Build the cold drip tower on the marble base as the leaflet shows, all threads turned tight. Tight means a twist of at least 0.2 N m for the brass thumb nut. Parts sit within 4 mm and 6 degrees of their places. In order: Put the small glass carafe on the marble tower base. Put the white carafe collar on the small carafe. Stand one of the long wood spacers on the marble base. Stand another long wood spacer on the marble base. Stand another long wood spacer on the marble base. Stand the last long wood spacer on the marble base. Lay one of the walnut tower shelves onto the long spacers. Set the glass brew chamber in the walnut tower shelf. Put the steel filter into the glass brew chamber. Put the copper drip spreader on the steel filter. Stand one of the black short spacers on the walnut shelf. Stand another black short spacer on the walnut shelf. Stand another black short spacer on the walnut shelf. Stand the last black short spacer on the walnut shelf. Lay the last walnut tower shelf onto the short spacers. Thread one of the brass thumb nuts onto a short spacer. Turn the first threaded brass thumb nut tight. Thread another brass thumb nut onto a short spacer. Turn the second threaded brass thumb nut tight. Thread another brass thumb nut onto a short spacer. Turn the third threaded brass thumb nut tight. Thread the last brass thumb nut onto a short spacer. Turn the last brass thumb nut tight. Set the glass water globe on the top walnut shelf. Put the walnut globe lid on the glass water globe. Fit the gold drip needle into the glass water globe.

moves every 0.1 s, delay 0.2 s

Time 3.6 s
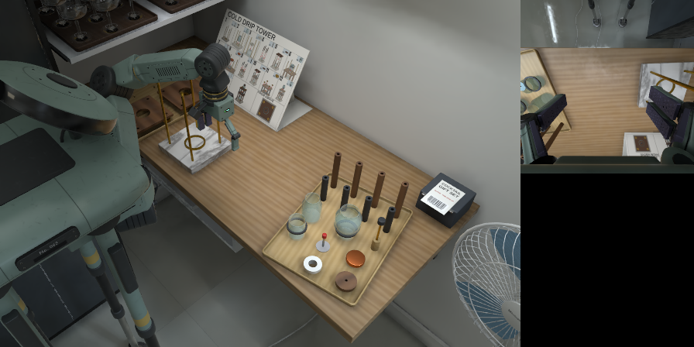C545 R469720503500600500432500573120e393696533

hold
R500497500
R500491500e500491500
R500485500e500484500
R500485500e499483500
R500491500e500490500
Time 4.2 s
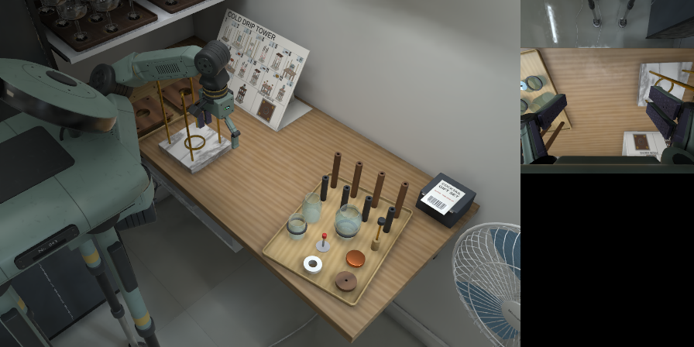C545 R469716503500600500432500574120e393692533

hold
hold
hold
hold
hold
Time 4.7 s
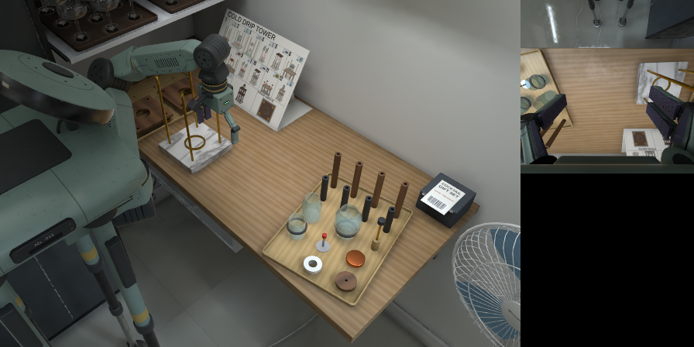C545 R469714503500600500432500574120e393690533

B500497504
B500493510
B499488518
B499483525
B499478531
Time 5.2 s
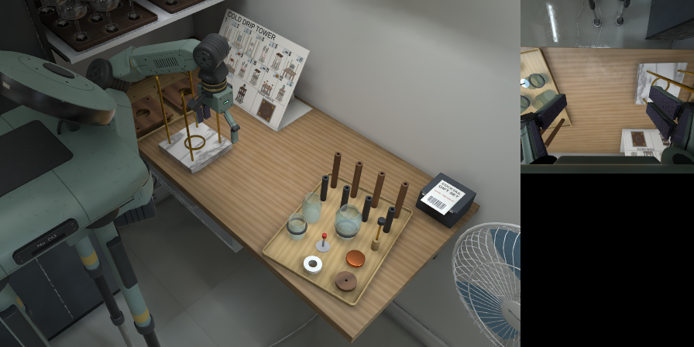C545 R469714503500600500430500571120e392690532

B499473538
B499470544
B499467549
B499465552
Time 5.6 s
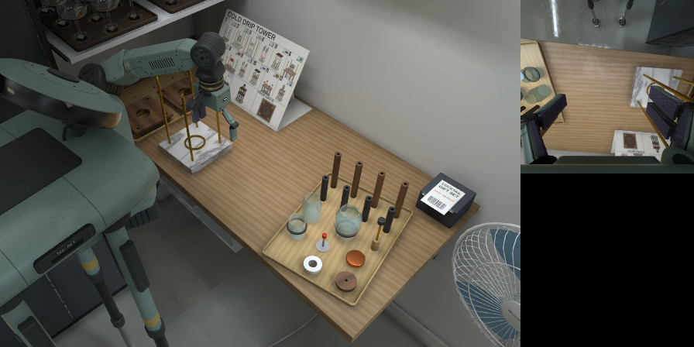C545 R466714505500600500422500563120e386690525

B499461557
B499459559
B499458560
B499458562
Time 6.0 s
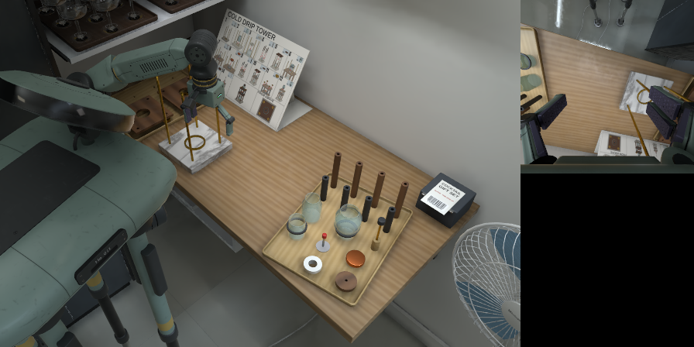C545 R462714508500600500413500549120e380690514

B499458563
B499459560
B499459560
B499460557
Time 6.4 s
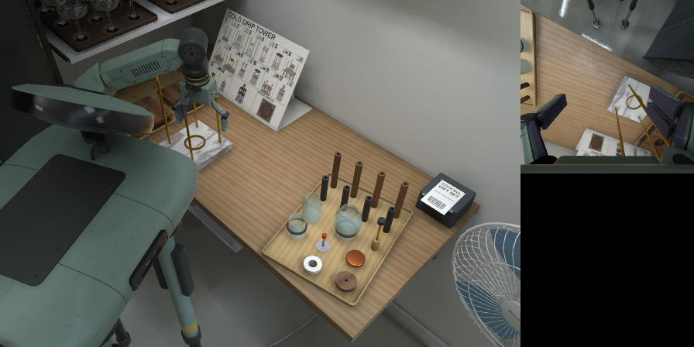C545 R456714510500600500405500532120e374690501

B499463554
B499466549
B499470544
B499474539
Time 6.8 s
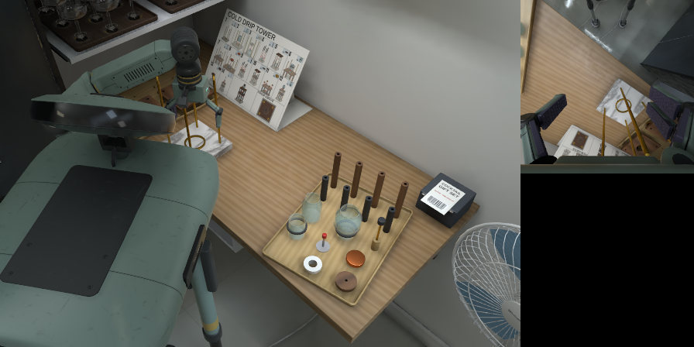C545 R451714511500600500401500516120e372690488

B499478533
B499482526
B499487519
B499492512
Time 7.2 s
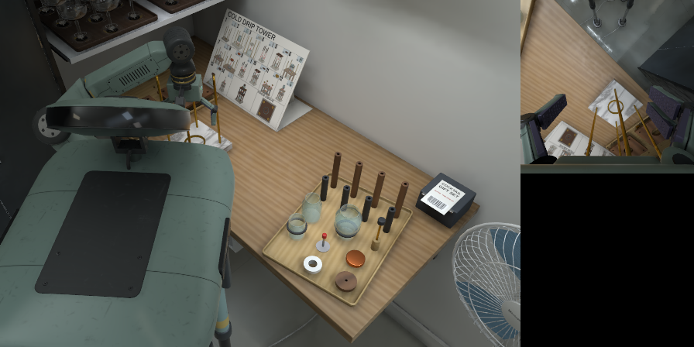C545 R448714512500600500400500505120e372690480

hold
hold
hold
hold
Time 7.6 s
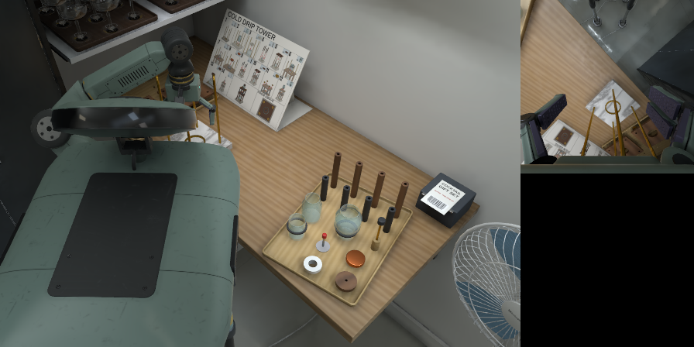C545 R447714511500600500400500503120e372690479

hold
R511501494500497500500
R523503488501492499500
R537506481503479498500e513490509
R546507476505467496460e518494521
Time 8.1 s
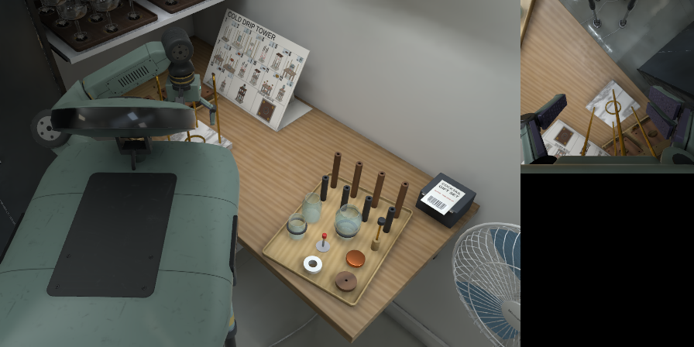C545 R451714510500600500400500500120e374687479

R548505475505459494500e522496527
R544502476505457493500e525497528
R544500476504455491500e530497529
R545499476503454489500e535495529
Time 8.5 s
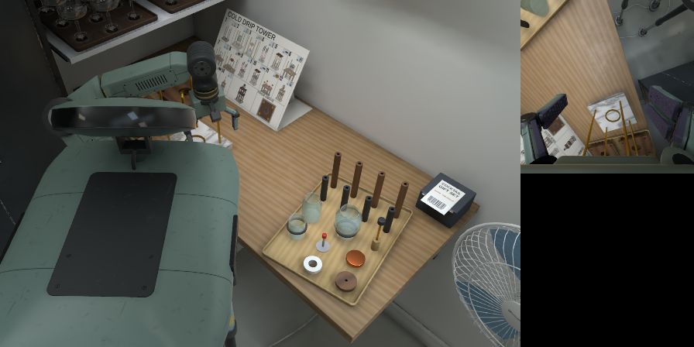C545 R469716500504600508413507451113e384684488

R545497475501455488500e538492525
R544496473499457487500e544494527
R545494471497456487500e553499532
R544493471495457487500e560502531
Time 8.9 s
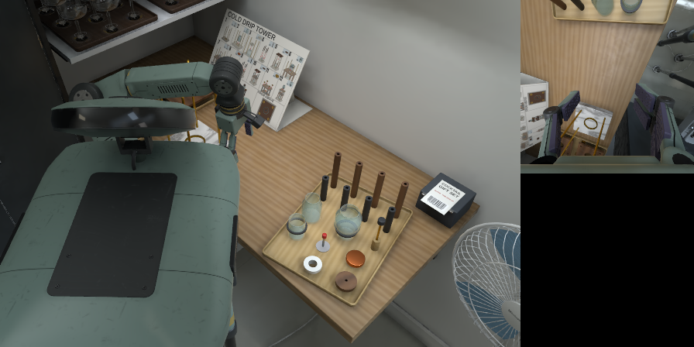C545 R489716489510598517465519408080e401681500

R546492472496458488500e569503527
R549492472497458489500e579503520
R547498475498461490500e575504512
R539506481500467491500e560504504
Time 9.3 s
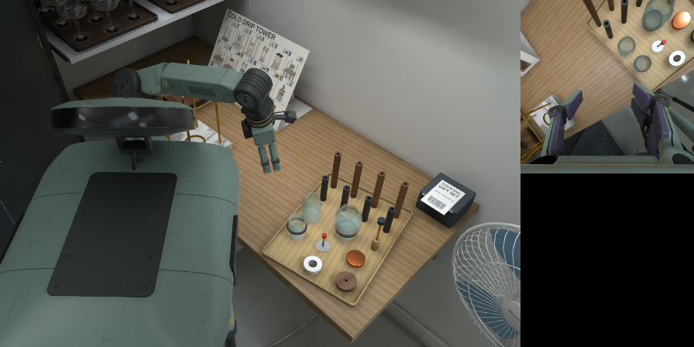C545 R508712476515597520531515406080e431681510

R530518486502473491500e542504500
R524531490503477490500e528505500
R519546495503480490500e526516507
R513557499504483491500e529529514
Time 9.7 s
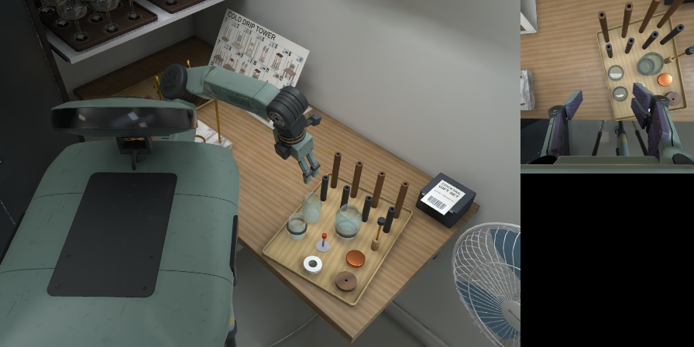C545 R524717468516594529572508431080e452682510

R509556503504487492500e524530513
R506551505503491494500e513520509
R504539506502495496500e505512506
R503527506501497498500
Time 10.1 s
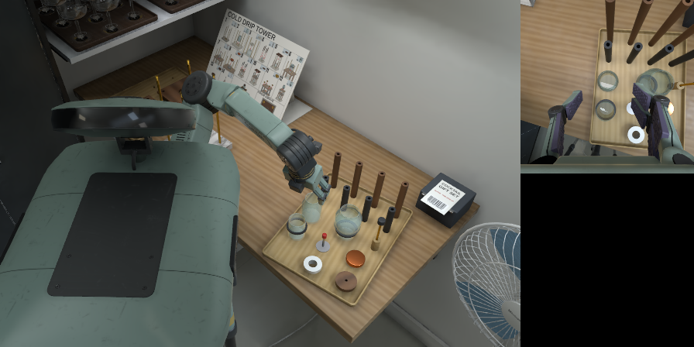C545 R530741467520590539587502451080e463692515

R502515505
hold
hold
R500500500
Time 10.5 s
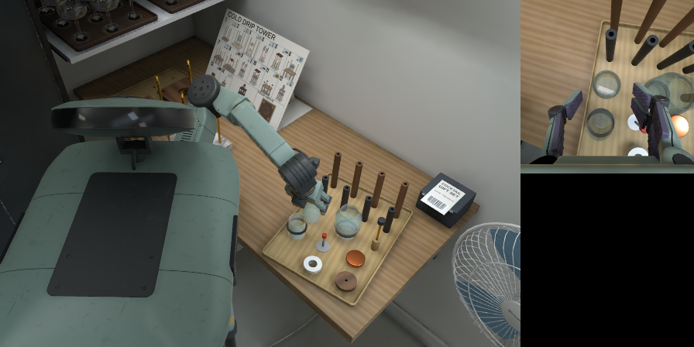C545 R531751470520589541589500455080e463695516

hold
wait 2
R502509504
R504519509
R505524511
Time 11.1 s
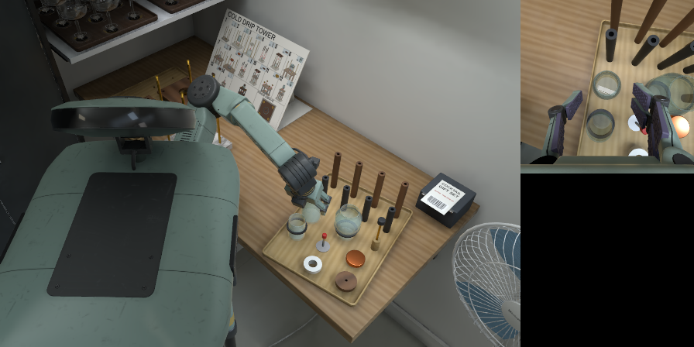C545 R532751470521589541589500454080e463695516

R505524511
R504519509
R503514507
hold
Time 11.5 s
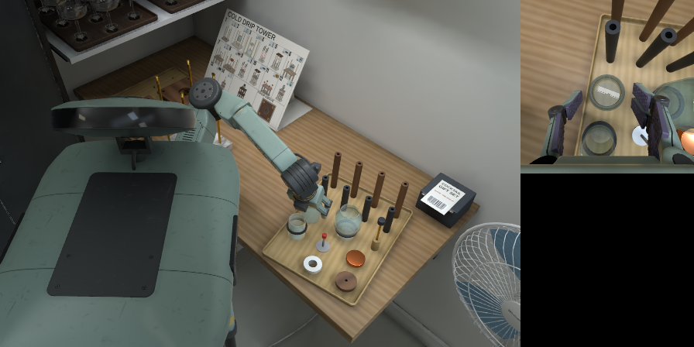C545 R534761474520589541589501455080e463700519

R500502501
hold
R500500500500500500471
hold
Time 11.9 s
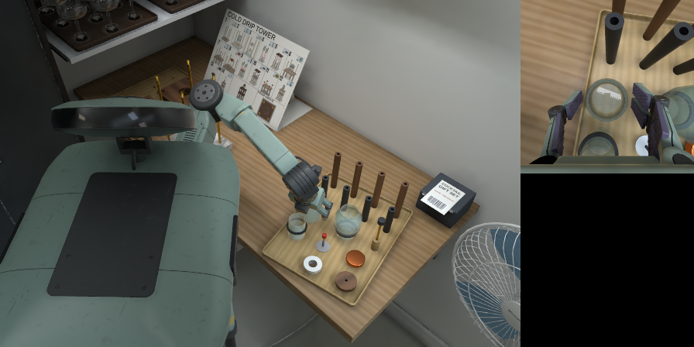C545 R534764476520589541589500454080e463701519

hold
hold
hold
hold
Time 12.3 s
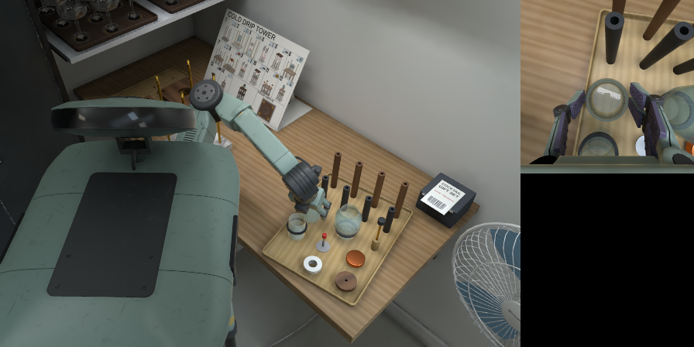C545 R534764476520589541589500454063e463701519

hold
R500500500500500500493
R500496500
R500490500
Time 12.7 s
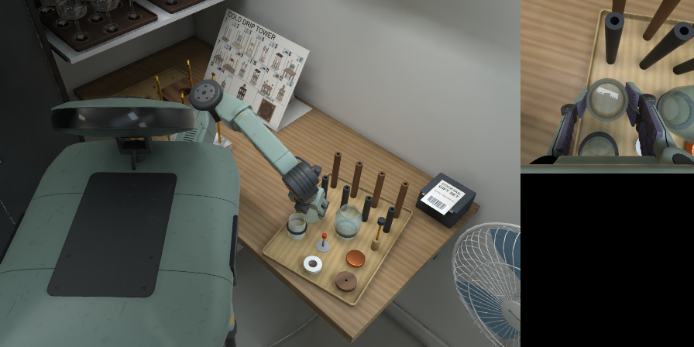C545 R534764476520589541589500454058e463701519

R500489500
R500494500
hold
hold
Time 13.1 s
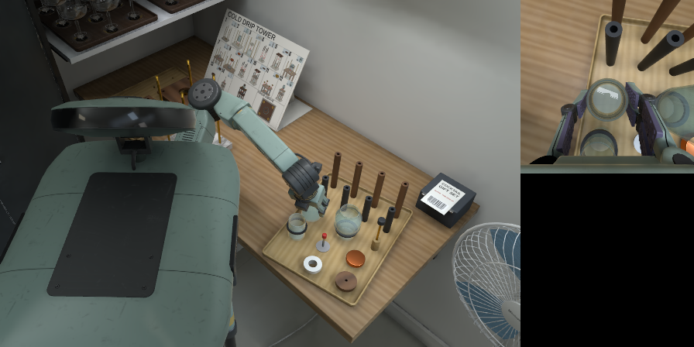C545 R534761476520589541589500454057e462699519

hold
R500488500
R500474500
R500459500e494489496
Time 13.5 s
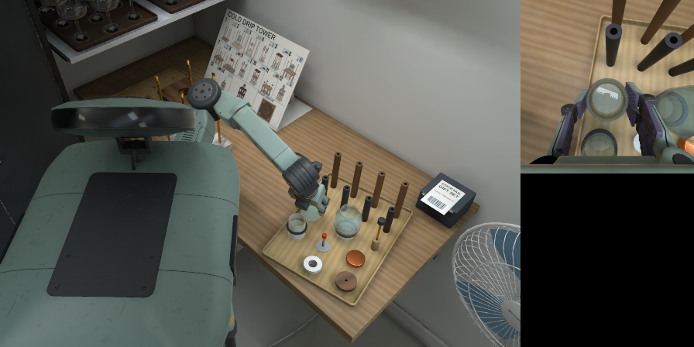C545 R534759476520589541589500454057e462699518

R500449500
R500448500
R500454500
R500466500
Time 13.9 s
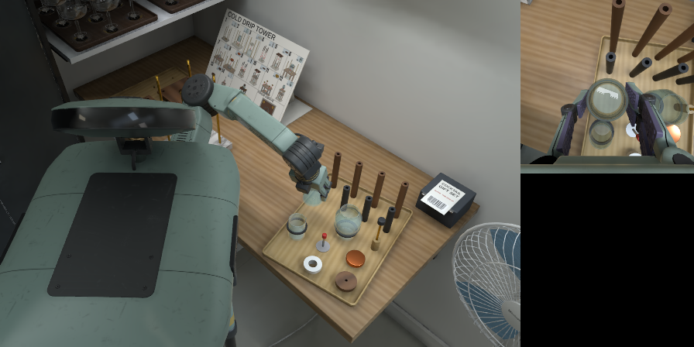C545 R534738476521589540589500454057e459692516

R500477500
R500489501
hold
R501500500
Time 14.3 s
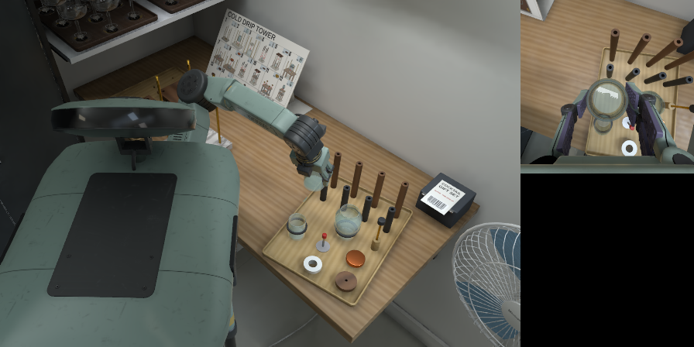C545 R534727476520589540589500454057e458688513

hold
hold
hold
B498503500
B494510500
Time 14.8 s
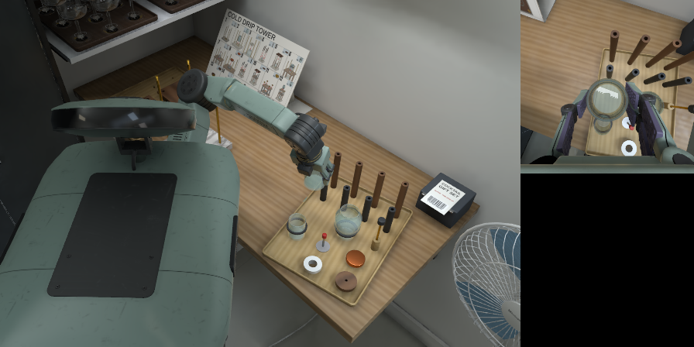C545 R534727476520589541589500454057e458688513

B488519500
B482527500
B478531500
B478532499
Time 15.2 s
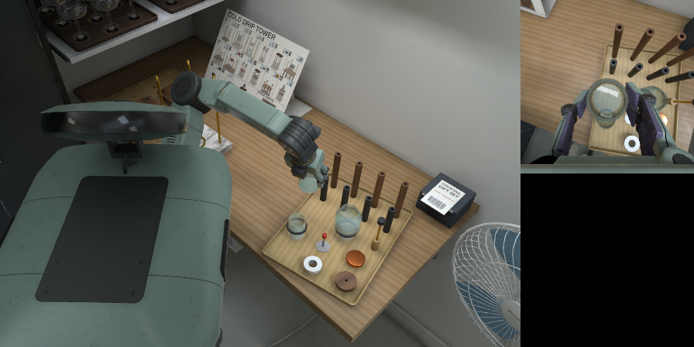C545 R527728471520589540589500454057e451688509

B480530499
B484525500
B489516500
hold
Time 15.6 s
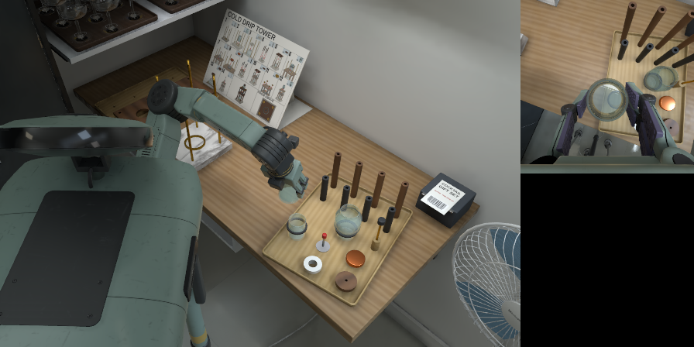C545 R514727463521589541589500454057e437688500

hold
hold
hold
hold
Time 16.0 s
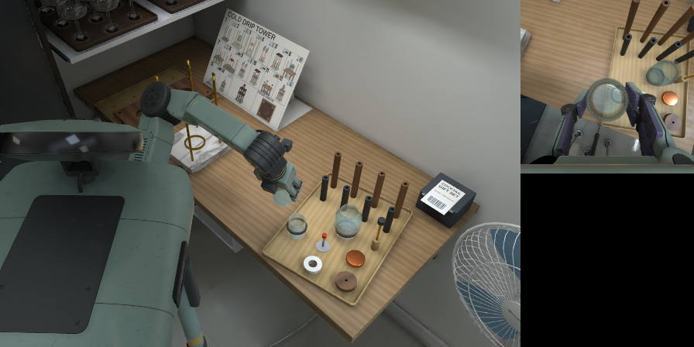C545 R513728462520589540589500454057e436688499

hold
R499500502
R493498509
R485496519
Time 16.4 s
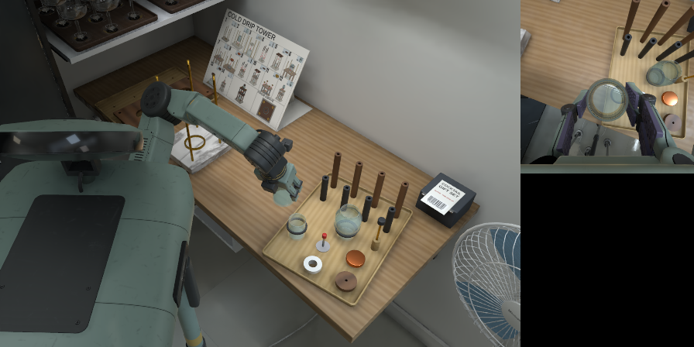C545 R512728462520589541589500454057e436688499

R476492532499502499500
R469487542499503498500e452523518
R466484546498503498500
R466484546498504499500e442516505
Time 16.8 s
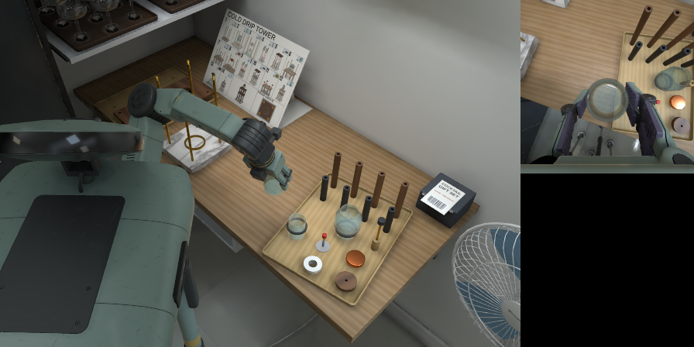C545 R503724475524589539588498452057e420694506

R466485546497504499500e438510497
R465486546497504498500e440510492
R463488548496505498500e444514490
R462490548495506498500e450516488
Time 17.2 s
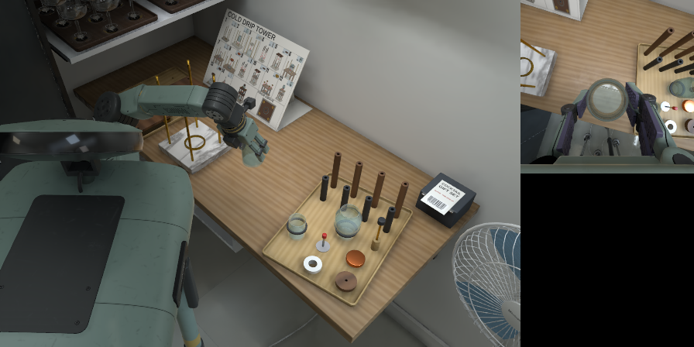C545 R488717495528590533584493446057e395701506

R464492547495506498500e456511485
R463493548494506498500e464511486
R463497548494506498500e470508486
R464501548494505499500e478508490
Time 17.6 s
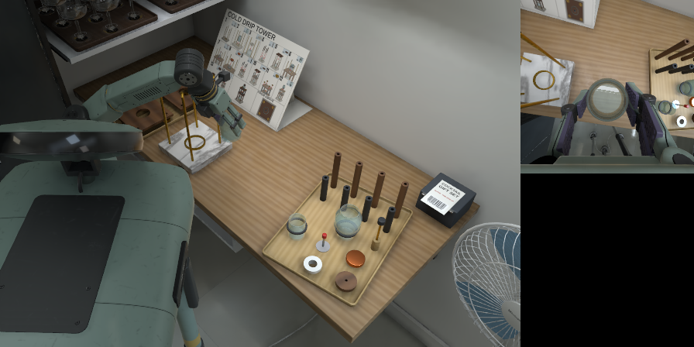C545 R472714517534592521578485440057e375707500

R465506547493503499500e483503490
R465511547494502499500e487505493
R469517543497502500500e491513498
R473524539501502500500e492517500
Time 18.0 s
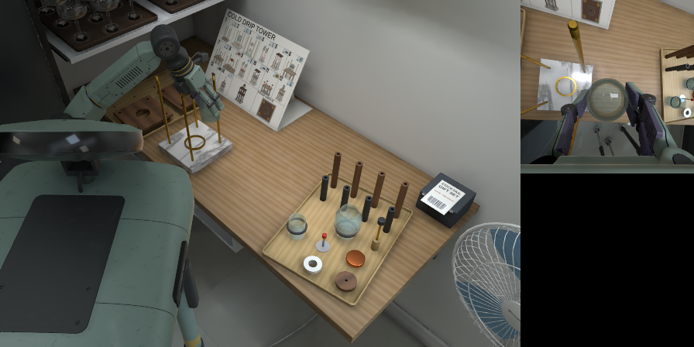C545 R456716538537592509574477437057e367710497

R477532529509501502500e485519495
R480536518515500504500e476524488
R484540508516500504500e473526484
R489544502514500504500e475526483
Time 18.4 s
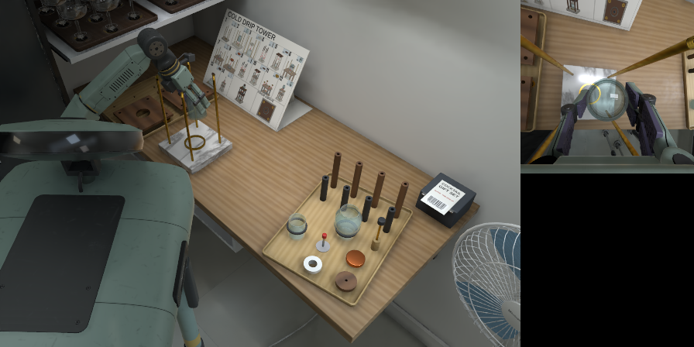C545 R445729551535592519573485434057e361719494

R493545499511500503500e479529485
R496541499506500501500e487526490
R498532499503500500500
R499521499
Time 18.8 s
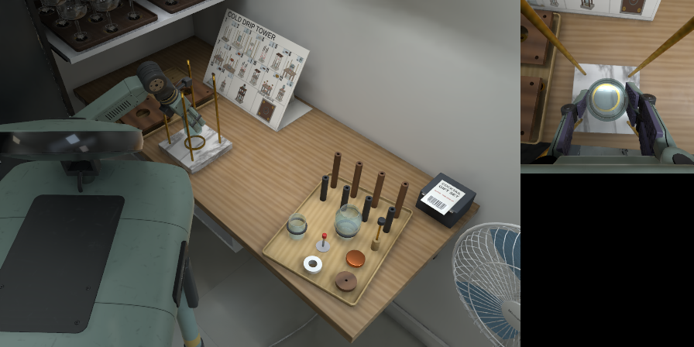C545 R442748552532589534574499433057e352731488

R500511499
hold
R500500500
hold
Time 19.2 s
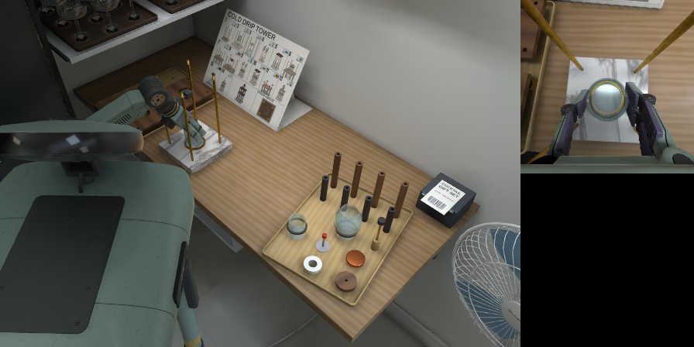C545 R441754551532588534574500432057e350734487

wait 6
R501500501
R501501501
R501503501
R500505500
R500505500
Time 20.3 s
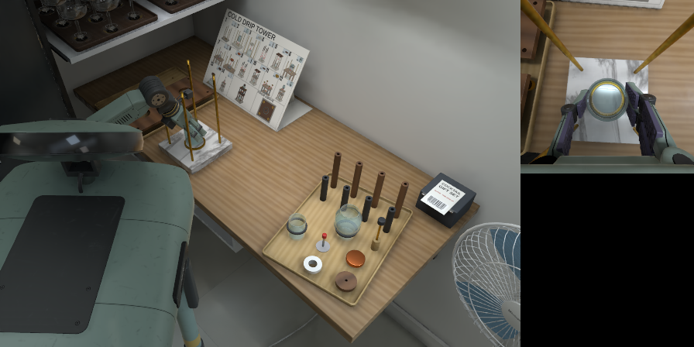C545 R442755552532588534574500432057e351734487

R500505500
R500505499
R500504499
hold
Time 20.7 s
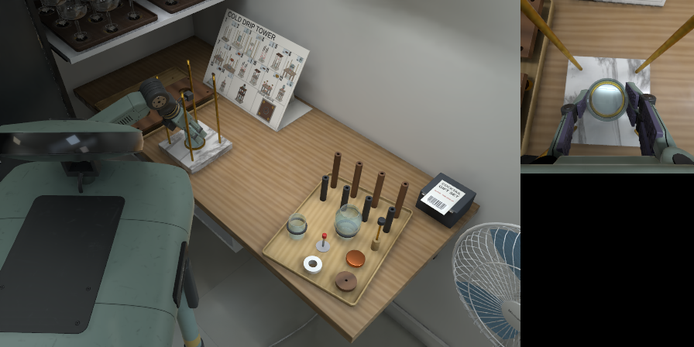C545 R442757552532588534574500432057e350736487

hold
R500500500500499500510
hold
hold
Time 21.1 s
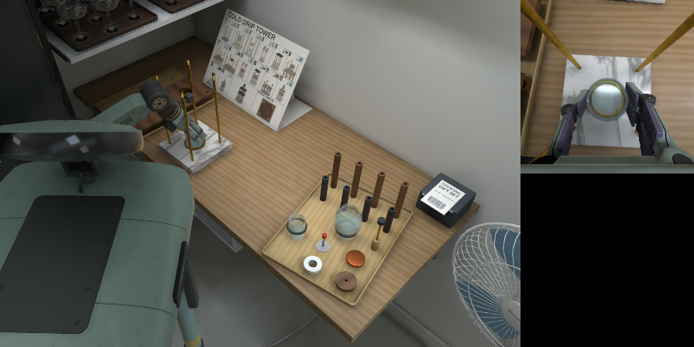C545 R442758552532588534574500433058e350736487

hold
hold
hold
R496491497
R494482494
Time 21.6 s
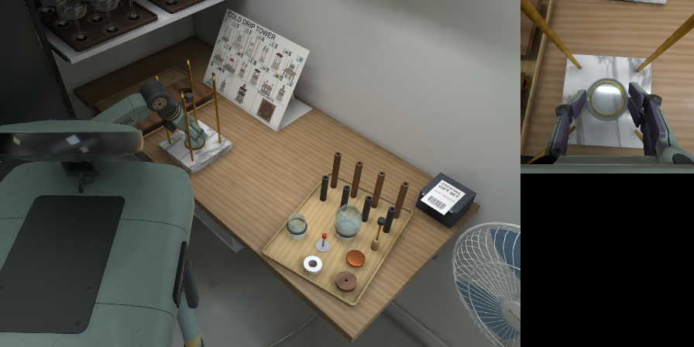C545 R442758552531588535574500433068e350736487

R495477493498501500500
R499475496495502501500
R506473500490502502500
R515469503486503502500
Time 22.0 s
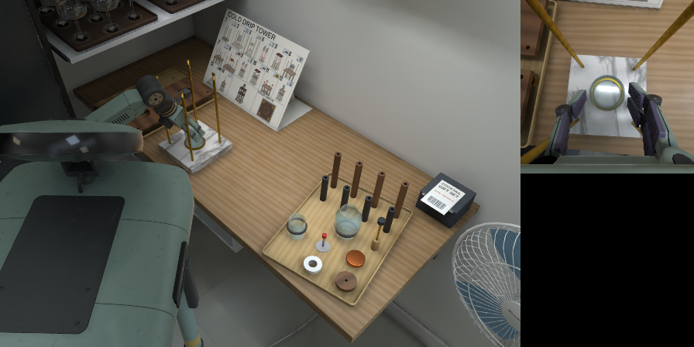C545 R440750549532589533574498433068e350730487

R524465501483504502500
R531463496482505503500e544461526
R535468487486504503500e540459517
R537475477491502503500
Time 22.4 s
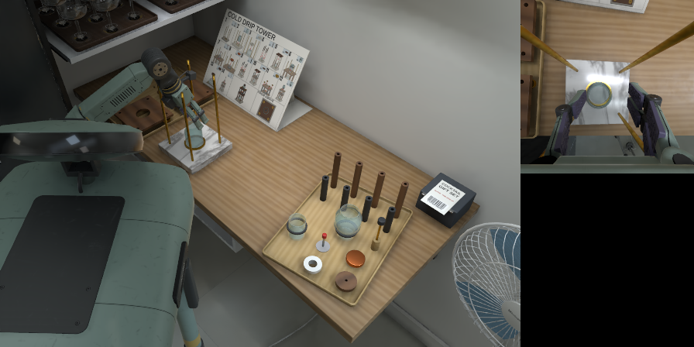C545 R448735549530595510570485430068e366716498

R539484465495501503500
R539494457497501503500
R536502452499500503500
R534507449501500502500
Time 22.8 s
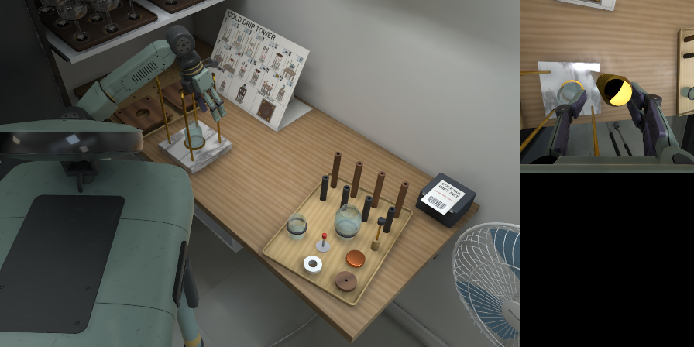C545 R464726537525597497569480430068e378705501

R533511448501500501500
R532513448501500501500
R532515447502500501500e520501509
R531515448502500500500e525506513
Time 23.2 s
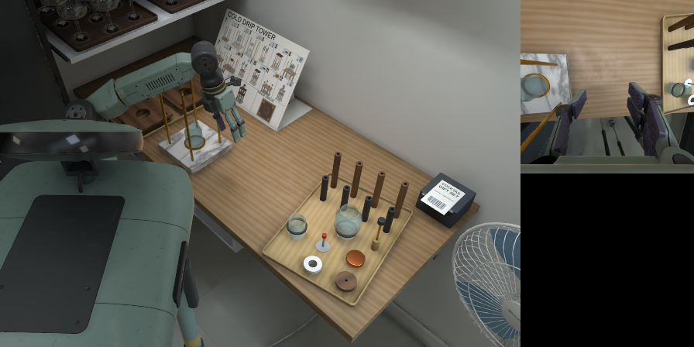C545 R479730515521598498569483430068e383700501

R531516448502500500500e530503512
R531516447502500500500e537502512
R531516447502501500500e544503512
R531516448502501501500e551504511
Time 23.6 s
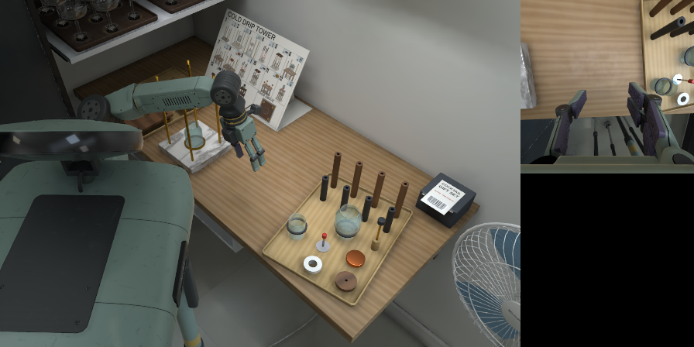C545 R492736491520598502570487430068e397701506

R531516449502501501500e555502506
R531516448503501500500e559502502
R531516447504501500500e564502497
R531516449504501500500e566504492
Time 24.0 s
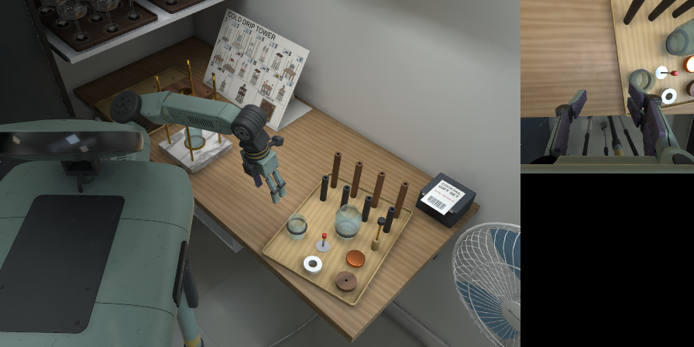C545 R506743468518598506569491429068e422701509

R532517448504501500500e566500484
R530517451503501500500e565507480
R527517454503501500500e559509478
R525518460503501500500e549503475
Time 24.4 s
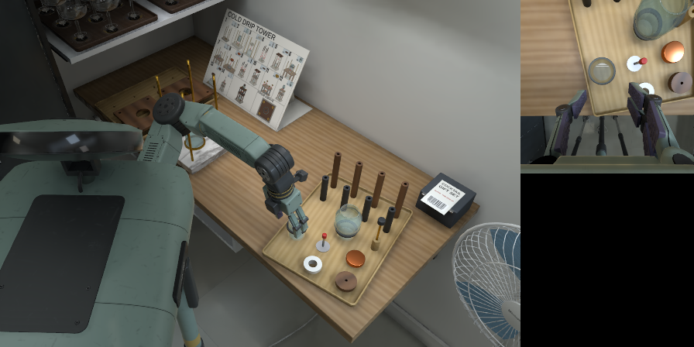C545 R519751445517598512569497427068e451703502

R518515474
R511513485501500499500
R506508494
hold
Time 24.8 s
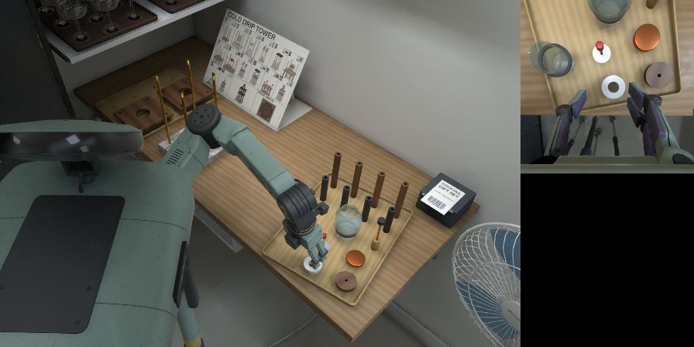C545 R529758430517597516568500427068e467704494

hold
hold
hold
hold
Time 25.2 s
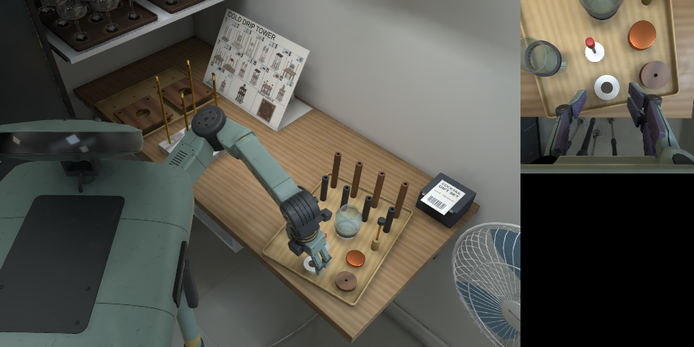C545 R530759429518597516568500427068e467704493

hold
R501507501
R502514503
R503518503
R503518503
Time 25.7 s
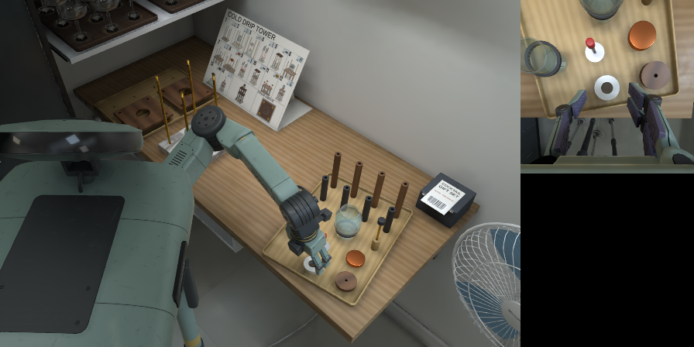C545 R530761430518597516568500427068e467705494

R502515503
R501510502
R501505501
hold
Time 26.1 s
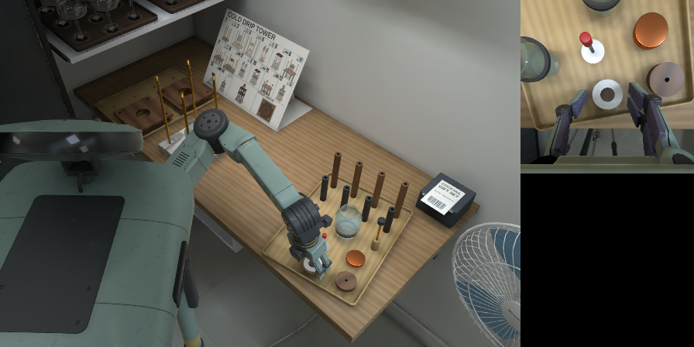C545 R531768431518597516568500427068e468708495

hold
R500500500500500500472
hold
hold
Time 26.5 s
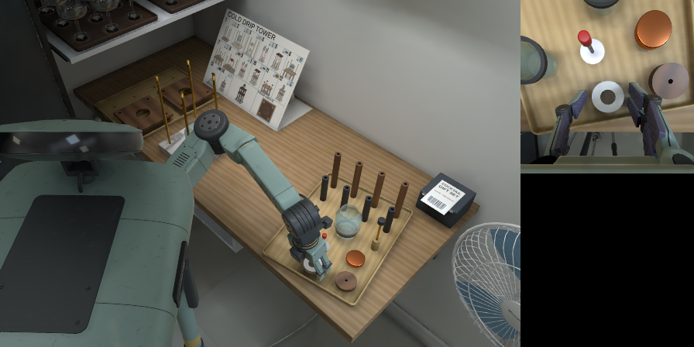C545 R531769431518597516568500427068e468708495

hold
hold
hold
hold
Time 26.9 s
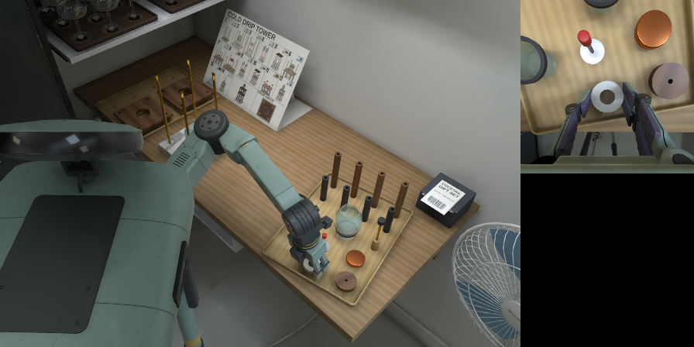C545 R531769431518597516568500427049e468708495

hold
R500499500
R500494500
R500488500
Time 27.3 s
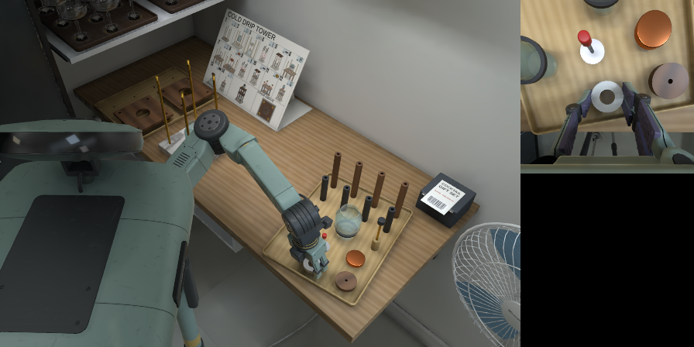C545 R531769431518597516568500427048e468708495

R500491500
R500496500
hold
hold
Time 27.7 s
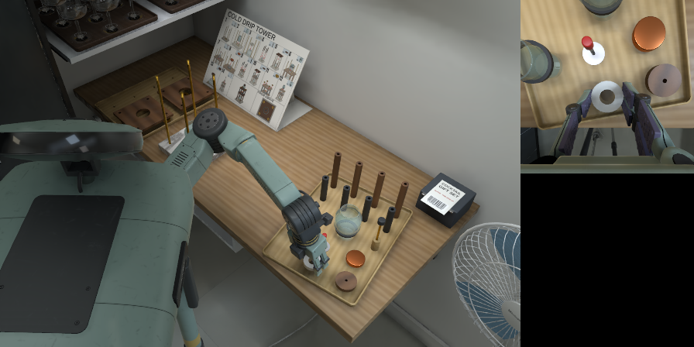C545 R531766431518597516568500427048e467706495

R496490506500500501500
R491479514500500503500
R483468525500500506500e479492510
R477463535500500508500
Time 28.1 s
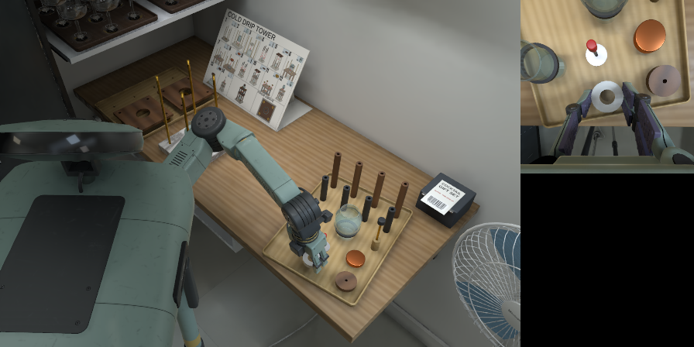C545 R529761434516597516568501427048e464705496

R473461542499500508500
R472463544499499508500
R470465546499499507500
R469468548499499506500e461500514
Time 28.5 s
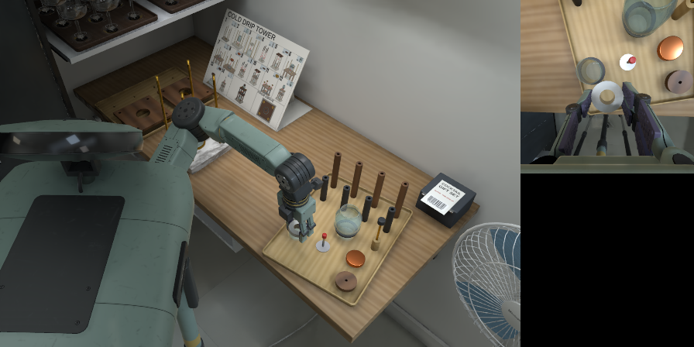C545 R519745451506599515568507427048e450701502

R468474549498499504500e459505514
R467478550497500503500e449494508
R466481552497500501500e445493505
R465483552497500500500e444492500
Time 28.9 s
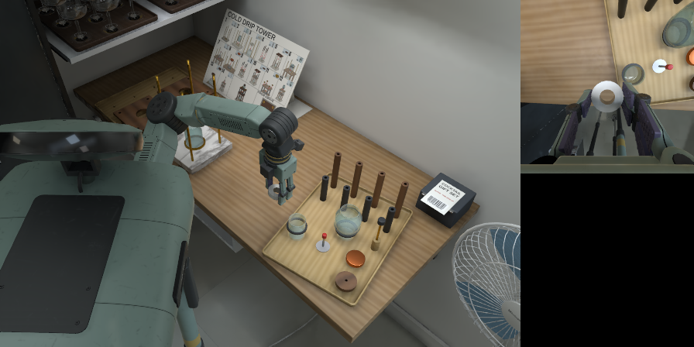C545 R505733472500599511568508427048e430700508

R464487553496500500500e448499499
R464489552496500500500e452500496
R465491551496500499500e457500494
R465492552497500498500e461503494
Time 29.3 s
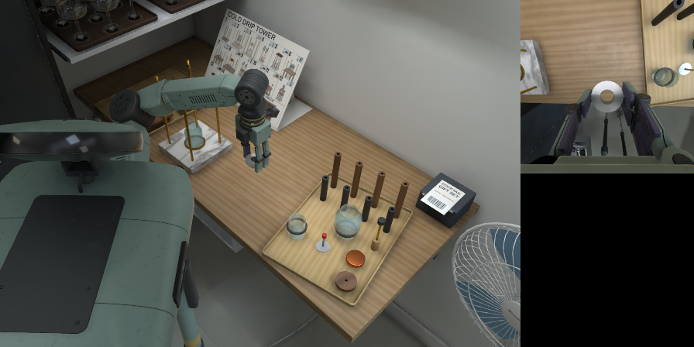C545 R489727495501600504568503426048e407700508

R465494552497500498500e465499491
R464496552497500498500e470502492
R463498553498500497500e471500490
R464501552499500496500e475501491
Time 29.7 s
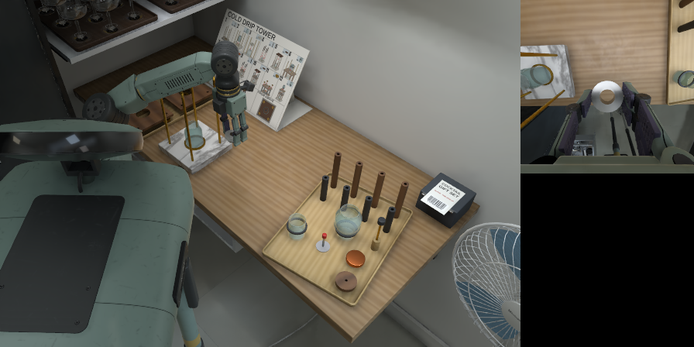C545 R474723518504600498567496426048e391701504

R464503551501500495500
R463508548503500493500
R465515541508499491500
R468519533513498490500
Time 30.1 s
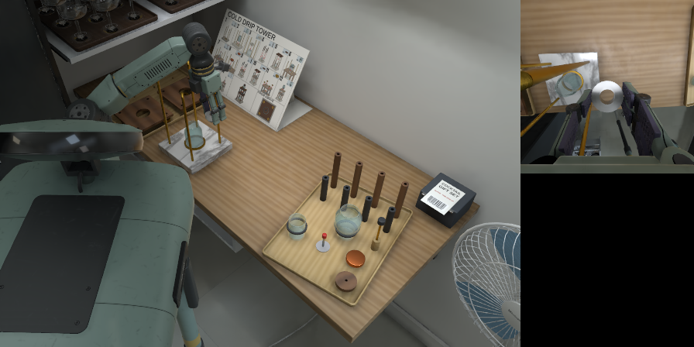C545 R458725541512599498567490426048e380704502

R472523522516498490500
R477524514517499491500
R484523508514499493500
R492519503509499496500
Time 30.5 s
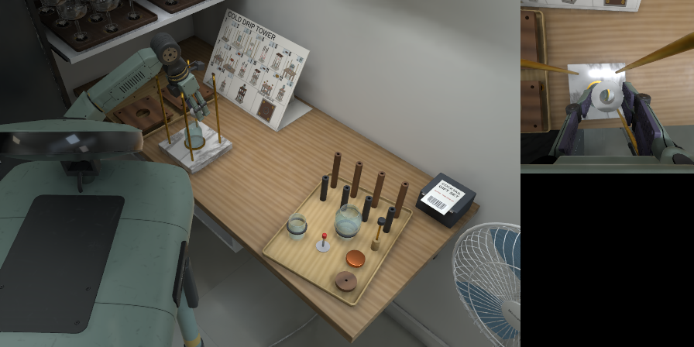C545 R445735552526594520567497426048e362717495

R497511500
hold
R500500500500500500500
hold
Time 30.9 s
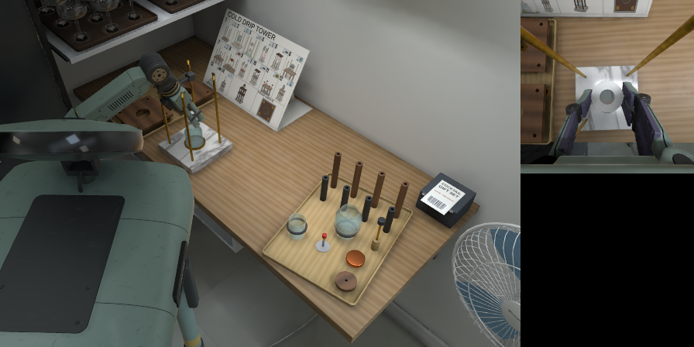C545 R443740553530591527568500427048e356723491

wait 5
R500500499
R498502498
R497503497
R496504497500500499500
R497503497
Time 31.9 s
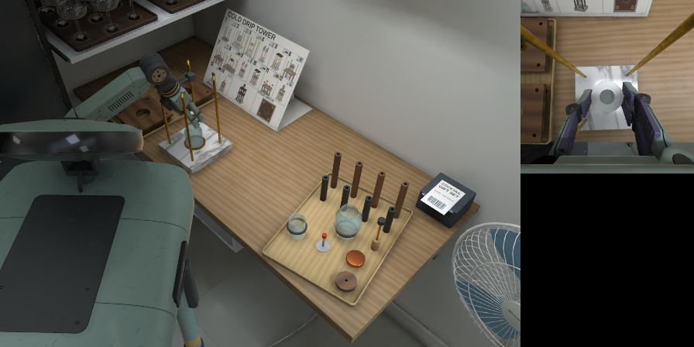C545 R442741552530591528568500427048e355723491

R498503498
R499502499
R499502499
R499501499
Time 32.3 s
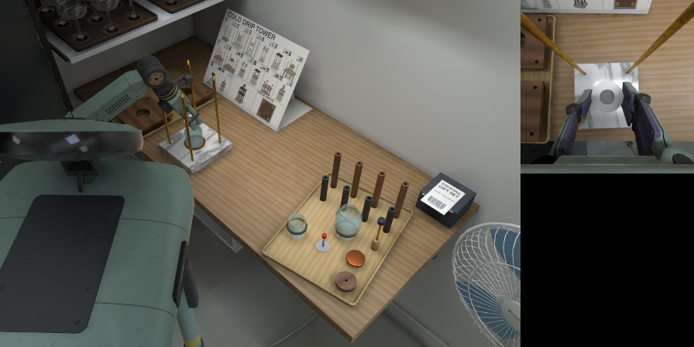C545 R441742551530591528568500427048e354725490

R498500498500500501500
R499501499498500503500
R500502500495500505500
R502502502494500506500
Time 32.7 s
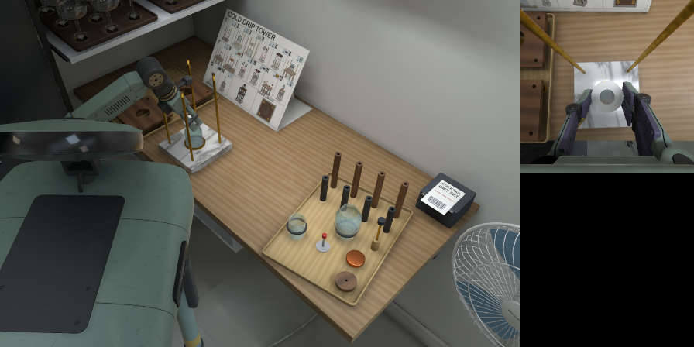C545 R441742550529592527568500427048e354724490

R502502502494500506500
R501503501495500505500
R501504502497500505500
R501503501498500503500
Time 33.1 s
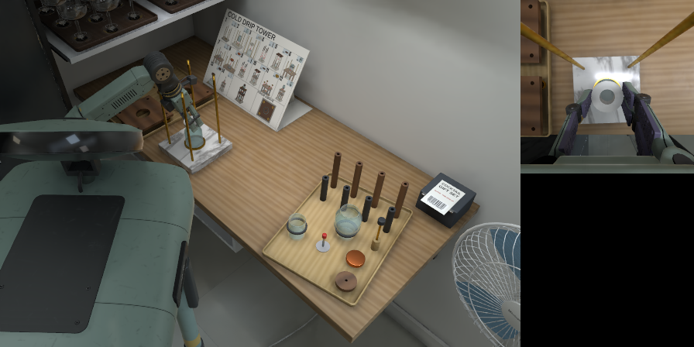C545 R441744551522596519568499426048e359720493

hold
hold
R500500500500500500512
hold
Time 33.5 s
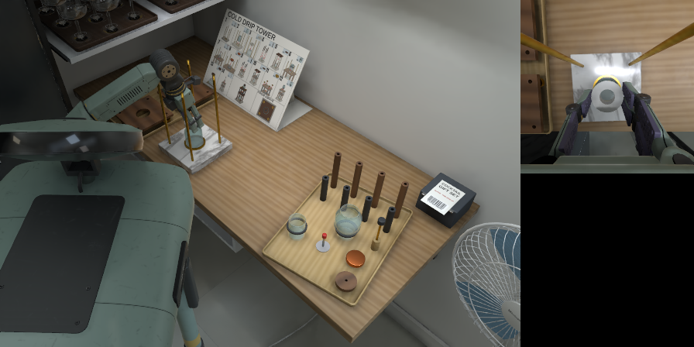C545 R442744551518597517568500427048e361719494

hold
hold
hold
hold
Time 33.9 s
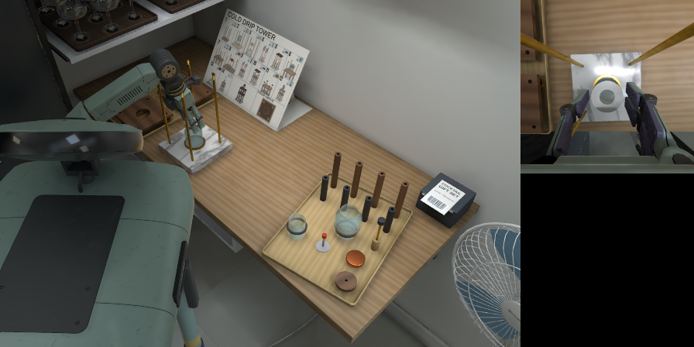C545 R442744551518597517568500427060e361719494

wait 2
R498491499
R497482497
R499478496499499500500
R503480497497499500500
R516480497493496500500
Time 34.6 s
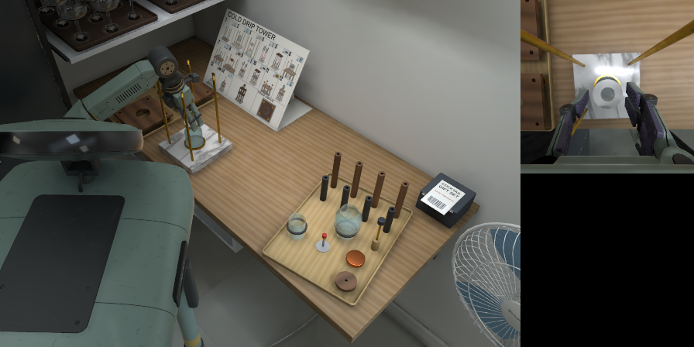C545 R441739551518597516568500427060e361715494

R531479495490493500500
R543479488492491500500
R549483480497490500480
R551489474502491499500e525486508
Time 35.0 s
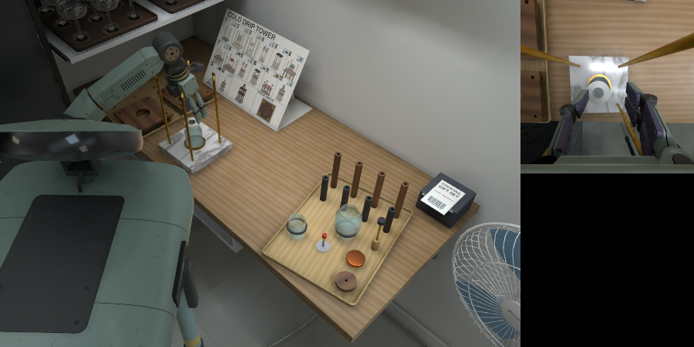C545 R450730548517598507573492433060e373707499

R552495471506491498500
R551500471508492498500
R551503471508493498500
R552505471509494497500e531496510
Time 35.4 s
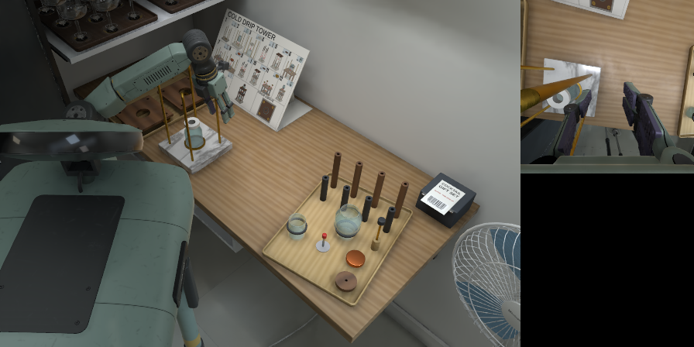C545 R473726537517598514582494443044e384700502

R553505472510494496500e536502513
R554506472510494496500e543505514
R552506473509495497500e546501510
R552506473509495496500e550498506
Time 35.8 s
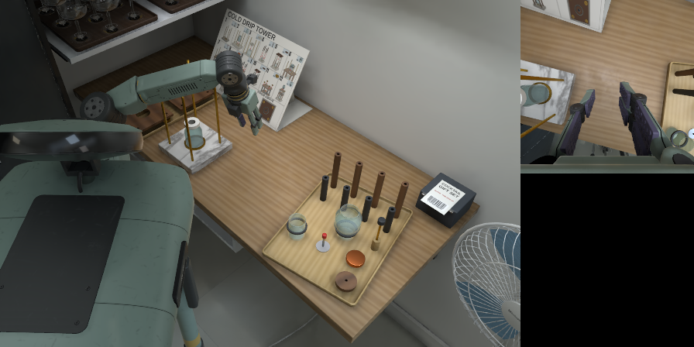C545 R495728524519594529587498451040e401699506

R553506473510495496500e554500503
R553506473510495496500e556497497
R554505473511494496500e557491490
R552503473511494496500e561499489
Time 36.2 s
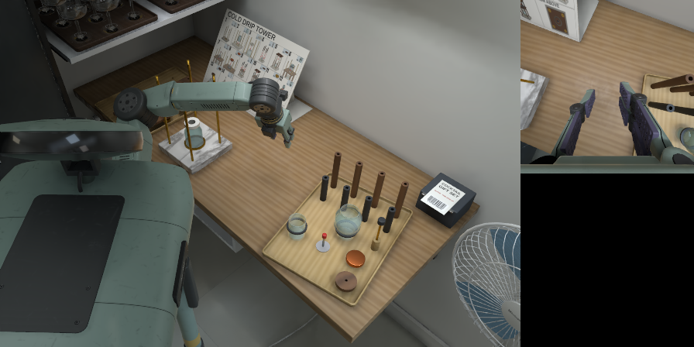C545 R519731512520588544591500458040e424698507

R550504473510495496500e560506487
R546505477509495496500e553503483
R537504482508496497500
R526505490506498498500
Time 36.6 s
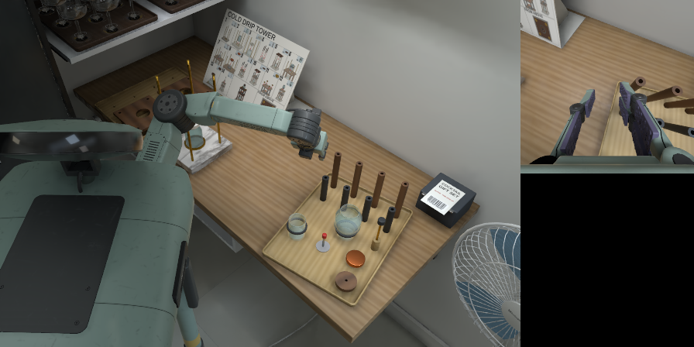C545 R541733500520579558594501467040e450698500

R516506498504499498500
R507505501
hold
R500500500500500500500
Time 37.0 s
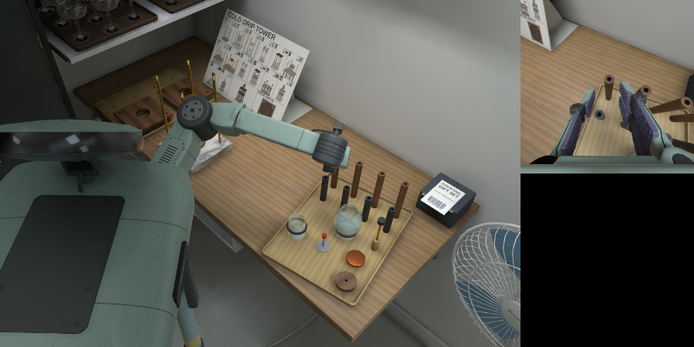C545 R551735496520573565596500470040e458698496

hold
hold
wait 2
R502508507
R504516515
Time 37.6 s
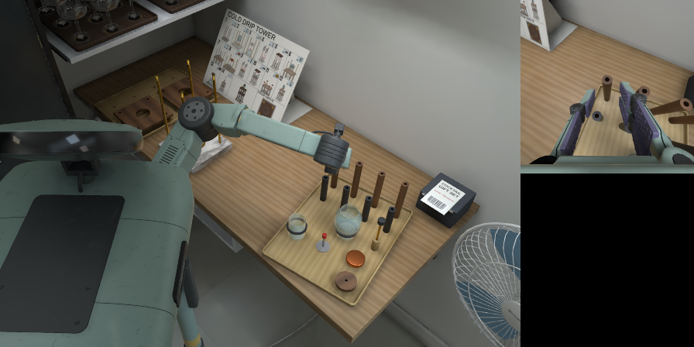C545 R551735496520573565596500471040e459698496

R505520519
R505519518
R504516515
R503511510
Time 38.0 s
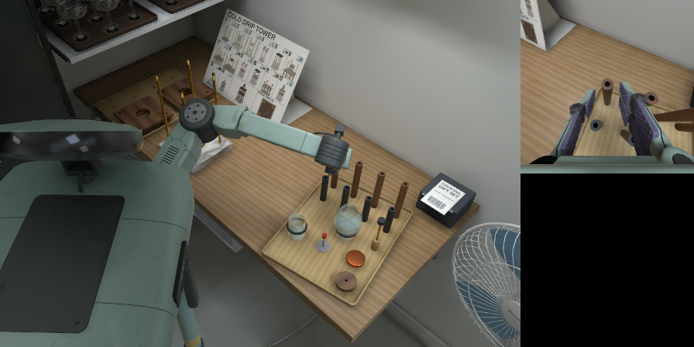C545 R553742502520573565596500471040e458702498

R501506505
hold
hold
R500500500500500500472
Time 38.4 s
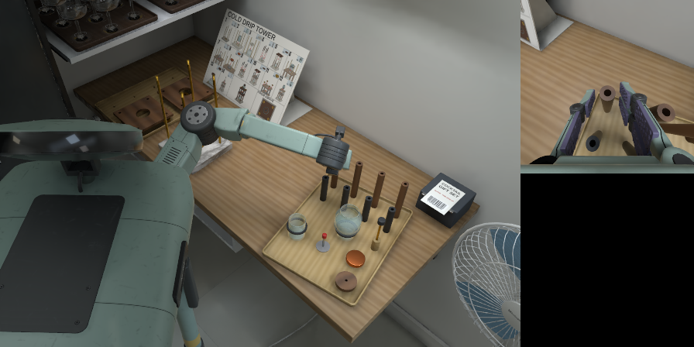C545 R554746506520573565596500471040e458704499

hold
hold
hold
hold
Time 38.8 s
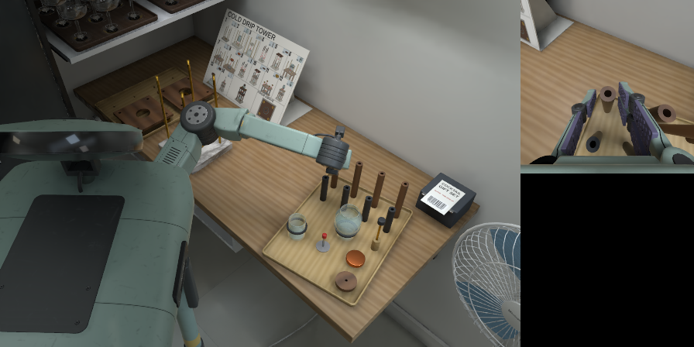C545 R554746506520573565596500471029e458704499

hold
hold
R500500500500500500493
R500499500500500500504
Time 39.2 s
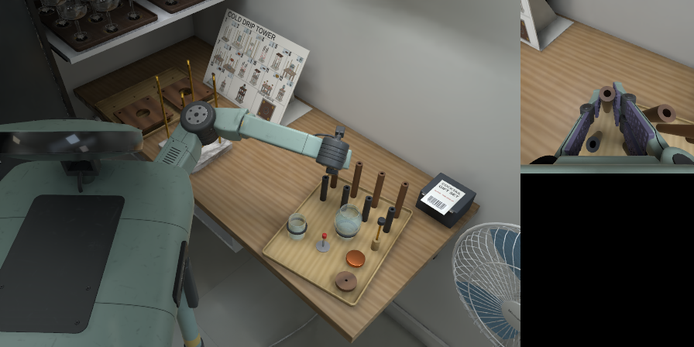C545 R554746506520573565596500471018e458704499

R500492500
R500484500
R500481500
R500483500
R500490500
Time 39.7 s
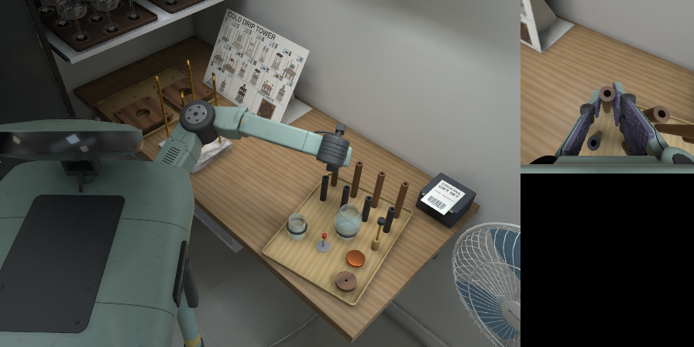C545 R554742506520573565596500471018e458702498

R500497500
hold
hold
R494491503
R485481507499500501500
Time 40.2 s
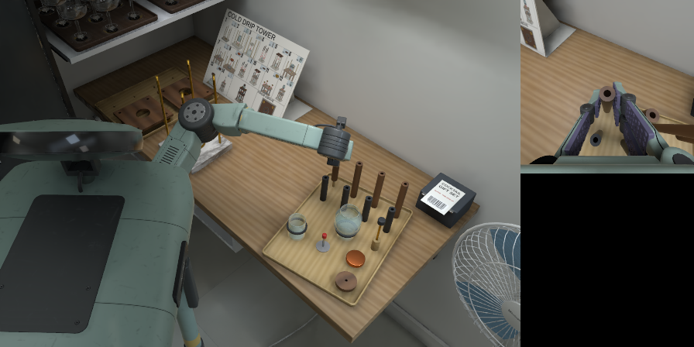C545 R554738506520573565596500471018e458700498

R472471513499500502500
R462467519499499502500
R457466522498499502500
R455466522498499503500
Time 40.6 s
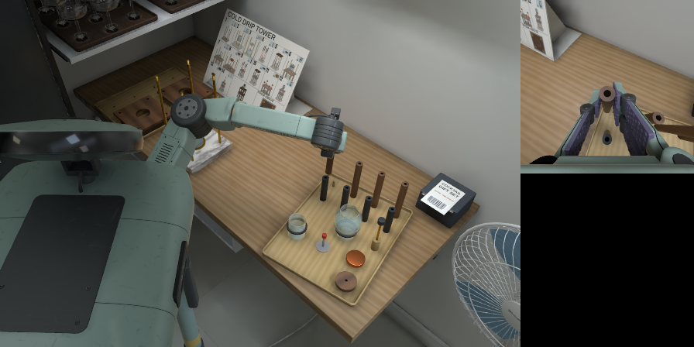C545 R546729510519574565596501470018e447695500

R455466522e459491505
R453466523
R453468524500500500500
R453467524501500499500
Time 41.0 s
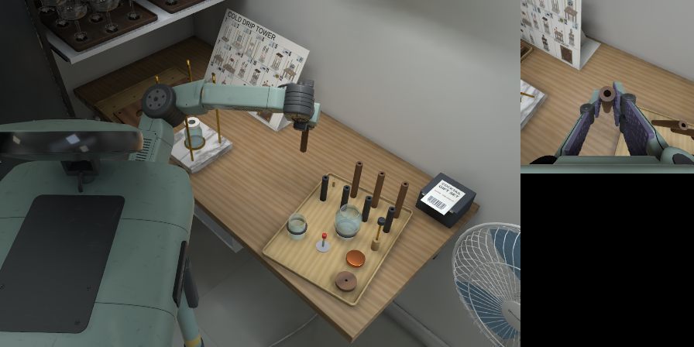C545 R526714520517576563596503471018e428690503

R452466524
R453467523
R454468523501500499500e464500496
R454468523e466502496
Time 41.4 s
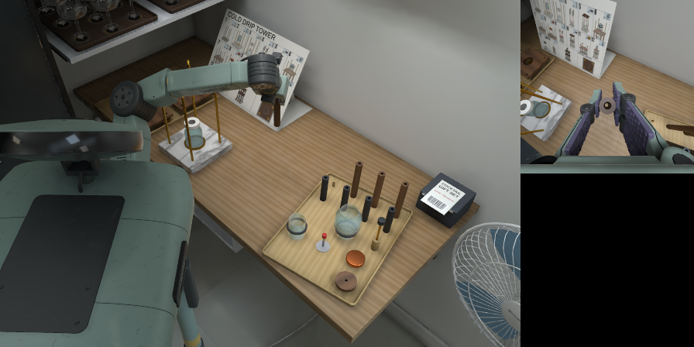C545 R505699530518575564596502471017e409688502

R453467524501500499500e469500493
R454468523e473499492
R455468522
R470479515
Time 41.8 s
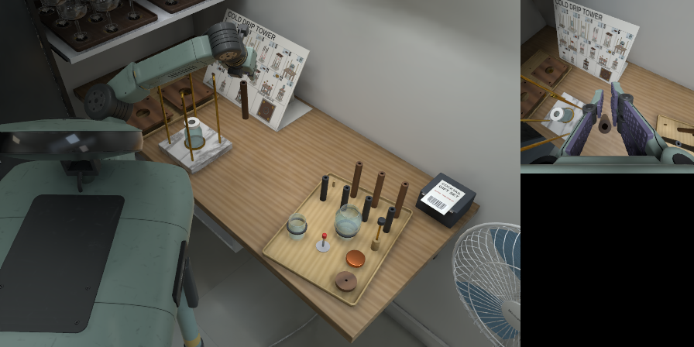C545 R485685541520574564595500470012e395688499

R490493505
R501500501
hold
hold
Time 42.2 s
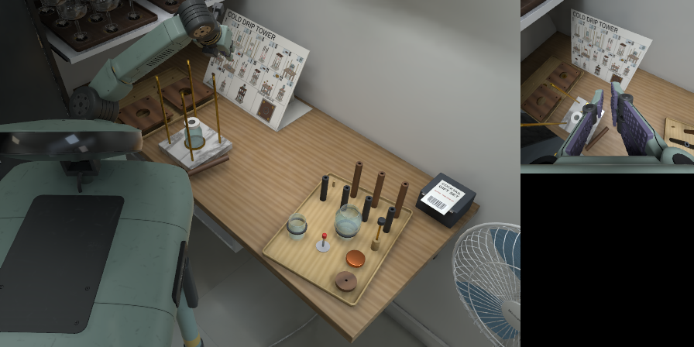C545 R475678546520574564595500470012e392688498

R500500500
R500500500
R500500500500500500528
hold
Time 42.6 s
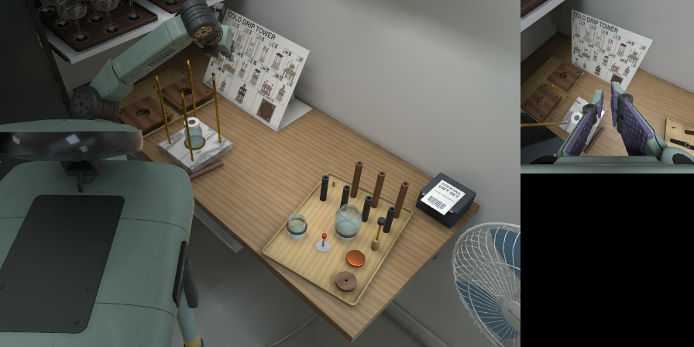C545 R475678546520574565596500470012e392688497

hold
hold
hold
hold
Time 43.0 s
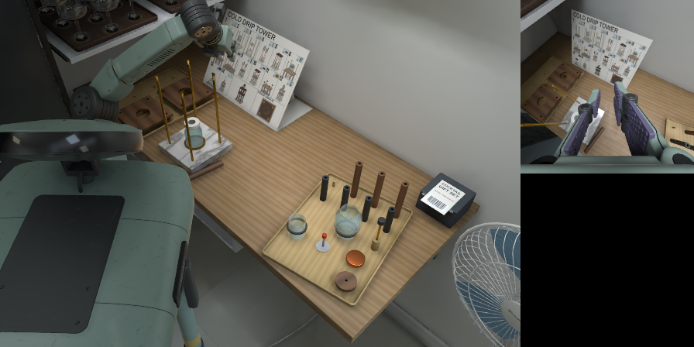C545 R475678546520574565596500470031e392688497

hold
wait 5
R496508496500505505500
R492517491500512511497
R489524488499522519500
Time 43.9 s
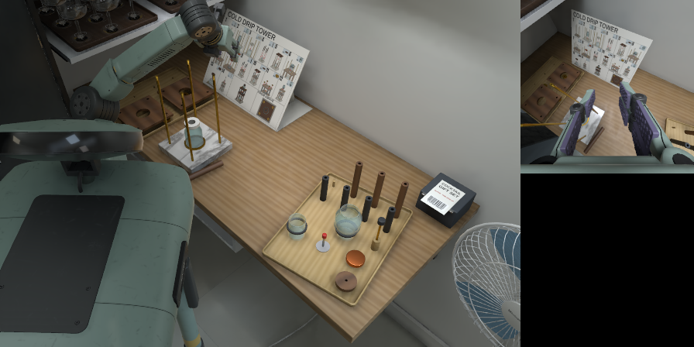C545 R475678546520574564595501470040e391688498

R488528486499530525500
R488531485499534527500
R487533485498537528500e489517505
R486533485498538527500e485512500
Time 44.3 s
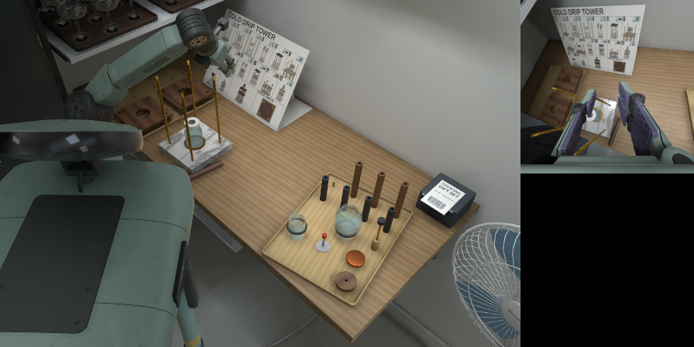C545 R470689540518580557573528438037e385693498

R486534485498540526500e482508495
R485535484497541525500e482510496
R485535485496541523500e482508494
R485535485496541521500e483509494
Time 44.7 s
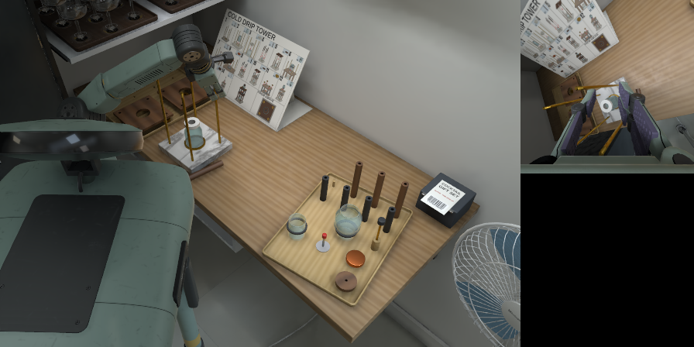C545 R464704533515587546511545411037e377699498

R485535484496542521500e483508493
R486534485496543519500e483505491
R485535485495544517500e483509493
R485535486494544515500e484513495
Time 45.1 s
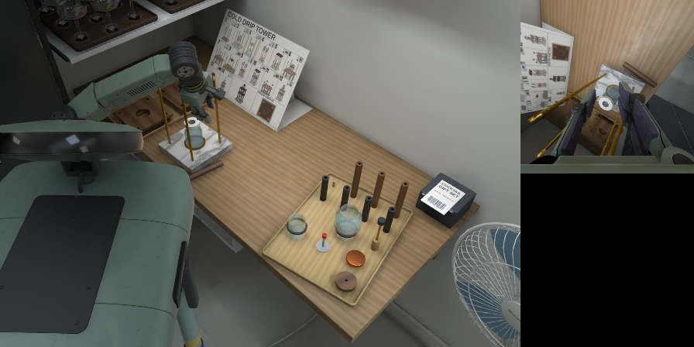C545 R457720527510594534444533424037e369702494

R485535487494544514500e486513495
R484536487494545513500e486509492
R484534488493546512500e486510493
R484532489493546510500e487509493
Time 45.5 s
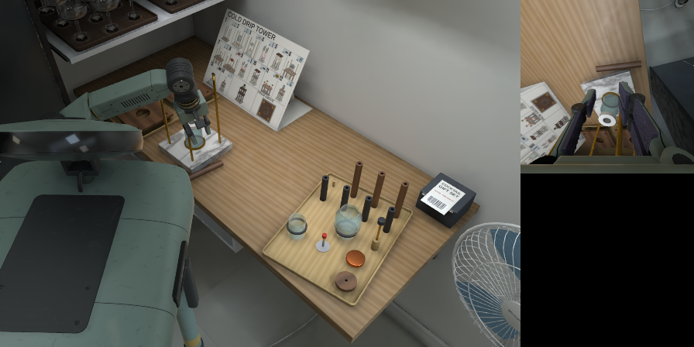C545 R450735521507598520403512476037e362707491

R484531490493544508500e487504490
R484529490493541506500e489509493
R487524492493535504500e492518500
R491521494495526503500e495510499
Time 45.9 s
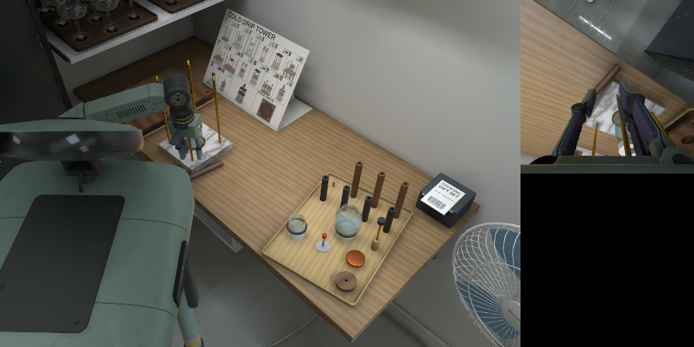C545 R443750516502600507409499542037e357711488

R495517497497516501500e496498495
R498509498499508500500e498496496
hold
hold
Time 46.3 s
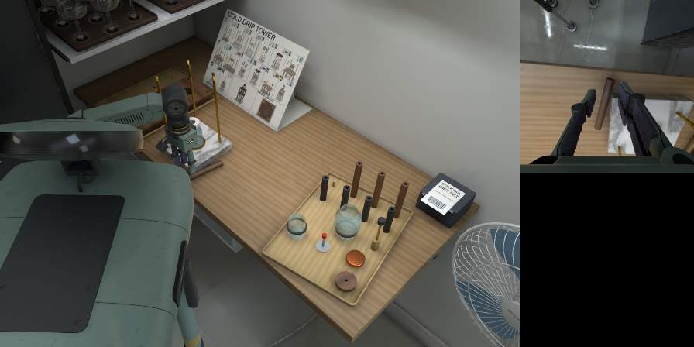C545 R440758514500600500429500570037e355713487

hold
hold
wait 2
R500510500500500500505
R500520500
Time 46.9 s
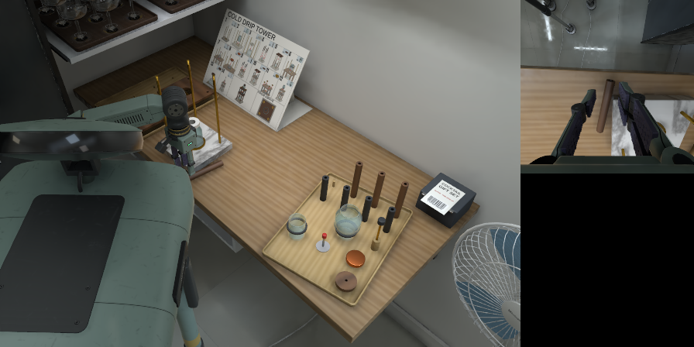C545 R440758514500600500429500571037e355713487

R499524500
R499523500
R500518500
R500512500
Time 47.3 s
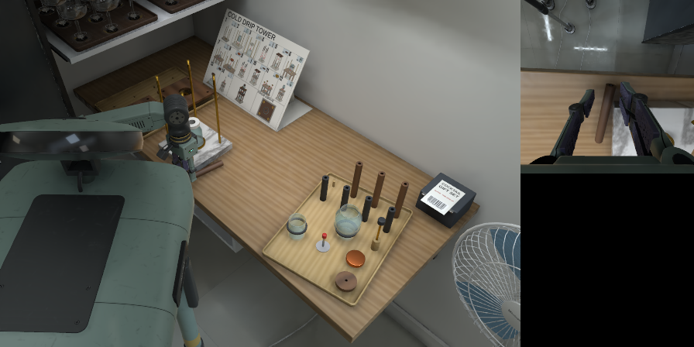C545 R440768514500600500429500571042e354718488

R500507500
R500502500
hold
R500500500500500500470
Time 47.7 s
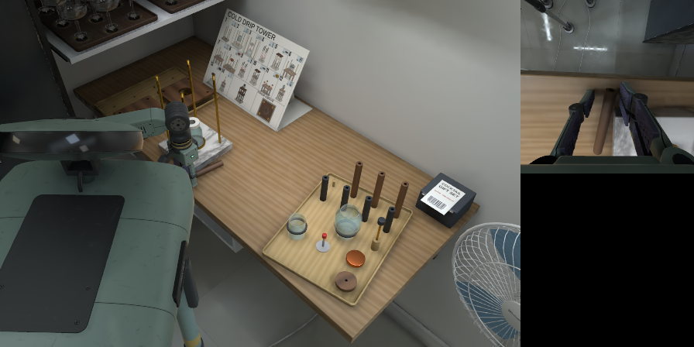C545 R440771514500600500429500571042e353719488

R500500500
hold
hold
hold
hold
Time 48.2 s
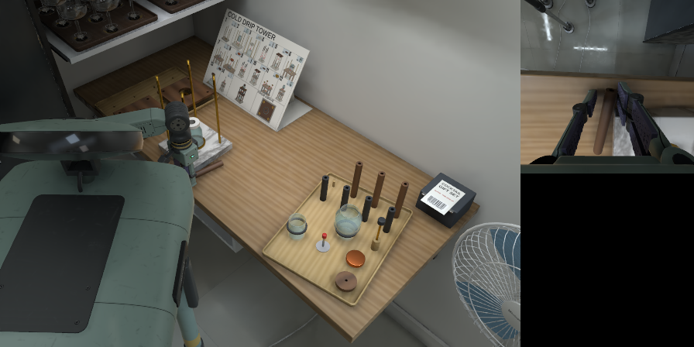C545 R440771514500600500429500571026e353719488

hold
hold
R500499500500500500493
R501494500500500500504
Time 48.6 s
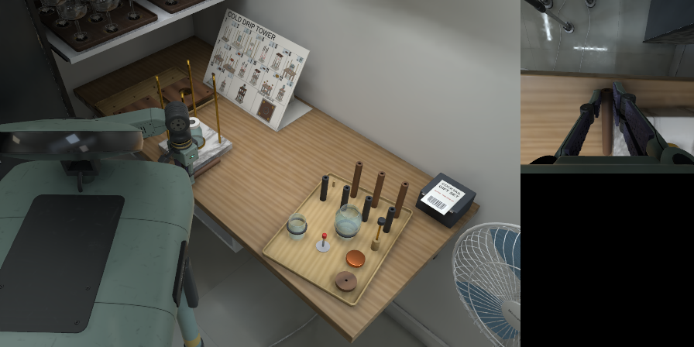C545 R440771514500600500429500571018e353719488

R501488499
R501486498
R501488498
R501493500
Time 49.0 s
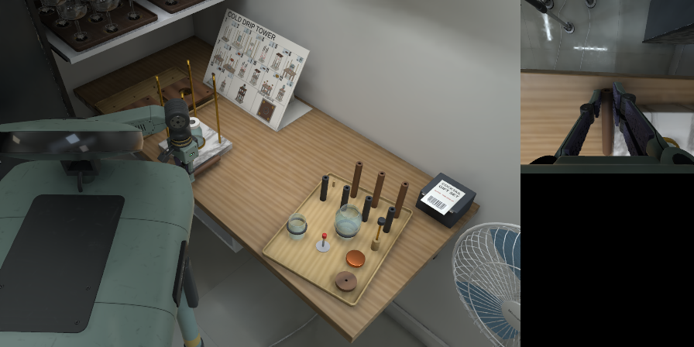C545 R440767513500600500429500571018e354717488

hold
hold
hold
R501488500500496497500
R503475501501491492500
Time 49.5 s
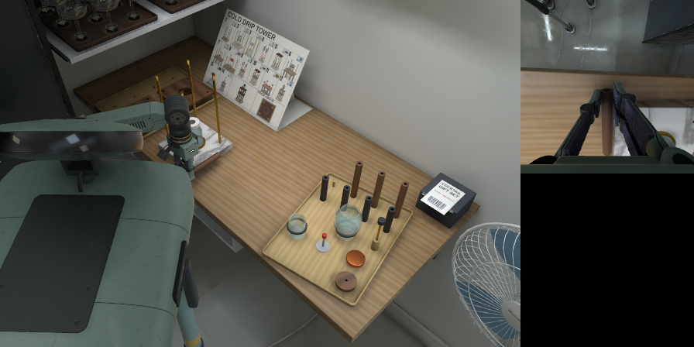C545 R440765513500600500429500571018e354716488

R505465502501485485500
R508458502500479480500
R509453504497475477500e482504479
R509451505495474475500e483505479
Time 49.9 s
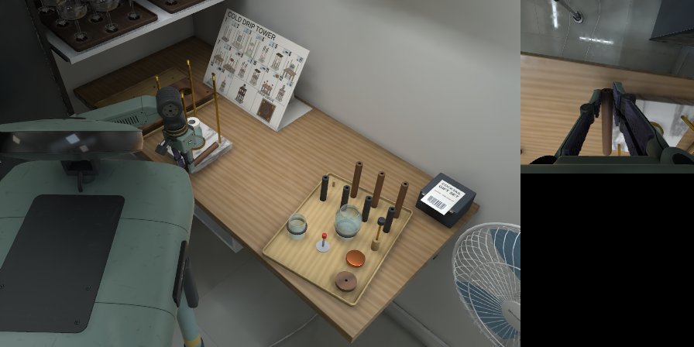C545 R442753514516599503419512558018e349716482

R509452506493475474500e486508483
R509451508491476474500e489509487
R509451510487476474500e492507490
R509451510485477474500e493506491
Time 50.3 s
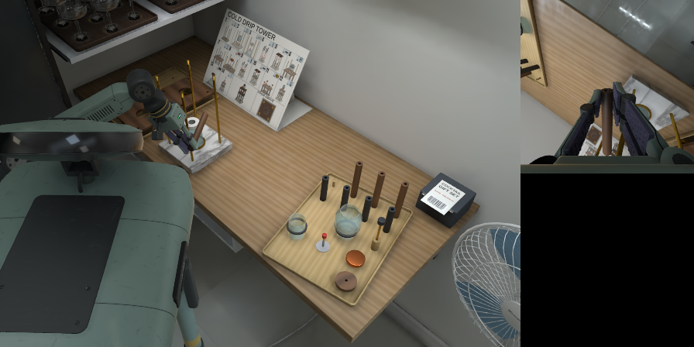C545 R446732516549587507414546522018e343718475

R507451511482479474500e495506494
R505453512480480474500
R502452513476481474500
R499454512474483475500
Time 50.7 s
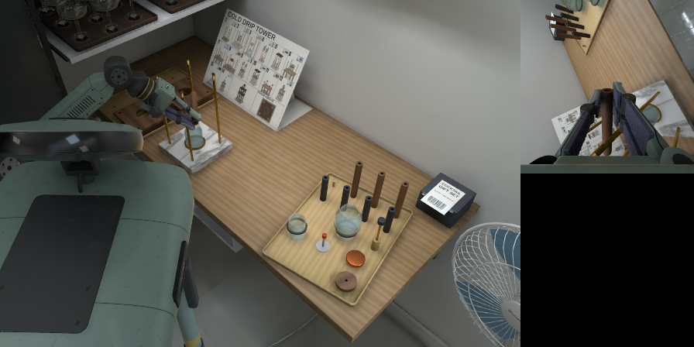C545 R450710520575565509437575480018e341720472

R495456511472485476500
R491457510469487477500e496502494
R487458510466489477500e497499494
R485460510464491478500
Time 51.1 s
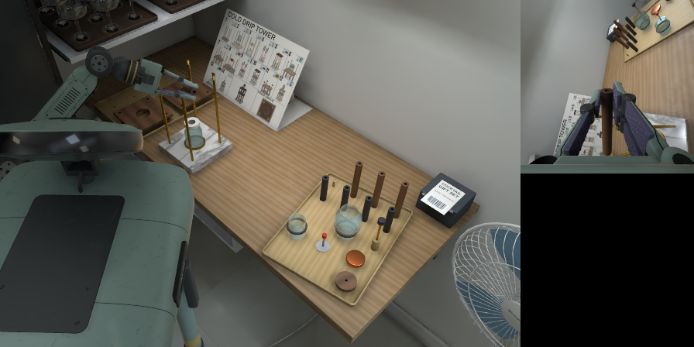C545 R448690525592539509475573437018e339721470

R486464508466494481500
R488468507467497483500
R491476505473498487500
R493483504478499490500
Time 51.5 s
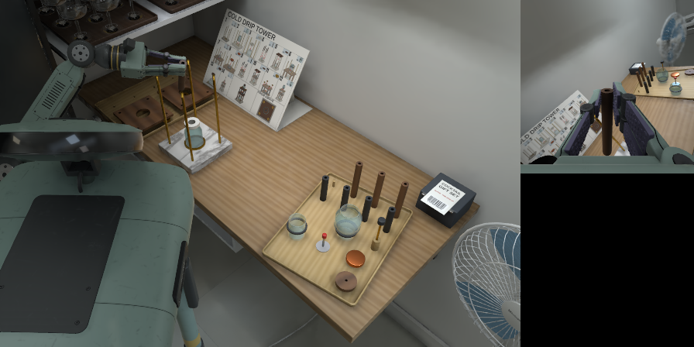C545 R442673529599514507501534406018e339721469

R496492502485500493500
R497498502489500495500
R498500501494500497500
hold
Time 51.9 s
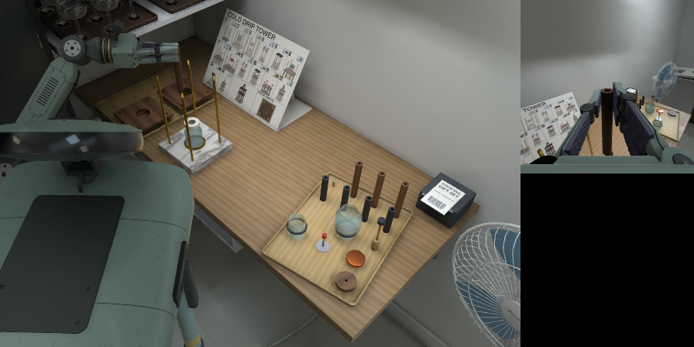C545 R440667530600502505505504400018e338721468

hold
hold
hold
hold
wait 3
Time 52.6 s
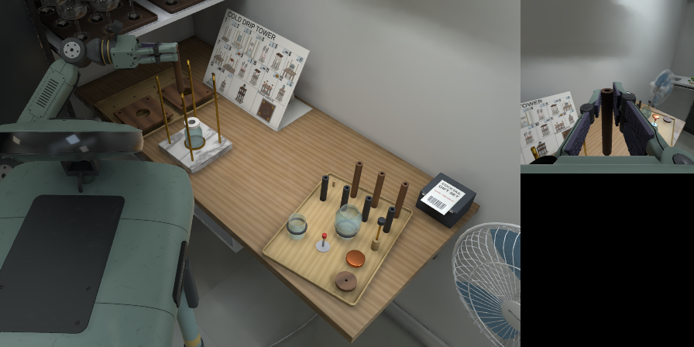C545 R439667531600501505505500400018e338722468

R501501500
Re499497497
R501502500
R500503500
R500504500
R500504500
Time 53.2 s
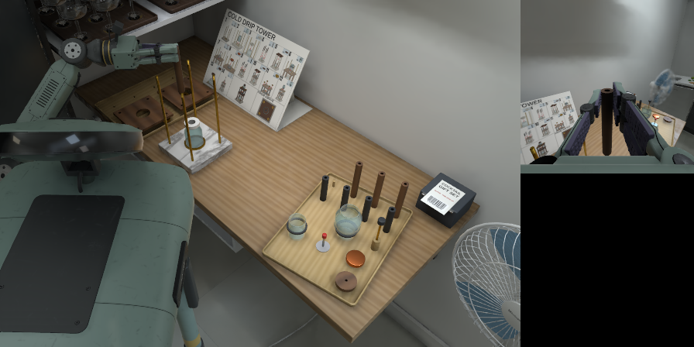C545 R440668530600501505505500400018e338721467

R500504500
R500504500
R500504500
R500504500
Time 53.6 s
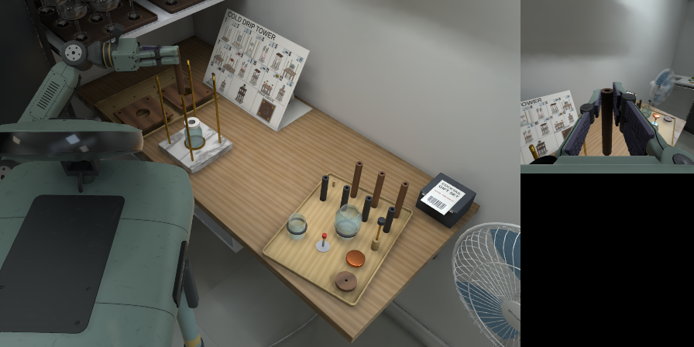C545 R440670531600501505505500400018e338723467

R500503500
hold
hold
hold
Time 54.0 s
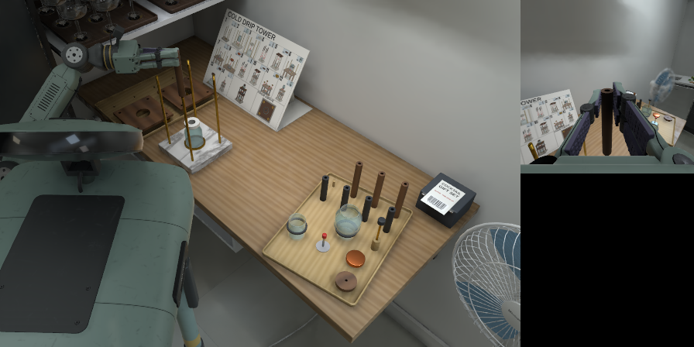C545 R440671531600501505505500400018e337723467

R500510500
R500521500
R500533500
R500542500
R500546500e494528491
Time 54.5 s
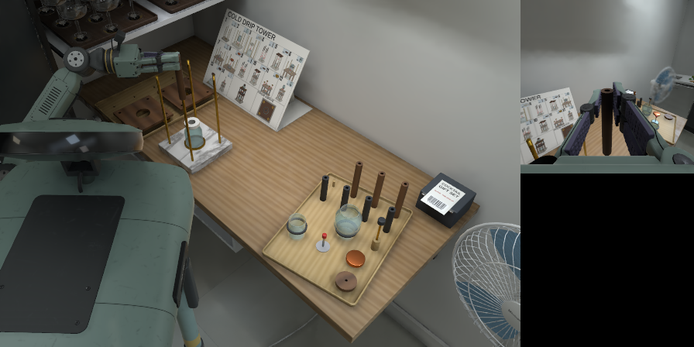C545 R440677530600501505505500400018e336730466

R500545500
R500546500
R500546500
R500546500
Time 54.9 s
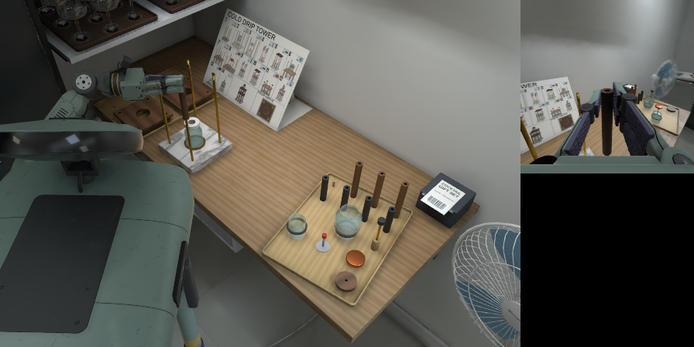C545 R440697530600500505505500400018e334743462

R500546500e501526491
R500546500e501524489
R500544500
R500539500
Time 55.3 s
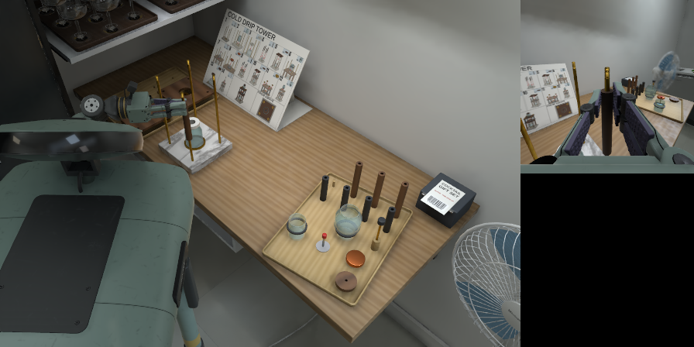C545 R440718531600500505505500400018e334757457

R500533500
R500523500
R500516499
R500507500
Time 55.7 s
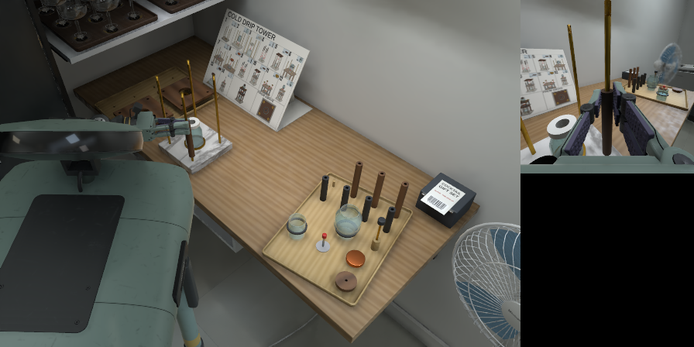C545 R440734531600500505505500400018e336766454

R500502500
hold
hold
R500501500500500501512
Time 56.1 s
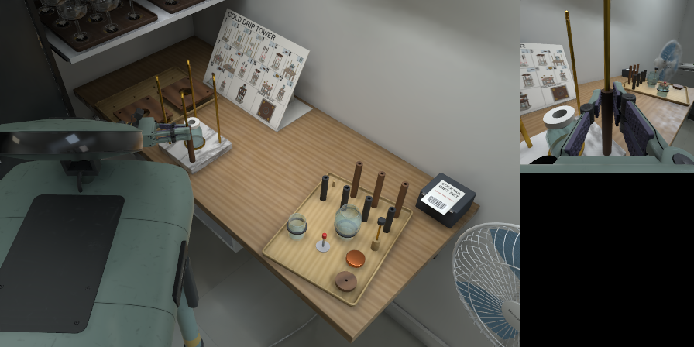C545 R440736530600500505505500400018e336767453

hold
hold
hold
hold
hold
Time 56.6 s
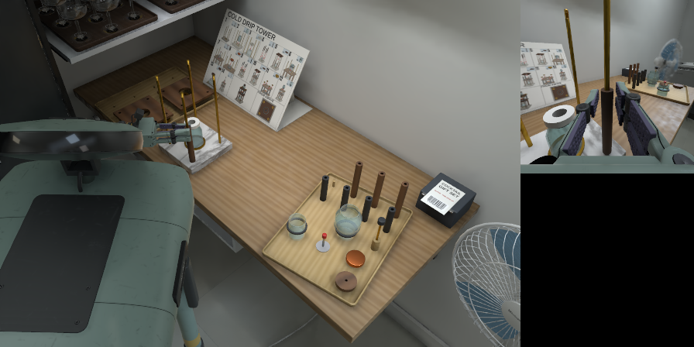C545 R440737530600501505505500400030e336766453

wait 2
Re503507502
Re510522505
Re517533507
Re521535509
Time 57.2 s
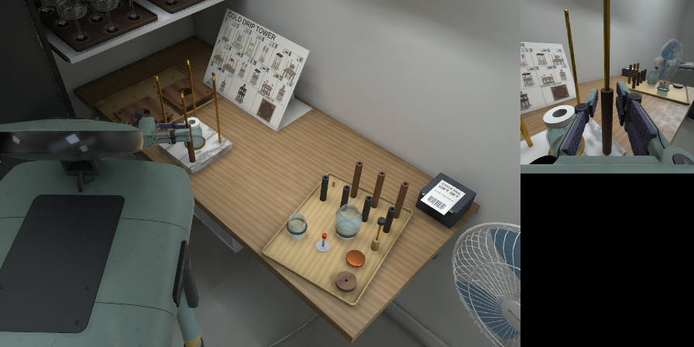C545 R440737530600501505505500400030e338771454

Re524535510
Re526533511
Re527530511
Re529528512
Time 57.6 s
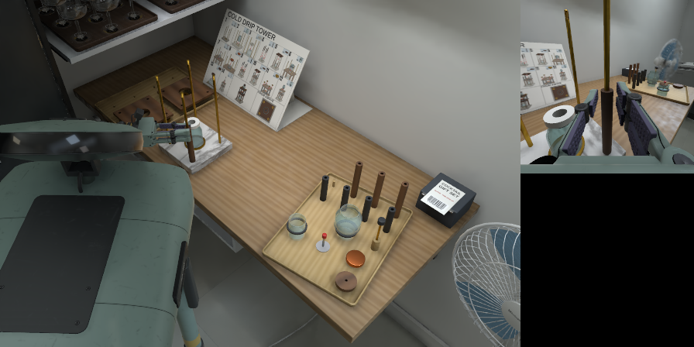C545 R439737530600501505505500400030e348786458

R501500500e530526512
Re530523512
R496499500e520514508
R489498499499499502500e503502502
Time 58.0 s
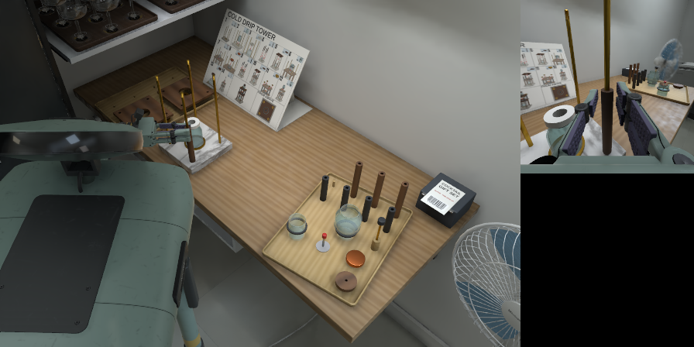C545 R440737530600501505505500400030e361797463

R486496497499498505500
R487494496498498507500
R490493496497497510500
R492491495497495512500
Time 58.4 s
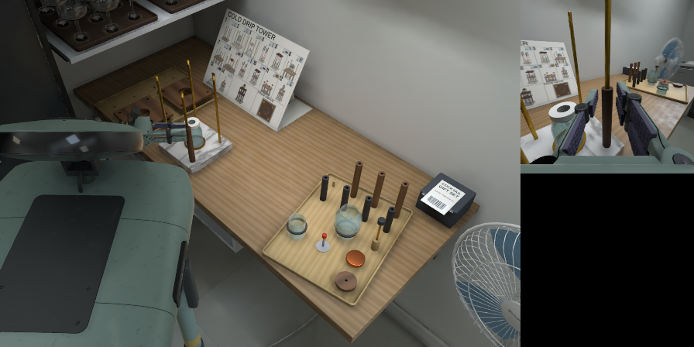C545 R435735530600506507507499400030e359795463

R494489494497494513500
R495489494497493515500
R496488494496491516500
R497487494496490516500
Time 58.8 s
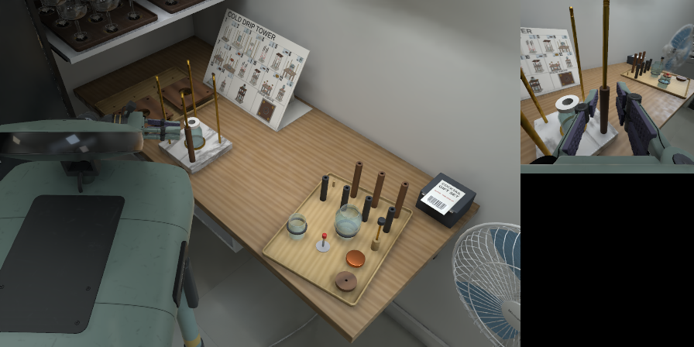C545 R432731528596525514515497401030e349782464

R499487494497490515500
R500488494498490514500
R500489495498491512500
R500491495499493509500
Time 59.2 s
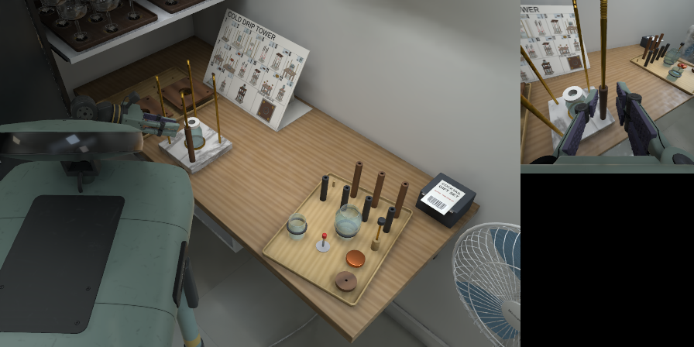C545 R431726525584548526531497405030e339763465

R506493493499495506500
R515496489498496503500
R529499483497495502500
R543504479496492503500
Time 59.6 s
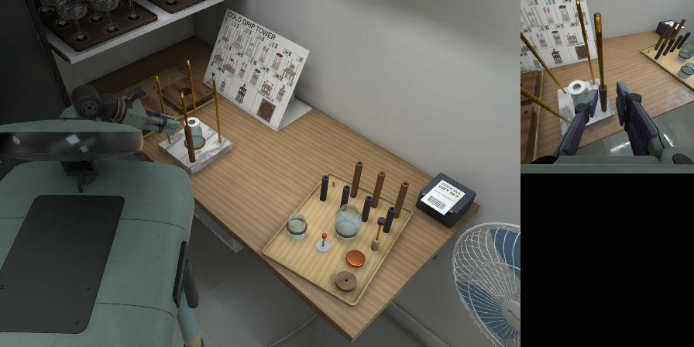C545 R433722522574558533540500408030e337751465

R554507478496490504500
R558507480496490503500
R560506482496490503500
R560506484496490503510
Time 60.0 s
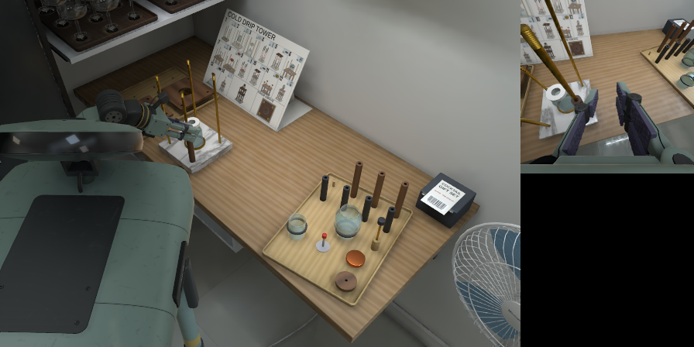C545 R452724513567564538552497415030e340732473

R560506484497490503500
R561505485497490502500e560445539
R561504485497490502500e577470552
R560505486498489502500e589489555
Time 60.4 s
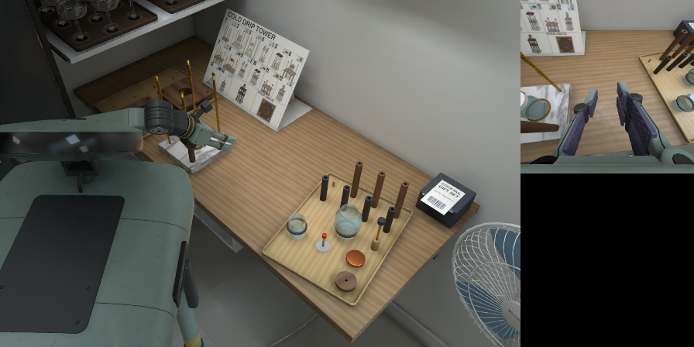C545 R478727506556570544565496424038e360703488

R562505486499489502500e599499548
R562504486499489502500e600502534
R561505485499489502500e599502519
R560505486500489502500e588494503
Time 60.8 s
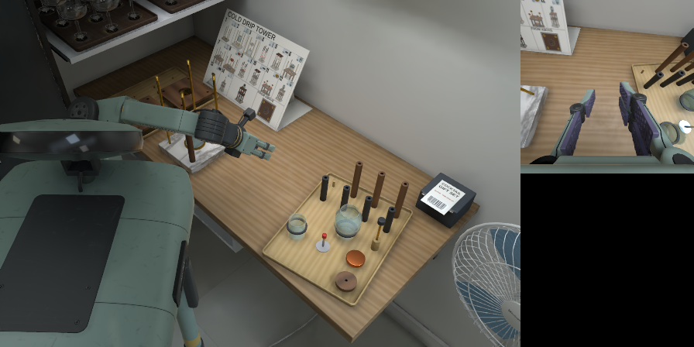C545 R505729500546573550576496436040e401701507

R560505486500488501500
R561505485500488501500
R562506485501489501500
R561505486502489501500
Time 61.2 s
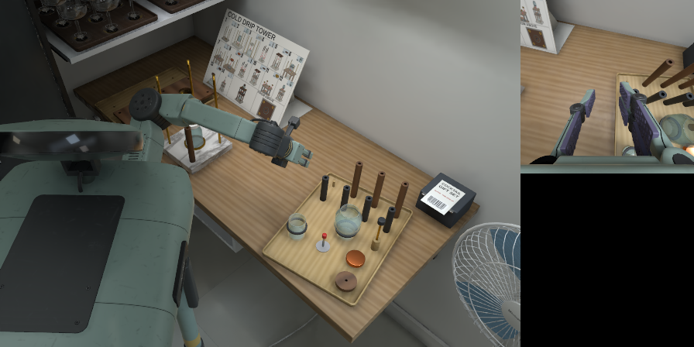C545 R531732493534575557587498451040e438696504

R556504487502490500500
R549504487502491499500
R537505492502494499500
R525506499501497500500
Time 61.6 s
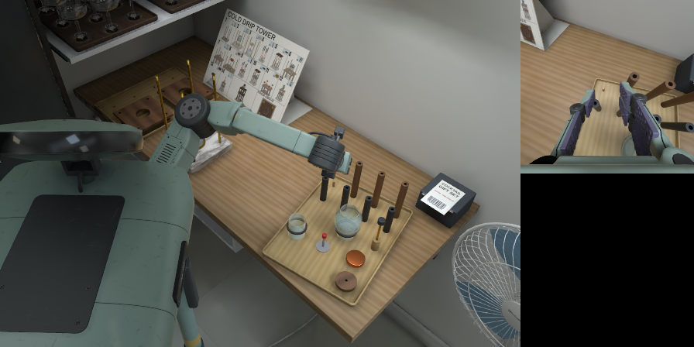C545 R556733487523574563594500466040e466695490

R514506502500499500500
hold
hold
hold
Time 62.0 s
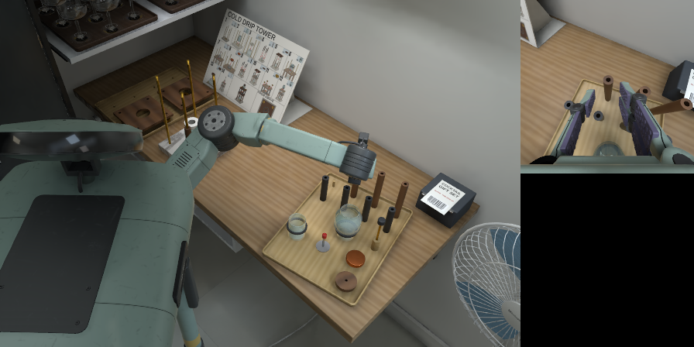C545 R566735486520573565596500470040e472697485

R500501500
hold
hold
R500502502
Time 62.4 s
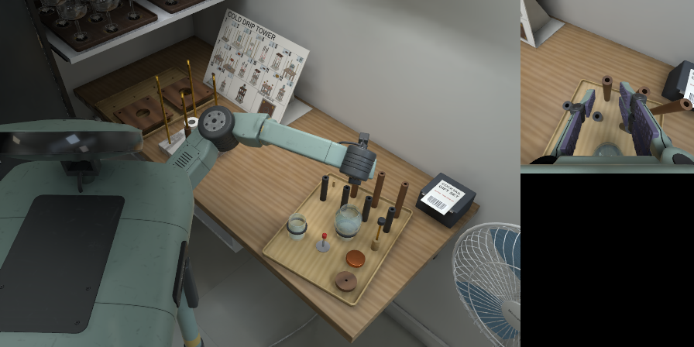C545 R566735486520573565595500470040e472697486

R502508507
R504515513
R505520517
R505520518
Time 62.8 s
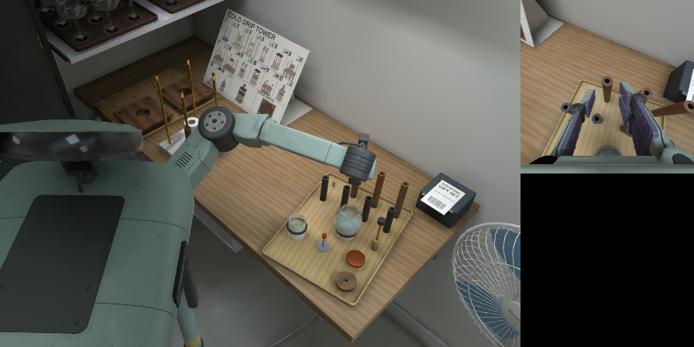C545 R567739489520573565595500470040e472699487

R504517515
R503512510
R502505505
hold
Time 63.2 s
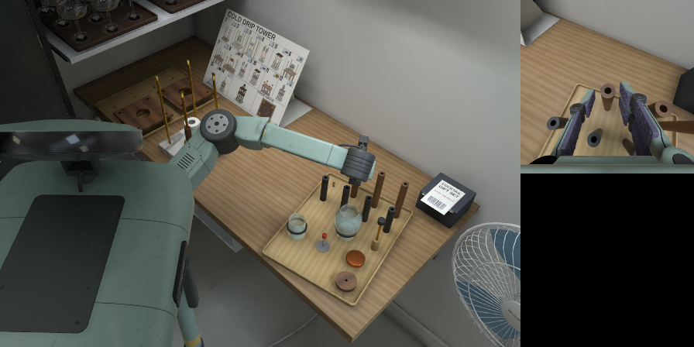C545 R568746495520573565595500470040e472703489

hold
R500500500500500500472
hold
hold
hold
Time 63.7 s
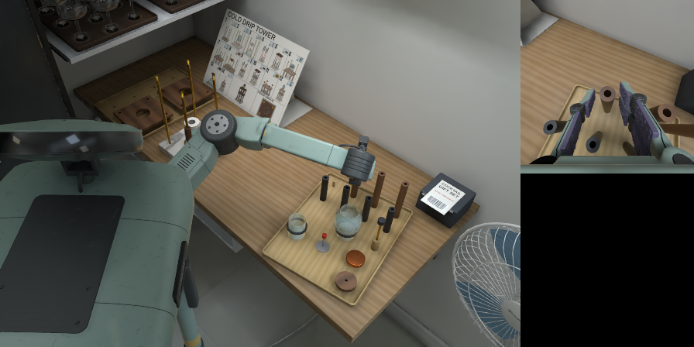C545 R569747496520573565595500470035e472704489

hold
hold
R500499500
R500492500500500500493
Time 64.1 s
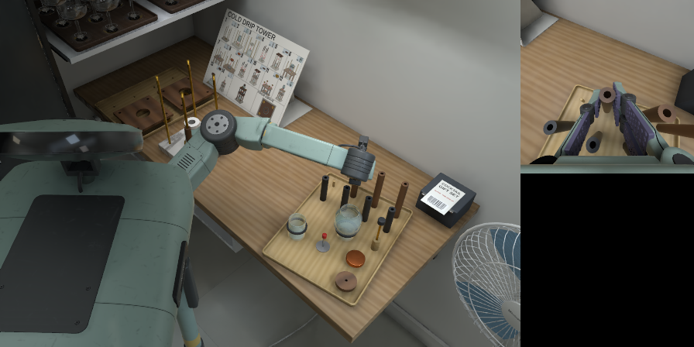C545 R569747496520573565595500470018e472704489

R500484500500500500504
R500481499
R500483500
R500490500
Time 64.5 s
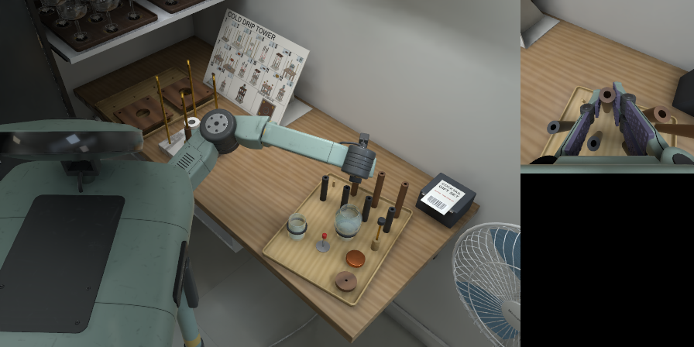C545 R569742496520573565595500470018e472701488

hold
hold
hold
hold
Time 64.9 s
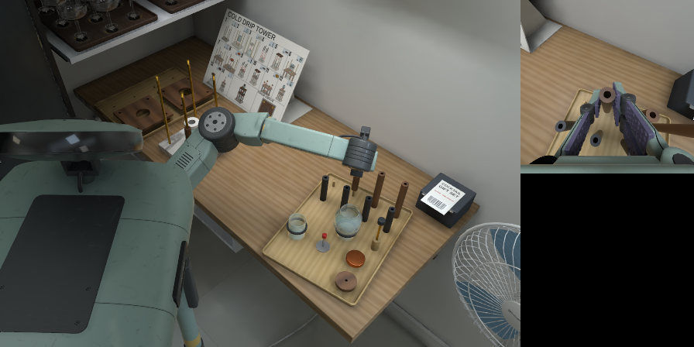C545 R569739495520573565595500470018e472700488

hold
R493492503
R484484508
R470477516e472489515
R460474522e463495523
R453471525e458498525
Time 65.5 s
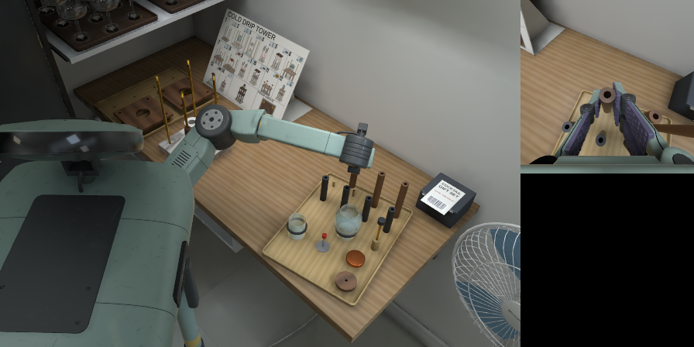C545 R564734498521573565595500470018e465697491

R451470526500499500500e455494520
R451470526e452490515
R451469526e452490511
R452469526
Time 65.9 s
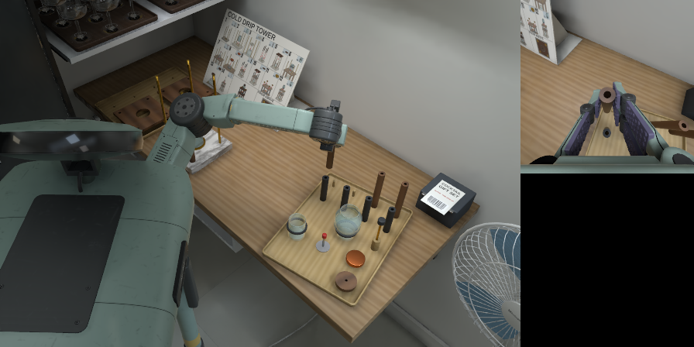C545 R544721509521573565595499470018e445694500

R452470526
R452470525
R452469526
R451469526
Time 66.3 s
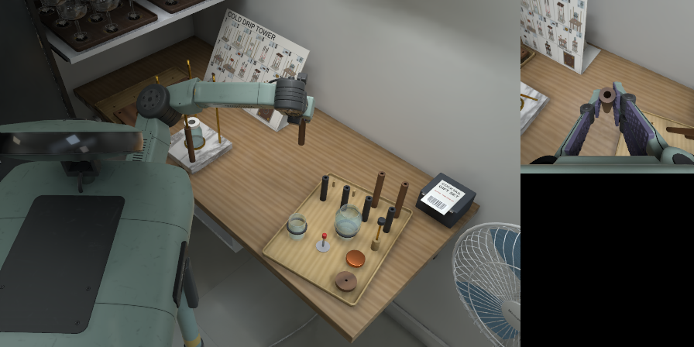C545 R523708520521573565595499470018e425691503

R452470525e462500499
R452469526e465501498
R451469526
R452470525
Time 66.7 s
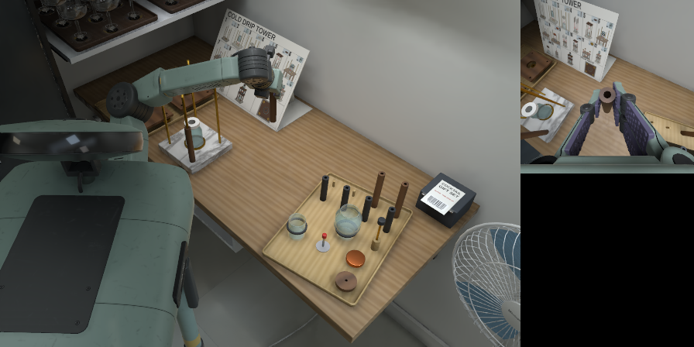C545 R502694531521573565595499470018e407690503

R453470525499499501500
R454470525
R455469524e480498492
R460473520501500500500
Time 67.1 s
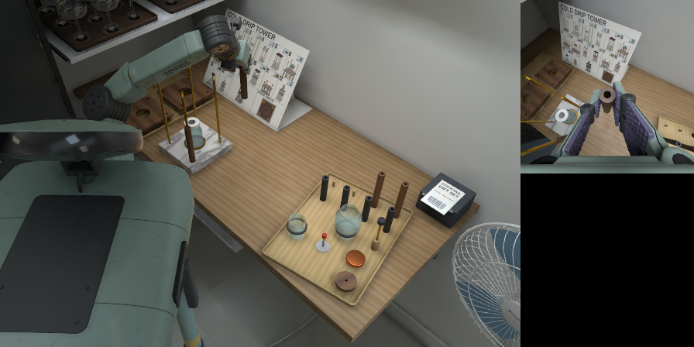C545 R481681542520574564596500470018e395689499

R470481516
R480490511
R487497507
hold
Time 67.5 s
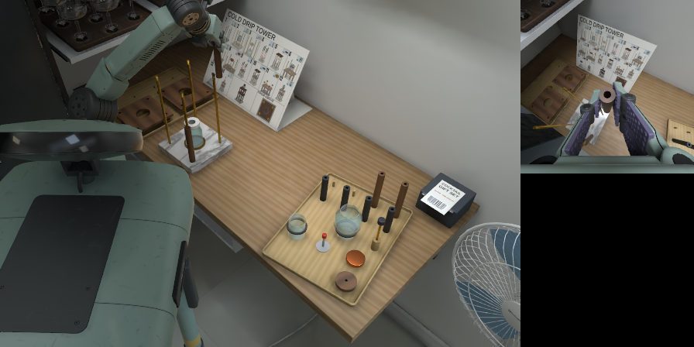C545 R465671551520574564595499470018e389688497

R499501501
hold
hold
hold
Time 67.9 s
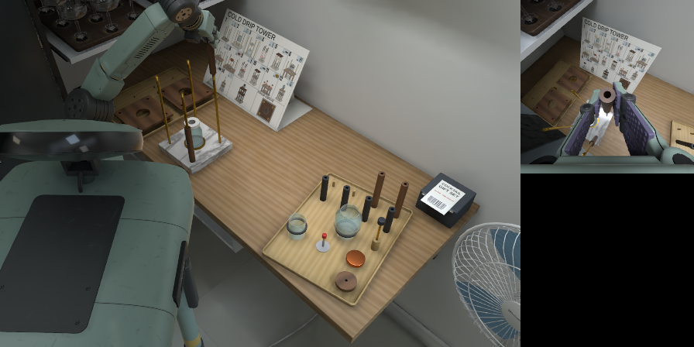C545 R463671552520574565596500470018e388689497

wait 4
R500501500
R500503500
R500505500
R500505500
R500504500499500500500
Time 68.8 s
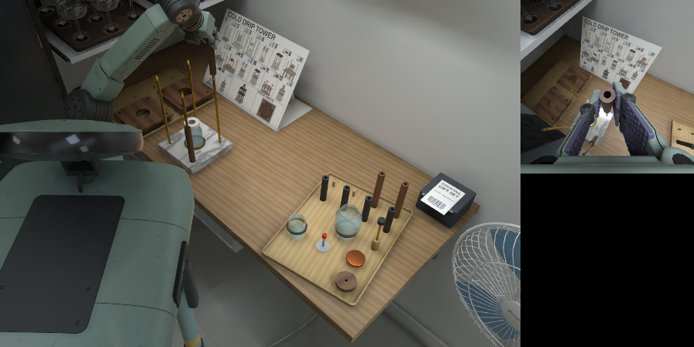C545 R463672552520574565596500470018e387690497

R500504500
R500504500
R500504500
R500503500
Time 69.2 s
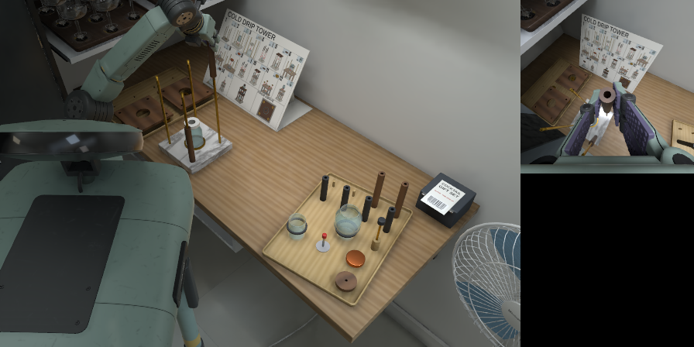C545 R463674552520574564596500470018e387690497

R500502500
hold
hold
R500509500
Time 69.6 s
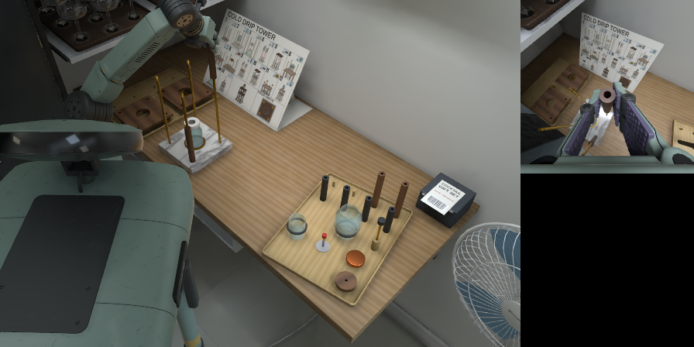C545 R463675552520574564596500470018e386691498

R500521500
R500533500e488522507
R500542500e485528508
R500546500e485529507
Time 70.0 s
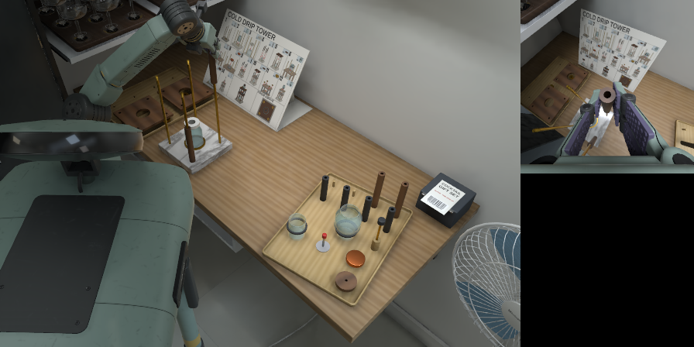C545 R463683552520574564596500471018e383696499

R500546500e486529506
R500545500e482520499
R500546500e480513494
R499546500e482515495
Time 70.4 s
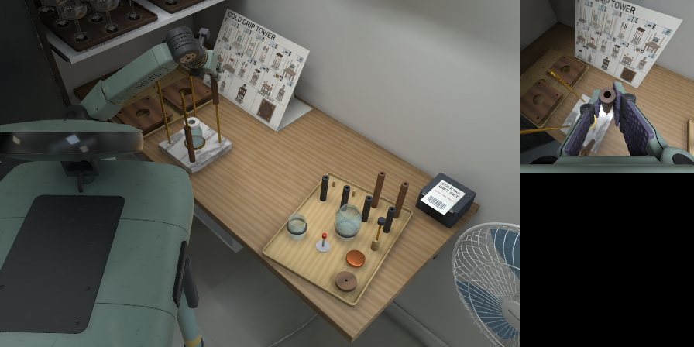C545 R463704552520574564596500471018e376708501

R500547500e485523499
R500547500e489526501
R500545499e491525501
R500539499
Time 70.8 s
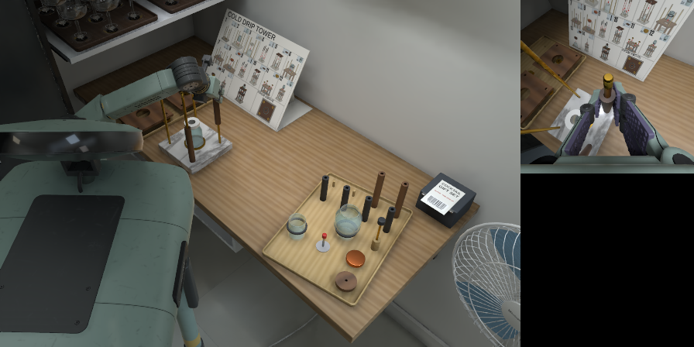C545 R463724552520574564596500471018e370716500

R500532500
R500524500
R500515500
R500507500
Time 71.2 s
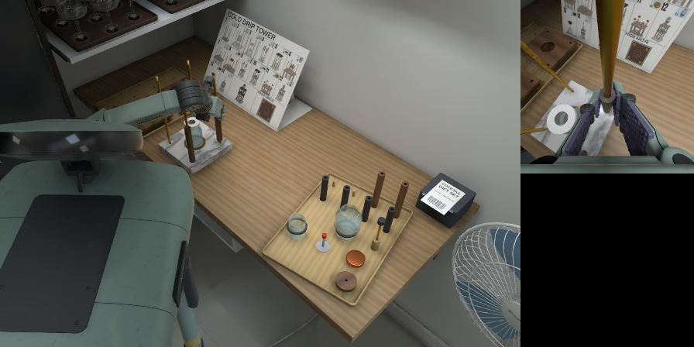C545 R463739552520574564596500471018e367724500

hold
hold
R500500500500500500512
hold
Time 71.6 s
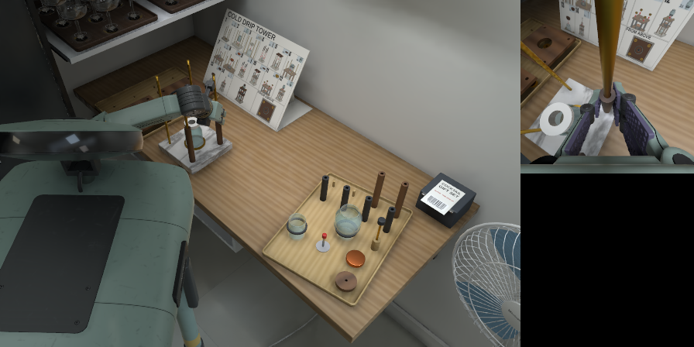C545 R463741552520574564596499471018e367725500

hold
hold
hold
hold
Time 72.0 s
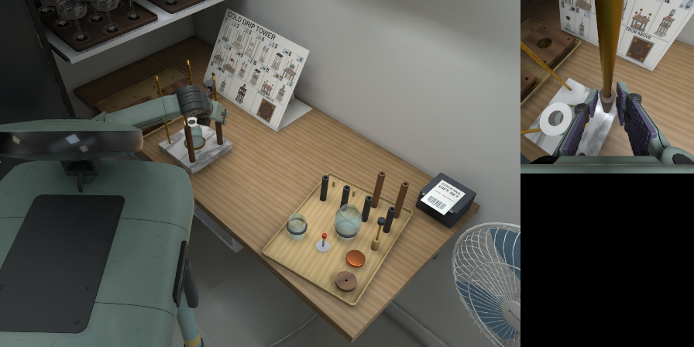C545 R463741552520574564596499471030e367725500

R498493494
R496485487
R497481482
R501482481499501501500
R513484478498504504500
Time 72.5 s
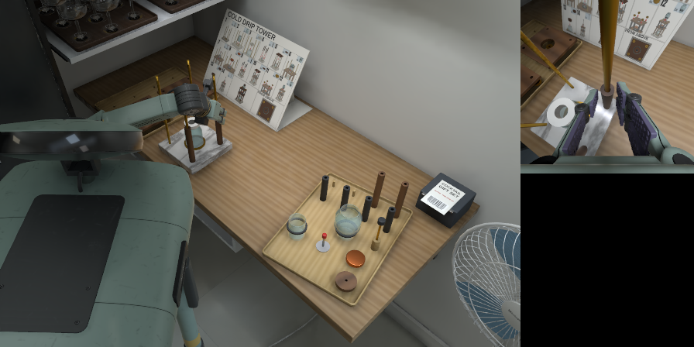C545 R462735547520574564596499470030e366722499

R527486474496506506500
R540488472494508507500
R548489471493510508510
R552488470493511508500e553478516
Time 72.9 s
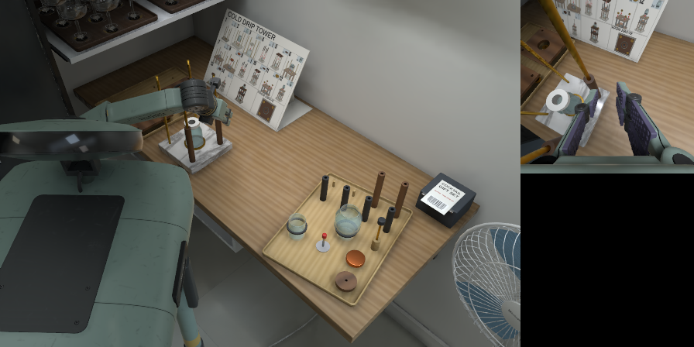C545 R473729536520579558592505462030e376712503

R554487470493512506500
R554488470493512505500
R551488472493512505500
R554487471493513504500
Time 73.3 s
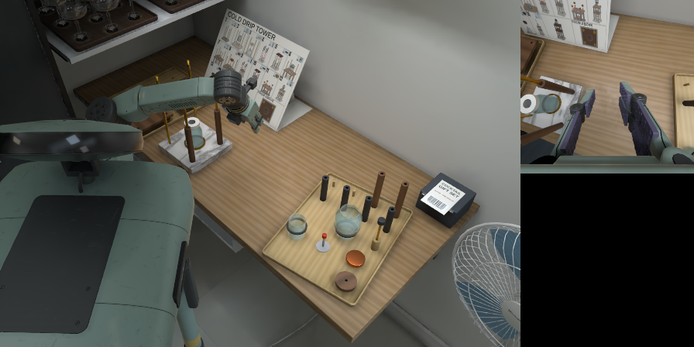C545 R495724523520586546584510446040e400703508

R553489472493513503500e554491499
R553491472494513502500e553496498
R554494472495513501500
R556499472497514498500
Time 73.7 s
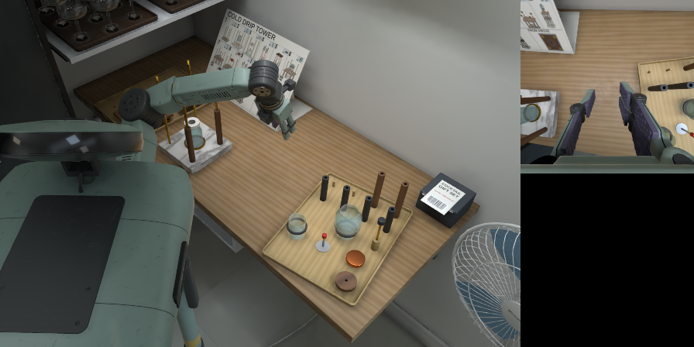C545 R519719510522592533571508430040e424698507

R556503472499514495500
R553510473501514492500
R553516473503515489500
R552521473504515485500e520523503
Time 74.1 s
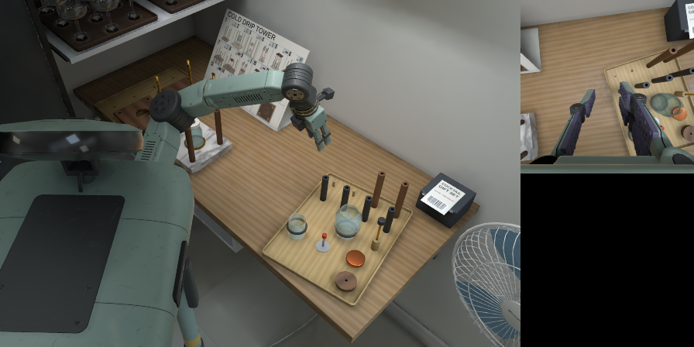C545 R543720497532591525555503417040e443699504

R550524473505514483500e516527505
R544524476506513484500e512526505
R537522481506511485500
R527518489504507489500
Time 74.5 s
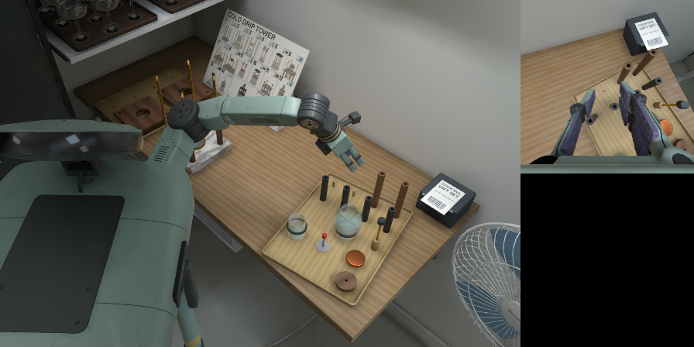C545 R564729485555581522537500407040e451709505

R518514496502503494500
R508508499501501497500
R502502500
hold
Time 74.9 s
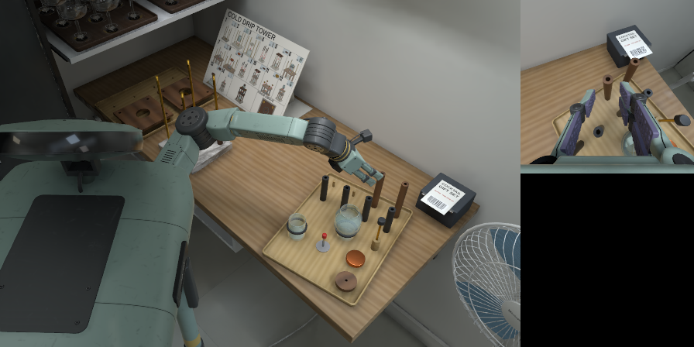C545 R573736482564574521531500405040e454714505

hold
hold
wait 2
R506508502
R514516505
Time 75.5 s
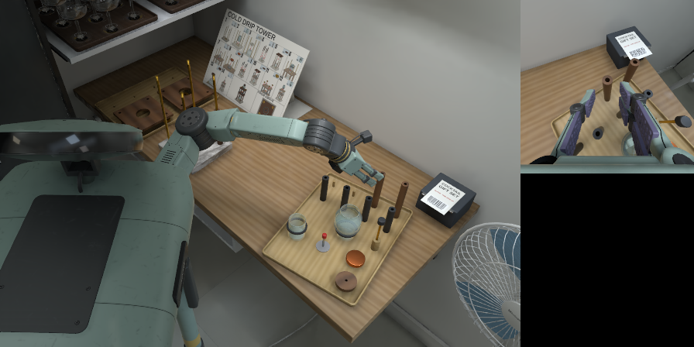C545 R573735482565573521531500405040e454714505

R518521506
R518520506
R514516505
R510512503
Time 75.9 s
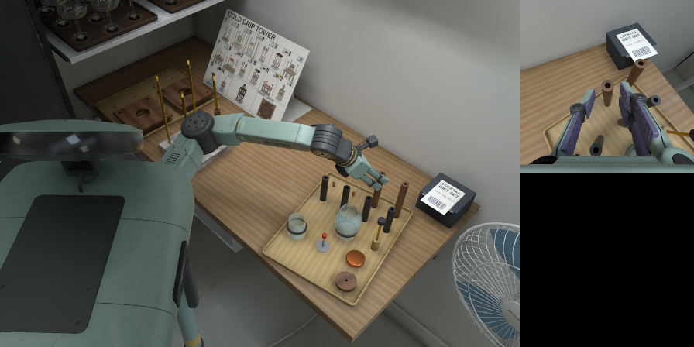C545 R580743484565573521531500405040e458718504

R505506501
hold
hold
R500500500500500500472
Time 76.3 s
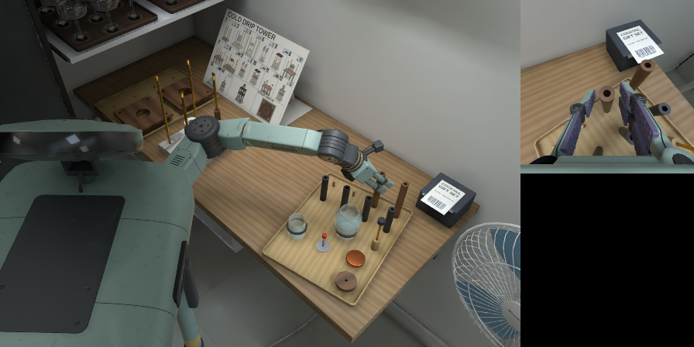C545 R583747485565573521531500405040e460720503

hold
hold
hold
hold
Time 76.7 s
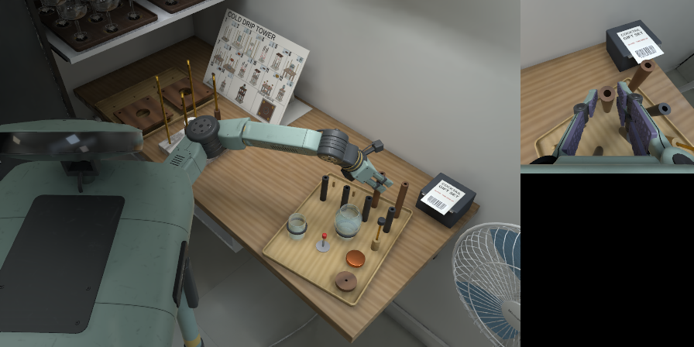C545 R583747485565573521531500405024e460720503

hold
hold
R500500500500500500492
R500495500
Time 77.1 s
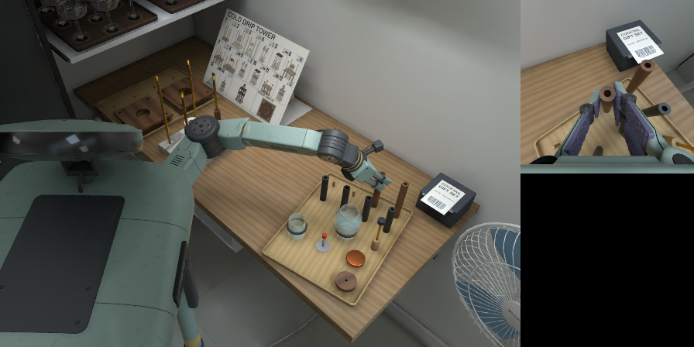C545 R583747485565573521531500405019e460720503

R500488500
R500482500
R500481500
R500487500
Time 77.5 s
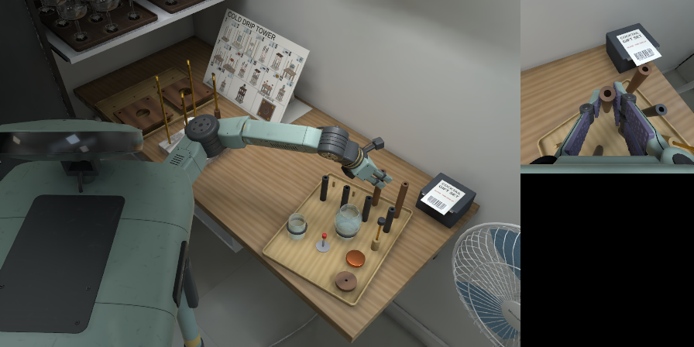C545 R583742485565573521531500405019e460717503

hold
R500498500
hold
R500500500
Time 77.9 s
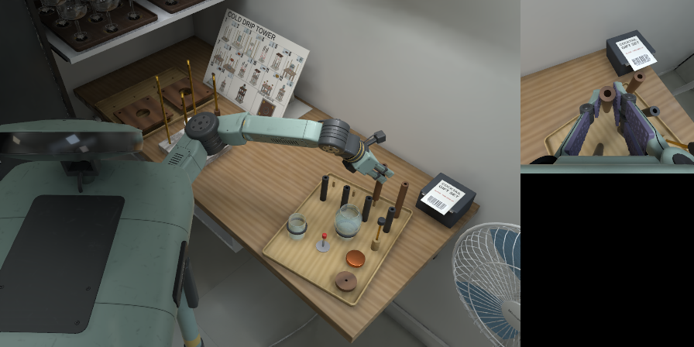C545 R583738485565573521531500405019e461716502

R498494501
R495483503500500501500
R486471509499500503500
R474463517498500505500
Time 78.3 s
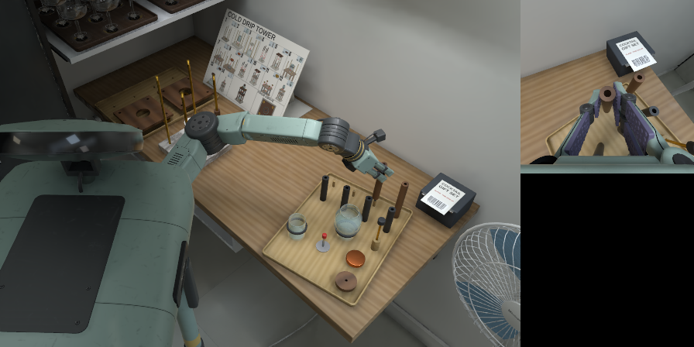C545 R582735486564574521531500405019e460714502

R464460523498500507500
R458461526498501508500
R457464527497501507500
R455465529497500507500e476487504
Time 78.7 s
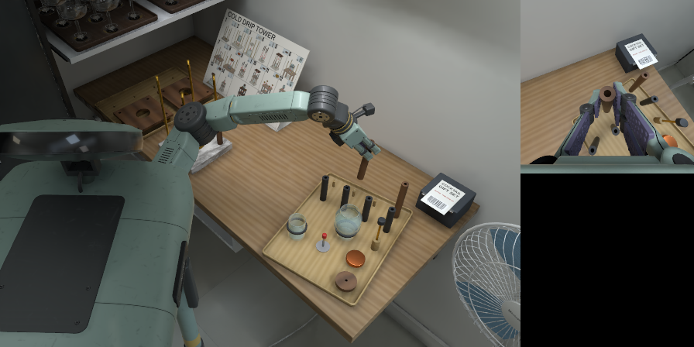C545 R567719495558580518530500405019e451706503

R454468529498500506500
R452469530499500504500
R452471530499500502500
R451473531
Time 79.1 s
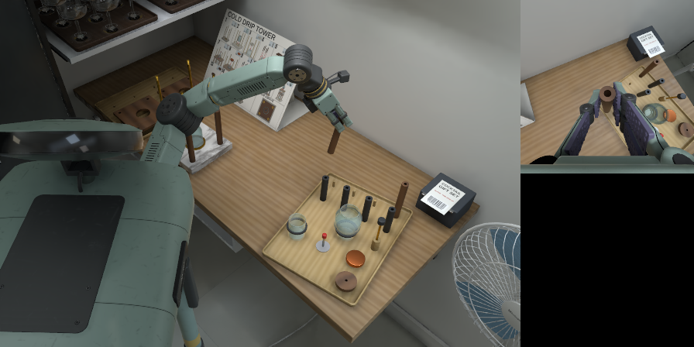C545 R548704508552584516530499404019e439700505

R451476531500501499500
R450479531501501498500e463502505
R449481532501500497500e463506505
R449483533502500496500e463508504
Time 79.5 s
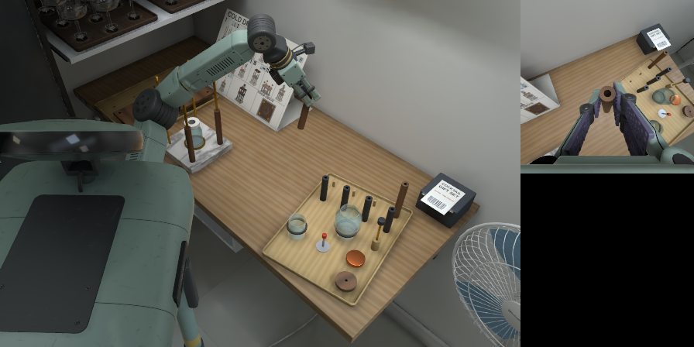C545 R526693521553583515529499404019e423699508

R448484533502500495500
R448485533502500495500
R448486532501500496500
R447487532501500496500
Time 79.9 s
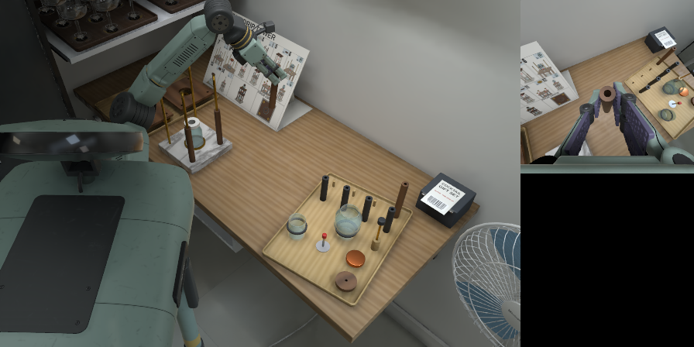C545 R503686536559579517528499404019e407703509

R448487532501500496500
R448488532501499497500e479503496
R447487532501499498500e482500495
R448487531501499499500e487495494
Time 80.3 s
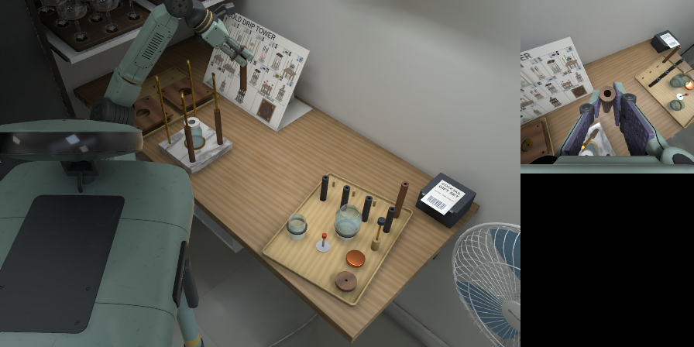C545 R480680550564575518528499404019e395705507

R448486531501499499500
R448485531
R451485529500498500500
R458487525
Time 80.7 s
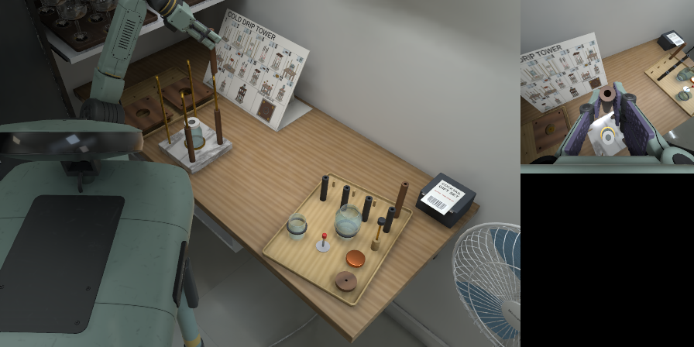C545 R457674564565573519529499404019e390701504

R469492519
R481499512501499501500
R490502507
hold
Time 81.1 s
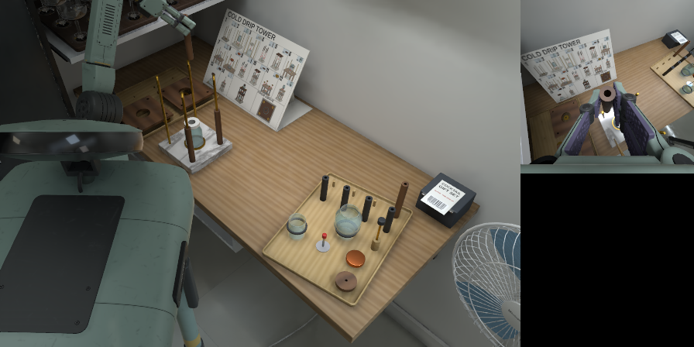C545 R443670572565573520530499405019e392693501

hold
R501500500
hold
hold
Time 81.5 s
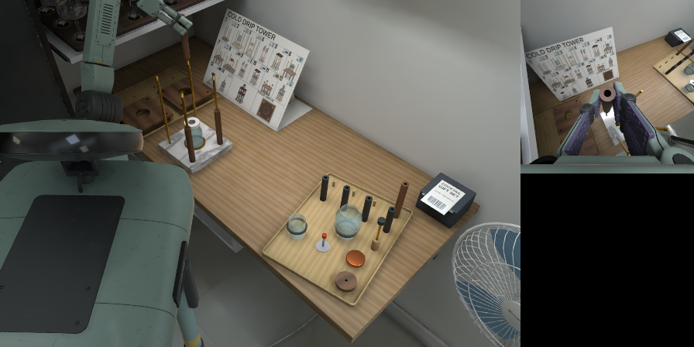C545 R442671573565573520530499405019e392693501

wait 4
R500502500
R501504500
R501505500
R500504500
R500504500
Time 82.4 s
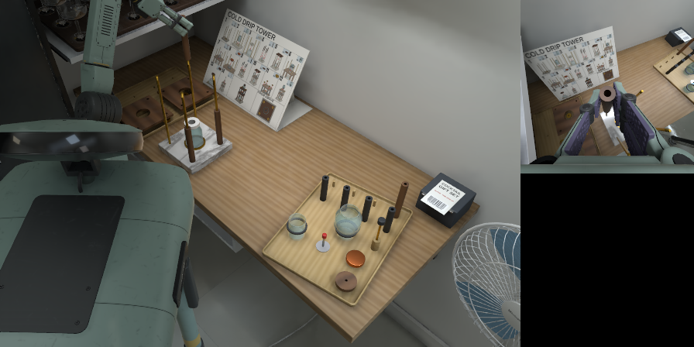C545 R442672573565574520531499405019e391695501

R500504500
R500504500
R500504500
R500503500
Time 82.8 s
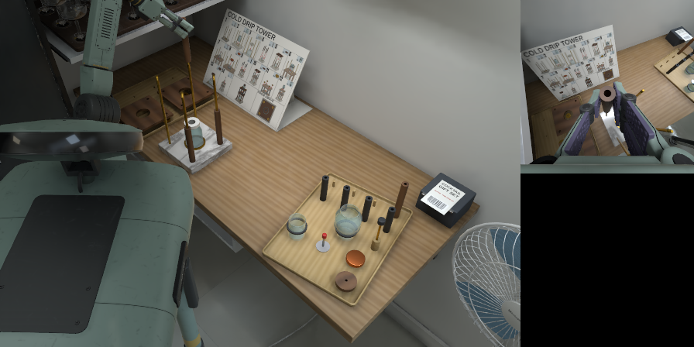C545 R442674573565573520530499405019e389697502

hold
hold
R500510500
R500521500
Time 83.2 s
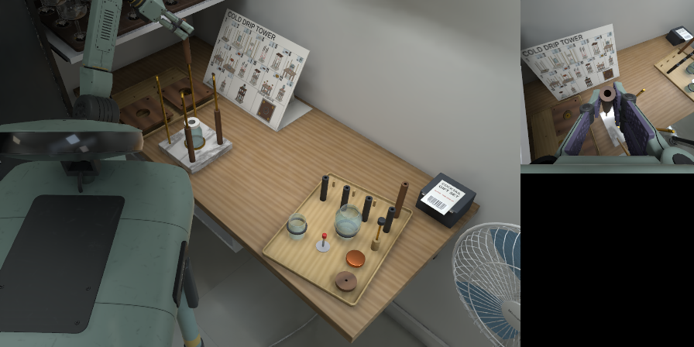C545 R442675573565573520530499405019e389697502

R499533501
R499541500e473534501
R499546500
R499546500
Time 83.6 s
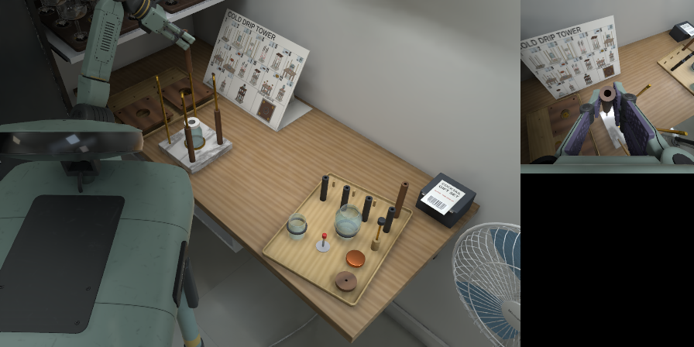C545 R442688573564574521531500405019e380710504

R500546500
R500547500
R500545500
R500545500
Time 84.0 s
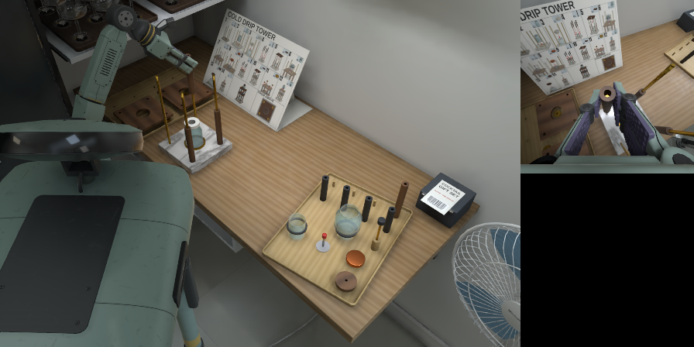C545 R442709573565573521531500405019e371726503

R500546500
R500545500
R500540500
R500534500e498526496
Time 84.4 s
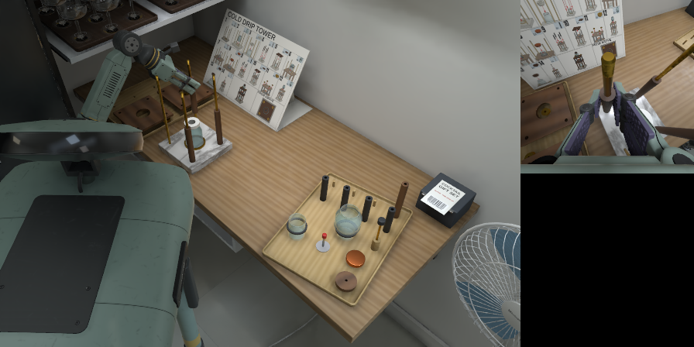C545 R442729573565573521531499405019e366741501

R500524499
R500515500
R500507500
hold
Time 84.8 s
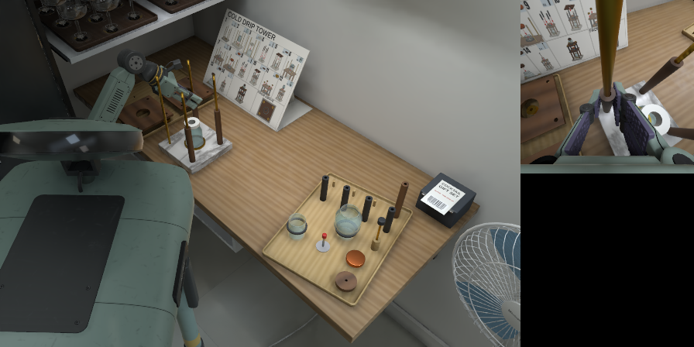C545 R442740573565573520531499405019e365750499

hold
hold
R500500500500500500511
hold
hold
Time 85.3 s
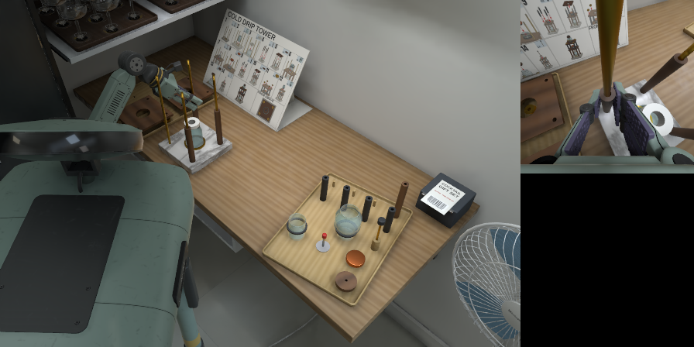C545 R442740573565573520531499405019e365750499

hold
hold
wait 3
R494493498
R487485496499500500500
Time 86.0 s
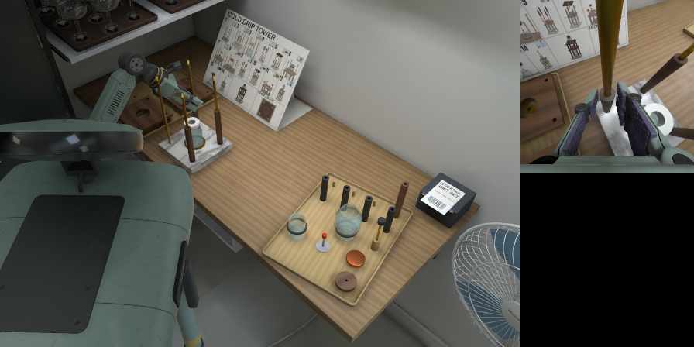C545 R442740573565573520531499405030e365750499

R485481494497500501500
R487482494495500503500
R492484493490501506500
R497486492486501508500
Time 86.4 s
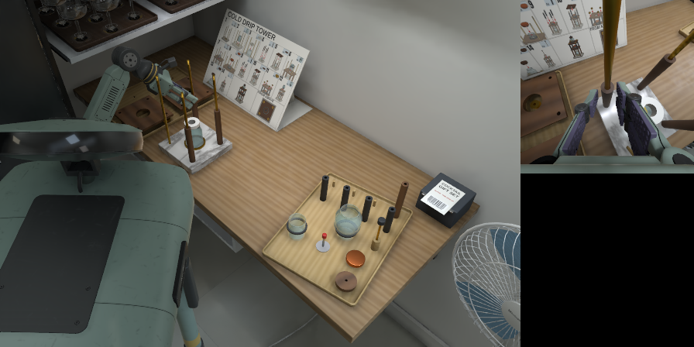C545 R437734571564575518531497405030e364744499

R502486490484501510500e512451507
R505484487483500511500e513444504
R509482483484500512500e517447501
R515481477485501511500e520451501
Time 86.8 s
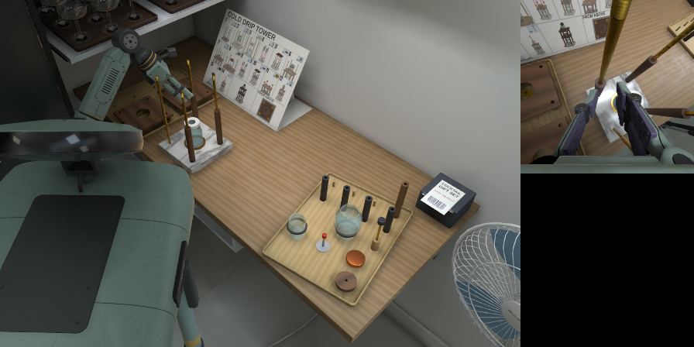C545 R436728567554584500531481407030e369725501

R525481470489501509500e517461499
R534481463493500508500
R541486460497501505500
R546490459500501502510
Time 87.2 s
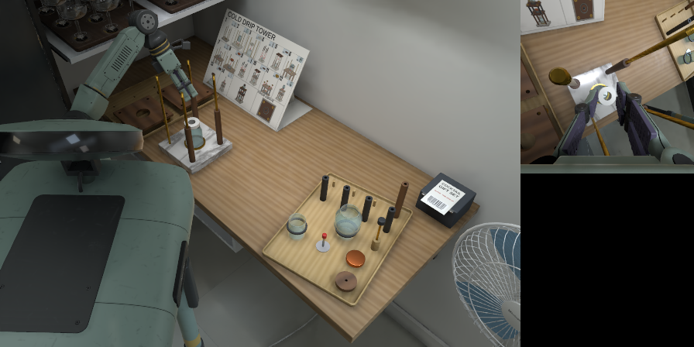C545 R445720556540590483534468412030e376707501

R548494461502501500500
R549496463503502499500
R551497464504502498500
R551497466505502498500
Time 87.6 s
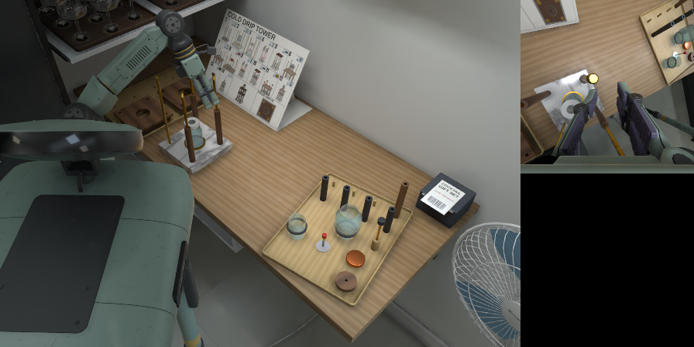C545 R464716538536592483534470411039e380703501

R553498468505502498500
R555498468506503499500
R555499470506503499500e536498511
R554499471506502498500e543507515
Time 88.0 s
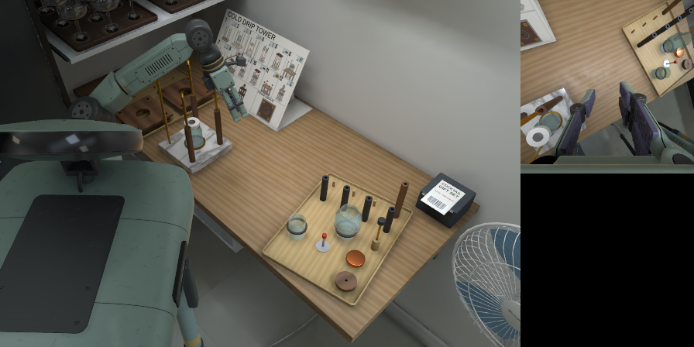C545 R487715523537592489531477408040e390698503

R556501470505502498500e546506513
R554501471505502499500e546498506
R554502472506502499500e548501504
R555503472506501498500e551503502
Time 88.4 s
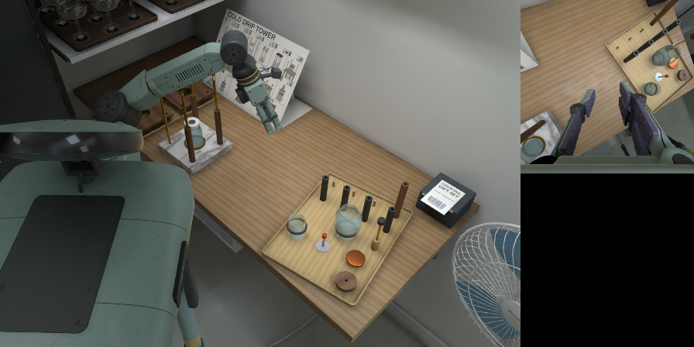C545 R511715510537593495528484405040e410699508

R556505472506501497500e553509501
R555506472506501496500e549506496
R555509473506501495500e544502492
R555511473506501493500e544510493
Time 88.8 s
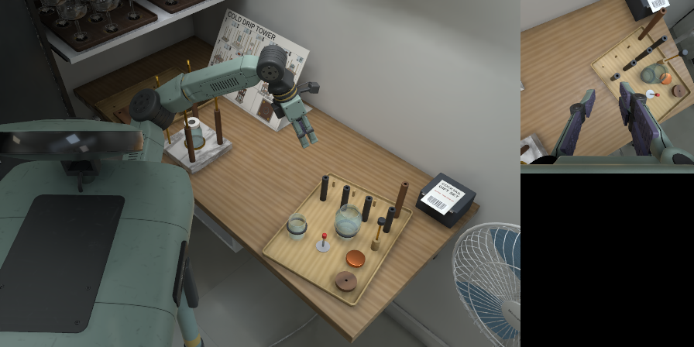C545 R534716497539592502526492404040e433701507

R556514473505501491500e542517494
R554517474505501490500
R554519475506501488500
R553520475506501486500
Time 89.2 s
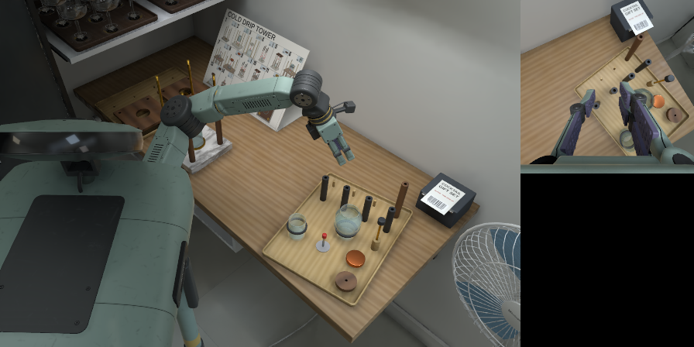C545 R558722485547588509524497403040e452705503

R548521479504501487500
R540521485503501489500
R529517492503501492500
R520514497502501495500
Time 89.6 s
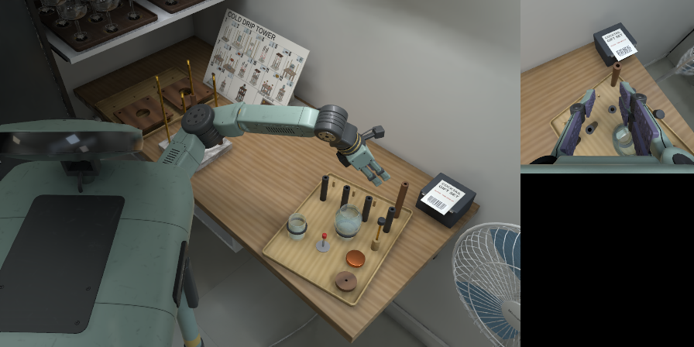C545 R580731474562578514523500403040e463709499

R509508501
hold
R500500501500500499500
hold
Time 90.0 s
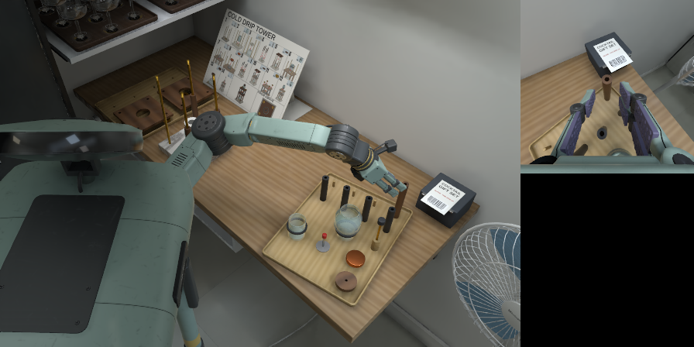C545 R587736473566574515522500402040e465712498

hold
hold
hold
R507508502
R515516503
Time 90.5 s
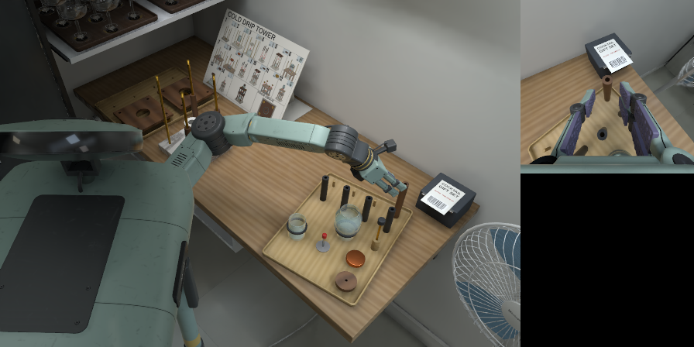C545 R587736473567573515522500402040e465712498

R519520504
R518519505
R515516503
R510512502
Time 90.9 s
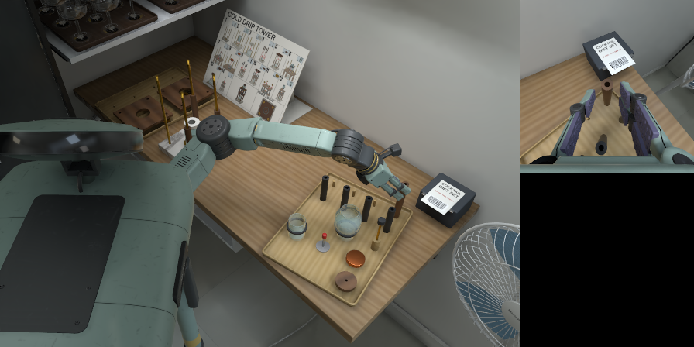C545 R593742474566573515522500402040e470716496

R505507501
hold
hold
R500499500500500500472
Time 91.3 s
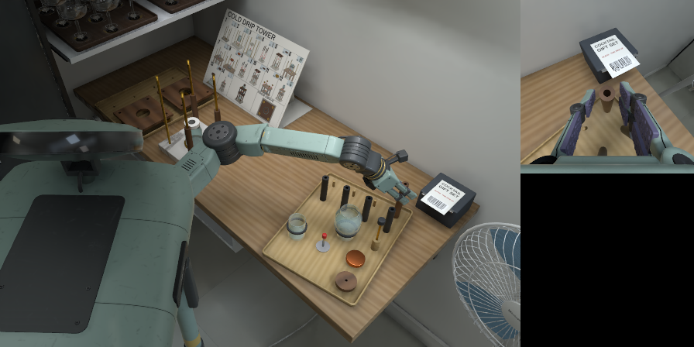C545 R597747475567573515522500402040e472718495

hold
R500500500
hold
hold
hold
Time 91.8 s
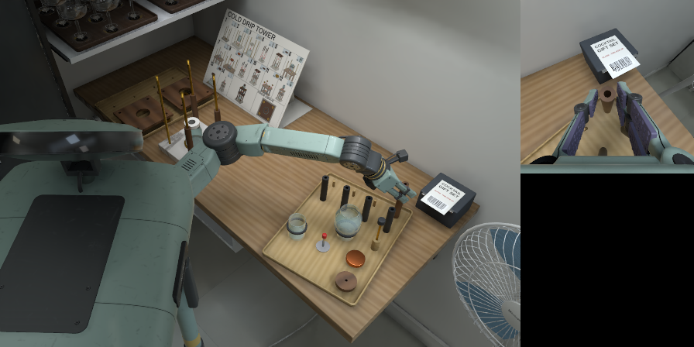C545 R597747475566573515522500402023e472718495

hold
R500500500500500500492
R500499500
R500492500
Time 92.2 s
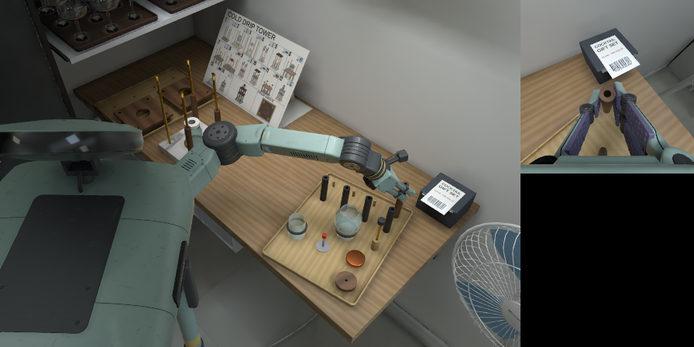C545 R597747475567573515522500402019e472718495

R500484500
R500481500
R500483500
R500490500
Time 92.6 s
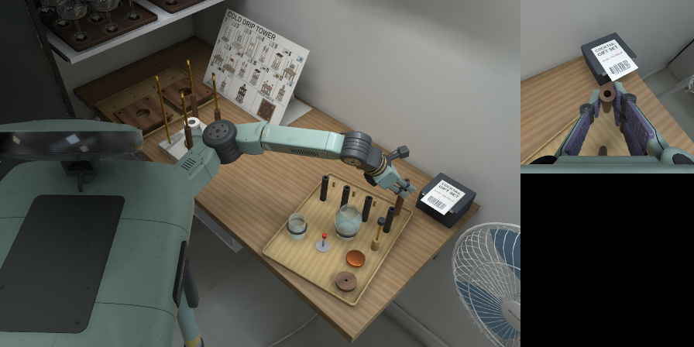C545 R597741475567573515522500402019e472715494

hold
hold
R500500500
R499499501
R493492503500500501500
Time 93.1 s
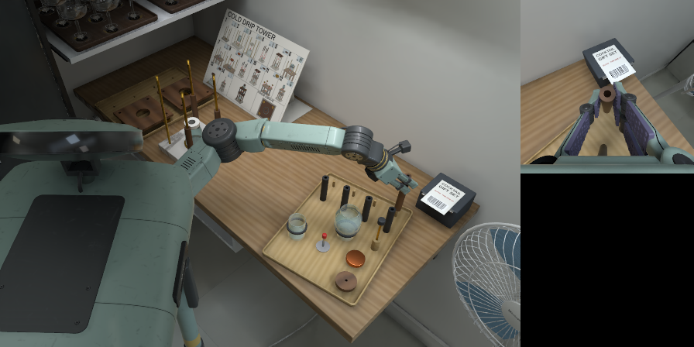C545 R597739475567573515522500402019e473714493

R484483507499500503500
R470475513499499505500
R460472518499499507500
R454470521498500508500
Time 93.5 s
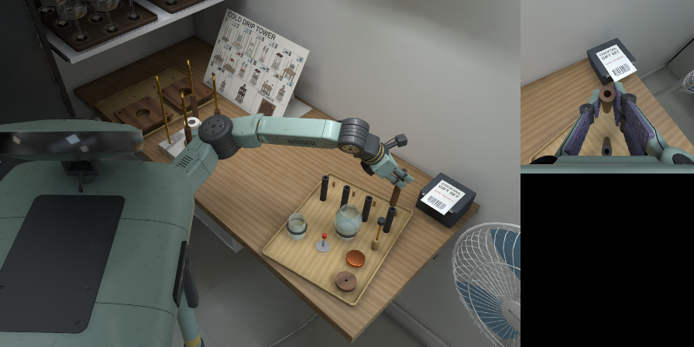C545 R590732478564576515522500403019e468710496

R450470522498500509500e471486511
R451471522498500508500
R450471522499500507500
R450472522499500507500
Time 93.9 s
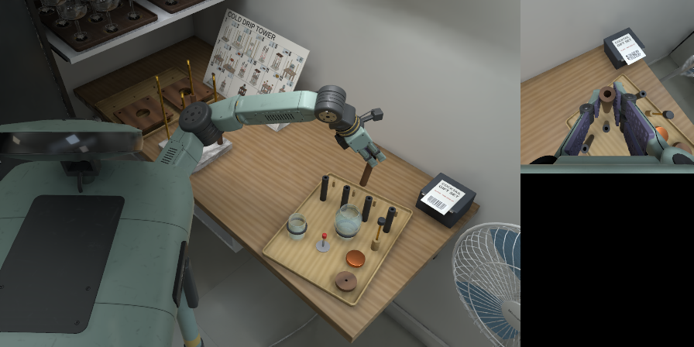C545 R569719488555582513522501403019e455704501

R449473522499500506500
R448474523499500504500
R449477522499500502500e464496508
R447478523499500502504e462499508
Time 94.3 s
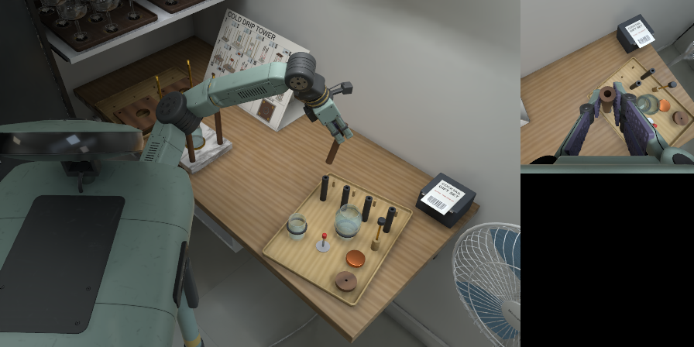C545 R547707497549586512522501402018e439698504

R446479523499500501500e461501507
R445480523499500500500
R446482523500500499500
R445483524500500498500
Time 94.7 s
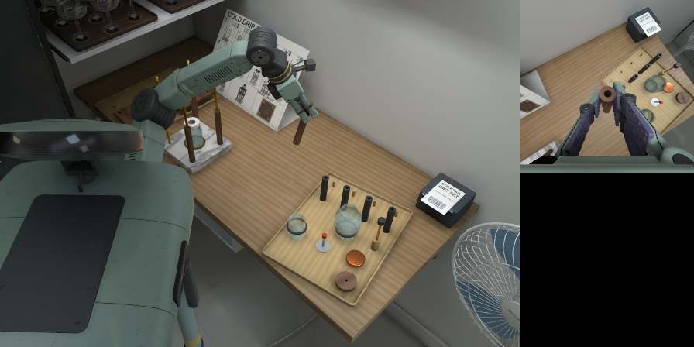C545 R523697507549586511522500402018e422699508

R445484524500500498500
R444484524500500498500e462510499
R445485524500500497500e464511498
R444485524500500497500e460506493
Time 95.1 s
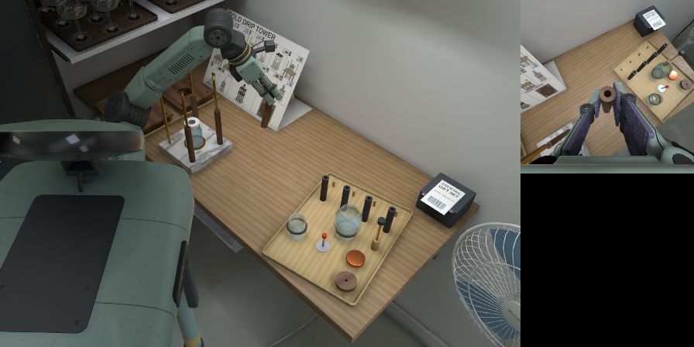C545 R500690518552584512522500402018e404702508

R444485524501500497500e456500487
R444485524501499497500e460500486
R445486523500500497500e463497483
R446486523500500497500e467498483
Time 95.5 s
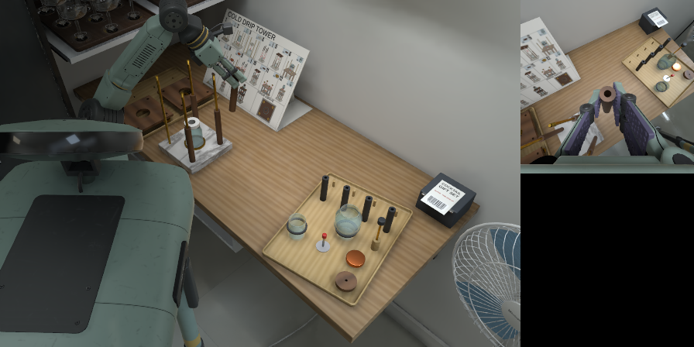C545 R475683528557581513522500402018e386704504

R445485523501500497500e473499485
R445486524501500497500e474495482
R446486524501499497500e479494483
R445485524501499496500
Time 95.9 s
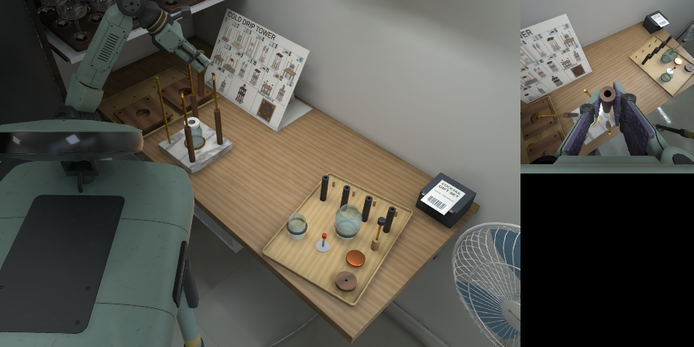C545 R452677538561578513521499402018e373702497

R447486522501500497500
R453488520501500497500e491488487
R461491516501499498500e492487487
R473497511501499499500
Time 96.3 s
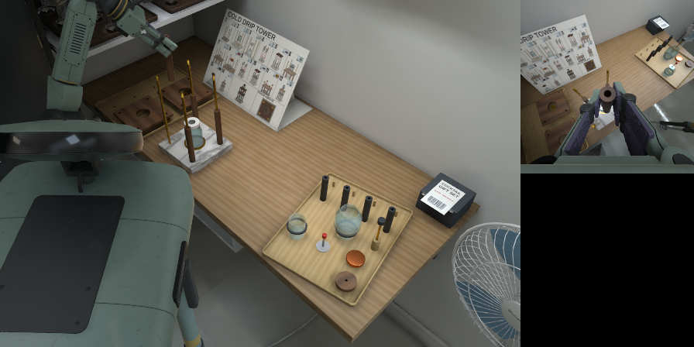C545 R429671548565574514521499402018e368699491

R485502507501500499500
R494503504
hold
hold
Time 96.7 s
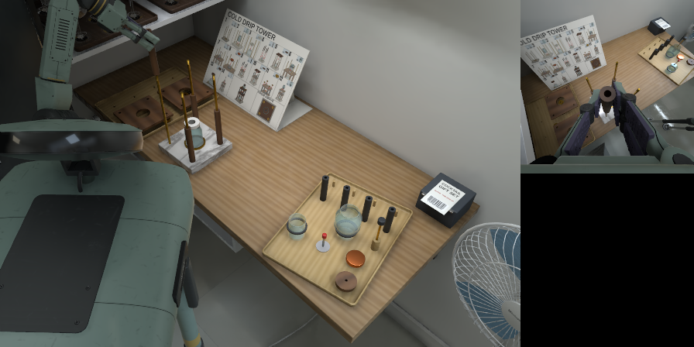C545 R421671552567573515522500402018e366698490

hold
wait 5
R500501500
R500504501
R500505501499500500500
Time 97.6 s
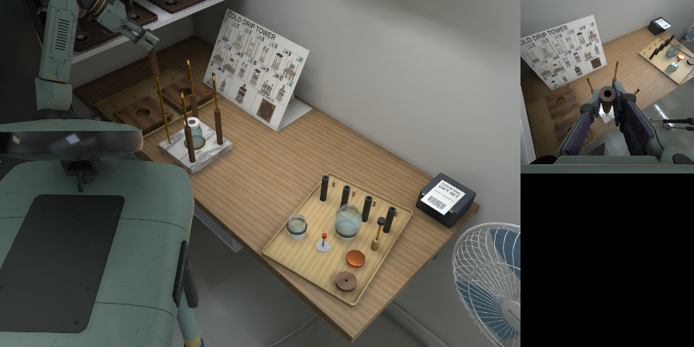C545 R421671552567573515522500402018e366698490

R500505500
R500504500
R500504500
R500504500
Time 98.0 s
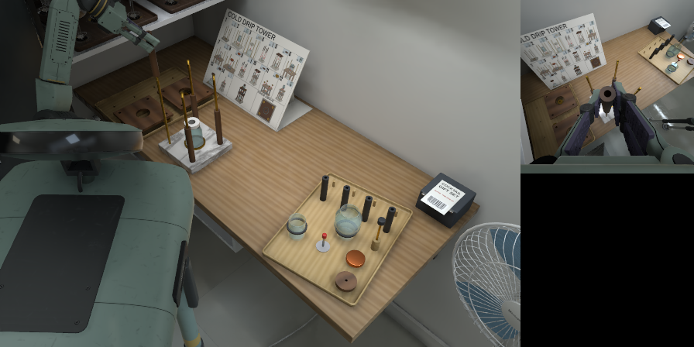C545 R421673552567573514522499402018e365700490

R500504500
R500504500
hold
hold
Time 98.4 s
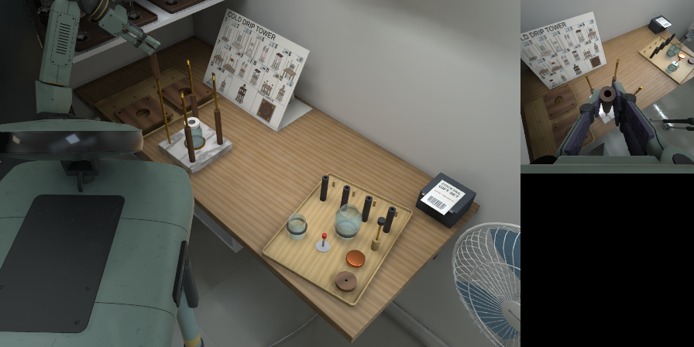C545 R421675552567573514522499402018e364701490

hold
R500509499
R500521500e486513494
R500534501e478520489
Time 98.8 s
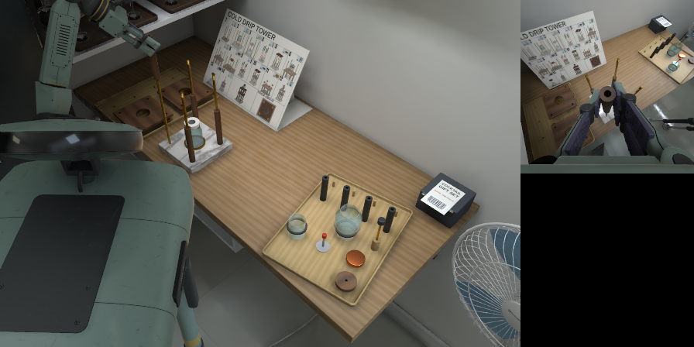C545 R421675552567573514522499402018e363703490

R499546501e477529491
R499547500e481535496
R499547500
R499546500
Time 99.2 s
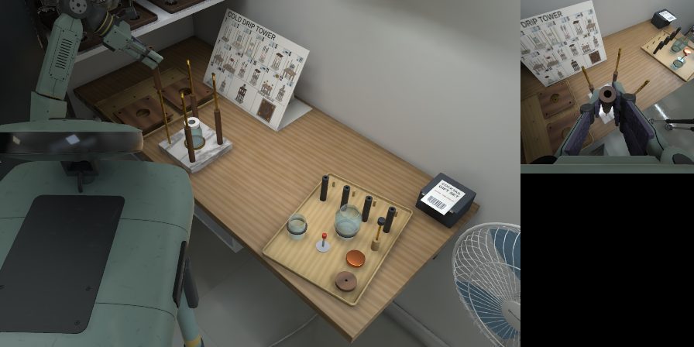C545 R421691552567573515522499402018e354714487

R499545500
R499546500
R499547500
R499546500
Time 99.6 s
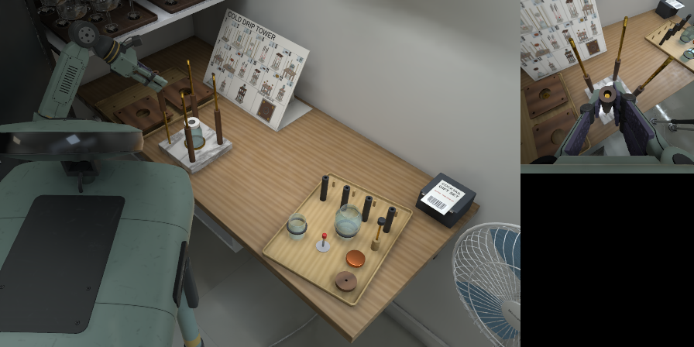C545 R421711552567573514522499402018e348730484

R499545500
R499540500
R499533500
R499524500
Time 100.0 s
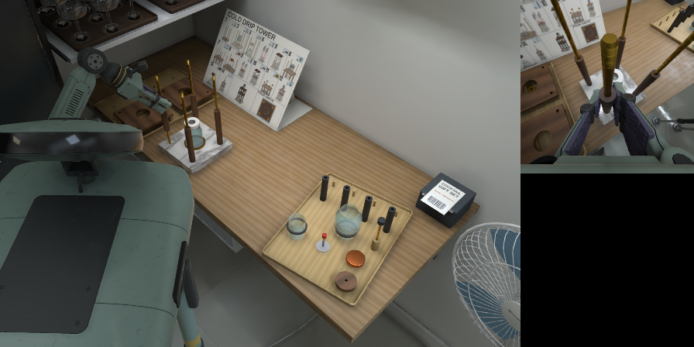C545 R421731552567573514522499402018e345744480

R499515500
R499507500
hold
hold
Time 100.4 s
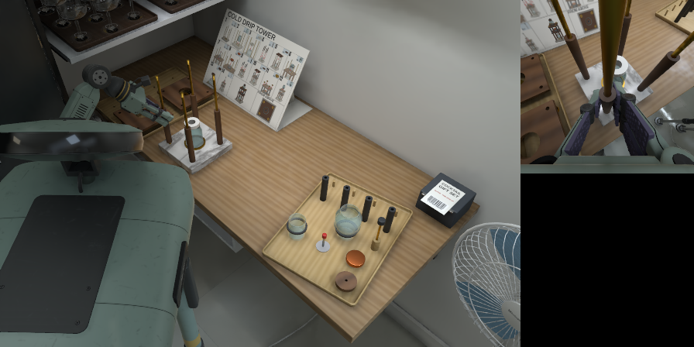C545 R421740552567573514522499402018e345749479

hold
R500500500500500501512
hold
R500500499
hold
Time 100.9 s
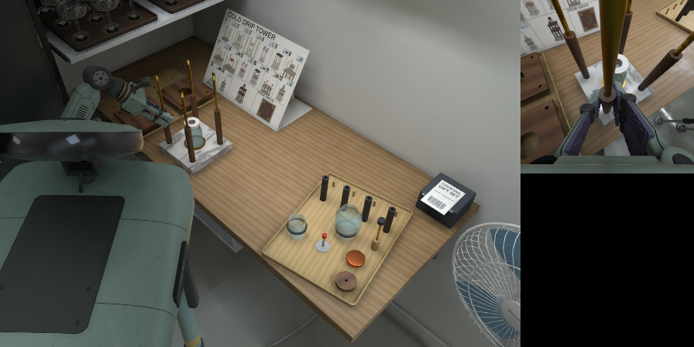C545 R421741552566573514522499402024e345748479

R500500500
hold
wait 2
R493493498
R487486497
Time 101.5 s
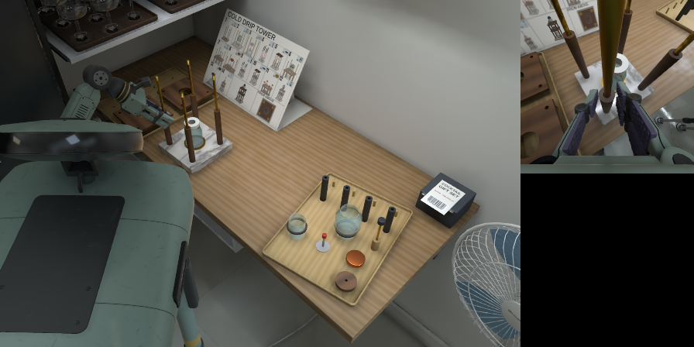C545 R421741552566573514522499402030e345748479

R483482498502500501500
R482482500504501503500
R483485506508503506500
R486489513511505510500
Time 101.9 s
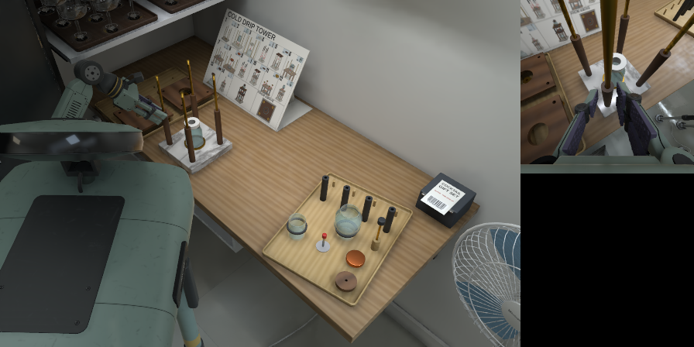C545 R414734551565574516521502402030e343744477

R492493520511505511500
R500496526509504511539
R509503535508502511500
R516511543510501512500
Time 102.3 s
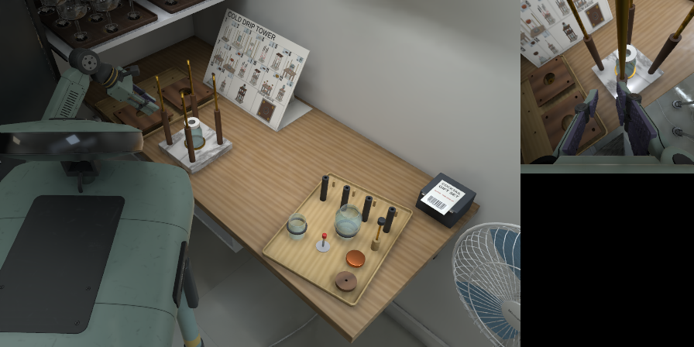C545 R410730559555580524512520403030e345736481

R517521548515505513500
R515529551520510514500
R512534549523514513500
R510536549525518514500
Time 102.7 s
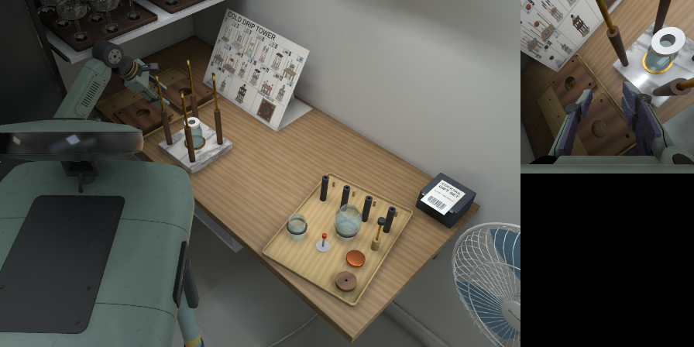C545 R417738579542583537499541409058e353734490

R505533546522521513500
R500529543518524512500
R492523538512524509500
R486517532506522507500
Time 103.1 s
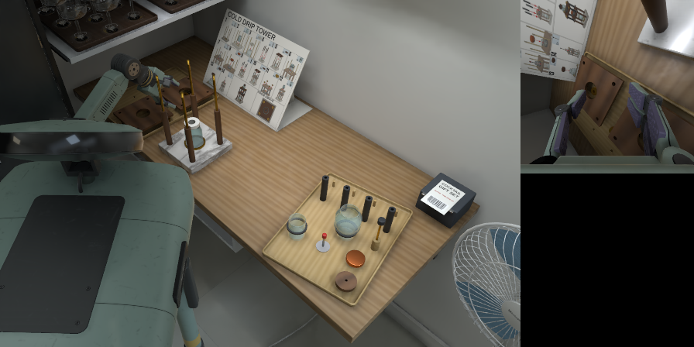C545 R420752600541577549463563432069e359741495

R485513524503516505500
R489509516501509503500
R494504508
hold
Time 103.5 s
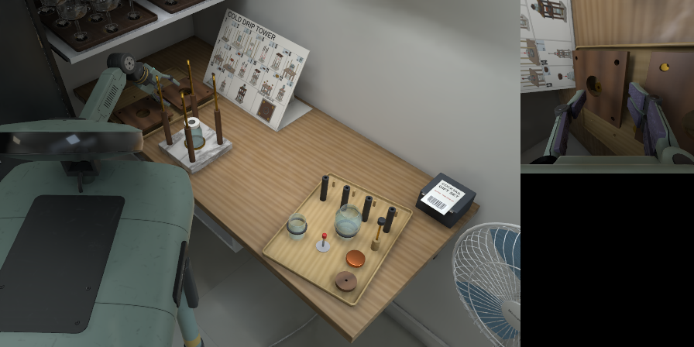C545 R414758610546578542443563447069e367740501

hold
hold
hold
hold
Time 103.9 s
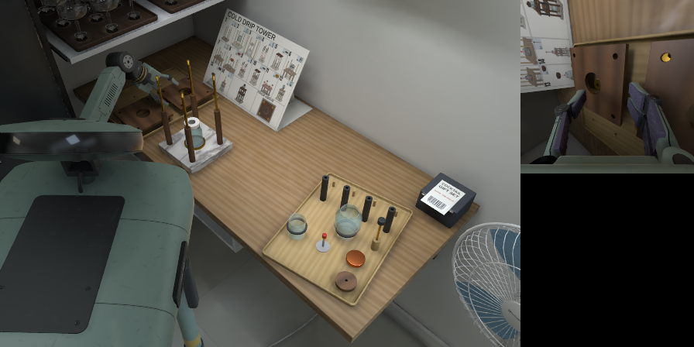C545 R414758611546578542442563447069e368740502

hold
R502507503497500503500
R505513505493500507500
R506514506491500510500
R505512505492500510500
R504509503493500509500
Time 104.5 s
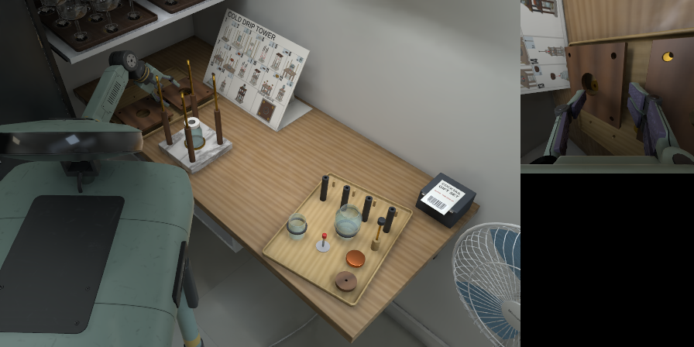C545 R415762612541584537438555443069e375735506

R503507503493500508500
R503506502493500507500
R502505502495500506500
R501504502496500505500
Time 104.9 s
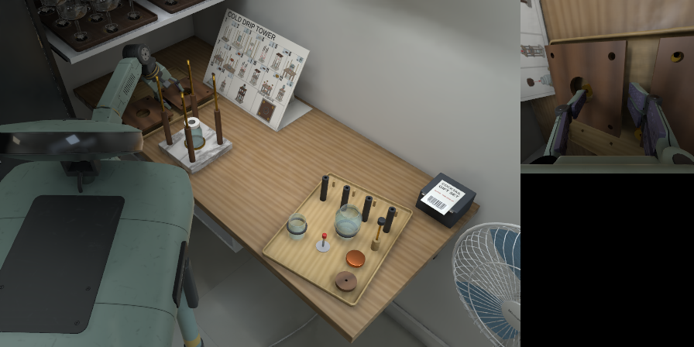C545 R417766614530592527432540438069e388730511

R501503501496499504500
R501502500498499503500
hold
hold
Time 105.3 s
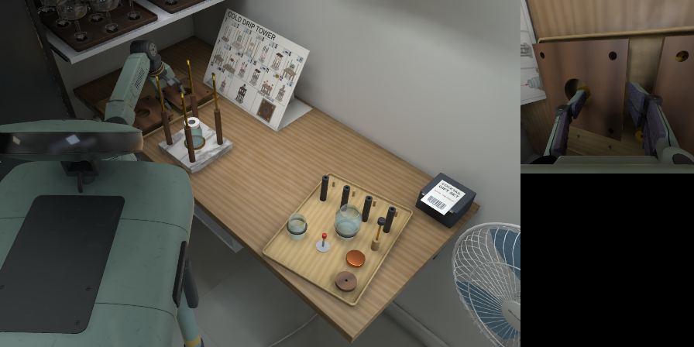C545 R417767614523595521430531436069e396727513

R500500501500500500474
hold
R501499500
hold
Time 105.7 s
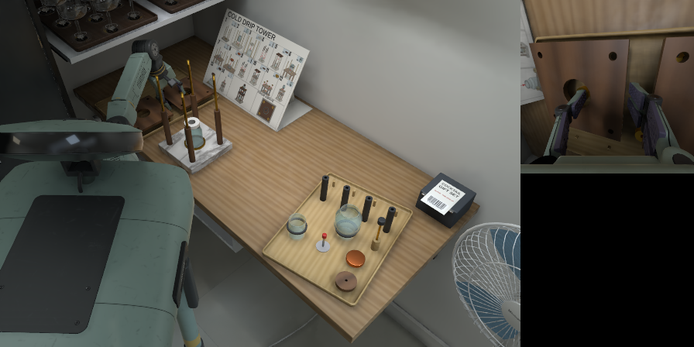C545 R417767615523595521430531436066e397727513

hold
hold
hold
hold
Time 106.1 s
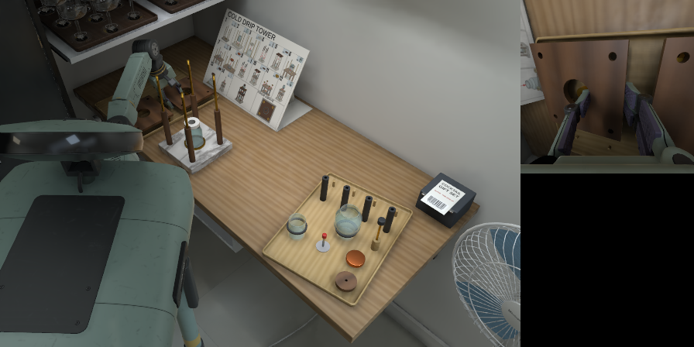C545 R417767615523595521430531436051e397727513

R500500500501500499500
R499497500504500496500
R499494499507500492500
R498491498508500490500
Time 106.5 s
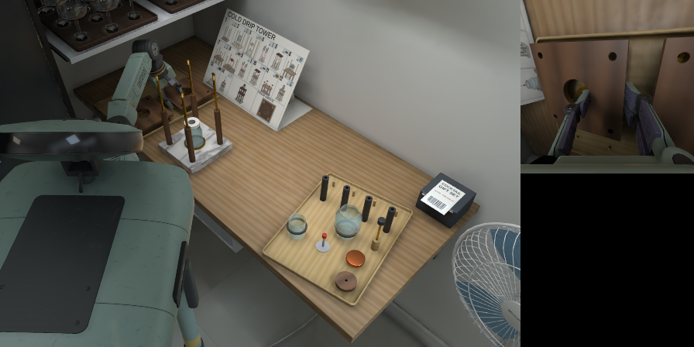C545 R417767615524595522430532436051e393728512

R498491498508501491500
R499494499505501494500
hold
hold
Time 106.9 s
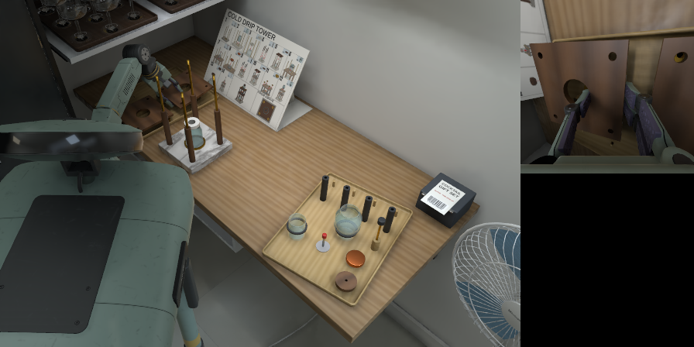C545 R416764614535588532435547441051e379733508

hold
R507497491502499500500
R513493481505497500500
R513484471507496500500e463513479
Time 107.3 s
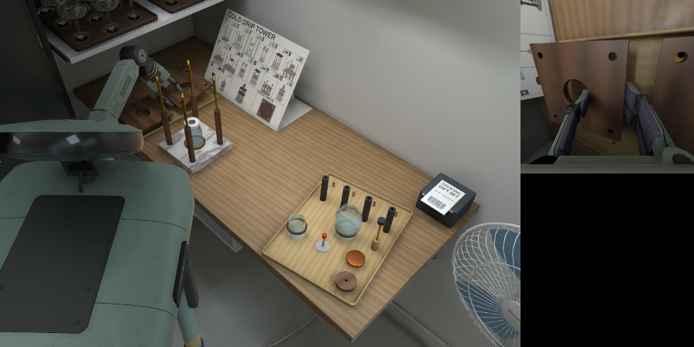C545 R417764614536587533435549441051e377734507

R510474466508495499500
R505463465504495499500
R500452466499495499500
R496445468495495498500
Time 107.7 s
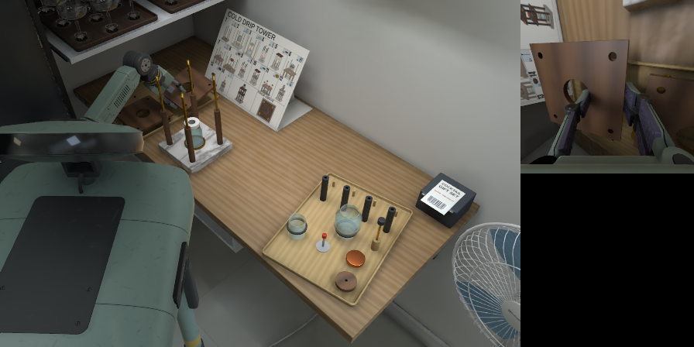C545 R422756601533583545440555442051e362736498

R492445472493496498500
R490444474491496497500
R488444476489495497500
R487443476489495498500
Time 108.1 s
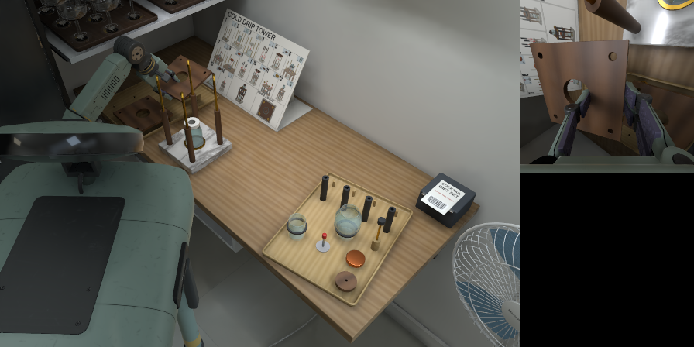C545 R420732587532586541445551434051e360722495

R487443473489496499500
R490448470490498500500
R493452466492500502500e511467495
R500462462494504505500e507475494
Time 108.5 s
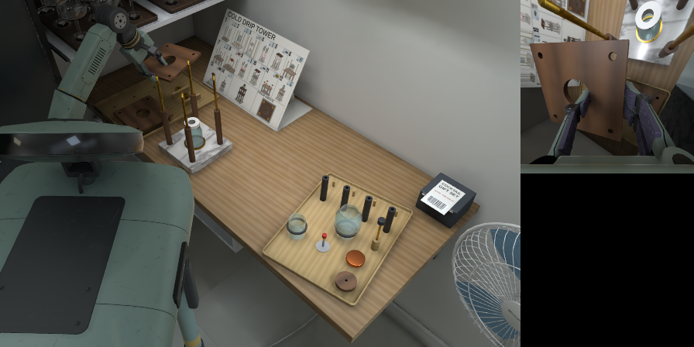C545 R414709576532591528451541423051e365705493

R509473460497507507500e502480491
R520485458499509507500e496481484
R530493457501509506500e493485485
R535499461502508504500e495493491
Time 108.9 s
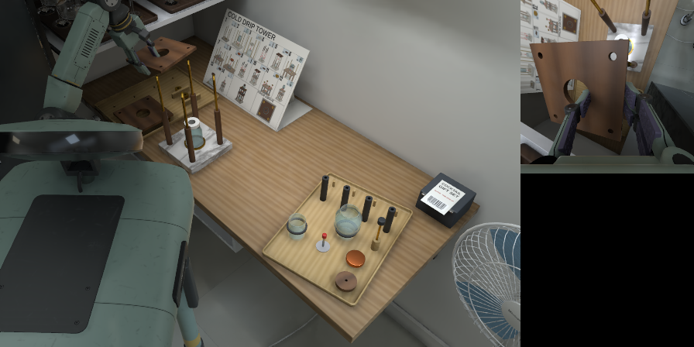C545 R416695560526594520443532424051e366696488

R534503469502507502500
R525507480502504501500
R515508489501502500500
R507505494
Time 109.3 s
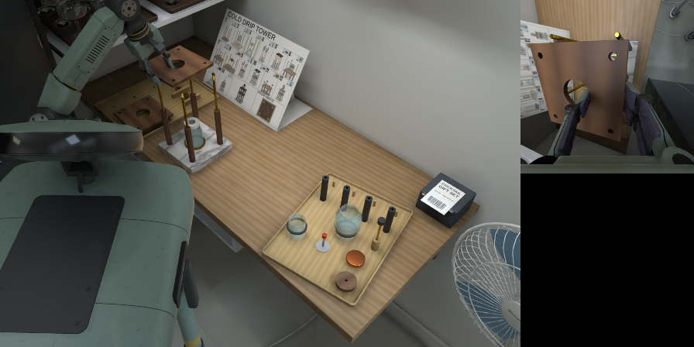C545 R430695544522595521433530432051e364694485

hold
hold
hold
R500499500501500500500
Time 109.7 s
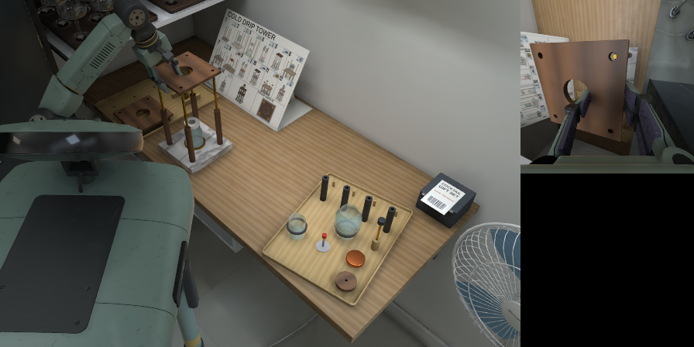C545 R432697542522595521433531433051e363695486

hold
hold
hold
hold
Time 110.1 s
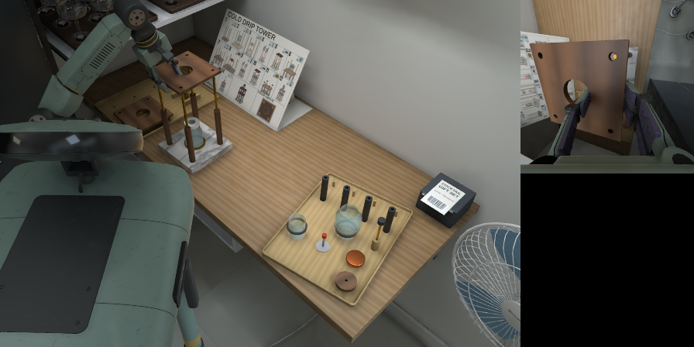C545 R432697542522595522433531433051e363695485

R500501501
R501503501
R501505500
R500505500
R499505500
R500505500
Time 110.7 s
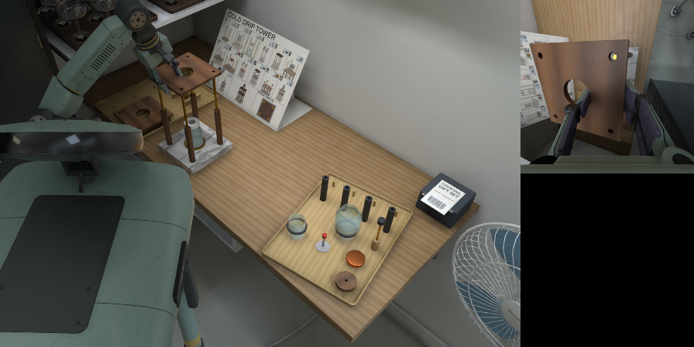C545 R433699543522595522433531433051e363696486

R500505500
R500505500
R500505500
R500505499
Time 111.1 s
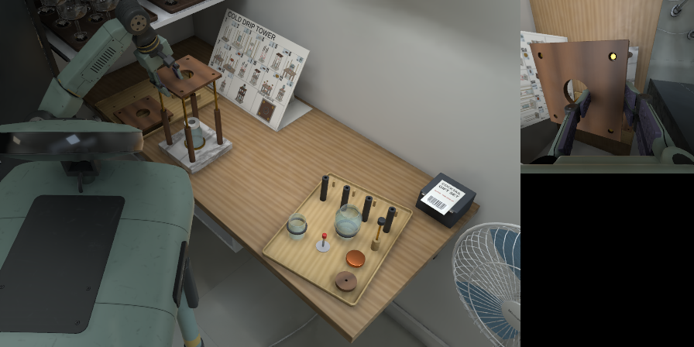C545 R433701543522595522433531433051e362698486

R500505499
R500505500
R500504500
R500502500
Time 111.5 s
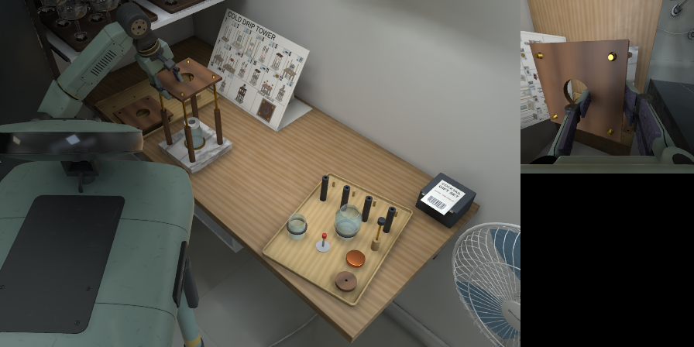C545 R433704542522595522433531433051e361699486

hold
hold
R500508500
R500518500
R499526500
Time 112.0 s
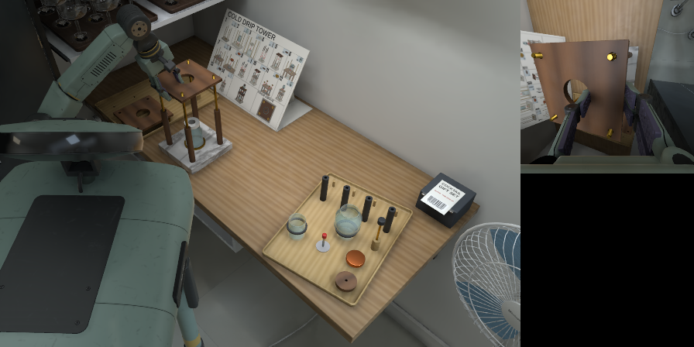C545 R433705543522595522433531433051e360700486

R500529500
R500530500
R500530500
R500530500
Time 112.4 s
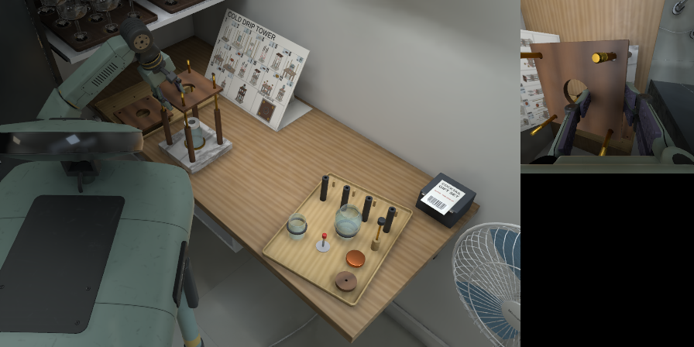C545 R433717543522595522433531433051e356707486

R500527499
R500521500
R500513500
R500507500
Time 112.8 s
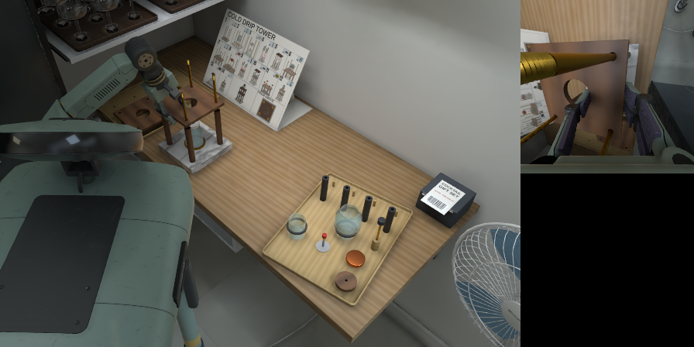C545 R433729542522595522433531433051e353714485

hold
hold
R500500500500500500513
hold
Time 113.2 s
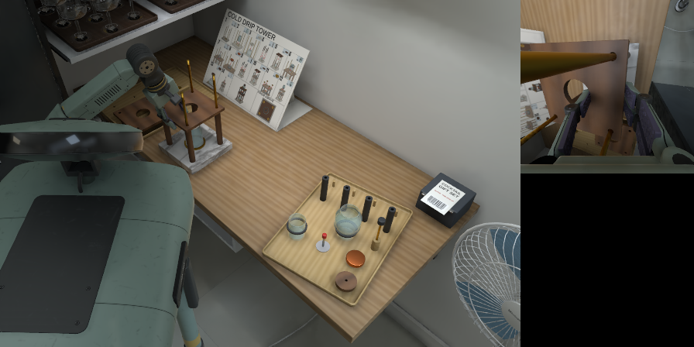C545 R433732543522595522433531433051e352715485

hold
hold
hold
hold
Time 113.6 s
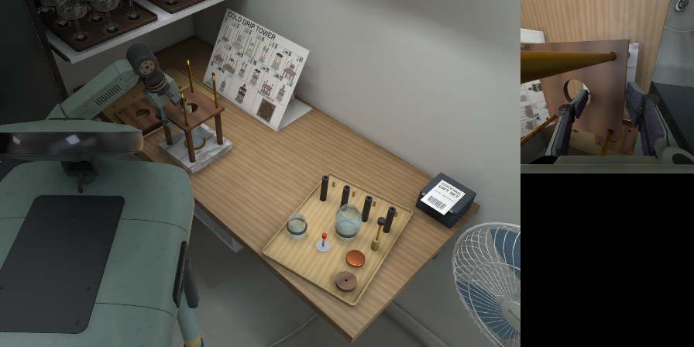C545 R433732543522595522433531433064e352715485

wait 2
R498491498
R496481495
R497479494
R503482493499501502500
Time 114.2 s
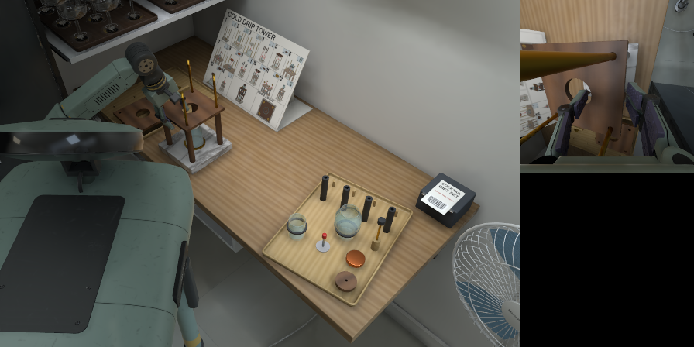C545 R432728542522595522433531433064e352713484

R517485488496502505500
R531487479495503507500
R540493470496504508500
R543500463498506507506
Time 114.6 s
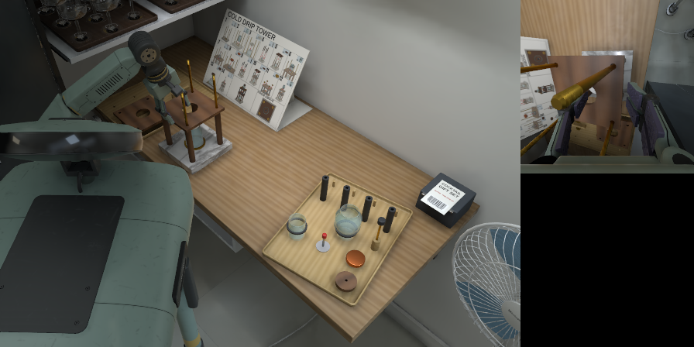C545 R439721536516597517429524433064e359705487

R544506459501507506500
R542510458503507505500
R542512458504508504500
R543514457504509503500
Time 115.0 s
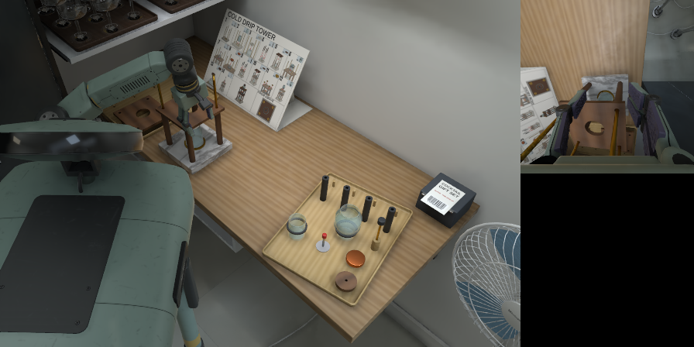C545 R457723518508598517421517441070e370696492

R542514458504509503500e537496519
R542515459505510504500e544498521
R544516459505511504500e551496519
R543515459505510504500e556498517
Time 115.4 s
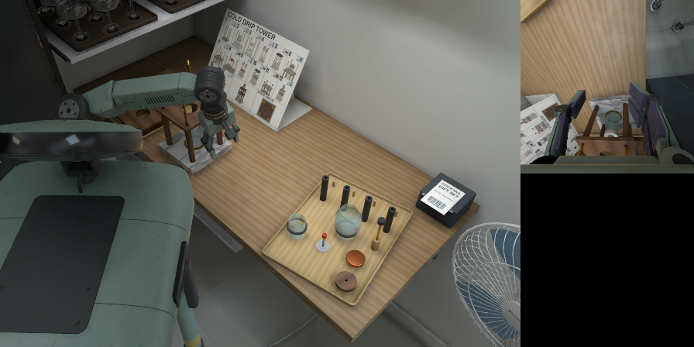C545 R476729499505597524413516454070e387692498

R543515458504511504500e563499514
R542516460504511504500e566502510
R543517459505511505500e569499502
R543517459505511505500e573506498
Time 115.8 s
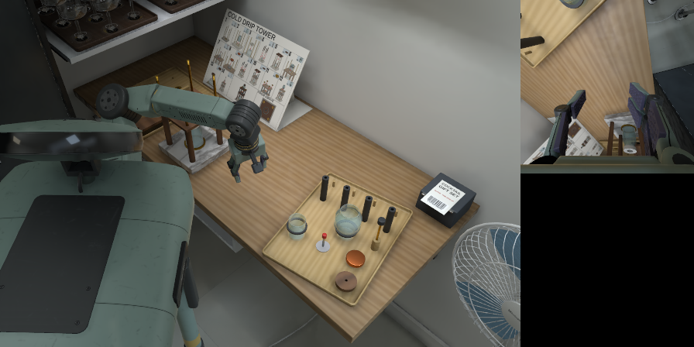C545 R494736481502595531406512469070e414691504

R543516459504511505500e571506491
R541516461503511505500e565502483
R536513466504510505500
R530512471503508504500
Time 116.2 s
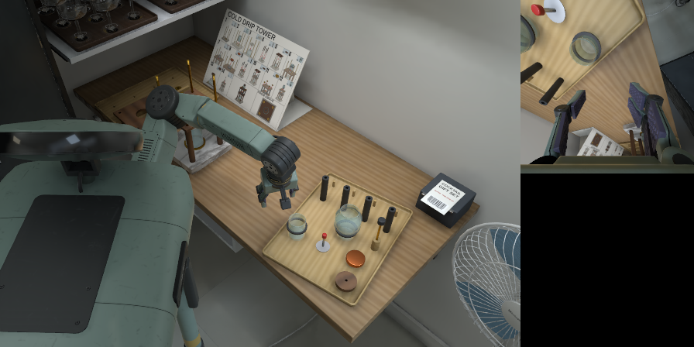C545 R513743464499593537401505486070e445692499

R521512481502506502500
R512511491501504501500
R505506497
R502502500
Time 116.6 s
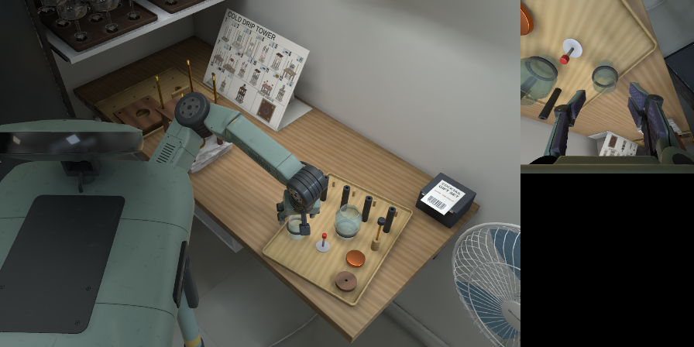C545 R522748454498591541400500495070e459692492

hold
hold
hold
hold
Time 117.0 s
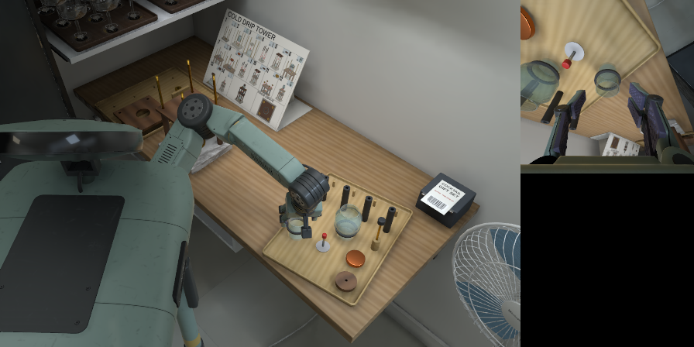C545 R523749454498591541400500495070e459693492

hold
R500506503
R499513506
R499517508
R500517508
R500514506
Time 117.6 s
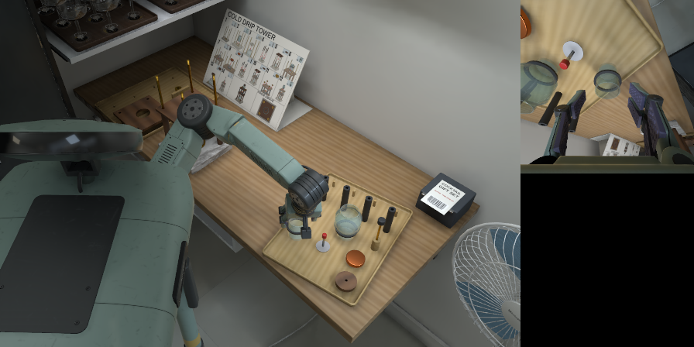C545 R523753456498591541400500495070e459695494

R499510504
R500505502
R500502501
hold
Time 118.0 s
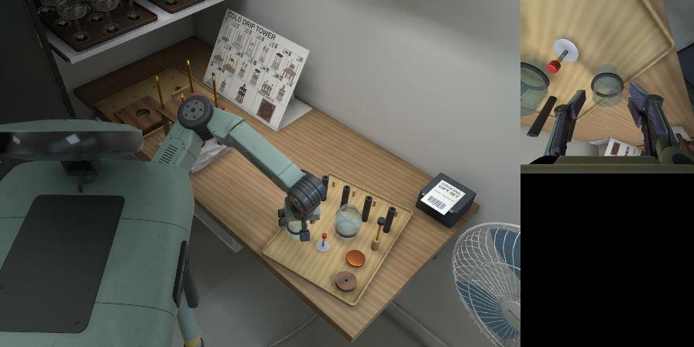C545 R523758458498591541400500495070e458697496

R500500500500500500470
hold
hold
hold
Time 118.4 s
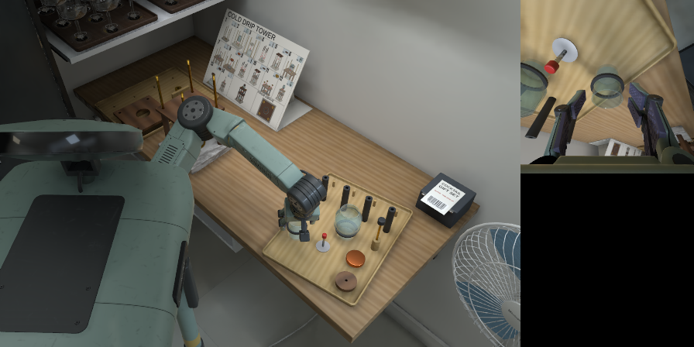C545 R523758459498591541400500495066e458697496

hold
hold
hold
hold
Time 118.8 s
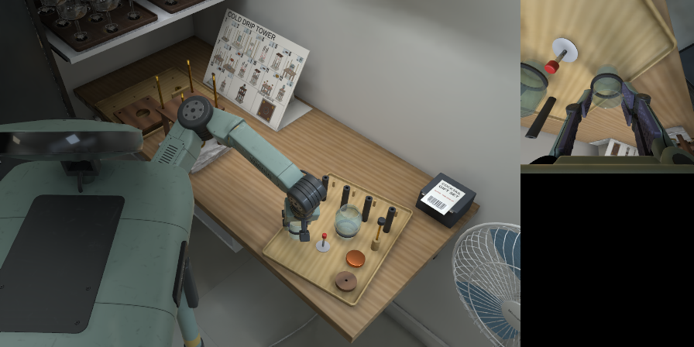C545 R523758459498591541400500495047e458697496

R500499500500500500492
R500493500
R500488500
R500491500
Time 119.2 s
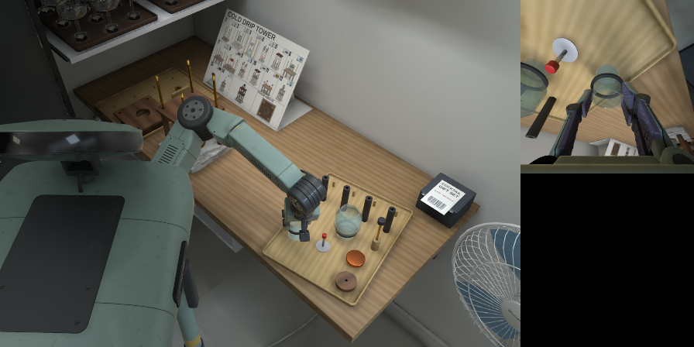C545 R523757459498591541400500495047e458696495

hold
hold
hold
hold
hold
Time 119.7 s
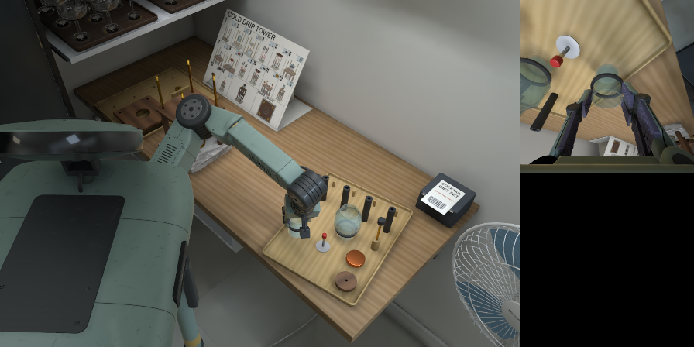C545 R523755459498591541400500495047e458695495

R496492505
R490485513499501500500
R480481524
R473479535499501501500
R469477541499501501500
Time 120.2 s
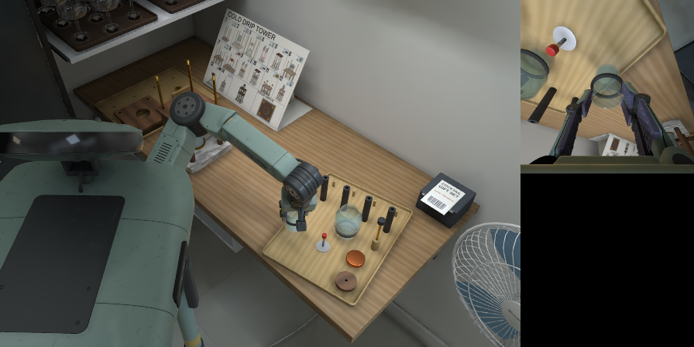C545 R518750464499592540400501496047e450694498

R467477542498502501500
R466475543498502501500
R466475543499502501500
R467475543499503501500e455509507
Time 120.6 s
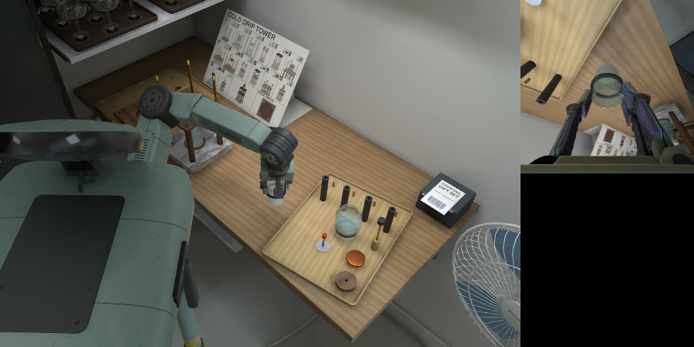C545 R504739483500593537400500499047e427694505

R467476542499503502500
R466475544499502502500e458501497
R467475543499502501500e457492490
R468475541499502501500e463494490
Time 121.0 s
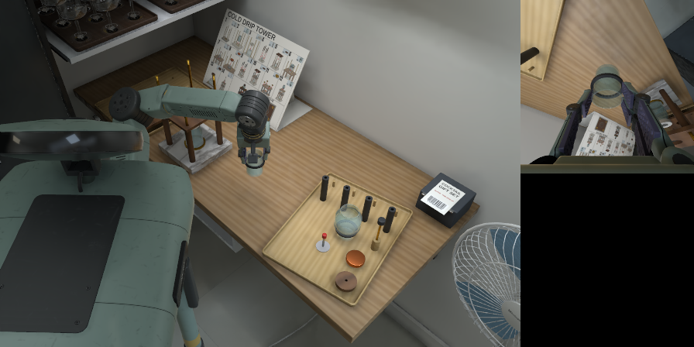C545 R489728502500594535400498503047e407697506

R468475542500502502500
R466476544500502502500
R465477543500502502500e473491486
R464480543501502502500e474489484
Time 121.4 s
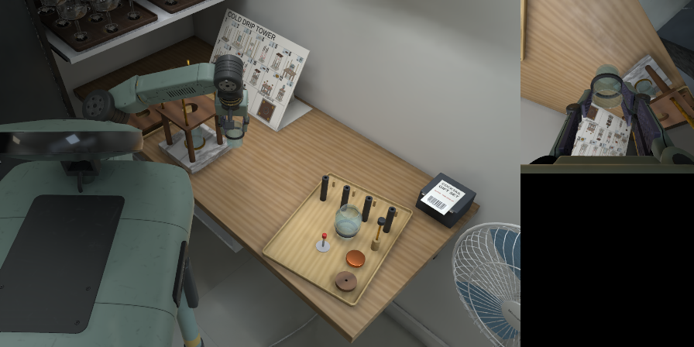C545 R475717520499594533400497507047e393696503

R462483542502501502500
R459489542503498501500
R458494538504495500500
R460499531504493498500
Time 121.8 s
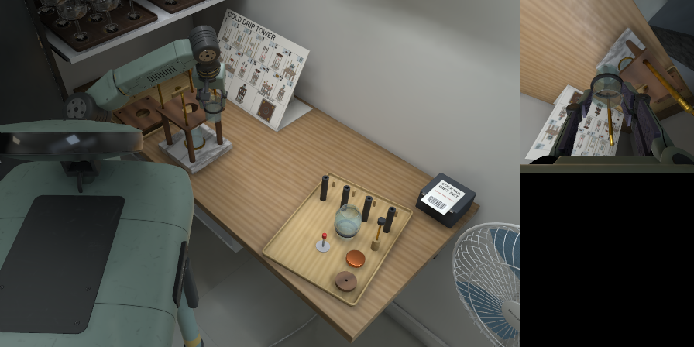C545 R459710539498594535400495508047e382694498

R465503523505492496500
R474507516504493496500
R485509508503495498500
R495506503
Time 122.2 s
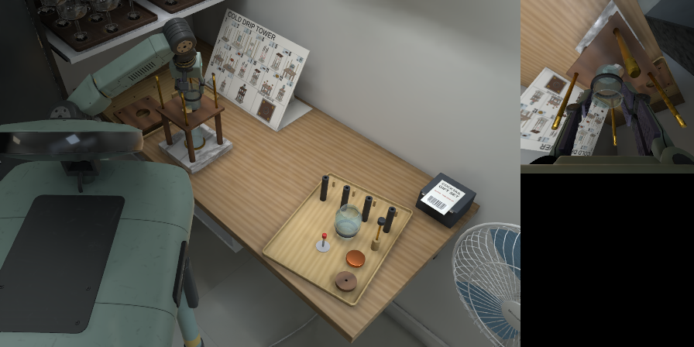C545 R443711550499592540400500497047e372699494

R499502501500499500500
R500500500
hold
hold
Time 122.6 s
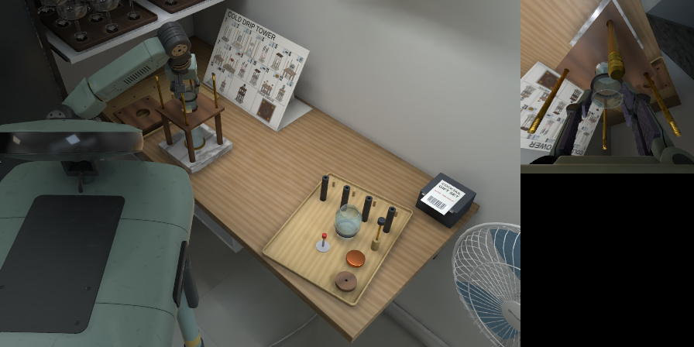C545 R442713551498591541400500495047e370700494

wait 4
R500501500
R500503500
R500505500
R500506500
R500506500
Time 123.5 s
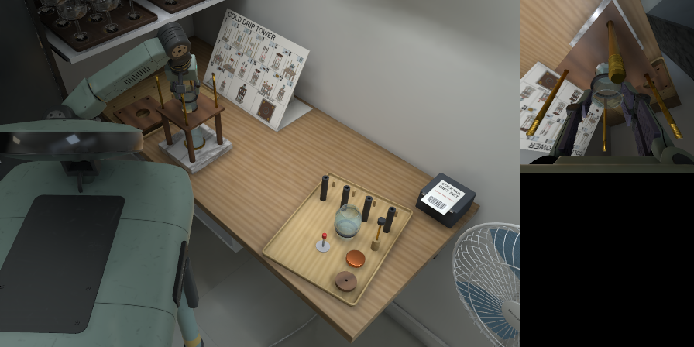C545 R442714551498591541400500495047e370700494

R500505500
R500505500
R500505500
R500505500
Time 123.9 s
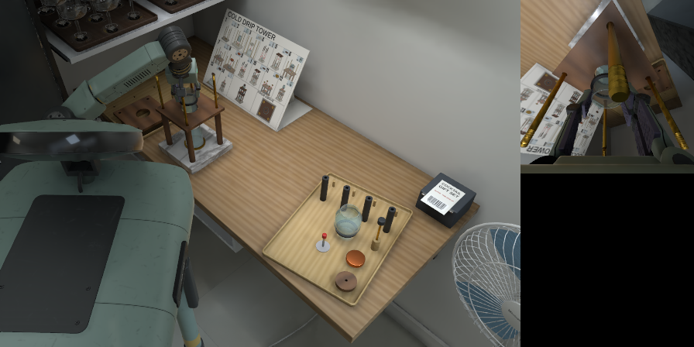C545 R442717551498591541400500495047e369702494

R500505500
R500505500
R500505500
R500505500
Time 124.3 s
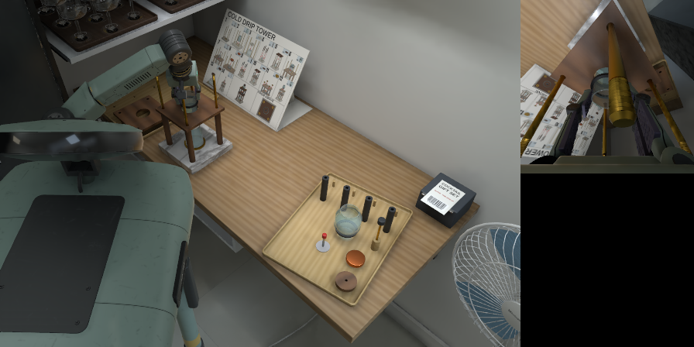C545 R442719551498591541400500495047e369703494

R500506500
R500506500
R500505500
R500505499
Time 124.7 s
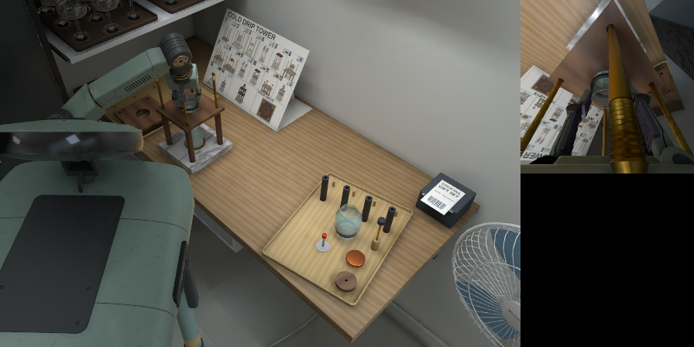C545 R442721551498591541400500495047e368704494

R500505499
R500504500
hold
R500501500
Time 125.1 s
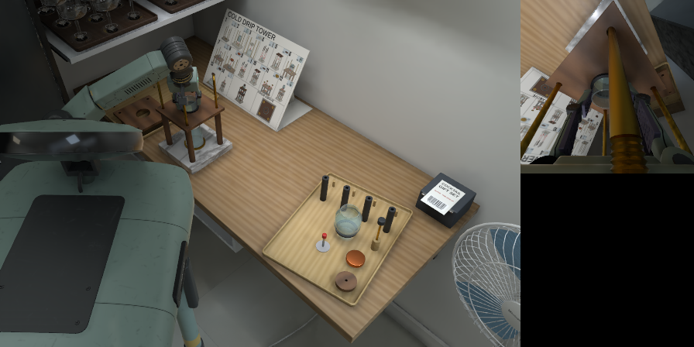C545 R442724551498591541400500495047e367705494

hold
hold
R500501500500500500511
hold
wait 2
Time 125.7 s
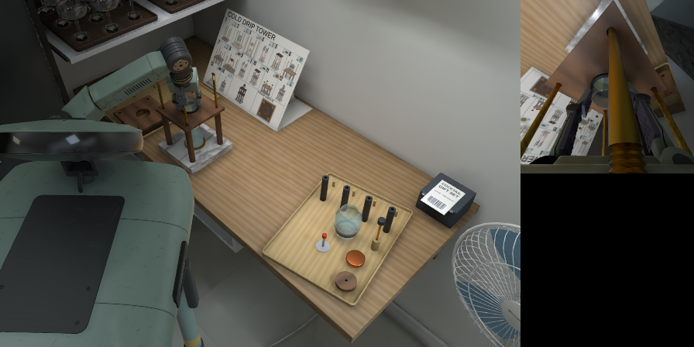C545 R442724551498591541400500495052e367705494

hold
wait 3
R500491496
R501482492
R501481489
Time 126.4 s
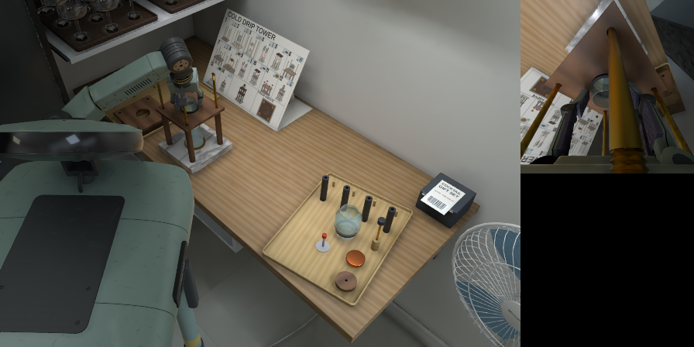C545 R442724551498591541400500495058e367704494

R500488486
R500496473498499500500e493486487
R502503459497499501500e490485483
R507509449496501501500e493492489
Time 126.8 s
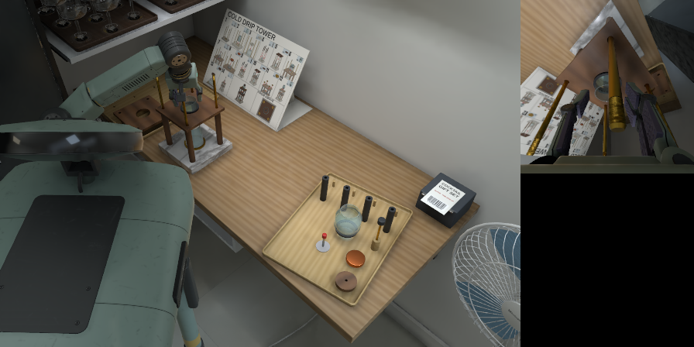C545 R442717544498591541400500495058e366699491

R514513444495502501474
R524514446495504502500
R533514450495507502500
R541514454494509501500
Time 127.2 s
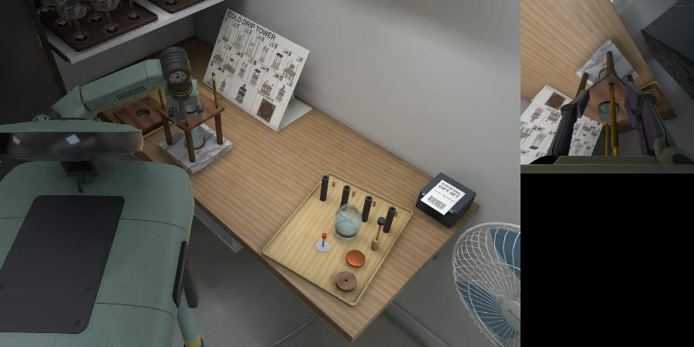C545 R446721522497593536400498496055e366696488

R546513458495510501500
R549513462496511501500
R551513462496512501500
R551513463496511500500e554503525
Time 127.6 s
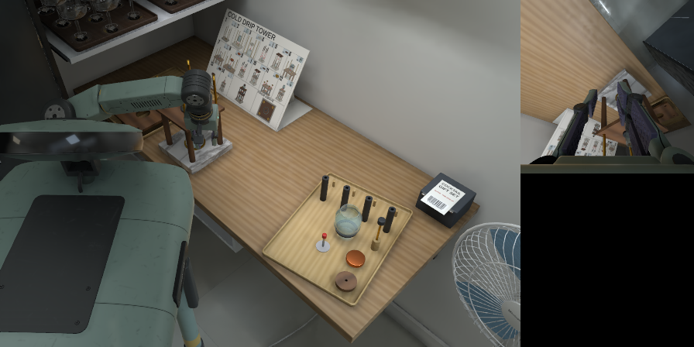C545 R464727503499595531401496510032e380690494

R551513464496511500500e557506524
R551513464496511500500e561511521
R550512464496511500500e561511515
R551513463496511500500e560505507
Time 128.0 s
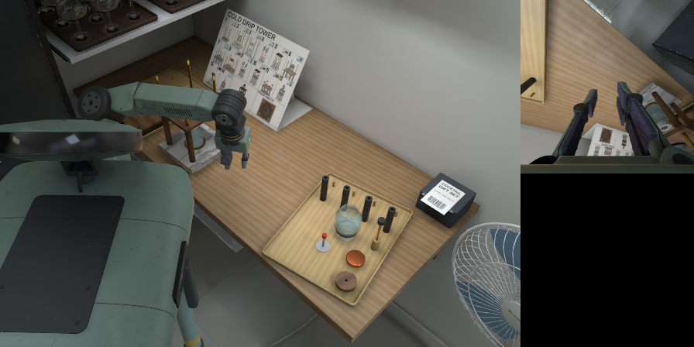C545 R486732487502597526404495526032e405691503

R551513463497511499500e558503501
R549513464497510499500e561515501
R549513463497510499500e561517497
R550513463497510499500e556511490
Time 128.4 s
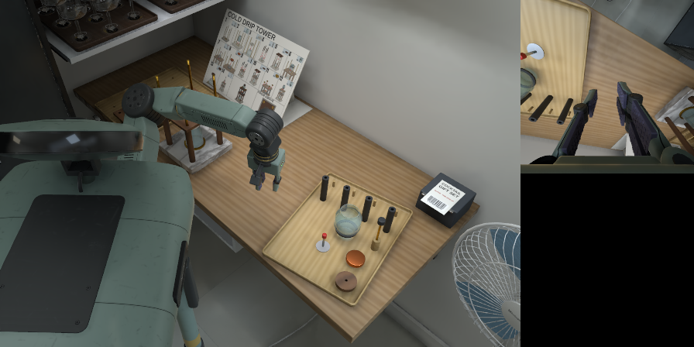C545 R508738470505598520409496542032e432695504

R549512463497510499500
R544511468498509499500
R539511472498508498500
R528511481498506498500
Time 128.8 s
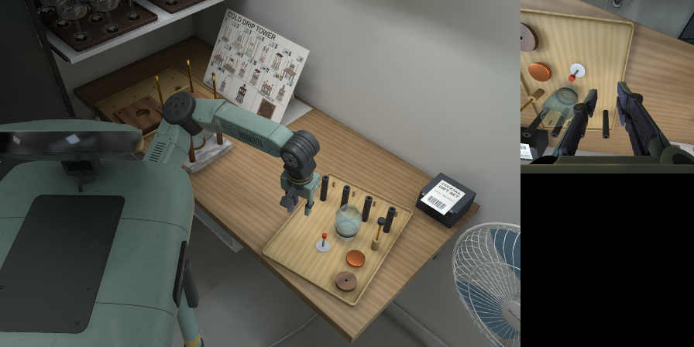C545 R529743454507599515416497554032e456698498

R517511490
R508507496499502499500
R503502499500501499500
hold
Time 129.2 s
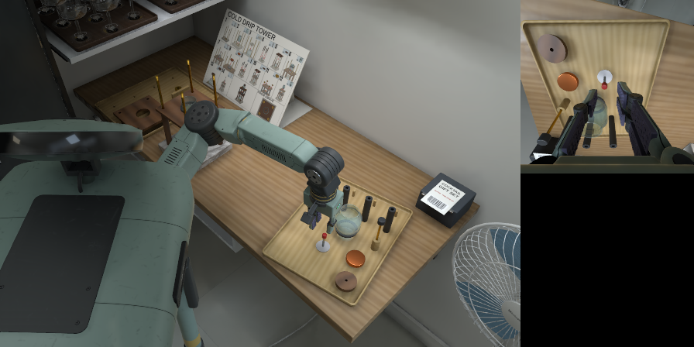C545 R539748446509599513420499560032e464701494

hold
hold
hold
hold
R500507501
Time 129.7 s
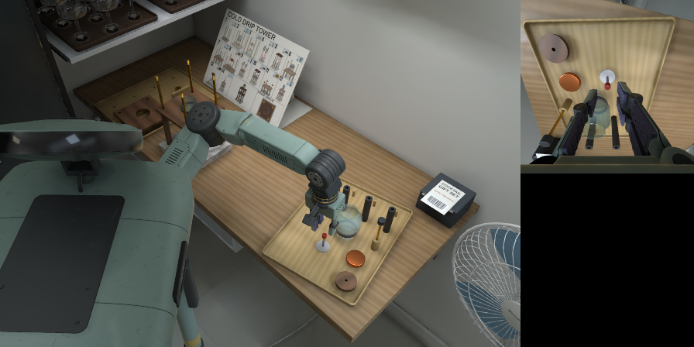C545 R539748446509599513420500560032e464701494

R501515502
R502519503
R502519503
R501515502
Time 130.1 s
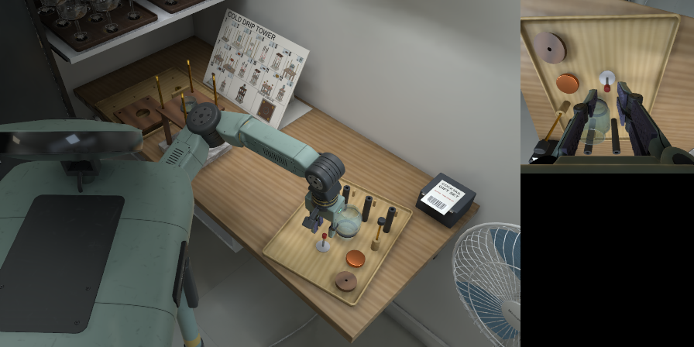C545 R540753447509599513420500560032e464703495

R501510501
R501506501
hold
hold
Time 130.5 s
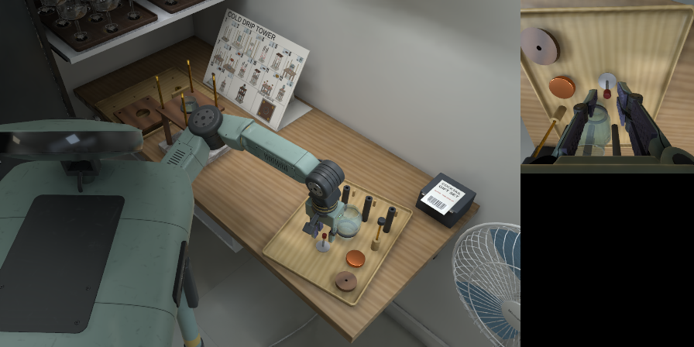C545 R540758448509599513420500560032e464705496

R500500500500500500474
hold
hold
hold
hold
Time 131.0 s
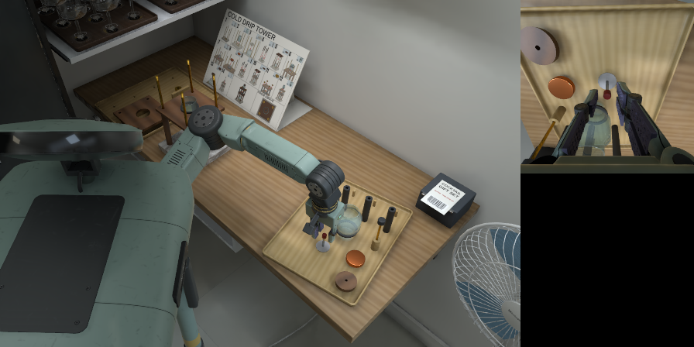C545 R540759448509599513420500560024e464706496

hold
hold
R500500500500500500495
R500499500
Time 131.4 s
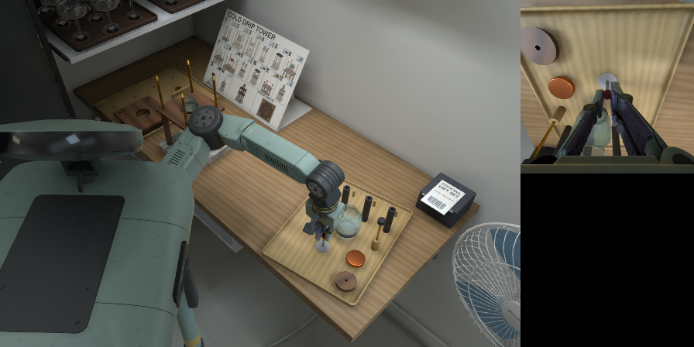C545 R540759448509599513420500560011e464706496

R500493500
R500488500
R500491500
R500497500
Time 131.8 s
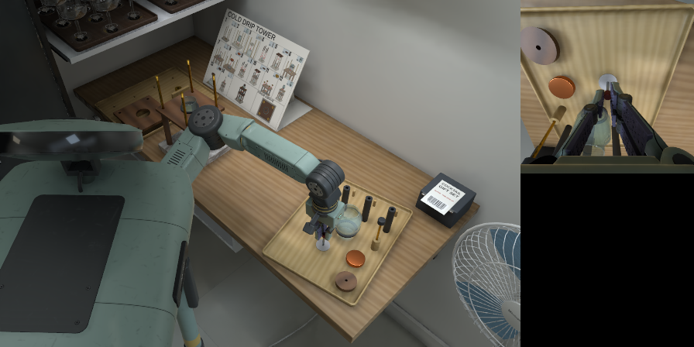C545 R540757448509599513420500560010e464704496

hold
hold
R494491505
R487481513500500501500
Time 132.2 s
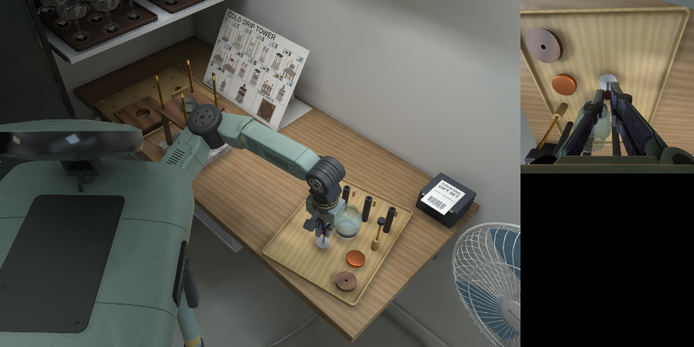C545 R540755448509599513420500560010e464704496

R477474524500500502500
R469472533500500503500
R464471538500499504500
R463471539
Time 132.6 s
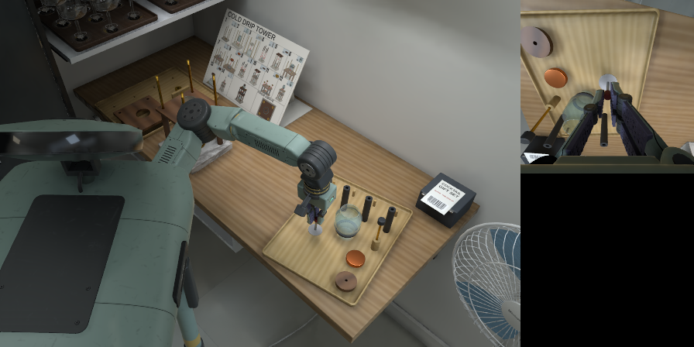C545 R531745458508599513420498561010e453700500

R462472541
R461475542
R459477542
R459479541500500500500
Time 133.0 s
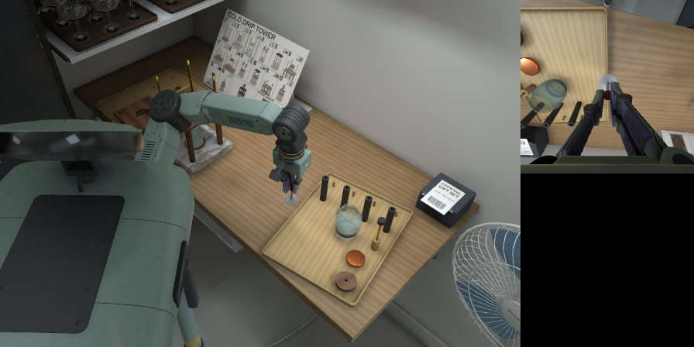C545 R515733475506599513420497560010e433698506

R459480542
R459481543500500499500e450497498
R459482543500500498500e450497495
R458482542500500498500e455501494
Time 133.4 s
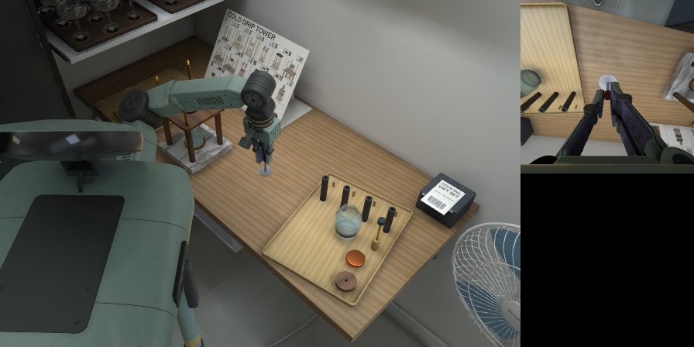C545 R497724494507599512420498560010e412699508

R458483543e456496489
R458483544500500499500e460496488
R459484542500500499500e466498488
R459484542500500499500e469494485
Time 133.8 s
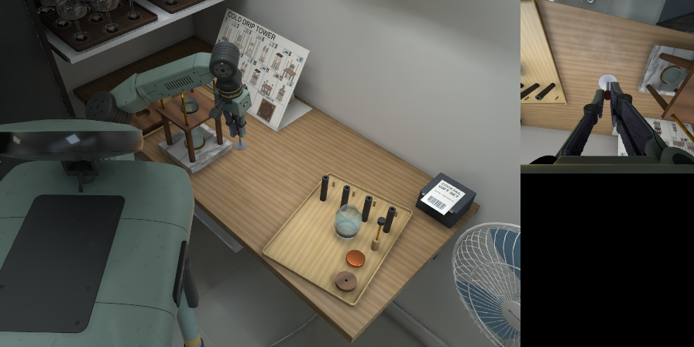C545 R478716513510599512420501560010e393698504

R458483543e475495487
R458483543500500500500e483499492
R459486543e489501495
R461488541500499501500e494499496
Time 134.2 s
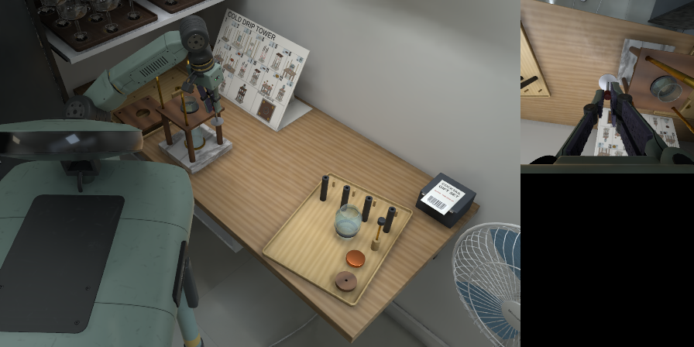C545 R460708532512599511421503561010e382697499

R465490537500499502500e497495495
R471494530500500502500e498491494
R479500522500500502500
R488505514
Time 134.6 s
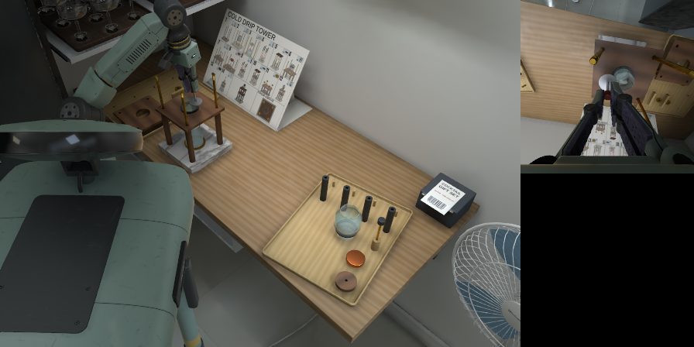C545 R445704548511599509420503561010e380696497

R496504507
hold
hold
hold
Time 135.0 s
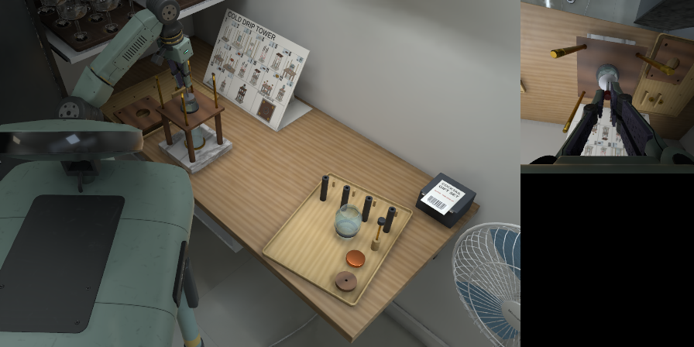C545 R442705552510599509420502560010e379696497

hold
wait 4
R500502500
R500504499499500501500
R500505499
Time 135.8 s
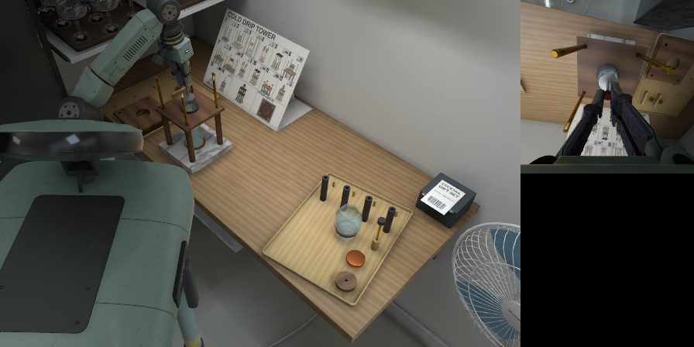C545 R442706551510599510420502560010e379696497

R501505500
R500504500
R500504500
R500504500
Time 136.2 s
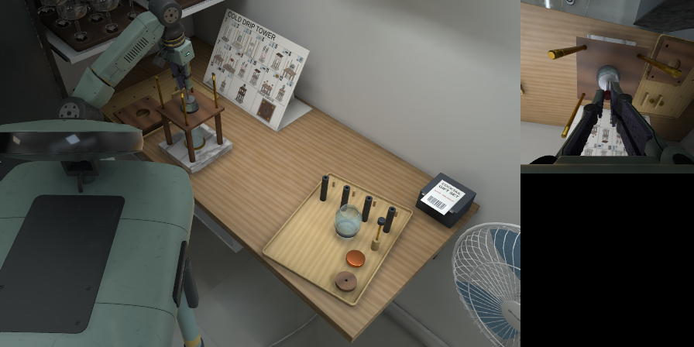C545 R442708551509599509420502560010e379697498

R500504500
R500503500
hold
hold
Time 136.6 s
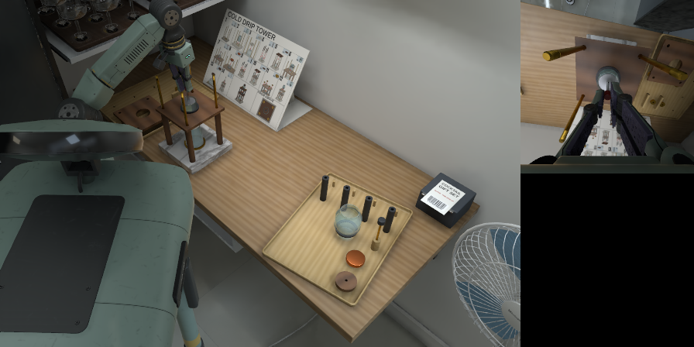C545 R442709551509599509420502560010e378698498

hold
R500506500
R500513500
R499517500
R499517500
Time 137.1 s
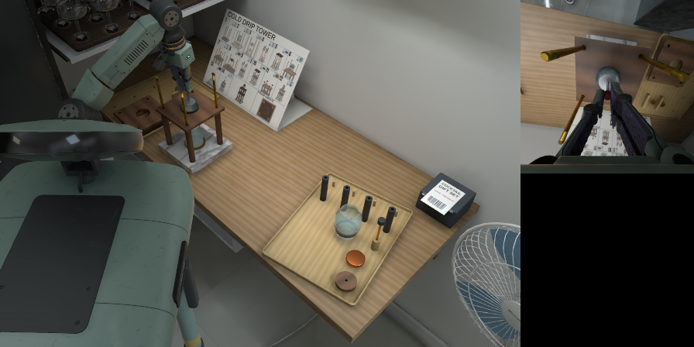C545 R442711551509599509420502560010e377700498

R500514500
R501509500
R500505500
hold
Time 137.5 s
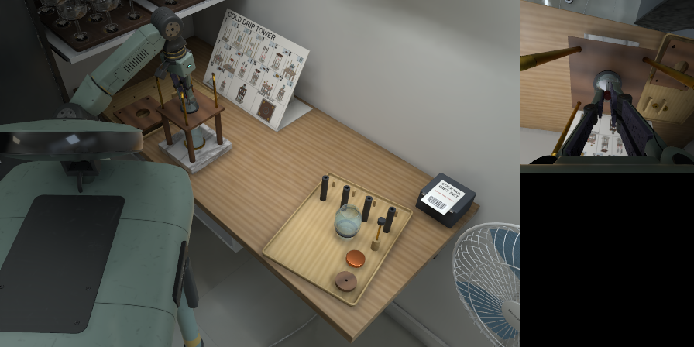C545 R442718551509599509420502560010e375703498

hold
hold
R500500500500500500512
hold
hold
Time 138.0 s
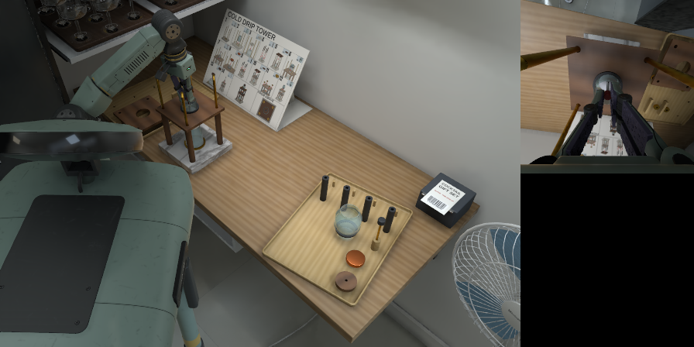C545 R442719551509599509420502560010e374703498

hold
hold
hold
hold
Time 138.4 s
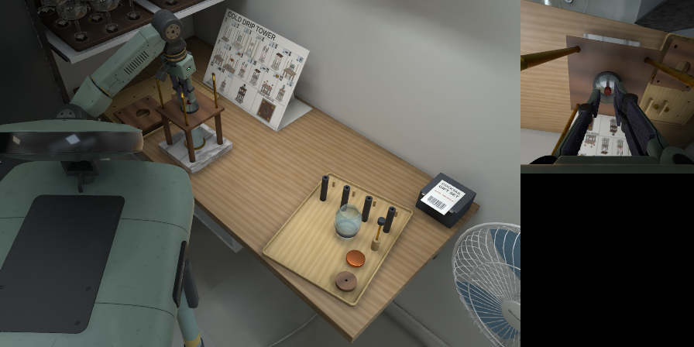C545 R442719551509599509420502560022e374703498

hold
R499490499
R499481498
R500481496
R503486494
R513495487
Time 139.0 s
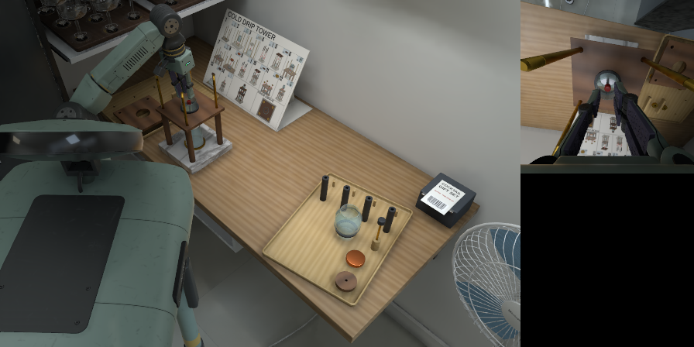C545 R442713550509599509420502560022e376700498

R524503477
R534509467501500501500
R540513461
R542513458501500500500
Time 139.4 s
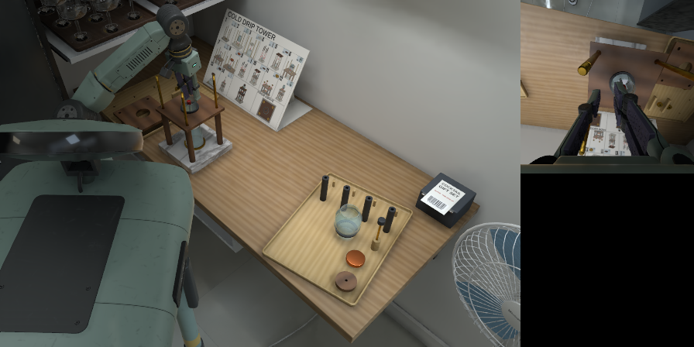C545 R451713541508599510420501560022e378699498

R543513457501500500540
R544512456501500500540e520489504
R544512457500500500540e525487504
R544512457500500500540
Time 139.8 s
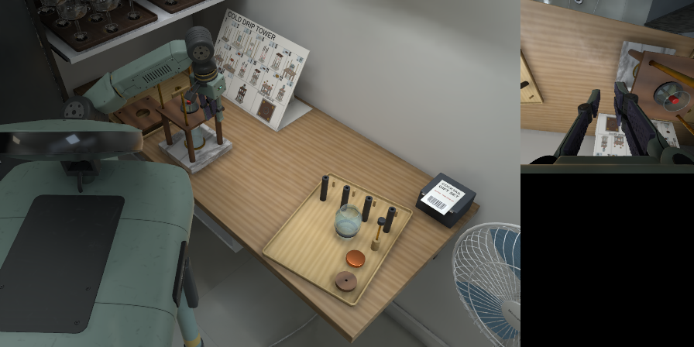C545 R469719522507599512420498560029e384696500

R544512457501500500536
R543511458501500501500e540498510
R543512458e546502511
R543513458500500500500e547502508
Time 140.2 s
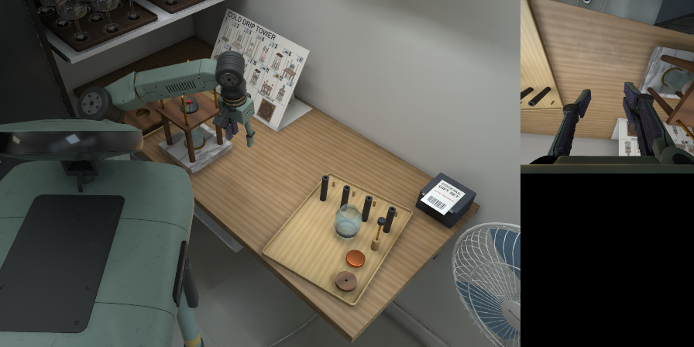C545 R488724503505599514420496560063e400692502

R544513456501500500500e553505507
R543513458e552502502
R543515459501500499500e551500497
R543517458e555509497
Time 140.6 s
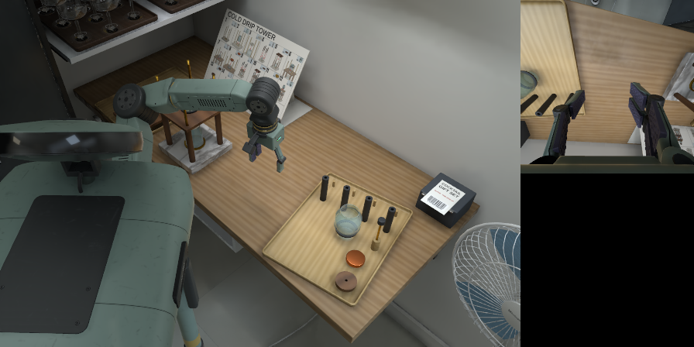C545 R507730484504599515420494560072e422692504

R543518457501500498500e555510494
R541520459
R541521459501501497500
R542522460501501497500e547510483
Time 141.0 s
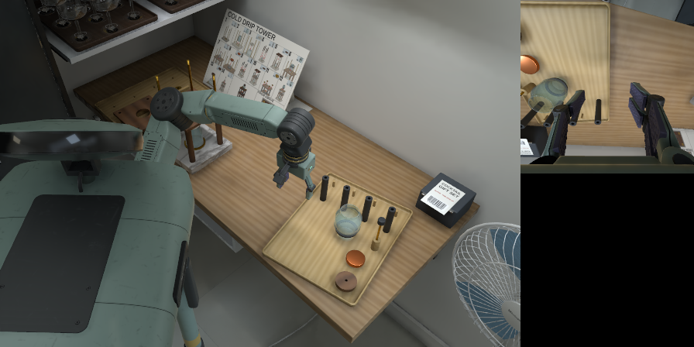C545 R525738465505598517420494559072e446695500

R542523460501500496500e550521483
R542524460501500496500e548521480
R542524461501501496500
R539522465501501496500
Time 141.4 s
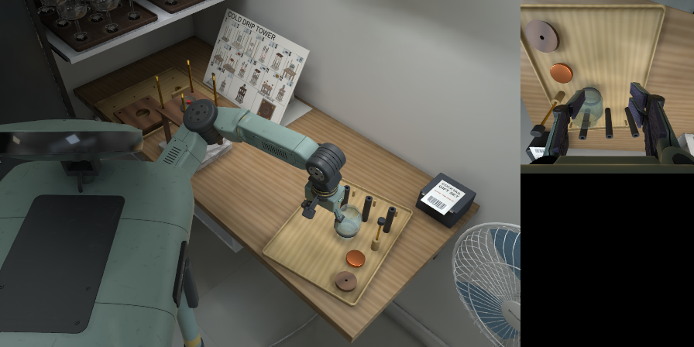C545 R543748447509598519420496559072e468701492

R533520473500501496500
R525518482
R516514491500500498500
R508508497
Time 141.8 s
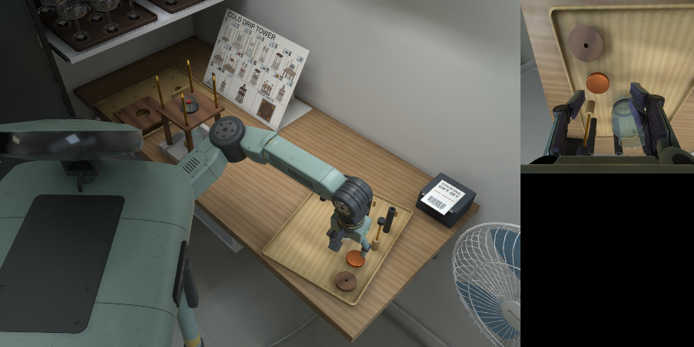C545 R557757434513597519420499560072e481705481

hold
hold
hold
hold
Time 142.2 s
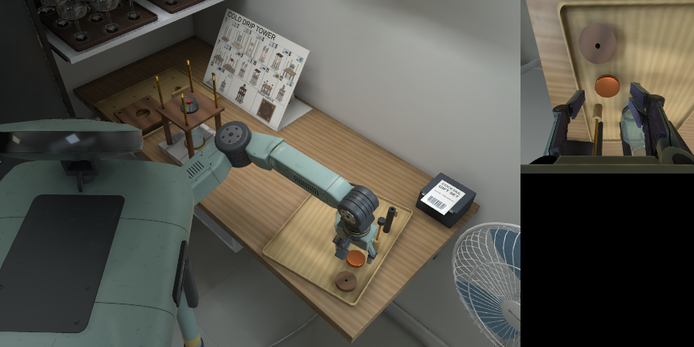C545 R559759434514597519420500560072e482706480

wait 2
R502507502
R503515503
R503519503
R502517503
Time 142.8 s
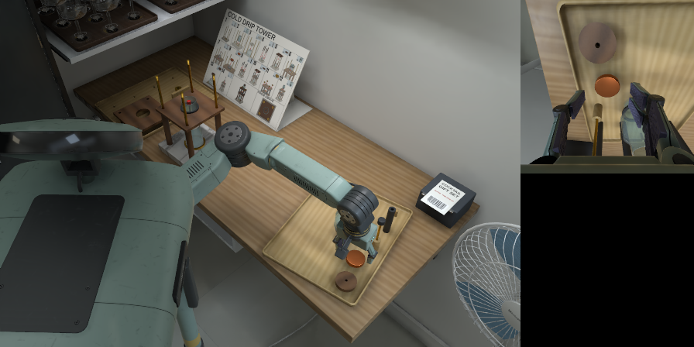C545 R560761434514597519420500560072e483708481

R502515503
R502511503
R501506501
hold
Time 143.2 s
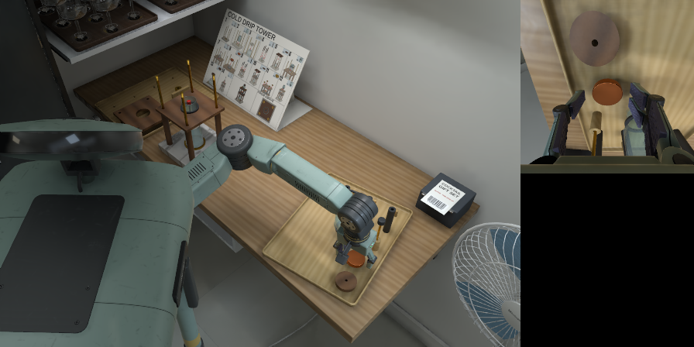C545 R561768435514597519420500560072e483711482

hold
R500500500500500500472
hold
hold
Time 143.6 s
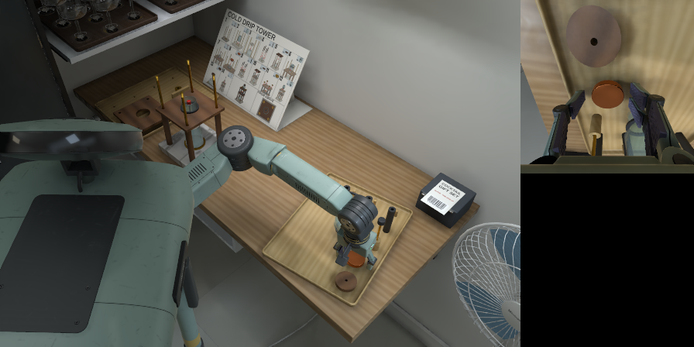C545 R561769436514597519420500560072e483711482

hold
hold
hold
hold
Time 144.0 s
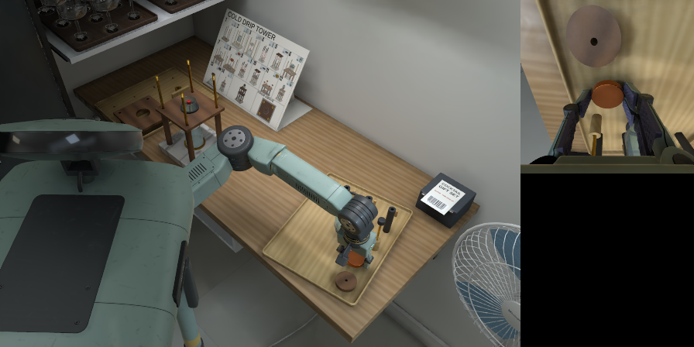C545 R561769436514597519420500560051e483711482

R500500500500500500493
R500499500500500500504
R500493500
R500488500
R500491500
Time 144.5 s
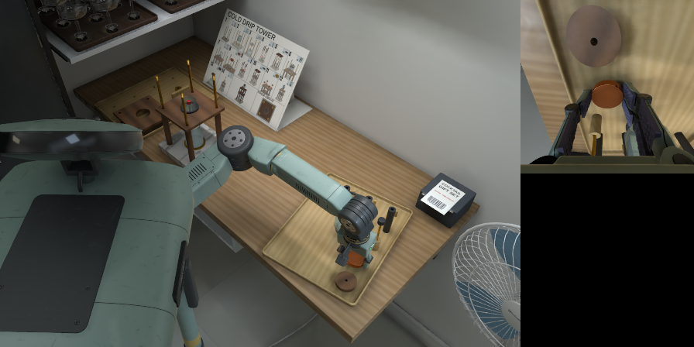C545 R561769436514597519420500560050e483711482

R500496500
hold
hold
hold
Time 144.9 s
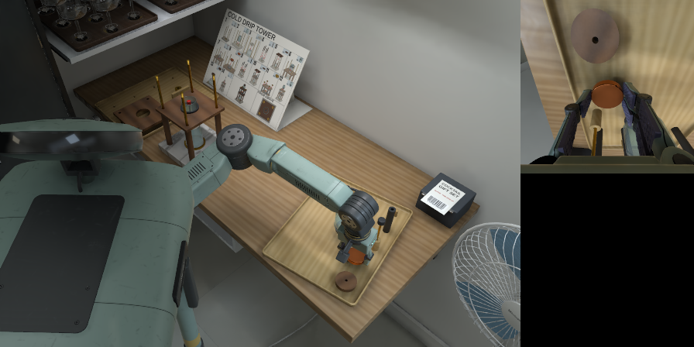C545 R561766436514597519420500560050e483710481

hold
R493492502
R483483504500498500500
R469476510500496501500
R459472516499496502500
R455470524500497502500
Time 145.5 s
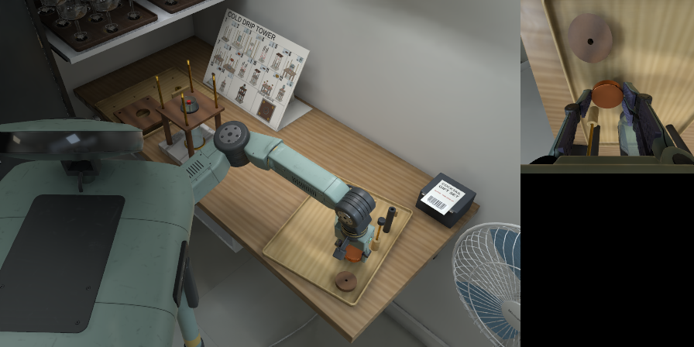C545 R556761437514597519419500559050e478705485

R456470530501498503500
R459470535
R462471539501500503500
R463473541
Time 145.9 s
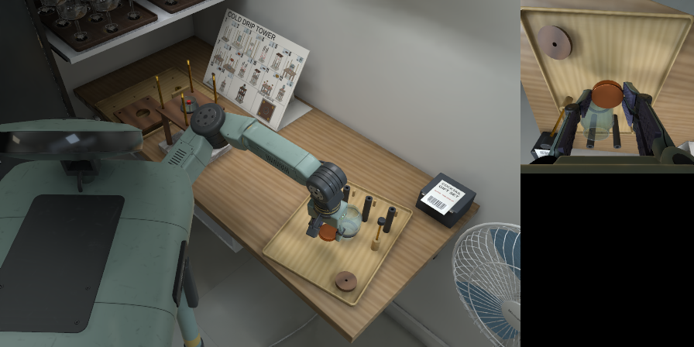C545 R537748448512597520417498556050e460698496

R462474543502501502500
R462478543e454502516
R462480544501501501500
R461482545501502500500
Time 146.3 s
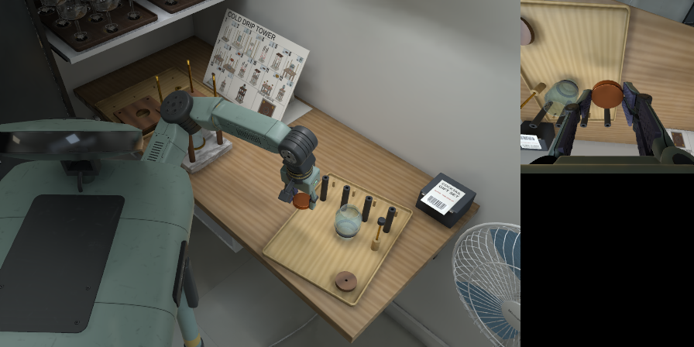C545 R521736466510597522418496557050e439697504

R461484545502502499500
R460485547502501499500
R461487546502501499500e445501500
R462488546502501498500e446501496
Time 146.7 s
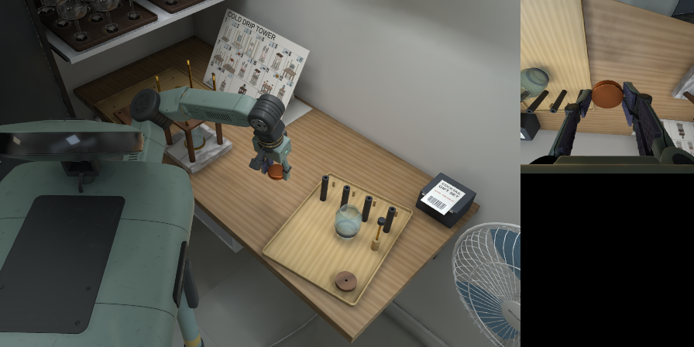C545 R504729486512596523419496559050e417701509

R461487546502502498500e446500491
R460488546e450500488
R461488545502501499500e458506490
R462488544502501498500e462506489
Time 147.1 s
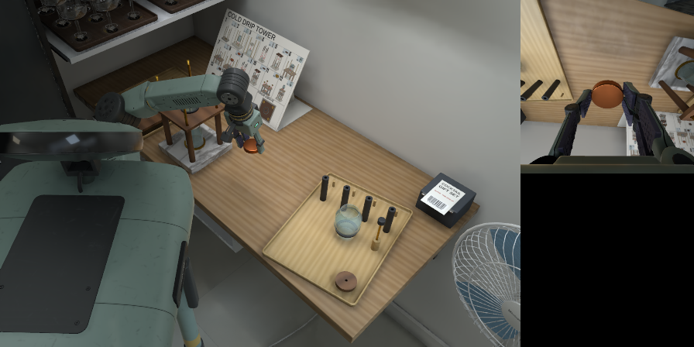C545 R487723506516596525421497561050e393701505

R461489545502501498500e463500484
R459489544502501499500e467502485
R459490543502501499500
R458491543503500498500
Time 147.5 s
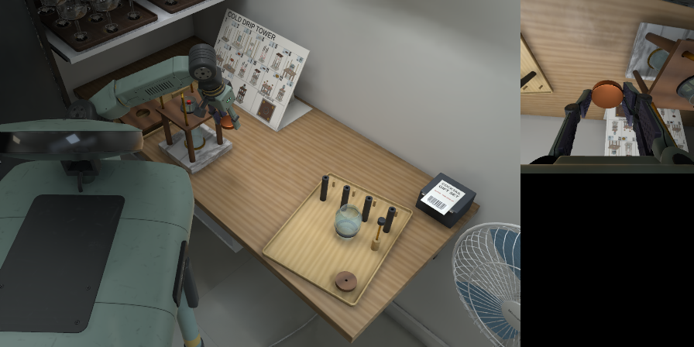C545 R470718526519595527422498562050e377703500

R457493542503499497500
R462495535503498497500
R467497530502498497500
R477502521502498498500
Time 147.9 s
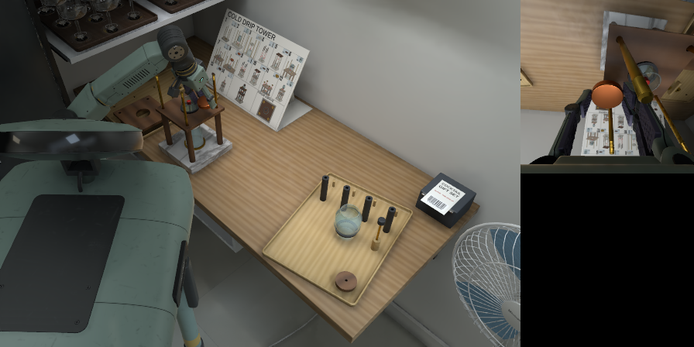C545 R452714545523593529422499562050e368709496

R487506512
R494505505501499500500
R499501501
hold
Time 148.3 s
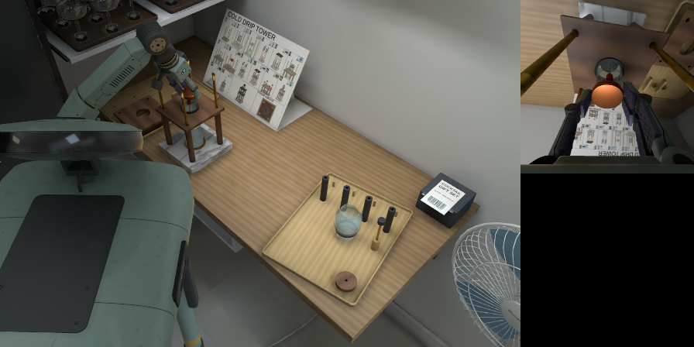C545 R443715553524592532420500561050e364712495

hold
hold
hold
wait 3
R499501499
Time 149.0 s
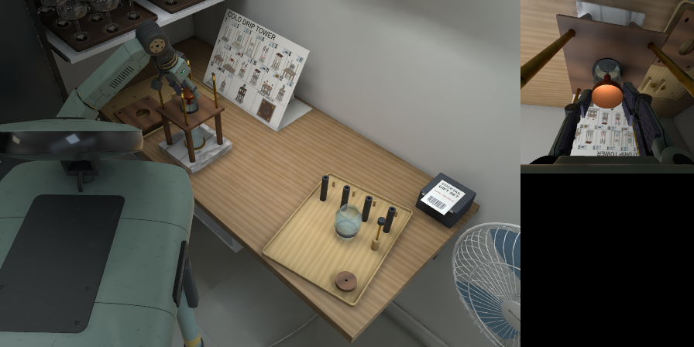C545 R443716553524591532420500560050e364712495

R498502497
R498502496e494500495
R498503496e493497493
R498503497e493495492
R498503498e494496493
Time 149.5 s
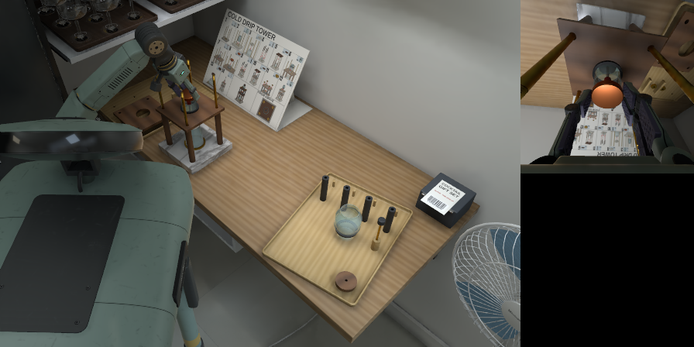C545 R442716551524591532420500560050e362711493

R499502499e495498495
R499501499
R499501498
R498501498
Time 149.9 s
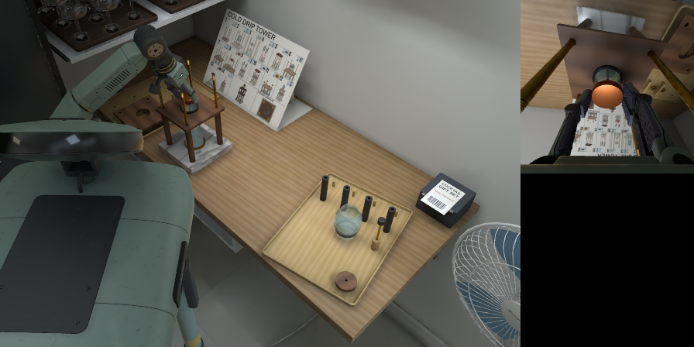C545 R441718551525591532420500560050e361710491

R499501499498500501500
R500501500495500503500
R502502502493500505500
R502502502493500506500
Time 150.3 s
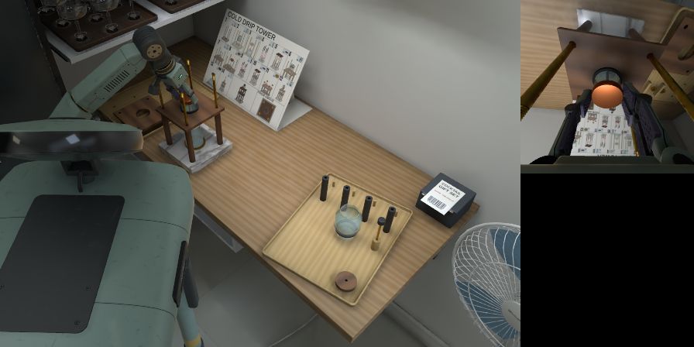C545 R441718550523592530420501560050e362709492

R502503502494500505500
R501503502496500504500
hold
hold
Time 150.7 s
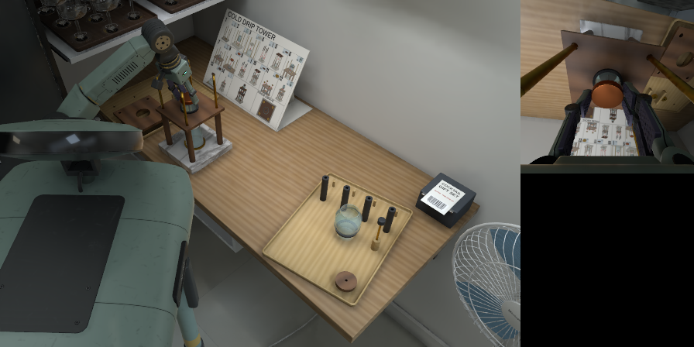C545 R442719551516596521420500560050e367706495

R500500500500500500500
hold
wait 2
R500500500500500500512
hold
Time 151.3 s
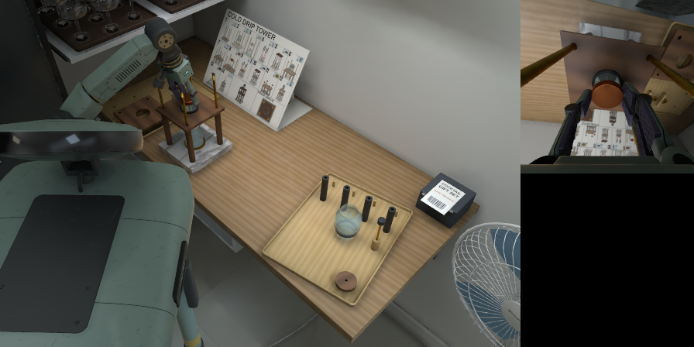C545 R442720551515597520420500560050e368706495

hold
hold
hold
hold
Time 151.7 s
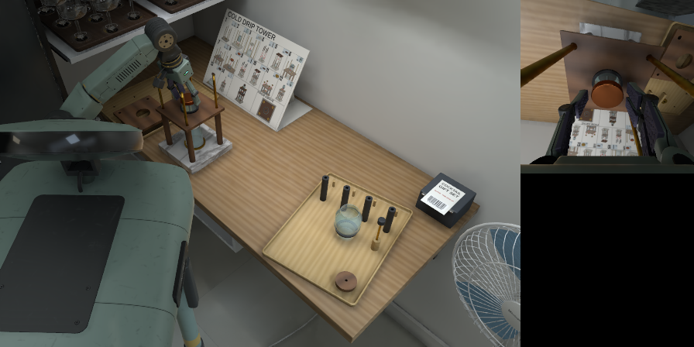C545 R442720551515597520420500560062e368706495

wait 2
R499490498
R498481496
R499480494500499500500
R504486493499497500500
R518493488498492499500
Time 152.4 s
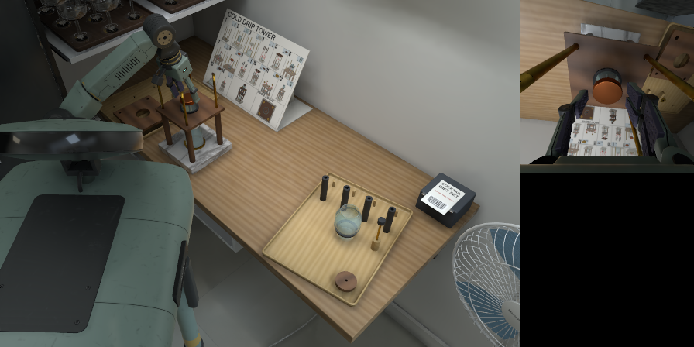C545 R441714550515597520420500560062e369702494

R533499480497487497500
R545502473496482497500
R553504469495479496500
R555505468494478495500
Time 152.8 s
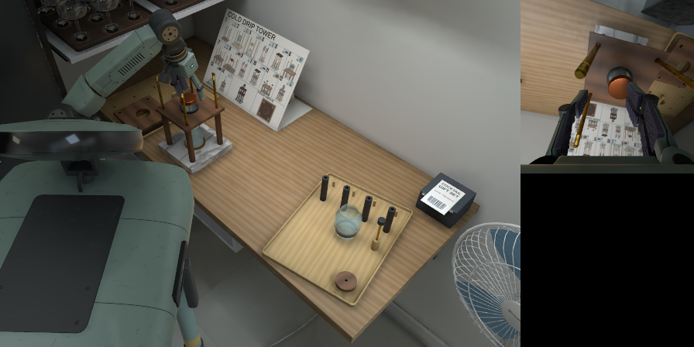C545 R451712543515597519412504548062e375697496

R554505468494478495478
R556505467494478495500e536492511
R555504468495478495500e538496512
R556504468494478495500e543501514
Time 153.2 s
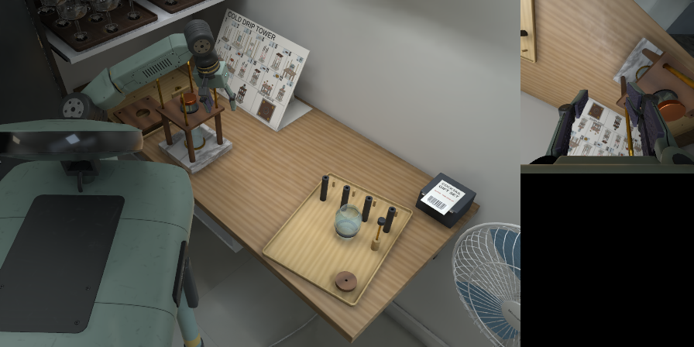C545 R475714529514598516402512515061e389692499

R555504468494478495500e546503513
R556505467494477495500e549507512
R555504467494477495500e548502506
R555505466494477494500e549504504
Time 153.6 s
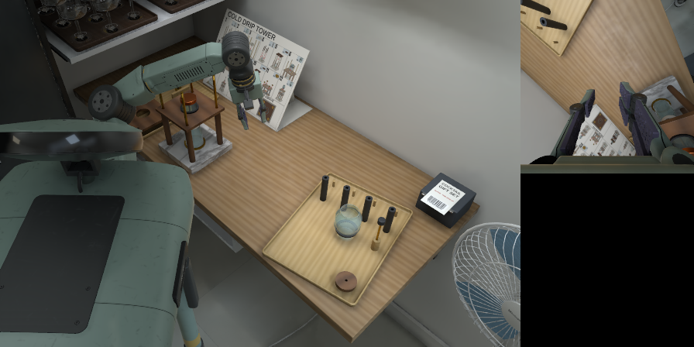C545 R499716514516598513404518481040e409692504

R554506467493477494500e548505501
R554509467493477493500e546508499
R553511467493476492500e544513499
R554514466492476489500e538513498
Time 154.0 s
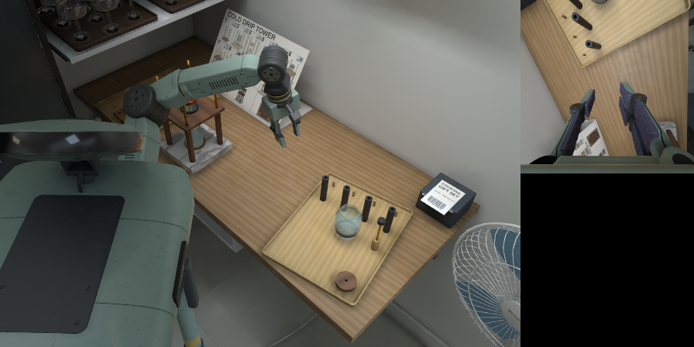C545 R523718500519598509418521447040e431694504

R552518467491477488500e534517499
R550521467489477486500e530525502
R550524466488477483500e523526503
R547526467486478481500e515525504
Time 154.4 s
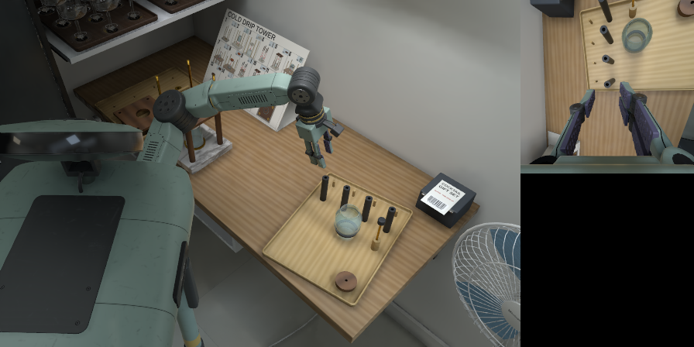C545 R546725484531595505445522419040e447702503

R545527468484478479500e511526505
R542527470484480479500e508528506
R537525474485484481500
R527519483489490487500
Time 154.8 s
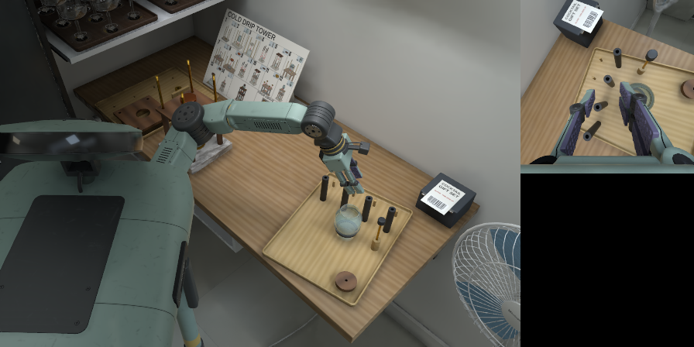C545 R567737469555584500481513403040e454712504

R517514492493495492500
R508508497
R502503500
hold
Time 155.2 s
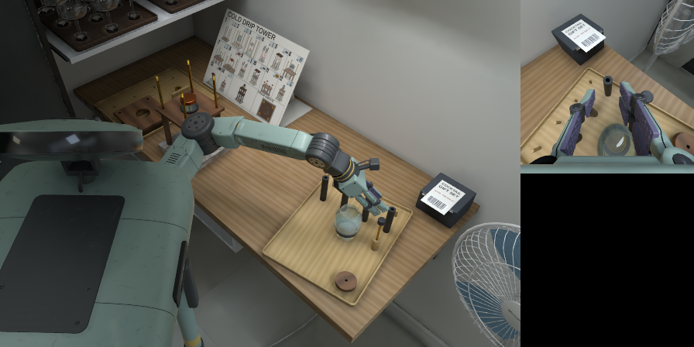C545 R577745462568574497496500400040e457719505

hold
hold
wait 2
R507508501500499500500
R515516500
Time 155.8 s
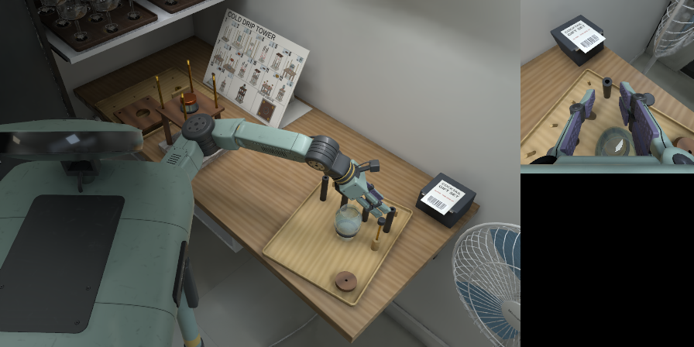C545 R577745462568573497496500400040e457719505

R519520500
R518520500
R515517500
R511512499
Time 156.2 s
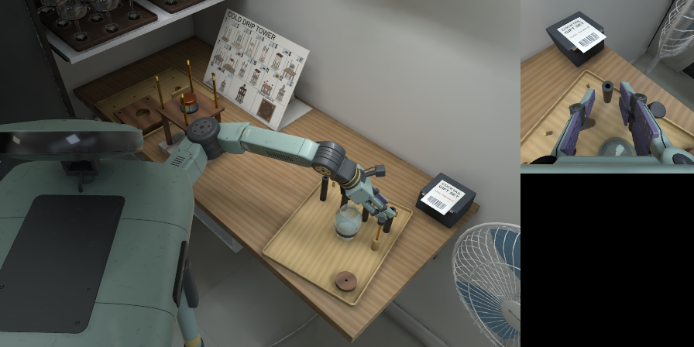C545 R583752462568573497496500400040e462723503

R505506500
hold
hold
R500500500500500500472
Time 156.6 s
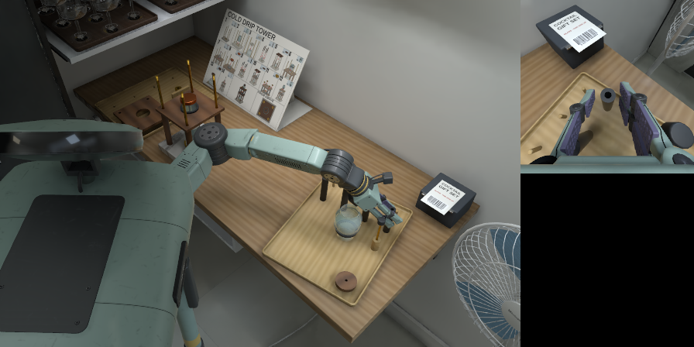C545 R587756462568573497496500400040e465725502

hold
hold
hold
hold
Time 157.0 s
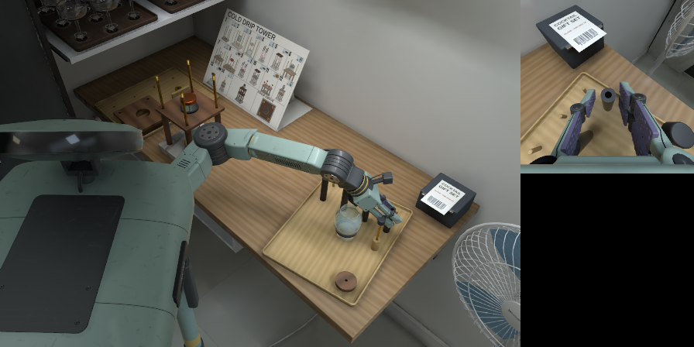C545 R587756462568573497496500400033e465725502

hold
hold
hold
R500498500500500500493
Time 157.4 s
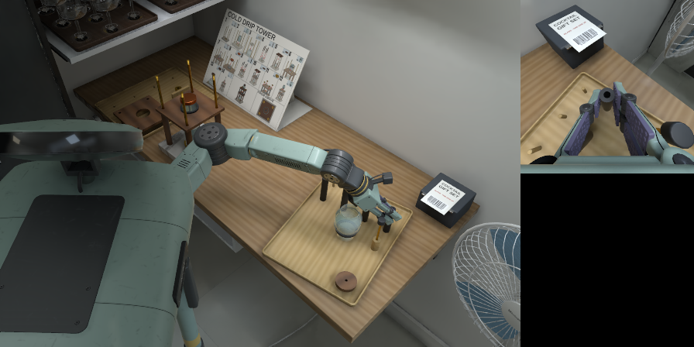C545 R587756462568573497496500400019e465725502

R500491500
R500484500
R500482500500500500504
R500483500
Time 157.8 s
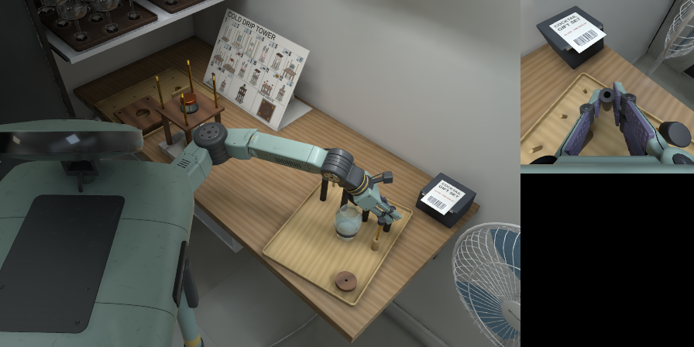C545 R587753462568573497496500400018e465723501

R500490500
R500497500
hold
hold
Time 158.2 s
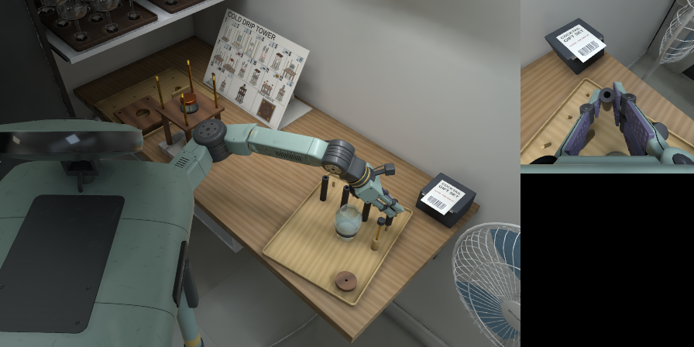C545 R587748462568573497496500400018e465721501

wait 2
R499489501
R496476503
R487464509500500502500
R478457515499500505500
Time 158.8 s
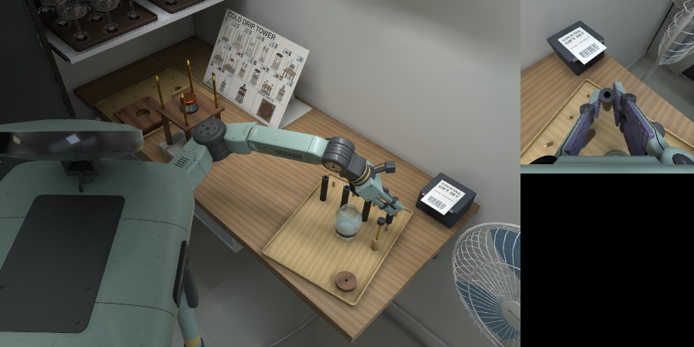C545 R587743463568573497496500400018e464719501

R470456521499500506500
R465460525499500507500
R462463527498500508500
R460464529498500509500
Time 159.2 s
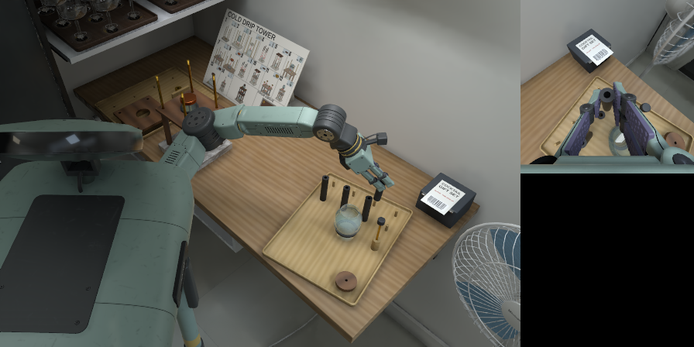C545 R574725472562578496497498400018e457709502

R459466529499500508500
R458467531500500508500e480485502
R457469531500501507500e480487502
R457472530500501506500e478488502
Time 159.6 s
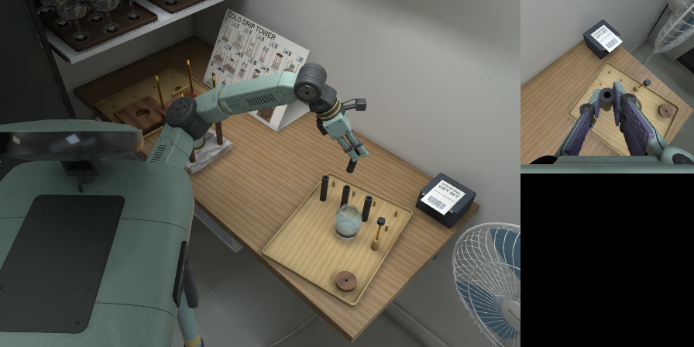C545 R556709485553585495497496400018e447702504

R456473532
R454474533500500502500
R453478533
R453480533501500499500
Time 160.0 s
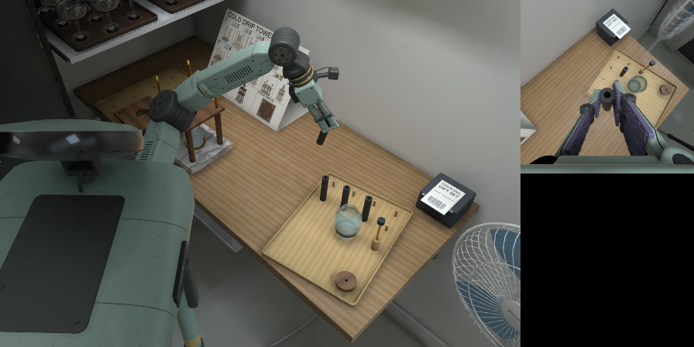C545 R537697498549587495496496400018e435698505

R453483533501500497500
R451485534501500496500
R451487534500500495500e465513506
R452488534500500494500e465514504
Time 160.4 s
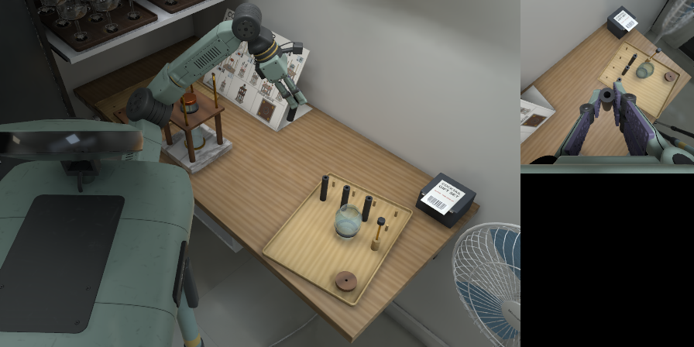C545 R516689513552585496496498400018e419699508

R451489535500500494500e466511502
R451489534500500495500e470509500
R452490534501500495500
R451491536501499495500e470503495
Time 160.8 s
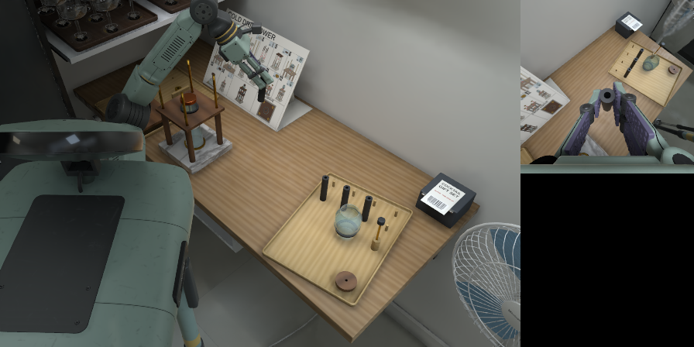C545 R495684528560580495495498400018e404704509

R452492535500499496500e471496491
R455492533500500496500
R460493530501500497500
R467496525501499498500
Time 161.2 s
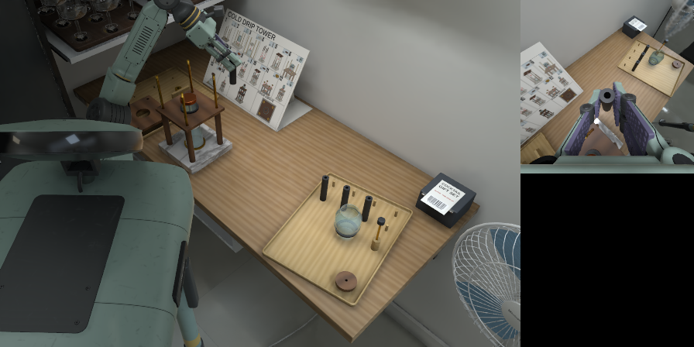C545 R474680543566575496495499400018e392704506

R477501518501499498500
R488505510
R494504505
hold
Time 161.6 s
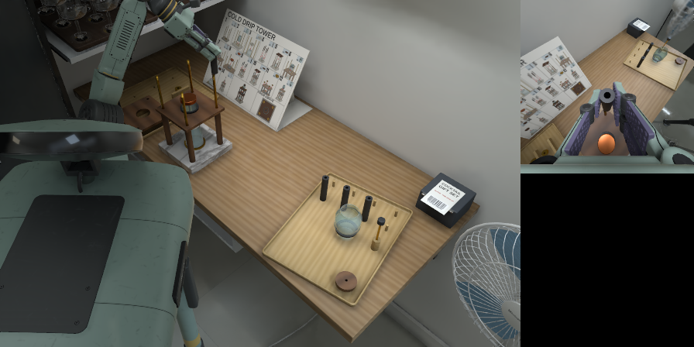C545 R463680552568573497496500400018e389705506

hold
hold
hold
hold
hold
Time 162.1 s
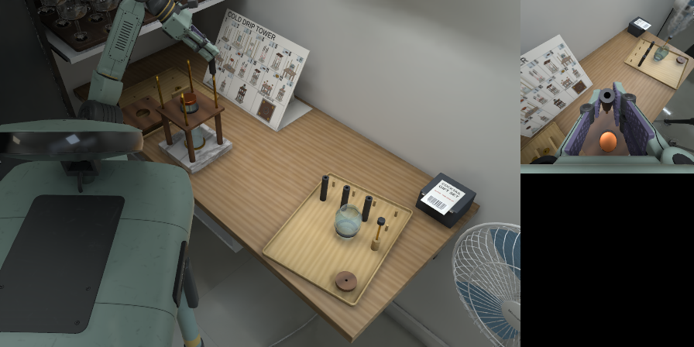C545 R463680552568573497496500400018e389705506

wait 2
R501502500
R501504500
R500505500e495499499
R500504500499500500500e493497496
R500504500e494498497
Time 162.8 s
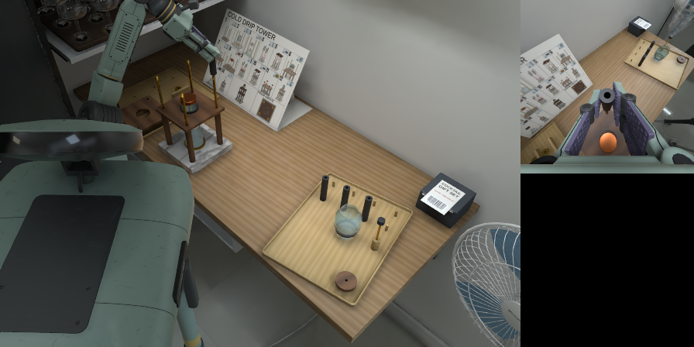C545 R463681552568573497496500400018e388705505

R500504500
R500504500
R500504500
R500503500
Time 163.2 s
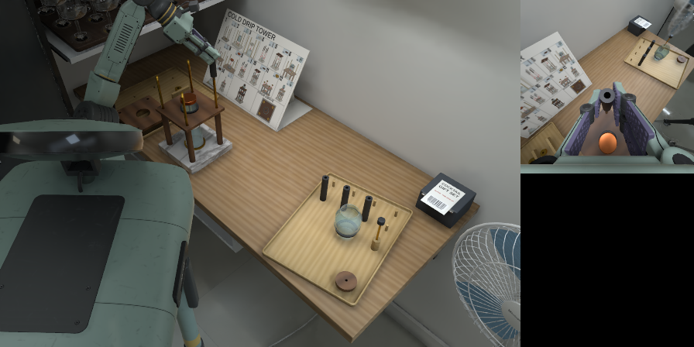C545 R463683552568573497496499400018e386705505

hold
hold
R500511500
R500524500
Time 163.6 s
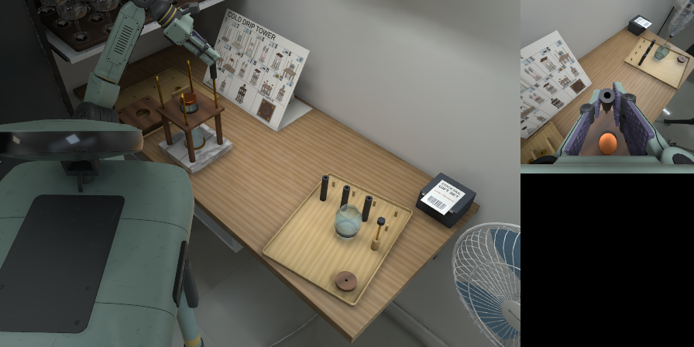C545 R463684552568573497496499400018e385706505

R499537501
R499545500
R500544500
R500538500
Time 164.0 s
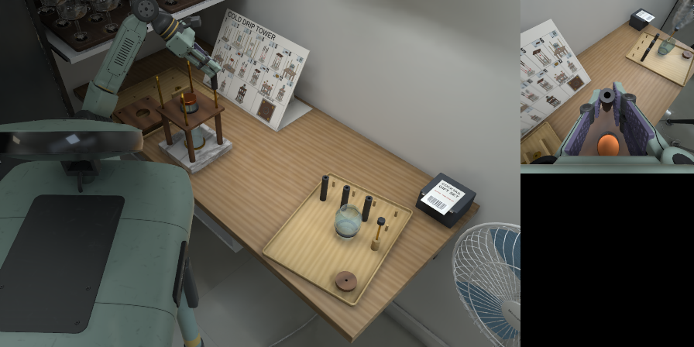C545 R463699552568573497496499400018e379718506

R500527500
R500518500
R500509500
hold
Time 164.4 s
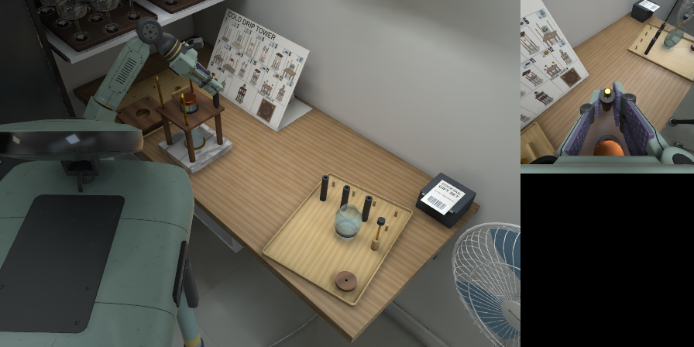C545 R463712552568573497496499400018e375727505

hold
R500500500500500500512
hold
hold
hold
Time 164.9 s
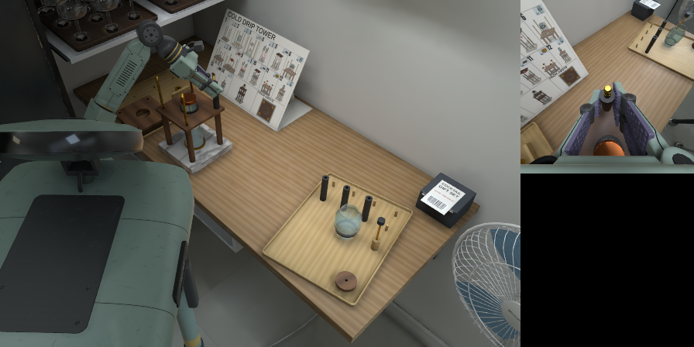C545 R463712552568573497496499400021e375728505

hold
hold
R493492500
R486485500
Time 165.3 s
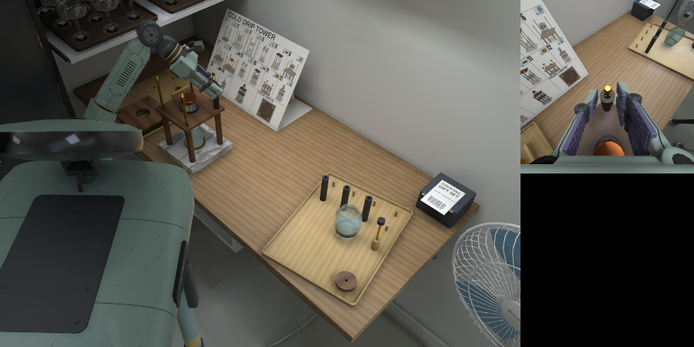C545 R463712552568573497496499400030e375728505

R484483498500499501500
R486484494
R491488484501497502500
R498493474501494504500
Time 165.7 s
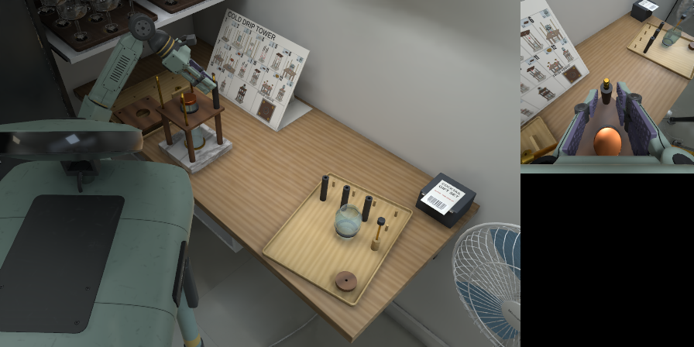C545 R457706551568574497497499400030e373723504

R510499466501492505500
R521504462500490505500e494495495
R533508462500490505500e501492499
R543511462500490504510e507485501
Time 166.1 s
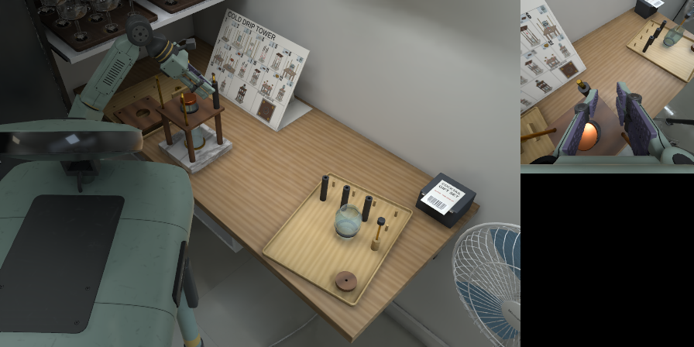C545 R460705537562578506509501400030e368721500

R548512464501491504500
R549513466501491504500
R551513466501491504500
R550512467501491503500
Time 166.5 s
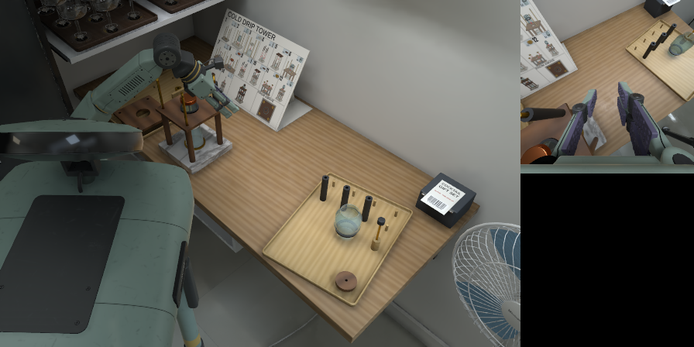C545 R480710521555582517524504403040e373712501

R551512466501491503500e541474509
R549511468501491502500e552487515
R550512468501491502500e561495517
R552512467502491502500e570499515
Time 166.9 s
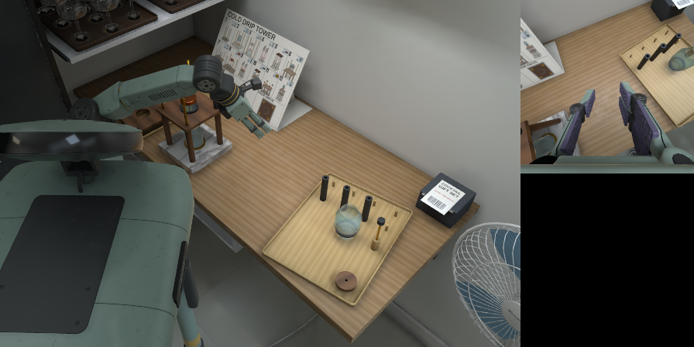C545 R502715507548584525537507407040e391701505

R551512468502491501500e569498508
R551513468502491500500e568498501
R550513469502491498500e563494494
R551515469502491497500e563500491
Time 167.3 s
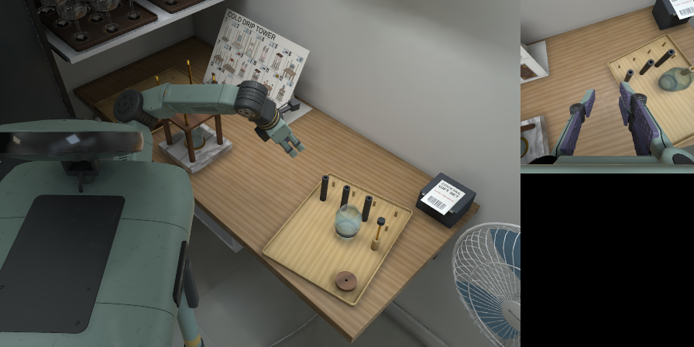C545 R524721492542584534550510414040e422699508

R552516470501491495500e562505488
R552519471501491494500e557506485
R550521471501492492500e549505483
R547525471501494490500e543508483
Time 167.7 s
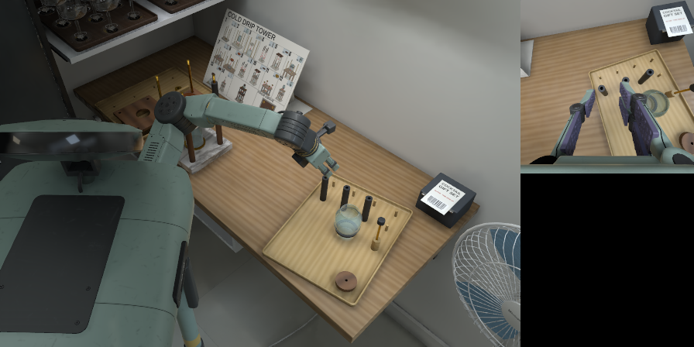C545 R546728479541581541562509422040e448700502

R536528474501496491500
R526529478501498492500
R518525486501500494500
R511518494501500496500
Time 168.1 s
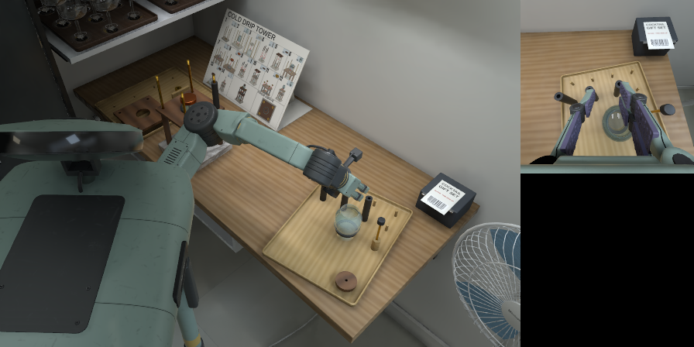C545 R563740467547575546568502427040e464704495

R505511499
hold
hold
hold
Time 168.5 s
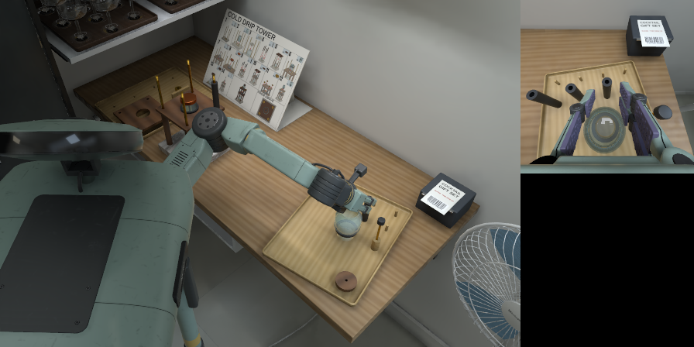C545 R566745465550573547568500427040e467706495

hold
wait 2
R505508505
R510516510
R513520513
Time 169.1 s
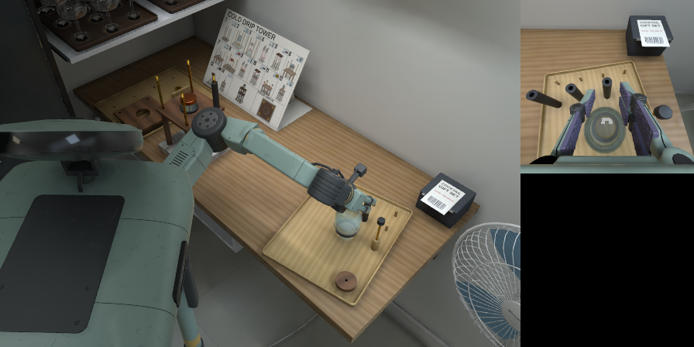C545 R567746466550573547568500427040e467707495

R513519512
R511516511
R508512508
R503507504
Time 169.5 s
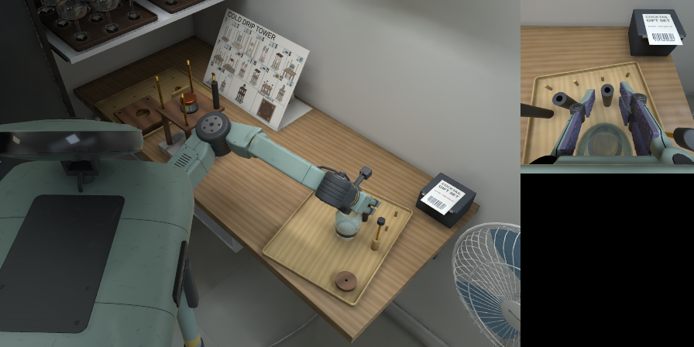C545 R572754471550573547568500427040e468712496

hold
R500499500
R500499500500501500472
R500500500
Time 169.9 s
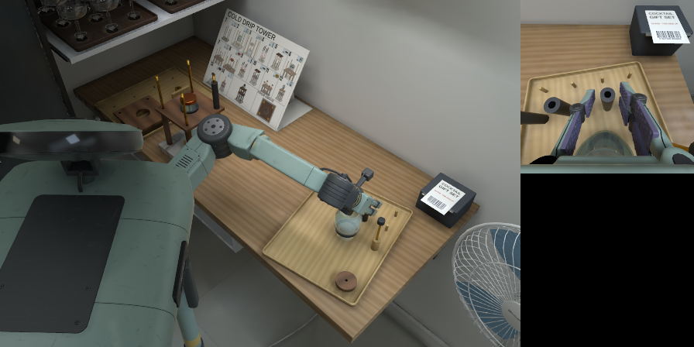C545 R573756472550573547568500427040e469713496

R500500500500500500500
hold
hold
hold
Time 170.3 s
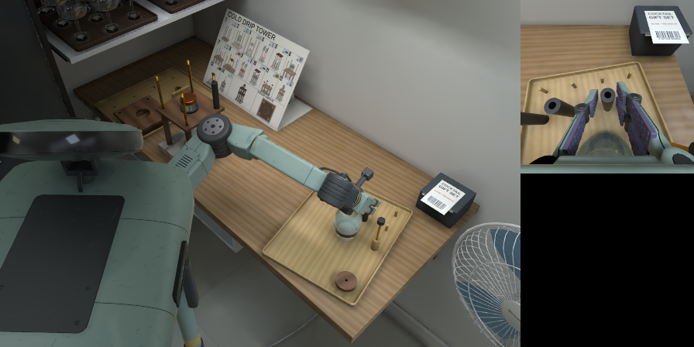C545 R573756472550573546568500427022e469713496

hold
hold
R500499500500500500493
R500492500500500500504
R500484500
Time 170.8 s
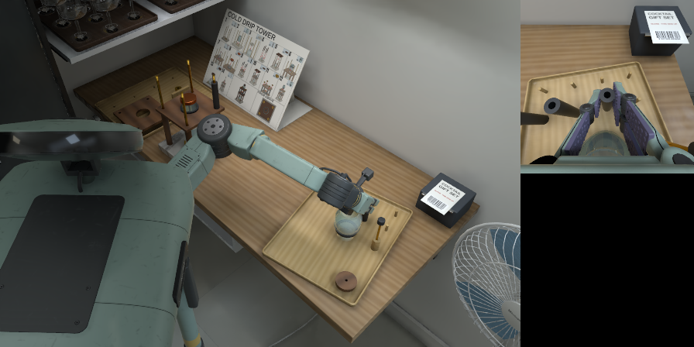C545 R573756472550573546568500427018e469713496

R500481500
R500483500
R500490500
hold
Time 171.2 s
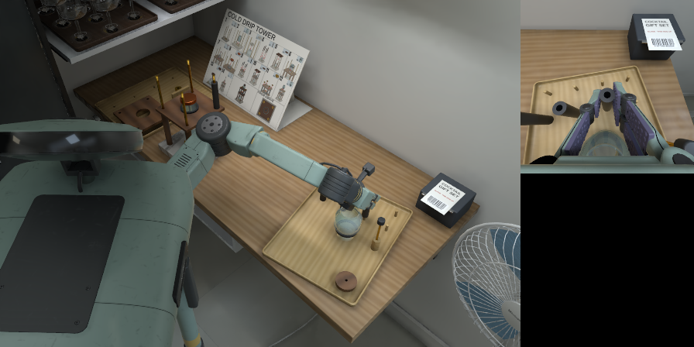C545 R573750472550573546568500426018e468709495

hold
R498489501
R493476502499500500500
R481466505498499499500
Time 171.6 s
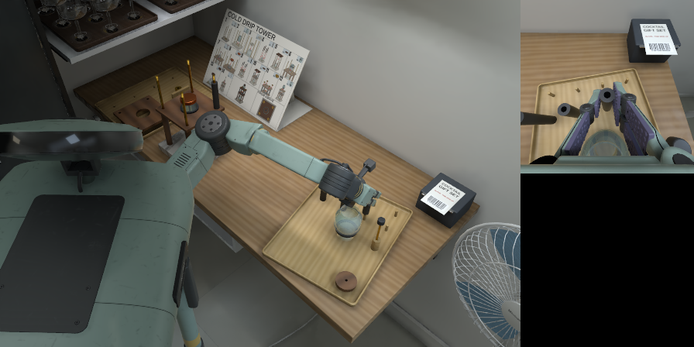C545 R573747472550573546568500426018e468708495

R470462509497499498500
R461463513496499499500
R455465516497499500500
R451468519498499500500
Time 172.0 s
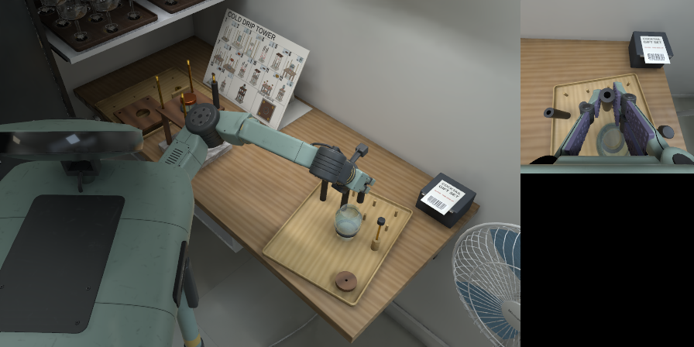C545 R563732475551573544568496427018e456702499

R450471521e455496514
R450473523e455500513
R450476524
R448476525501500501500
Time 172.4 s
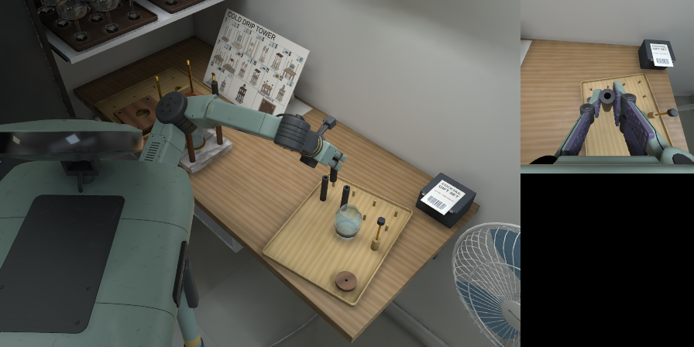C545 R542719484552574543569494428018e436700506

R447477525
R448478525501500502500e455507504
R448479526502500502500e456510502
R447479526e456510500
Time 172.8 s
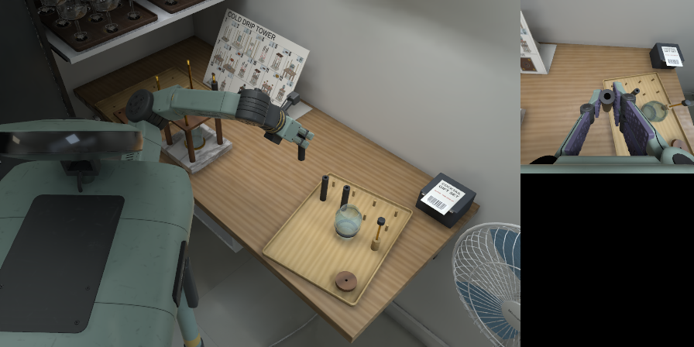C545 R520708494552574543568495427018e415701509

R447480526501500501500e454508496
R447481525501500501500e448501488
R446481525501500501500e450502486
R445481525501500501500e450500481
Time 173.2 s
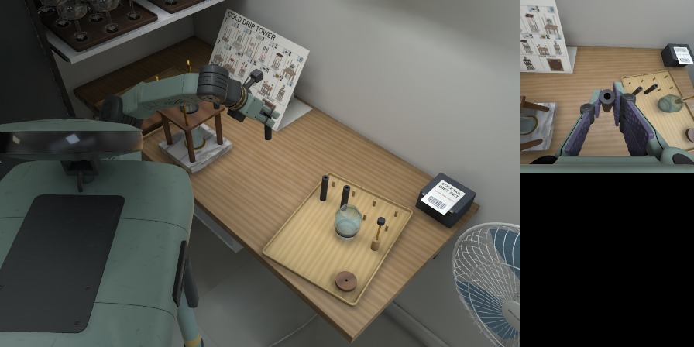C545 R497699505551574544568497427018e394705507

R447482525501500501500e454502480
R448481524e460503480
R448481524e462501477
R447480523e467501478
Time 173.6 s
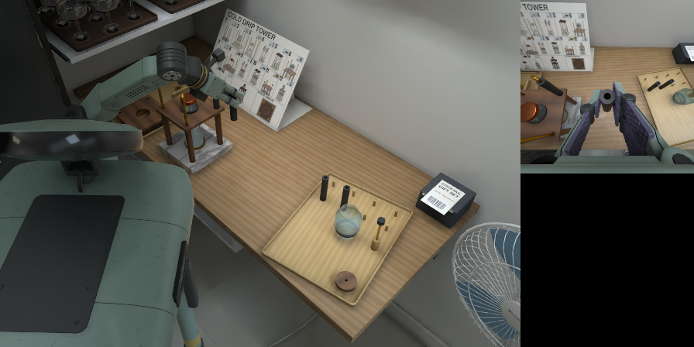C545 R474691516551573545568499426018e374706499

R450480521501500500500e470497475
R457482519e476496478
R464486516
R476495511
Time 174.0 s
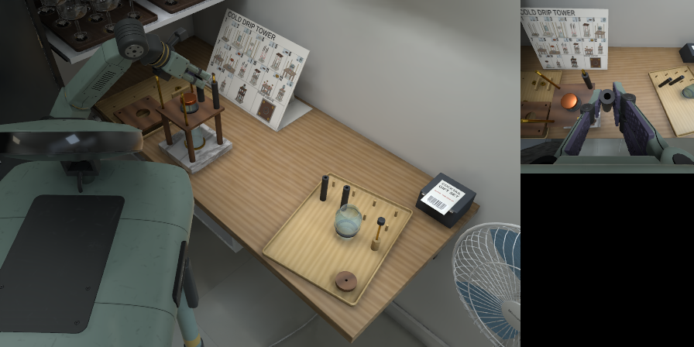C545 R451682526551573546568499426018e360705489

R486501507
R494502503
hold
hold
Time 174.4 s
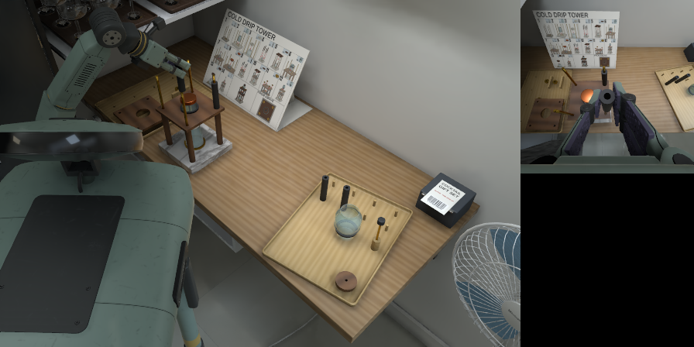C545 R442680531551573546568499426018e358707487

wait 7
R501500501
R501502501
R501504501
R500504500
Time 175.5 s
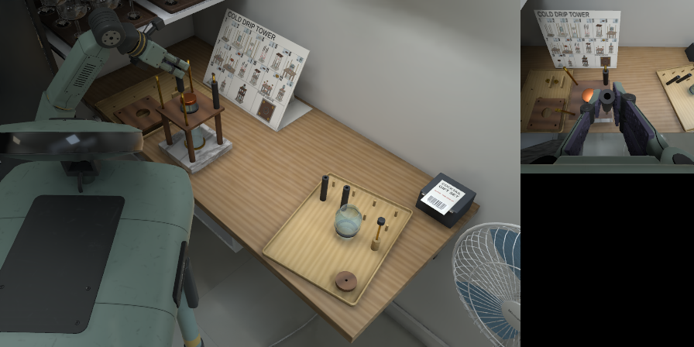C545 R442680531551573546568499426018e358707488

R500504500
R500504500
R500504500
R500504500
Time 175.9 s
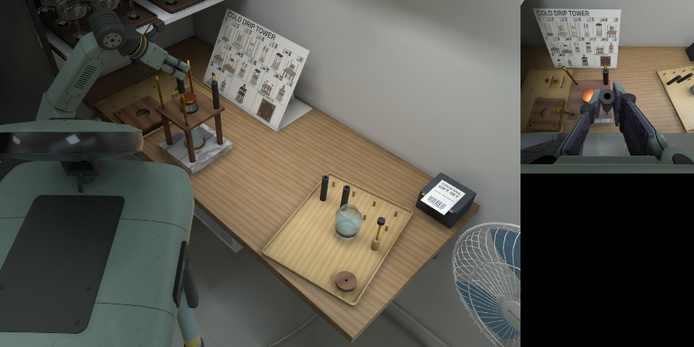C545 R442682531551573546568499426018e357709488

R500504500
R500503500
hold
hold
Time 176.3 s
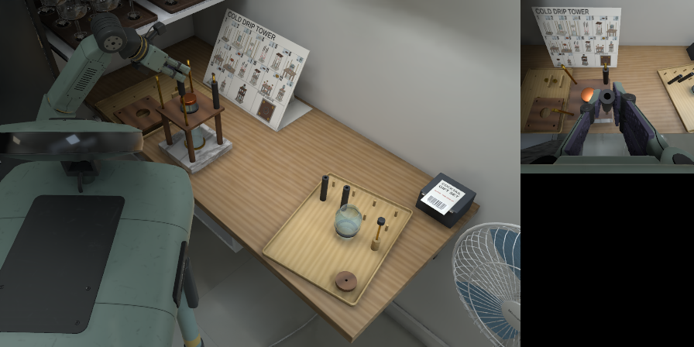C545 R442684531551573546568500426018e357710488

hold
R500511500
R500524500
R500537500
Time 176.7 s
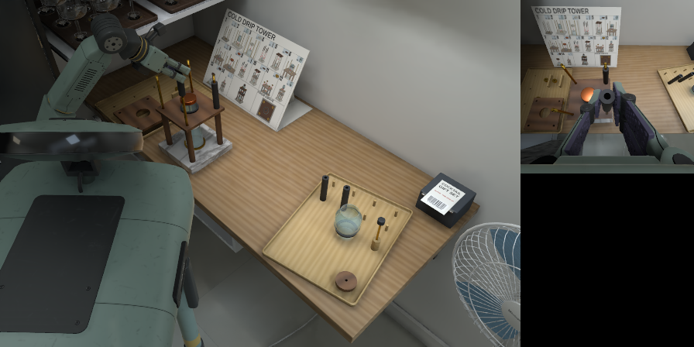C545 R442686531551573546568500426018e356711488

R500544500
R500545500e491535499
R500539500e494530499
R500528500e495522498
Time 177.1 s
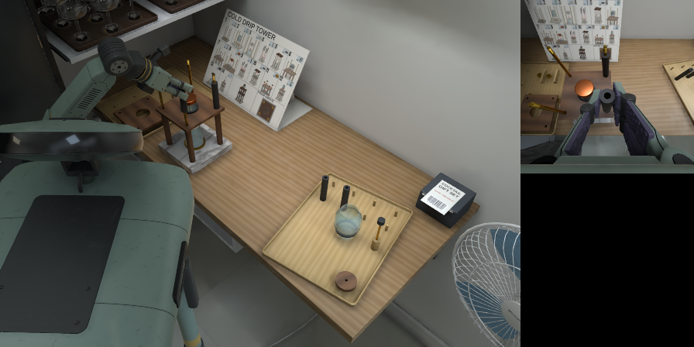C545 R442703531551573546568500426018e351725487

R500517500
R500508500
hold
hold
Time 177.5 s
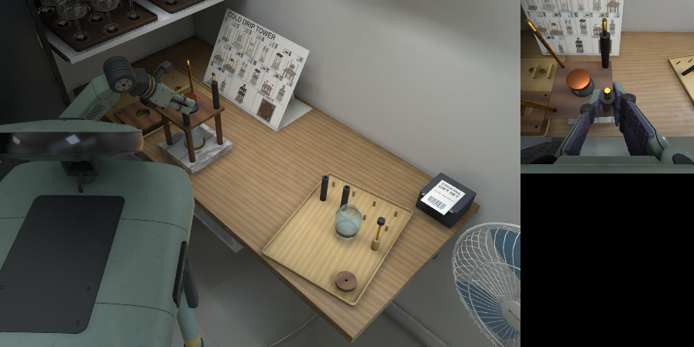C545 R442712531551573546568499426018e350732486

R500500500500500500512
hold
hold
hold
hold
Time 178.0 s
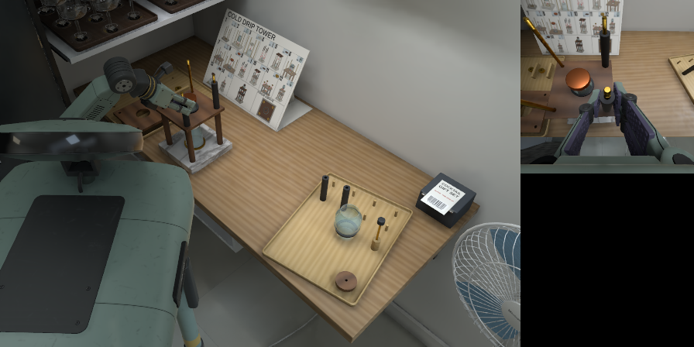C545 R442712531551573546568499426027e350732486

hold
R495493495
R490486491
R490483488500499501500
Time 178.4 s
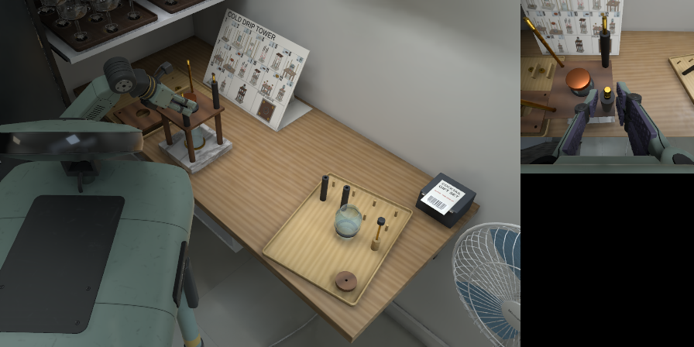C545 R442711530551573546568499426030e349731485

R493484486
R503489482500498501500
R514494478500496501500
R527501474500495501500
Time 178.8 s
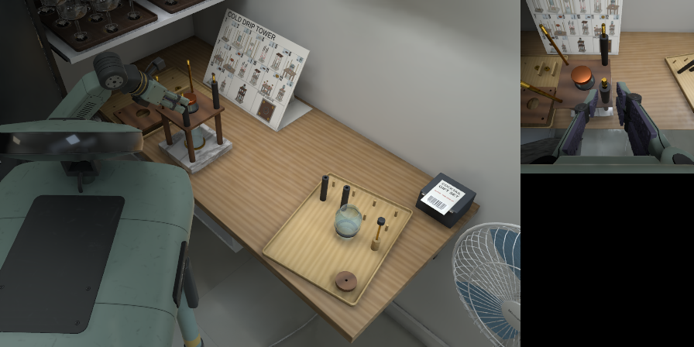C545 R439705524549573547569500428030e348725483

R538508474500494501500e514476510
R546513476500494500500e521471513
R550517477499493500510e525465513
R551518478498493500500e532462514
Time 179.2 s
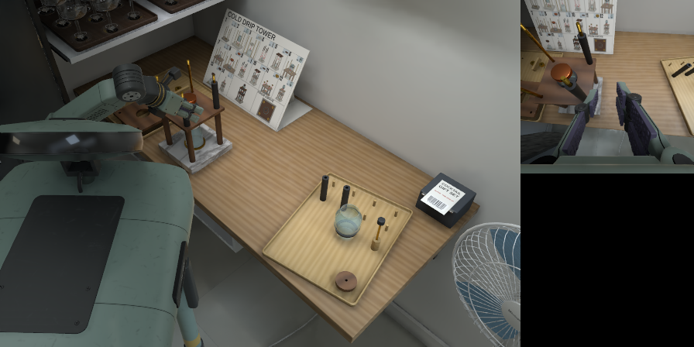C545 R455708513543574552575502434030e354713486

R553520479498494500500e540461515
R553520481499494500500e551470523
R552520482499493500500e564483532
R553520483499493500500e570487529
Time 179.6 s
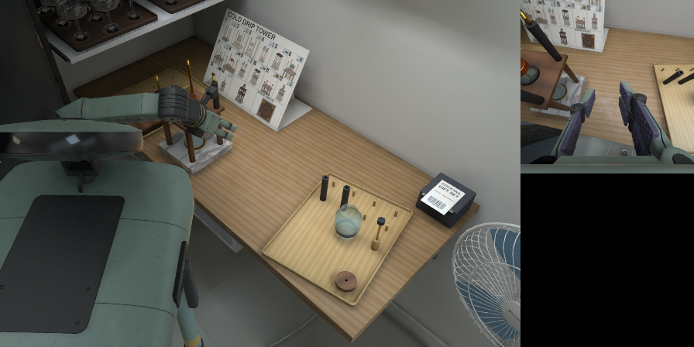C545 R477716503537575555582501443040e372697493

R554521483499493500500e575492524
R554520483499493500500e577497519
R554521483499493500500e577501513
R553521483500493500500e571498503
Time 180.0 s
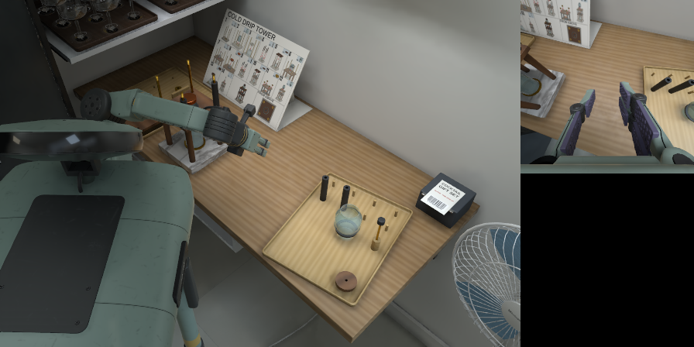C545 R501725496530576557588501453040e404693504

R553522483501493500500e569498496
R551522483501494499500e568510495
R551523483502494499500e567514492
R546523485502494498500
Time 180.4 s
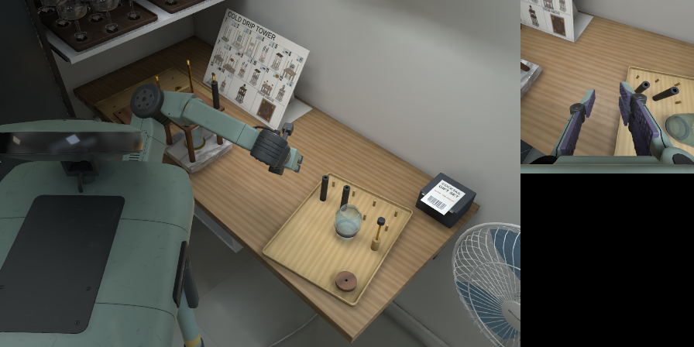C545 R523734488523576561593501463040e436694503

R539519487502495498500
R527516493502497498500
R517513499
R508508502
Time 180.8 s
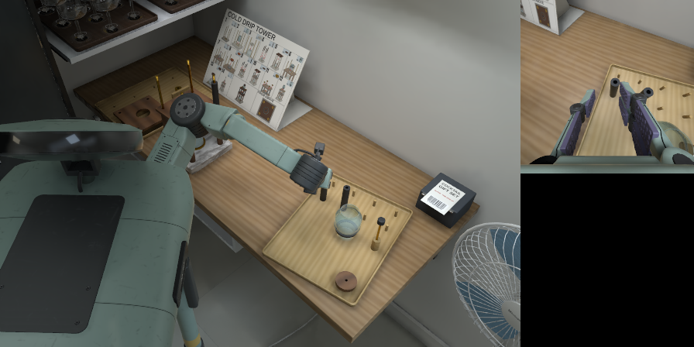C545 R540743482520573565596501471040e456697497

hold
hold
hold
hold
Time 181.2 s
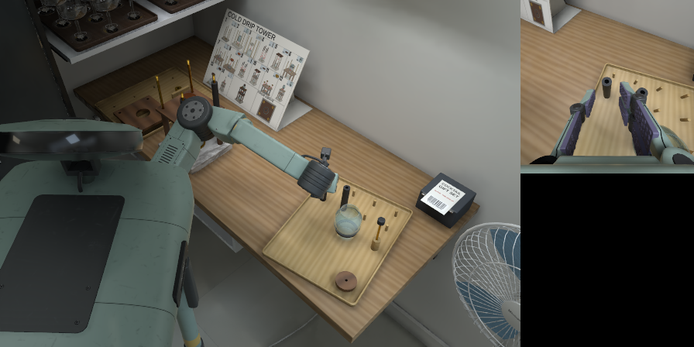C545 R542745483520573565595500470040e457698497

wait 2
R501508507
R503516514
R505520518
R506520518
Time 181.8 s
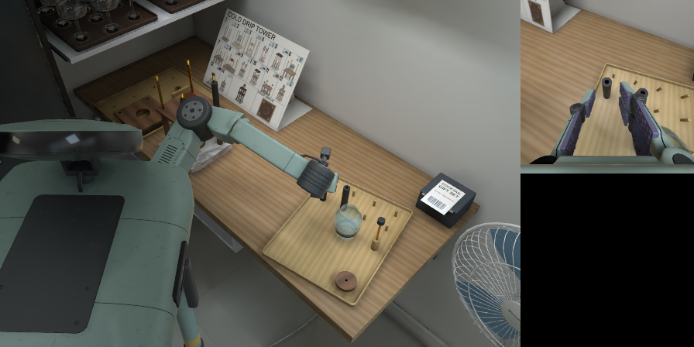C545 R542747485520573565595500470040e457700498

R504517515
R503512511
R502506505
hold
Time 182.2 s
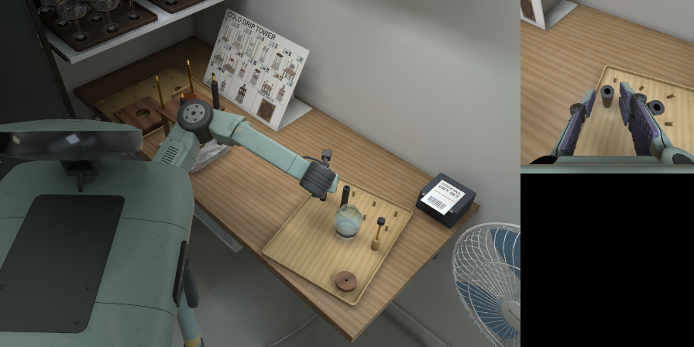C545 R544755492520573565596500470040e456704501

hold
R499500500500500500472
hold
hold
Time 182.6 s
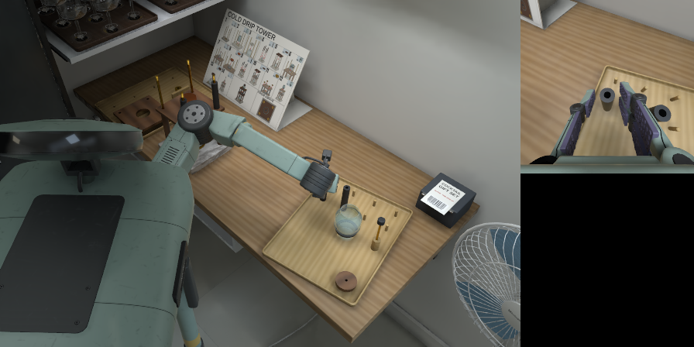C545 R545756493520573565595500470039e456704501

hold
hold
hold
hold
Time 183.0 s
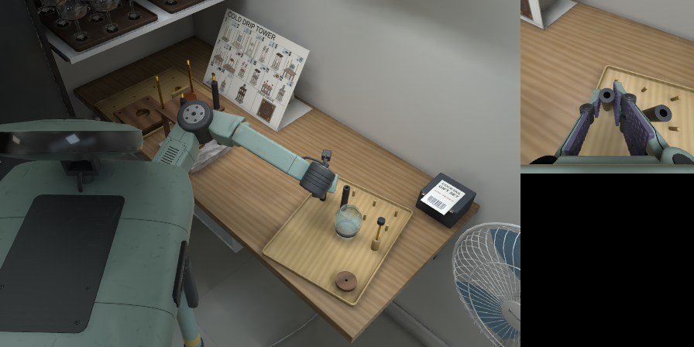C545 R545756493520573565595500470018e456704501

hold
R500499500
R500492500
R500484500
R500481500
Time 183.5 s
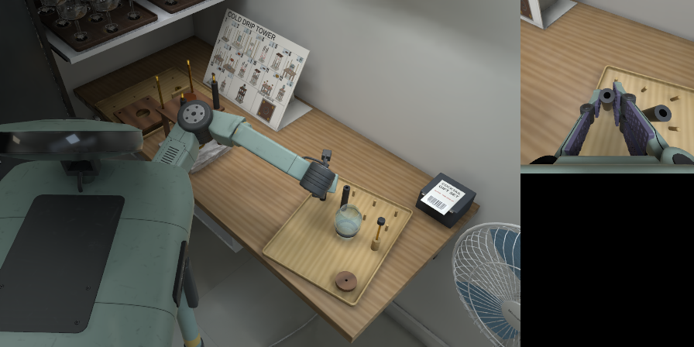C545 R545755493520573565595500470018e456704501

R500483500
R500490501
hold
hold
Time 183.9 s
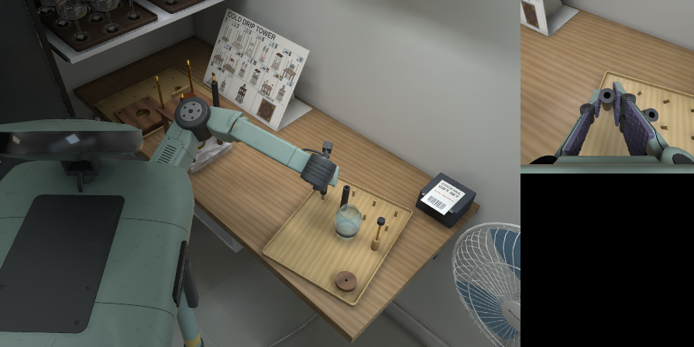C545 R545748493520573565595500470018e455701500

hold
R495491503
R488481509499500500500
R476474518497500501500
R467470527496500501500
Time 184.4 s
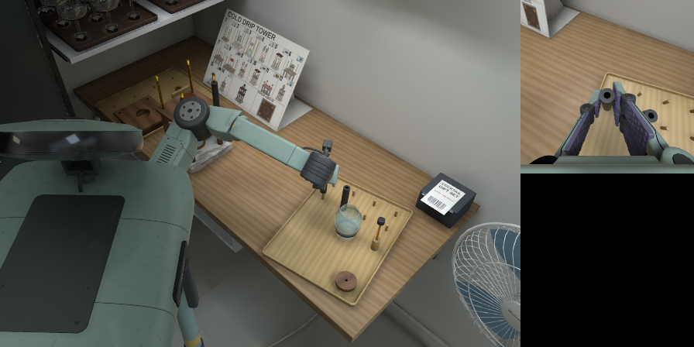C545 R543745494520573565595500470018e452699500

R461468531496500501500
R459469532497500500500e452496509
R459471533e452499507
R459472535
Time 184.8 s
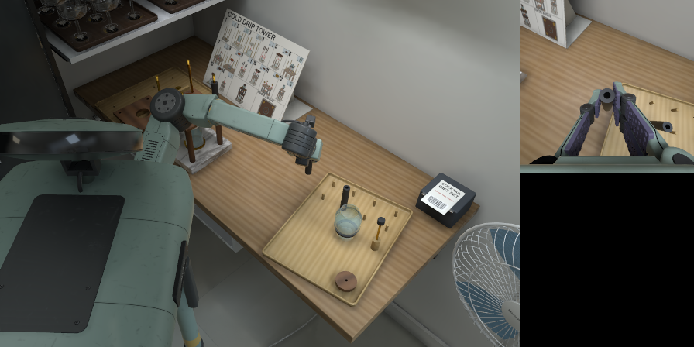C545 R529732505520577561595499470018e432696505

R460473535500499499500
R459472537
R460474536502500499500
R459474538
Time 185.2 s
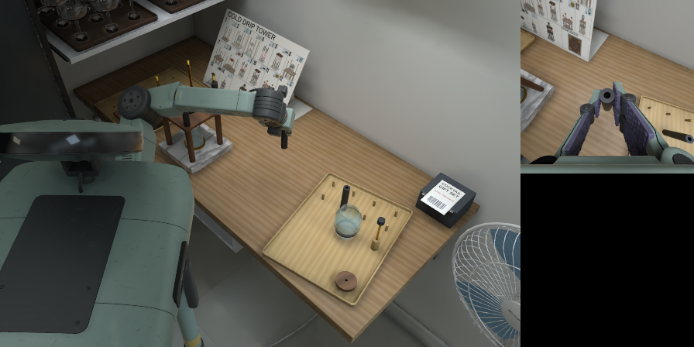C545 R511720521521577560595497470018e411696506

R459474537503499499500
R458473537503499499500e467506495
R458473537503499499500
R460475536502499499500
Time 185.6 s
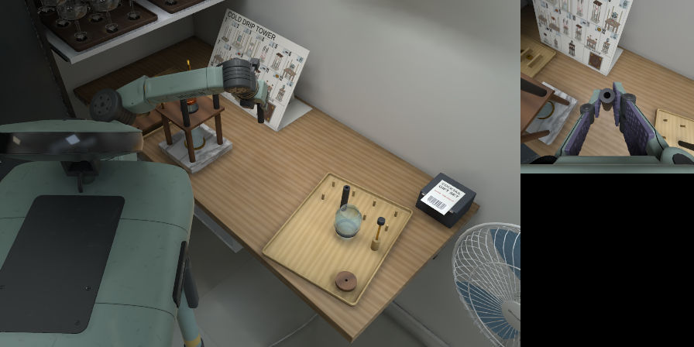C545 R493708537522575562595497470018e394697504

R459474535503499499500
R457474534
R456474532502499500500
R454474531
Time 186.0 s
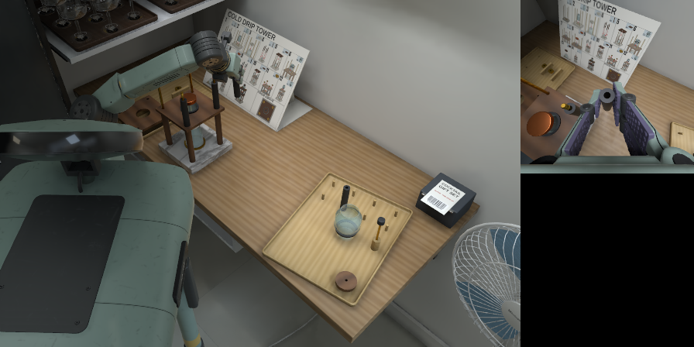C545 R475697553523573565595496471018e383699501

R455475528501500502500
R456475525500500503500e493496494
R462479520499500503500
R469484516
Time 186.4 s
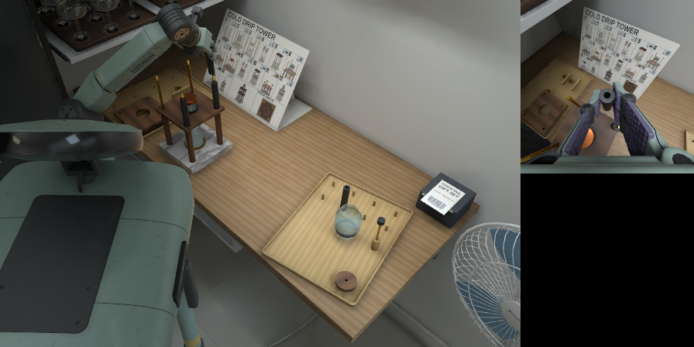C545 R455685566522573565596498470018e377698497

R479492510500499502500
R487499506
R495502503500500501500
hold
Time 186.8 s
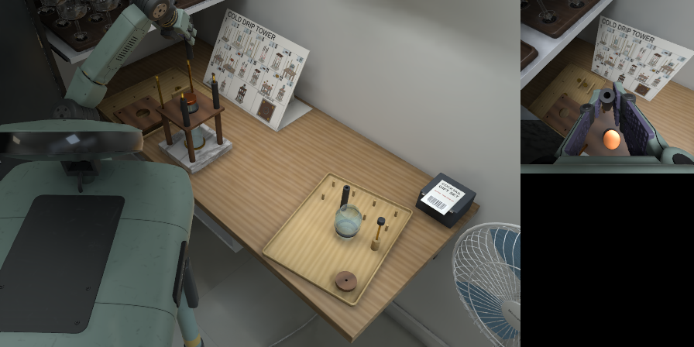C545 R443680572520574564596500471018e376696495

hold
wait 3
R500500500
hold
hold
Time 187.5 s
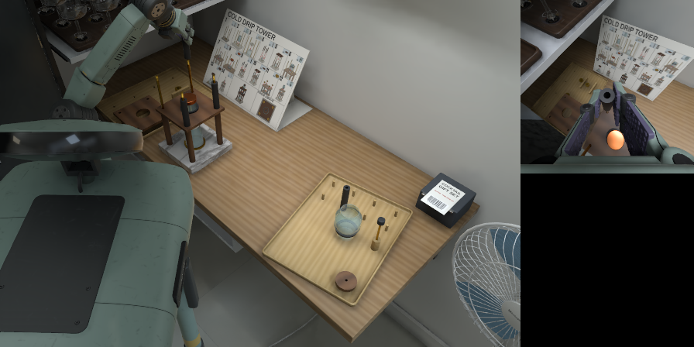C545 R442680573520574564596500470018e376696495

R500501500
R500504500
R500505501
R500504501
R500504500
R500504499
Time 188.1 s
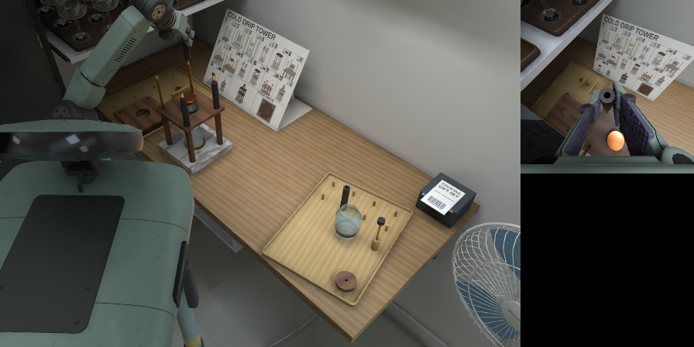C545 R442682573520574564596500471018e375697496

R499504500
R499504500
R500503500
hold
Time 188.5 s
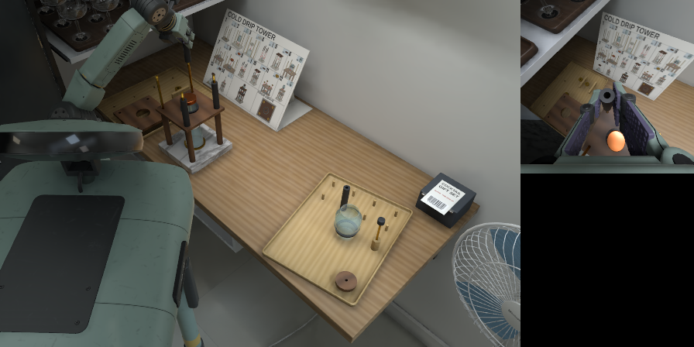C545 R442684573519574564596500471018e374698496

hold
R500511500
R500524500
R500537500
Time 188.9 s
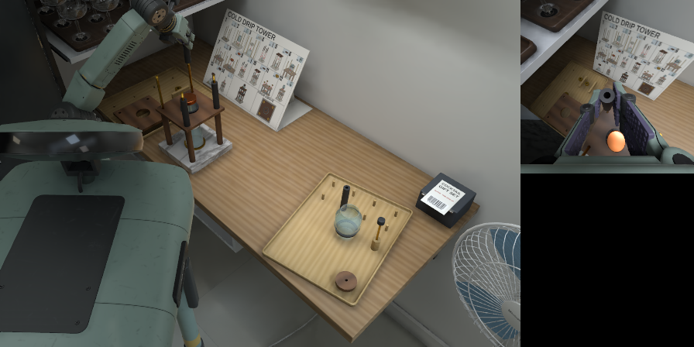C545 R442686573519574564596501470018e373700496

R500545500
R500544500e485531502
R499539500
R500528500
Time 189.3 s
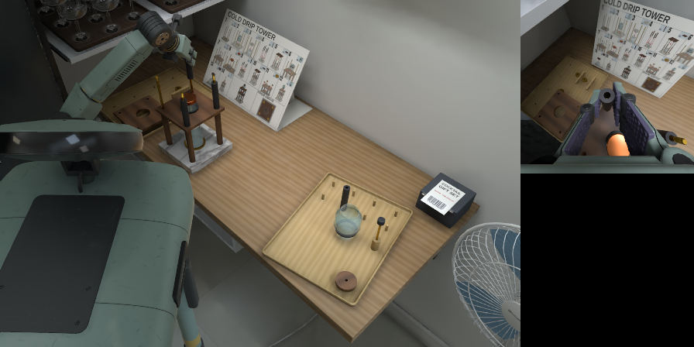C545 R442704573519574565596501471018e367711496

R500518500
R500508500
hold
hold
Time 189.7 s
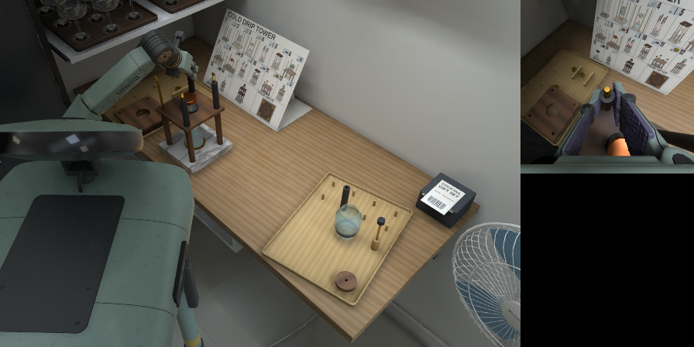C545 R442712573520574564596500471018e364716496

hold
R500500500500500500512
hold
hold
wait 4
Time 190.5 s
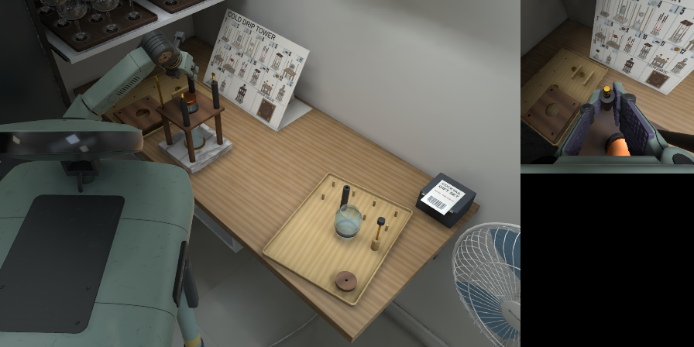C545 R442712573520574564596500471020e364716496

hold
hold
hold
R498493493
R496485487
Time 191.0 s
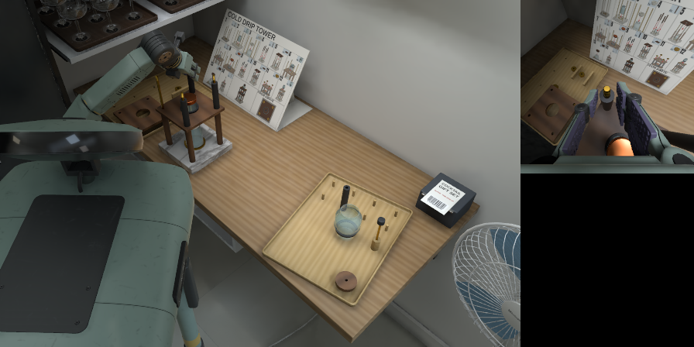C545 R442712573520574564596500471030e364716496

R497482482
R501485477
R508491467500500501500
R517495456
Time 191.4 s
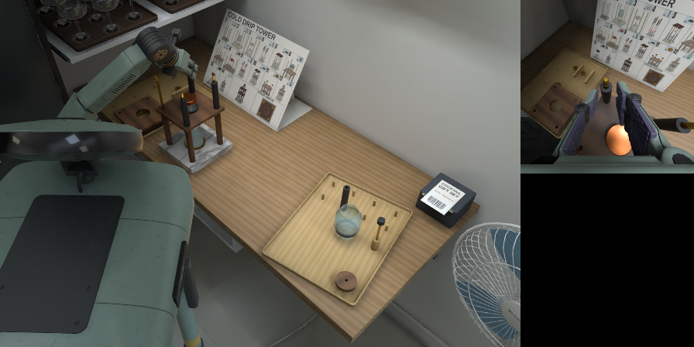C545 R441706565520574564596500471030e363713494

R526500451500500501500
R533504450500500501510e510488503
R538508453e517487508
R540511457
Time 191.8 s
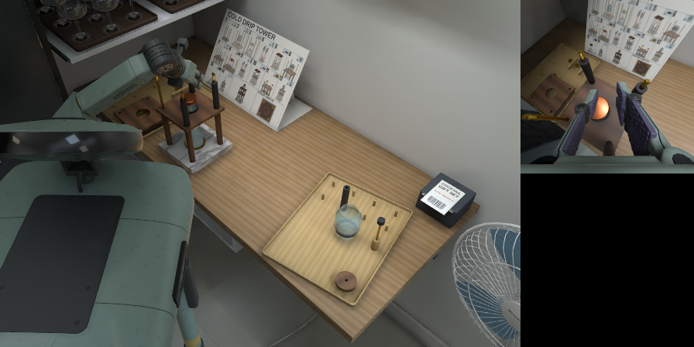C545 R451705545518573565596502471030e364707493

R545513458
R545514461
R547516463499499499500
R547517465e542483512
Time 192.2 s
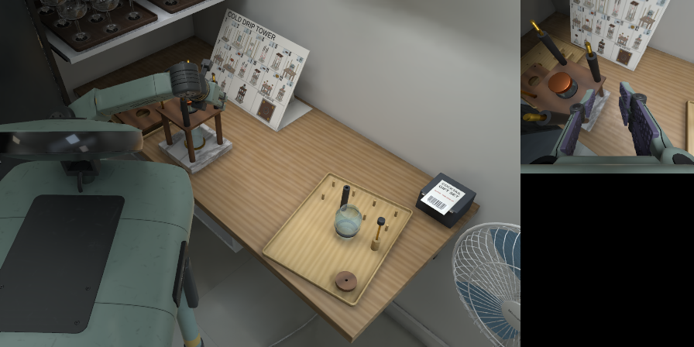C545 R470711526518574565596503471040e376699497

R548519465
R548519467500499498500
R547519468e554490509
R548520468e561502513
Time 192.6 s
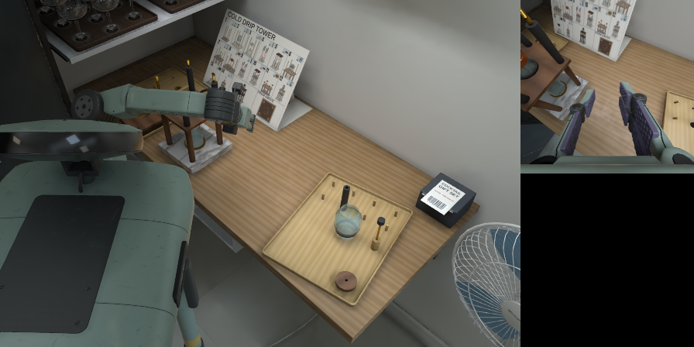C545 R490718511518573566596501473040e396691501

R549521469499499499500e562501507
R550521469e562496498
R549519469500499499500e560496493
R549518471e563511496
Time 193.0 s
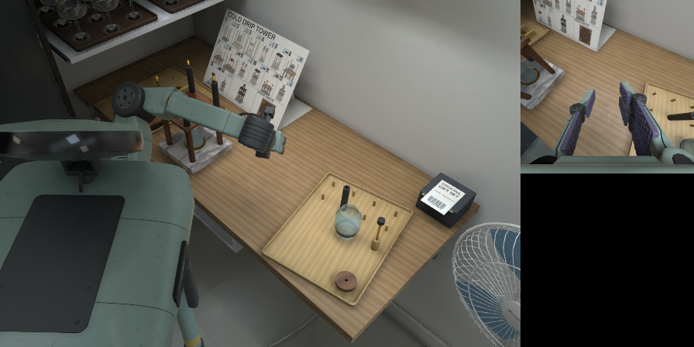C545 R512728497517573566597500475040e423689503

R550519471500499499500e564517493
R551519471e561513485
R550516471500499500500e555508478
R550516471500499500500e553509475
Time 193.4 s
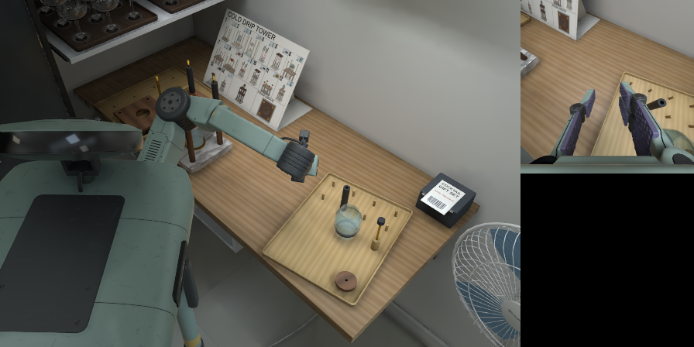C545 R533736484516573566597499477040e451694498

R545515477e545510476
R538513482500500500500e536511479
R527511490
R517510497
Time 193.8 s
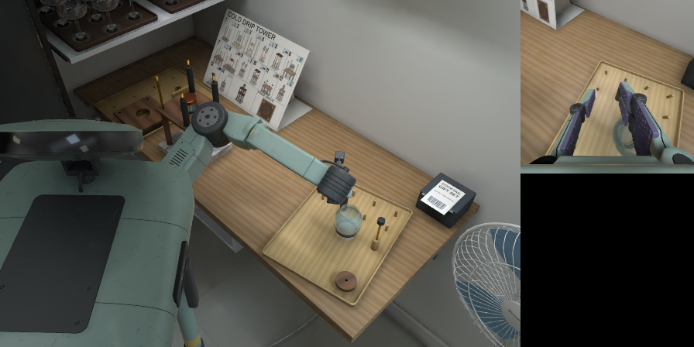C545 R553742473514573567598501479040e472698486

R508506500
hold
hold
hold
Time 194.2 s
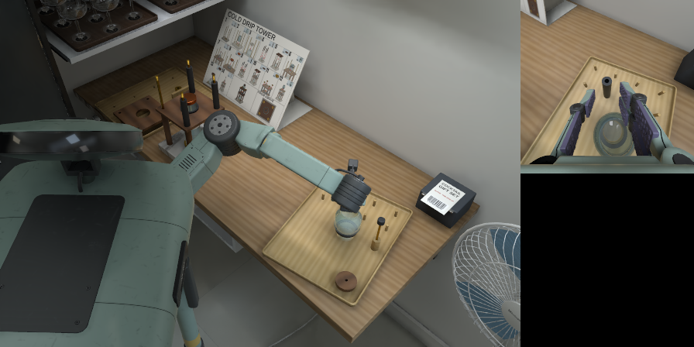C545 R557745472514573567598500479040e475700484

hold
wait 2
R501507508
R502515515
R503521520
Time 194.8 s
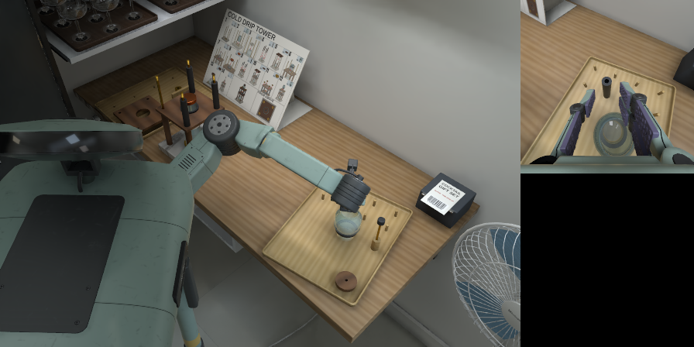C545 R557745472515573566598500479040e475701485

R504521519
R503516515
R502511511
R501506506
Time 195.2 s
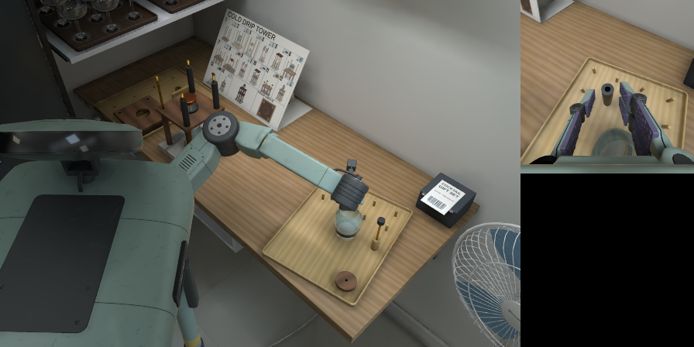C545 R559754480514573566598500479040e474705489

hold
hold
R500500499500500500472
R500500500
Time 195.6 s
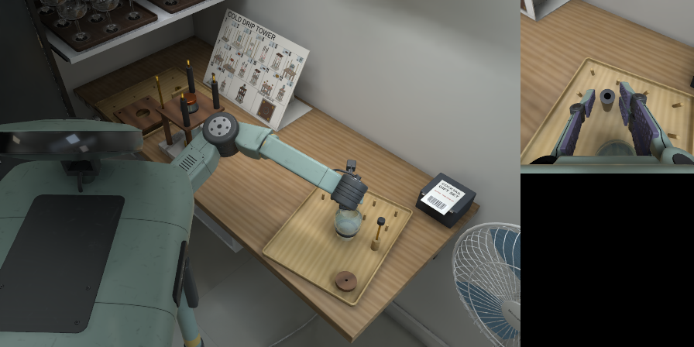C545 R559756483514573566598500479040e473706489

hold
hold
hold
hold
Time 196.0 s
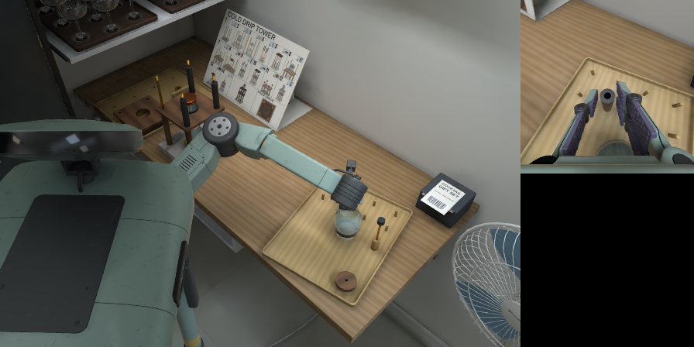C545 R559756483514573566598500479022e473706489

hold
R500500500500500500493
R500498500500500500504
R500492500
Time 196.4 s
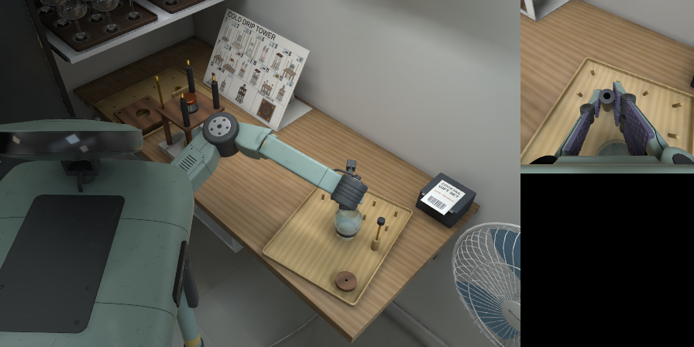C545 R559756483514573566598500479018e473706489

R500485500
R500481500
R500483500
R500490500
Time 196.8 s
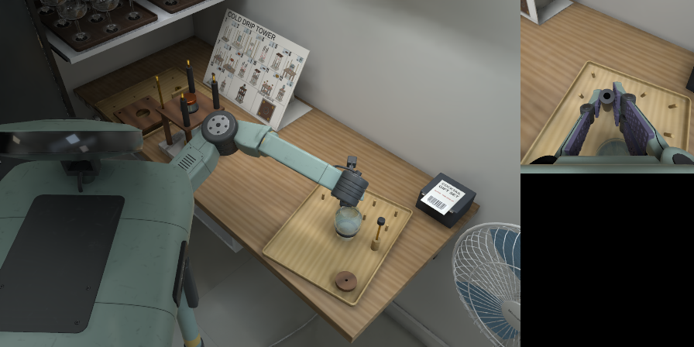C545 R559750483514573566598500479018e473703488

hold
hold
hold
R493493503
R483485508
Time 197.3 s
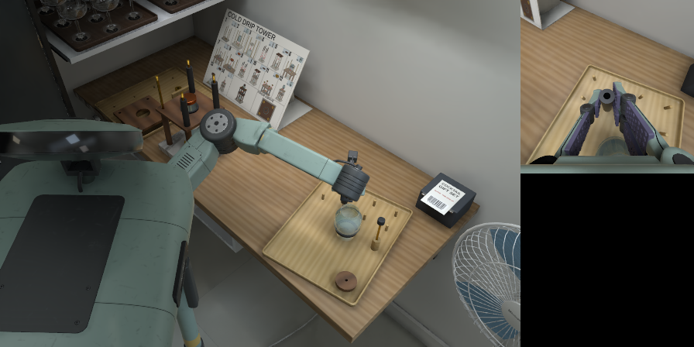C545 R559748483514573566598500479018e472702488

R468480516
R456478522499500499500
R450477525
R448476526
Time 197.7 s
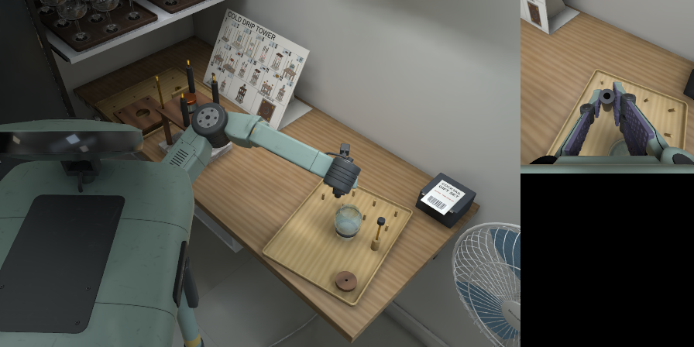C545 R549741488515573566598499478018e459696495

R449476526
R448476527499499500500e443494513
R447475527499500500500e441498511
R447475527e441501507
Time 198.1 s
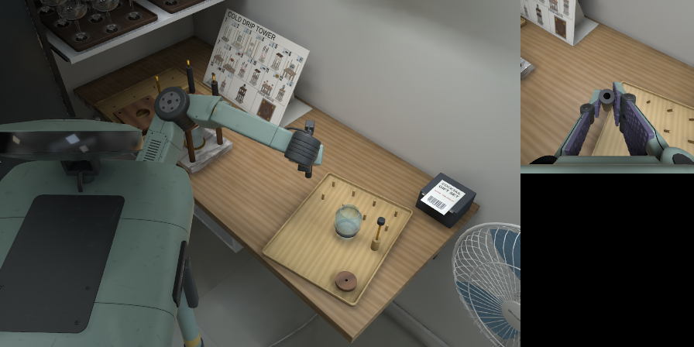C545 R527731499516574566598498478018e434692502

R448475526e444503503
R447475527
R447474527499499500500
R448475526
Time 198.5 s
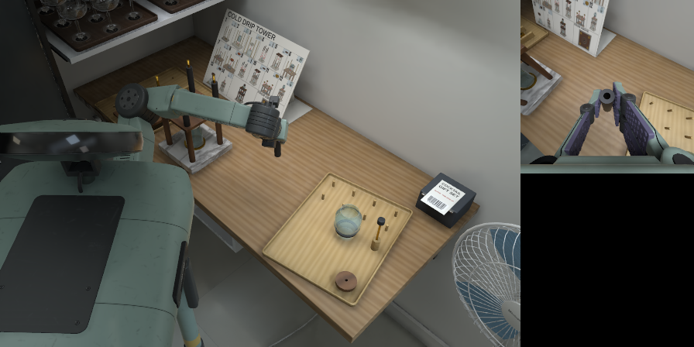C545 R504720511517574565597498477018e408693504

R447474527
R447475527e455512491
R448475526501500501500e457508486
R447475527e454500477
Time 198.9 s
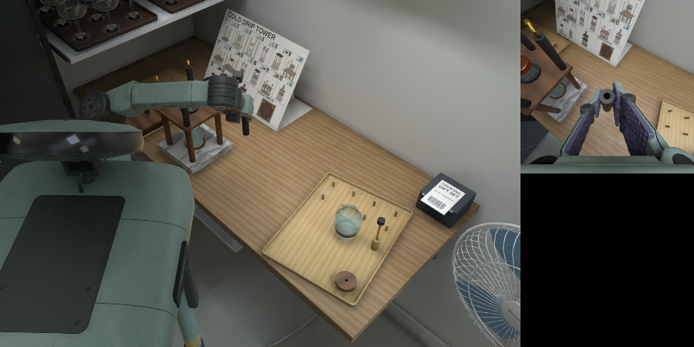C545 R481709522517575564597497478018e387698501

R448475525
R449474525501499501500
R449475526
R448474525501499501500e472497475
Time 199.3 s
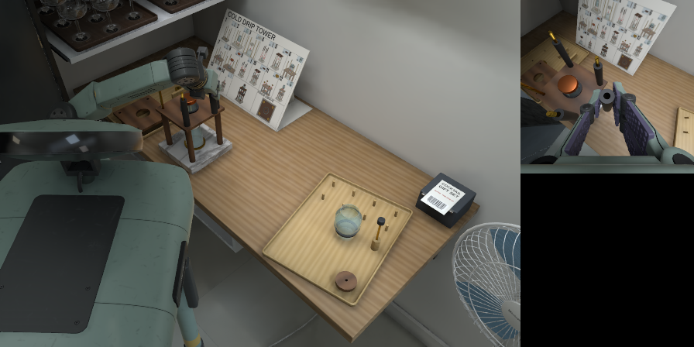C545 R458697534517574565597498477018e369699493

R448473524501499501500e475493474
R451473523
R458478521501499501500
R465483517
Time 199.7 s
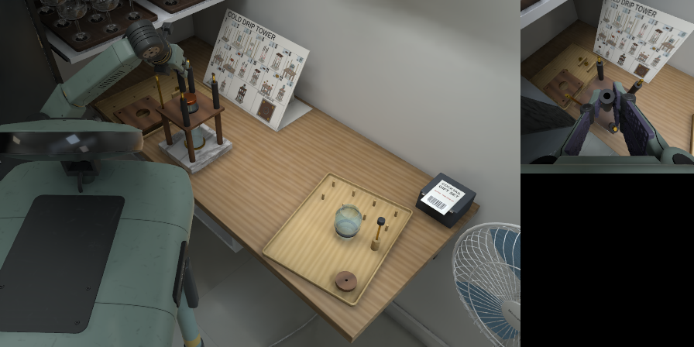C545 R435685545515574565598499478018e359698484

R476491511502499501500
R486499507
hold
R499501501
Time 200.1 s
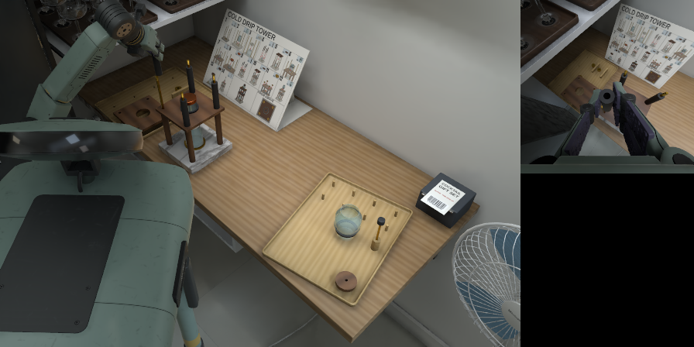C545 R422680551514573567598500479018e356699481

hold
hold
R500500500
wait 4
R500501500
R499503500
R499505500
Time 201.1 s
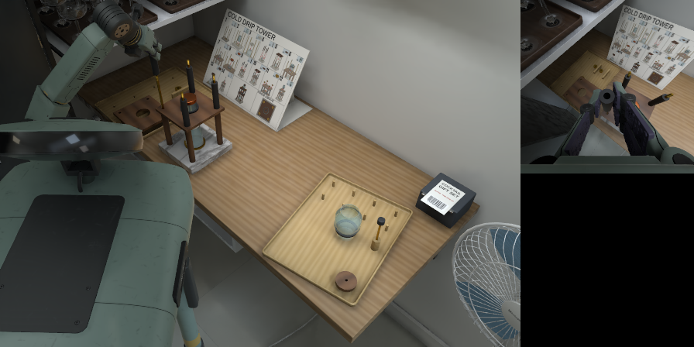C545 R421680552514573567598500479018e356699481

R500505500
R500504500
R500504500
R500504500
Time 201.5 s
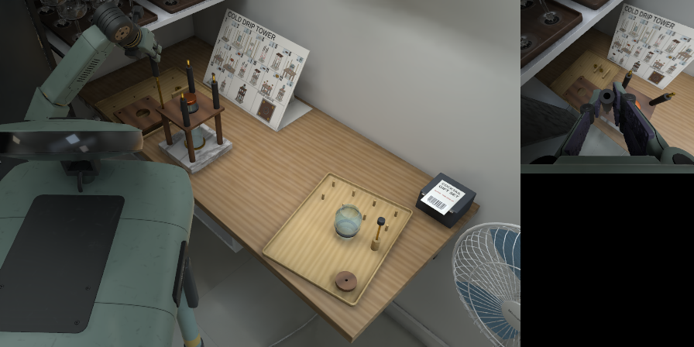C545 R421682552514573567598501479018e355700481

R500504500
R500503500
hold
hold
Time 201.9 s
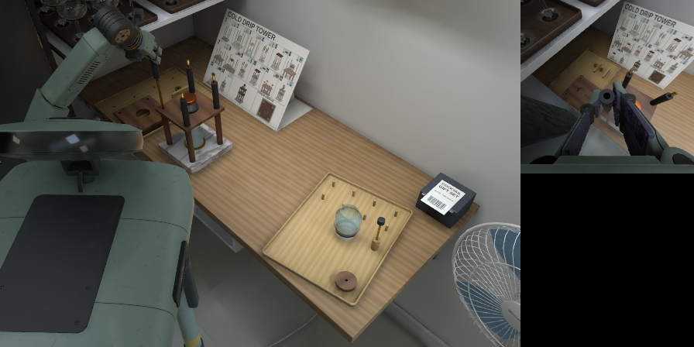C545 R421684552514573567598500479018e354702481

hold
R501511500
R501524500
R500538500e489526501
R499544500e488531501
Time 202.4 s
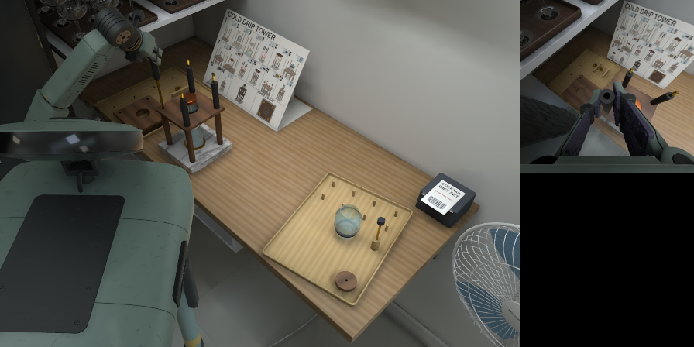C545 R421687552514573567598501479018e352705481

R499545500
R500538500
R500528500
R500518500
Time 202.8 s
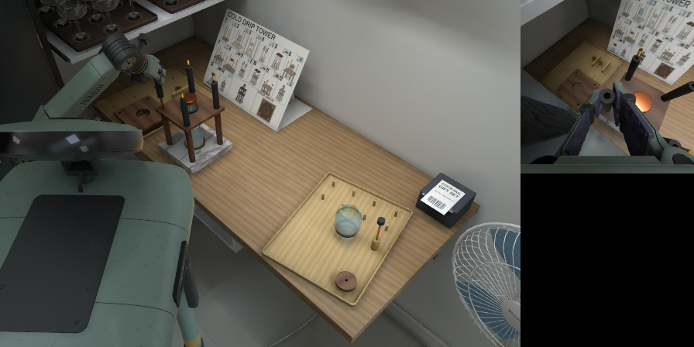C545 R421706552514573567598501479018e347717480

R500509500
hold
hold
hold
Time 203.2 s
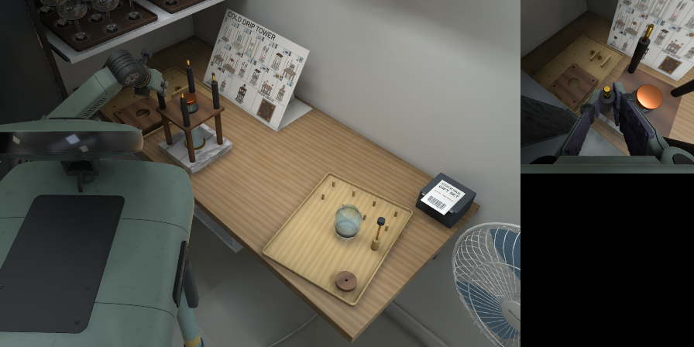C545 R421712552514573567598500479018e346720480

R500499500500500500512
hold
hold
hold
hold
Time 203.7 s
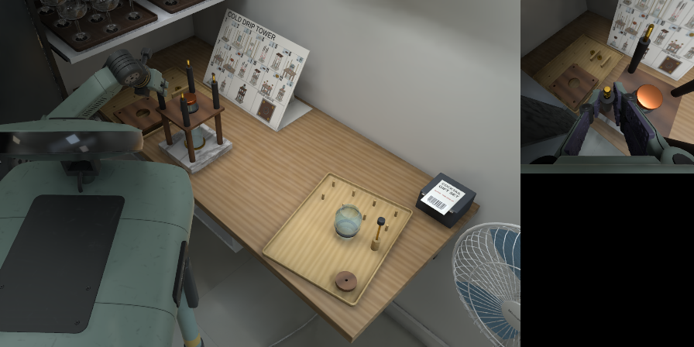C545 R421712552514573567598500479026e346720480

hold
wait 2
R499494493
R497487487
R495484484500500501500e496485489
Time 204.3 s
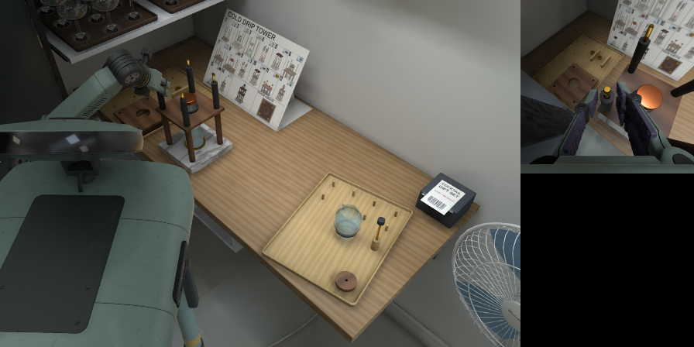C545 R421711551514573567598500479030e346720479

R494487484e493481482
R489496484499499502500e491487480
R483504484499497503500e489499482
R477512491499496504500
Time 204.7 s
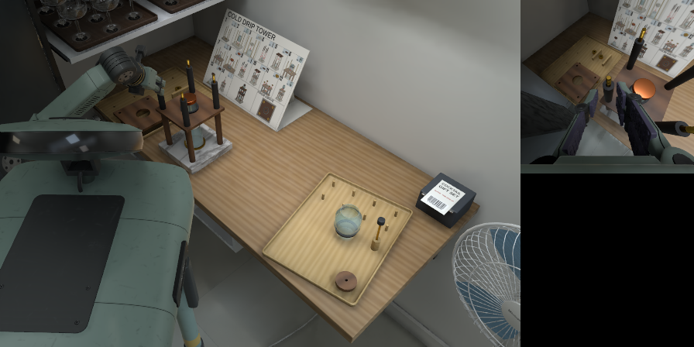C545 R418706544512573567598502480030e343714473

R473519500499495505500
R470524505498494507500
R470526506498494508500e491499481
R476521504499495506500e491493477
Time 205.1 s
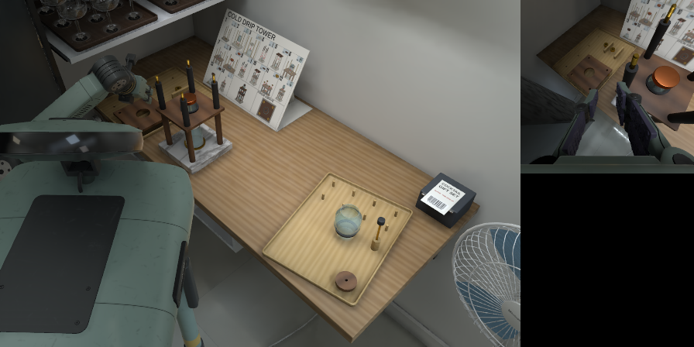C545 R406714543501575566599510487030e338717466

R483514501500497503500e493497482
R492506499
hold
hold
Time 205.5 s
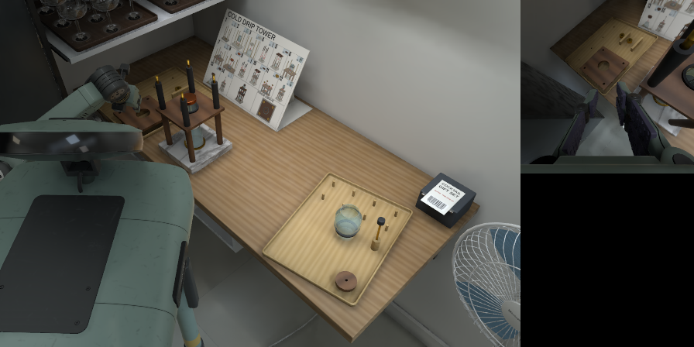C545 R398721544494575566598515492030e335716459

hold
hold
B503498502
B510491508
R500501501 B520482517
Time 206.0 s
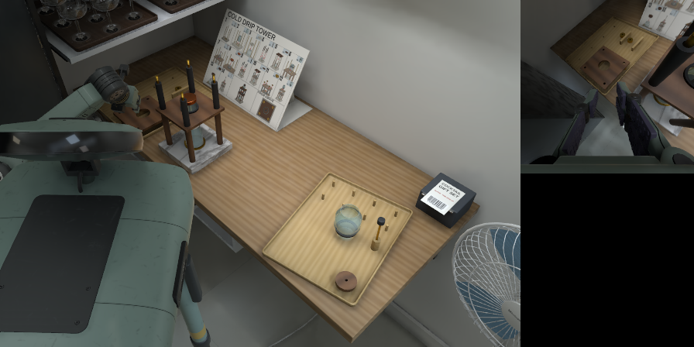C545 R398720544494575566599515492030e335716459

B529474524
B537469530
B539467532
B540467532
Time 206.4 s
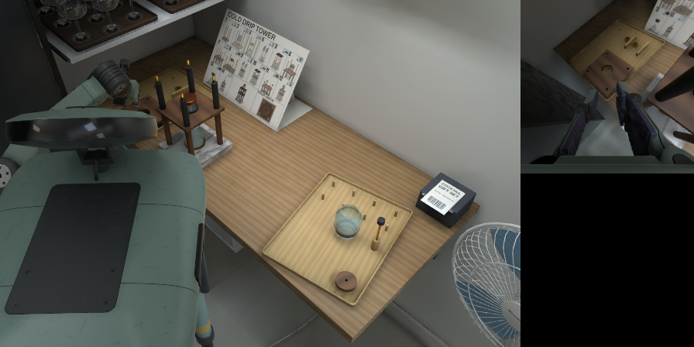C545 R397721554490575565599515498030e340716465

B535470529
B527477522
B517486514
B507494506
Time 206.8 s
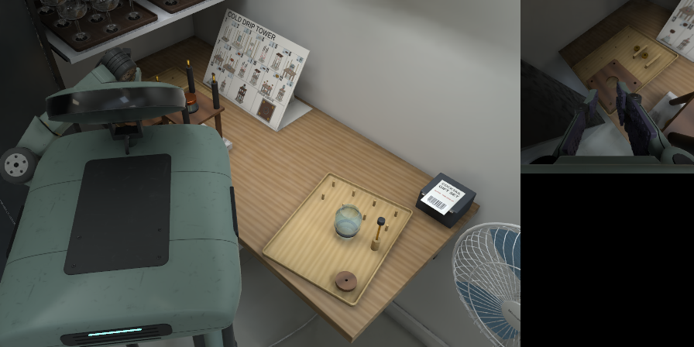C545 R395721567484575564599515507030e345716473

hold
hold
hold
hold
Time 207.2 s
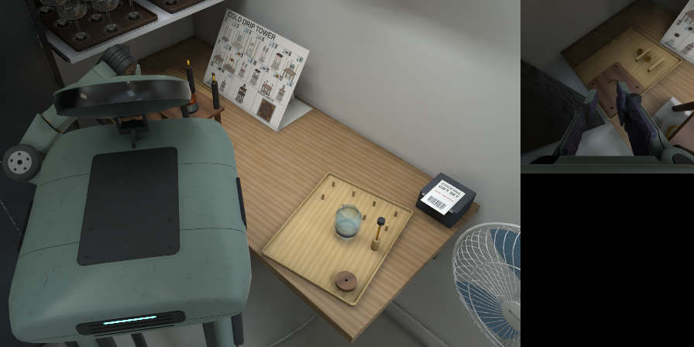C545 R394720568483575564599515508030e346716474

hold
hold
R504510508498497497500
R508521516495492494537
R512535525491485490500
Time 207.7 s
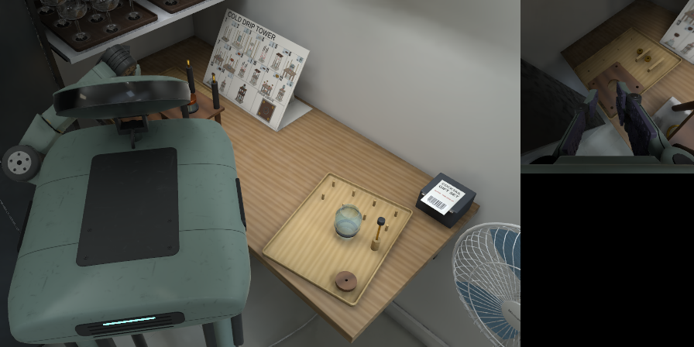C545 R394721569483576563599515509030e346716476

R516545531487477486500
R516548535486473486500
R515547537487472489500
R514541533490474493500
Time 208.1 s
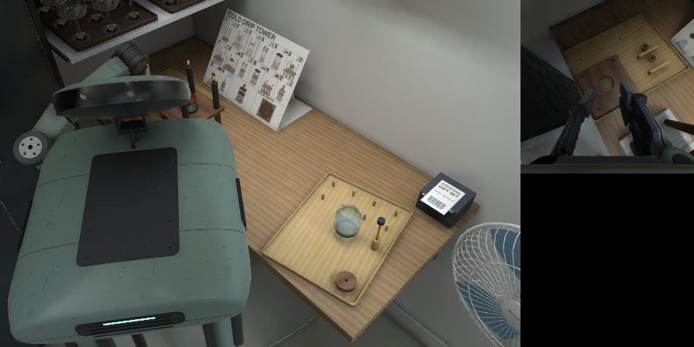C545 R400737580482587546594502533049e353715494

R512532526494478496500e524494533
R505521519497485498500e516492519
R498511513500492500500
R497505507
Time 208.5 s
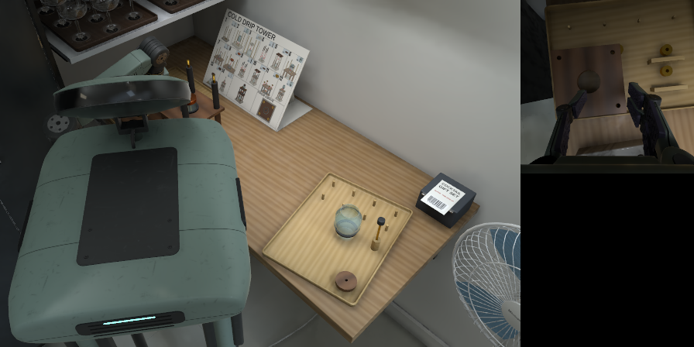C545 R405753593478594526577500564067e363714510

hold
hold
hold
R500500500
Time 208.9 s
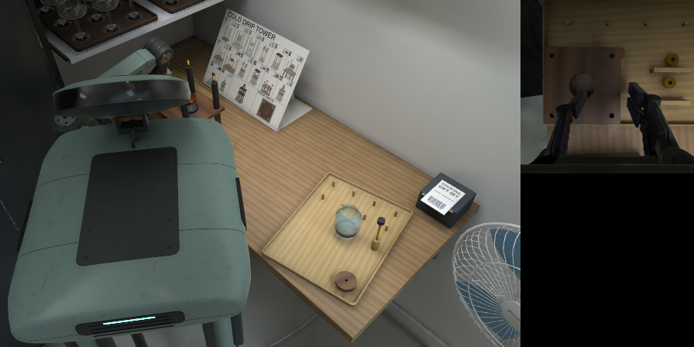C545 R405756596477594525574500568067e364714510

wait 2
R498507502
R497514504
R496518505
R496518504
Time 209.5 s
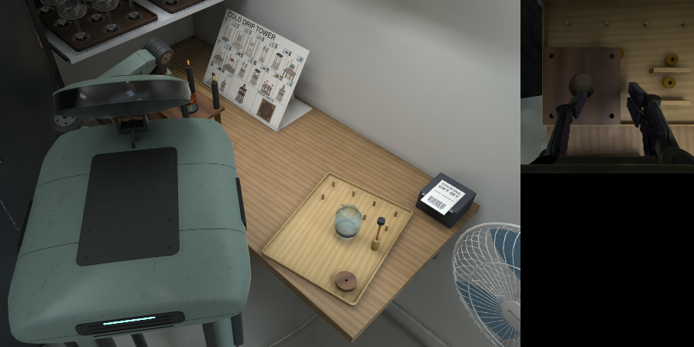C545 R404757597477594526574500567067e363716511

R496514503
R497511503
R499506502
hold
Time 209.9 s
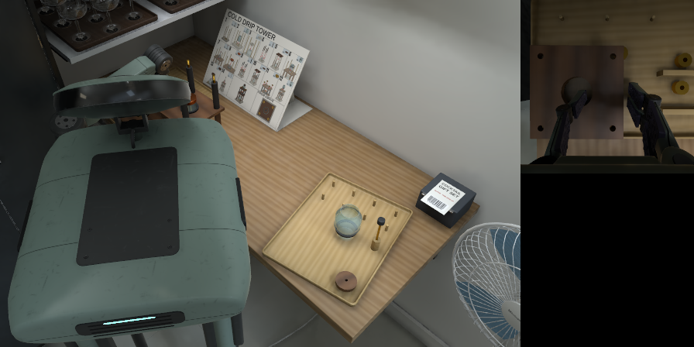C545 R402764598477594526574500567067e363719511

hold
R500500500500500500476
hold
hold
hold
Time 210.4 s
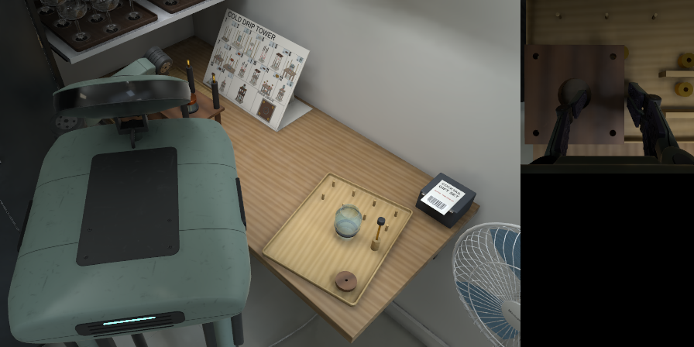C545 R402765599477594526574500567066e363719511

hold
hold
hold
hold
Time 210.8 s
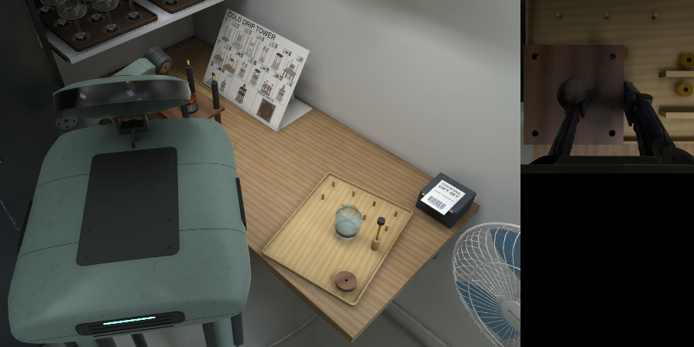C545 R402765599477594526574500567051e363719511

R500496500
R500488500
R500486500
R500492500
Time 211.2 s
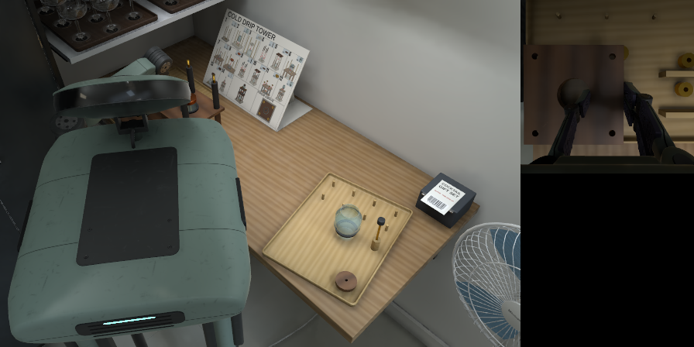C545 R402764599477594526574500567051e363718511

hold
hold
hold
R507491493498506500500
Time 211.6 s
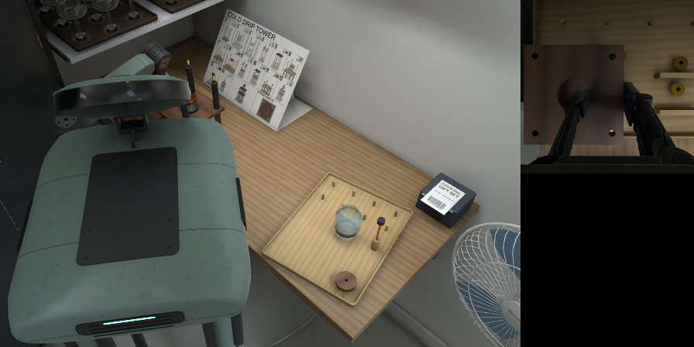C545 R402761599477594526574500567051e363717511

R514481486497513500500
R521465481496524501500
R525453479496532502500
R525446479497535502500
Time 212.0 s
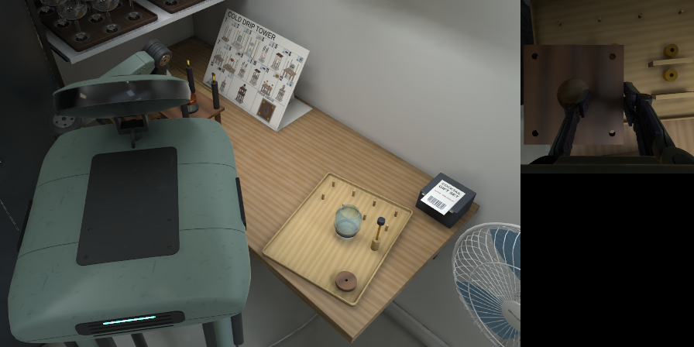C545 R408753594482595527586502551051e363713509

R523444480499533502500
R521442482500527501500e505483496
R519440484501522500500
R517440485500518497500
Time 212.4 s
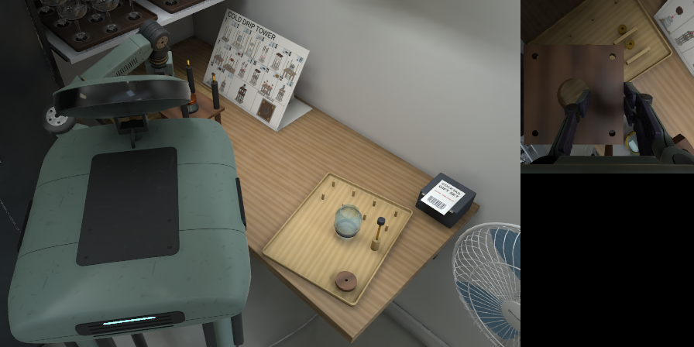C545 R418729585493595531600505505051e364705505

R516440483499516495500
R516446480498514495500
R518453476497514495500
R524465470498516496500
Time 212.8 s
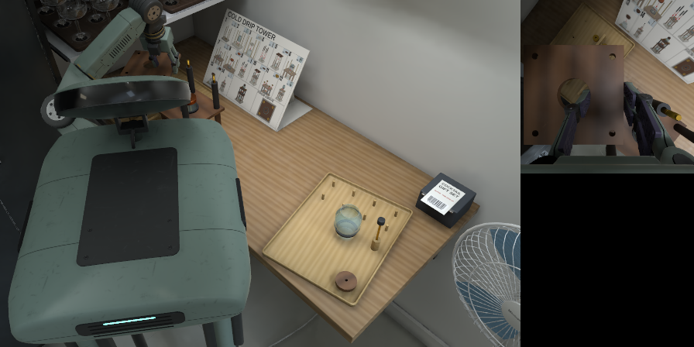C545 R425704577507595530598499480051e368696505

R530477463499517497500
R534489456500519499500e500503503
R537496451502522500500
R534500453503523501500
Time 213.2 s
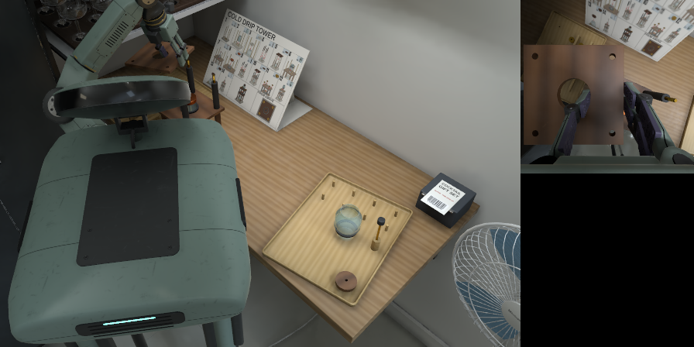C545 R437692561518595526590495456051e370694505

R529503459503521502500
R521506471502515501500
R512508483501509501500
R505506493
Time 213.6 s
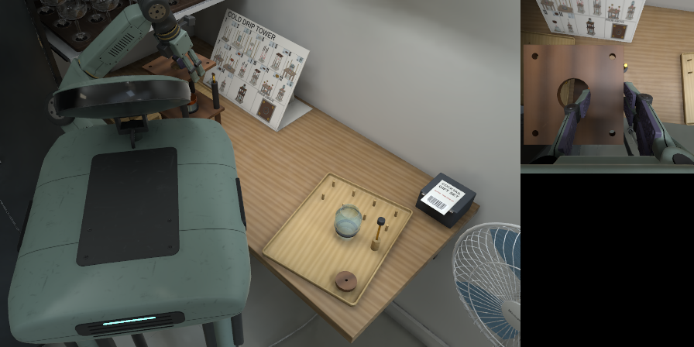C545 R449694544523594525573500432051e370695507

R502502498
hold
hold
hold
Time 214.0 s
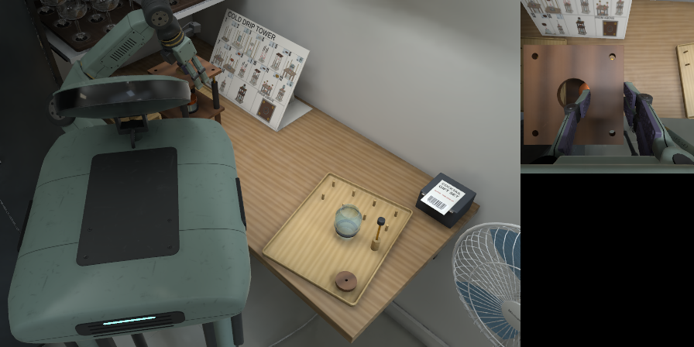C545 R450695542524594524571500429051e370696507

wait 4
R500501500
R499503500e497500496
R499505499501501499500e495500493
R500505499e494498491
R500504499500500500500e496497492
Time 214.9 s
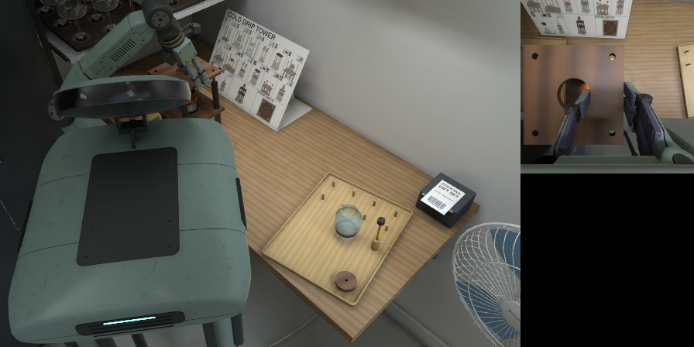C545 R450696542525594524570500429051e369696506

R500504500e498498495
R500504500
R500504500
R499504500
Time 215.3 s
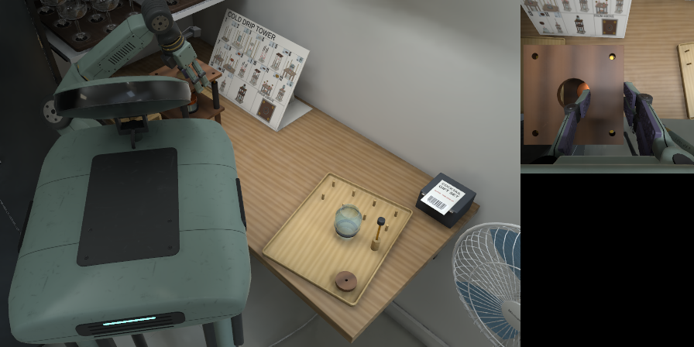C545 R450699542525594524570500429051e367696504

R500505500
R500505500
R500504500
R500504500
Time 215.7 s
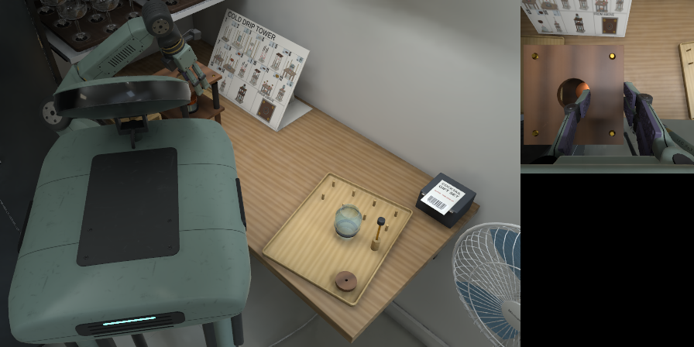C545 R450701542525594524570500429051e366697504

R500504500
R500505500
R499505500
R499504500
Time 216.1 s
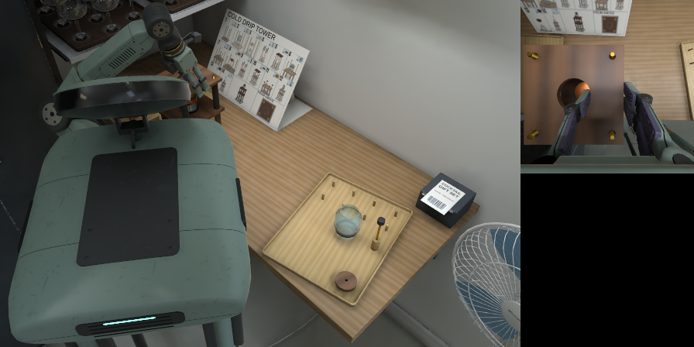C545 R450703542525594524570500429051e366698504

hold
hold
R500500500500500500513
R500501500
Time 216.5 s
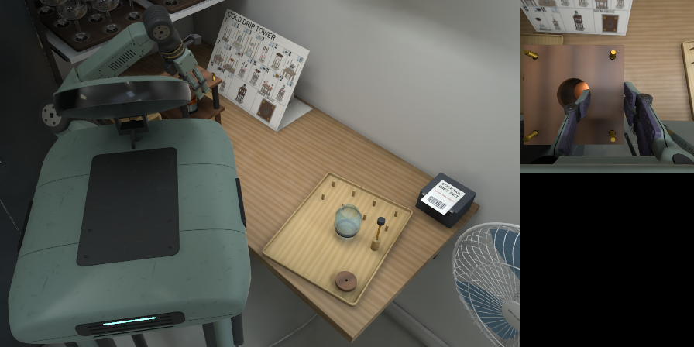C545 R450704542525594524570500429051e365699503

hold
hold
hold
hold
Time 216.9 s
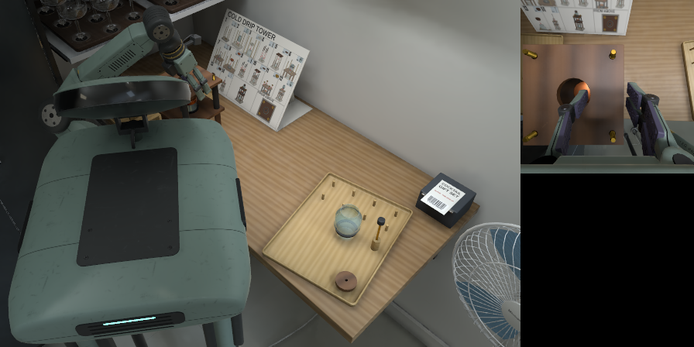C545 R450704542525594524570500429064e365699503

R498491497
R496481495
R494478496499497499500
R492481499498492497500
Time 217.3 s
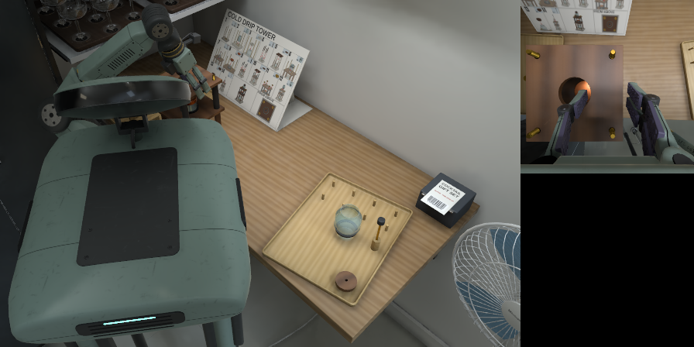C545 R449700541525594524570500429064e366697503

R488482505495482493500
R483482511492472489500
R477483515491464487500
R471483518492460487474
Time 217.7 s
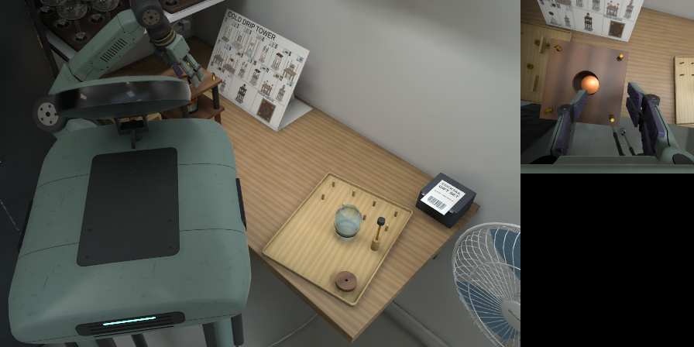C545 R444692542528593524586487450064e365693497

R466486520495459487500
R462491523496459487500e490496473
R462500524496461486500e488502476
R465509524496462485500e487506477
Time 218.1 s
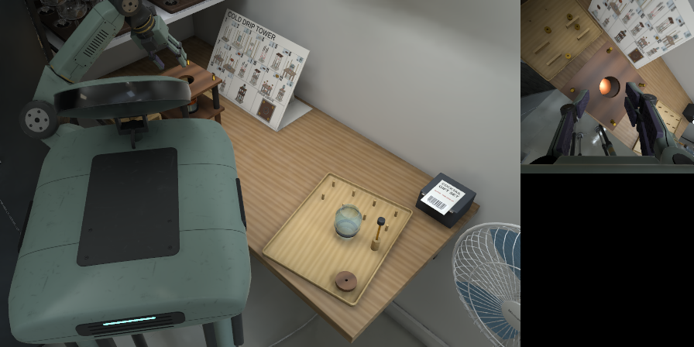C545 R430686551529590532594466509051e361689485

R472520521495465483500e485517485
R479531520492468480500e482530496
R486543520490470478500e482534497
R492552518489473478500e483535494
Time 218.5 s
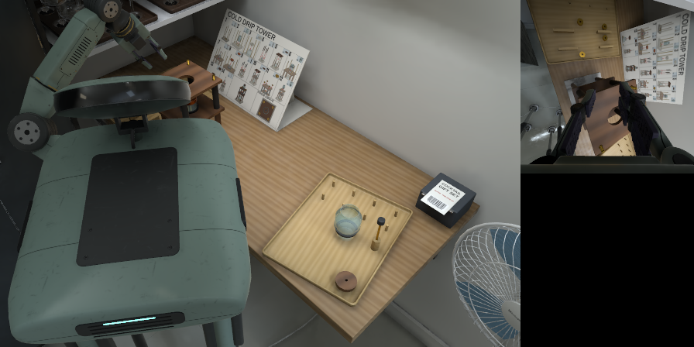C545 R417694561533586540563449558038e354697479

R499554515489479480500
R503554513490485483500
R506553511490489486500e491524495
R508553510491492488500
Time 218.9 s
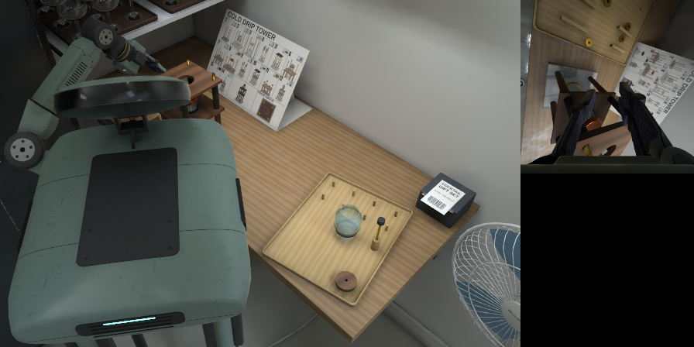C545 R416717569544581539524448582038e348712477

R511554509491495490500
R513554509490498493500
R514552507490502496500
R513547506490505499500
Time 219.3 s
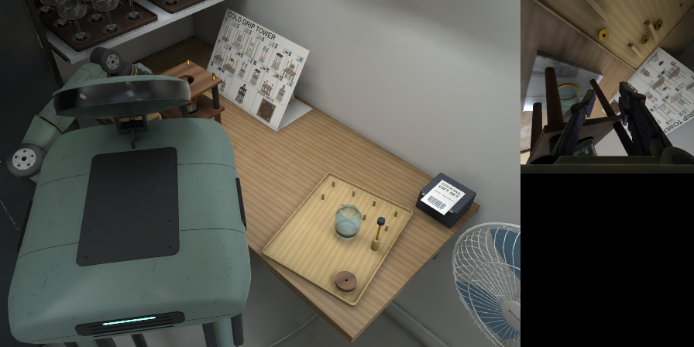C545 R420741573553579531509458590038e346722479

R509538505490509501500
R505528506489511502500
R499518508488514503500
R494510510487517504500
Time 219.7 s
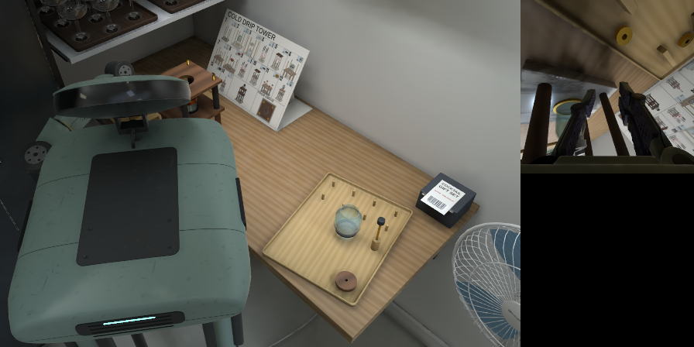C545 R425758575556582511520473594038e349728491

R488503513486518503500
R483499517487516502500
R478498522489513500500
R475499524492510500500
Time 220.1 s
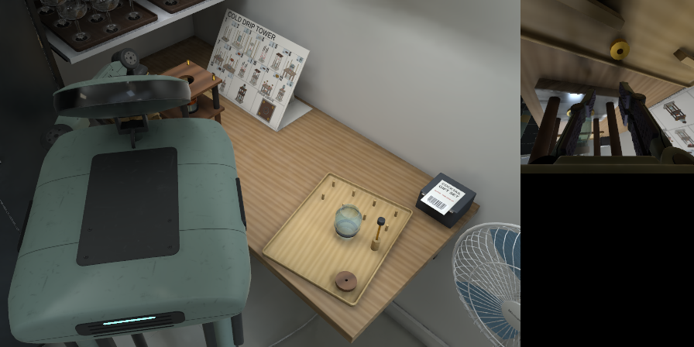C545 R420760581552583481544493589038e360726509

R497502501500500500500
hold
hold
hold
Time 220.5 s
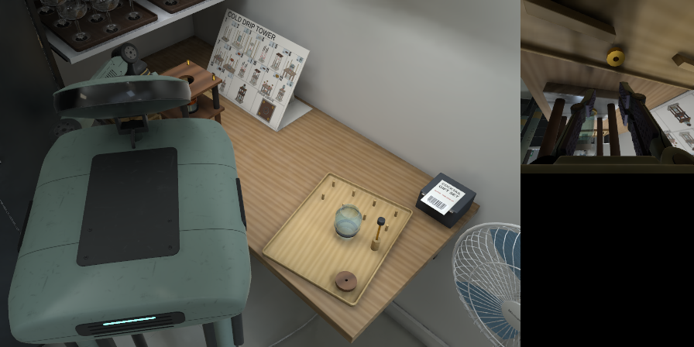C545 R419760581552583479546494589038e360726510

hold
R501501499503499501500
R503502498506498503500
R503502496508498504500
R504503496508498504500
R504504496506499504500
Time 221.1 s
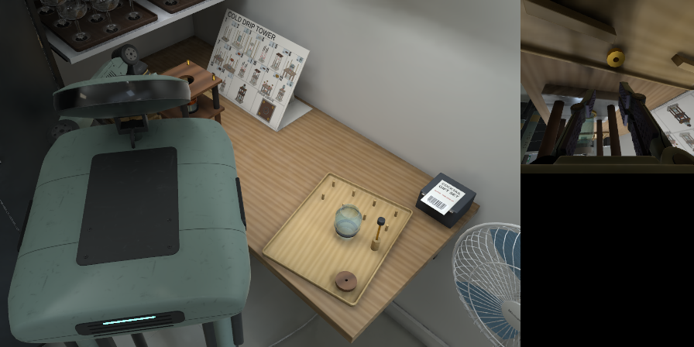C545 R420761581549586485544490589038e358725506

R505505495505499504500
R503506497505500507500
R499506501506500511500
R496502505506501515500
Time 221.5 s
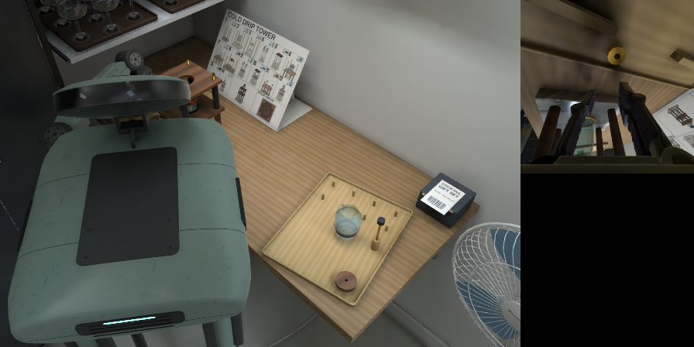C545 R422763579544590494544484589038e356723502

R493498508506501518500
R490494510505501520500
R489491512504502522500
R490490512503502521500
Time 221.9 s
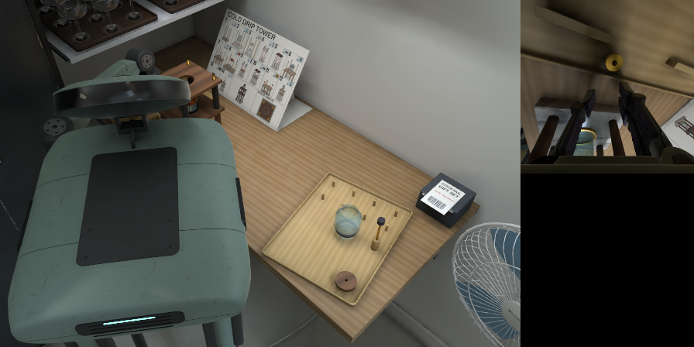C545 R419764582521598502548488587038e360712505

R492491510502502517500
R491494510502501513500e513491511
R492497510501501508500e507501509
R495500506e503503505
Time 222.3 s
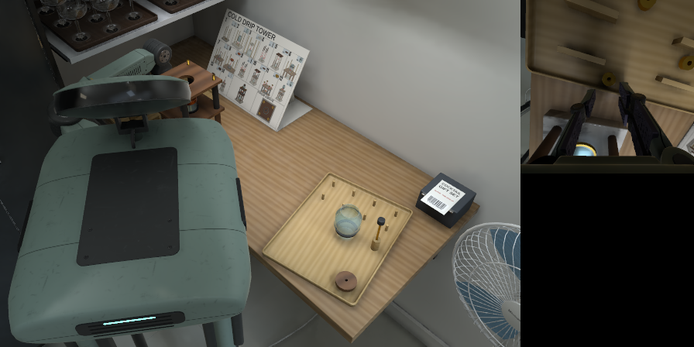C545 R415760586493600506553498585038e367704510

Re501500501
hold
hold
R500500500
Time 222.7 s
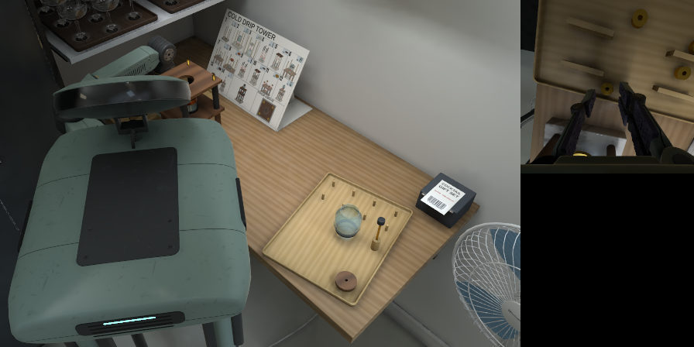C545 R413759589489599507553500585038e368704511

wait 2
R500508500500500499500
R499516501499500498500
R498520501497500496500
R499518501497500495500
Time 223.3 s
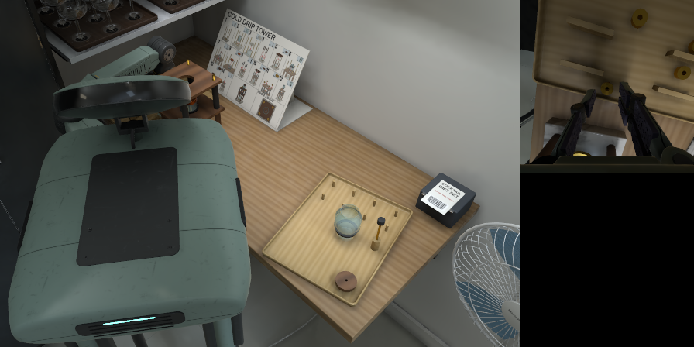C545 R413762589490599507553500585038e367706511

R499515500498500496500
R499511500
R500506500
hold
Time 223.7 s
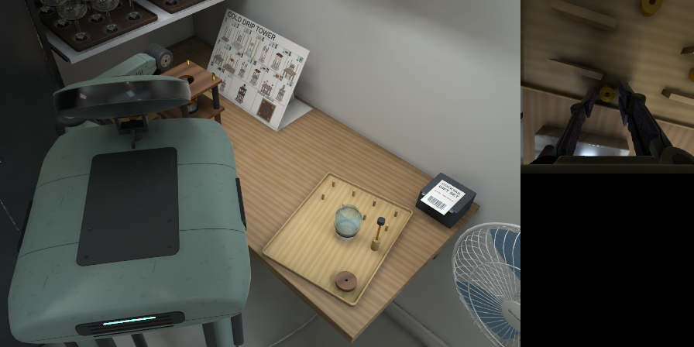C545 R413769589495600503553500585038e366711512

R500500500
R500500500500500500483
hold
R500500500
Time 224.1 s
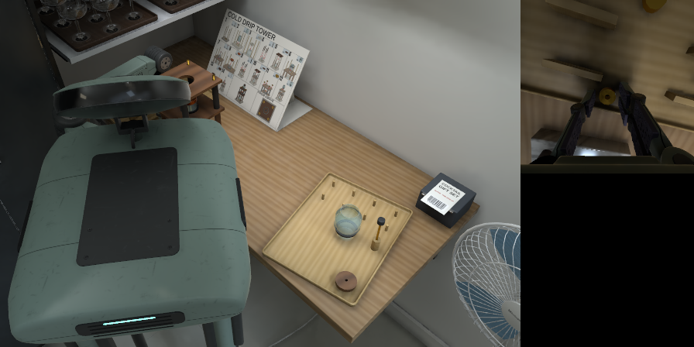C545 R413770589495600503553500585038e366711512

hold
hold
hold
R500499500
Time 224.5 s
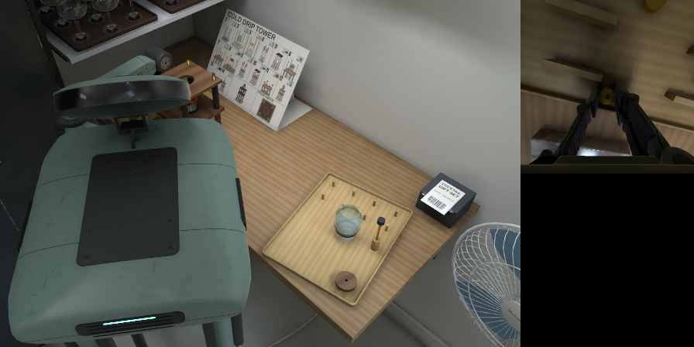C545 R413770589495600503553500585025e366711512

R500493500500500501496
R500488500501500502500
R501490500
R500497500501500501500
R500500500
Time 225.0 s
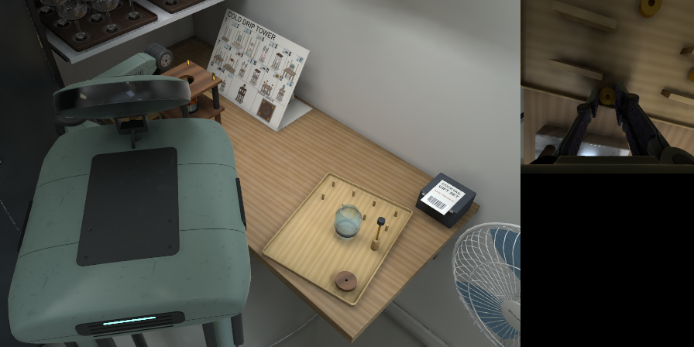C545 R413766589493600504553500585024e367709511

hold
hold
hold
R502490494499507499500
R504479486498516499500
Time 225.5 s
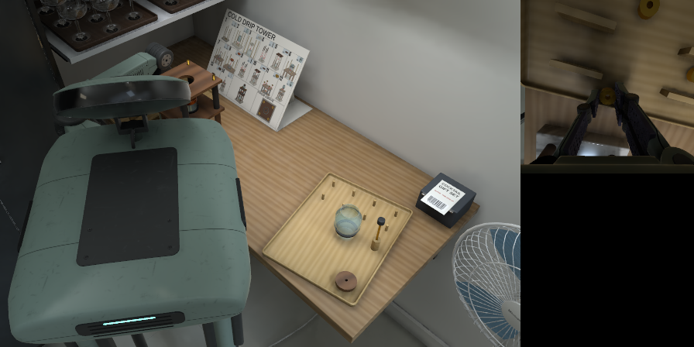C545 R413766589493600504553500585024e367709511

R502469479497527498500
R499461475496538497500e490497485
R496455474496545496500
R494451474496547496500
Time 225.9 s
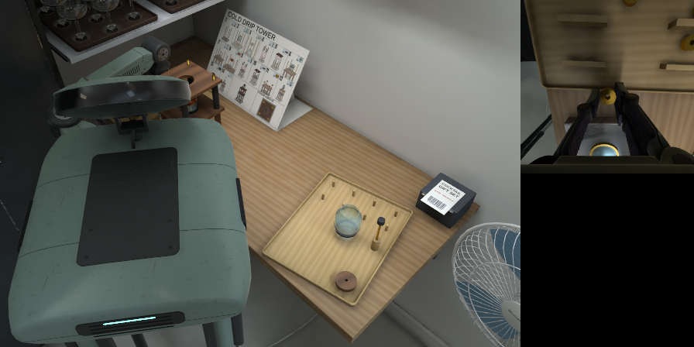C545 R414754581497600503582500557024e363706506

R493446477498543497500
R493442480501540498500
R494439482503533499500
R495439486504524499500
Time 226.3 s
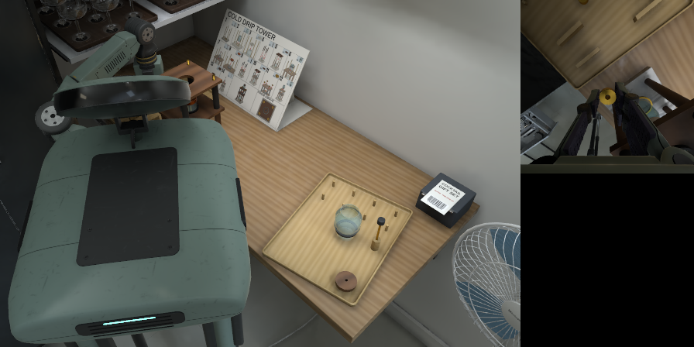C545 R411730570503600501600497495024e361702500

R497441488505516500500
R501445487506509500500
R508455484505504500500e508476488
R515465479504501500500e507477486
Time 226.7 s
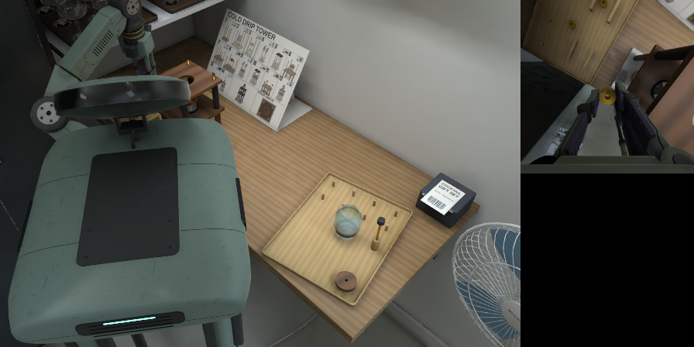C545 R410705564505600508595498469024e364693496

R520476477502498500500
R521486478501497500500
R517495484500498501500
R512501489
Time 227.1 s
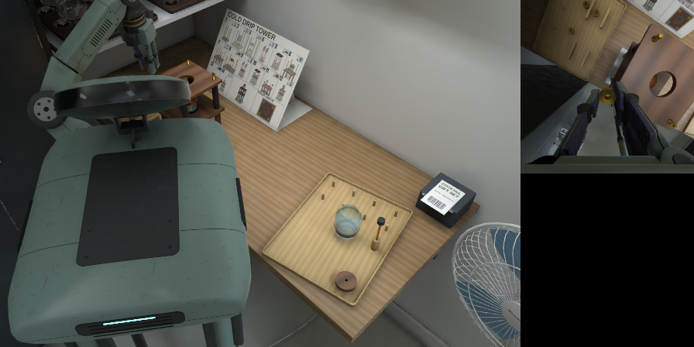C545 R417694555505599513595499470024e366685491

R506503495
hold
hold
hold
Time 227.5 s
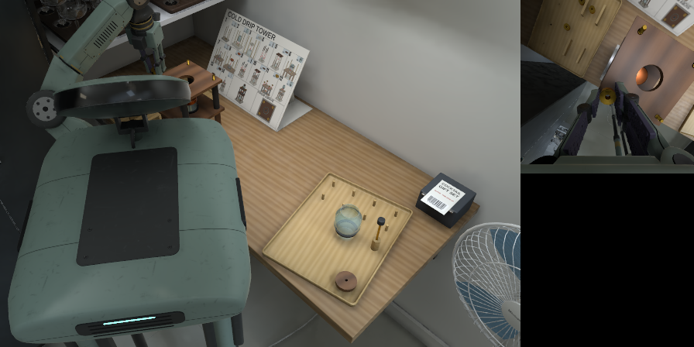C545 R421694552504599513596500470024e367684490

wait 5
R500501500
R500503499499500500500
R500505500498500500500
R500505500498500501500
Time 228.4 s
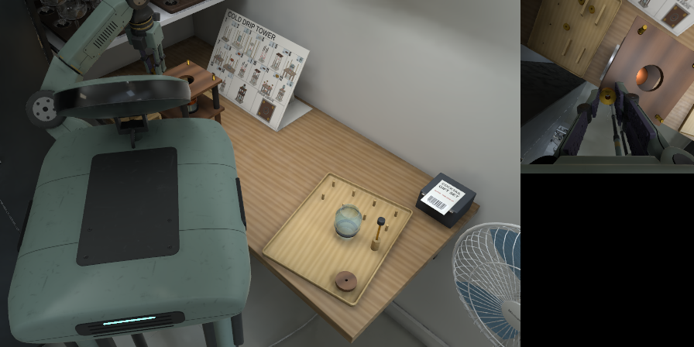C545 R421695552504599512596500470024e367685490

R500504500
R500504500499500500500
R500504500498500500500
R500504501
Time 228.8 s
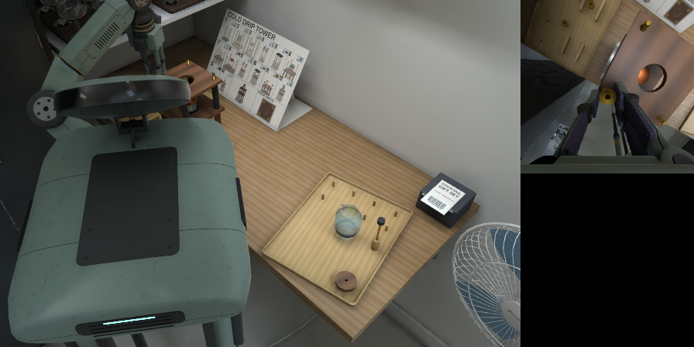C545 R421697552503599510596500470024e366685491

R500504501499500501500
R500505500499500501500
R500504500
R500502500499499500500
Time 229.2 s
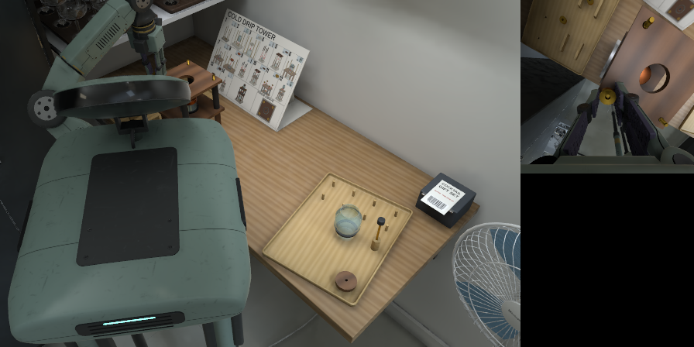C545 R421699552502600507595500470024e367685492

hold
hold
R500501501500521501500e499503502
R500501501501543503500e499503502
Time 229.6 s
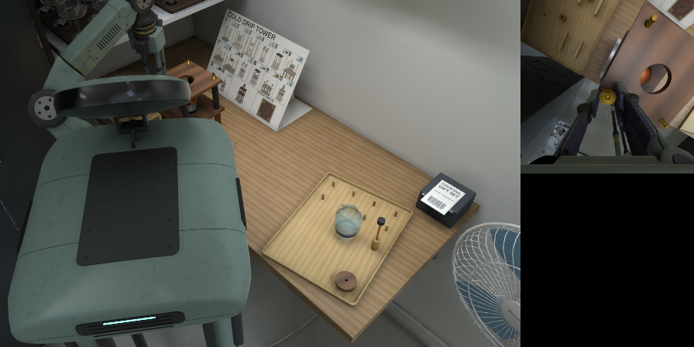C545 R421699552502600507596500471024e367685492

R500501501502550504500e500501500
R500501500502551504500e500500499
R499501500501550504500e500500500
R499501500501549504500e500500500
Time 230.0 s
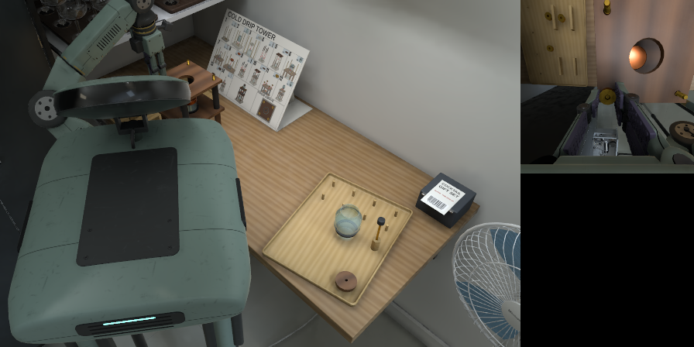C545 R421699552502600507554504416025e367686492

R499500500501550504500e500500500
R499500501502551503500e499500499
R499500500502551503500e499500499
R499500500502549504500e500500499
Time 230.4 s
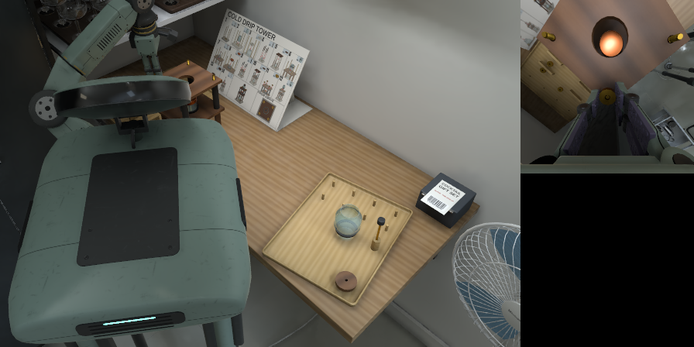C545 R421699552503600506481507402025e367686493

R499500500502549504500e500499500
R499500501501551504500e500499500
R499500501501551504500e500500500
R499500501501550504500e500500499
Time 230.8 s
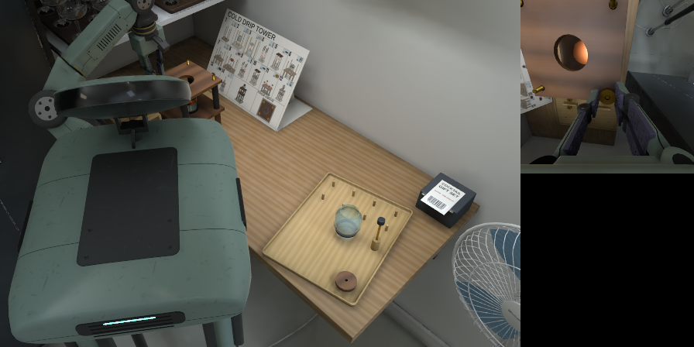C545 R421699552503600506419506442025e366686493

R498500501502550504500e500500499
R498500501502550504500e500500499
R498500501501549504500e500500500
R499500501501546503500e500499500
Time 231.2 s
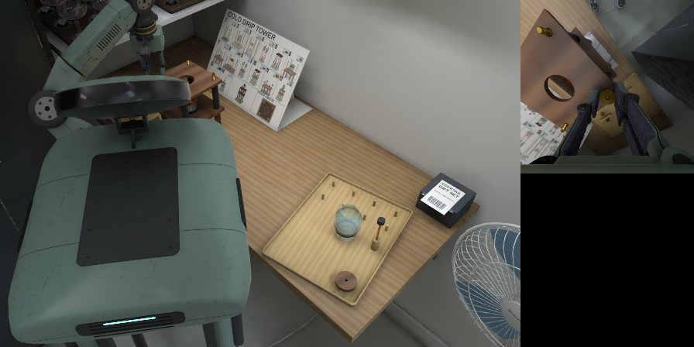C545 R421699552502600507401502514025e366687492

R499500501501529502500
R499500501501510501500
R499500502501501501500
hold
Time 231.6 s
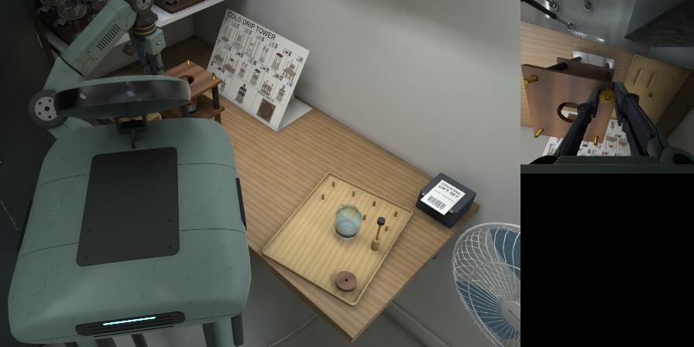C545 R421700552503600506417499555024e366687493

R500500500500500500500
hold
hold
hold
R500500500500500500510
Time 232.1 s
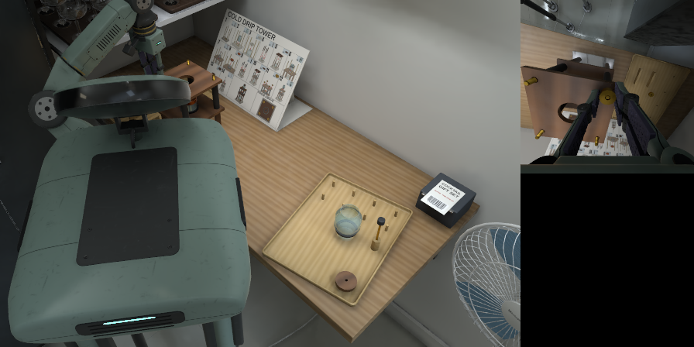C545 R421700552503600506417499556024e366687493

hold
hold
hold
R500500500500498500500
R499500501500480499500
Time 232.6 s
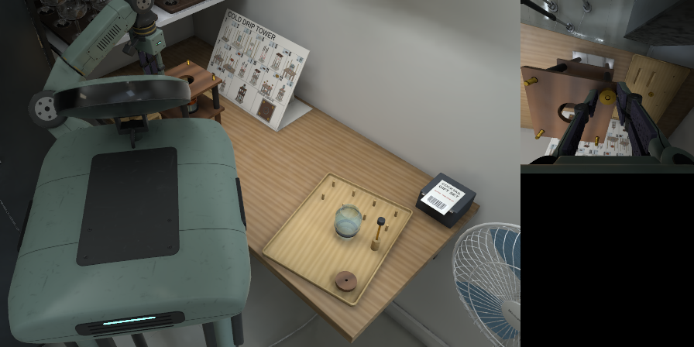C545 R421700552503600506417499556035e366687493

R499500501500459498500e502491491
R500500500499448497500
R500500500499446496500e503491491
R499500500499446496500e500498497
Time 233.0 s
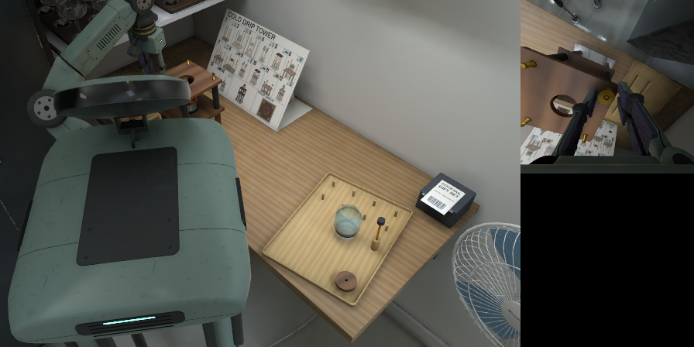C545 R421700552502600507402501518035e367683489

R500500500499446496500e500500500
R500500500499444496500e500500500
R501500500499445496500e500500500
R500500500499445496500e500500501
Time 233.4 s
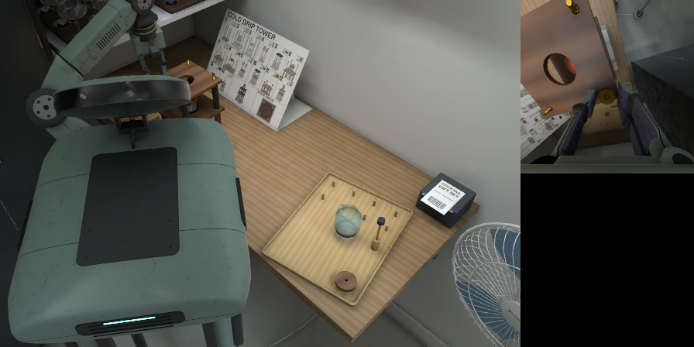C545 R421700552502600507421506440034e367682488

R500500500499446496500e500500501
R500500499499445496500e500500500
R500500499498445496500e500500500
R500500500498446496500e500500501
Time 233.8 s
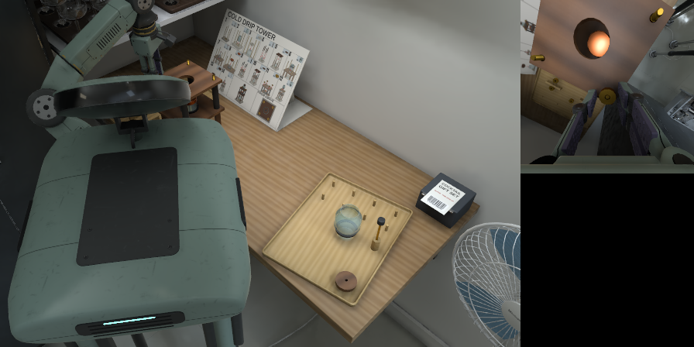C545 R421700552502600507492507401034e367682488

R500501500499445496500e500500501
R500501500499446497500e500501500
R500500500499445497500e500500500
R500499500499444496500e500500500
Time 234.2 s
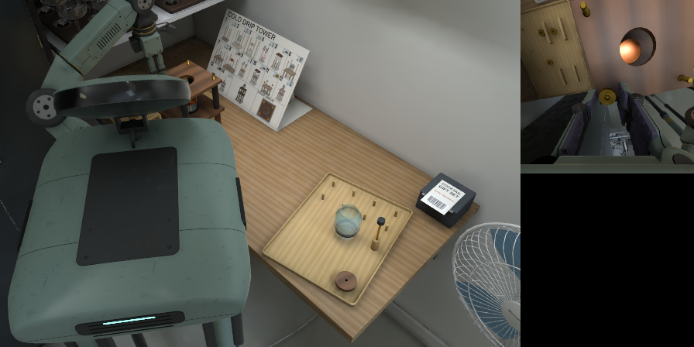C545 R421700552502600507568503426034e367682488

R500500500499444496500e500500500
R500500500499446496500e500500500
R500500500499447496500e500500500
R500500500499446496500e500500501
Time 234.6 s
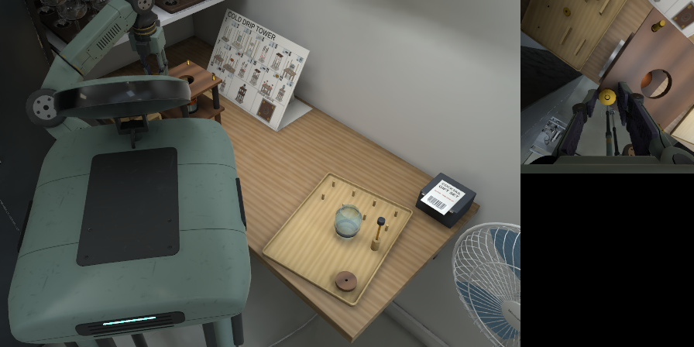C545 R421700552502600507600498502034e367682488

R500500500499445496500e500500501
R500500500498445497500e500500501
R500500500498445496500e501500501
R500500500499445496500e500500500
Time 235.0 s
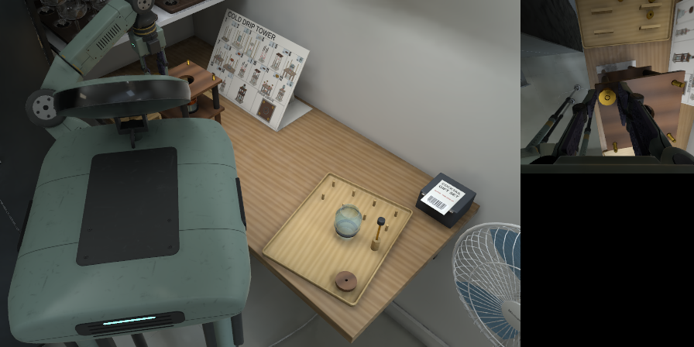C545 R421700552502600507567493574034e367682488

R500500500499446497497e500500500
R500500500499446497500e500500500
R500500500499446496487e500500500
R500500500499465497500e500500500
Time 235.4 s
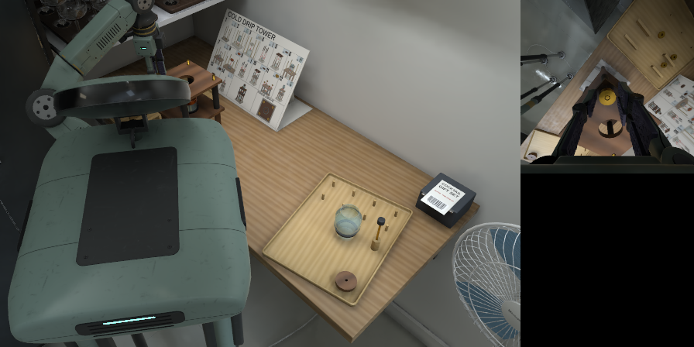C545 R421700552502600507489494599032e367682488

R500500500499486499500
R500500500500497500500
hold
hold
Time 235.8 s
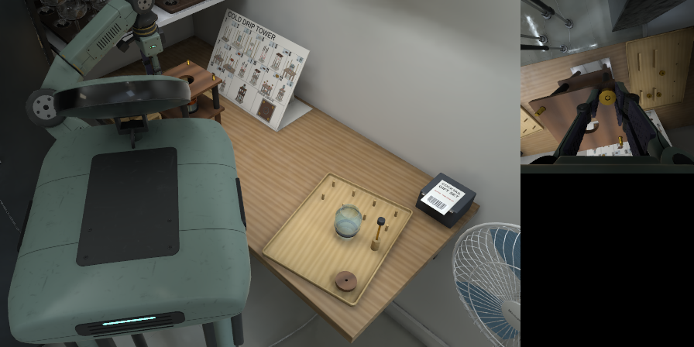C545 R421700552502600506449496586025e367682488

R500500500501523502500
R500500500501546503500
R500500500501555503500e497512512
R500500500502555503500e499503502
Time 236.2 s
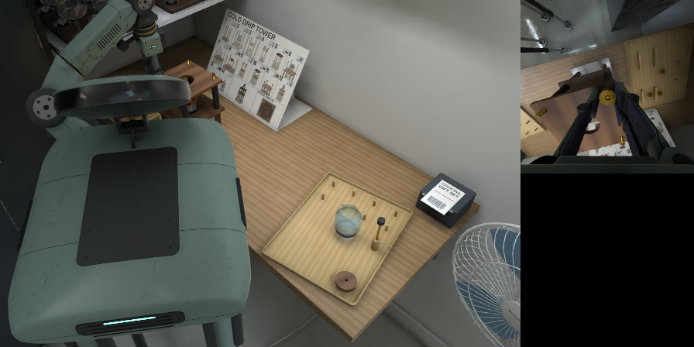C545 R421700552502600507470494595025e366686492

R500500500502553504500e500500499
R500500500502555504500e500500500
R500500500502555504500e500500500
R500500500501555504500e500499500
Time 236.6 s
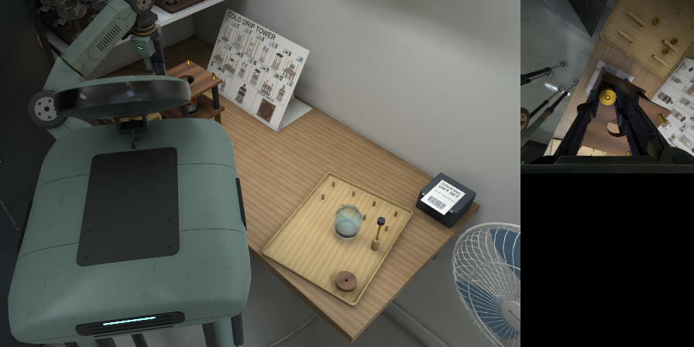C545 R421700552502600506550493587025e366687493

R500500501501555504500e500499500
R500500500501555503500e500500500
R501500500501555503500e500500500
R501500500501555504500e500500500
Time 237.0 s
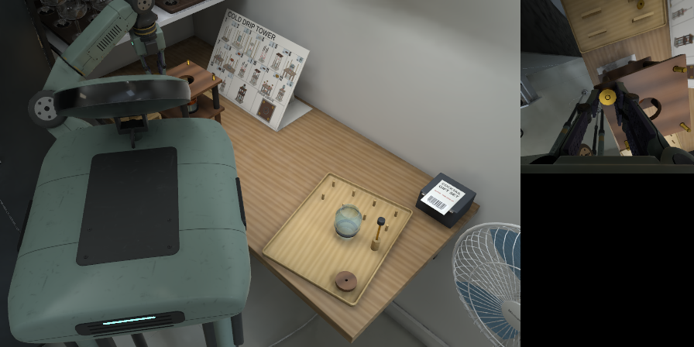C545 R421700552502600506598497522024e366687493

R501500500502555504500e500500500
R501500500502555504500e500500499
R501500500501554504500e501499499
R501500500501555504500e501499500
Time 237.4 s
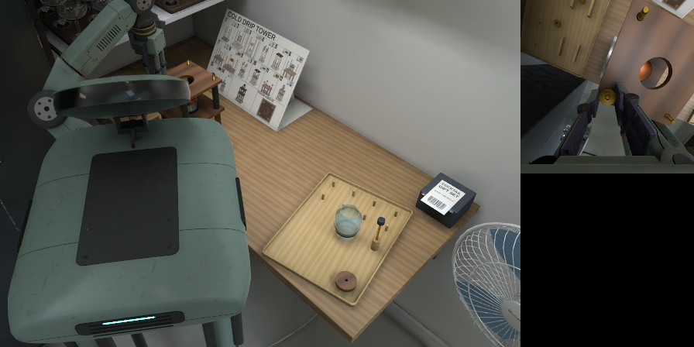C545 R421700552502600507582502443024e366687493

R501500500502554504500e500500500
R501500500502556504500e499500500
R501500500501556504500e500500500
R501500500501554503500e500500499
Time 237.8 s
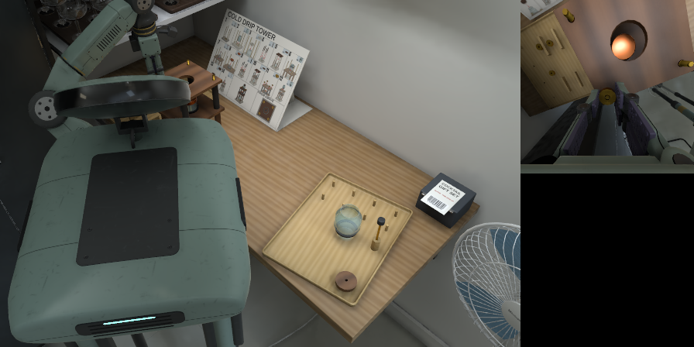C545 R421700552502600507513506401025e366687493

R501500499501553503500e500500499
R501500499501554504500e500500500
R500500499501554504500e499501500
R500500499501554503500e499500500
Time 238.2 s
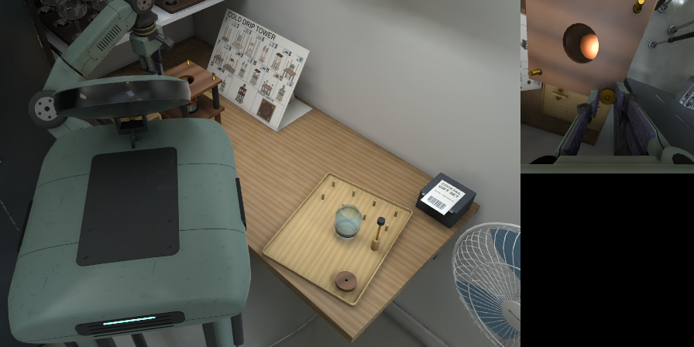C545 R421700552502600507436506424024e366687493

R500500499501554503500e500500499
R500500499501555504500e500500499
R500500500501555504500e501499500
R500500500501551504500e500499500
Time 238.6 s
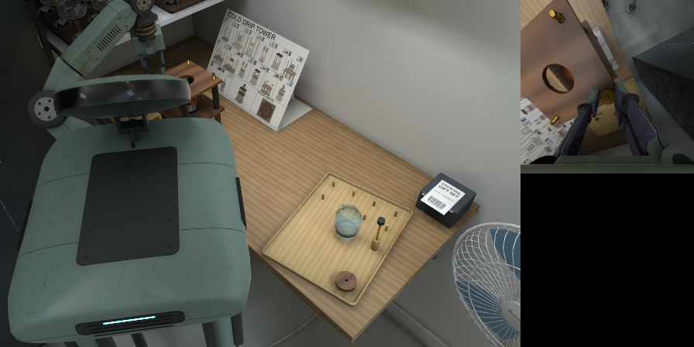C545 R421700552503600507400503495024e366687493

R500500500501532503500
hold
hold
hold
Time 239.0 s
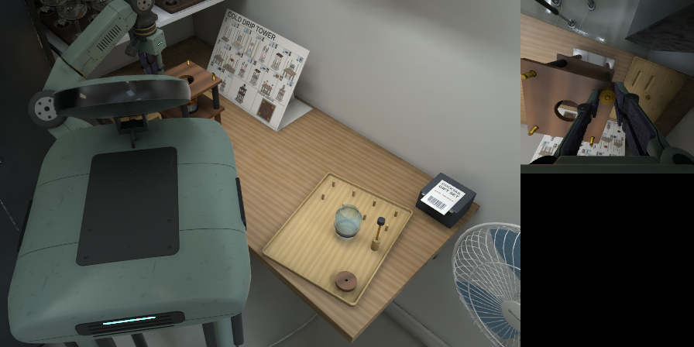C545 R421700552502600506415499552024e366687493

R500500500500500500511
hold
hold
hold
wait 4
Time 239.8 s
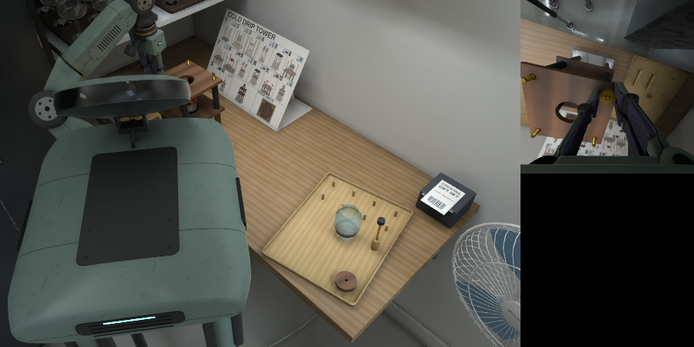C545 R421700552502600506415499552026e366687494

hold
hold
R500500500500488499500e501493491
R500500500500466498500e501492491
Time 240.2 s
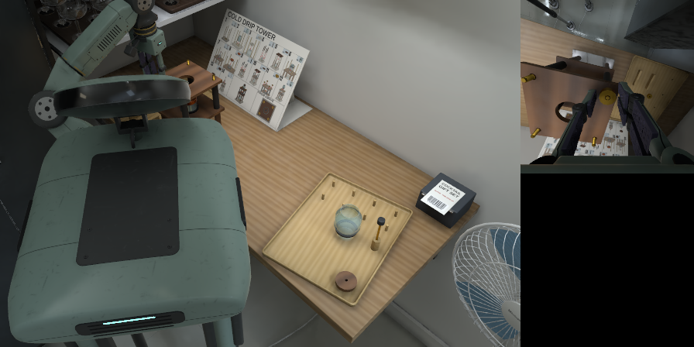C545 R421700552502600506415499552035e366687493

R499499499499450497500
R500499500499447496500e503489489
R500500500499446496500e502495495
R500500501499446496500e501499499
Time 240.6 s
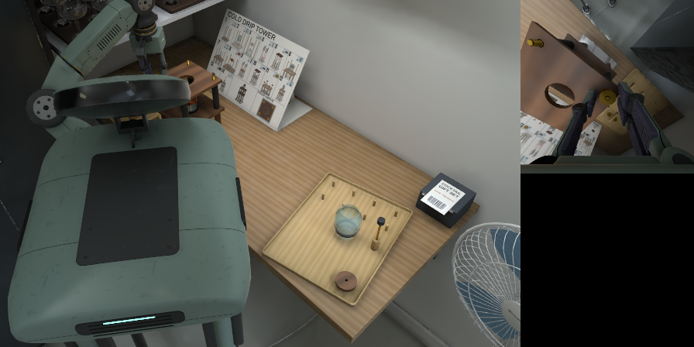C545 R421700552502600507401503489035e367683489

R500500500499446496500e500500500
R500499500499445496500e500501501
R500500500499446496500e500501501
R500500500498446496500e500500501
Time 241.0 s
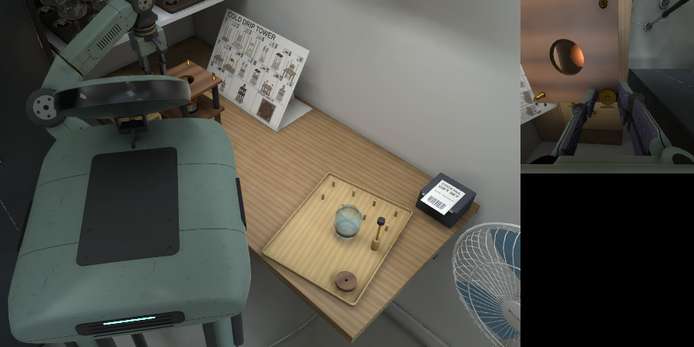C545 R421700552502600507440507420035e367682488

R500500500498446496500e500500501
R500500500499445497500e500500501
R500500500499445497500e500500500
R500499500499446496500e500500500
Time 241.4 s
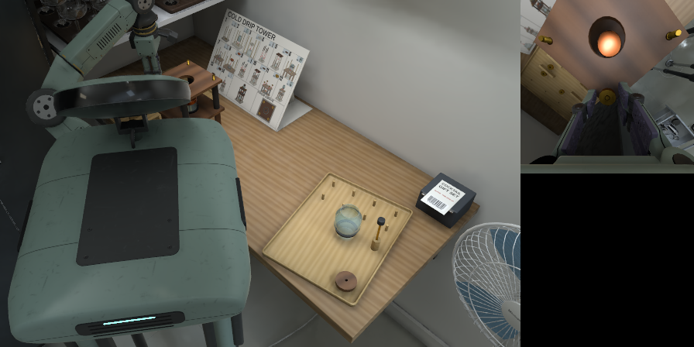C545 R421700552502600506519506402035e367682489

R500500500499445496500e500501500
R500500500499446496500e500500500
R500500500499446496500e500500500
R500500500499446497500e500500500
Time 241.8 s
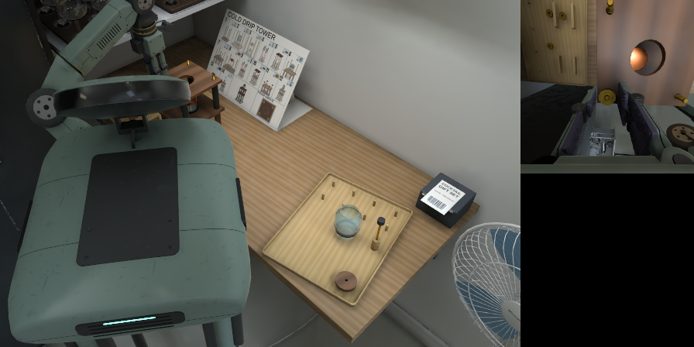C545 R421700552502600507585502447035e367682488

R500500500499446497500e500500501
R500500500499446496500e500500501
R500500500499445496500e500500500
R500500500499445496500e500500500
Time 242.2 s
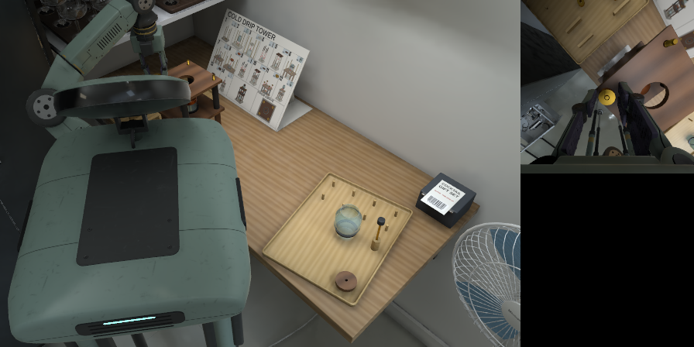C545 R421700552502600507596496526035e367682489

R500500500499445496500e500500500
R500500500499446496500e500500500
R500500500498446496500e500500501
R500500500498445496500e500500501
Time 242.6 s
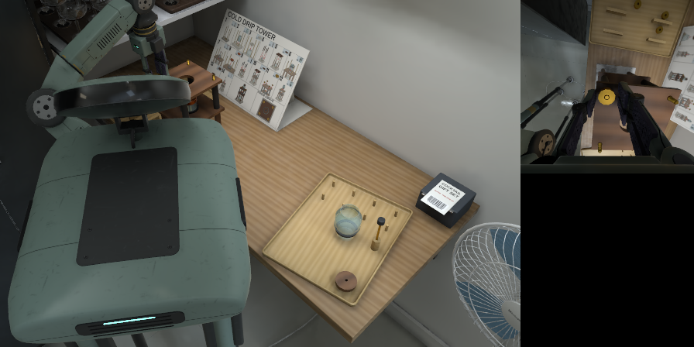C545 R421700552502600507546493589035e367682488

R500500500499445496497e500500500
R500500500499446497500e500501500
R500500500499458497486e500500501
R500500500499480498500
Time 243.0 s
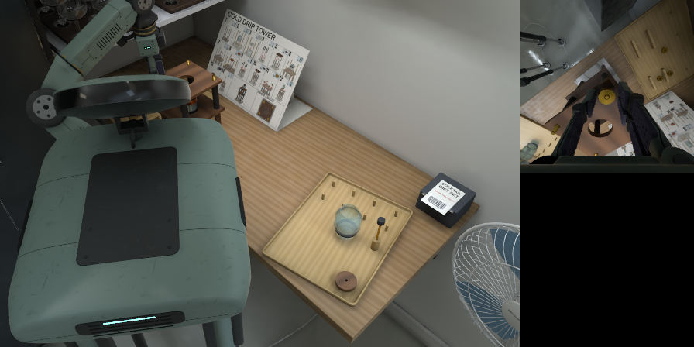C545 R421700552502600507466494594032e367682488

R500500500500495500500
hold
hold
hold
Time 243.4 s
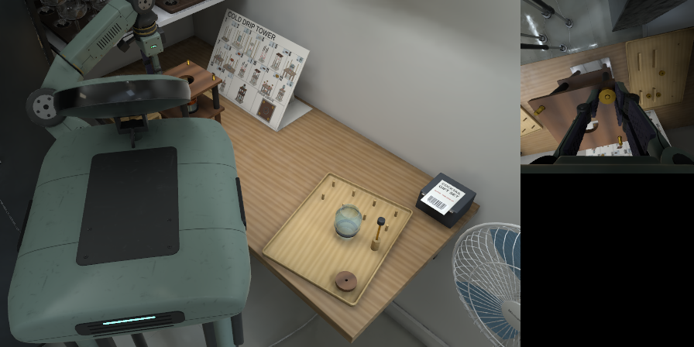C545 R421700552502600507449495586025e367682488

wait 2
R500500500500523501500
R500500500501546503500
R500500501502554504500e498511511
R500500501502554504500e500502502
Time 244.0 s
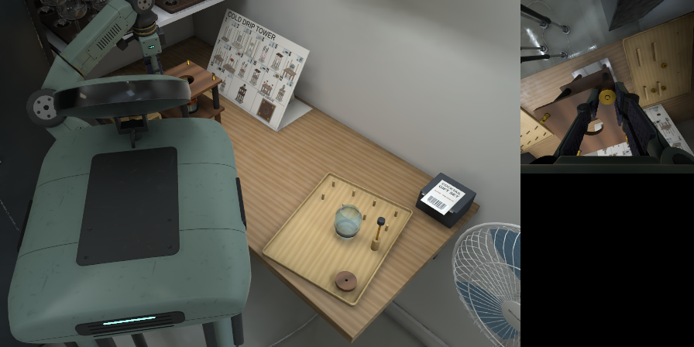C545 R421700552503600506481495598025e366686492

R500500501502555504500e500500499
R500500501502554504500e500500499
R500500501502555503500e500500499
R500500501502555503500e499500499
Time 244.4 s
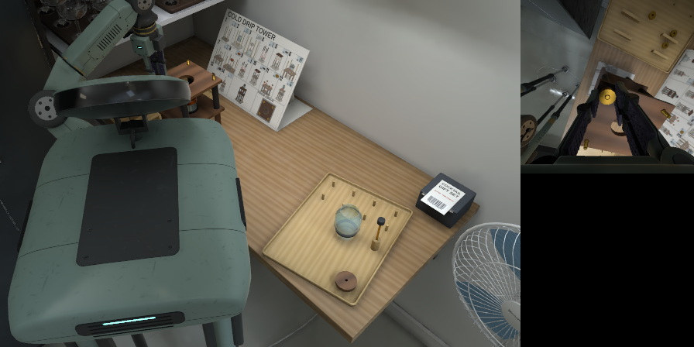C545 R421700552502600506559494581025e367687493

R500500501502555503500e499500500
R500500501502554504500e500500500
R500500501502555504500e500500500
R500500501502555504500e500499500
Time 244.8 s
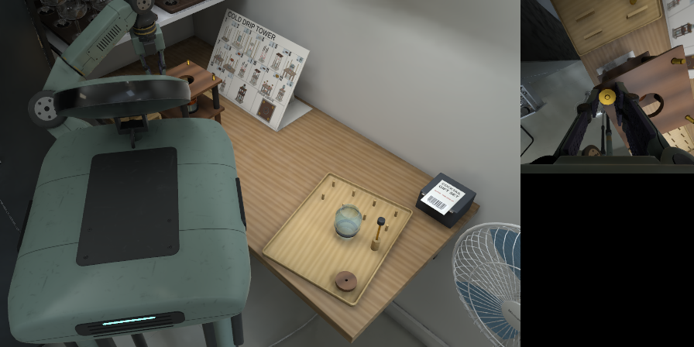C545 R421700552502600506599497511025e366687493

R500500501501554504500e501499499
R501500501501554504500e501499500
R501500501502554504500e500500500
R501500501502555504500e500499499
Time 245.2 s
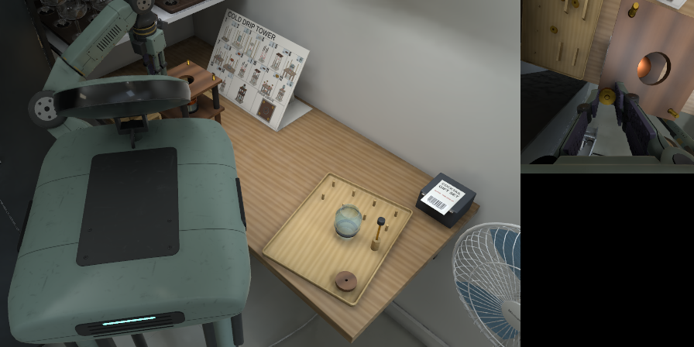C545 R421700552502600506576502435025e366687493

R500500501502555504500e500499499
R500500501502554504500e500500499
R500500501502555503500e500500499
R501500501502555504500e500500499
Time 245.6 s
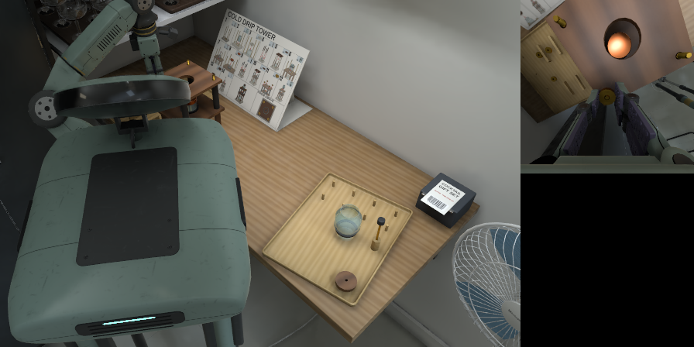C545 R421700552502600506503506400025e366687493

R501500501502554504500e500499500
R501500501502555504500e500499500
R500500501501555503500e500500499
R500500501501554503500e500500499
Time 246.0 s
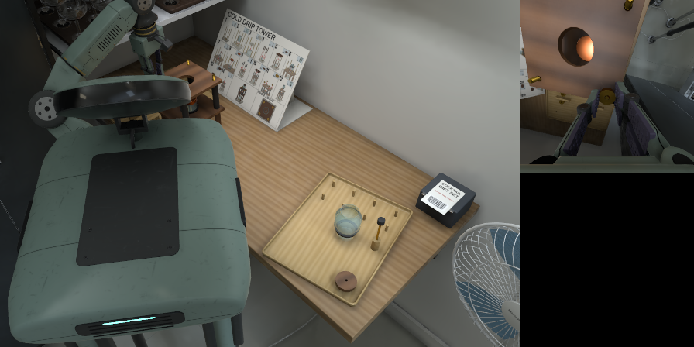C545 R421700552502600506428506431025e366687493

R501500501502555504500e500500500
R501500501502555504500e500500500
R501500501502555504500e500500500
R501500501501551503500e500499500
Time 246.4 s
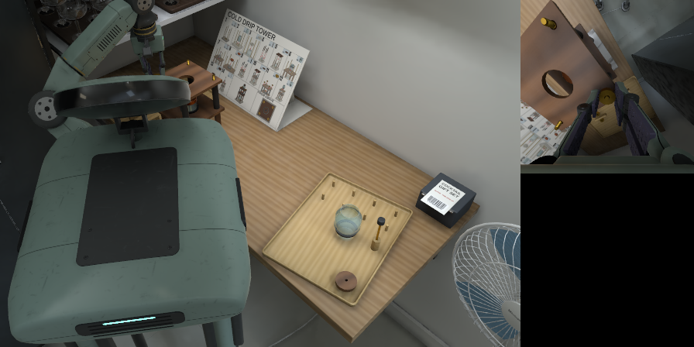C545 R421700552502600506400502505025e366687493

R500500501501532502500
R500500501501512501500
hold
hold
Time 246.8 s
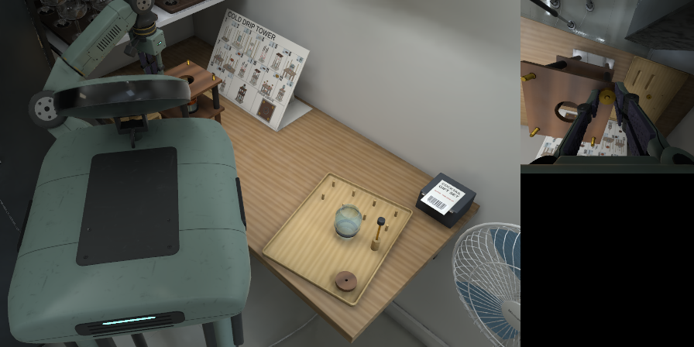C545 R421700552502600506415499552024e366688494

R501500501501499500511
hold
R500500500
hold
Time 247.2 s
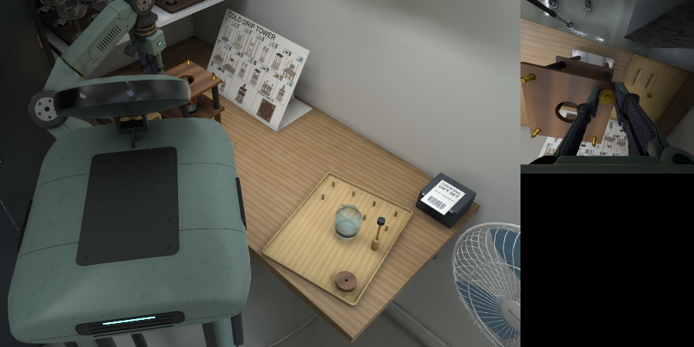C545 R421700552503600507415499552031e366688494

R500500500500496500500
R500500500499477499500
R500500500499457497500e503490490
R500499499499447496500
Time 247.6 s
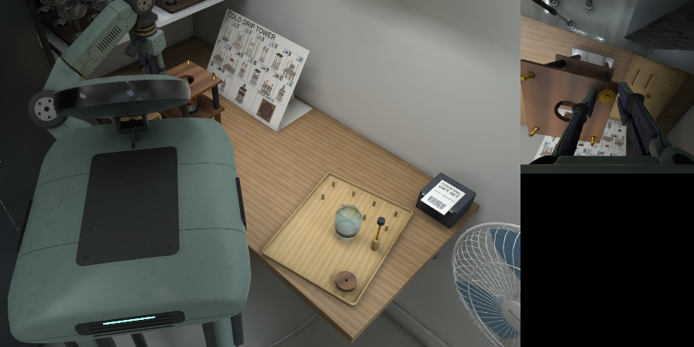C545 R421700552502600507408499540035e366686492

R500499500499446496500e503491491
R500499500499446496500e501497498
R500500500499445496500e499500500
R499500500499446496500e500500500
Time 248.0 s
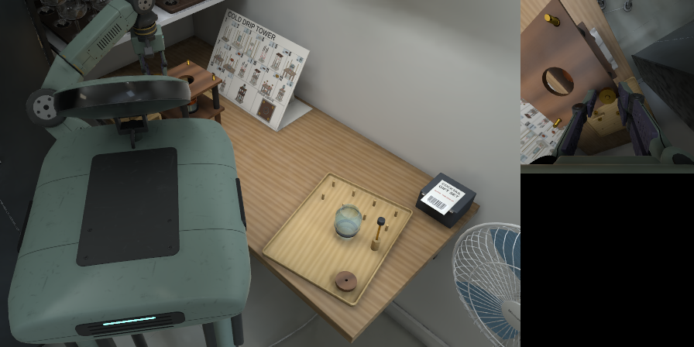C545 R421700552502600507409505460035e367682488

R500500500499445496500e500501500
R500500500498445496500e500500501
R500500500498445496500e500500501
R500500500499445496500e500500500
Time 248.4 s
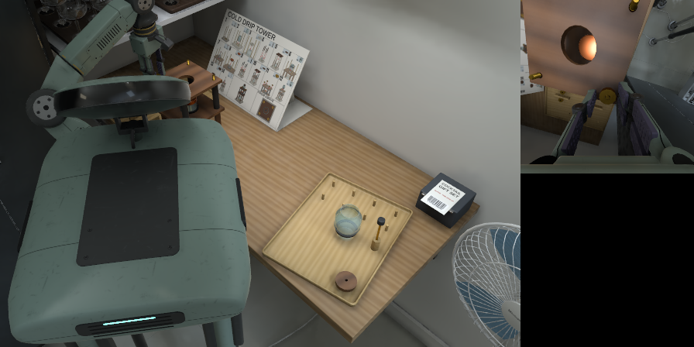C545 R421700552502600507467507406035e367682488

R500500499499445497500e500501500
R500499499499446497500e500500500
R500500500499445496500e500500500
R500500500499446496500e500500500
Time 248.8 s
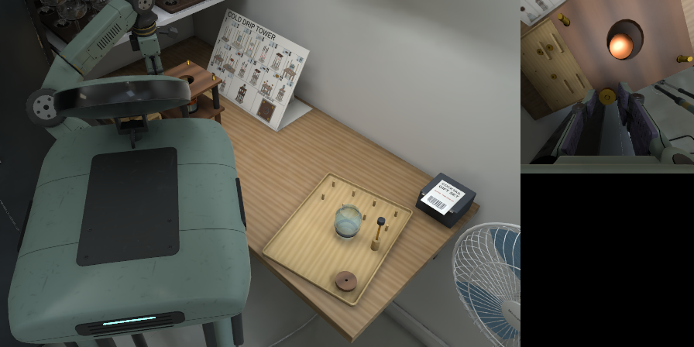C545 R421700552502600507548505412035e367682488

R500500500499446496500e500500500
R500500500499446496500e500500501
R500500500499446496500e500500501
R500500500499446497500e500500501
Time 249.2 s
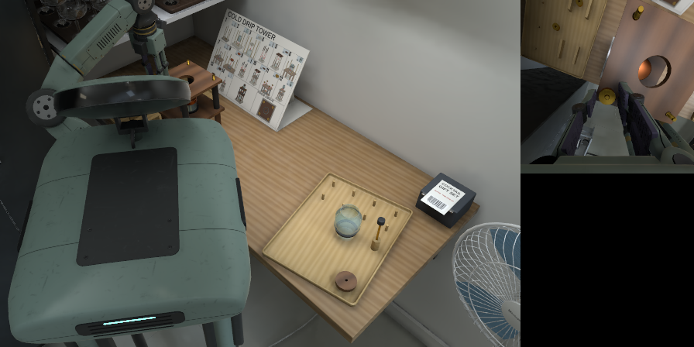C545 R421700552502600507597499476035e367682488

R500500500498445496500e500500500
R500500500499446496500e500500500
R499500500499446497500e500500500
R500500500499446496500e500500500
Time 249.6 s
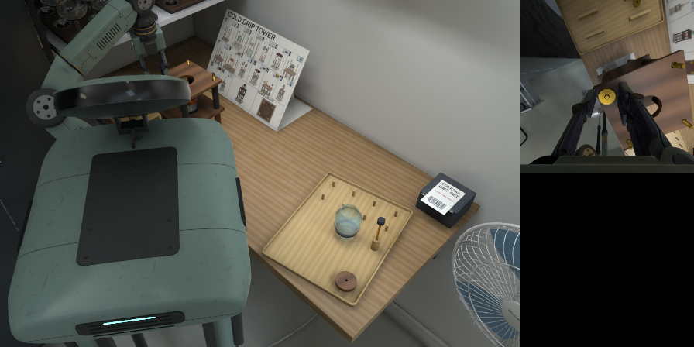C545 R421700552502600507583494555035e367682488

R500500500499446496500e500500500
R500500500498445496500e500500501
R500500500498445496497e500500501
R500500500499446496500e500501500
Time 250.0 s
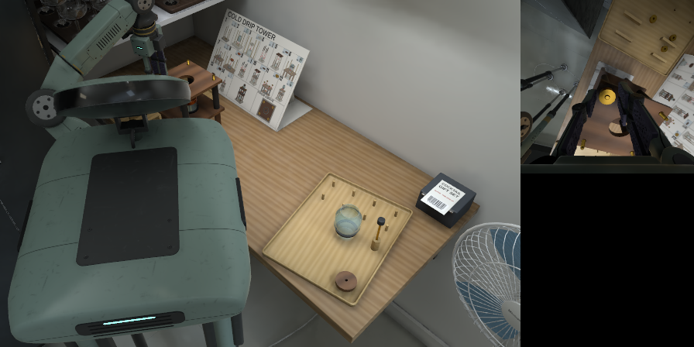C545 R421700552502600507516493599035e367682488

R500500500499450497487e500501500
R500500500499469498500
R500500500500489499500
hold
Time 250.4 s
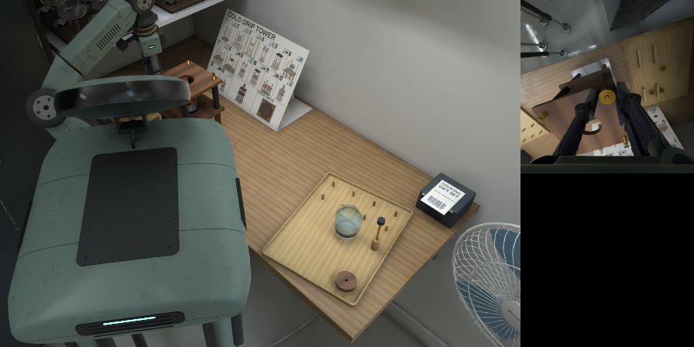C545 R421700552502600506450496587025e367682488

hold
R500500501500501500496
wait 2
R500500501501523502500e497512513
R500500501501546504500e496517518
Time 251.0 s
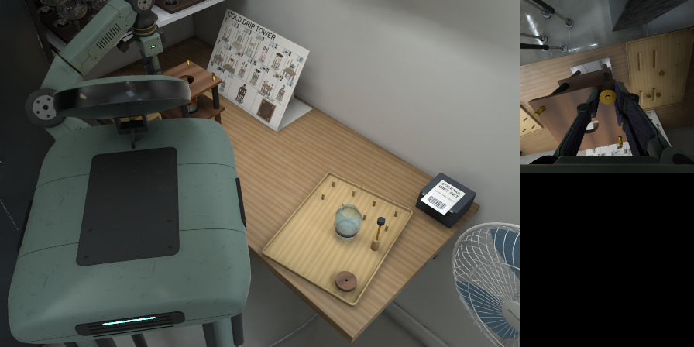C545 R421700552503600507449496586025e367682488

R500500501501554504500e498510511
R500500501502555503500e499503502
R500500501502555503500e499501500
R500500501502555504500e500500500
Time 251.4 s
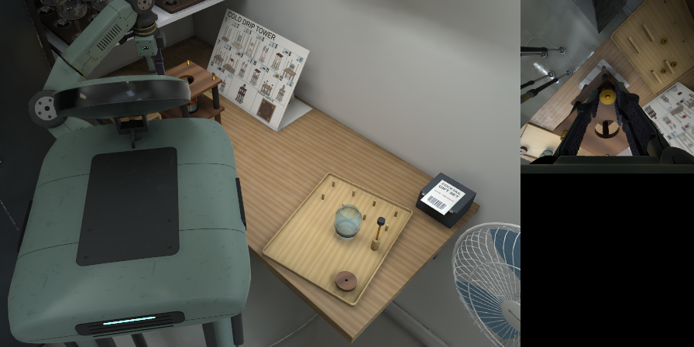C545 R421700552502600506521494598025e366687493

R500500501502554504500e500499499
R500500501502554503500e500500499
R501500501501553503500e500500500
R501500500501554504500e500499500
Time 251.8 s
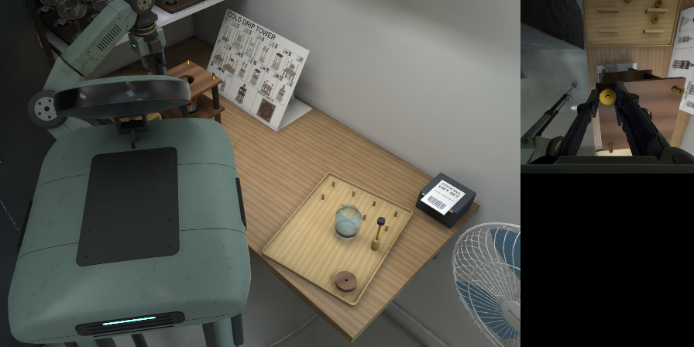C545 R421700552502600506587495550025e366687493

R501500500502555504500e500499500
R500500500502555504500e500500500
R500499500501554504500e501500500
R500499500501554504500e501499500
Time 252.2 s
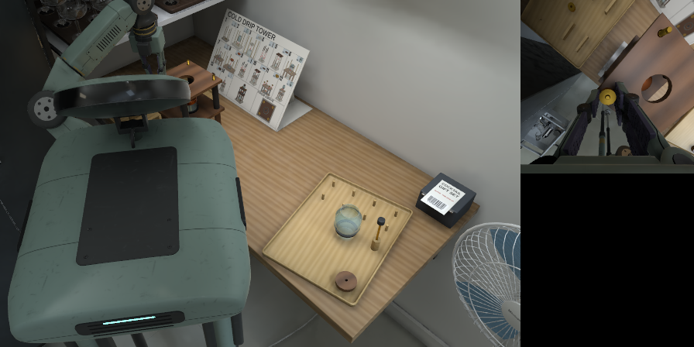C545 R421700552502600507595500470025e366687493

R500499500501554504500e501499500
R500499500502554504500e500499499
R500499500502554504500e500499499
R500499500502554504500e500499499
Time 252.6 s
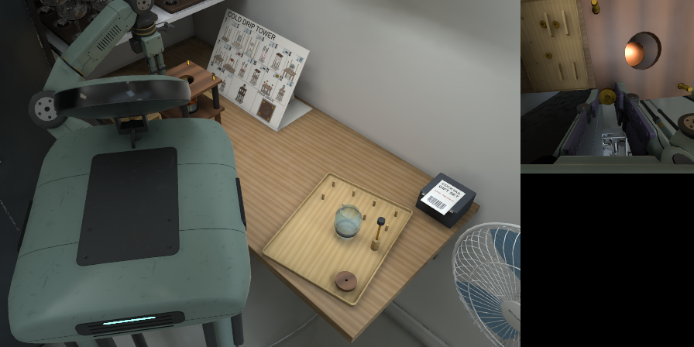C545 R421700552503600506543504410025e366687493

R500499500502555504500e500499499
R500499500502556504500e500499499
R500499500502554504500e500499499
R500499500502555504500e500500499
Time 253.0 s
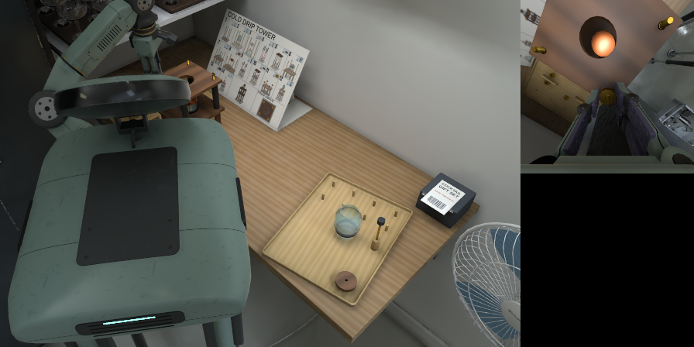C545 R421700552502600506463506407025e366687493

R499499500502554504500e500500499
R499499500502554503500e500500499
R499499500502555503500e499500499
R499499500501554504500e500499500
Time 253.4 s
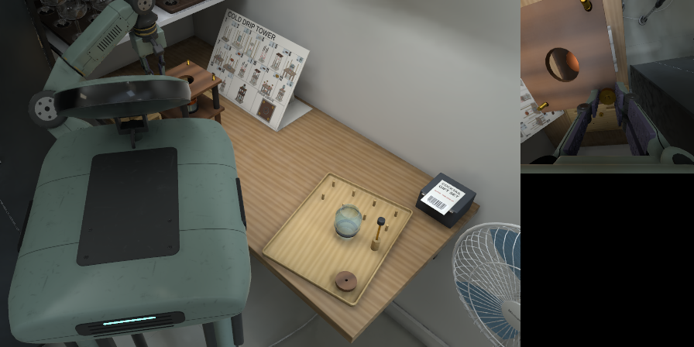C545 R421700552502600506406504465025e366687493

R499499501502554504500e501499500
R499499501502550504500e501499500
R500499501501532503500
hold
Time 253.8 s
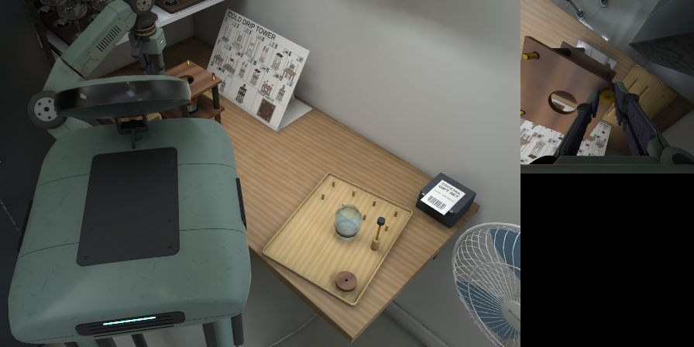C545 R421700552503600506410500543024e366687493

hold
hold
R500500500500500500500
hold
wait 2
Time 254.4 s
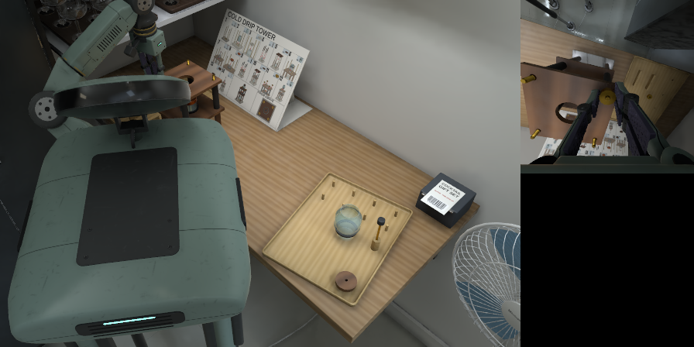C545 R421700552502600506415499552024e366688494

R500500500500500500510
hold
hold
hold
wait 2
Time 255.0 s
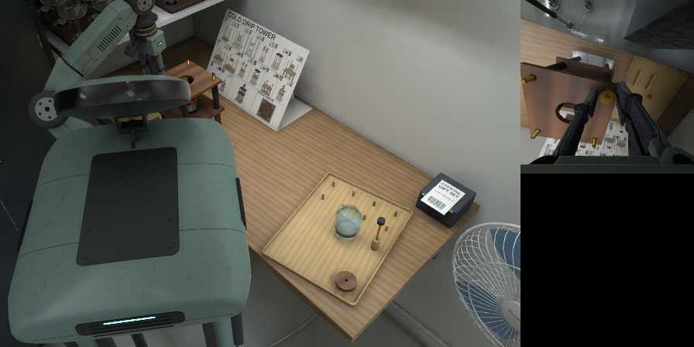C545 R421700552502600506415499552035e366688494

R500500500500491499500
R500499501500470498500
R499499501500452497500
R500499500499447497500e503488488
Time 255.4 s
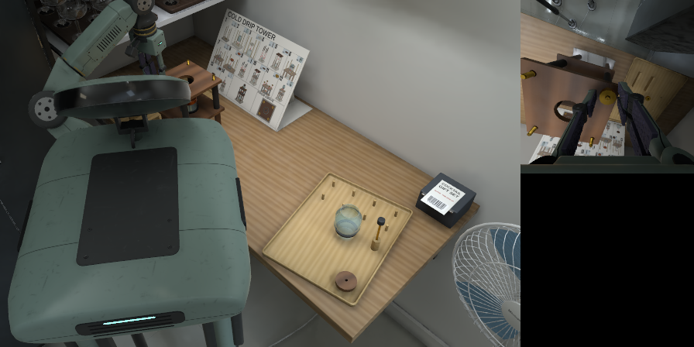C545 R421700552502600506406500533035e366685491

R500499500499447496500e501497498
R500500500499445496500e500501500
R500500500499445496500e500501500
R500500500499446496500e500500500
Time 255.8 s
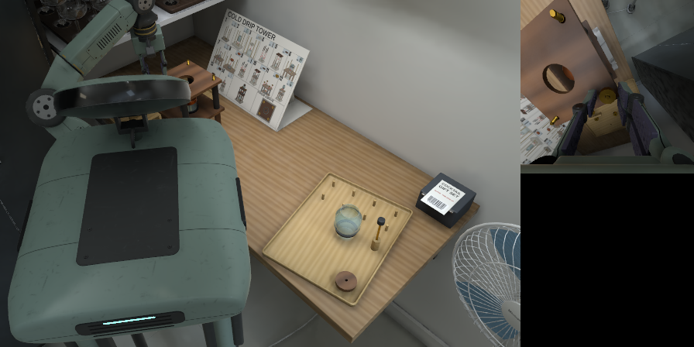C545 R421700552502600507412505454035e367682488

R500500500499445496500e500500501
R500500500499445496500e500500501
R500500500499445496500e500500501
R500500500499446496500e500500500
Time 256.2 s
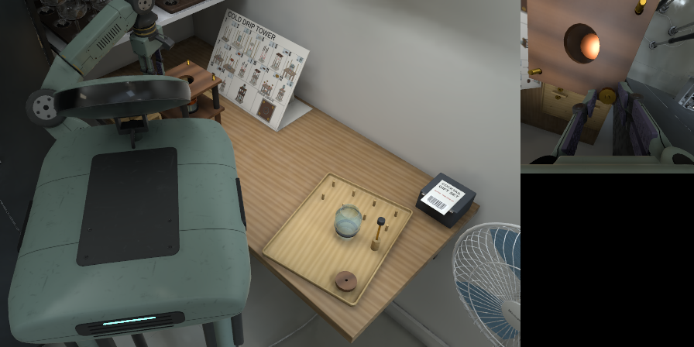C545 R421700552502600507474507404035e367682488

R500500500498446496500e500500500
R500499500498445496500e500500501
R500500500499446497500e500500501
R500500500499446497500e500501500
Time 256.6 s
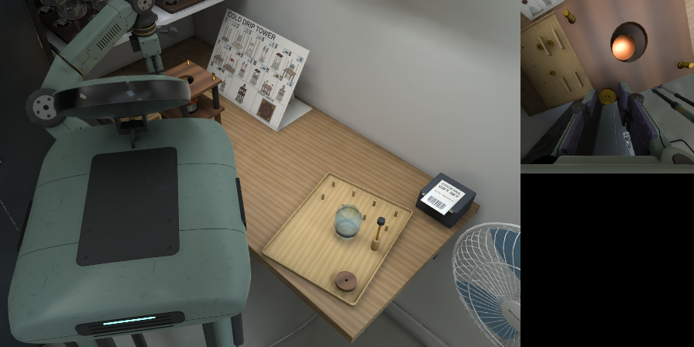C545 R421700552503600506553504415035e367682488

R500500500499445496500e500501500
R500500500499446496500e500500500
R500500500499445496500e500500500
R500500500499446497500e500500500
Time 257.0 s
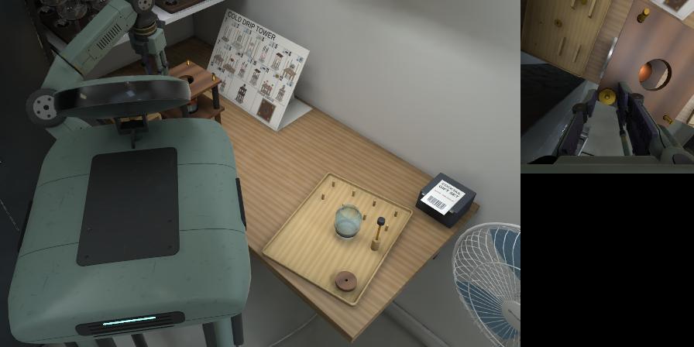C545 R421700552502600507598499482035e367682488

R500500500499446496500e500500500
R500500500499446496500e500500500
R500500500498446496500e500500500
R500500500498446496500e500500501
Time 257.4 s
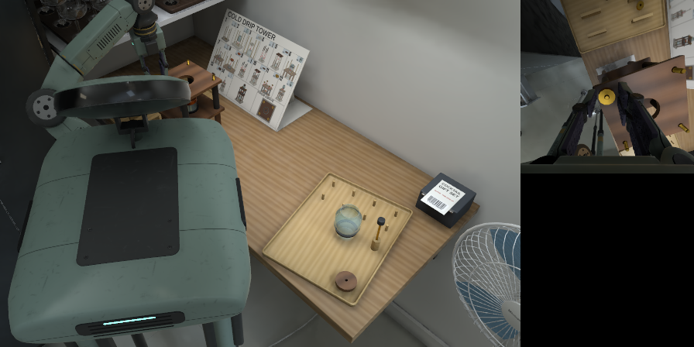C545 R421700552502600507580494560035e367682488

R500500500499446497500e500500500
R500500500499446497500e500500500
R500500499499445496497e500500500
R500500500499446496500e499501500
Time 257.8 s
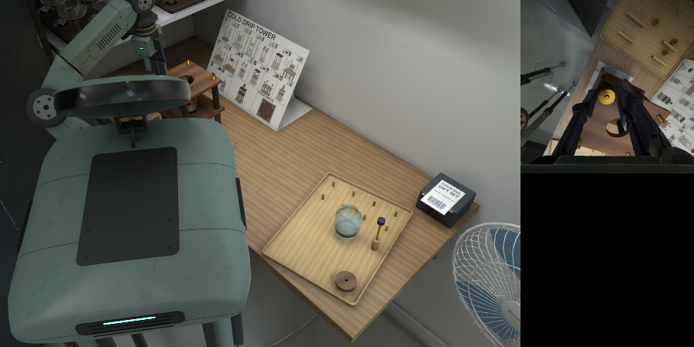C545 R421700552502600507510493599035e367682488

R500500500499454497466e500500501
R500500500499475498500
hold
hold
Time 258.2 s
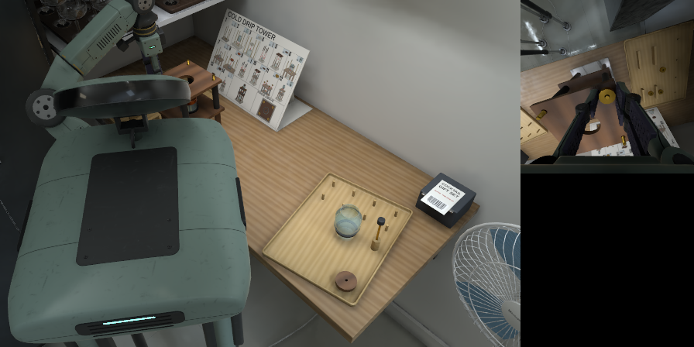C545 R421700552502600507450495586025e367682488

hold
hold
hold
hold
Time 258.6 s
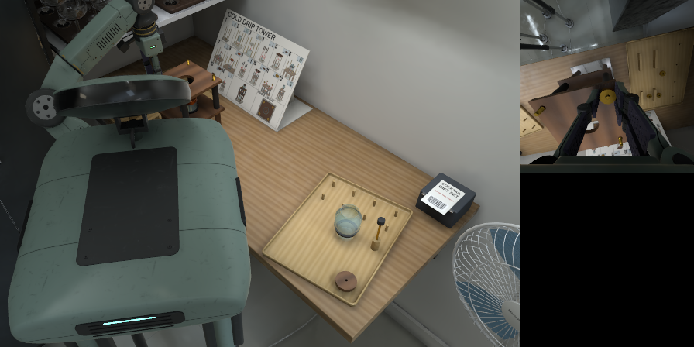C545 R421700552502600506449496586024e367682488

R500500501501521502500
R500500501501543503500
R500500501502550503500e497513512
R500500501502551503500e499505503
R500500501503551504500e499501500
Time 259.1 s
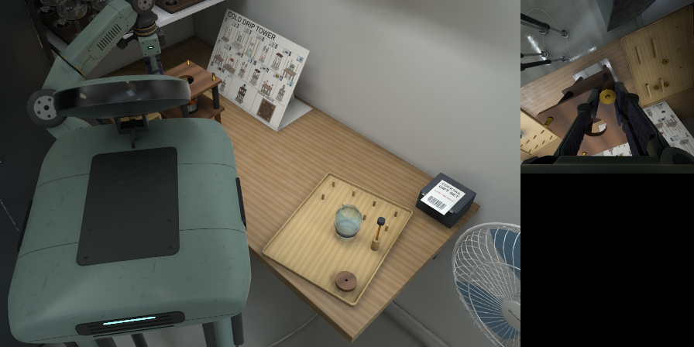C545 R421700552502600505487495599024e366687493

R500500501503552504500e499500499
R500500501502550503500e499500499
R500500501502549503500e500500499
R500500501502551503500e500500499
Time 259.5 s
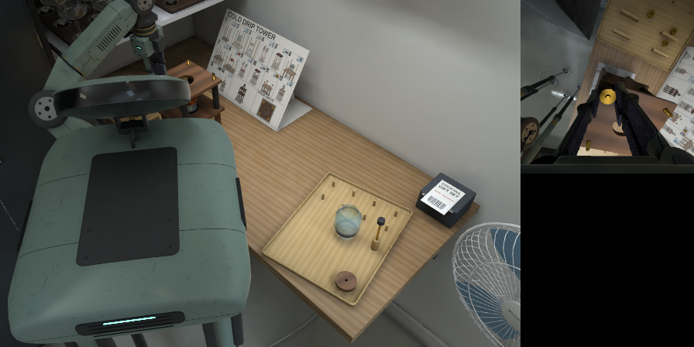C545 R421700552502600506560494580024e366687493

R500500501501551503500e500499500
R501500501501550504500e500499500
R501500501502550504500e501499500
R501499501502551504500e501499499
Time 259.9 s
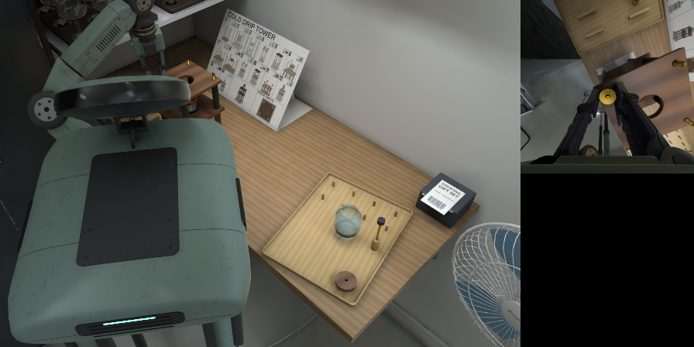C545 R421700552503600506599496516024e366687493

R501499501502551504500e501499500
R501499500502550504500e500499500
R501499500502551504500e500499499
R501499500502551504500e500499499
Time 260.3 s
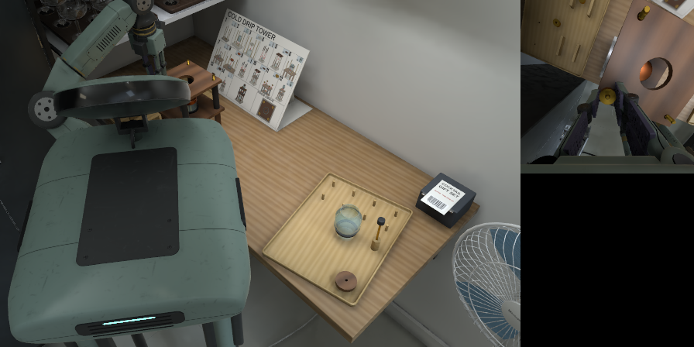C545 R421700552503600506583501444024e366687493

R501499500503549504500e500499498
R501499500502537503500e500499498
R501499500501524502500e500499499
R501499500501518501500e499500499
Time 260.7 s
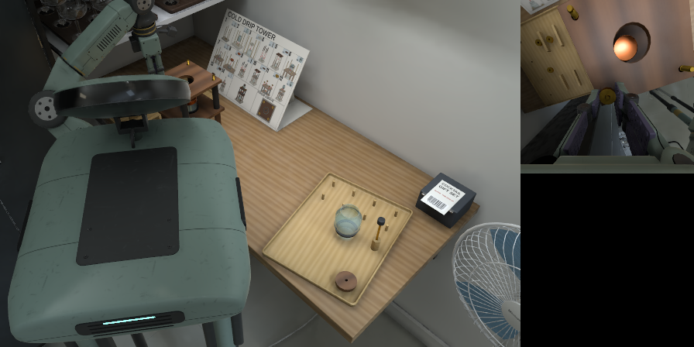C545 R421700552502600506525505403024e366687493

R500499500501517501500e499501499
R500499500501516501500e500500499
R500499500501519501500e500500498
R500499500502530502500e499500499
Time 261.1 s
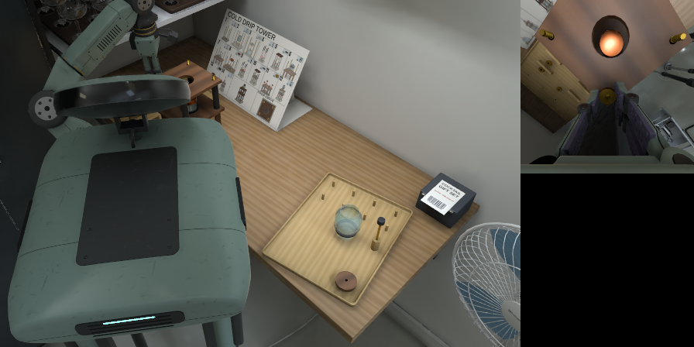C545 R421700552502600506496506400024e366687493

R500499500502543503500e499500499
R500499500502549503500e499500499
R500499500502548503500e500500499
R500500500502543503500e500500499
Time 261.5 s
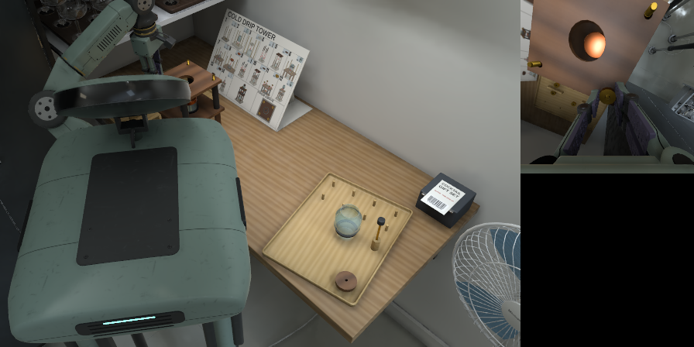C545 R421700552502600506447506415024e366687493

R500500500502535503500e500499499
R500500500501524503500
R500499500501516502500e500500500
R499499500501512501500
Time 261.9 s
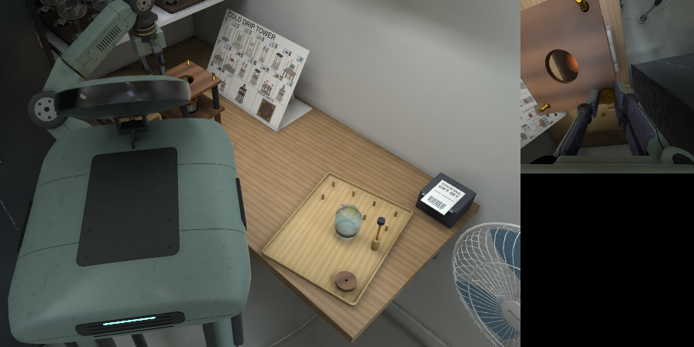C545 R421700552503600506409505458024e366687493

R499499500501511501500e500499499
R499499500501511501500
R499499500501512501500e500499499
R499499500501520501500e500498498
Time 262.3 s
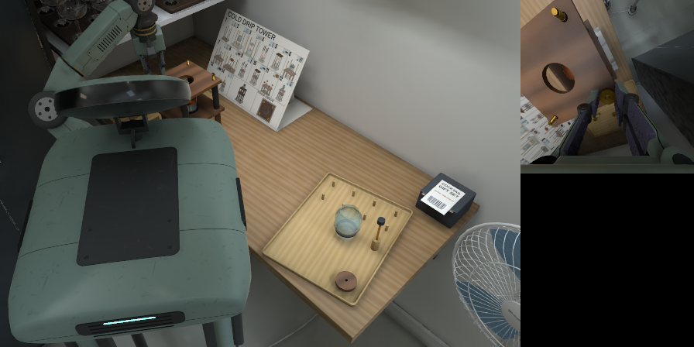C545 R421700552502600506403504475024e366687493

R499499501501528502500e500499499
R499499501501531502500e500500500
R499499501501531502500e500500499
R499499501502523501500
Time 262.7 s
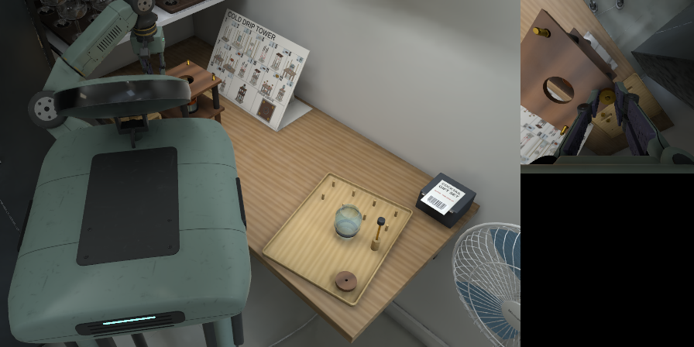C545 R421701552502600506400501508024e366687493

R499498501502515500500e499501499
R499498501501512500500
R499498501501511500500e500499499
R500498501502511500500
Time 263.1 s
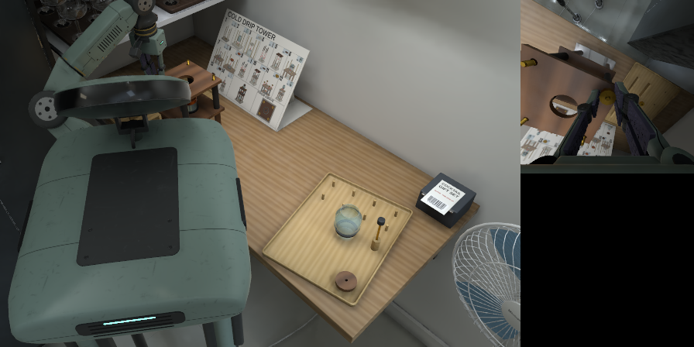C545 R421701552502600506407500538024e366687493

R500498501502510501500e499500499
R500500500500498500500
hold
R500500500500496500500
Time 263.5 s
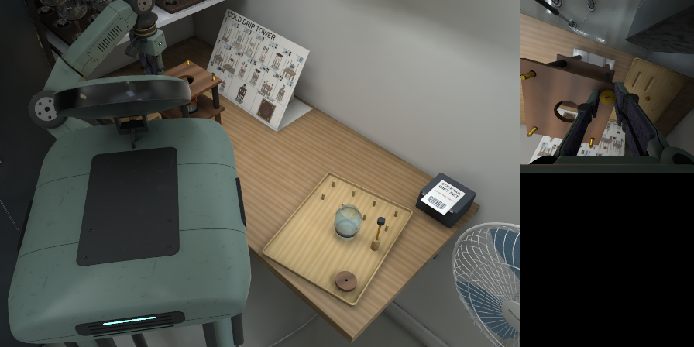C545 R421701552502600506413499549024e366687493

hold
hold
R500500500500499500511
hold
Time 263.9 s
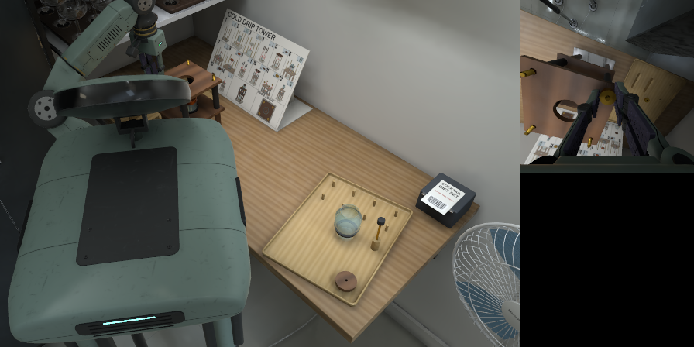C545 R421701552502600505411499545024e366686492

hold
hold
hold
hold
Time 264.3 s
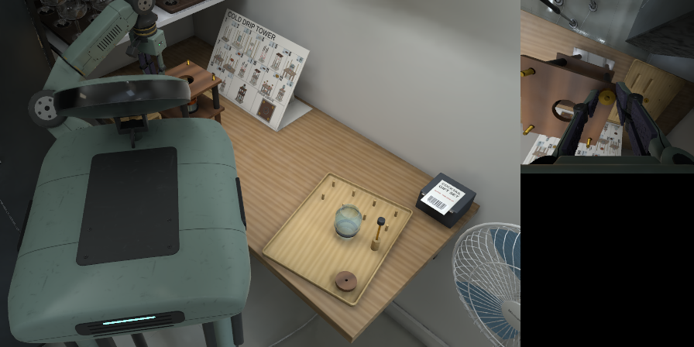C545 R421701552502600505410499544033e366686493

R501499499500494499500
R500499500500474498500
R499499500500456497500e503488486
R500499500500450497500e502493492
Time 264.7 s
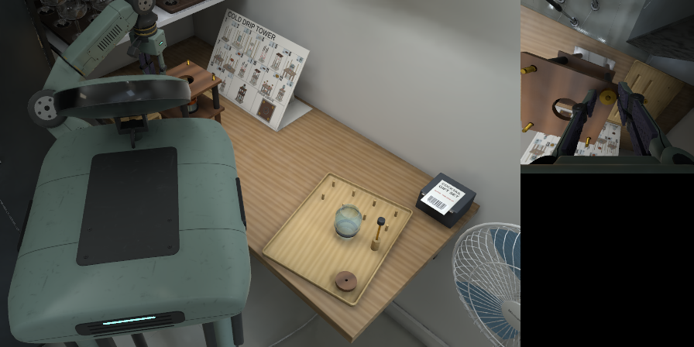C545 R421700552502600505404500528035e367684490

R500499500499450497500e501498498
R500499500499449497500e500499500
R500498500500449497500e500500500
R500499500500449496500e500500500
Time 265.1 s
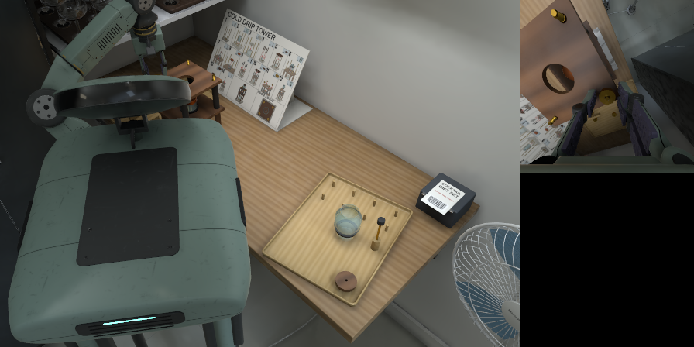C545 R421700552502600506411504454035e367682488

R500500500499450496500e500501500
R500500500499449496500e500500501
R500500500499450497500e500500501
R500500500499449497500e500500500
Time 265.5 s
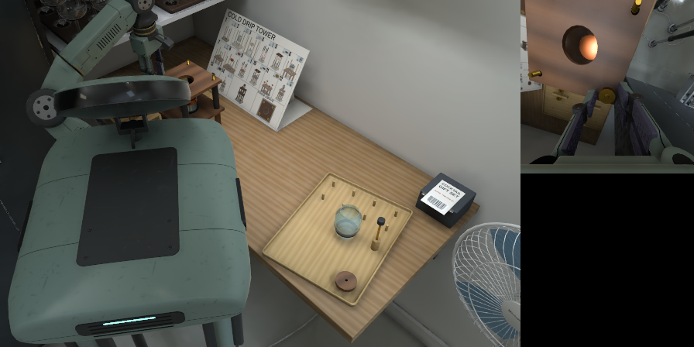C545 R421700552502600507468507405035e367682488

R500500500499449496497e500500500
R500500500499449496500e500500500
R500500500499456497466e500500501
R500500500500475498500
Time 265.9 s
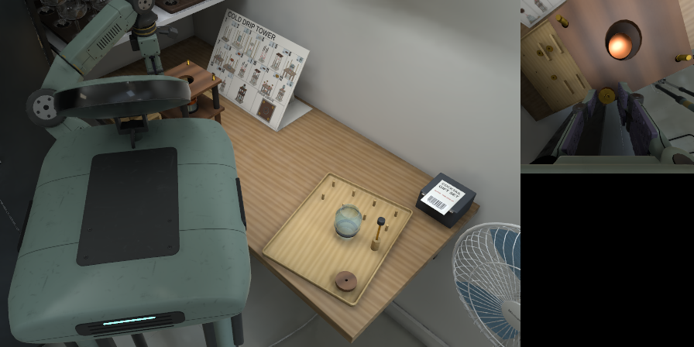C545 R421700552502600507544505410032e367682488

R500500500500493500500
hold
R501500500500500500500
hold
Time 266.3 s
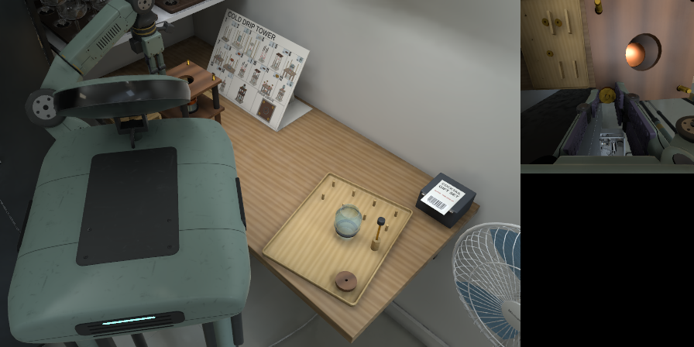C545 R421700552502600507563504423025e367682488

hold
hold
R500500500500513501500
R501500500500526502500
R501500500501532502500
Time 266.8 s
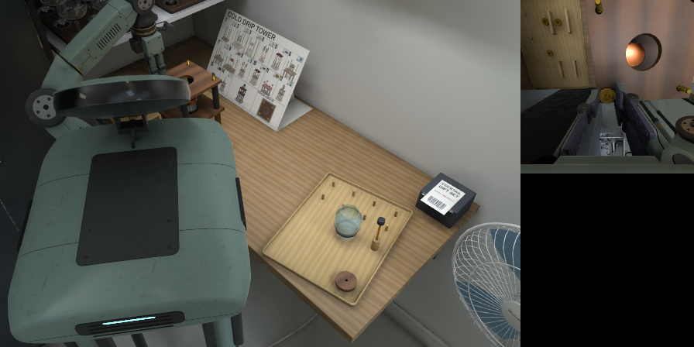C545 R421700552502600507562504421024e367683489

R501500499501532502500e498509508
R501500499500523501500e500502501
R500500499500515501500
R500500499500512501500e499500500
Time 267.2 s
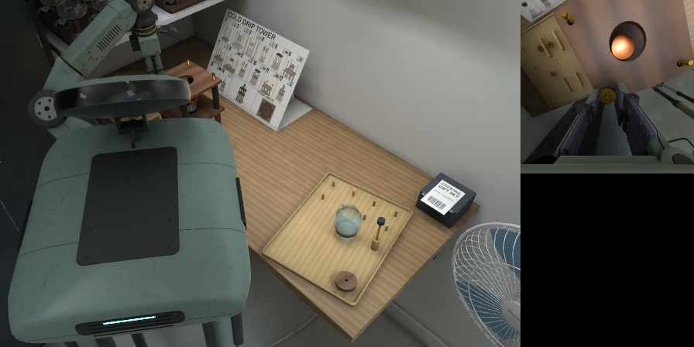C545 R421700552502600507523506403025e367686492

R500500499500512501500
R499500499500511501500e500500499
R499500499501512501500
R499500499501519502500e500500499
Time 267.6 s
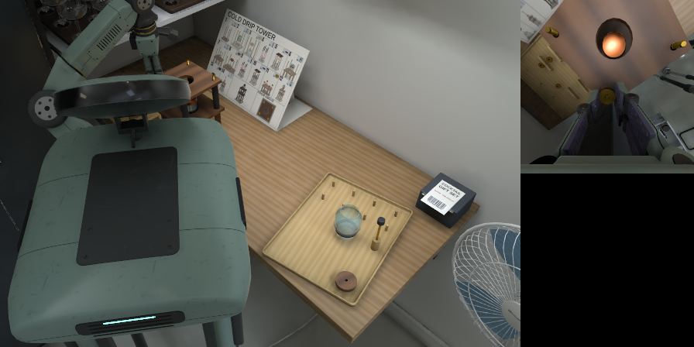C545 R421700552502600506506506400024e366686493

R500500500500498500500e500499499
hold
hold
hold
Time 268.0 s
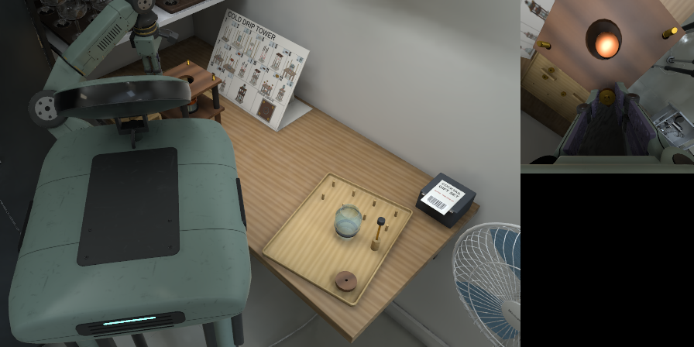C545 R421700552503600506501506400025e367686493

hold
R499500500500516501500e500500500
R499500500501533502500e500500500
R500500500502540503490e500500500
R501500499501543503500e500500500
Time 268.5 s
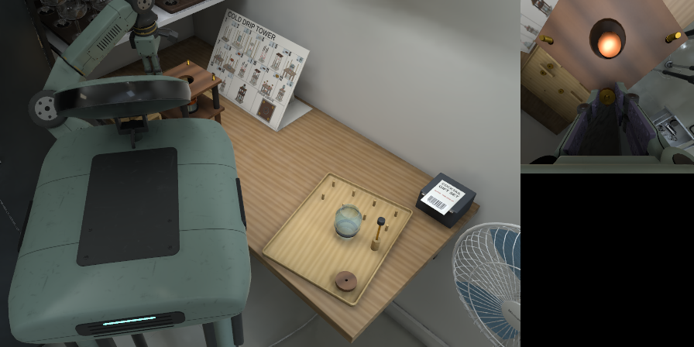C545 R421700552503600506487506401026e366686492

R501500499501542503500e500500500
R500500499501543502500e499501500
R500500500502542502500e499501499
R500500501502539502500e500501500
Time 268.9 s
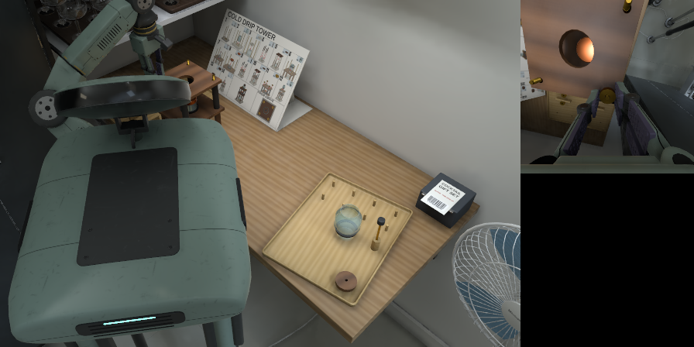C545 R421700552502600506431506428025e367686493

R501500500501526502500
R500500499
hold
hold
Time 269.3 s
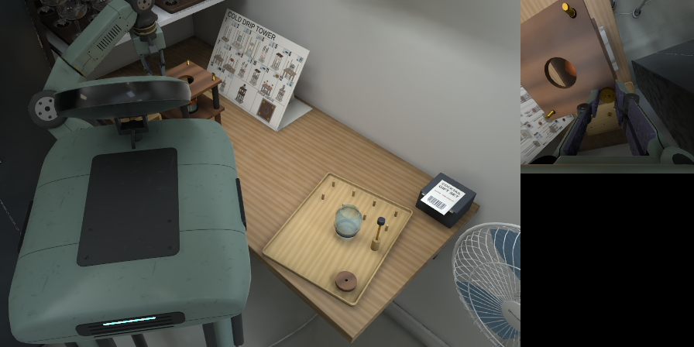C545 R421700552502600507406504465025e367687493

R500500500500500499514
hold
hold
hold
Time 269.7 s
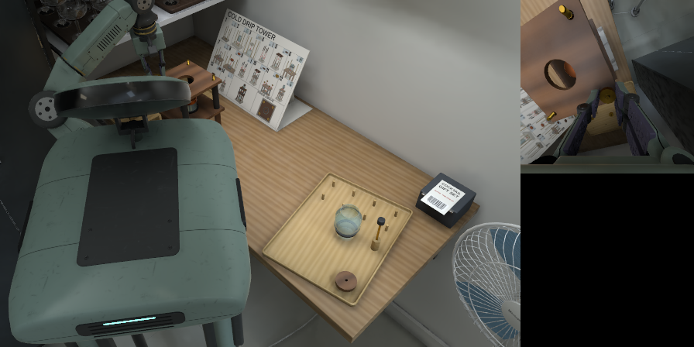C545 R421700552503600507406505465030e366687493

hold
hold
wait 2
R500491499503500498500
R499484499505500496500
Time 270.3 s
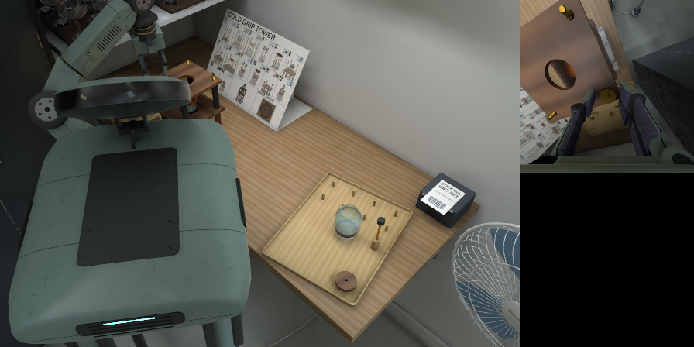C545 R421700552503600507406505465038e366687493

R497485502505500497500
R493491507503500499500e500497496
R486502515503500500500
R479513522505499501500
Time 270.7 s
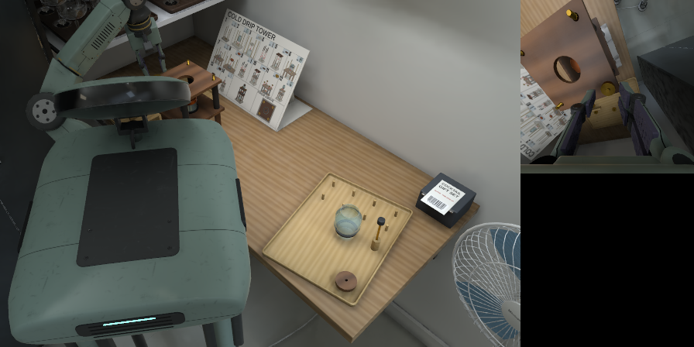C545 R419694553507599513407511466038e366686491

R473527527505499502500
R472538526505500504500
R472546524505502506500
R474549522505502506500
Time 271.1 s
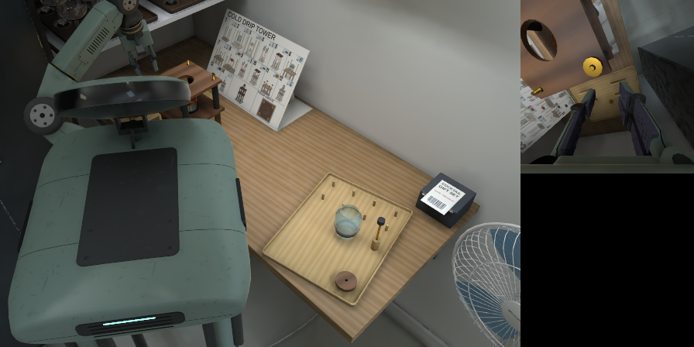C545 R409705564504598520406510466038e361694491

R476550524505500506500
R479550527505498507500
R484548532505494508500
R489546536506489509500
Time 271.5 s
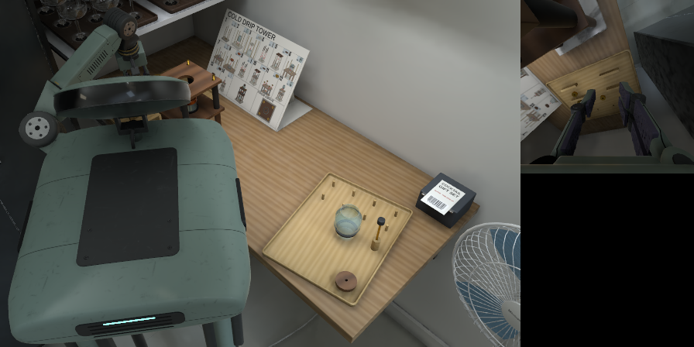C545 R399726574495596526406504467038e355705491

R495543540507484509500
R499539543508480508500
R502536546508478507500
R503534547509478507500
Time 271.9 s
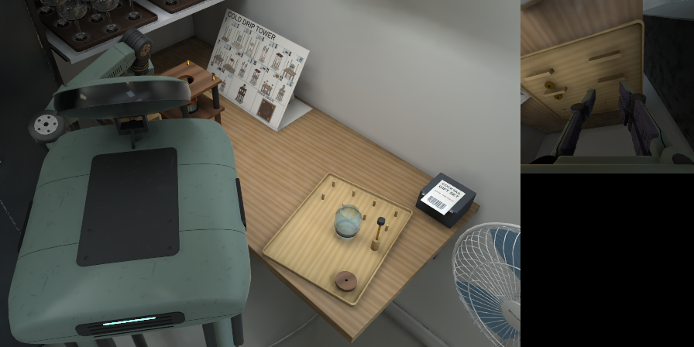C545 R396745592477592531415497447038e359708500

R504528544509481506500
R503522538508483504500
R500515529506488502500
R497509520504494501500
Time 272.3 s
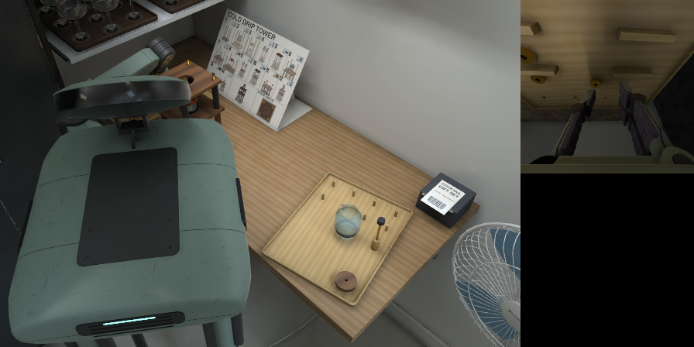C545 R397758610460586531435497424038e370711516

R497504510
hold
R500499500501500501500
R500499500
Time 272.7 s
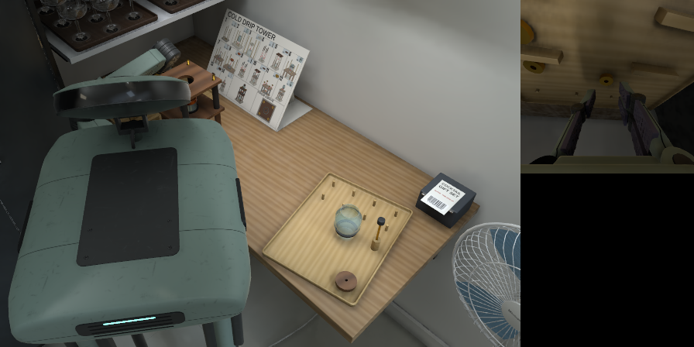C545 R396760616458585532439499421038e373713520

hold
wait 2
R500507501498500496500
R499514502495500492500
R498515503493500490500
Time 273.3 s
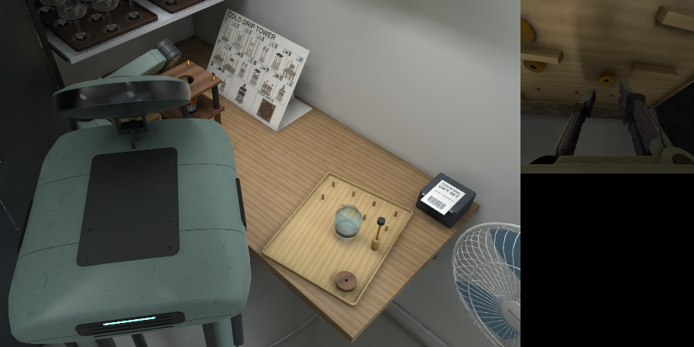C545 R396760616457585532439500421038e373713520

R498512503492500489500
R498508502493500490500
R498507501494500492500
R499506501494500492500
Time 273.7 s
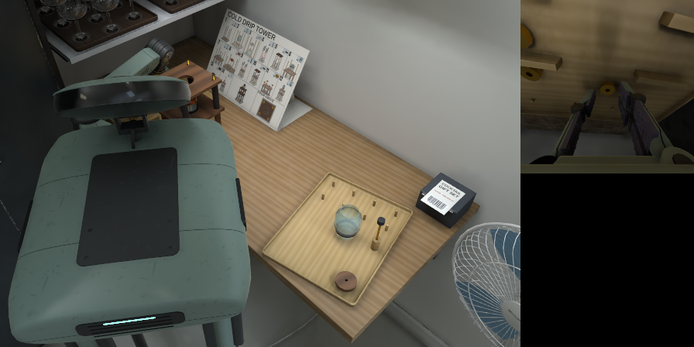C545 R395766617471593522439500421038e374718522

R499504501494500492500
R499503500495500493500
R499503500496500494500
R499502501496500495500
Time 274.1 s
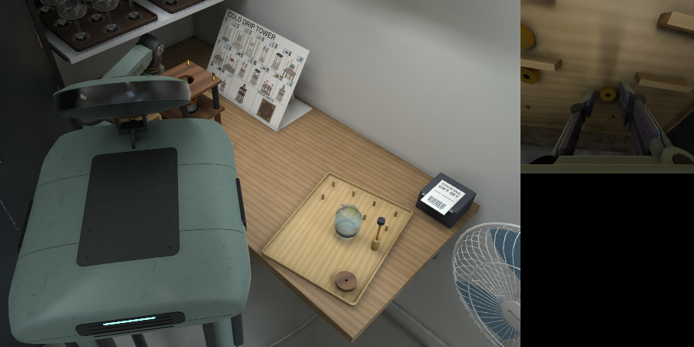C545 R394768617482597514439500421038e376721524

R499502501496500495500
R499502501496500495500
R499501500497500496500
R500501500497500496500
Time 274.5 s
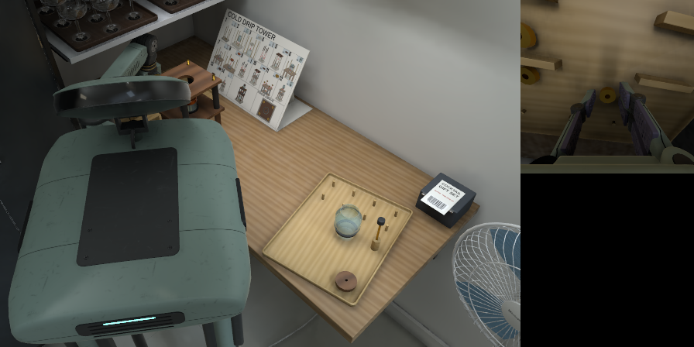C545 R394769617490599507439500421038e378722526

R499501500497500497500
hold
R500500501
hold
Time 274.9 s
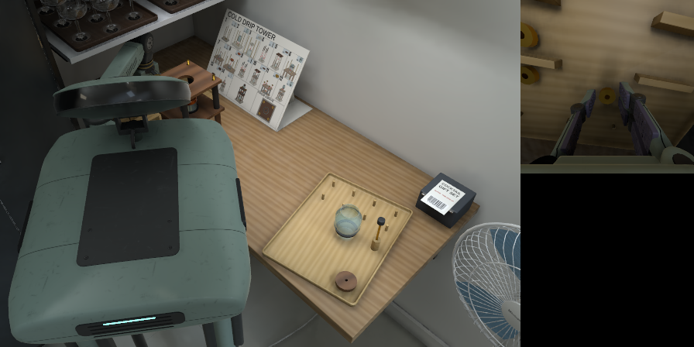C545 R394770618496600503439500421038e380723528

R500500500500500500482
R500500500
hold
hold
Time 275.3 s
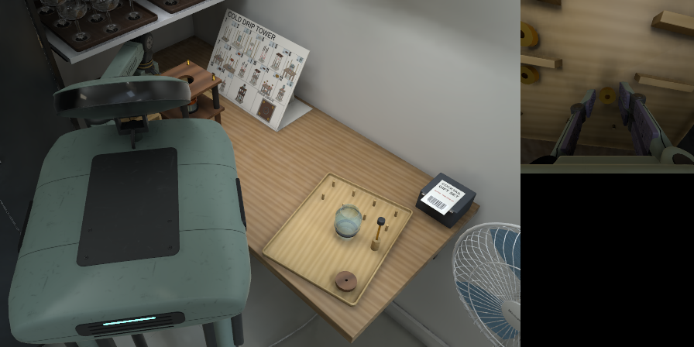C545 R394770618496600503439500421036e380723528

hold
hold
R500499500502500502500
R501498499505500506500
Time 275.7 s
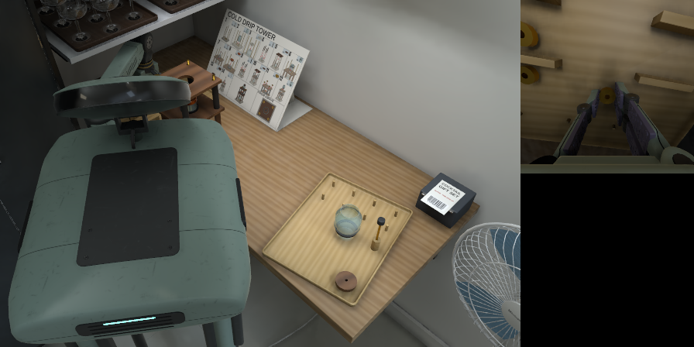C545 R394770618496600503439500421025e380723528

R501497498508500510500
R501495498509500513500
R502493499509500512500
R502493499508500510500
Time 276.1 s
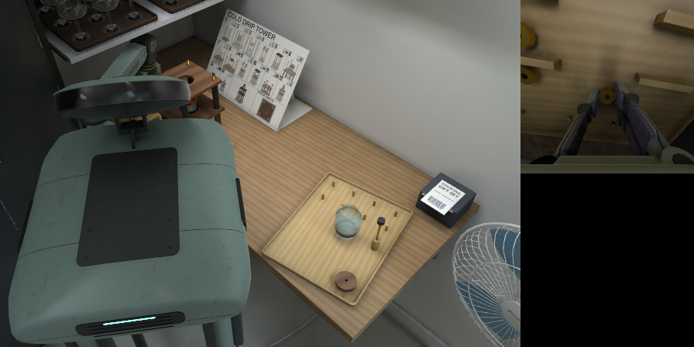C545 R394769617484598512439500421025e376720524

R501495499505500507500
R501498500502500503500
R500500500
hold
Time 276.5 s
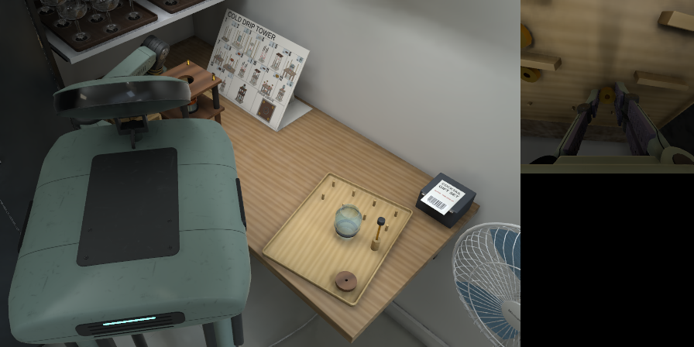C545 R395766617472593522439500421025e374717522

hold
R509498491501499500500
R518495482501497500500e494498494
R523489476503490498500
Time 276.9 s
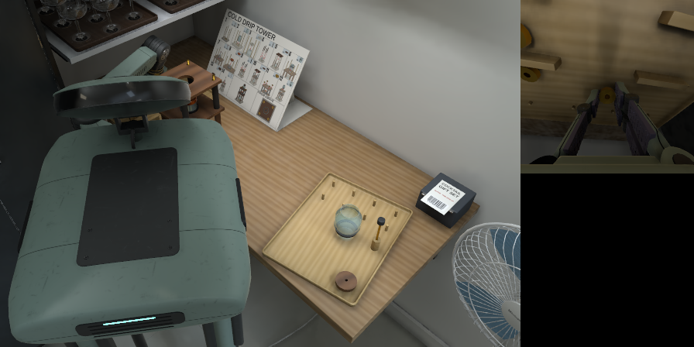C545 R396766615472593522440501420025e373717521

R527485474505482495500
R525479475508472492500
R521471479510464489500
R518464482510459486500
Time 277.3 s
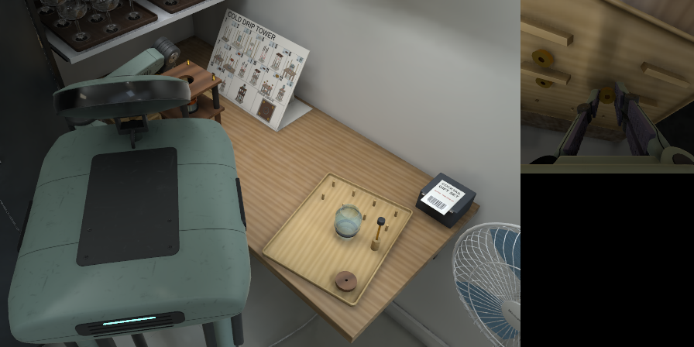C545 R407760605472593523463511408025e371714518

R516459483509458484500
R513455484508458483500
R512453483508457482500
R511454483507457482500e500486492
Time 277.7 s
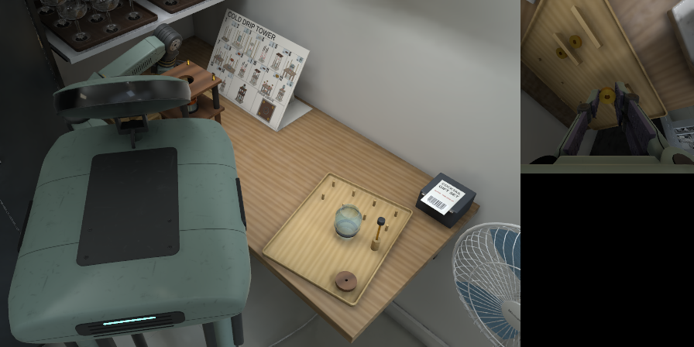C545 R414742597480596521528526407024e371707516

R511454482506457482500e500486492
R510454482505456481500
R509457482503457482500
R508458480501457482500
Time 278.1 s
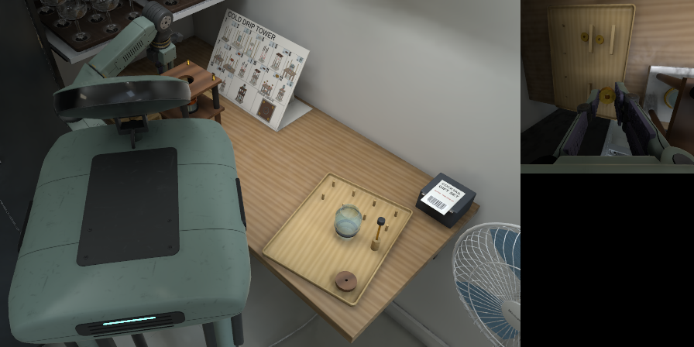C545 R418722589493597522583517448024e371701512

R509459479500457481500
R510463477498457482500
R510467474496457483500
R512473470495458484500
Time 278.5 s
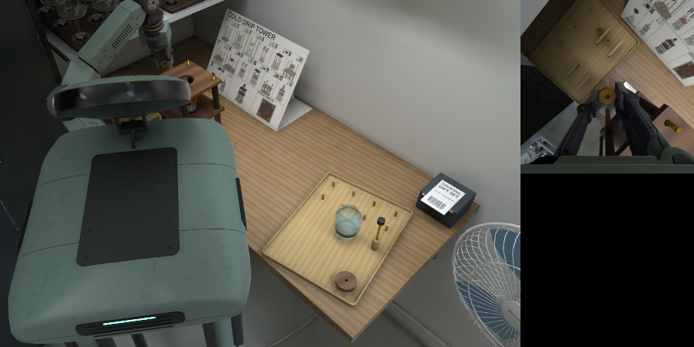C545 R422705579506598521599491510024e371692505

R514477465493458484500
R518483458490459486500e495489480
R522488450488458488500e495491481
R523493445486460492500e498490481
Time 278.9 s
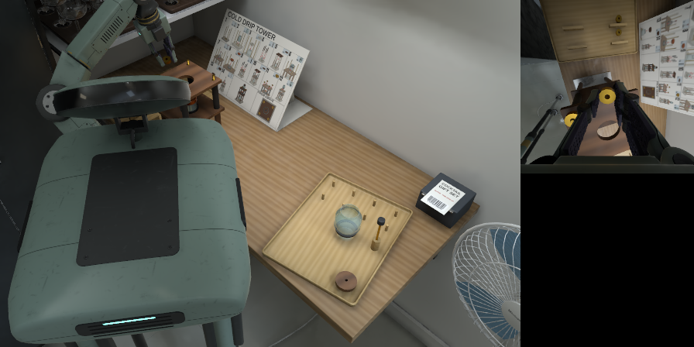C545 R428694564516597519570476567024e369685495

R523496444484464496500e501492489
R521498448484469499500e503496499
R517500457486476501500e503499505
R512504468490483502500e502500504
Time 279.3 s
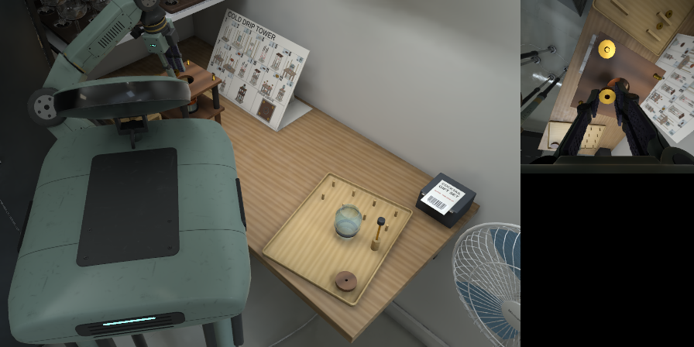C545 R438692540515599508521489597024e369682490

R507506482494491502500e501500502
R503505492496496501500e500501501
R501502498
hold
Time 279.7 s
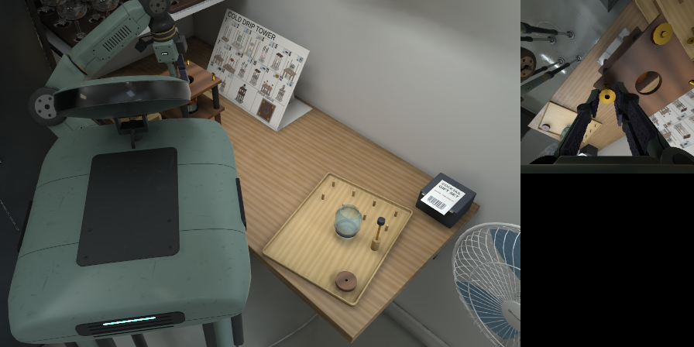C545 R441694531512599500504500600024e369681491

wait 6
R500501500
R500504500500499501500
R500505500
R501505500500500502500
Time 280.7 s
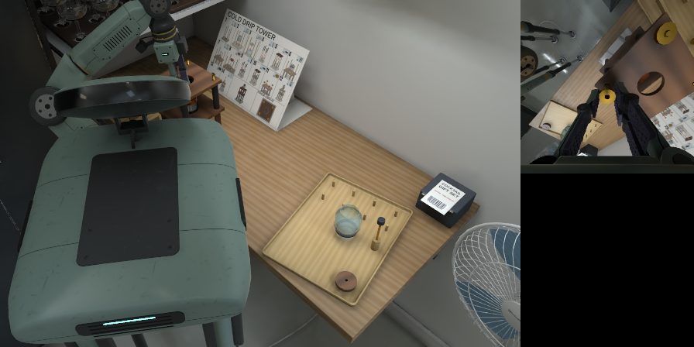C545 R442694531512599499504500600024e369681491

R501504500
R500504500500500502500
R500504500
R500504500500500501500
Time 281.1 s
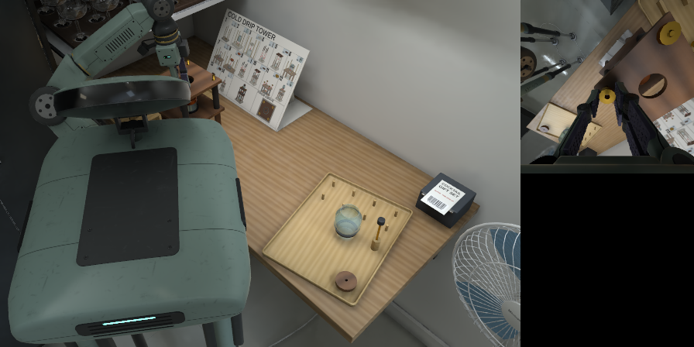C545 R442696531509600499504500600024e370681491

R500504500501500502500
R500504500e500502503
R500504500500500501500
hold
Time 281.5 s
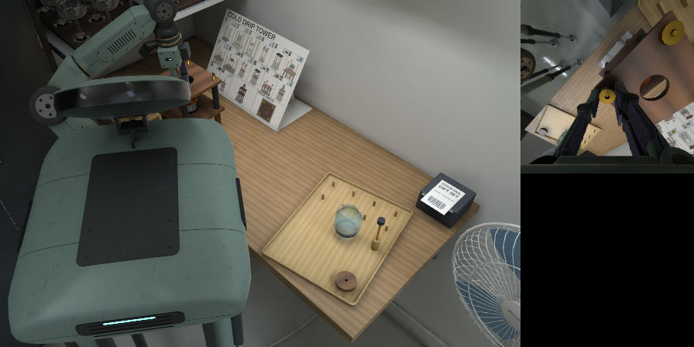C545 R442698531507600500503500600024e370681491

R500500500
hold
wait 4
R500500500501522500500
R500500500503544500500e499518523
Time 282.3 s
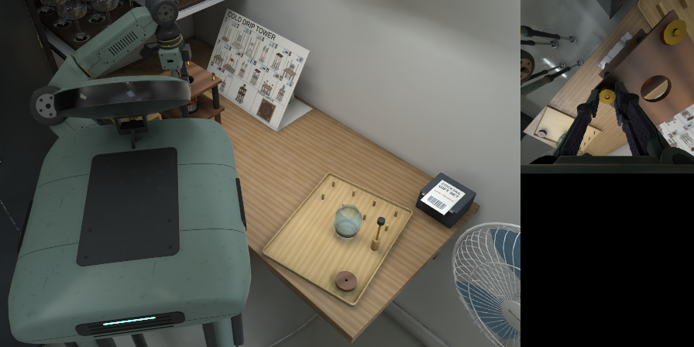C545 R442699531506600500504500600024e370682491

R500500500503552500500e500511514
R500500500504552500500e500503503
R500500500504553500500e499501500
R500500500504553499500e499500500
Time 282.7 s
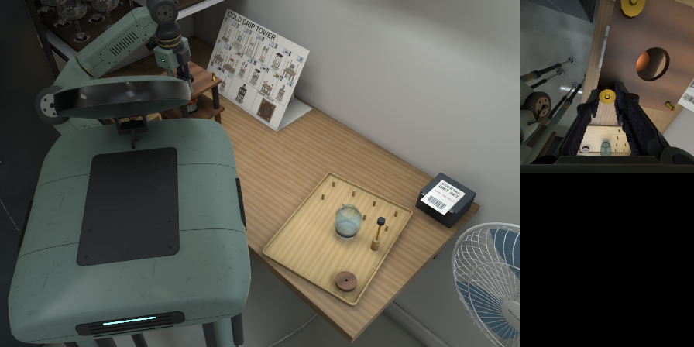C545 R442699531506600499568496573025e370686497

R500500500504552499500e499500499
R500500500504552499500e499501499
R500500500504553499500e500501500
R500500500504552499500e500500500
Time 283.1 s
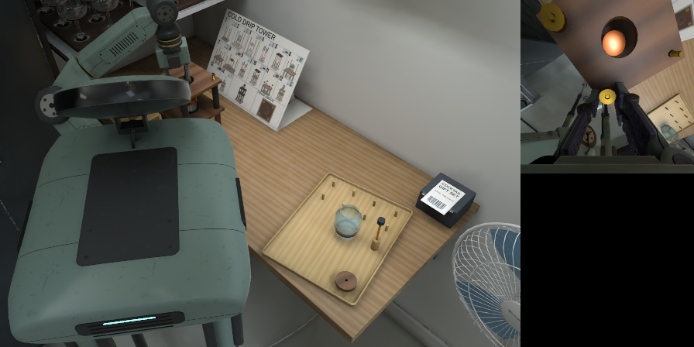C545 R442699531506600500600494502025e370686497

R500500500504552499500e500500500
R500500500504553500500e500500500
R500500500503552500500e501499501
R500500500503552500500e501499500
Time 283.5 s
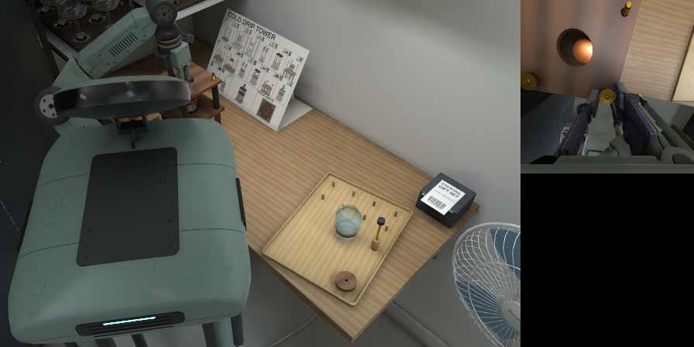C545 R442699531507600500571495430025e369687497

R501500500504553500500e501499500
R501500500504552500500e501499500
R501500500504552500500e501499500
R500500500504553500500e500500500
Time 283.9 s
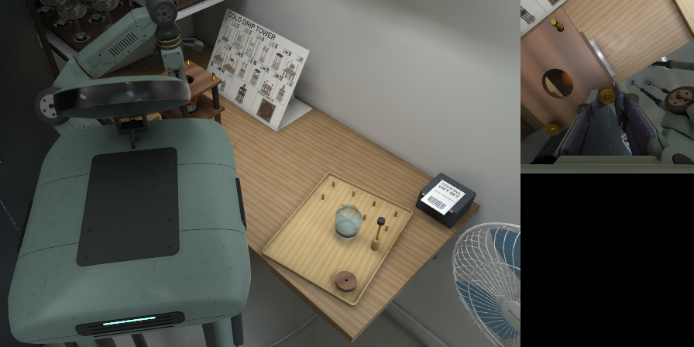C545 R442699531507600500500500400025e369687497

R500500500504552500500e500500500
R501499500504552500500e500500500
R501499500504552500500e500500500
R501499500504552499500e500500500
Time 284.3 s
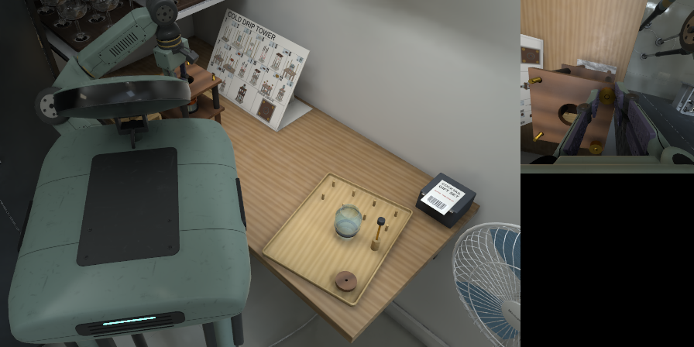C545 R442699531506600500428504430025e370687498

R500500500504552499500e499500499
R500500500504553499500e500500499
R500500500504553500500e500500500
R500500500504552500500e500500500
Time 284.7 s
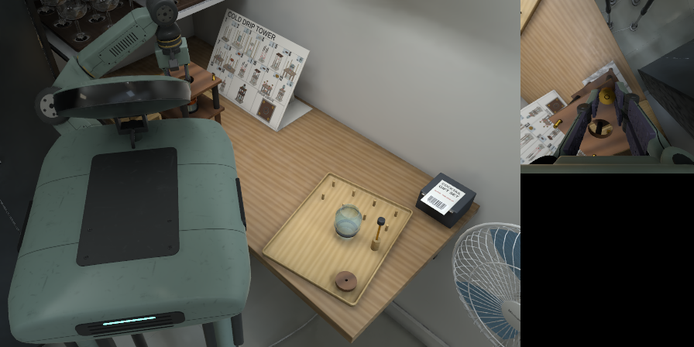C545 R442699531506600500400506502025e369687497

R500500500504553500500e500500500
R500500500503549500500e500500500
R500499500502530500500e500499500
R500499500501510500500
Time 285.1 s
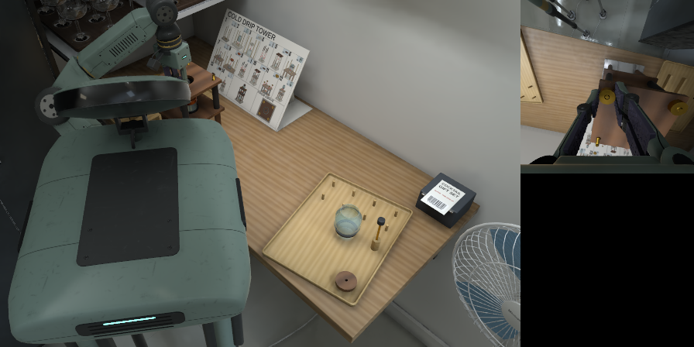C545 R442699531506600500430505572025e369687498

hold
hold
R500500500500500500510
hold
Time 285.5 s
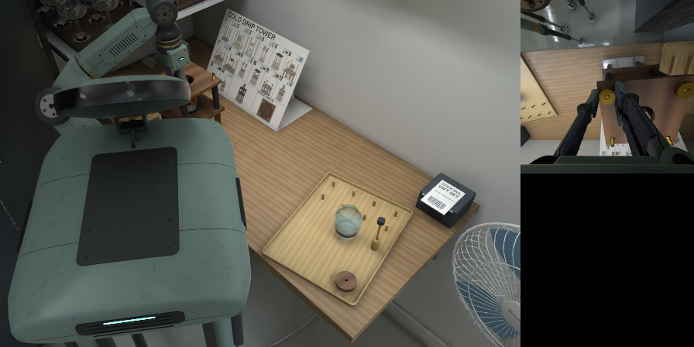C545 R442699531506600500437504578025e369687498

hold
hold
R500500500500496500500
R500500500498477500500e500495494
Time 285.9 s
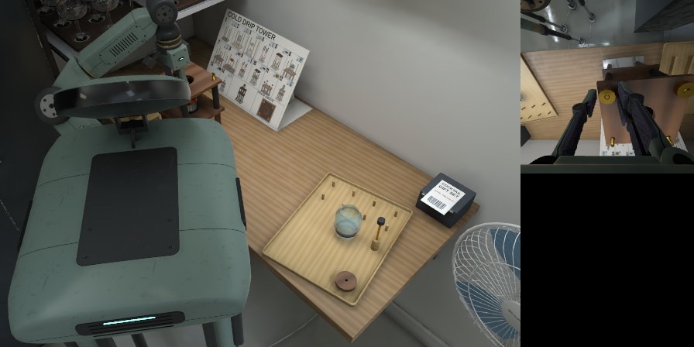C545 R442699531506600500437504578035e369687498

R500500500497457500500
R500500500497448500500e501484479
R500500500497446500500e501492489
R500500500496446500500e500499498
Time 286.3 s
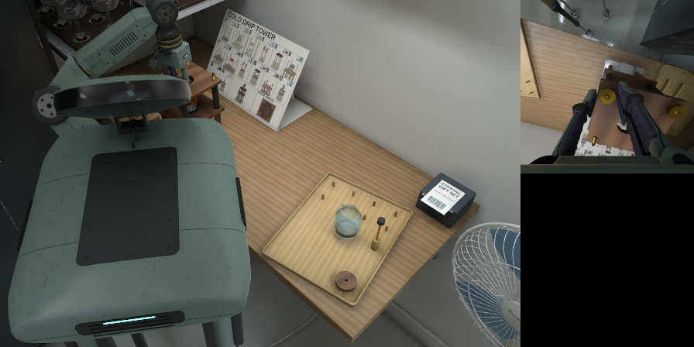C545 R442699531506600500406506534035e369682492

R500500500496446500500e500500500
R500500500497445500500e500501500
R500500500497446500500e499501500
R500500500496446500500e499500500
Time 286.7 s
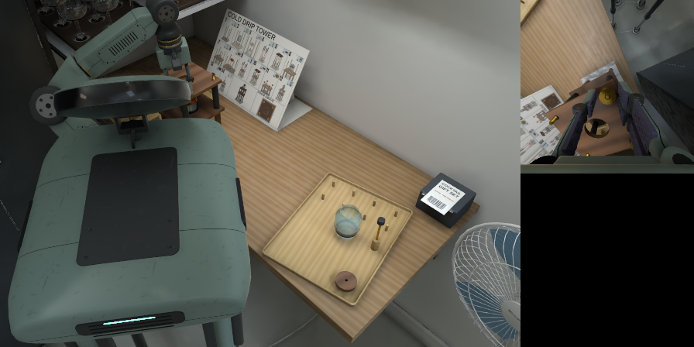C545 R442699531506600500412505453035e370682491

R500500500496446500500e500500500
R500501500497445500500e500501500
R500500500497446500500e499501500
R500500500497445500500e499500500
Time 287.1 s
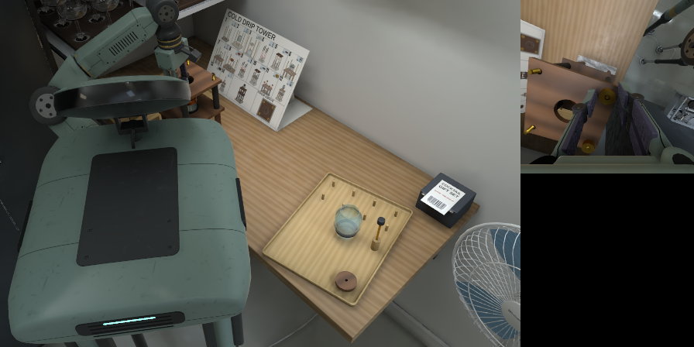C545 R442700531506600500474501403035e370682491

R500500500496445500500e500500500
R500500500496446500500e500501500
R500500500497446500500e500501500
R500500500497446500500e499501500
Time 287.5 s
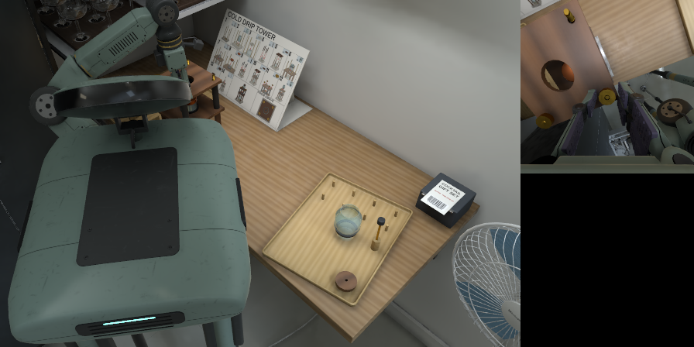C545 R442700531506600499554496416035e370682491

R500500500496446500500e499500500
R500500500496445500500e500500500
R500500500497446500500e500501500
R500500500497446500500e499501500
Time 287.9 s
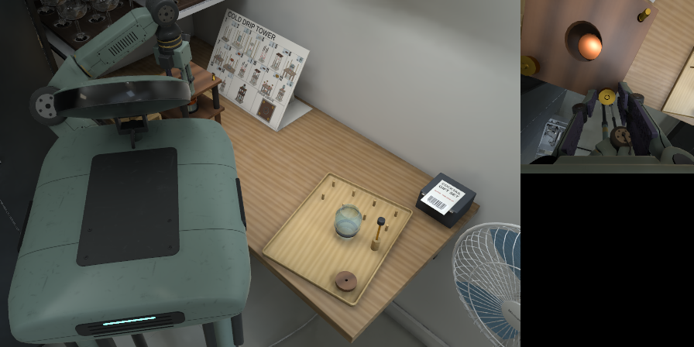C545 R442700531506600500598494484035e370682491

R500500500496445500500e500500501
R500500500496447500500e500500501
R500500500496445500500e500500500
R500500500497446500500e500500500
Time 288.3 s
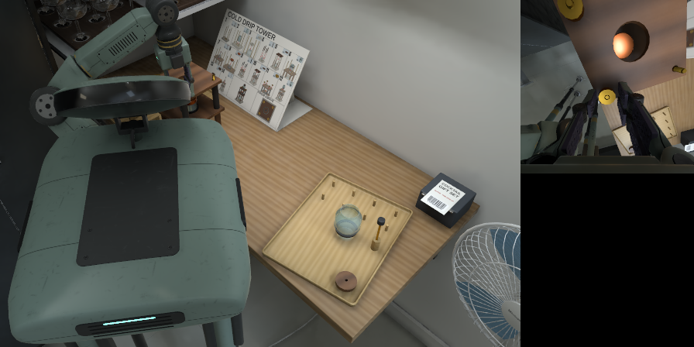C545 R442700531506600500579495561035e369682491

R500500500497445500497e500500500
R500500500496446500500e500500500
R500500500496448500486e500500501
R500500500498468500500e500500501
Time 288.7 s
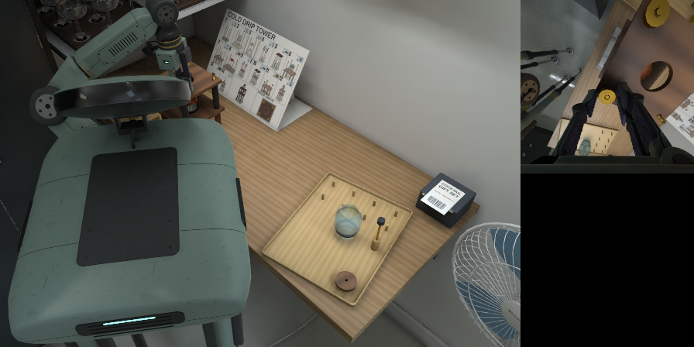C545 R442700531507600500509499600032e369682491

R500500500499490500500
R500500501500498500500
hold
hold
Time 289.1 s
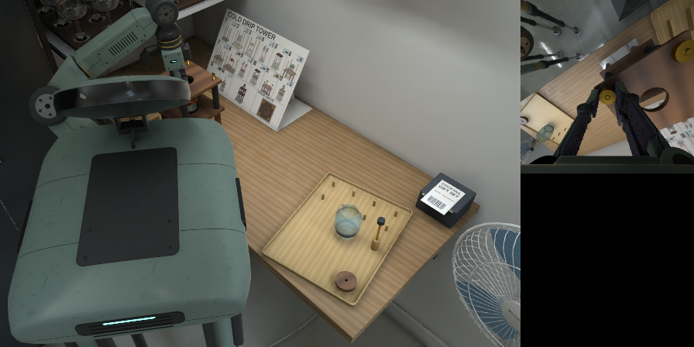C545 R442700531506600500480502598025e369681491

R500500501502524500500
R500500501503546500500
R500500501503553500500e500514518
R501500501504554499500e500503503
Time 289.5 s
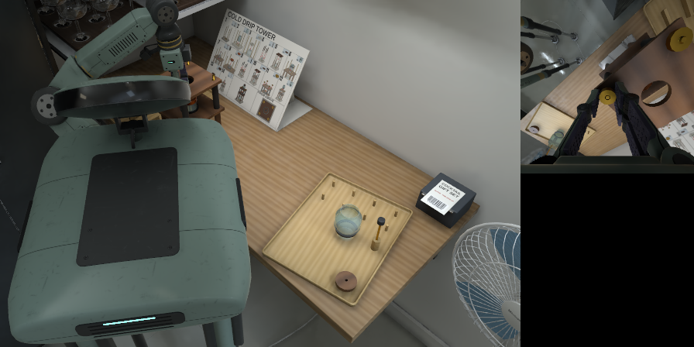C545 R442700531506600499515500599024e369686497

R501500501504555499500e499500498
R501500501504555499500e500500499
R501500500505555499500e500500499
R501500500505554499500e499500499
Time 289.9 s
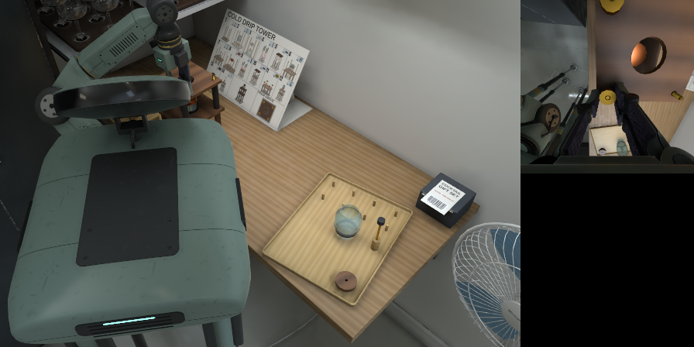C545 R442700531506600499583496556024e369687498

R501500500504556499500e500500500
R501500500504554500500e500500500
R501500500504554500500e500500500
R501500500503554499500e499500500
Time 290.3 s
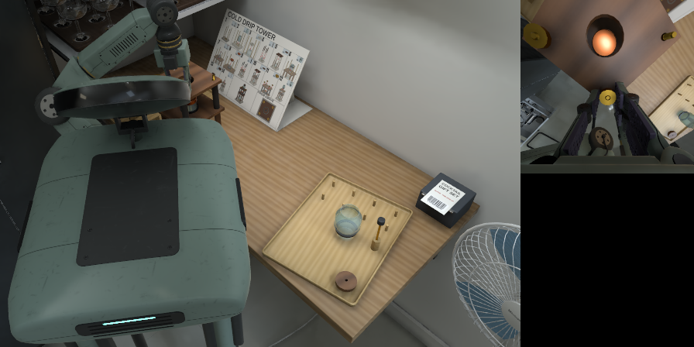C545 R442700531506600500597494477024e369687498

R501500500503555499500e500500500
R501500500504555500500e500500500
R501500499504555500500e500500500
R500500499503555500500e500500500
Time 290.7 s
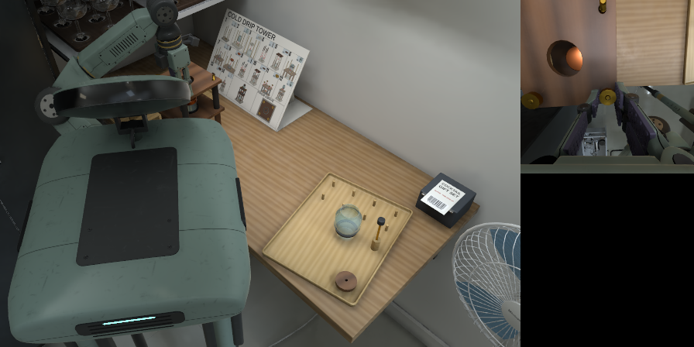C545 R442700531506600500550497413024e369687498

R500500499503554500500e500500499
R500500500504555500500e500500499
R500500500504555500500e500500500
R500500500504555500500e500500500
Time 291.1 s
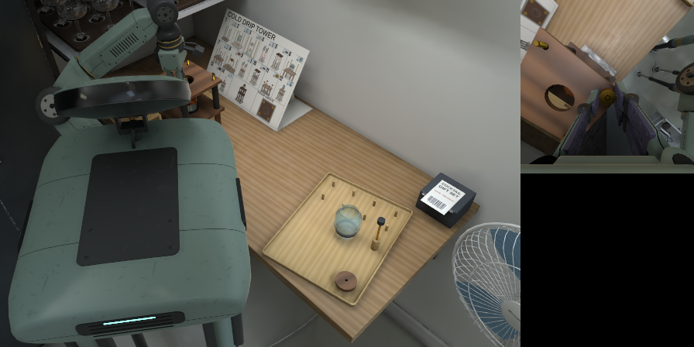C545 R442700531506600500470502405024e369687498

R500500500504554500500e499500499
R500500500504555500500e499500499
R500500500504555500500e499500499
R500500500504555499500e499501499
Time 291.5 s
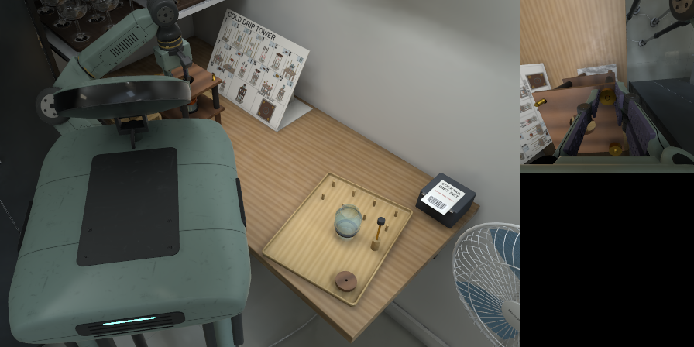C545 R442700531506600500409505458025e369687498

R500500501503554499500e499501500
R500500501503555500500e499501500
R500500501504554500500e500500500
R500500501504551499500e499501499
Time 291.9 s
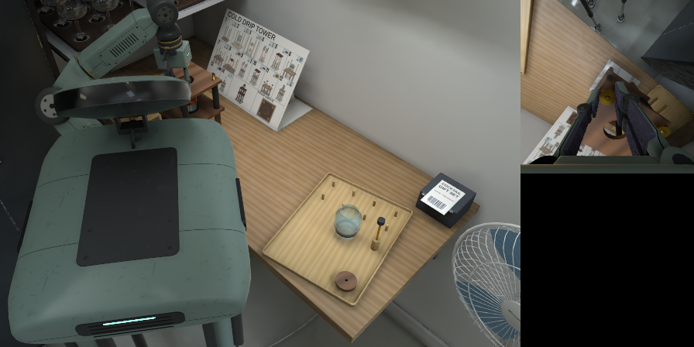C545 R442700531506600499408506538025e369687498

R500500501502532499500e499500499
R500500501501512500500
hold
hold
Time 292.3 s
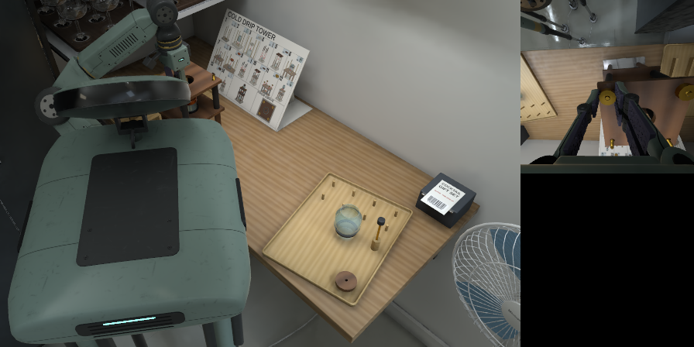C545 R442700531506600499437504578024e369687498

R500500501500500500510
hold
hold
hold
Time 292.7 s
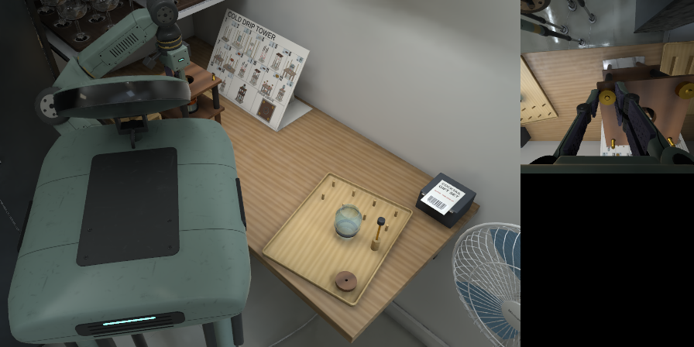C545 R442700531506600499438504578030e369687498

R500500500500487500500e500498497
R500500500498465500500e499492489
R500499499497450500500
R500499499497447500500e501485480
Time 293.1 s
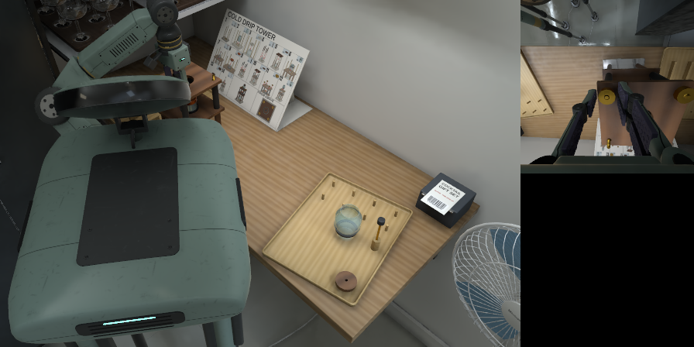C545 R442700531506600500420505560035e369686496

R500500500497445500500e501494492
R500500501496446499500e500500499
R500500500496445499500e500501500
R500500499497445500500e500500500
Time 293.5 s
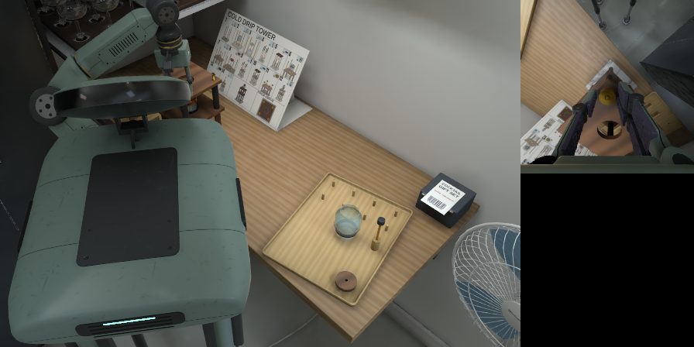C545 R442700531506600500402506483035e369682491

R500499500497446500500e500500501
R500500500496445500500e500500501
R500500500496445500500e500500501
R500500500496445500500e500500500
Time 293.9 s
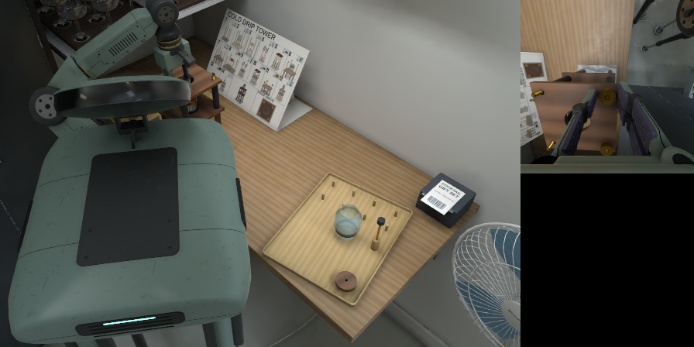C545 R442700531507600500446503416035e369682491

R500500500497446500500e500501500
R500500500497445500500e500501500
R500499500496445500500e500500501
R500499499496445500500e500500501
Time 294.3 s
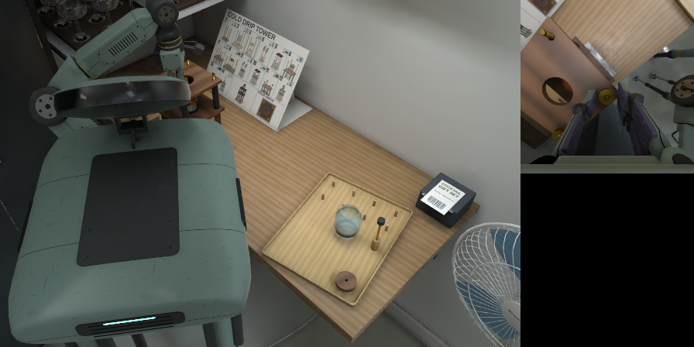C545 R442700531506600500525498403035e369682491

R500500500497445500500e500500500
R500501500497445500500e500500500
R500500500496446500500e500500500
R500500500496445500500e500500501
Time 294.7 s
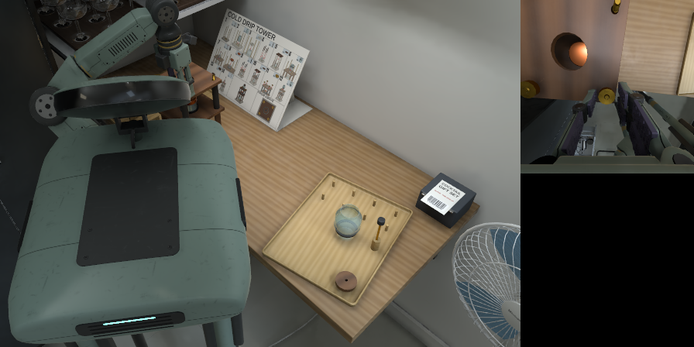C545 R442700531506600500588494453035e369682491

R500500500496445500500e500500500
R500500500497447500500e500501500
R500500500497445500500e500501500
R500500500496445500500e500500501
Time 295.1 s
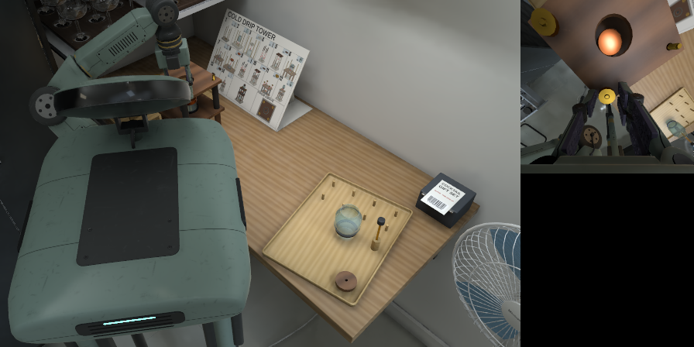C545 R442700531506600500594494534035e369682491

R500500500496445500500e500500501
R500500500496445500500e500500500
R500500500496446500497e500500500
R500500500497445500500e500500500
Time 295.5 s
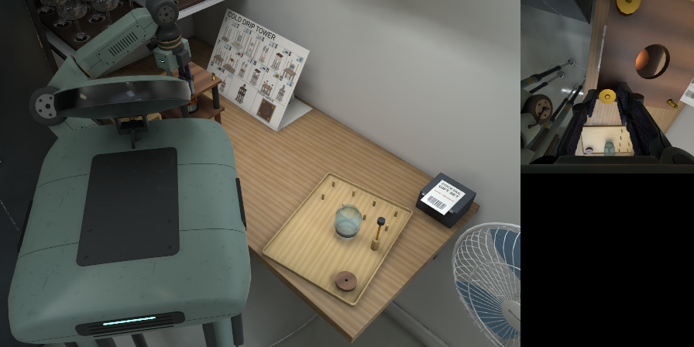C545 R442700531506600500539498592035e369682491

R500500500498457500487e500501500
R500500500498479500500
R500500500499495500500
hold
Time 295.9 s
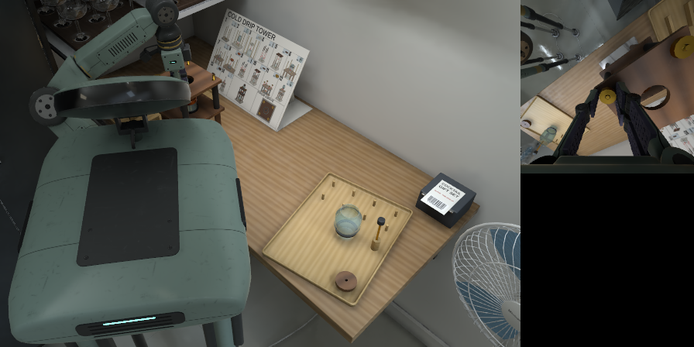C545 R442700531506600500480501598025e369682491

hold
hold
R500500500501523500500
R500500500503546500500
R500500500504554500500e499514519
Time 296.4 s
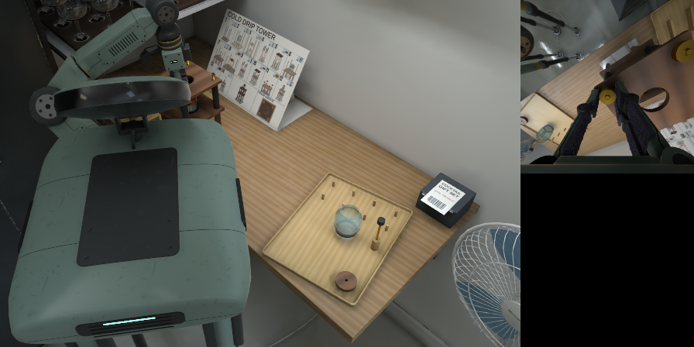C545 R442700531506600500484501599025e369683493

R500500500504554499500e499503503
R500500500504554499500e499500499
R500499500504555500500e500500500
R501499500504554500500e500499499
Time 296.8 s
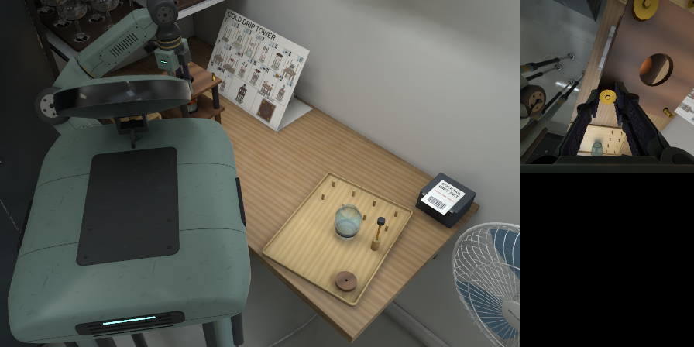C545 R442700531506600499561497579024e369687498

R501499500504554499500e500500499
R501499500504556499500e500500499
R501499500504554499500e500500500
R501499499504555499500e499500500
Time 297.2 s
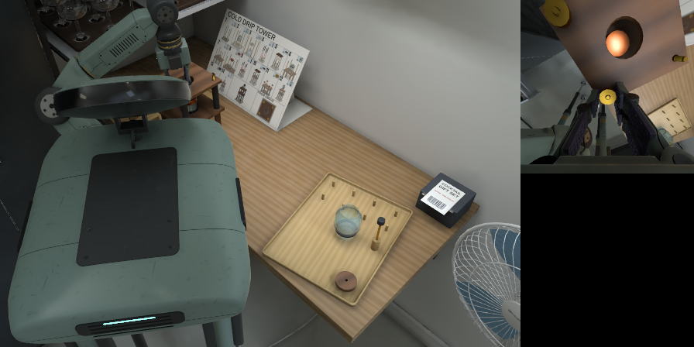C545 R442700531506600499599494509025e369687498

R501499499504555499500e500500500
R501499499503555500500e501500500
R501499499503554500500e501499500
R501499499504555500500e500499500
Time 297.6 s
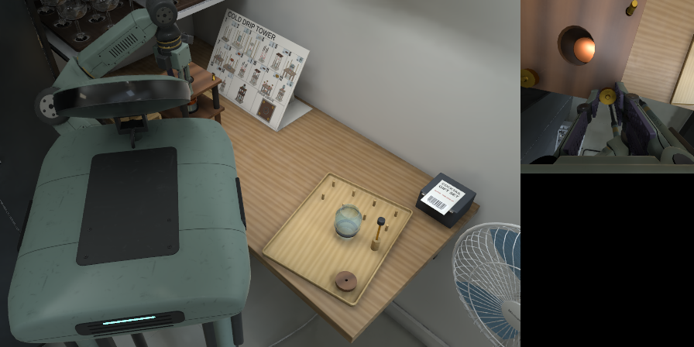C545 R442700531507600500574495433025e369687498

R501499499504554500500e500499500
R501499499504555500500e501499500
R501499499503555500500e500500499
R501499499503555499500e500500499
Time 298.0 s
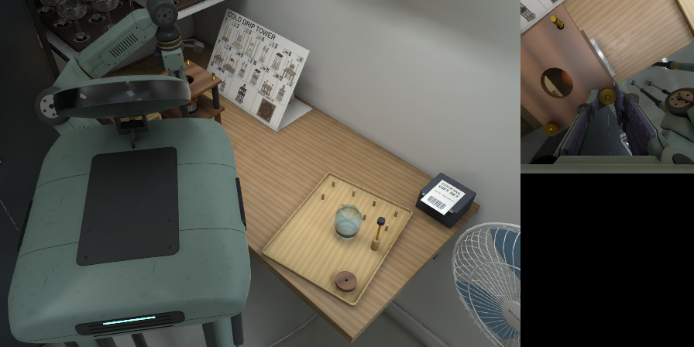C545 R442700531506600500501500400025e369687498

R501499498504555499500e500499499
R501499498504555499500e499500499
R500498498504556500500e500500500
R500498498504555500500e500500500
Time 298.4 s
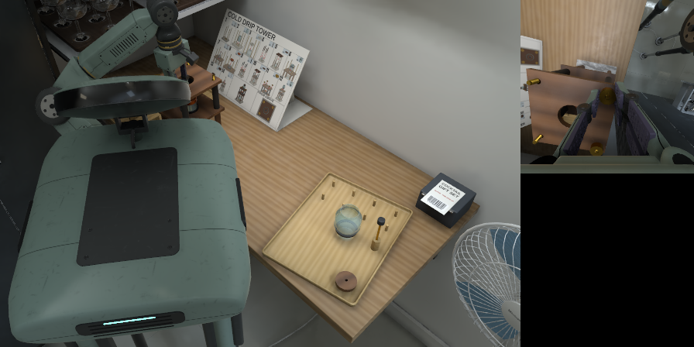C545 R442700531506600500427504432025e369687498

R500499499504554500500e500499499
R500499499503555500500e499500499
R500499499503554500500e500500500
R500499499503554500500e500500500
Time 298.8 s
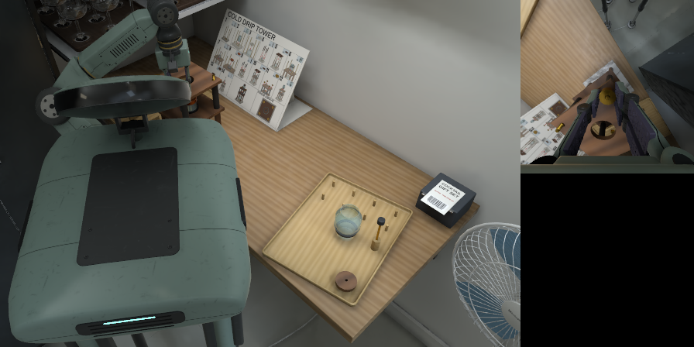C545 R442700531506600500401506509025e369687498

R500499499503551500500e500500499
R500499499502533500500e500500499
R500499499501512500500
hold
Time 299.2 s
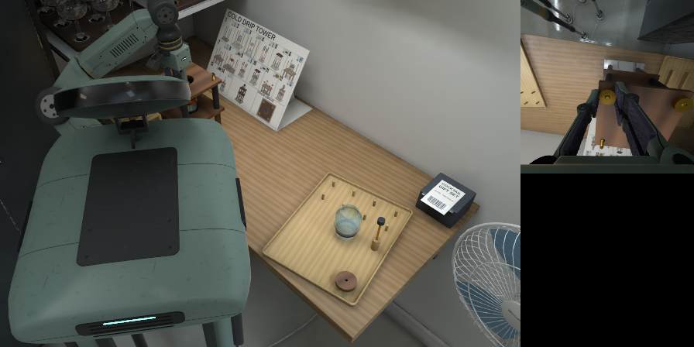C545 R442700531506600500434504575025e369687498

hold
R500499500500500500510
hold
hold
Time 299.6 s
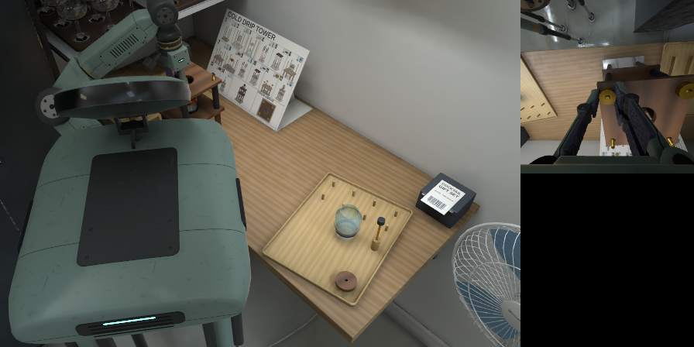C545 R442700531506600500437504578024e369688498

hold
R500500500499487500500e499497497
R500500500497465500500e499491489
R500500500497451500500
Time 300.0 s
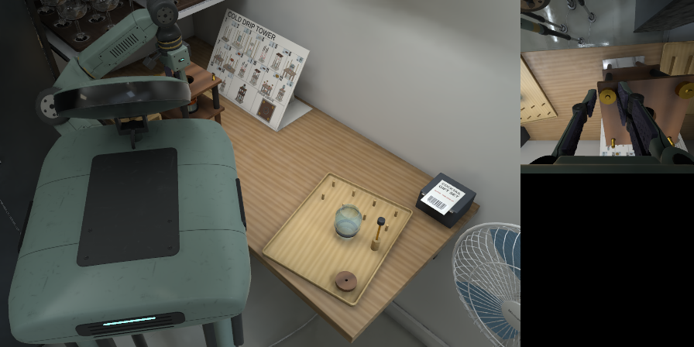C545 R442700531506600500435504576035e369687498

R500500500497447500500e501485480
R500499500497446500500e500494492
R500499500496446499500e500500499
R500500500496446499500e500501500
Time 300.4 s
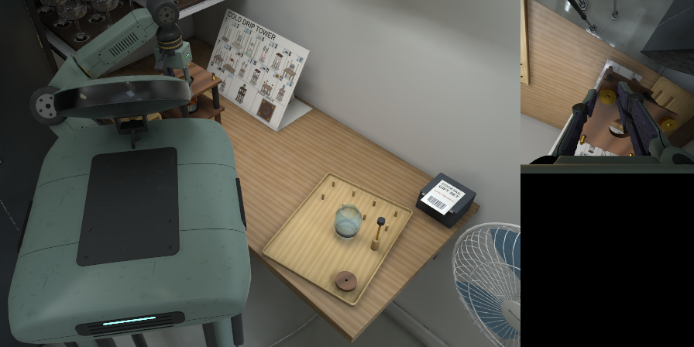C545 R442700530506600500401506513035e369681491

R500500500497445500500e500501500
R500500500497446500500e500500501
R500500500496446500500e500500501
R500500501496445500500e500500501
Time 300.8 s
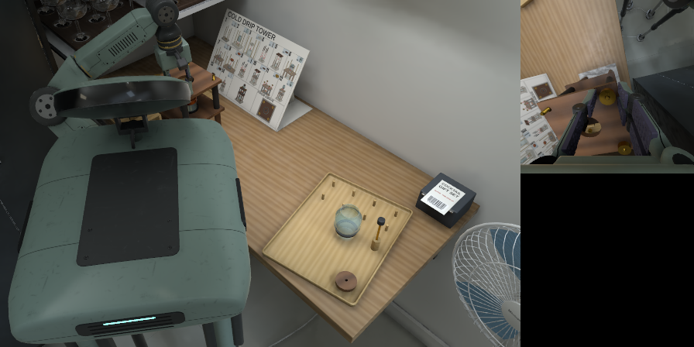C545 R442700531506600500423505436035e369682491

R500499501497446500500e500500501
R500499500497445500500e500501500
R500500499496445500500e500501500
R500500500496447500500e500500500
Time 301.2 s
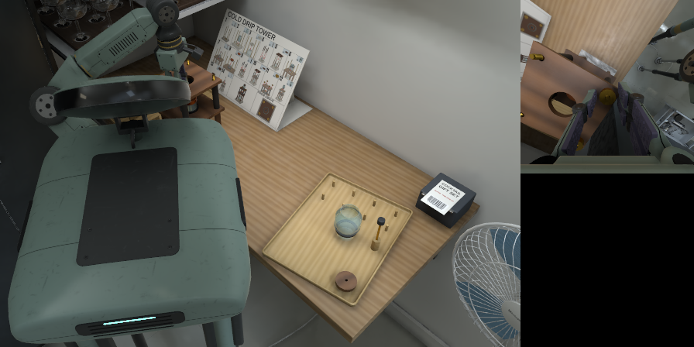C545 R442700531506600500496500400035e369682491

R500500500496446500500e500500501
R500500500497446500500e499501500
R500500500497445500500e500500500
R500500500496446500500e500500500
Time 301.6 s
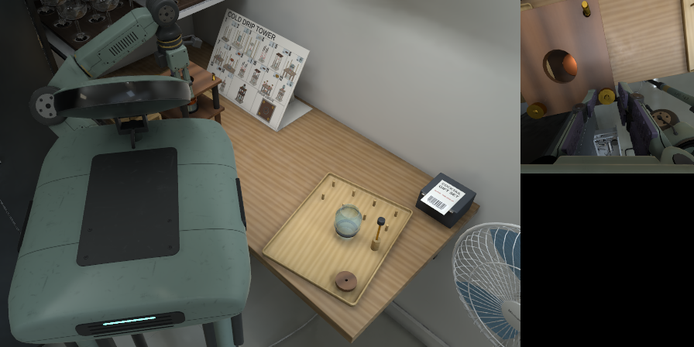C545 R442700531506600499570495429035e369682491

R500500500496446500500e500500501
R500500500497445500500e500500501
R500500500497445500500e500500500
R500500500496446500500e500500500
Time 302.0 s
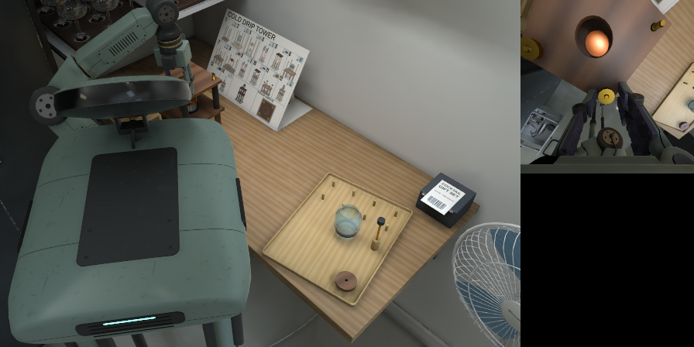C545 R442700531506600500600494504035e369682491

R500500500496445500500e501500500
R500500500496445500500e500500500
R500500500496446500500e500501501
R500500500497446500497e500501501
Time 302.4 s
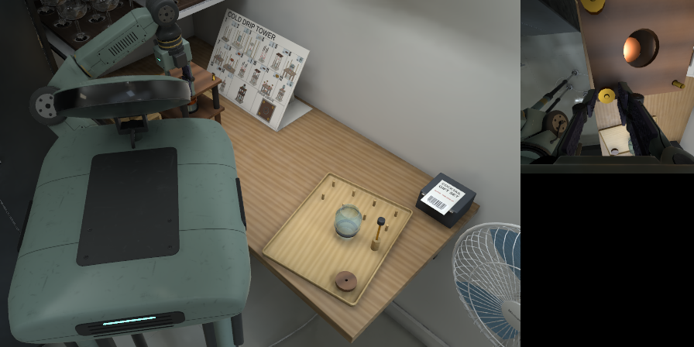C545 R442700531506600500565496576035e370682491

R500500500497445500500e500500500
R500500500497457500488e500500500
R500500500498480500500
hold
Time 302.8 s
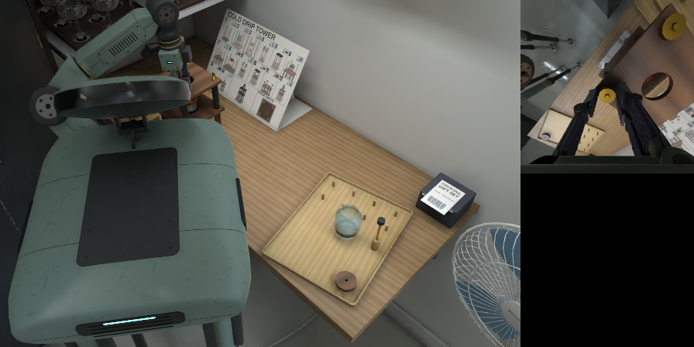C545 R442700531506600500491500600031e369682491

hold
hold
R500500500500500500496
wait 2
R500500500501523500500
R500500500503546500500
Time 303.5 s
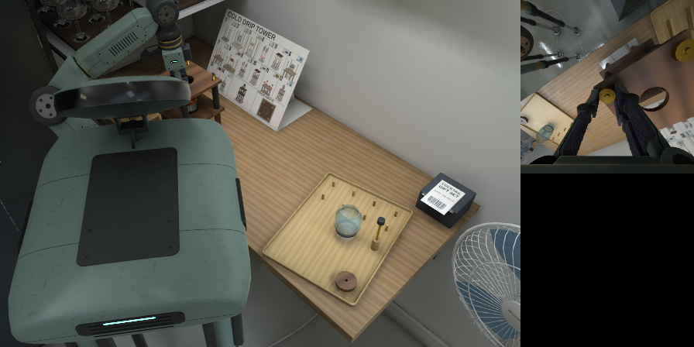C545 R442700531506600500481501598025e370681491

R500500500504554500500e499514518
R500500500504554499500e499503503
R500500500504555500500e499500499
R500500500504555500500e500500499
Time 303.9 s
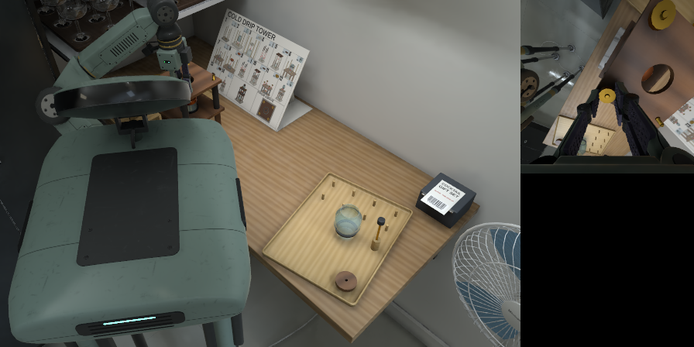C545 R442700531506600499543498590025e369687498

R500500501504553499500e499500499
R500500501504554499500e499501499
R501500501504555499500e499501499
R501500501504554499500e499500499
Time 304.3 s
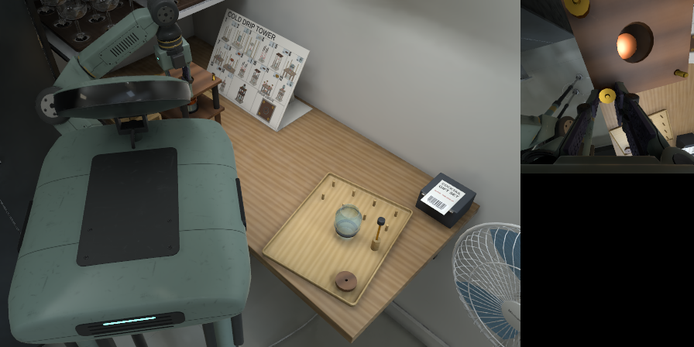C545 R442700530506600499596495529025e369687498

R501500501504555499500e499500500
R501500501504554499500e499501500
R501500501504555499500e500501500
R502500501504555499500e500500500
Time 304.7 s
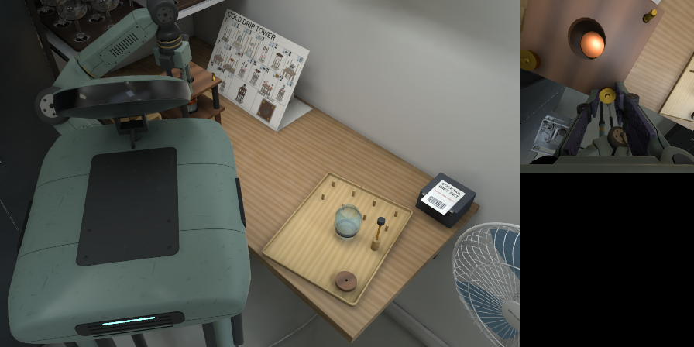C545 R442700531506600499586495449025e369687498

R502500500504554499500e500500500
R502500500504554499500e500500500
R502500500504554500500e500500500
R502500500504555500500e500500500
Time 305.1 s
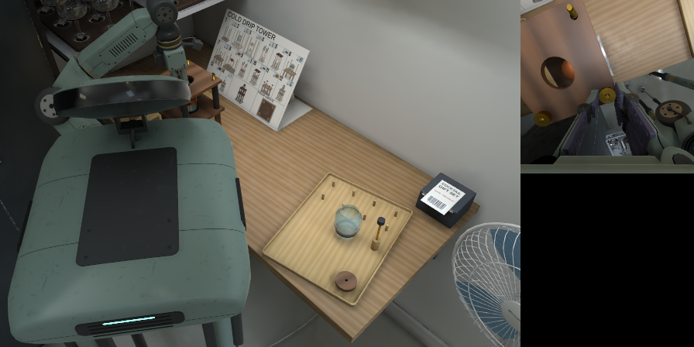C545 R442700531506600499521498402025e369687498

R502500500504555499500e500500500
R502500500503555499500e500500500
R502500499503554499500e500500500
R502500499504554499500e499501500
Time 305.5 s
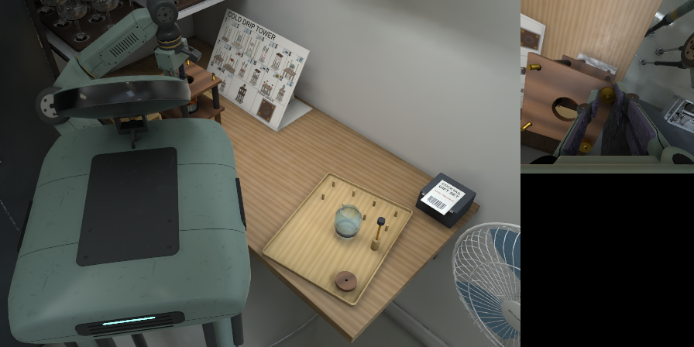C545 R442700531506600500441503419025e369687498

R502500499504555499500e499501499
R501501499504555499500e500500499
R501501499503555500500e500500500
R501501499503555500500e500500500
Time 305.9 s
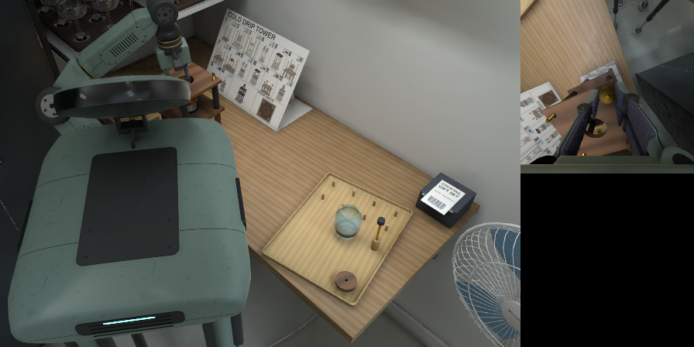C545 R442700531506600500401506487025e369687498

R501501499503554500500e499501500
R501501499503550499500e499501500
R501501499502533499500e499501500
hold
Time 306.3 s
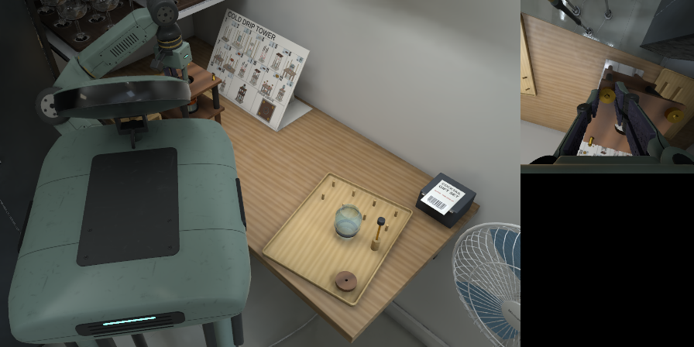C545 R442700531506600500423505564025e369687498

hold
R501500499500500500500
R500500500
hold
hold
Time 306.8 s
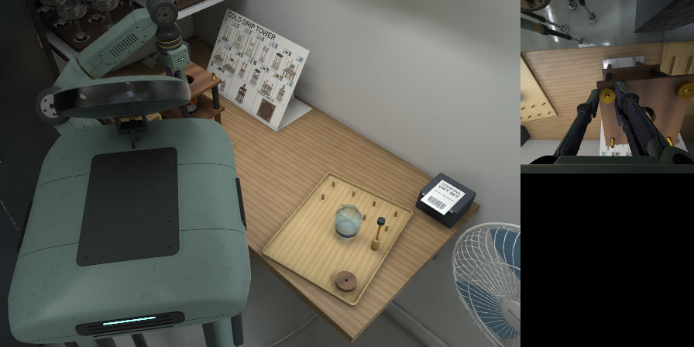C545 R442700531506600500437504578025e369687498

hold
R500500500500500500510
hold
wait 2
R500500500500498500500
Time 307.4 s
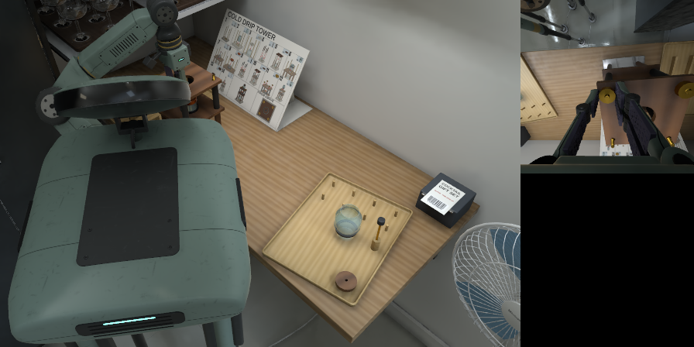C545 R442700531506600500437504578033e369688498

R500500500499481500500e500496495
R500500499497459500500
R501500499497449500500e500482476
R500500500497447500500e501489486
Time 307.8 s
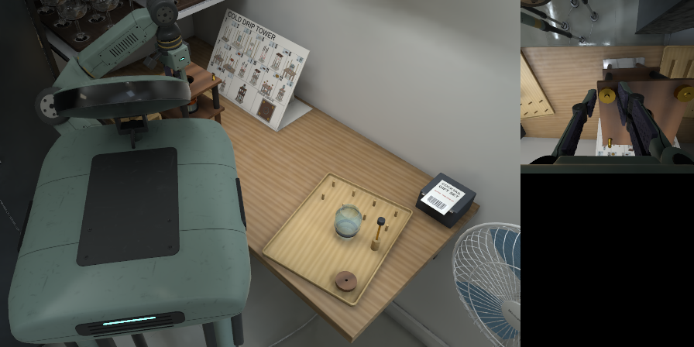C545 R442700531506600500422505563035e369685495

R500500500496446500500e500497496
R500500501496444500500e500499499
R500500500497445500500e500500500
R500500500497445500500e499501500
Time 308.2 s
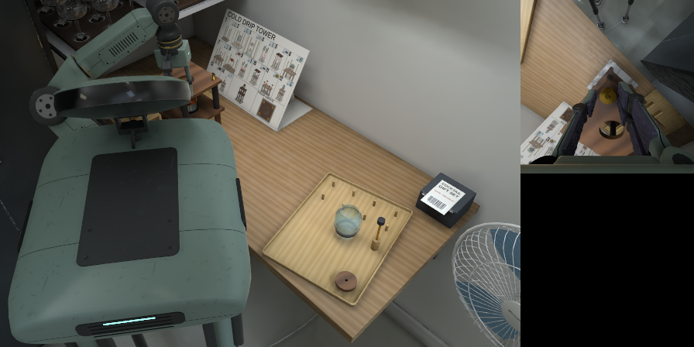C545 R442700531506600500401506487035e370681491

R499500500496445500500e500501500
R500500500496446500500e500501500
R500500500497445500500e500501501
R500500501497446500500e499500501
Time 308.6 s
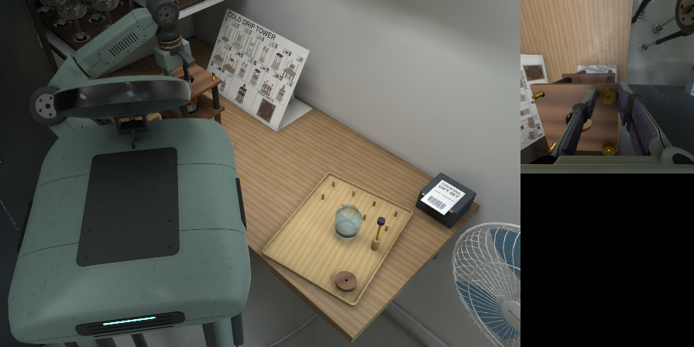C545 R442700531506600499443503418035e370682491

R500500500497447500500e499500500
R500500500496445500500e500500500
R500500500496445500500e500501500
R500500500497445500500e500501500
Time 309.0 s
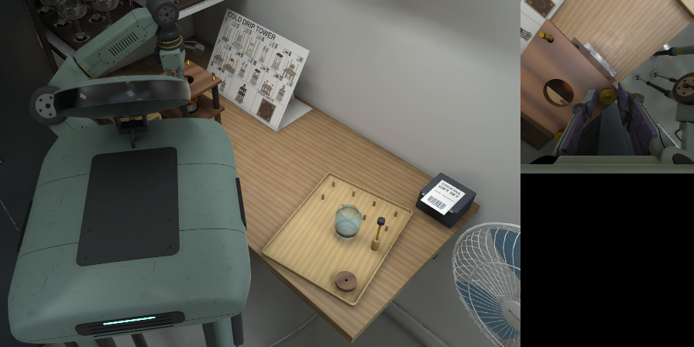C545 R442700531506600500521499402035e369682491

R500500500497445500500e499500500
R500500500496446500500e499500500
R500500500496445500500e500500500
R500500500497446500500e500501500
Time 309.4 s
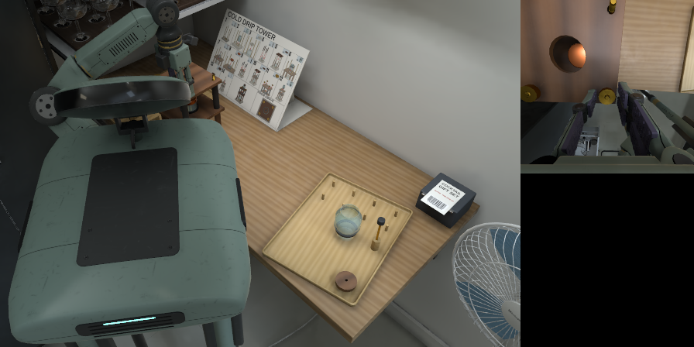C545 R442700531506600500587495450035e369681491

R500499500497445500500e500501500
R500500500496446500500e500500500
R500500500496446500500e500500500
R500500500497446500500e500500501
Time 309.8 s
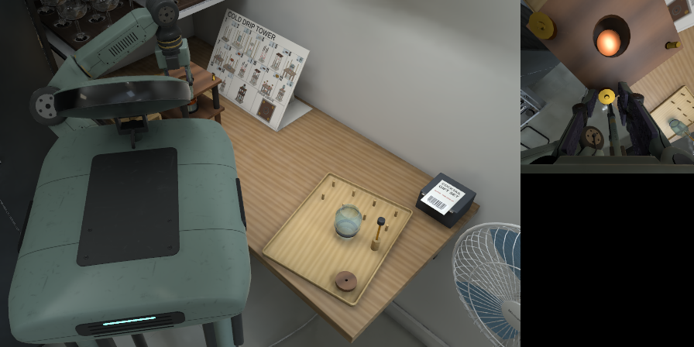C545 R442700531506600500595494530035e370682491

R500500500497446500500e499501501
R500500500496445500497e500500501
R500500500496445500500e500500500
R500500500497448500466e500500500
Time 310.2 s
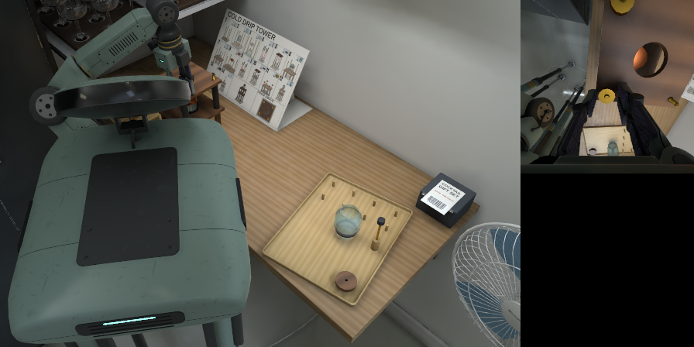C545 R442700531506600500542497591035e369682491

R500500500498463500500e500500500
hold
R500500501499498500500
R500500501500500500500
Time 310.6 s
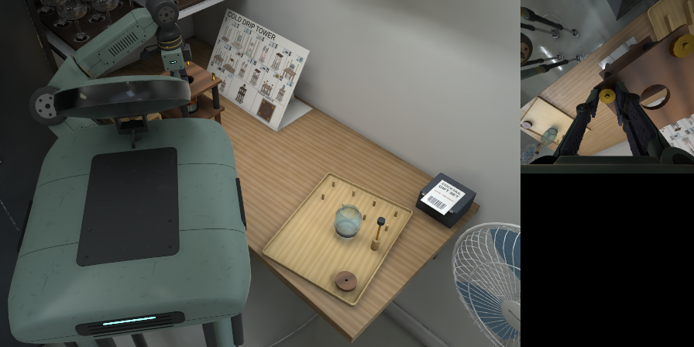C545 R442700531506600500481501598025e369682491

hold
hold
hold
R500500501501521500500
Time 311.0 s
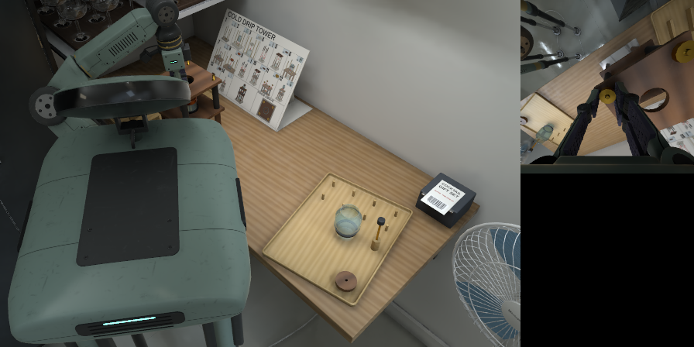C545 R442700531506600500480501598024e369682491

R500500501503542500500
R501500501503550500500e500516520
R501500501504550499500e500506506
R501500501504551499500e499501500
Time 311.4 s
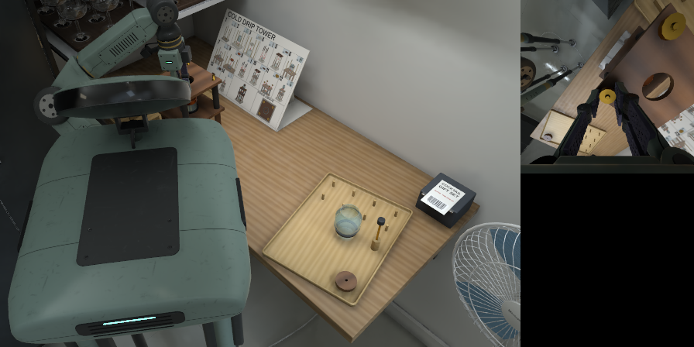C545 R442700531506600499528499596024e370687498

R501500501504550499500e499500499
R501500501504550499500e499500499
R501500501505550499500e499501499
R501500501504550499500e499501499
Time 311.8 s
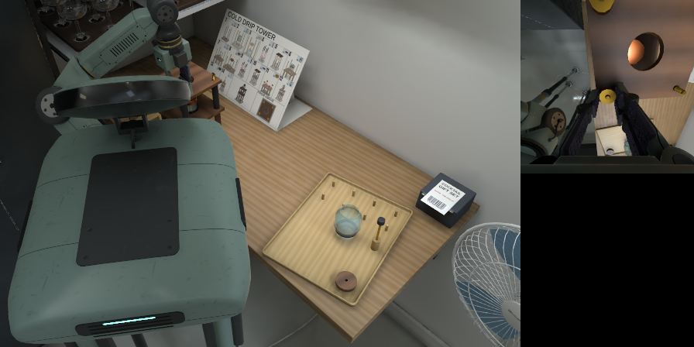C545 R442700531506600499586496550024e370687498

R501500500504551499500e499501499
R501500500504550498500e498501499
R501500500503549498500e498501500
R501500500503550499500e499501500
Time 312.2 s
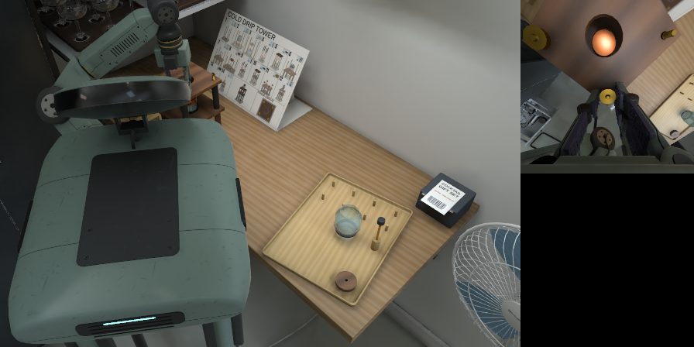C545 R442700531505600500597495478024e370687498

R501500500503549499500e499501500
R501500500503542499500e499501500
R501500500502536499500e500501500
R500500499502534500500e500501500
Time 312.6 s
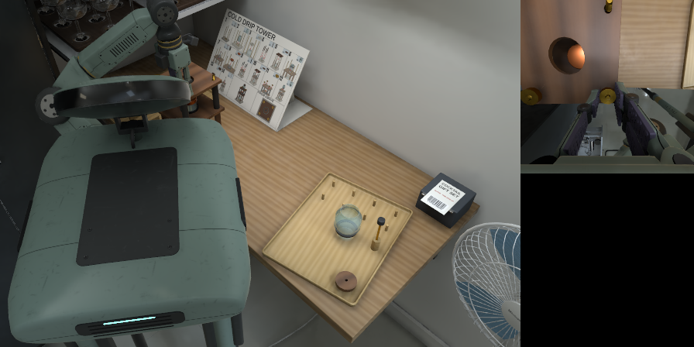C545 R442700531506600500561496421024e369687498

R500500499502532500500e500501500
R499500500501524500500e500500500
R500500500500499500500e500500500
hold
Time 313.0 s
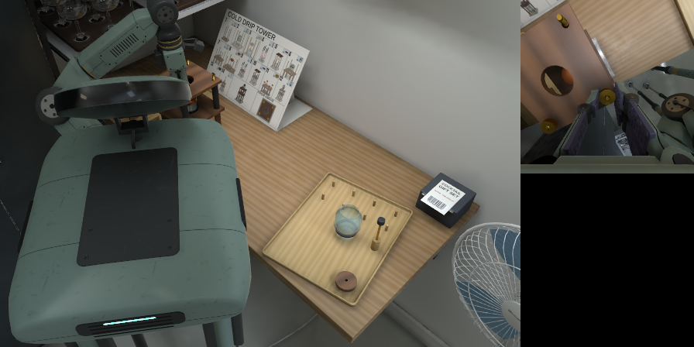C545 R442700531507600500521498402024e369687498

hold
hold
hold
R499500500501515500500e500500500
R499500500502532500500e500500500
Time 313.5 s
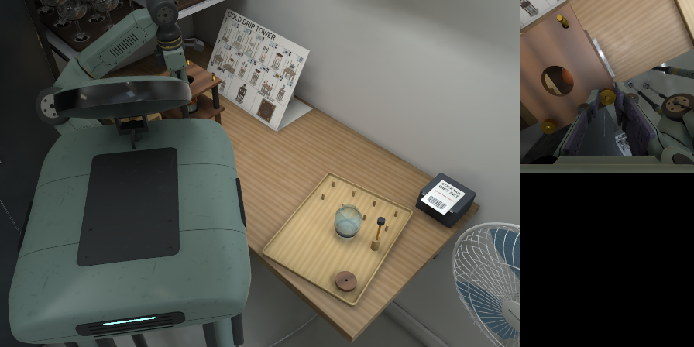C545 R442700531507600500528498404024e369687498

R500500500502540500500e500500501
R500500500503543500500e501500501
R501500500503543500500e501500501
R501500500503542500500e501500501
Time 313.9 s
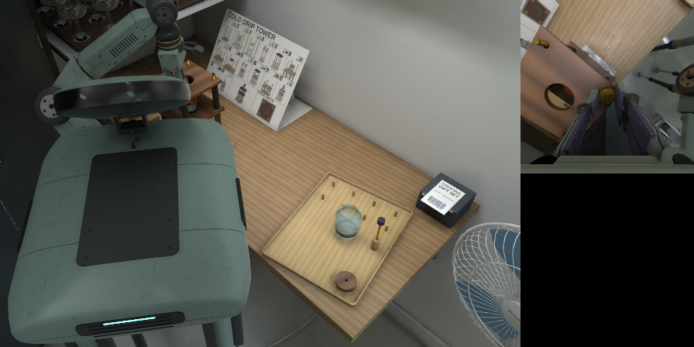C545 R442700531507600500475501403025e369687498

R500500500503542500500e500500501
R500500501503539500500e500500500
R501500501502524500500
R501500500501509500500
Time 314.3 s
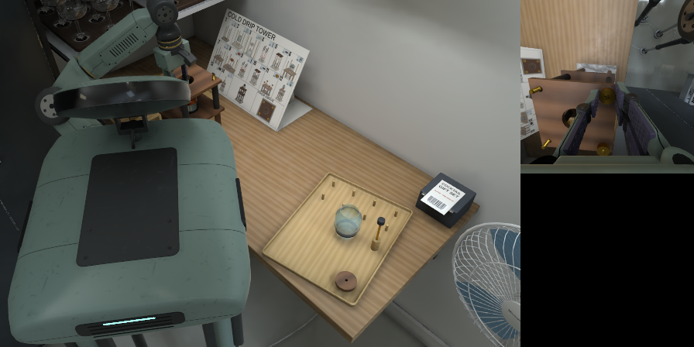C545 R442700531506600500424504435025e369687498

hold
hold
R501500500500501499514
hold
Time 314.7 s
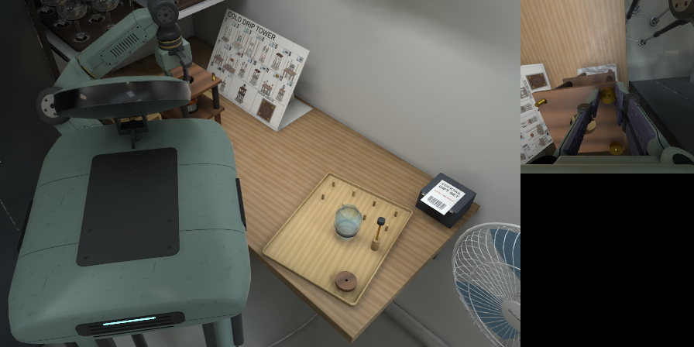C545 R442700531506600500419504441024e370687499

hold
hold
hold
hold
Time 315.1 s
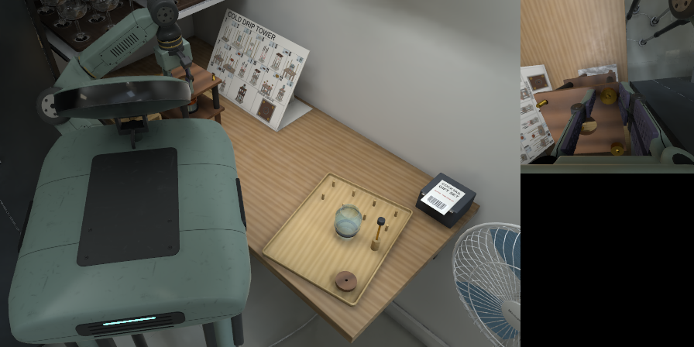C545 R442700531507600500419505442038e370688499

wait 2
R499491499502500497500
R499483500503500494500
R500484504503499494500e499498496
R504489511502498495500e502497499
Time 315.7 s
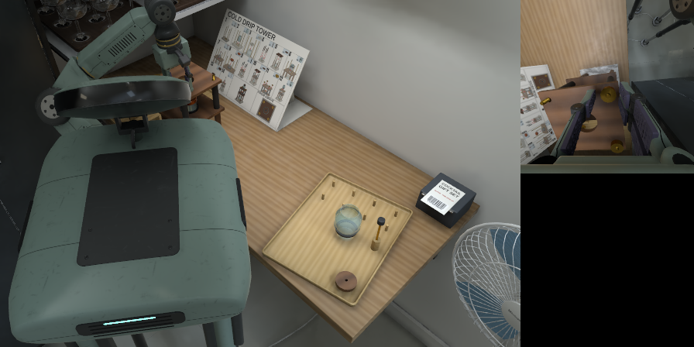C545 R442696531511599502419510442038e369688498

R510492526503497494500e507498508
R515495541504495493500
R518497550504494494500
R520499555505495495500
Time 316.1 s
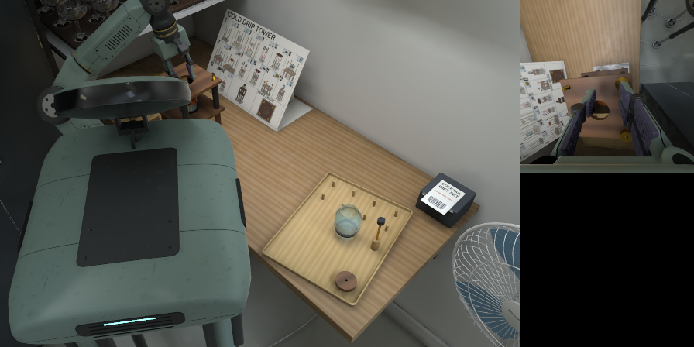C545 R446692542520598507424520438038e372687501

R519502558505495498500
R515506560504495501500
R509512557504496503500
R503519554504496504500
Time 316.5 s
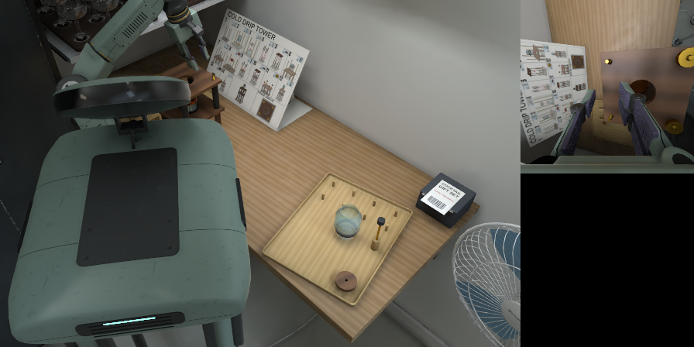C545 R454693567522597513429525434038e383686512

R496528549504497504500
R489536544504498505500
R482543539504498506500
R478547533504499506500
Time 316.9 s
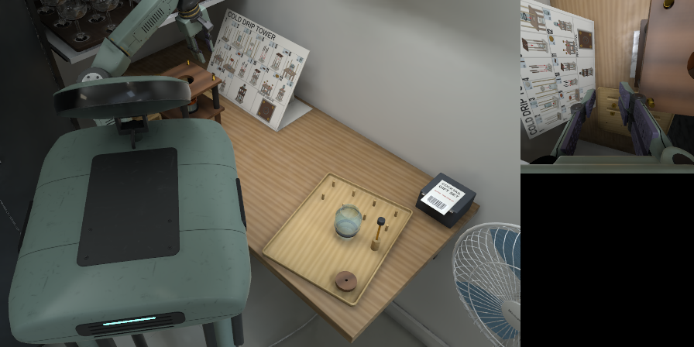C545 R453704588516597518430524432038e390690520

R476549529504499505500
R475550526503500505500
R475551525503500505500
R476550523503500506500
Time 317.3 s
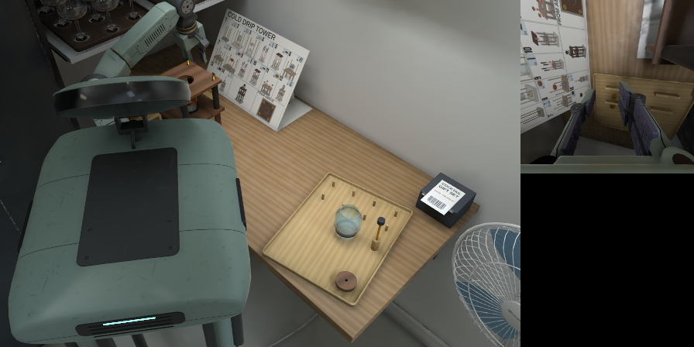C545 R443725602507597523429521432038e385699523

R476550524503500508500
R479549526502500511500
R483545527500499514500
R488537526499499515500
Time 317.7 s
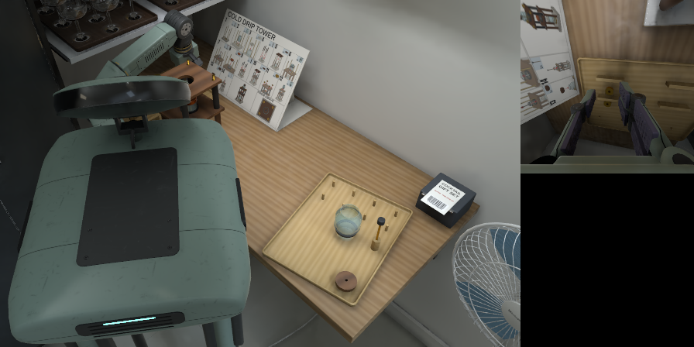C545 R433747613496597526427515433038e383707525

R491525521499499513500
R492515515500499508500
R495506508501500504500
hold
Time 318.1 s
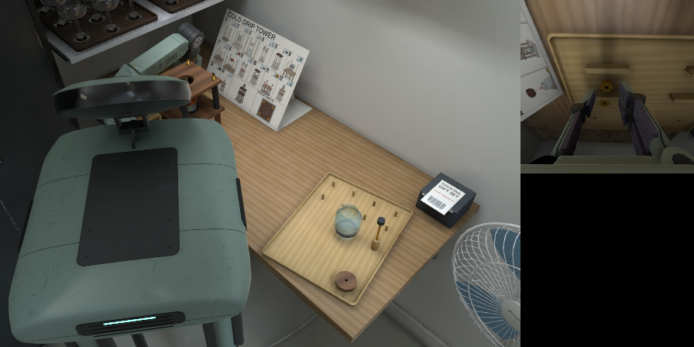C545 R428759622479595524427501432038e392711532

hold
hold
hold
hold
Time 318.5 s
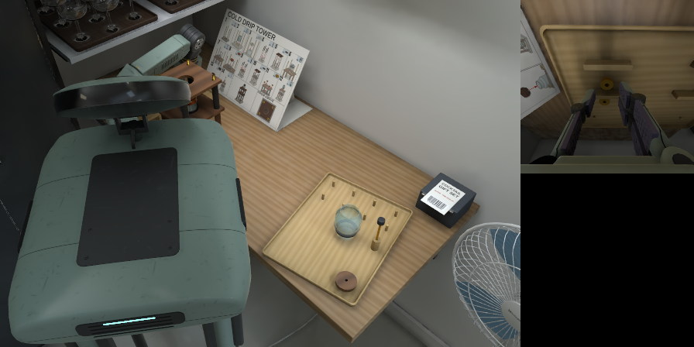C545 R428759623478594525427501432038e392711532

hold
R500510501497500498500
R500520502494500495500
R499522503493500493500
R498516502493500493500
R499510501493500494500
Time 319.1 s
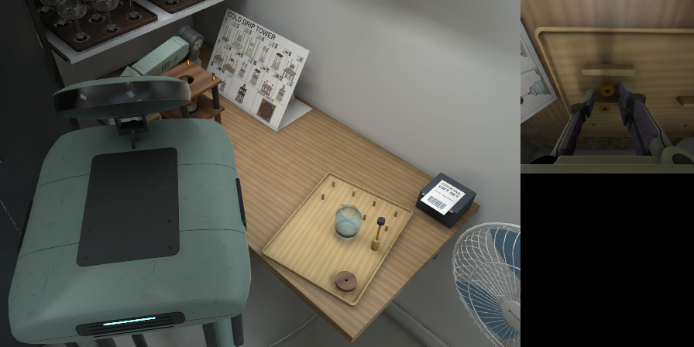C545 R427766623484597518427500432038e393715534

R500506501494500495500
R499504501495500495500
R499503500496500495500
R499502500496500496500
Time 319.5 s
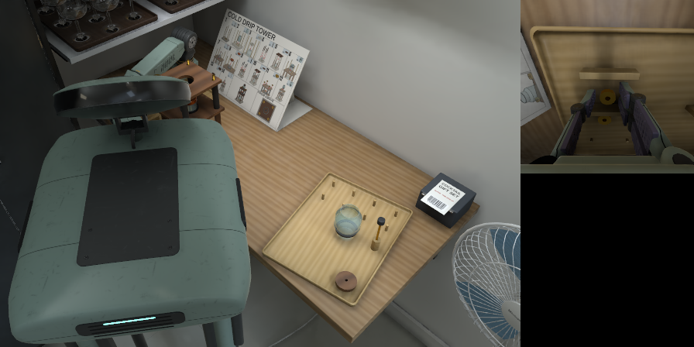C545 R427769624492599509427500432038e396719536

R500502501496500497500
hold
hold
hold
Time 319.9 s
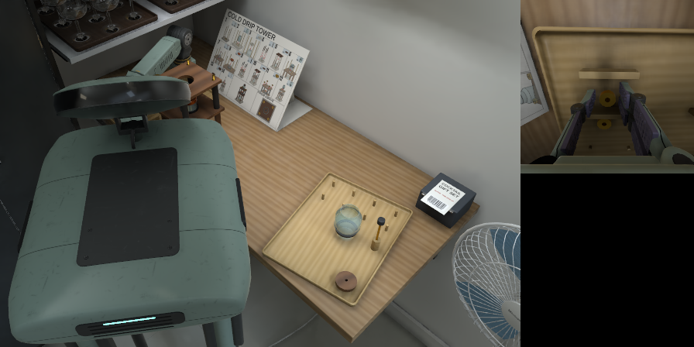C545 R427770624497600504427500432038e399720538

R499500500500500500483
hold
hold
hold
hold
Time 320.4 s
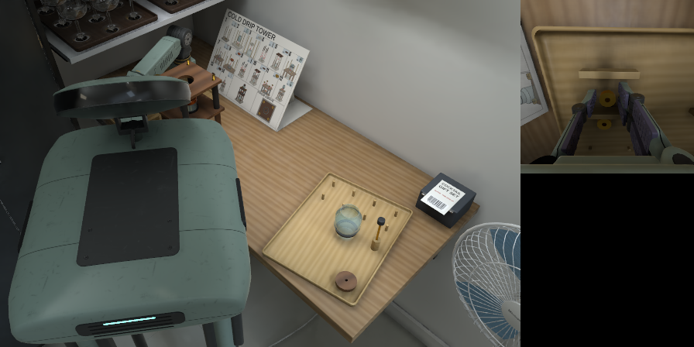C545 R427770624497600504427500432029e399720538

hold
R500499500501500501496
R501498499503500503500
R501496499506500505500
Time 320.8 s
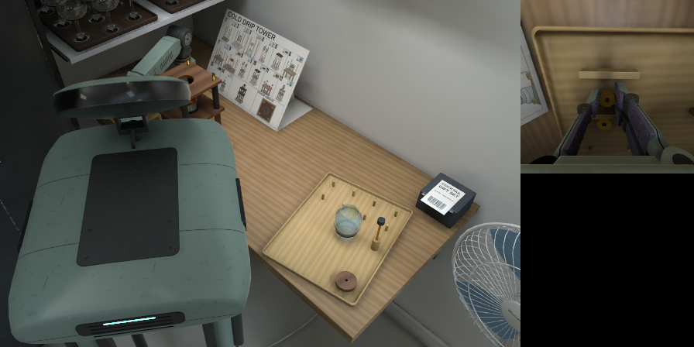C545 R427770624497600504427500432024e398720537

R501495499507500507500
R500494499507500507500
R501493499506500505500
R501495499504500503500
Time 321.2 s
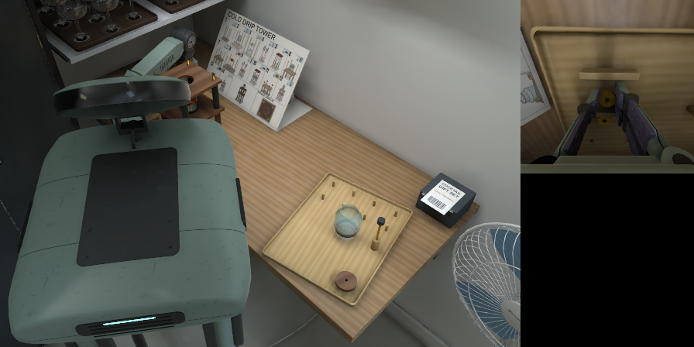C545 R427768624488599512427500432024e394717535

R500497500
hold
hold
hold
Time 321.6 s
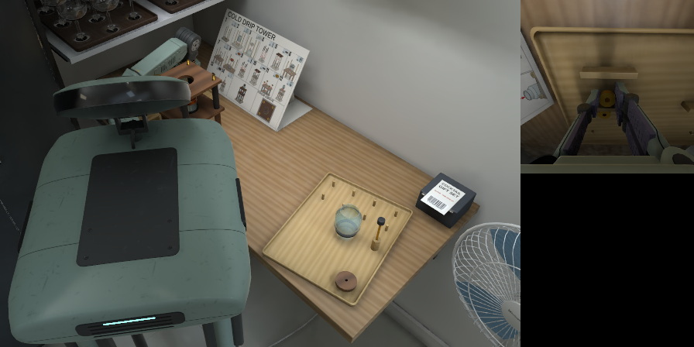C545 R427766624484597517427500432024e393716534

R502490495503497499500
R504478489507493497500
R504466484511486492500
R504459480512479488500
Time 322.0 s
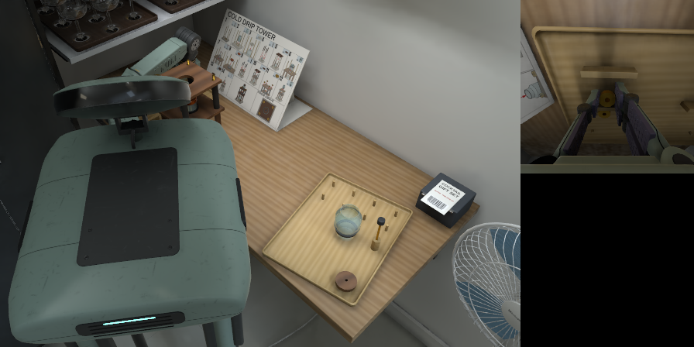C545 R428764622485597520429504430024e390713532

R510453476509470483500
R518449473505462479500
R522451472499458479500e500487494
R524455473495457480500e508490501
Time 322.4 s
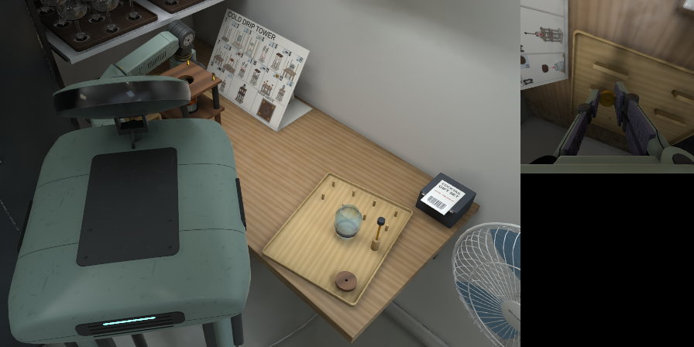C545 R432745613495595532463527411024e381704522

R526457475493455482500
R526459475492455484500
R525461474493454485500
R523466475493454487500
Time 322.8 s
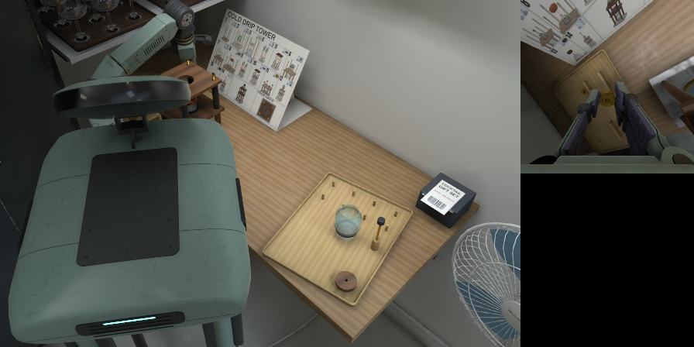C545 R442725601503597525533522408024e386697522

R521469475493453488500e512487499
R520471475494453488500e509489498
R518476476494453489500e507490498
R516477475493453490500e507491498
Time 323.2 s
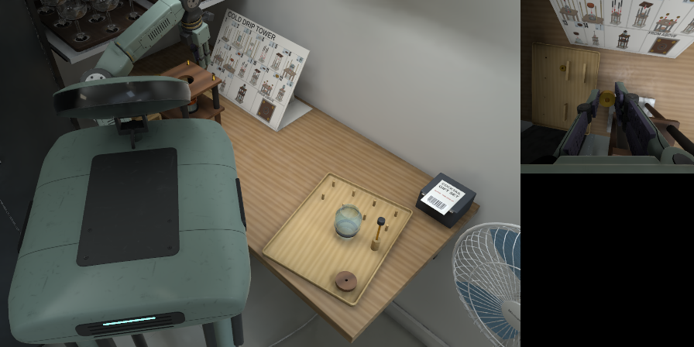C545 R452710590507598519588503452024e391689520

R514481475493453490500e505490495
R512483475492453491500e503493496
R510484474492452491500e501492494
R508488474491453492500e499493493
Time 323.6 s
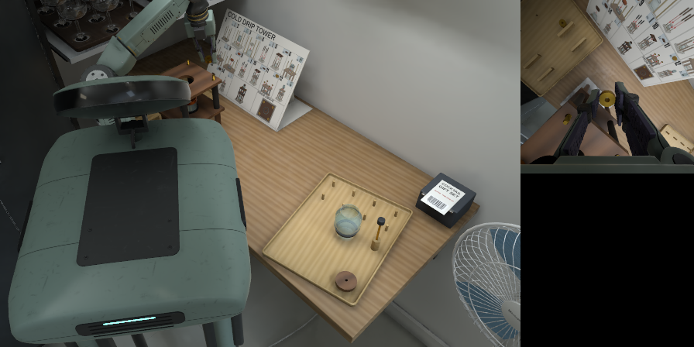C545 R458701579510598515597487522024e393685518

R506490472491453492500e496497494
R504491471490454493500e495499496
R502493472490455495500e496499497
R501494474490457496500e496499497
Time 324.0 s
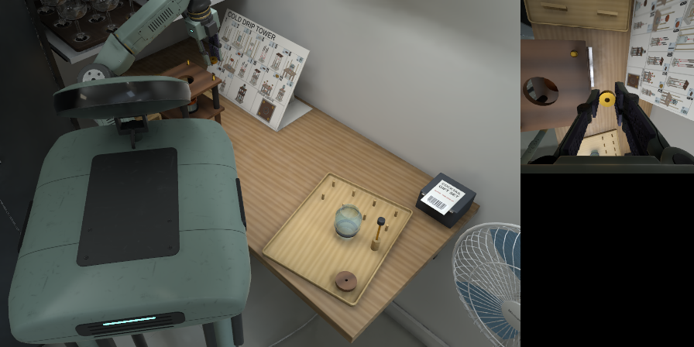C545 R462695566513599511557484581024e391683515

R500495476491462497500e496500496
R499497479491466498500e496500496
R499501484493475499500e496500496
R499504491496485499500e495500497
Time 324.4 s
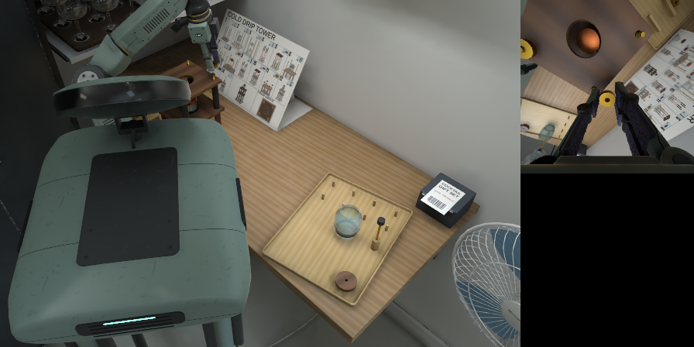C545 R462693555513599506498495600024e389683513

R500504496498493500500e497500499
hold
R500500500
hold
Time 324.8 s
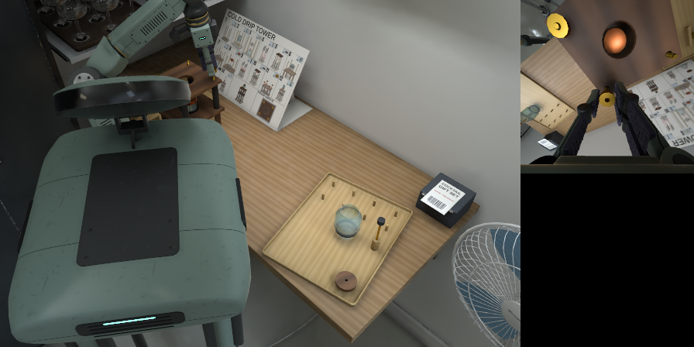C545 R461694551513599503478500598024e388683513

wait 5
R500501500
R501503500500499501500
R501505500
R501505500500500502500
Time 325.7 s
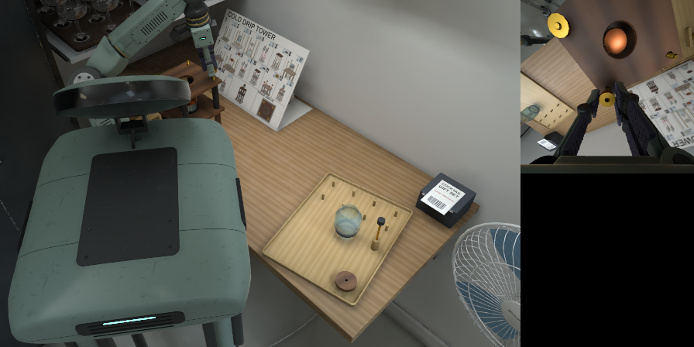C545 R461694551512599503478500598024e388683513

R500505500
R500504500499500502500
R500504500
R500504500499500501500
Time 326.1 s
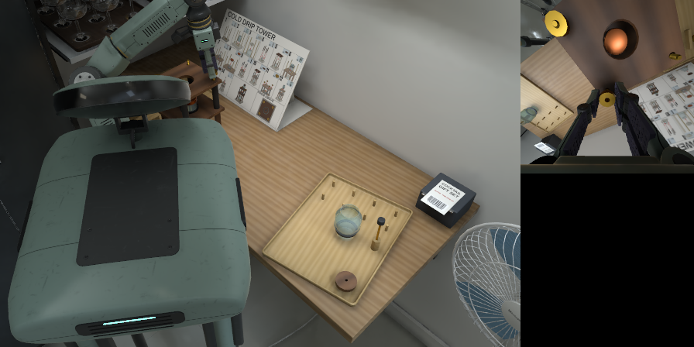C545 R462697551510599503478500597024e388682513

R500504500500500501500
R500504500500500502500
R500504500
hold
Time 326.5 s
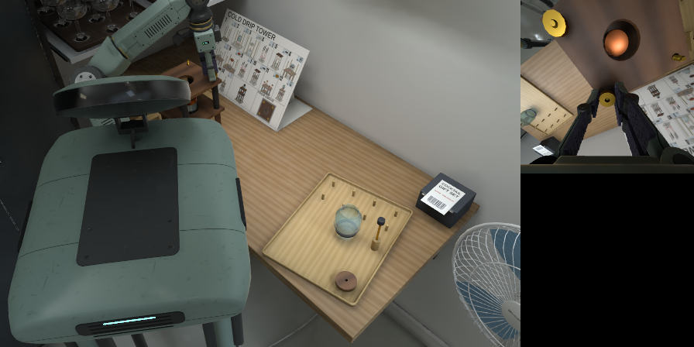C545 R462698552508600502477500597024e388683513

hold
R500501500500500500511
hold
hold
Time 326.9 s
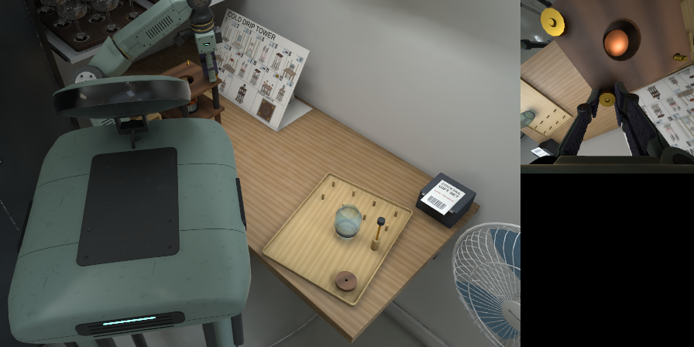C545 R462699552507600502477500597025e388683513

hold
R501500500500501501500
R504500500502504503500e507501505
R506501500503506504497e509502507
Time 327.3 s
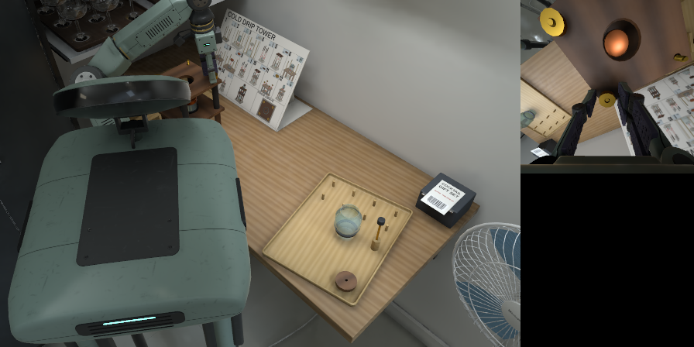C545 R462699552507600502478500597036e389682513

R503501500502506503500e505502506
R500500500501505501500
hold
R500500500500501500500
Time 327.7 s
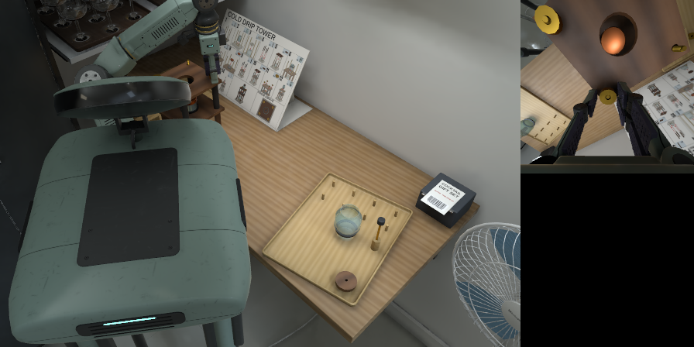C545 R463699552503600504486496599033e391683516

R501500500500500500488
hold
hold
hold
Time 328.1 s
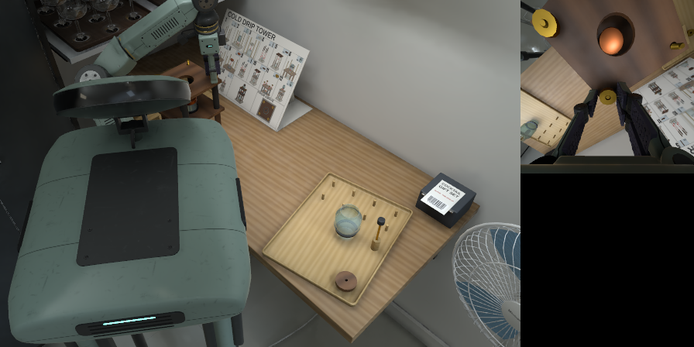C545 R463700552503600505487496599026e391683516

hold
hold
R500500500501523501500e501504504
R500501500501546503500e501505504
R500501500502555503500e500502502
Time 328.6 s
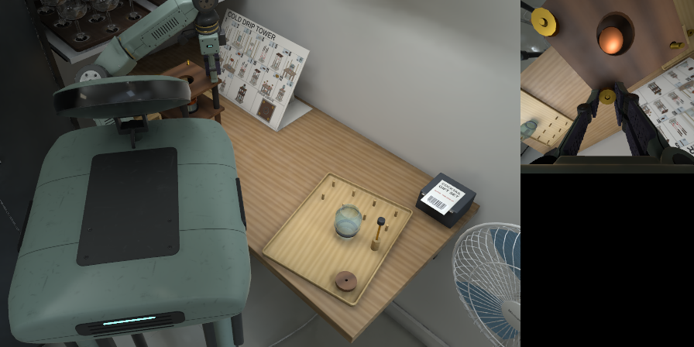C545 R463700552503600505491496599024e391684516

R500501500502555502500e499501500
R500501500501554502500e499501500
R500501500501554503500e500500500
R500501500502555503500e500500500
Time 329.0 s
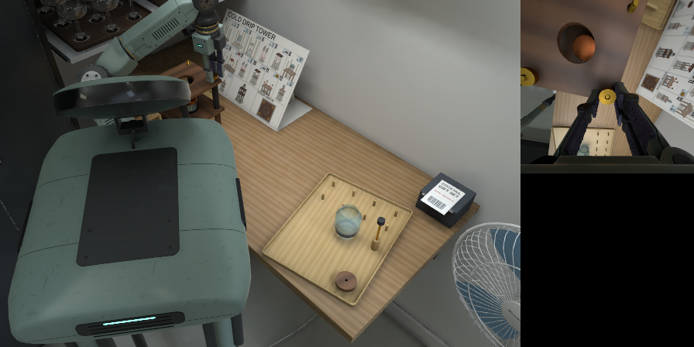C545 R463700552503600504567495574024e391685517

R500501500502555502500e500500500
R500500501501554502500e500500500
R500500501501554503500e500500500
R501500501502554503500e500500500
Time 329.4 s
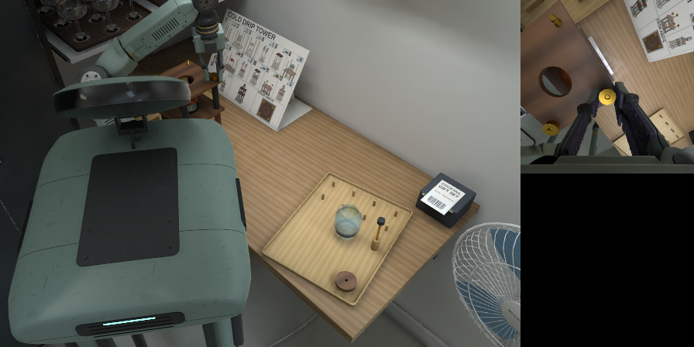C545 R463700551503600505600497500024e391685517

R501501501502555503500e500500500
R501501500502555502500e500500500
R501501500502556503500e500500500
R501500500502555503500e501500500
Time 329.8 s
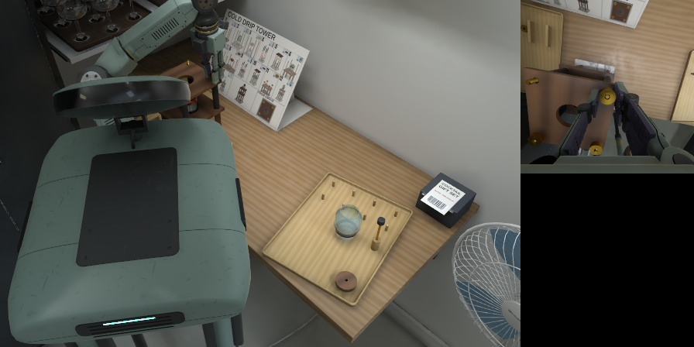C545 R463700552502600504569502427024e391685517

R502500500501555503500e501499500
R502500500501555502500e500499500
R502500500502554502500e500500500
R502500499502554502500e500500500
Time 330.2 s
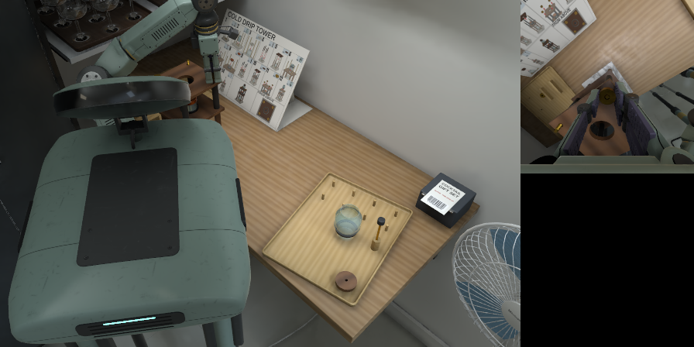C545 R463700552502600504492504400024e391685517

R501500499502556503500e500500500
R501501499501555503500e500500500
R501501499501555503500e500500500
R501501499501555502500e500500500
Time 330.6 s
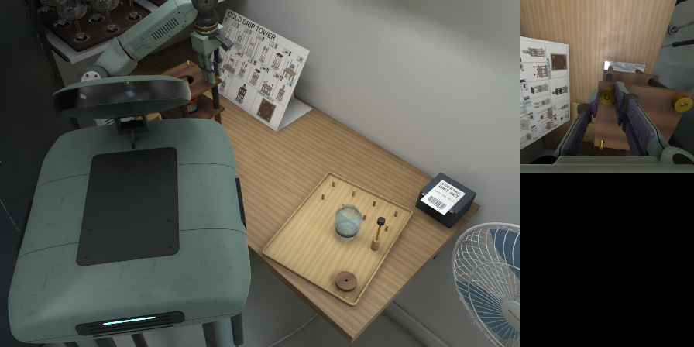C545 R463700552502600505422505438024e391685517

R501501499501555502500e500501500
R501501499501555503500e500500500
R500500499501556503500e500500500
R500500499501554503500e500500500
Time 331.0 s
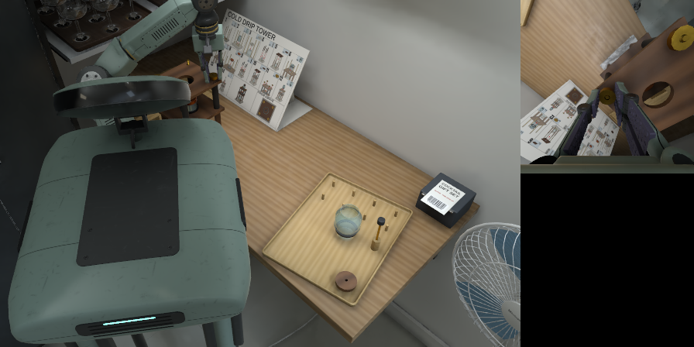C545 R463700552503600505401502517024e391685517

R500500499502552503500e500500500
R500500499501531502500
R500500499500511501500
hold
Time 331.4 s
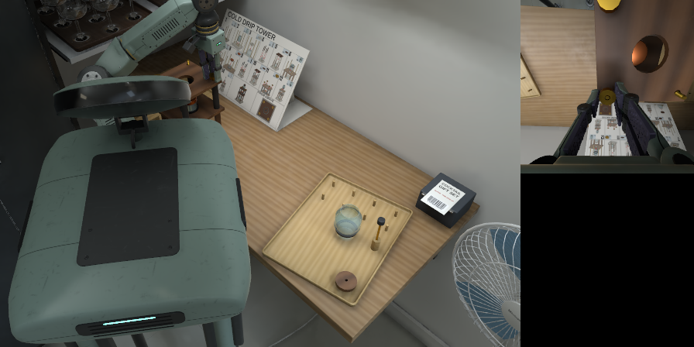C545 R463700552503600505440498580024e391685517

hold
R500500499500499500511
hold
hold
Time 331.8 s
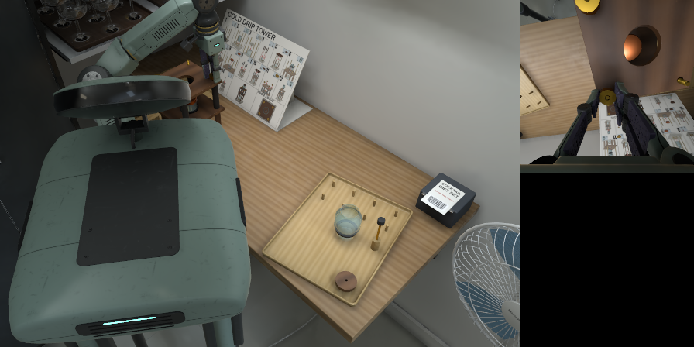C545 R463700552502600504444498583024e391686518

hold
R500500501500496500500
R500500500500477499500e499496495
R500499500499457498500e498491491
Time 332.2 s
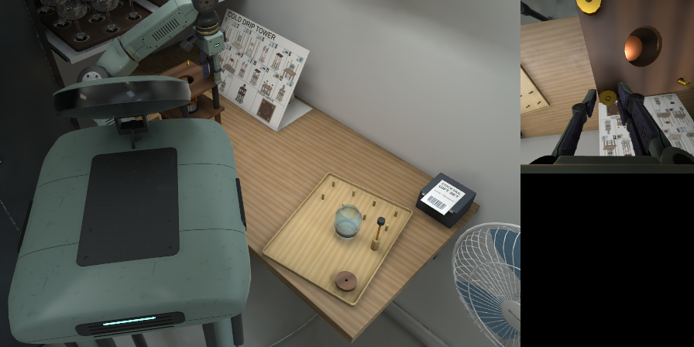C545 R463700552502600504442498582035e391685517

R500499500499448497500e499493493
R500499500499446497500e499498498
R500500500498446497500e500500500
R500500501498445497500e500500500
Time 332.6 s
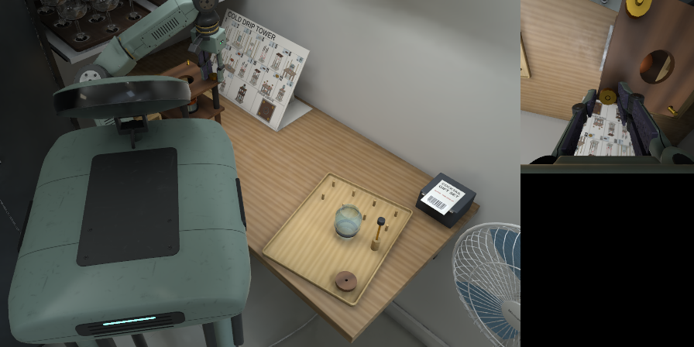C545 R464700552503600505405501531035e391683515

R500500501499446498500e501500501
R500500500499445498500e501500501
R500500500498445497500e500501500
R499500500498446497500e500501500
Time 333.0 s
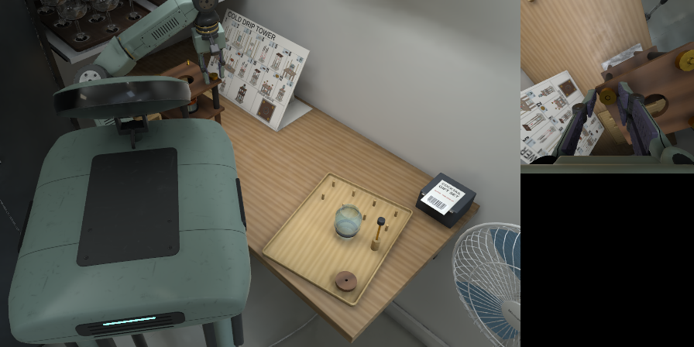C545 R464700552502600505413504451035e391683515

R500499500499445497500e500500500
R500499500499444498500e500500501
R500500500499445498500e500500501
R500500501499446497500e500500500
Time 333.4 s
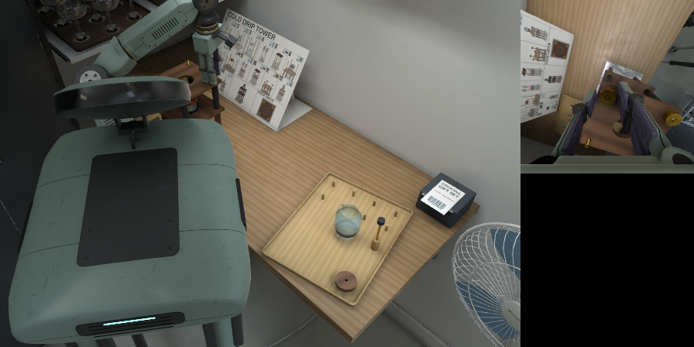C545 R463700552503600505478505403035e391683515

R500500500499446497500e500500500
R500500500498446497500e500500500
R500500500498445497500e500500500
R500500500499445497500e500500500
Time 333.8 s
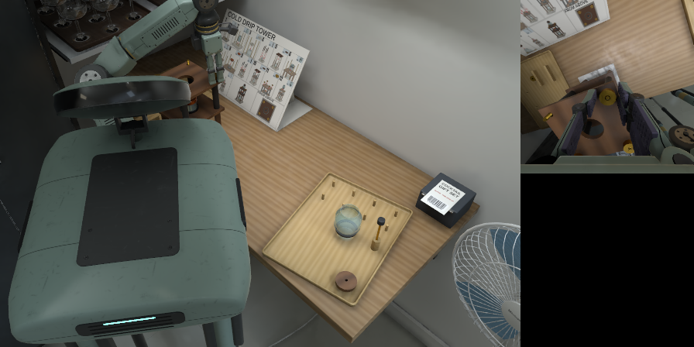C545 R463700552502600505556503417035e391683515

R500500500499445498500e500500500
R500500500498445498500e501500501
R500500500498445497500e500501501
R500500500499446497500e500501500
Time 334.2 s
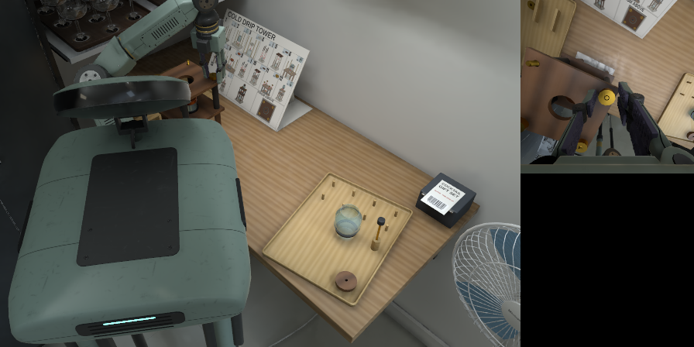C545 R463700552502600505599498486035e391683515

R500500500499445498500e500500500
R500500500499445498500e500500500
R500500500499444497500e500500500
R500500500498445497497e500500500
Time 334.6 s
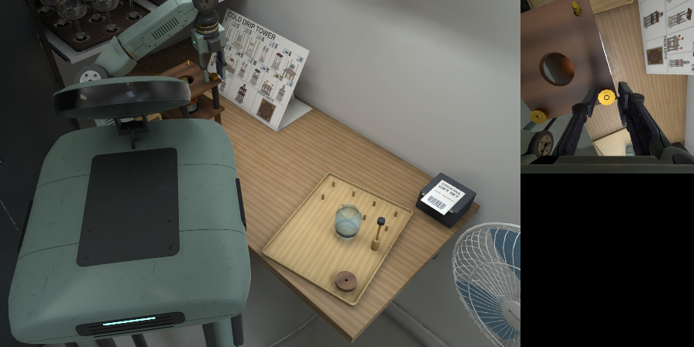C545 R463699552502600505577495564035e391683515

R500500500498445497500e500500500
R500500500499450498486e500500500
R500500500499469499500
R500500500500490499500
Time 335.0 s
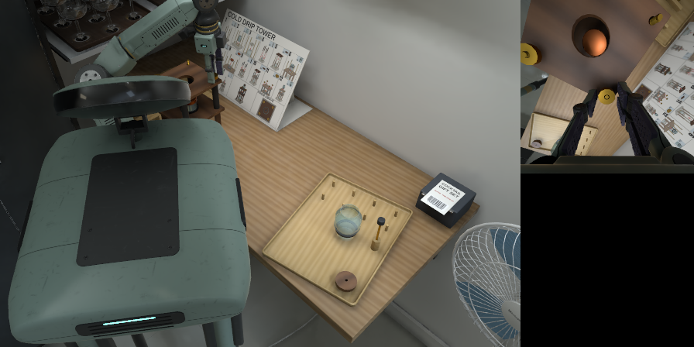C545 R463700552503600505505495600031e391683515

hold
R500500501500500500500
hold
hold
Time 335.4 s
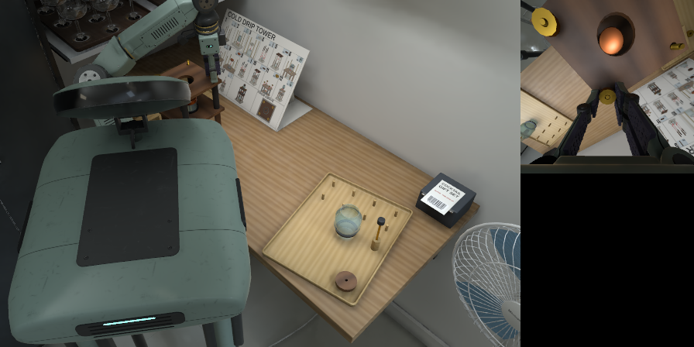C545 R463700552503600505486496599025e391682515

R500500501501524501500
R500500501501547502500e502509509
R501500501502555503500e501503503
R501500501502554502500e500500500
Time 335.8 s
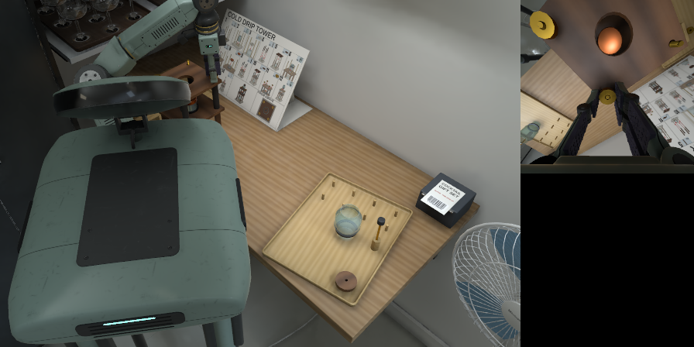C545 R463700552503600504510496599025e391685517

R501500501502555502500e500500500
R501500501502556502500e500500500
R501500501502555502500e500500500
R501500501502556502500e500500500
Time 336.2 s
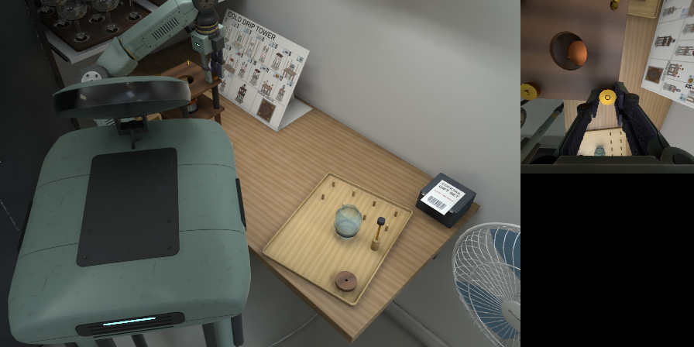C545 R463700552502600504580496560025e391685517

R501500501502556502500e500500500
R501500500502555502500e500500500
R501500500502556502500e500500500
R501500500501557503500e501499500
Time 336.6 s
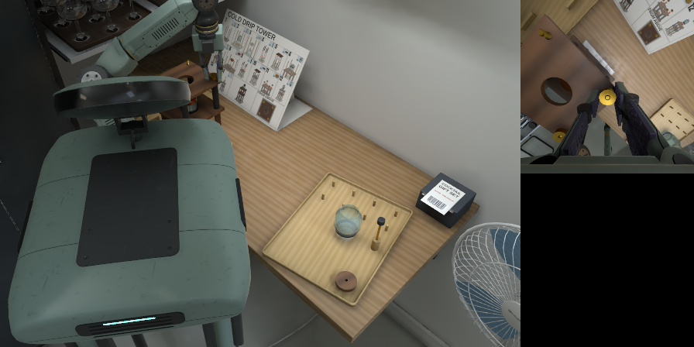C545 R463700552502600504599498483024e391685517

R501500500501556503500e501499500
R501500500502555503500e500500500
R501500500502554502500e500500500
R500500500502554503500e500499500
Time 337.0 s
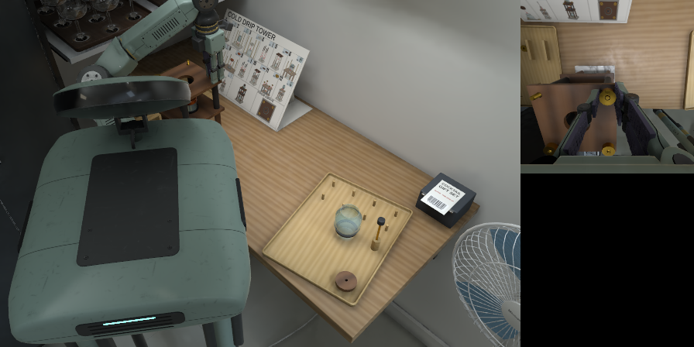C545 R463700552503600504552502415024e391685517

R500500500502555503500e500499500
R500500500502554503500e500500500
R500500500502554503500e500500499
R500500501502554502500e500499499
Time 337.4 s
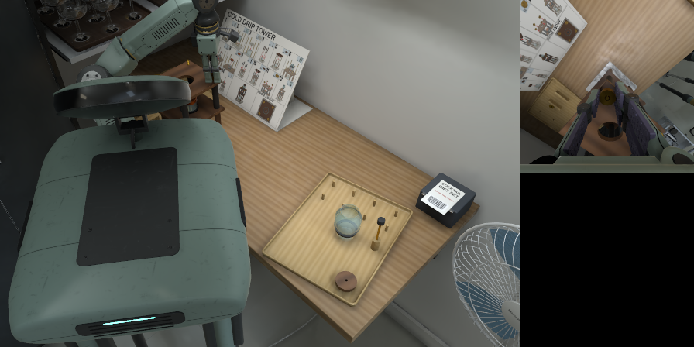C545 R463700552502600504473505404024e391685517

R500500501502555502500e500500500
R500500501502555503500e500500500
R500500501502554503500e500499500
R500500501501554502500e500499500
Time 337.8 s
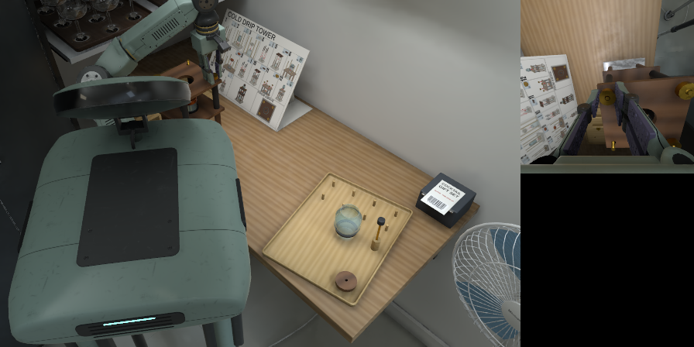C545 R463700552503600504411504455024e391685517

R500500502501555502500e500500500
R500500502502555503500e501500500
R501500502503554503500e501499500
R501500502502551502500e501499500
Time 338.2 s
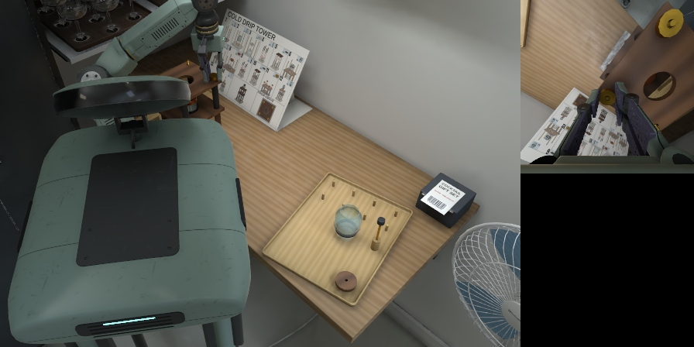C545 R463700552503600504406501535024e391685517

R501500502501532501500
R501500501501511500500
hold
hold
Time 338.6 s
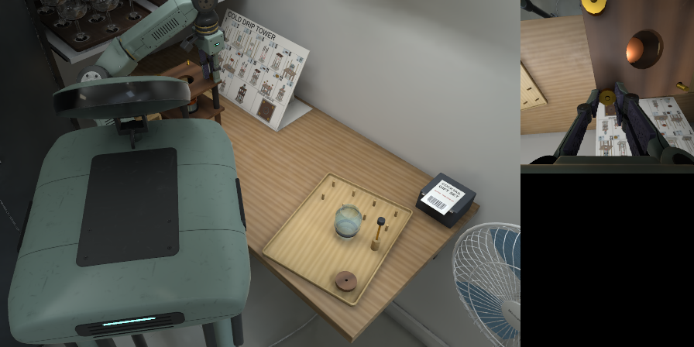C545 R463700552503600504442498581024e391686517

R500500500500500500500
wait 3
R500500500500500500511
hold
hold
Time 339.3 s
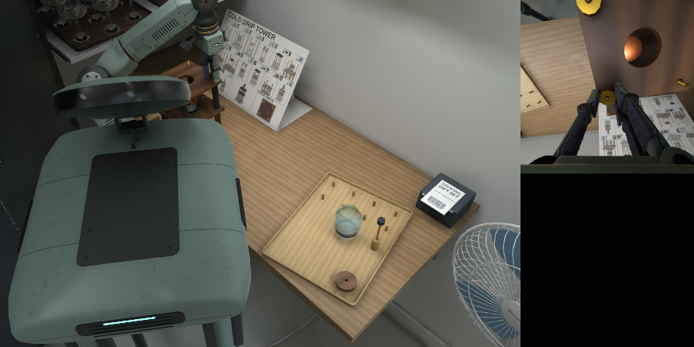C545 R463700552503600504443498582024e391686518

hold
R500500500500498500500
R501500501500481499500e500495496
R501499501500459499500e500492493
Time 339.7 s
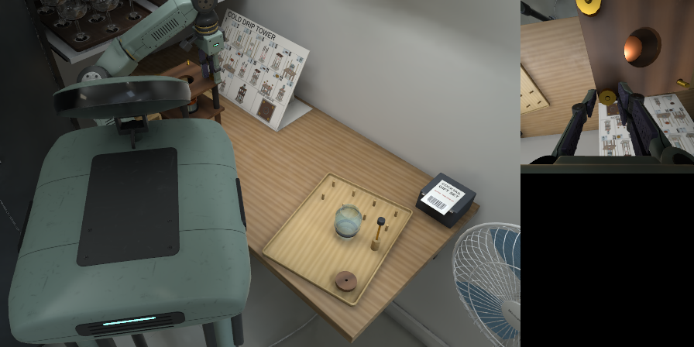C545 R463700552503600504442498582035e391686517

R501499500499447498500e500493494
R500500500499446497500e499497497
R499500500499446497500e499499499
R499500500498446497500e500500500
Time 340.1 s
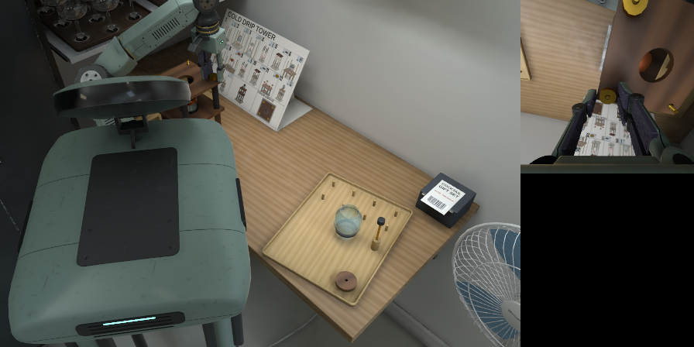C545 R464700552502600505406501533035e391683515

R500500500498446497500e500500500
R500500500499446498500e500500500
R500500499499446498500e500500500
R500499499499445497500e500501500
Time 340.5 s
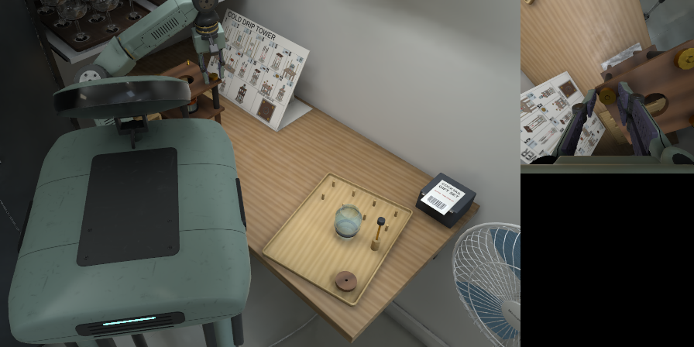C545 R463700552503600504412504454035e391683515

R500499500499446497500e500501500
R499500500498446497500e500500500
R500500500498446497500e499500500
R500500500499446497500e500500500
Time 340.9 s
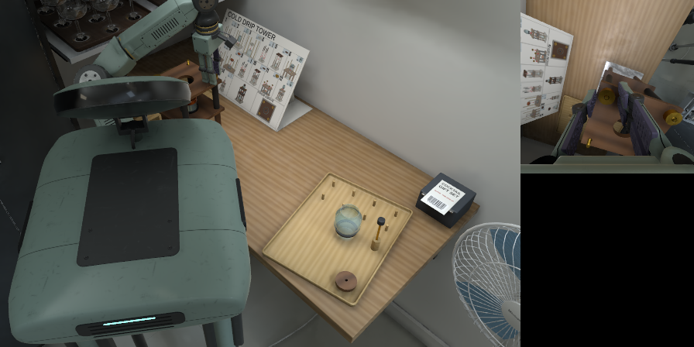C545 R463700552502600505475505403035e391683515

R500500500499445498500e500500500
R500500500499445498500e500500500
R500500500499446497500e500500500
R500500500498445497500e500501500
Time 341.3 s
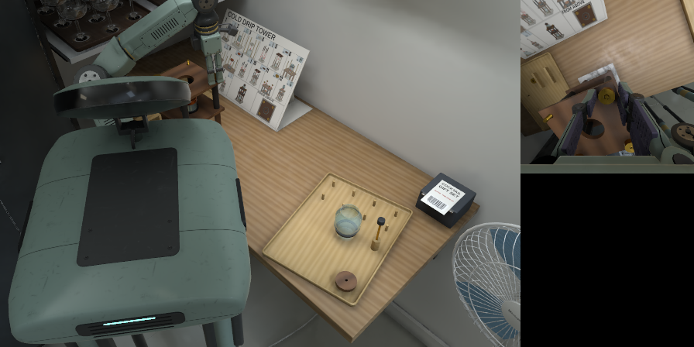C545 R463700552502600505554503416035e391683515

R500500500498446497500e500500501
R500500500499446498500e500500501
R500500499499446498500e500500500
R500500500499445497500e500500500
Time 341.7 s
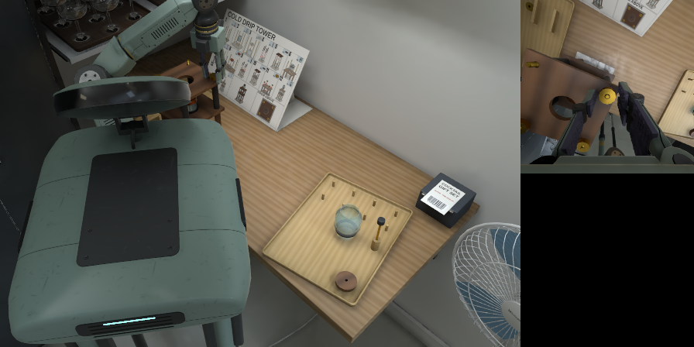C545 R463700552503600505598498482035e391683515

R500500500499445497500e500500500
R500500500498445497500e500500500
R500500500498445497500e501500500
R500500500499446498497e500500500
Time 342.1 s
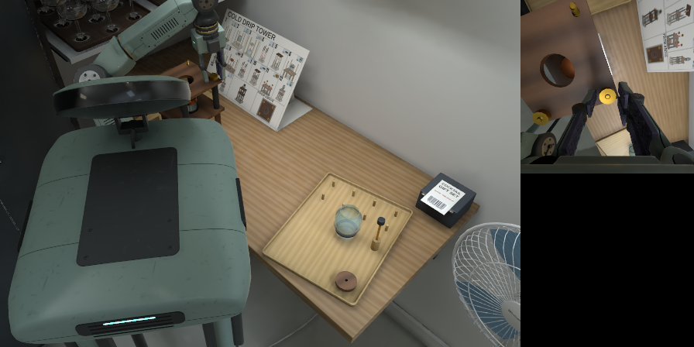C545 R463700551502600505579495561035e390683515

R500500500499446498500e500500500
R500500500498446497486e500500501
R500500500499464498500e500501501
R500500500500485499500
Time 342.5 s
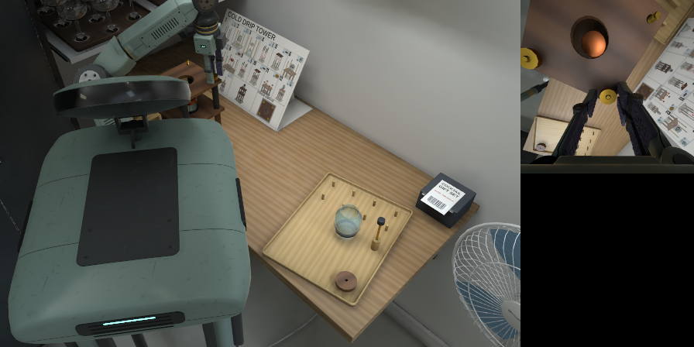C545 R463700551502600505510495599031e390683515

hold
hold
R500500500500500500496
hold
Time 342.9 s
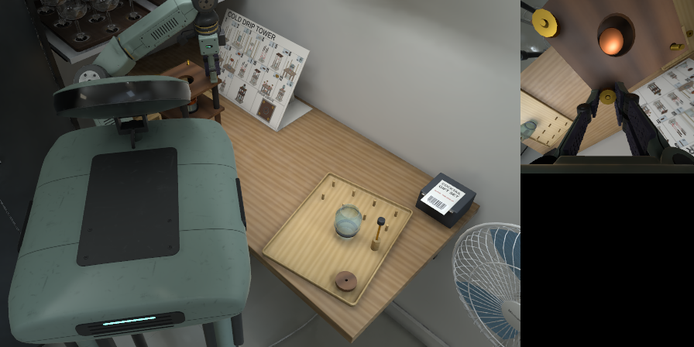C545 R463700552503600505487495599025e390683515

hold
R500500500500523501500
R500500500501546502500e502506507
R500500500501555503500e501501501
R500500500502554503500e500499499
R500500500502556503500e500500500
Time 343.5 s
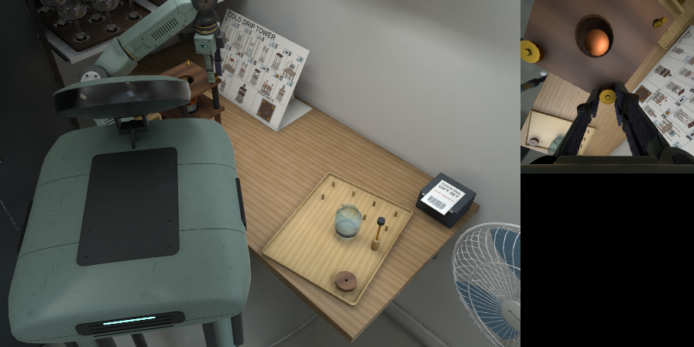C545 R463700552503600504539495592025e391685517

R500500499501555502500e500500500
R501500499501554502500e500500500
R501500499501554503500e500500500
R501500499502555503500e500500500
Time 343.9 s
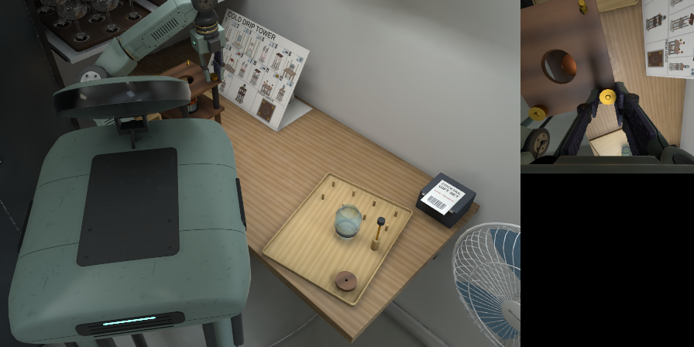C545 R463700552503600505594496533025e391685517

R500500499501555503500e500500500
R500500499501554503500e500500500
R500500499501555503500e501500500
R501499499501555503500e501499500
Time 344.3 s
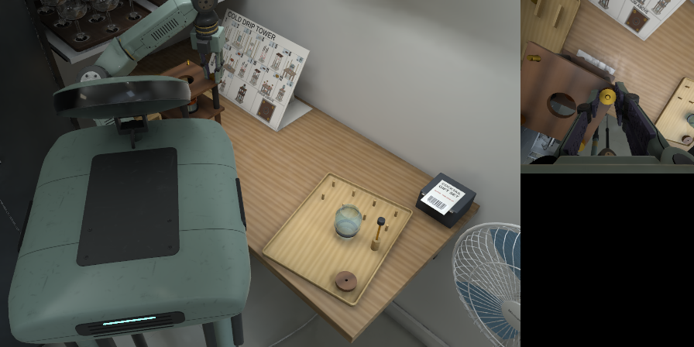C545 R463700552503600505588500452025e391685517

R501499499501555503500e500499500
R500499498502555503500e500499500
R500499498502555503500e500500499
R500499498501556503500e501499499
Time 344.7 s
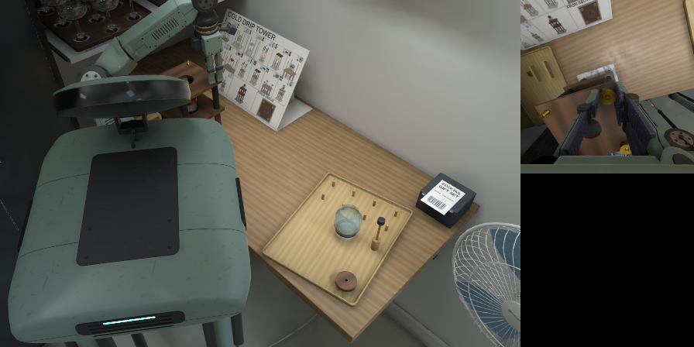C545 R463700552503600505525504403025e391685517

R500499498501554503500e500499499
R500499498502555503500e500499499
R500499498502555503500e500499500
R500499498501554503500e500499500
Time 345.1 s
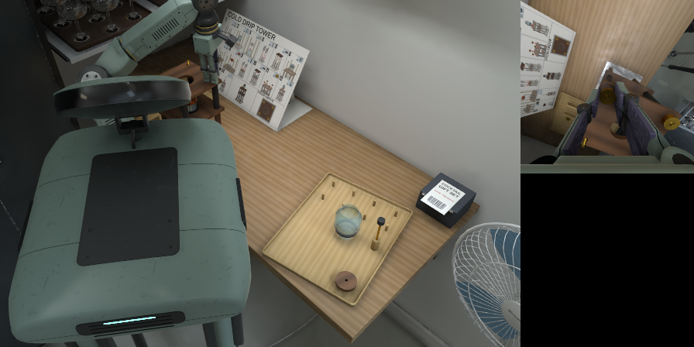C545 R463700552503600505444505417025e391685517

R500499498501554503500e500500500
R499499498501554503500e500500499
R499499499501554503500e500500499
R499499499501555503500e500499500
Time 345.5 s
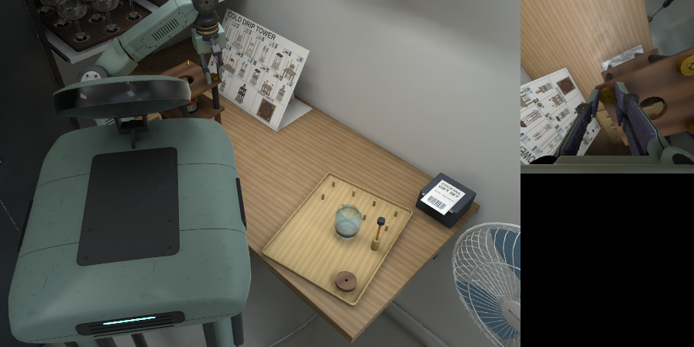C545 R463700552503600505401503485025e391685517

R499499499501556503500e500499500
R499499499501555503500e500499499
R499499499501550503500e501499499
R499499500501531502500
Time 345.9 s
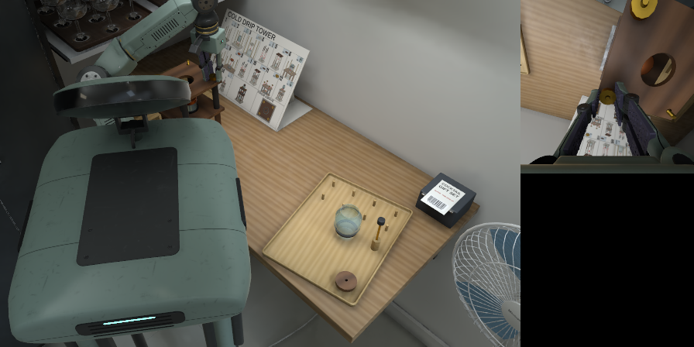C545 R463700552503600504422500563024e391685517

R500499500501512501500
hold
hold
hold
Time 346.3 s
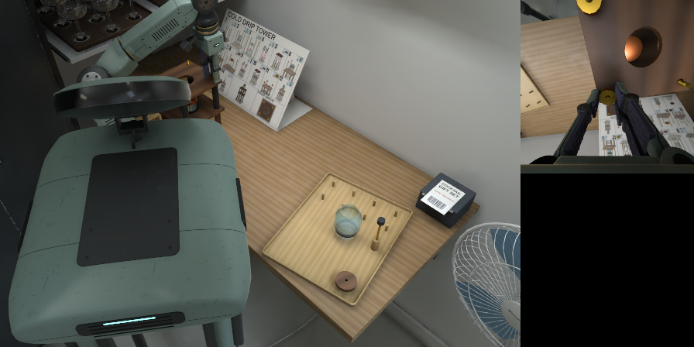C545 R463700552503600504443498582024e391686517

hold
R500498500
Re500496497
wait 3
R500498500500500500510
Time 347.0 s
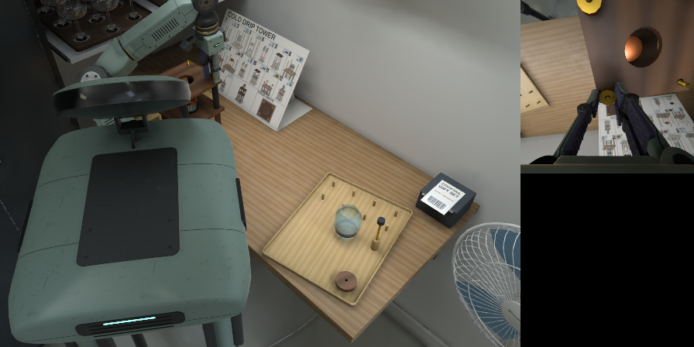C545 R463700552503600504442498582024e391685517

hold
hold
hold
hold
hold
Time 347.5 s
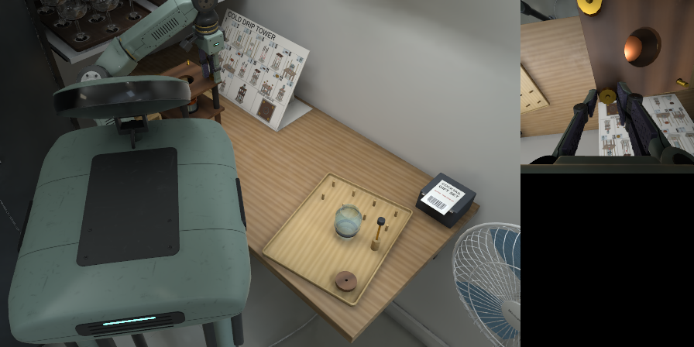C545 R463700552503600504442498582034e391685517

R500500500500488500500e499499498
R500500500499466499500e499495495
R500500500499451498500e499494494
R500499500499445497500e499497496
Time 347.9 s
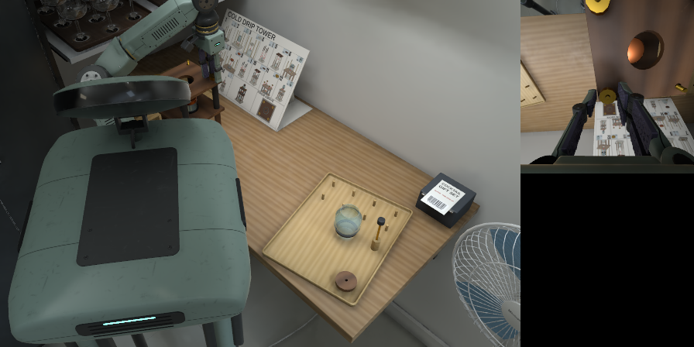C545 R463700552502600504425499566034e391684516

R500500500499444497500e499500499
R500500500499445497500e500500500
R500500500499446497500e500500500
R500499500498446497500e500500500
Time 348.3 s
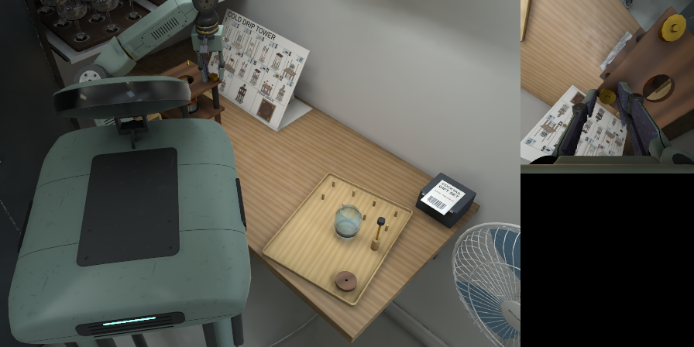C545 R463700552502600505401503489034e391683515

R500499500498446497500e500500501
R500500500499446498500e500500500
R500500500499446498500e500500500
R500500500498445497500e500501500
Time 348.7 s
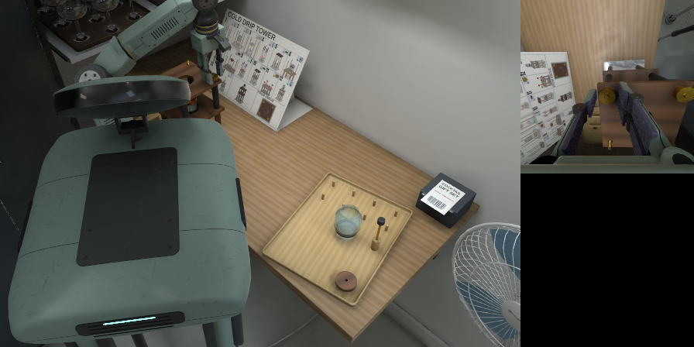C545 R463699552502600505440505420034e391683515

R500500500498446497500e500501501
R500500500499445497500e500501501
R500499500499446498500e500500500
R500500500499446498500e500500500
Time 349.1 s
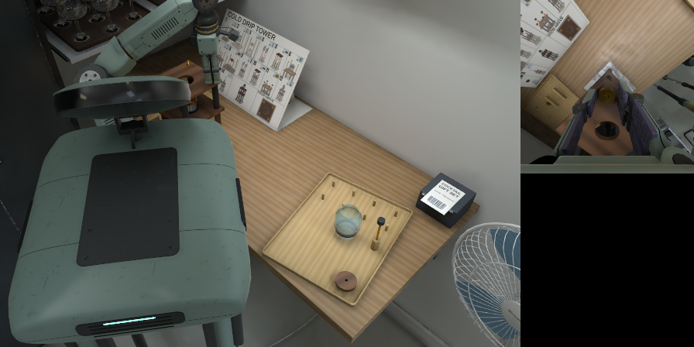C545 R463699552503600505519504402034e391683515

R500500500499445497500e500500500
R500500500499446497500e500500500
R500500500498446497500e500500500
R500500500498446497500e500500500
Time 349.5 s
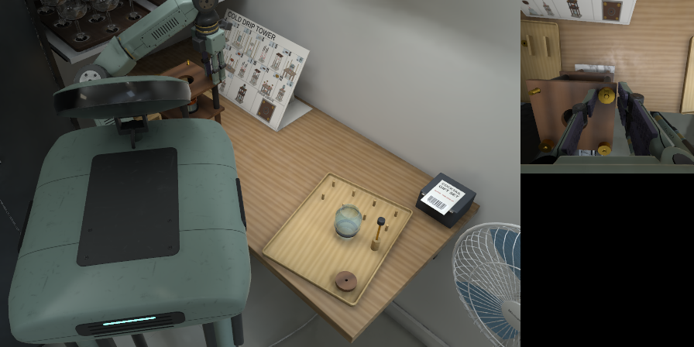C545 R463699552503600505585500448034e391683515

R500500500499446498500e500500500
R500500500499445498500e501500500
R500500500499446497500e500500500
R500500500498446497500e500500500
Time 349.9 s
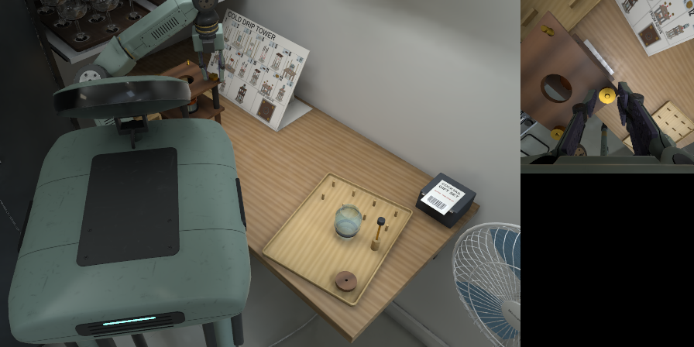C545 R463699551502600505596497528034e391683515

R500500500498445497500e500500501
R500500500499446498500e500500501
R500500500499445498497e500500500
R500500500498445497500e500501500
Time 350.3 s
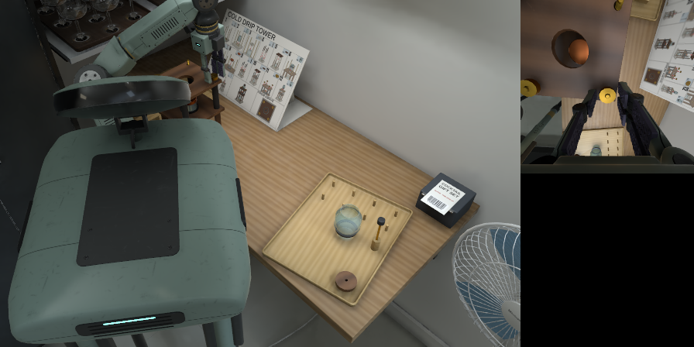C545 R463699552502600505545495589034e391683515

R500500500499459498487e500501500
R500500500500480499500
hold
hold
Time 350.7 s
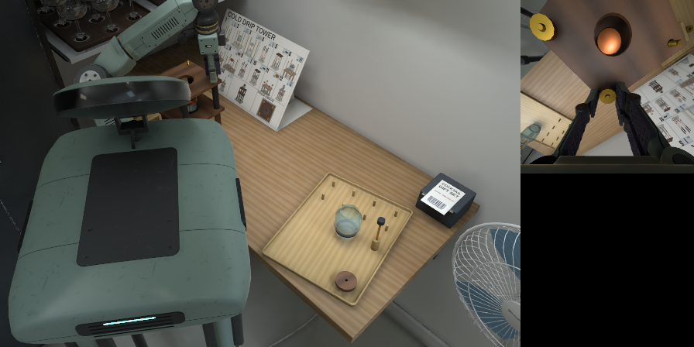C545 R463699552502600505487495599025e391683515

hold
R500500500499501500496
hold
R500500500500500500500
hold
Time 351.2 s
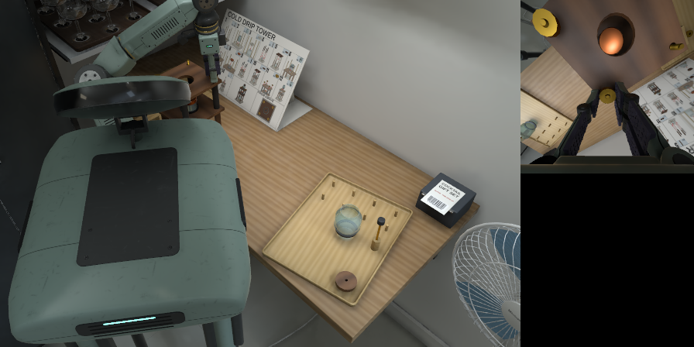C545 R463699552503600504487496599025e391683515

R500500499501512501500
R500500499501534502500e501506506
R500500500501549502500e500504504
R500500500501555502500e500501501
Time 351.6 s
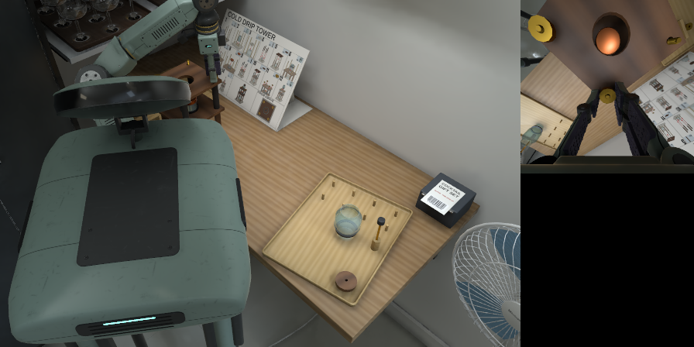C545 R463699552502600505510495599025e391684516

R500500500502555502500e500500500
R500500500502554503500e500500500
R500500500502553503500e500499500
R501500500501555503500e500499499
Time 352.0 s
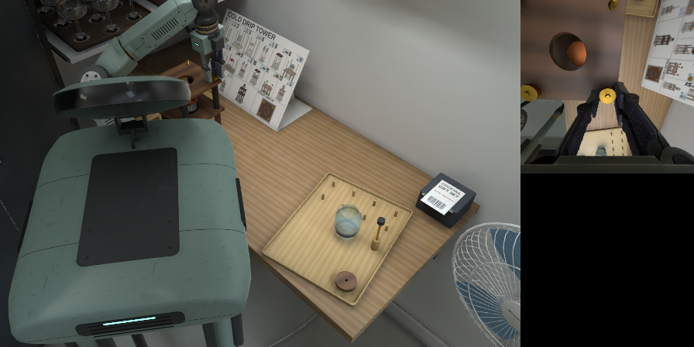C545 R463699552502600505580495560025e391685517

R501500500501555502500e500500500
R501500500501556502500e500501500
R501500500502555503500e500500500
R501500500502555503500e500500500
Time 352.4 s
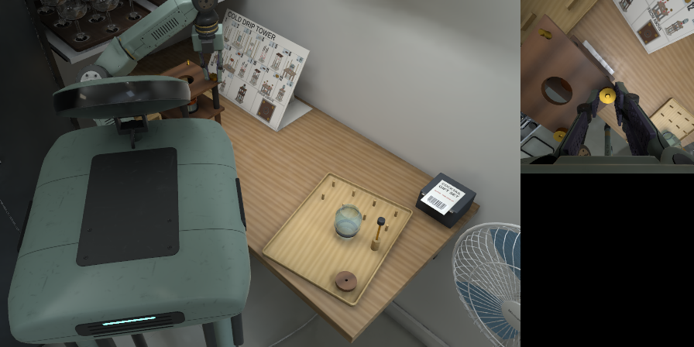C545 R463699552503600504598498482025e391685517

R501500500501554502500e500500500
R501500499501554502500e500500500
R501500499502556503500e500500500
R501500499502554503500e501500500
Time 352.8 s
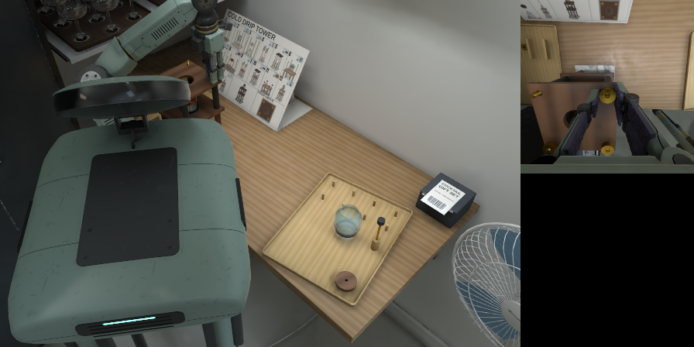C545 R463699552503600504553502415025e391685517

R501500499501554503500e501500500
R501500499501555503500e500500500
R501500499501555502500e500500500
R501500499501555502500e500500500
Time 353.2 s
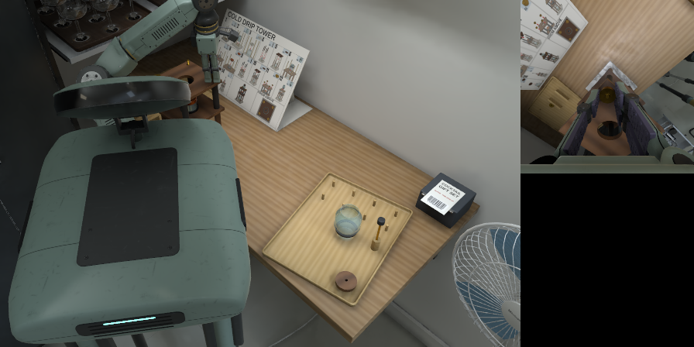C545 R463700552502600505474505404025e391685517

R501500498501555503500e500500500
R501500498501554503500e500500500
R501500498501556503500e500500500
R500500498501554503500e500500500
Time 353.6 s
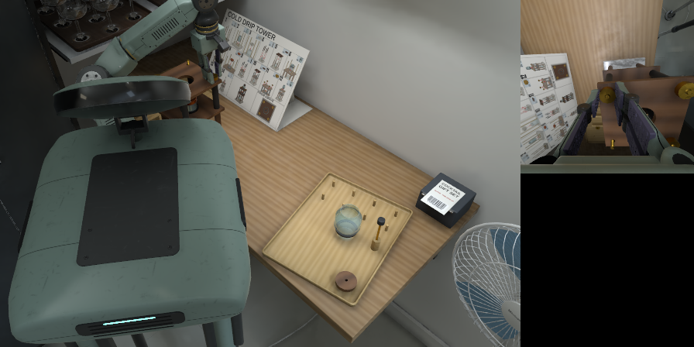C545 R463700552502600505411504455025e391685517

R500500499501555503500e500500500
R500500499501555503500e500500500
R500500499501555503500e500500500
R500500499501555503500e500499500
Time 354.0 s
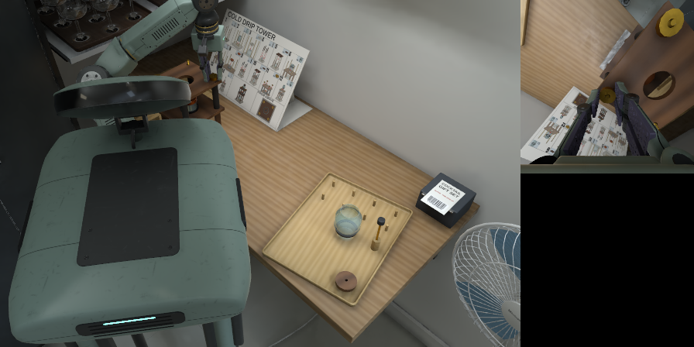C545 R463700552503600505406501535025e391685517

R500500499501543502500e500499500
R500500499501520501500
hold
hold
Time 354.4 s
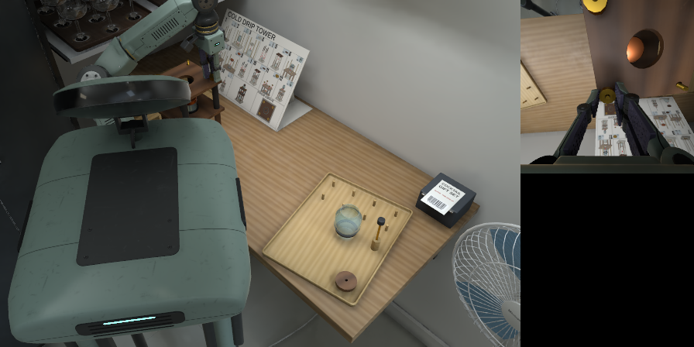C545 R463700552503600505442498581025e391685517

R500500499500500501510
hold
R500500500500499500500
hold
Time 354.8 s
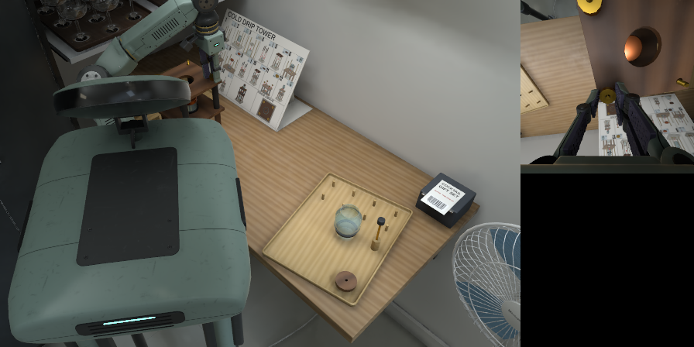C545 R463700551502600505443498582031e391685517

R500500500500496500500
R500499500499476499500e500496496
R500499500499454498500e499494494
R500500500499445497500e499496495
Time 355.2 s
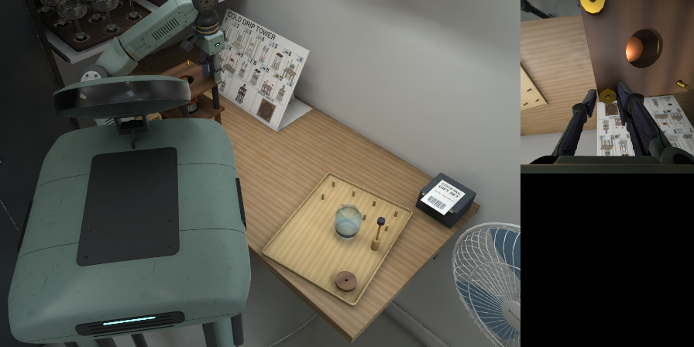C545 R463700552502600504430499571035e391684516

R500500500499442497500e499499498
R500500500499441497500e500500500
R500500500498442497500e500500500
R500500500498443497500e500500500
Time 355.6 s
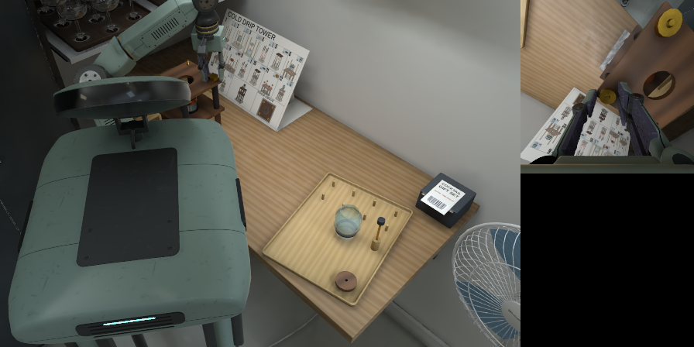C545 R463700551502600505400503494035e391683515

R500500501499443497500e500500501
R500500501499442497500e500500501
R500500500498443497500e501500501
R500500500498442497500e501500500
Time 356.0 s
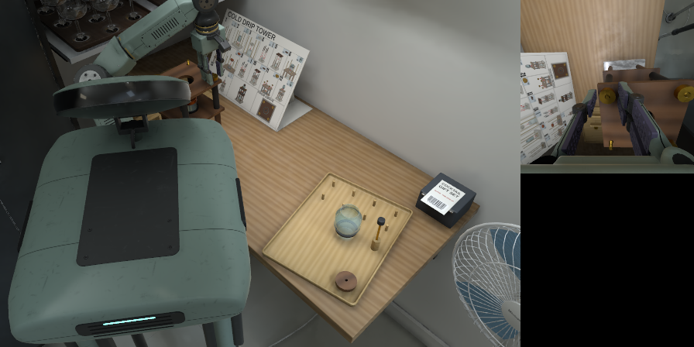C545 R463700552503600505440506420035e391683515

R500500500499441497500e501500500
R500500500499442498500e500500500
R500500500498443497500e500500501
R500500500498443497500e500500501
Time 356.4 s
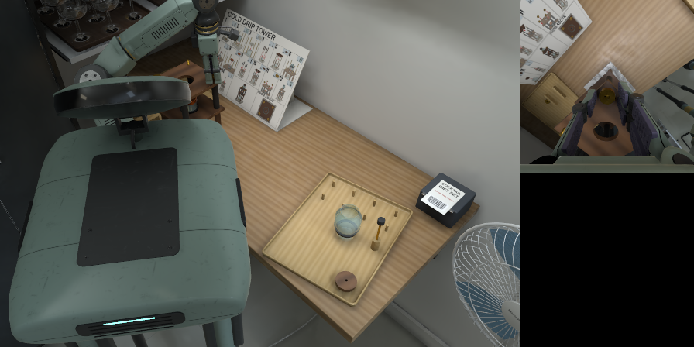C545 R463700552502600505524504403035e391683515

R499500500499443497500e500501500
R500500500499443497500e500500500
R500500500498443497500e501500500
R500500500498443498500e501500500
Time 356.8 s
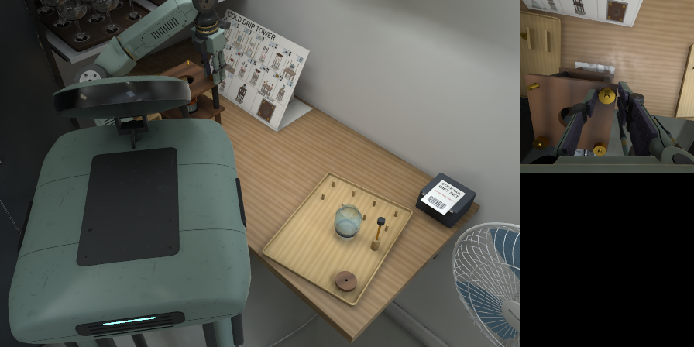C545 R463700552503600505590500456035e391683515

R500500500499443498500e501500501
R500499500499443497500e500500501
R500500500498442497500e500500500
R500500500498441497500e500500500
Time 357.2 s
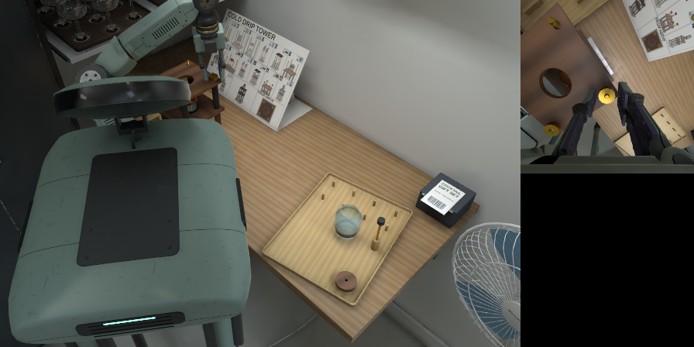C545 R463699552502600505592496539035e391683515

R500500500499441497497e500500500
R500500500499444497500e500500500
R500500500498446498466e500500500
R500500500499467499500
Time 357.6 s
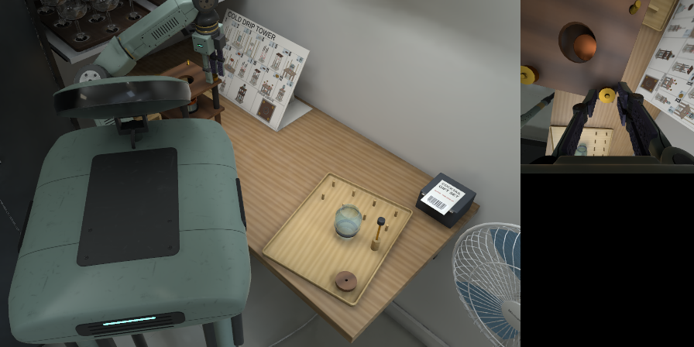C545 R463700552503600505528494596032e391683515

R500500500500488499500
R500500500
Re501503503
hold
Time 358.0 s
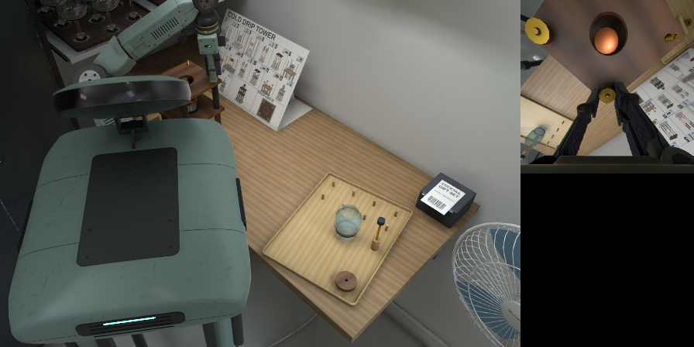C545 R463699552503600505498495600025e391682514

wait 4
R500501500
hold
hold
R500501500500520501500
R500501500501539502500e501507507
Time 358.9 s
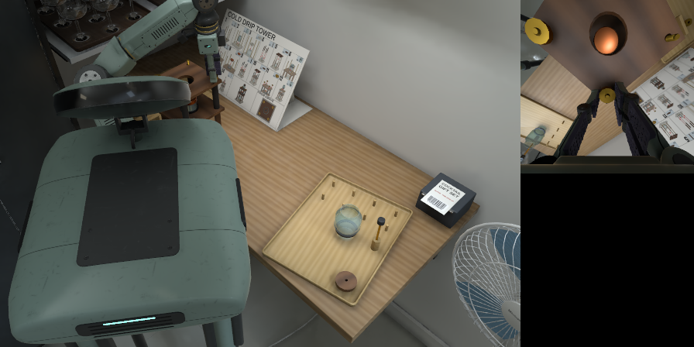C545 R463699552503600505498495600024e391683515

R500501500501545502500e500502502
R500501500502546503500e500500500
R500501500502546503500e500500500
R500501500502545502500e499500499
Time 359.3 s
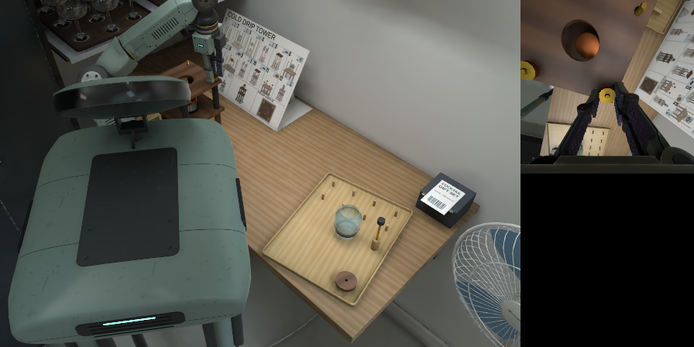C545 R463700552503600504558495581024e391685517

R500501500501545502500e499500499
R500501500501547502500e499500500
R500501500501546502500e499500500
R501501500501546502500e500500500
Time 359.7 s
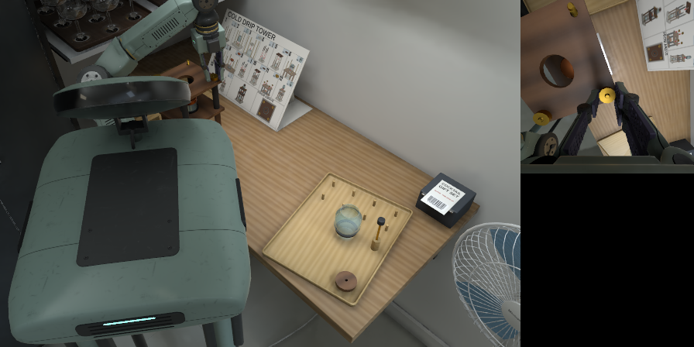C545 R463700552503600504597496525024e391685517

R501501501502546502500e500500500
R501501501502546502500e500500500
R501501501501539502500e501500500
R501501500501534502500e501500500
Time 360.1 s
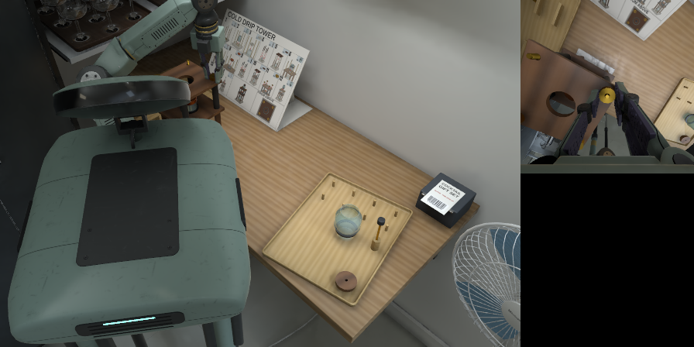C545 R463700552503600504590499457024e391685517

R501501500502532502500e501500501
R501501500502532502500e500500500
R501501500501532502500e501499500
R502501500501531501500e501500501
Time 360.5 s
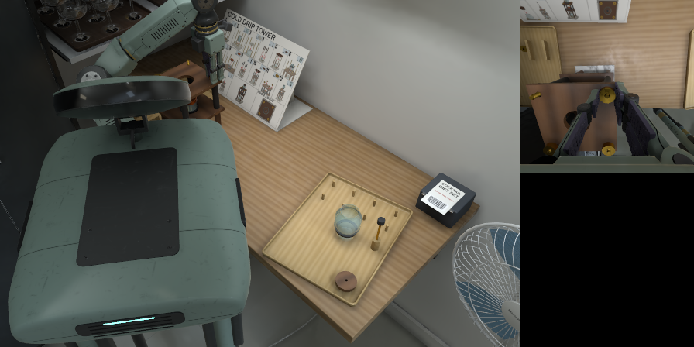C545 R463700552502600505559502419024e391685517

R502500500500524501500e500500500
R502500499500516501500
R501500499501512501500e500501501
R501500499501512500500
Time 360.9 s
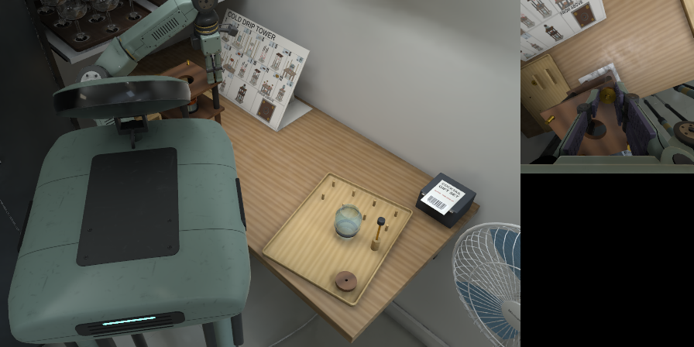C545 R463700552502600504528504404024e391685517

R501500499500511500500e499500499
R501500499500512501500
R501500499501519501500e500499499
R500500499501528501500e499499499
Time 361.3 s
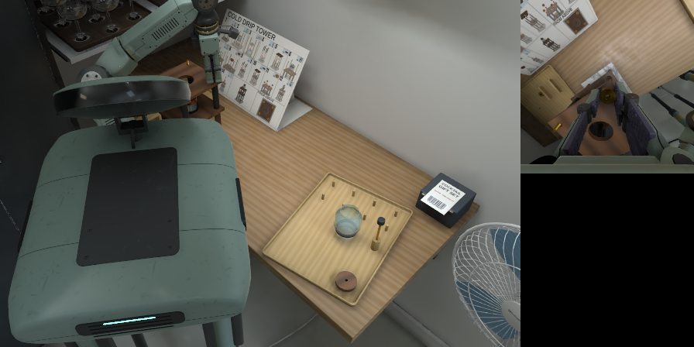C545 R463700552502600505511504401024e391685517

R500500499501532501500e500500500
R500500500501532502500e500500500
R500500500501532502500e500500500
R500500500500488499500e499501500
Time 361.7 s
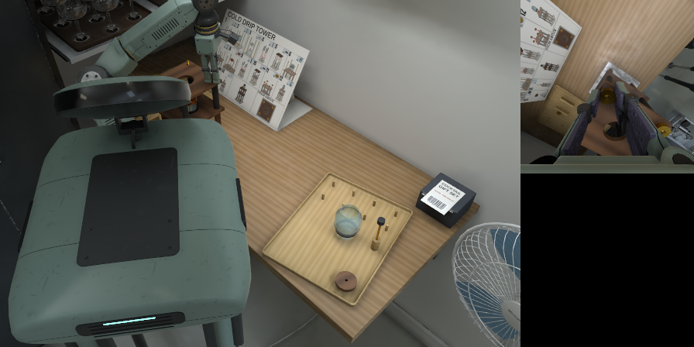C545 R464700552503600504468505405024e391685517

hold
hold
hold
hold
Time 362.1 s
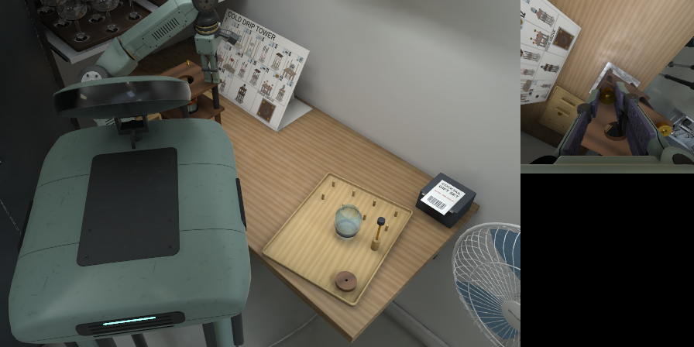C545 R464700552503600504478505403024e391685517

R500500500501516501500e500500500
R500500500501533502500e500500500
R500500500501540502500e499500500
R500500500502541501500e499501500
R500500500502542501500e499501500
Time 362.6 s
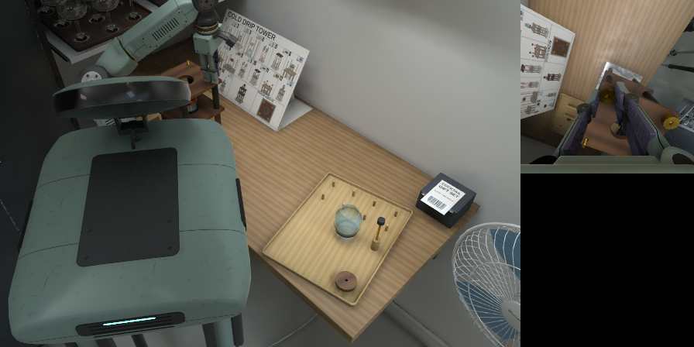C545 R463700552502600504449505414026e391685517

R500500499502542502500e500500500
R500500500502542502500e500500500
R500500501501538501500e500500500
R501500501501525501500
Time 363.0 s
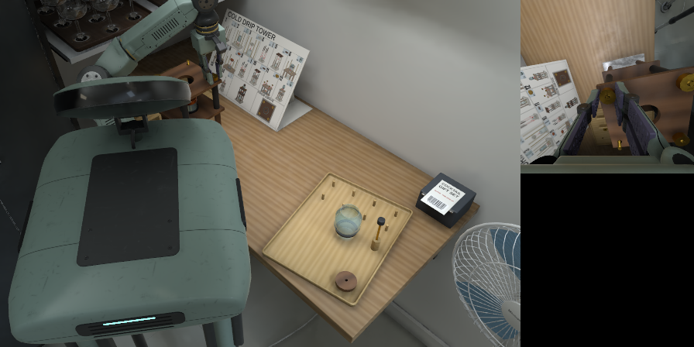C545 R463700551503600504408504461025e391685517

hold
hold
hold
R500500499500501499514
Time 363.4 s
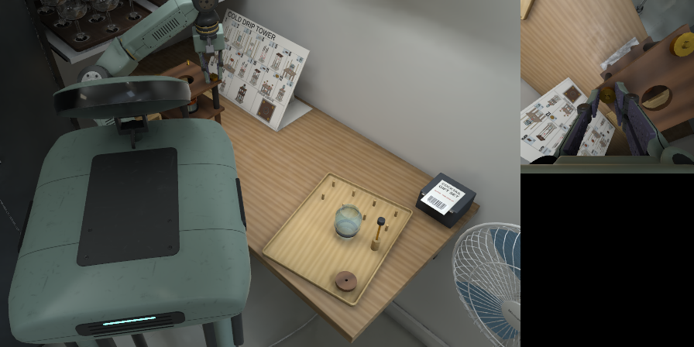C545 R463700552502600505401503488024e391685517

hold
hold
hold
hold
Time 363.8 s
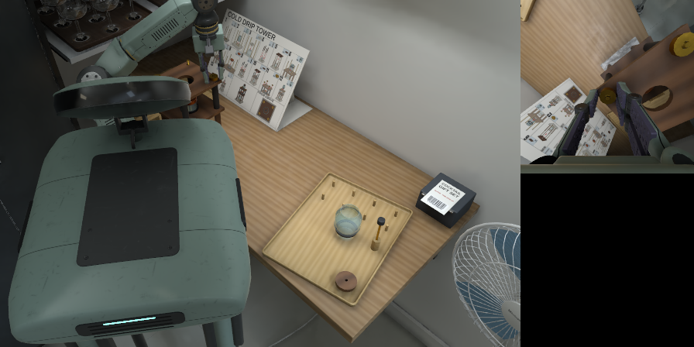C545 R463700552503600505401504489038e391686517

hold
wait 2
R500492500502500497500
R499485500503500493500
R499484503504500494500
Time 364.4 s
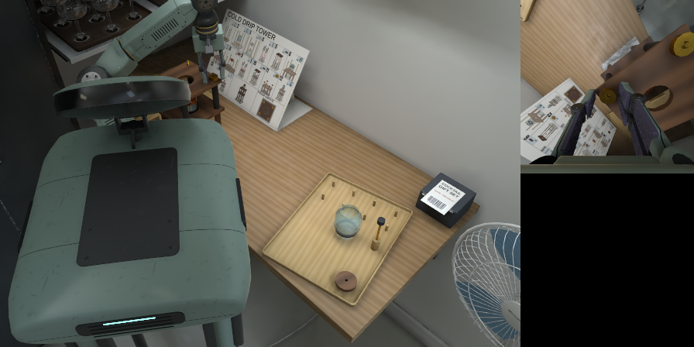C545 R463700552504600505401504489038e390685517

R499488509504500497500
R502494524507499499500
R503501539510498500500
R500510549511496501500
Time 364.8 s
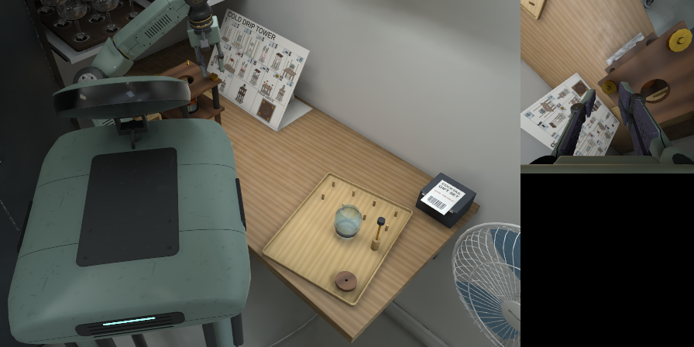C545 R463693555511599512401512490038e390685516

R496518555512495502500
R489525555510493503500
R482529552506492503500
R476532550504492504500
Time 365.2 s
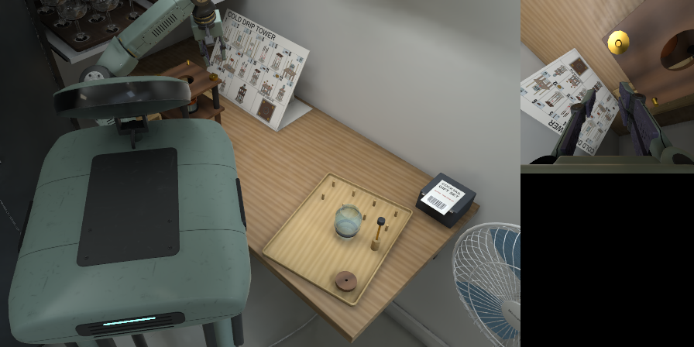C545 R463699576508596527402512486038e392688520

R472533547503492505500
R470536544502491504500
R469537541502491503500
R467540538502493501500
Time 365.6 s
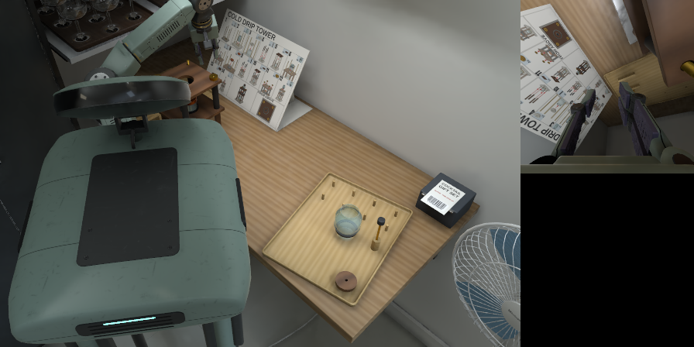C545 R452712597498595532404507474038e392694524

R466543533503494500500
R465545529505495500500
R466546526506497500500
R469548524507498503500
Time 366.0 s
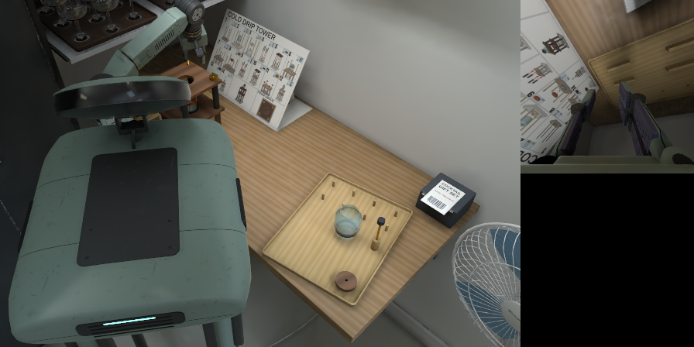C545 R438730613494594534407507465038e387703526

R471549524508498506500
R476543525506498507500
R479537525504498508500
R484524521503499506500
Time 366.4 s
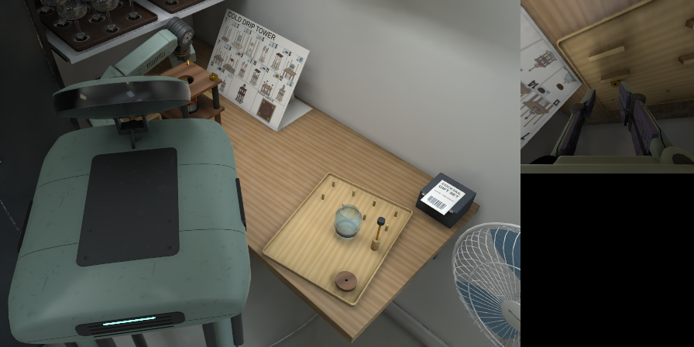C545 R425750624487589543408505462038e381713526

R487513515502500503500
R492505508
hold
hold
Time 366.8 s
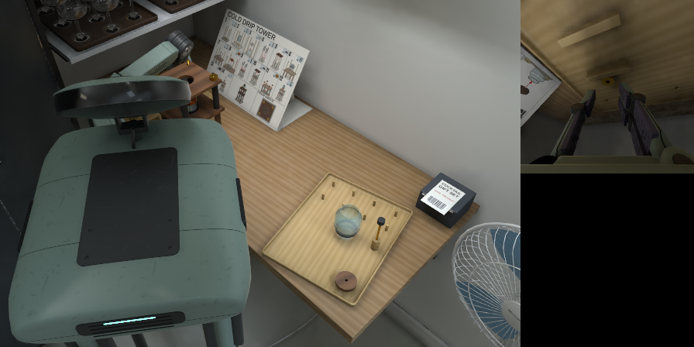C545 R419759632481587546408500461038e383716528

hold
hold
hold
hold
R499507502497500499500
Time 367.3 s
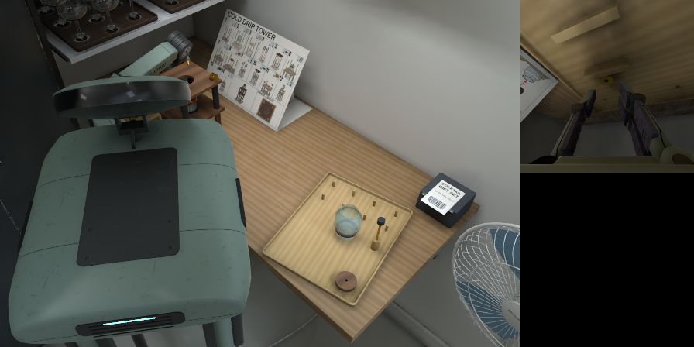C545 R419759632481587546408500461038e383716528

R499513505493500497500
R499515506491500496500
R499512505491500496500
R499509503491500496500
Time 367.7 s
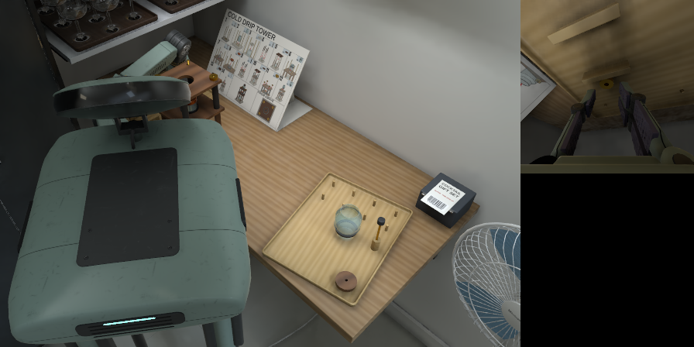C545 R418764634484591538408500461038e386718531

R499507503491500497500
R499506503493500497500
R499505502494500497500
R499504501495500498500
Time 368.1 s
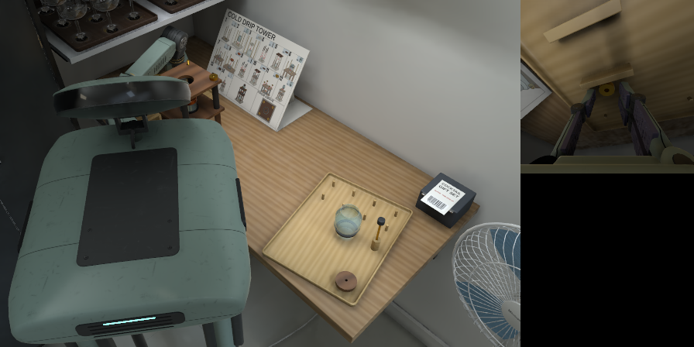C545 R418767636489596526408500461038e394721535

R500504501497500499500
hold
R500501500499500500500
R500500500500500500483
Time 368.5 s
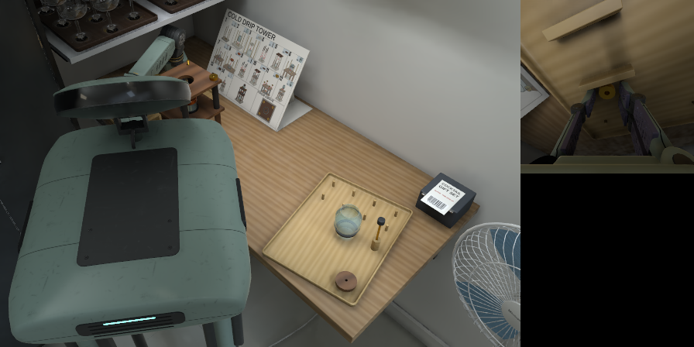C545 R418769636491597521408500461038e397722537

hold
R499500500500500500500
hold
hold
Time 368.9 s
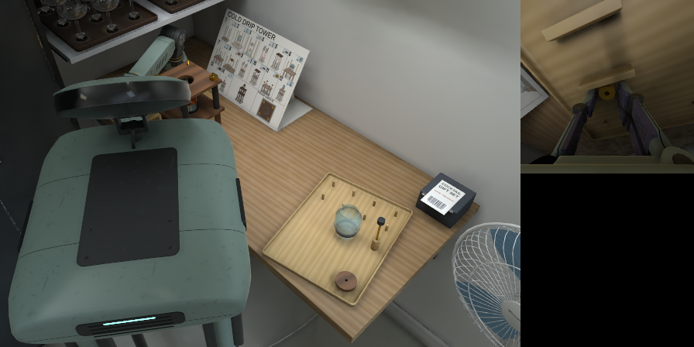C545 R418769636491597521408500461027e397722537

hold
R501499500501500500494
R501497500503500501500
R500493500506500503500
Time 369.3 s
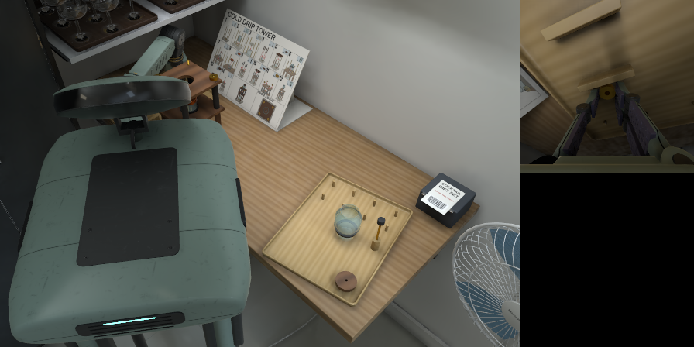C545 R418769636491597521408500461026e397722537

R499492499508500504500
R500492498509500503500
hold
hold
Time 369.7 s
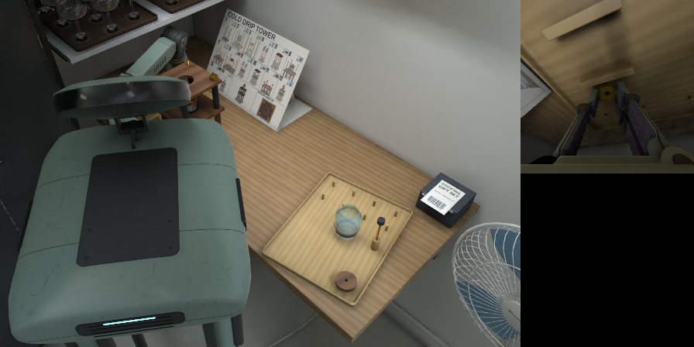C545 R418766636486594532408500461026e390720534

R501500501500500500500
R501500500
hold
R500499500501499500500
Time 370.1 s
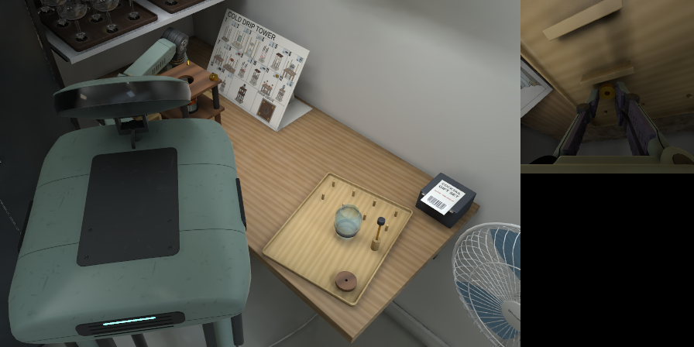C545 R418765636486593533408500461026e390720533

R500493498504496500500
R501486496508492499500
R500480494513484496500
R500476491516477492500
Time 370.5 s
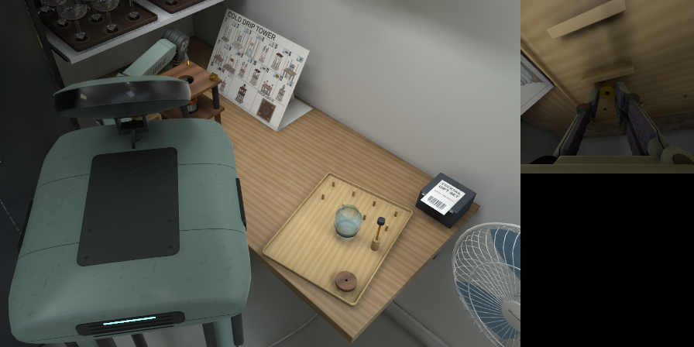C545 R418762635484591538411503455026e387718531

R505473483515472485500
R511471474511469479500
R517470467505465473500
R520470464499464470500e492496492
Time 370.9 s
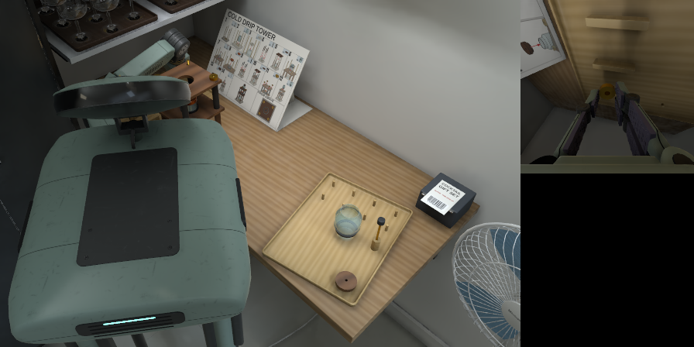C545 R420751627484585551439532428026e378713524

R519470465495464471500
R517471467493463473500
R516471471492462475500
R514471474491461477500
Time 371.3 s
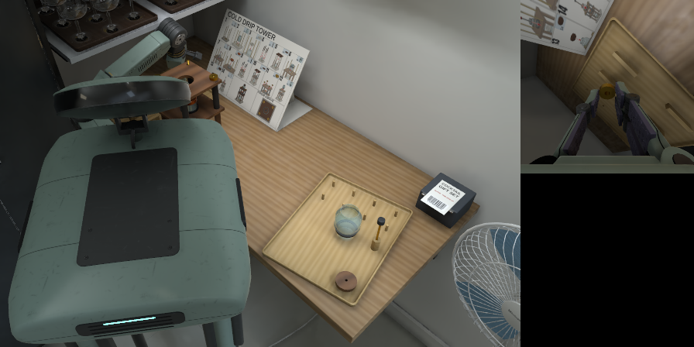C545 R428738612496591542503542409026e375710520

R513470476490459479500
R511469478489457481500
R509470479490457482500
R507471481491455484500
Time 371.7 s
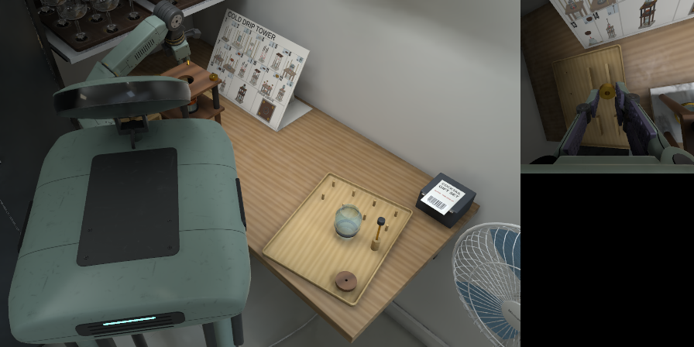C545 R433725601504596529565519427026e378703520

R505473482491455486500
R505475483491455488500
R504477484492455489500
R503477483492454489500
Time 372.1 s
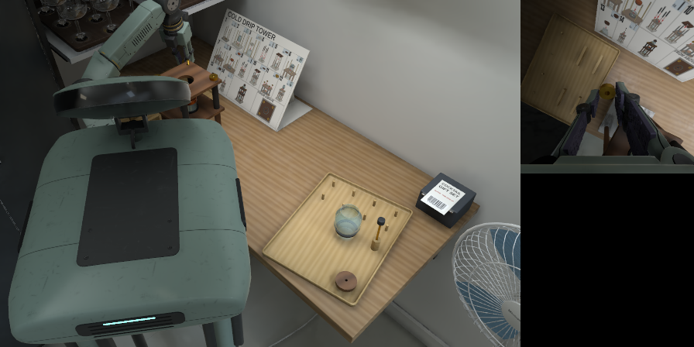C545 R436713593509597521599495484026e381695518

R501479483492454489500e502485491
R501480484492454490500e502486490
R502482485492455490500e502489492
R503484486492458491500e502495497
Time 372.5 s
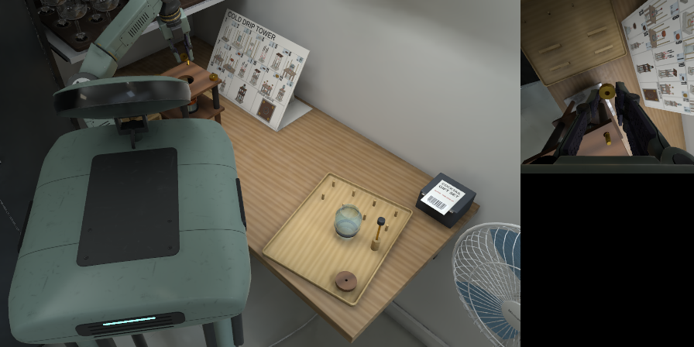C545 R437703586512598516584482552026e383688513

R502487488492464492500e501496497
R503488488492467493500e502492494
R504490489493471494500e502492494
R505491491494473495500e501496498
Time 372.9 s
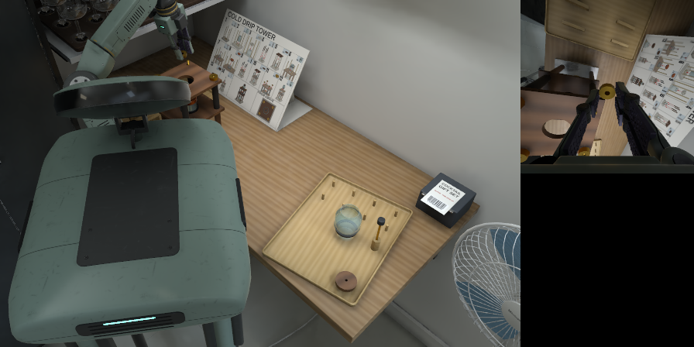C545 R438697580516598512539483590026e383685511

R506492492493474495500e502498501
R507492492493474495500e502499501
R506493492493475495500e502500501
R506495492493477496500e501500500
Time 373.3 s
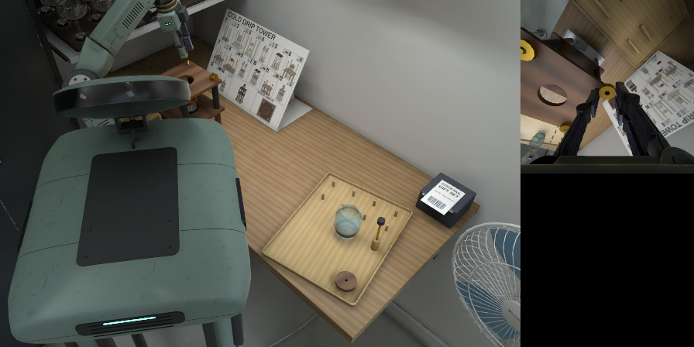C545 R440693576519598509499491600026e384683510

R505500494495482497500e499500499
R504503496496487498500e497501498
R502502498498493498500
hold
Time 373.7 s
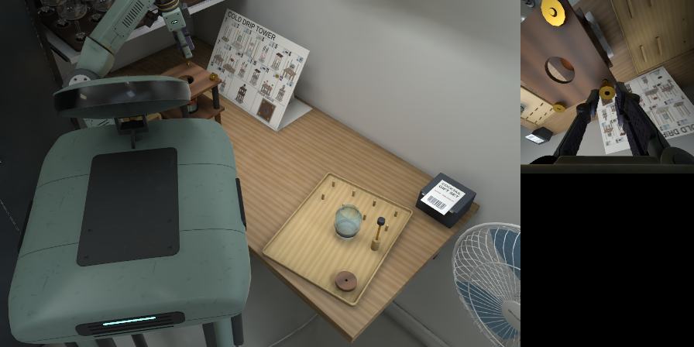C545 R442693574521598507471499596026e384683510

R500500499500500500500
hold
R500500500
hold
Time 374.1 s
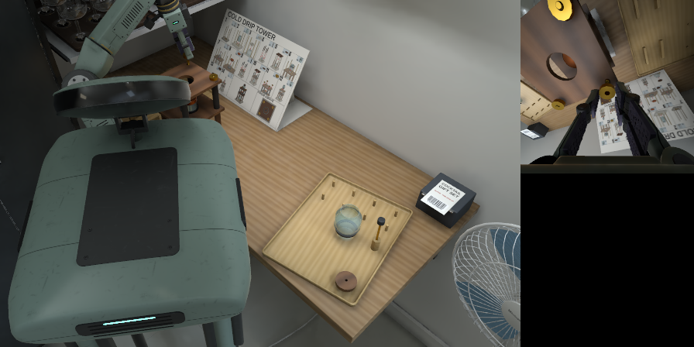C545 R443693573522597507469500595026e383684510

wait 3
R500501500
R500503500
R500505500
R500505500
R500504500
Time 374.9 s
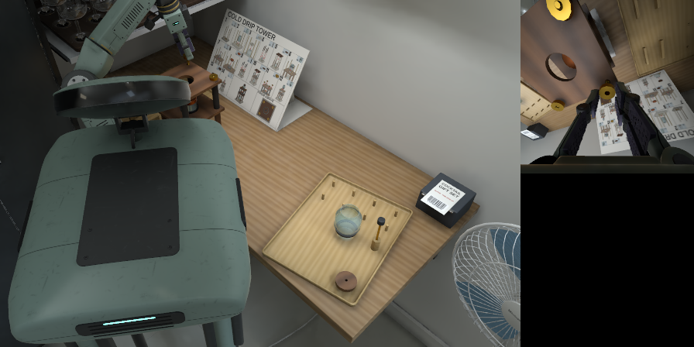C545 R443694573521597507469500595026e383684510

R500504500
R500504500
R500504500
R500504500
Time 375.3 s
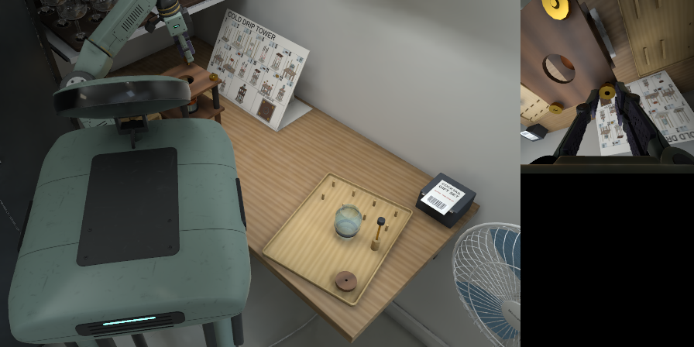C545 R443696573521597507469500595026e382685510

R500505500
R500504500
hold
hold
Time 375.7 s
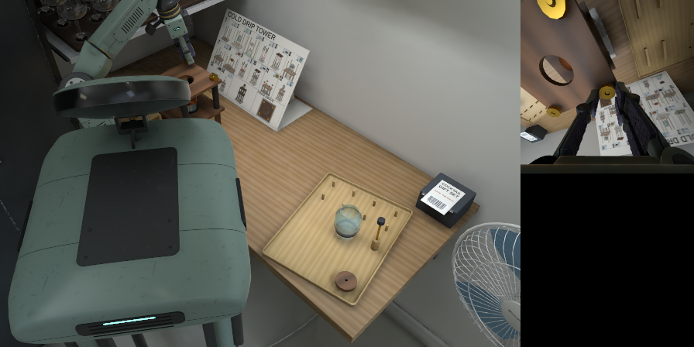C545 R443698573521597507469500595026e381686510

R500500500
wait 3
R500500500500500500510
R500500500500500500509
hold
hold
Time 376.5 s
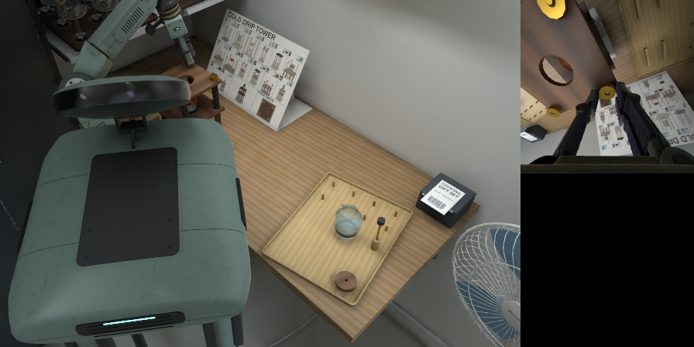C545 R443698573521597507469500595033e381686509

R500501500499499502500
R499504499498494510500e512493504
R499506499497490515497e518494510
R500504499497489510500e512498509
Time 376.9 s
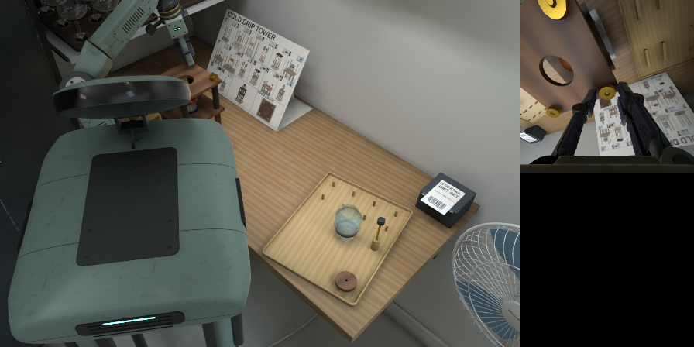C545 R442699573515599506466499594035e383684510

R499501499498489504489e505499504
hold
R500500500500498500500
hold
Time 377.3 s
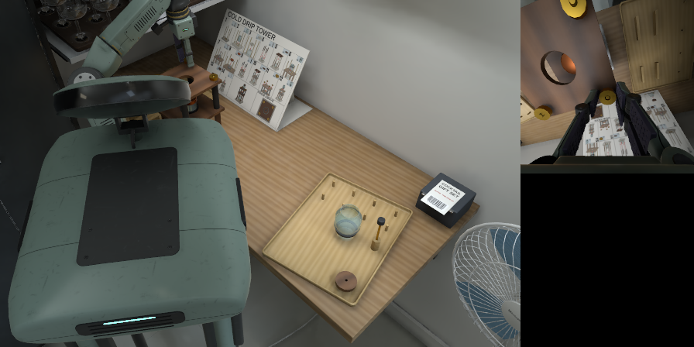C545 R442699573505600505453498588025e386684512

hold
R501500500500500500496
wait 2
R501501500501523501500
R501501500503546502500
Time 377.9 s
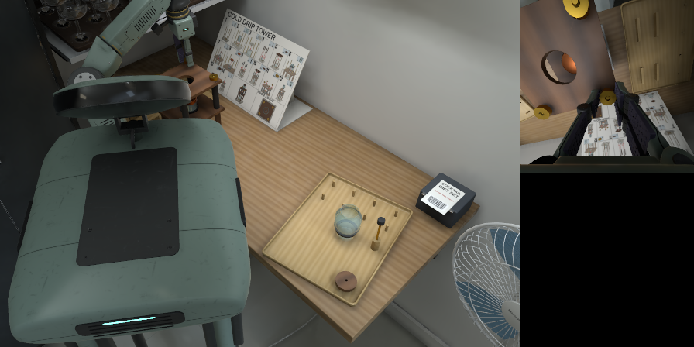C545 R442699573505600504453498588025e386684512

R501501500503554502500e499507505
R501501500503555502500e499501500
R501501500503555503500e499500499
R501501500503555503500e499500500
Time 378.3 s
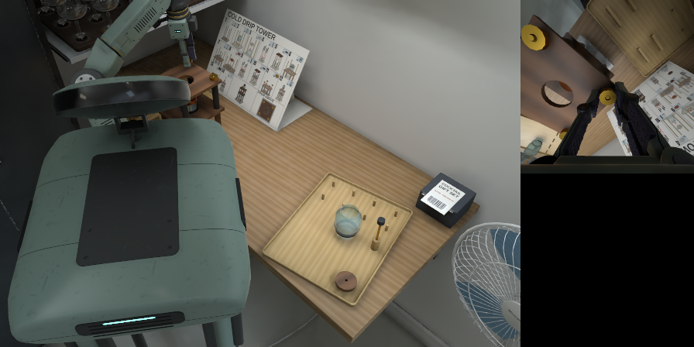C545 R442700573505600504525495597025e386686515

R501501500503556502500e499501500
R501501500503555502500e499501500
R501501500503554502500e499501500
R501501500503555502500e499500500
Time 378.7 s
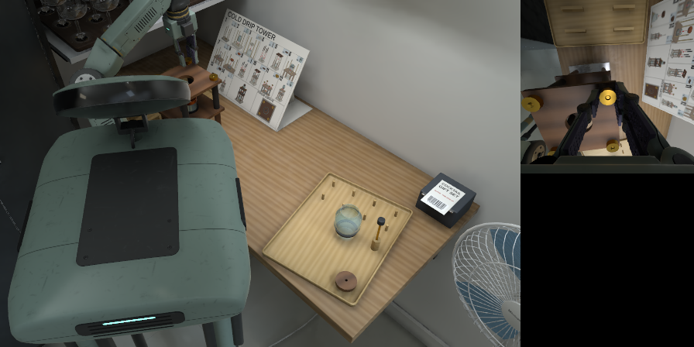C545 R442700573505600505588494546024e386686515

R501501500503556502500e500500500
R501501500503556503500e500500500
R501501500503555503500e500500500
R501501500503555503500e500500500
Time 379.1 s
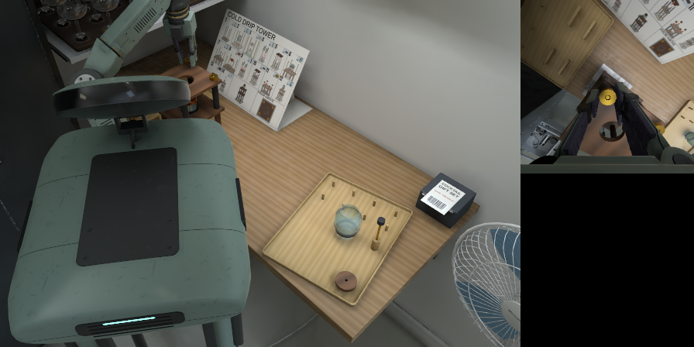C545 R442700573505600505594497466024e386686514

R501500500503555502500e500500500
R501500499503556503500e500500500
R501500499503555503500e500500500
R501500499503554503500e499500500
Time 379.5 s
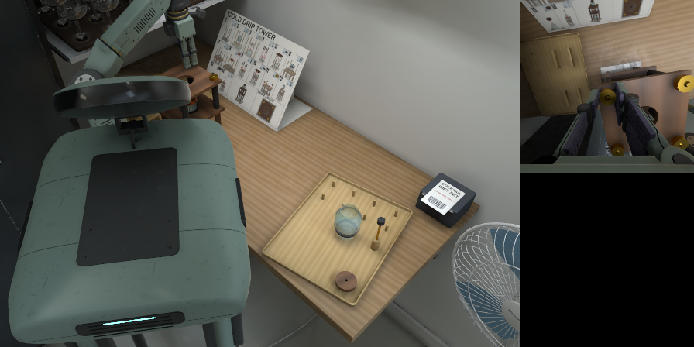C545 R442700573505600505538503408025e386687515

R501500499503555503500e499500500
R501500499503556503500e500500500
R501500499502555503500e500500500
R501500499503555503500e500500500
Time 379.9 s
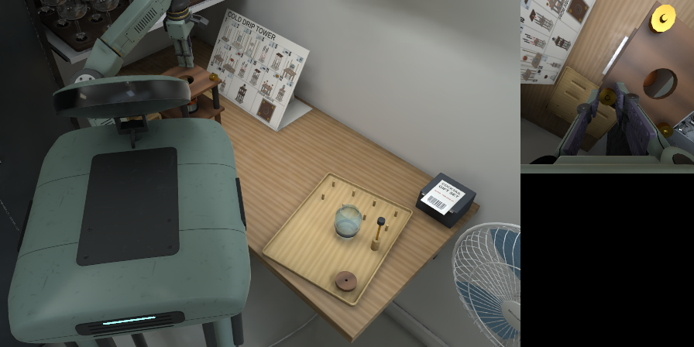C545 R442700573505600505459506409025e386687515

R501500499503554502500e499500499
R500500499503555502500e499500499
R500500499502555503500e500500500
R500500499503555503500e500500500
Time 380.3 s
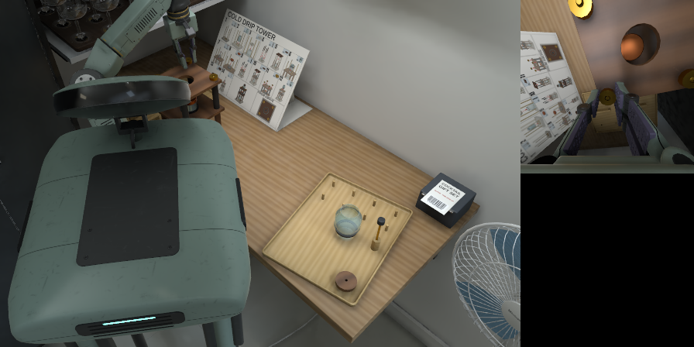C545 R442700573505600505405507469024e386687515

R500500499503554503500e500500500
R500500499502550503500e500500500
R500500500501531502500
R500500500501511500500
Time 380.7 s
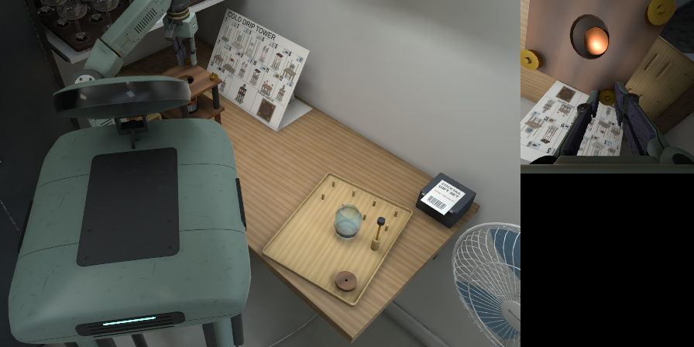C545 R442700573505600505412502548024e386687515

hold
R500500500500500500500
R500500500500500500511
hold
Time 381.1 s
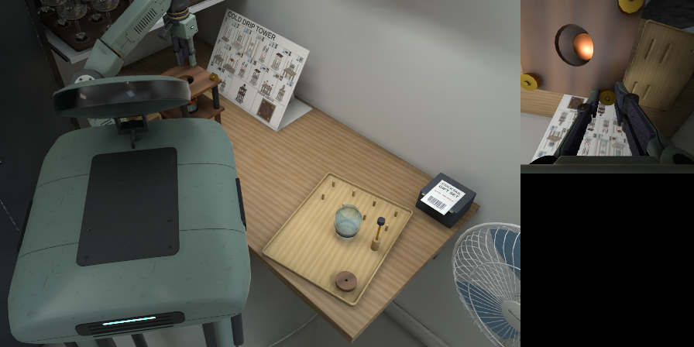C545 R442700573505600505417502556024e386687515

hold
hold
R500500500500496500500
R500499500499477499500e501491493
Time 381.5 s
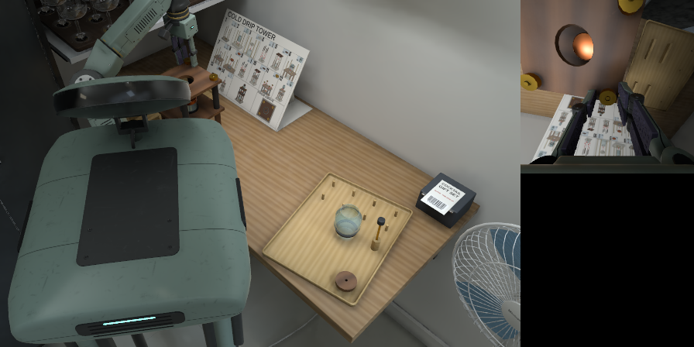C545 R442700573505600505417502556035e386687515

R500499500497457498500
R500500500497447497500e501492494
R500500500497445497500e500499499
R500500500497446497500e500500500
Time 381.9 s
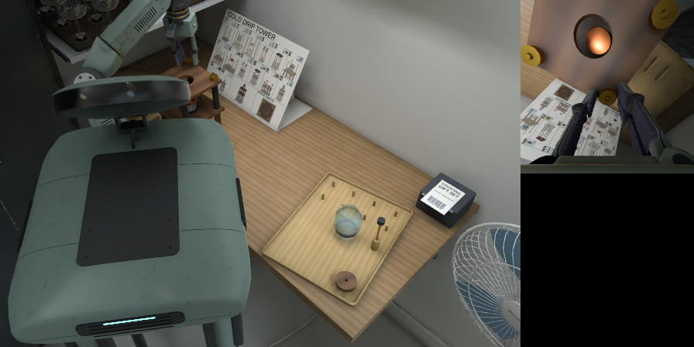C545 R442700573505600505400505505035e386684512

R500499500497445498500e500500500
R500499500498445498500e500500500
R500500500498446497500e499501500
R500500500497446497500e500501500
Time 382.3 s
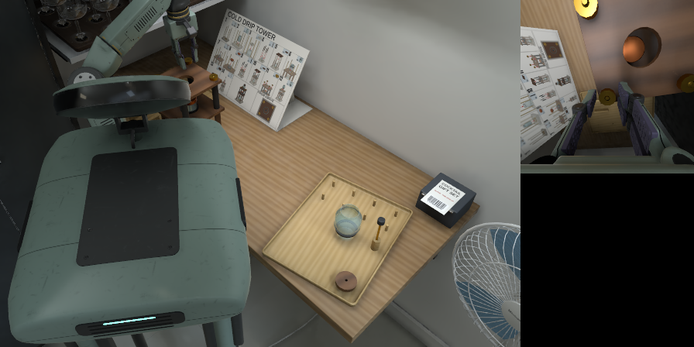C545 R442700573505600505429507430035e386684512

R500500500497445497500e501500501
R500500500497445497500e500500500
R500500500497445497500e500500500
R500499500497446498500e501500501
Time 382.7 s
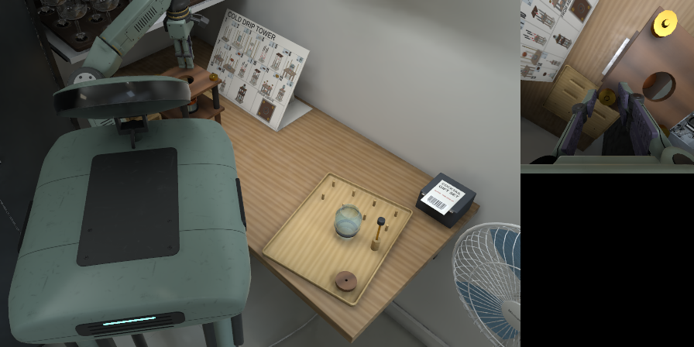C545 R442700573505600505504505400035e386684512

R500499500497447498500e500500501
R500500500498446497500e499500500
R500500500498445497500e499500499
R500500500497445497500e501500500
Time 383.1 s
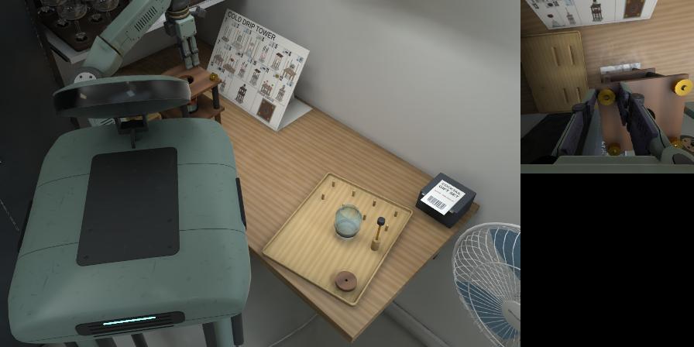C545 R442700573505600505576499435035e386684512

R500500500497446497500e501500501
R500500500497446498500e501500501
R500500500497447498500e500500500
R500500500497447497500e500500500
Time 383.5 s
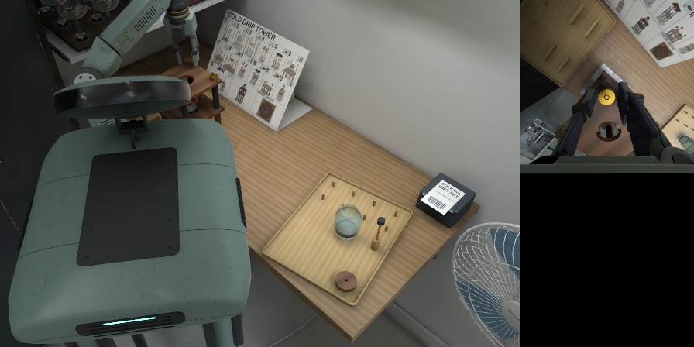C545 R442700573505600505599494513035e386684512

R500500500497446497500e500500500
R500500500497445497500e500500500
R500500500498446498500e500500500
R500500500497445498500e500500500
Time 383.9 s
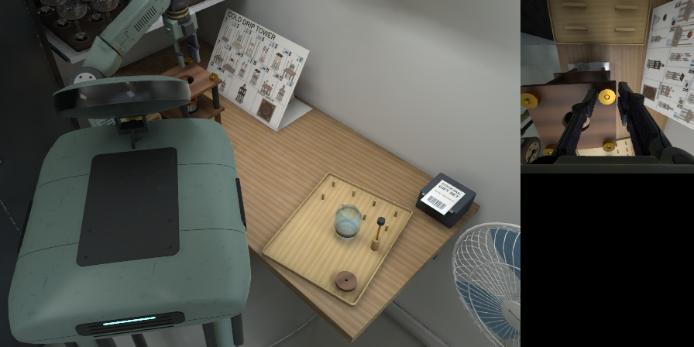C545 R442700573505600504559493581035e386684512

R500500500497445497497e500500500
R500500500497444497500e500501500
R500500500498448498486e500501500
R500500500498468499500
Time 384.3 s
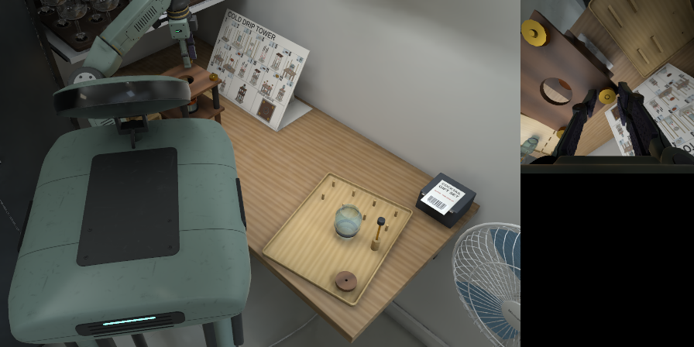C545 R442700573505600505480496598032e386684512

R501500500499490499500
hold
hold
hold
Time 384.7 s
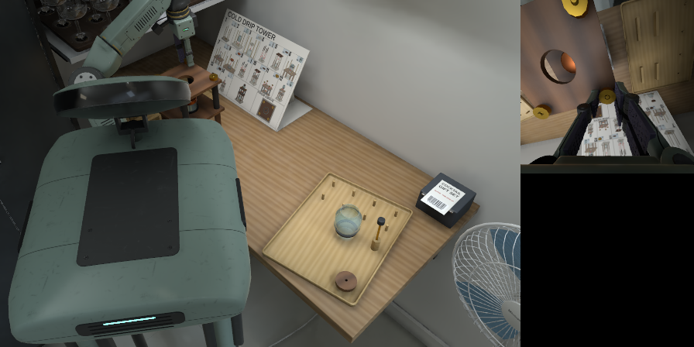C545 R442700573505600505453498588024e386683512

R500500499501523501500
R500500499503546502500
R501500499503554503500e499506505
R501500500503555503500e500501501
R501500500503554503500e500500500
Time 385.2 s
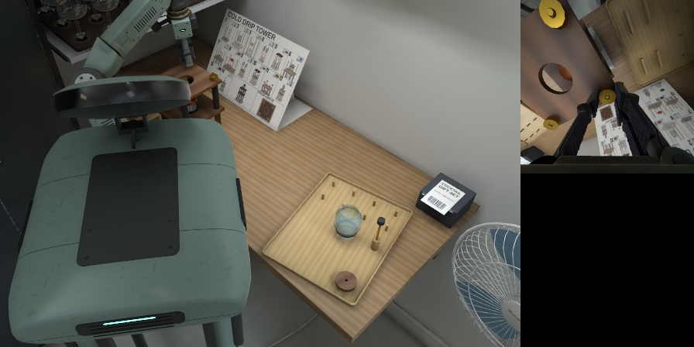C545 R442700573505600505496496600025e386686515

R500500500503554502500e499500499
R500500500503554502500e498500499
R501500500503555502500e499500499
R501500500503554502500e499500499
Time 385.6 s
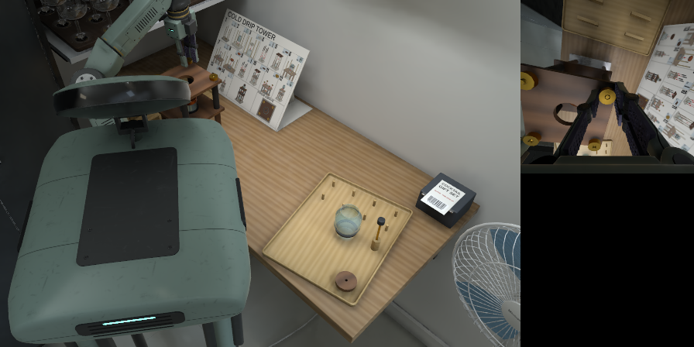C545 R442700573505600504570494571025e386686515

R501500500503555502500e499500499
R501500500503556502500e499501499
R501500500503556502500e500501500
R501500500503554502500e500500500
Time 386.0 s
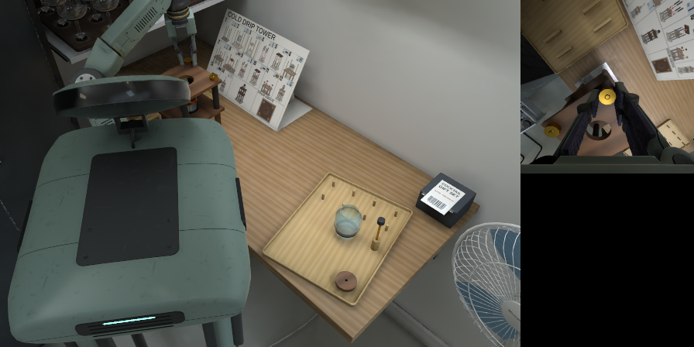C545 R442700573505600504600495496024e386686515

R501500500503554502500e500500500
R501500500503554502500e500500500
R502500500503555503500e500500500
R502500500503555503500e500499500
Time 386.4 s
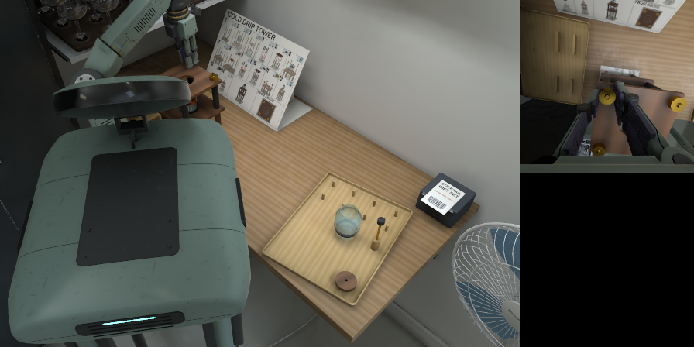C545 R442700573505600504566500424024e386686515

R502500500503555503500e500500500
R502500500503554502500e500500499
R502499500503555502500e500500499
R502499500503556502500e500500500
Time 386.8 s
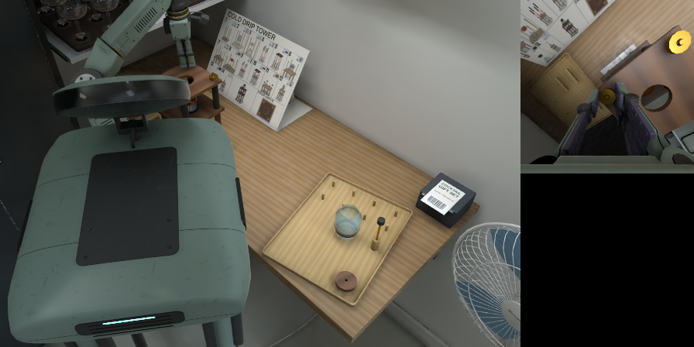C545 R442700573504600504489505401025e386686515

R502500500504556502500e499500500
R502500499504555502500e499500499
R501500499503553502500e499500500
R501500499503555502500e499500500
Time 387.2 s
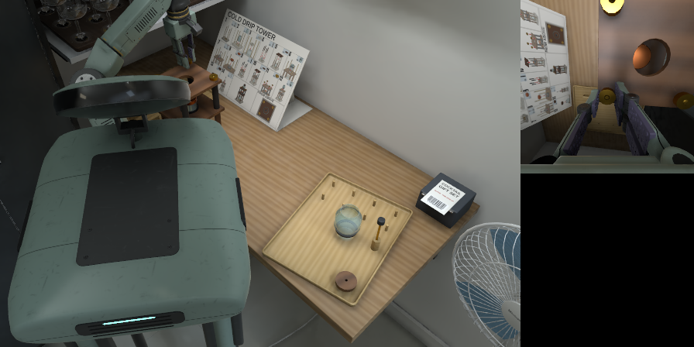C545 R442700573505600505419507441025e386686515

R501500499503555503500e500500500
R501500500503556503500e501500500
R501499500502552503500e501499500
R501499500501531501500
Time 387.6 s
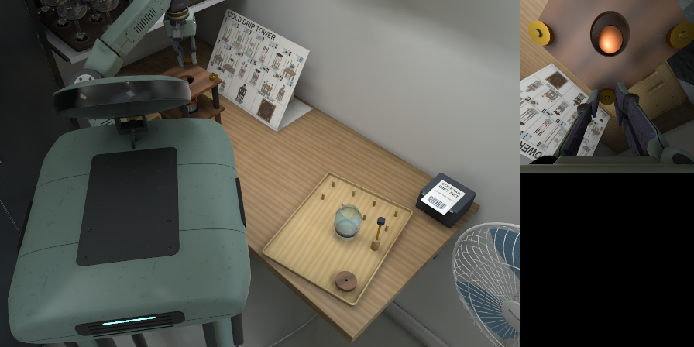C545 R442700573505600505402504520024e386687515

R501499499501511500500
hold
hold
R501500500500500500511
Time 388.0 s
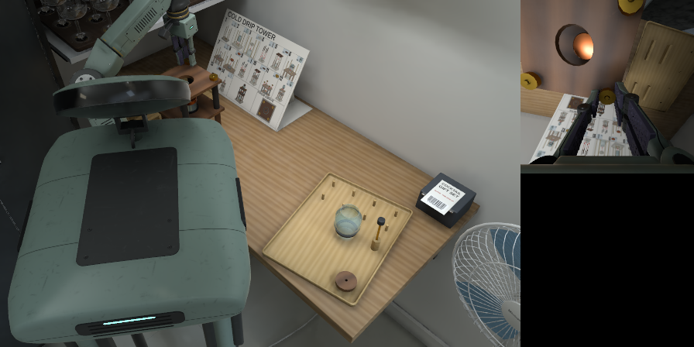C545 R442700573505600505417502556024e386687515

hold
hold
R500500500500499500500
R500500500499487499500
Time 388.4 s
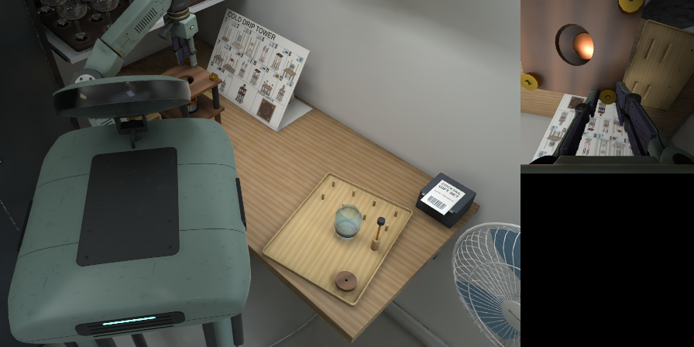C545 R442700573505600505417502556035e386687515

R500499500498465498500
R499499500498450498500
R500500500498447498500e500495495
R500500500497446497500e500501501
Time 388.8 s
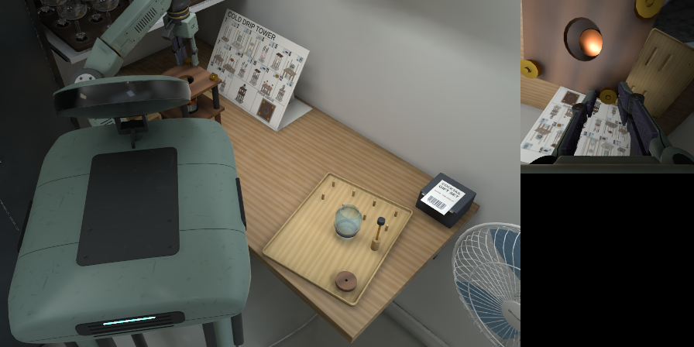C545 R442700573505600505403504524035e386683512

R500500500497445497500e500502501
R500500500497445497500e500500500
R500499500497447497500e500500500
R499500500497445497500e500500500
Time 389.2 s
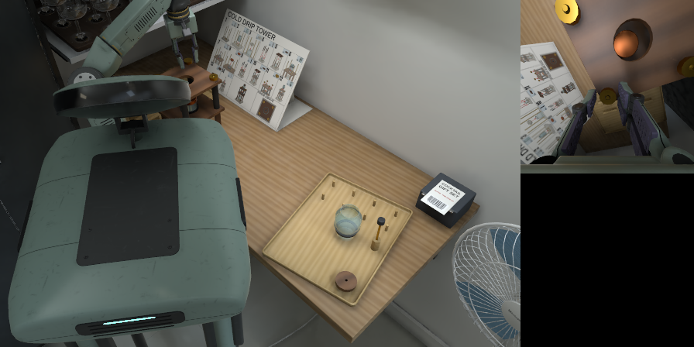C545 R442700573505600505416507446035e386684512

R500500500497445497500e500501500
R500500500498446498500e500500500
R500499500497446498500e500500500
R500500500497445497500e500500500
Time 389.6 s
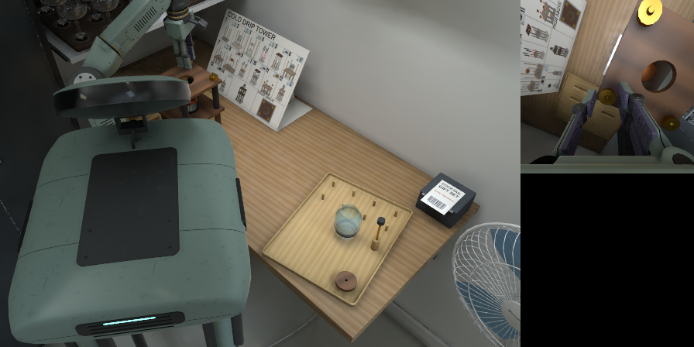C545 R442700573505600505483505402035e386684512

R500500500497445497500e500501500
R499500500498446497500e499501501
R500499500498446498500e500500500
R500500500497445497500e500499500
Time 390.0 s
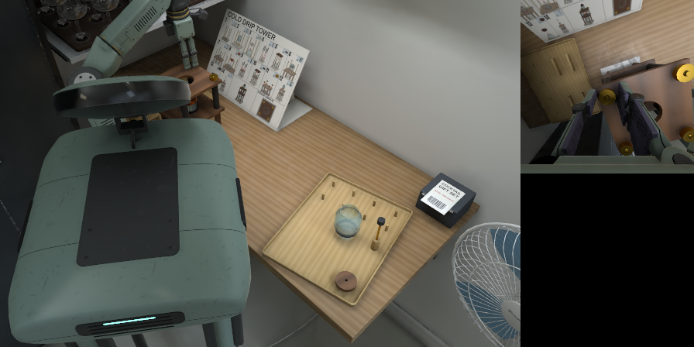C545 R442700573505600504561500421035e386684512

R500500500497445497500e500500500
R499500500497446497500e500500500
R500500500497445497500e500500500
R500500500497446498500e500500501
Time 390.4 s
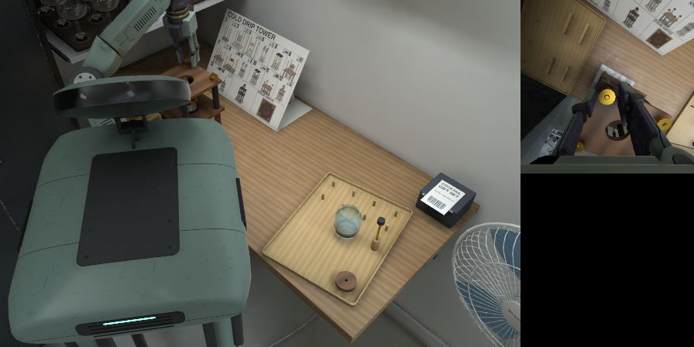C545 R442700573505600505600495492035e386684512

R500500500497445498500e501500501
R500500500497446497500e500500500
R500500500497445497500e500500500
R500500500497446498500e500500500
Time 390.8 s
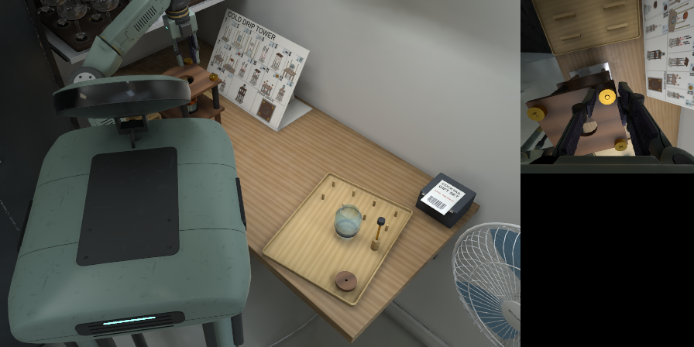C545 R442700573505600505573493568035e386684512

R500500500497446498500e500500500
R501500500498445497497e500501500
R500500500498446497500e500501500
R500500500498459498487e500500500
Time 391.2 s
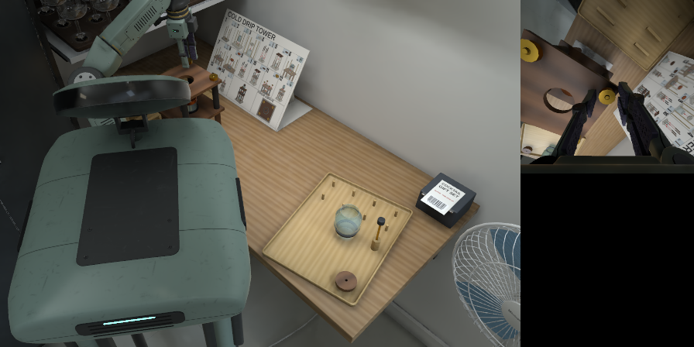C545 R442700573505600505499496600035e386684512

R500500500499479499500
hold
hold
hold
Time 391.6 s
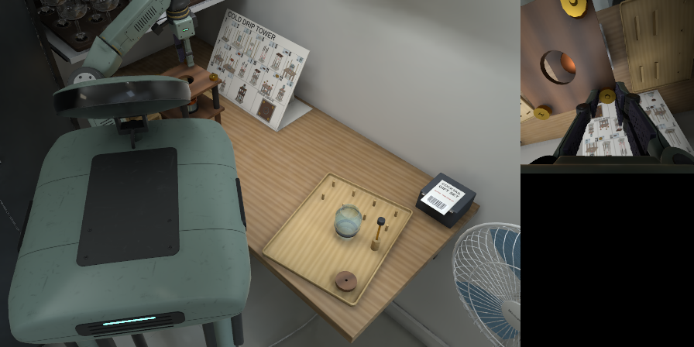C545 R442700573505600505452498588025e386684512

hold
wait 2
R500500501501523501500
R500500501502546502500
R500501501503554503500e500506505
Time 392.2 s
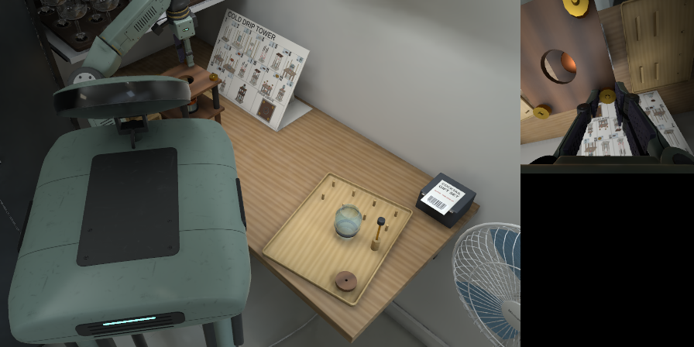C545 R442700573505600505465497594025e386685513

R500501501504555503500e500500500
R500500501504555503500e499499499
R500500501503555502500e499500500
R500500501503554502500e500500500
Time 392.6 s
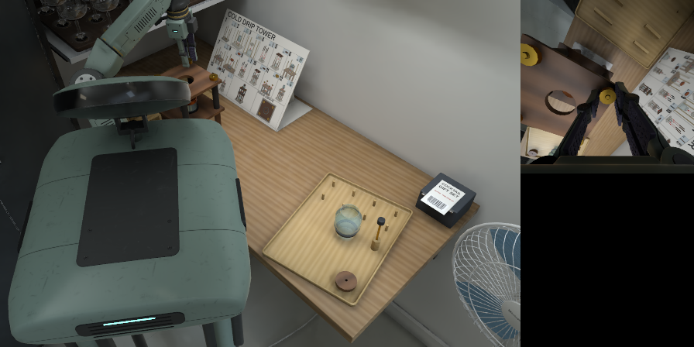C545 R442700573505600504545494589025e386686515

R501500501504554502500e500500500
R501500501504554503500e500500500
R501500501503556502500e500500500
R501500501503554502500e500500500
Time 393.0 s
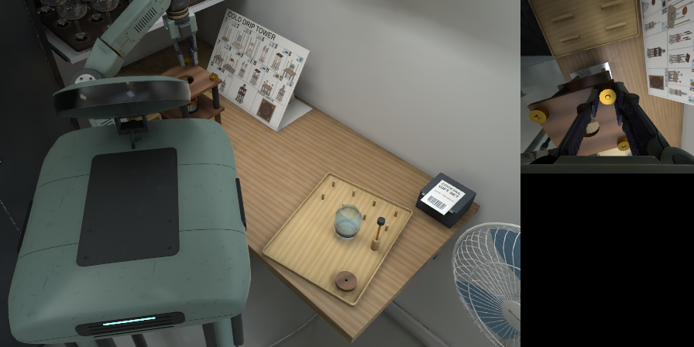C545 R442700573505600505596494527025e386686515

R501500501503554502500e500499500
R501500501503556503500e500499500
R501500500503556503500e500500500
R501500500504555503500e500500499
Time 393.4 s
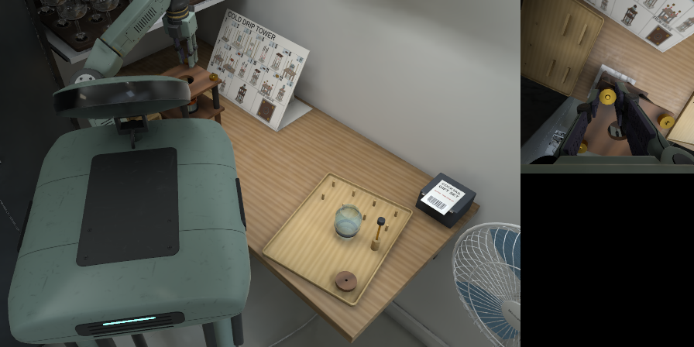C545 R442700573505600504586498448025e386686515

R501500500503554502500e500500499
R501499500503555503500e500499500
R501499500503554503500e500499500
R500499500504555503500e499500499
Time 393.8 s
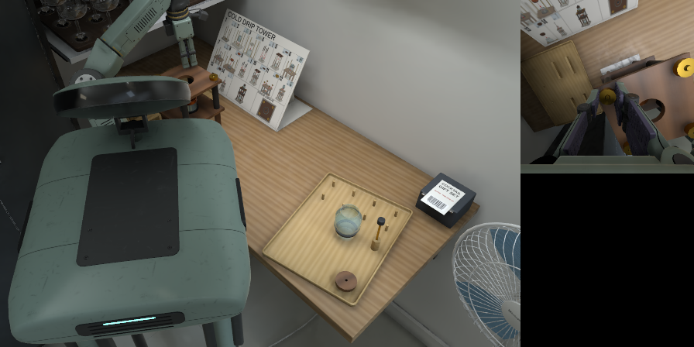C545 R442700573505600504520503402025e386686515

R500499500504555502500e499500499
R500499500503554502500e500500499
R500499500503555503500e500499499
R500499500504556503500e500499499
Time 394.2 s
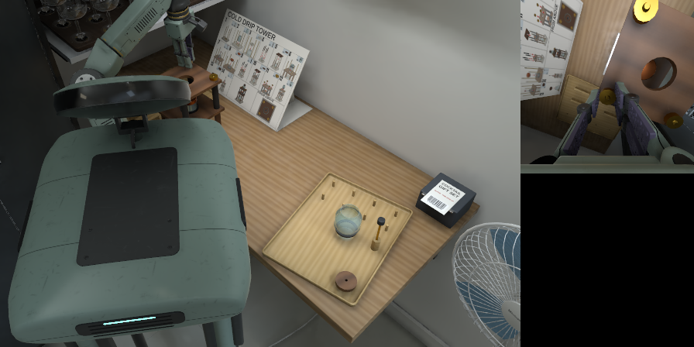C545 R442700573505600504441506419025e386687515

R500499500503555502500e499500499
R500499500503553502500e499500500
R500499501503554502500e499500500
R500499501503555503500e501500500
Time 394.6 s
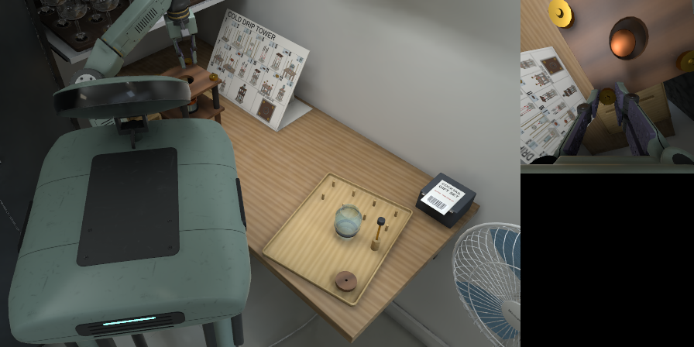C545 R442700573505600504401505489025e386686515

R500499501503551503500e501500499
R500499501502532501500
R500499501501512500500
hold
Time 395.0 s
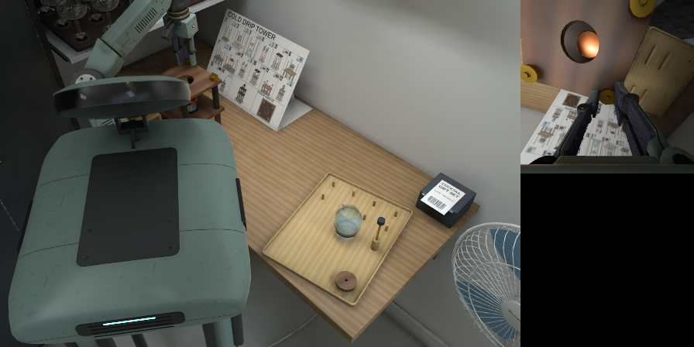C545 R442700573505600504416502555025e386687515

hold
R500500500500500500500
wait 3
R500500500500500500510
hold
hold
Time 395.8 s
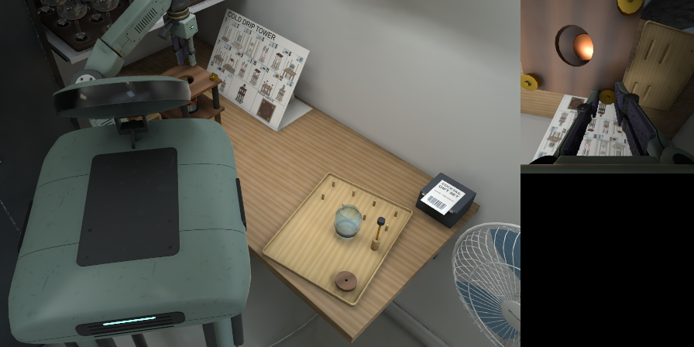C545 R442700573505600504418502557025e386687515

hold
R500500500500491499500
R500499501499469499500
R500499501498452498500
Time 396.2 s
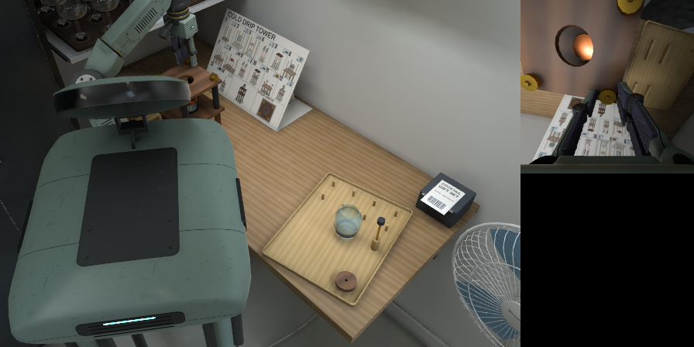C545 R442700573505600504417502555035e386687515

R500499500498447497500e500494494
R500500500497446497500e500499499
R500500500497446497500e500501501
R500500499497446497500e499500500
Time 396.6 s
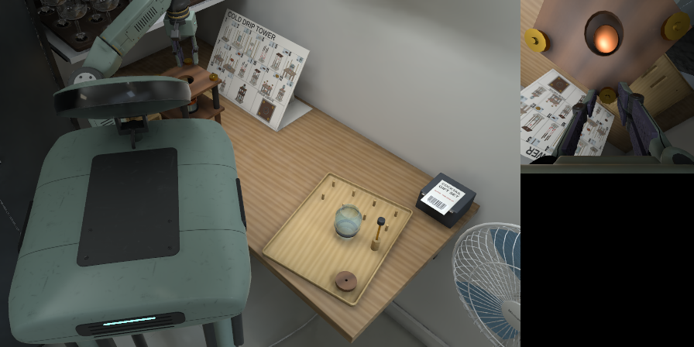C545 R442700573505600505401506488035e386684512

R500500499497445497500e499500500
R500500500497446498500e500500500
R500500500497446498500e501501500
R500499500498446497500e500501500
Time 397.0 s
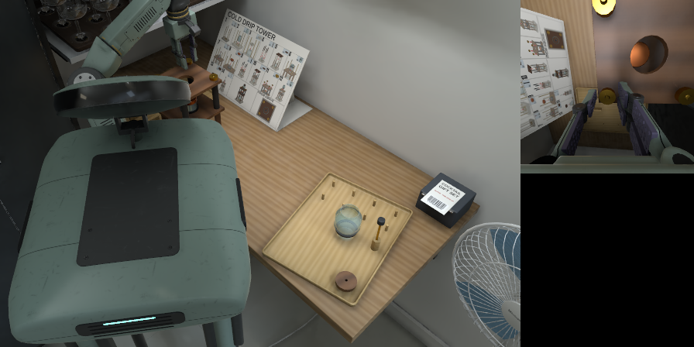C545 R442700573505600505442507419035e386684512

R500499500498445497500e499500500
R500500500497446497500e500500500
R500501499497445497500e500500500
R500500499497446498500e500500500
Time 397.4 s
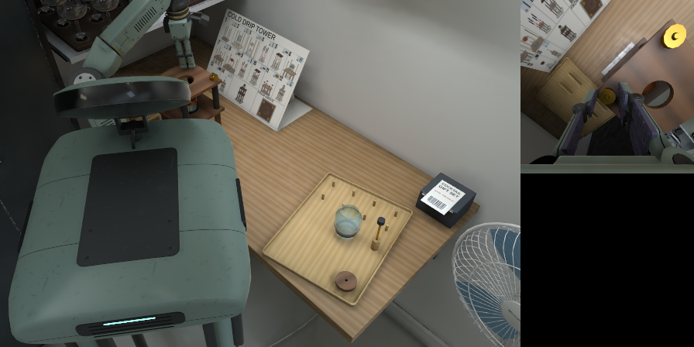C545 R442700573505600505521504402035e386684512

R500499500497445498500e500500501
R500500500497447497500e500500500
R500500500498446497500e500500499
R500500500498446498500e500500500
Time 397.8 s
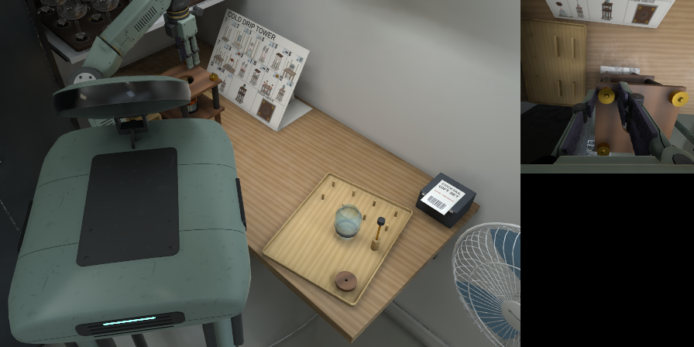C545 R442700573505600505586498449035e386684512

R500500500497445497500e500500501
R500500500497445497500e500500500
R500500500497446497500e500500500
R500500500497446497500e500500500
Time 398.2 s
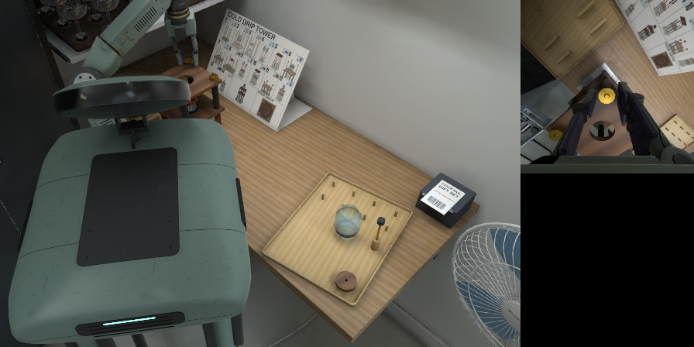C545 R442700573505600505596494529035e386684512

R500500500497446498500e500500500
R500500500497445498500e501500501
R500500500498446497500e499501500
R500500500498446497497e499501500
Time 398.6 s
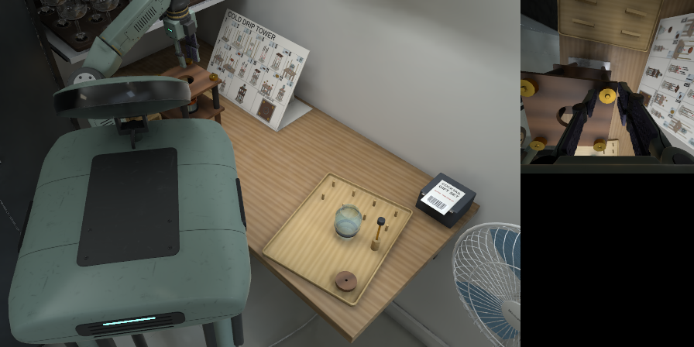C545 R442700573505600505543494590035e386684512

R500500500497446497500e500500500
R500500500497454498486e501500500
R500500500498475499500
R500500500500493500500
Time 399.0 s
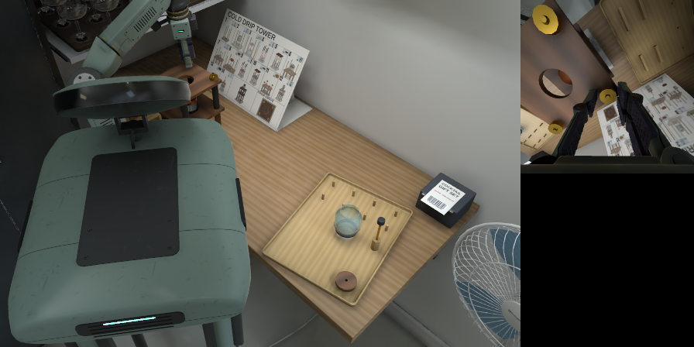C545 R442700573505600505465497594031e386684512

R500500500500499500500
hold
hold
R500500500501523501500
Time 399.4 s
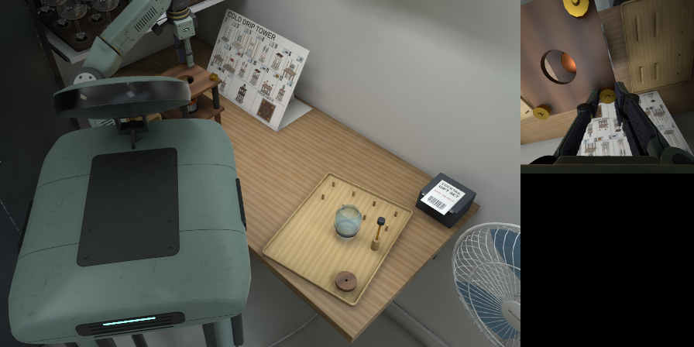C545 R442700573505600505452498588025e386684512

R500500500502546502500
R500500500503554502500e499506505
R500500500504555502500e498500500
R501500500504554503500e499499499
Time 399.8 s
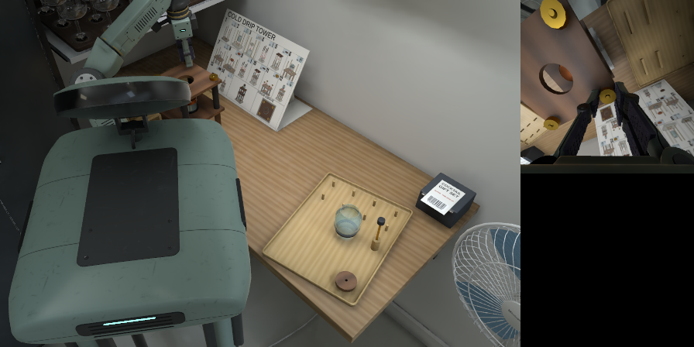C545 R442700573505600504495496600025e386686515

R501500500503554503500e500500499
R501500500503554502500e499500499
R501500500503556502500e499500499
R501500500503556502500e500500500
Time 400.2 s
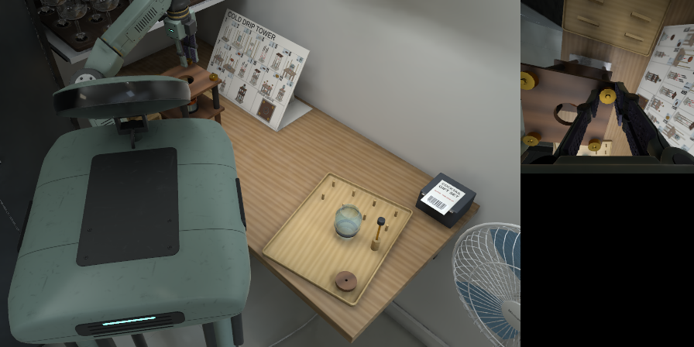C545 R442700573504600504569494572025e386686514

R501500500503555502500e499501500
R501500500503554502500e499500500
R501500500503555502500e500500500
R501500500503556503500e501500500
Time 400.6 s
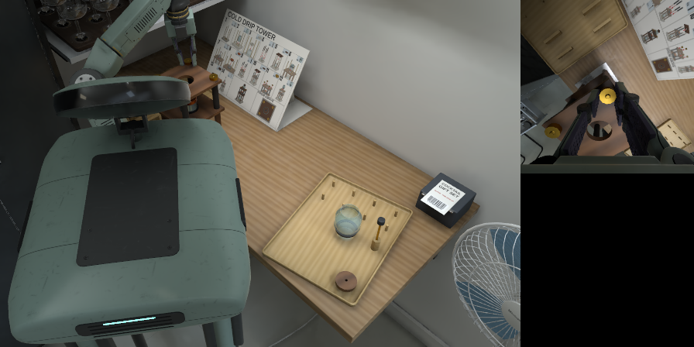C545 R442700573505600505600495497025e386686514

R502500500503555503500e501500500
R502500500503555503500e500500500
R502500499503555502500e499500500
R502500499503555502500e500500500
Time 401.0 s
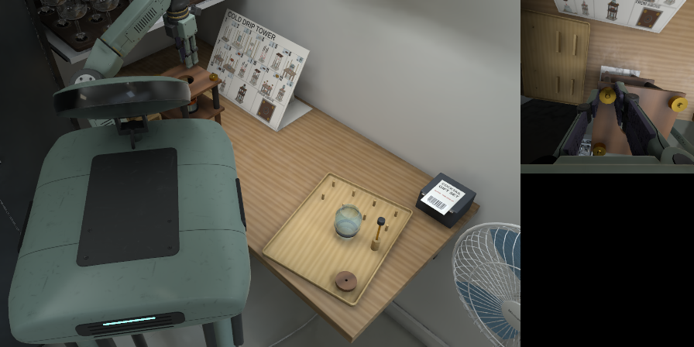C545 R442700573505600505565501424025e386686514

R502500499503555503500e500500500
R502500499503555503500e500500500
R501500499502554502500e500500500
R501500499502555502500e500500500
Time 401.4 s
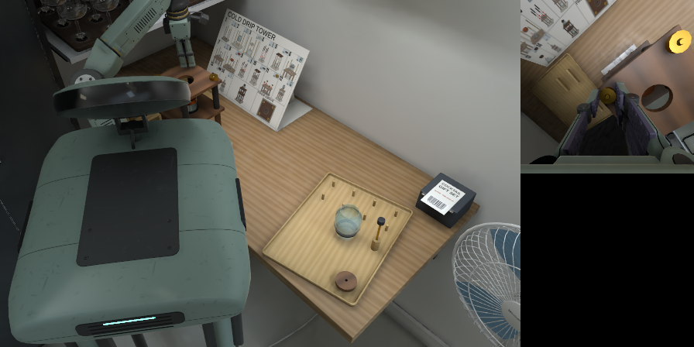C545 R442700573505600505488505401025e386686515

R501500499503555503500e499500500
R501500499503555503500e499500499
R501500499503555502500e500500499
R501500499503555503500e500500500
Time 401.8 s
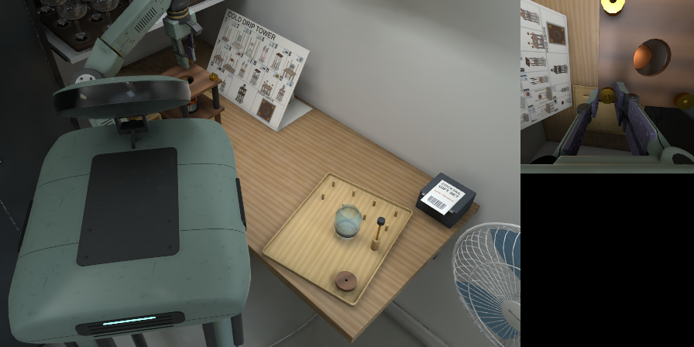C545 R442700573505600505419507441025e386686515

R501500499503554503500e500500500
R500500499502554503500e500500500
R500500499502551503500e500500500
R500500499501531502500
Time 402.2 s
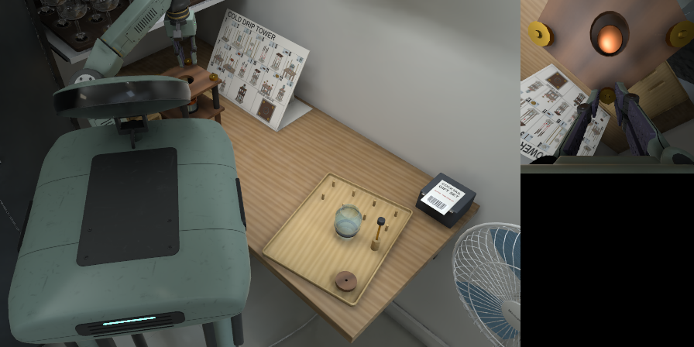C545 R442700573505600505402504521025e386687515

hold
R500500499500502500500
hold
hold
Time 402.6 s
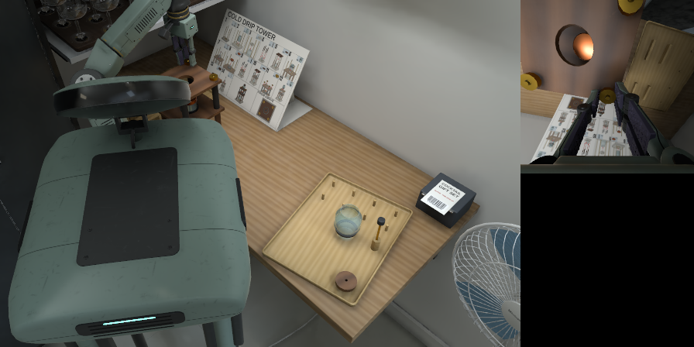C545 R442700573505600504417502556025e386687515

R500500500500499500510
hold
hold
hold
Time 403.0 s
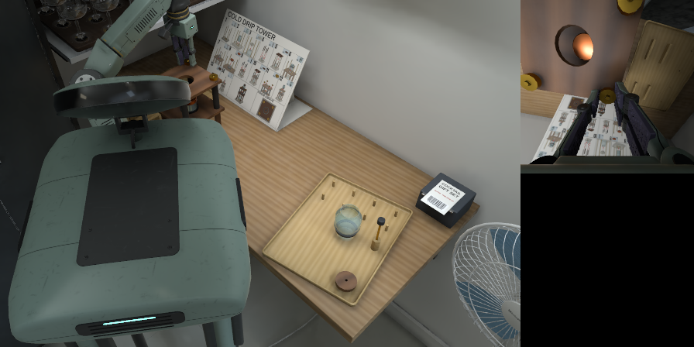C545 R442700573505600505417502556026e386687515

R500500500500496500500
R500499500499476499500
R500499500498454498500
R500500500497444497500e500493493
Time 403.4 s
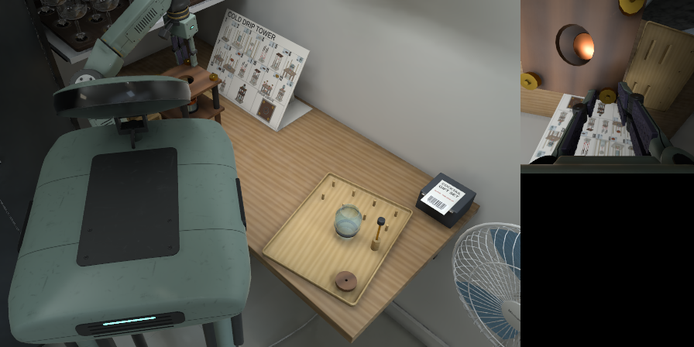C545 R442700573505600505413502550035e386686514

R500500500497442497500e500499498
R500500500497442497500e500501500
R500500500497441497500e500500500
R500500500497442497500e500500500
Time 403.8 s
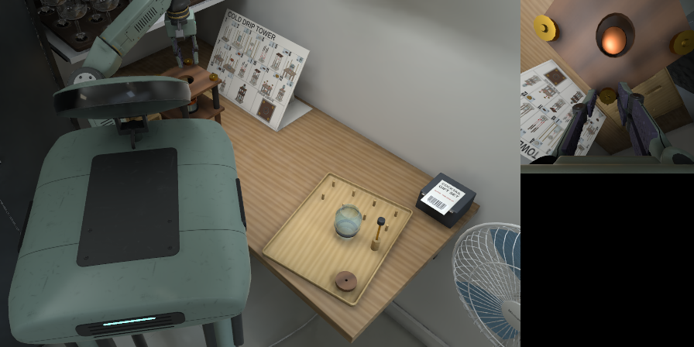C545 R442700573505600505405506469035e386684512

R500500501497442497500e500501501
R500500501497442497500e500501501
R500500500497442497500e500500500
R500500500497443497500e500500500
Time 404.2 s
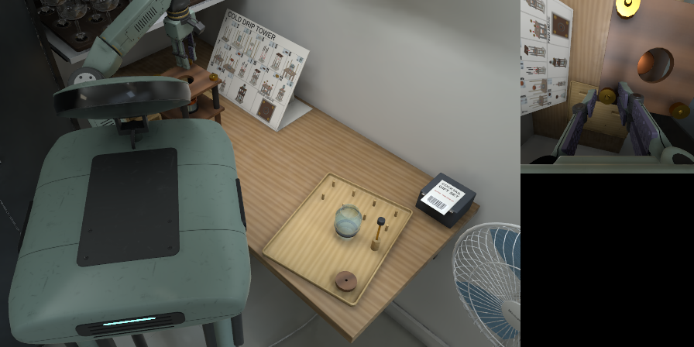C545 R442700573505600504464506407035e386684513

R500499500497441497500e500500500
R500500500497442498500e500500501
R500500500497442498500e500500500
R500500500497441497500e500500500
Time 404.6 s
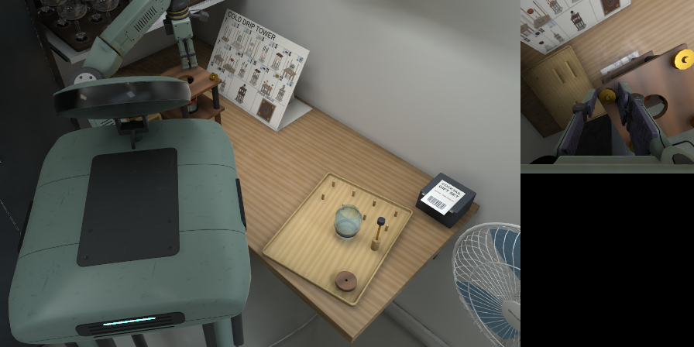C545 R442700573505600504548501412035e386684513

R500500500498442497500e500500500
R500500500497442497500e500500500
R500500500497442497500e500500501
R500500500497443497500e500500501
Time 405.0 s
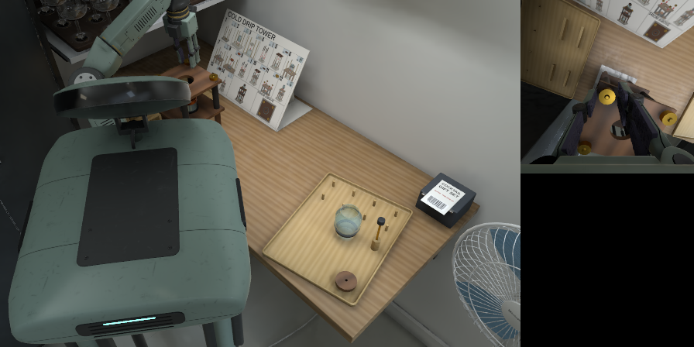C545 R442700573505600505598496482035e386684512

R500500500497442497500e500500500
R500500500497442498500e501500500
R500500500497441498500e501500500
R500500500497442497500e500500500
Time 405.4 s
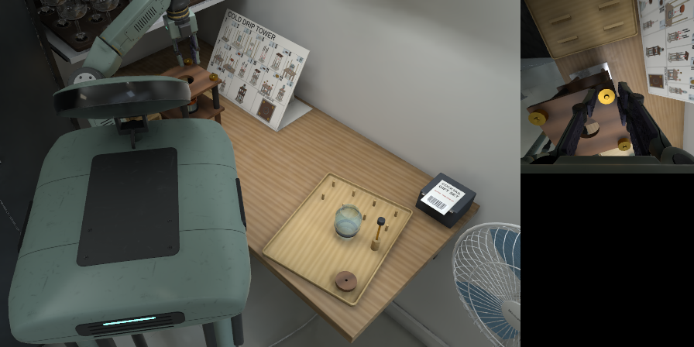C545 R442700573505600505577493564035e386684513

R500500500497443497497e499500500
R500500500497443497500e500500500
R500500500497447497465e500501500
R500500500498466498500
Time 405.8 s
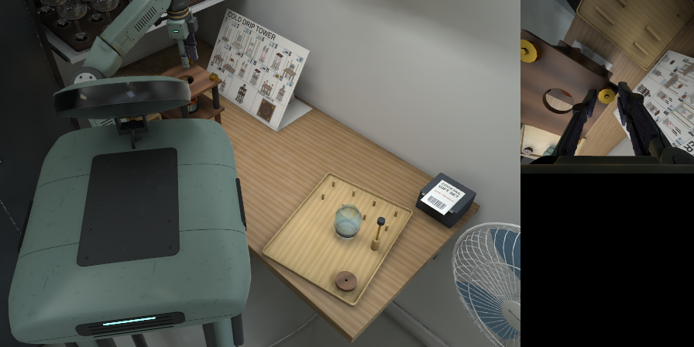C545 R442700573505600505500495600033e386684512

R500500500500489500500
R500500500500498500500
hold
hold
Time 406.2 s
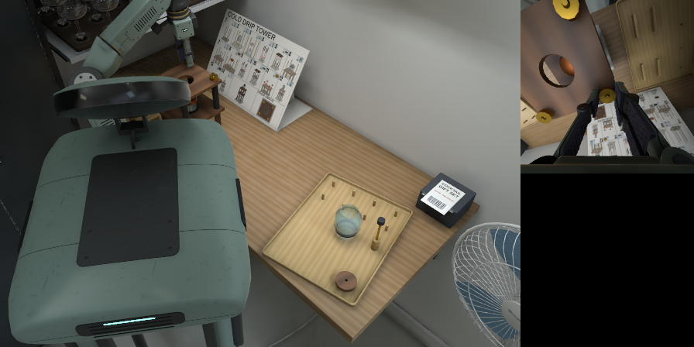C545 R442700573505600505460498591025e386683512

hold
hold
R500500500501520501500
R500500500502540502500
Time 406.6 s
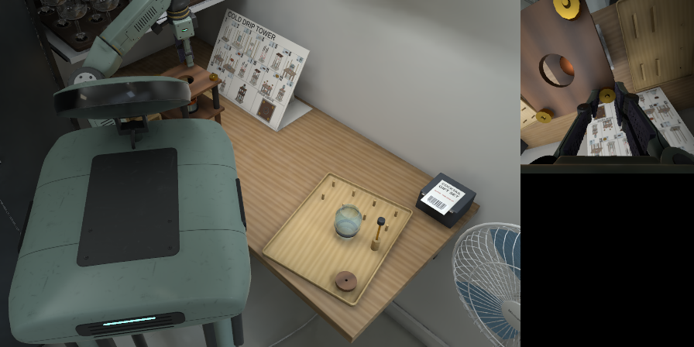C545 R442700573505600504460498591024e386683512

R500500500503546503500e499508506
R500500500504547502500e499503502
R500500501504547502500e498500499
R500500501504546502500e498499499
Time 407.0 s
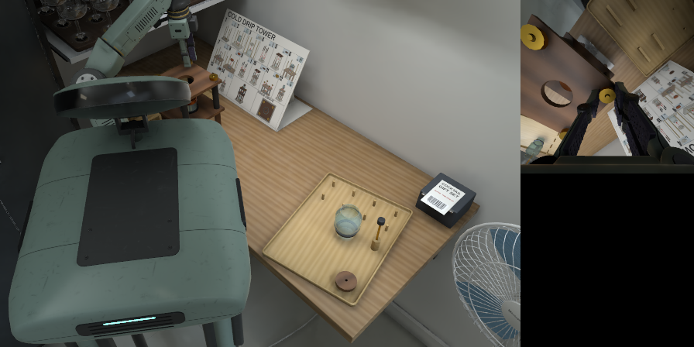C545 R442700573505600503524496597024e387686515

R500500501504547502500e498500499
R500500501504548502500e499500499
R500500501503547502500e499500499
R500500501503547502500e499500499
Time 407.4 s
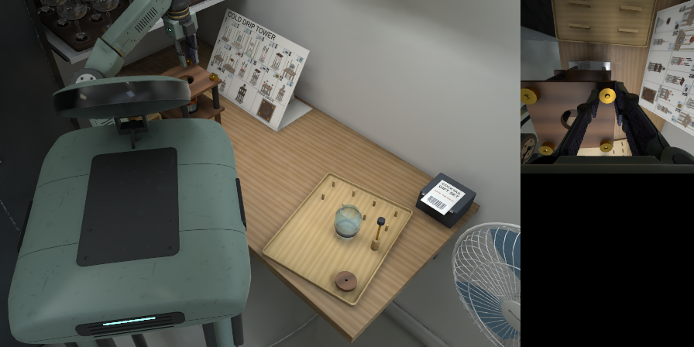C545 R442700573504600504581494559024e386686515

R501500502503546501500e499500499
R501500502503546501500e499500499
R501500502503541501500e499500499
R501500502503534501500e499500499
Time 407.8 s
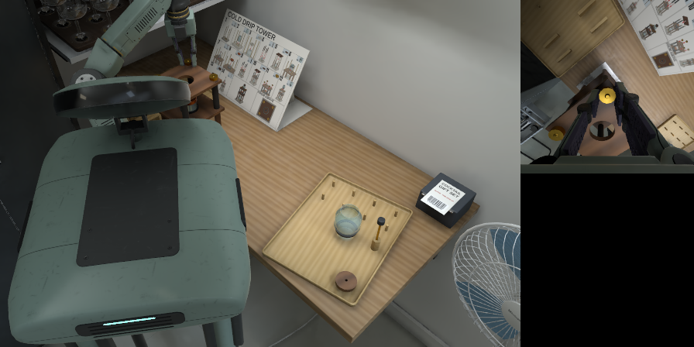C545 R442700573505600504599496491024e386686515

R501500502503532501500e499500499
R501500501503531501500e500500500
R502500501502532501500e500500500
R502500501502531501500
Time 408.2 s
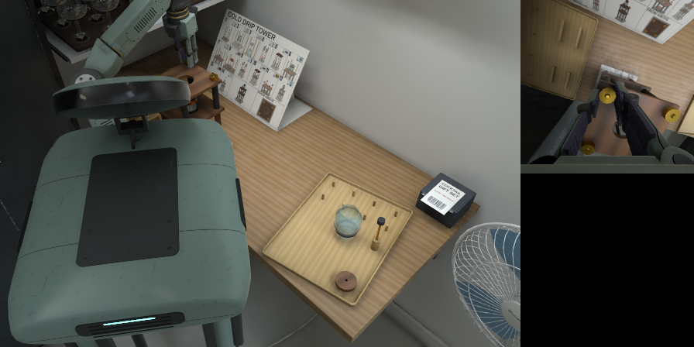C545 R442700573505600505584499445025e386686514

R502500501501524501500e500500500
R502500500501515500500
R501500500501511500500
R501500500501511500500e500500500
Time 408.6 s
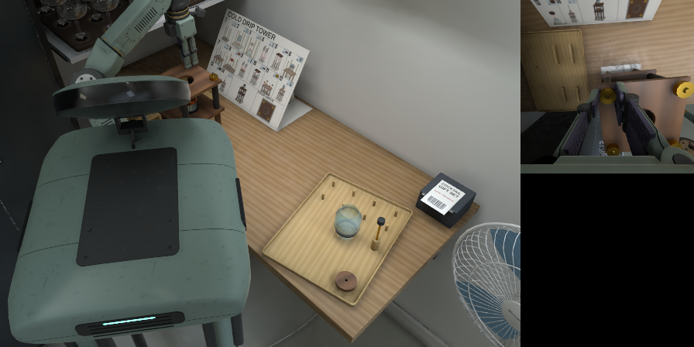C545 R442700573505600505560501420024e386686515

R501500500501511501500
R501500500501512501500
R501500500501520501500e500499500
R500500500501526501500e500498498
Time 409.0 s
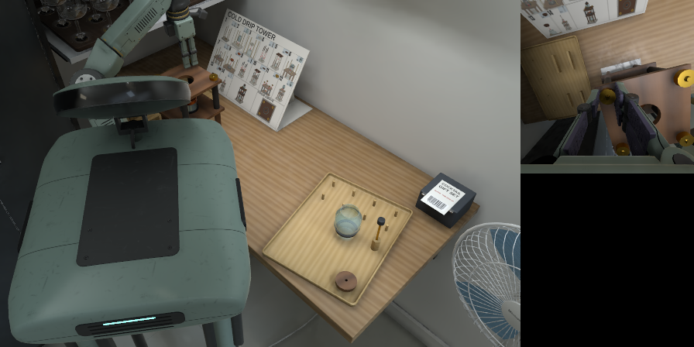C545 R442700573505600505546502411024e386687515

R499500500501522501500
R500500500500499500500
hold
hold
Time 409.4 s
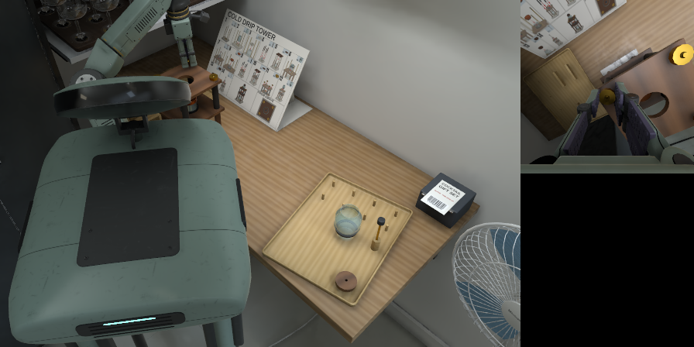C545 R443700573505600504526503403024e386686515

hold
hold
R500500500501515501500
R500500500502532501500e499501501
R500500500502541502500e499499499
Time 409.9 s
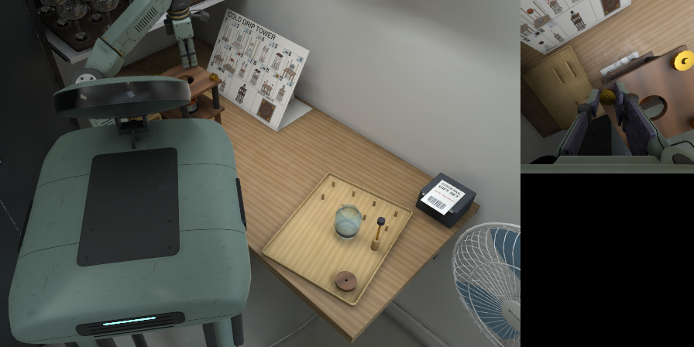C545 R442700573505600504521503402024e386687515

R500500500503543502500e500499499
R501500500503542502500e500500500
R501500500503542502500e500500500
R500500501503543502500e499500500
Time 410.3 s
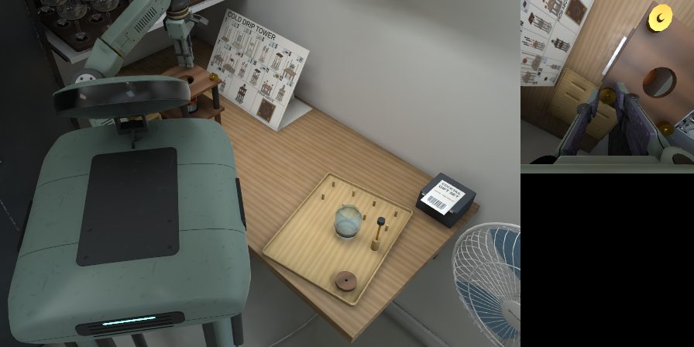C545 R442700573505600504461506408025e386686515

R500500502503540501500e499500500
R501500501502526501500
hold
R501500500
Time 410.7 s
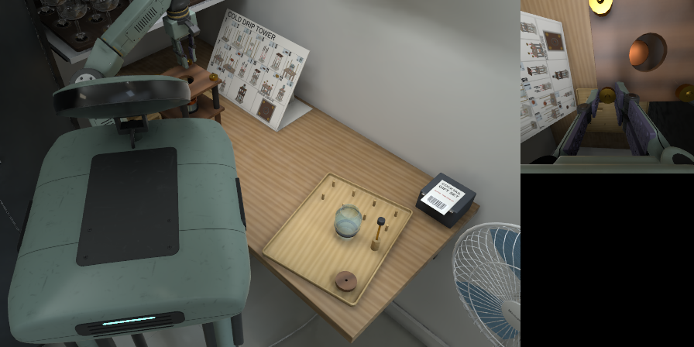C545 R442700573505600504420506440025e386686515

hold
hold
R501500500500500499514
hold
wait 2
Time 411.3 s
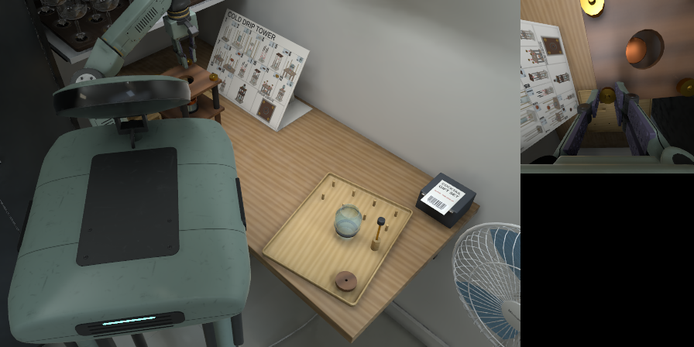C545 R442700573505600504419506441027e386686515

hold
hold
hold
hold
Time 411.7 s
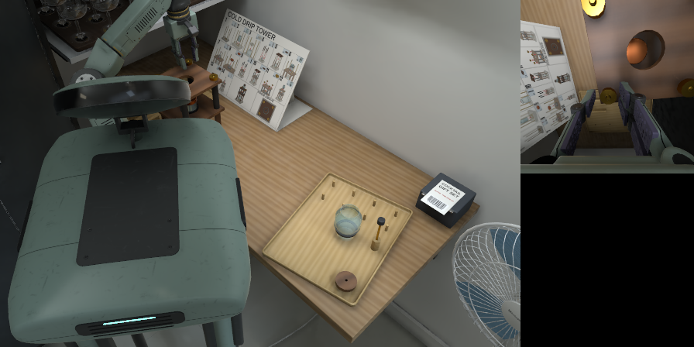C545 R442700573505600504420507441039e386687515

R500494500504500498500
R499487499507500496500
R500484497506500496500
R504486496505501496500
R514492493505502496500
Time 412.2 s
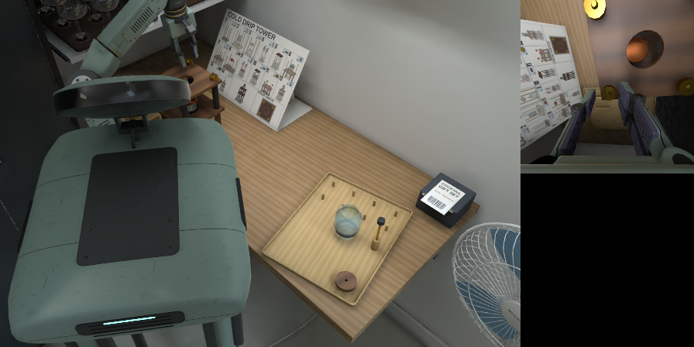C545 R442695573510599511420515442038e384686513

R525495488506503495500
R538495483506504495500
R547493479506505497500
R552496478505506499500e518499513
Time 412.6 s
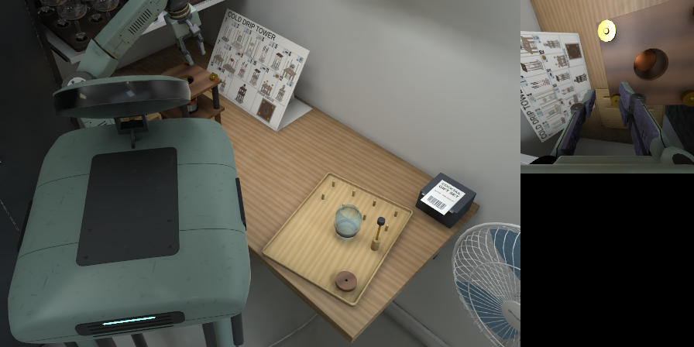C545 R453692568517597519419525447038e383685511

R549502478505507500500e519502516
R543512479505507501500
R537521477506507502500e510507513
R528532477507506502500e504517516
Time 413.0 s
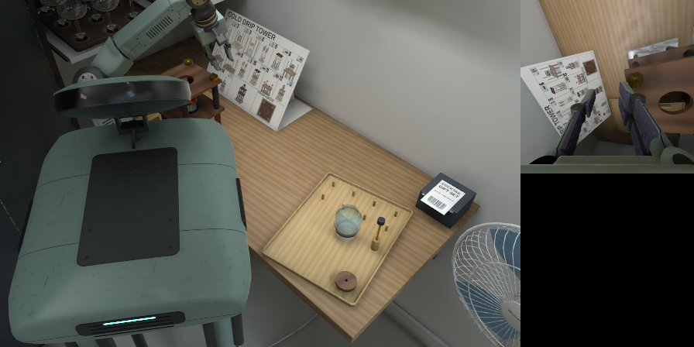C545 R474694558519595526414529457038e391684516

R520540478507505502500e497517511
R513541479507505502500e493514506
R509538481506504502500
R507528486503503501500
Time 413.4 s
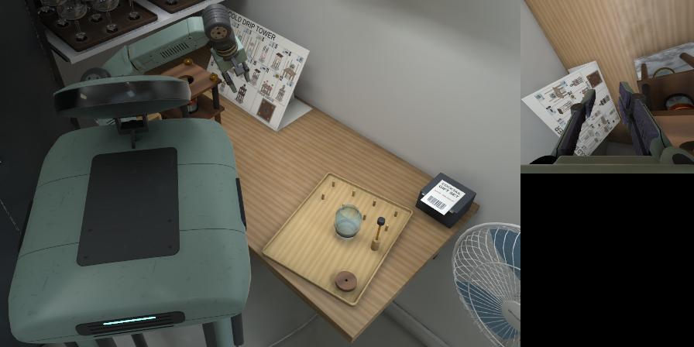C545 R483709548518592535410529468038e390690521

R507517491501502500500
R504507495
hold
hold
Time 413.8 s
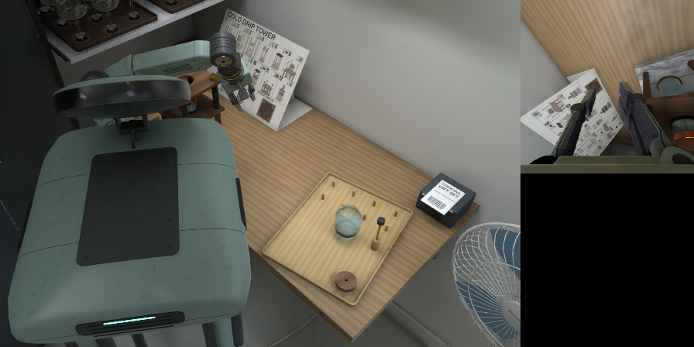C545 R486718543518591538409530471038e390692522

hold
B496500499
B486502498
B472504496
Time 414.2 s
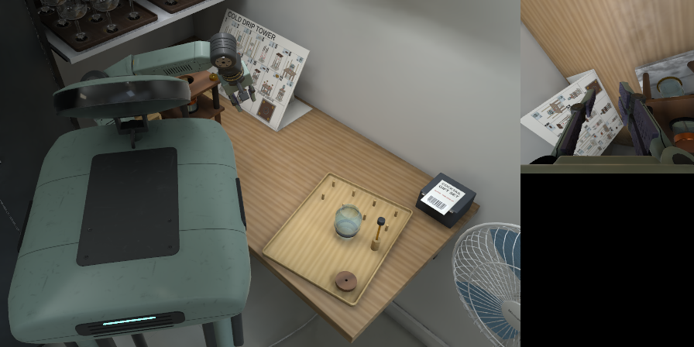C545 R486718543518591537409530471038e390692521

B458505494
B448506492
B443507491
B442508491
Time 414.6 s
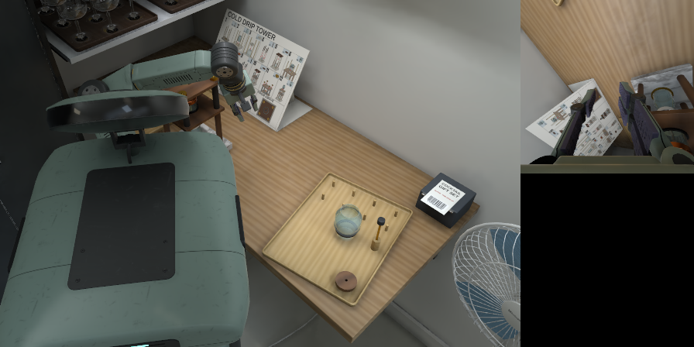C545 R489718525519591537408530473038e392692506

B448507492
B455506493
B467504495
R500501501 B482502497
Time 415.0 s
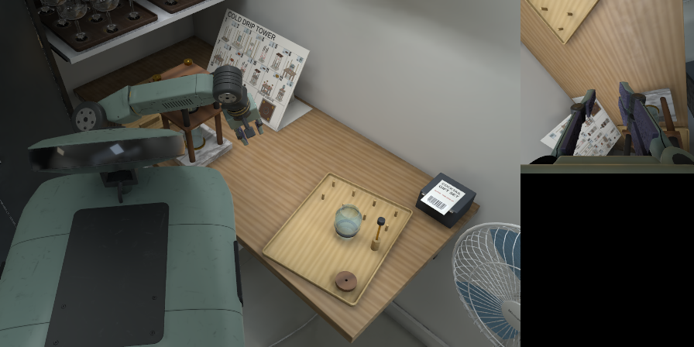C545 R492718500520591537408530475038e395692483

hold
hold
hold
hold
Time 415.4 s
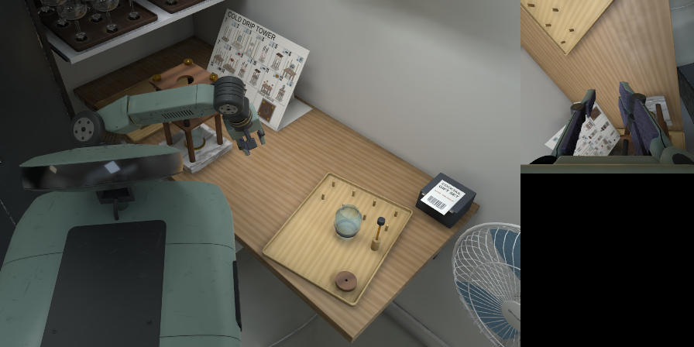C545 R493718496520591536408530476038e395692479

hold
hold
hold
R509502493e511503508
R520504485501502501540e523504515
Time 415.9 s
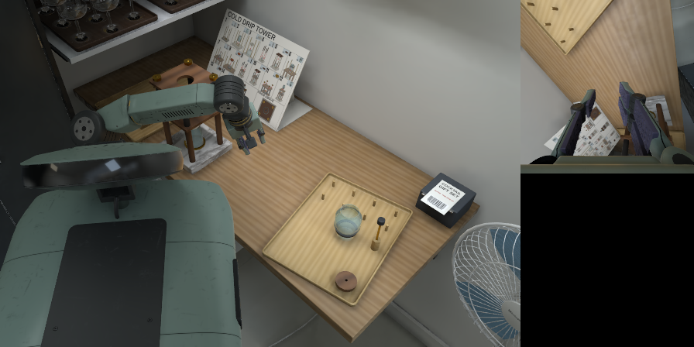C545 R493718496520591536408530476038e395692479

R532511477505506503540e534498514
R540517470507509504540e545499517
R543519467509510505540e553498515
R545521467509511505540e560501514
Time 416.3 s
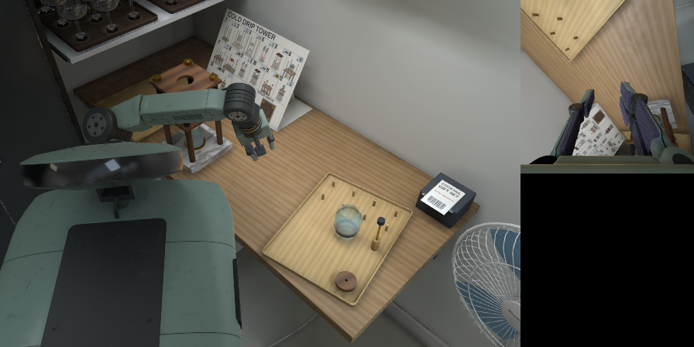C545 R503721488519590540406528483050e410693485

R546523466509512506534e563499508
R546523466509512506500e567502504
R546522467509511506500e568503498
R545522467508510506500e564499490
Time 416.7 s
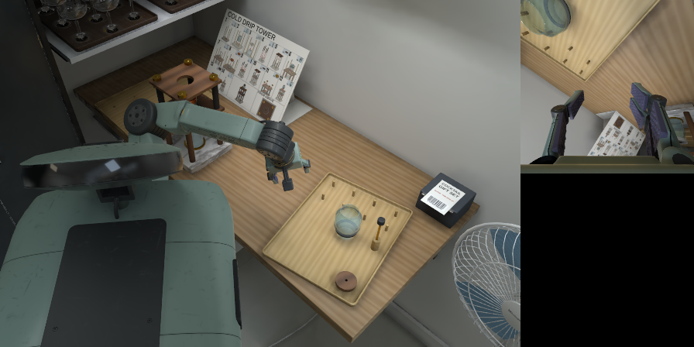C545 R523731473519585548402520502084e438692489

R545522467509511507500e562495482
R544520467509511507500e559496478
R537517472507509505500
R531514477506507504500
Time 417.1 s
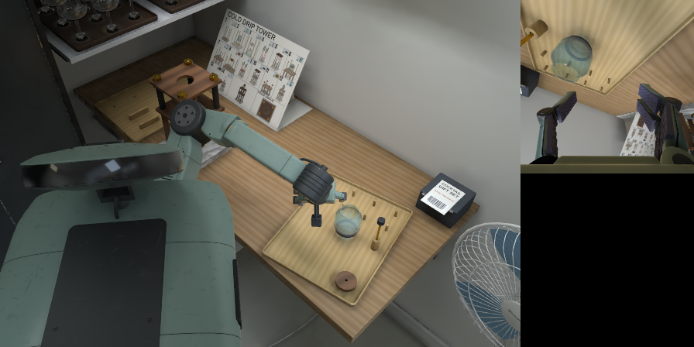C545 R542741458518580557402508520096e466691481

R521512487504505503500
R513510496502503502500
R505506501
hold
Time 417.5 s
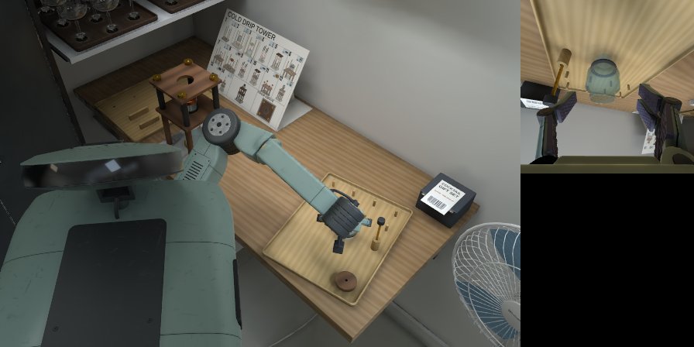C545 R554747450519576562404500529096e479692475

R500500500
hold
hold
hold
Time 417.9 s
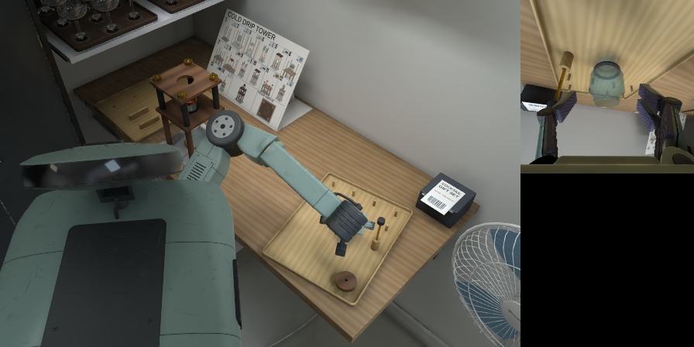C545 R555747450519576562404500529096e479692475

hold
R502508506
R504516513
R506521518
R506521517
R504517514
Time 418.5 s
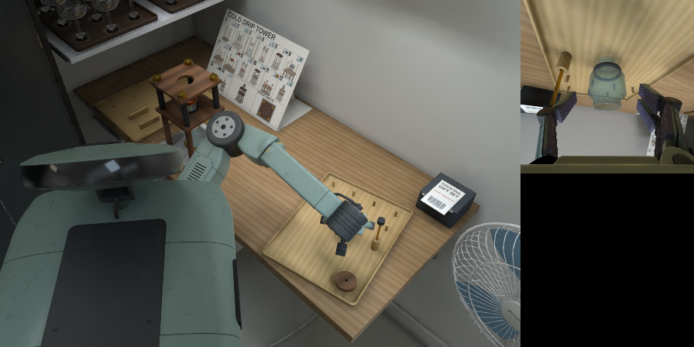C545 R556752454519576562404500529096e478695477

R502512510
R501506505
hold
R500500500
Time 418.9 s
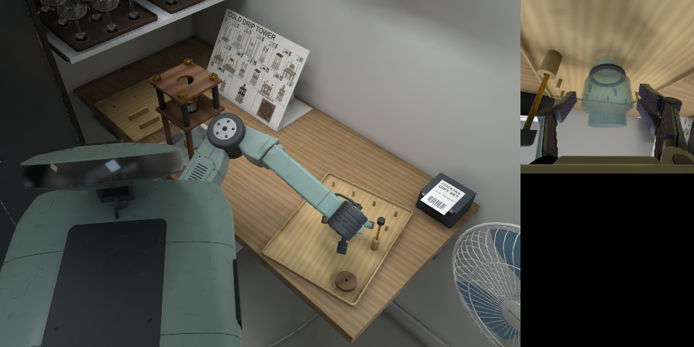C545 R558759459519576562404500529096e478698479

R500500500500500500470
hold
hold
hold
hold
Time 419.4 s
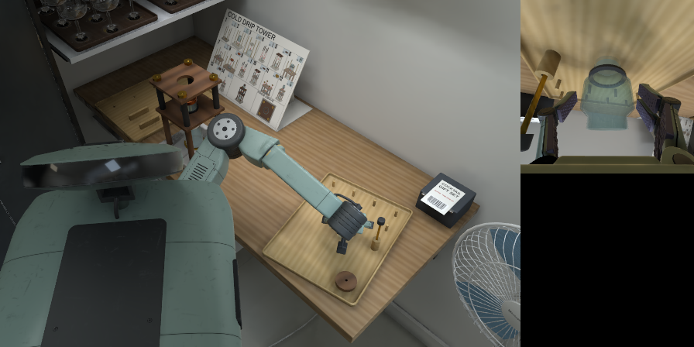C545 R558759459519576562404500529089e478698479

hold
hold
hold
R500499500500500500492
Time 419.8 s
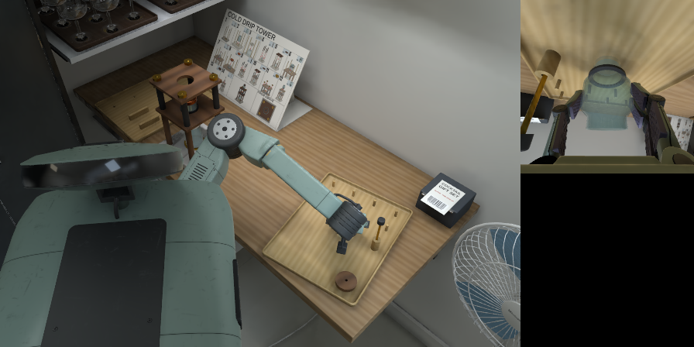C545 R558759459519576562404500529073e478698479

R500493500
R500488500
R500490500
hold
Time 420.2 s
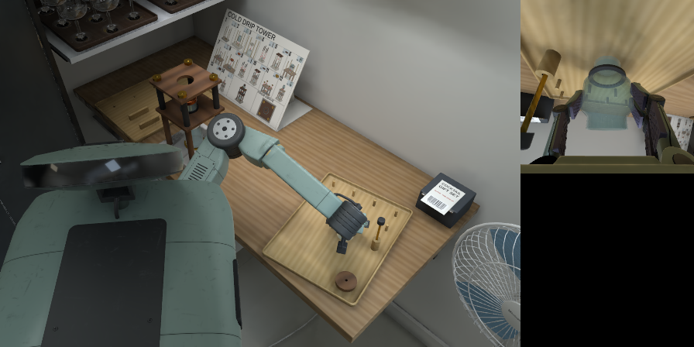C545 R558757459519576562404500530073e477697479

hold
hold
R494491504
R486482510e483503512
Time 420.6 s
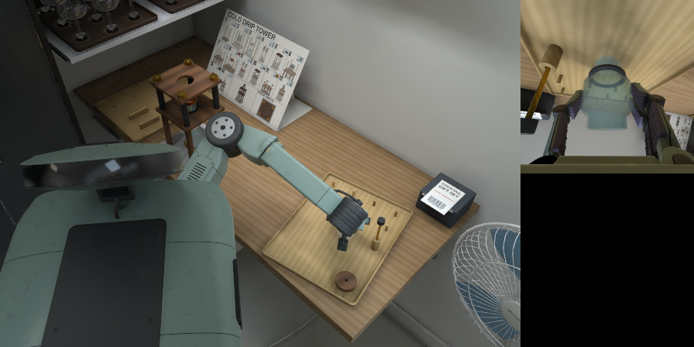C545 R558756459519576562404500529073e477696478

R474475519e470507520
R464471528e457499519
R459469531e448491515
R456468532e444491512
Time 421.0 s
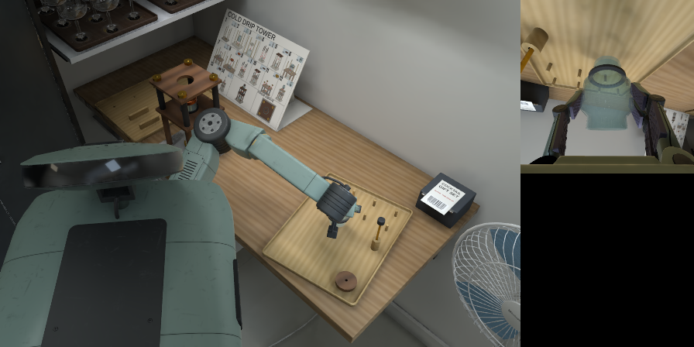C545 R548746467520577561405500530073e464697485

R458469531
R457468532
R457468533
R458469532
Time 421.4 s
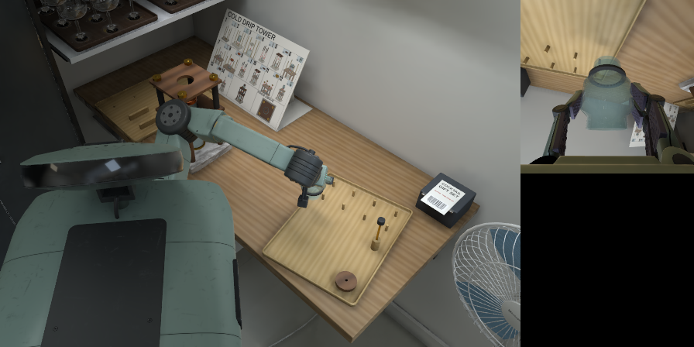C545 R529732481520576561405501530073e439694490

R458469532
R456468533
R457468532
R458468532
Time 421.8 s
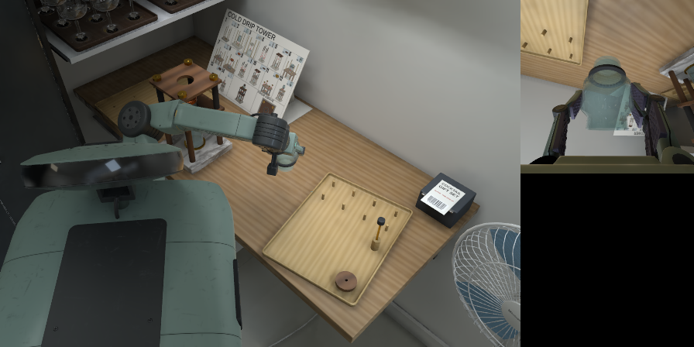C545 R510718496520577561405500530073e417695489

R459468532
R458468532501499501500
R458469531501500501500
R457469532501500501500
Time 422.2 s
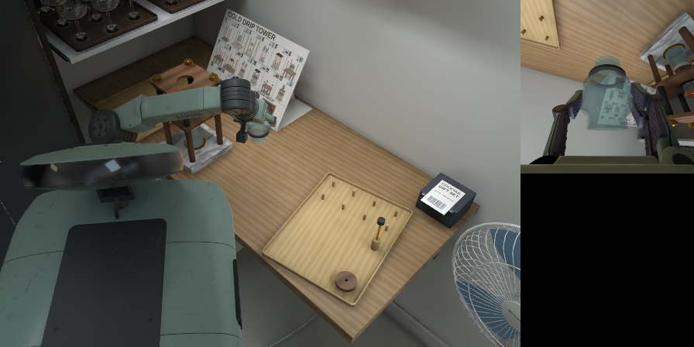C545 R492704510519577561405500530073e401698484

R457471533
R456472534501500501500
R456476535e480500487
R455480537
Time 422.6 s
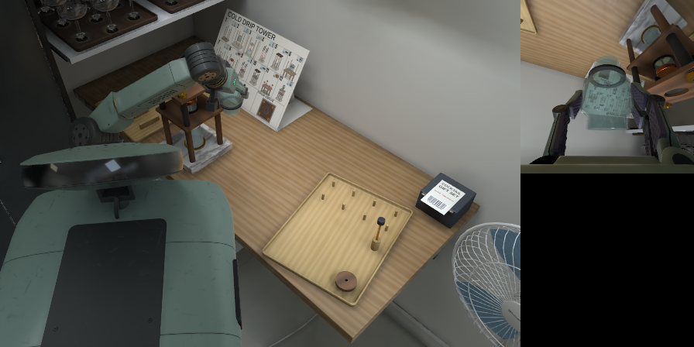C545 R473691524519577561405499531073e390699480

R455486538
R456492539501499499500
R459498537
R467503531500499499500
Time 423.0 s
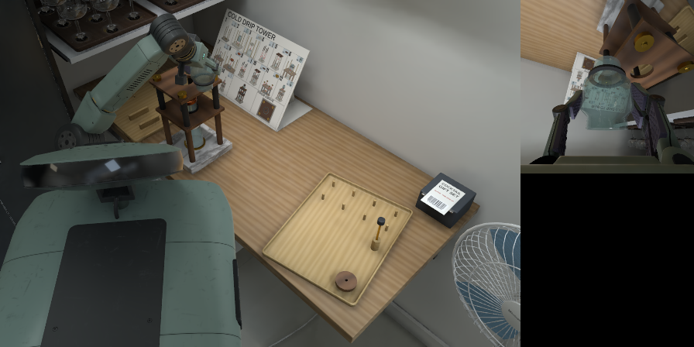C545 R453684541519577562405499530073e383701476

R477507523
R487509514
R494506506e498508502
hold
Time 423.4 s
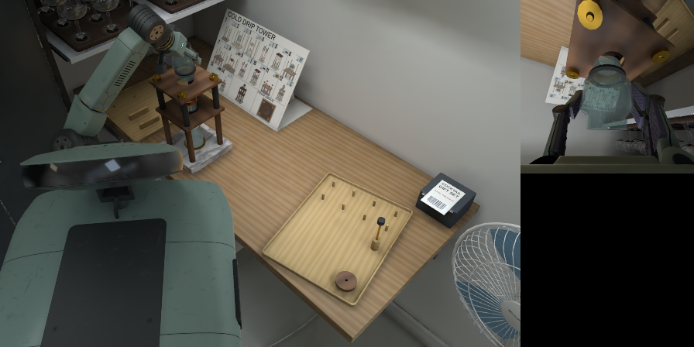C545 R442687552519576561405500530073e380704475

hold
R501499500
hold
hold
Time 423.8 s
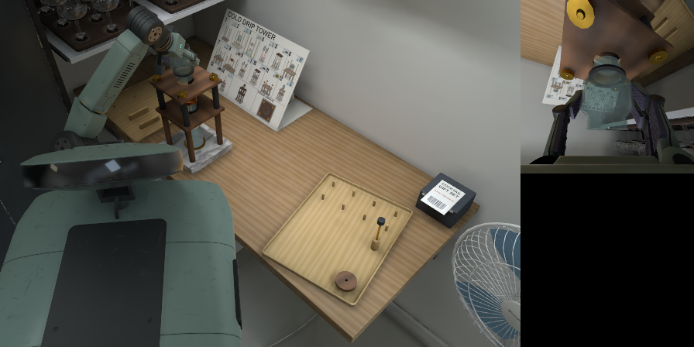C545 R442687552519576562404500530073e380705476

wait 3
R500501500
R500504500
R500505500
R500505500
R500505499
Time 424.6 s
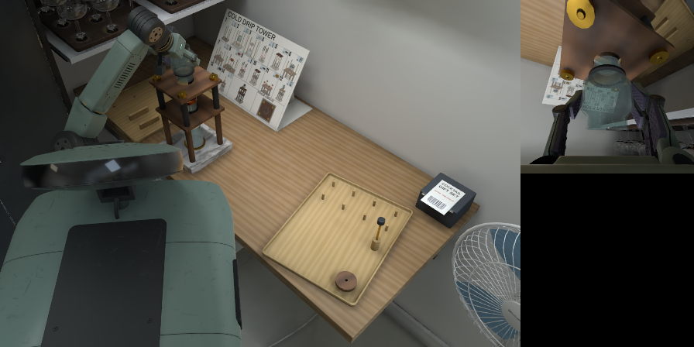C545 R442688552519576562404500530073e380706476

R500505499
R499505500
R500505500
R500505500
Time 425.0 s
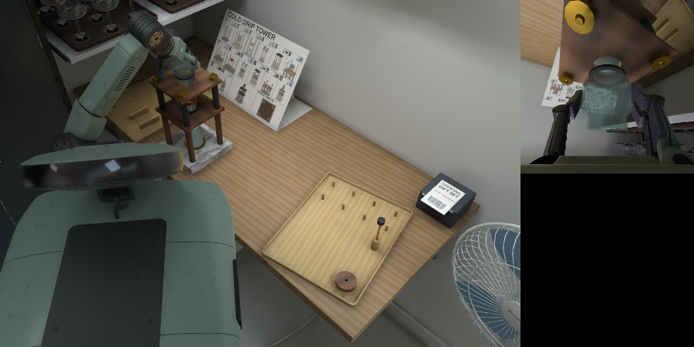C545 R442691552519576562404500529073e379708476

R500505500
R500505500
R500505500
R500505500
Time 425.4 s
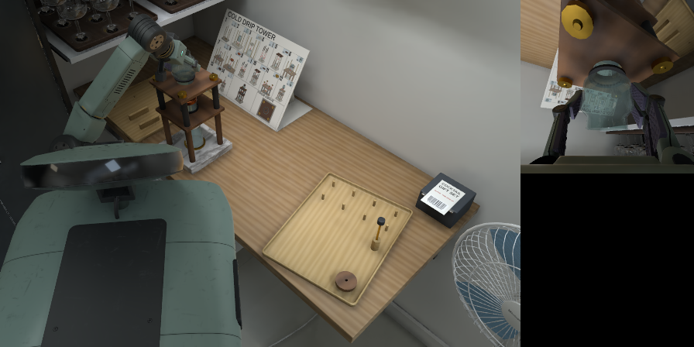C545 R442693552519576562404500529073e378709475

R500505500
R500504500
R500502500
hold
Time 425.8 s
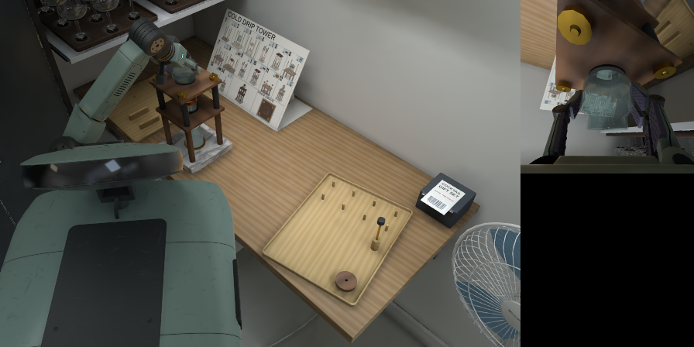C545 R442695552519576562404500530073e377711475

hold
R500501500500500500511
hold
hold
hold
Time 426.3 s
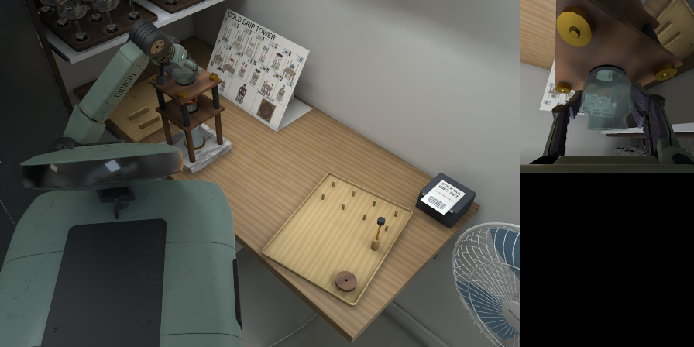C545 R442696552519576562404500530079e377711475

hold
hold
R498492494
R497485487e496487491
R497482482e494480485
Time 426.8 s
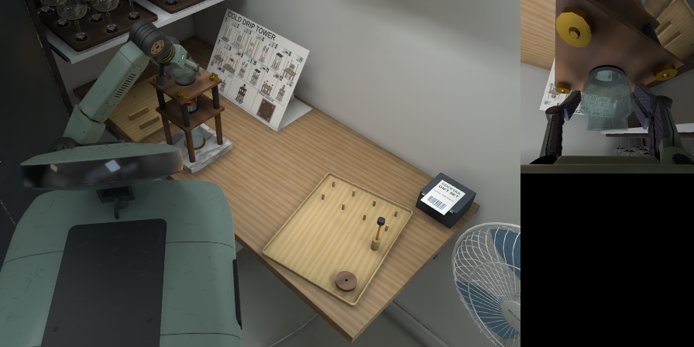C545 R442696552519576562404500530084e377710475

R498484479500501501500e494483486
R504491472499502502500
R511498464499503502500
R519506457499505502500
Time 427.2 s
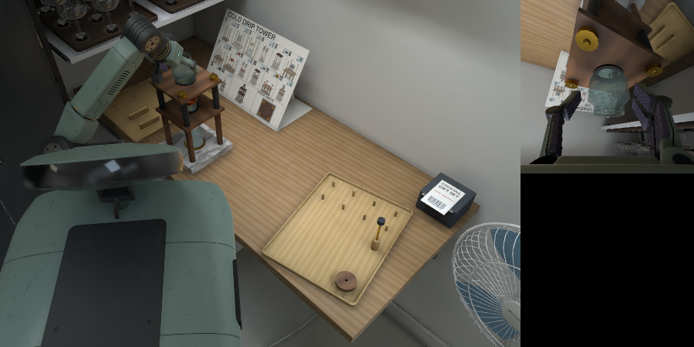C545 R441688544519576562405499530084e374704469

R524513454498506503500
R529519454497507503500e495491489
R533522454496508503492e497490490
R536523454496508502500
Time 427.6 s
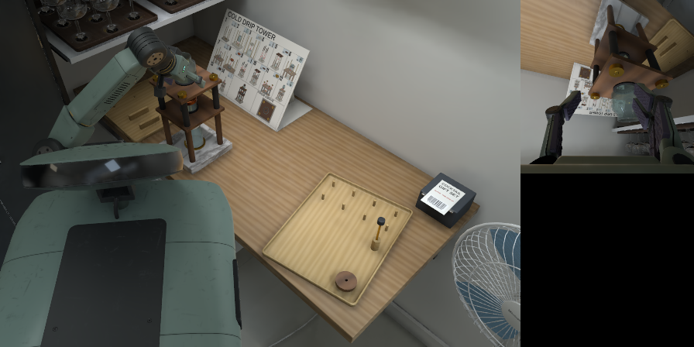C545 R449692525520578559407496537084e371702465

R537523456496508501500
R537524458496509501500
R538524458496510501500
R539524459496509501500
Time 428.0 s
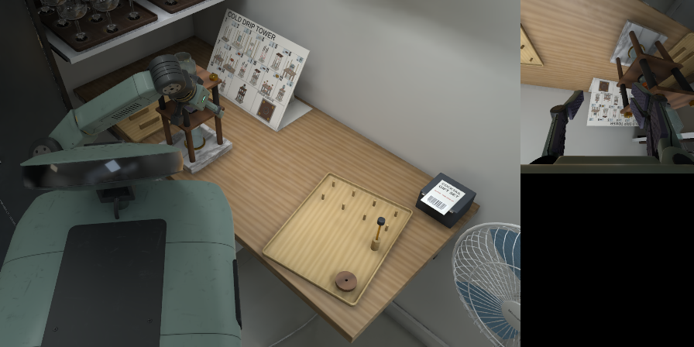C545 R465702505524581553412495548076e374700466

R540525458497509501500
R538525459497510501500
R538525459497510501500
R539525460497510500500e535498525
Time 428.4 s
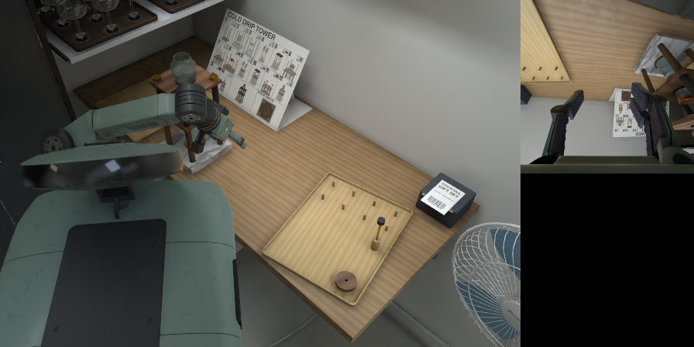C545 R481713487529584547419495559076e382696472

R539526459497510500500e544504531
R539527459497510500500e552507532
R537525460498509500500e556509530
R538526459498509500500e560506524
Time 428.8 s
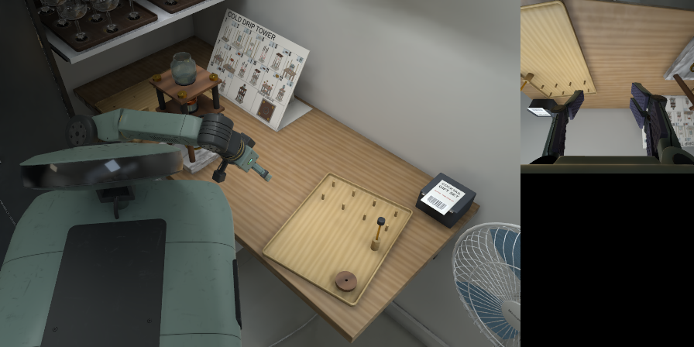C545 R498724469534586539429496570076e400695483

R538527460498509500500e562506518
R538527459499510500500e564508514
R538526459499510499500e568516512
R537526459499509499500e566513505
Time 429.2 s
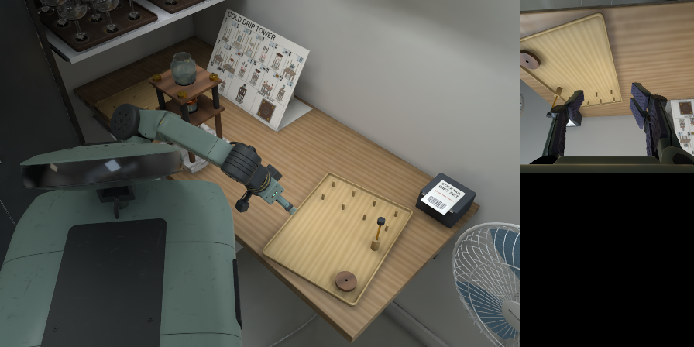C545 R514736451538587532439497579076e428698491

R537526459499509499500e561507497
R536524459499509499500e561514494
R535523459498509499500e558516490
R533522463499508499500e548509487
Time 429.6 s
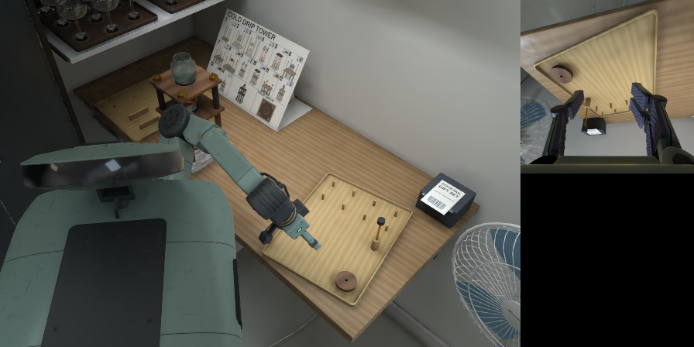C545 R530747433542587526450498587076e457703491

R529520468499507498500
R521516479499505498500
R514512489
R508506496500501499500
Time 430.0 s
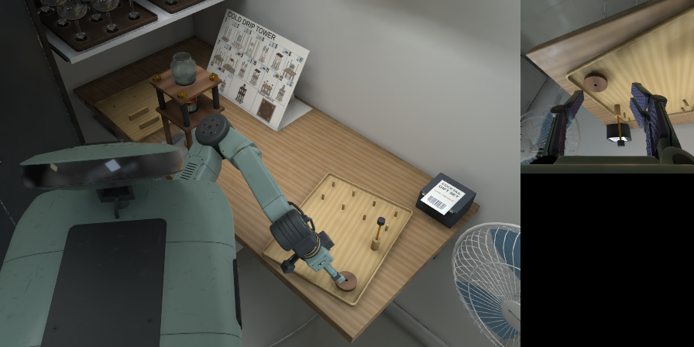C545 R543757417545587520460500592076e474706485

hold
hold
R500500501
hold
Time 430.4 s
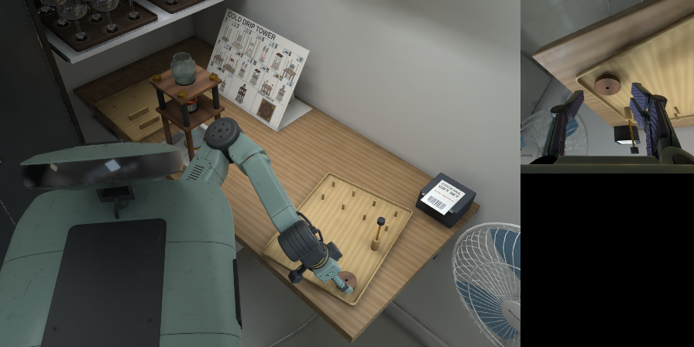C545 R546759415546586520461500592076e476706484

hold
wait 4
R500500501
hold
hold
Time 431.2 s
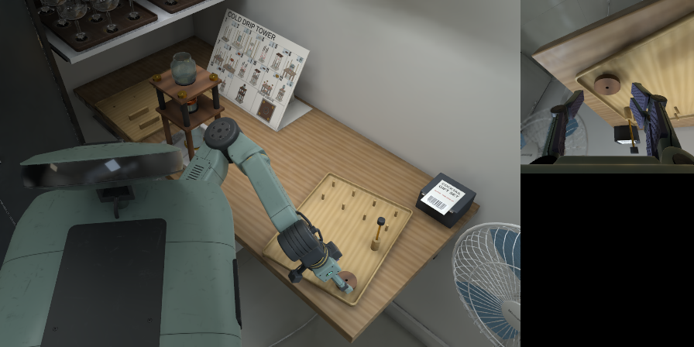C545 R546759416546586520461500592076e476706484

hold
R504506501
R507513503
R509517504
R509516504
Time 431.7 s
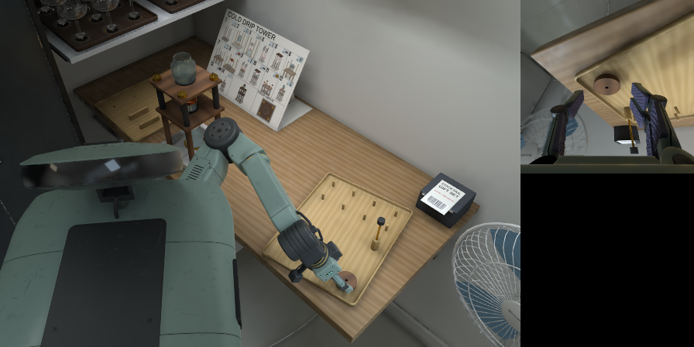C545 R547761416546586520461500592076e476707484

R507513503
R505510503
hold
R501502500
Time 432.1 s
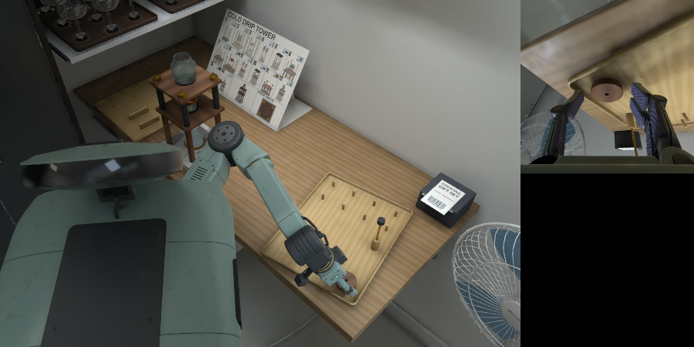C545 R550767418546586520461500592076e478710485

hold
R500500500500500500470
hold
hold
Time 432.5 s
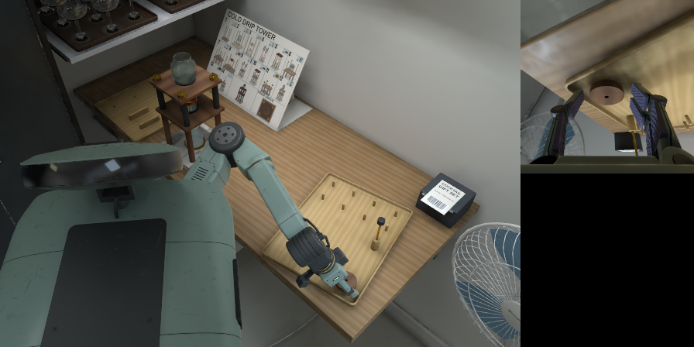C545 R551768418546586520461500592075e478710485

hold
hold
hold
hold
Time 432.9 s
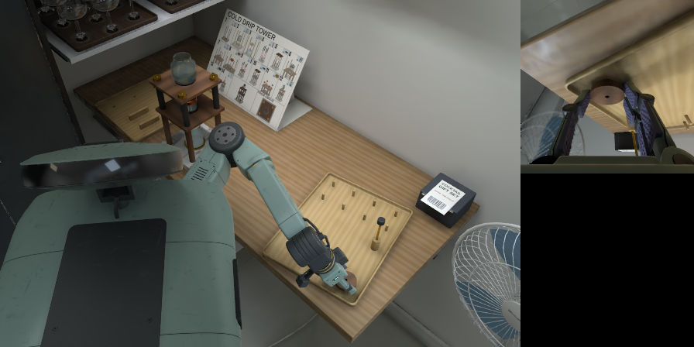C545 R551768418546586520461500592055e478710485

hold
R500496500
R500490500
R500489500
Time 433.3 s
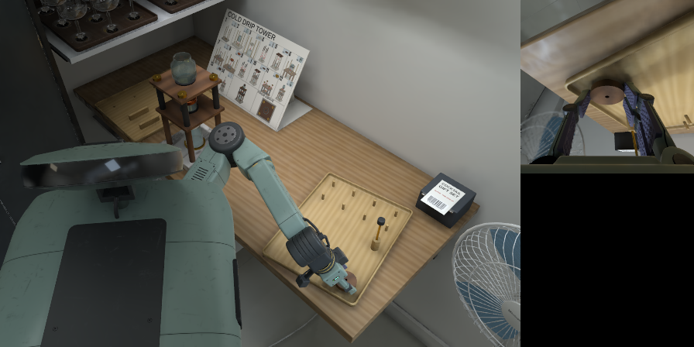C545 R551767418546586519461500592054e478710485

R500494500
hold
hold
hold
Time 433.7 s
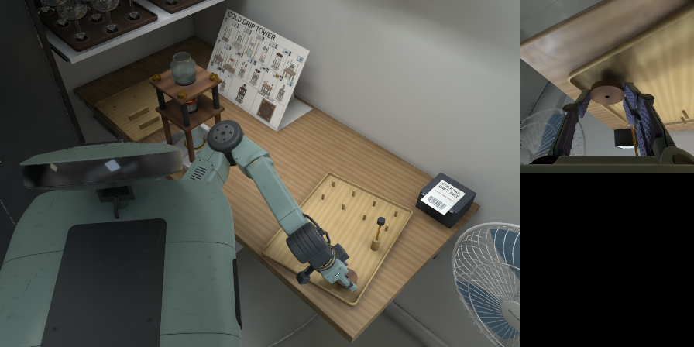C545 R551764418546586519461500592054e477709484

R495492506500499500500
R488483514500498501500e483497508
R478476526500496501500e469496513
R471473536501494501500e458494516
R467471541501493500500
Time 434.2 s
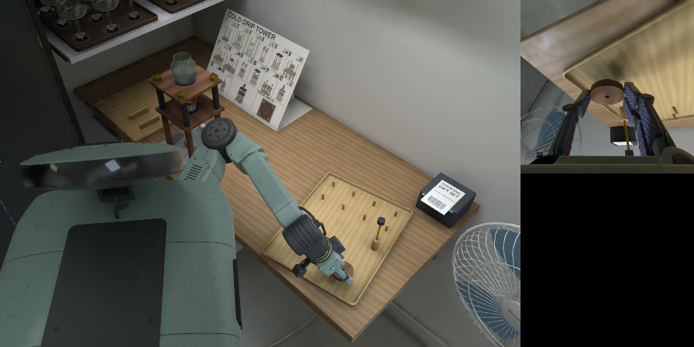C545 R546758424545587521458500591054e469707488

R466470542501492500500
R466471541501492501500
R465469543502492501500
R465469542502492501500e452502504
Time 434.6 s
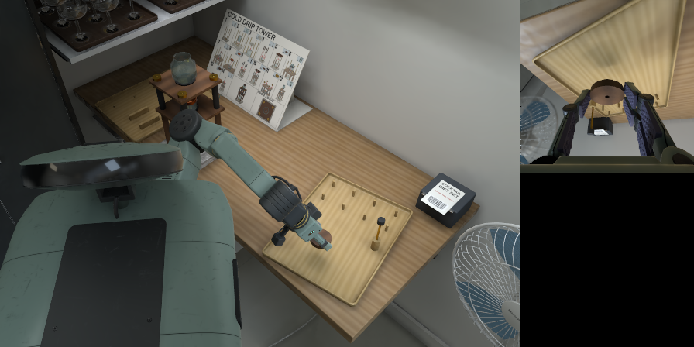C545 R531745442543586527449499586054e447705494

R465468543502492501500e455505502
R465468543502492500500e454504499
R465468543502492500500e446491490
R466469541502493500500e449489486
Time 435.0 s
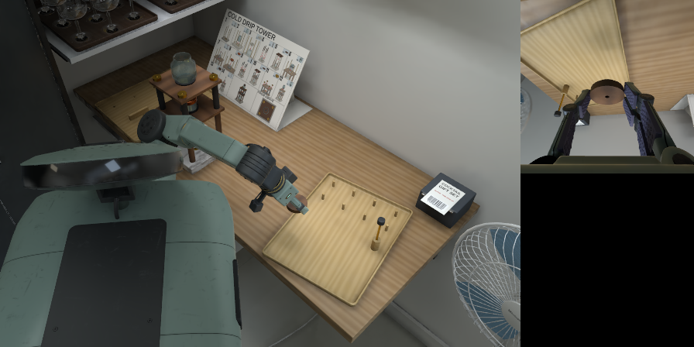C545 R516731461540586533439497579054e426707495

R466467542502493500500e455493486
R466468542502493500500e455491482
R465469542502492500500e460492481
R465468542502492499500e468497484
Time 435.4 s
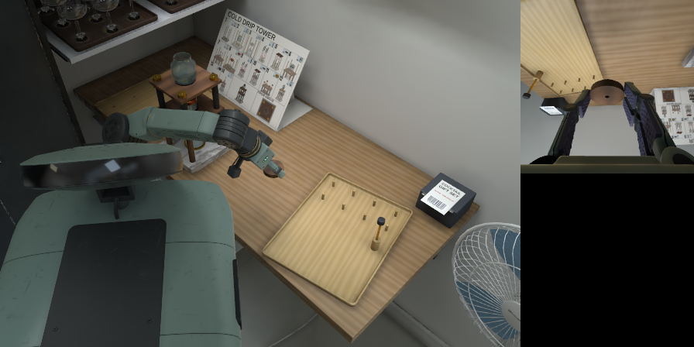C545 R501717479536585539432495573054e404703489

R467469541502493499500e468491479
R466469542503493499500e471489478
R465468542503492499500
R466469542503492498500
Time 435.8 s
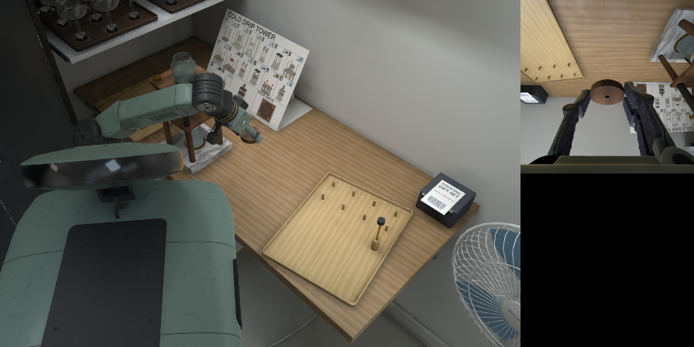C545 R486703498533583545424495565054e390700480

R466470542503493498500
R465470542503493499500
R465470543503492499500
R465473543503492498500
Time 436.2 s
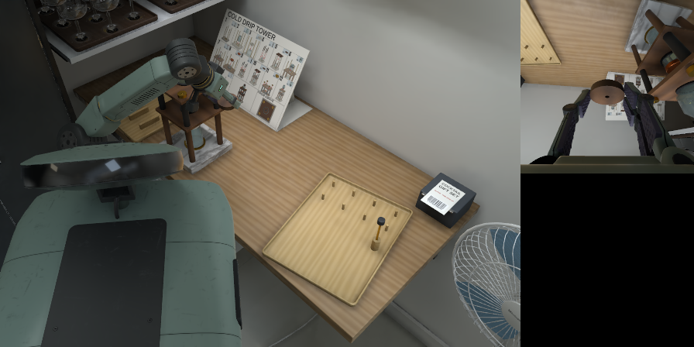C545 R471690516530581551418495556054e385699476

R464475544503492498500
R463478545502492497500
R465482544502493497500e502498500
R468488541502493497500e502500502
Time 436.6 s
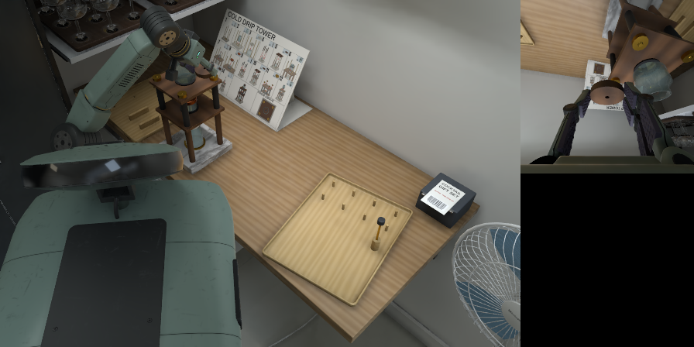C545 R455678535526579556412497547053e384696473

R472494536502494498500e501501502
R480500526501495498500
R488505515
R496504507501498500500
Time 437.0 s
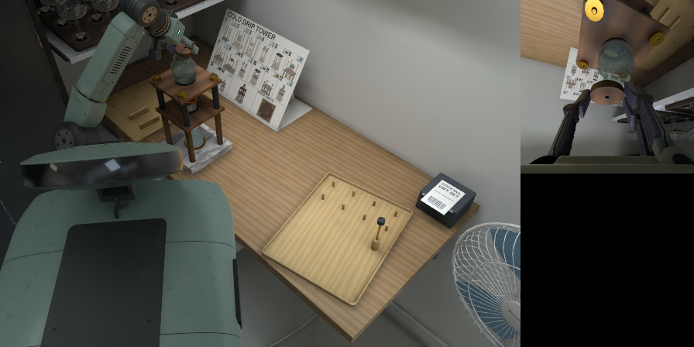C545 R443675550525577559408500539053e384696474

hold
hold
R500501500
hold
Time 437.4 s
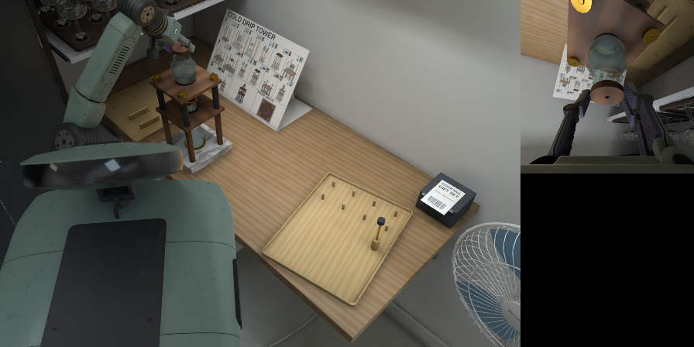C545 R442676552524576560407499537053e384697474

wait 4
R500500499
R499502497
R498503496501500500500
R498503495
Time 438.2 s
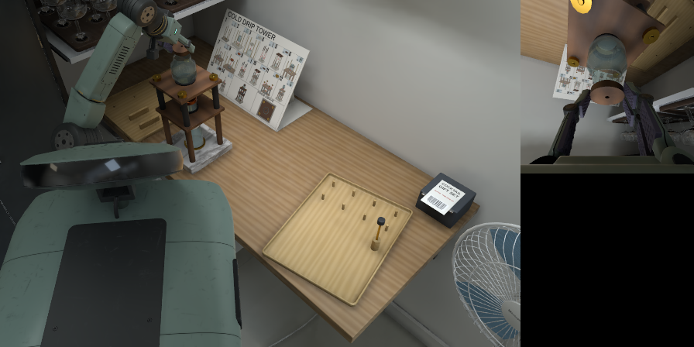C545 R442676552524576560407499537053e383698474

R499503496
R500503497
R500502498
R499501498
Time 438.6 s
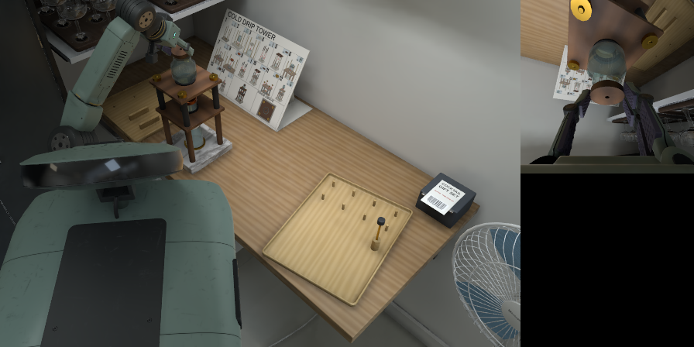C545 R441678550524576561407499537053e381699473

R499501498
R499501498
R499501499498500501500
R500501500495500502500
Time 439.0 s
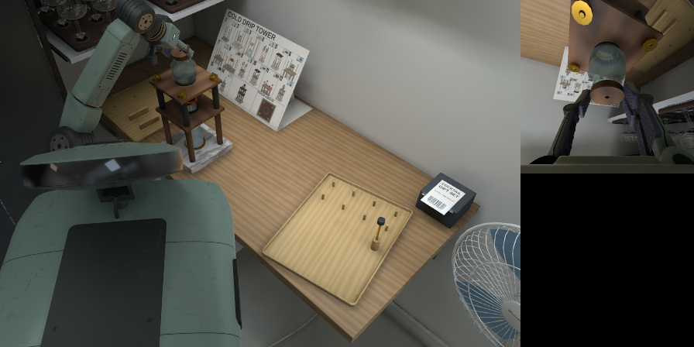C545 R441679549524576561407499537053e380700473

R501502501493500503500
R501503502492500503500
R502503503493500503500
R502503502494500502500
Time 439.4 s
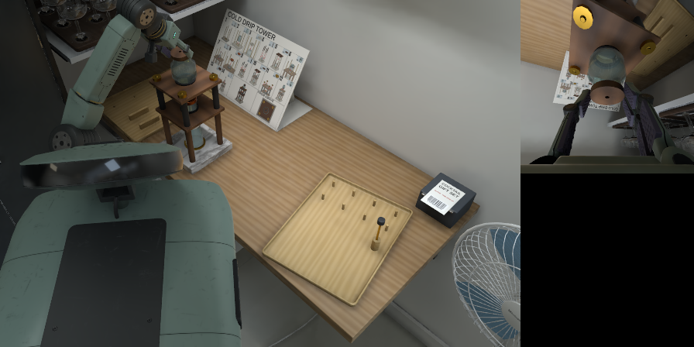C545 R441679549521581554407499538053e385696474

R502503501496500502500
hold
hold
R500501500500500499513
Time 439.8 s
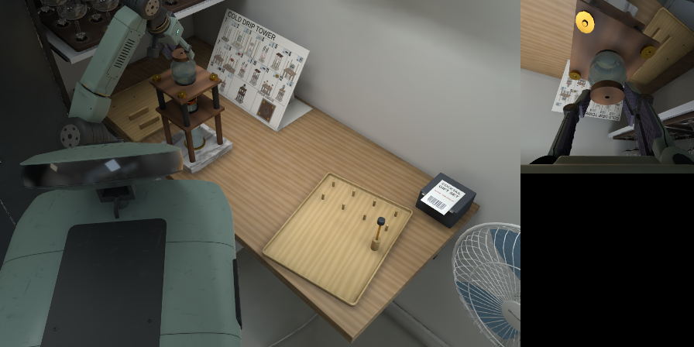C545 R441680550518586548407499538053e388694475

hold
hold
R500499500
hold
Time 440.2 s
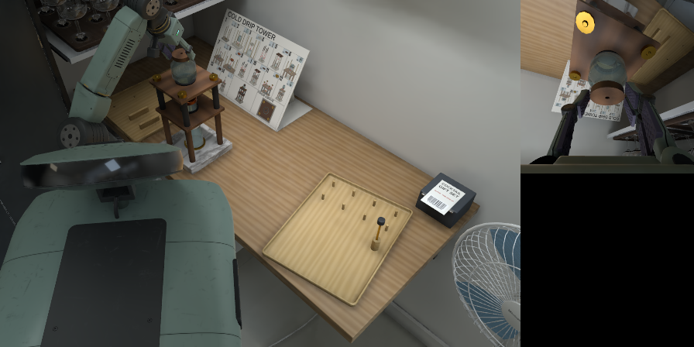C545 R441681550519586548407499538064e388694475

hold
hold
R498492496
R497484491
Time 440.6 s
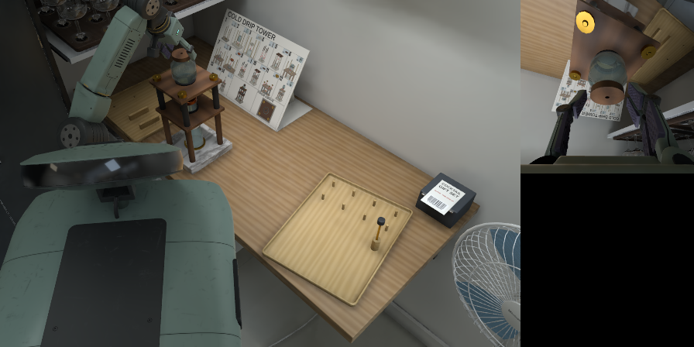C545 R441680550519586548407500538066e388694475

R498483488499499500500
R502488487499498499500
R513497481499493495500
R524506472498487490500
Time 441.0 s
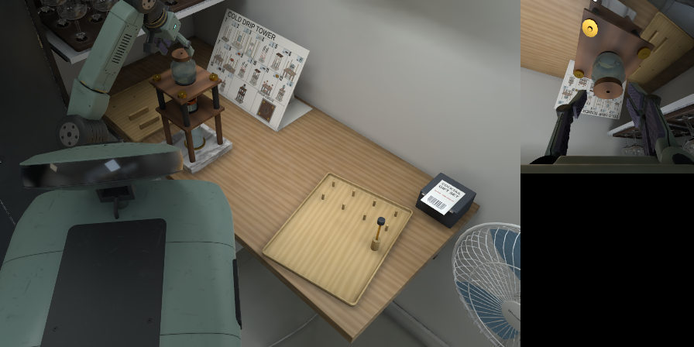C545 R441674546519586548407501536066e389690473

R534513464497483486500e491512501
R540517461496481484500
R544520461494480482500
R545522461493480481472
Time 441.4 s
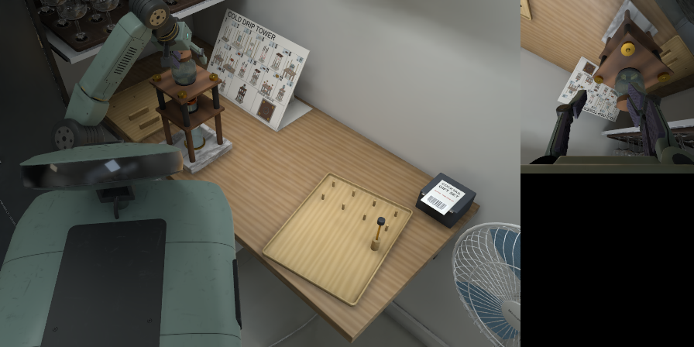C545 R455679531523584550403519513066e385694473

R546522462493479481500
R546522463492479480500
R548523462491480480500
R547523463491481480500
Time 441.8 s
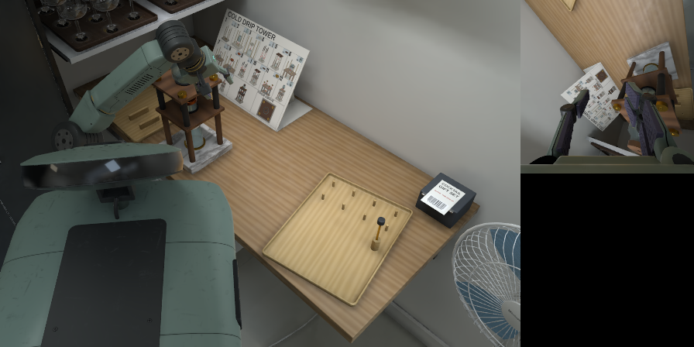C545 R474689514531581550413546479051e385695474

R547523463491481480500e512496507
R546523464490481480500e520500514
R547523463489481480500e528503520
R548523463489481480500e537507525
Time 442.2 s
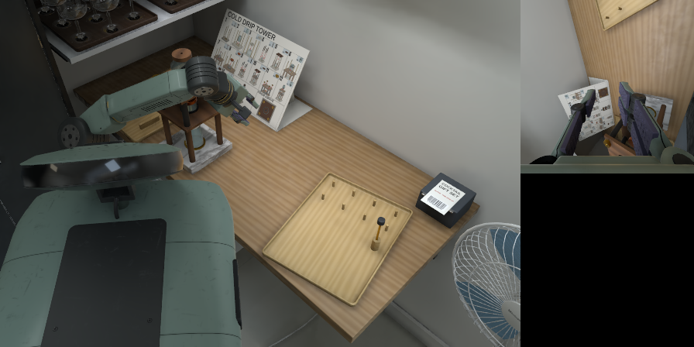C545 R494699498539577550440563450038e391694477

R546522464489482480500e542508524
R546523463489482480500e546506521
R546523463488482481500e554507520
R546522463487482481500e554505516
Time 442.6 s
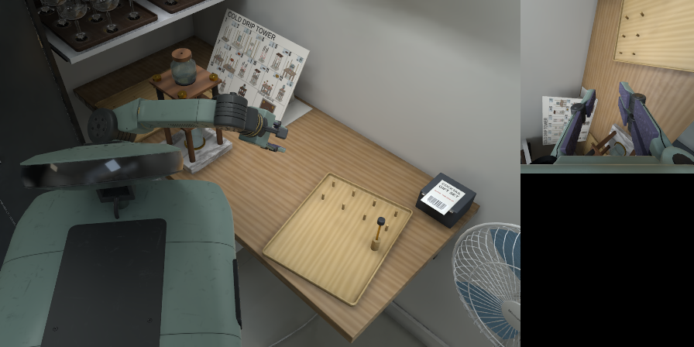C545 R514709482546573550478565427038e409696487

R546522463487483480500e555503510
R546522462487483480500e560506507
R546523462486483480500e559505502
R545522464486484480500e555501495
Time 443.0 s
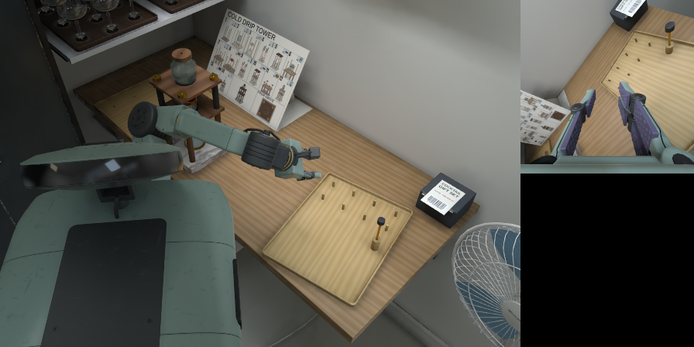C545 R534718465553568550516550415038e435698492

R545521463486484481500e555500491
R544521462485485481500
R542521465486486482500
R535518473488488485500
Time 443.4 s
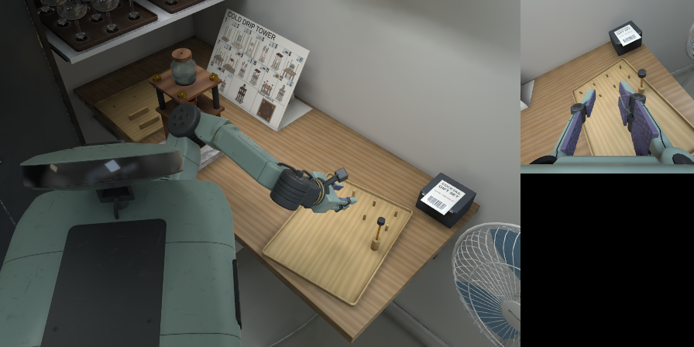C545 R554728448560563550548522415038e460698487

R526514483491492489500
R519511491494496493500
R510506497497498496500
hold
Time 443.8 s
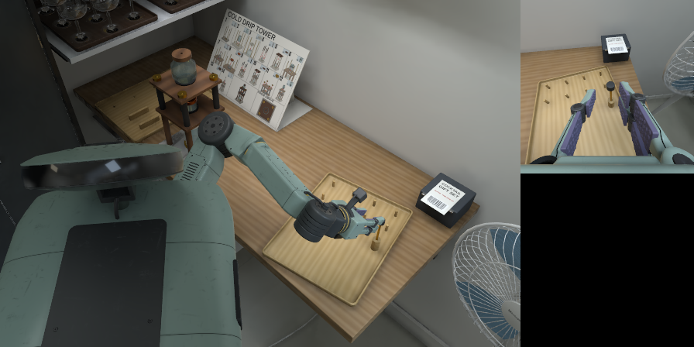C545 R566735440563559550561501421038e474701483

R500500501
hold
hold
hold
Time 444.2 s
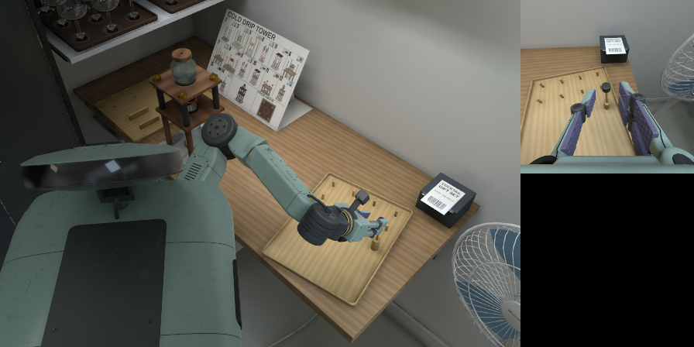C545 R567735440564559550562499421038e475701482

hold
R506505505
R512511510
R515514513
R515514513
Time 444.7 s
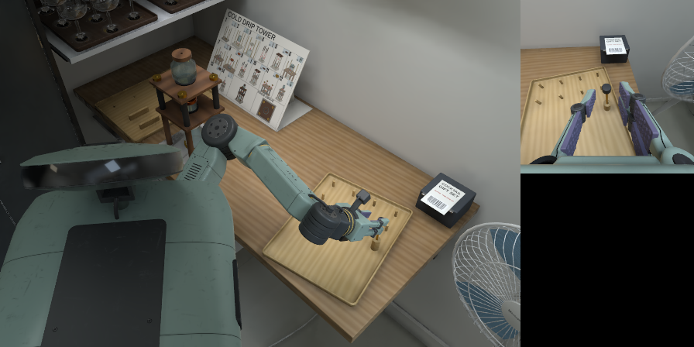C545 R570738442564559550562499421038e475703483

R512511510
R508508507
R505504503
hold
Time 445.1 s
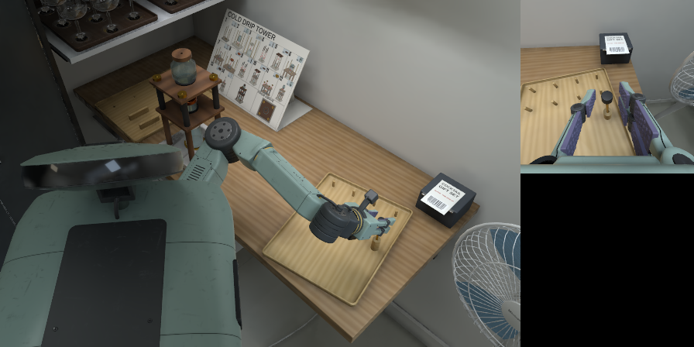C545 R575742446564559550562500421038e476706484

hold
R499500501500500500473
hold
R500500500
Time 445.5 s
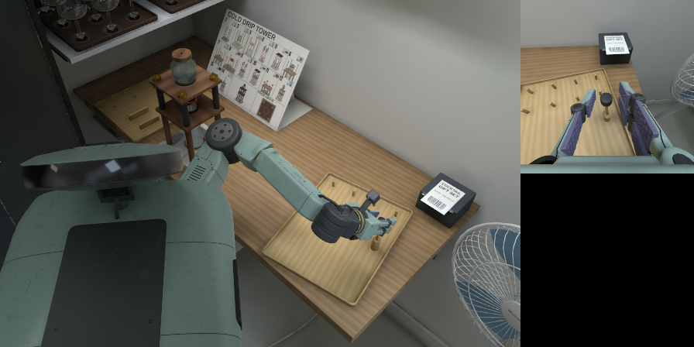C545 R575743447564559549561500421038e476706484

hold
hold
hold
hold
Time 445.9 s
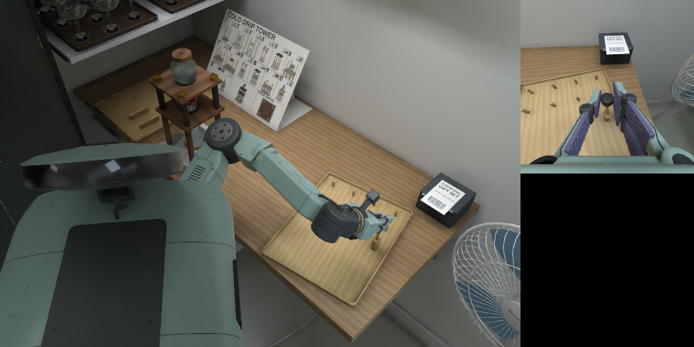C545 R575743446564559549561499421019e476706484

R500500500501500500491
R500499500
R500492500500500500500
R500484500
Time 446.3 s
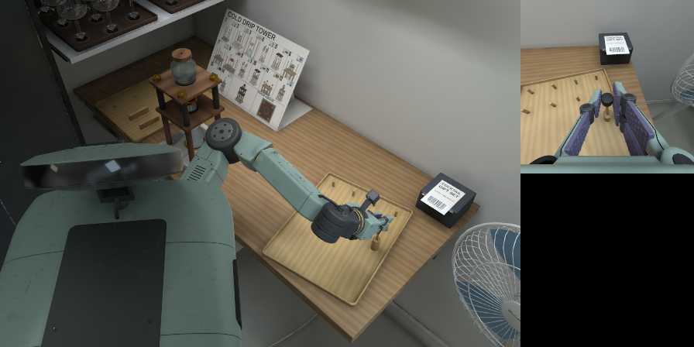C545 R575743446564559550561500421018e476706484

R500478500
R500475500
R500478500e502501500
R500482500e506511502
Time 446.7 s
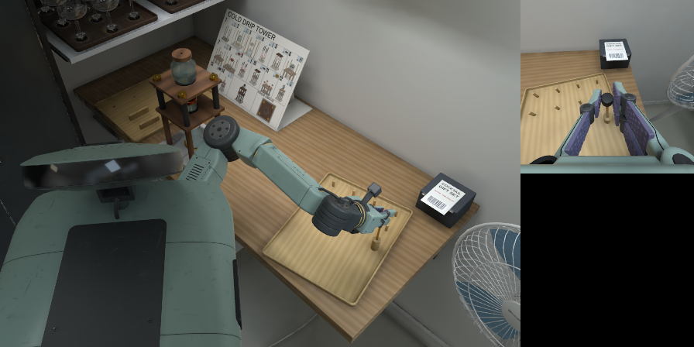C545 R575734446564559550561500421018e475703483

R501491500e505509501
hold
R500500500
hold
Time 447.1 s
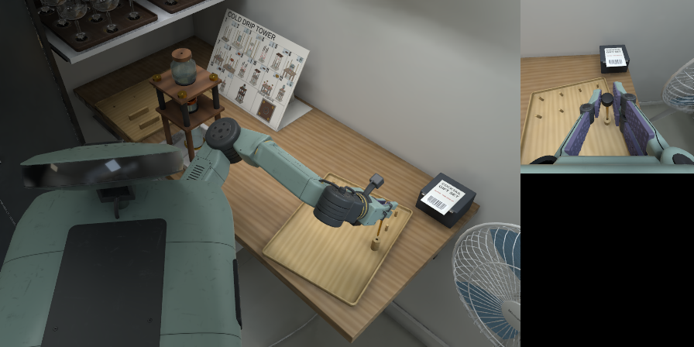C545 R575729446564559550561500421018e477706483

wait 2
R494492505
R486484511
R473479520
R464477528
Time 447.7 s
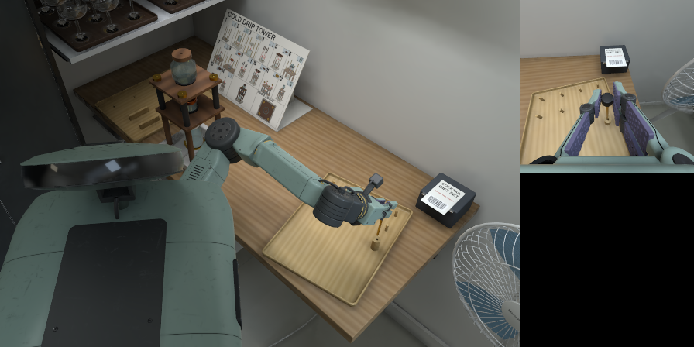C545 R574727448564559550561500421018e473705485

R458475532
R456474533
R456473534e452506513
R457473534e455508510
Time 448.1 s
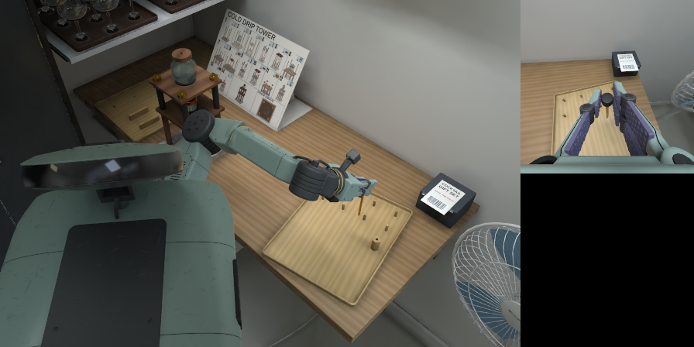C545 R558717460564558549561499421018e453704492

R456472535e454508507
R456471535e455509505
R457472534e459509502
R457472533499499500500e462509500
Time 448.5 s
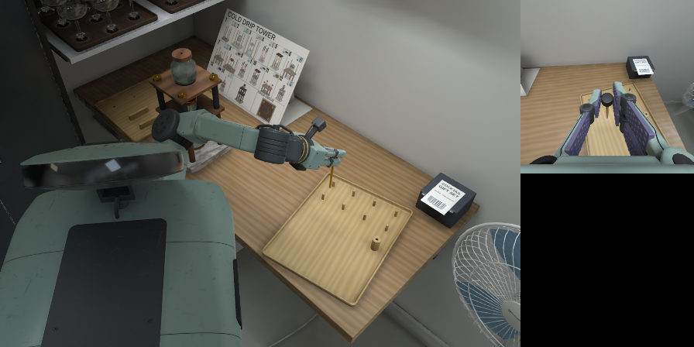C545 R539705475564559549561500421018e433708496

R457472533e464510499
R456472534e464506496
R456471535500499499500e455497489
R456471534
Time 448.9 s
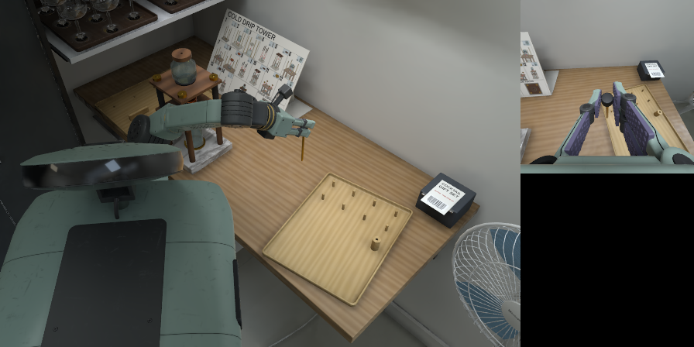C545 R520692489564559549561499421018e417712495

R457471533
R458472533499500499500
R458473533
R456472533e475491486
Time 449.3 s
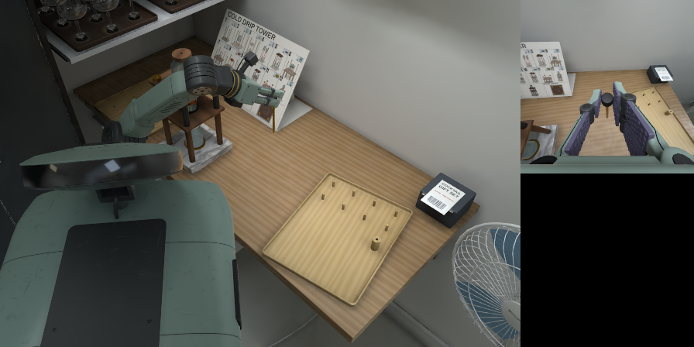C545 R501680504565558549561498421018e403712491

R457472533500499500500e476487484
R458472532500499499500
R457472533
R456472534
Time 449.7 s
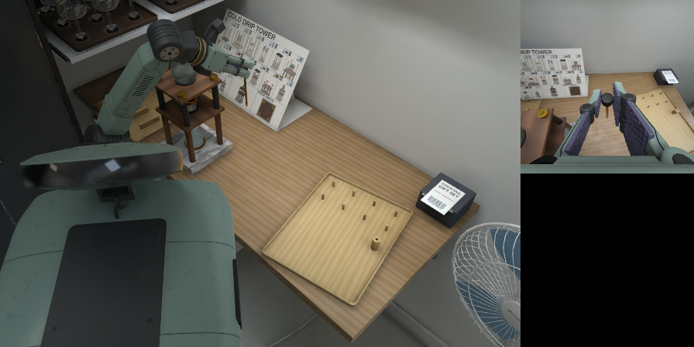C545 R482667519565558548561496421018e394708486

R457473533
R457474533
R456475534501499501500
R458478533502499502500e508476492
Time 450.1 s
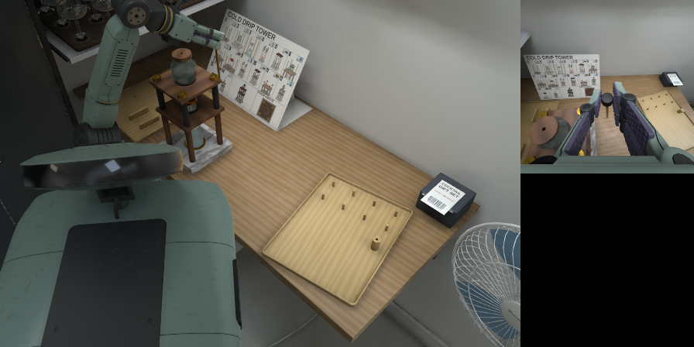C545 R463655534566558548561495421018e392700482

R463481529502499502500e511477492
R469487525502499502500
R479495518502499502500
R487501511502499502500
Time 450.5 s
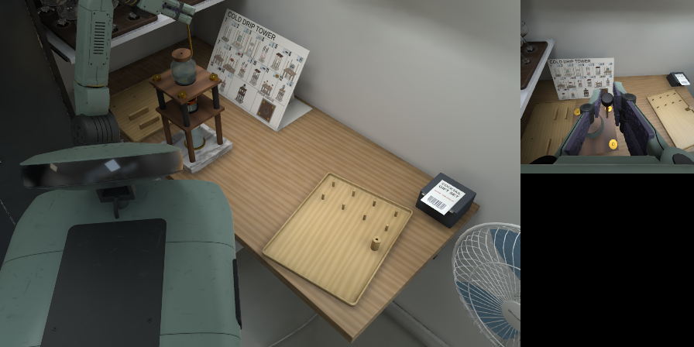C545 R446646547565559548561498421018e396690478

R495502505
hold
hold
hold
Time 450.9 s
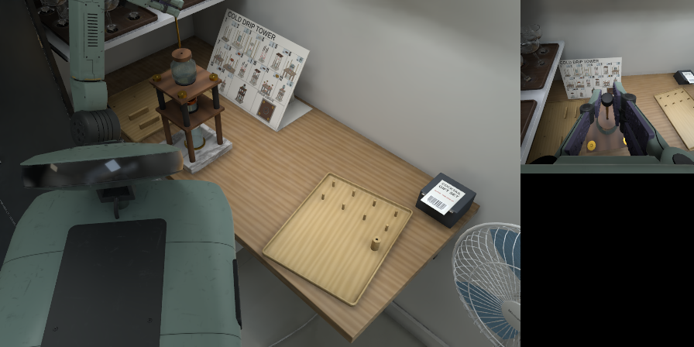C545 R440646551564559550561500421018e396689477

hold
hold
R500500500
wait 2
R500501500
R501503500
R501504500500500499500
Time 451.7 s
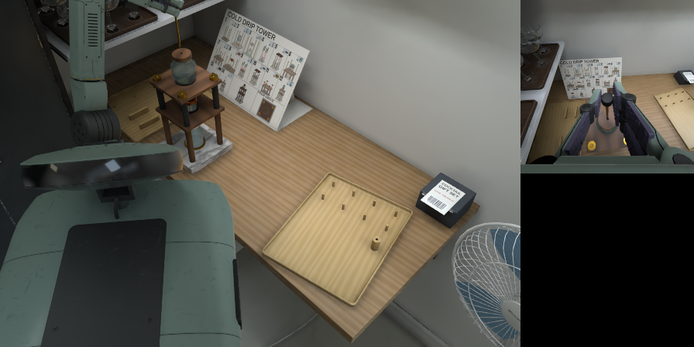C545 R441646551563559550562501421018e396689477

R501504500
R500504500
R500504500
R500505500
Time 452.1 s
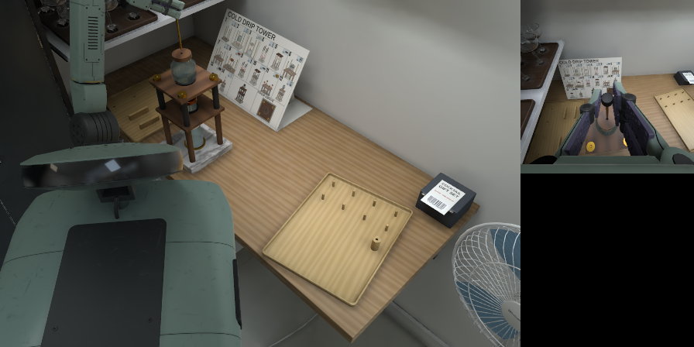C545 R441648551564558550562500421018e395691478

R500505500
R500504500
R500503500
R500502500
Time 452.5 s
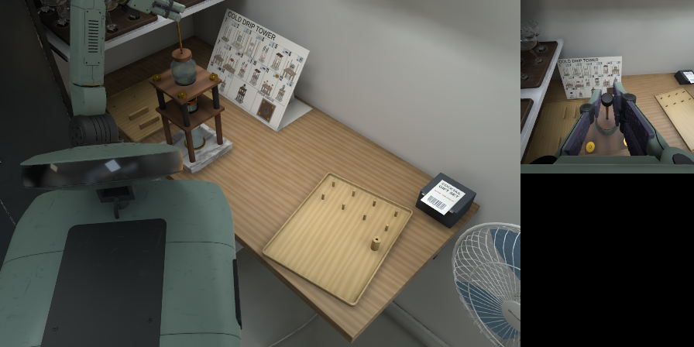C545 R441650551564558550562500421018e393694479

R500502500
R500502500
R500502500
R500503500
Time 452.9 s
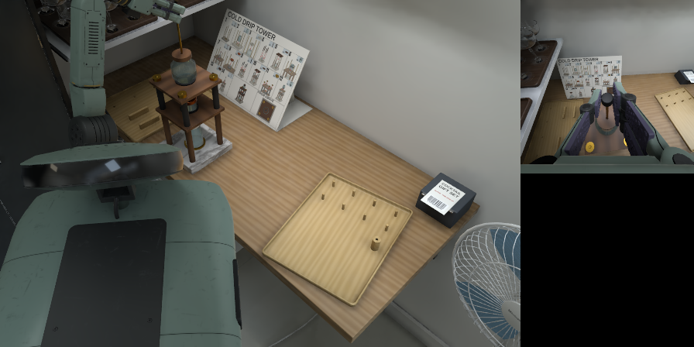C545 R441651551564558550562500421018e393695479

R500503500
R500502500
R500502500
R500502500
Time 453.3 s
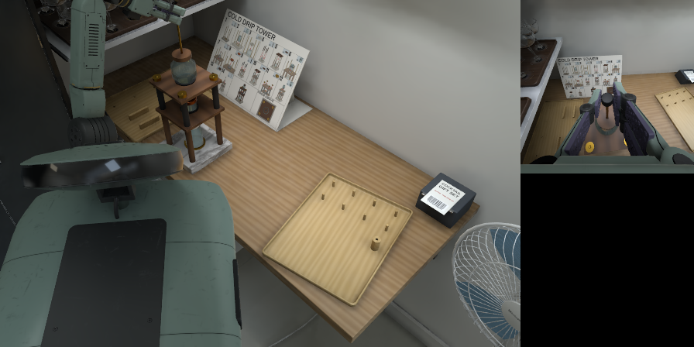C545 R441652551564558550562500421018e392696479

hold
R500501500
hold
hold
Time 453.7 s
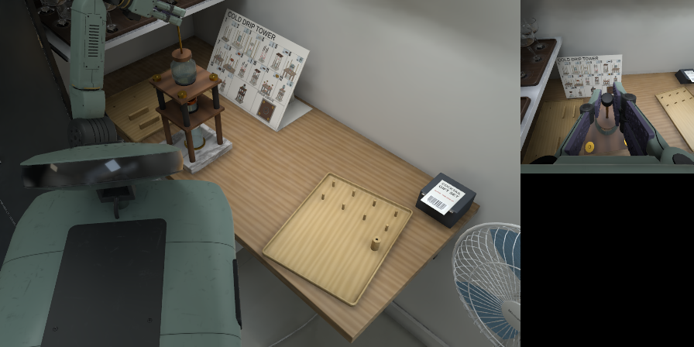C545 R441652551564558550562500421018e392696479

R500510500
R500521500
R500529500
R500531500500501500500e488531506
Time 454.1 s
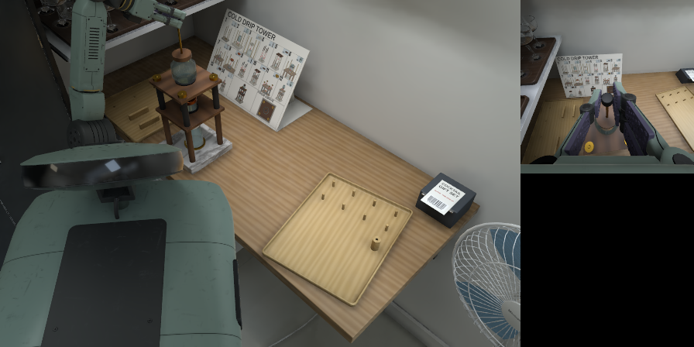C545 R441657551564558550562500421018e389701480

R500532500e490532506
R500531500
R500524500
R500516500
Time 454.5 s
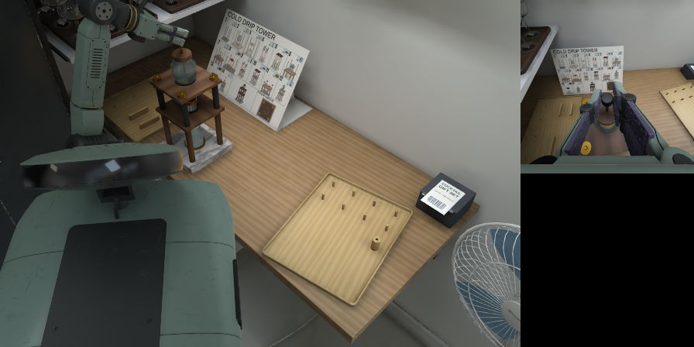C545 R441671551564558550561501421018e384715482

R500507499
hold
R500500500
hold
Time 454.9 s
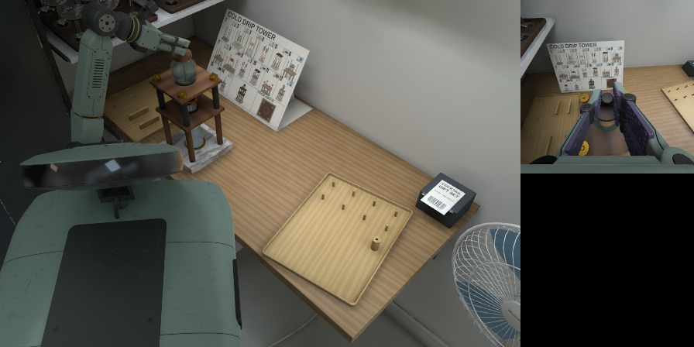C545 R441675551564558550561500421018e382719482

R500500500500500500512
hold
hold
hold
hold
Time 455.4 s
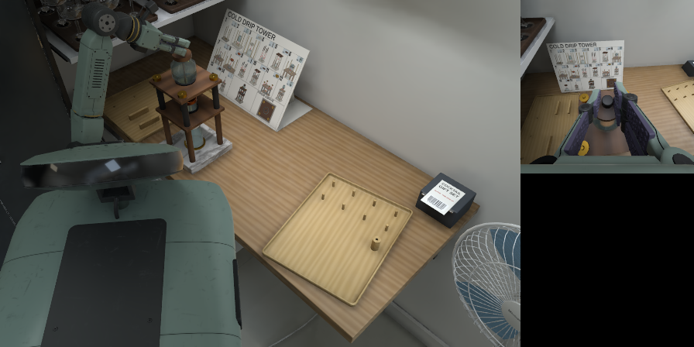C545 R441675551564558550561500421028e382719482

hold
R493494495
R486487489500500500539e492489491
R479481484e487483485
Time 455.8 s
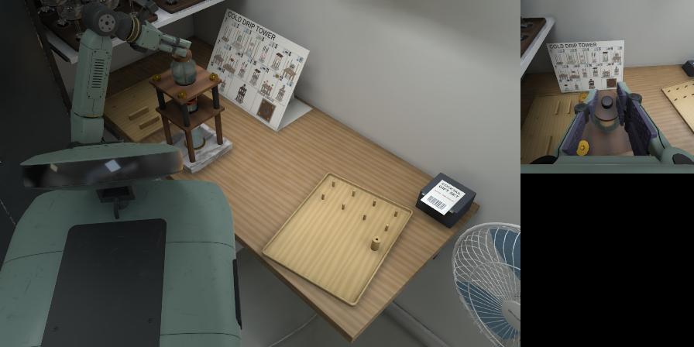C545 R440674550564559550561500421030e382718482

R475478481e483478479
R471474478e484476477
R471473476e485474474
R476477480e489478478
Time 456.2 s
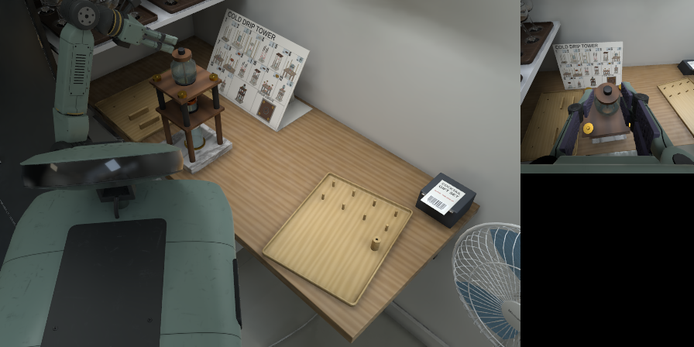C545 R429665542564558550561500421053e375710473

R484485487
R493493495
hold
hold
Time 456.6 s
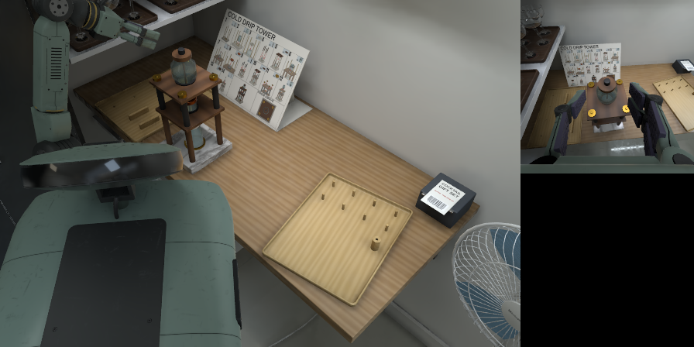C545 R422658536564558550561500421069e372703467

hold
hold
hold
hold
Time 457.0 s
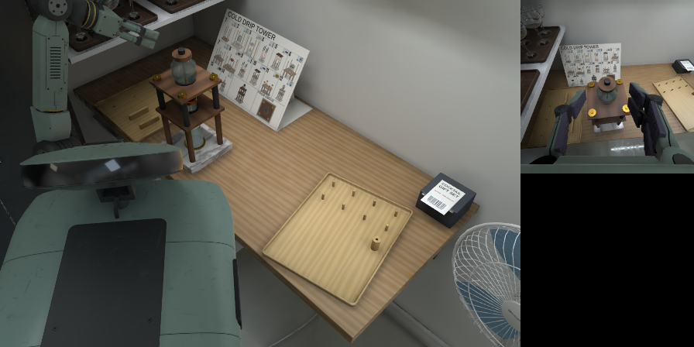C545 R422658536564558550561500421069e372703467

hold
hold
hold
hold
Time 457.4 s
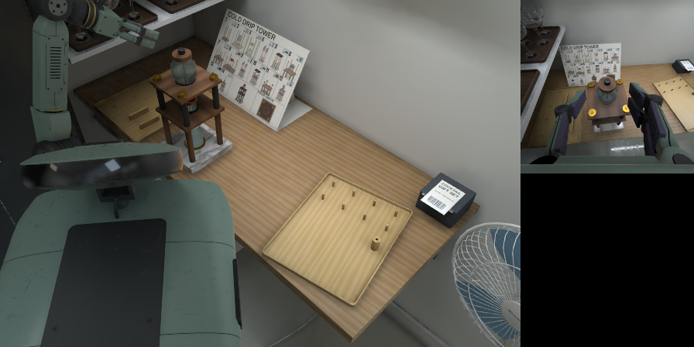C545 R422658536564558550561500421069e372703467

done
